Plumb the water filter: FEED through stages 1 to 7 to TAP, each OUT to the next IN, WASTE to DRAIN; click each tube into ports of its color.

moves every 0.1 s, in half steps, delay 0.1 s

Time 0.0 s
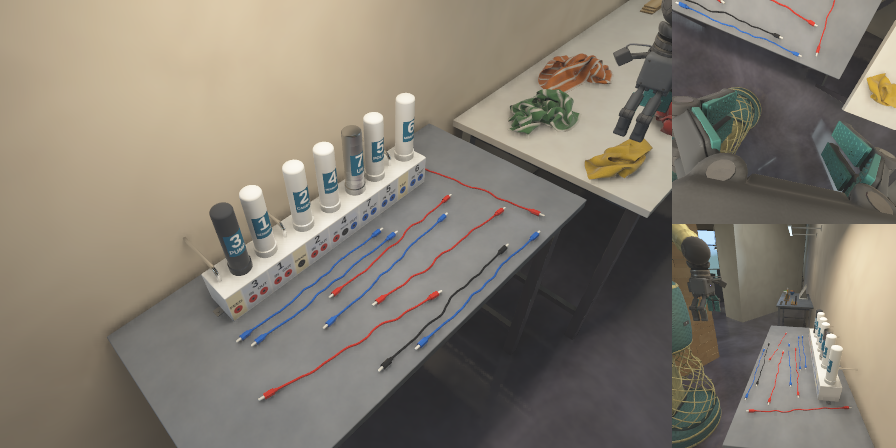C547 R638646443499600500569500572112e644553328

hold
Re512496502
Re529488506
Re530488504
R501498498
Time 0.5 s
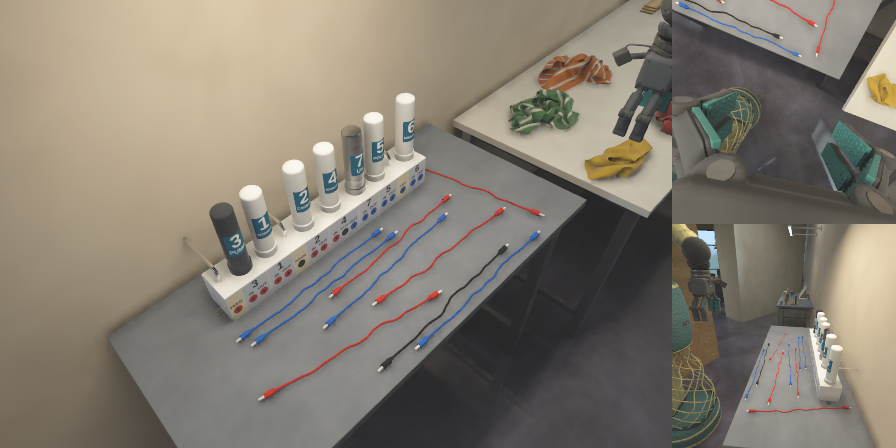C547 R638646443499600500569500572112e647552328

hold
hold
hold
hold
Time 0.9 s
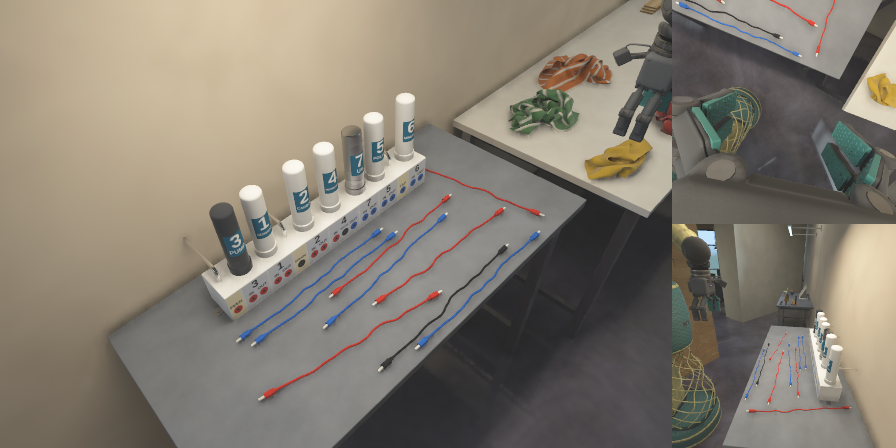C547 R638646443499600500569500572112e649552329

hold
B504500500
B514500500
B526500500
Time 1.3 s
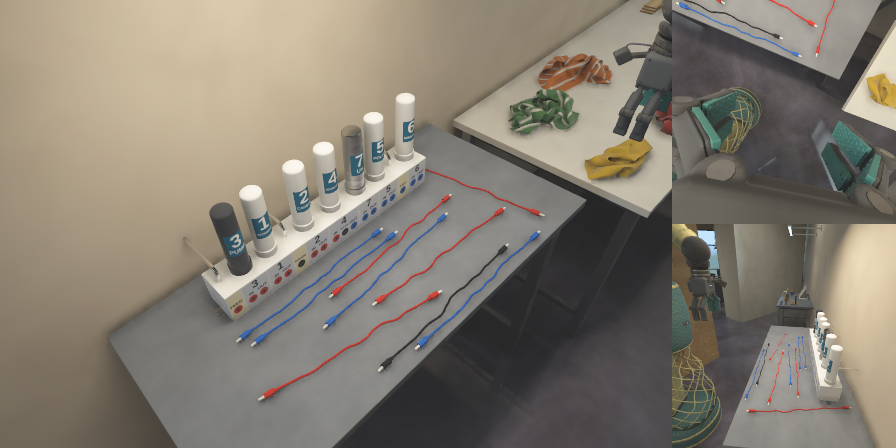C547 R637646444499600501569500572112e647552330

B538500500
B548500499
B556500499
B561500499
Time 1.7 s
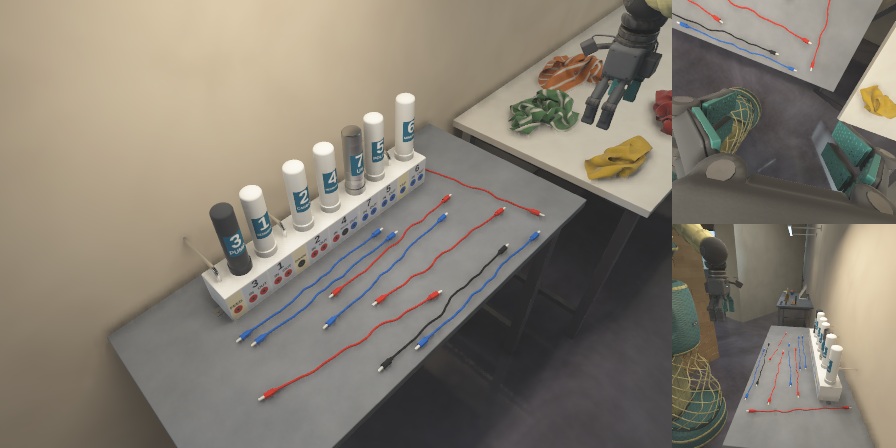C547 R625646456499600500570500572112e637552340

B564500499
B566500499
B563500500
B557500500
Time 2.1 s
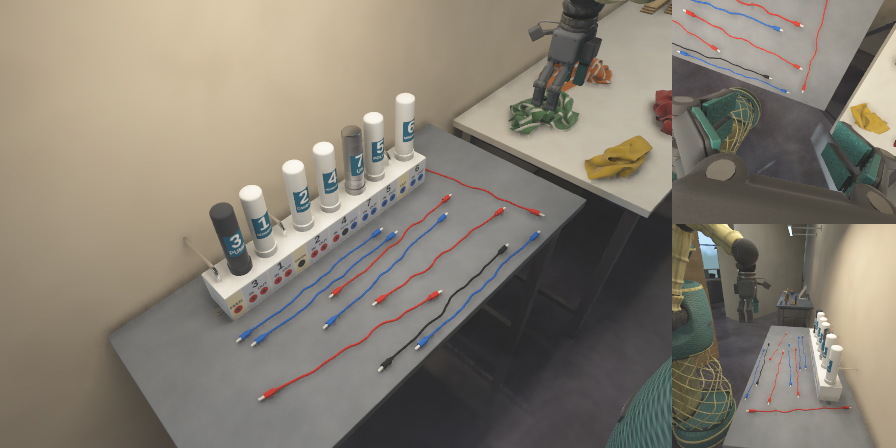C547 R606646475499600500570500572112e618552358

B550500500
B540500500
B528500500
B516500500
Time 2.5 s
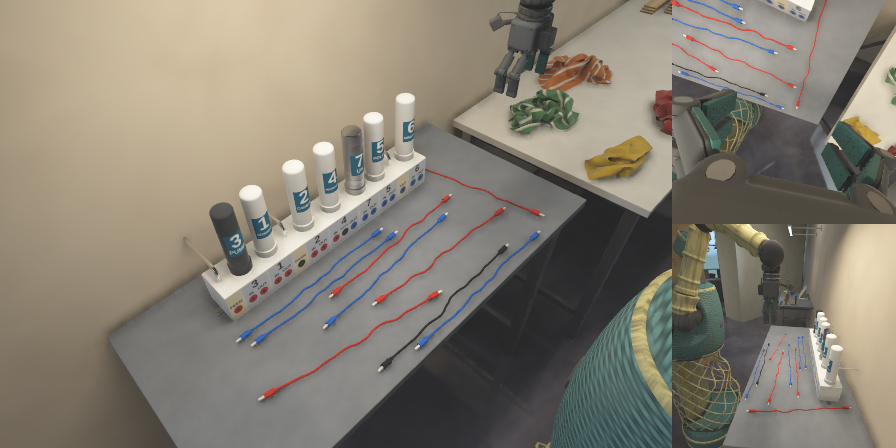C547 R591647489499600500570500572112e603552373

hold
hold
hold
hold
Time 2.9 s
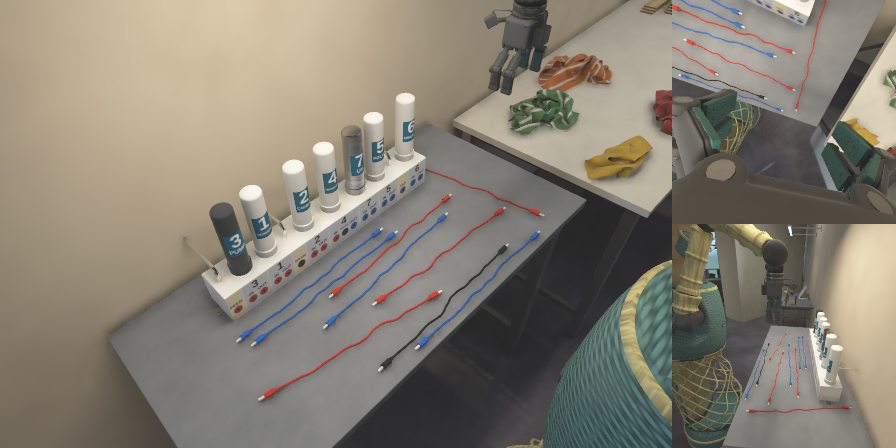C547 R590646490499600500570500572112e600552376

hold
hold
hold
hold
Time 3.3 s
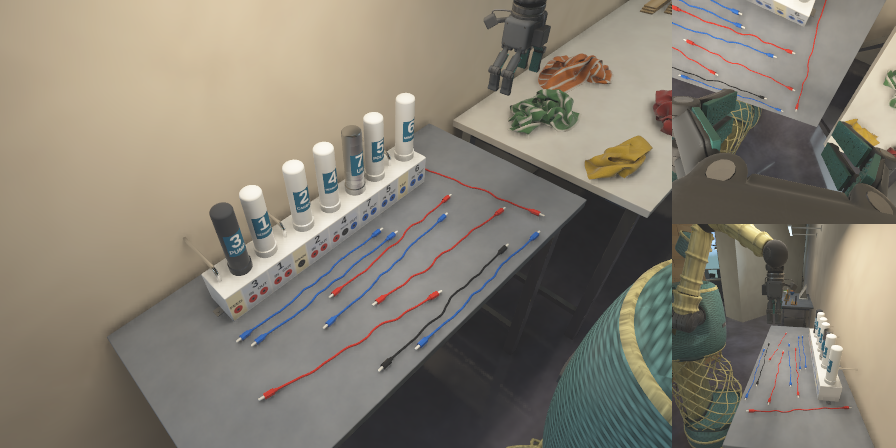C547 R590646490499600500570500572112e600552376

hold
hold
R500502497
R500508497498500499500e505500507
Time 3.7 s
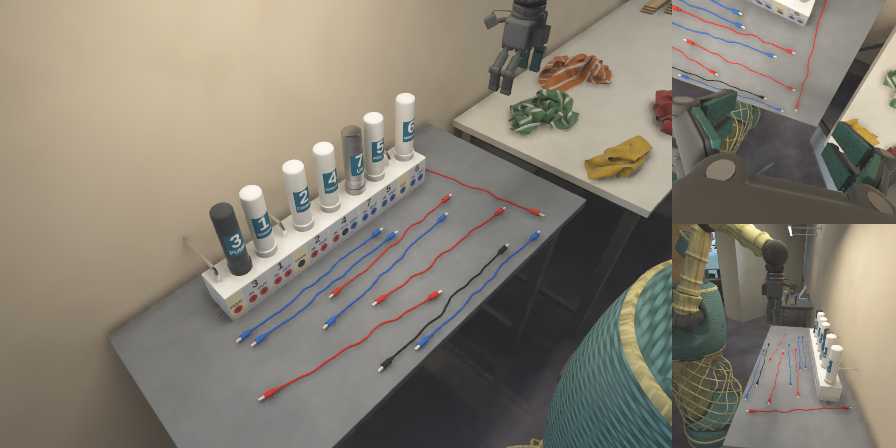C547 R590646490499600500570500572112e600552376

R497518497495500496500e508498515
R495528496494500495500e512498523
R494538492491500495500e515498528
R493546486490500494500e520498535
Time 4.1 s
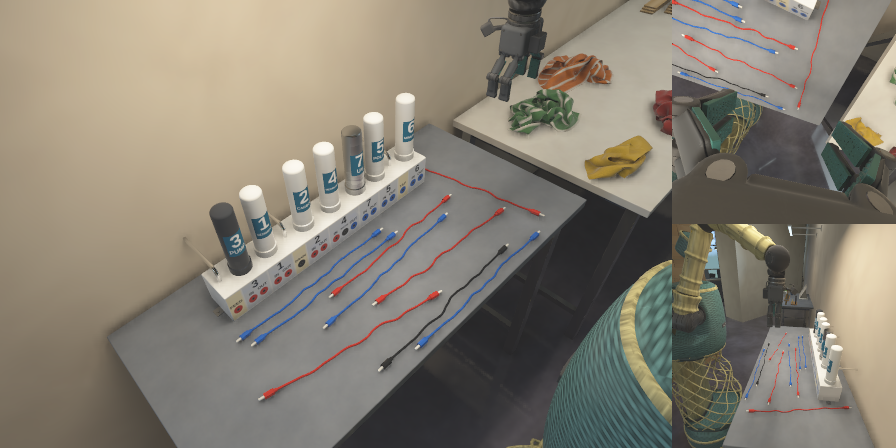C547 R589651489502600497570501572112e601551379

R492552485489498491500e526498540
R490556484489498491500e530500546
R487560481489498491500e533502551
R484562479491496489500e536502556
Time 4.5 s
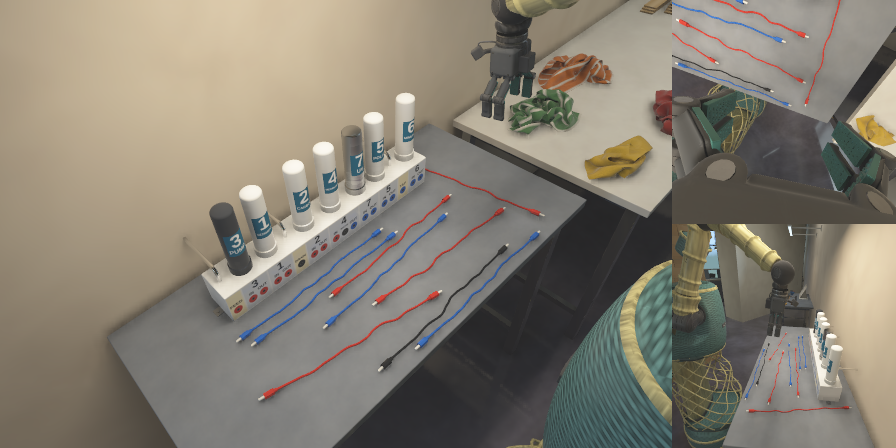C547 R588663486508599488569503572112e606551387

R481562476491494489500e538504560
R478560474491492489500e543508564
R475560471492492491500e547510565
R472554471495492493500e549512567
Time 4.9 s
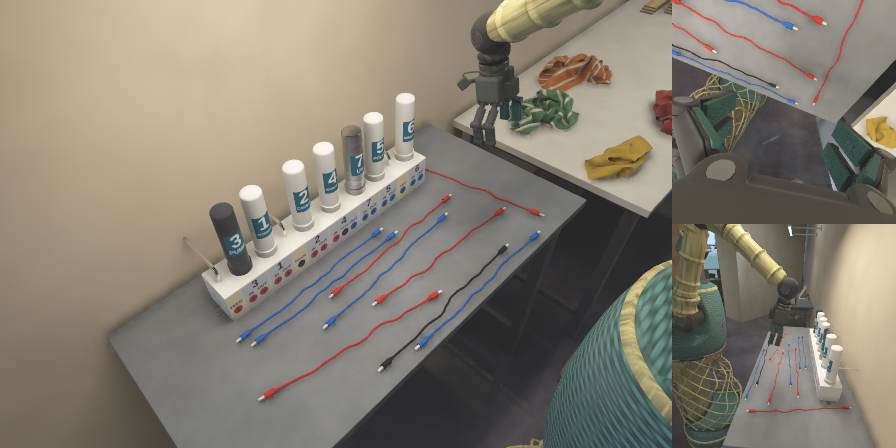C547 R583676481517597482566502575112e614552400

R469550469498490496500e553514568
R464544468498490499500e556516567
R462538471502490501500e554520566
R459530471503490503500e556522565
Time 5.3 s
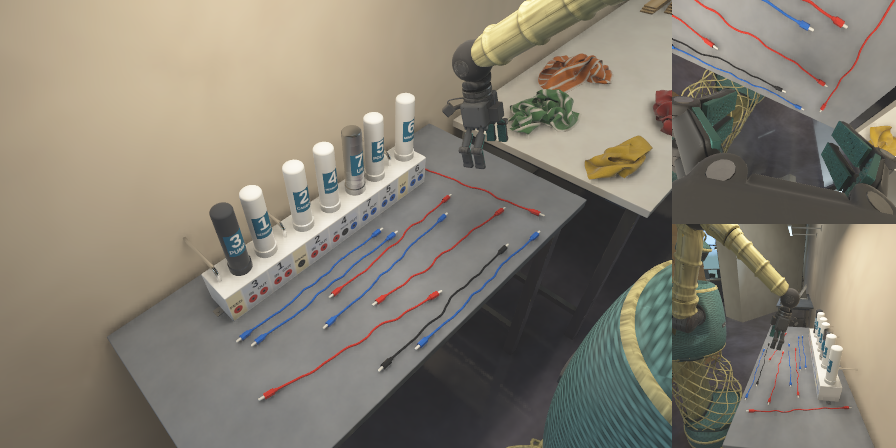C547 R576687474522596482560501580112e625555414

R458522473503490505500e555526562
R456516474506490508500e557528560
R457510477508492509500e555528556
R455504478508494512500e553528552
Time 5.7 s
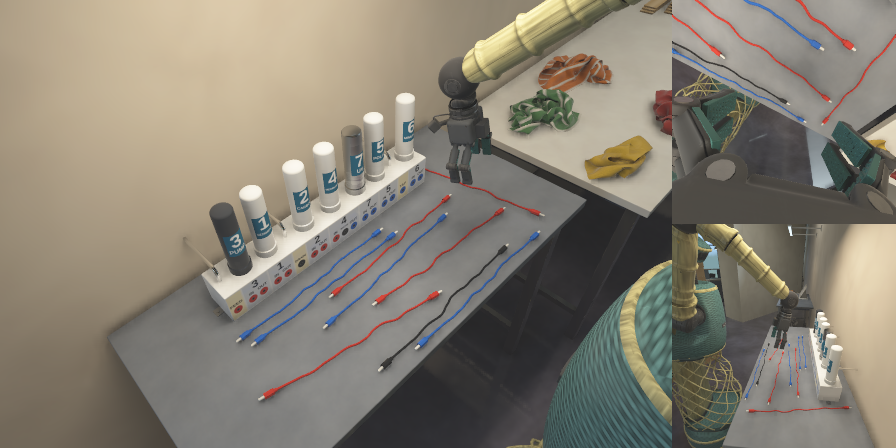C547 R567692469520597488554499584112e636561427

R457498480507494514500e550528547
R460494482507494514500e548528543
R464490483507496514500e543526539
R467488486507498514500e540524533
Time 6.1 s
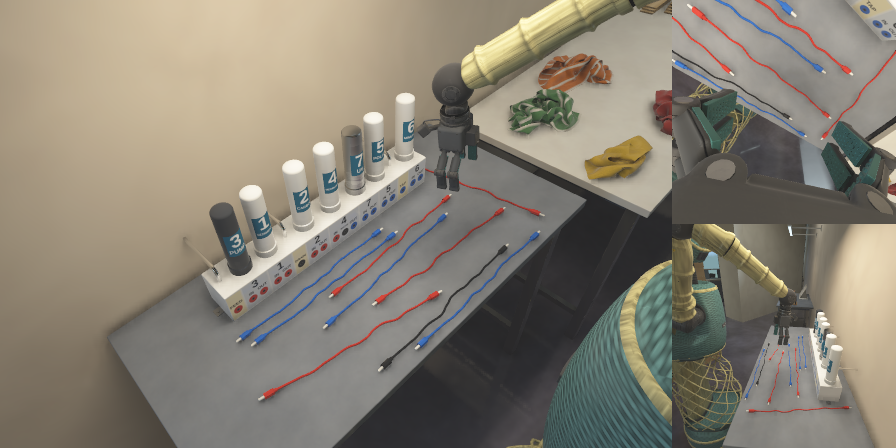C547 R558691465512599494550499586112e645566437

R471488488507498514500e534522528
R474488491505498512500e530520523
R478488492504500511500e524518518
R485490496502500507500e520514514
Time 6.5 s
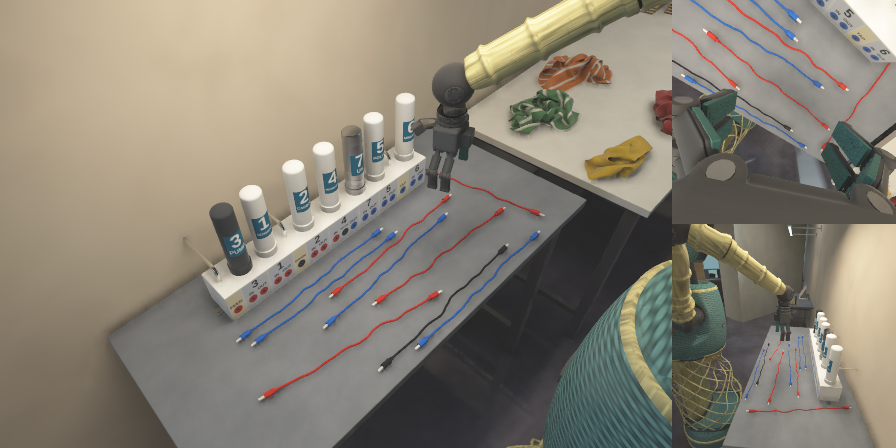C547 R552689463503600499549499587112e652571443

R493494496502500504500e511508509
hold
R497498497
hold
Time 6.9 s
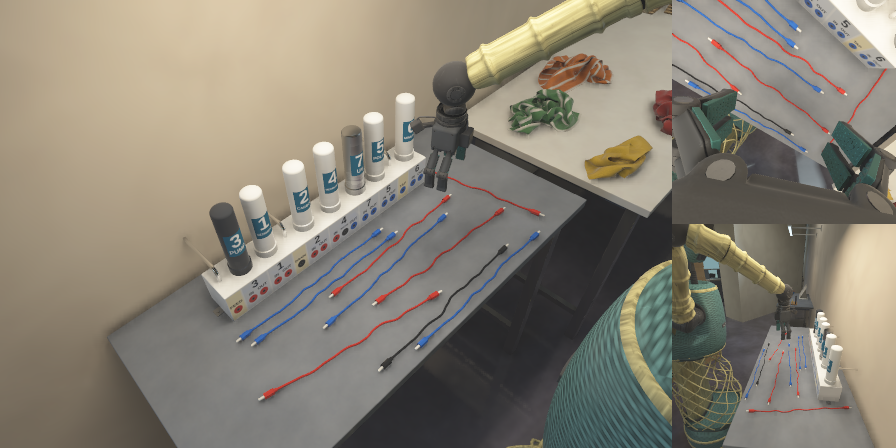C547 R551688462500600500549500587112e655573445

hold
hold
R499510489499514502460
R495522478499530502460
R488534464500548500460
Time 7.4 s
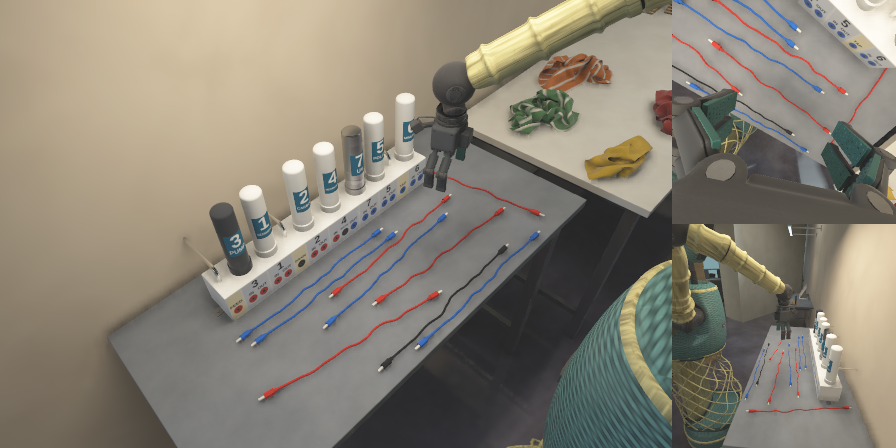C547 R551688462500600500553500585109e654572444

R484542453500564500460e435464456
R484546448500572500472e426464449
R485548449500574500500e418464442
R485548449500572500500
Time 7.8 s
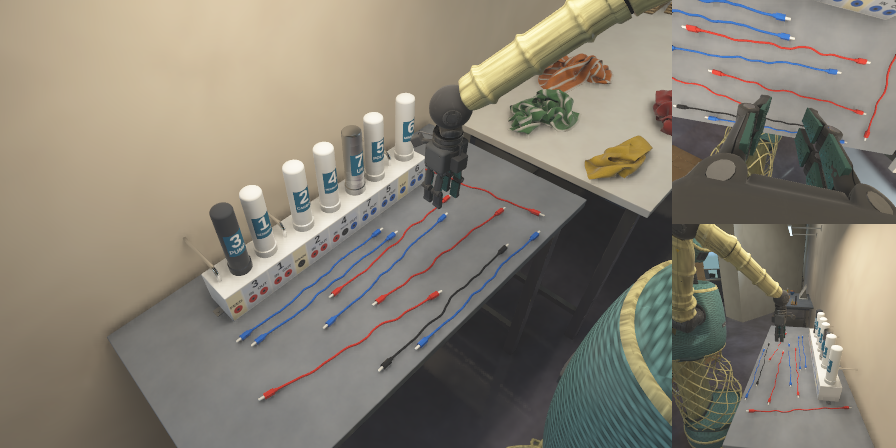C547 R548697453500600500584500554039e641565435

R485550449500574500500
R485550446499574502500
R487548447499574502500e410488433
R487550447500574500500e409494434
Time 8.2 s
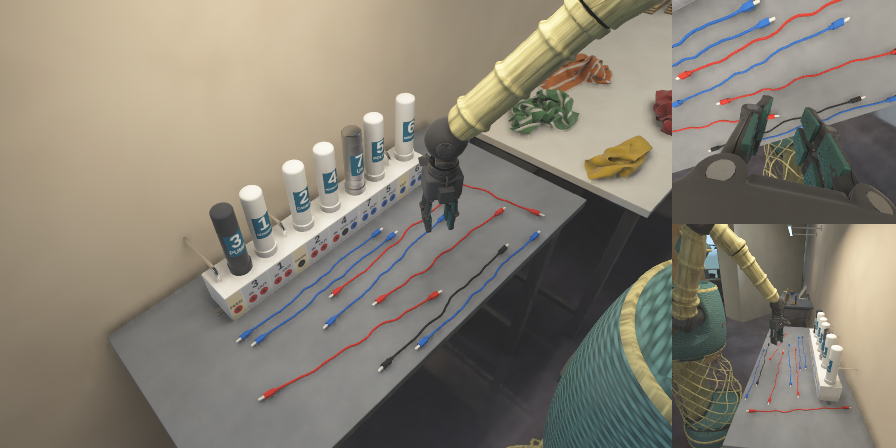C547 R545708442500600500600500502040e621559421

R487554447500574500500e406502435
R485560446500572500500e402510439
R485566446500570500500e403518445
R485570449500564500500
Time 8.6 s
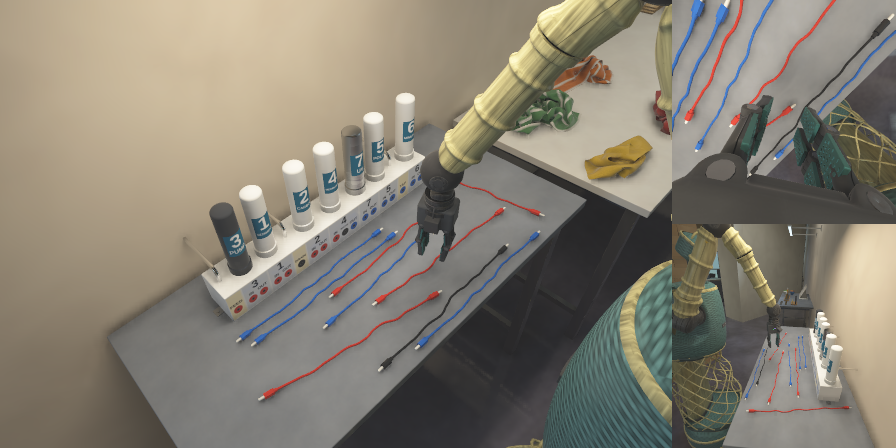C547 R542720431500600500586500450040e600560407

R487570453499554502500
R490556465499538502500
R494540476500524500500
R497526485500516500500
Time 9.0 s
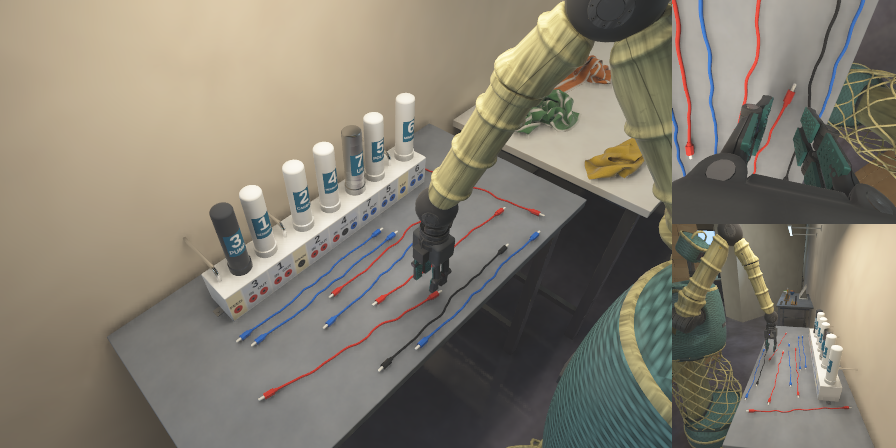C547 R539734421500600500560500420040e582566399

R498514490
R498506496499504502500
R501504498
R501502498
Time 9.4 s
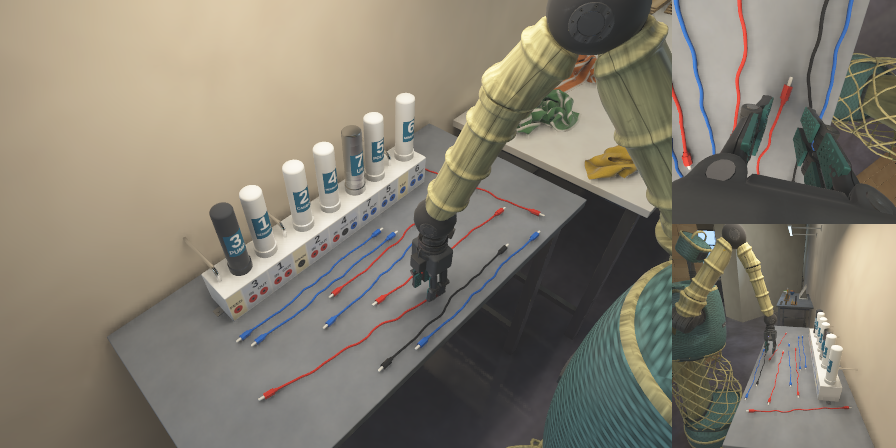C547 R538738419500600500553500415040e577568398

hold
hold
hold
R502524504500502500483
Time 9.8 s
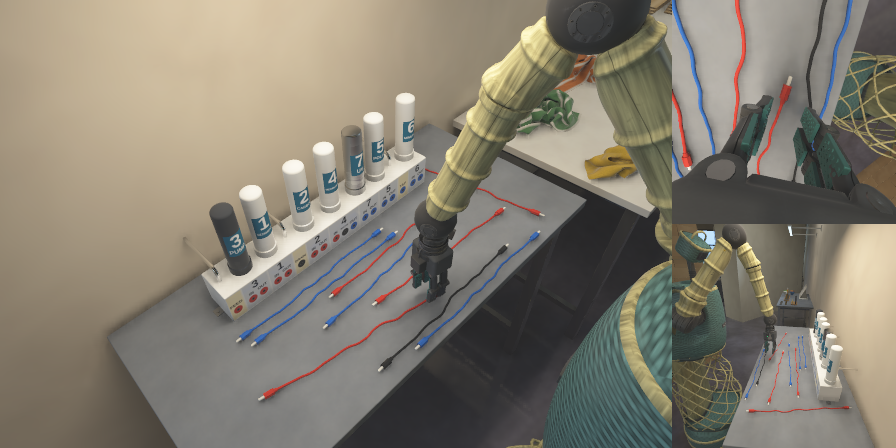C547 R538738419500600500553500415040e577569398

R502548507
R499558507
R499552504
R502538501
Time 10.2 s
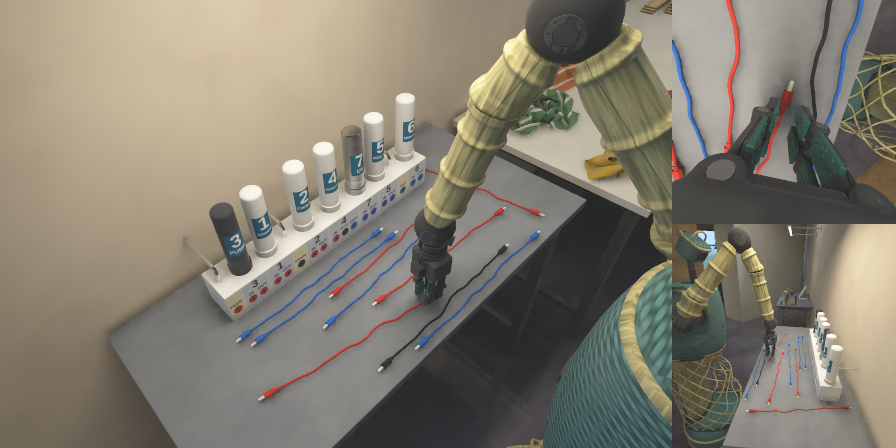C547 R538746420500600500552500415023e571574402

R500522500
R500510500
hold
hold
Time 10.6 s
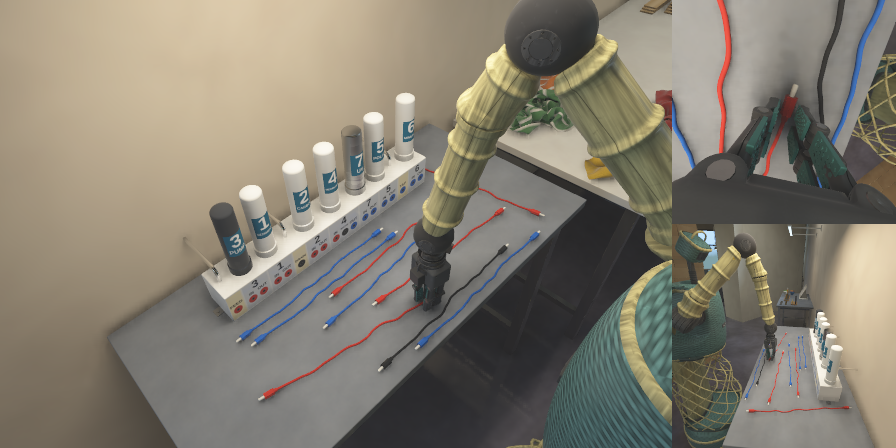C547 R538752420500600500552500415023e567579404

R501498498500502500477
hold
hold
hold
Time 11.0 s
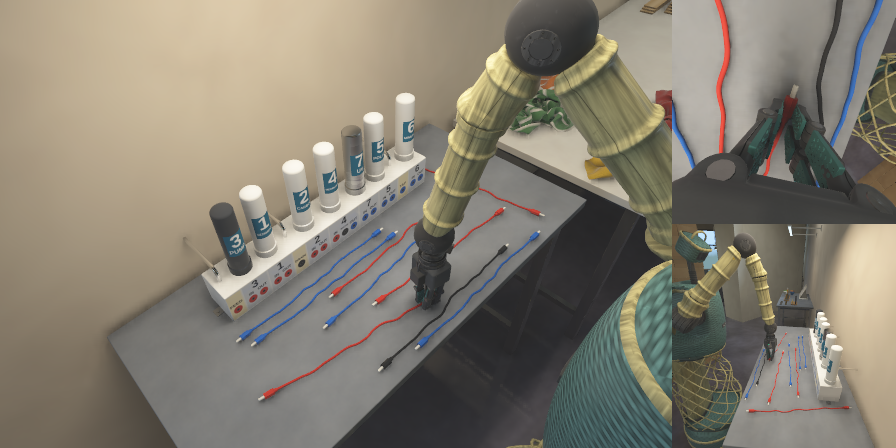C547 R539752420500600500552500414014e567579404

hold
hold
R497474500500498500500
R492448501500494500500
R467430499502480501500e542458478
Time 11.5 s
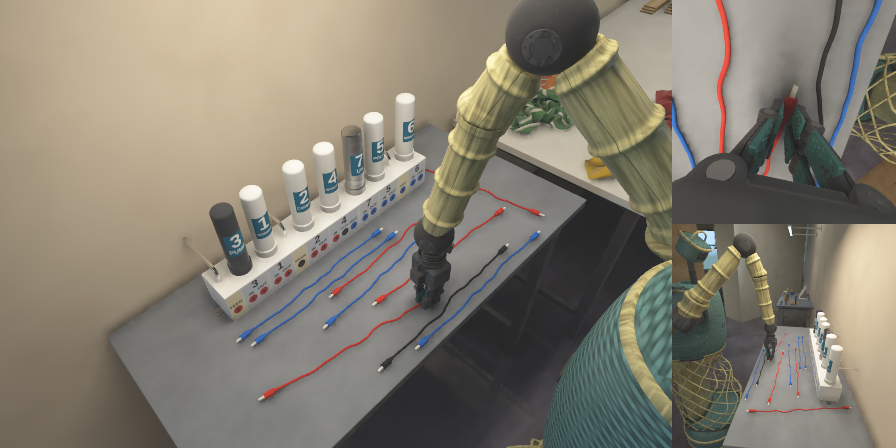C547 R538750420500600500552500415013e568577403

R440430497500462500500e536468485
R413454498501446498500e512492502
R399482499500436500500e489518522
R392498498500432500500e476532535
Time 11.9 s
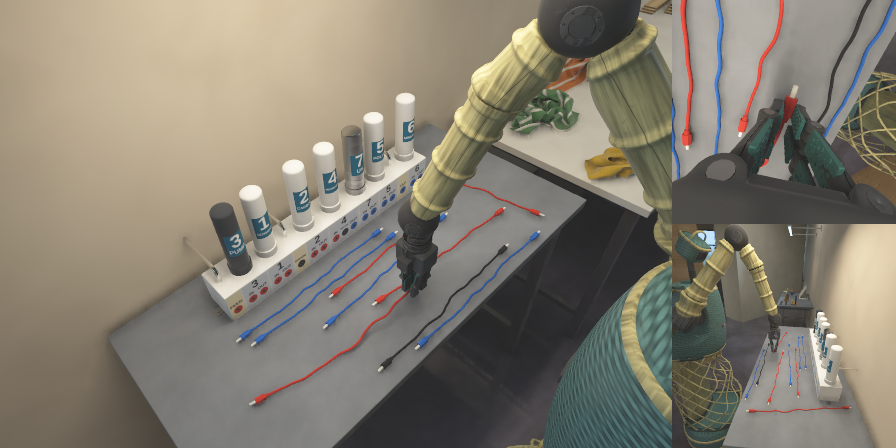C547 R527737420500600501572500431013e575571400

R392500498499432502500e474536541
R395498498499432502500e474540544
R395498498500434503500e476544545
R393498497500434503500
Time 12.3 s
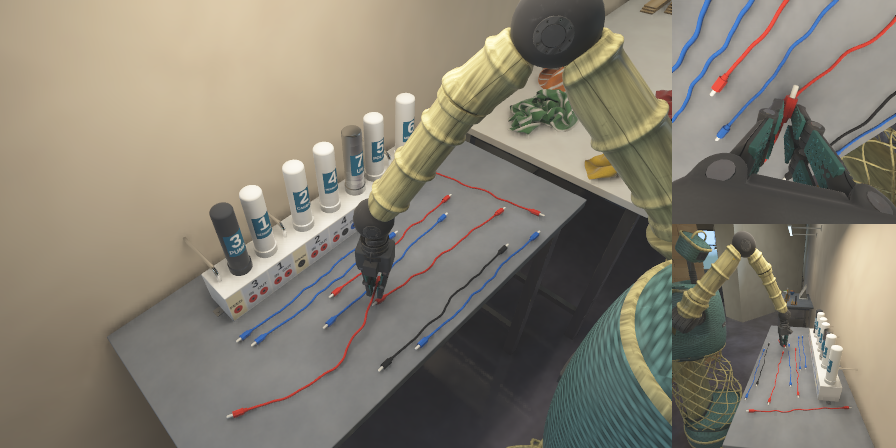C547 R504736420501600500597499475013e569579408

R393498497500432503500
R395498498502432501500
R395500498502432501500
R393504500499434502500e463574545
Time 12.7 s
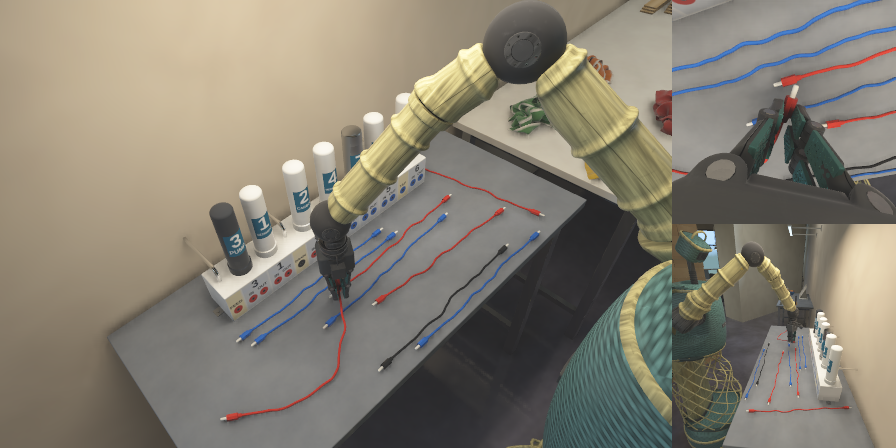C547 R481736419500600500597500525013e563590417

R398510504499438502500e461580543
R416526513500454503500e462576530
R439540520500474503500e465568520
R461538519500488503500e476552514
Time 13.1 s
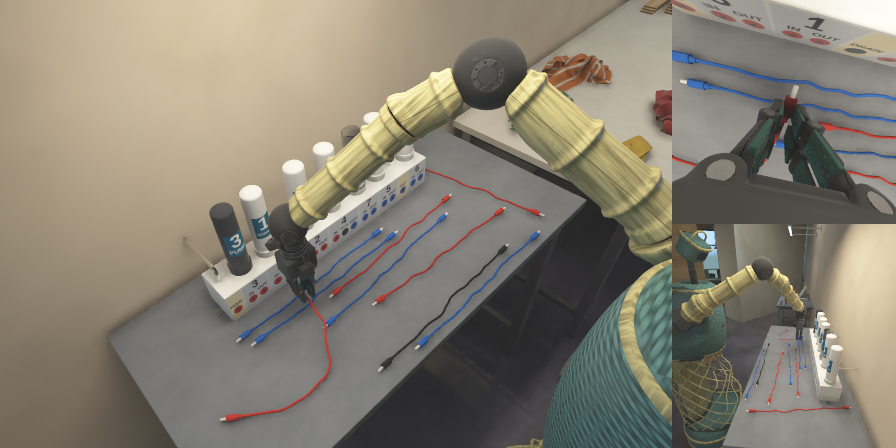C547 R460738421500600500577500564013e554606425

R476526519e484534507
R487510515e492516504
R492502509500502500500e496508502
Re499504502
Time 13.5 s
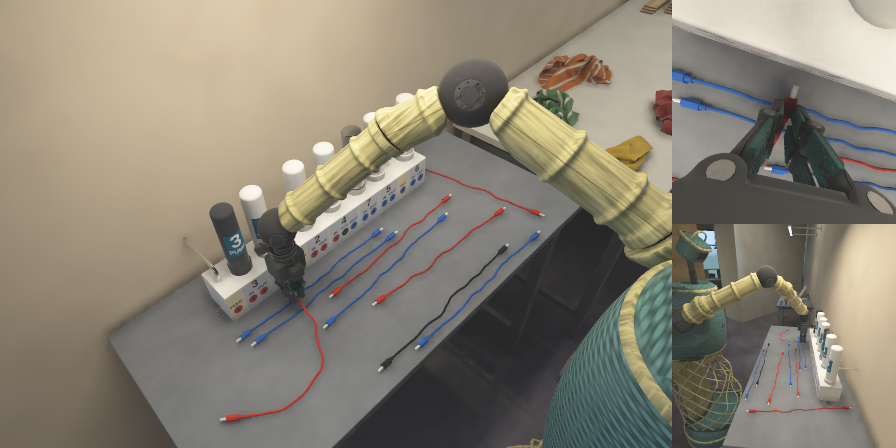C547 R454744425499600500574501568013e550615427

hold
hold
hold
hold
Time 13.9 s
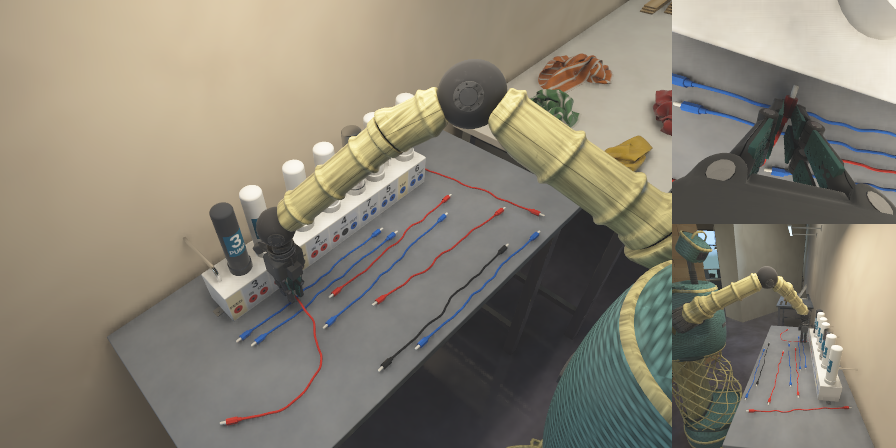C547 R453744425499600500574501567013e550615427

R494502508
R488506514500498500500
R488506514
R491504511
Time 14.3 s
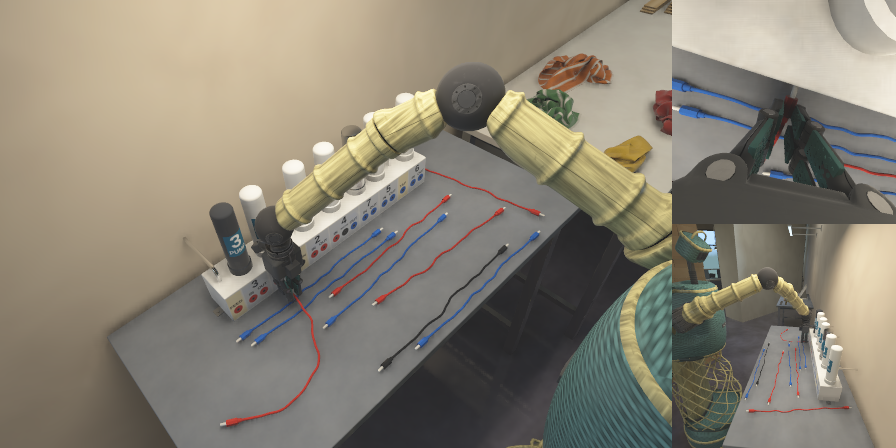C547 R452745427500600500573501568013e550617428

R494502508
R494500508
hold
hold
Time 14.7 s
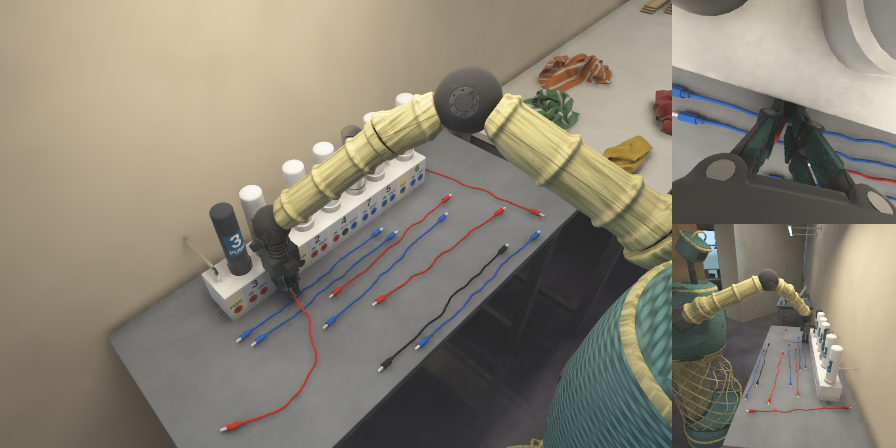C547 R451745428500600499573501568013e549619428

hold
hold
R491500511503500503500
R483498517505500504500
R477498525505502504500
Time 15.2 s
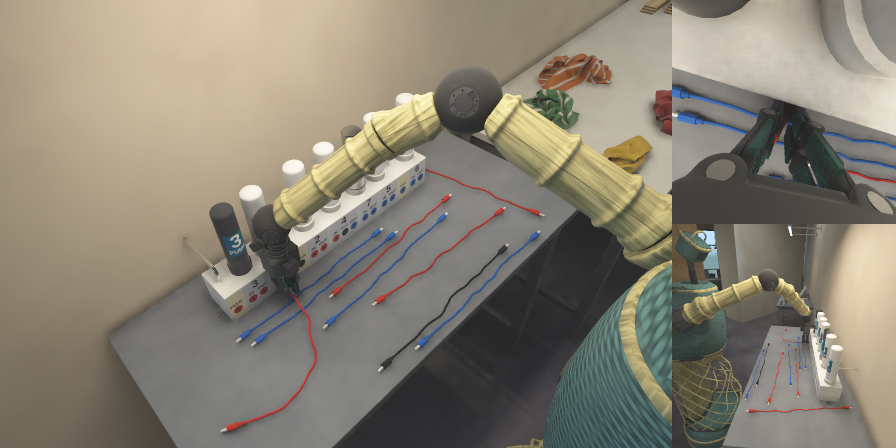C547 R450745429499600500573501568013e549619428

R474496528506500505500
R474496528
R483496520
R492498509502500504500
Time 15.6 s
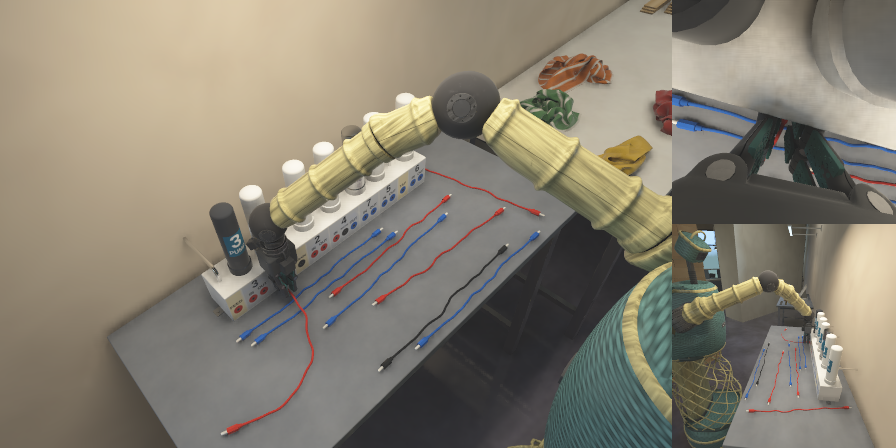C547 R449745430500600501574499568013e547621428

R503500497499500502500
R505500494
hold
hold
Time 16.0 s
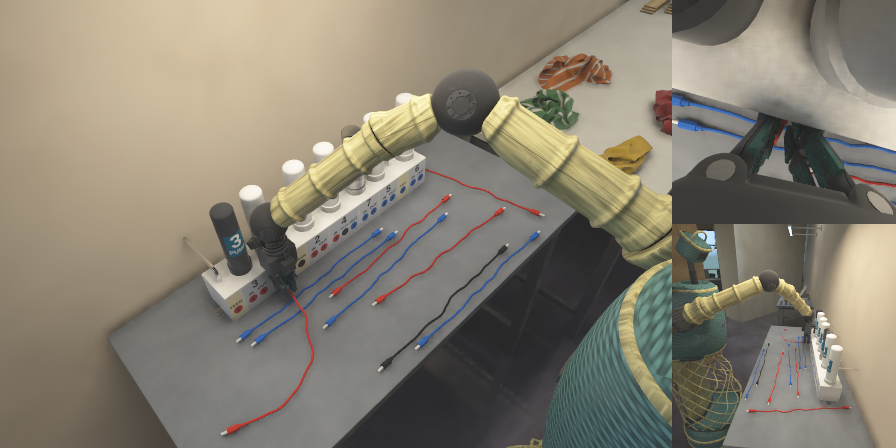C547 R449745430499600500574501568013e548619428

R501498498500500500500
hold
hold
hold
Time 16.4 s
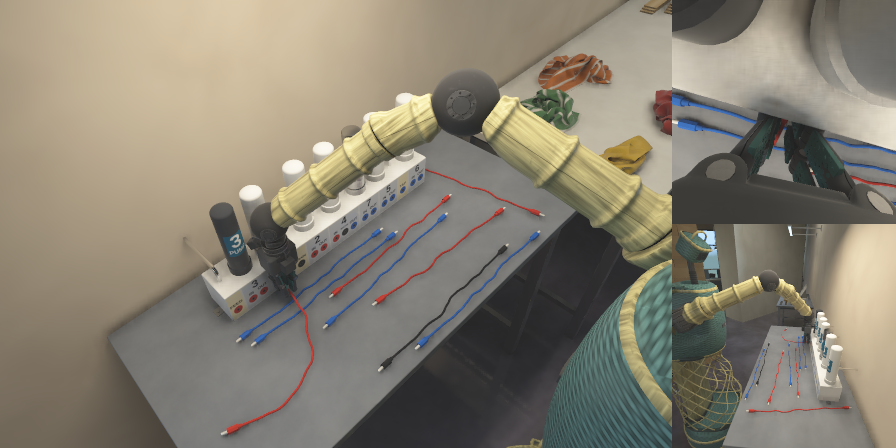C547 R449745430499600500574501568013e548620428

R500498500
hold
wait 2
R501498498500500500510
R501500498500500500509
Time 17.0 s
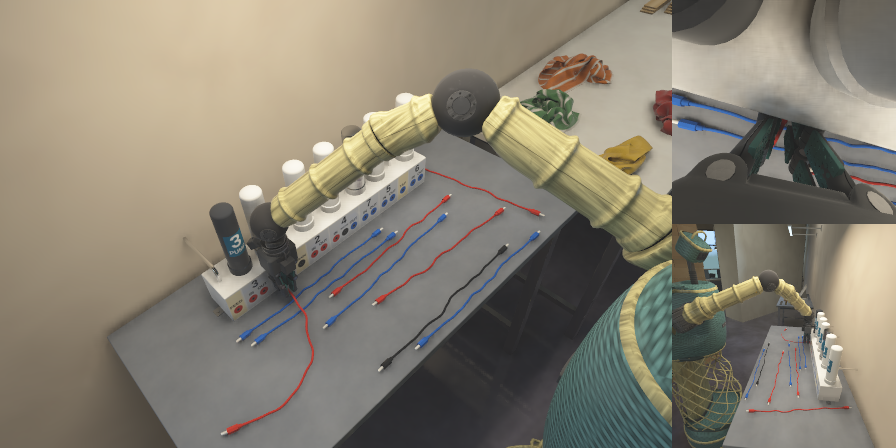C547 R449745430499600500574501568015e548620428

hold
R500500500
hold
R506488490
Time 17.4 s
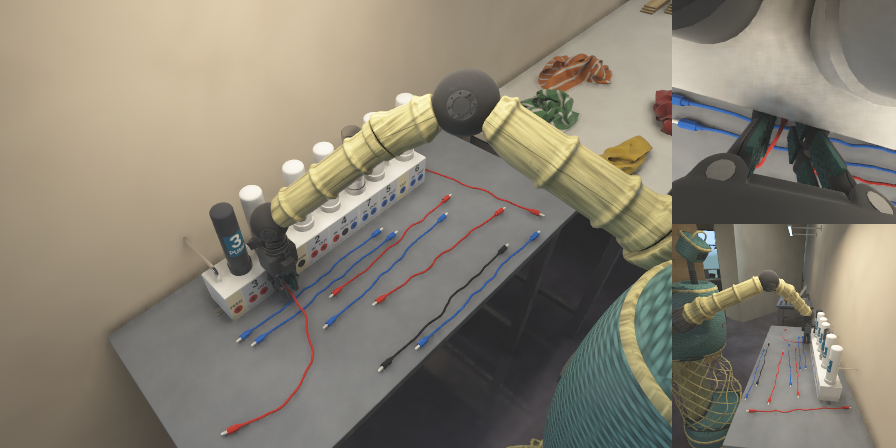C547 R449745430499600500574501568022e548620428

R517468473501496498518
R516454443501486498500
R505454410500472500500
R487470388500460500500e490482465
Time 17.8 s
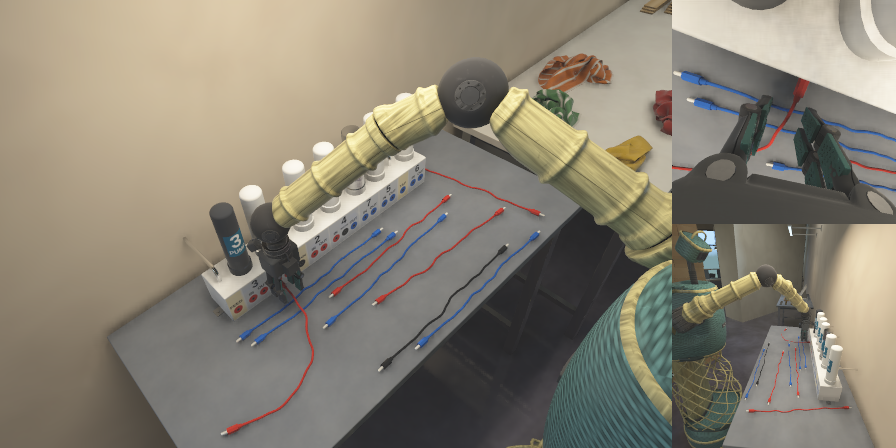C547 R451739422500600500569500573040e550613425

R472490383498454499500
R467502384498450499500
R464506381500446500500
R464506381500448500500e462528458
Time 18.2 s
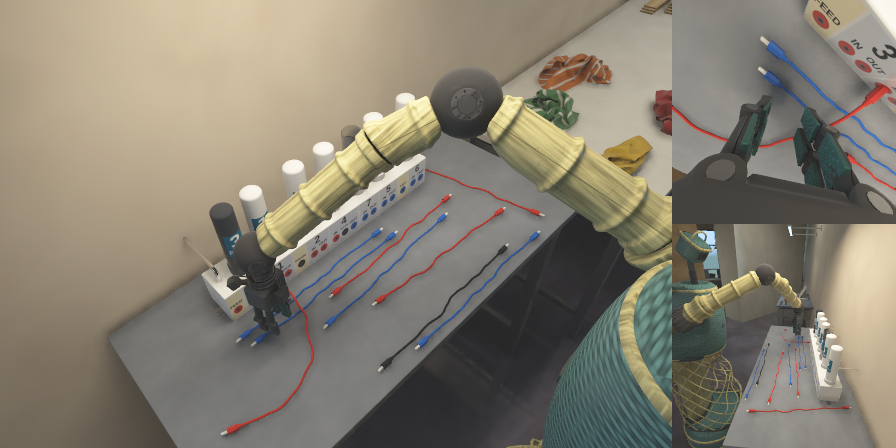C547 R445737397500600500539500592040e545612417

R464506381500448500500e461534460
R462508383499448502500e462536455
R462508383499448502500e463548464
R465506385500450500500e464564478
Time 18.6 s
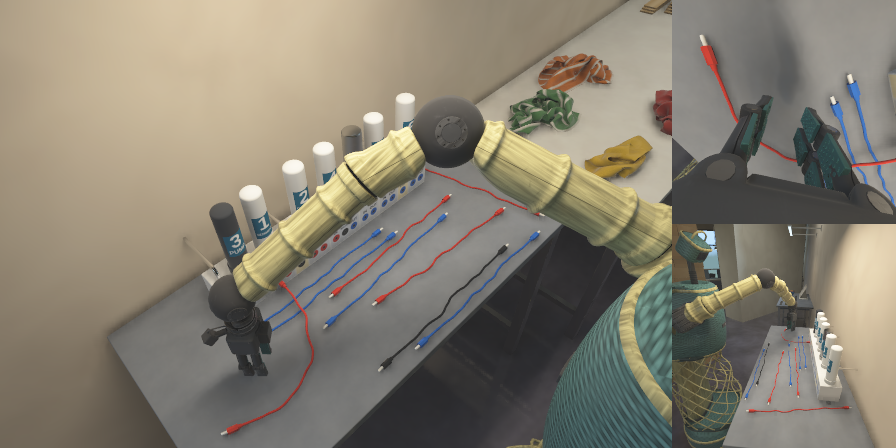C547 R438738372500600500501500600040e537619407

R466504394500452500500e464572483
R471506416499462502500e471556478
R478504435499472502500e478542479
R488502459499482502500e486532491
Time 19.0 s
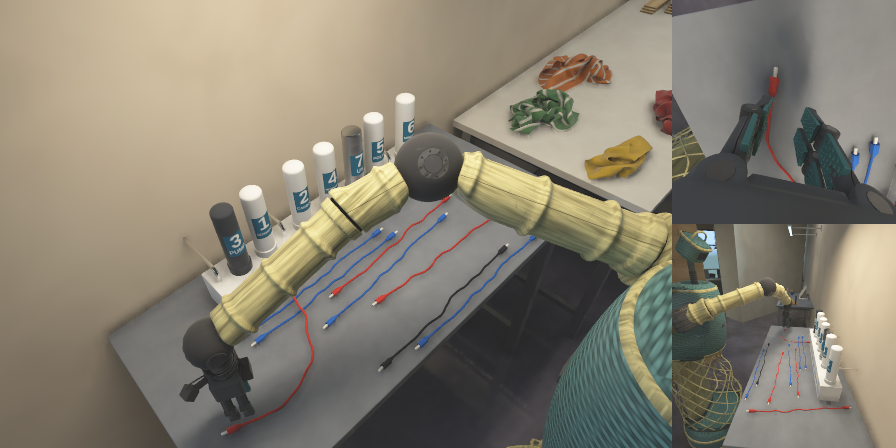C547 R431739351500600500469500595040e529632401

R495502475499488502500e490528502
R496500489500494500500e498518506
R498500493e499510502
R498500496500498500500e498504499
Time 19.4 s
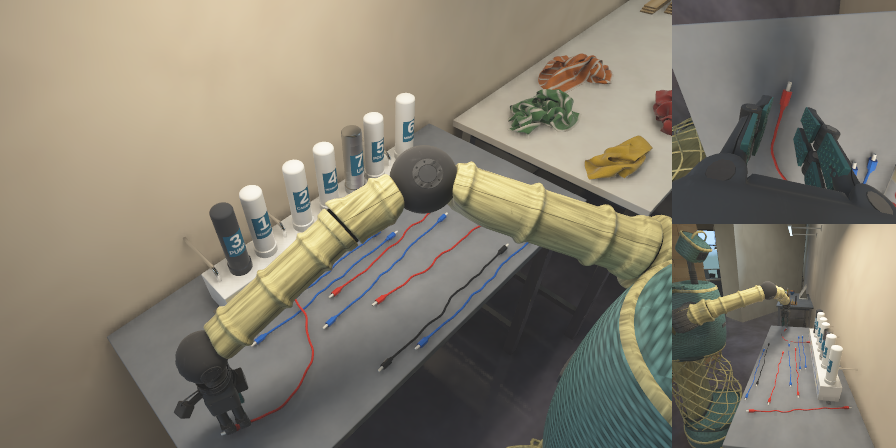C547 R429740346500600500461500592040e527639400

R500500497e502500501
Re501496498
hold
R501500498500500500482
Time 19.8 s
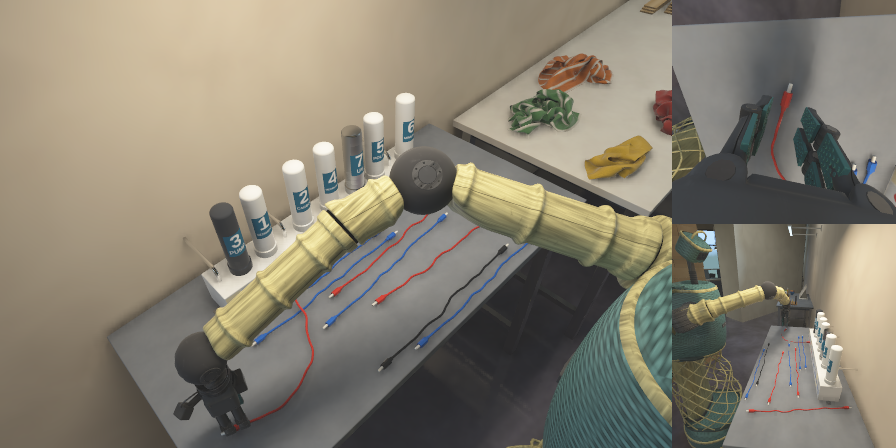C547 R429740345500600500461500592040e527639400

R503514500
R504534501500498500500
R503548503
R502550501e492538506
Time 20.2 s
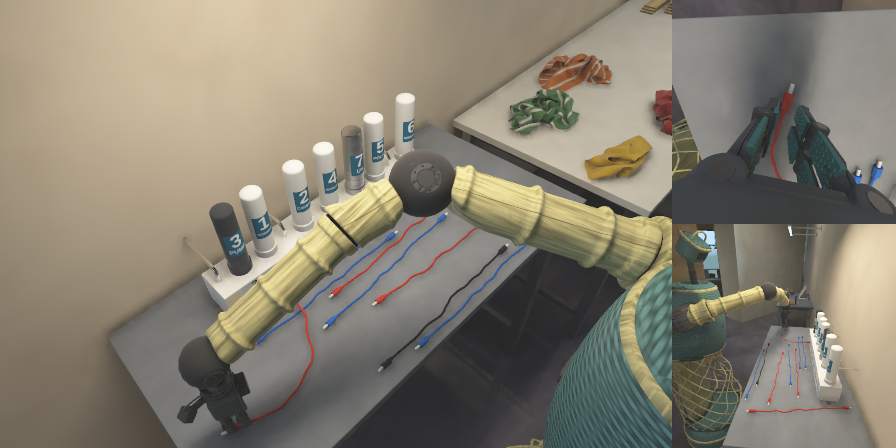C547 R430746346500600500460500592022e526641400

R503540500e494544516
R502528501e499536517
R500514500e499522510
hold
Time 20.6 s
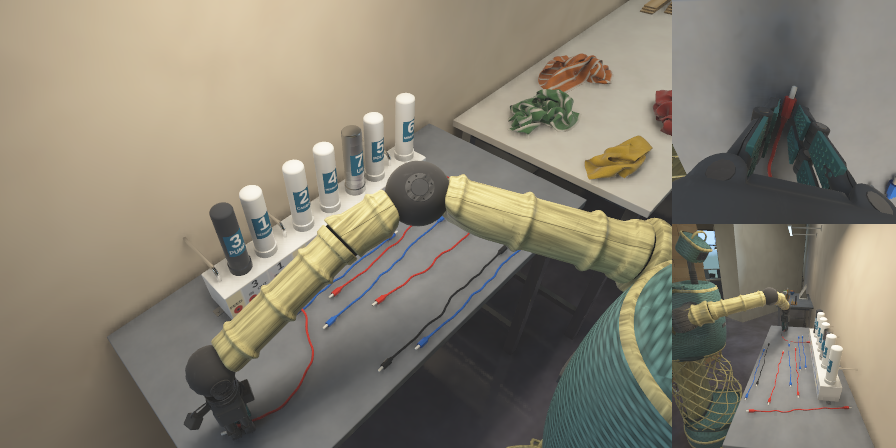C547 R430752346500600500460500592022e526648402

hold
R500498500500498500478
hold
hold
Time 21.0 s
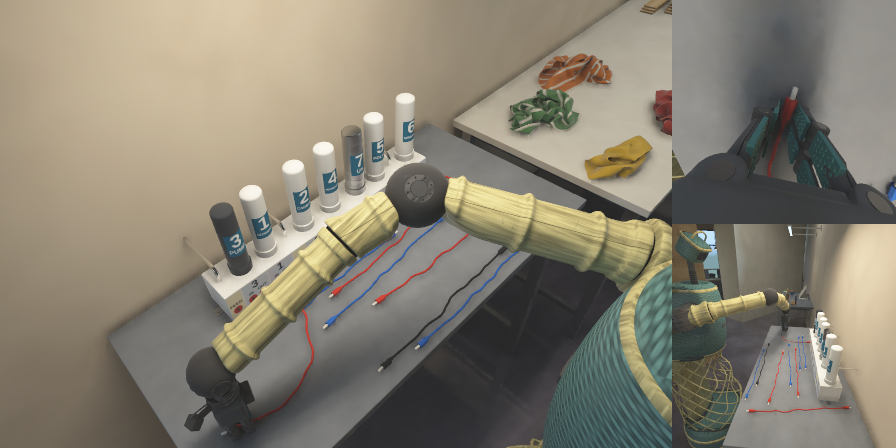C547 R430752346500600500459500591022e525649403

hold
hold
hold
hold
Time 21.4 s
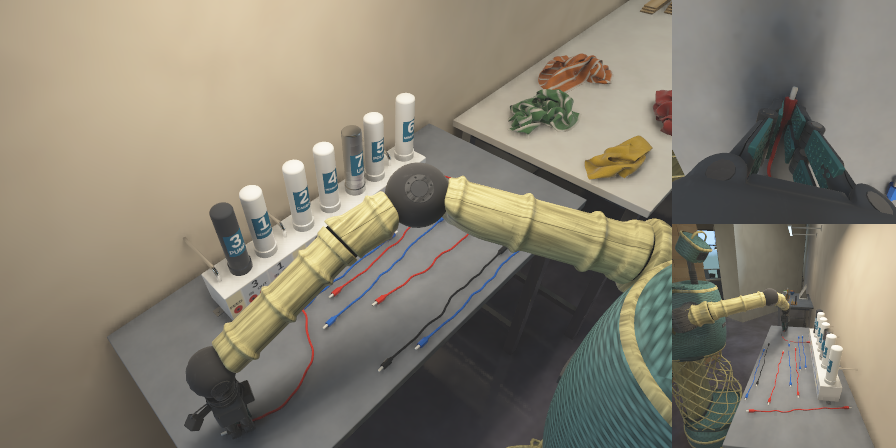C547 R430752346500600500459500591013e525649403

hold
R502472501500502500500
R502440504500504500500
R502404517500514500500e520444517
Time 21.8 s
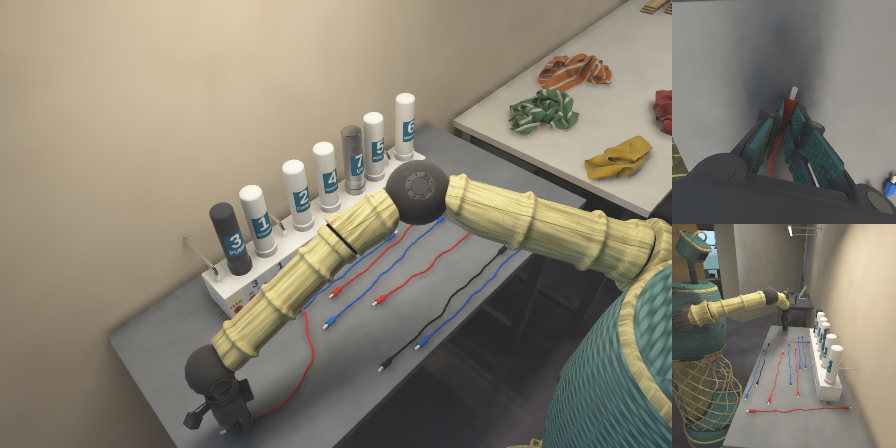C547 R430749346500600500460500592013e526648403

R501384530500524500500e526434522
R503378549500538500500e532426527
R506386565500548500500e537424528
R506410586498556499500e539440538
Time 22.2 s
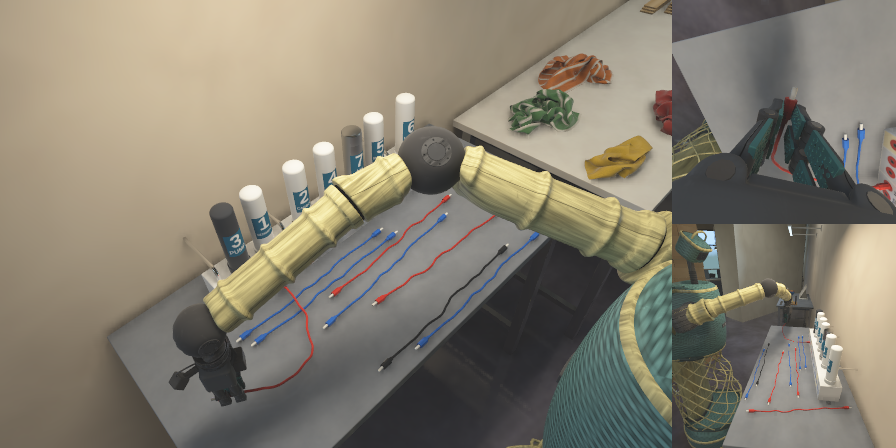C547 R431725353499600500481500598013e531633407

R508436606498558499500e538456545
R508468621498558499500e537472552
R509492627501556498500e533486551
R509522620501558498500
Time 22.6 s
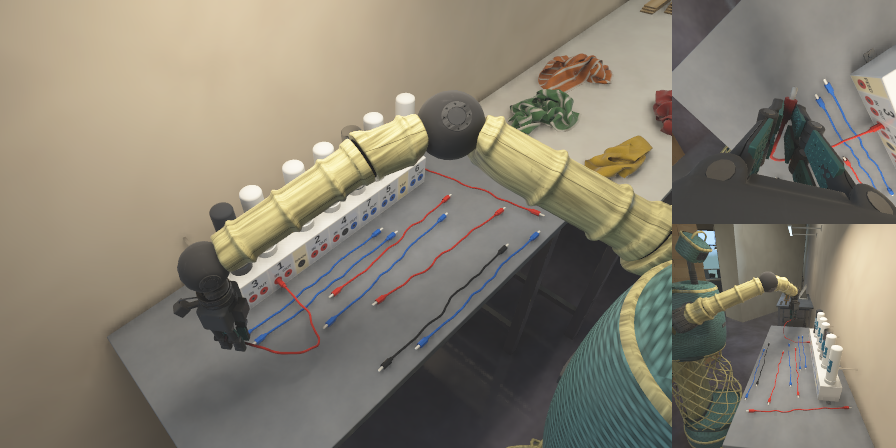C547 R432713377500600499523501597013e540623416

R509550604500560500500
R507584579500560500500e504526527
R503608549500552500500e488544514
R493612536503538500500e479556503
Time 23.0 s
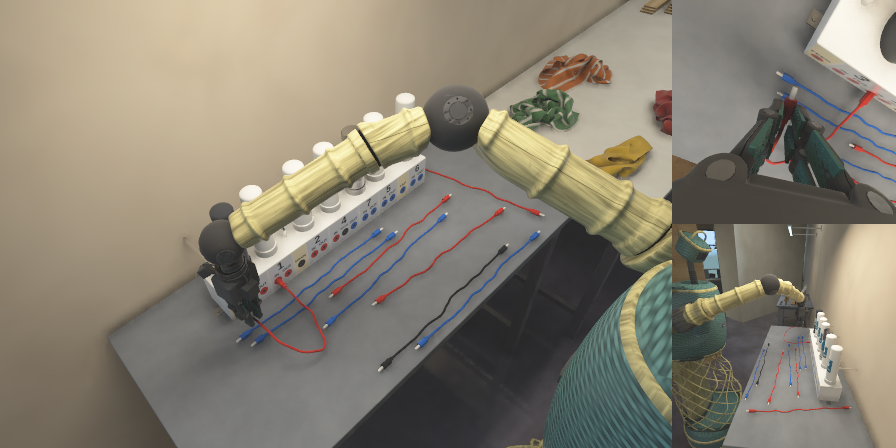C547 R434726397500600499562501578013e543625425

R484596531503524500500
R480562527502512501500
R481534523
R486512517
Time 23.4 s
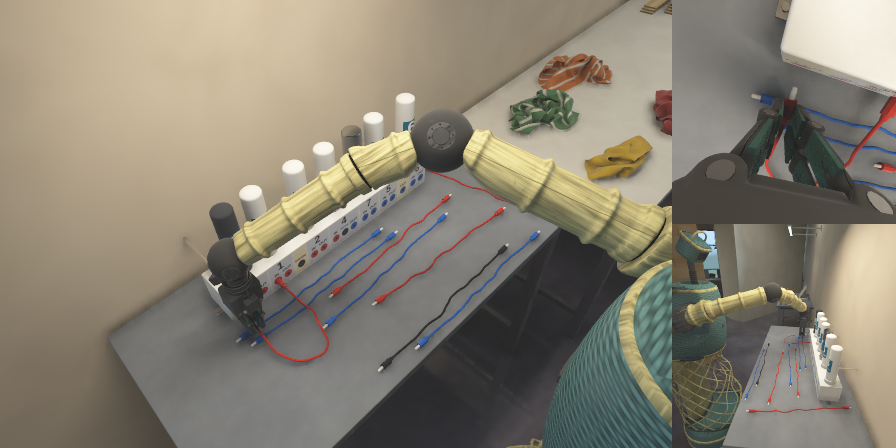C547 R431744403500600500574500567013e539637425

R491504508
hold
hold
hold
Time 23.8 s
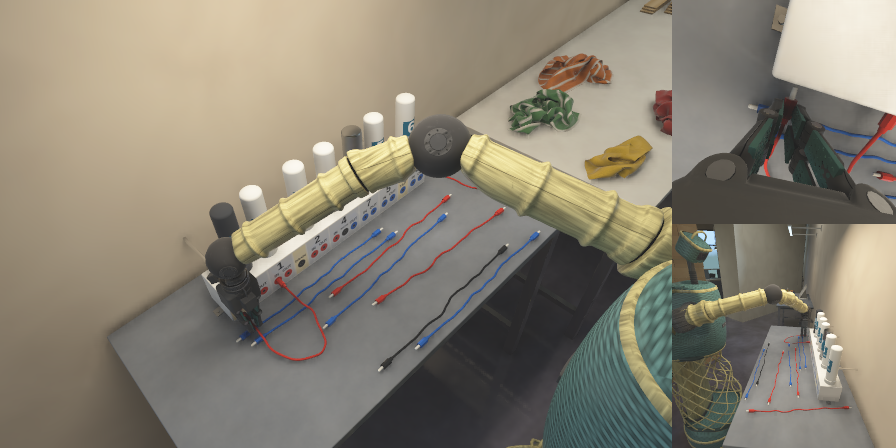C547 R429745405500600500574500568013e538639424

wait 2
R496500505
R492500506500502500500
R491502508
R492502509
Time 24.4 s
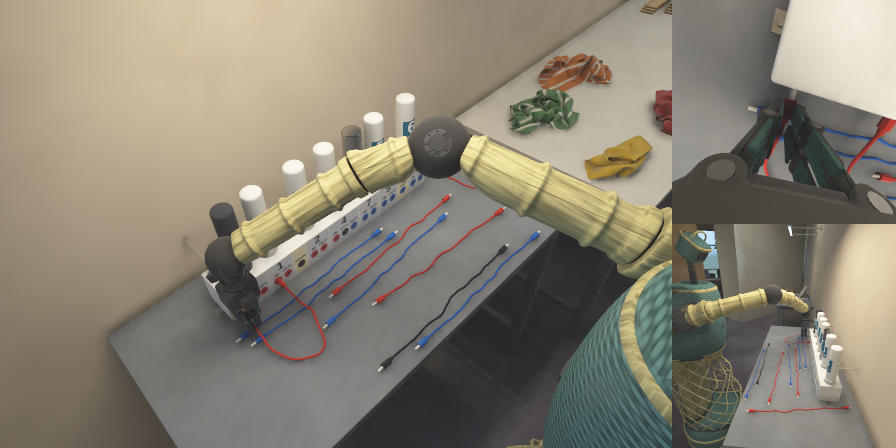C547 R428745406500600500574500567013e537641424

R494500508
R494500508
hold
hold
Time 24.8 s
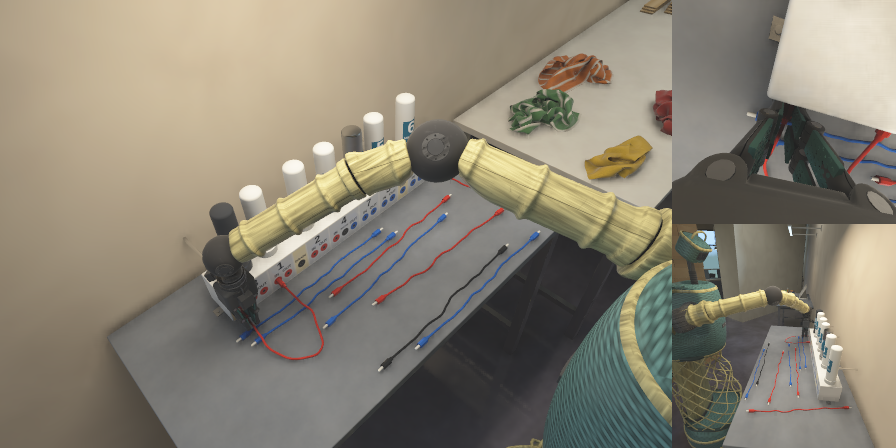C547 R427746407500600500574500567013e537642424

hold
R492498509502500501500
R484498516503500503500
R479498522506500505500e497508497
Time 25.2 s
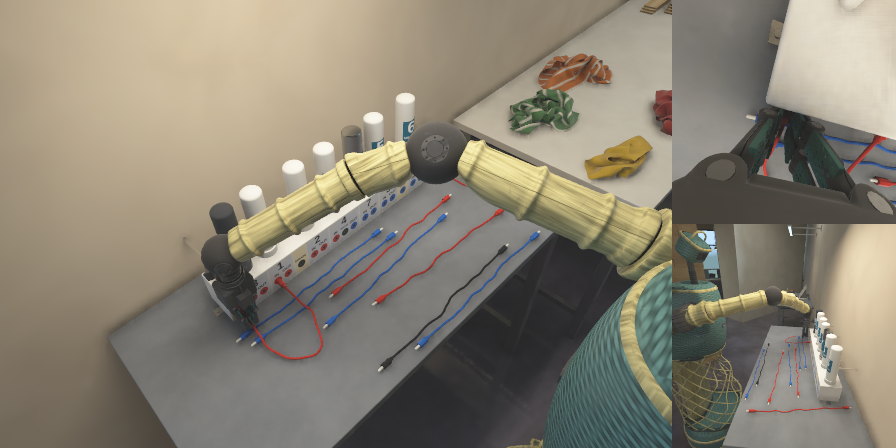C547 R426746408500600500574500567013e536642424

R477496525
R478496526
R485496518
R494498508502500504500
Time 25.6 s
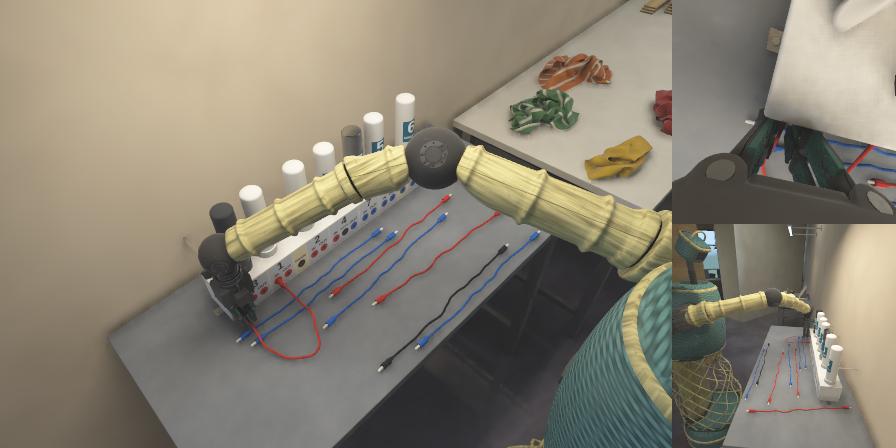C547 R425746409501600501574499567013e535645423

R503498497499500502500
R505500494
hold
hold
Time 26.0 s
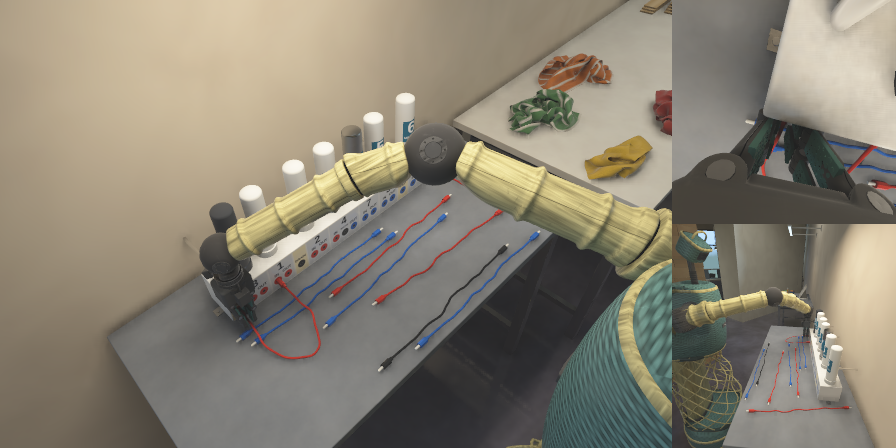C547 R425746409500600500574500567013e536643424

R501498498500500500500
hold
hold
hold
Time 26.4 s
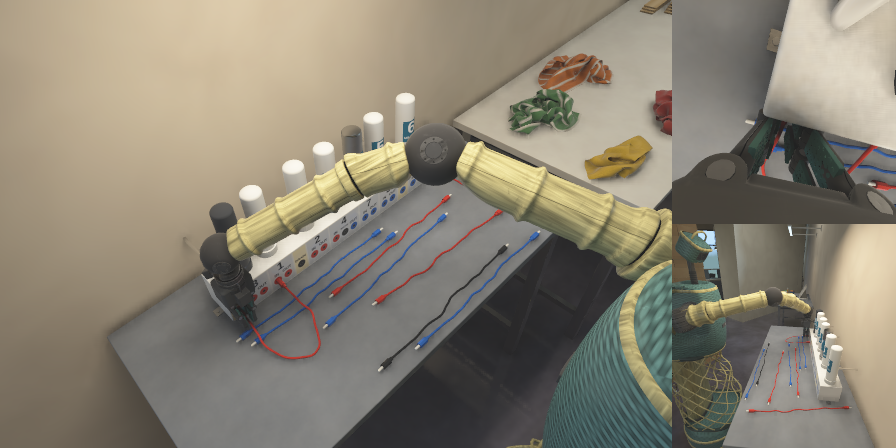C547 R425746409499600500574500567013e536643424

R500498500
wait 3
R501498498500500500510
R501500498500500500509
hold
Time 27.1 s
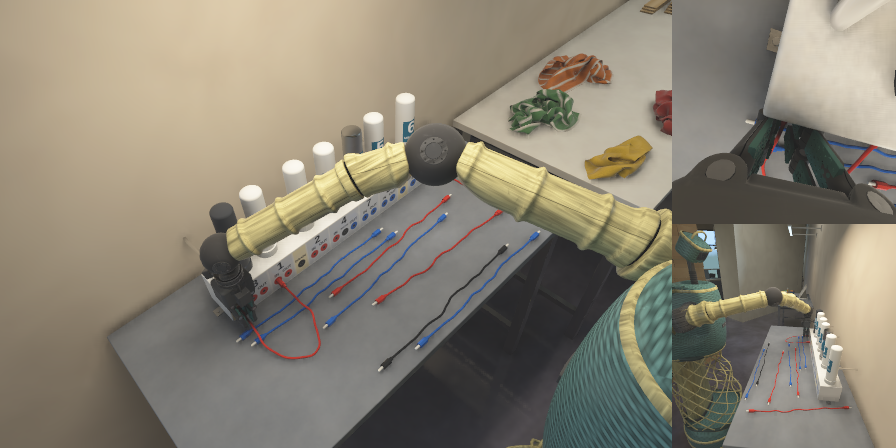C547 R425746409500600500574500567018e536643423

R500500500
hold
R509486492500498500500
R527464481500496500518
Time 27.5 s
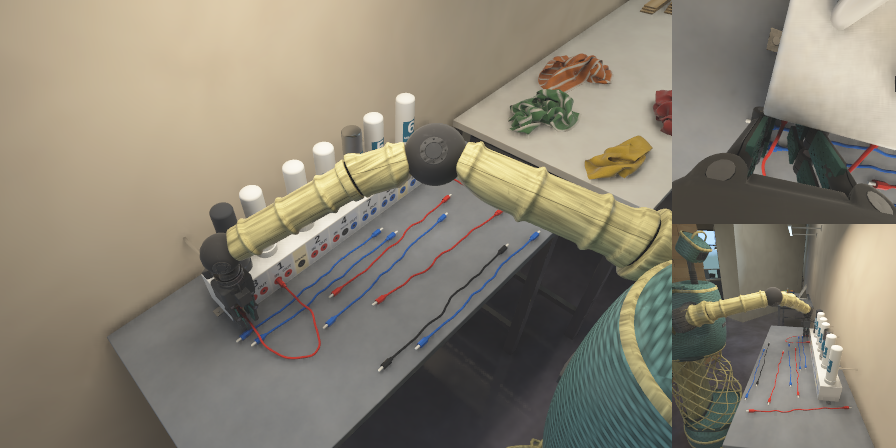C547 R425746409500600500574500567022e536643423

R553452487500478500500
R581454503500452500500e559438560
R595472527498434499500e572454579
R596492544498426499500e576472584
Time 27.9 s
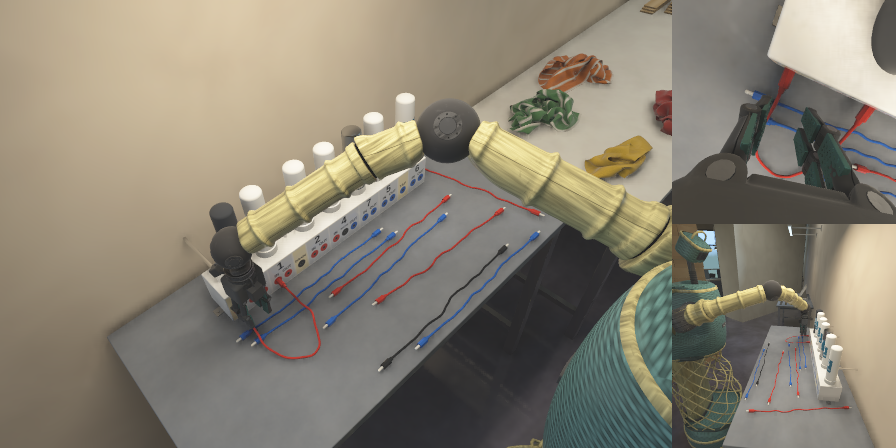C547 R435738407499600501562500579040e544632430

R592504548500424497500e574490583
R591506550500422497500e576496581
R591508550500422497500e577500577
R593508551501422498500e579504574
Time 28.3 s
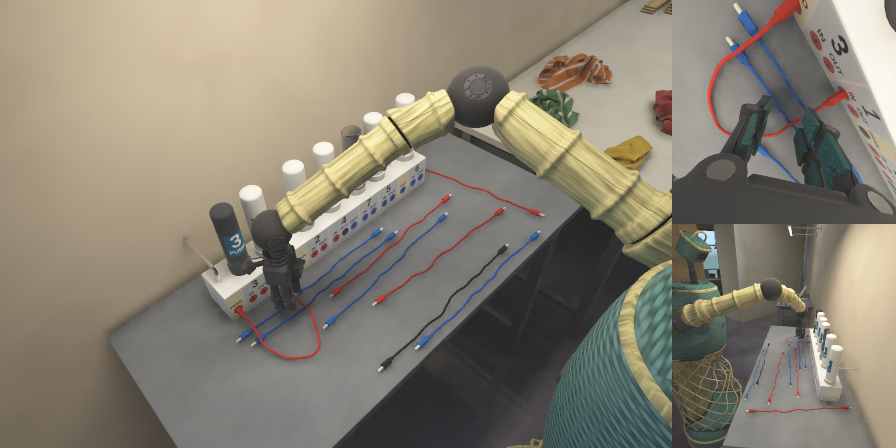C547 R455737417500600500510500599040e560628447

R590508549500426500500e580508569
R587506549498428499500e580508564
R575506541500438497500e567510551
R557506532501452498500
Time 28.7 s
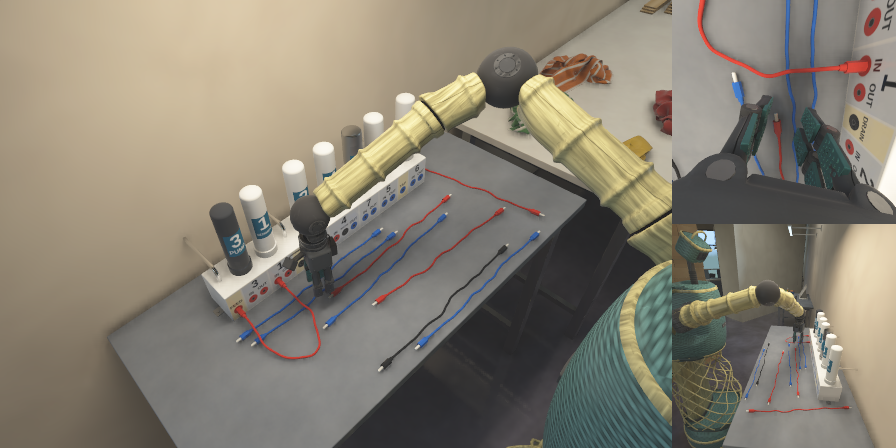C547 R474739427499600500456500590040e577628462

R536504519501468498500
R519500511501482498500
R510500503500490500500
R506500502500494500500
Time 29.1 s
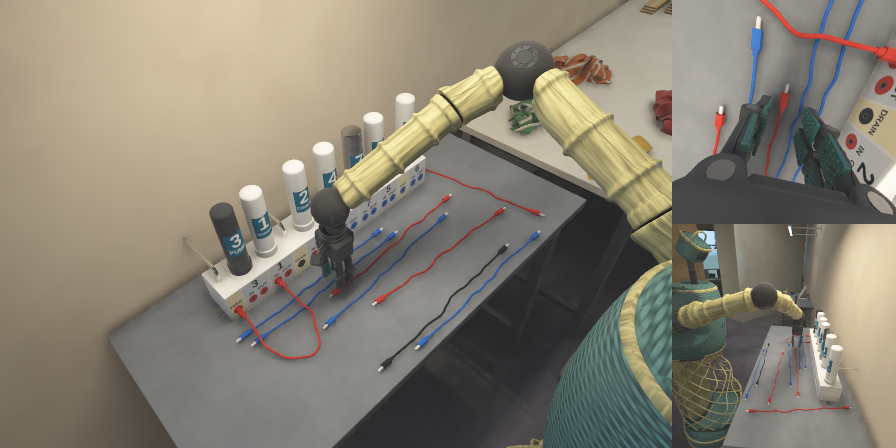C547 R483739432500600500434500575040e586629468

hold
hold
hold
R502520501500498500482
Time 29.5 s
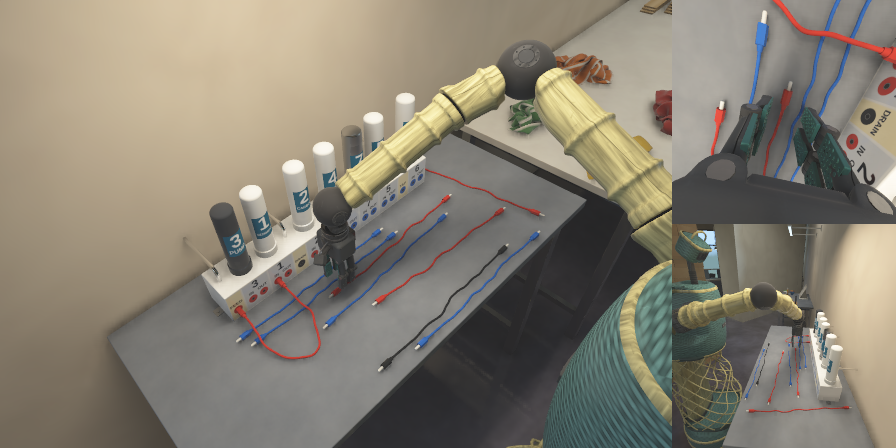C547 R484740433500600500432500573040e587629468

R503540503500494500500e492526506
R503550503e491534508
R502550501500496500500
R503538500
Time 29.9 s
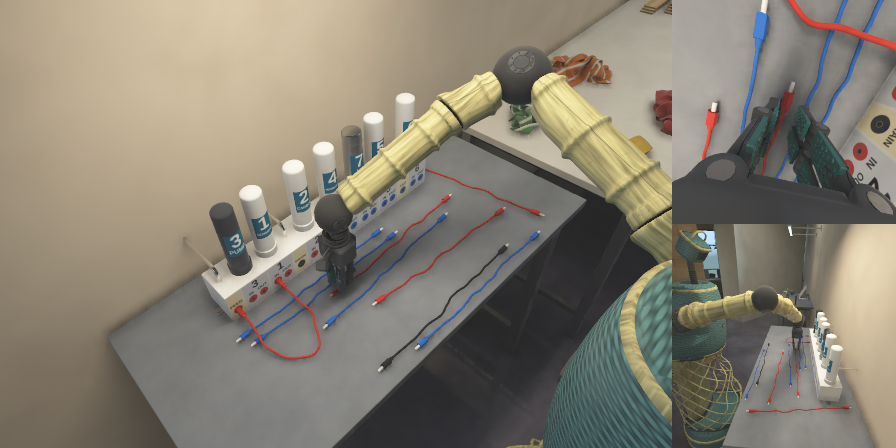C547 R485746433500600500430500572022e585633469

R501524498
R498510499
hold
hold
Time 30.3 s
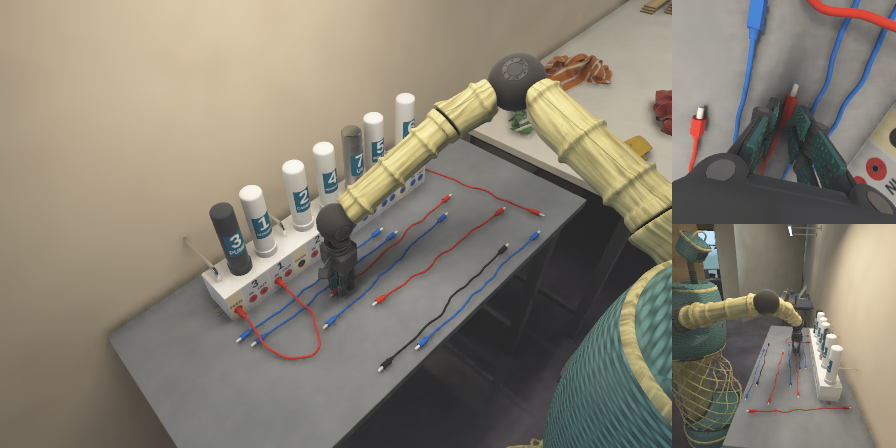C547 R485752433500600500429500571022e584636469

hold
hold
hold
R501500498500500500478
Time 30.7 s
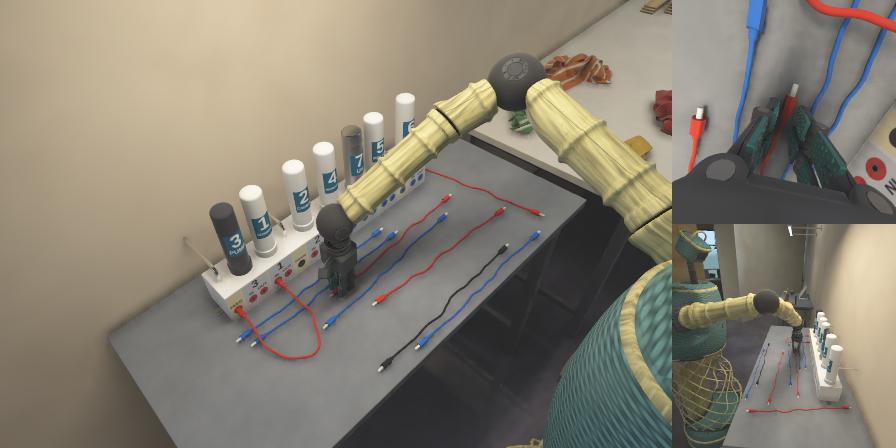C547 R485752433500600500429500571022e584636469

hold
hold
hold
hold
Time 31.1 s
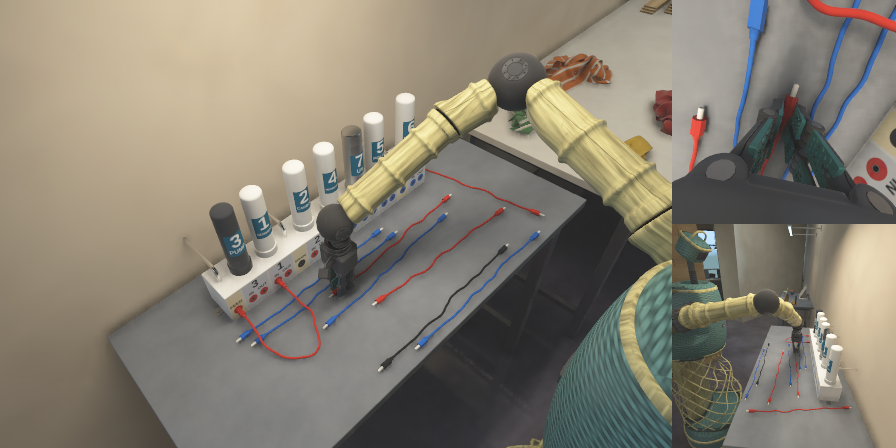C547 R485752433500600500429500571013e584636469

hold
R498472499
R496446499500508500500e511474496
R487428494500530500500e505462488
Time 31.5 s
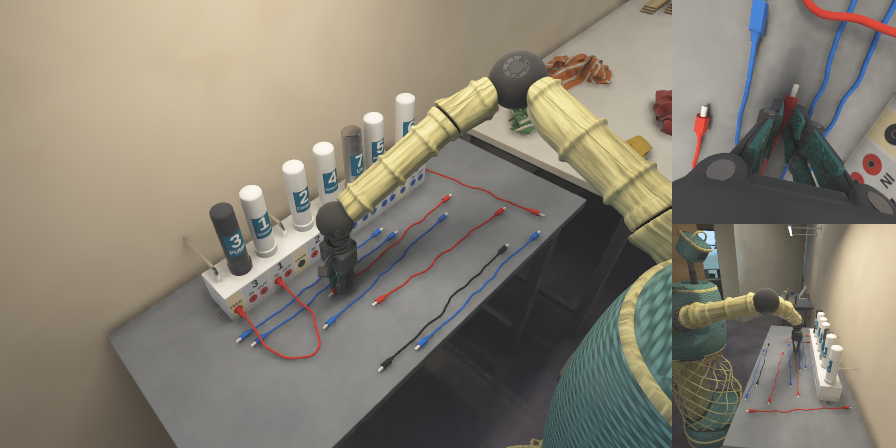C547 R485749433500600500430500571013e584635469

R478432489498554499500e490460478
R467456486498572499500e475466471
R463484485500580500500e464476468
R465498486500580500500e463480466
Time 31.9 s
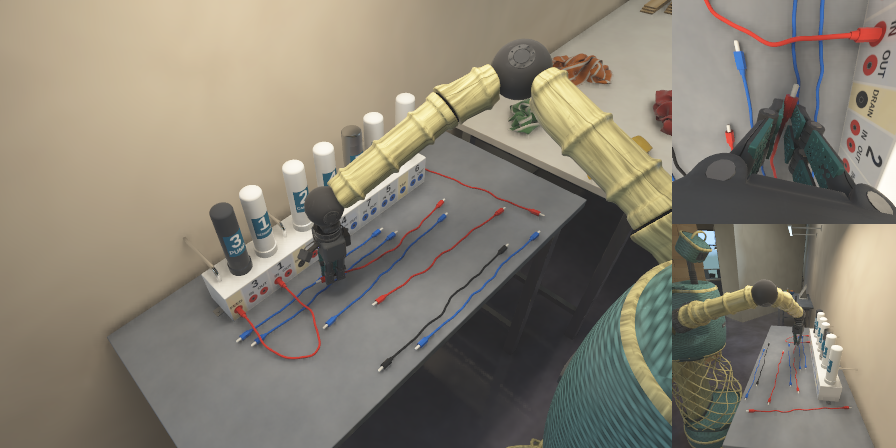C547 R479737431500600500466500594013e583627465

R466498485500580500500e463478464
R466498485500582500500e461480462
R463496485500582500500e464480462
R462500486499582502500e462484461
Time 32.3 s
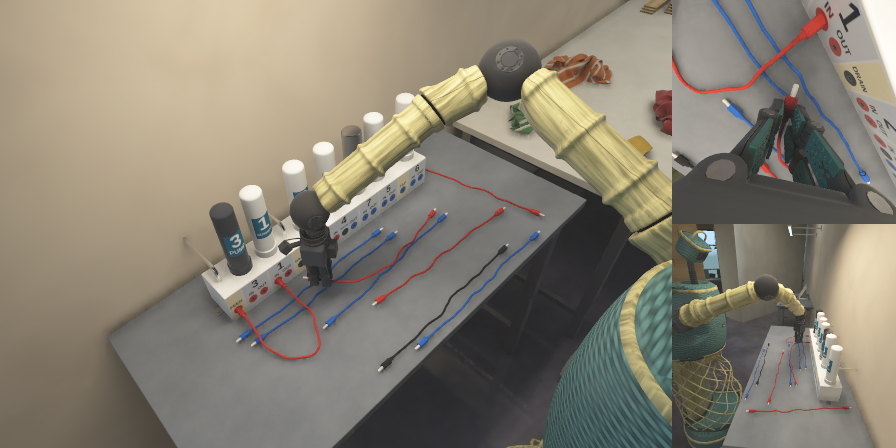C547 R472737428500600500525500597013e575622457

R462506489499578502500e462488461
R463522501500562500500e460506470
R463538513502542501500e463526482
R469540521502522501500e472532493
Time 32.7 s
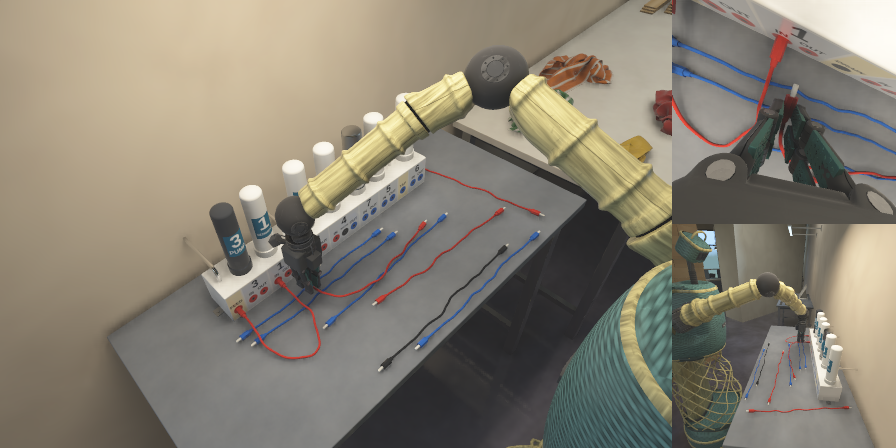C547 R464740427500600500569500572013e566621450

R479528522
R487510515
R492502509
hold
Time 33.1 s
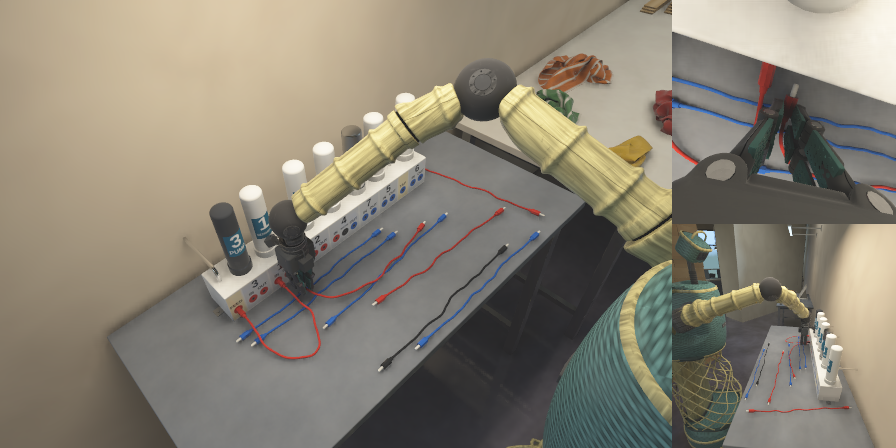C547 R459745431500600500574500568013e562627449

hold
hold
hold
hold
R495500503500502500500
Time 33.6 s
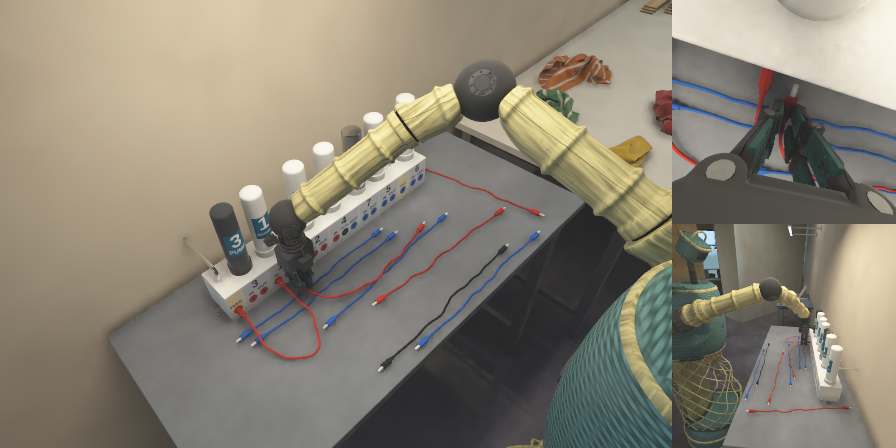C547 R459745431500600500573500568013e562627449

R492502506
R492502509
R494502508
R494500508
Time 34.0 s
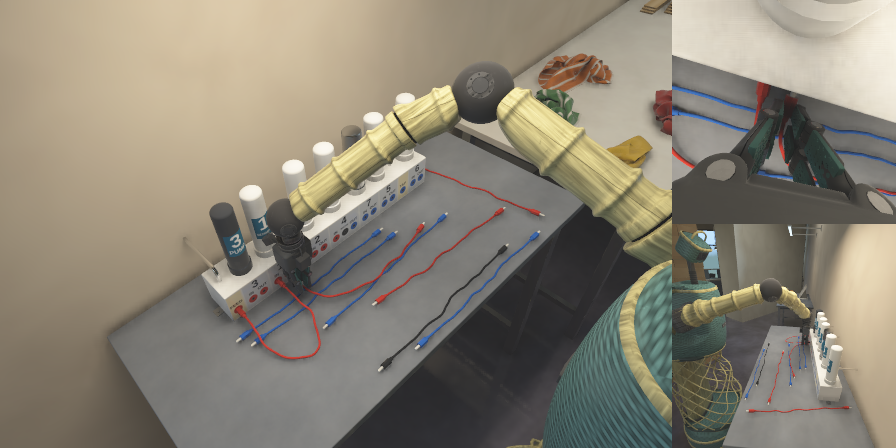C547 R458746433500600500574500567013e561628449

R492500506
R493500505500502500500
hold
R497500503
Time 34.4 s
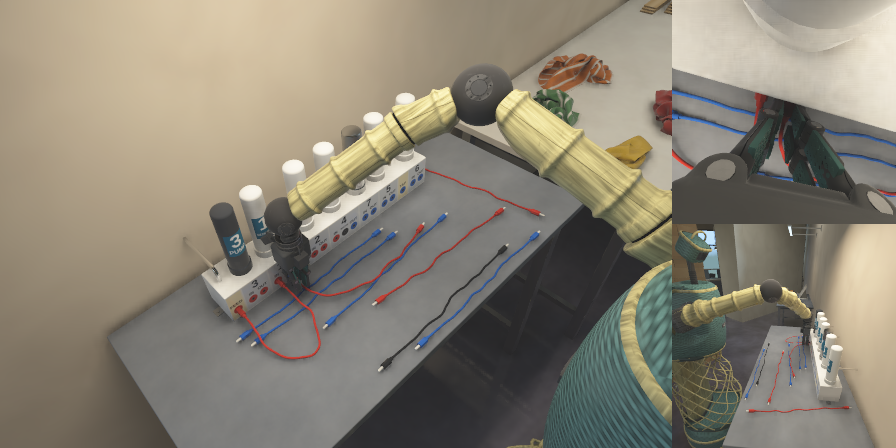C547 R457746434500600500575500567013e560629448

hold
R496500505
R491500511503500503500
R483498517505500504500
R478496523505500504500
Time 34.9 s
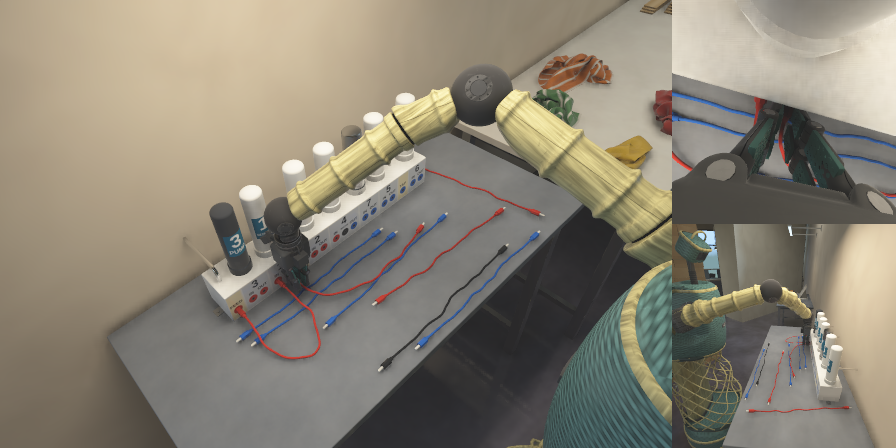C547 R456746435500600500574500567013e560629448

R473496529505500507500
R475496526
R479496522e502500501
R491498508503500503500e506496502
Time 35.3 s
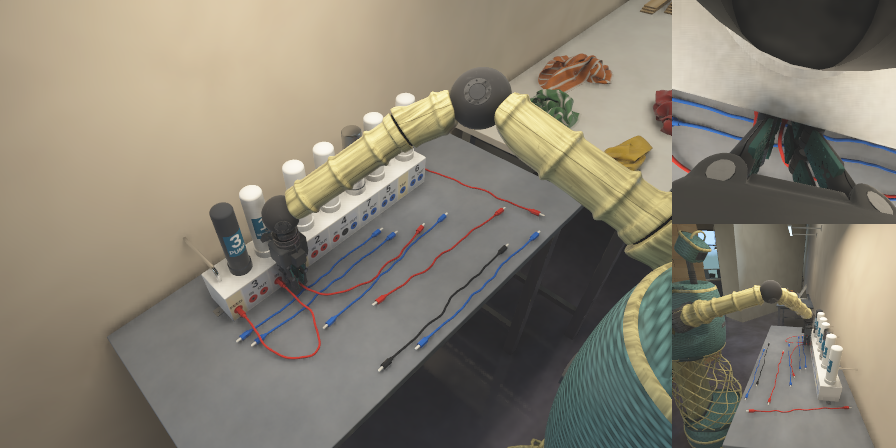C547 R455746436500600500574500567013e559631448

R501498498500500500500e507494504
R504500495
hold
hold
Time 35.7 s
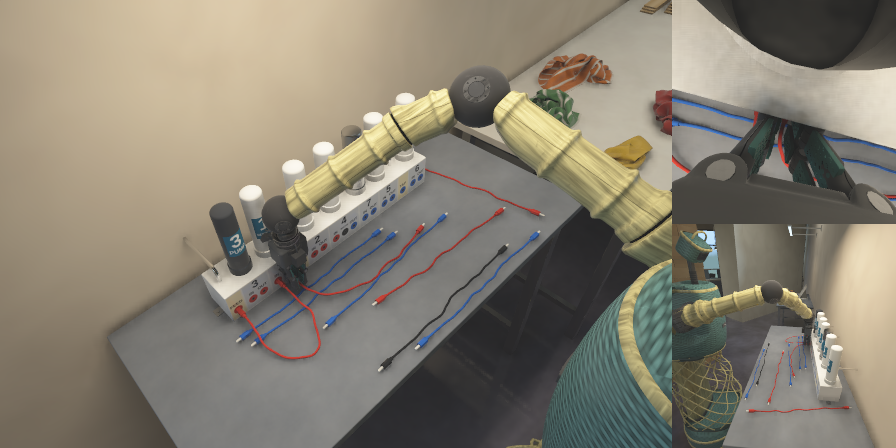C547 R455746436500600500574500567013e560630449

R501498498
hold
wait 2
R501498498
hold
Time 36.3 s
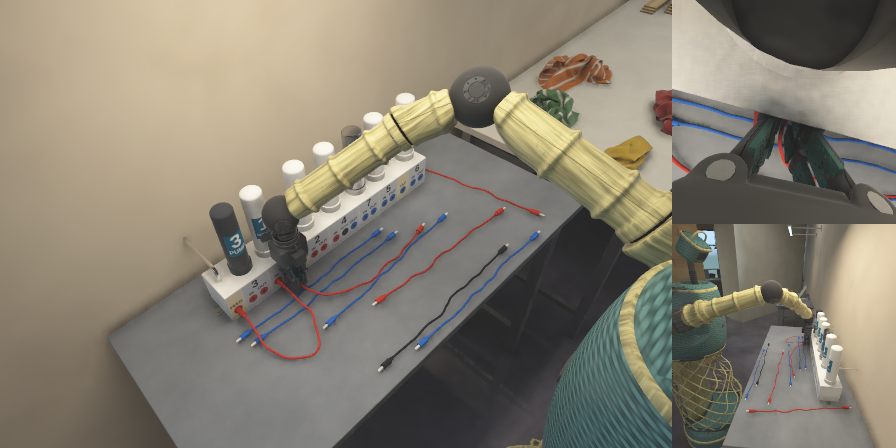C547 R455746436500600500574500567013e560630449

hold
hold
R501498498500500500510
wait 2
R500500500
R503496497
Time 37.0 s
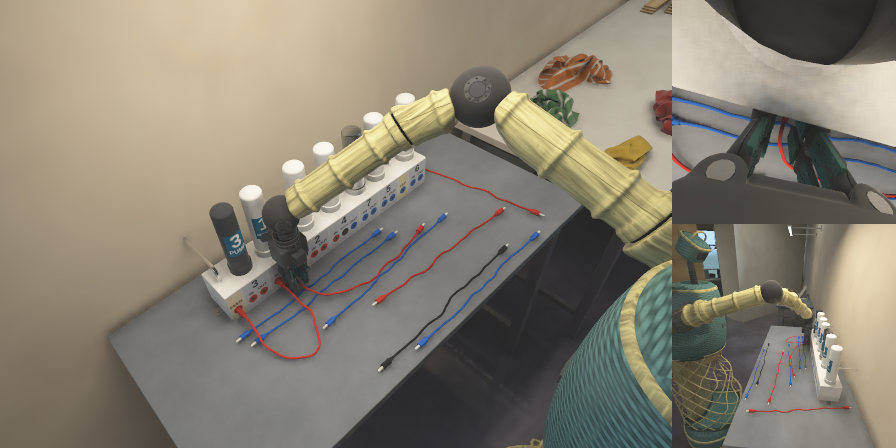C547 R455745436500600500574500567023e560630449

R517478488500502500500
R540458484500508500517
R572452501500524500500e558434517
R602460525500540500500e579430530
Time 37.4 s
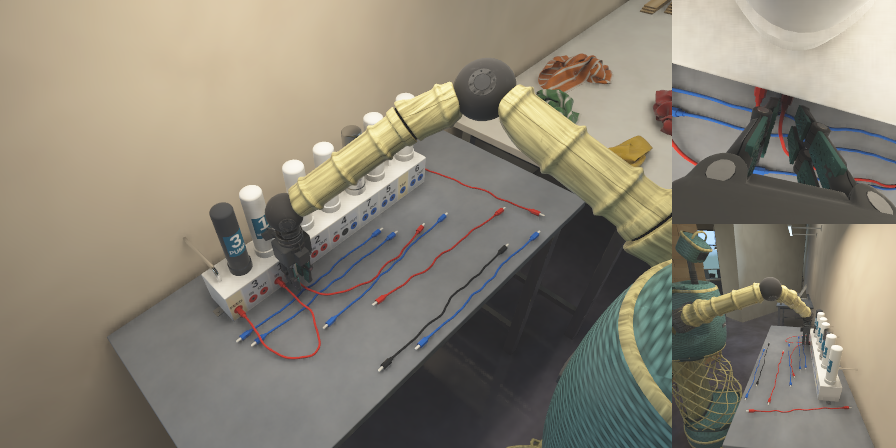C547 R459741434500600500576500565023e563624449

R615480549497550500500
R615496562497554500500
R615506568498556499500e582454527
R613506568500556497500e580462525
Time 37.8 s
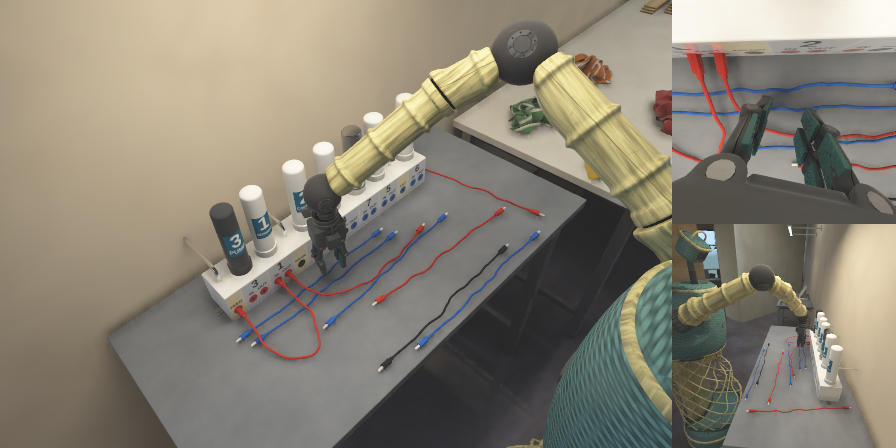C547 R482736442499600500593501536040e580610455

R613506568500556497500e579464521
R614506569498556499500e578462516
R611506567500556500500e576464512
R610506565501556498500e573468509
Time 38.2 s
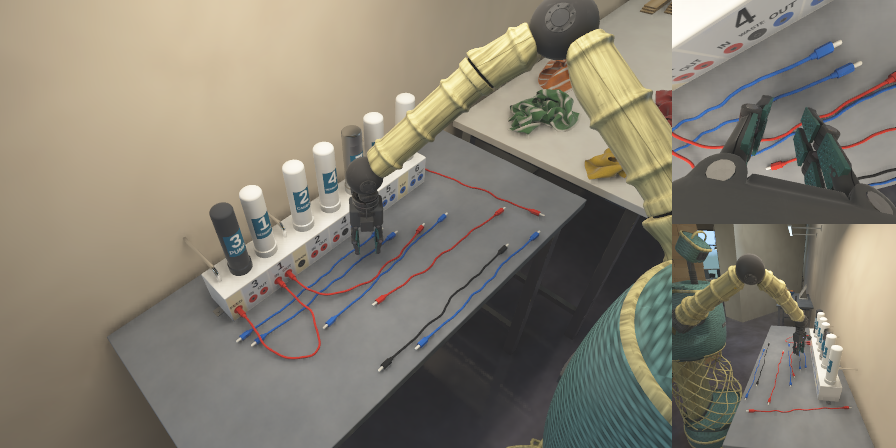C547 R506738457499600499600501495040e598602459

R608506564500552497500e567472507
R601504560500548497500e563476506
R580504548501540498500e548482501
R557502535501530498500
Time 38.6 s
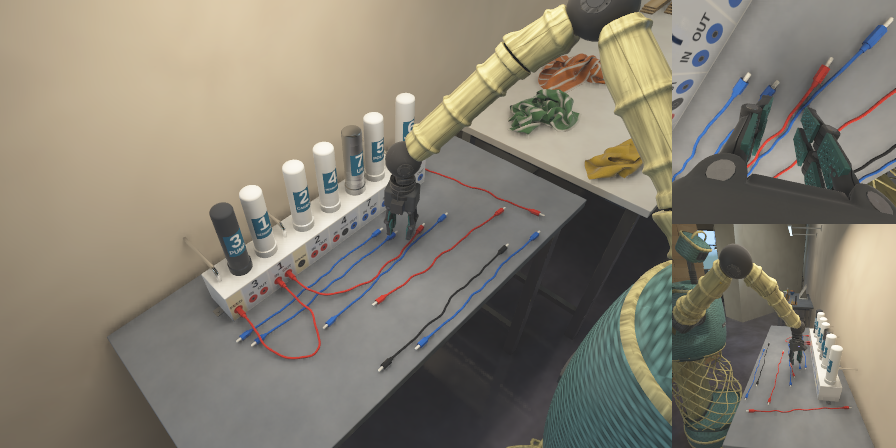C547 R529739470499600500591500458040e613596461

R533502520501518498500
R518500510501508498500
R509500505498504499500
R505500504
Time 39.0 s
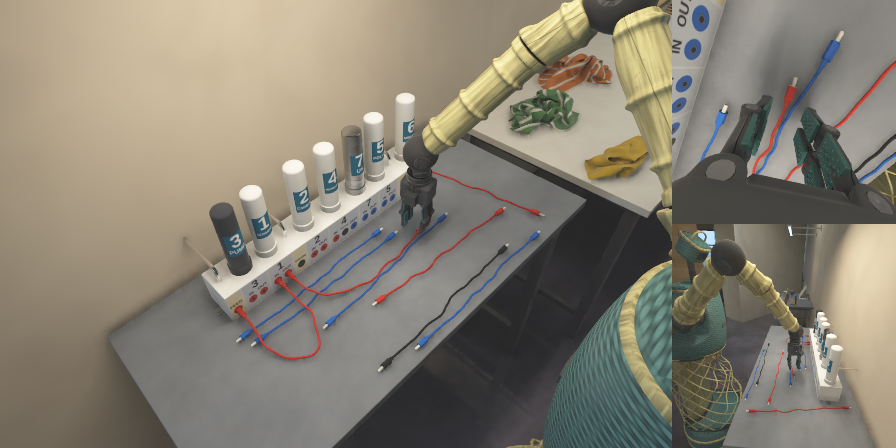C547 R538740476499600500583501444040e618594461

hold
hold
hold
hold
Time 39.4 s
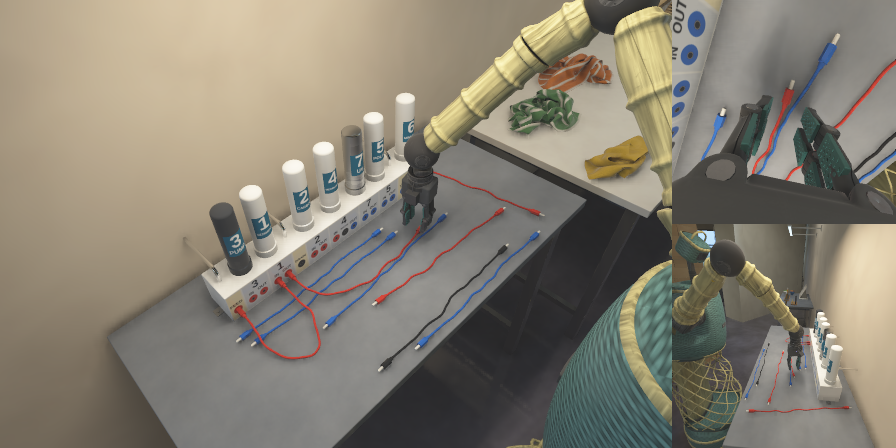C547 R538740476500600499582500443040e619594461

R500502500501500498482
R500518500
R500536500502502501500
R500548500e477524512
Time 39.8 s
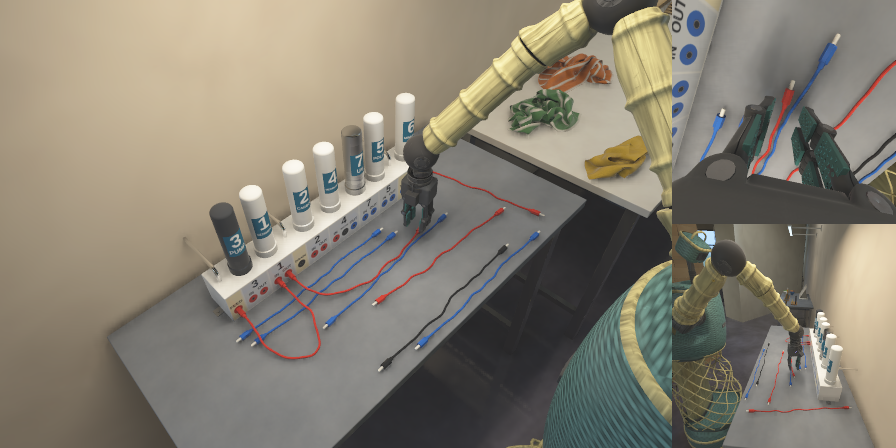C547 R538741476500600500582500443024e617595461

R500548500500502500500
R500536500
R498522499
hold
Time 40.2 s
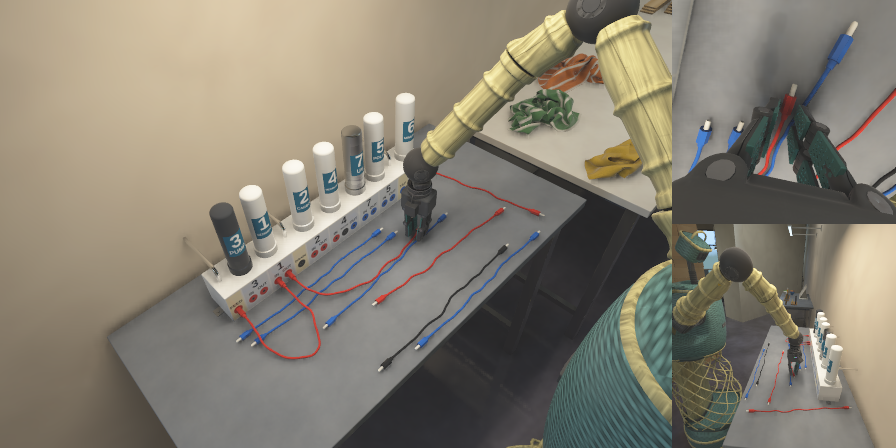C547 R538751477500600500581500442022e612599463

hold
R500506500
hold
hold
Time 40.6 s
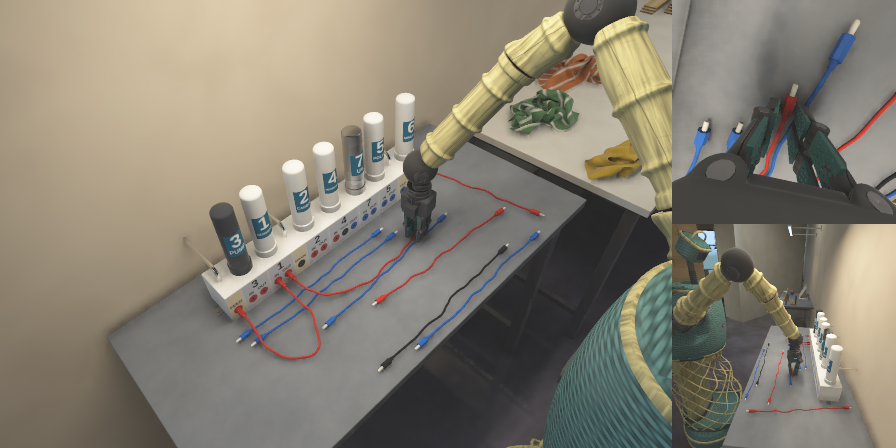C547 R538751476500600500582500442022e612599463

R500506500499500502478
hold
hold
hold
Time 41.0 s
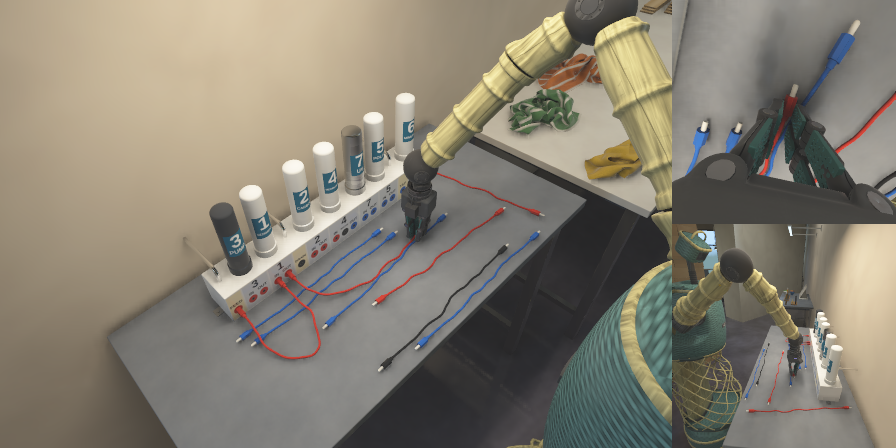C547 R539751476500600500582500442014e612600464

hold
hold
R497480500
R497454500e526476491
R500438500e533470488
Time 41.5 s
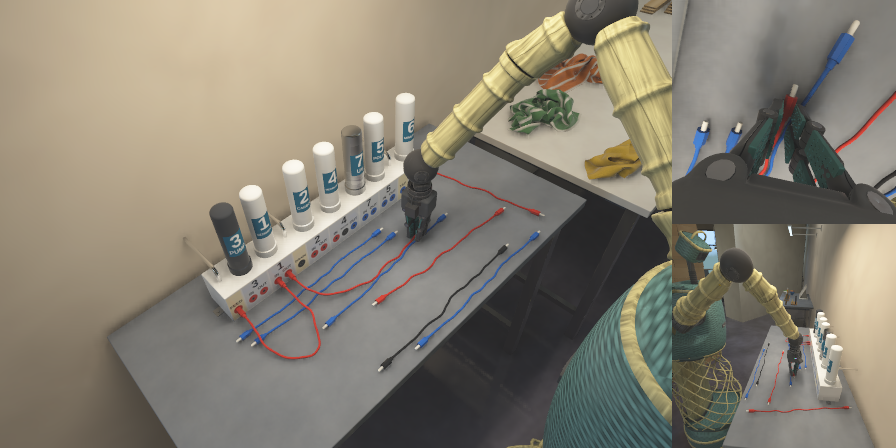C547 R539750476500600500581500442014e613599463

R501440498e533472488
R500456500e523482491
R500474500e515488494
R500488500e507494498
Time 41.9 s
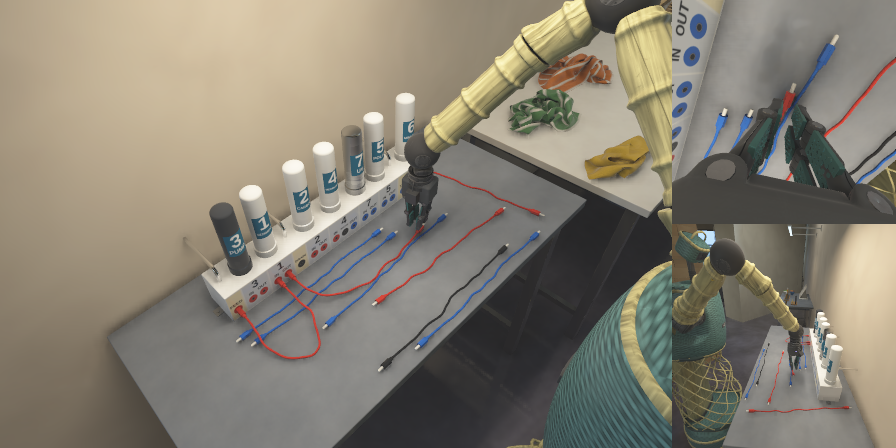C547 R538738476499600500582500442014e619593461

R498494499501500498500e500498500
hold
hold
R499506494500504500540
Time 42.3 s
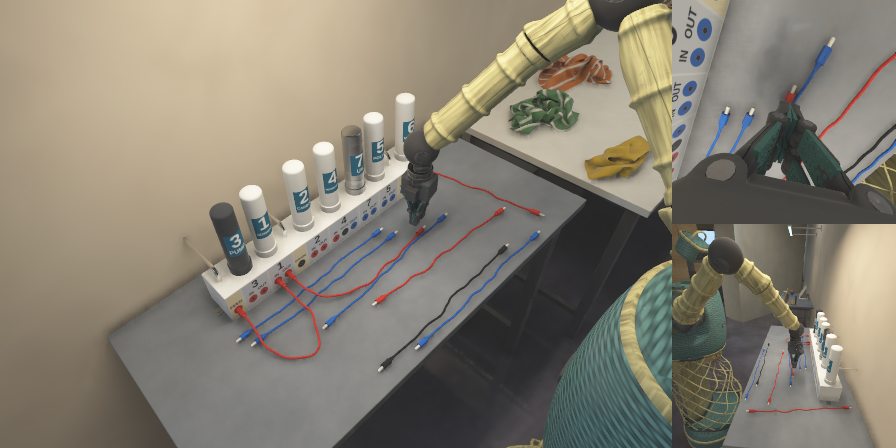C547 R538737476500600500582500442000e620593461

R499512489500508500500
R499512489500508500500
R499510492500506500500
R499506494500504500500
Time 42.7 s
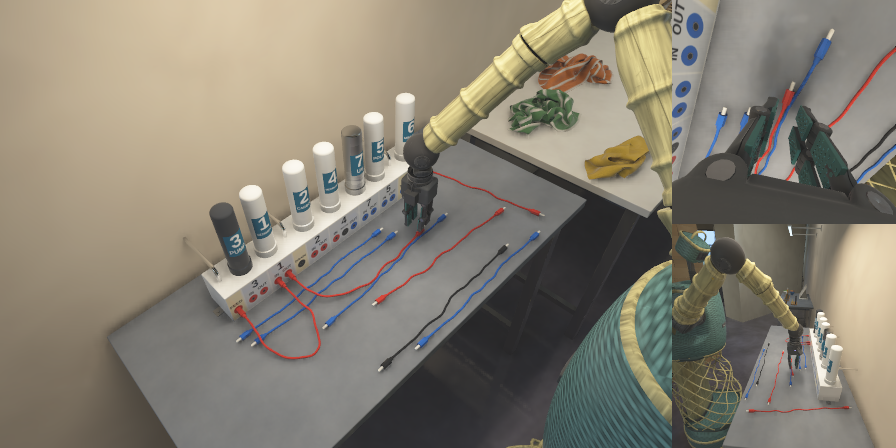C547 R538739475500600500579500439040e618592460

hold
hold
hold
hold
R499518502500504500483
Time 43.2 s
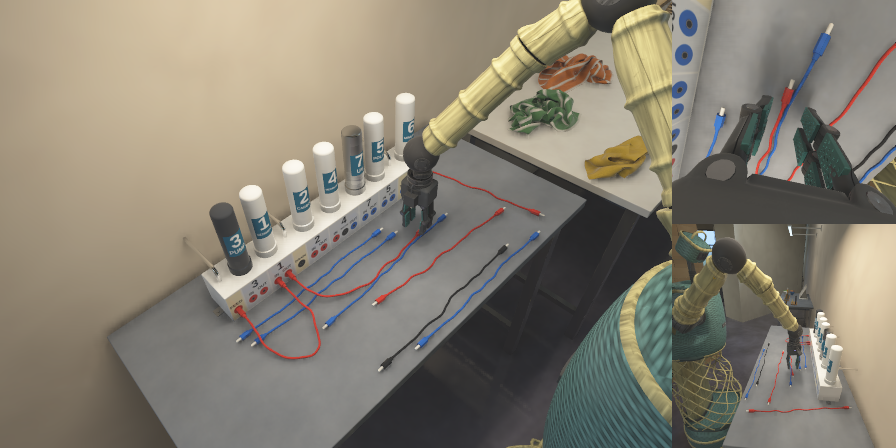C547 R538739474500600500578500437040e617592459

R497538503
R496548502500504500500e476528514
R496546502e478528513
R500536500e482520509
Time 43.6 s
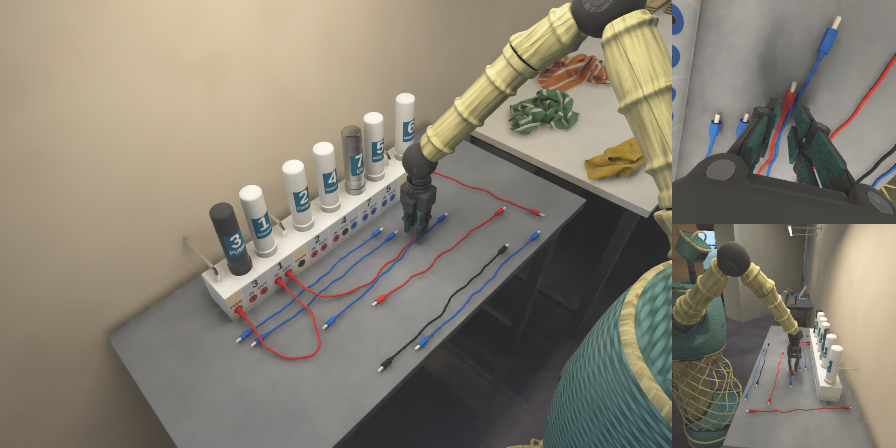C547 R538746475500600500576500435023e613596461

R500522500e486510504
R500510500
hold
R501504498
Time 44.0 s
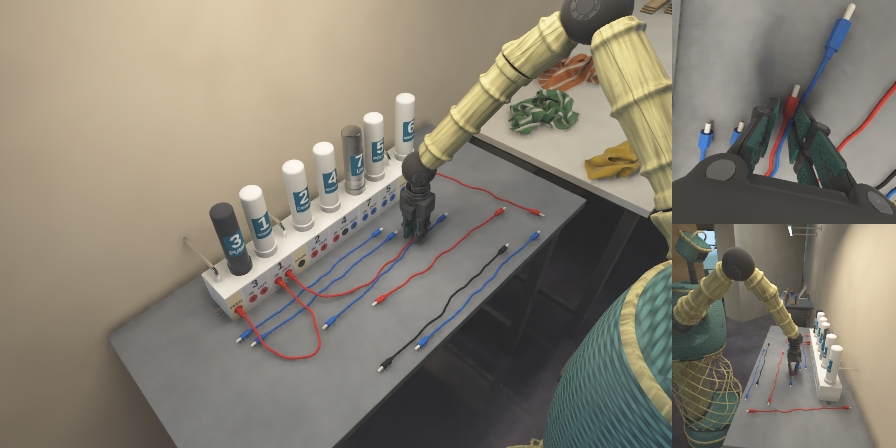C547 R538751475500600500576500435023e610599462

hold
R500504500499500502477
hold
hold
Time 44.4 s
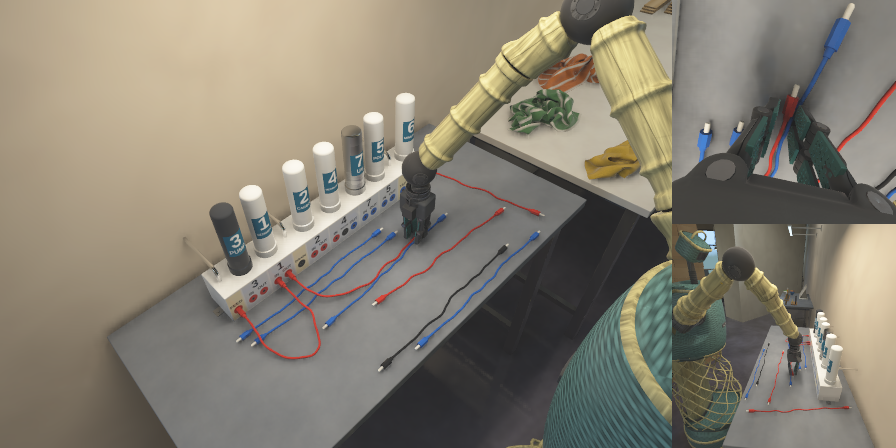C547 R538751475500600500576500435023e610599462

hold
hold
hold
R500478500
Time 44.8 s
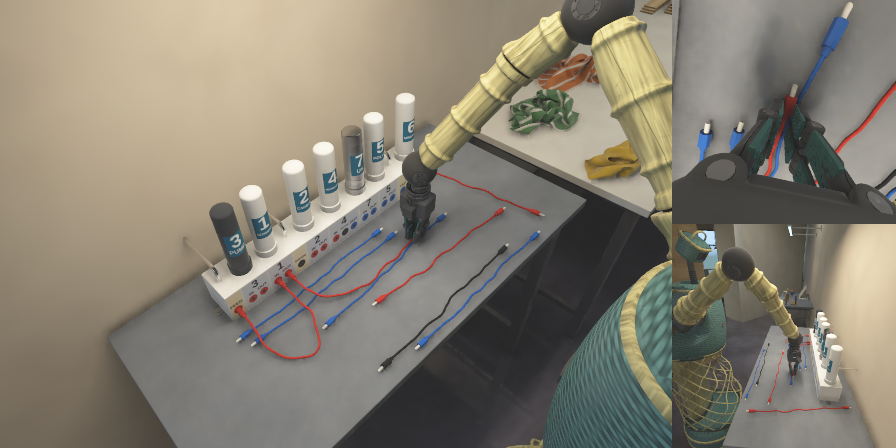C547 R538751475500600500576500435014e610599462

R500452500
R501438498e534470487
R500442497e530474489
R498458499e522482492
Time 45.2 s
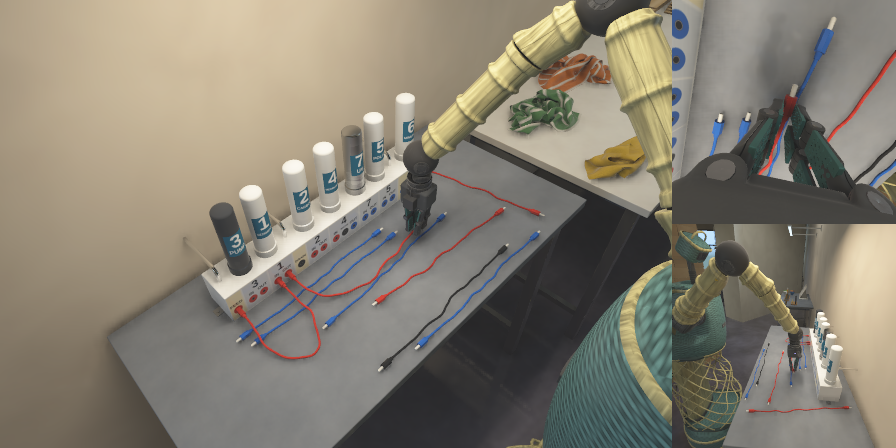C547 R538742475499600500576500435013e615594460

R497474500e514488496
R500486500e507494498
Re501498498
hold
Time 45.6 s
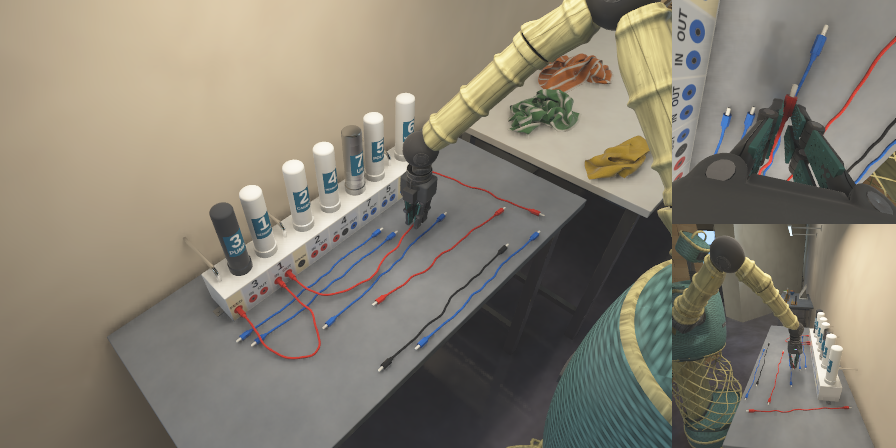C547 R538736475500600500576500435013e618591459

hold
hold
R486480491500490500500
R472454484501478498500e509490495
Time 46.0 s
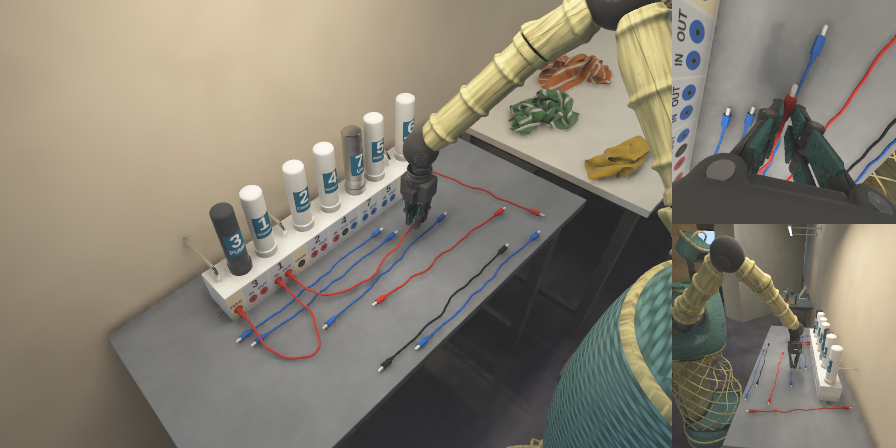C547 R538736475500600499577500436013e618591459

R456428474501464498500e514486493
R443414465500452500500e512488492
R427416457500444500500e495494493
R412432450500442500500e474506497
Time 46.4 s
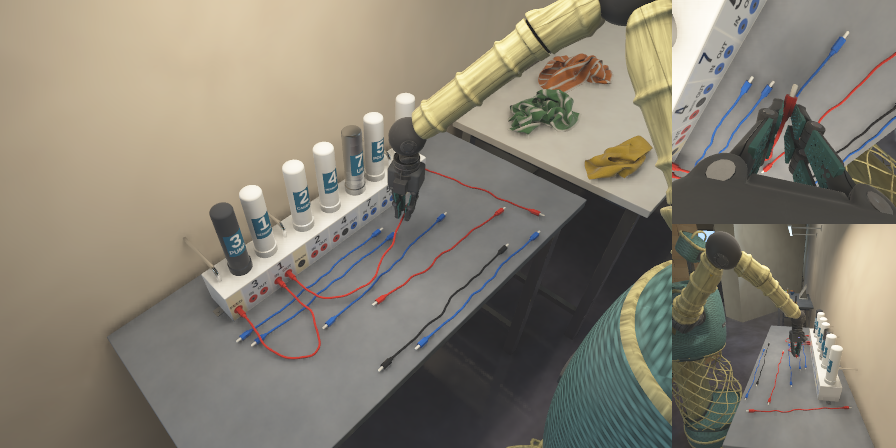C547 R527721469500600500592500461013e620588457

R400460442500442500500e447516498
R395482439500444500500e427526497
R392498436500444500500e417532496
R392506436499444502500e414540494
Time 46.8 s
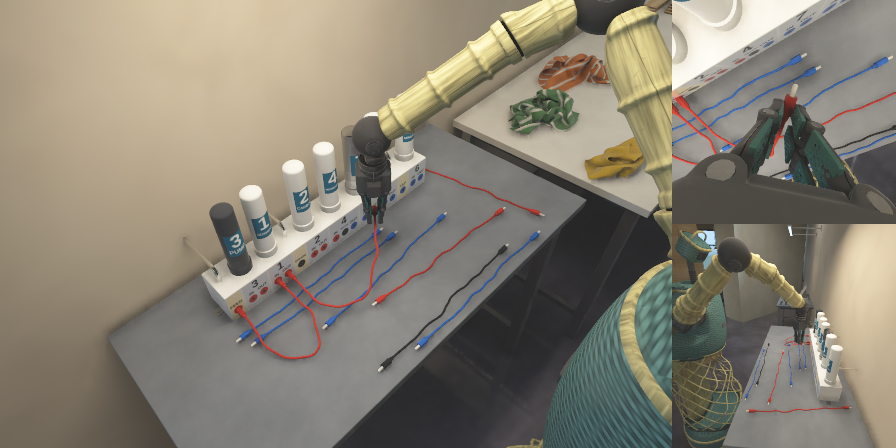C547 R506713456501600500600499503013e610591456

R399528440499442502500e414550496
R414554447499440502500e418560502
R437586460500442503500e429570511
R456608474500448503500e439578517
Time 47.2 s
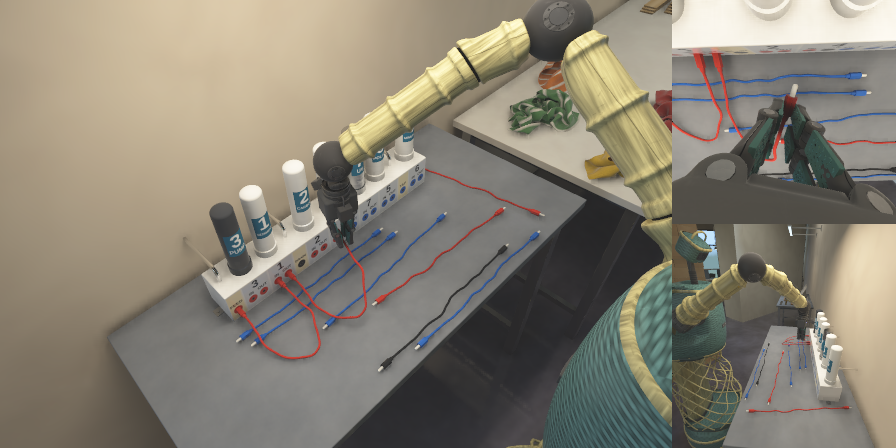C547 R484723444501600500587499550013e587605456

R468608494500462503500e450576516
R473590511500478503500e460566514
R478562520
R482534522500498500500
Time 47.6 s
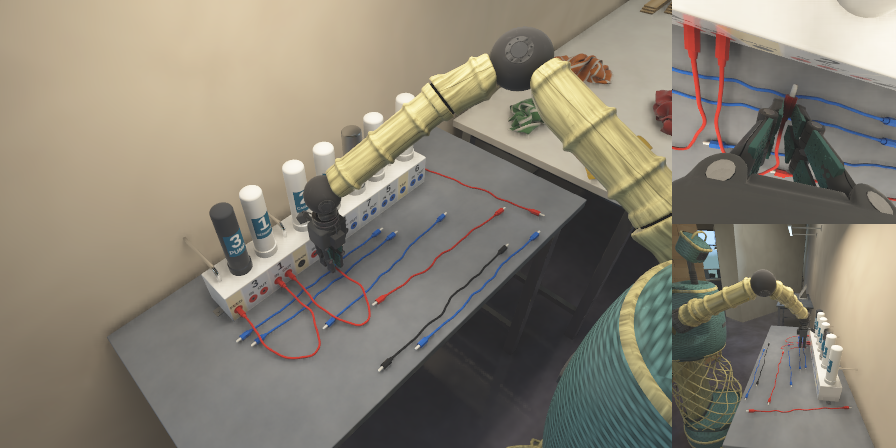C547 R478741444500600500575500566013e579617458

R487514515
R492504509
hold
hold
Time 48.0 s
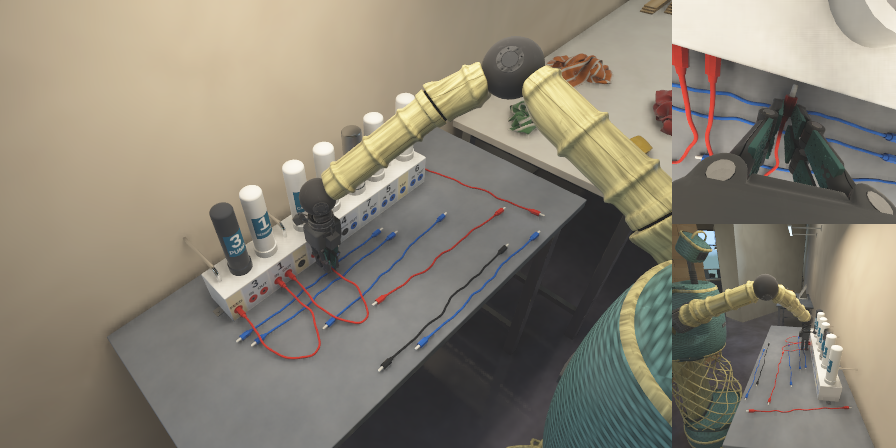C547 R476744447500600500575500566013e577622459

R500500500
hold
hold
R497500503
R494502508500498500500
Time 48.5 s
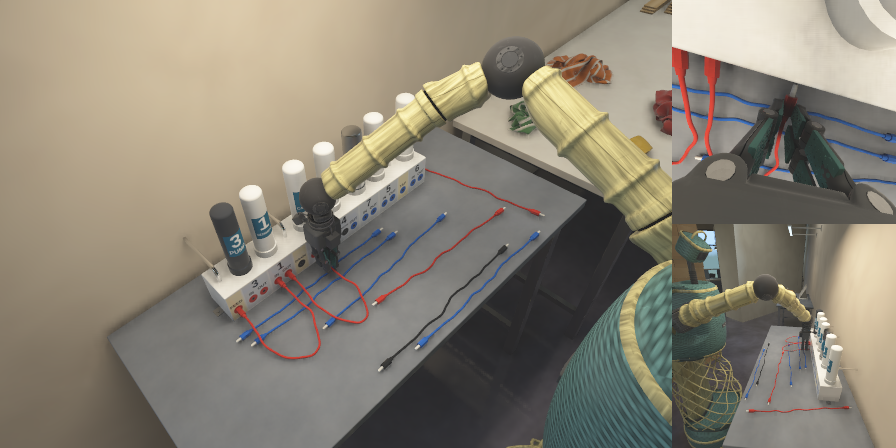C547 R476744447500600500575500566013e576622459

R492502509
R494502508
R492502506
R492502506
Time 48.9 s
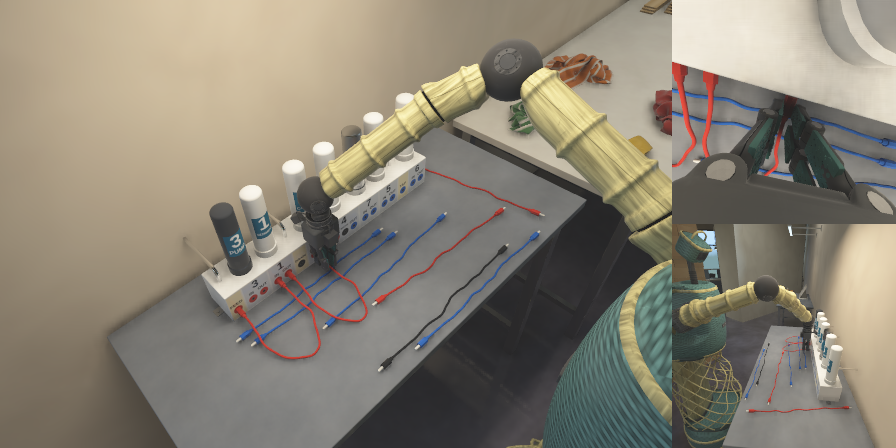C547 R474745449500600500575500566013e576623459

R495500506
hold
hold
R491500511503500503500
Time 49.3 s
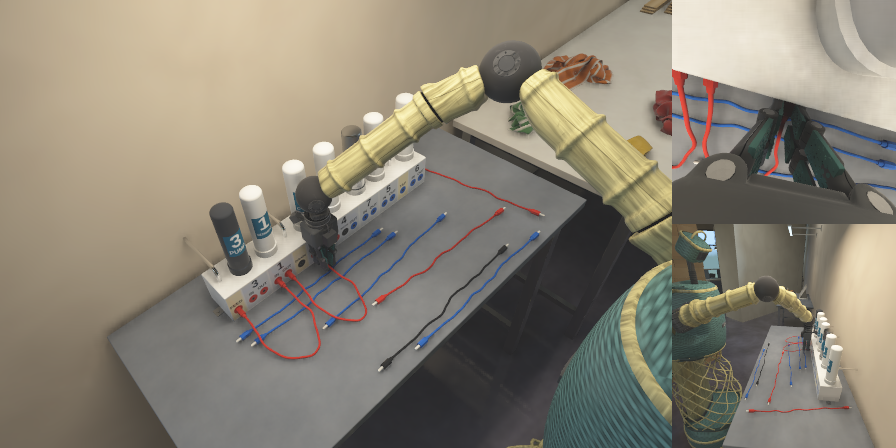C547 R474745449501600499575500566013e575624459

R482498519505500504500
R475498526506500505500e494510501
R472496531e494510501
R474496528506500508500
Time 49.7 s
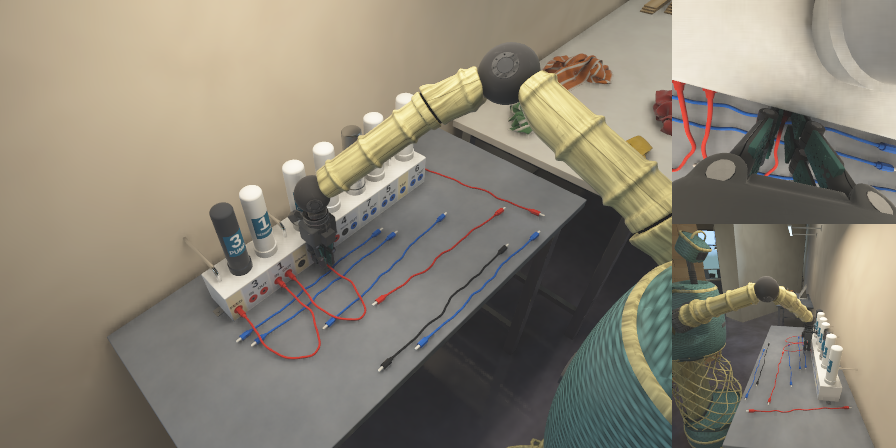C547 R472745451501600501575499566013e574625459

R479496522
R492498509503500505500
R503500497499500502500
R505500494
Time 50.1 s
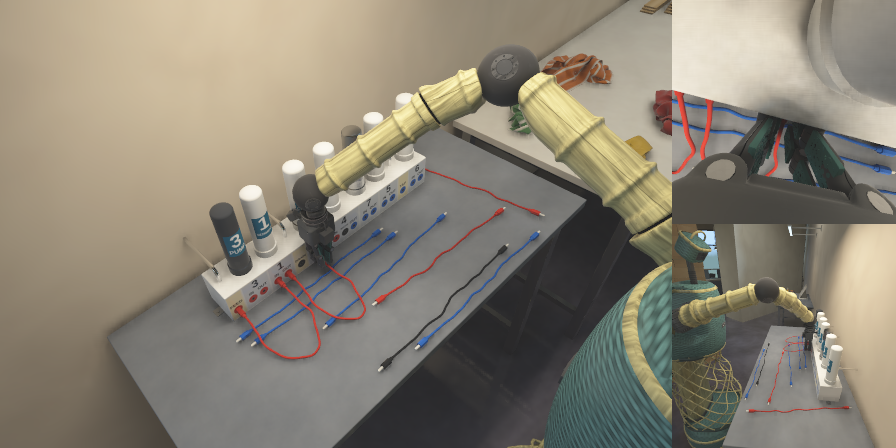C547 R472745451500600500575500567013e574626459

hold
hold
R501498498500500500500
hold
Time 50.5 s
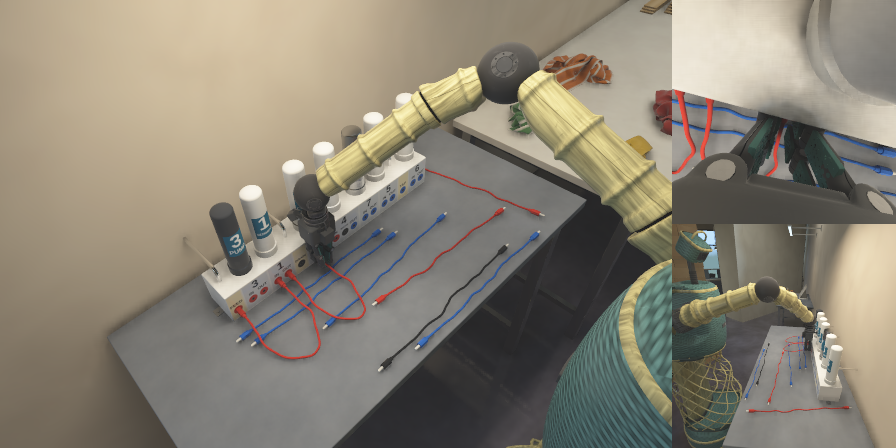C547 R472745451499600500575500567013e575625459

hold
hold
R500498500
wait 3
R501500498500500500510
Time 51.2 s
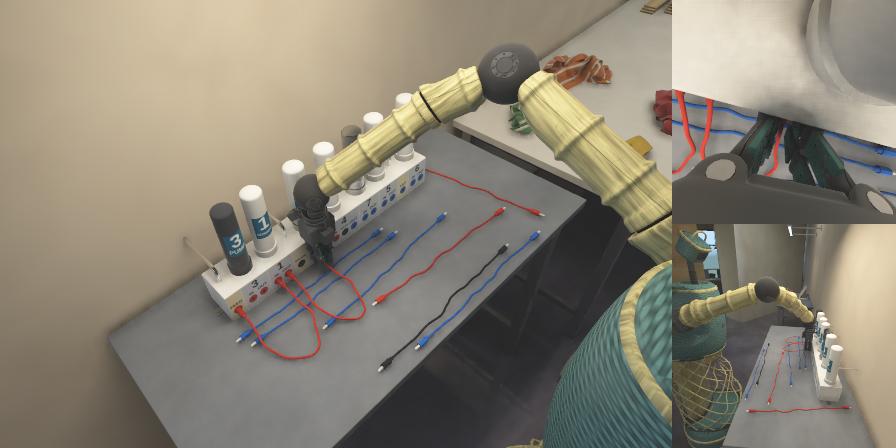C547 R472745451499600500575500567013e575625459

R501500498500500500509
hold
hold
hold
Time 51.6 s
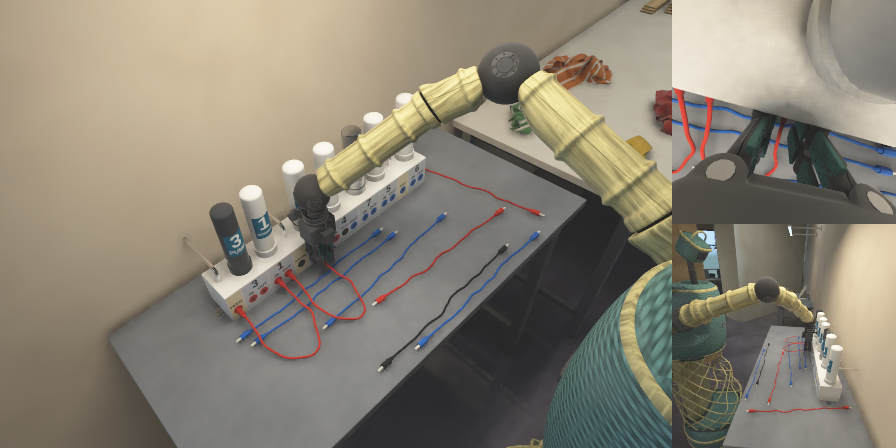C547 R472745451499600500575500567023e575625459

R508486491
R519468477500498500517
R539456462500482500500
R559458451500458500500e549462513
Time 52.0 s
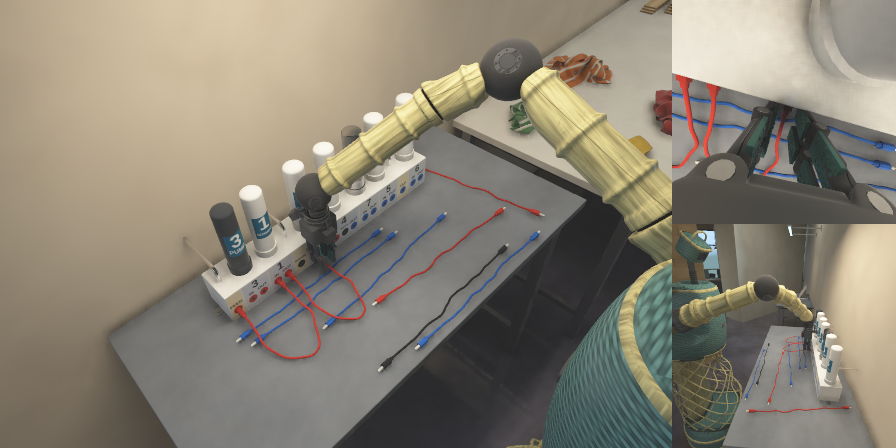C547 R474742449499600500574500567025e576621458

R568472450500440497500e556476523
R567490457500430497500e551492527
R565504460498424499500e547500528
R563510462500422500500e544508529
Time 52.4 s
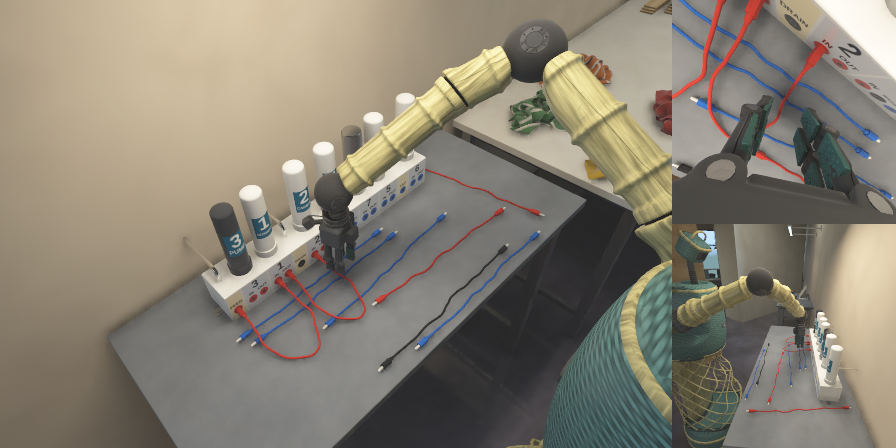C547 R487736440500600500543500590040e587615462

R562508463500422500500e541508526
R563508462500424497500e538510524
R559508463500428497500e535510521
R555508465500432500500e533510520
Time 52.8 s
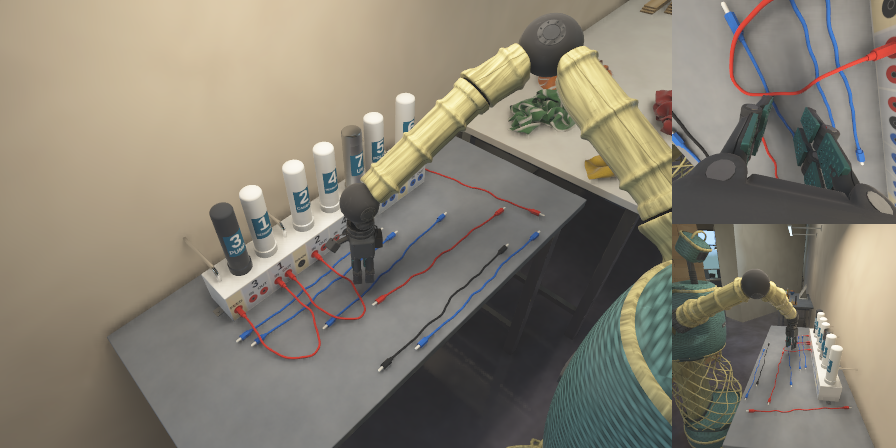C547 R501738431500600500486500599040e596616467

R544506472500444500500e524510515
R532506480498460499500
R520504488498474499500
R512502492500484500500
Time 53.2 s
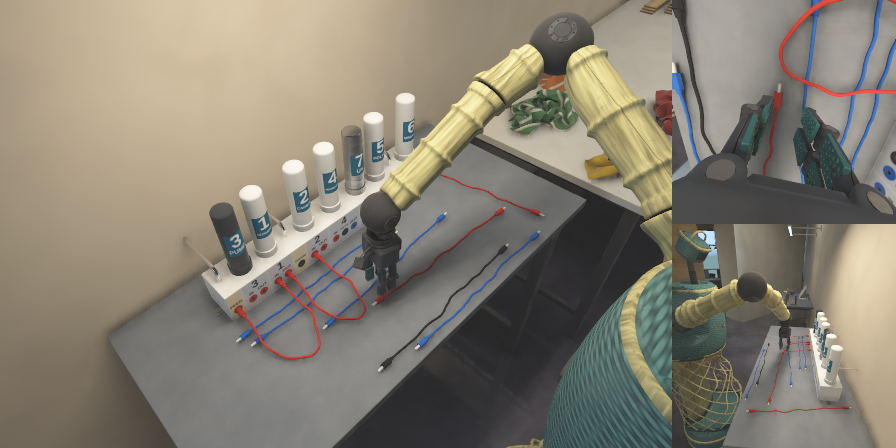C547 R511739425500600500447500585040e602618471

R507500495500492500500
R504500495501496498500
hold
hold
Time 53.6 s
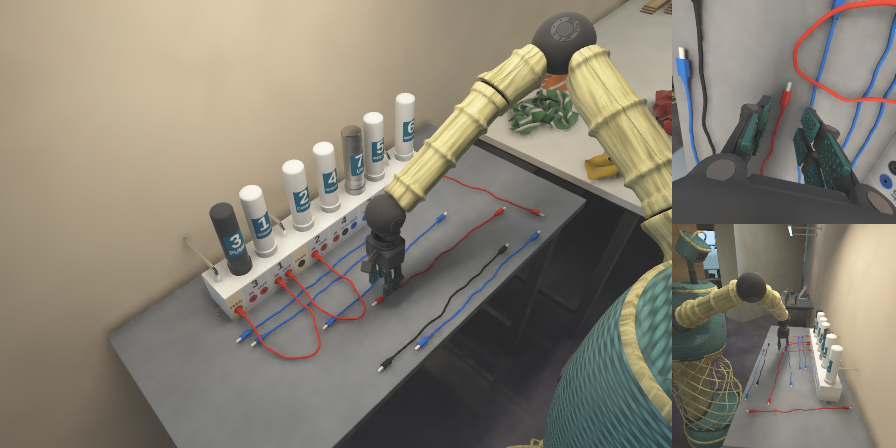C547 R512739424500600500440500580040e603618471

R500500500
hold
R500500500500500500483
R500514500500498500500
R502534501500496500500
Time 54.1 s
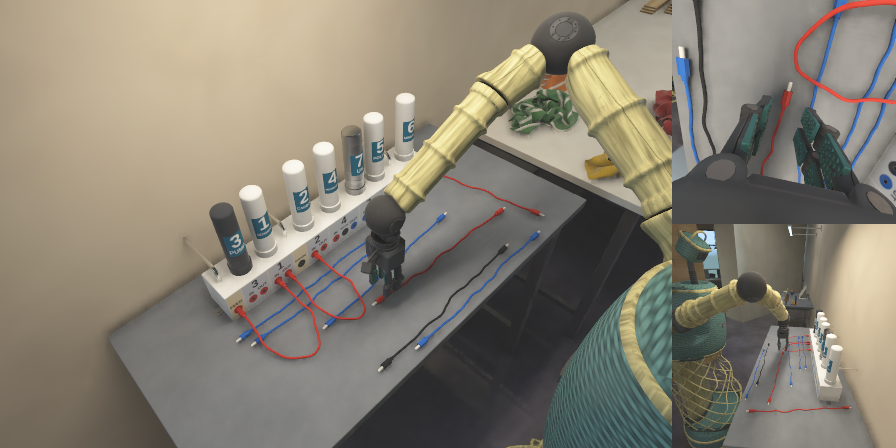C547 R512740424500600500440500580038e603618471

R502548501e487530510
R502550501500498500500
R502540501
R501526498
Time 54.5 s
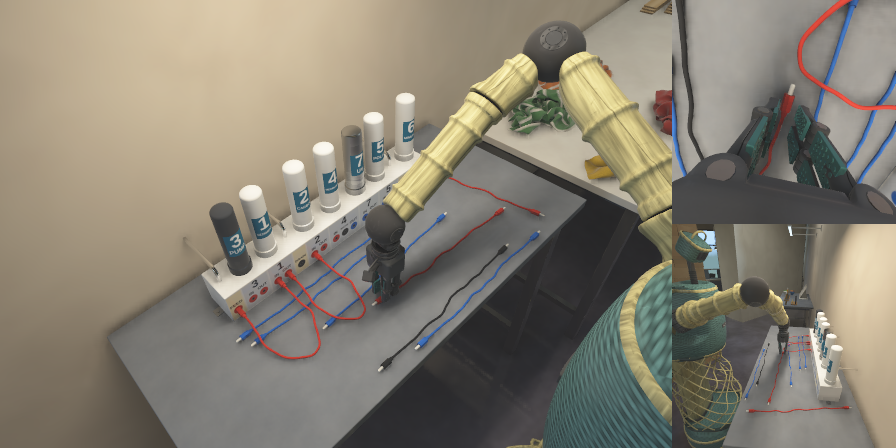C547 R513750425500600500438500579023e599624472

R498512499
hold
hold
R500500500500500500477
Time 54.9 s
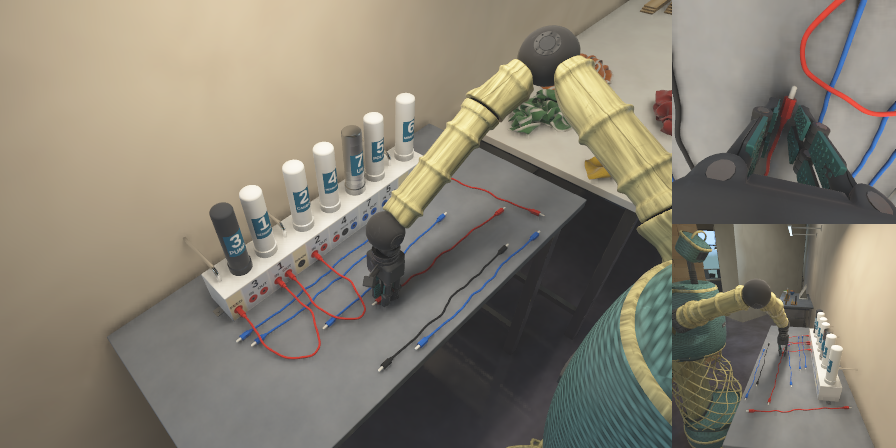C547 R513752425500600500438500579023e598625472

hold
hold
hold
hold
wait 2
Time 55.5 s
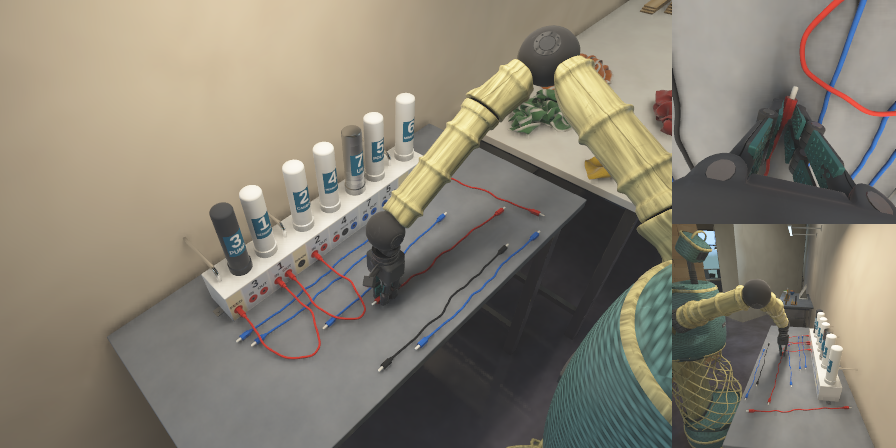C547 R513752425500600500438500579013e598625472

hold
R498474499
R493448496500504500500e517476496
R465430489500522500500e497470485
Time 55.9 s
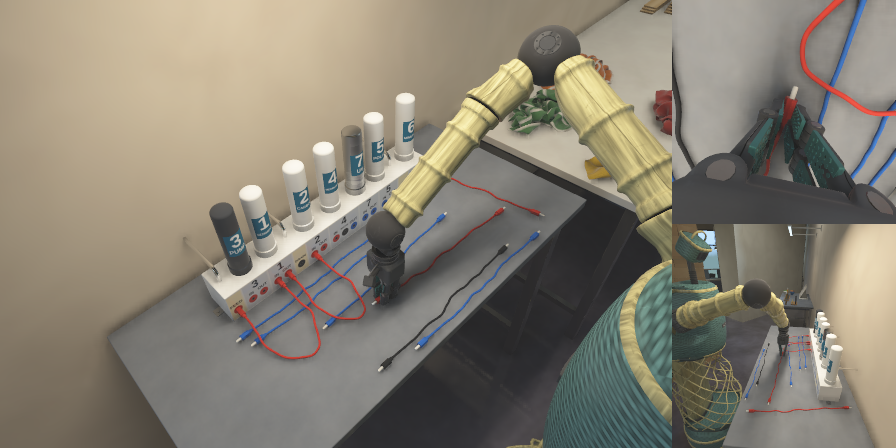C547 R513751425500600500438500579013e599623472

R436434480498540499500
R408456476498554499500
R394482471500562500500e416490451
R394498471502566501500e410502448
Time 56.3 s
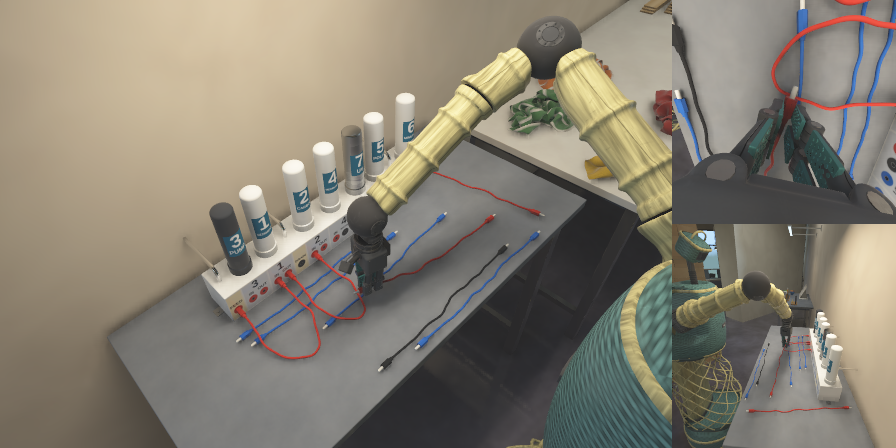C547 R500738421500600500461501592013e592617466

R394500471500566503500e411504444
R394498471500566503500e415504440
R394498471499566502500e418508436
R391498472499566502500e417512434
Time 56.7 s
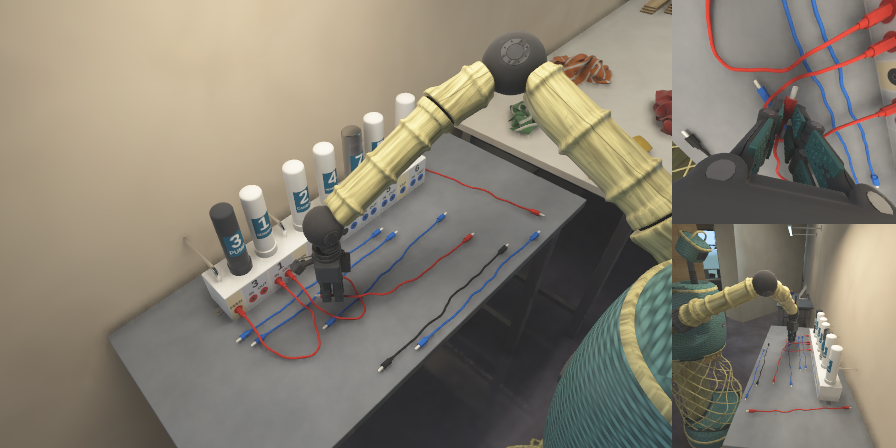C547 R478737416500600500509500600013e573618454

R391500472502566501500e419518432
R392502473502566501500
R396510478500562503500
R413526495500546503500
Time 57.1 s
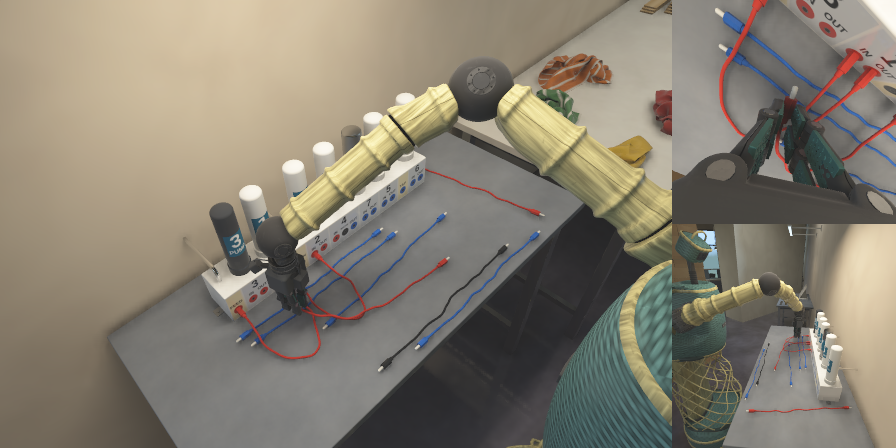C547 R454737409501600500555500584013e555622439

R436542512502528501500e455554470
R459538521502514501500
R476526522
R487510518
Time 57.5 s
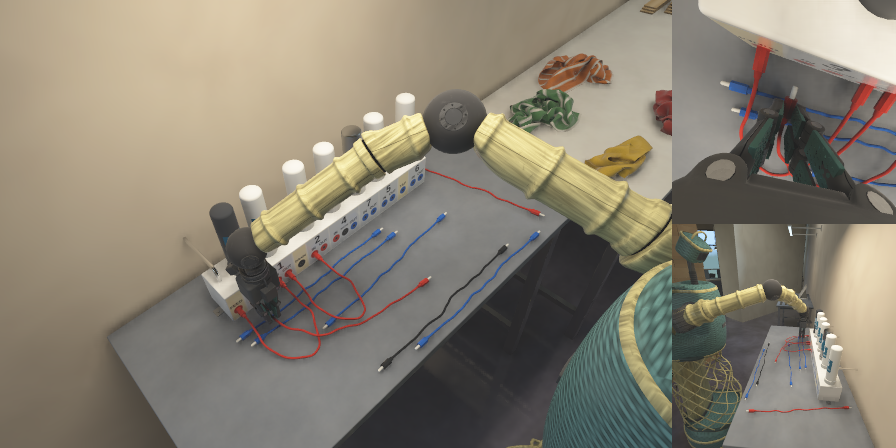C547 R439744410501600500573499568013e545632431

R494504510
hold
hold
R500500500
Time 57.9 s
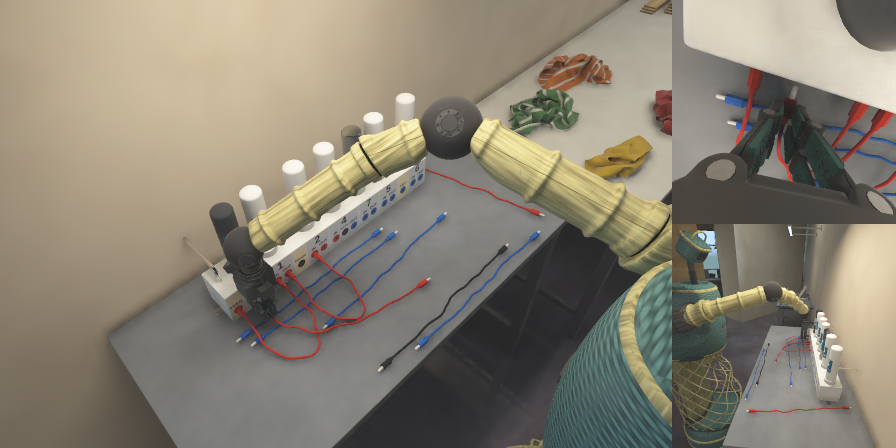C547 R437745413500600500573500568013e544634431

hold
R499500502
R496500505500502500500
R492500509
R492502509499502502500
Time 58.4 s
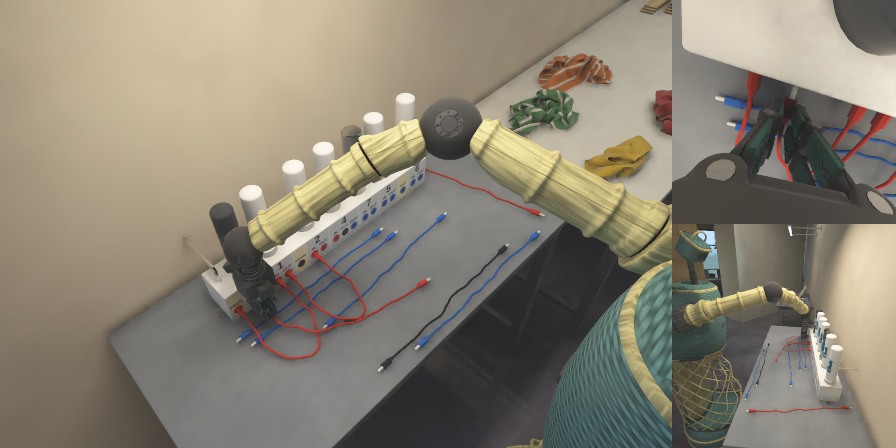C547 R437745413500600500574500568013e543635431

R494502508
R494500508
R492500509
hold
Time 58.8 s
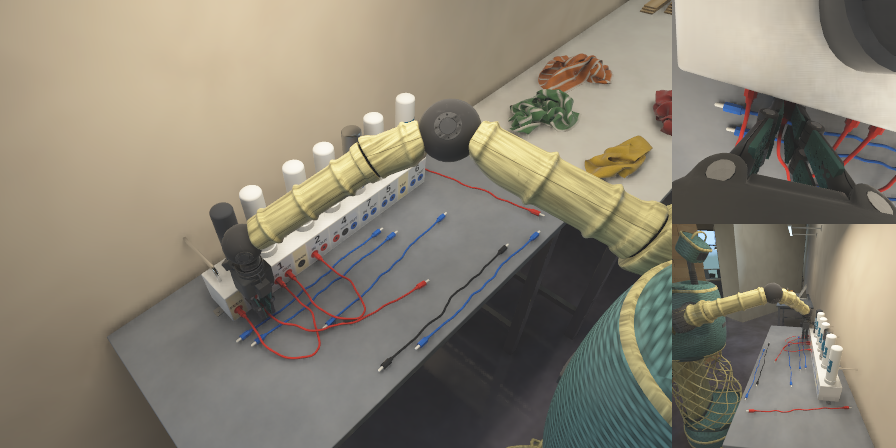C547 R436746415500600500574501567013e543636431

hold
hold
R491500511502500501500
R485498518503500503500
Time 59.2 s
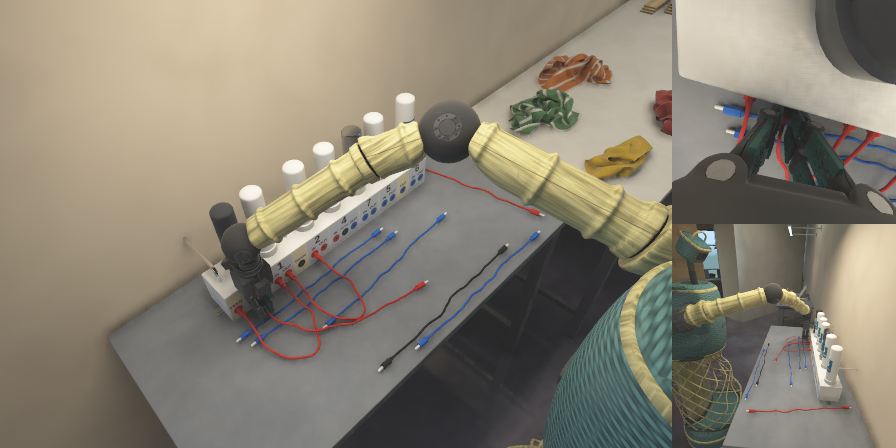C547 R435746415499600500574501567013e543637431

R479496522505500504500
R475496526506500505500e494508498
R481496523
R482496522
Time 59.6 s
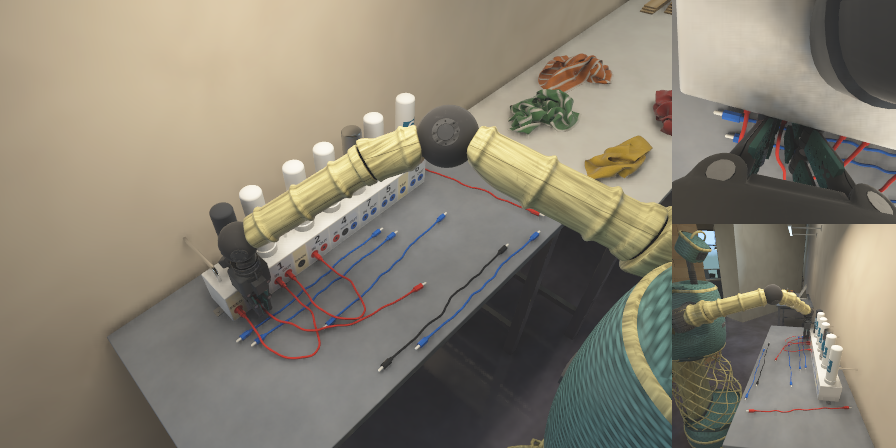C547 R434746417500600500574499567013e542639430

R491498511502500504500
R501500498500500503500
R503500497499500502500
hold
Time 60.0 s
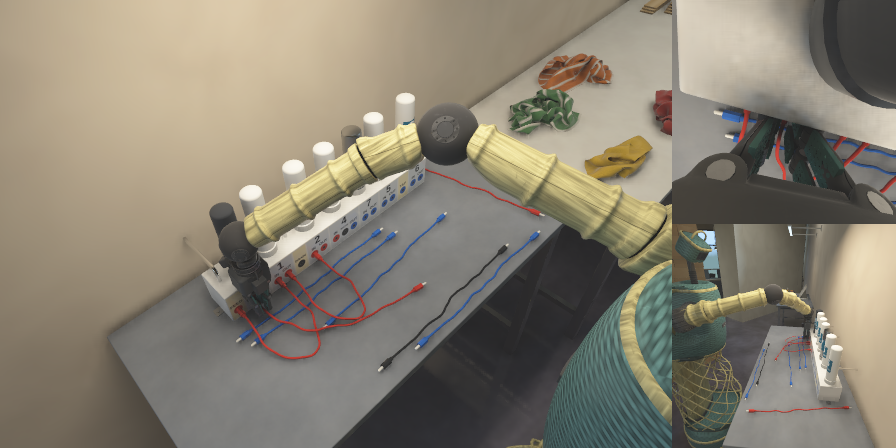C547 R434746417499600500574501567013e542638431

hold
R503500497501502498510
R503500497501502498509
hold
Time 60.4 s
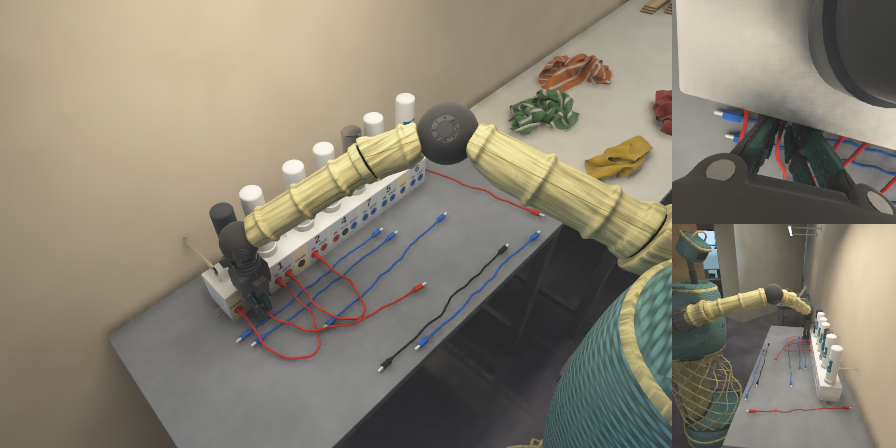C547 R434746417500600500574500567013e542638431

hold
hold
hold
hold
hold
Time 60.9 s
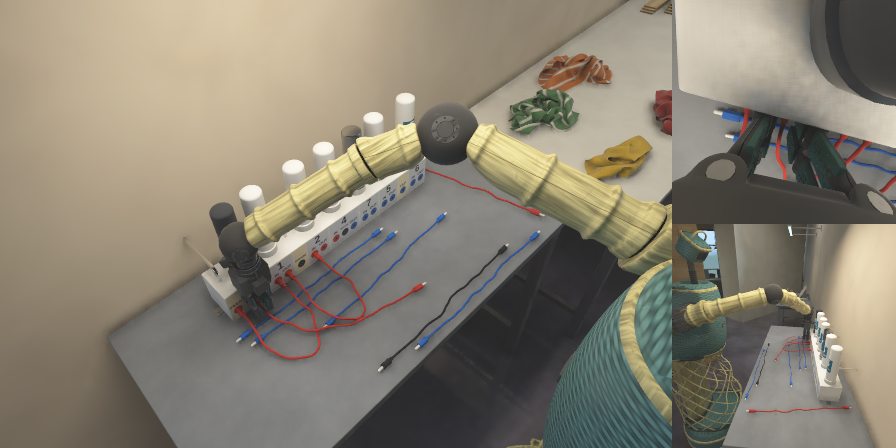C547 R434746417500600500574500567022e542638431

R507488495
R520470485500502500500
R547454482500514500518e534442515
R581452484500532500500
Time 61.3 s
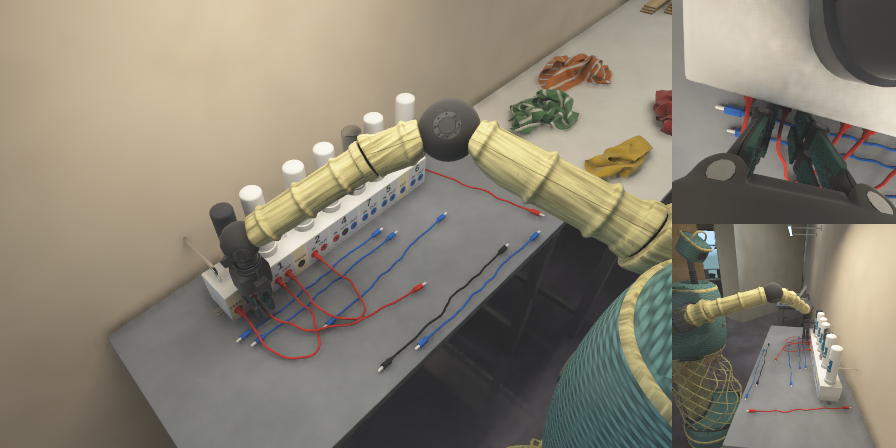C547 R436743415500600500575500566022e544634431

R605464496499548502500
R616484508497556500500
R621498515498562499500e566420518
R620504519500564497500
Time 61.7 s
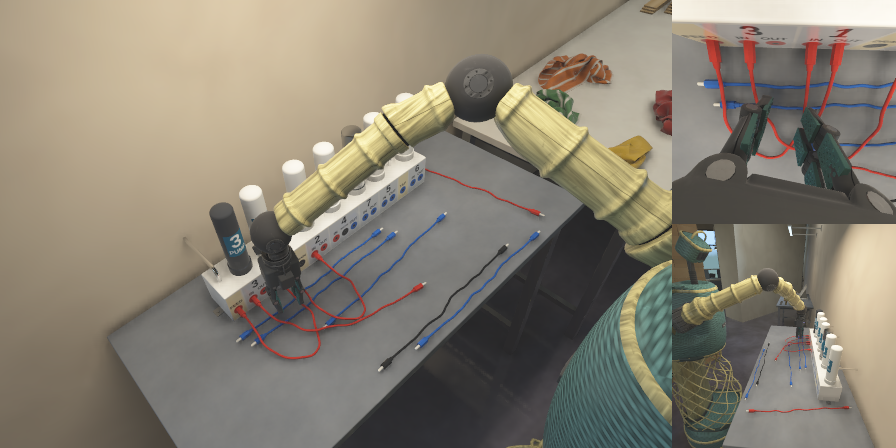C547 R456736414499600500592501540040e556615435

R617506519498564499500
R617506519498564499500e555432494
R615506521498564499500e553436490
R618506521497564497500e549436481
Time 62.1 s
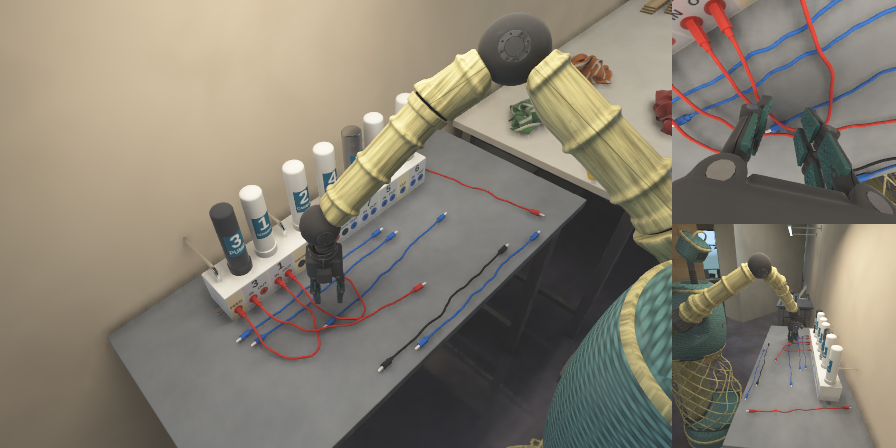C547 R481737418499600501600501494040e569599435

R618504521500564497500e546438476
R617504519500562497500e541442472
R612506518498560499500e536448470
R607506519498558499500e531454469
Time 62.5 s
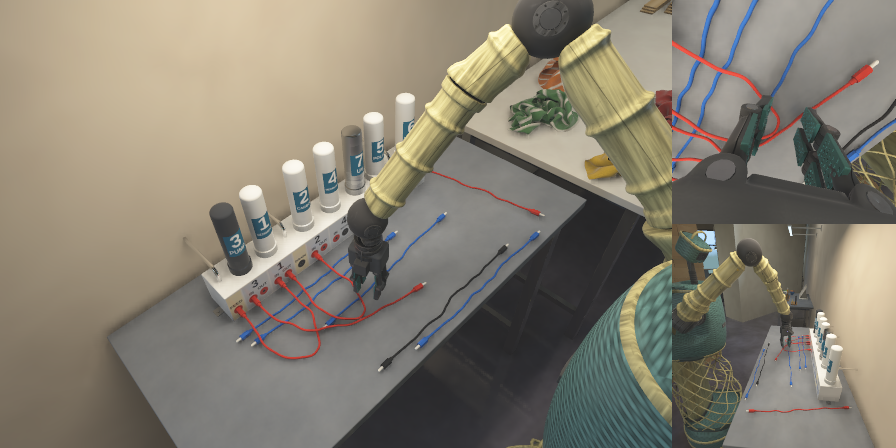C547 R506738422499600500586501449040e579585430

R592504517500550497500e525464474
R568502512500538497500e517474480
R543502507501524498500e510484488
R525502505501514498500e504492493
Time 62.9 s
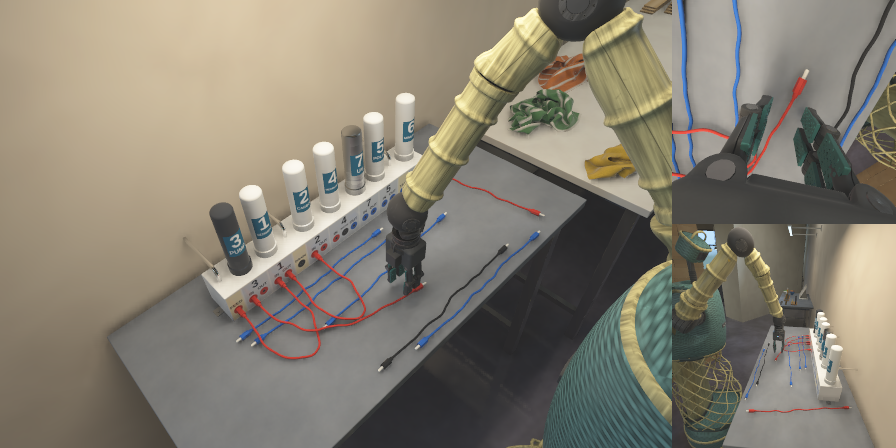C547 R525739426499600500562500422040e585577425

R514502502500508497500e502496494
R507500501e501498496
R503500500500502500500e501498498
hold
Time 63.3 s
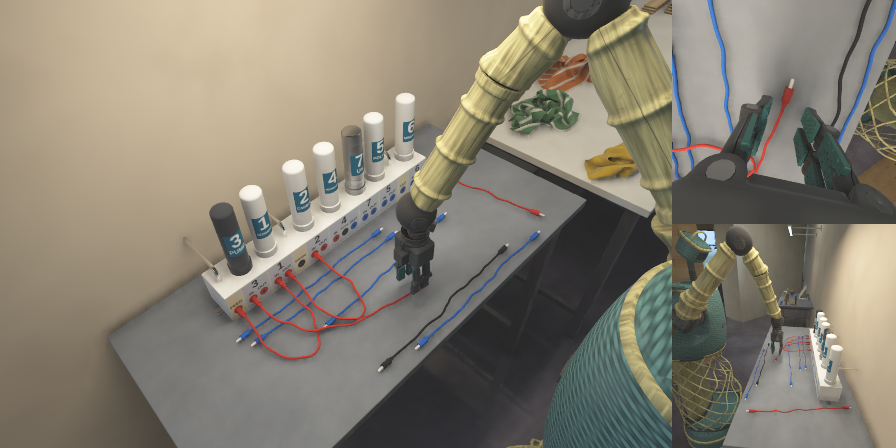C547 R529740426500600500556500417040e586576424

R500500500
hold
hold
R502520501500500500482
R502542504500502500500
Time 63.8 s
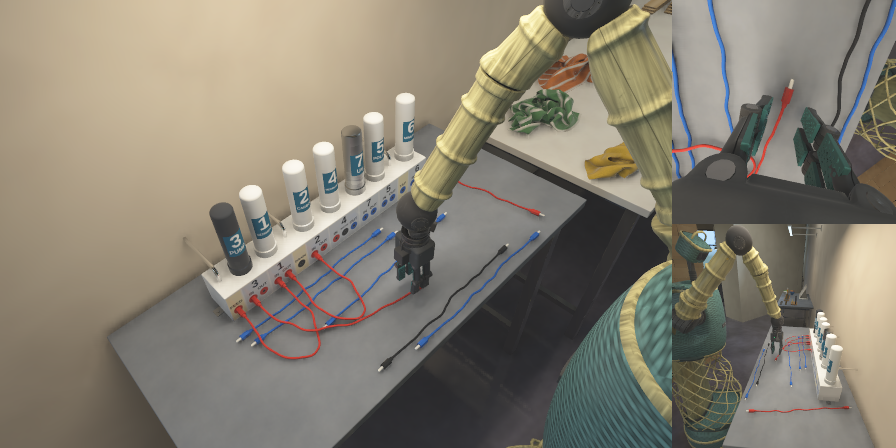C547 R529740427500600500556500417040e586576424

R500552503
R500548500500502500500
R501534498e472522503
R501520498e485514503
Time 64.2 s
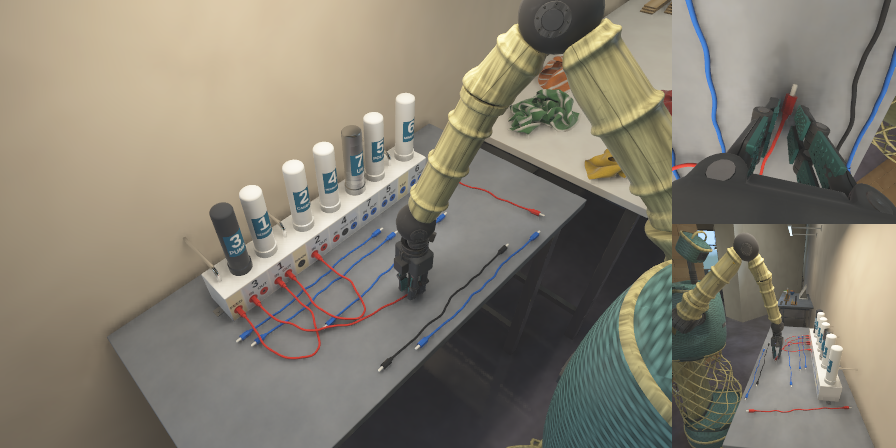C547 R530750427500600500554500416022e578581424

R500508500e494506501
hold
R500500500500500500478
hold
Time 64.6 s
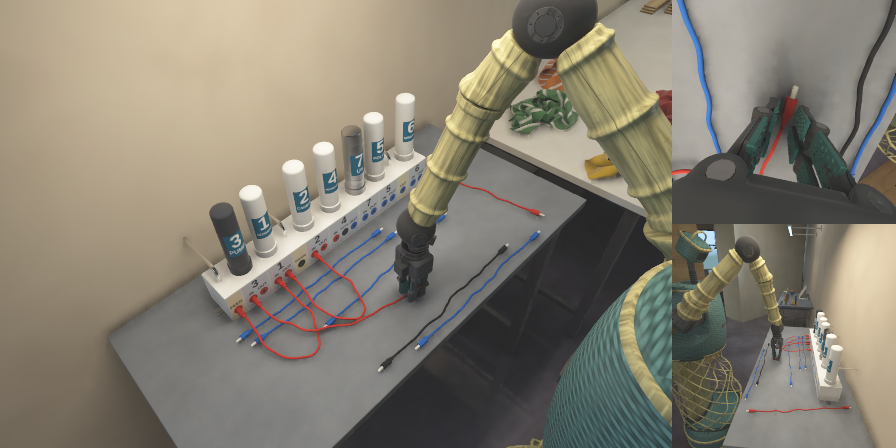C547 R530752427500600500555500416022e576583424

hold
hold
hold
hold
R498472499
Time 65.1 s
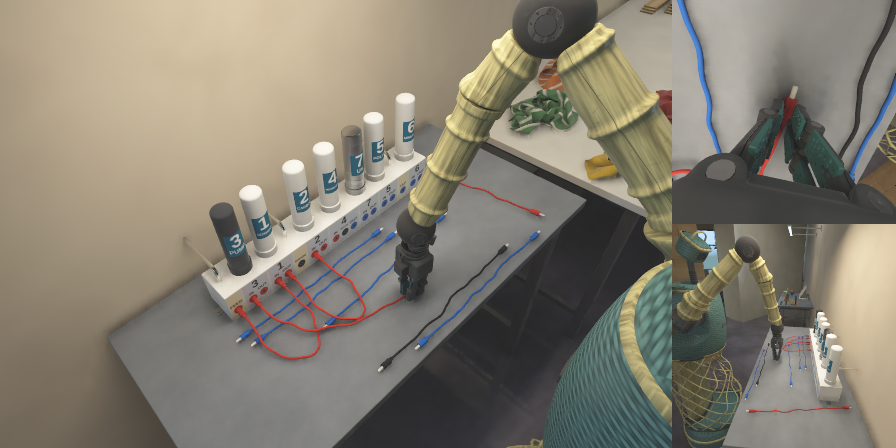C547 R530752427500600500555500416013e576583424

R493442502500494500500
R478412510500476500500e573462522
R461402519500458500500e585474542
R440410531500442500500e575496560
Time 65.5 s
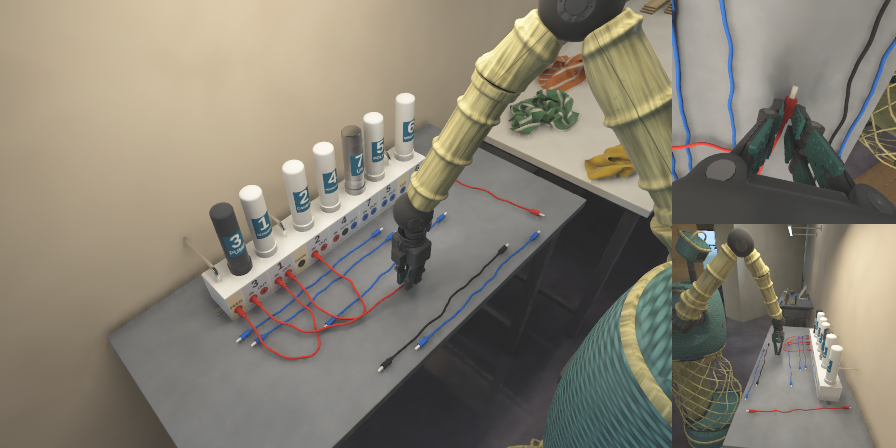C547 R525736429500600500567500426013e589576428

R429424535500430500500e556520570
R424434538500424500500e540534570
R424440535500422500500e526542566
R426456535502422501500e511550561
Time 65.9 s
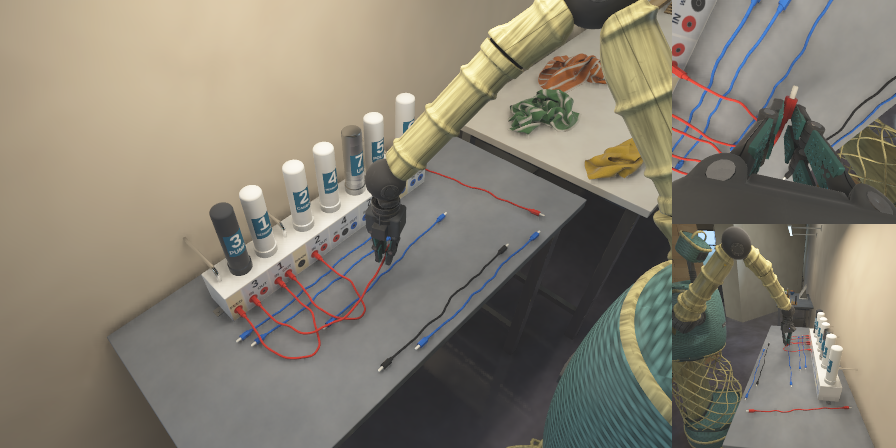C547 R512722436500600500594500465013e597580439

R428478534502420501500e494560557
R435518531502422501500e476572553
R440550528500422500500e462582552
R445576525500422500500e455592548
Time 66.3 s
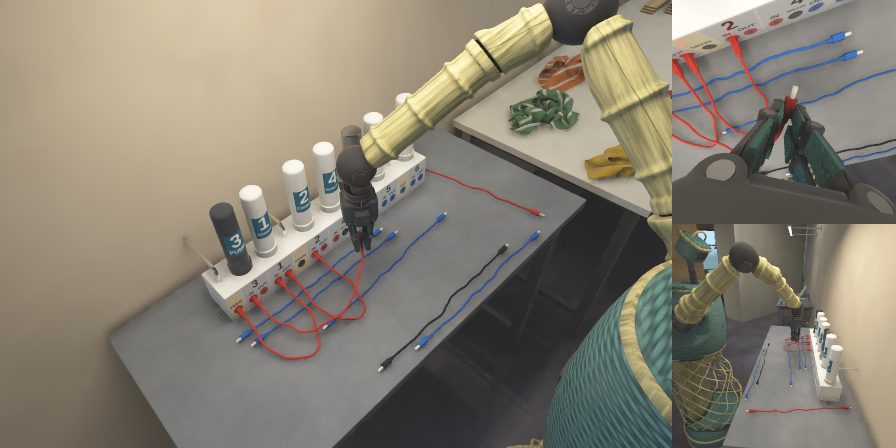C547 R498721442500600500598500522013e597592451

R448588525502428501500e453594541
R453592526500446503500e453588531
R457582529500464503500e458576522
R467558527502482501500e470554511
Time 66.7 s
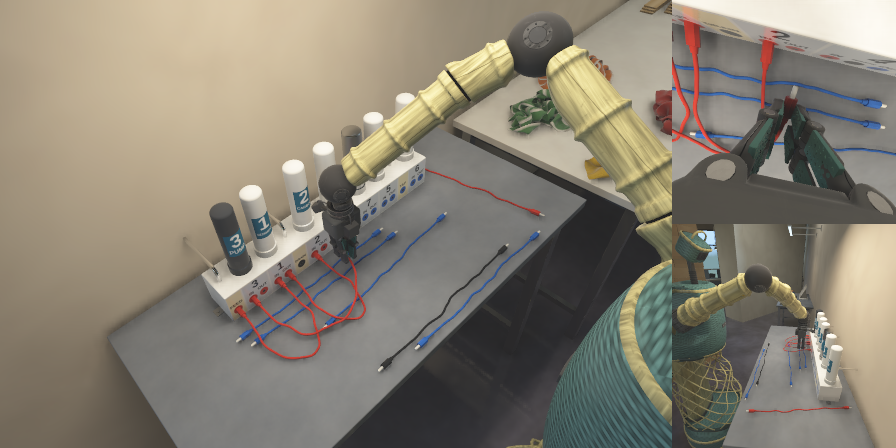C547 R487738448500600499578500563013e587612460

R478534523
R486514514
R491504508
hold
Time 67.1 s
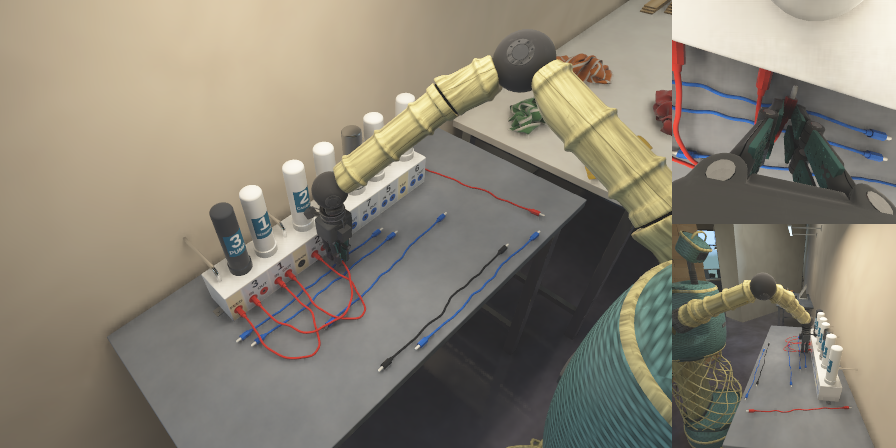C547 R483745453500600500574500567013e582620462

hold
hold
hold
hold
R496502502
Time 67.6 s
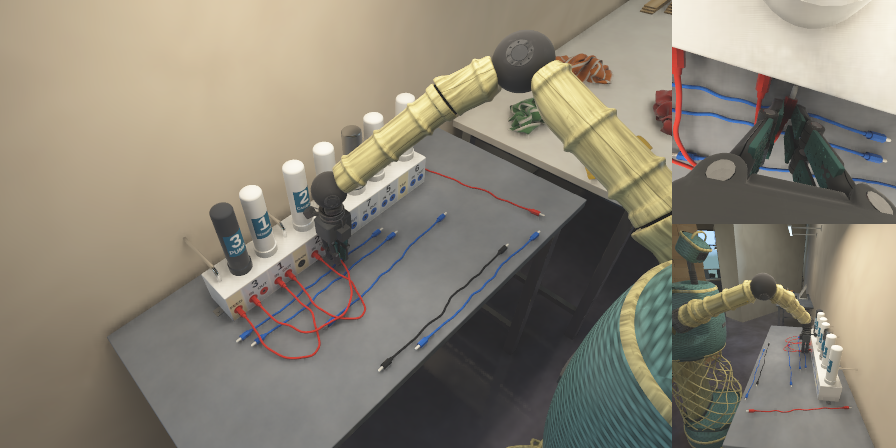C547 R482745453500600500574500567013e582621461

R492504504
R492504506
R492502506
R492500509
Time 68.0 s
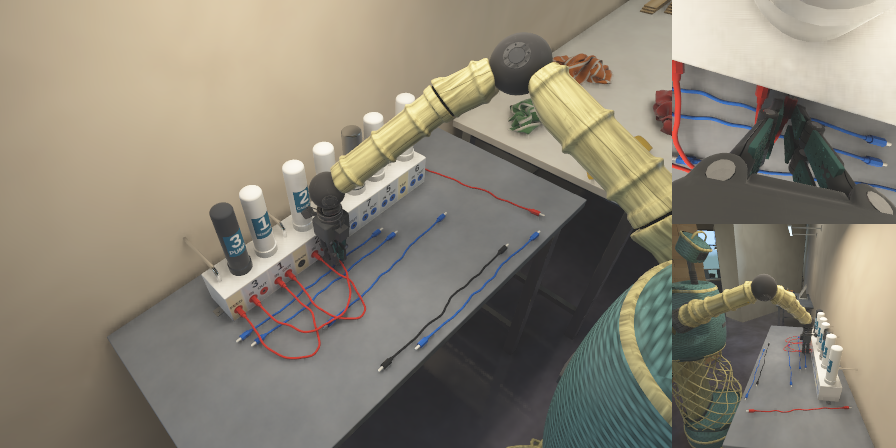C547 R481746454500600500574500567013e581622461

R494500508
R494500508
hold
hold
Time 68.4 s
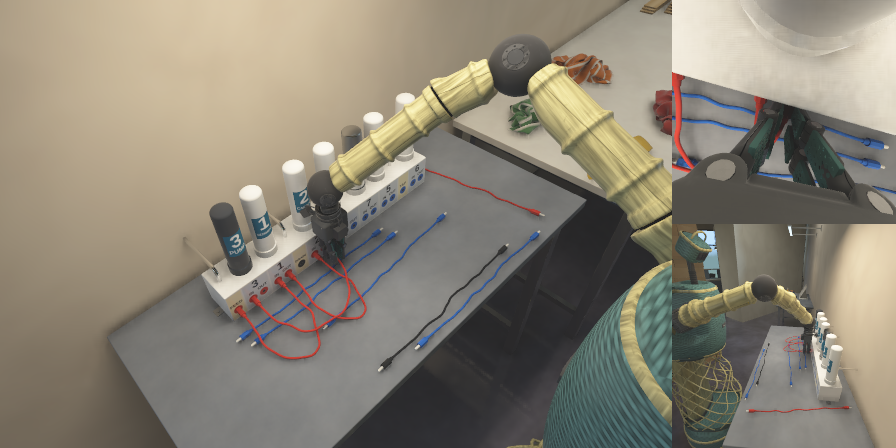C547 R480746455500600500574500567013e580622461

hold
R491500511503500503500
R483500517
R479498522505500504500e497508503
R475496526505500507500e497508503
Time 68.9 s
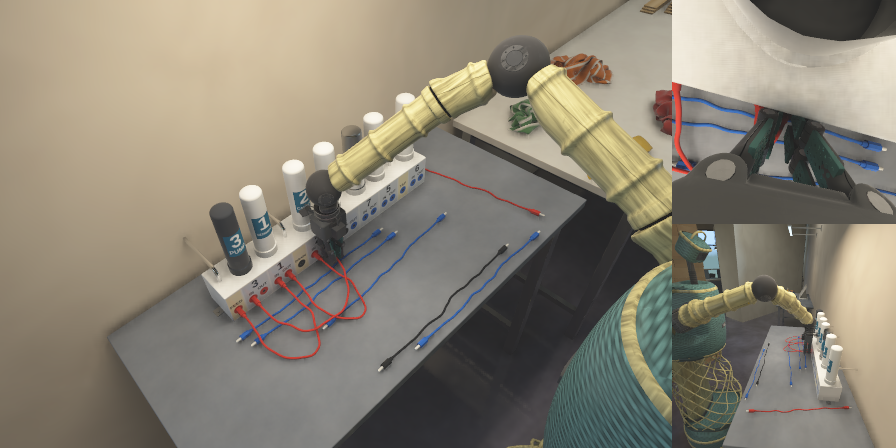C547 R479746456500600501575499567013e579623461

R478496526
R482496522
R492498509503500503500
R501500498502500501500
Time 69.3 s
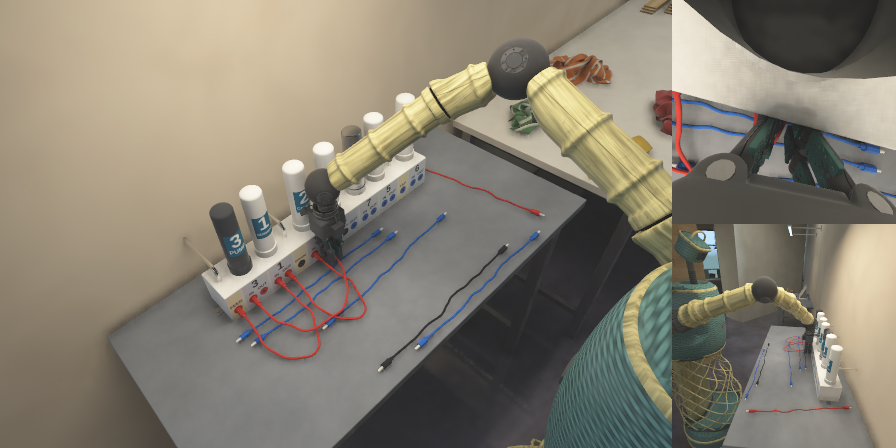C547 R478746457500600500574500567013e579624462

R504500495500500500500
hold
hold
R501498498500500500500
hold
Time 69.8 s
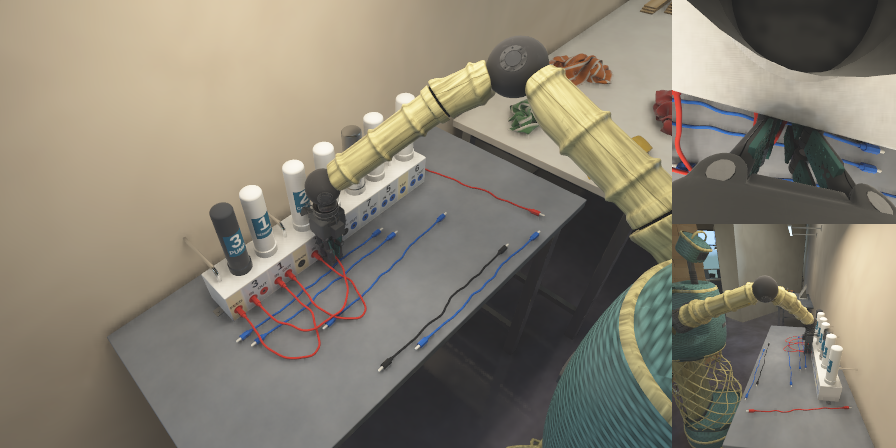C547 R478746457500600500574500567013e580623462

hold
hold
R501498498
hold
hold
hold
R501498498500500500510
R501498498500500500509
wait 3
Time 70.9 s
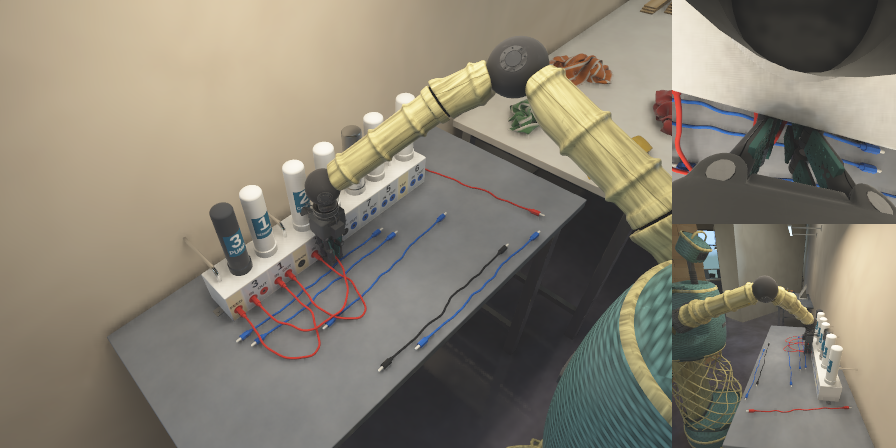C547 R478746457500600500574500567013e580623461

R500500500
hold
R508488494
R522468480500502500518
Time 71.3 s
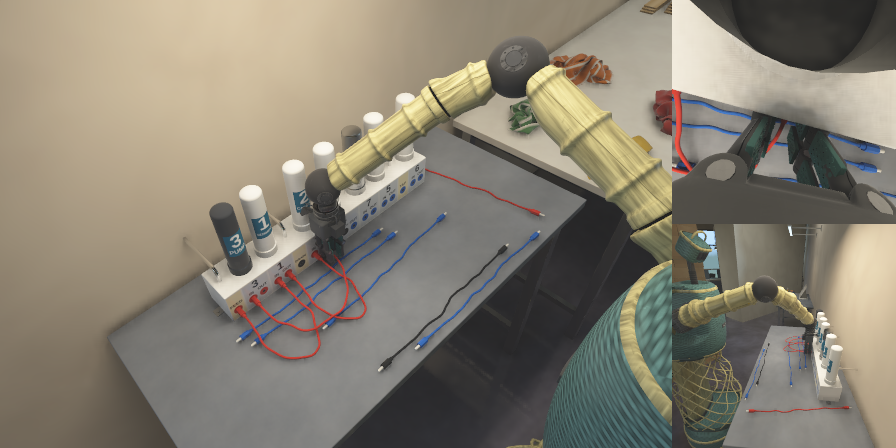C547 R478746457500600500574500567022e580623462

R551454480500516500500
R580454488500536500500e564434501
R599466507500552500500e577434504
R607486521498560499500
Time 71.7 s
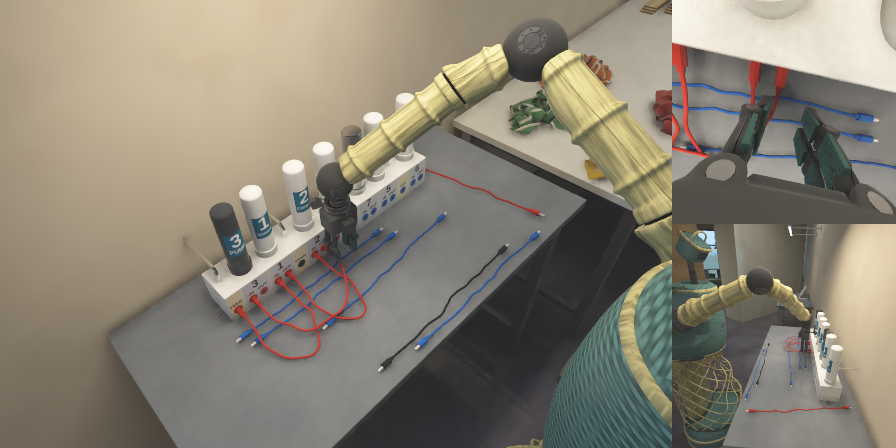C547 R489738454500600501582500557040e588613461

R608498530498566499500
R605502530498566499500e567452498
R605502530498566499500e565456497
R607504532498566499500e560456493
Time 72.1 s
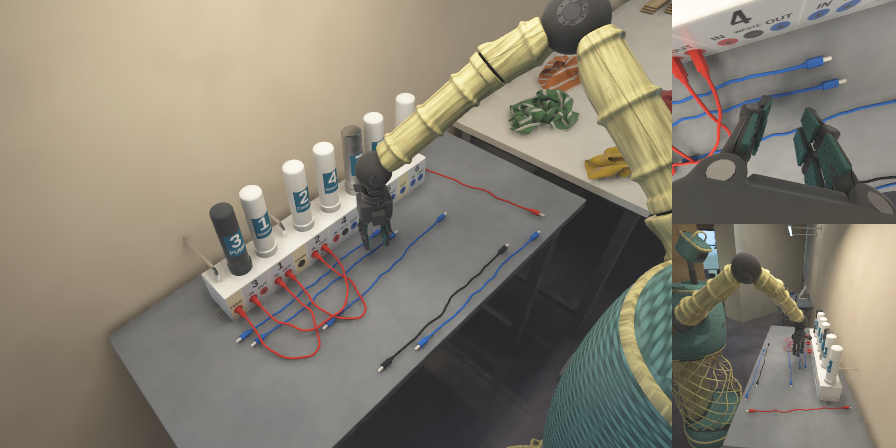C547 R511736459499600500599501514040e603601461

R605504533498568499500e557456488
R604502532501566498500e553458484
R607502532501566498500
R607502532498566499500
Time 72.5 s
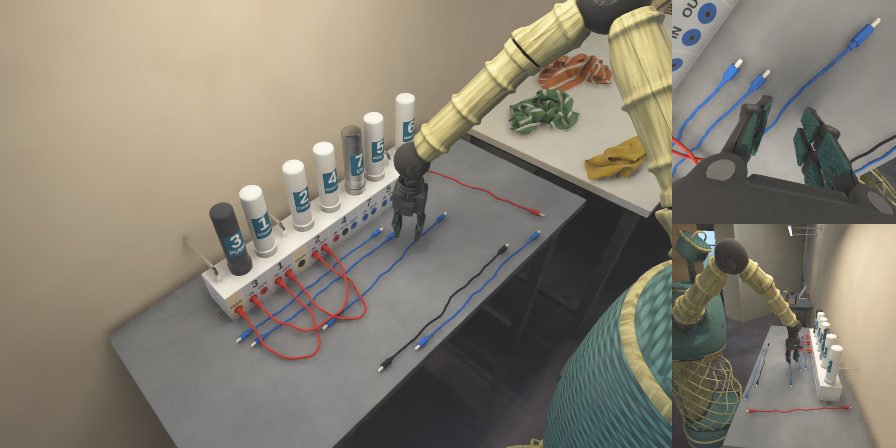C547 R537737467499600500591501459040e619589457

R604502532498566499500e545466480
R604504532500566497500e541468479
R605504530500564497500e536468478
R604502532501564498500e534470478
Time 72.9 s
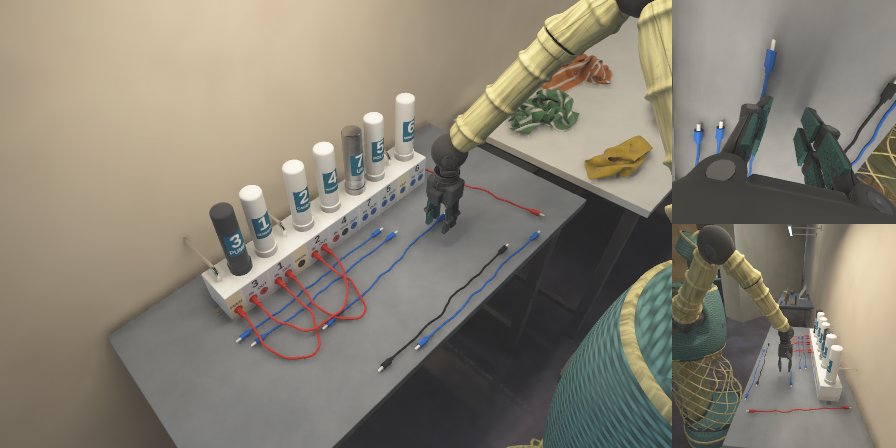C547 R557738473499600500565500424040e627584454

R605502533501566498500e534472478
R605502533500566497500e532478480
R602504530500566497500e525478479
R603504529500564497500e502474473
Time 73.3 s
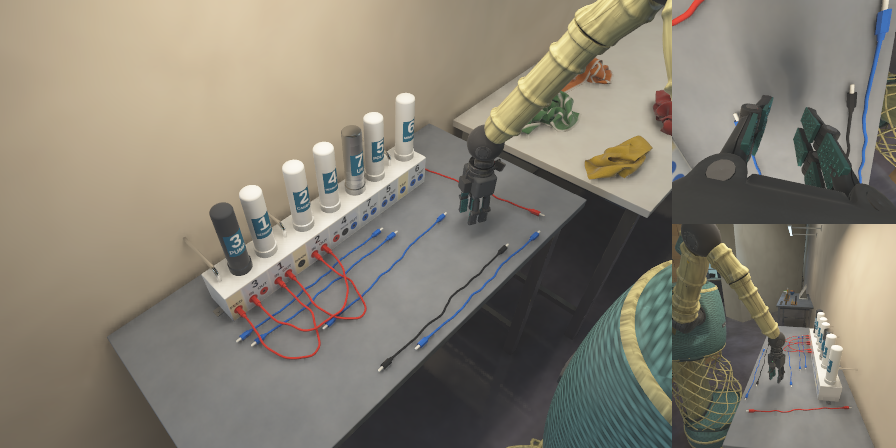C547 R579738480499600500522500402040e635578450

R605502530501566498500e486474470
R604500532501566498500e484480476
R598502529501562498500e483488483
R595504530500558497500e486492488
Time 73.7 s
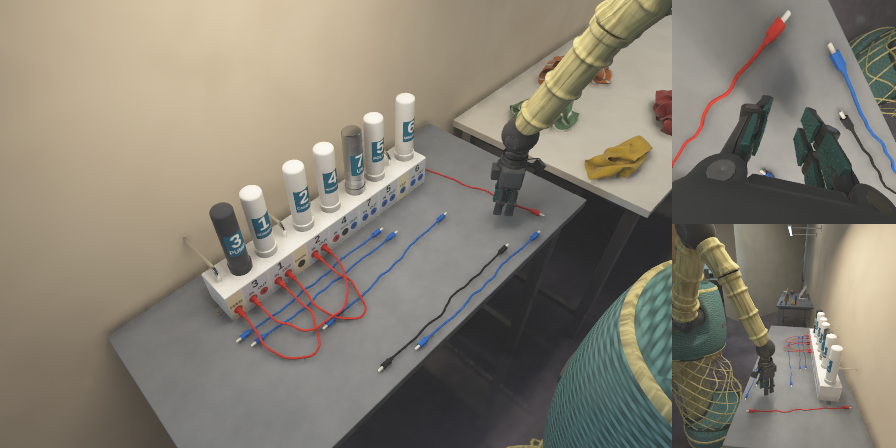C547 R602739486499600500473500404040e636574446

R576504524500548497500e487498494
R556500518501536498500e490498497
R534500510501522498500e494498498
R519500505500512500500e497500500
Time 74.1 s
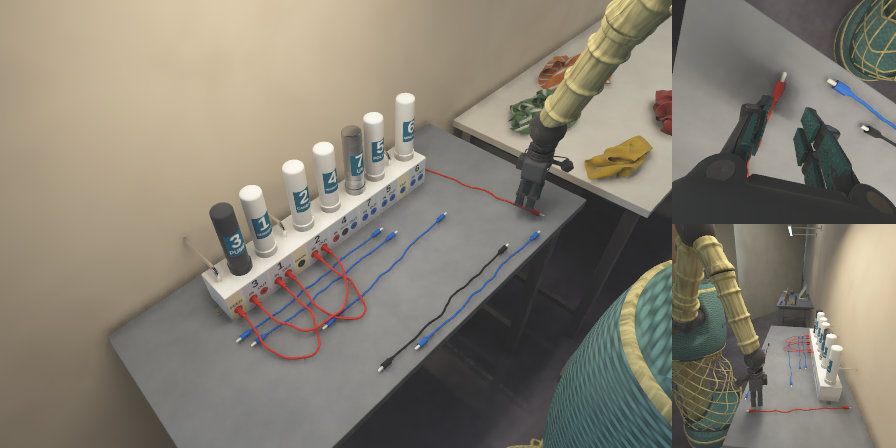C547 R619740492500600500440500420040e635573444

R510500503500506500500e497500500
R506498502501504498500e497500500
Re497500500
hold
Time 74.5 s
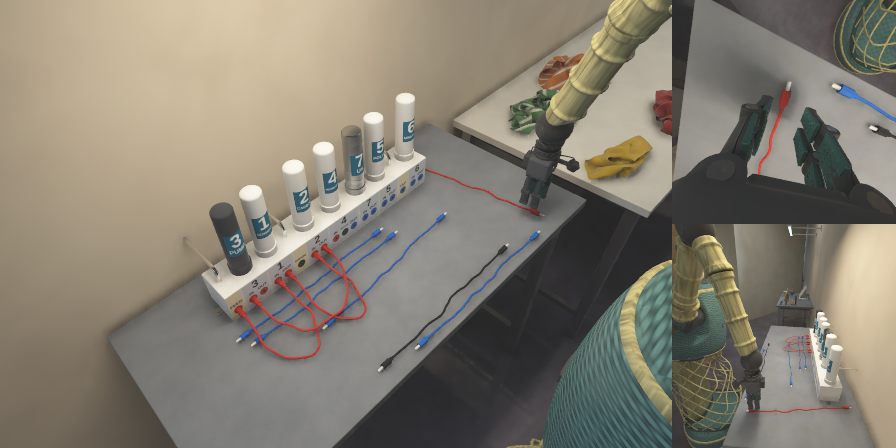C547 R622740493500600500434500424040e635573444

R498500499
hold
R500500500500500500482
R500512500
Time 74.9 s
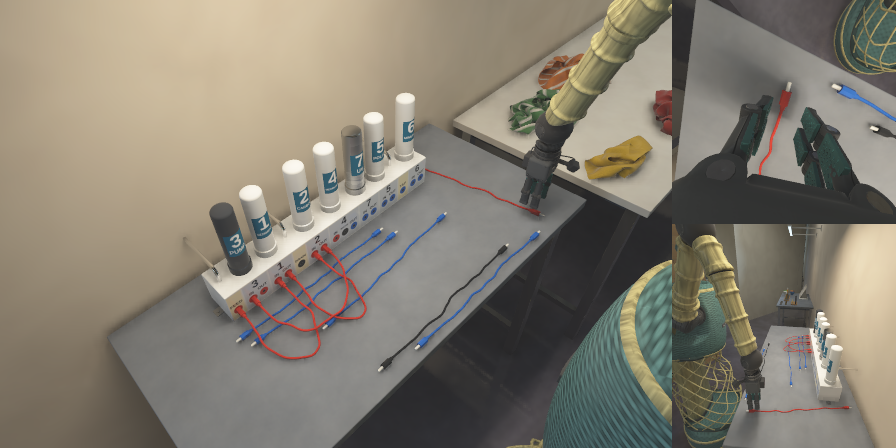C547 R622740493500600500435500424040e635573444

R499532502500498500500
R497546503
R499550504500498500500
R500540503
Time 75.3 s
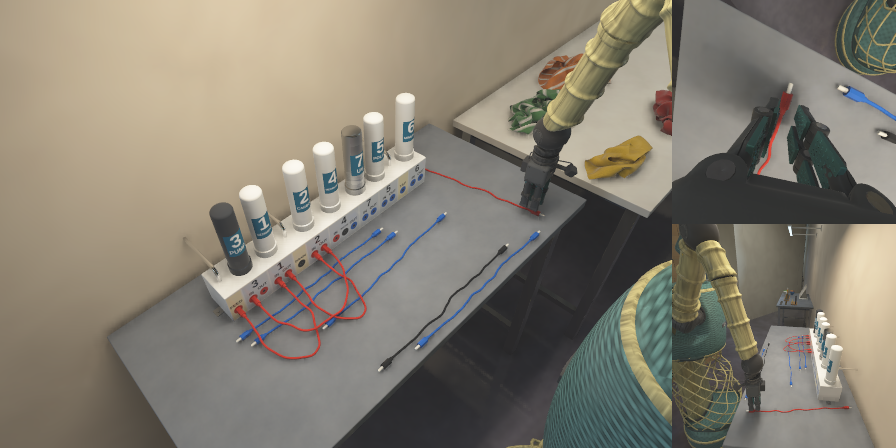C547 R622745493500600500435500424022e633577449

R500524497
R500510497
hold
R498500499
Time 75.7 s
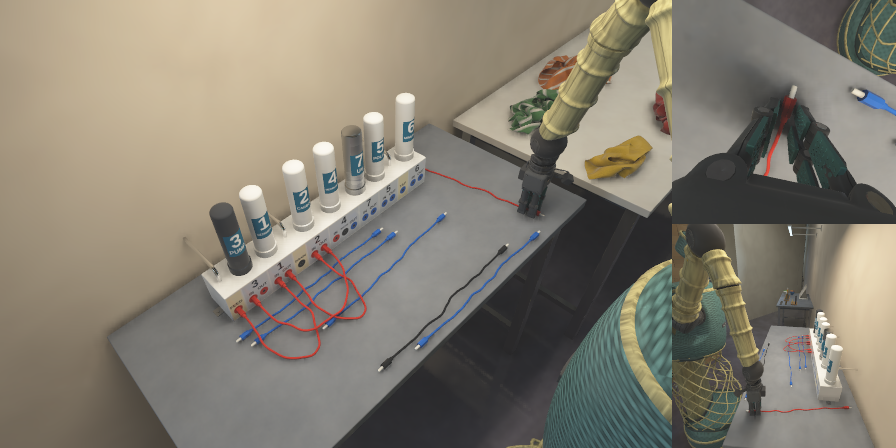C547 R622752494500600500436501424022e632581453

R498500499500500500478
hold
hold
hold
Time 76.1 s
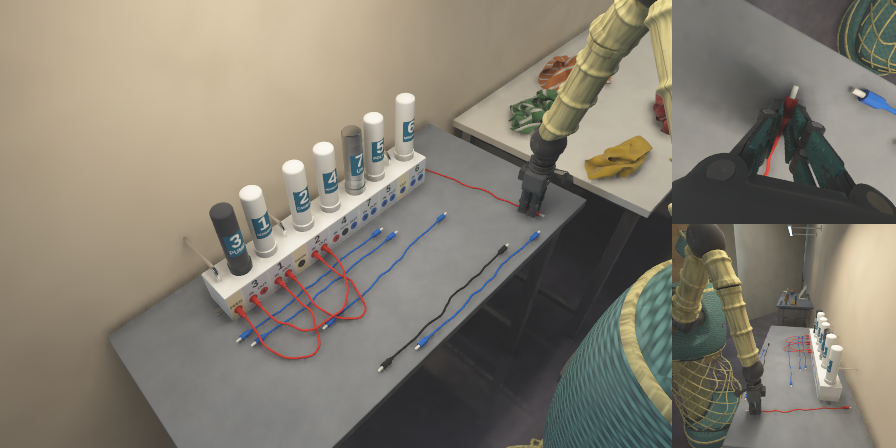C547 R622752494500600500436501424013e632581453

hold
hold
R500472500
R500442497500496500500
R499406492500488500500e534438434
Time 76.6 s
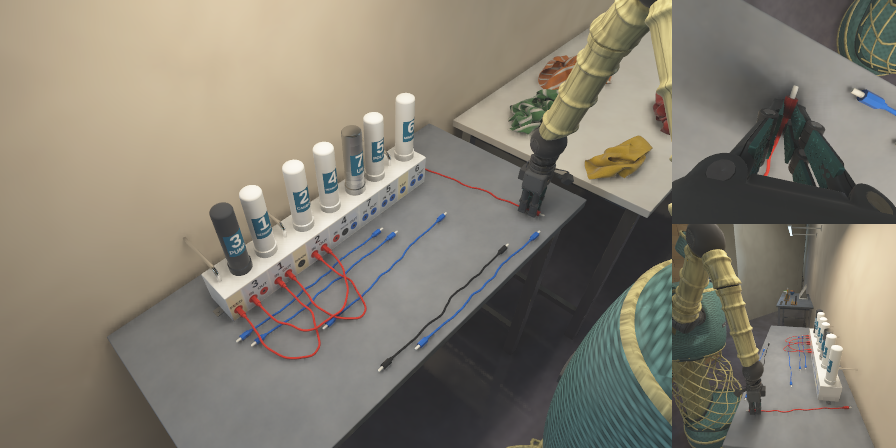C547 R622750494500600500436500423013e632580452

R500384487498480499500e546426416
R500370484498472499500
R501370480498462499500
R499372476500458500500e569438399
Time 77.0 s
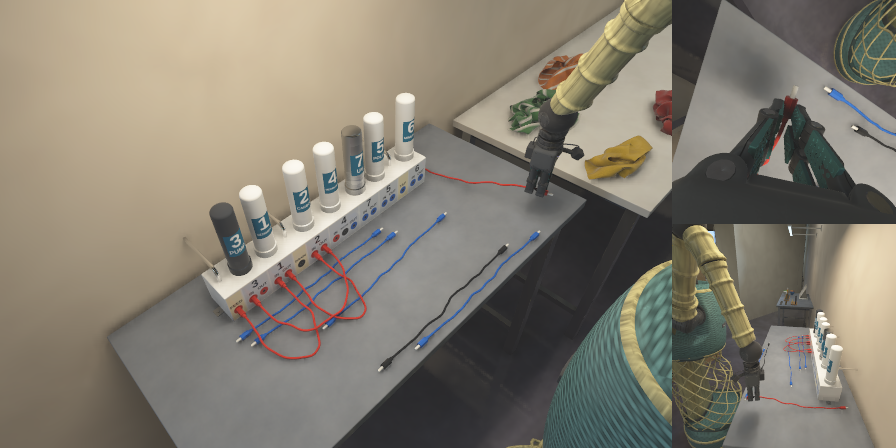C547 R622727492500600500447500415013e641565435

R498374475500456500500e576448402
R490388471498456499500e543456408
R480406468498458499500e467458405
R455428460498458499500e412462403
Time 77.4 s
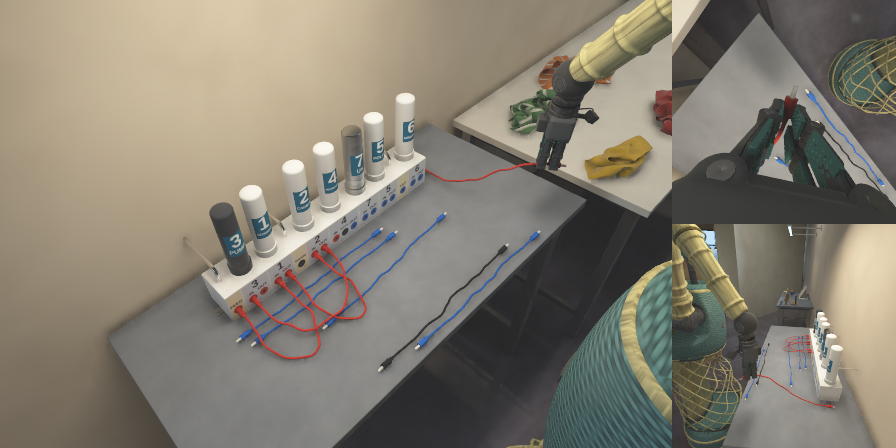C547 R621701486500600501476501403013e653553414

R425450443498452499500e401472412
R407474428498450499500e415484427
R398492425499452502500e437490445
R397502427499456502500e455496460
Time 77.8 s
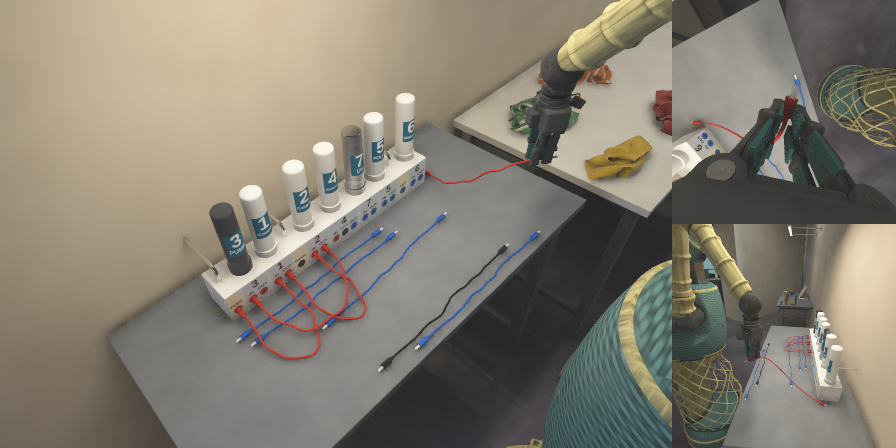C547 R607690474501600501510501400013e635547394

R394504427499456502500e467498467
R391504425499454502500
R389504423499454502500
R392504426499456502500
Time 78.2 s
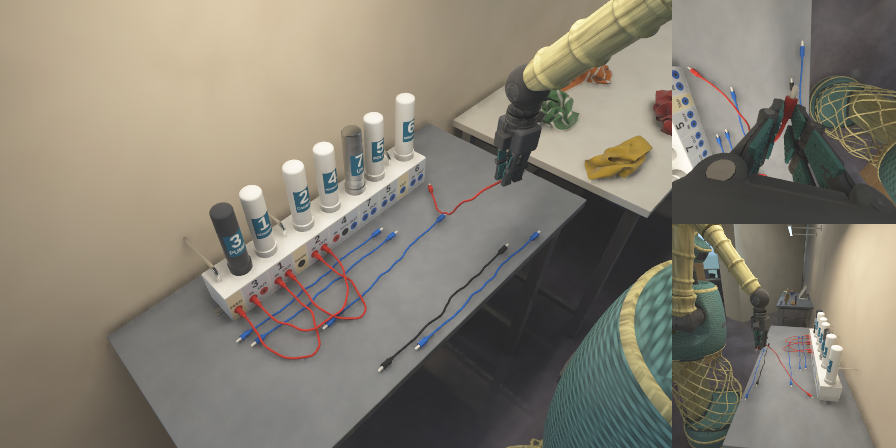C547 R585691459501600501542500409013e625546386

R392504426497456503500e484502497
R391506425497454503500e483504504
R391510428497454503500e474508509
R390518435499456502500e459512518
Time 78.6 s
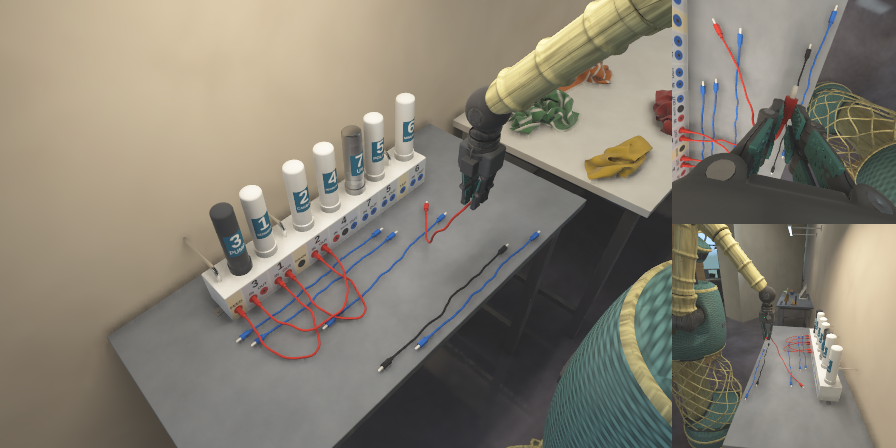C547 R562692443501600501569500428013e618547382

R388530441499454502500e446520530
R387546448497454503500
R391556456497456503500
R391562462499456504500
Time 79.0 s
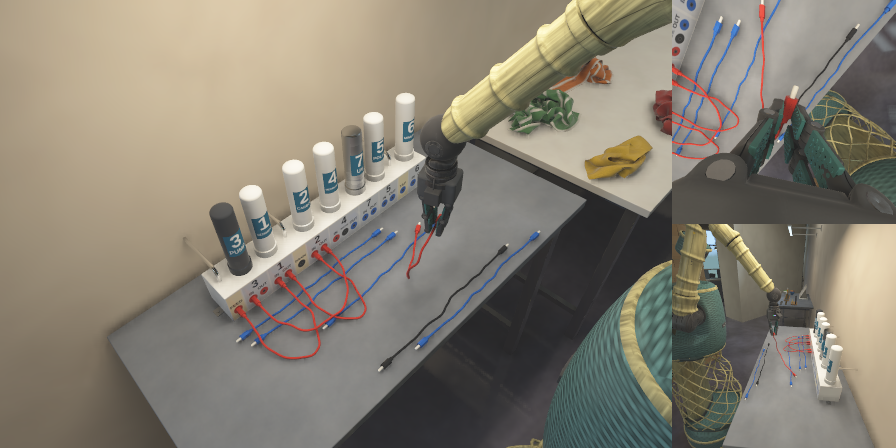C547 R539698430501600500589499455013e606551386

R391564462499456504500
R391566462500454503500
R393564463500456503500e415558536
R390564463499456502500
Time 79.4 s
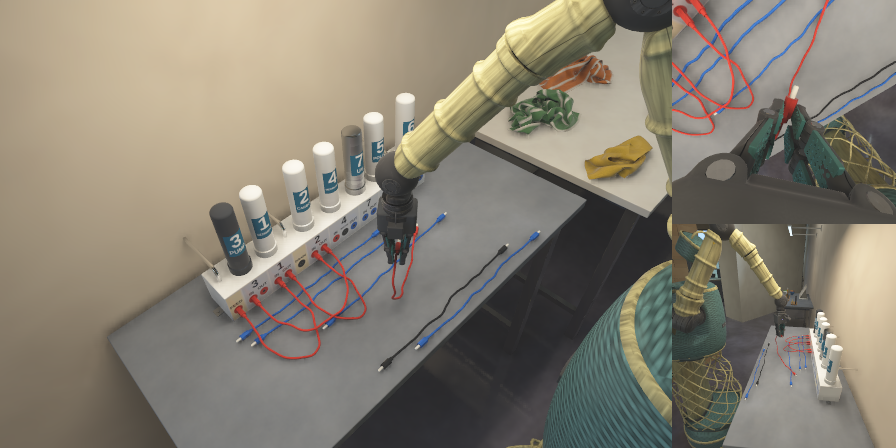C547 R516712422501600500599499486013e587561393

R390562466499456502500
R385560469500454503500
R380552475499454504500
R376544483499454504500
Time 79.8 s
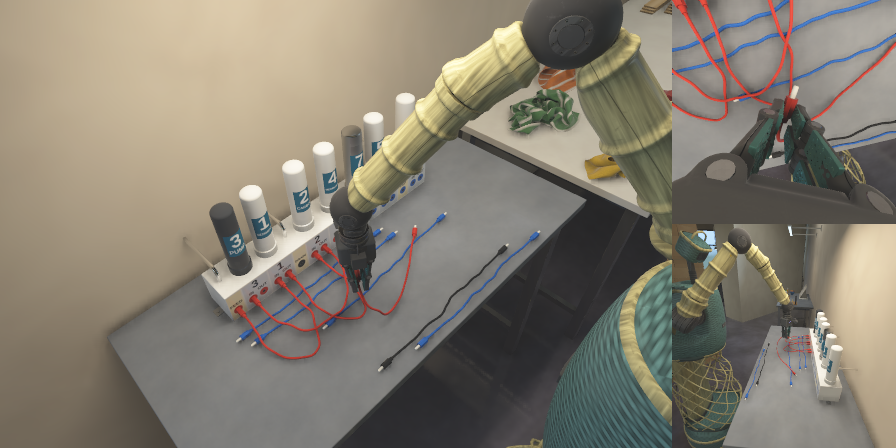C547 R493725415501600500598499519013e568575399

R376536493500456503500
R373532499500456503500e436586533
R372532503500458503500e438592534
R386536509500464503500e442594529
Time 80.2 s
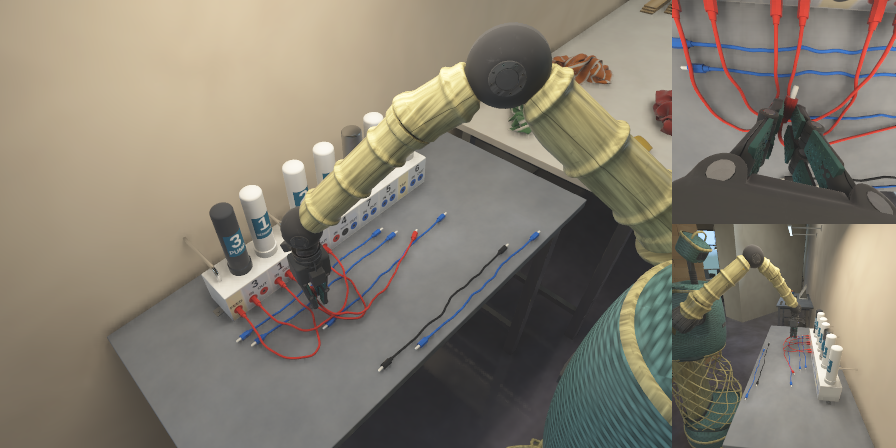C547 R464734412501600500584499554013e550598406

R411546517500474503500
R438546521500486503500
R462536523
R479520522
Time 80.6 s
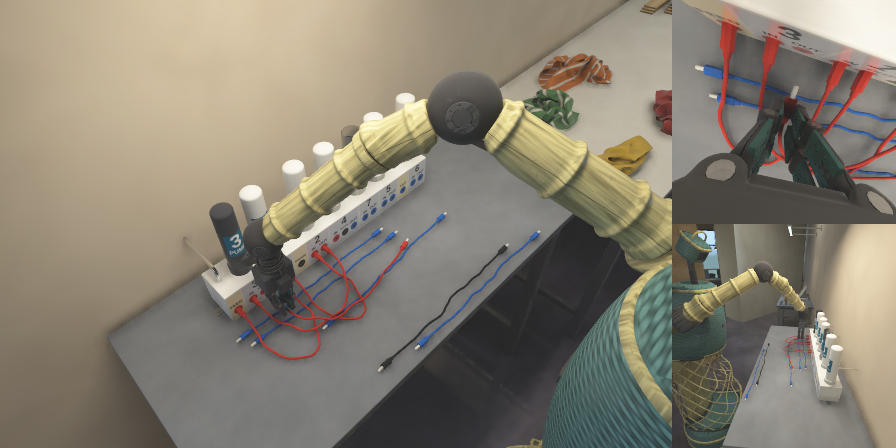C547 R448742414501600499574499567013e542611409

R489510517
R491502514
R494502508502500501500
hold
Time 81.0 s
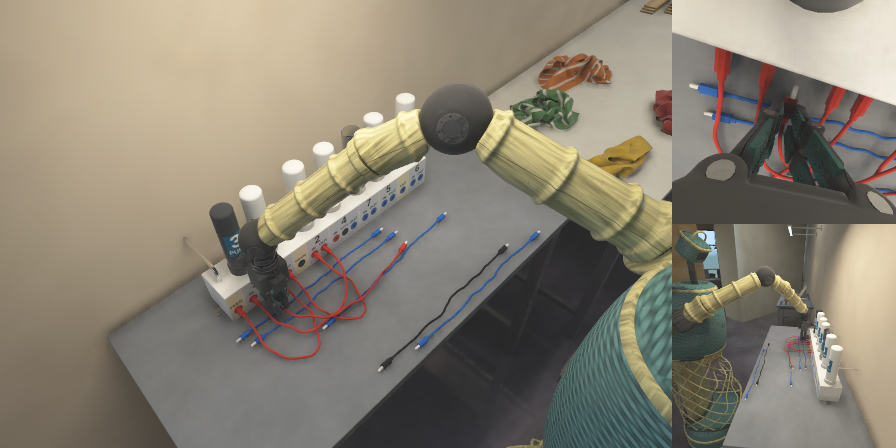C547 R444745418500600500574500567013e540616411

R499500502
hold
hold
hold
R496498505
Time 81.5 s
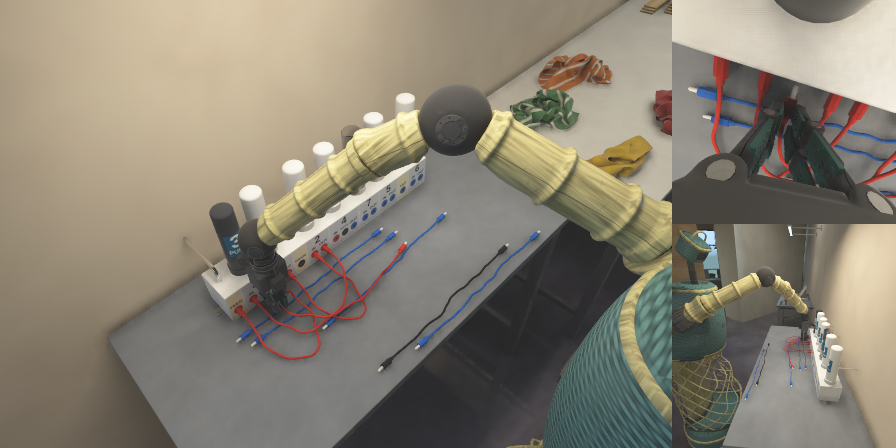C547 R444745419500600500574500568013e540616411

R492498509
R492500509
R494502508
R492500506
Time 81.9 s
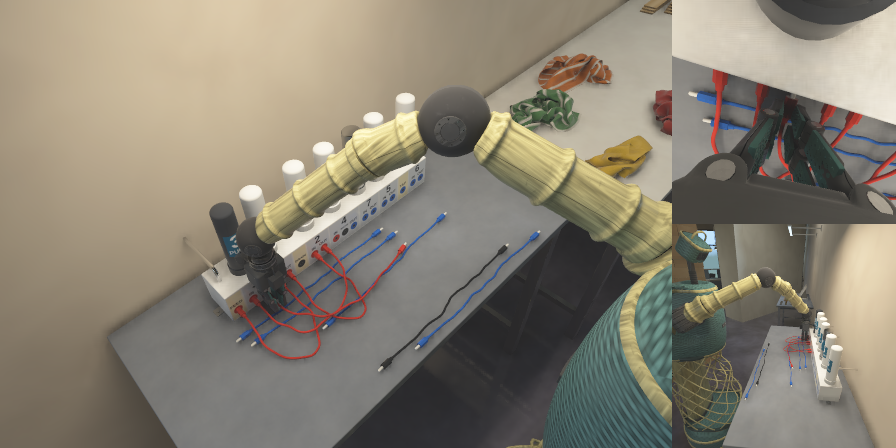C547 R443745420500600500574500568013e540617411

R492500506
R495500506
hold
hold
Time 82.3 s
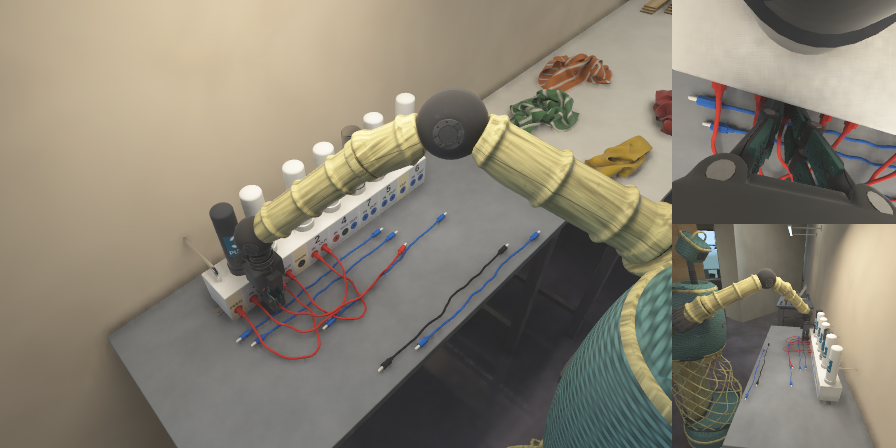C547 R442746421500600500574500568013e539619412

R490500512
R482498519505500504500
R477498525505500507500
R474496528505500507500
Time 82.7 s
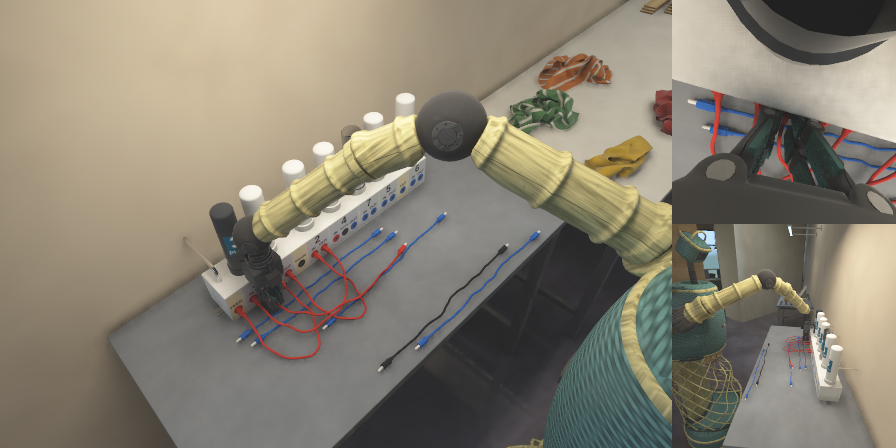C547 R441746422500600501574499567013e539620412

R474496528505498507500
R482496522
R492498509502498504500
R501498498499500502500
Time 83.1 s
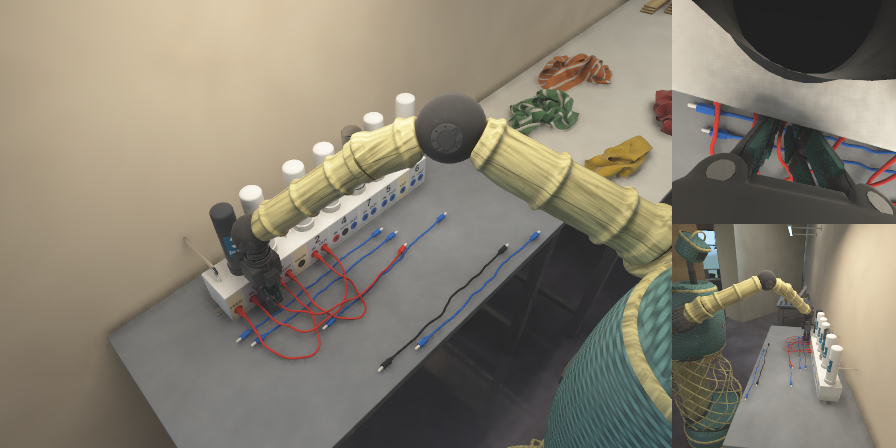C547 R440746423500600500574500568013e538621412

R504500495
hold
hold
R501498498
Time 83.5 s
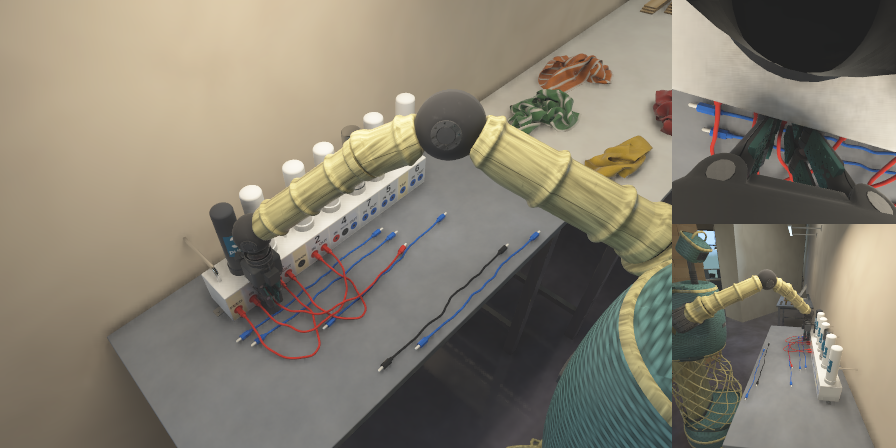C547 R440746423499600500574501568013e539620413

hold
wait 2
R501498498
hold
hold
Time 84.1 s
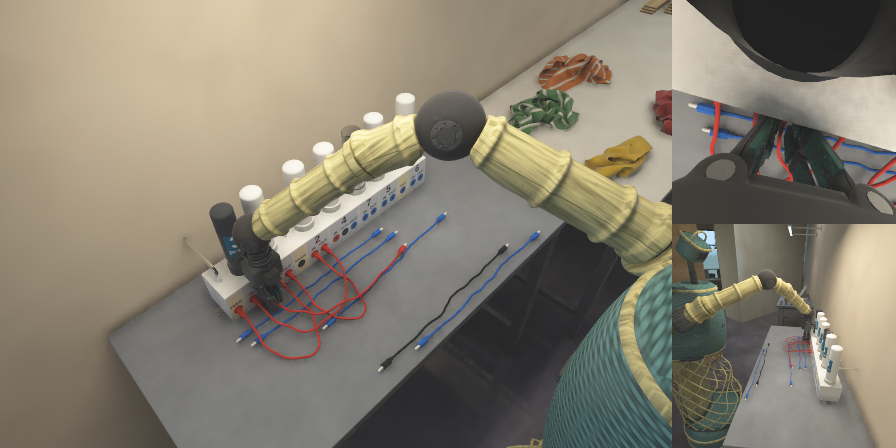C547 R440746423499600500574501568013e539620412

hold
R501498498500500500510
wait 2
R500500500
hold
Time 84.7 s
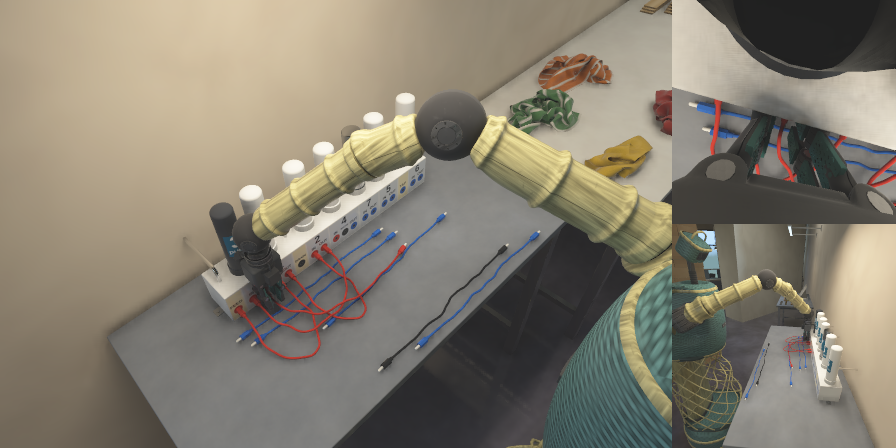C547 R440745423499600500574501568023e539620412

R509488492
R525466482500502500517
R556452486500514500500
R589454506501532498500
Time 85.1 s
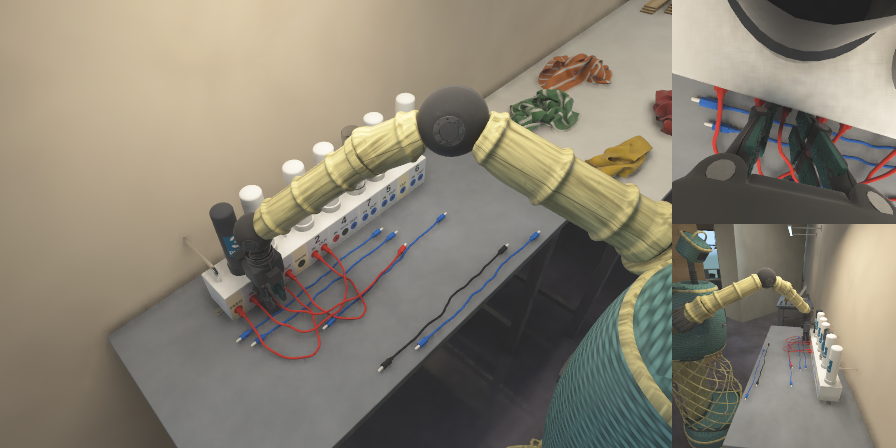C547 R442743421499600500574501567035e541616411

R611470530500544497500
R618490549498552499500
R616502558498554499500e552442515
R616506560498554499500e550452515
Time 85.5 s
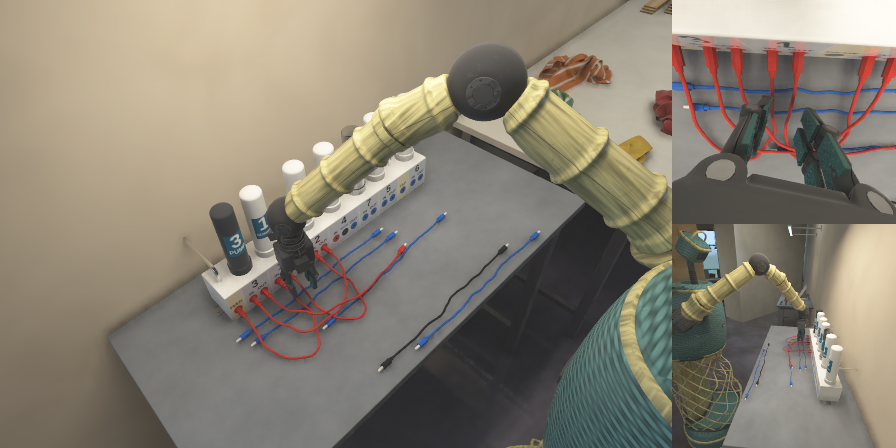C547 R464736426499600500590501543040e552598410

R615506559498554499500e545456512
R616506560500556497500e544460510
R613506561501554498500e541466511
R613508561501554498500
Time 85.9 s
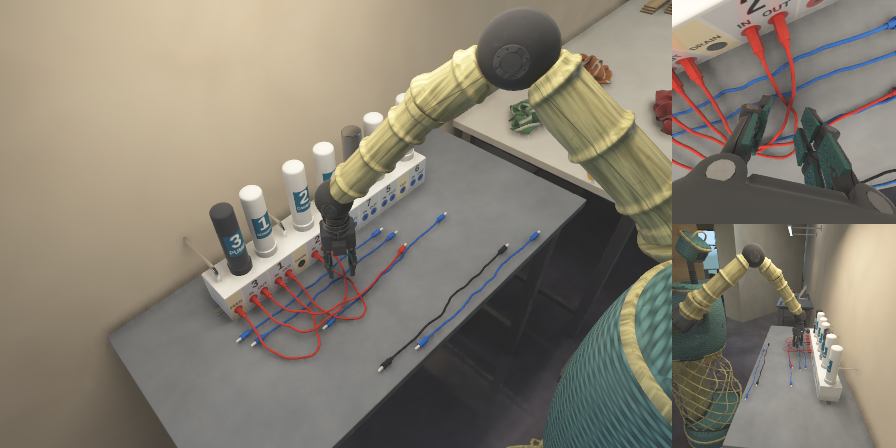C547 R488737439499600500600501503040e562588414

R613506558500554497500
R607504556500552497500
R591504547501542498500
R567504535501532498500
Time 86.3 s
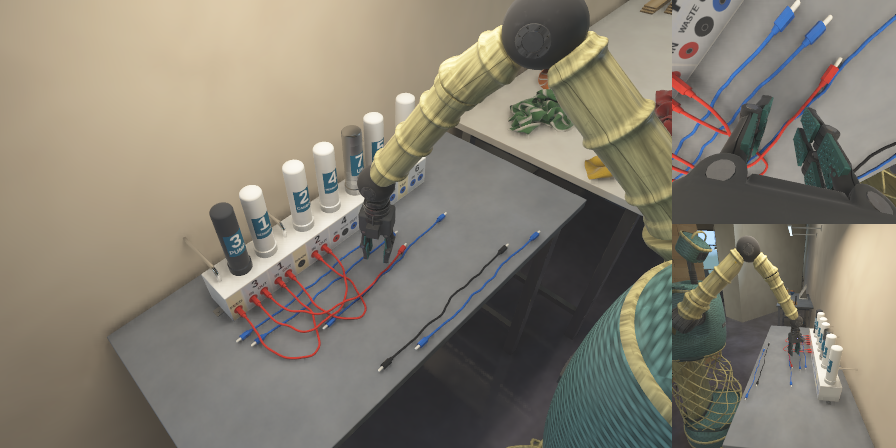C547 R512739451500600500593500464040e571582416

R543502523501522498500
R525502513498512499500
R513500506500506500500
R507500504
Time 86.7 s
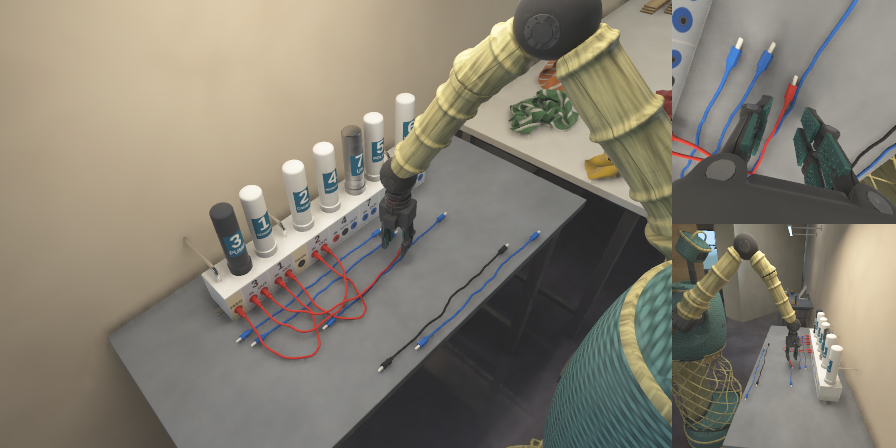C547 R523739457500600500586500448040e574580418

R502500501501502498500
R500500500
hold
hold
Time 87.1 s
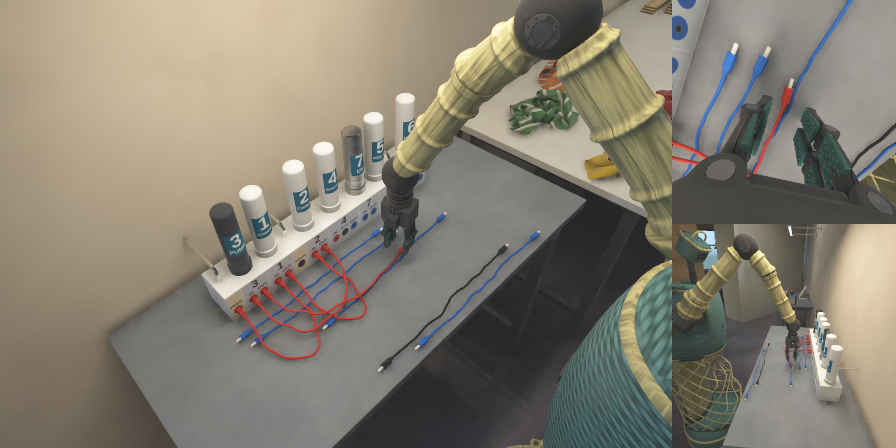C547 R524740458500600500585500447040e574580418

R500502500500500500482
R499518502
R496534505500502500500e486524523
R495546506e484532526
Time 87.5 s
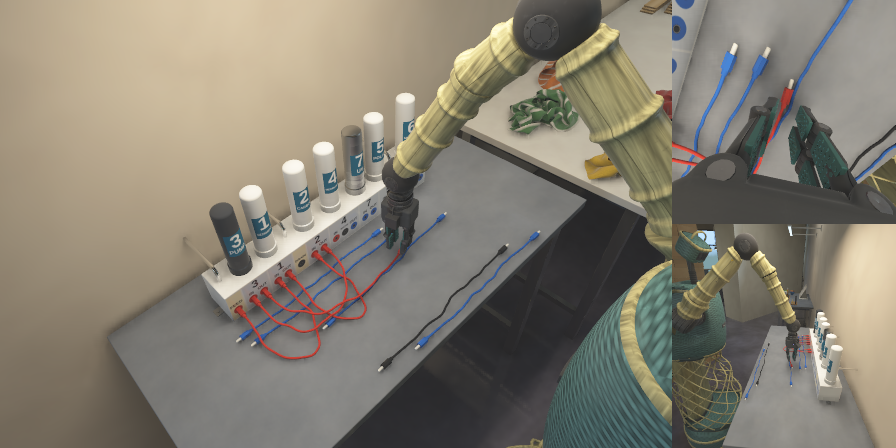C547 R524741458500600500585500447021e573581418

R496544505500502500500e481530520
R500534500e483524512
R500520500e489514507
R501510498e495508503
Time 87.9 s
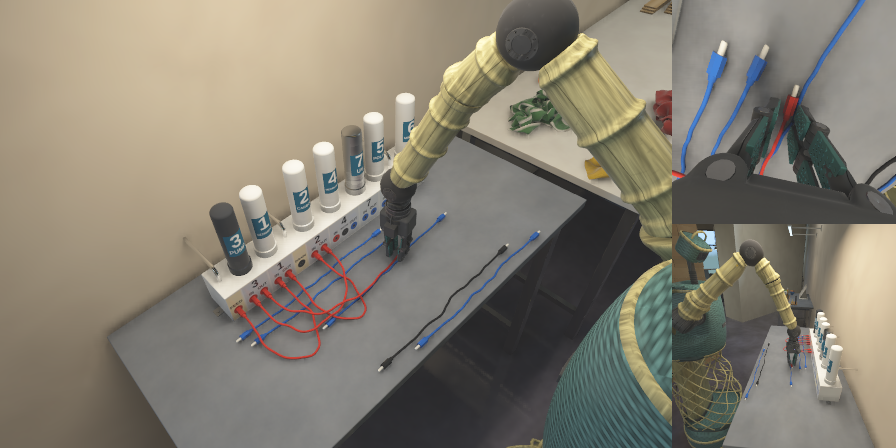C547 R523750459500600500584500445022e570587423

Re499502502
hold
hold
R500504500500500500478
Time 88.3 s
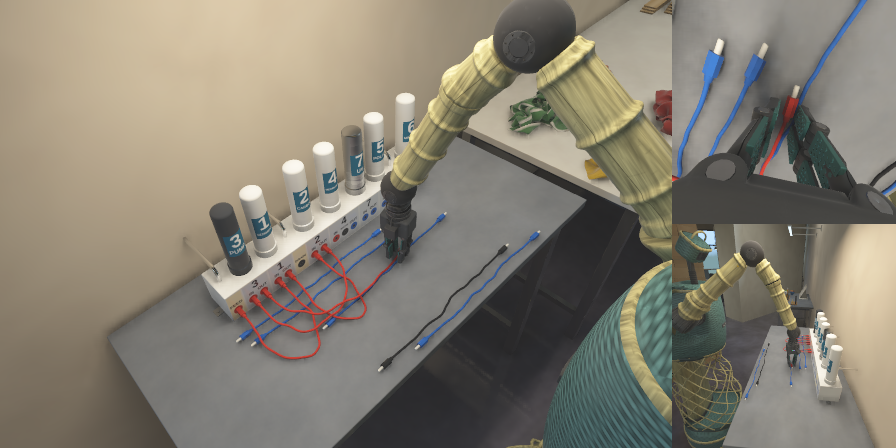C547 R523751459500600500584500445022e569588423

hold
hold
hold
hold
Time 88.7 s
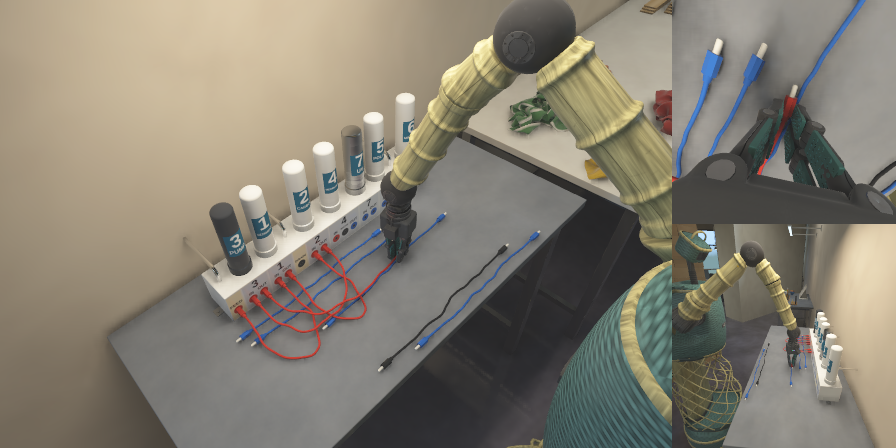C547 R524751459501600500584500445014e569588423

hold
R499478502
R499452502
R500440500
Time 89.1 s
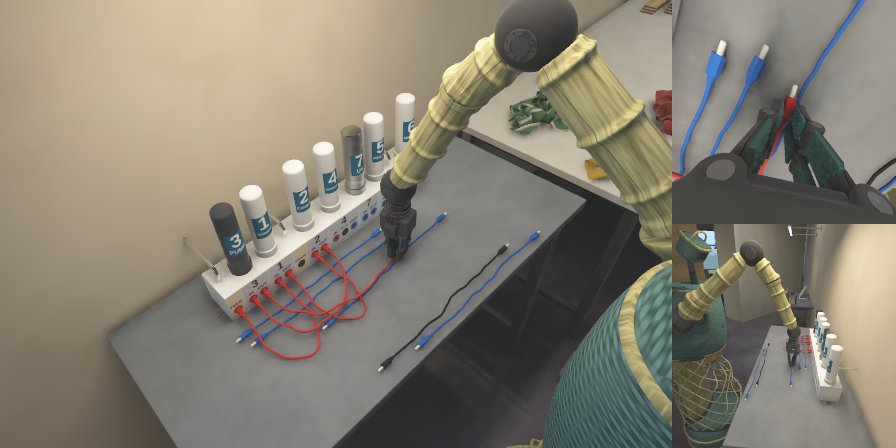C547 R523748459500600500584500445013e570587422

R501446496
R498460499
R499472502
R500486500
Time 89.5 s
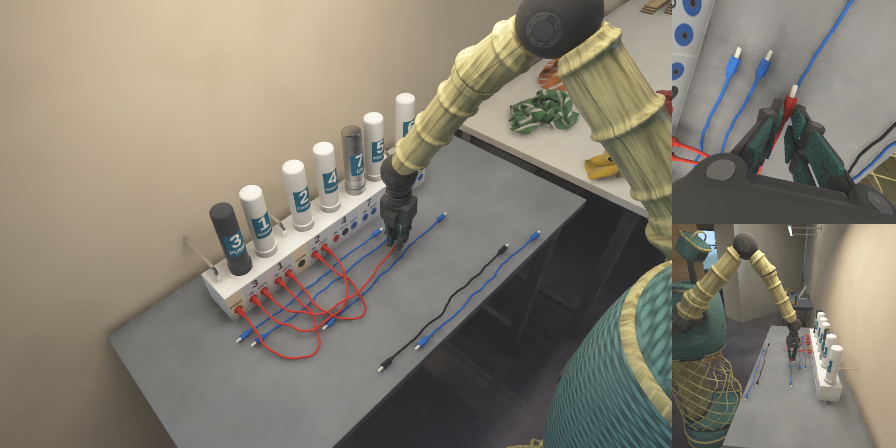C547 R523737459500600500584500445013e575579418

hold
hold
hold
R487484500500486500500
R471464497500468500500
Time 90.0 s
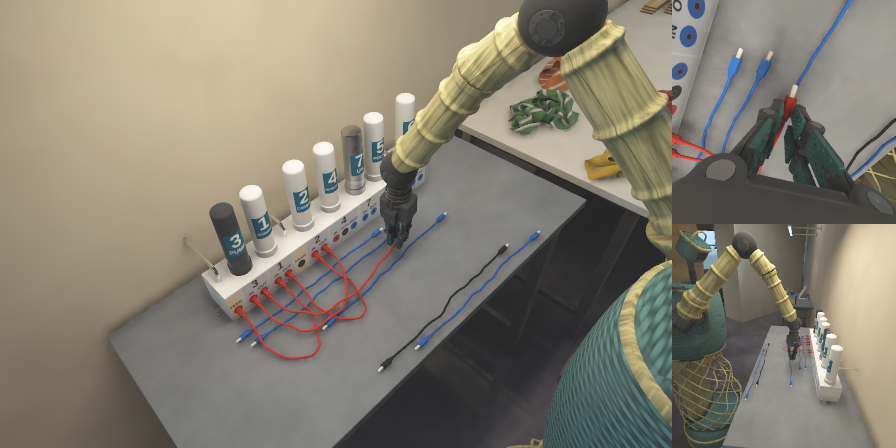C547 R523737459500600500584500445013e575579418

R455442494500450500500
R444430489500438500500
R440430491500430500500
R437444492500424500500e530500533
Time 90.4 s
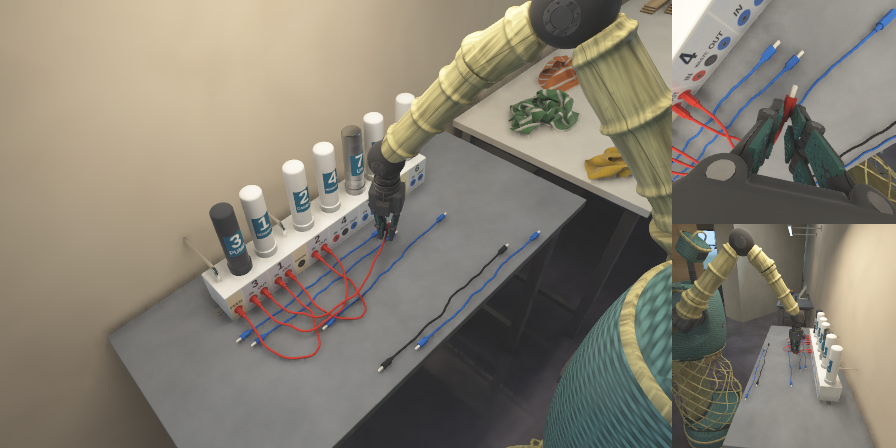C547 R515726458500600500597500476013e580576417

R441484493502422501500
R447526492500422503500
R454568493500426503500
R460590495503432503500
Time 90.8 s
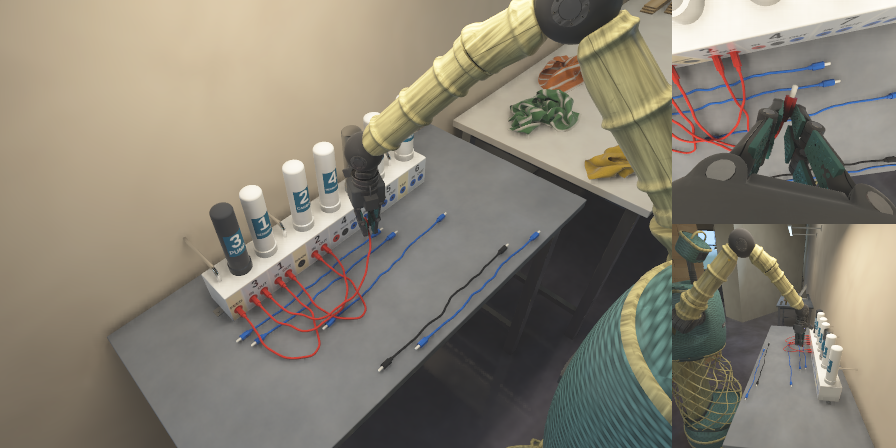C547 R502722456500600501594500533014e582579426

R465594505503450503500
R466580516502470501500
R472556521502486501500
R481532520e485534521
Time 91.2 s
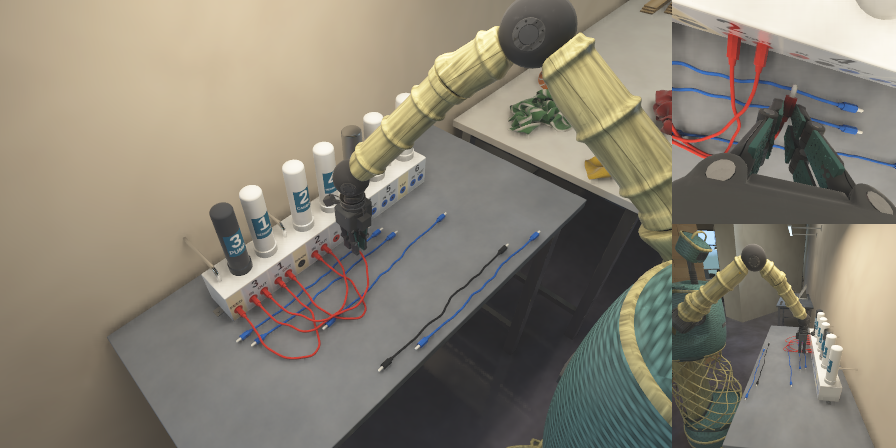C547 R494740457499600502575500566014e573594435

R487512515e496520515
R492502509e499510507
Re499504502
hold
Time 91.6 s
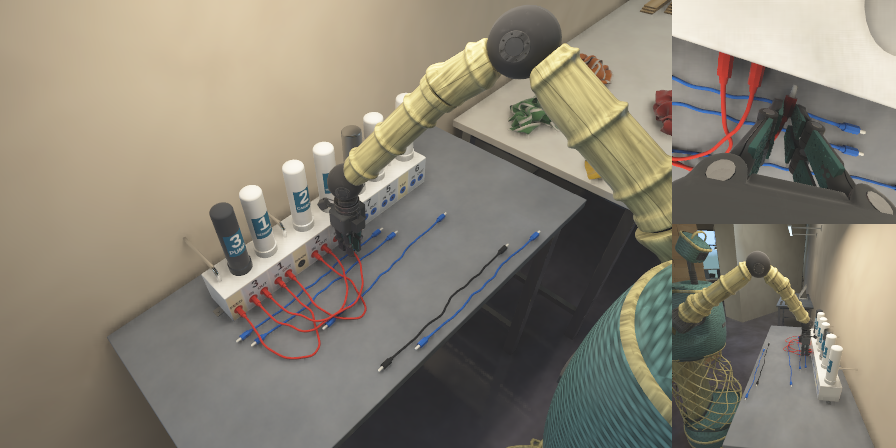C547 R491744461498600502574500567014e571599438

R500500500
R500500500
hold
R497500503
R492502506
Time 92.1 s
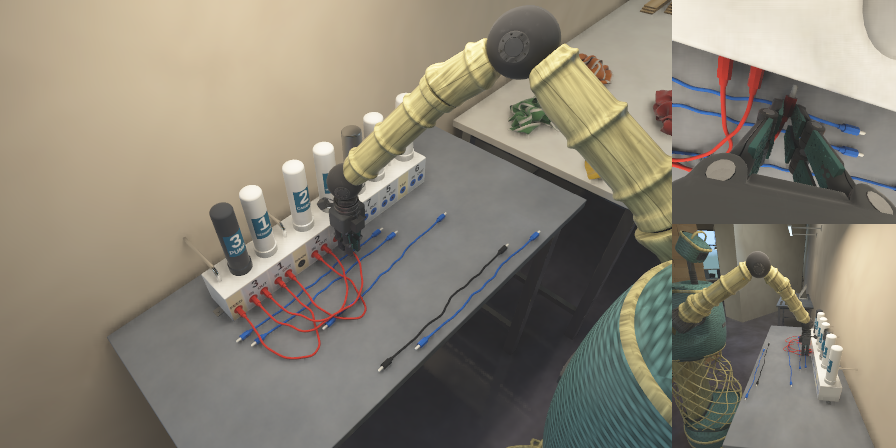C547 R491744461498600502574500567014e571600438

R491502508
R492502509
R494500508
R494500508
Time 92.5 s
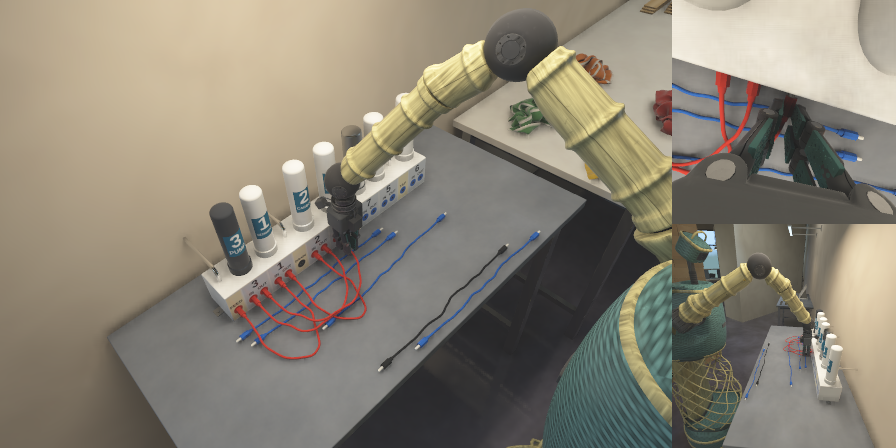C547 R489745462498600502574500567014e571601439

R493500505
hold
hold
R490500509502500504500
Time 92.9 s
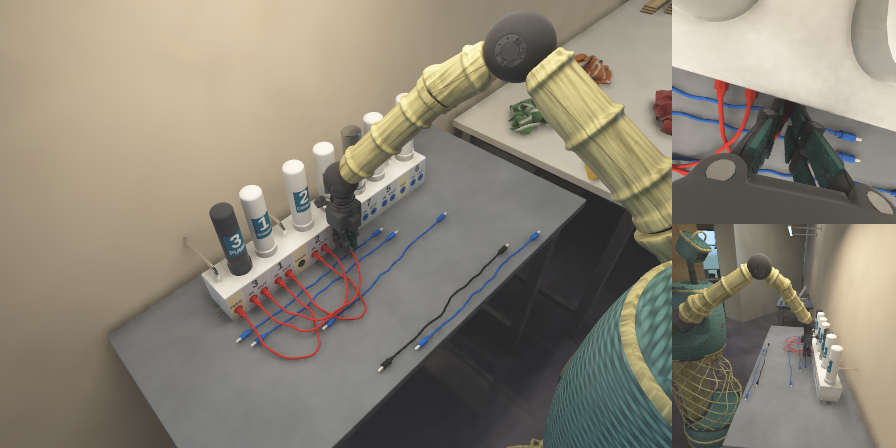C547 R489745463499600502574500567014e570602439

R483500517
R478498523505500504500
R473496529506500505500
R477496525
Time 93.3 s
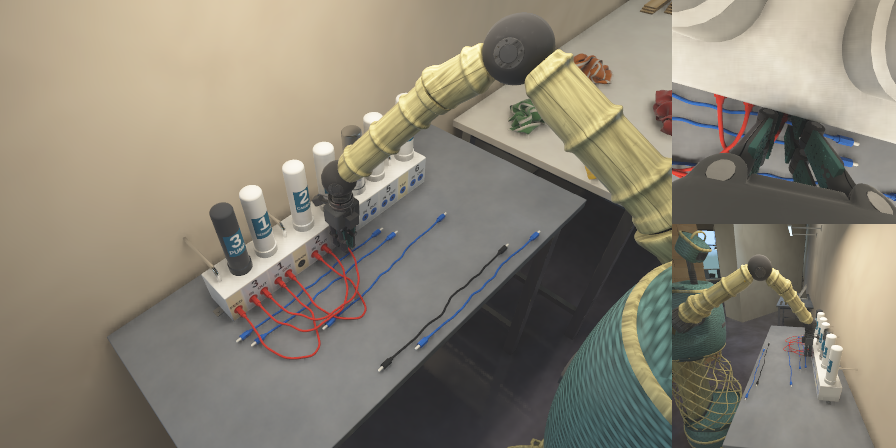C547 R487745465499600502574499567014e569603440

R479496522
R492498509503500505500
R501500498500500503500
R504500495
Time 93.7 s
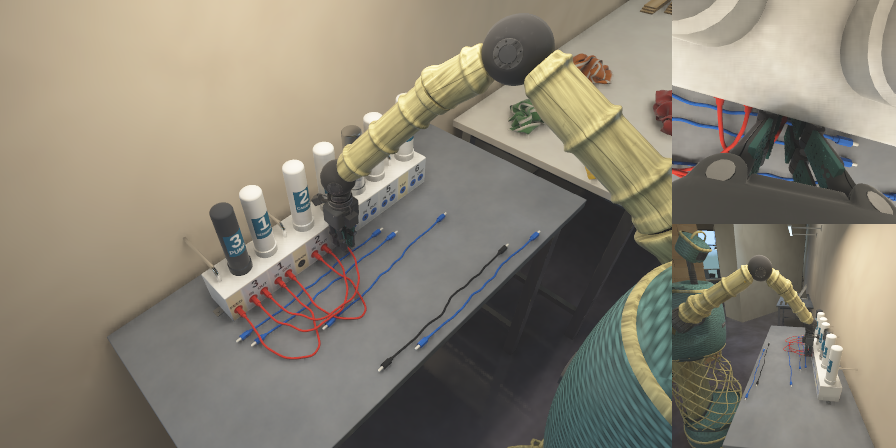C547 R487745465498600502574500567013e570603440

hold
hold
R501498498
hold
hold
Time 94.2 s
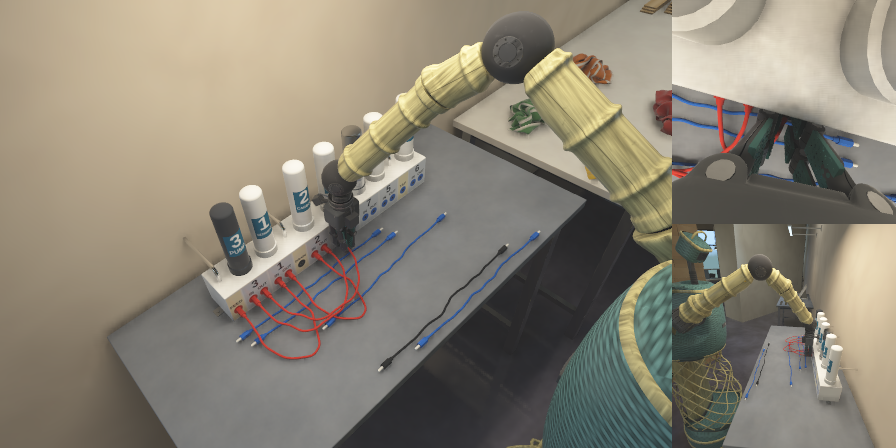C547 R487745465498600502574500567013e570602440

hold
R501498498
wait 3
R501498498500500500510
R501498498500500500509
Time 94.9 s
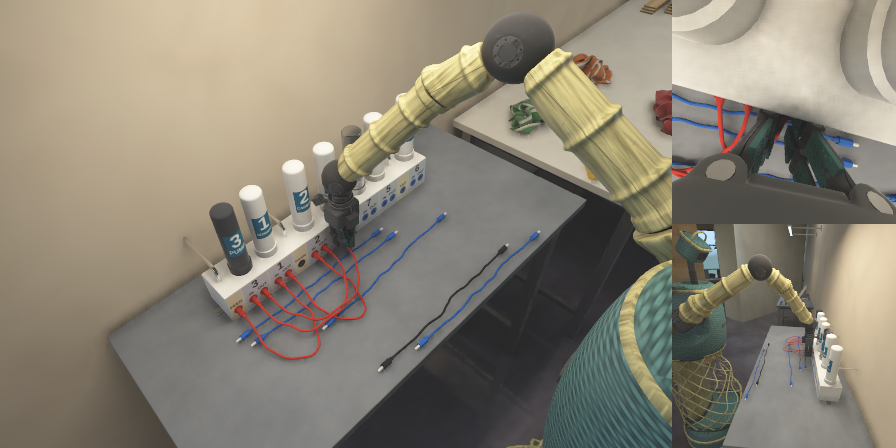C547 R487745465498600502574500567013e570602440

hold
R500500500
R503496497
R513480487498504499500
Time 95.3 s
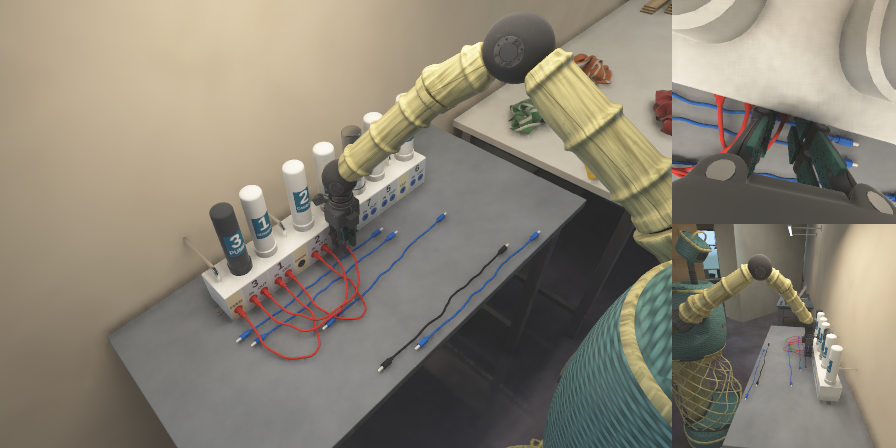C547 R487745465498600502574500567023e570602440

R525462479497512497517
R534454487497536497500
R540464499497558497500
R535482514497572497500
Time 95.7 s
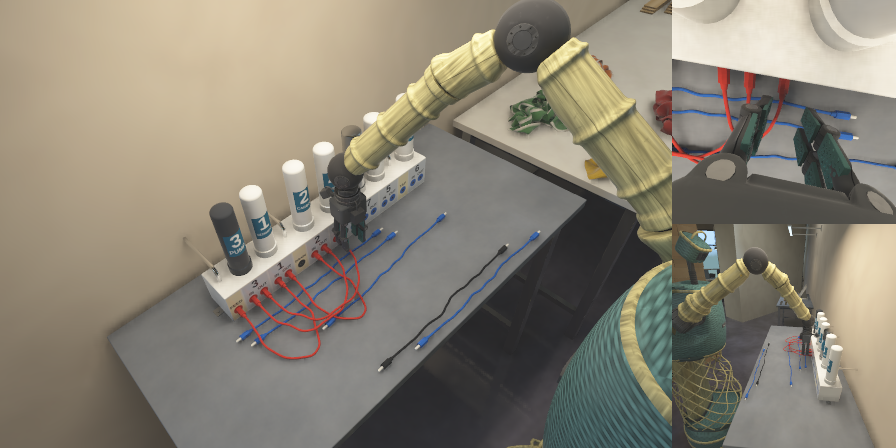C547 R493737462499600501585501552040e573596436

R529500524498576499500
R525508529500578500500e485494477
R524508530500578500500e485498480
R524508530500578500500e481500479
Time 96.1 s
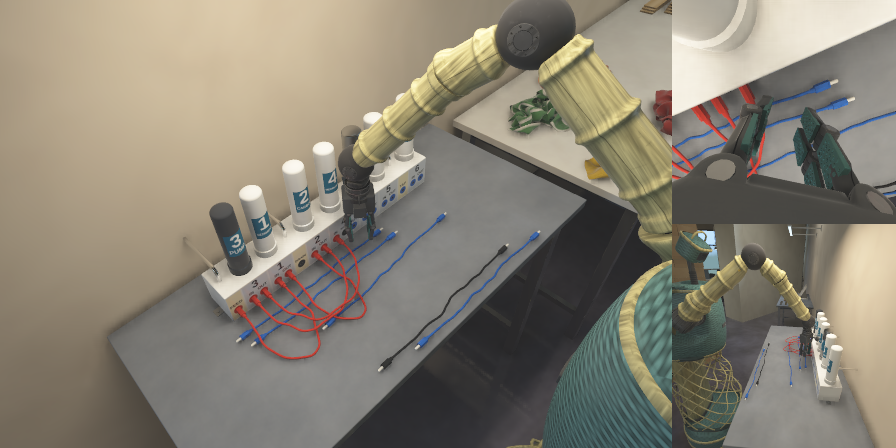C547 R499737467499600500600501498040e572591430

R524510530501576498500
R522510526500570497500
R519508524500562500500
R516504518500548500500
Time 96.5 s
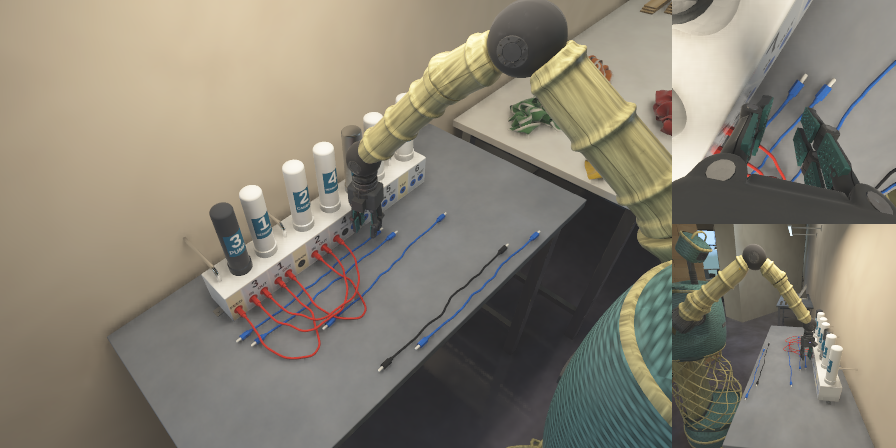C547 R504739474500600500584500446040e568591426

R513502513500534500500
R506502508500522500500
R502502504501512498500
R502500501501506498500
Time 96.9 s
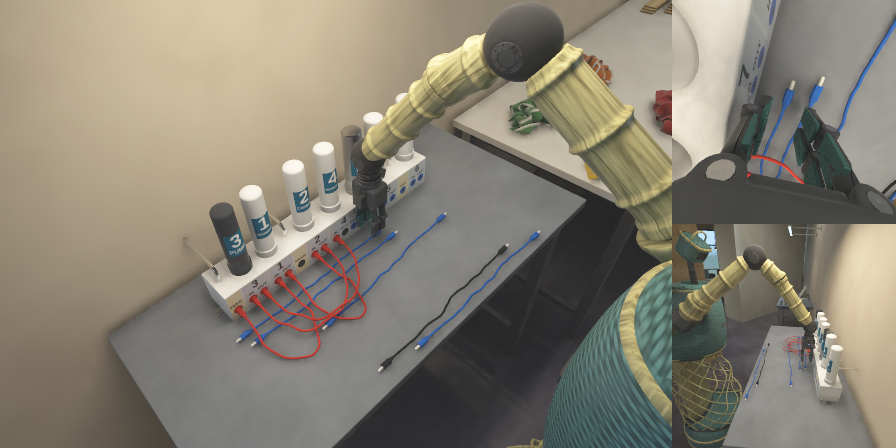C547 R506740476500600500569500428040e566592424

R502500501500502500500
hold
hold
hold
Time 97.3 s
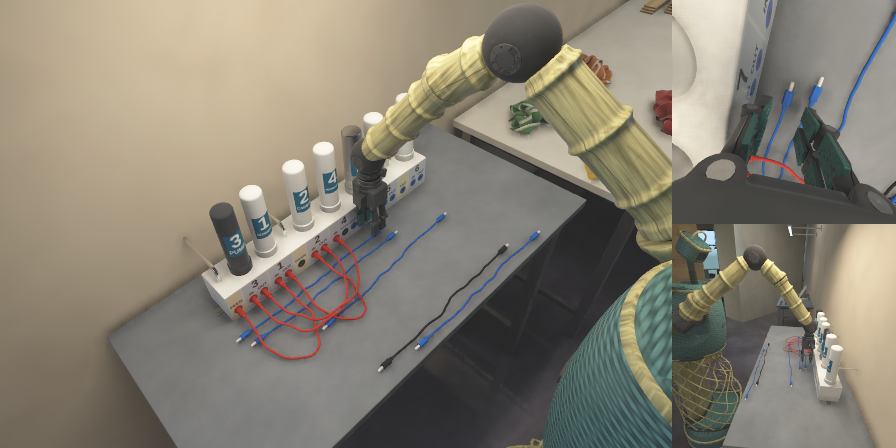C547 R507740477500600500568500427040e565592423

hold
hold
R500520497500500500483
R500542497
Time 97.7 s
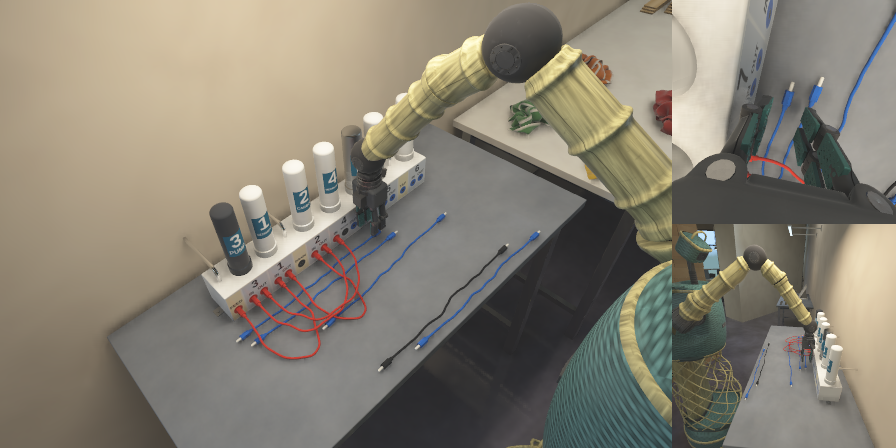C547 R506740477500600500568500427040e565592423

R498552499
R497546500
R500532500e491520514
R501518498e497512510
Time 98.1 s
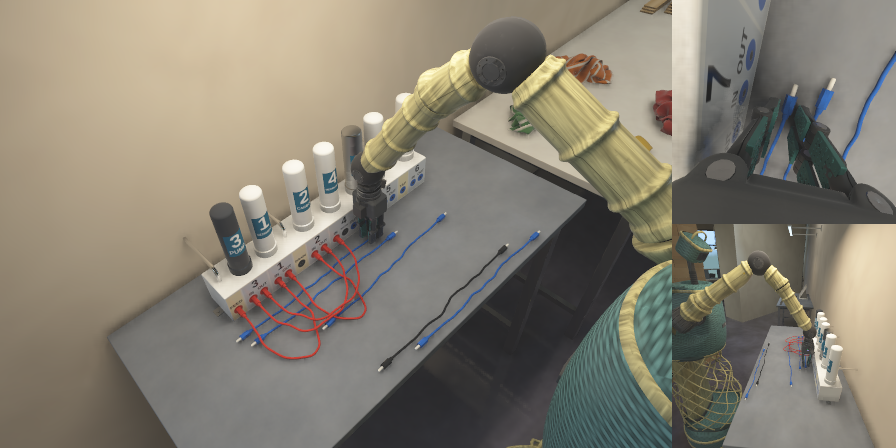C547 R506750476500600500568500427023e562598426

Re499504504
R498502499500502500500
R498500499500502500477
hold
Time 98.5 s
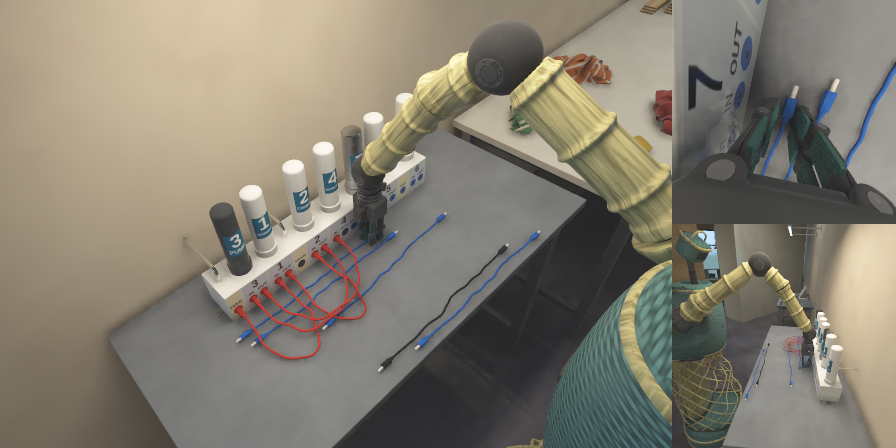C547 R506752476500600500568500426023e561599427

hold
hold
hold
hold
R503472503
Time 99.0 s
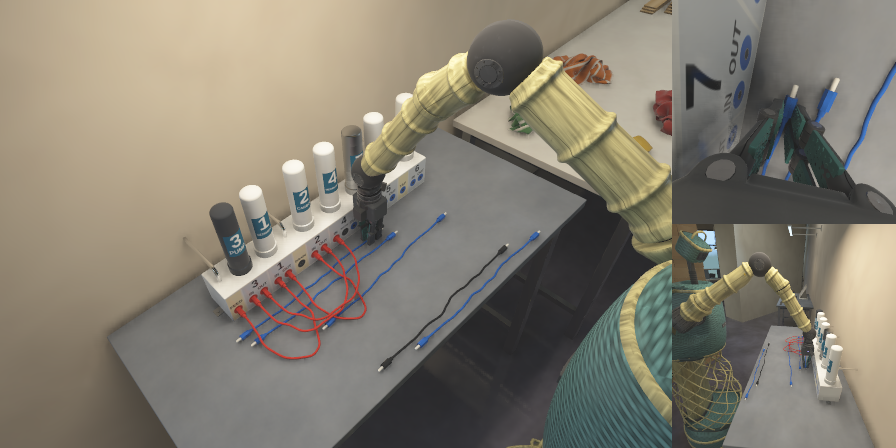C547 R506752476500600500568500426013e561600427

R512446507500498500500
R544428526500492500500
R580430548500486500500
R610450568500482500500e597454549
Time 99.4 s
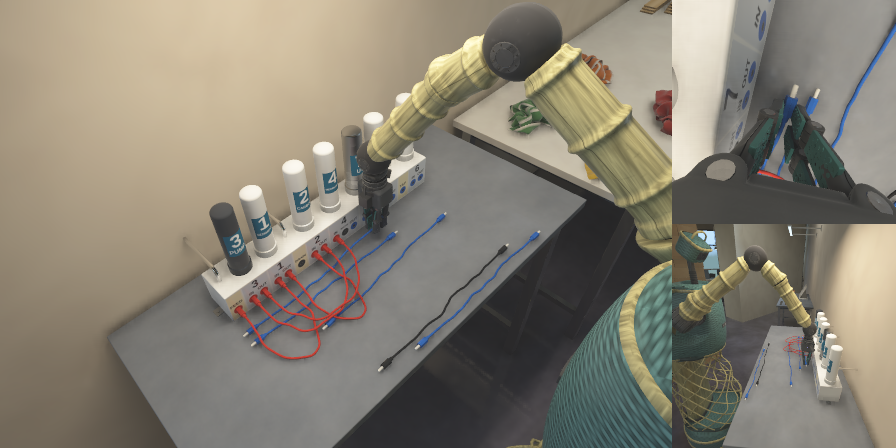C547 R512740480500600500570500429013e566593426

R625474578500478500500
R628482581500478500500
R624472580500478497500
R617450579500476497500e607474540
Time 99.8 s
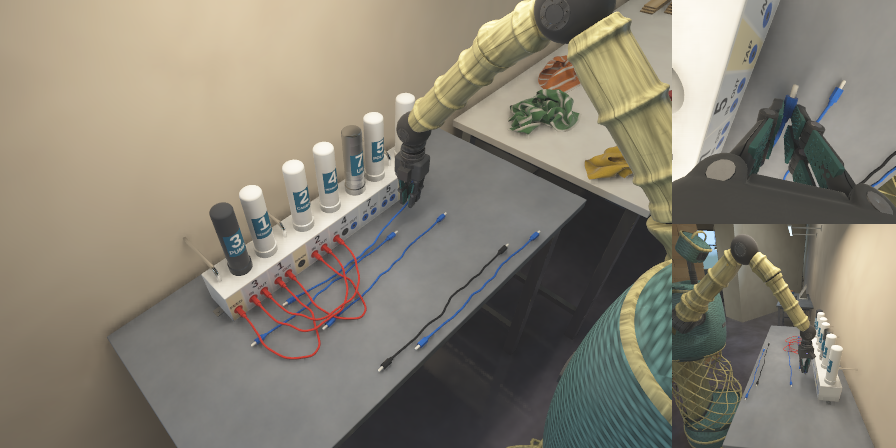C547 R539734497499600500581501441013e588585438

R609430575501476498500e613470529
R602414575501478498500
R595402574501478498500
R589398571501478498500
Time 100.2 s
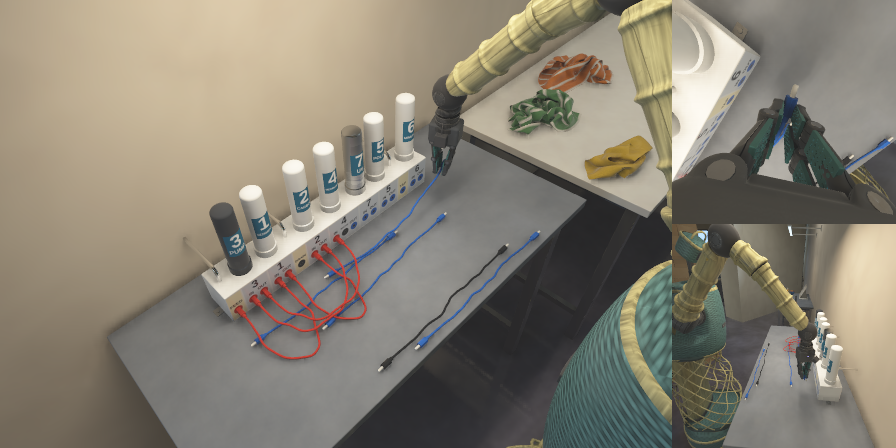C547 R562719513499600500590501456013e612579445

R589398571501478498500e602478502
R589396571500478497500e601484501
R589392569498478499500
R577382554500478500500
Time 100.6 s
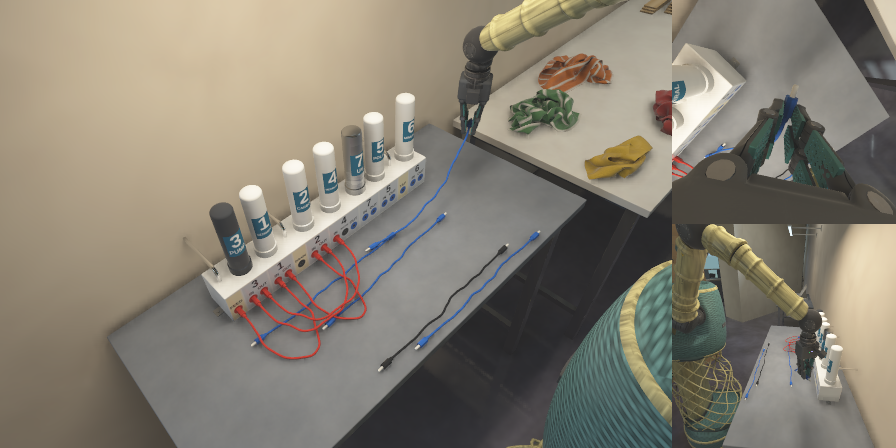C547 R581697528499600500596500471013e635574445

R565368538501476498500
R550356515501476498500e561472465
R529354493501476498500e551470457
R491370461500474497500e529466449
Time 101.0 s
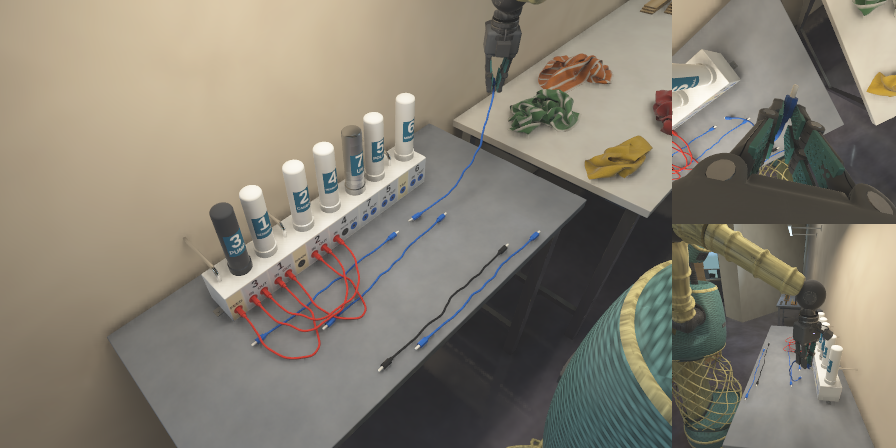C547 R595669535499600500599501489013e652569440

R451400431500472497500e506464445
R416458407500472497500e483468455
R399512400500474500500e467478470
R399562408499476502500e459492489
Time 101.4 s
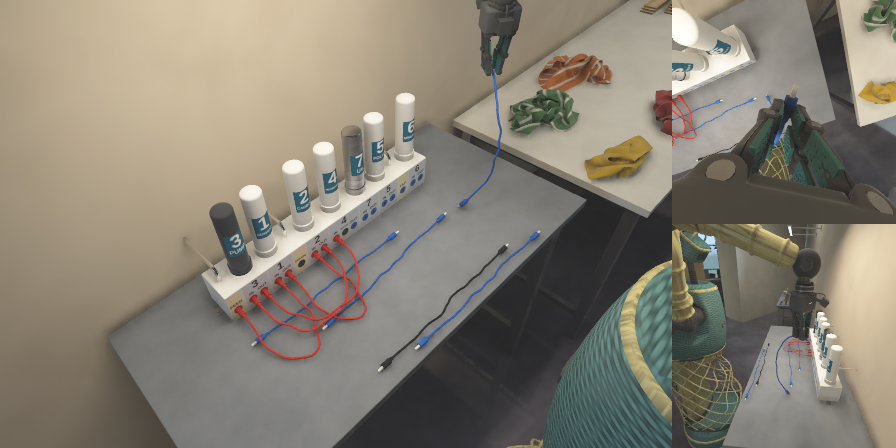C547 R584654519500600501600500509013e655562430

R409594422499478502500e454504508
R416610430499478502500e449512520
R417616431499478502500e444518526
R420616433499478502500e437522528
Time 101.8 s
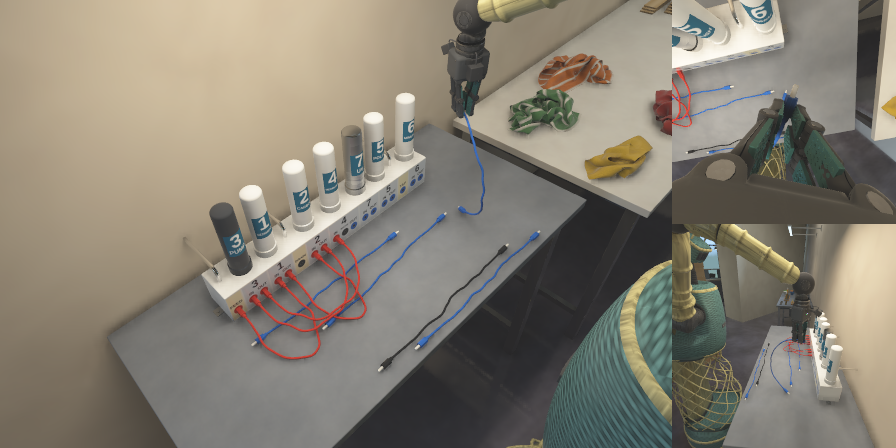C547 R565674503501600500597499526013e645562430

R421618432499478502500e429526529
R421618432500478503500e423530530
R420620433500478503500
R420616433499478502500
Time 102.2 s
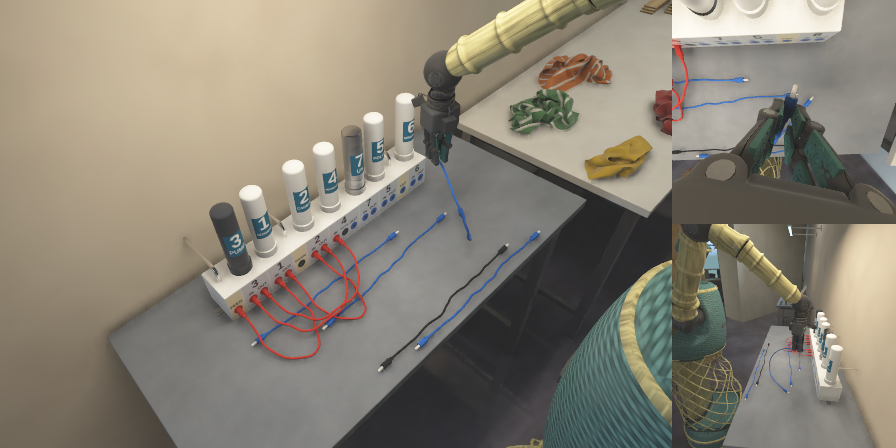C547 R549699489500600500591500541013e630567435

R419618432499476502500
R412612434500476503500e397552521
R403602438500478503500e395558517
R392588442499480502500e393560510
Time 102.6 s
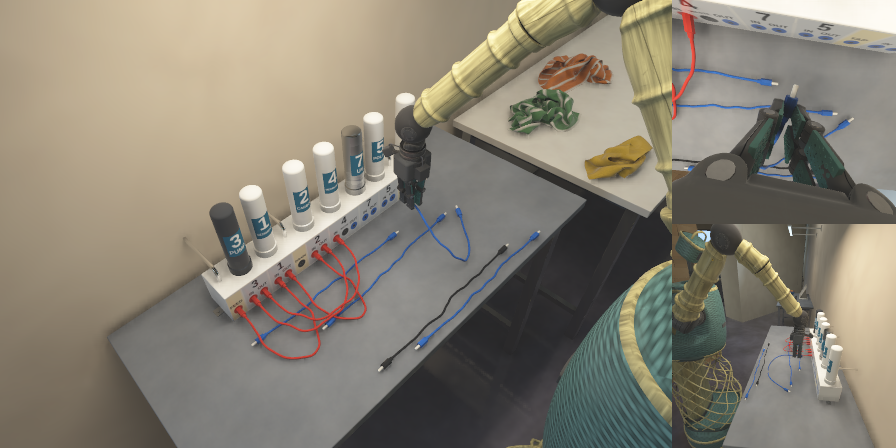C547 R531723476501600500583500556013e608577440

R385576451499480502500e394564505
R401570472502484501500e413564508
R427564494502490501500e434562513
R457548511e460548516
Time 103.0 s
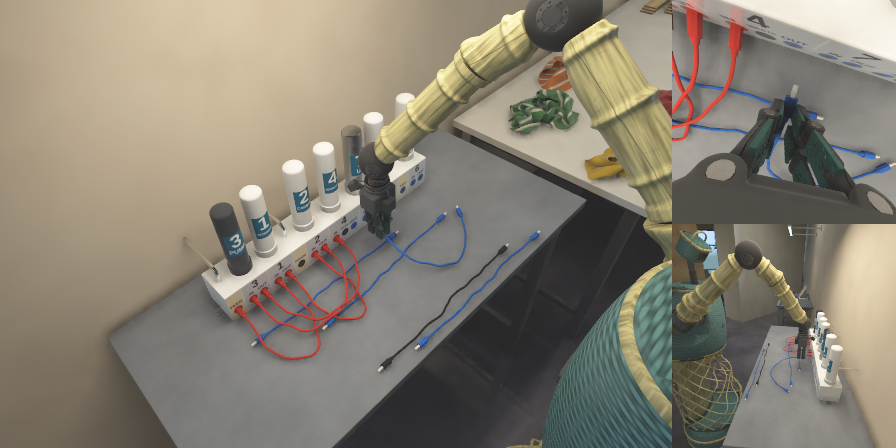C547 R510739468501600500575499567013e587590442

R473532517e477534515
R483518514500500503500e488520511
R487508510
R491500508
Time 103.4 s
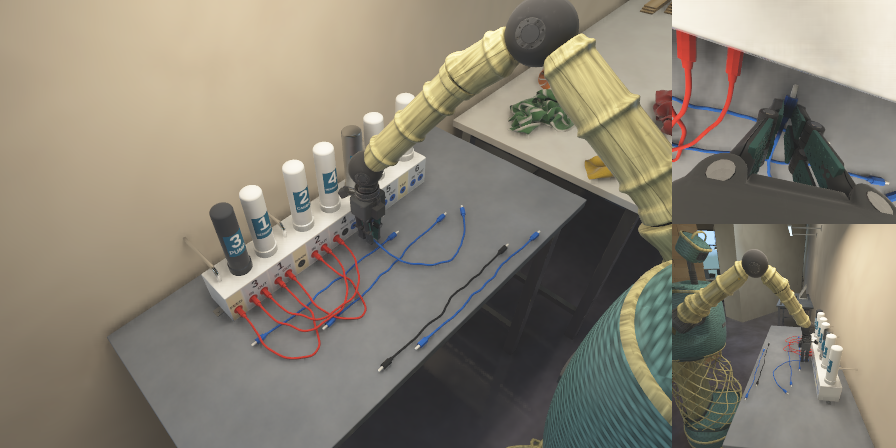C547 R504745471500600500574500567013e580598445

R496500505
R499500502
hold
hold
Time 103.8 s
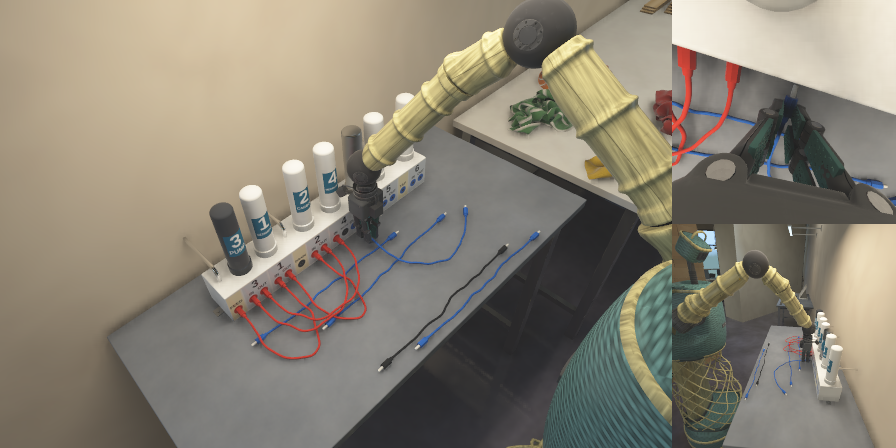C547 R503745472500600500574500567013e580599445

R496500502
R492500506
R492502509
R494502508
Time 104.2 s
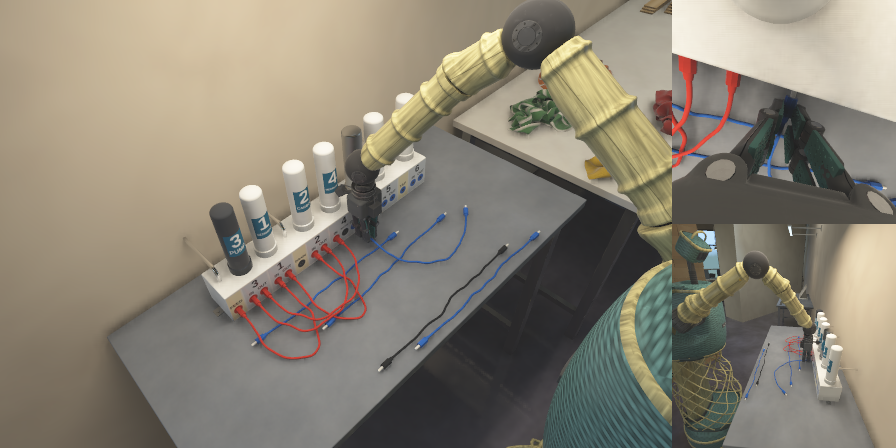C547 R502745473500600500574500567013e580599446

R494502508
R492500506
hold
R496502505
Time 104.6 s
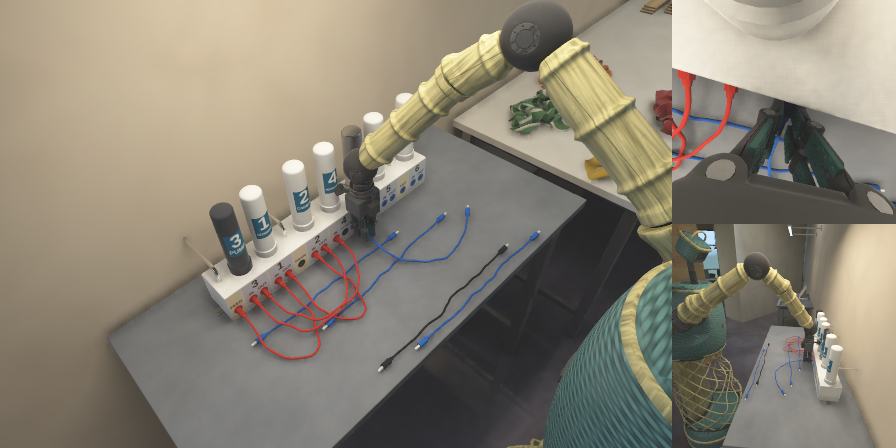C547 R501745474500600500574500567013e579601446

R496502505
hold
R495502506
R488500511502500501500
R482498519505500504500
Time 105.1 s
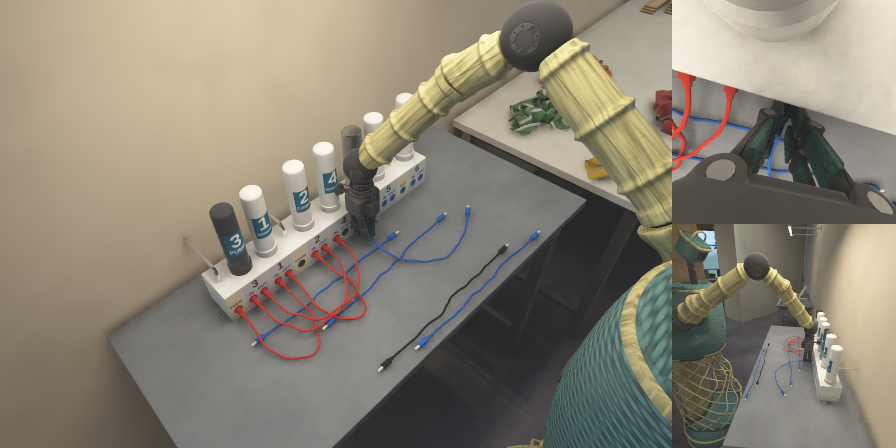C547 R501745474500600500574500567013e579601446

R477498525
R473496529505500507500
R474496528
R481496523
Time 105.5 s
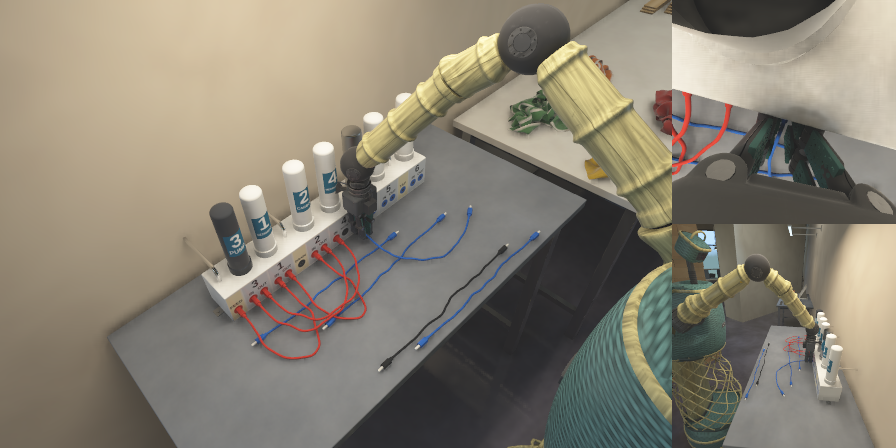C547 R500745476500600500574500567013e578603447

R491498511505500504500
R501500498502500501500
R504500495500500500500
hold
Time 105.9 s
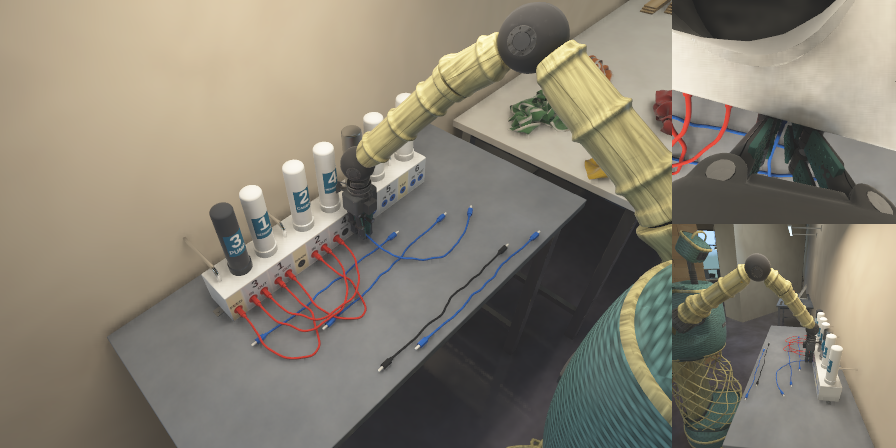C547 R500745476500600500574500567013e578602447

hold
R501498498
hold
hold
hold
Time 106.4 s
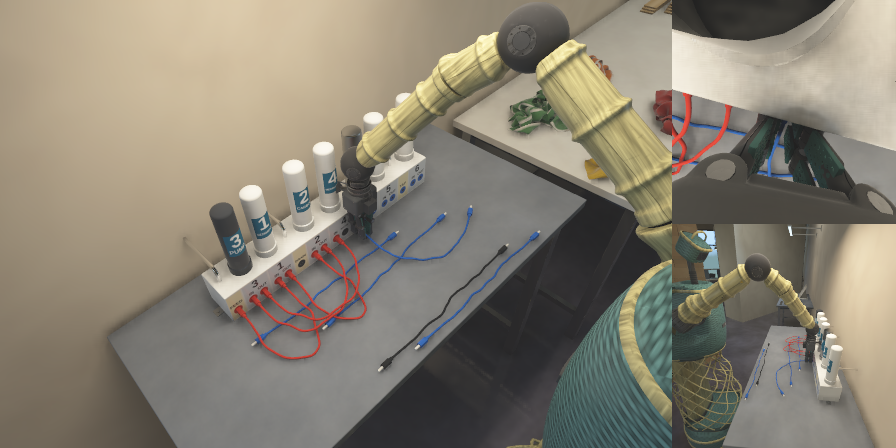C547 R500745476500600500574500567013e578602447

R500498500
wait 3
R501498498500500500510
hold
hold
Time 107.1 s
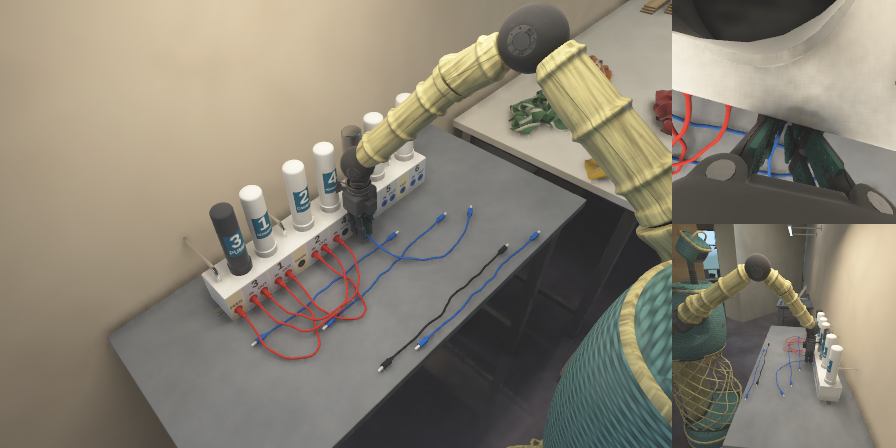C547 R500745476500600499574501567018e579602447

R500500500
hold
R509488492
R524466481500504500517
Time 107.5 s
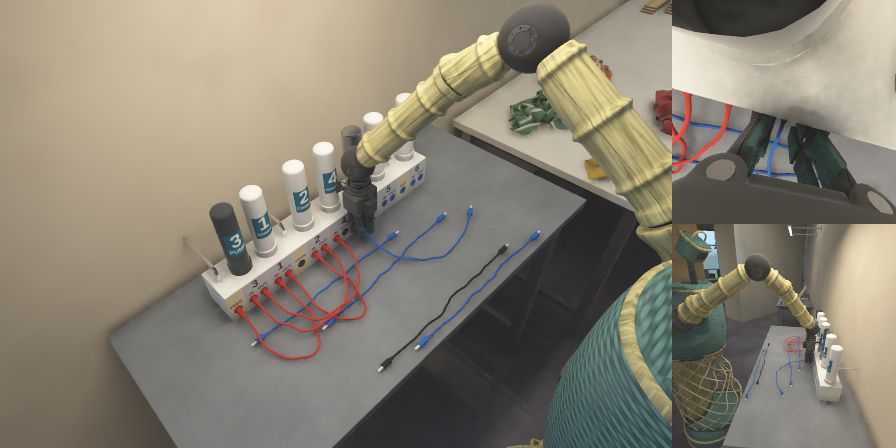C547 R500745476500600500574500567023e579602447

R558454481500514500500
R594456490500528500500
R619472508500540500500
R626490524500548500500
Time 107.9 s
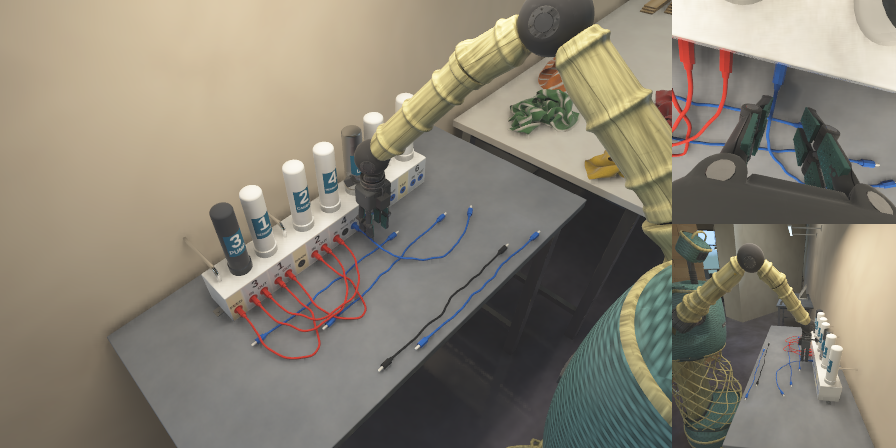C547 R511738473499600500581500559040e586591443

R628504531498552499500e554466498
R626508533500552497500e553474502
R628508534500552497500e550476503
R626508533498552499500e547478503
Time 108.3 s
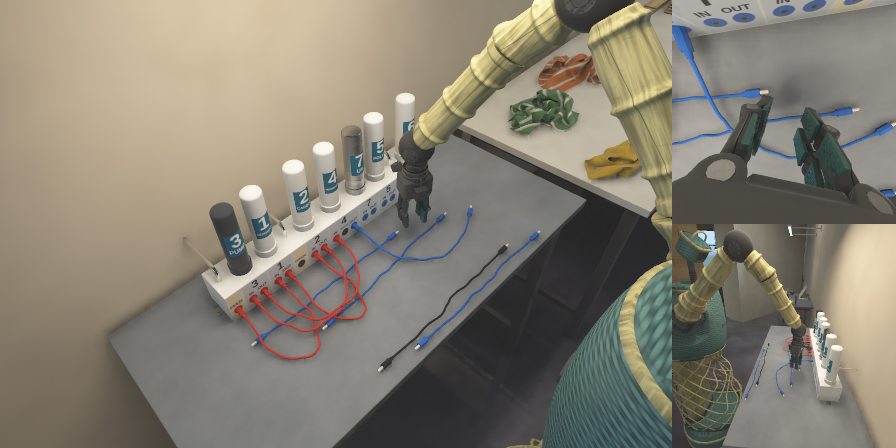C547 R538737479499600500597501526040e599582442

R624508533498552499500e546482504
R619508532500550497500e543486505
R600506526501540498500
R577504520501530498500
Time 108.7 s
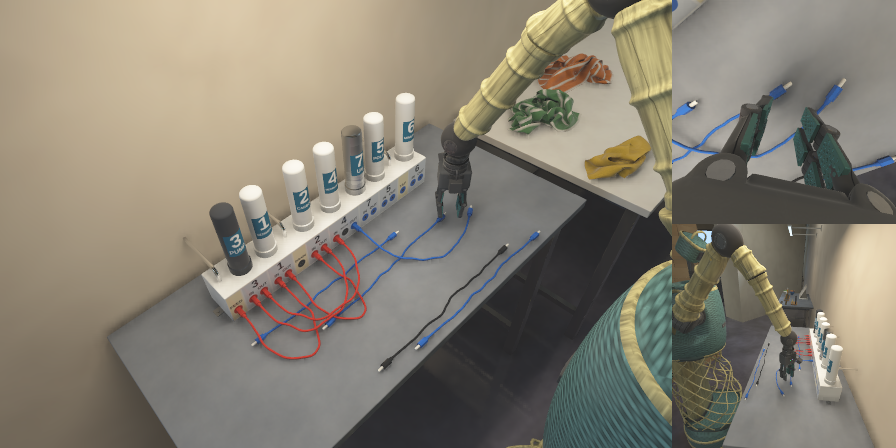C547 R565739486499600499599501488040e610578443

R549502513501520498500
R528500507500512497500
R516502503500506497500
R507500501501504498500
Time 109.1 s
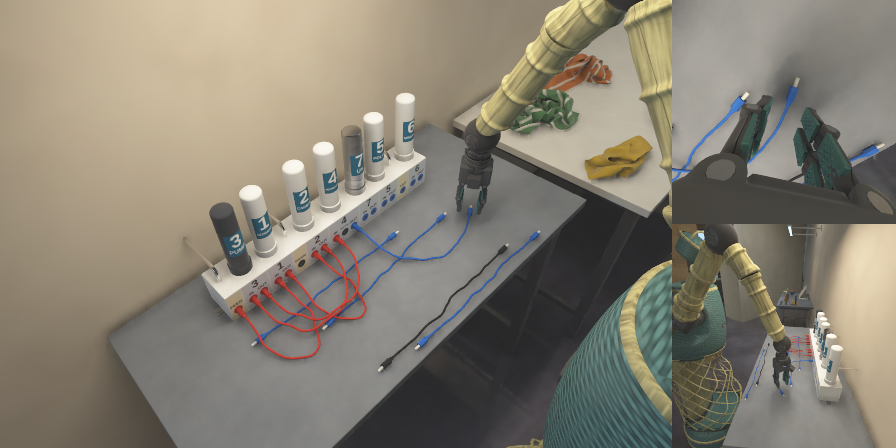C547 R577739489499600500596501471040e615577444

R503500500
R500498500500500500500
hold
R500500500
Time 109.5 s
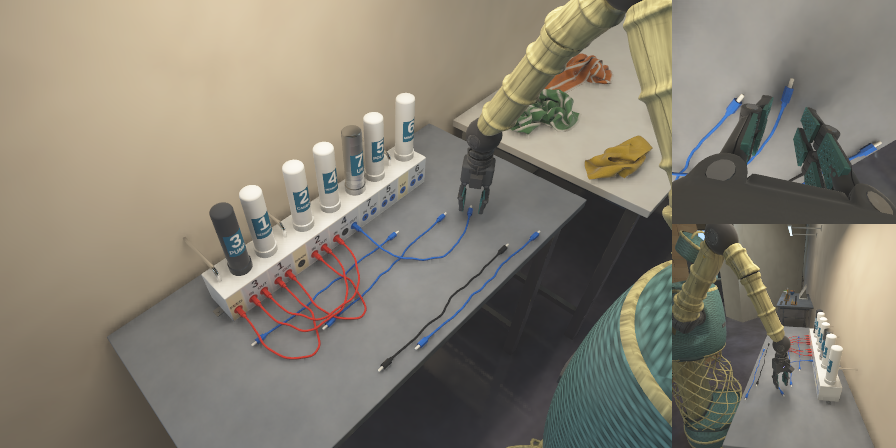C547 R578739490500600500595500470040e614577444

R498500499500500500482
R498512499
R499532502
R499546504500502500500
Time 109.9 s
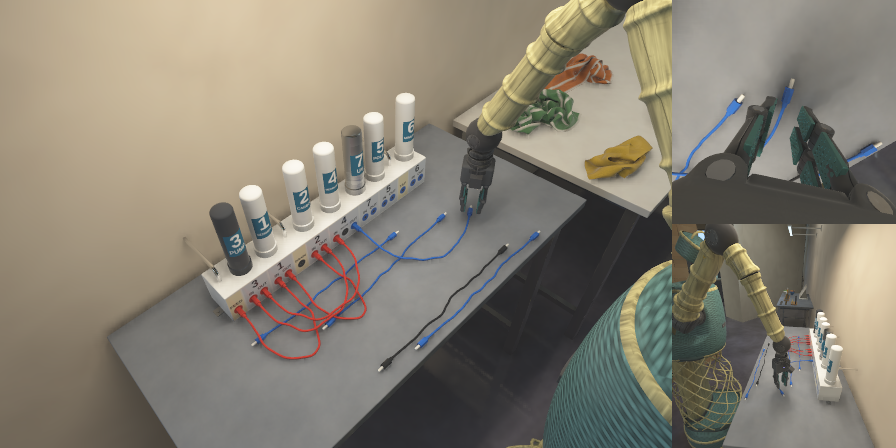C547 R578740490500600500595500470021e614578444

R499548504
R499538502
R500524500
R500510500
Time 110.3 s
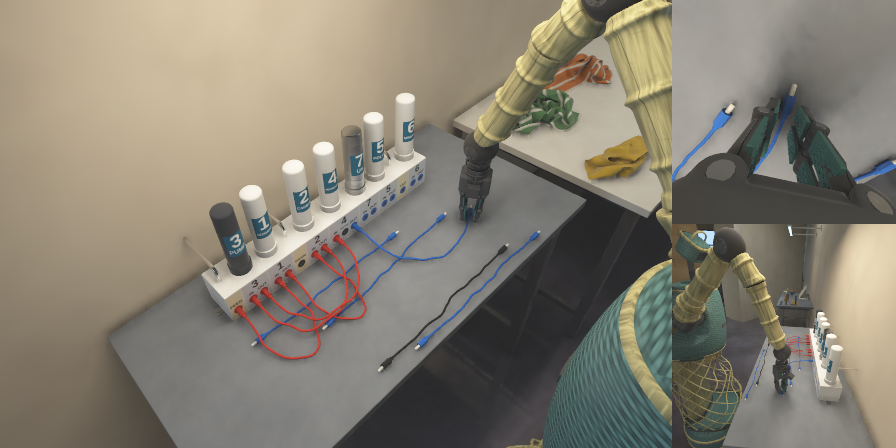C547 R578750490500600500595500469022e610584449

hold
hold
R498500499500500500478
hold
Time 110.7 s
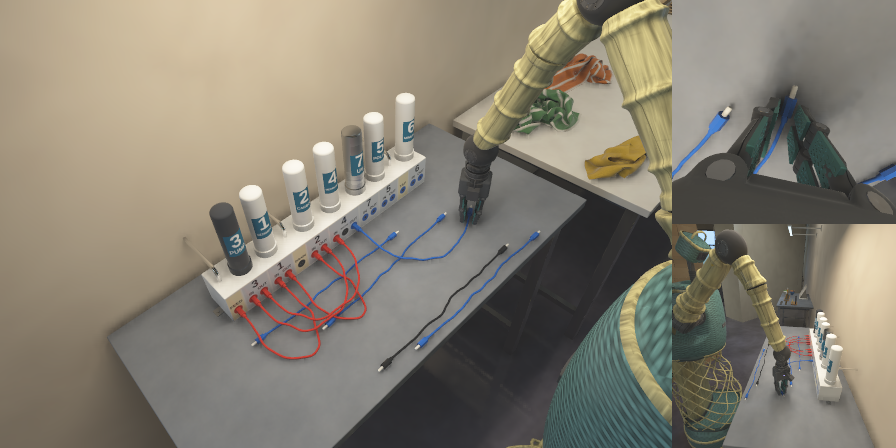C547 R578752491500600500595500469022e609585450

hold
hold
hold
hold
R498474499500498500500
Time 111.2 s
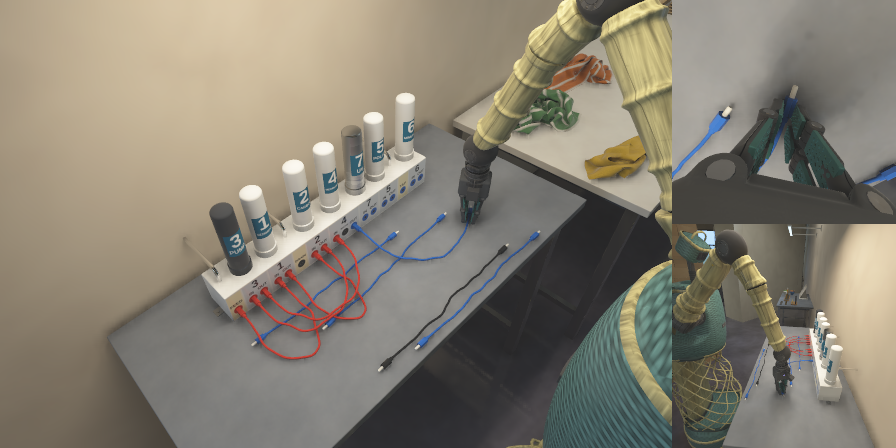C547 R578752491500600500595500469013e609585450

R491448498500494500500
R464430496500476500500e523464472
R434434495500458500500e515474479
R410456495500442500500e498494493
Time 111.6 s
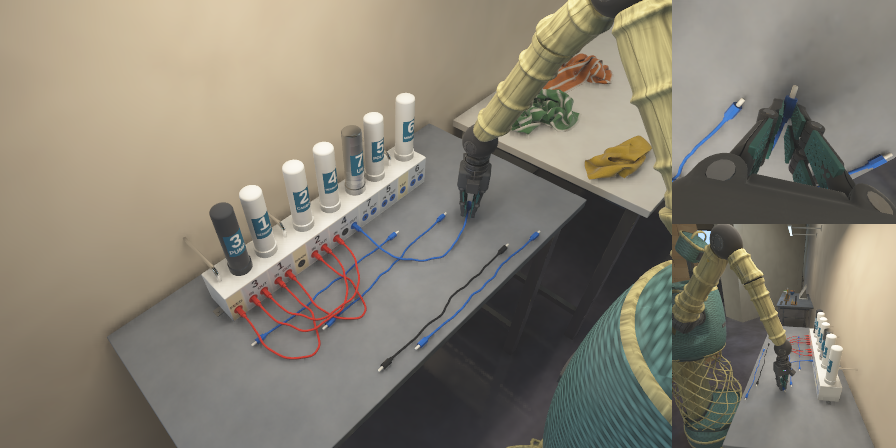C547 R575743490499600500597501476013e612580446

R397484492500434500500e485516511
R394496493500432500500e481528523
R394498493500432500500e478534526
R396500494499432502500
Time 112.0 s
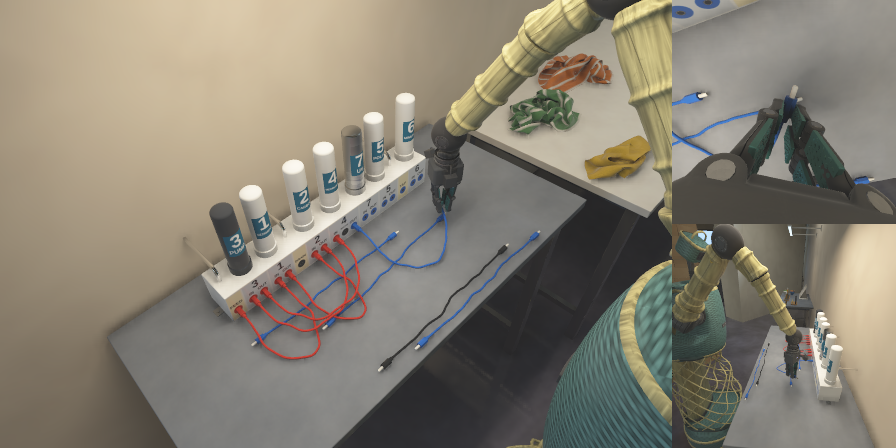C547 R551737489501600500596499529013e608583448

R398508498500436503500
R414526509500452503500
R436540517502472501500
R459536521502488501500
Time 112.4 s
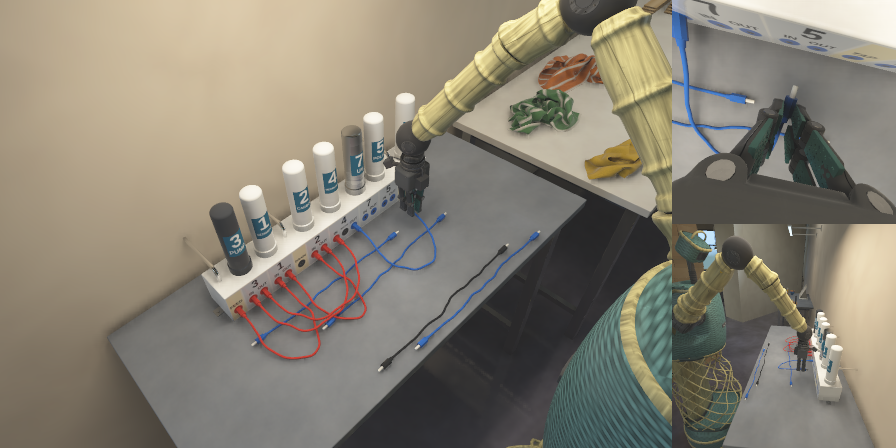C547 R533739489500600500578500563013e603591453

R476524519
R488510514
R492504509
hold
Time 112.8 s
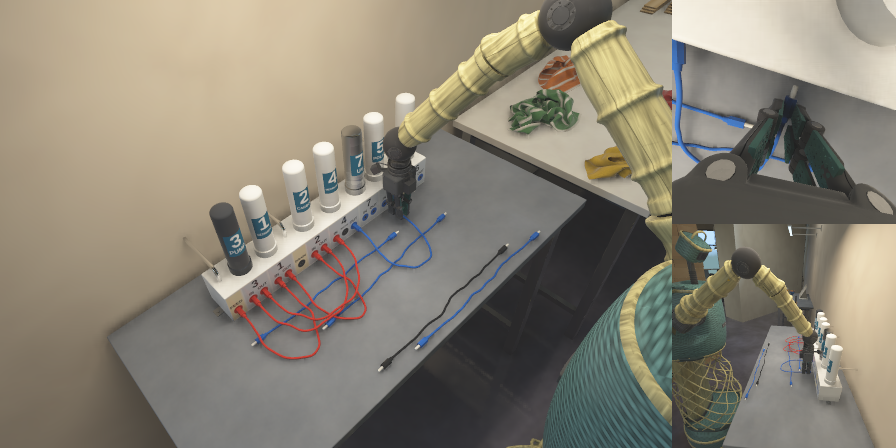C547 R527745493500600500574500567013e598598456

hold
hold
hold
hold
R496500502
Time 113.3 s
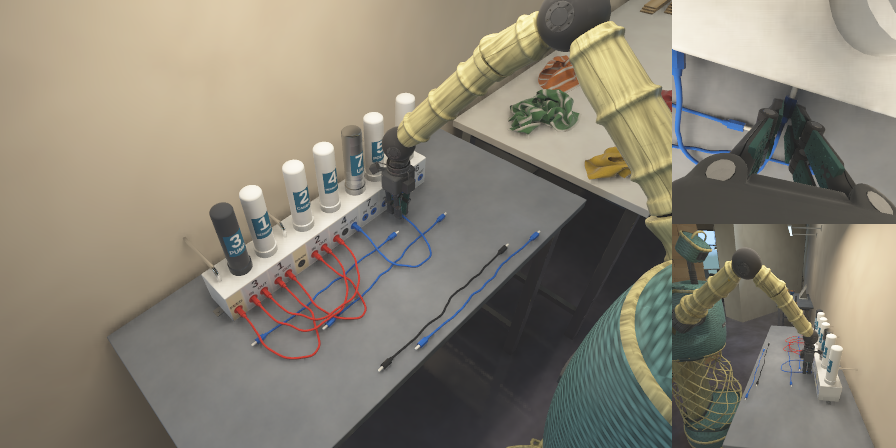C547 R526745494500600500574500567013e598598456

R493500505
R492500506
R494502508
R494502508
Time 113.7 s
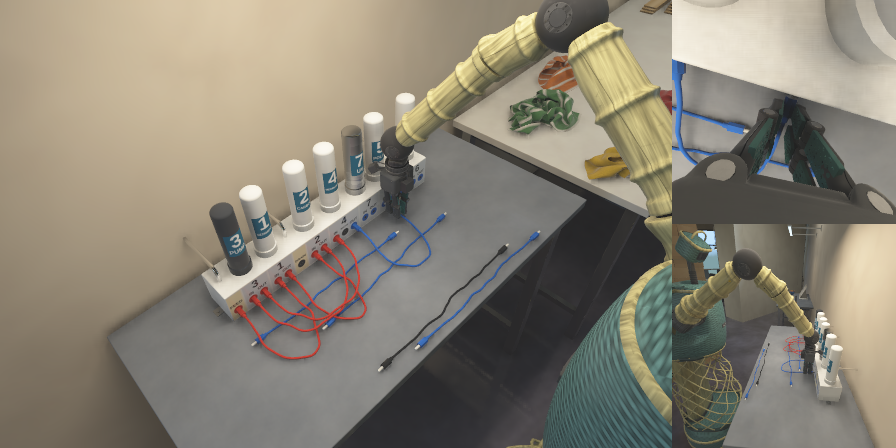C547 R525745495500600500574500567013e597599457

R492500506
hold
hold
R496502505
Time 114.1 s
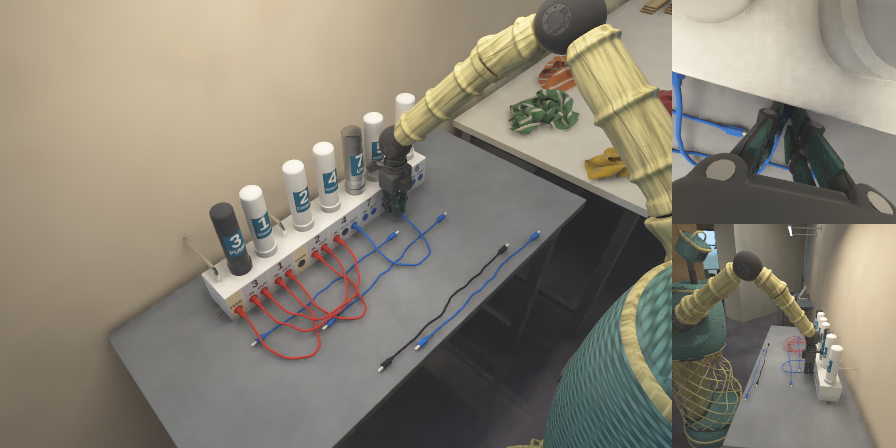C547 R525745495500600500574500567013e597600457

hold
R495500506
R488500511
R483498517503502503500
R478496523503500505500
R474496528505500507500
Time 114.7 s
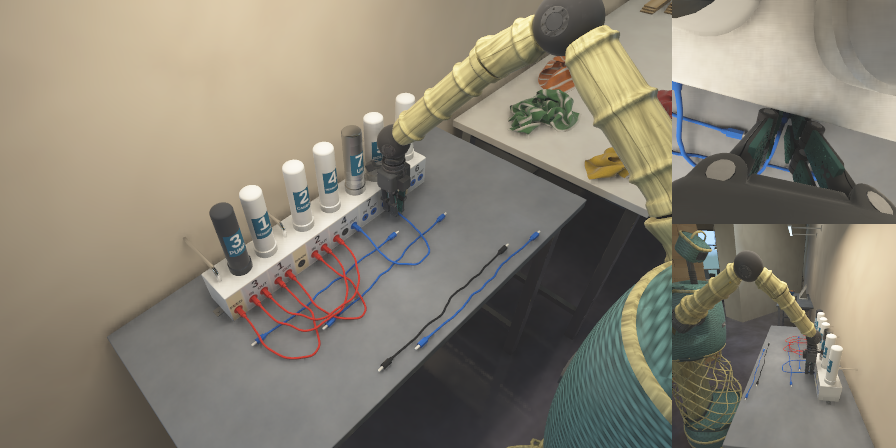C547 R524745496500600500575500566013e596601457

R477496528
R482496522e500500500
R491498511505500504500e504494498
R501498498502500501500e505490497
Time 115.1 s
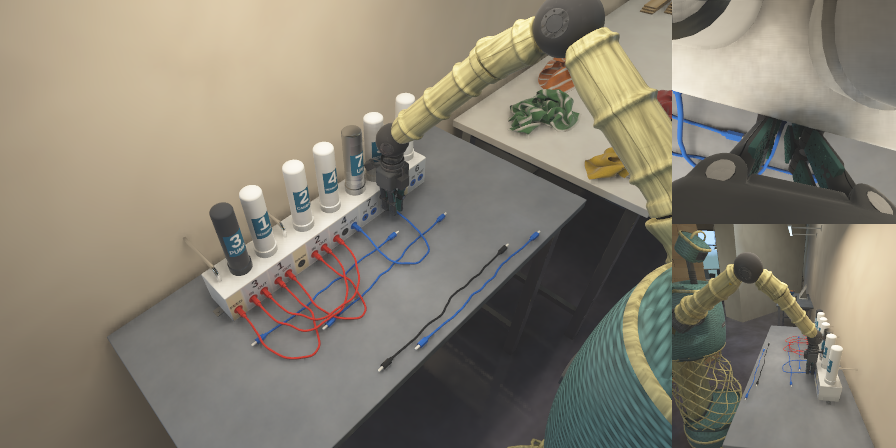C547 R523745497500600499574500567013e596602459

R503500497e504492495
Re501498498
hold
R501498496500500500500
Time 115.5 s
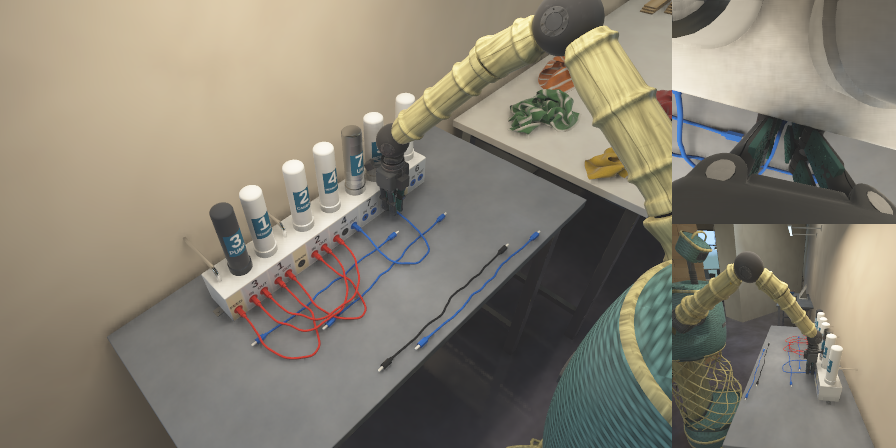C547 R523745497500600500574500567013e597601458

R501498496500500500510
R501498496500500500509
hold
hold
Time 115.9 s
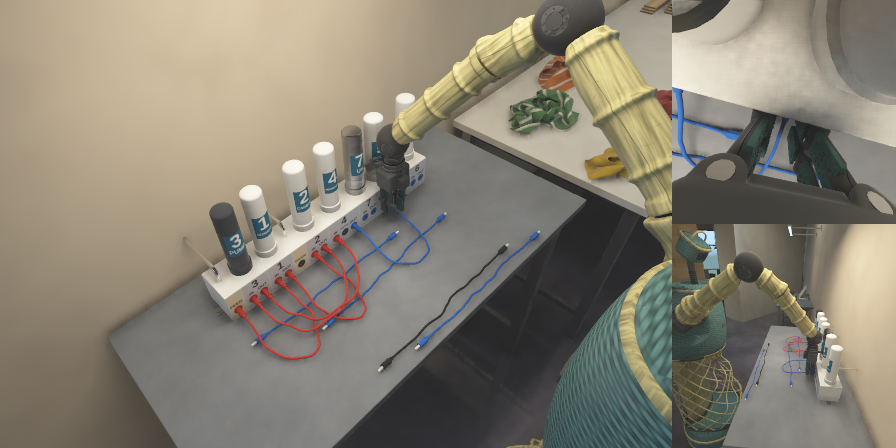C547 R523745497500600500575500567022e597601458

R503498500
R511482491500502500500
R522464480500508500518
R540454471500530500500
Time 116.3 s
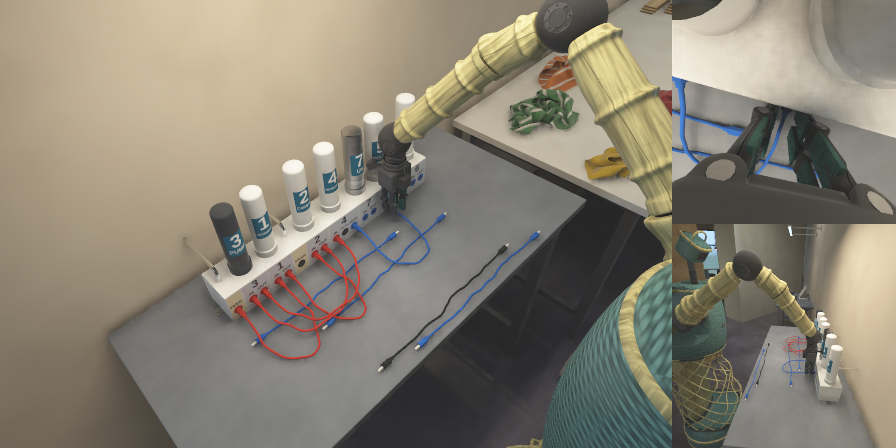C547 R525743496500600500575500566023e598599457

R554460467500552500500
R556478474500566500500
R551496485498574499500e492466462
R547506490498576499500e486476467
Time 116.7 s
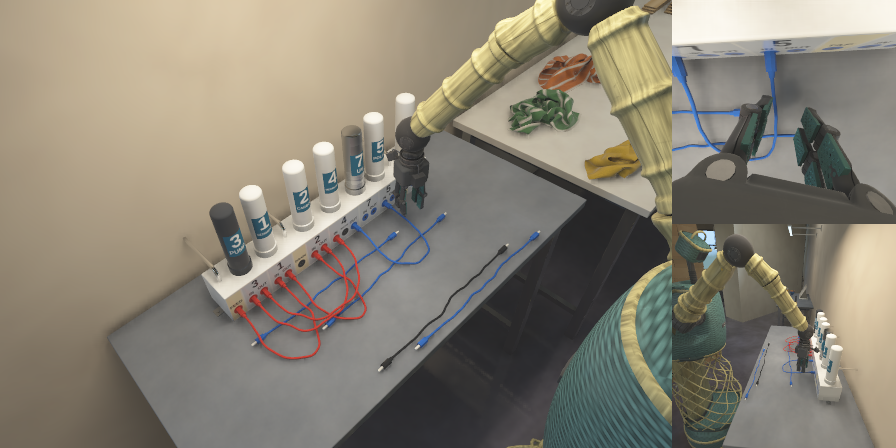C547 R536736490499600500595501531040e601587449

R546508492498576499500e482480469
R547508490498574499500e477482468
R546508492501574498500e479484469
R543508492501570498500e479488472
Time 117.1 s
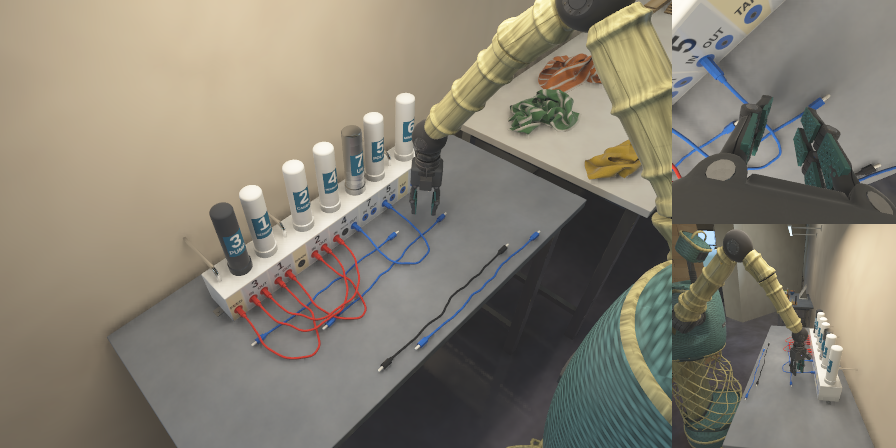C547 R546738488499600500597501475040e597583442

R538508492498562499500e481490476
R528504495498546499500e484494482
R519504495500532500500
R511502496500520500500
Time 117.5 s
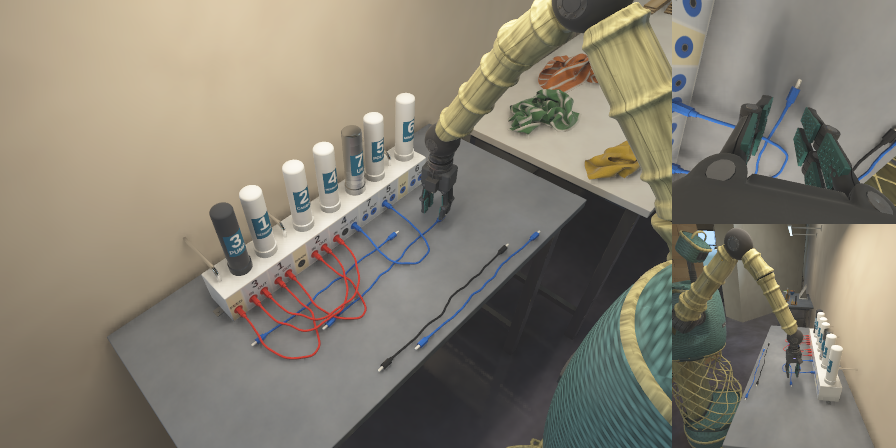C547 R553739487500600500579500438040e594580437

R507500498500512500500
R504500498
R501500498501502498500
hold
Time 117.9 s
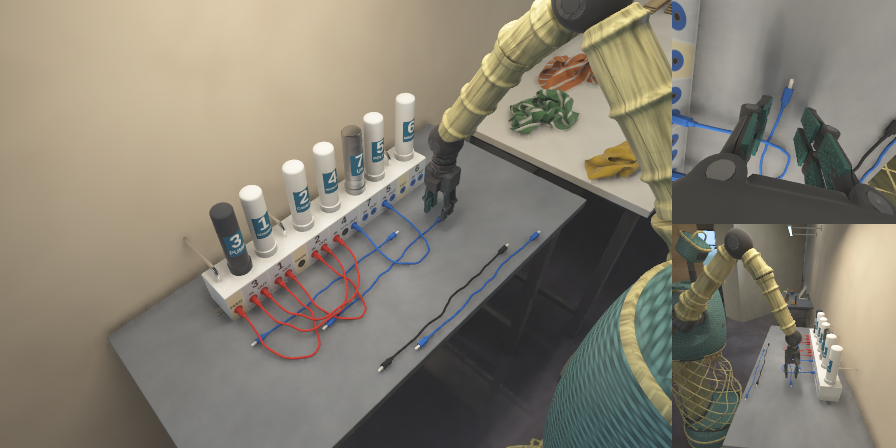C547 R555740487500600500573500432040e593580436

hold
hold
hold
R500520503500502500482
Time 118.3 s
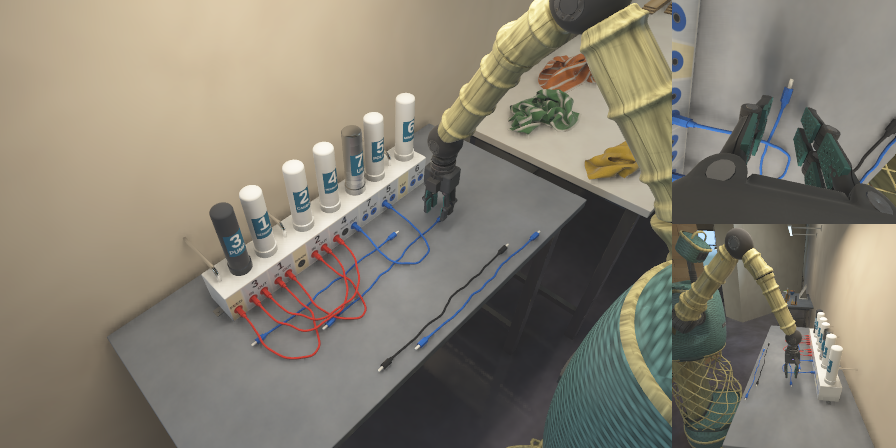C547 R555740487500600500573500432040e592580435

R499540504
R499550504500502500500
R497546503499502502500
R500532500
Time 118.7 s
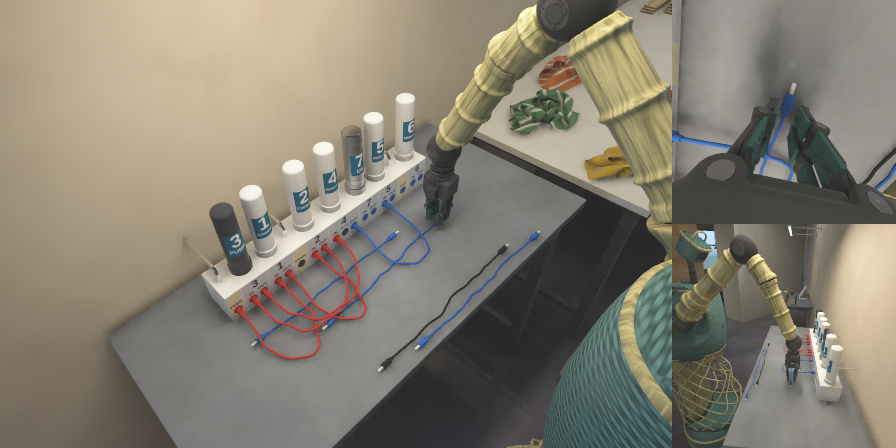C547 R554748488500600500572500431022e589585438

R501518498
R500508497
hold
hold
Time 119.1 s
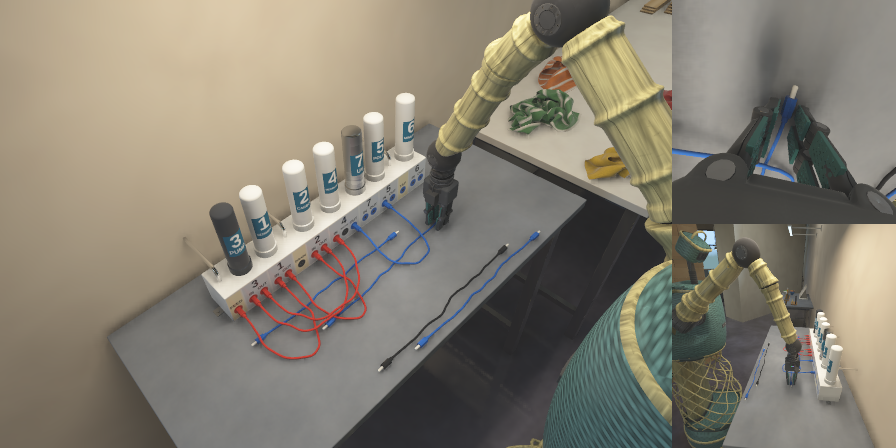C547 R554752487500600500572500431022e588588442

R500498500500500500478
hold
hold
hold
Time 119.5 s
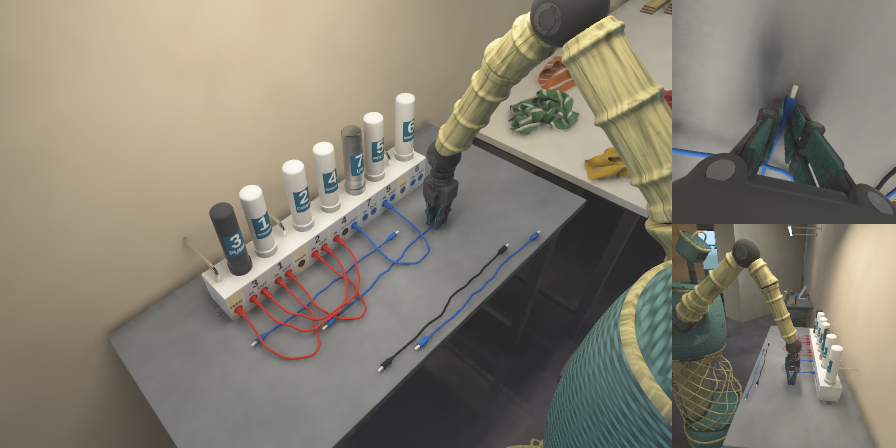C547 R554751488500600500572500431013e588588441

hold
hold
R502474501
R508448506501498498500
R534428528501494498500
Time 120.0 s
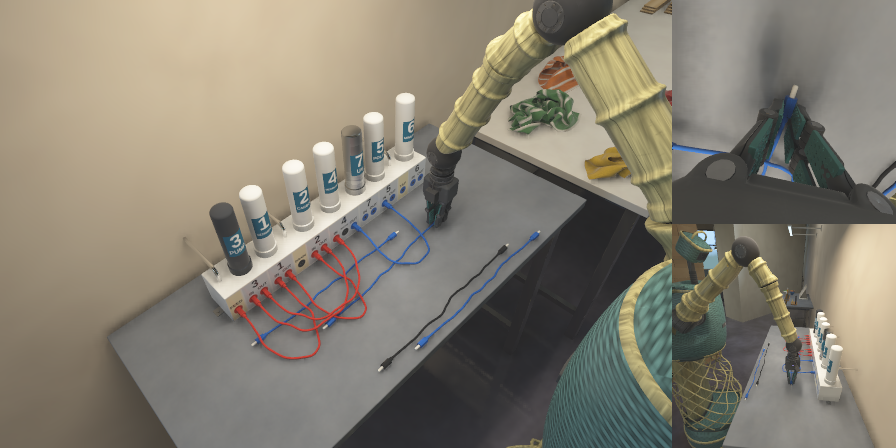C547 R555748488500600500572500431013e589587441

R562426554500488500500e585460508
R587444577499482502500e605474533
R602468590500480500500e602494546
R603480591500480497500
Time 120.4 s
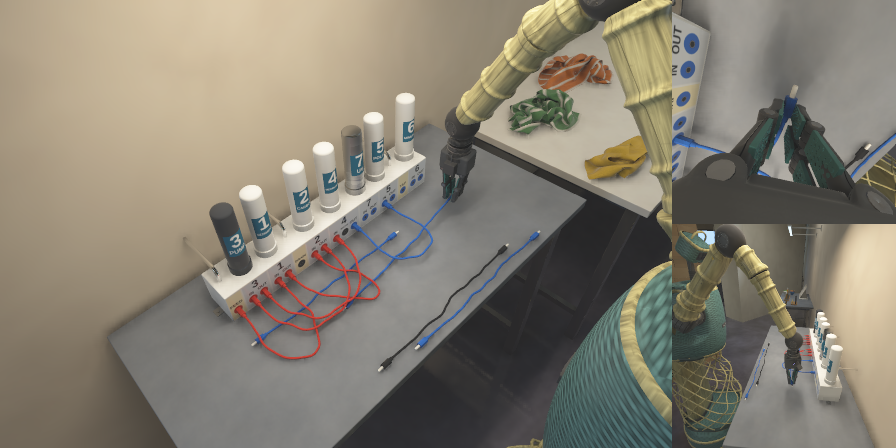C547 R569735500499600500579501438013e605579442

R601474592501478498500
R597458586501476498500
R593438582501478498500
R582418576501478498500e592488502
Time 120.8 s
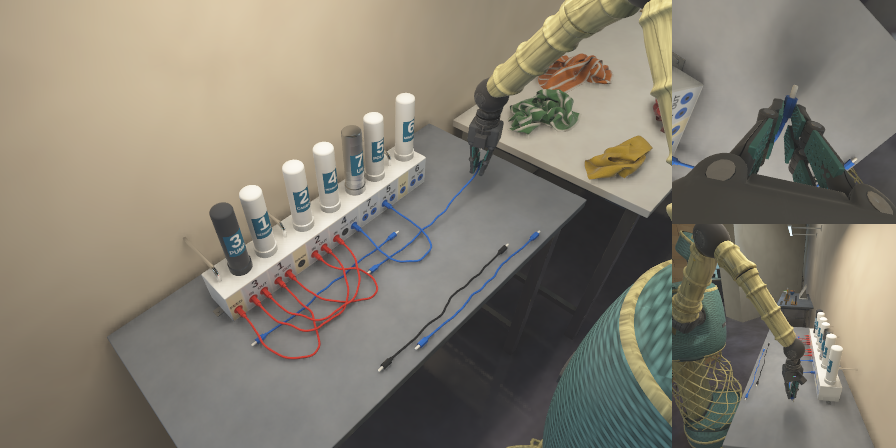C547 R590728520499600500588500452013e626580450

R570402569501478498500e592484493
R564394564501478498500
R562390562501480498500
R558388561501480498500
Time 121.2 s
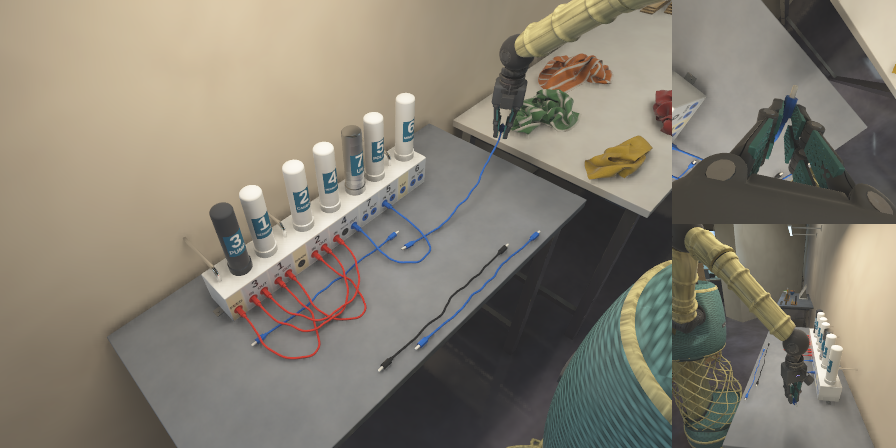C547 R608704536499600500595501469013e650576449

R554382558501478498500e561492486
R545374543498478499500
R535368529498478499500
R520364514501478498500
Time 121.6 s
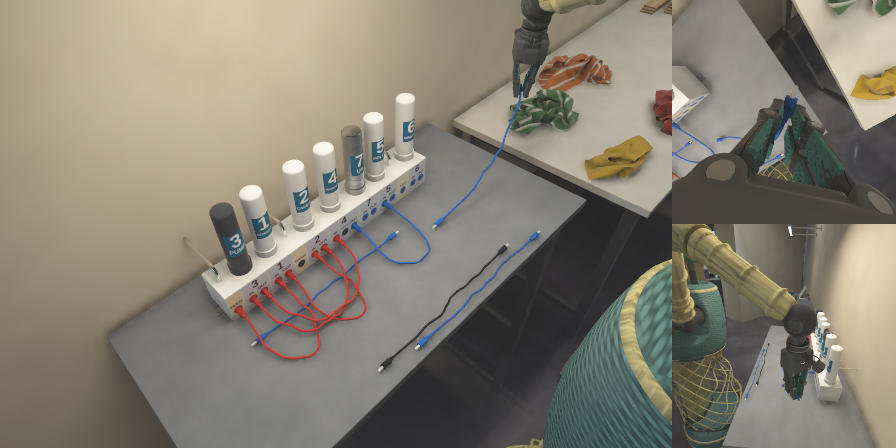C547 R617682546499600499599501483013e660574446

R503364497501476498500e524476465
R474382468501474498500e515472460
R446416442498474499500e502468457
R421484426498474499500e487474466
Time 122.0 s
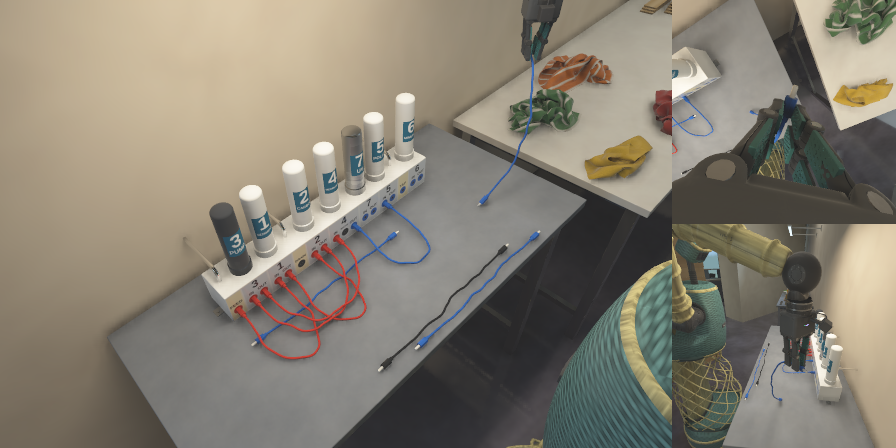C547 R616656543500600501600500501013e665569438

R409544422500476500500e478484482
R414588431499478502500e476498501
R422604443499478502500e473508517
R426614449499478502500e467516527
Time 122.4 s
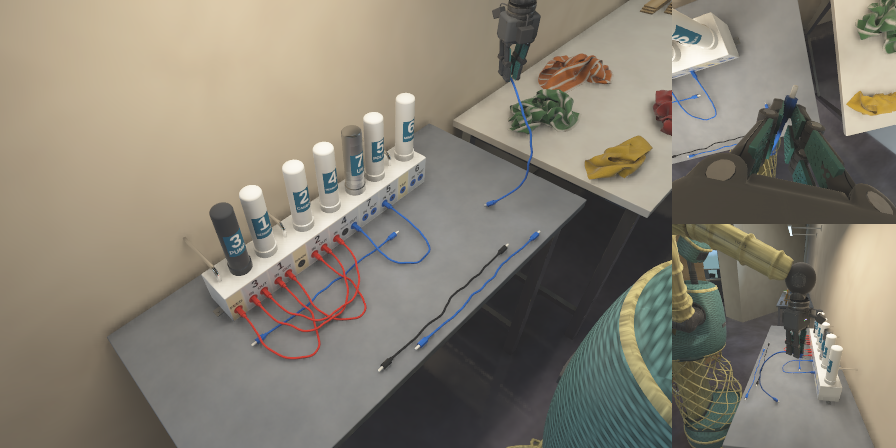C547 R599665528500600500598499519013e661565433

R426614449499478502500e462518530
R425614446499478502500e456520534
R427614447500478503500e449524536
R427614447500478503500e444528536
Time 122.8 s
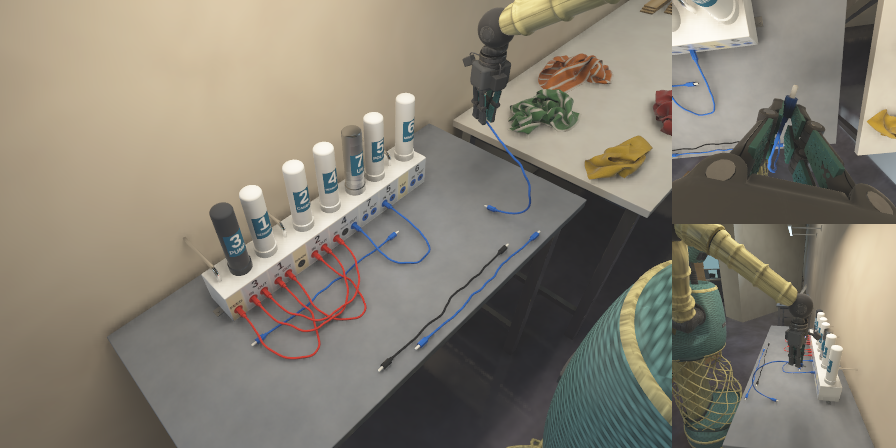C547 R583690517501600500594500535013e652569440

R429612448499478502500e437532538
R429612448500480500500e430536538
R424610447502480501500
R414606447500478503500
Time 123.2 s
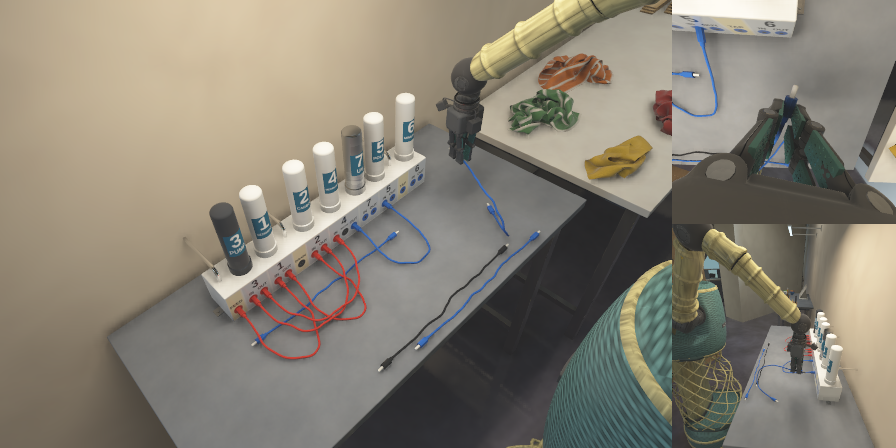C547 R568713507501600500587499549013e638575447

R404594449499478502500
R395580451499478502500
R391568459500480503500
R408562476500486503500e424552520
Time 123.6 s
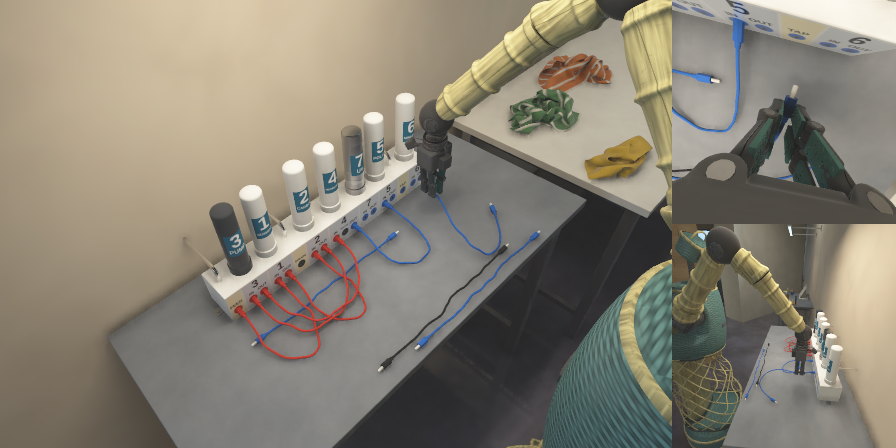C547 R548732497501600500578500563013e618584453

R434560497500492503500e443554525
R460548514e465544523
R476532516e479532516
R486514514e488520511
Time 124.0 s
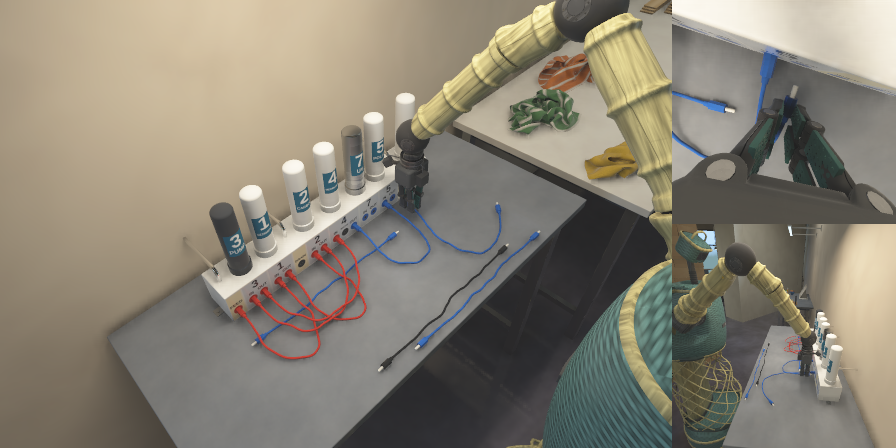C547 R535743497500600500575500567013e604594457

R490504509e494512508
R492500506e496508505
R496502505
hold
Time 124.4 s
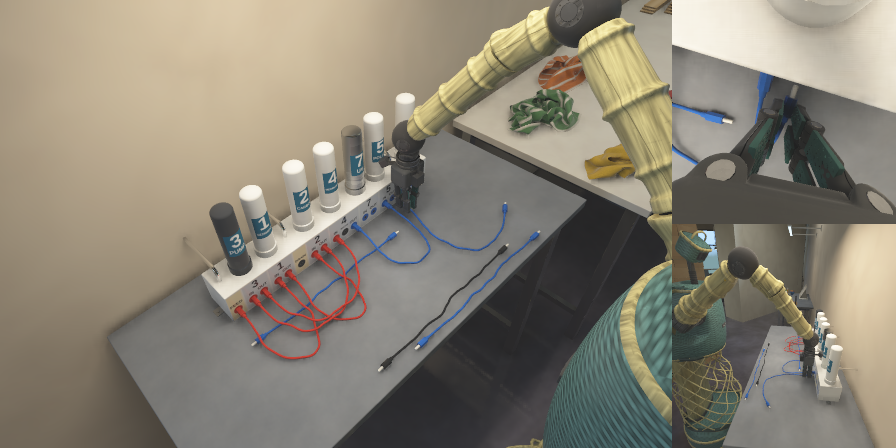C547 R533745499500600500575500567013e603598458

hold
hold
hold
hold
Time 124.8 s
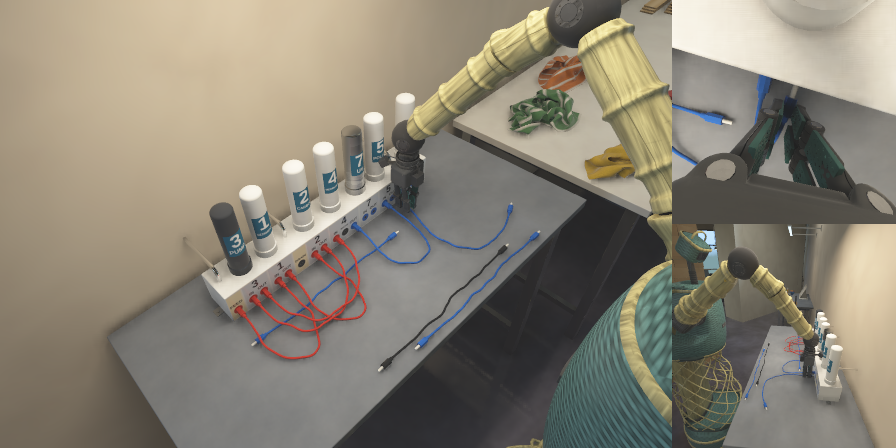C547 R533745499499600500575501567013e603598458

hold
hold
hold
hold
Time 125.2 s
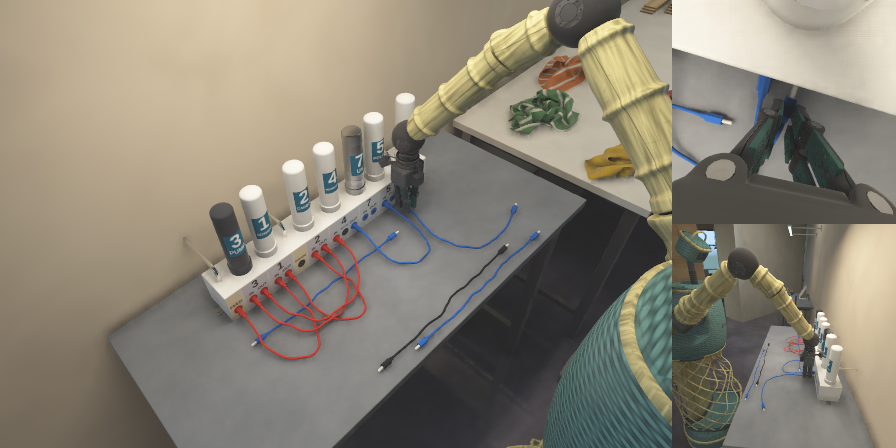C547 R533745499499600500575501567013e603598458

hold
hold
hold
hold
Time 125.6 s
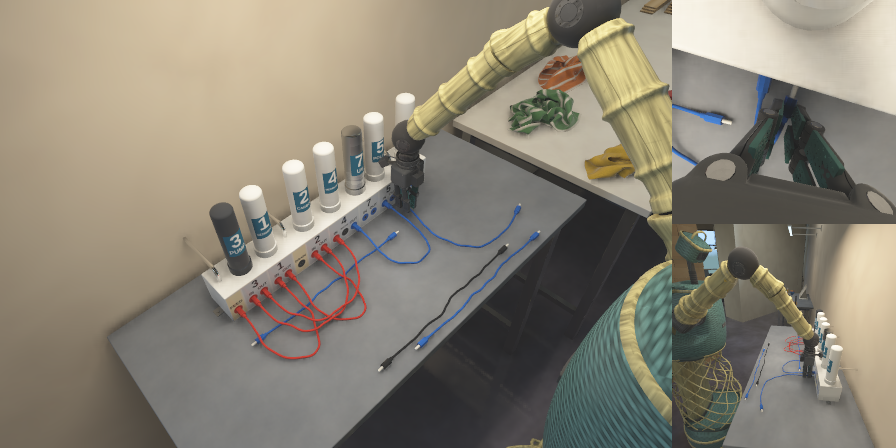C547 R533745499499600500575501567013e603598458

hold
hold
hold
hold
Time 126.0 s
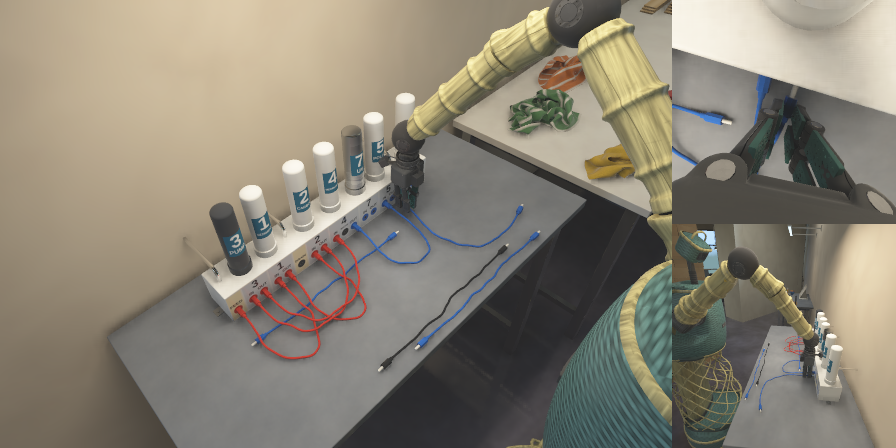C547 R533745499499600500575501567013e603598458

hold
R496500502
R493502505
R492502506
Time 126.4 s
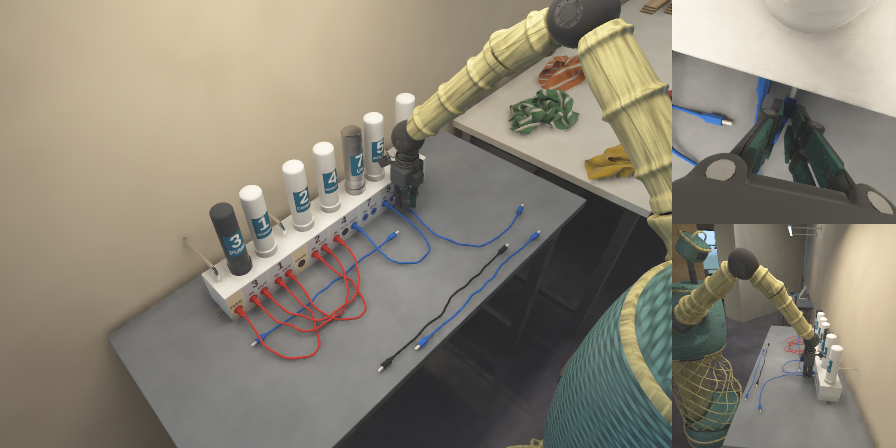C547 R533745499499600500575501567013e603598459

R492502506
R492500506
R494500508
hold
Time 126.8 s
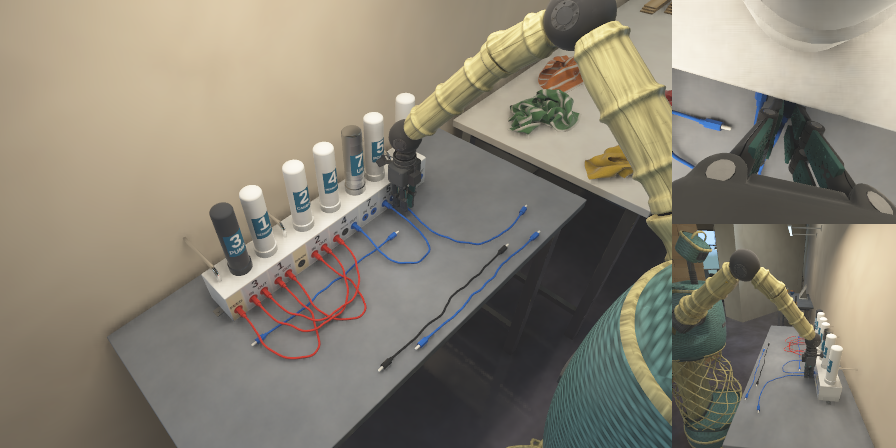C547 R531745501500600500575500567013e602599459

hold
R496500505
hold
R495500506
R488500511504500501500
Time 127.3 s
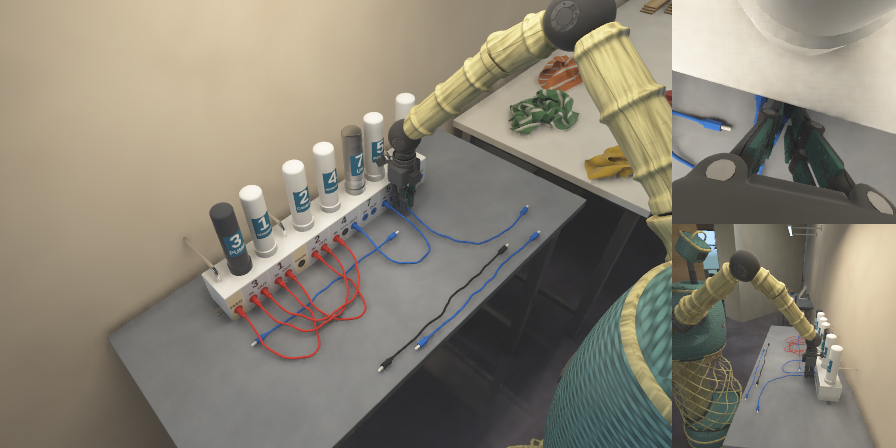C547 R531745501500600499575501567013e602600459

R482498519
R477496525505500504500
R473496529506500508500
R474496528
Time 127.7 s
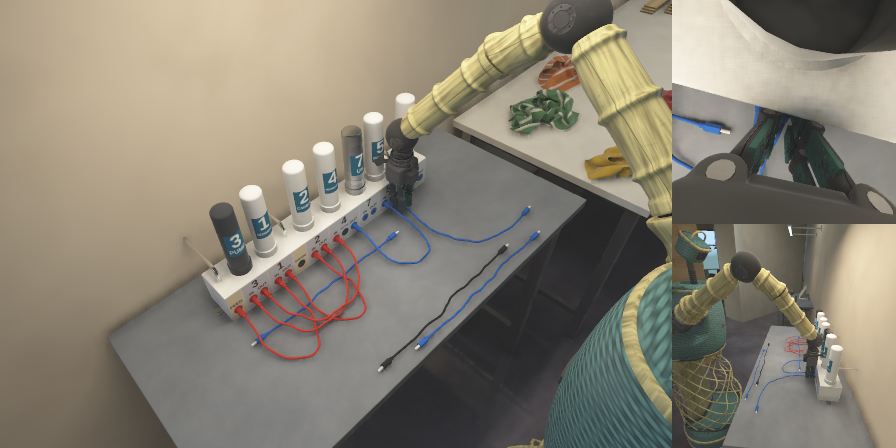C547 R529745503500600500575500567013e600602460

R482496522506500505500
R492496509503500503500
R500498497502500501500
R504500495
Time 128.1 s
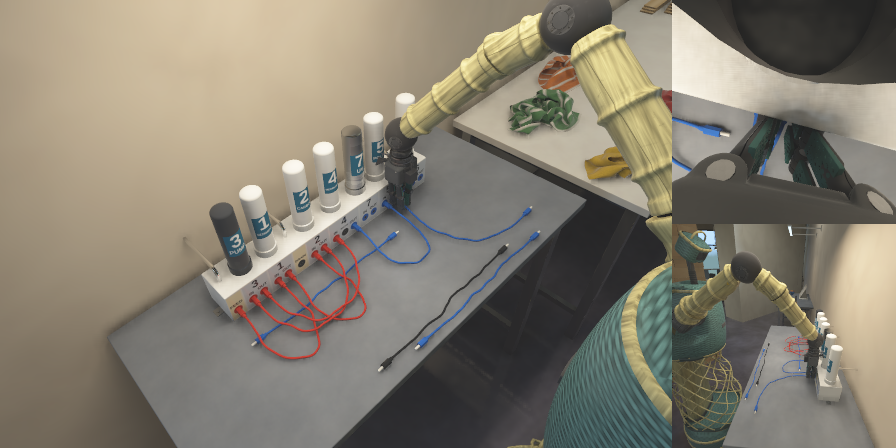C547 R529745503500600500574500567013e600602460

hold
R502498494500500500500
hold
hold
R501498498500500500500
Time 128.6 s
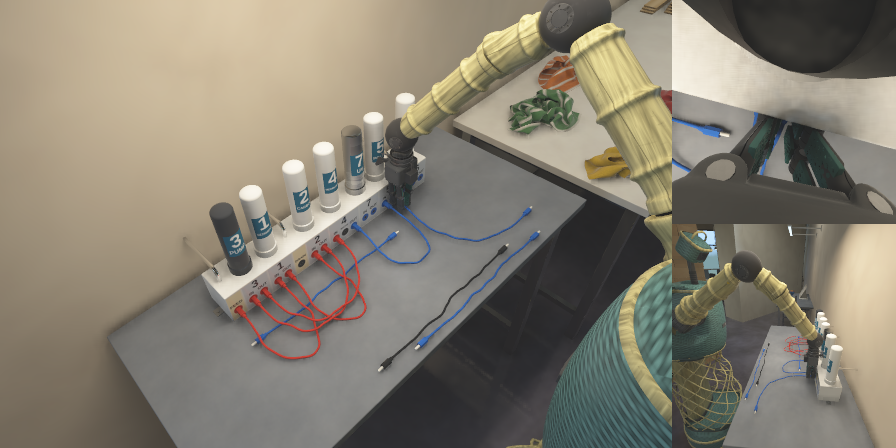C547 R529745503500600500575500567013e600600459

hold
R501498498
hold
R500498500
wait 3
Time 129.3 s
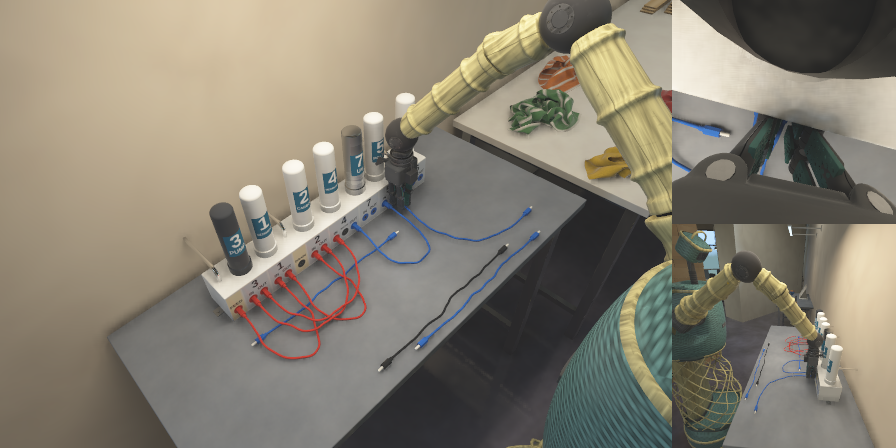C547 R529745503500600500575500567013e600601459

R501498498500500500510
R501500498500500500509
hold
hold
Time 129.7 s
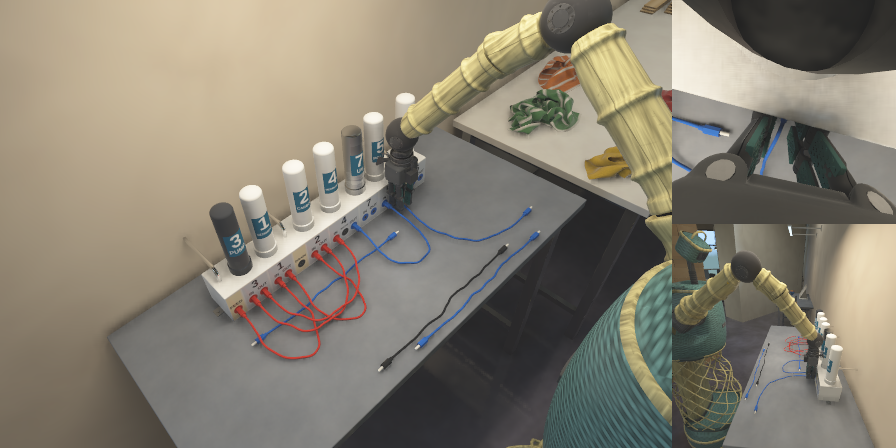C547 R530745503500600500574500567022e600601460

R498498499
R508486491
R524466478500502500518
R554454467500516500500
R586454465500534500500
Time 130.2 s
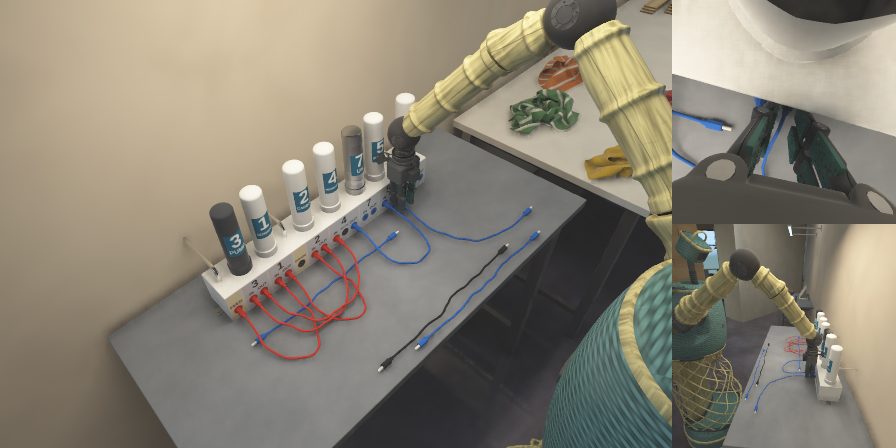C547 R532742501500600500575500566028e602597458

R609470469498548499500
R620490478498558499500
R621504483498564499500
R621506486498566499500e533464476
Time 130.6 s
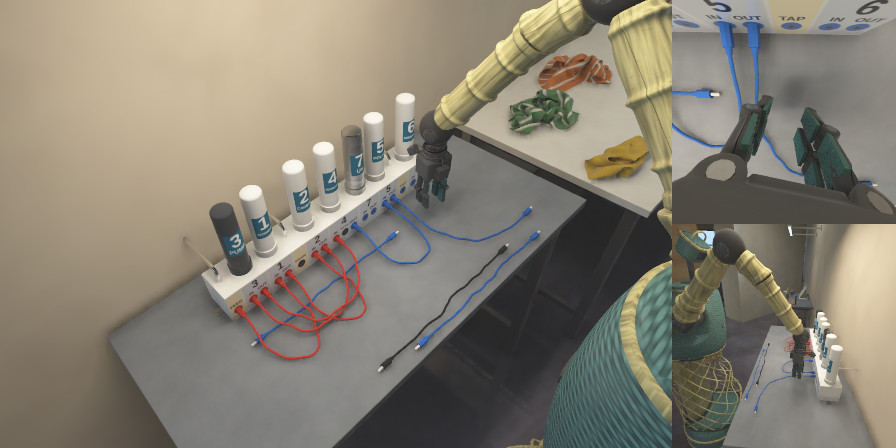C547 R553736495499600500592501539040e612584450

R621506486500564497500e534470478
R622506485500564497500e529472480
R619508485498564499500e528476482
R621508486498564499500e528478485
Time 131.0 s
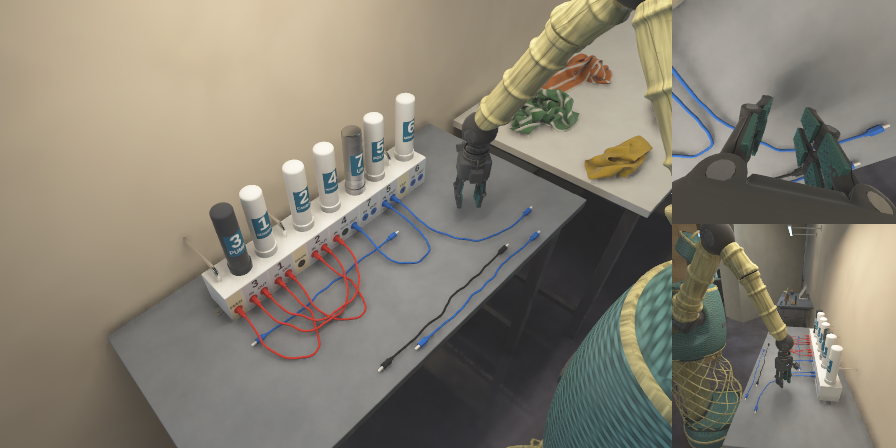C547 R579737492499600500600501492040e620577445

R618508486500562497500e529484487
R612504487501560498500e530484489
R593504489501550498500
R570504491498538499500
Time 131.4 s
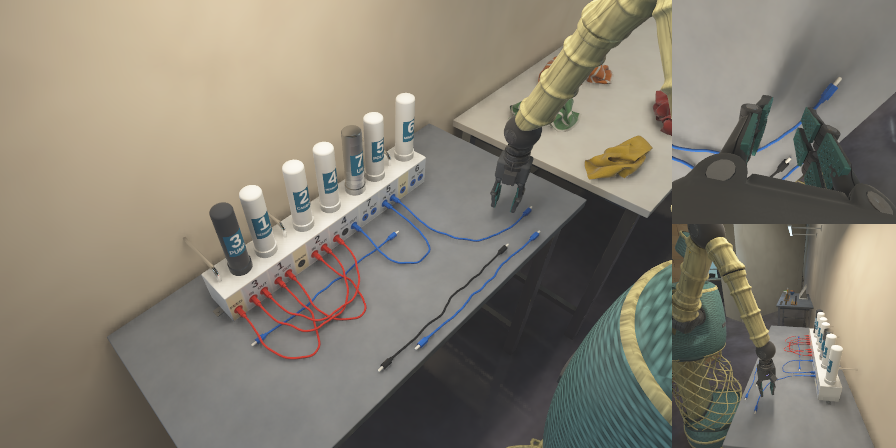C547 R604739489499600500585501448040e627573442

R546504494498524499500
R528502497500514497500
R514500499500508497500
R505500497
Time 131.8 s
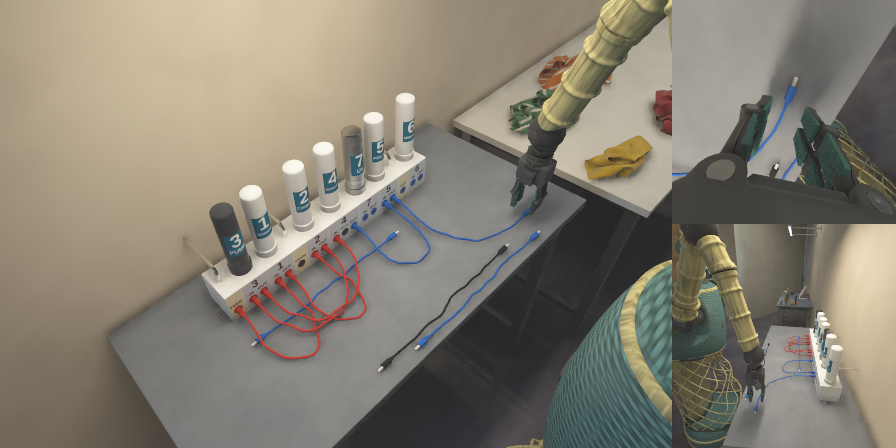C547 R616740487499600500573500431040e631572442

R503500497500502500500
hold
hold
hold
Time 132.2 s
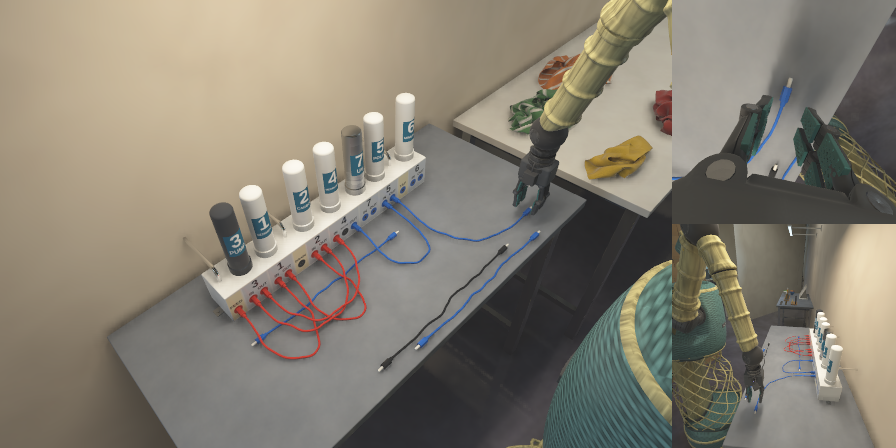C547 R617740487500600500571500430040e631572442

hold
hold
R497520503500500500482
R498540506
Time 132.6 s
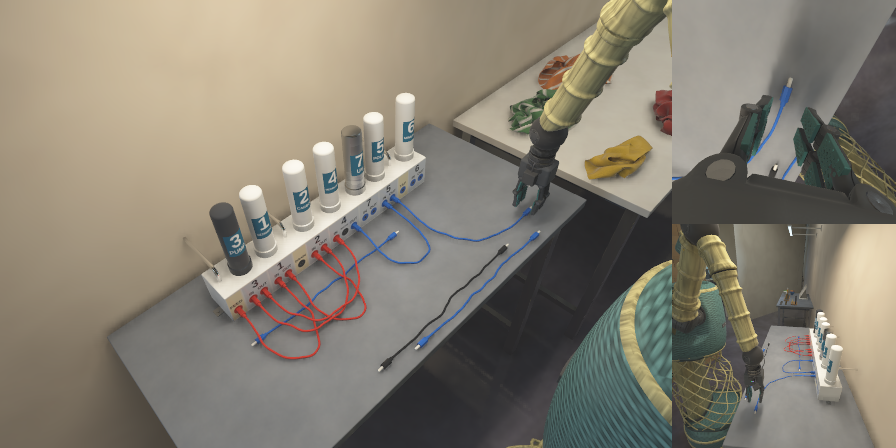C547 R617740487500600500571500430040e631572442

R498550506500502500500
R499544504
R500532500
R500520497
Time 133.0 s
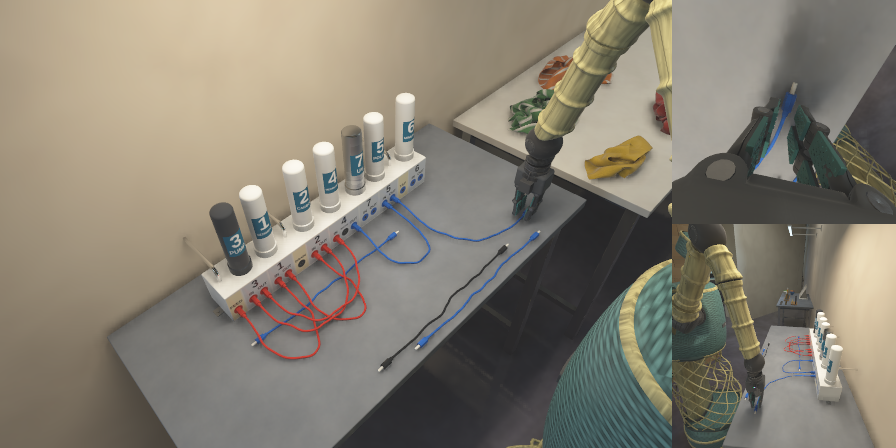C547 R616749488500600500570500429022e628578449

R498508499
hold
hold
R501498498500500500478
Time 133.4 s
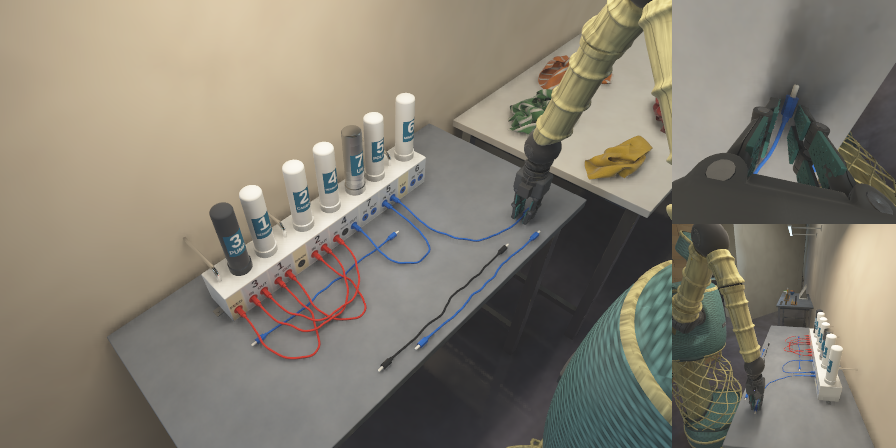C547 R616752488500600500570500429022e628580451

hold
R498500499
hold
hold
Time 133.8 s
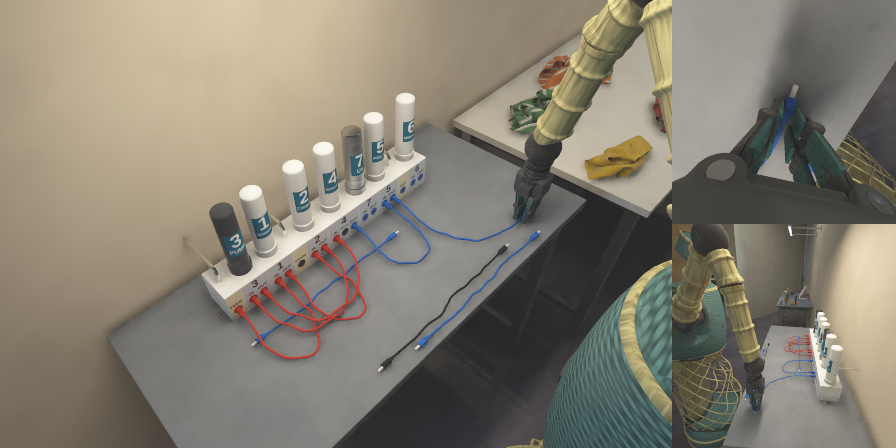C547 R616752488500600500570500429013e628580451

hold
R500476500
R493450502500494500500
R470430508500478500500
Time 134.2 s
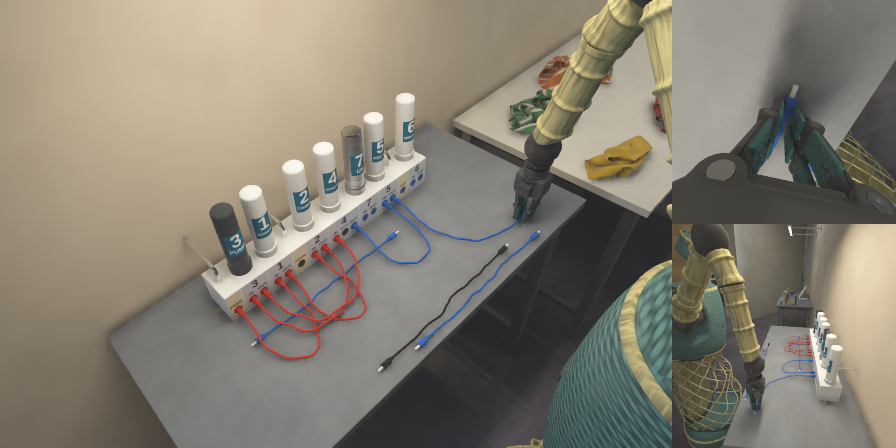C547 R616750488500600500570500429013e628579450

R443430515501460498500e505466460
R420454524501444498500e498486483
R409482531500436500500e491510511
R405498533499432502500
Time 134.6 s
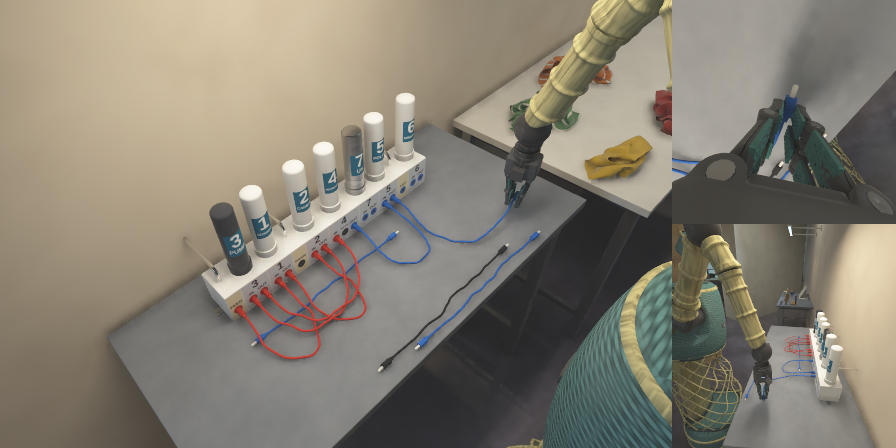C547 R605737491500600501587500450013e629572443

R405498533499430502500
R406498528502430501500
R403496529502432501500
R405498530502432501500
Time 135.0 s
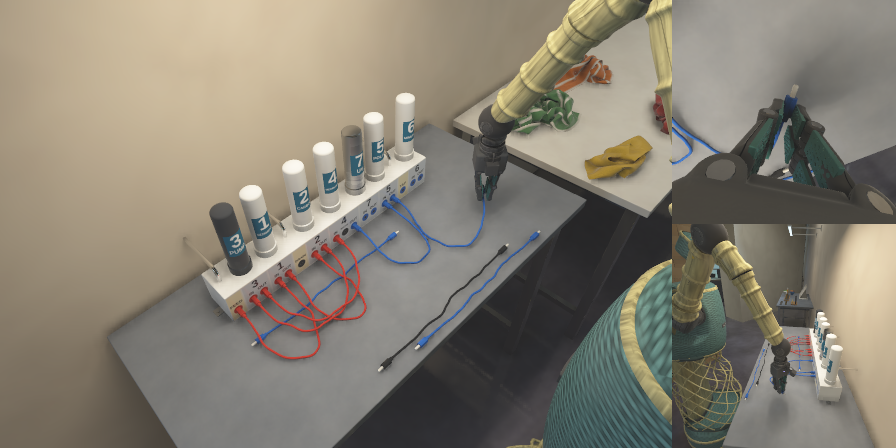C547 R585736498501600500600499500013e626578448

R405498530499432502500e499542541
R406504531499432502500e498550546
R409510534500438503500e488554545
R425526534502456501500e477556540
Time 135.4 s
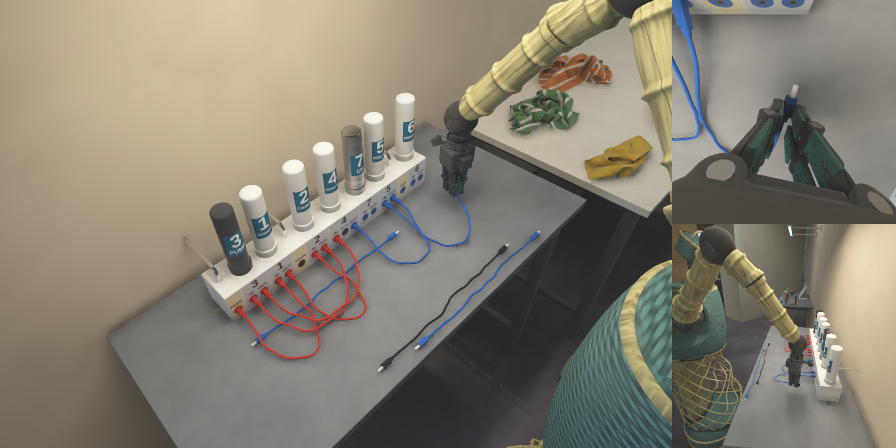C547 R565737505501600499587500548013e624587456

R442540532502474501500
R465536526
R481522520
R490510512502500501500
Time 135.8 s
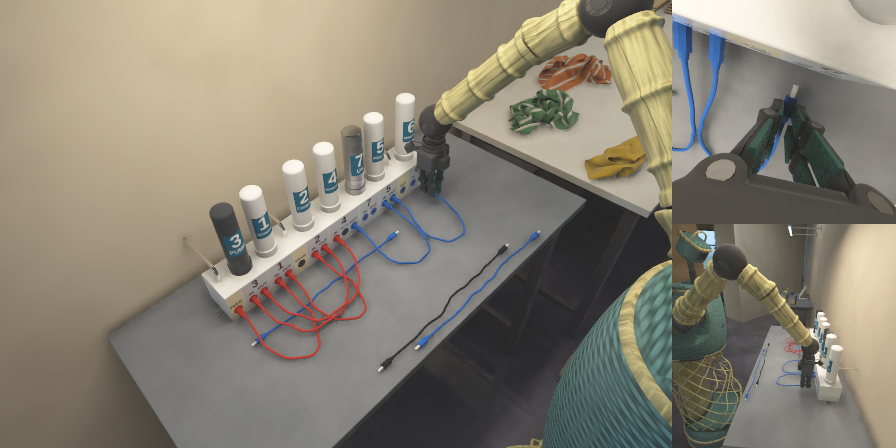C547 R552743512501600500574500567013e618598464

R492502506
R495498503
hold
hold
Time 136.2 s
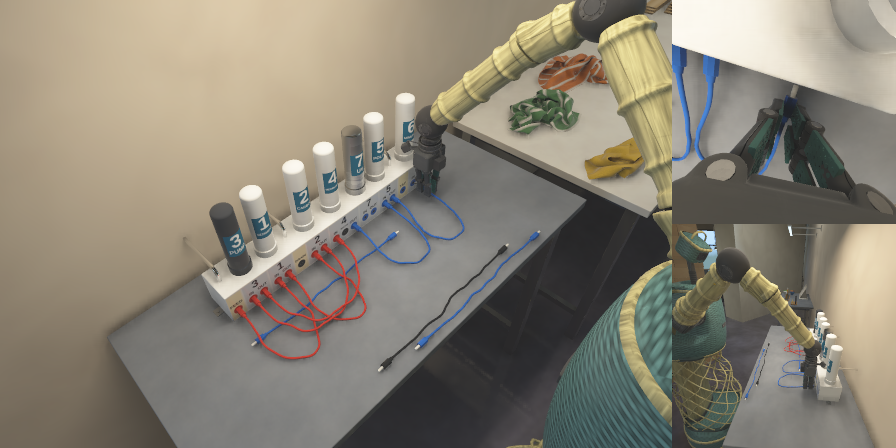C547 R550744514500600500574500567013e617600465

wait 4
R498498499
hold
hold
R500500497
hold
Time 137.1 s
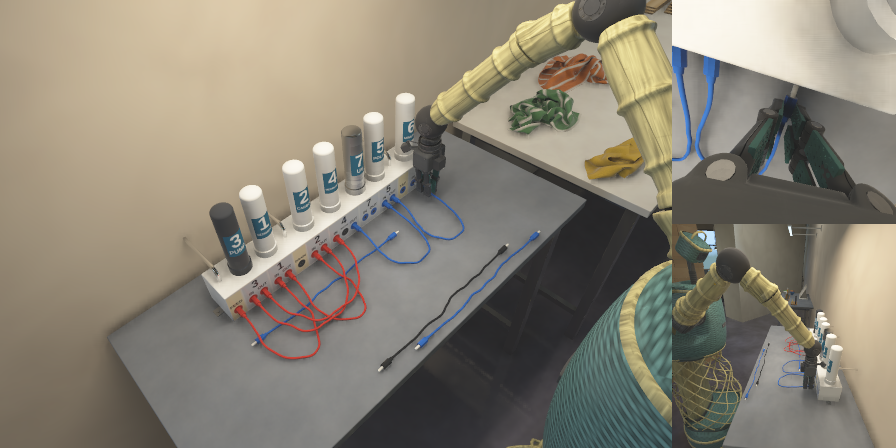C547 R550744514500600500574500567013e616600465

R496500502
R492500506
R492502506
R492502506
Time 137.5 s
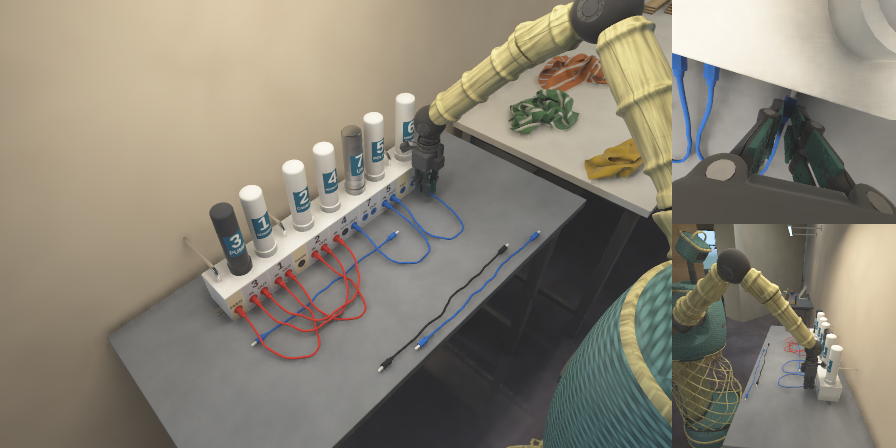C547 R549745515500600500574500567013e616600465

R492502506
R492500506
hold
R496500502
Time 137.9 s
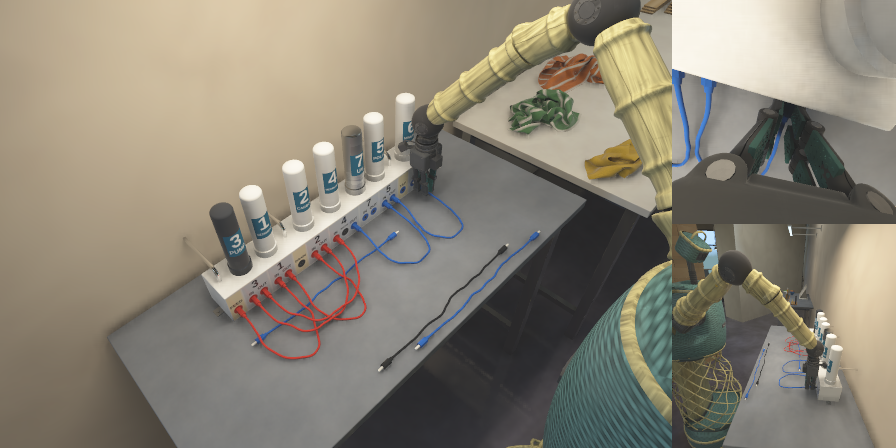C547 R548745516500600500574500567013e615602466

R496500502
hold
R495500503
R490498509502500501500
R484498516502500504500
R479496522503500505500
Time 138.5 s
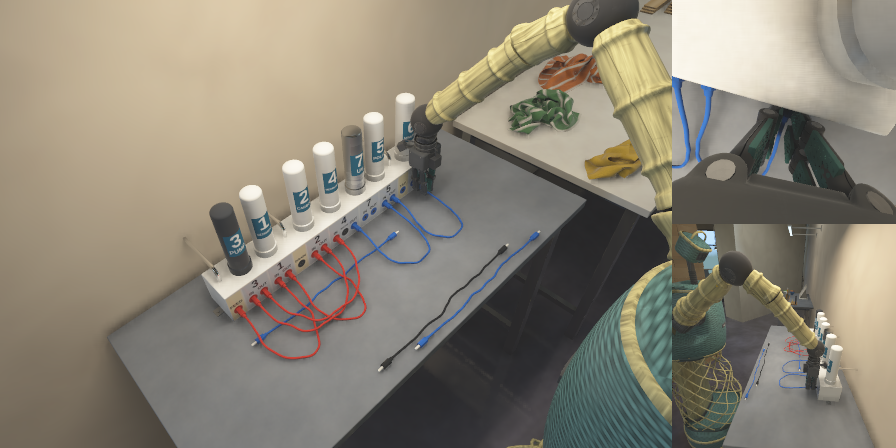C547 R547745517500600500574500567013e614602466

R474496528506500505500
R478496523506500505500
R481496520
R492496509505500504500
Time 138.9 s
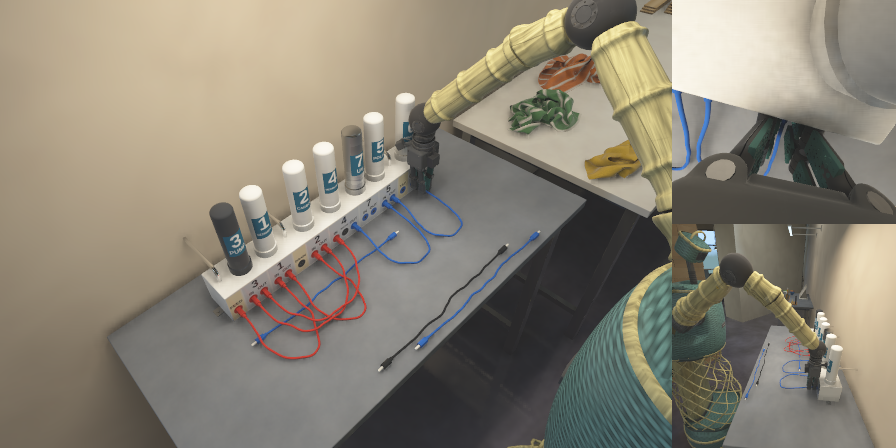C547 R546745518500600500574500567013e614604467

R500498497502500501500
R501498493
R502498494
hold
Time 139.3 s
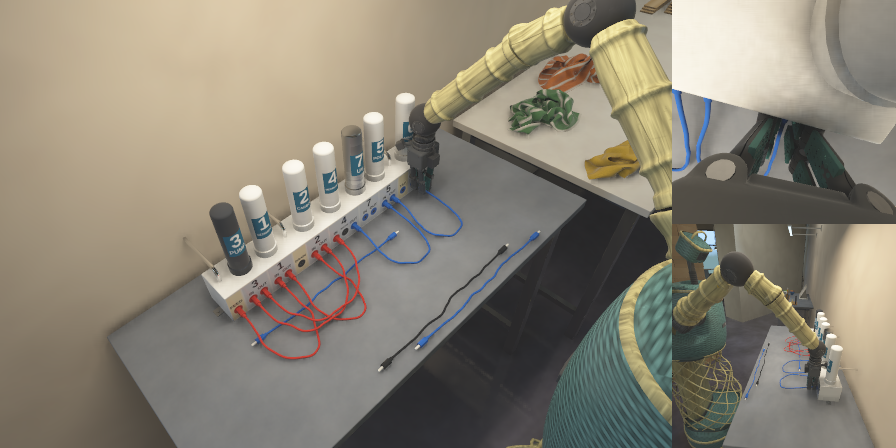C547 R546745518500600501574500567013e614602466

hold
R500498497500500500500
hold
hold
hold
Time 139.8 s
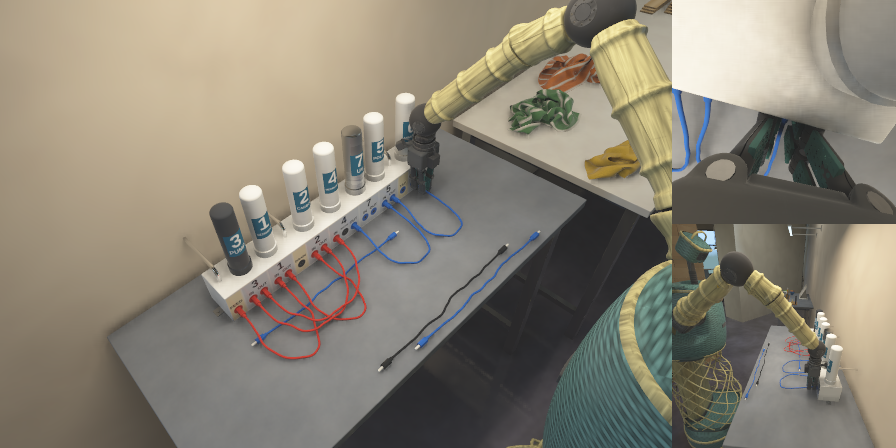C547 R546745518500600501574500567013e614602466

R501498498
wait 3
R501498498500500500510
R501498498500500500509
hold
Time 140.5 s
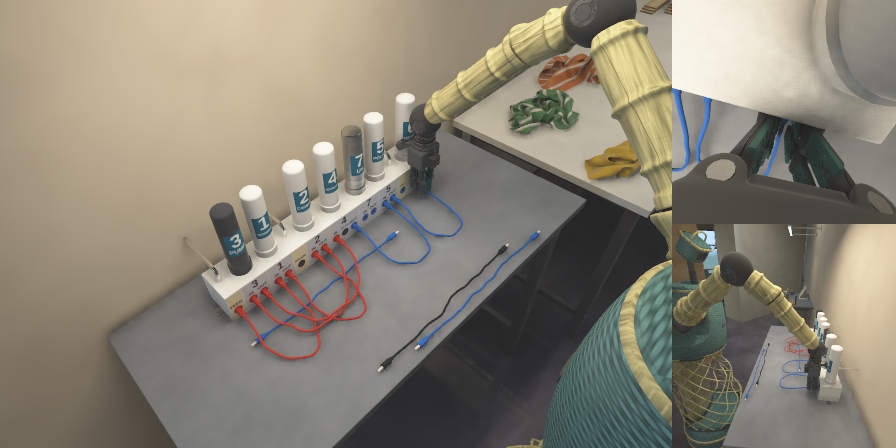C547 R547745518500600500574500567017e614602466

R498500499
R501494496
R508476481498504499500
R512456463498512499518
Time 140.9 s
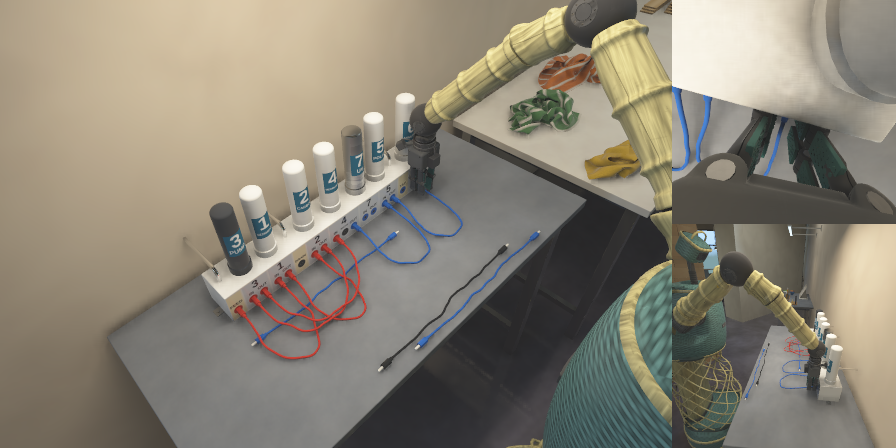C547 R547745518500600500574500567022e614602466

R497452438500534500500
R474462421500558500500
R452482421500572500500
R442500426498576499500
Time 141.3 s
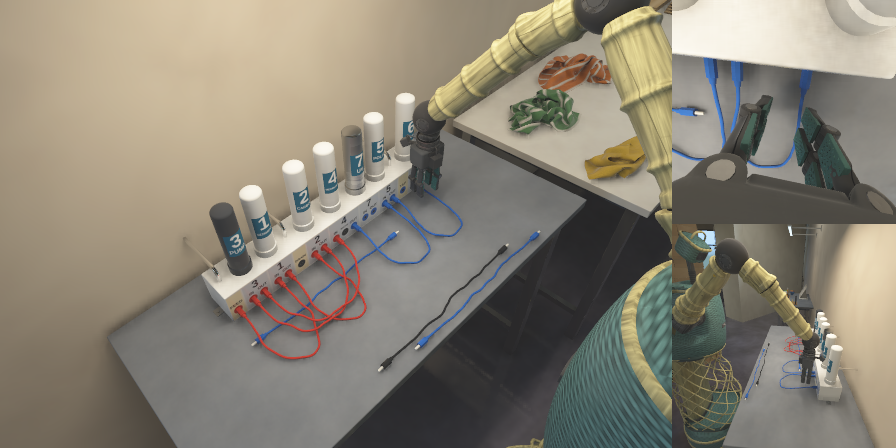C547 R546736506499600500588501547040e611591456

R441508430498578499500e405486433
R440510432500578500500e409490432
R440508429500580500500
R441506430500578500500
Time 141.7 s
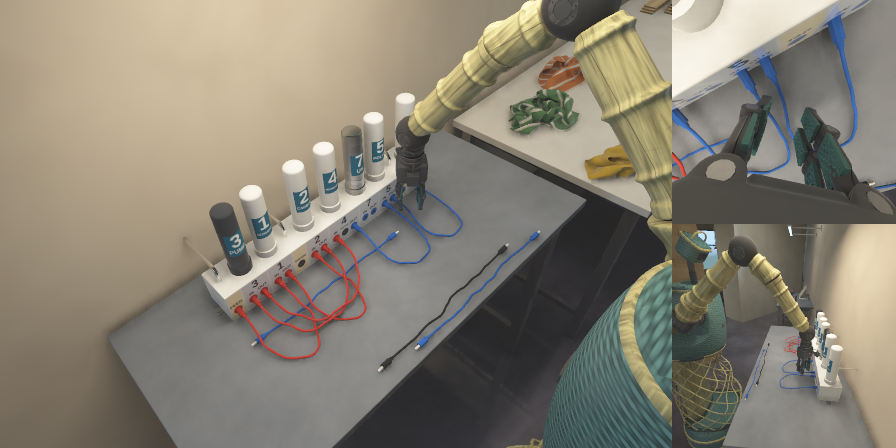C547 R534737491500600500600500491040e591586441

R441508433500576500500
R447508438500568500500
R459506453499554502500
R471504466499538502500
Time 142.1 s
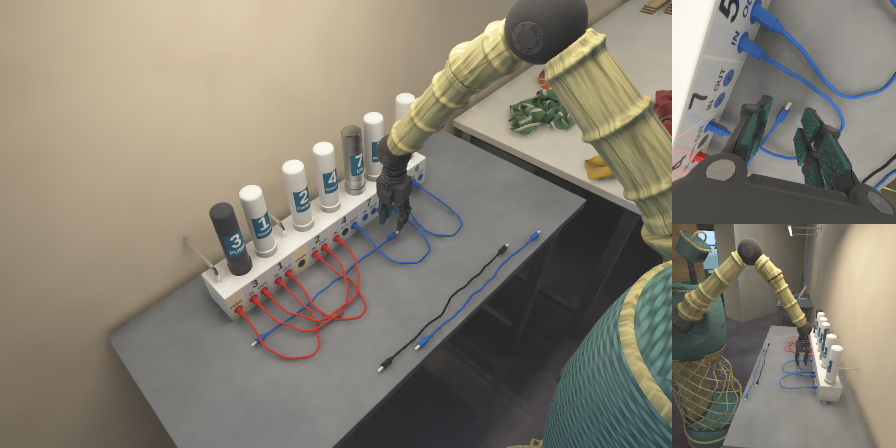C547 R521739477500600501580500440040e572586424

R483502480499524502500
R492502488500514500500
R495500493
R497500495500502500500
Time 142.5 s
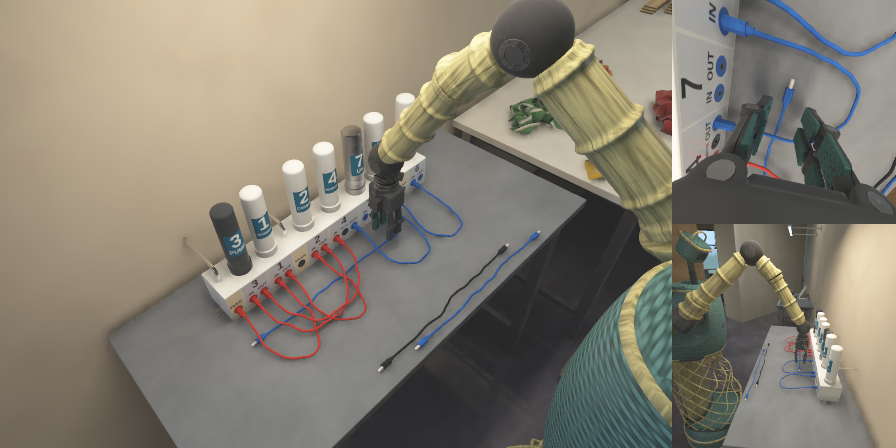C547 R517740472500600500565500424040e566587417

hold
R500500500
hold
hold
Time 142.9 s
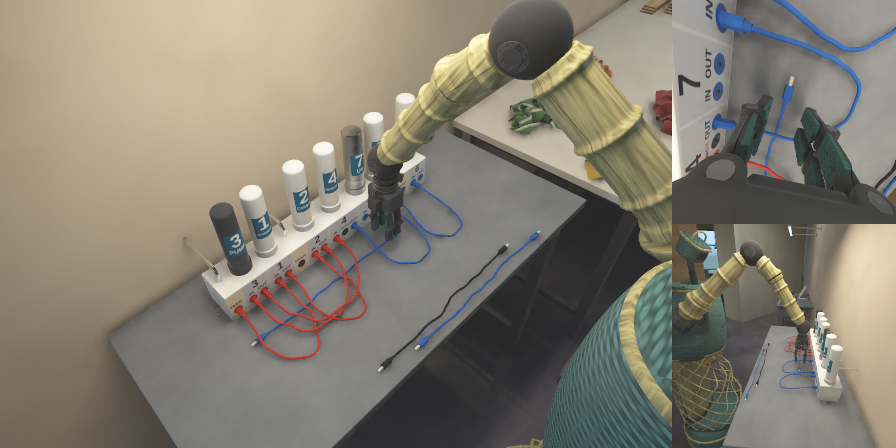C547 R516740471500600500564500423040e566587417

R503520503500498500482
R506540505500496500500
R503552505498496499500
R502546504
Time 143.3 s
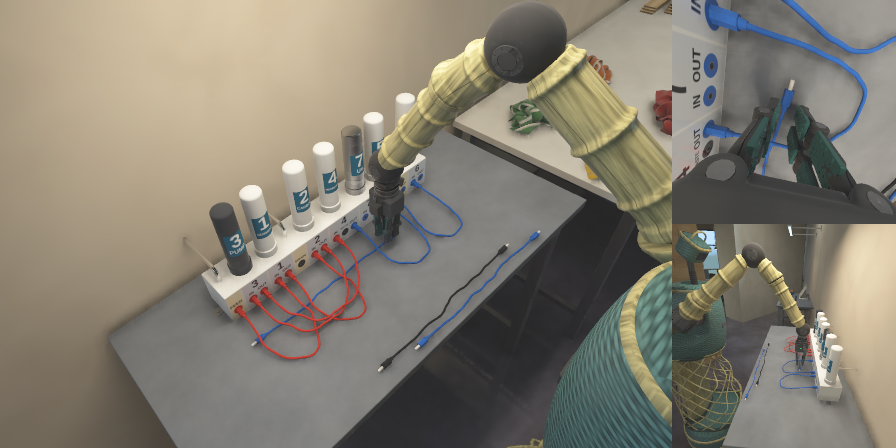C547 R517745472500600500566500425022e565590419

R502534501500498500500
R500518500e500510516
hold
R501502498
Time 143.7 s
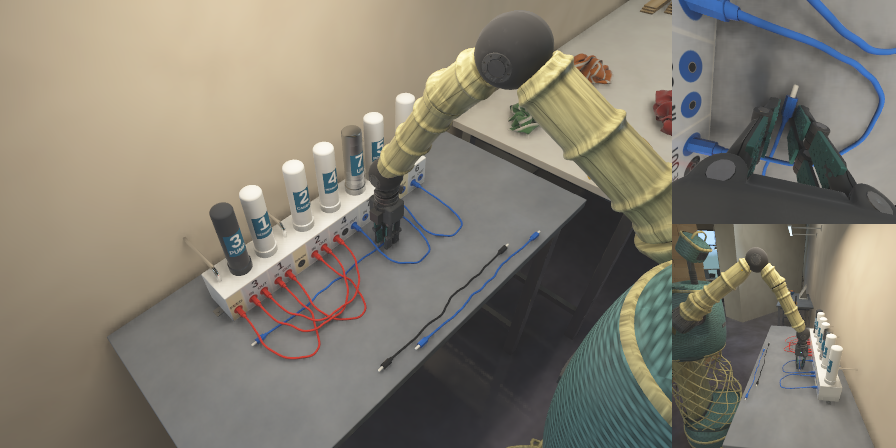C547 R517752472500600500567500425022e563594423

hold
R500498500500500500478
R500498500
R500500500
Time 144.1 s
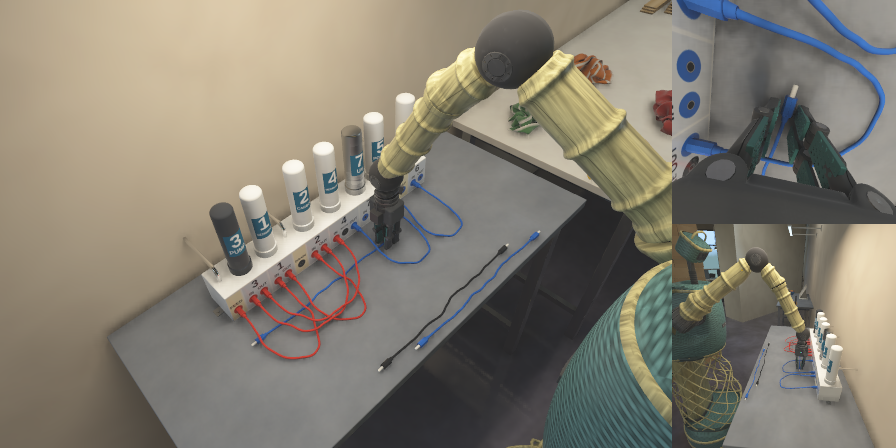C547 R517752472500600500567500425016e563595423

hold
hold
hold
R502474501
R508448506
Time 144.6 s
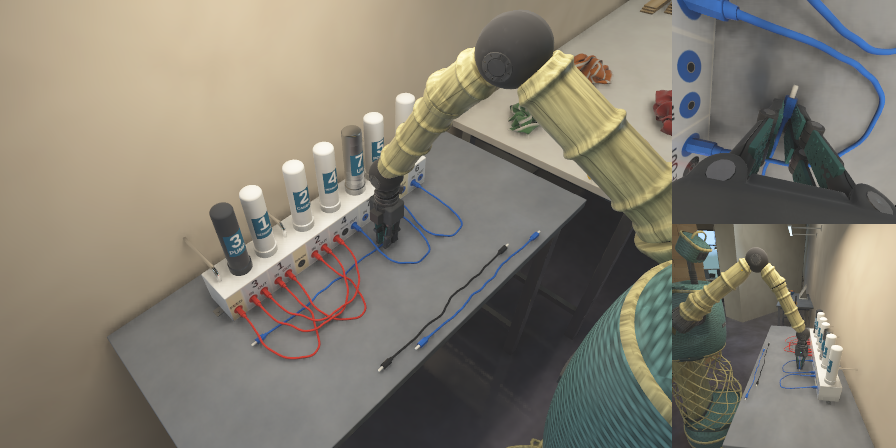C547 R517752472500600500567500425013e563595423

R534422525500494500500
R562416547500486500500
R589430569500482500500
R606450583500480500500
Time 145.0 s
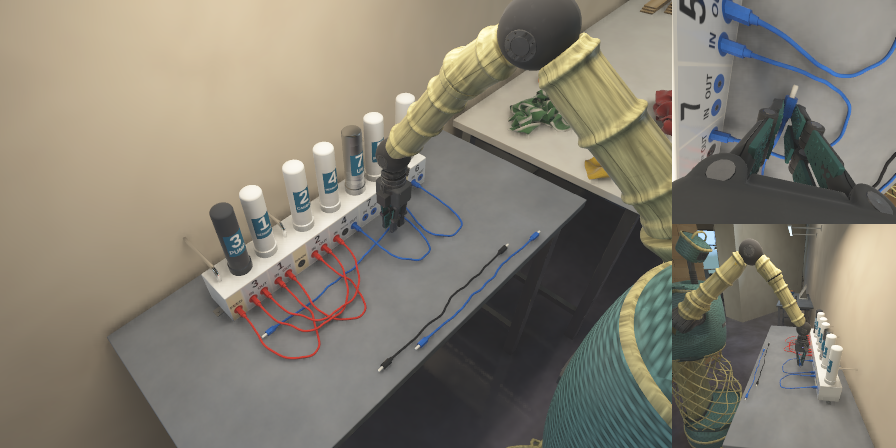C547 R524737478500600500570500429013e573585423

R613458589500478500500e605472559
R614454588500476500500e606476554
R607444584501476498500e603476539
R601430582501476498500
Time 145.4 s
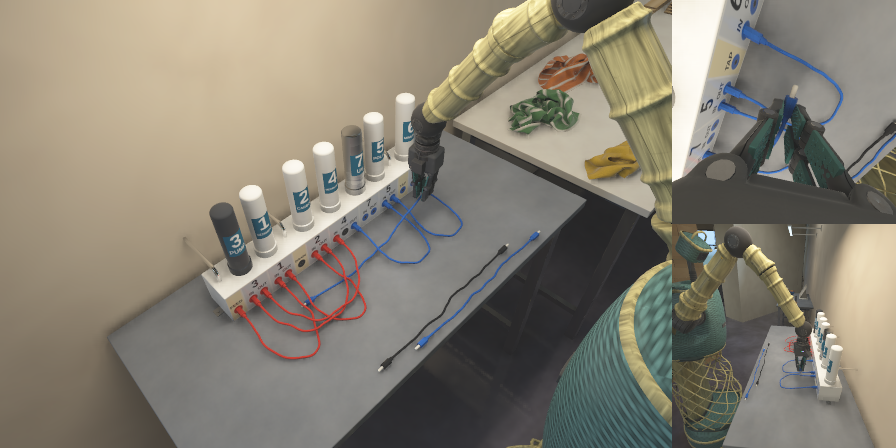C547 R547727496499600500581501441013e595578434

R594420578500478497500
R591410578501478498500
R587408577501478498500
R588406579501476498500e598484511
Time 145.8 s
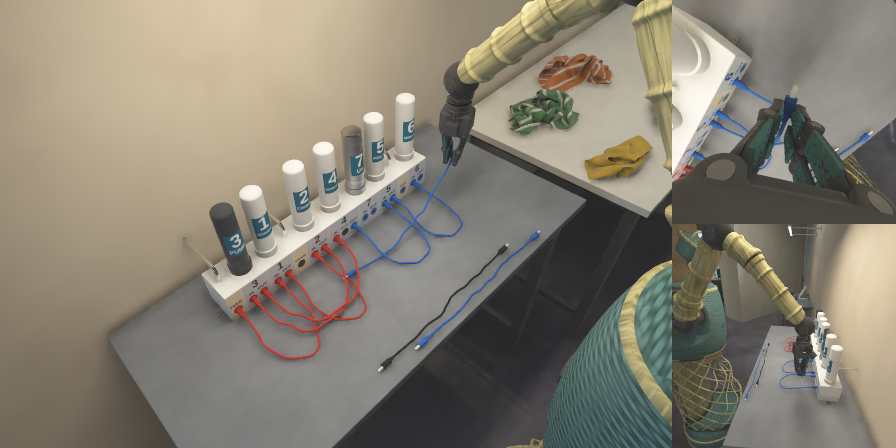C547 R568711513499600500590501456013e617572439

R588406576500476497500e595490511
R588402573501476498500
R577394564501478498500
R566380552501478498500
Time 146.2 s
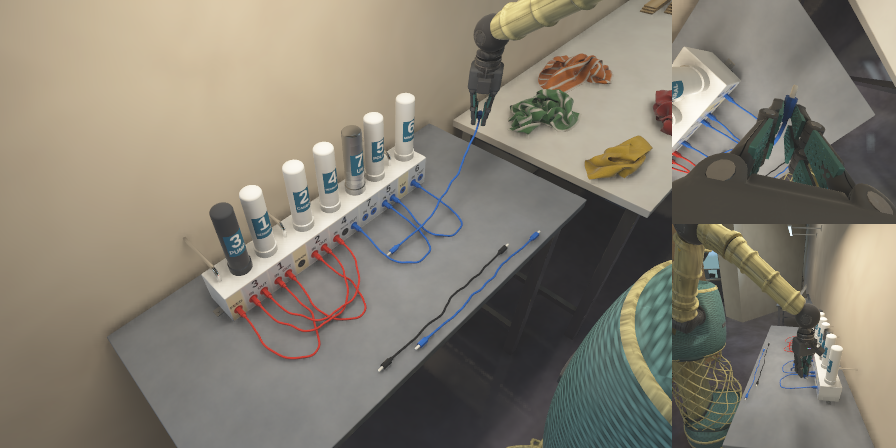C547 R587691529499600500596501472013e638570440

R552368538501476498500e561488483
R536364519500474497500e552486478
R499384486498474499500
R456418453500472500500
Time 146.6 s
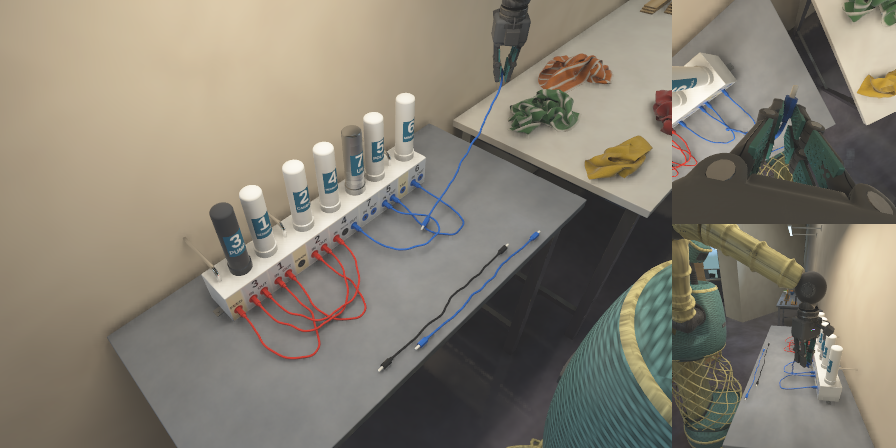C547 R600661538500600500600500492013e653566435

R423488430501472498500
R409550419501474498500
R412592421498476499500e467500502
R421604429499476502500
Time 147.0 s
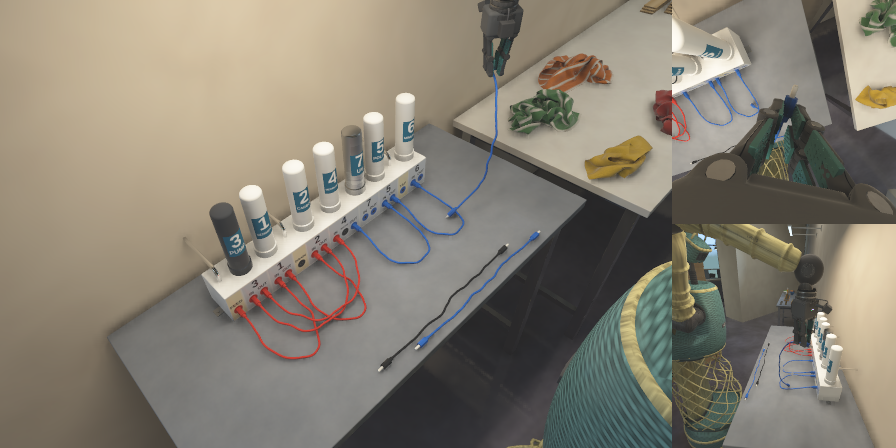C547 R587659525501600501599499510013e649562430

R426610433497478503500
R424610429499478502500
R418608427499476502500
R420608428500476503500e443524525
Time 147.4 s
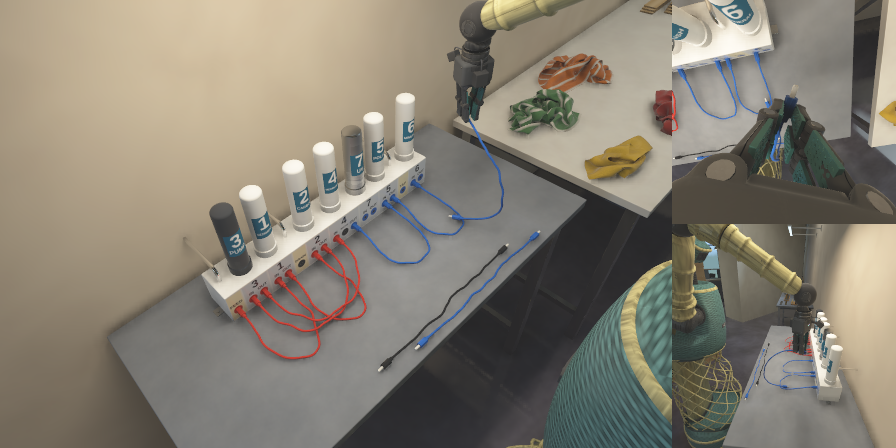C547 R571682510501600500596499527013e640564434

R425610430500478503500e439528527
R427610431499478502500e429532526
R423608430499476502500e420536524
R418606429499476502500e414540522
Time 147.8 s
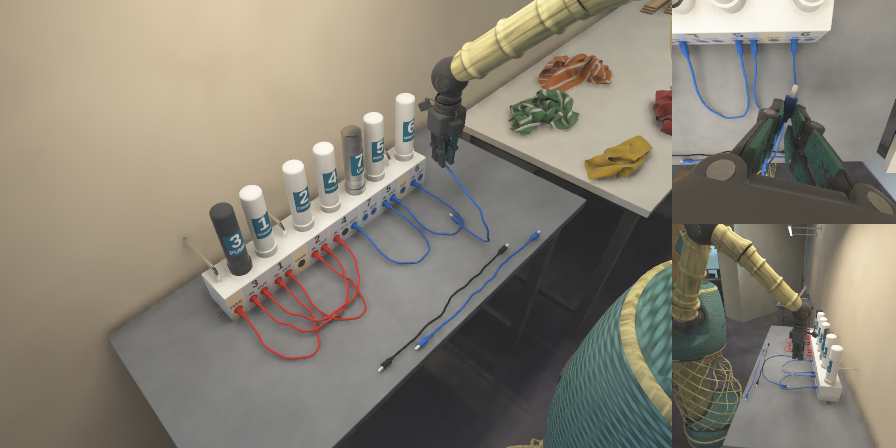C547 R552709494501600500589500545013e620572440

R411598431500478503500e407544518
R402588436500478503500e400550513
R391576443502478501500e400554508
R389566455500480500500e406558507
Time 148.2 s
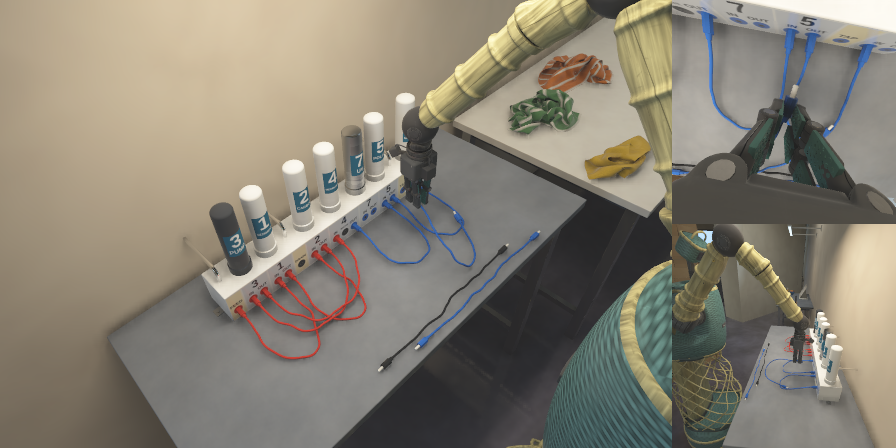C547 R535727481500600500581500558013e604579442

R409560478499486502500
R435558500500492503500
R462544515500496503500
R477528518
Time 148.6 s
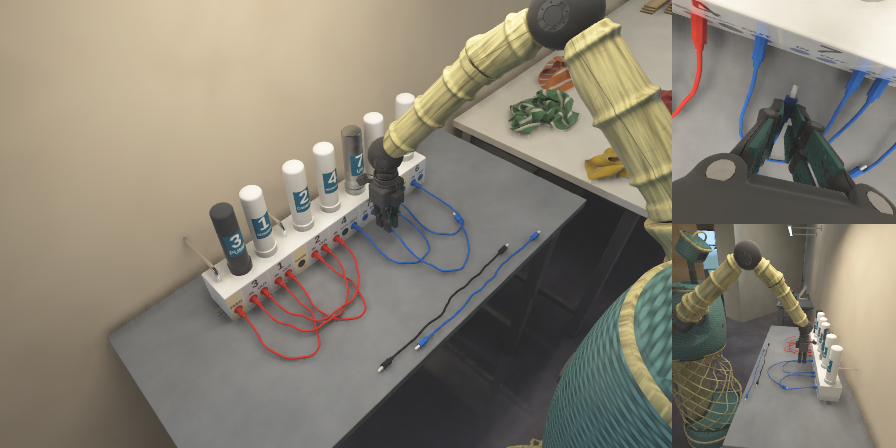C547 R516741476501600500574499567013e587592444

R484512516
R490504512
R494500508
R496500505
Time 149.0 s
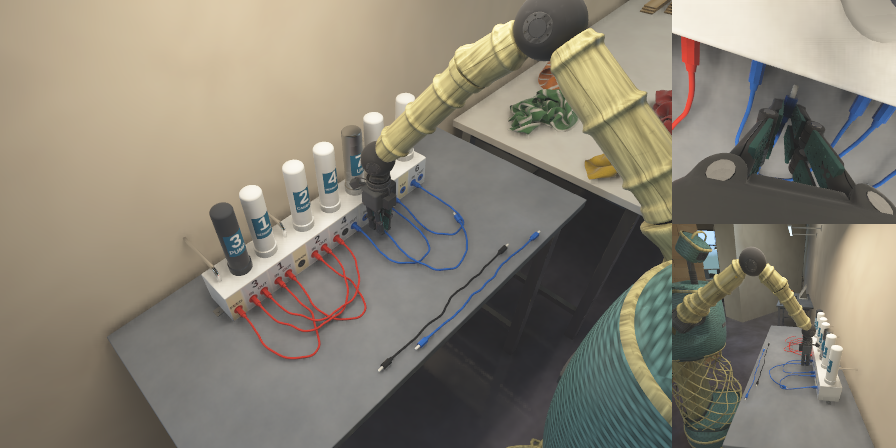C547 R512744479500600500574500567013e584596446

hold
hold
hold
R496500505
R492502509
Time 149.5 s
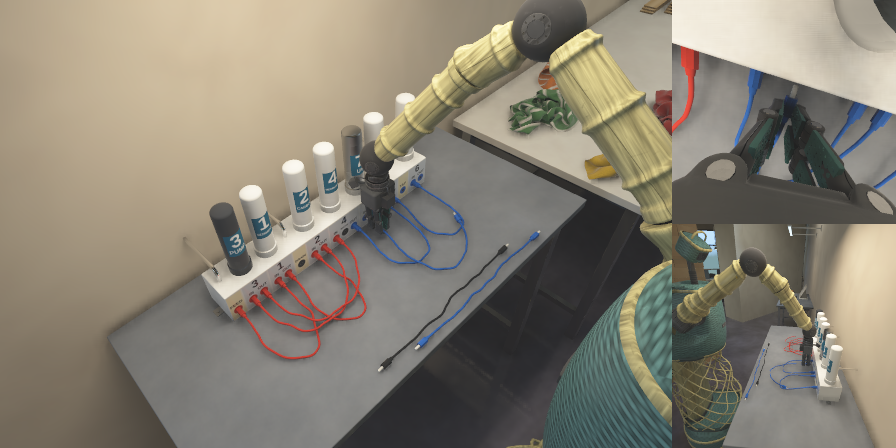C547 R512745480500600500574500567013e584597447

R492504509
R492502506
R492500506
R492498506
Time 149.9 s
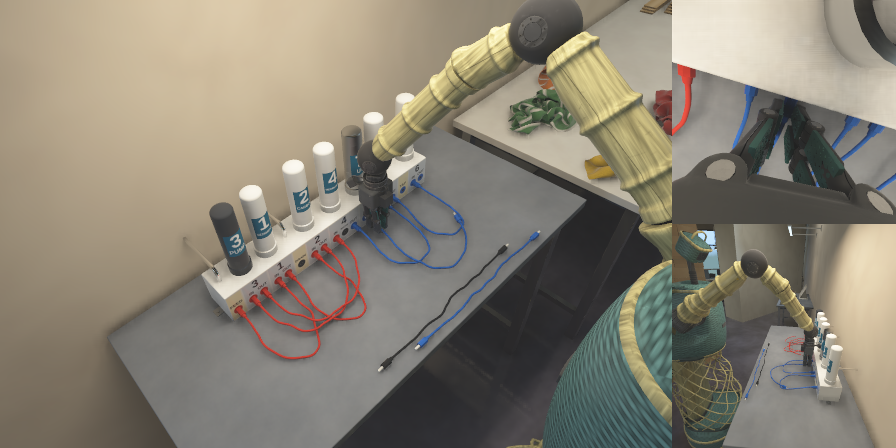C547 R510745481500600500574500567013e583598447

R493500505
hold
hold
R490500509503500503500
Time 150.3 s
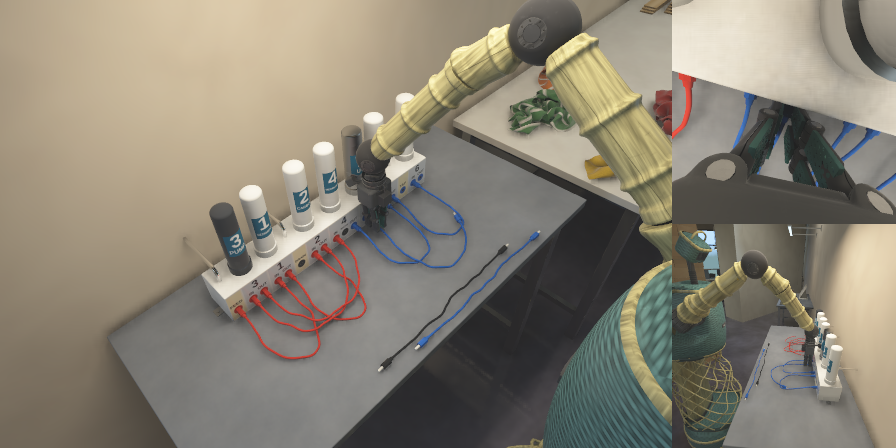C547 R510745482500600500574500567013e583599448

R482498519505500504500
R478498523505500504500
R474496528505500507500
R478496523
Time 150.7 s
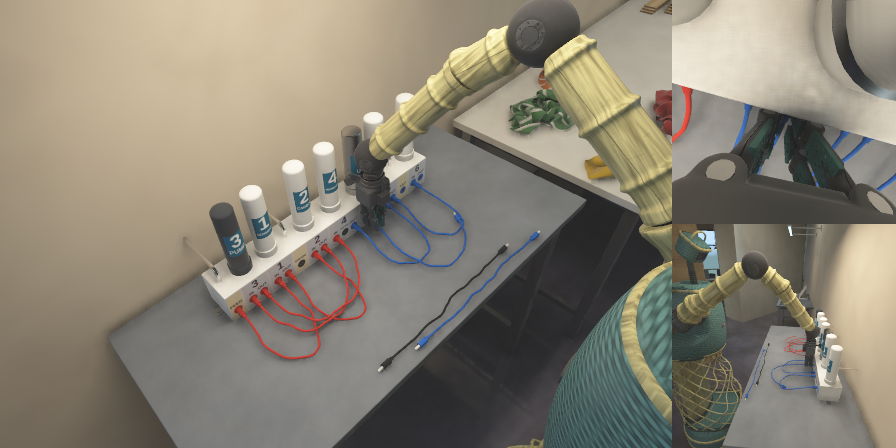C547 R508745484500600501574499567013e582600448

R479496522
R491498511505500504500
R501500498502500501500
R504500495500500500500
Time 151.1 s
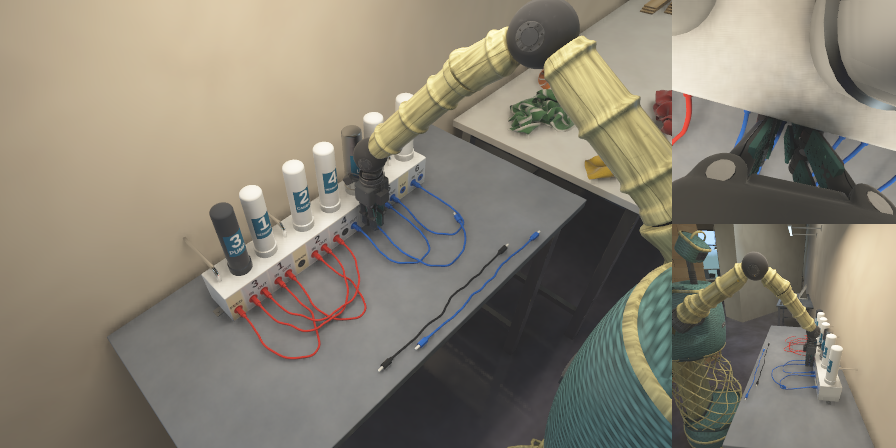C547 R508745484500600500574500567013e582600448

hold
hold
R501498498500500500500
hold
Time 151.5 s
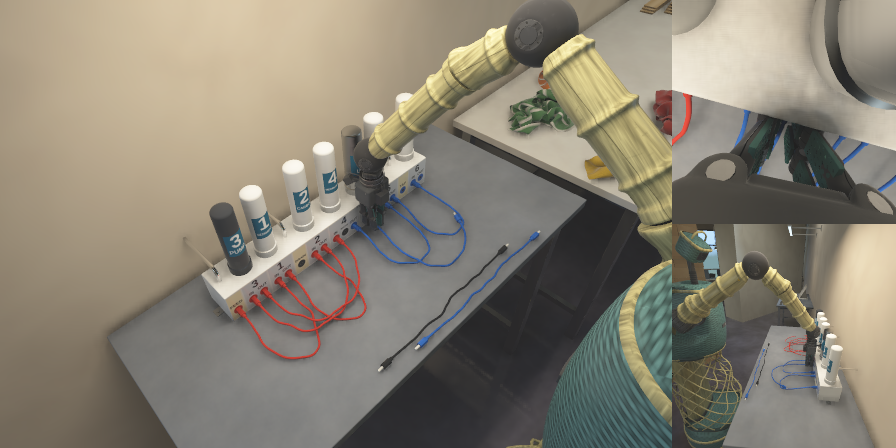C547 R508745484500600500574500567013e582600448

R501498498
hold
hold
R501498498
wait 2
R501498498500500500510
R501498498500500500509
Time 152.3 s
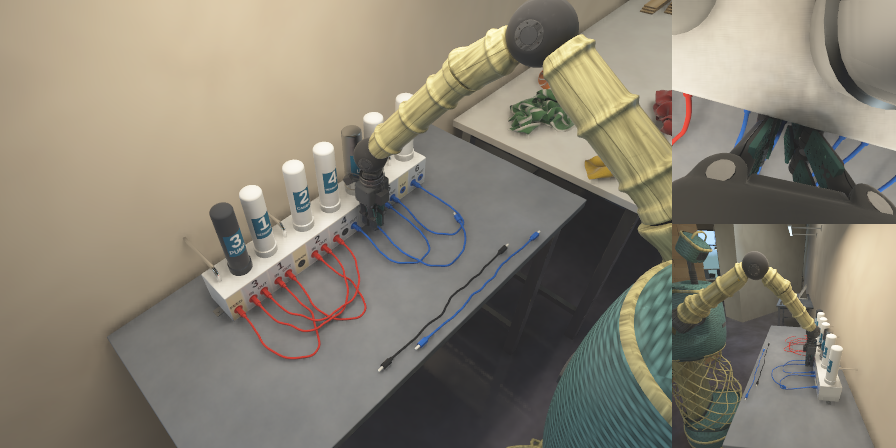C547 R508745484500600500574500567013e582600448

hold
R500500500
hold
R509488492
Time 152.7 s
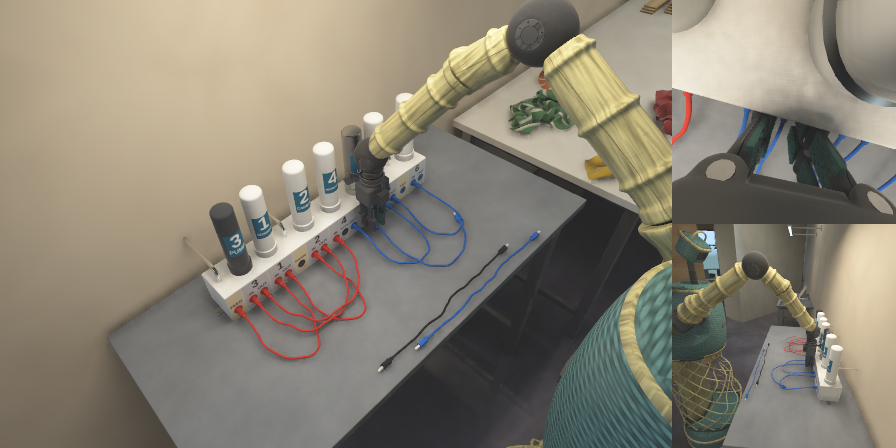C547 R508745484500600500574500567022e582600448

R522470480500502500518
R552458475500508500500
R588458479500516500500
R614472491500524500500
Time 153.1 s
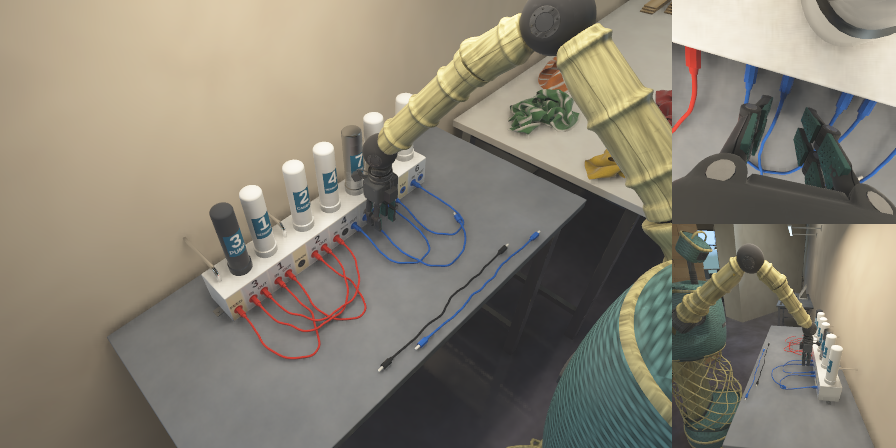C547 R516739480500600500577500564040e586593445

R624490502498528499500
R626504508498530499500
R626510511498530499500e560472503
R624510510500530497500e557476503
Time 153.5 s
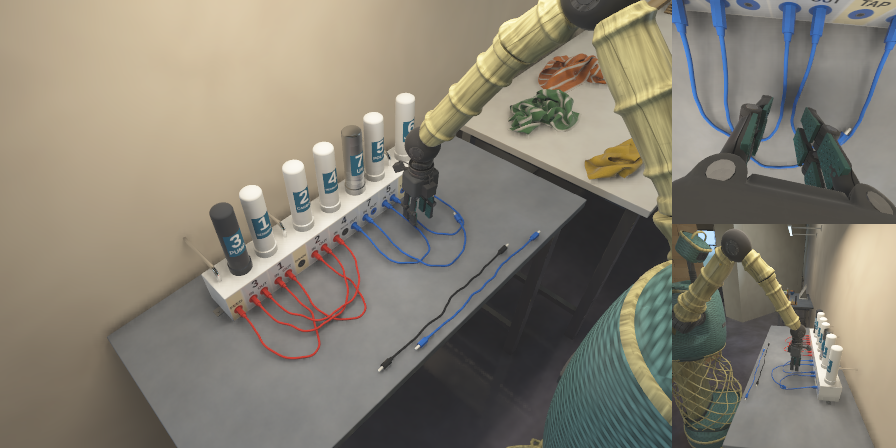C547 R542737481499600500588501547040e600582443

R618508512500528497500
R596508510501524498500
R569506505501518498500
R544504503500510497500
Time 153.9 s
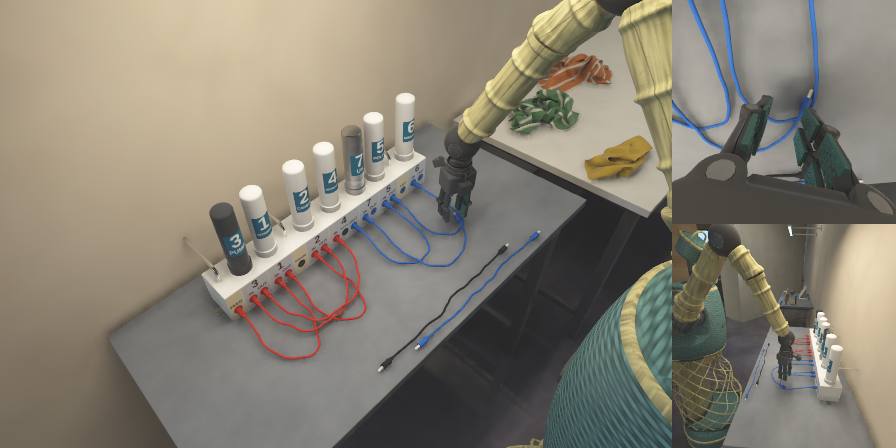C547 R565739483499600500596501529040e611578444

R526500503498506499500
R514500502500504500500
R507500501
R503500500
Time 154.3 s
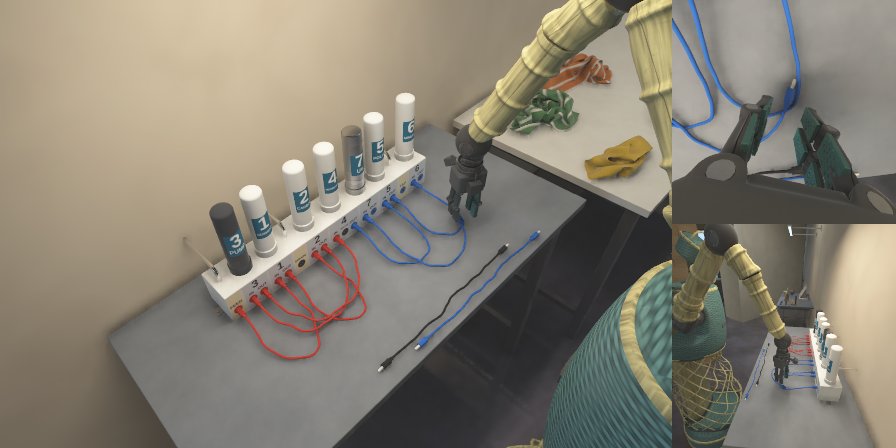C547 R571740483499600500597501524040e615577444

hold
hold
hold
hold
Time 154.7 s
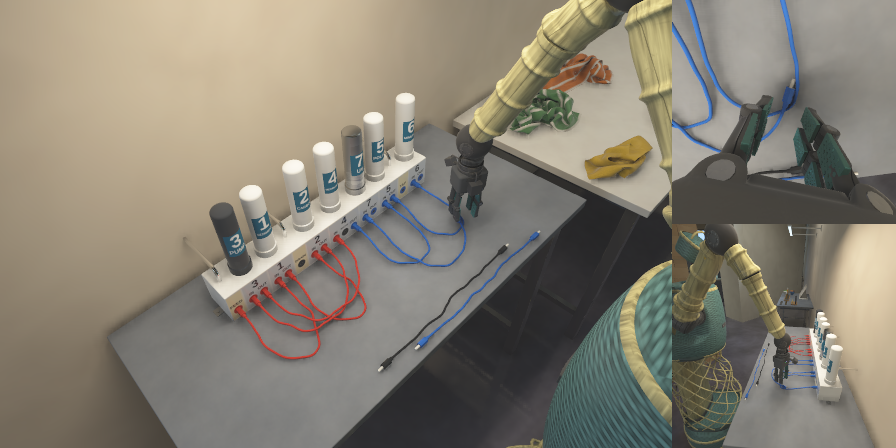C547 R571740483500600500597500524040e615577444

R497516500494502498482
R496534505490502497500
R498544506490502497500
R499544504493502499500
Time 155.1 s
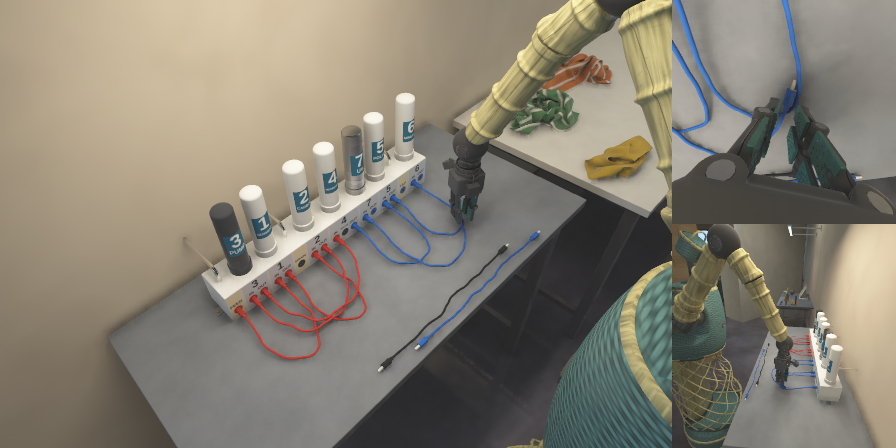C547 R571744484501600495597500523022e614581448

R498532499
R500518497
R498508499
hold
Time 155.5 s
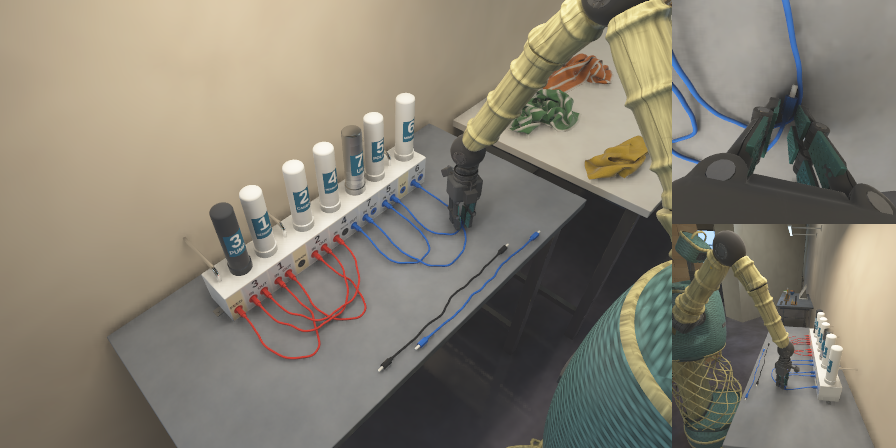C547 R571750484501600493597500523022e612586453

hold
hold
hold
hold
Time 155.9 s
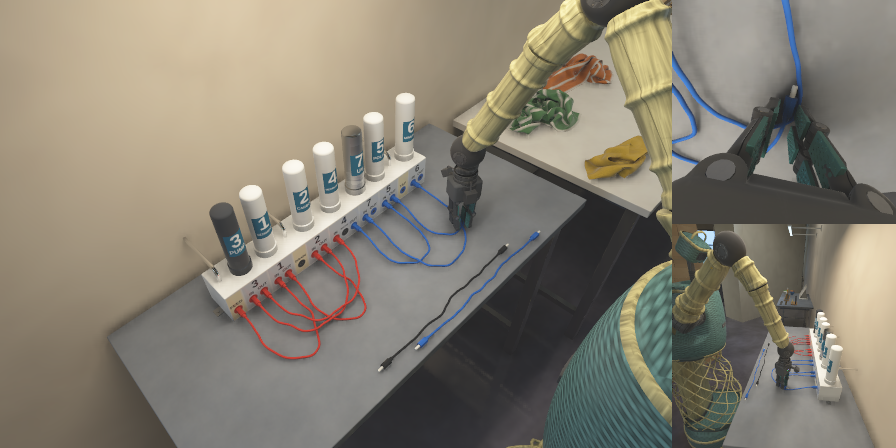C547 R570751484501600493597500523022e612587453

R500500500500500500478
hold
hold
hold
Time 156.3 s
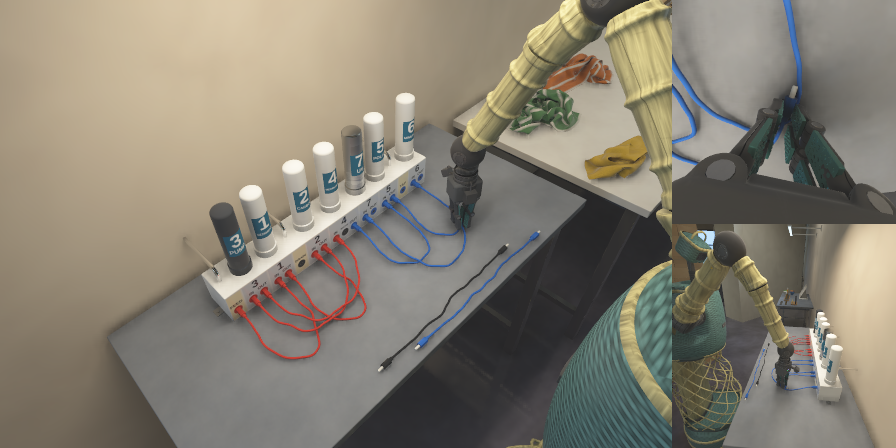C547 R571751484501600493597500523014e612586453

hold
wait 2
R498476499503500500500
R498452499506500502500
R500442497509500502500
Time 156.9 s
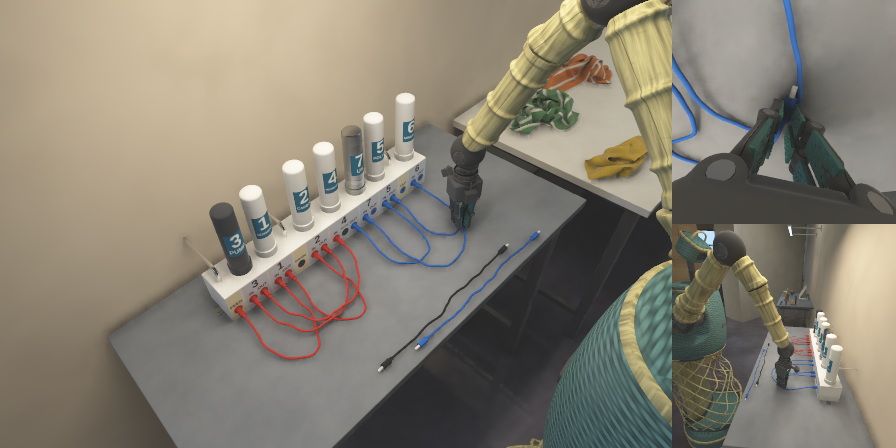C547 R570749485501600494597500523013e612585451

R501448498507500501500
R499460502506500499500
R499474502
R501488498
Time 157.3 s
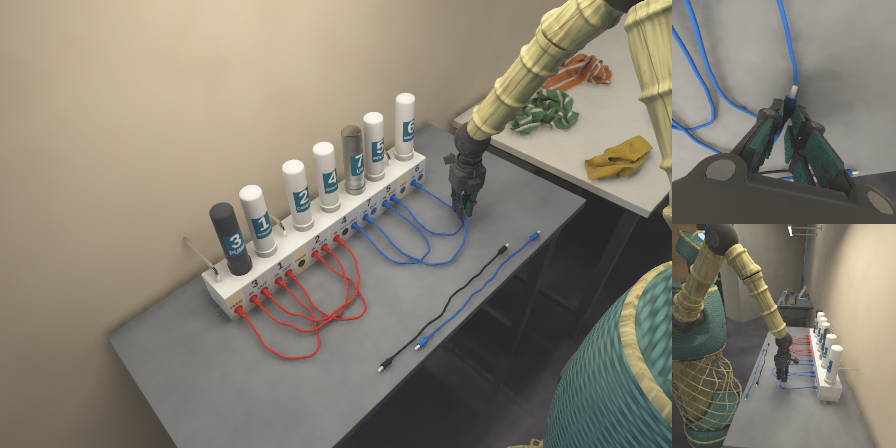C547 R570738485500600499597500523014e614577443

R501496498
hold
hold
hold
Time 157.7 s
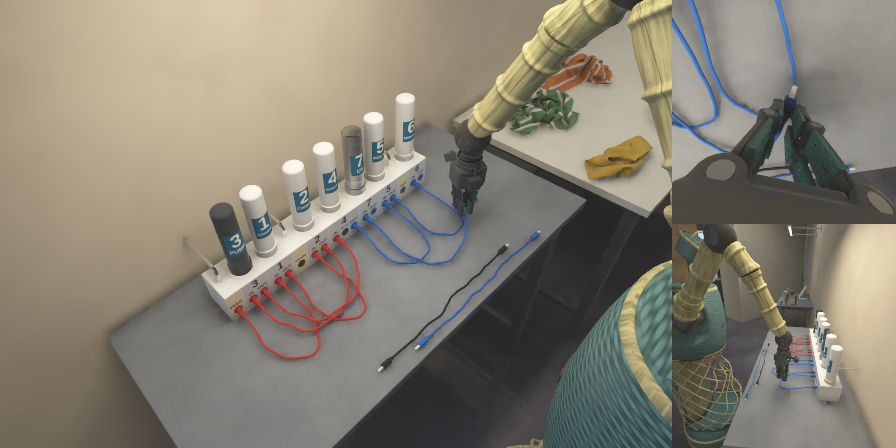C547 R571737484500600500597500523013e615576442

R493498520502490501500e516510518
R486498545502478501500
R478498573500464500500
R472500593500454500500
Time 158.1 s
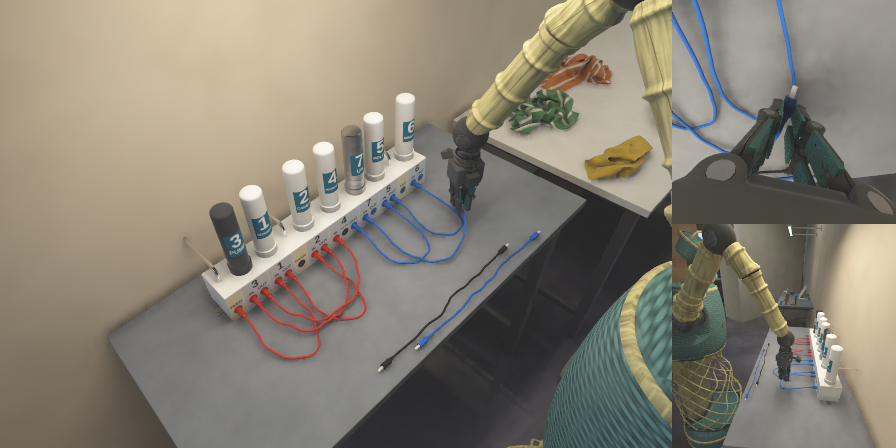C547 R569736489500600500595500530013e617578446

R467502602500452500500
R466510600502456501500
R467526580502468501500
R470538558502482501500
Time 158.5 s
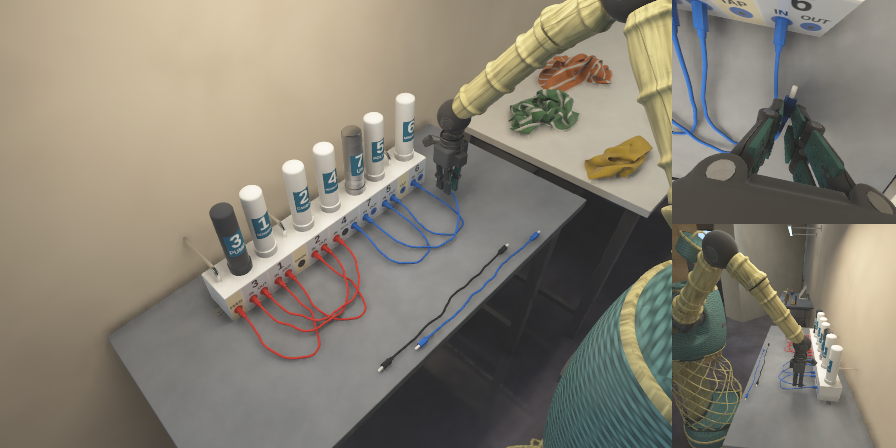C547 R563737510500600499580500560014e623590459

R475534534
R481520520
R487506510
R492500504
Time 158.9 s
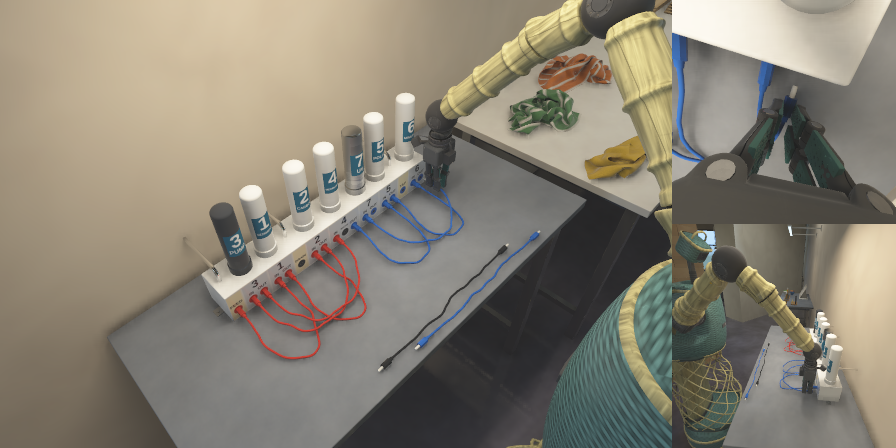C547 R557744519500600500575500566014e620599465

R495498503
Re505504504
hold
hold
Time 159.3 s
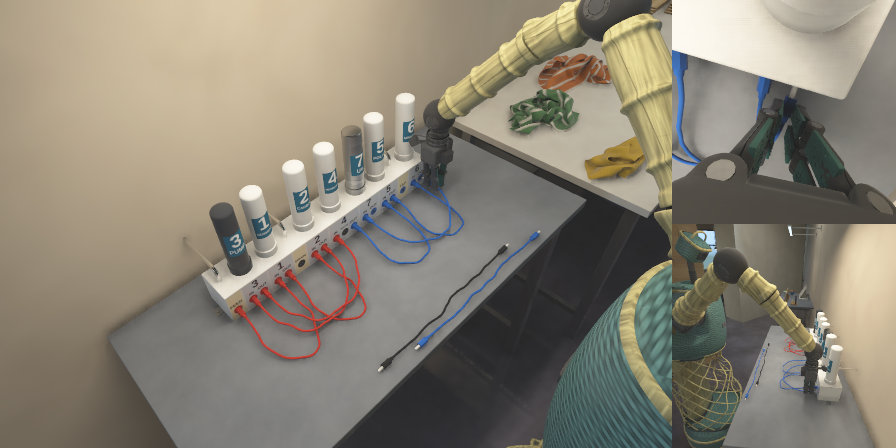C547 R556744520500600500575500566014e620600466

R496500502
R493500505
R492500506
R492502506
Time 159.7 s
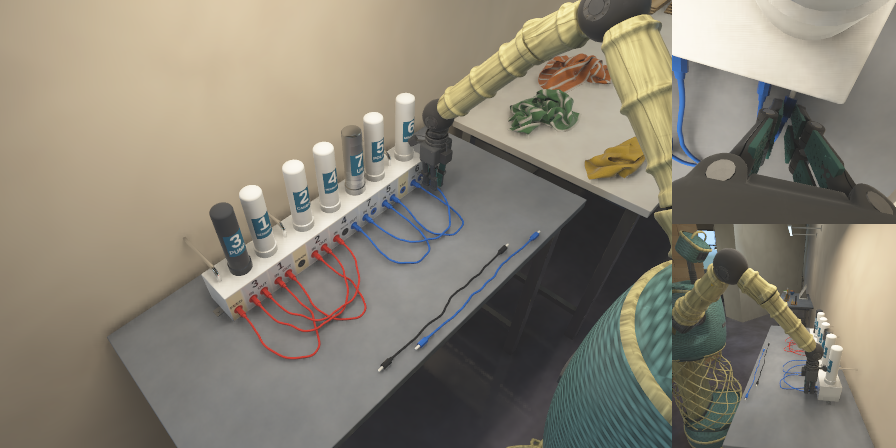C547 R555744521500600500575500566014e619601466

R492502506
R492500506
hold
hold
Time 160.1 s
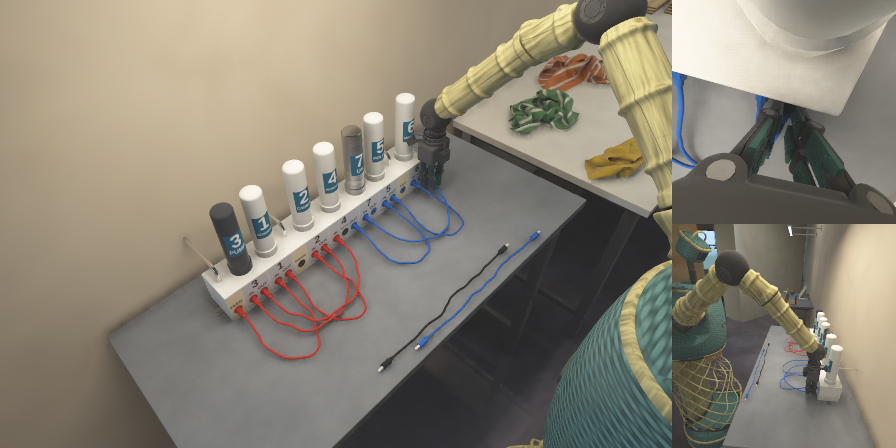C547 R554745522500600500575500566014e618602467

hold
R490498509503500503500
R483498517505500504500
R478496523505500504500
R474496528506500505500
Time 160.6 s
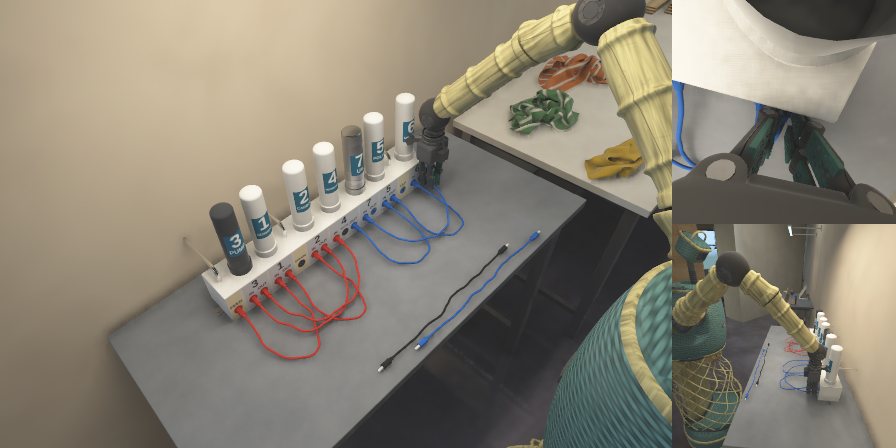C547 R553745523500600500575500566014e618603467

R475496526
R481496520
R491498508505500504500
R501498496502500501500
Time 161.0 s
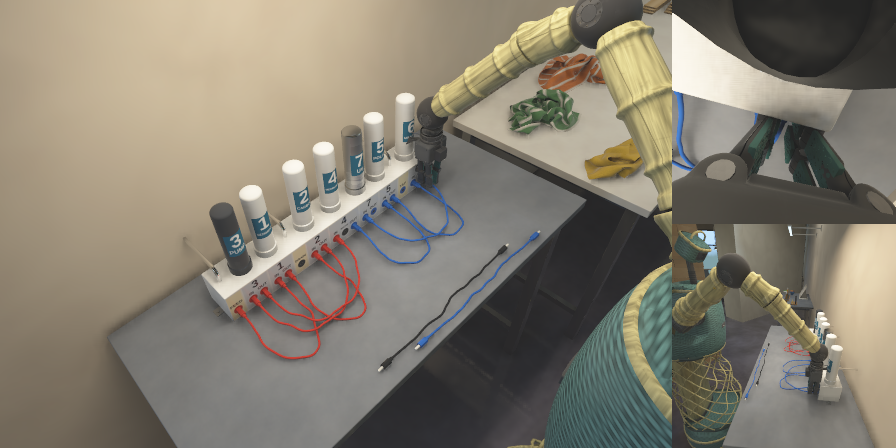C547 R553745524500600499575500567014e617604468

R502500494
R502500494
R502498494500500500500
hold
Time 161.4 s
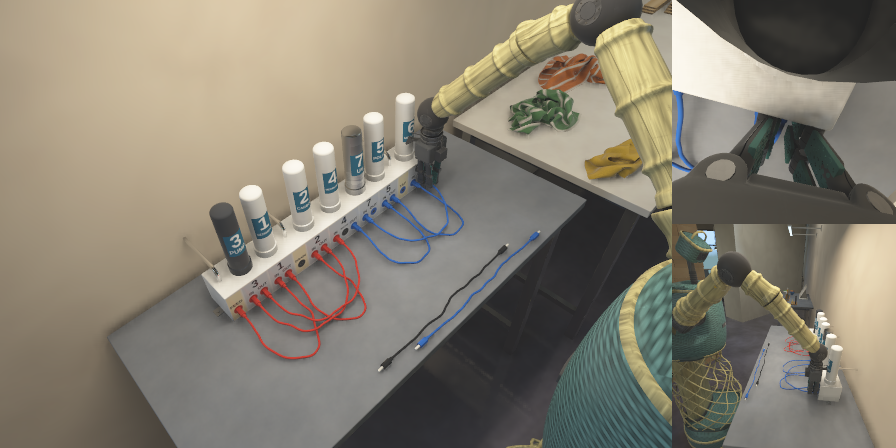C547 R553745524500600501575500566013e617603467

R498498499500500500500
hold
hold
R501498498
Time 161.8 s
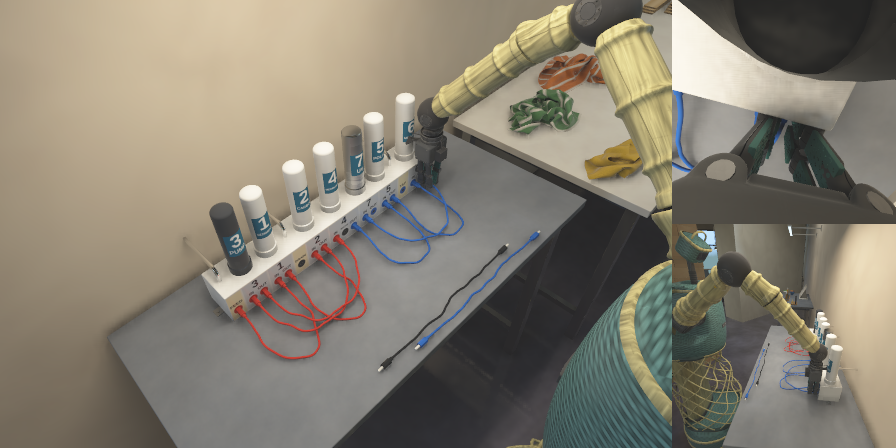C547 R553745524500600501575500566013e617603467

R501498498500500500510
R501498498500500500509
hold
hold
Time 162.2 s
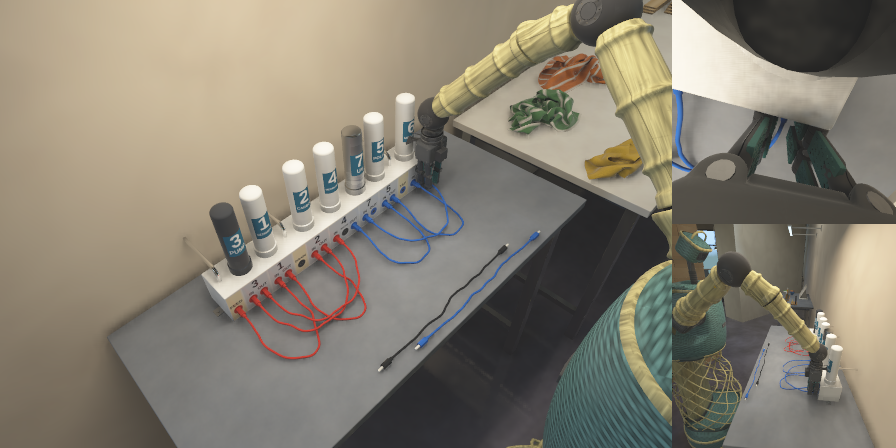C547 R553745524500600500575500566023e617603467

R497498497
R506484484
R517464467498498499517
R517452433498486499500
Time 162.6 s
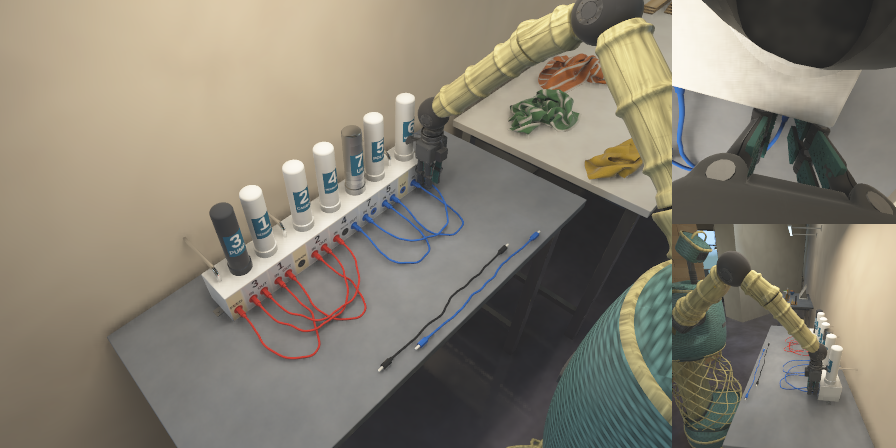C547 R553744523500600500575500566023e618601466

R508456403500474500500
R496472382500464500500
R486488373500458500500e501458464
R480500374498456499500e490468468
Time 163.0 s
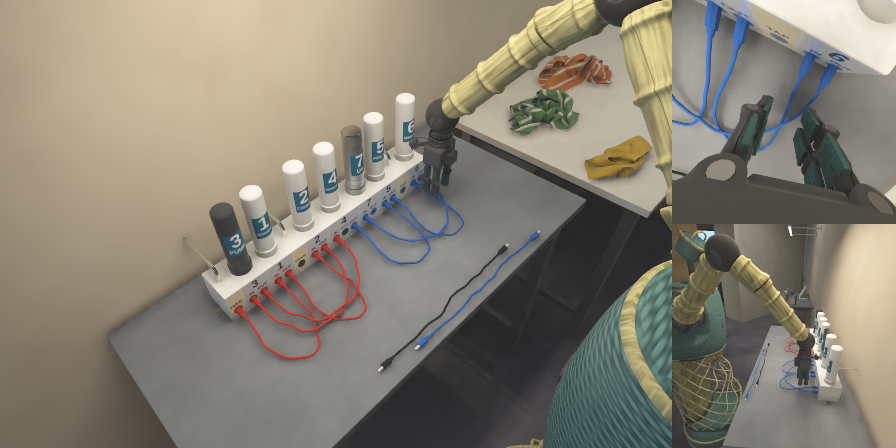C547 R555735504499600500562500578040e622589458

R479504373498454499500e482472469
R478506370498454499500e476476470
R475504370500456500500e472478468
R477506371500454500500e467480467
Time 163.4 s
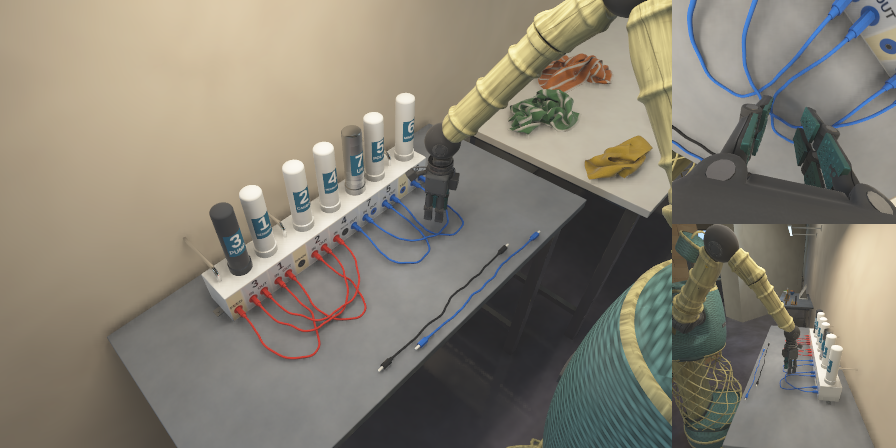C547 R551736477500600501534499594040e618582450

R474506375497454500500e461482465
R474506372497454500500e455484463
R476504373498456499500e454486462
R477504371498456499500
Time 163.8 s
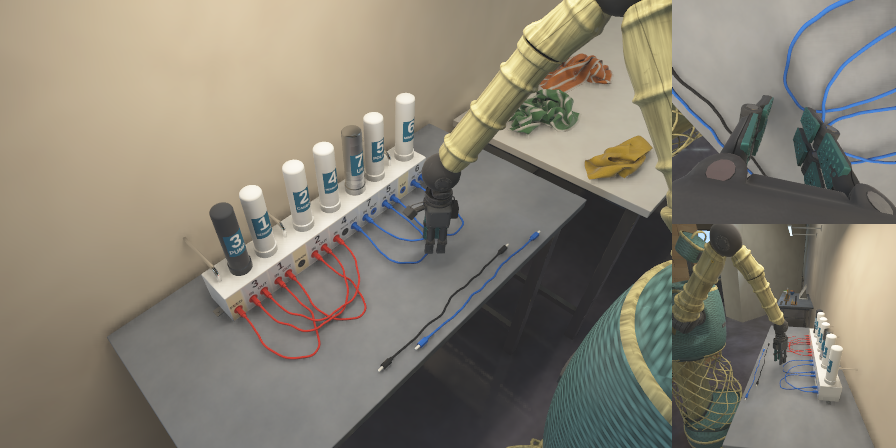C547 R546737450500600501500499600040e609577442

R476506373497456500500
R475506370499454502500
R477506371499454502500
R477504377497456500500e449498455
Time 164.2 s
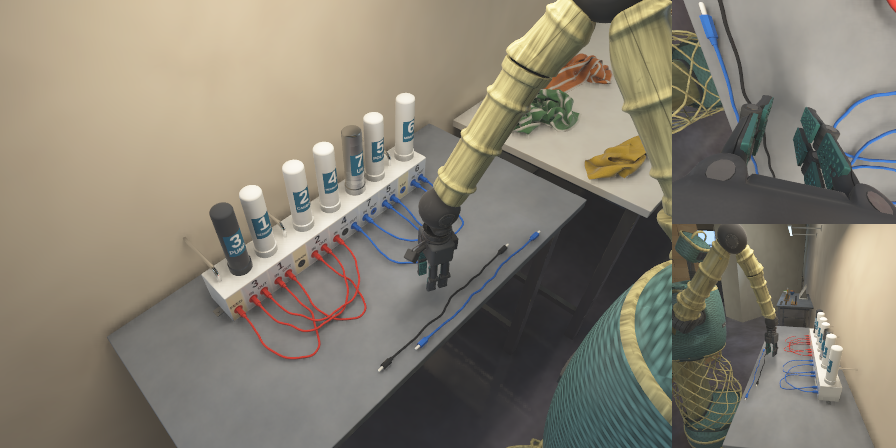C547 R541738423500600501467499595040e596574430

R478504386497460500500e454502459
R482504409497468500500e461502465
R485502433499476502500e472502474
R489500457499484502500e483502489
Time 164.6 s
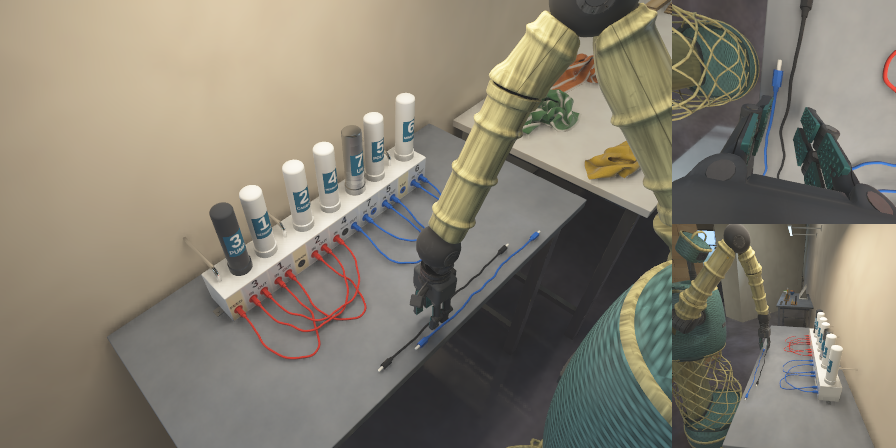C547 R537739399500600500441500581040e585573418

R495500475499492502500
R497500487498496499500
R498500493498498499500
hold
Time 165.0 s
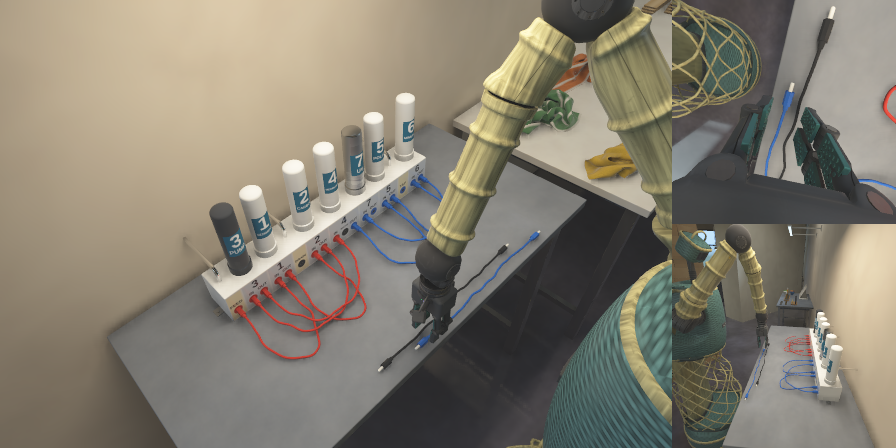C547 R535739393500600500435500576040e582573416

hold
hold
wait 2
R500502500
hold
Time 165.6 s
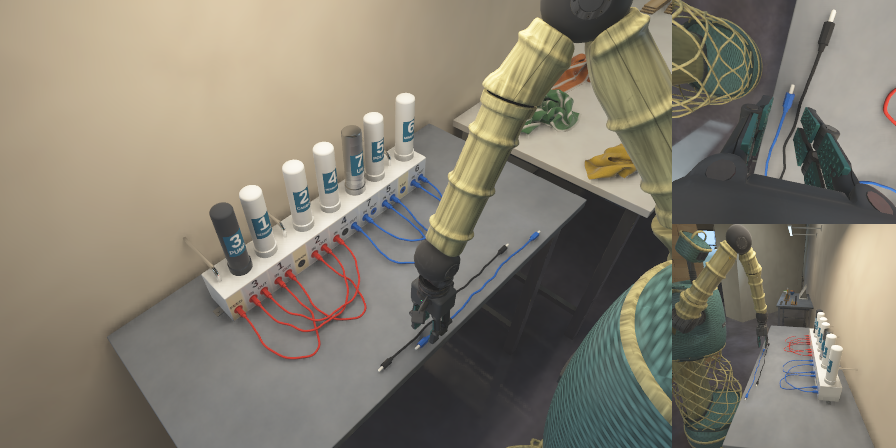C547 R535739392500600500435500576040e582574417

R500500500
hold
hold
R500518503500498500483
R501538506
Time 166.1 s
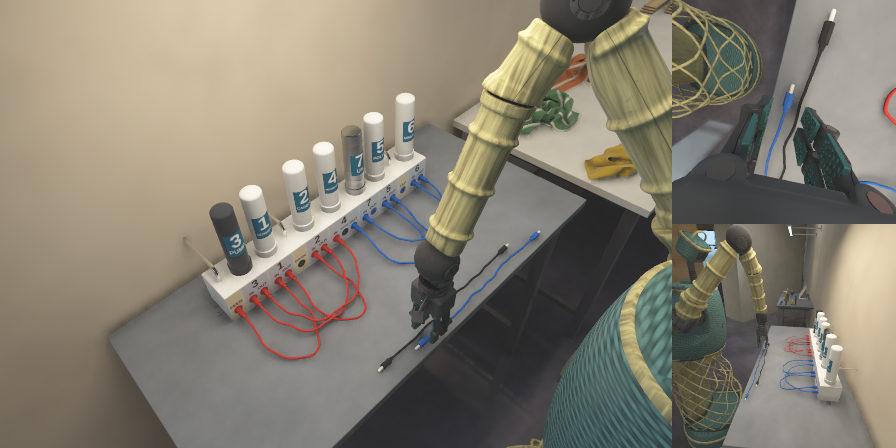C547 R535740392500600500435500576040e582574417

R501550506500498500500
R499548504
R502536501
R500522500
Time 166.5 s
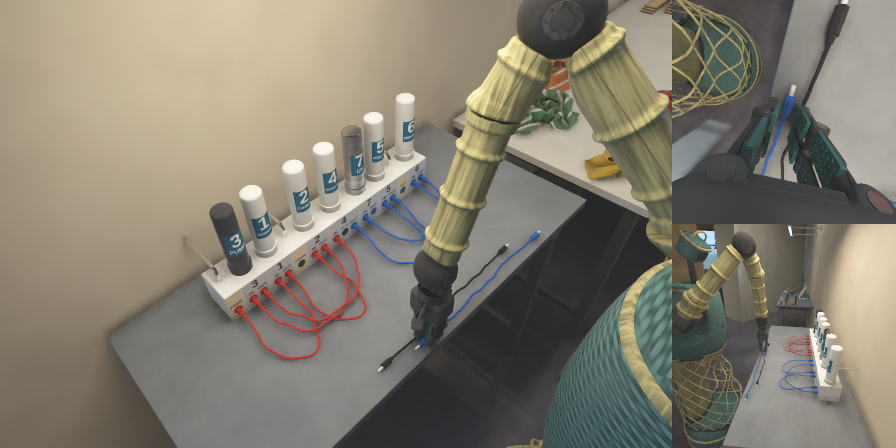C547 R535749394500600500434501575023e572579413

R500510500
hold
R500506500
hold
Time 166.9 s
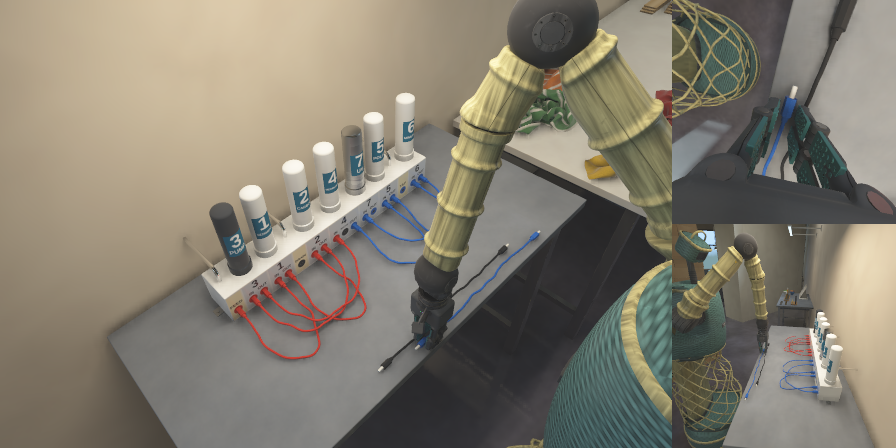C547 R535751394499600500434500575023e569580410

hold
hold
hold
hold
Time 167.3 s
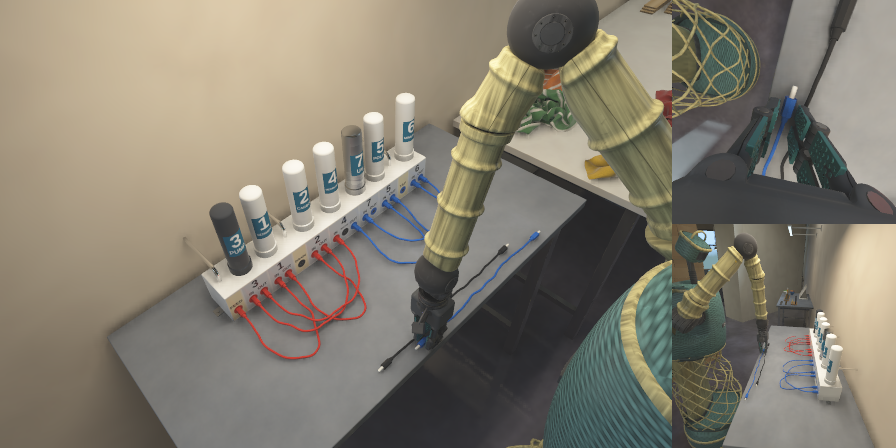C547 R535751394499600500434499575023e569579410

hold
hold
R500506500500500497477
hold
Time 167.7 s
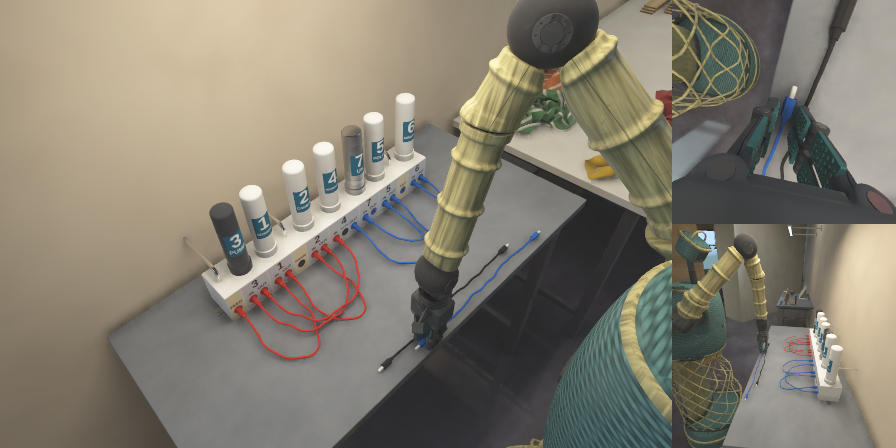C547 R535751394499600500434499575023e569579410

hold
hold
hold
hold
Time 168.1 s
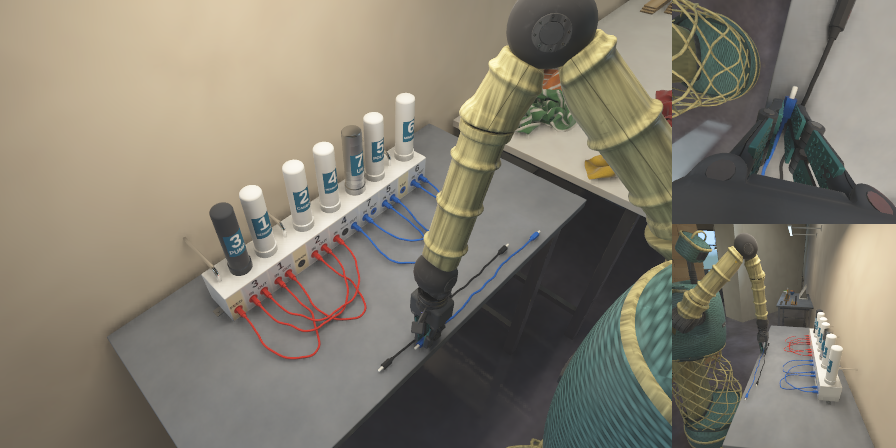C547 R535751394499600500434500575013e569580410

R501480498
R501452498
R502438501
R502442501e564474533
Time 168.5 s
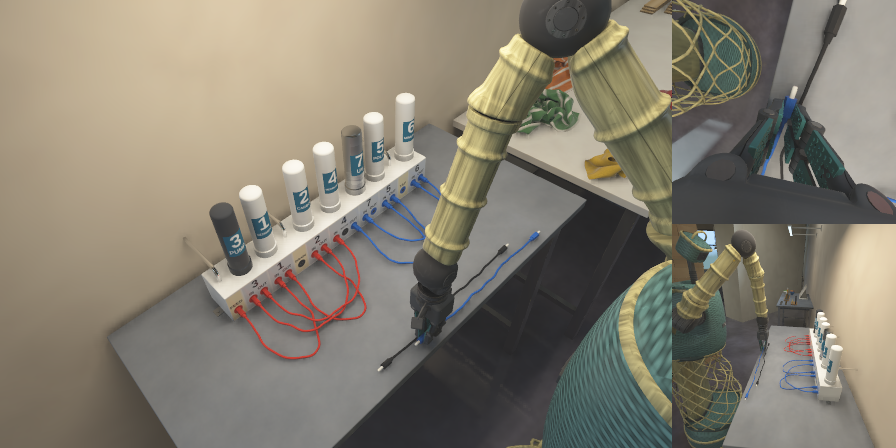C547 R535745394500600500434500575013e575577413

R498456499500500500500e550482524
R498470499e533490517
Re514494509
R500496500
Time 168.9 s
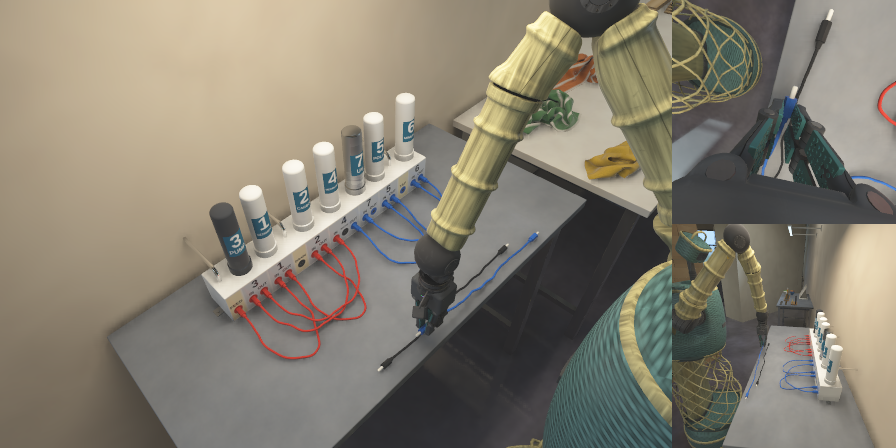C547 R535736394500600500434500575013e585573418

R500500500
hold
R499500502
R496500523500512500500
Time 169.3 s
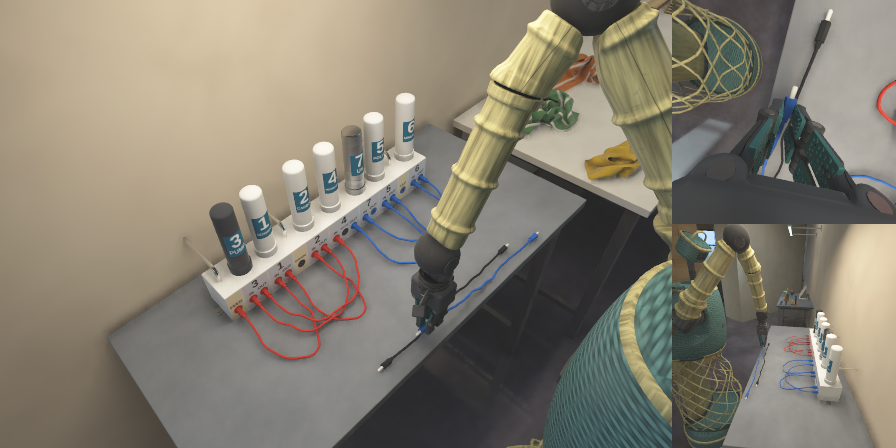C547 R535736394500600500434500575013e586573419

R493500549500526500500
R489498579500542500500
R487498603502554501500
R484500617502560501500e526512540
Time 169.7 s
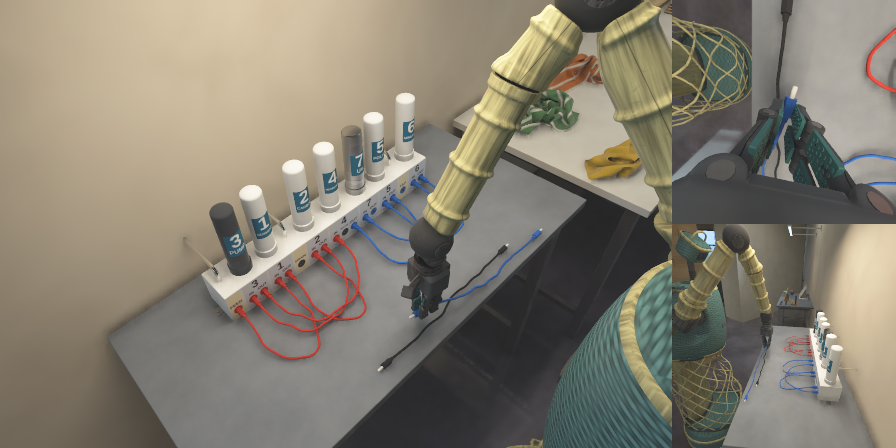C547 R533736407500600499453501588013e589574423

R484500617501560498500
R485500618501562498500
R484498619503562500500
R484498617503562500500
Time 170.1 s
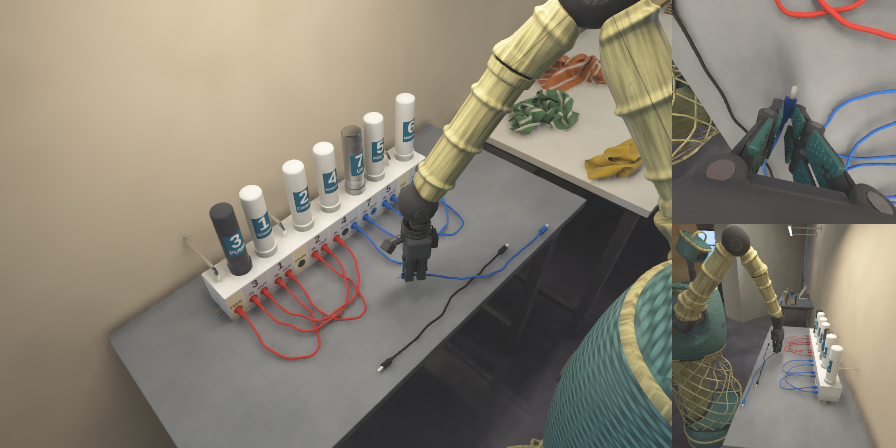C547 R530736432500600499497501600013e594577433

R484498619503564500500
R485500621502562501500e504522529
R482498618502560501500e501526530
R481500617500560500500
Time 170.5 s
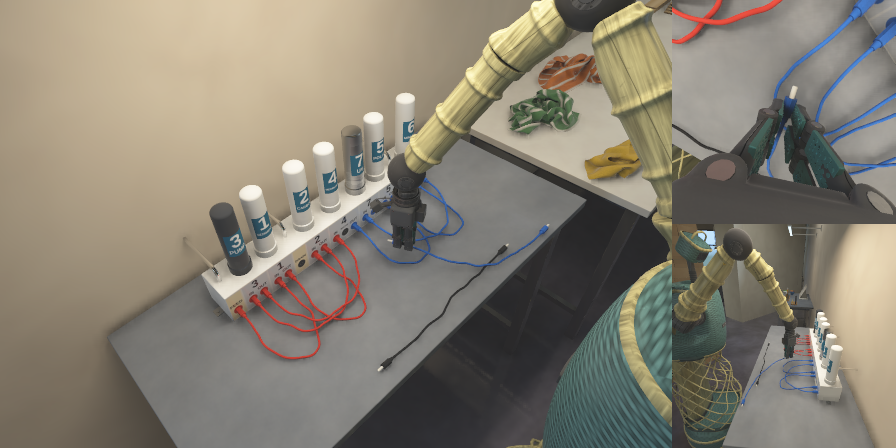C547 R527736458500600500542500591013e596581439

R480508611501558498500
R476524594503544500500
R474540572503526500500
R474538546502512501500
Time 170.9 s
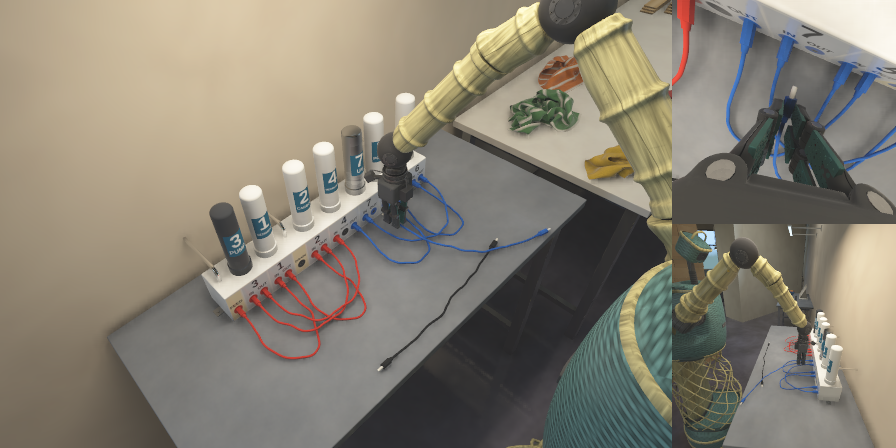C547 R522739480500600499572500570013e593589445

R478526526502504501500
R484512513
R491502505
R496498502
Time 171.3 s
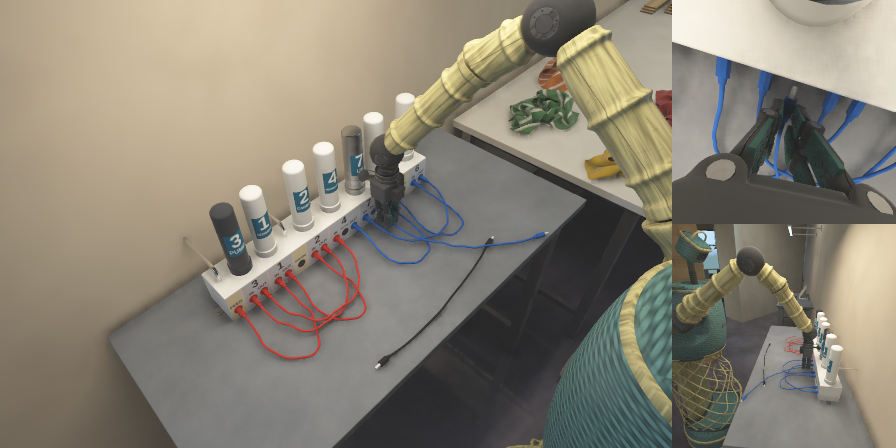C547 R518744485500600500574500567013e588596449

R499500502
hold
hold
R496498502500502500500
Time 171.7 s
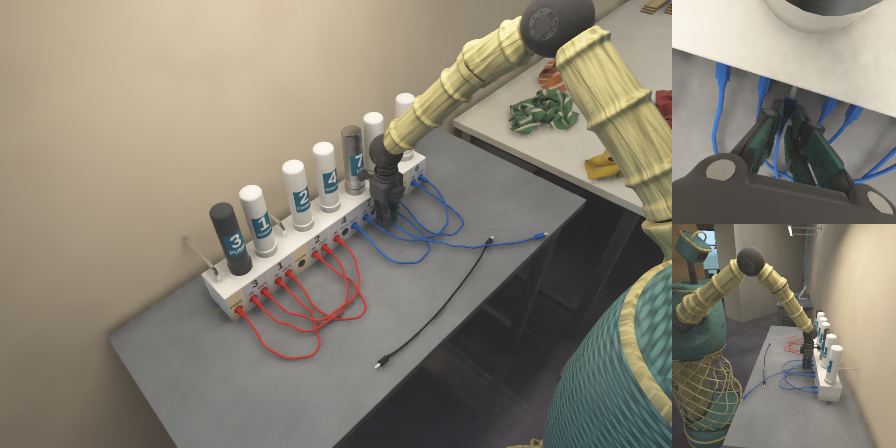C547 R518744486500600500574500567013e588596449

R492500506
R492502509
R494502508
R494502508
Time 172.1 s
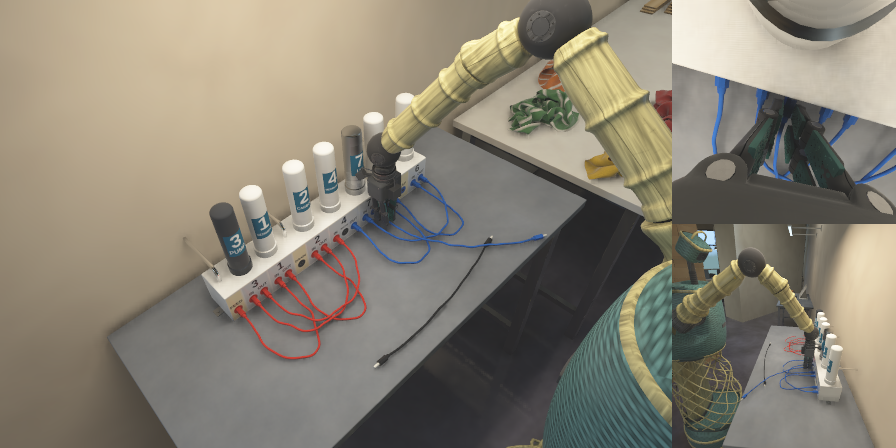C547 R517744487500600500575500567013e587597449

R492500506
hold
hold
hold
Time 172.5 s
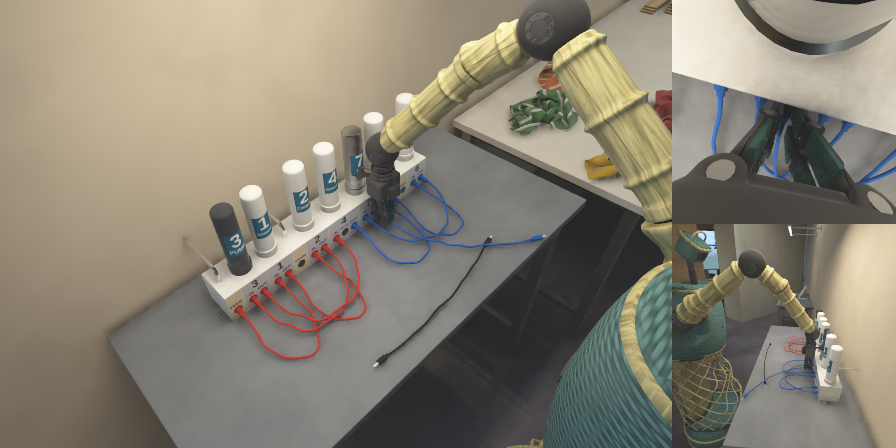C547 R516744488500600500575500567013e587598450

R488498511503500503500
R482498519505500504500
R477496525506500505500
R473494529e498508506
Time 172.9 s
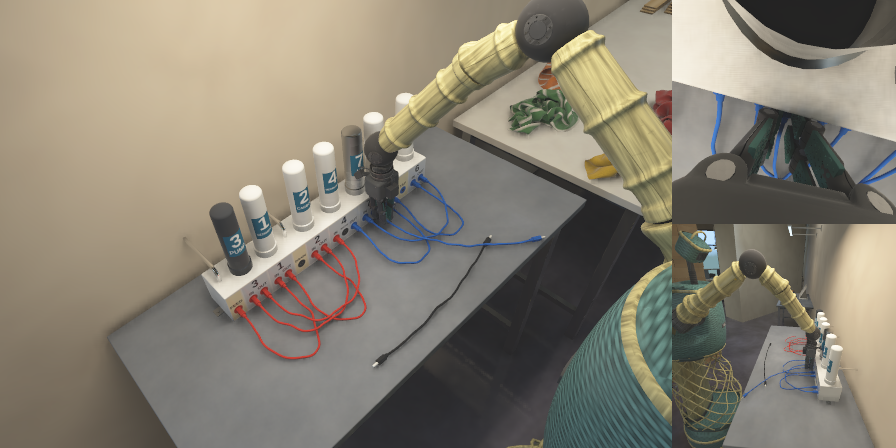C547 R515744489500600500575500567013e586599450

R473494529506500508500
R481496520
R492496506505500504500
R501498496502502501500
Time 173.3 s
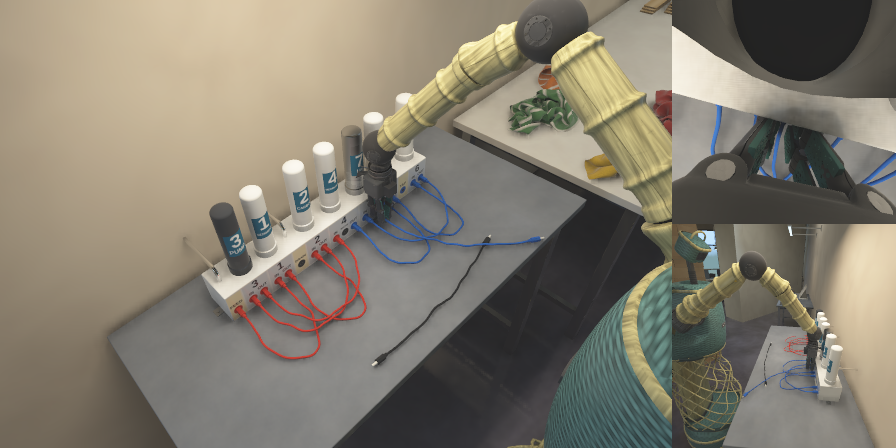C547 R514745490500600500574500567013e587600451

R504498493
hold
R504498493500500500500
R505498494
R501498498500500500500
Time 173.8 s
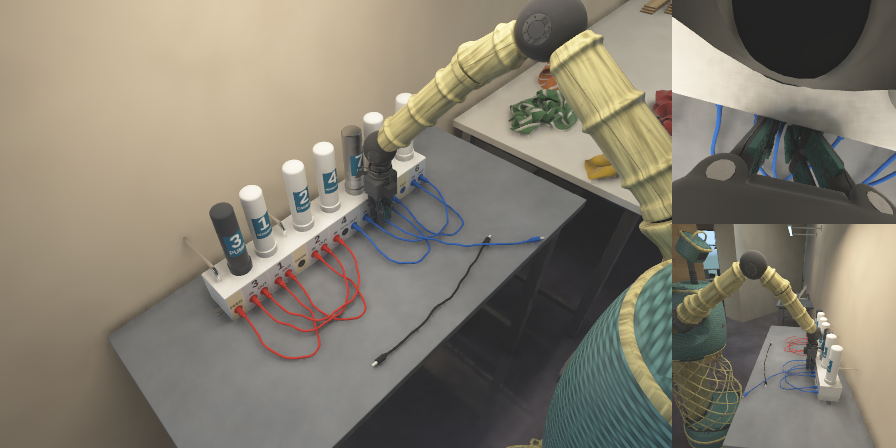C547 R514745490499600500575500566013e587599451

hold
hold
hold
R500498500
hold
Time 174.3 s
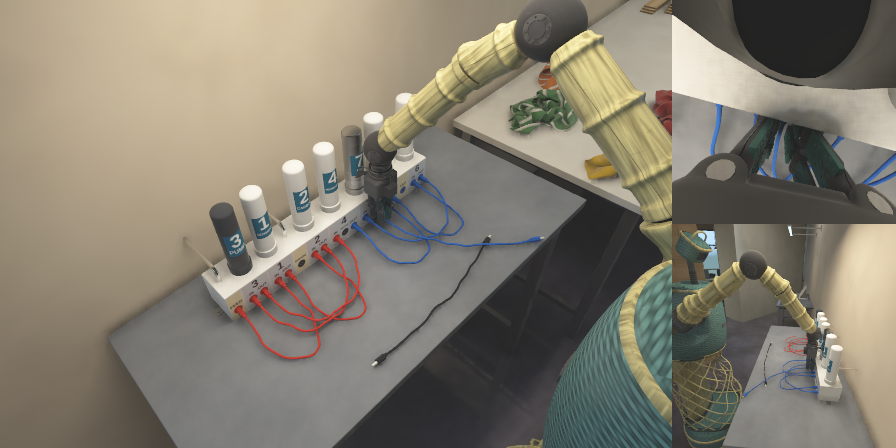C547 R514745490499600500575500567013e587599451

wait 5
R500500500
hold
R500500500500500500510
R500500500500500500509
hold
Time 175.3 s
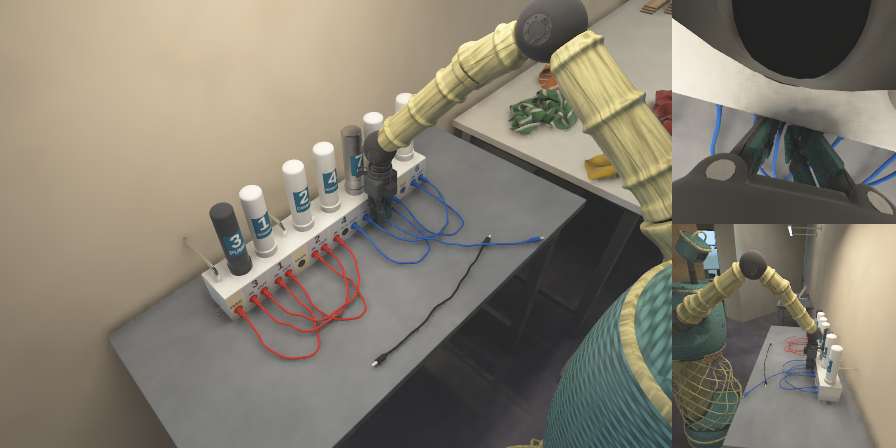C547 R514745490499600500575500567020e587600451

hold
R506490492
R519470480501502498500
R544454466501514498517
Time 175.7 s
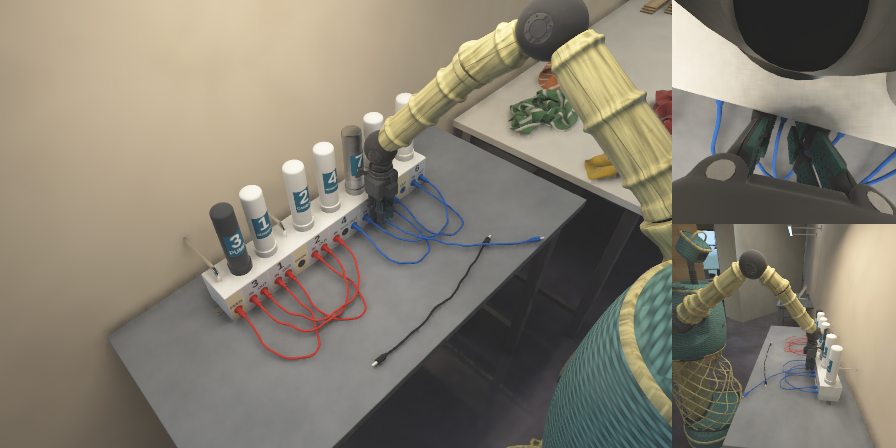C547 R515744489500600500575500566023e587599451

R571452458500532500500
R594464462498548499500
R605484468498560499500
R607500472498566499500
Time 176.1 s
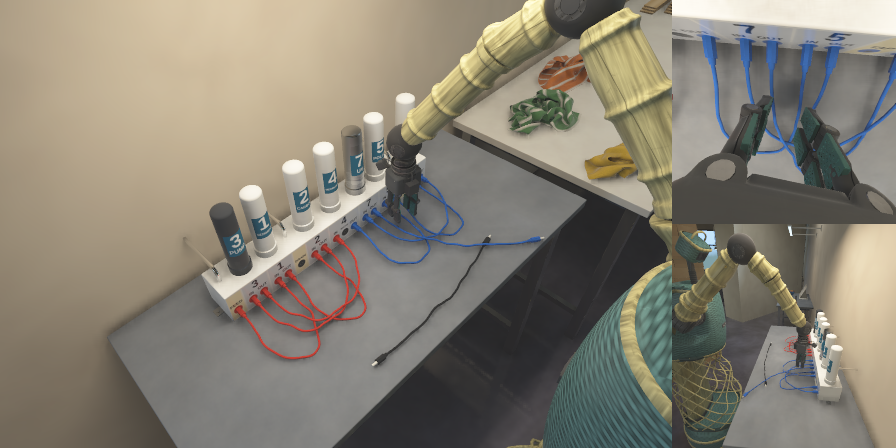C547 R534735481500600501592500539040e595582440

R607506475498568499500
R607504475498568499500
R607506475498568499500e522470474
R606506476498568499500e521474478
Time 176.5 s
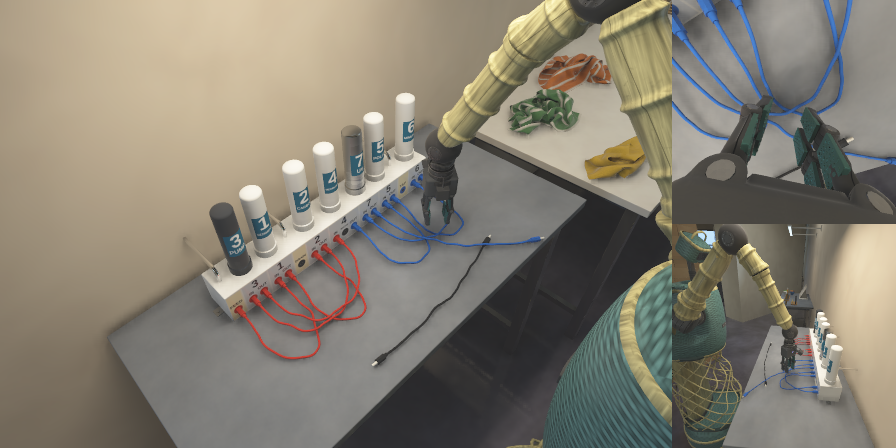C547 R554736476499600500600501495040e598576434

R606506476500568497500e518476478
R607506475500570497500e518478481
R606506476500568500500e520482485
R606506476500566500500e523484491
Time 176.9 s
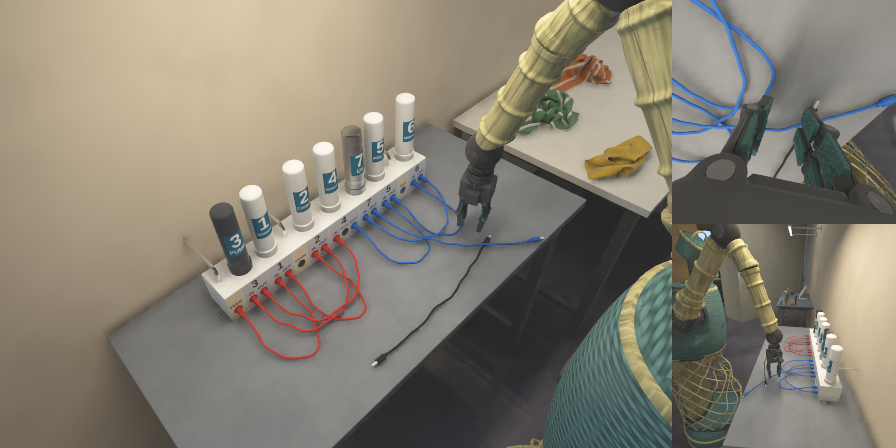C547 R577737471500600500584500447040e604571430

R606506476500568497500e528486495
R603506476500568497500e530490499
R596506478498562499500e531492503
R583504481498552499500e529492503
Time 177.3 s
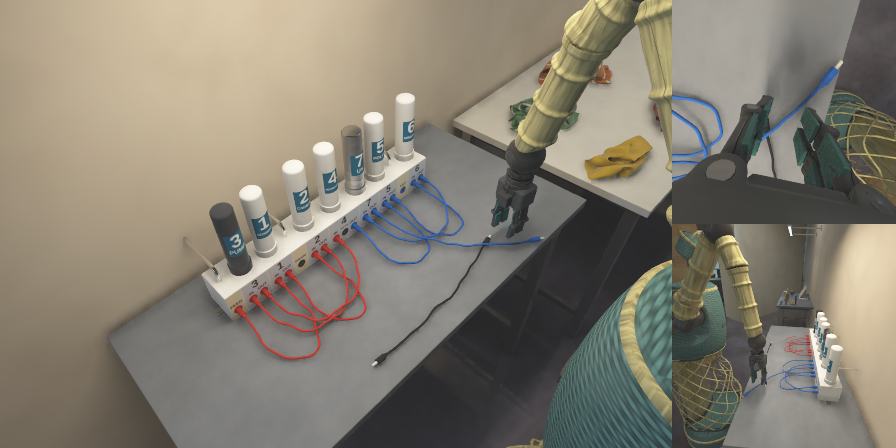C547 R602739465499600500544500410040e613567430

R562504484500540497500e520496504
R542502491500528497500e513498503
R522500495501516498500e504498501
R511500496500508500500
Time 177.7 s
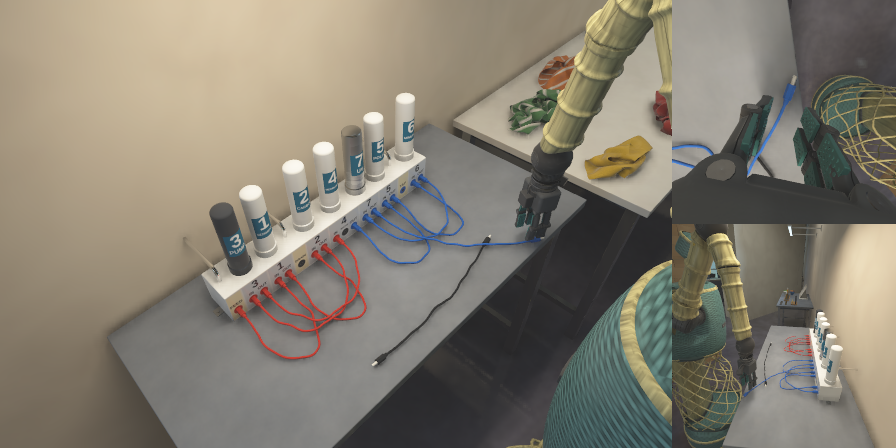C547 R612739463500600500523500403040e617566430

R505500497500504500500
R503500500
hold
hold
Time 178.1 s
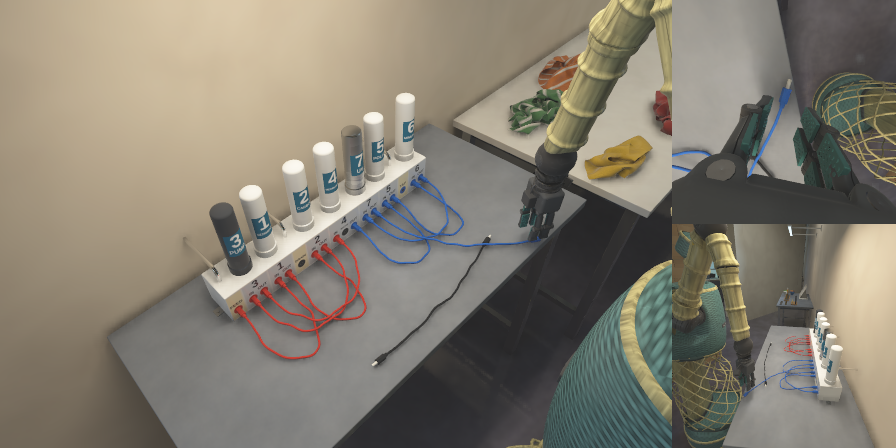C547 R613740463500600500520500402040e618566431

R500520503500500503483
R503540505498502506500
R503550505498502506500
R502544504499500504500
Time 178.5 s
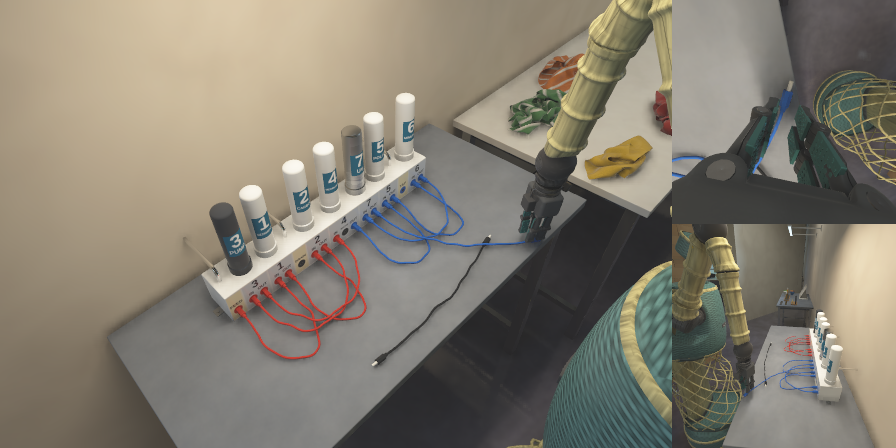C547 R613745464497600499519500402022e621569436

R498530499
R500518497
hold
R500502500
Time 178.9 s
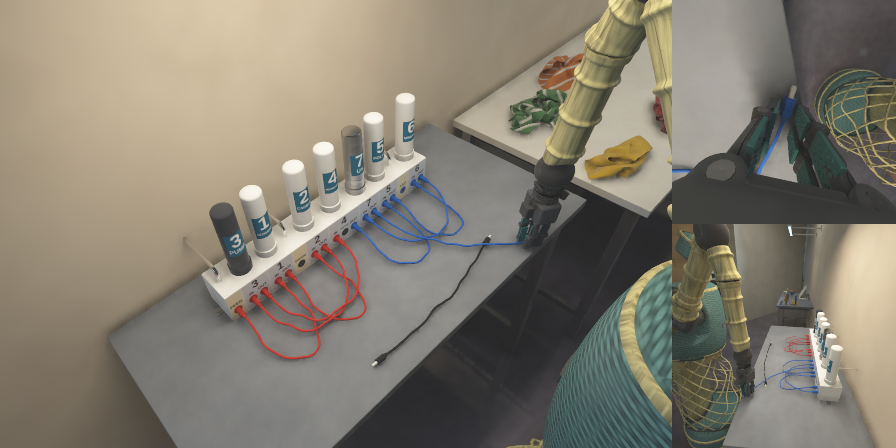C547 R613751464496600499520500402023e623575445

hold
R498500499500500500477
hold
hold
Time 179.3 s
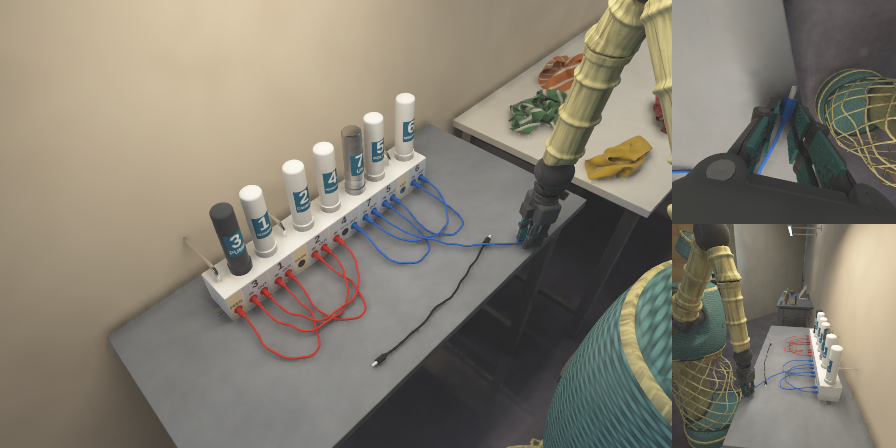C547 R613751464496600499520500402016e623575445

hold
hold
hold
R497472500501498498500
R492444504501492496500
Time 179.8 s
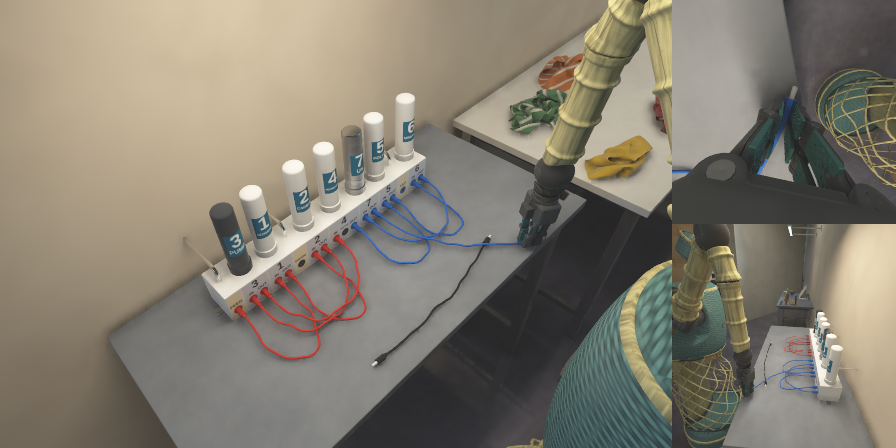C547 R613751464496600499520500402013e623575445

R469430516502472494500
R443434528502448494500
R424460541501432496500
R416488547500426497500
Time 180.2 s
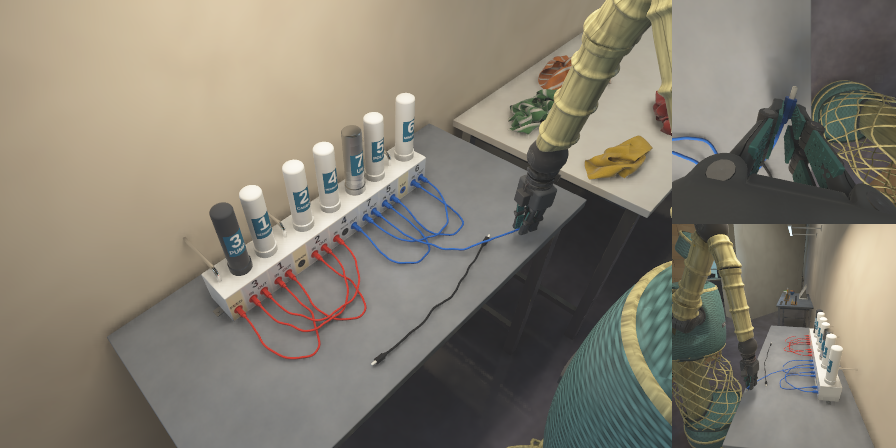C547 R607738467499600500540500408013e616567431

R415500549500424500500
R415500546500424503500
R416498545500424503500e507522535
R413498548500422503500e508526538
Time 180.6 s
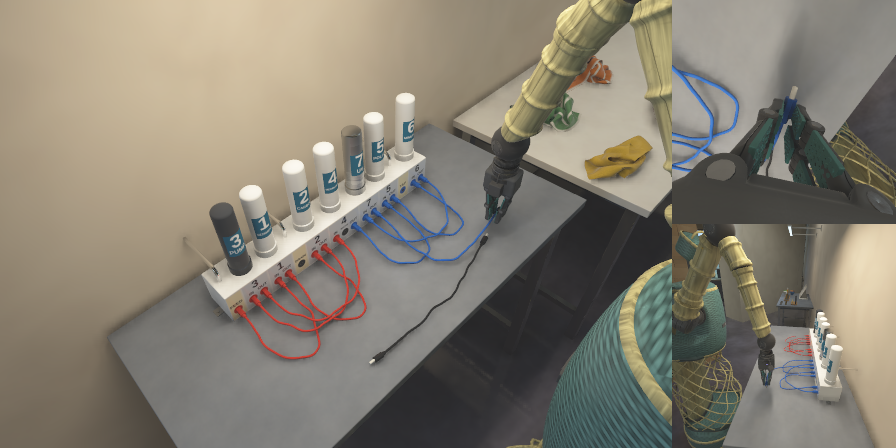C547 R589737477501600500582499443013e611570433

R413498548502422501500e508528540
R413498548502422501500e507532545
R415498546502424501500e508536546
R416500545499424502500e509542549
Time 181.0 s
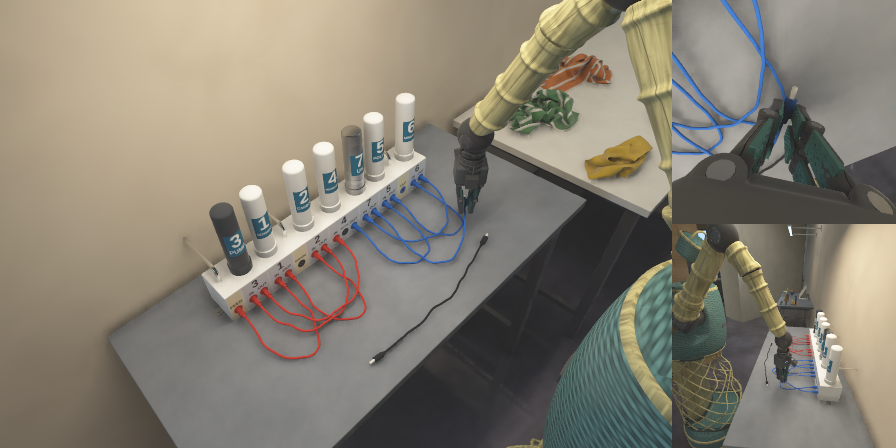C547 R570736488501600500600499498013e611576441

R415500546499424502500e506546552
R415506549502428501500e502552554
R425522547502444501500
R439538542502462501500
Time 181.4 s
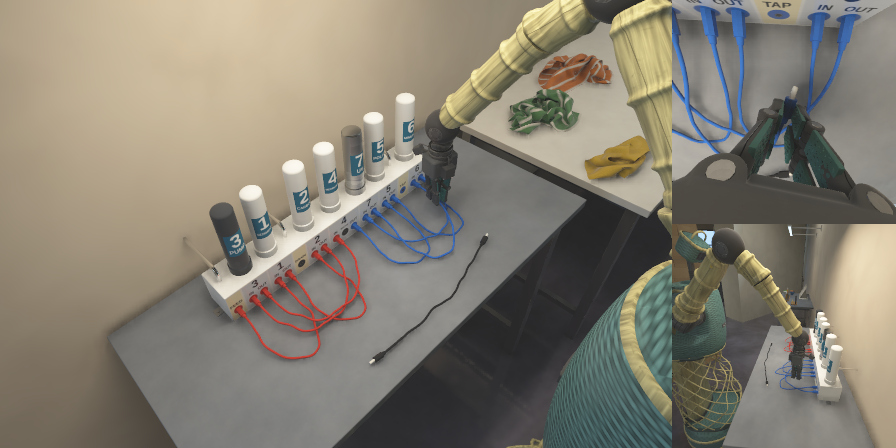C547 R552737498501600500585500552013e612586452

R456538534500480503500
R472528524
R486514514502500501500
R492504506
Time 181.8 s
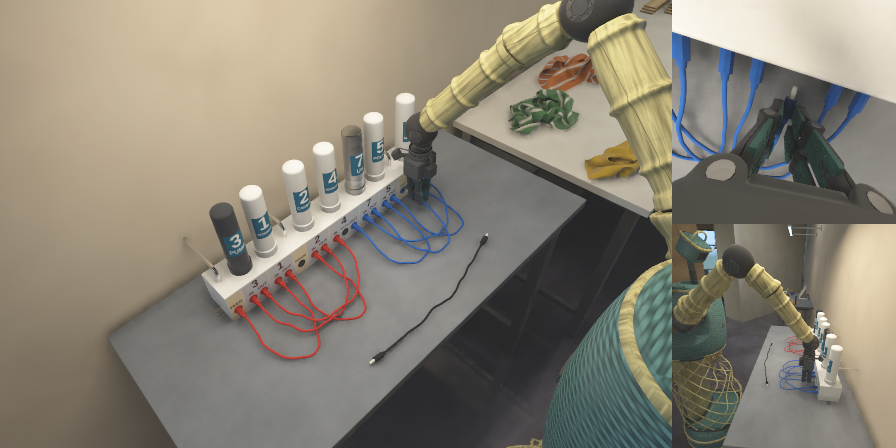C547 R542744506500600499574500567013e608597460

R495500503
hold
hold
hold
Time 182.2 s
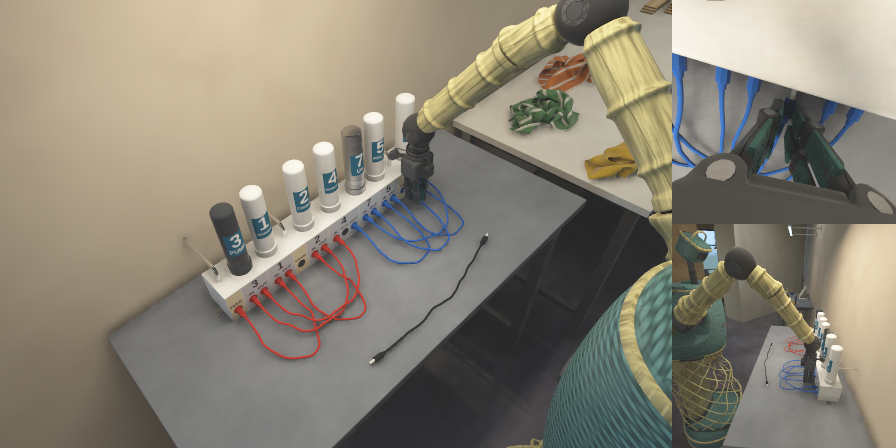C547 R541745507500600500574500567013e607598460

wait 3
R501498498
hold
R500498497
hold
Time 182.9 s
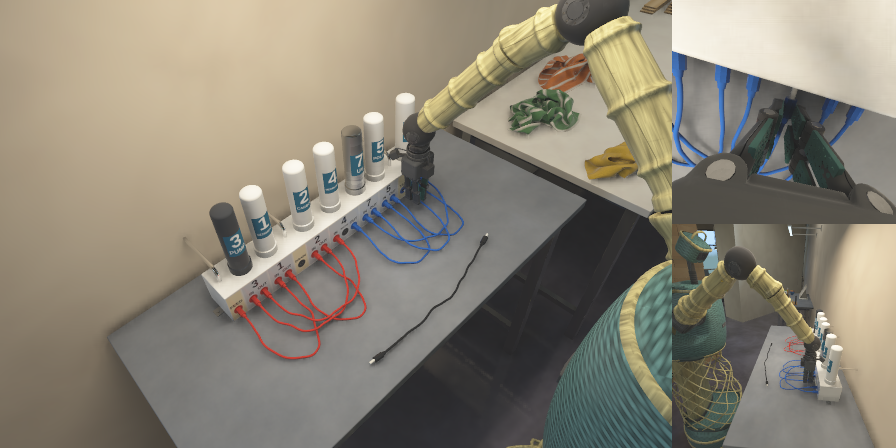C547 R541745507500600500575500567013e607598460

hold
R497500503
R495500506
R494502508
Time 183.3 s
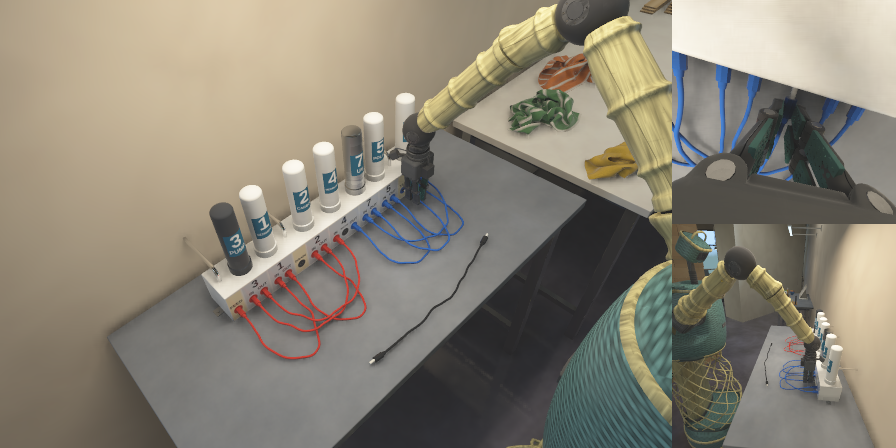C547 R541745507500600500575500567013e607598460

R492502506
R492502506
R492500506
R493498505500498500500
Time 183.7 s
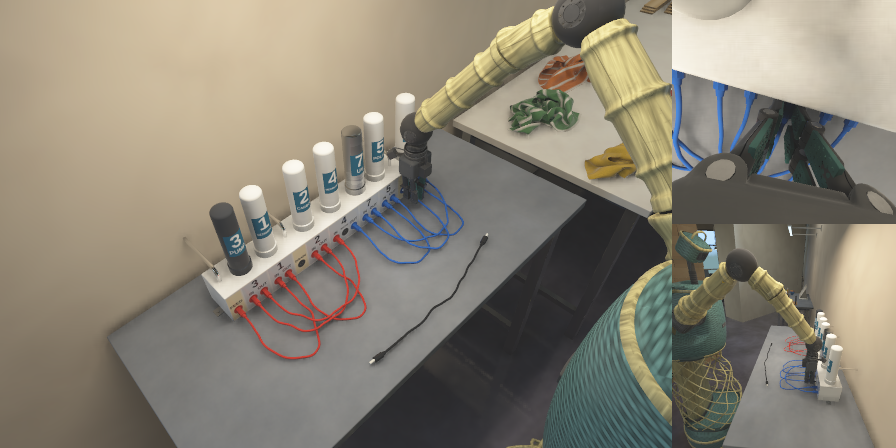C547 R540745509500600500575500567013e606599461

hold
hold
hold
R490498509503500503500
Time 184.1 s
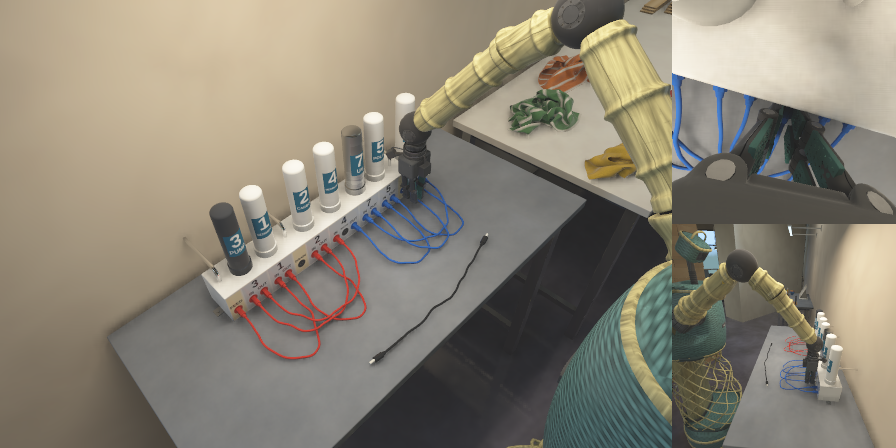C547 R539745509501600500574500567013e606600461

R483498517505500504500
R479498522506500505500
R475496526
R477496525505500507500
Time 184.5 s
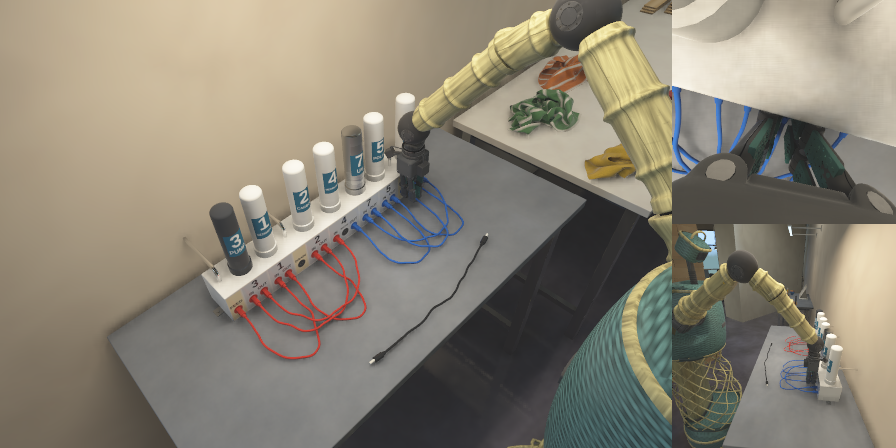C547 R538745511500600501574499567013e605601461

R482496519
R494498508505500504500
R503498497502500501500
R502500494500500500500
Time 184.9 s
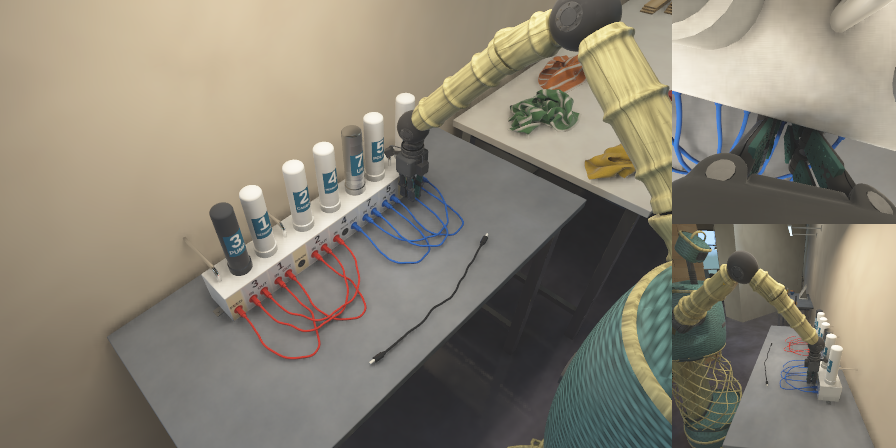C547 R538745511500600500574500567013e605601462

R502500494
hold
hold
R500498497500500500500
hold
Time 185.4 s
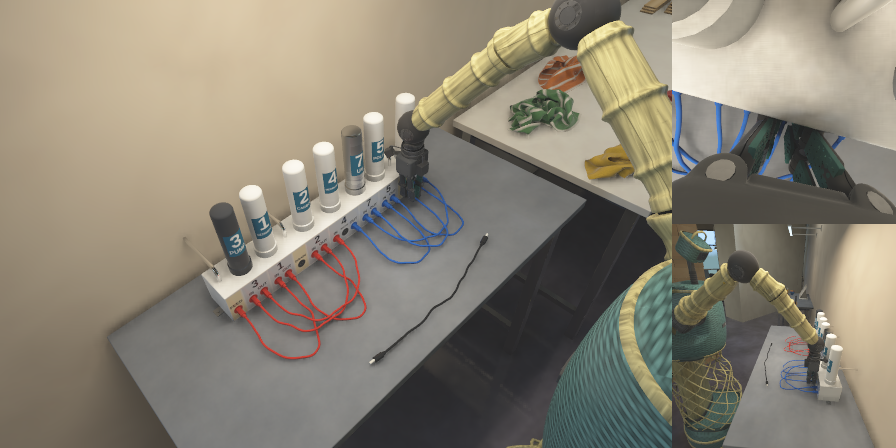C547 R538745511500600500574500567013e605601461

hold
hold
R501498498
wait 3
R501498498500500500510
R501498498500500500509
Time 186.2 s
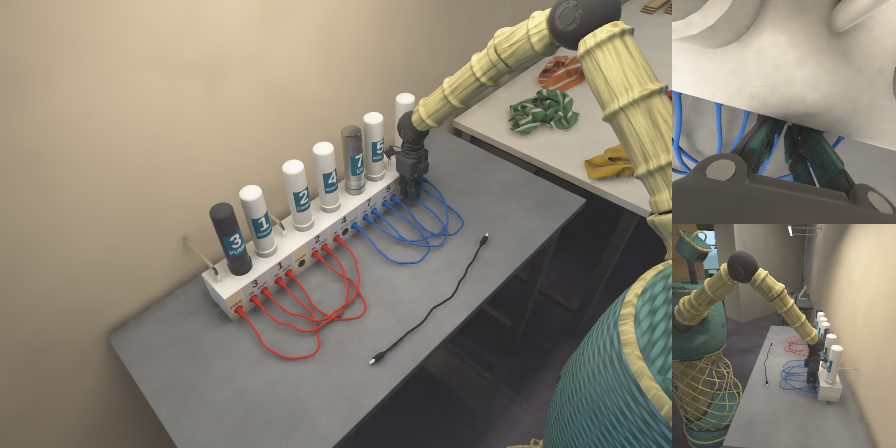C547 R538745511500600500574500567013e605601462

hold
R498500499
R501496496
R513480485500502500500
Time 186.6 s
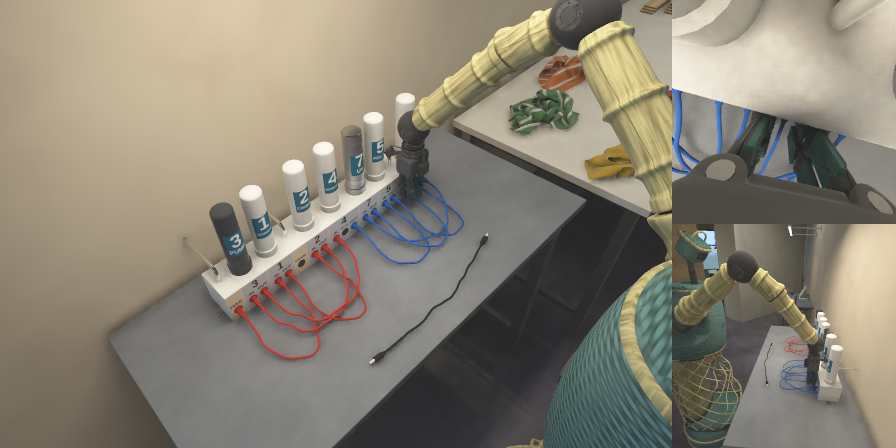C547 R538745511500600500574500567022e605601462

R528462469500506500518
R546454445500520500500
R561460426498536499500
R571478418498552499500
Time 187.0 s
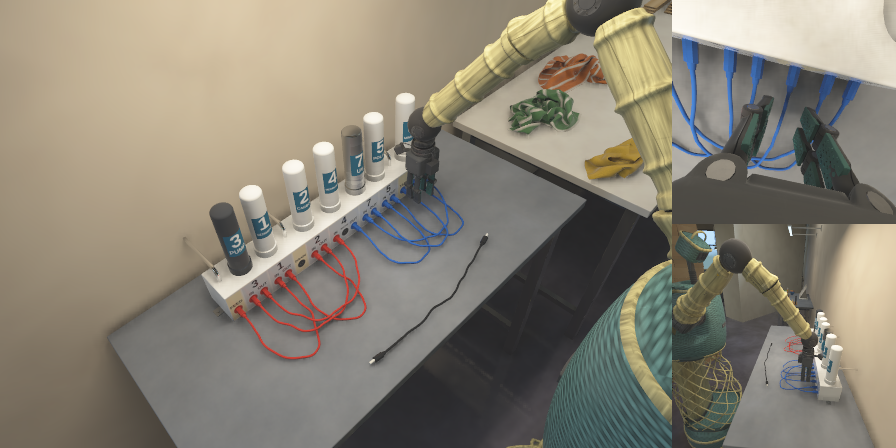C547 R545738502499600500581500559041e609592456

R573496418498560499500
R575506419498564499500
R572508420498564499500e486458444
R572508420498564499500e487462447
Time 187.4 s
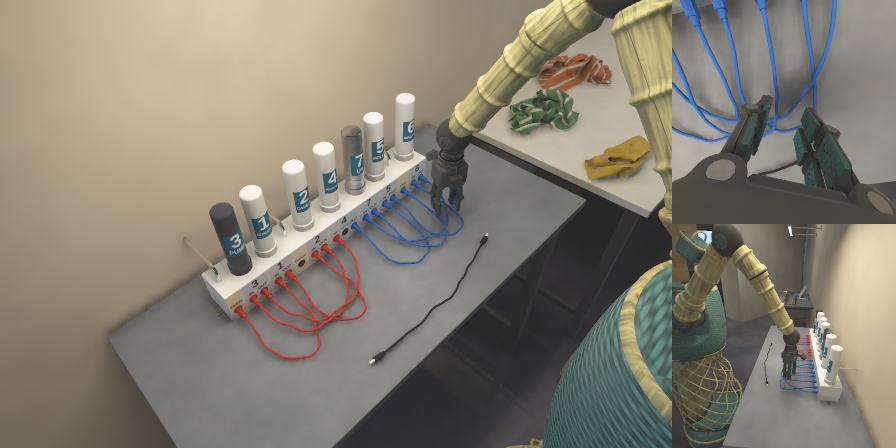C547 R561737485499600500598501519040e609579443

R572508420498562499500e487466450
R566508427498556499500e487472456
R557506435500550497500e488478464
R543506452500538497500e494486476
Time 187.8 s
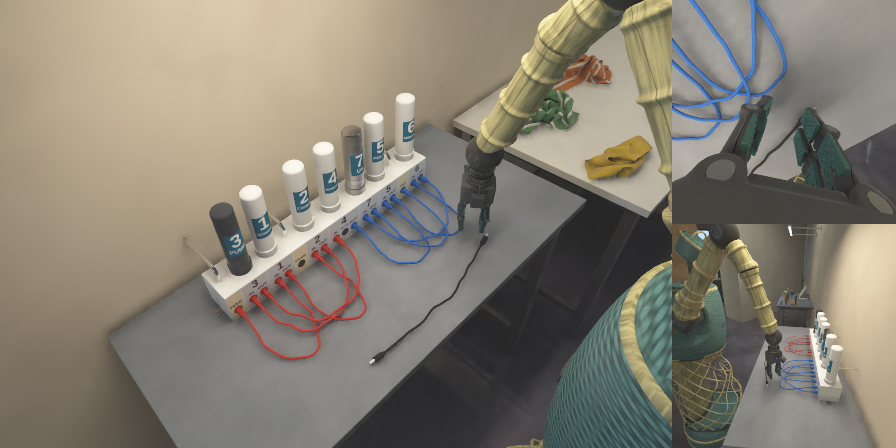C547 R576739469499600500597501475040e606571432

R528504466498526499500e494492485
R518502478498516499500
R510500488500510500500
R505500494
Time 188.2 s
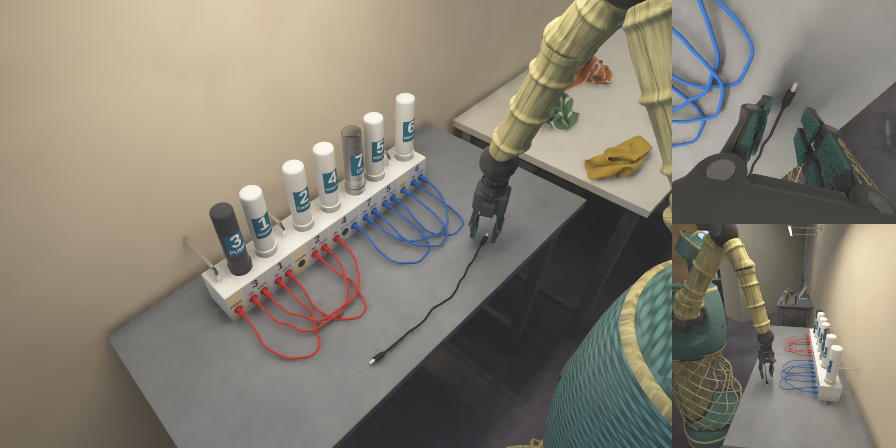C547 R581739462500600500591500458040e605569428

R503500497
hold
hold
R498504499500502500482
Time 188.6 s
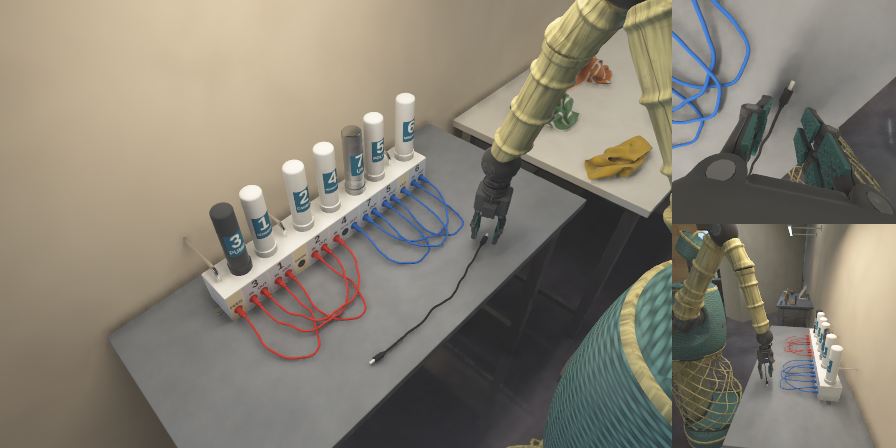C547 R582739462500600500590500457040e605569428

R497518500503512497500
R496536502505518497500
R493546502505518497500
R494546501504512498500
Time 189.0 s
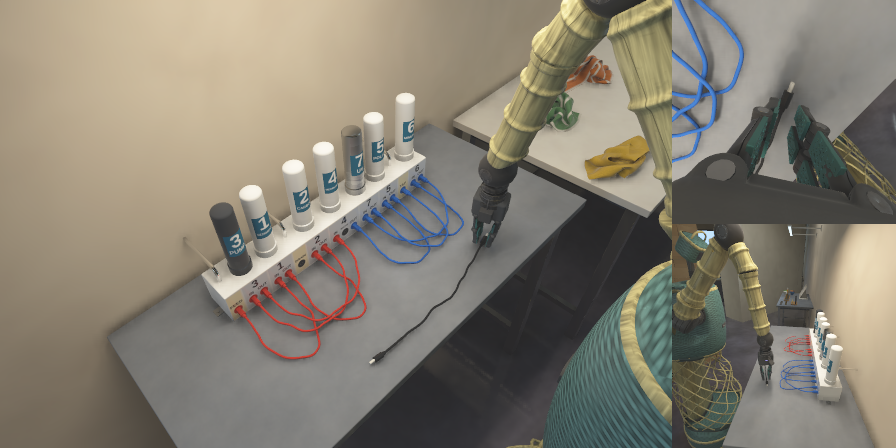C547 R581745462502600502586500449022e599572428

R500534500503506500500
R500520500
R500508500
R498502499
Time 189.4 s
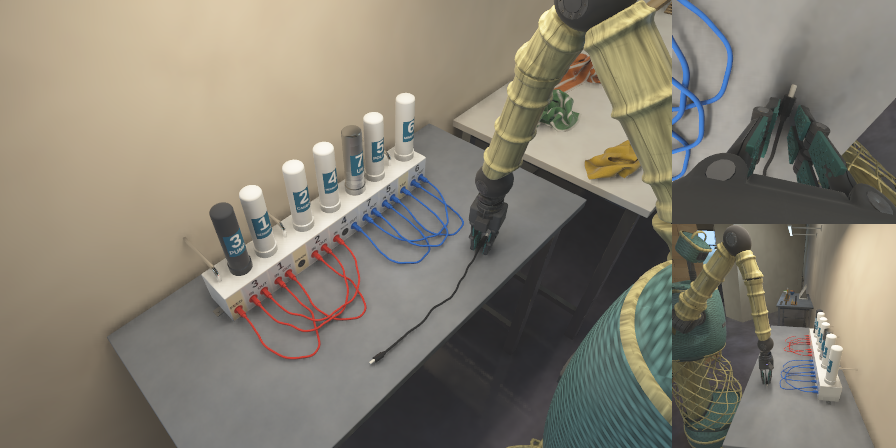C547 R581751462503600504584500445022e592577432

hold
R501500498500500500478
hold
hold
hold
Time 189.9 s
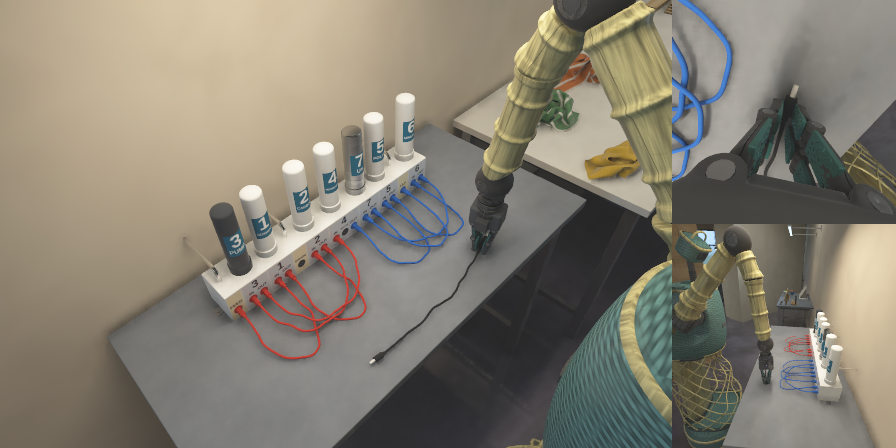C547 R581751462503600504584500445014e592578432

hold
hold
R497472500497500500500
R487446500496496502500
R459432497495480503500
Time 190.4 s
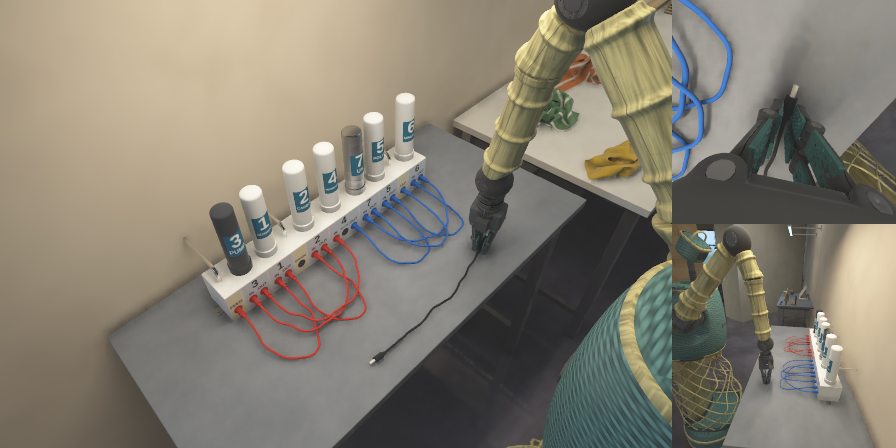C547 R581750462502600503584500445013e593576431

R426436495495464503500
R399460496497452500500
R382484498497444500500
R378498497499442502500e470522511
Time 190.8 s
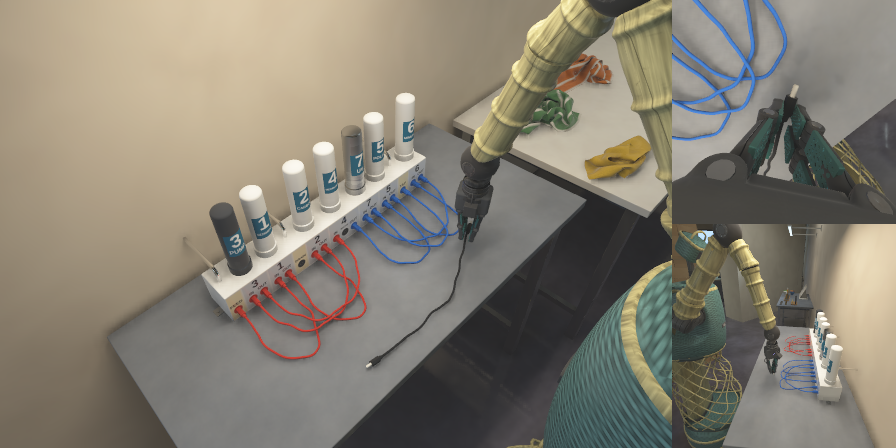C547 R567737462500600501594500466013e597570424

R379498498500442503500e470526517
R380498497500440503500e467530517
R379498495500440500500e468534520
R378500497500442500500e466538522
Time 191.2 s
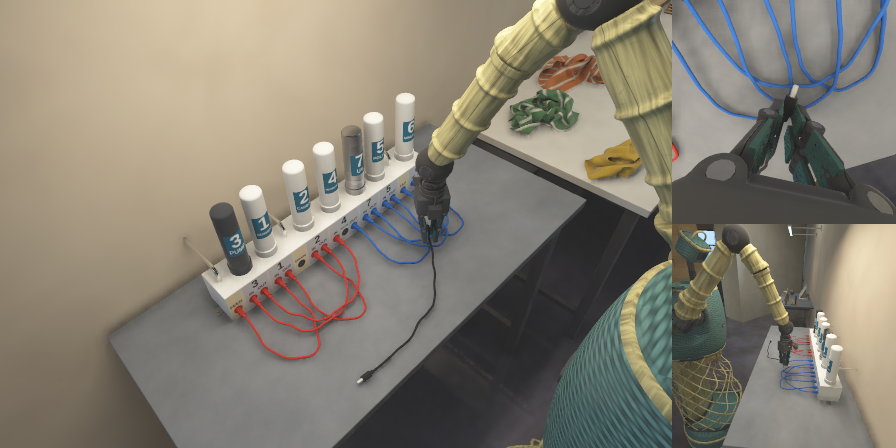C547 R541737461501600500600499509013e589575426

R379500498500442503500
R379502498500442503500
R385508501500446503500
R406526510499460502500
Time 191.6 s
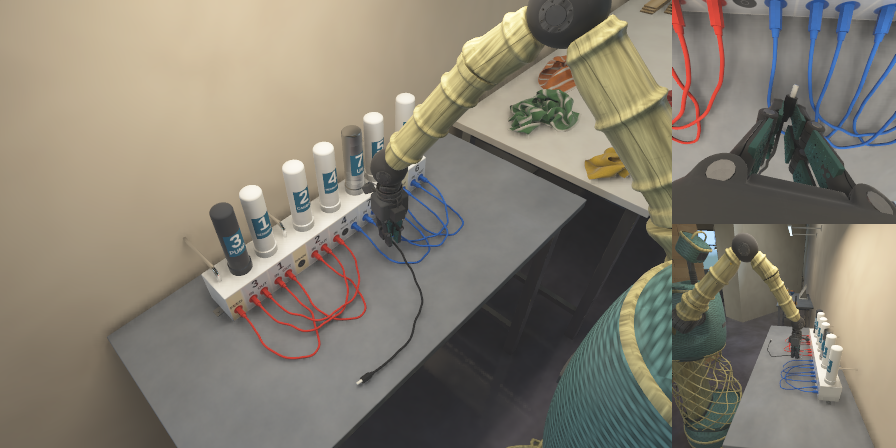C547 R515737461501600500586499551013e581584430

R429540519499476502500
R457538524500490503500
R476524522
R487510515502500501500
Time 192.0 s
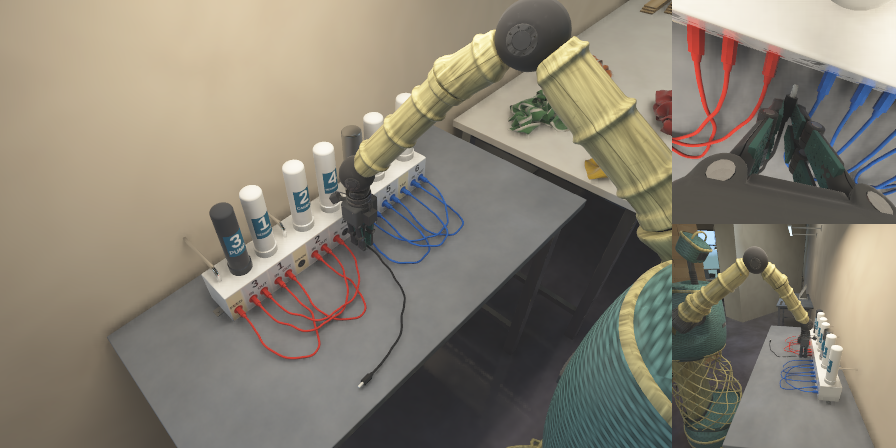C547 R499743464501600499574500567013e573596436

R492504509
hold
hold
hold
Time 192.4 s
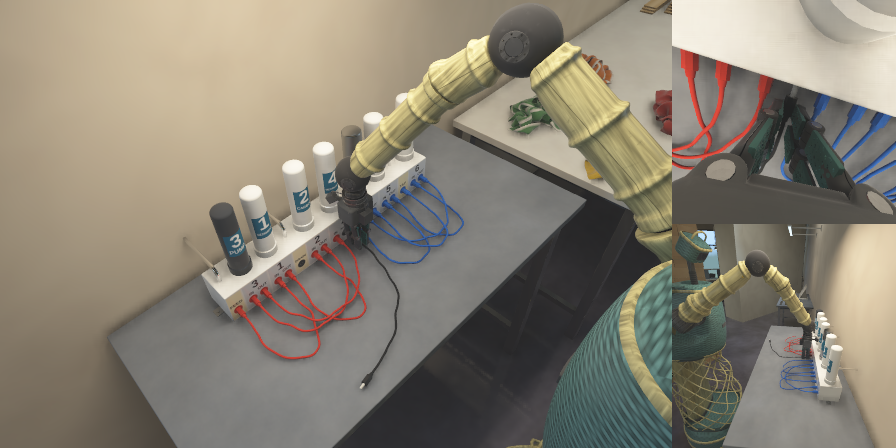C547 R497745467500600500574500568013e572598437

hold
hold
hold
R497500503
R495500506
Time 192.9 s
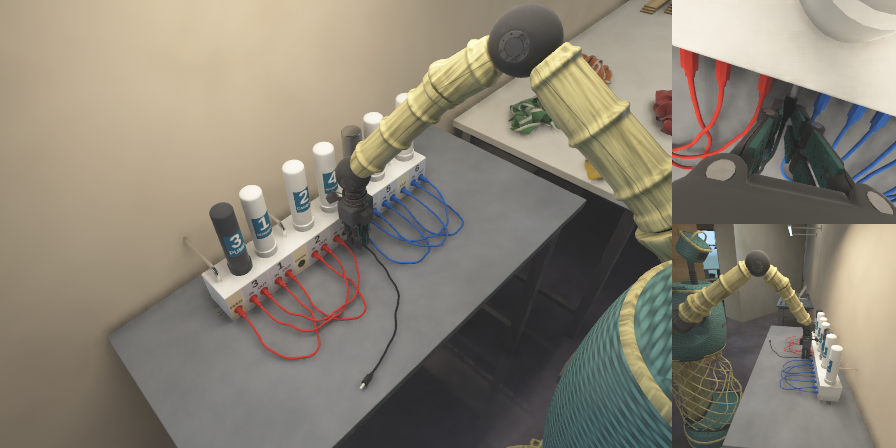C547 R497745467500600500574500567013e572598437

R494500508
R494502508
R494502508
R494500508
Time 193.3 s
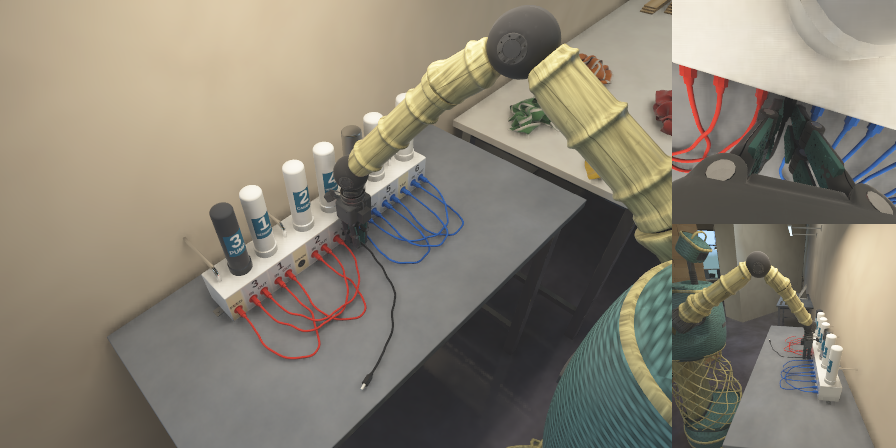C547 R495745468500600500574500567013e571599438

R493500505
hold
hold
R490500512503500503500
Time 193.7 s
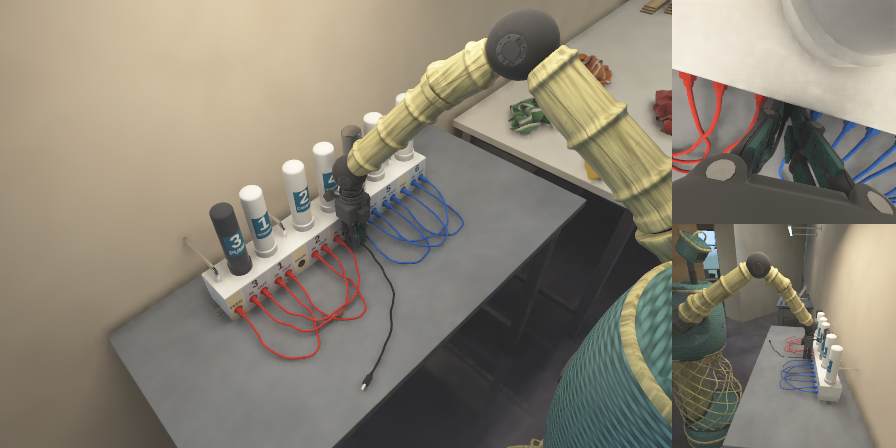C547 R495745469501600500574500567013e571600438

R482498519505500504500
R478498523505502504500
R473496529505502507500
R473496529506500508500
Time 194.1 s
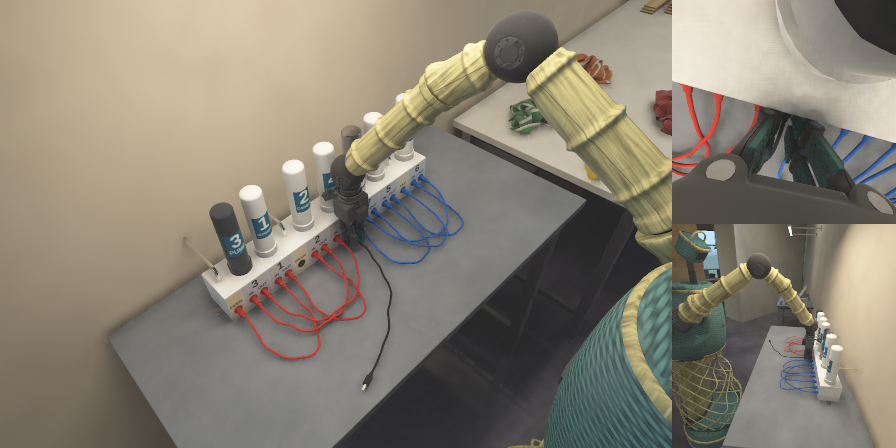C547 R494745470501600500574499567014e570601439

R482496522
R492498509505500504500
R503500497502500501500
R505500494500500500500
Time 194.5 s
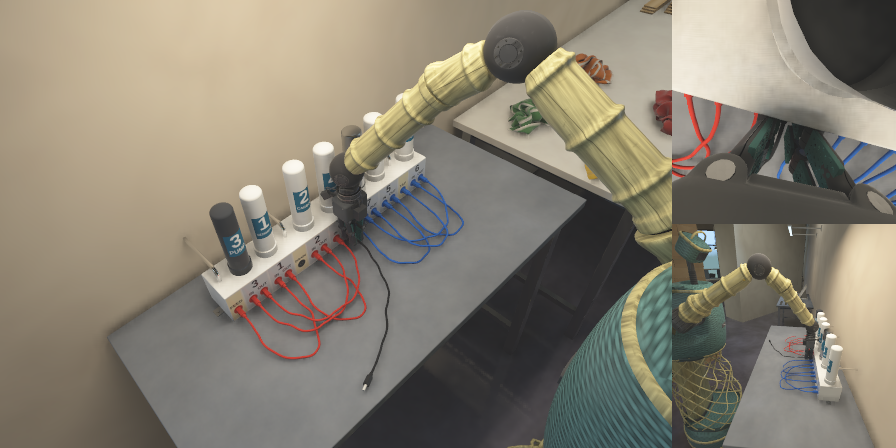C547 R493745471500600500574500567013e570602439

hold
hold
R501498498500500500500
hold
hold
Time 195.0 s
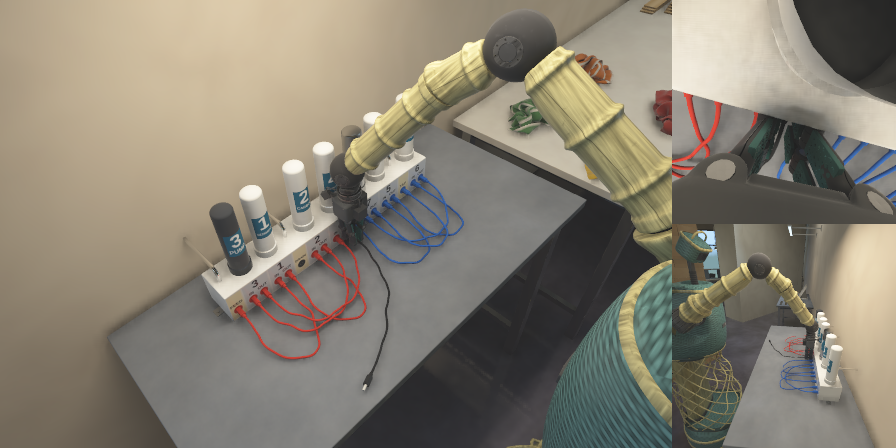C547 R493745471500600500574500567013e570601439

hold
R500498500
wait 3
R501500498500500500510
R501500498500500500509
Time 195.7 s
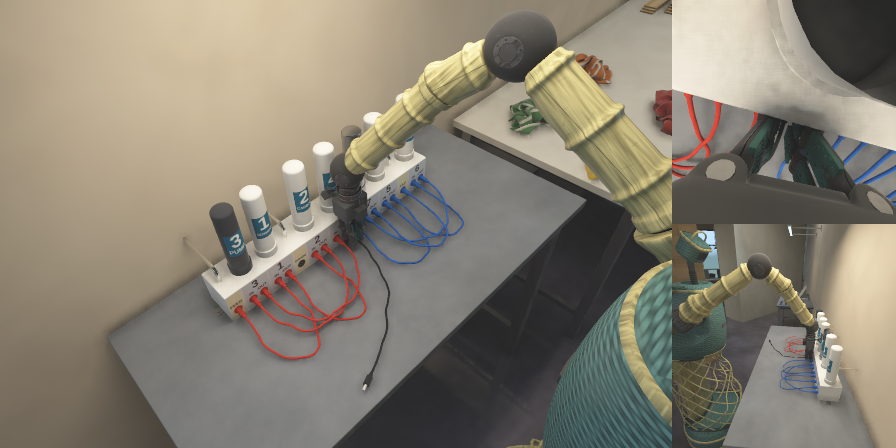C547 R493745471500600500574500567013e570601439

hold
hold
hold
R506486490
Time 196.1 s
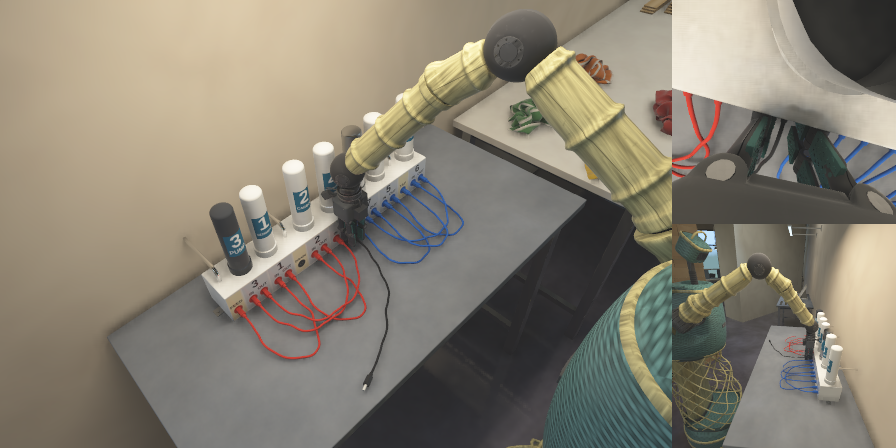C547 R493745471500600500574500567023e570601439

R519466471500496500517
R526452441500482500500
R527454408500464500500
R517470389500448500500
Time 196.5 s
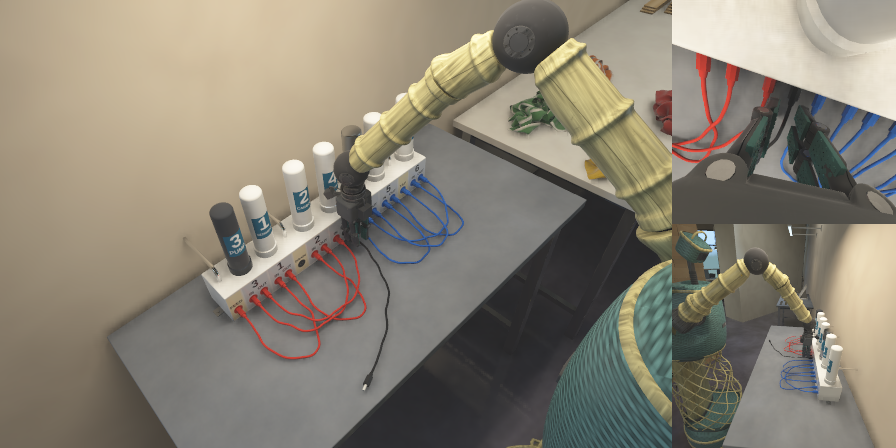C547 R497738462499600500568500574022e575591433

R508490381498436499500
R504502383500432497500e501486483
R502506382498430499500
R502506379500432500500
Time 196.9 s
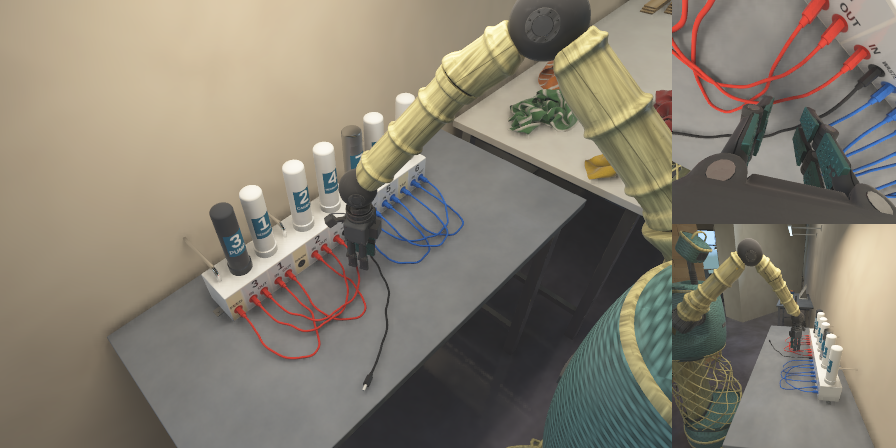C547 R499736440500600501533499594040e576587429

R502506379500432500500
R502506379498430499500
R501506383497432500500
R502506385497432500500
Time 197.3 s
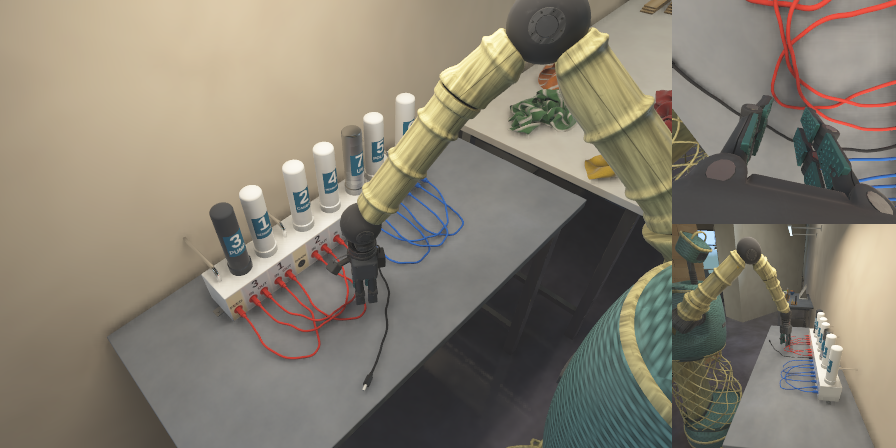C547 R500737414500600501482499598039e573585423

R502506382500432500500e476508482
R502504385500434500500e474510481
R501506389498436499500
R503506406497446500500
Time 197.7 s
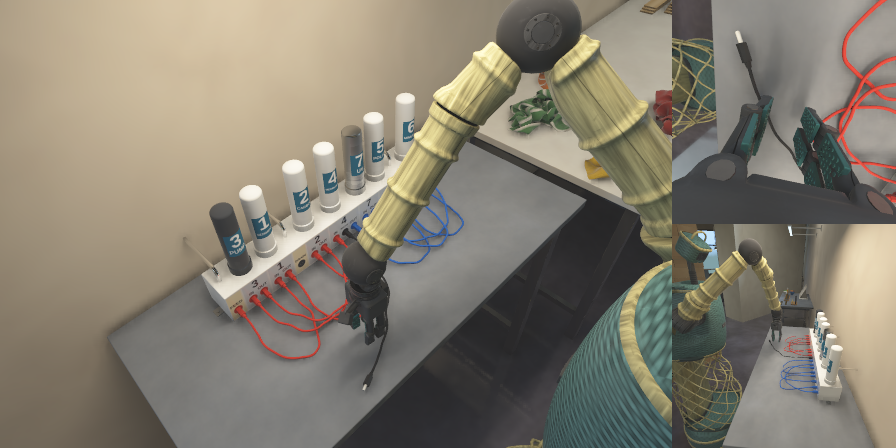C547 R500738390500600501437499578040e568586418

R501504430499460502500
R502502454500472500500
R502500473498484499500
R500500487497492500500
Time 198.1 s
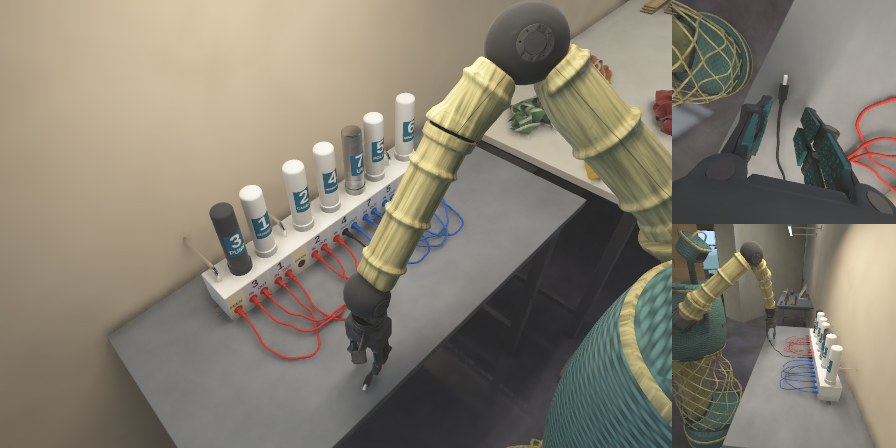C547 R500739374500600501415499553040e563587413

R499500494
R500500497500498500500
hold
hold
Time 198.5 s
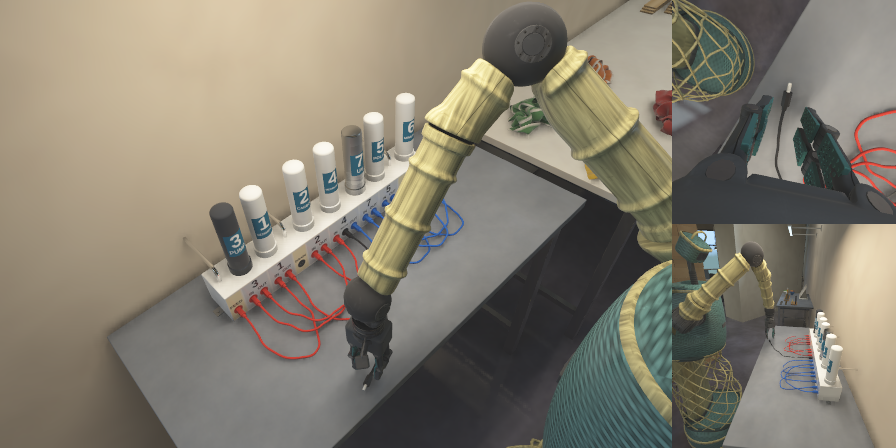C547 R501740372500600500413500550039e563588413

R500500500
hold
hold
R500520503495494503483
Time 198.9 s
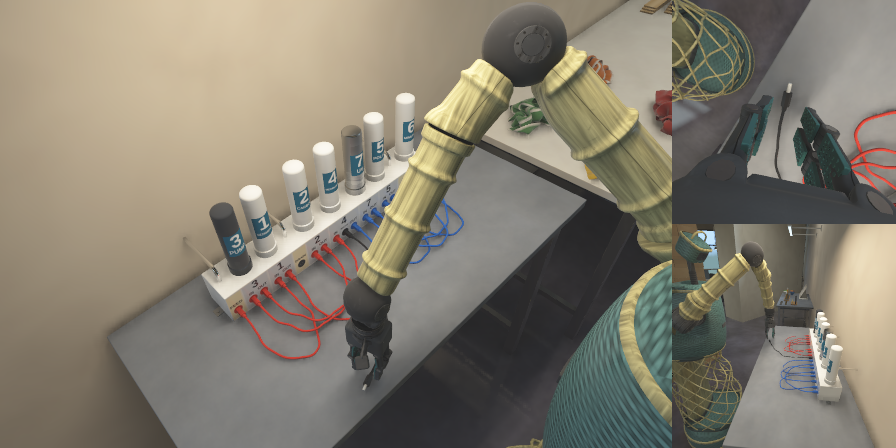C547 R500740372500600500413500549040e563588413

R501540506491490505500
R502550507492490504500
R501546506495494503500
R501534498
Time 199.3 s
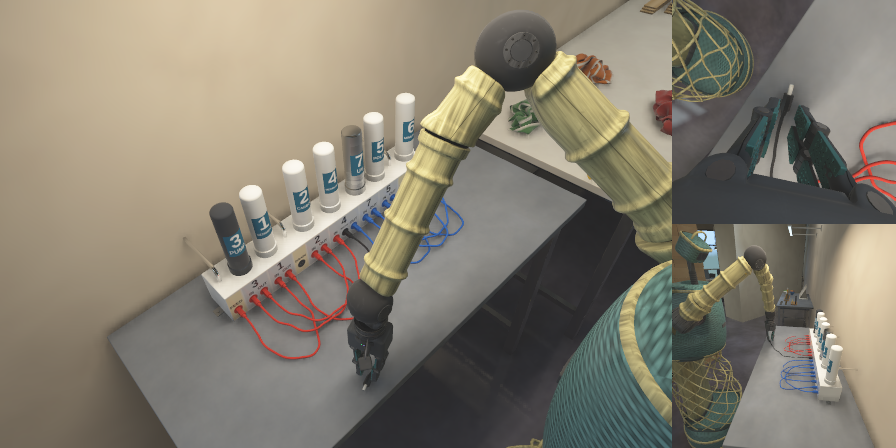C547 R501746373498600495411500545023e561593418

R501520498499498502500e489514504
R500510500e496510505
R499504502500500500500e499504502
R500500500
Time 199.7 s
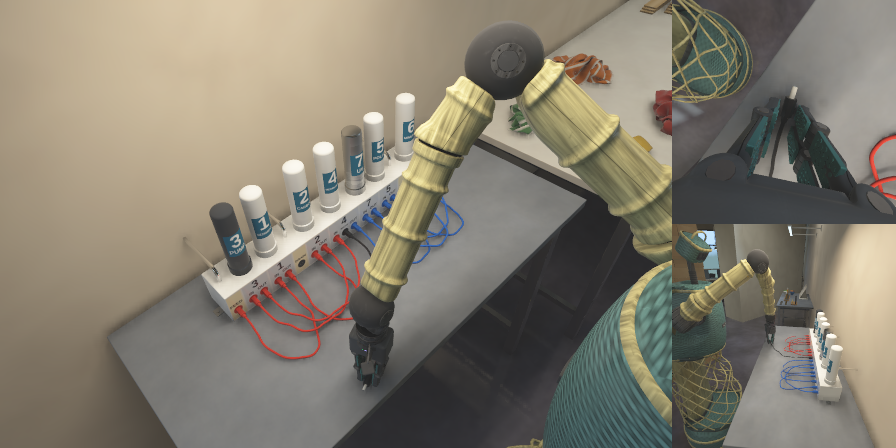C547 R501752373497600494410500543022e558596419

R501498498500500500477
hold
hold
hold
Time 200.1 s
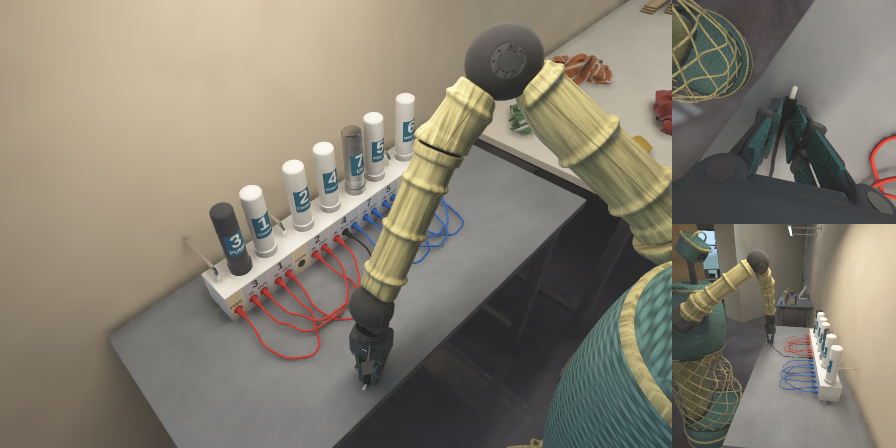C547 R501752373497600494410500543014e558596419

hold
hold
R499474502504502498500
R496448507507506498500
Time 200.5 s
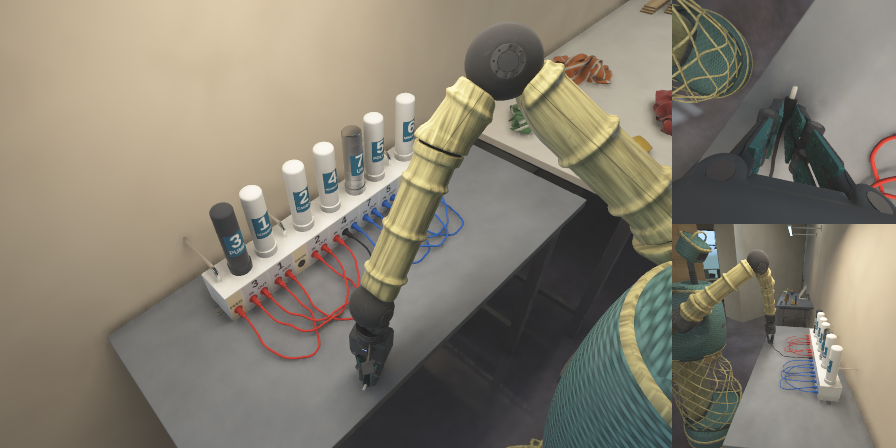C547 R501752373497600494410500543013e558596419

R488430527508524496500
R479430547507544495500
R469454568504560495500e525478505
R464482577501570496500
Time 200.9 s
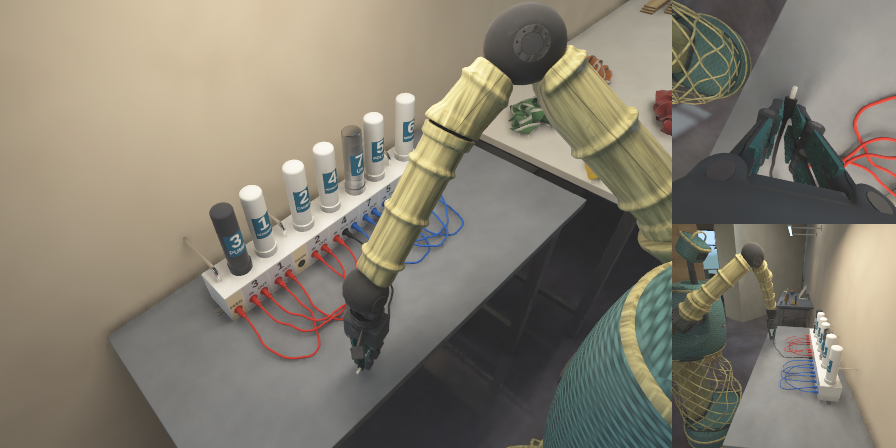C547 R498739378499600499419499558013e565588416

R462498580501574498500
R462498580502576501500
R464498577502574501500
R465498580500572500500
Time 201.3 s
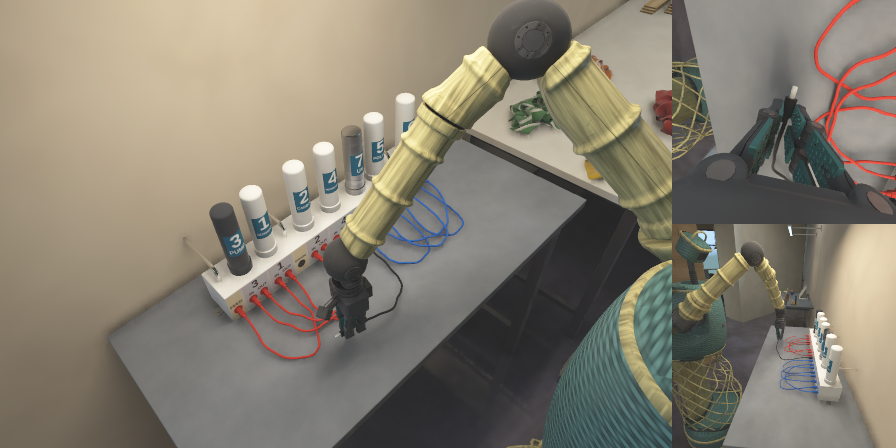C547 R490737395500600500460500592013e565587417

R463500581500572500500e488512498
R463500581500574500500e487512497
R463500579503574500500e482514493
R463498579503574500500e478516492
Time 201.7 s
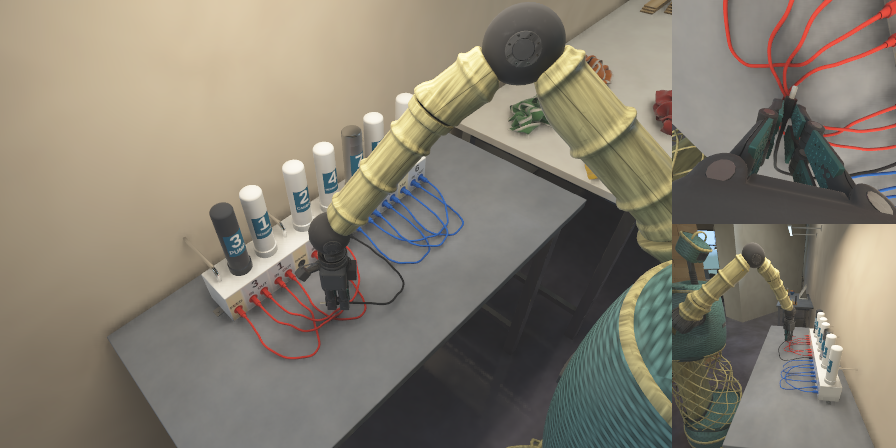C547 R483736413500600499514501599013e563590417

R463504579500572500500
R460510579502568501500
R464526569502550501500
R466540553502530501500
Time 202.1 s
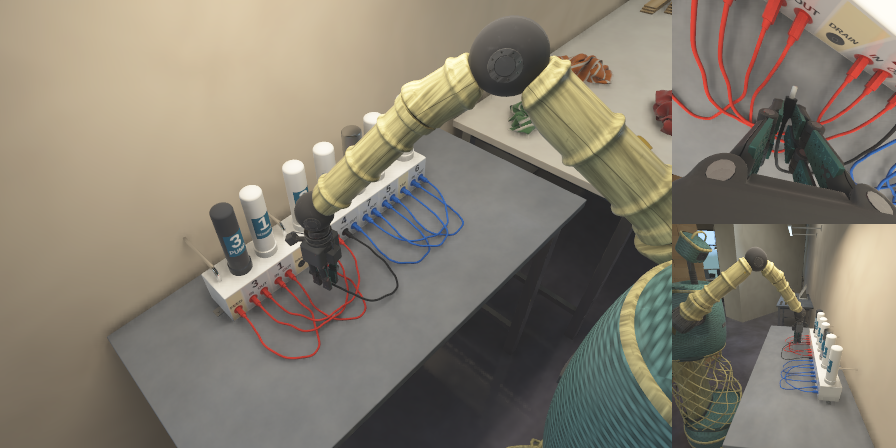C547 R474737430500600499563500578013e558594416

R474536538
R480524525502504501500
R488510514
R492504506
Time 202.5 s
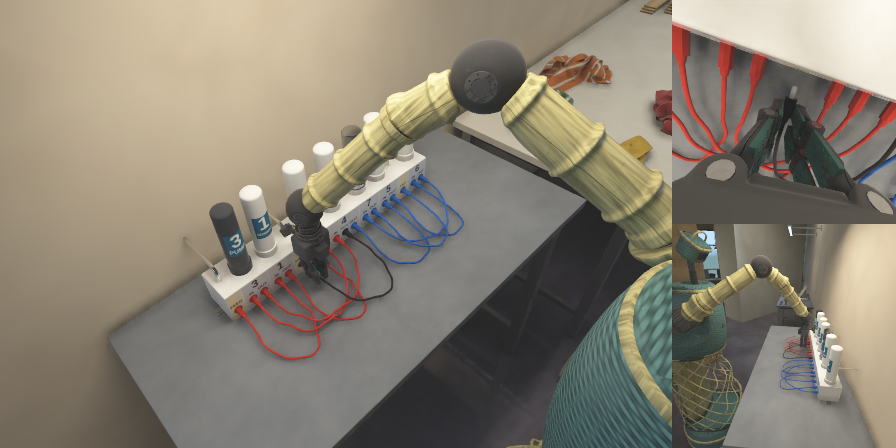C547 R468744439500600500573500568013e553603419

R495500503500498500500
R499500502
hold
hold
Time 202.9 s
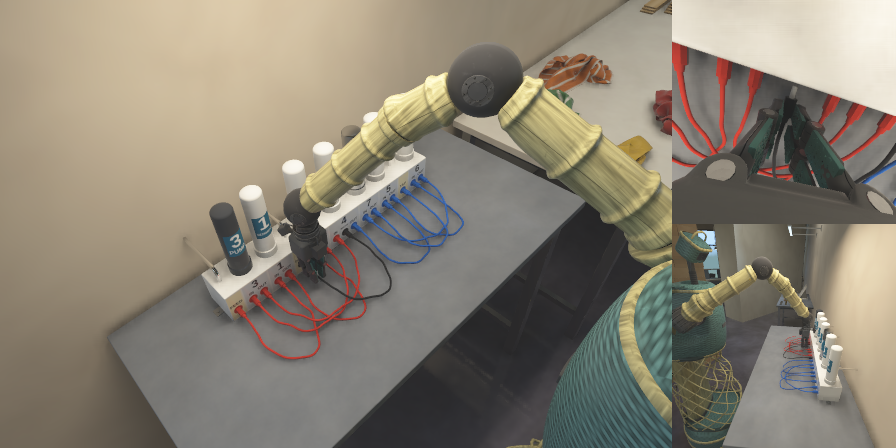C547 R467744440500600500573500568013e552604419

R495500503500502500500
R491500508500504500500
R492502509
R494502508
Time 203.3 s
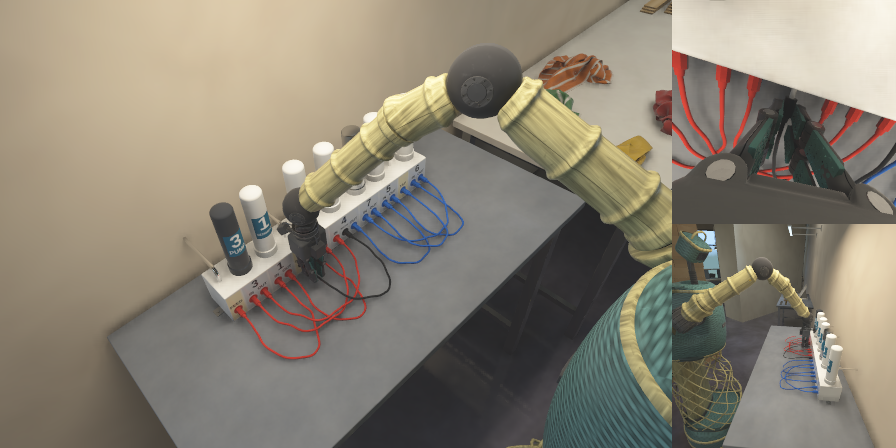C547 R466745441500600500574500567013e552605420

R494500508
R491498508
hold
R496500505
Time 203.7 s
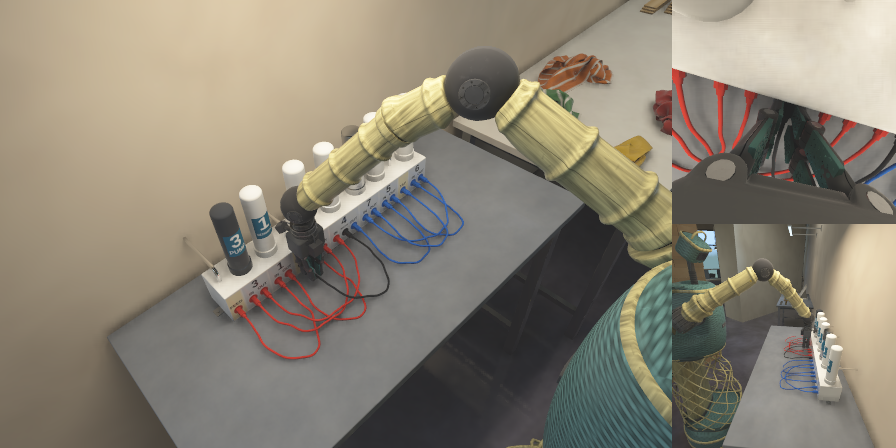C547 R465745442500600500574500567013e551607420

hold
hold
R489500509503500503500
R482498519505500504500
R477496525505500504500
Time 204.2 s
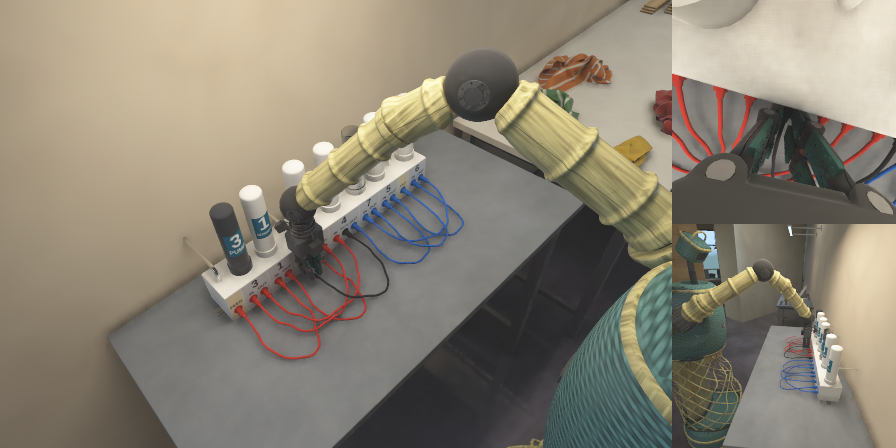C547 R464745443500600500574500567013e551607420

R473496529506500505500
R473496529
R481496520
R494496508503500505500
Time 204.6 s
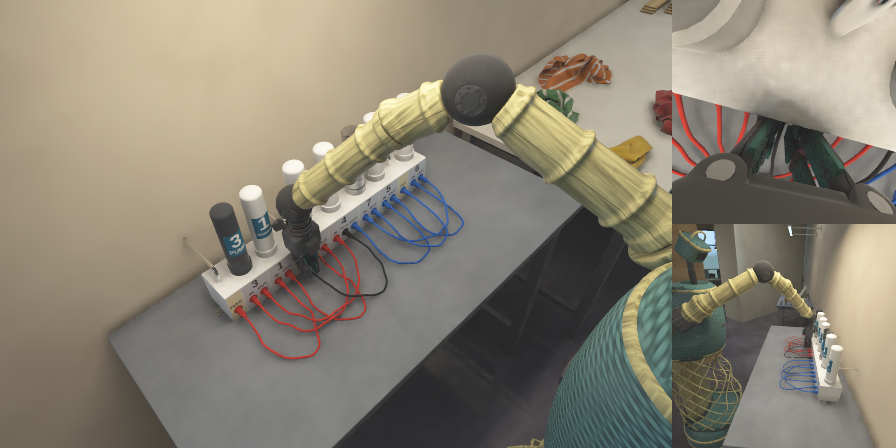C547 R463745444501600500574499567013e550609420

R503498497500500503500
R505498494
hold
R505498494500500500500
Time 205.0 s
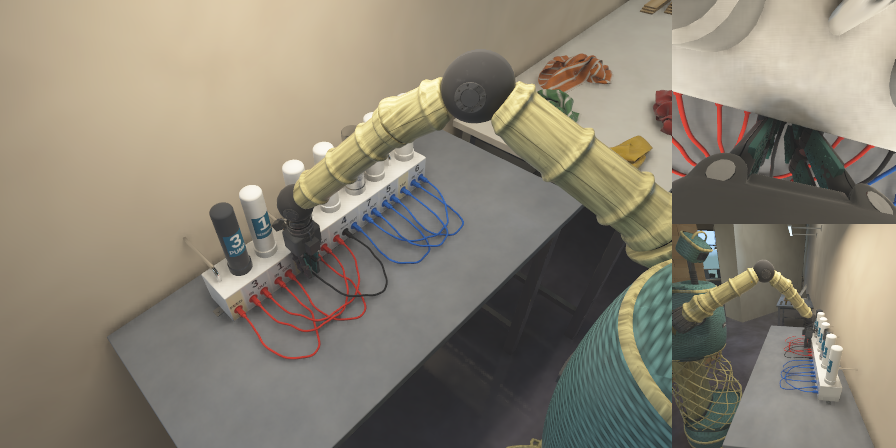C547 R463745444500600500574500567013e550608420

hold
R501498498500500500500
hold
hold
hold
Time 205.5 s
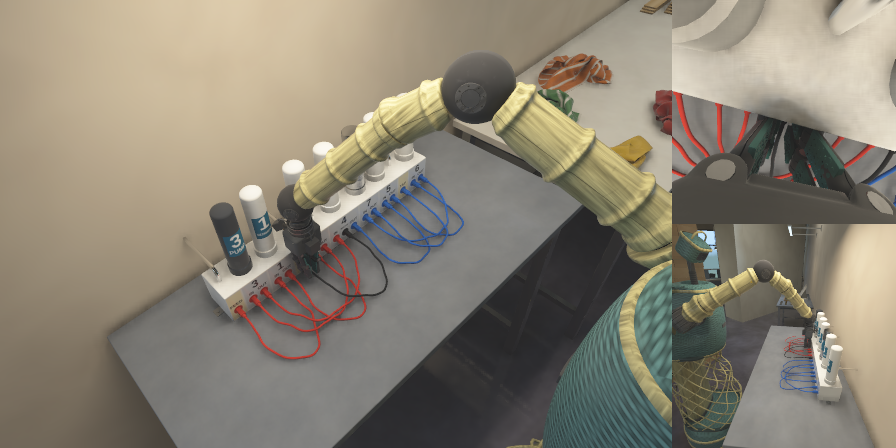C547 R463745444500600500574500567013e550608420

R500498500
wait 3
R501500498500500500510
R501500498500500500509
hold
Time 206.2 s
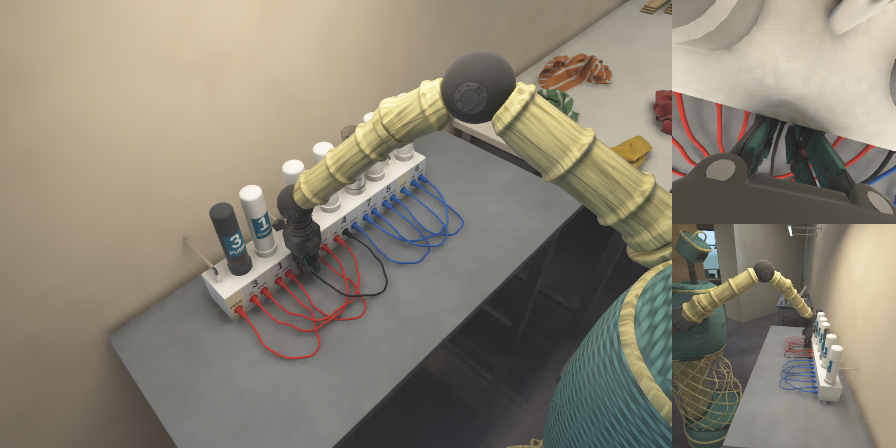C547 R463745444500600500574500567023e550608420

hold
hold
R506486492
R518464478500500500538
R532436464
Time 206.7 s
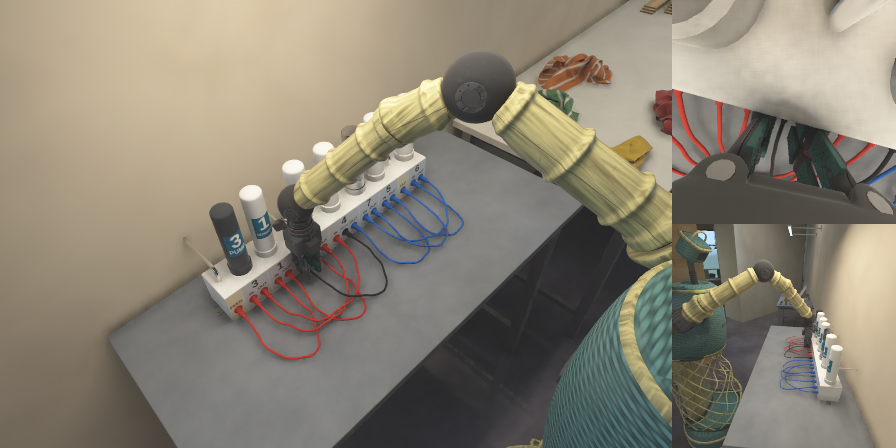C547 R464744444500600500574500567022e551607420

R540410455
R544394451
R544390451
R544388451e566416464
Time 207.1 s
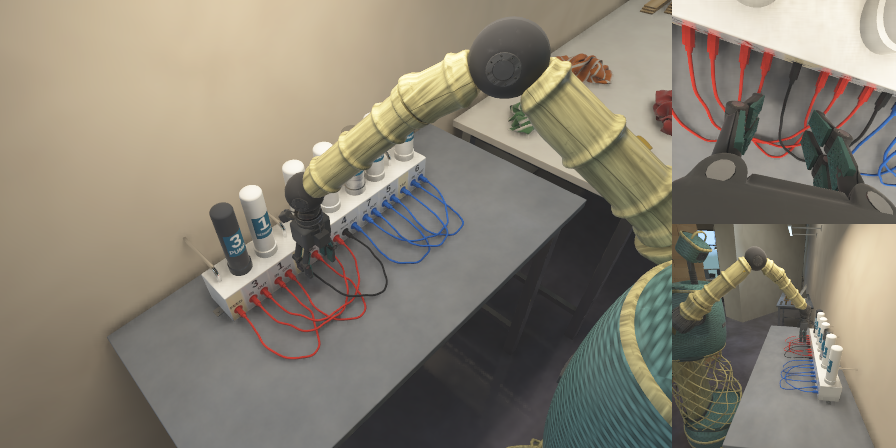C547 R472727435499600501574500567060e560590413

R544388451e571422465
R541392454e571430465
R540400458
R531418466
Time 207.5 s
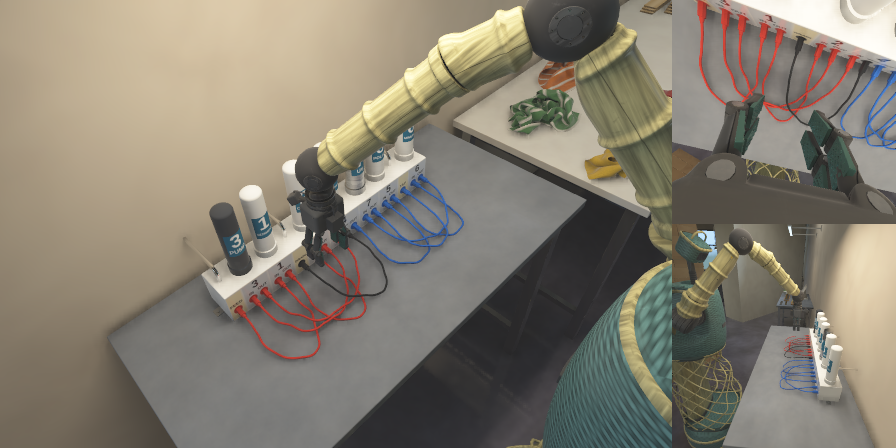C547 R481704425499600501574500567060e575573404

R522440474
R514462483
R509474489
R506484492
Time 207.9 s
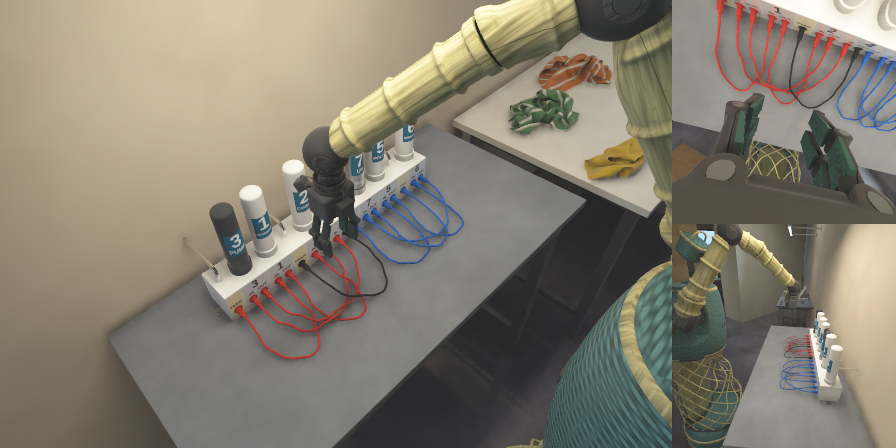C547 R486690419499600500574500567060e584565399

R504488495
R501494498
R500496500
hold
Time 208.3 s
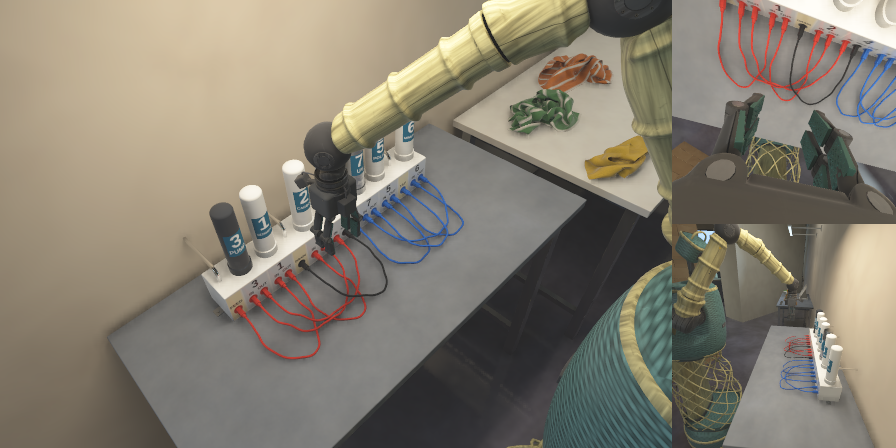C547 R487687418500600500574500567060e586564398

hold
hold
hold
hold
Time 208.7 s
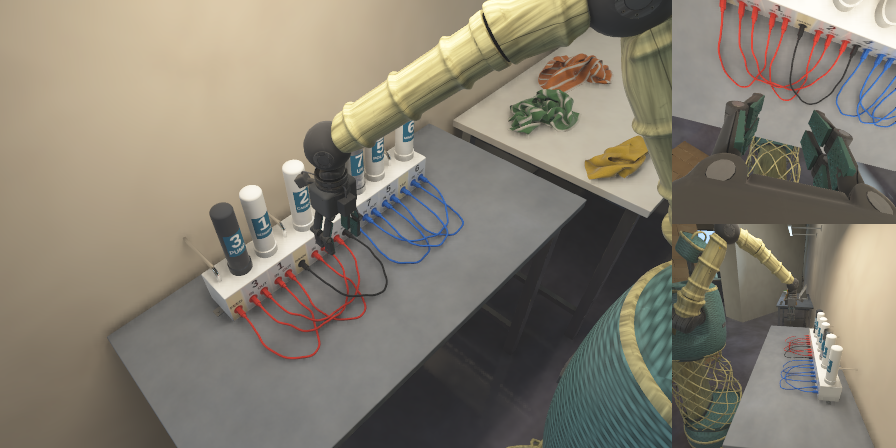C547 R487687418500600500574500567060e586564398

hold
hold
hold
hold
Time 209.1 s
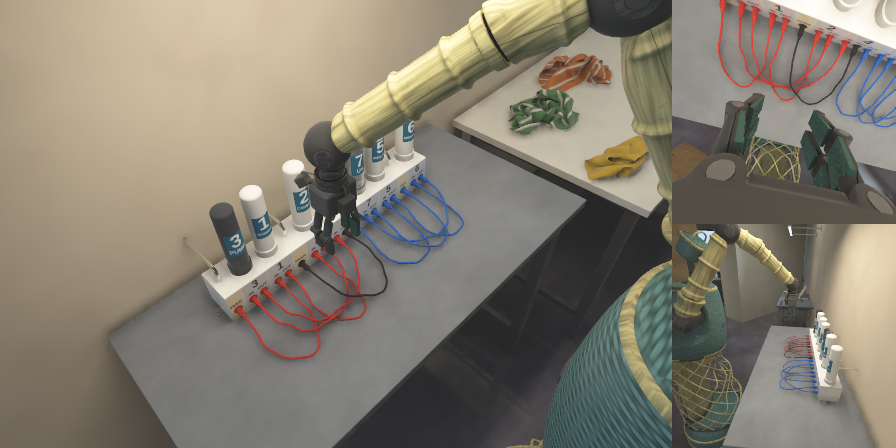C547 R487687418500600500574500567060e586564398

done
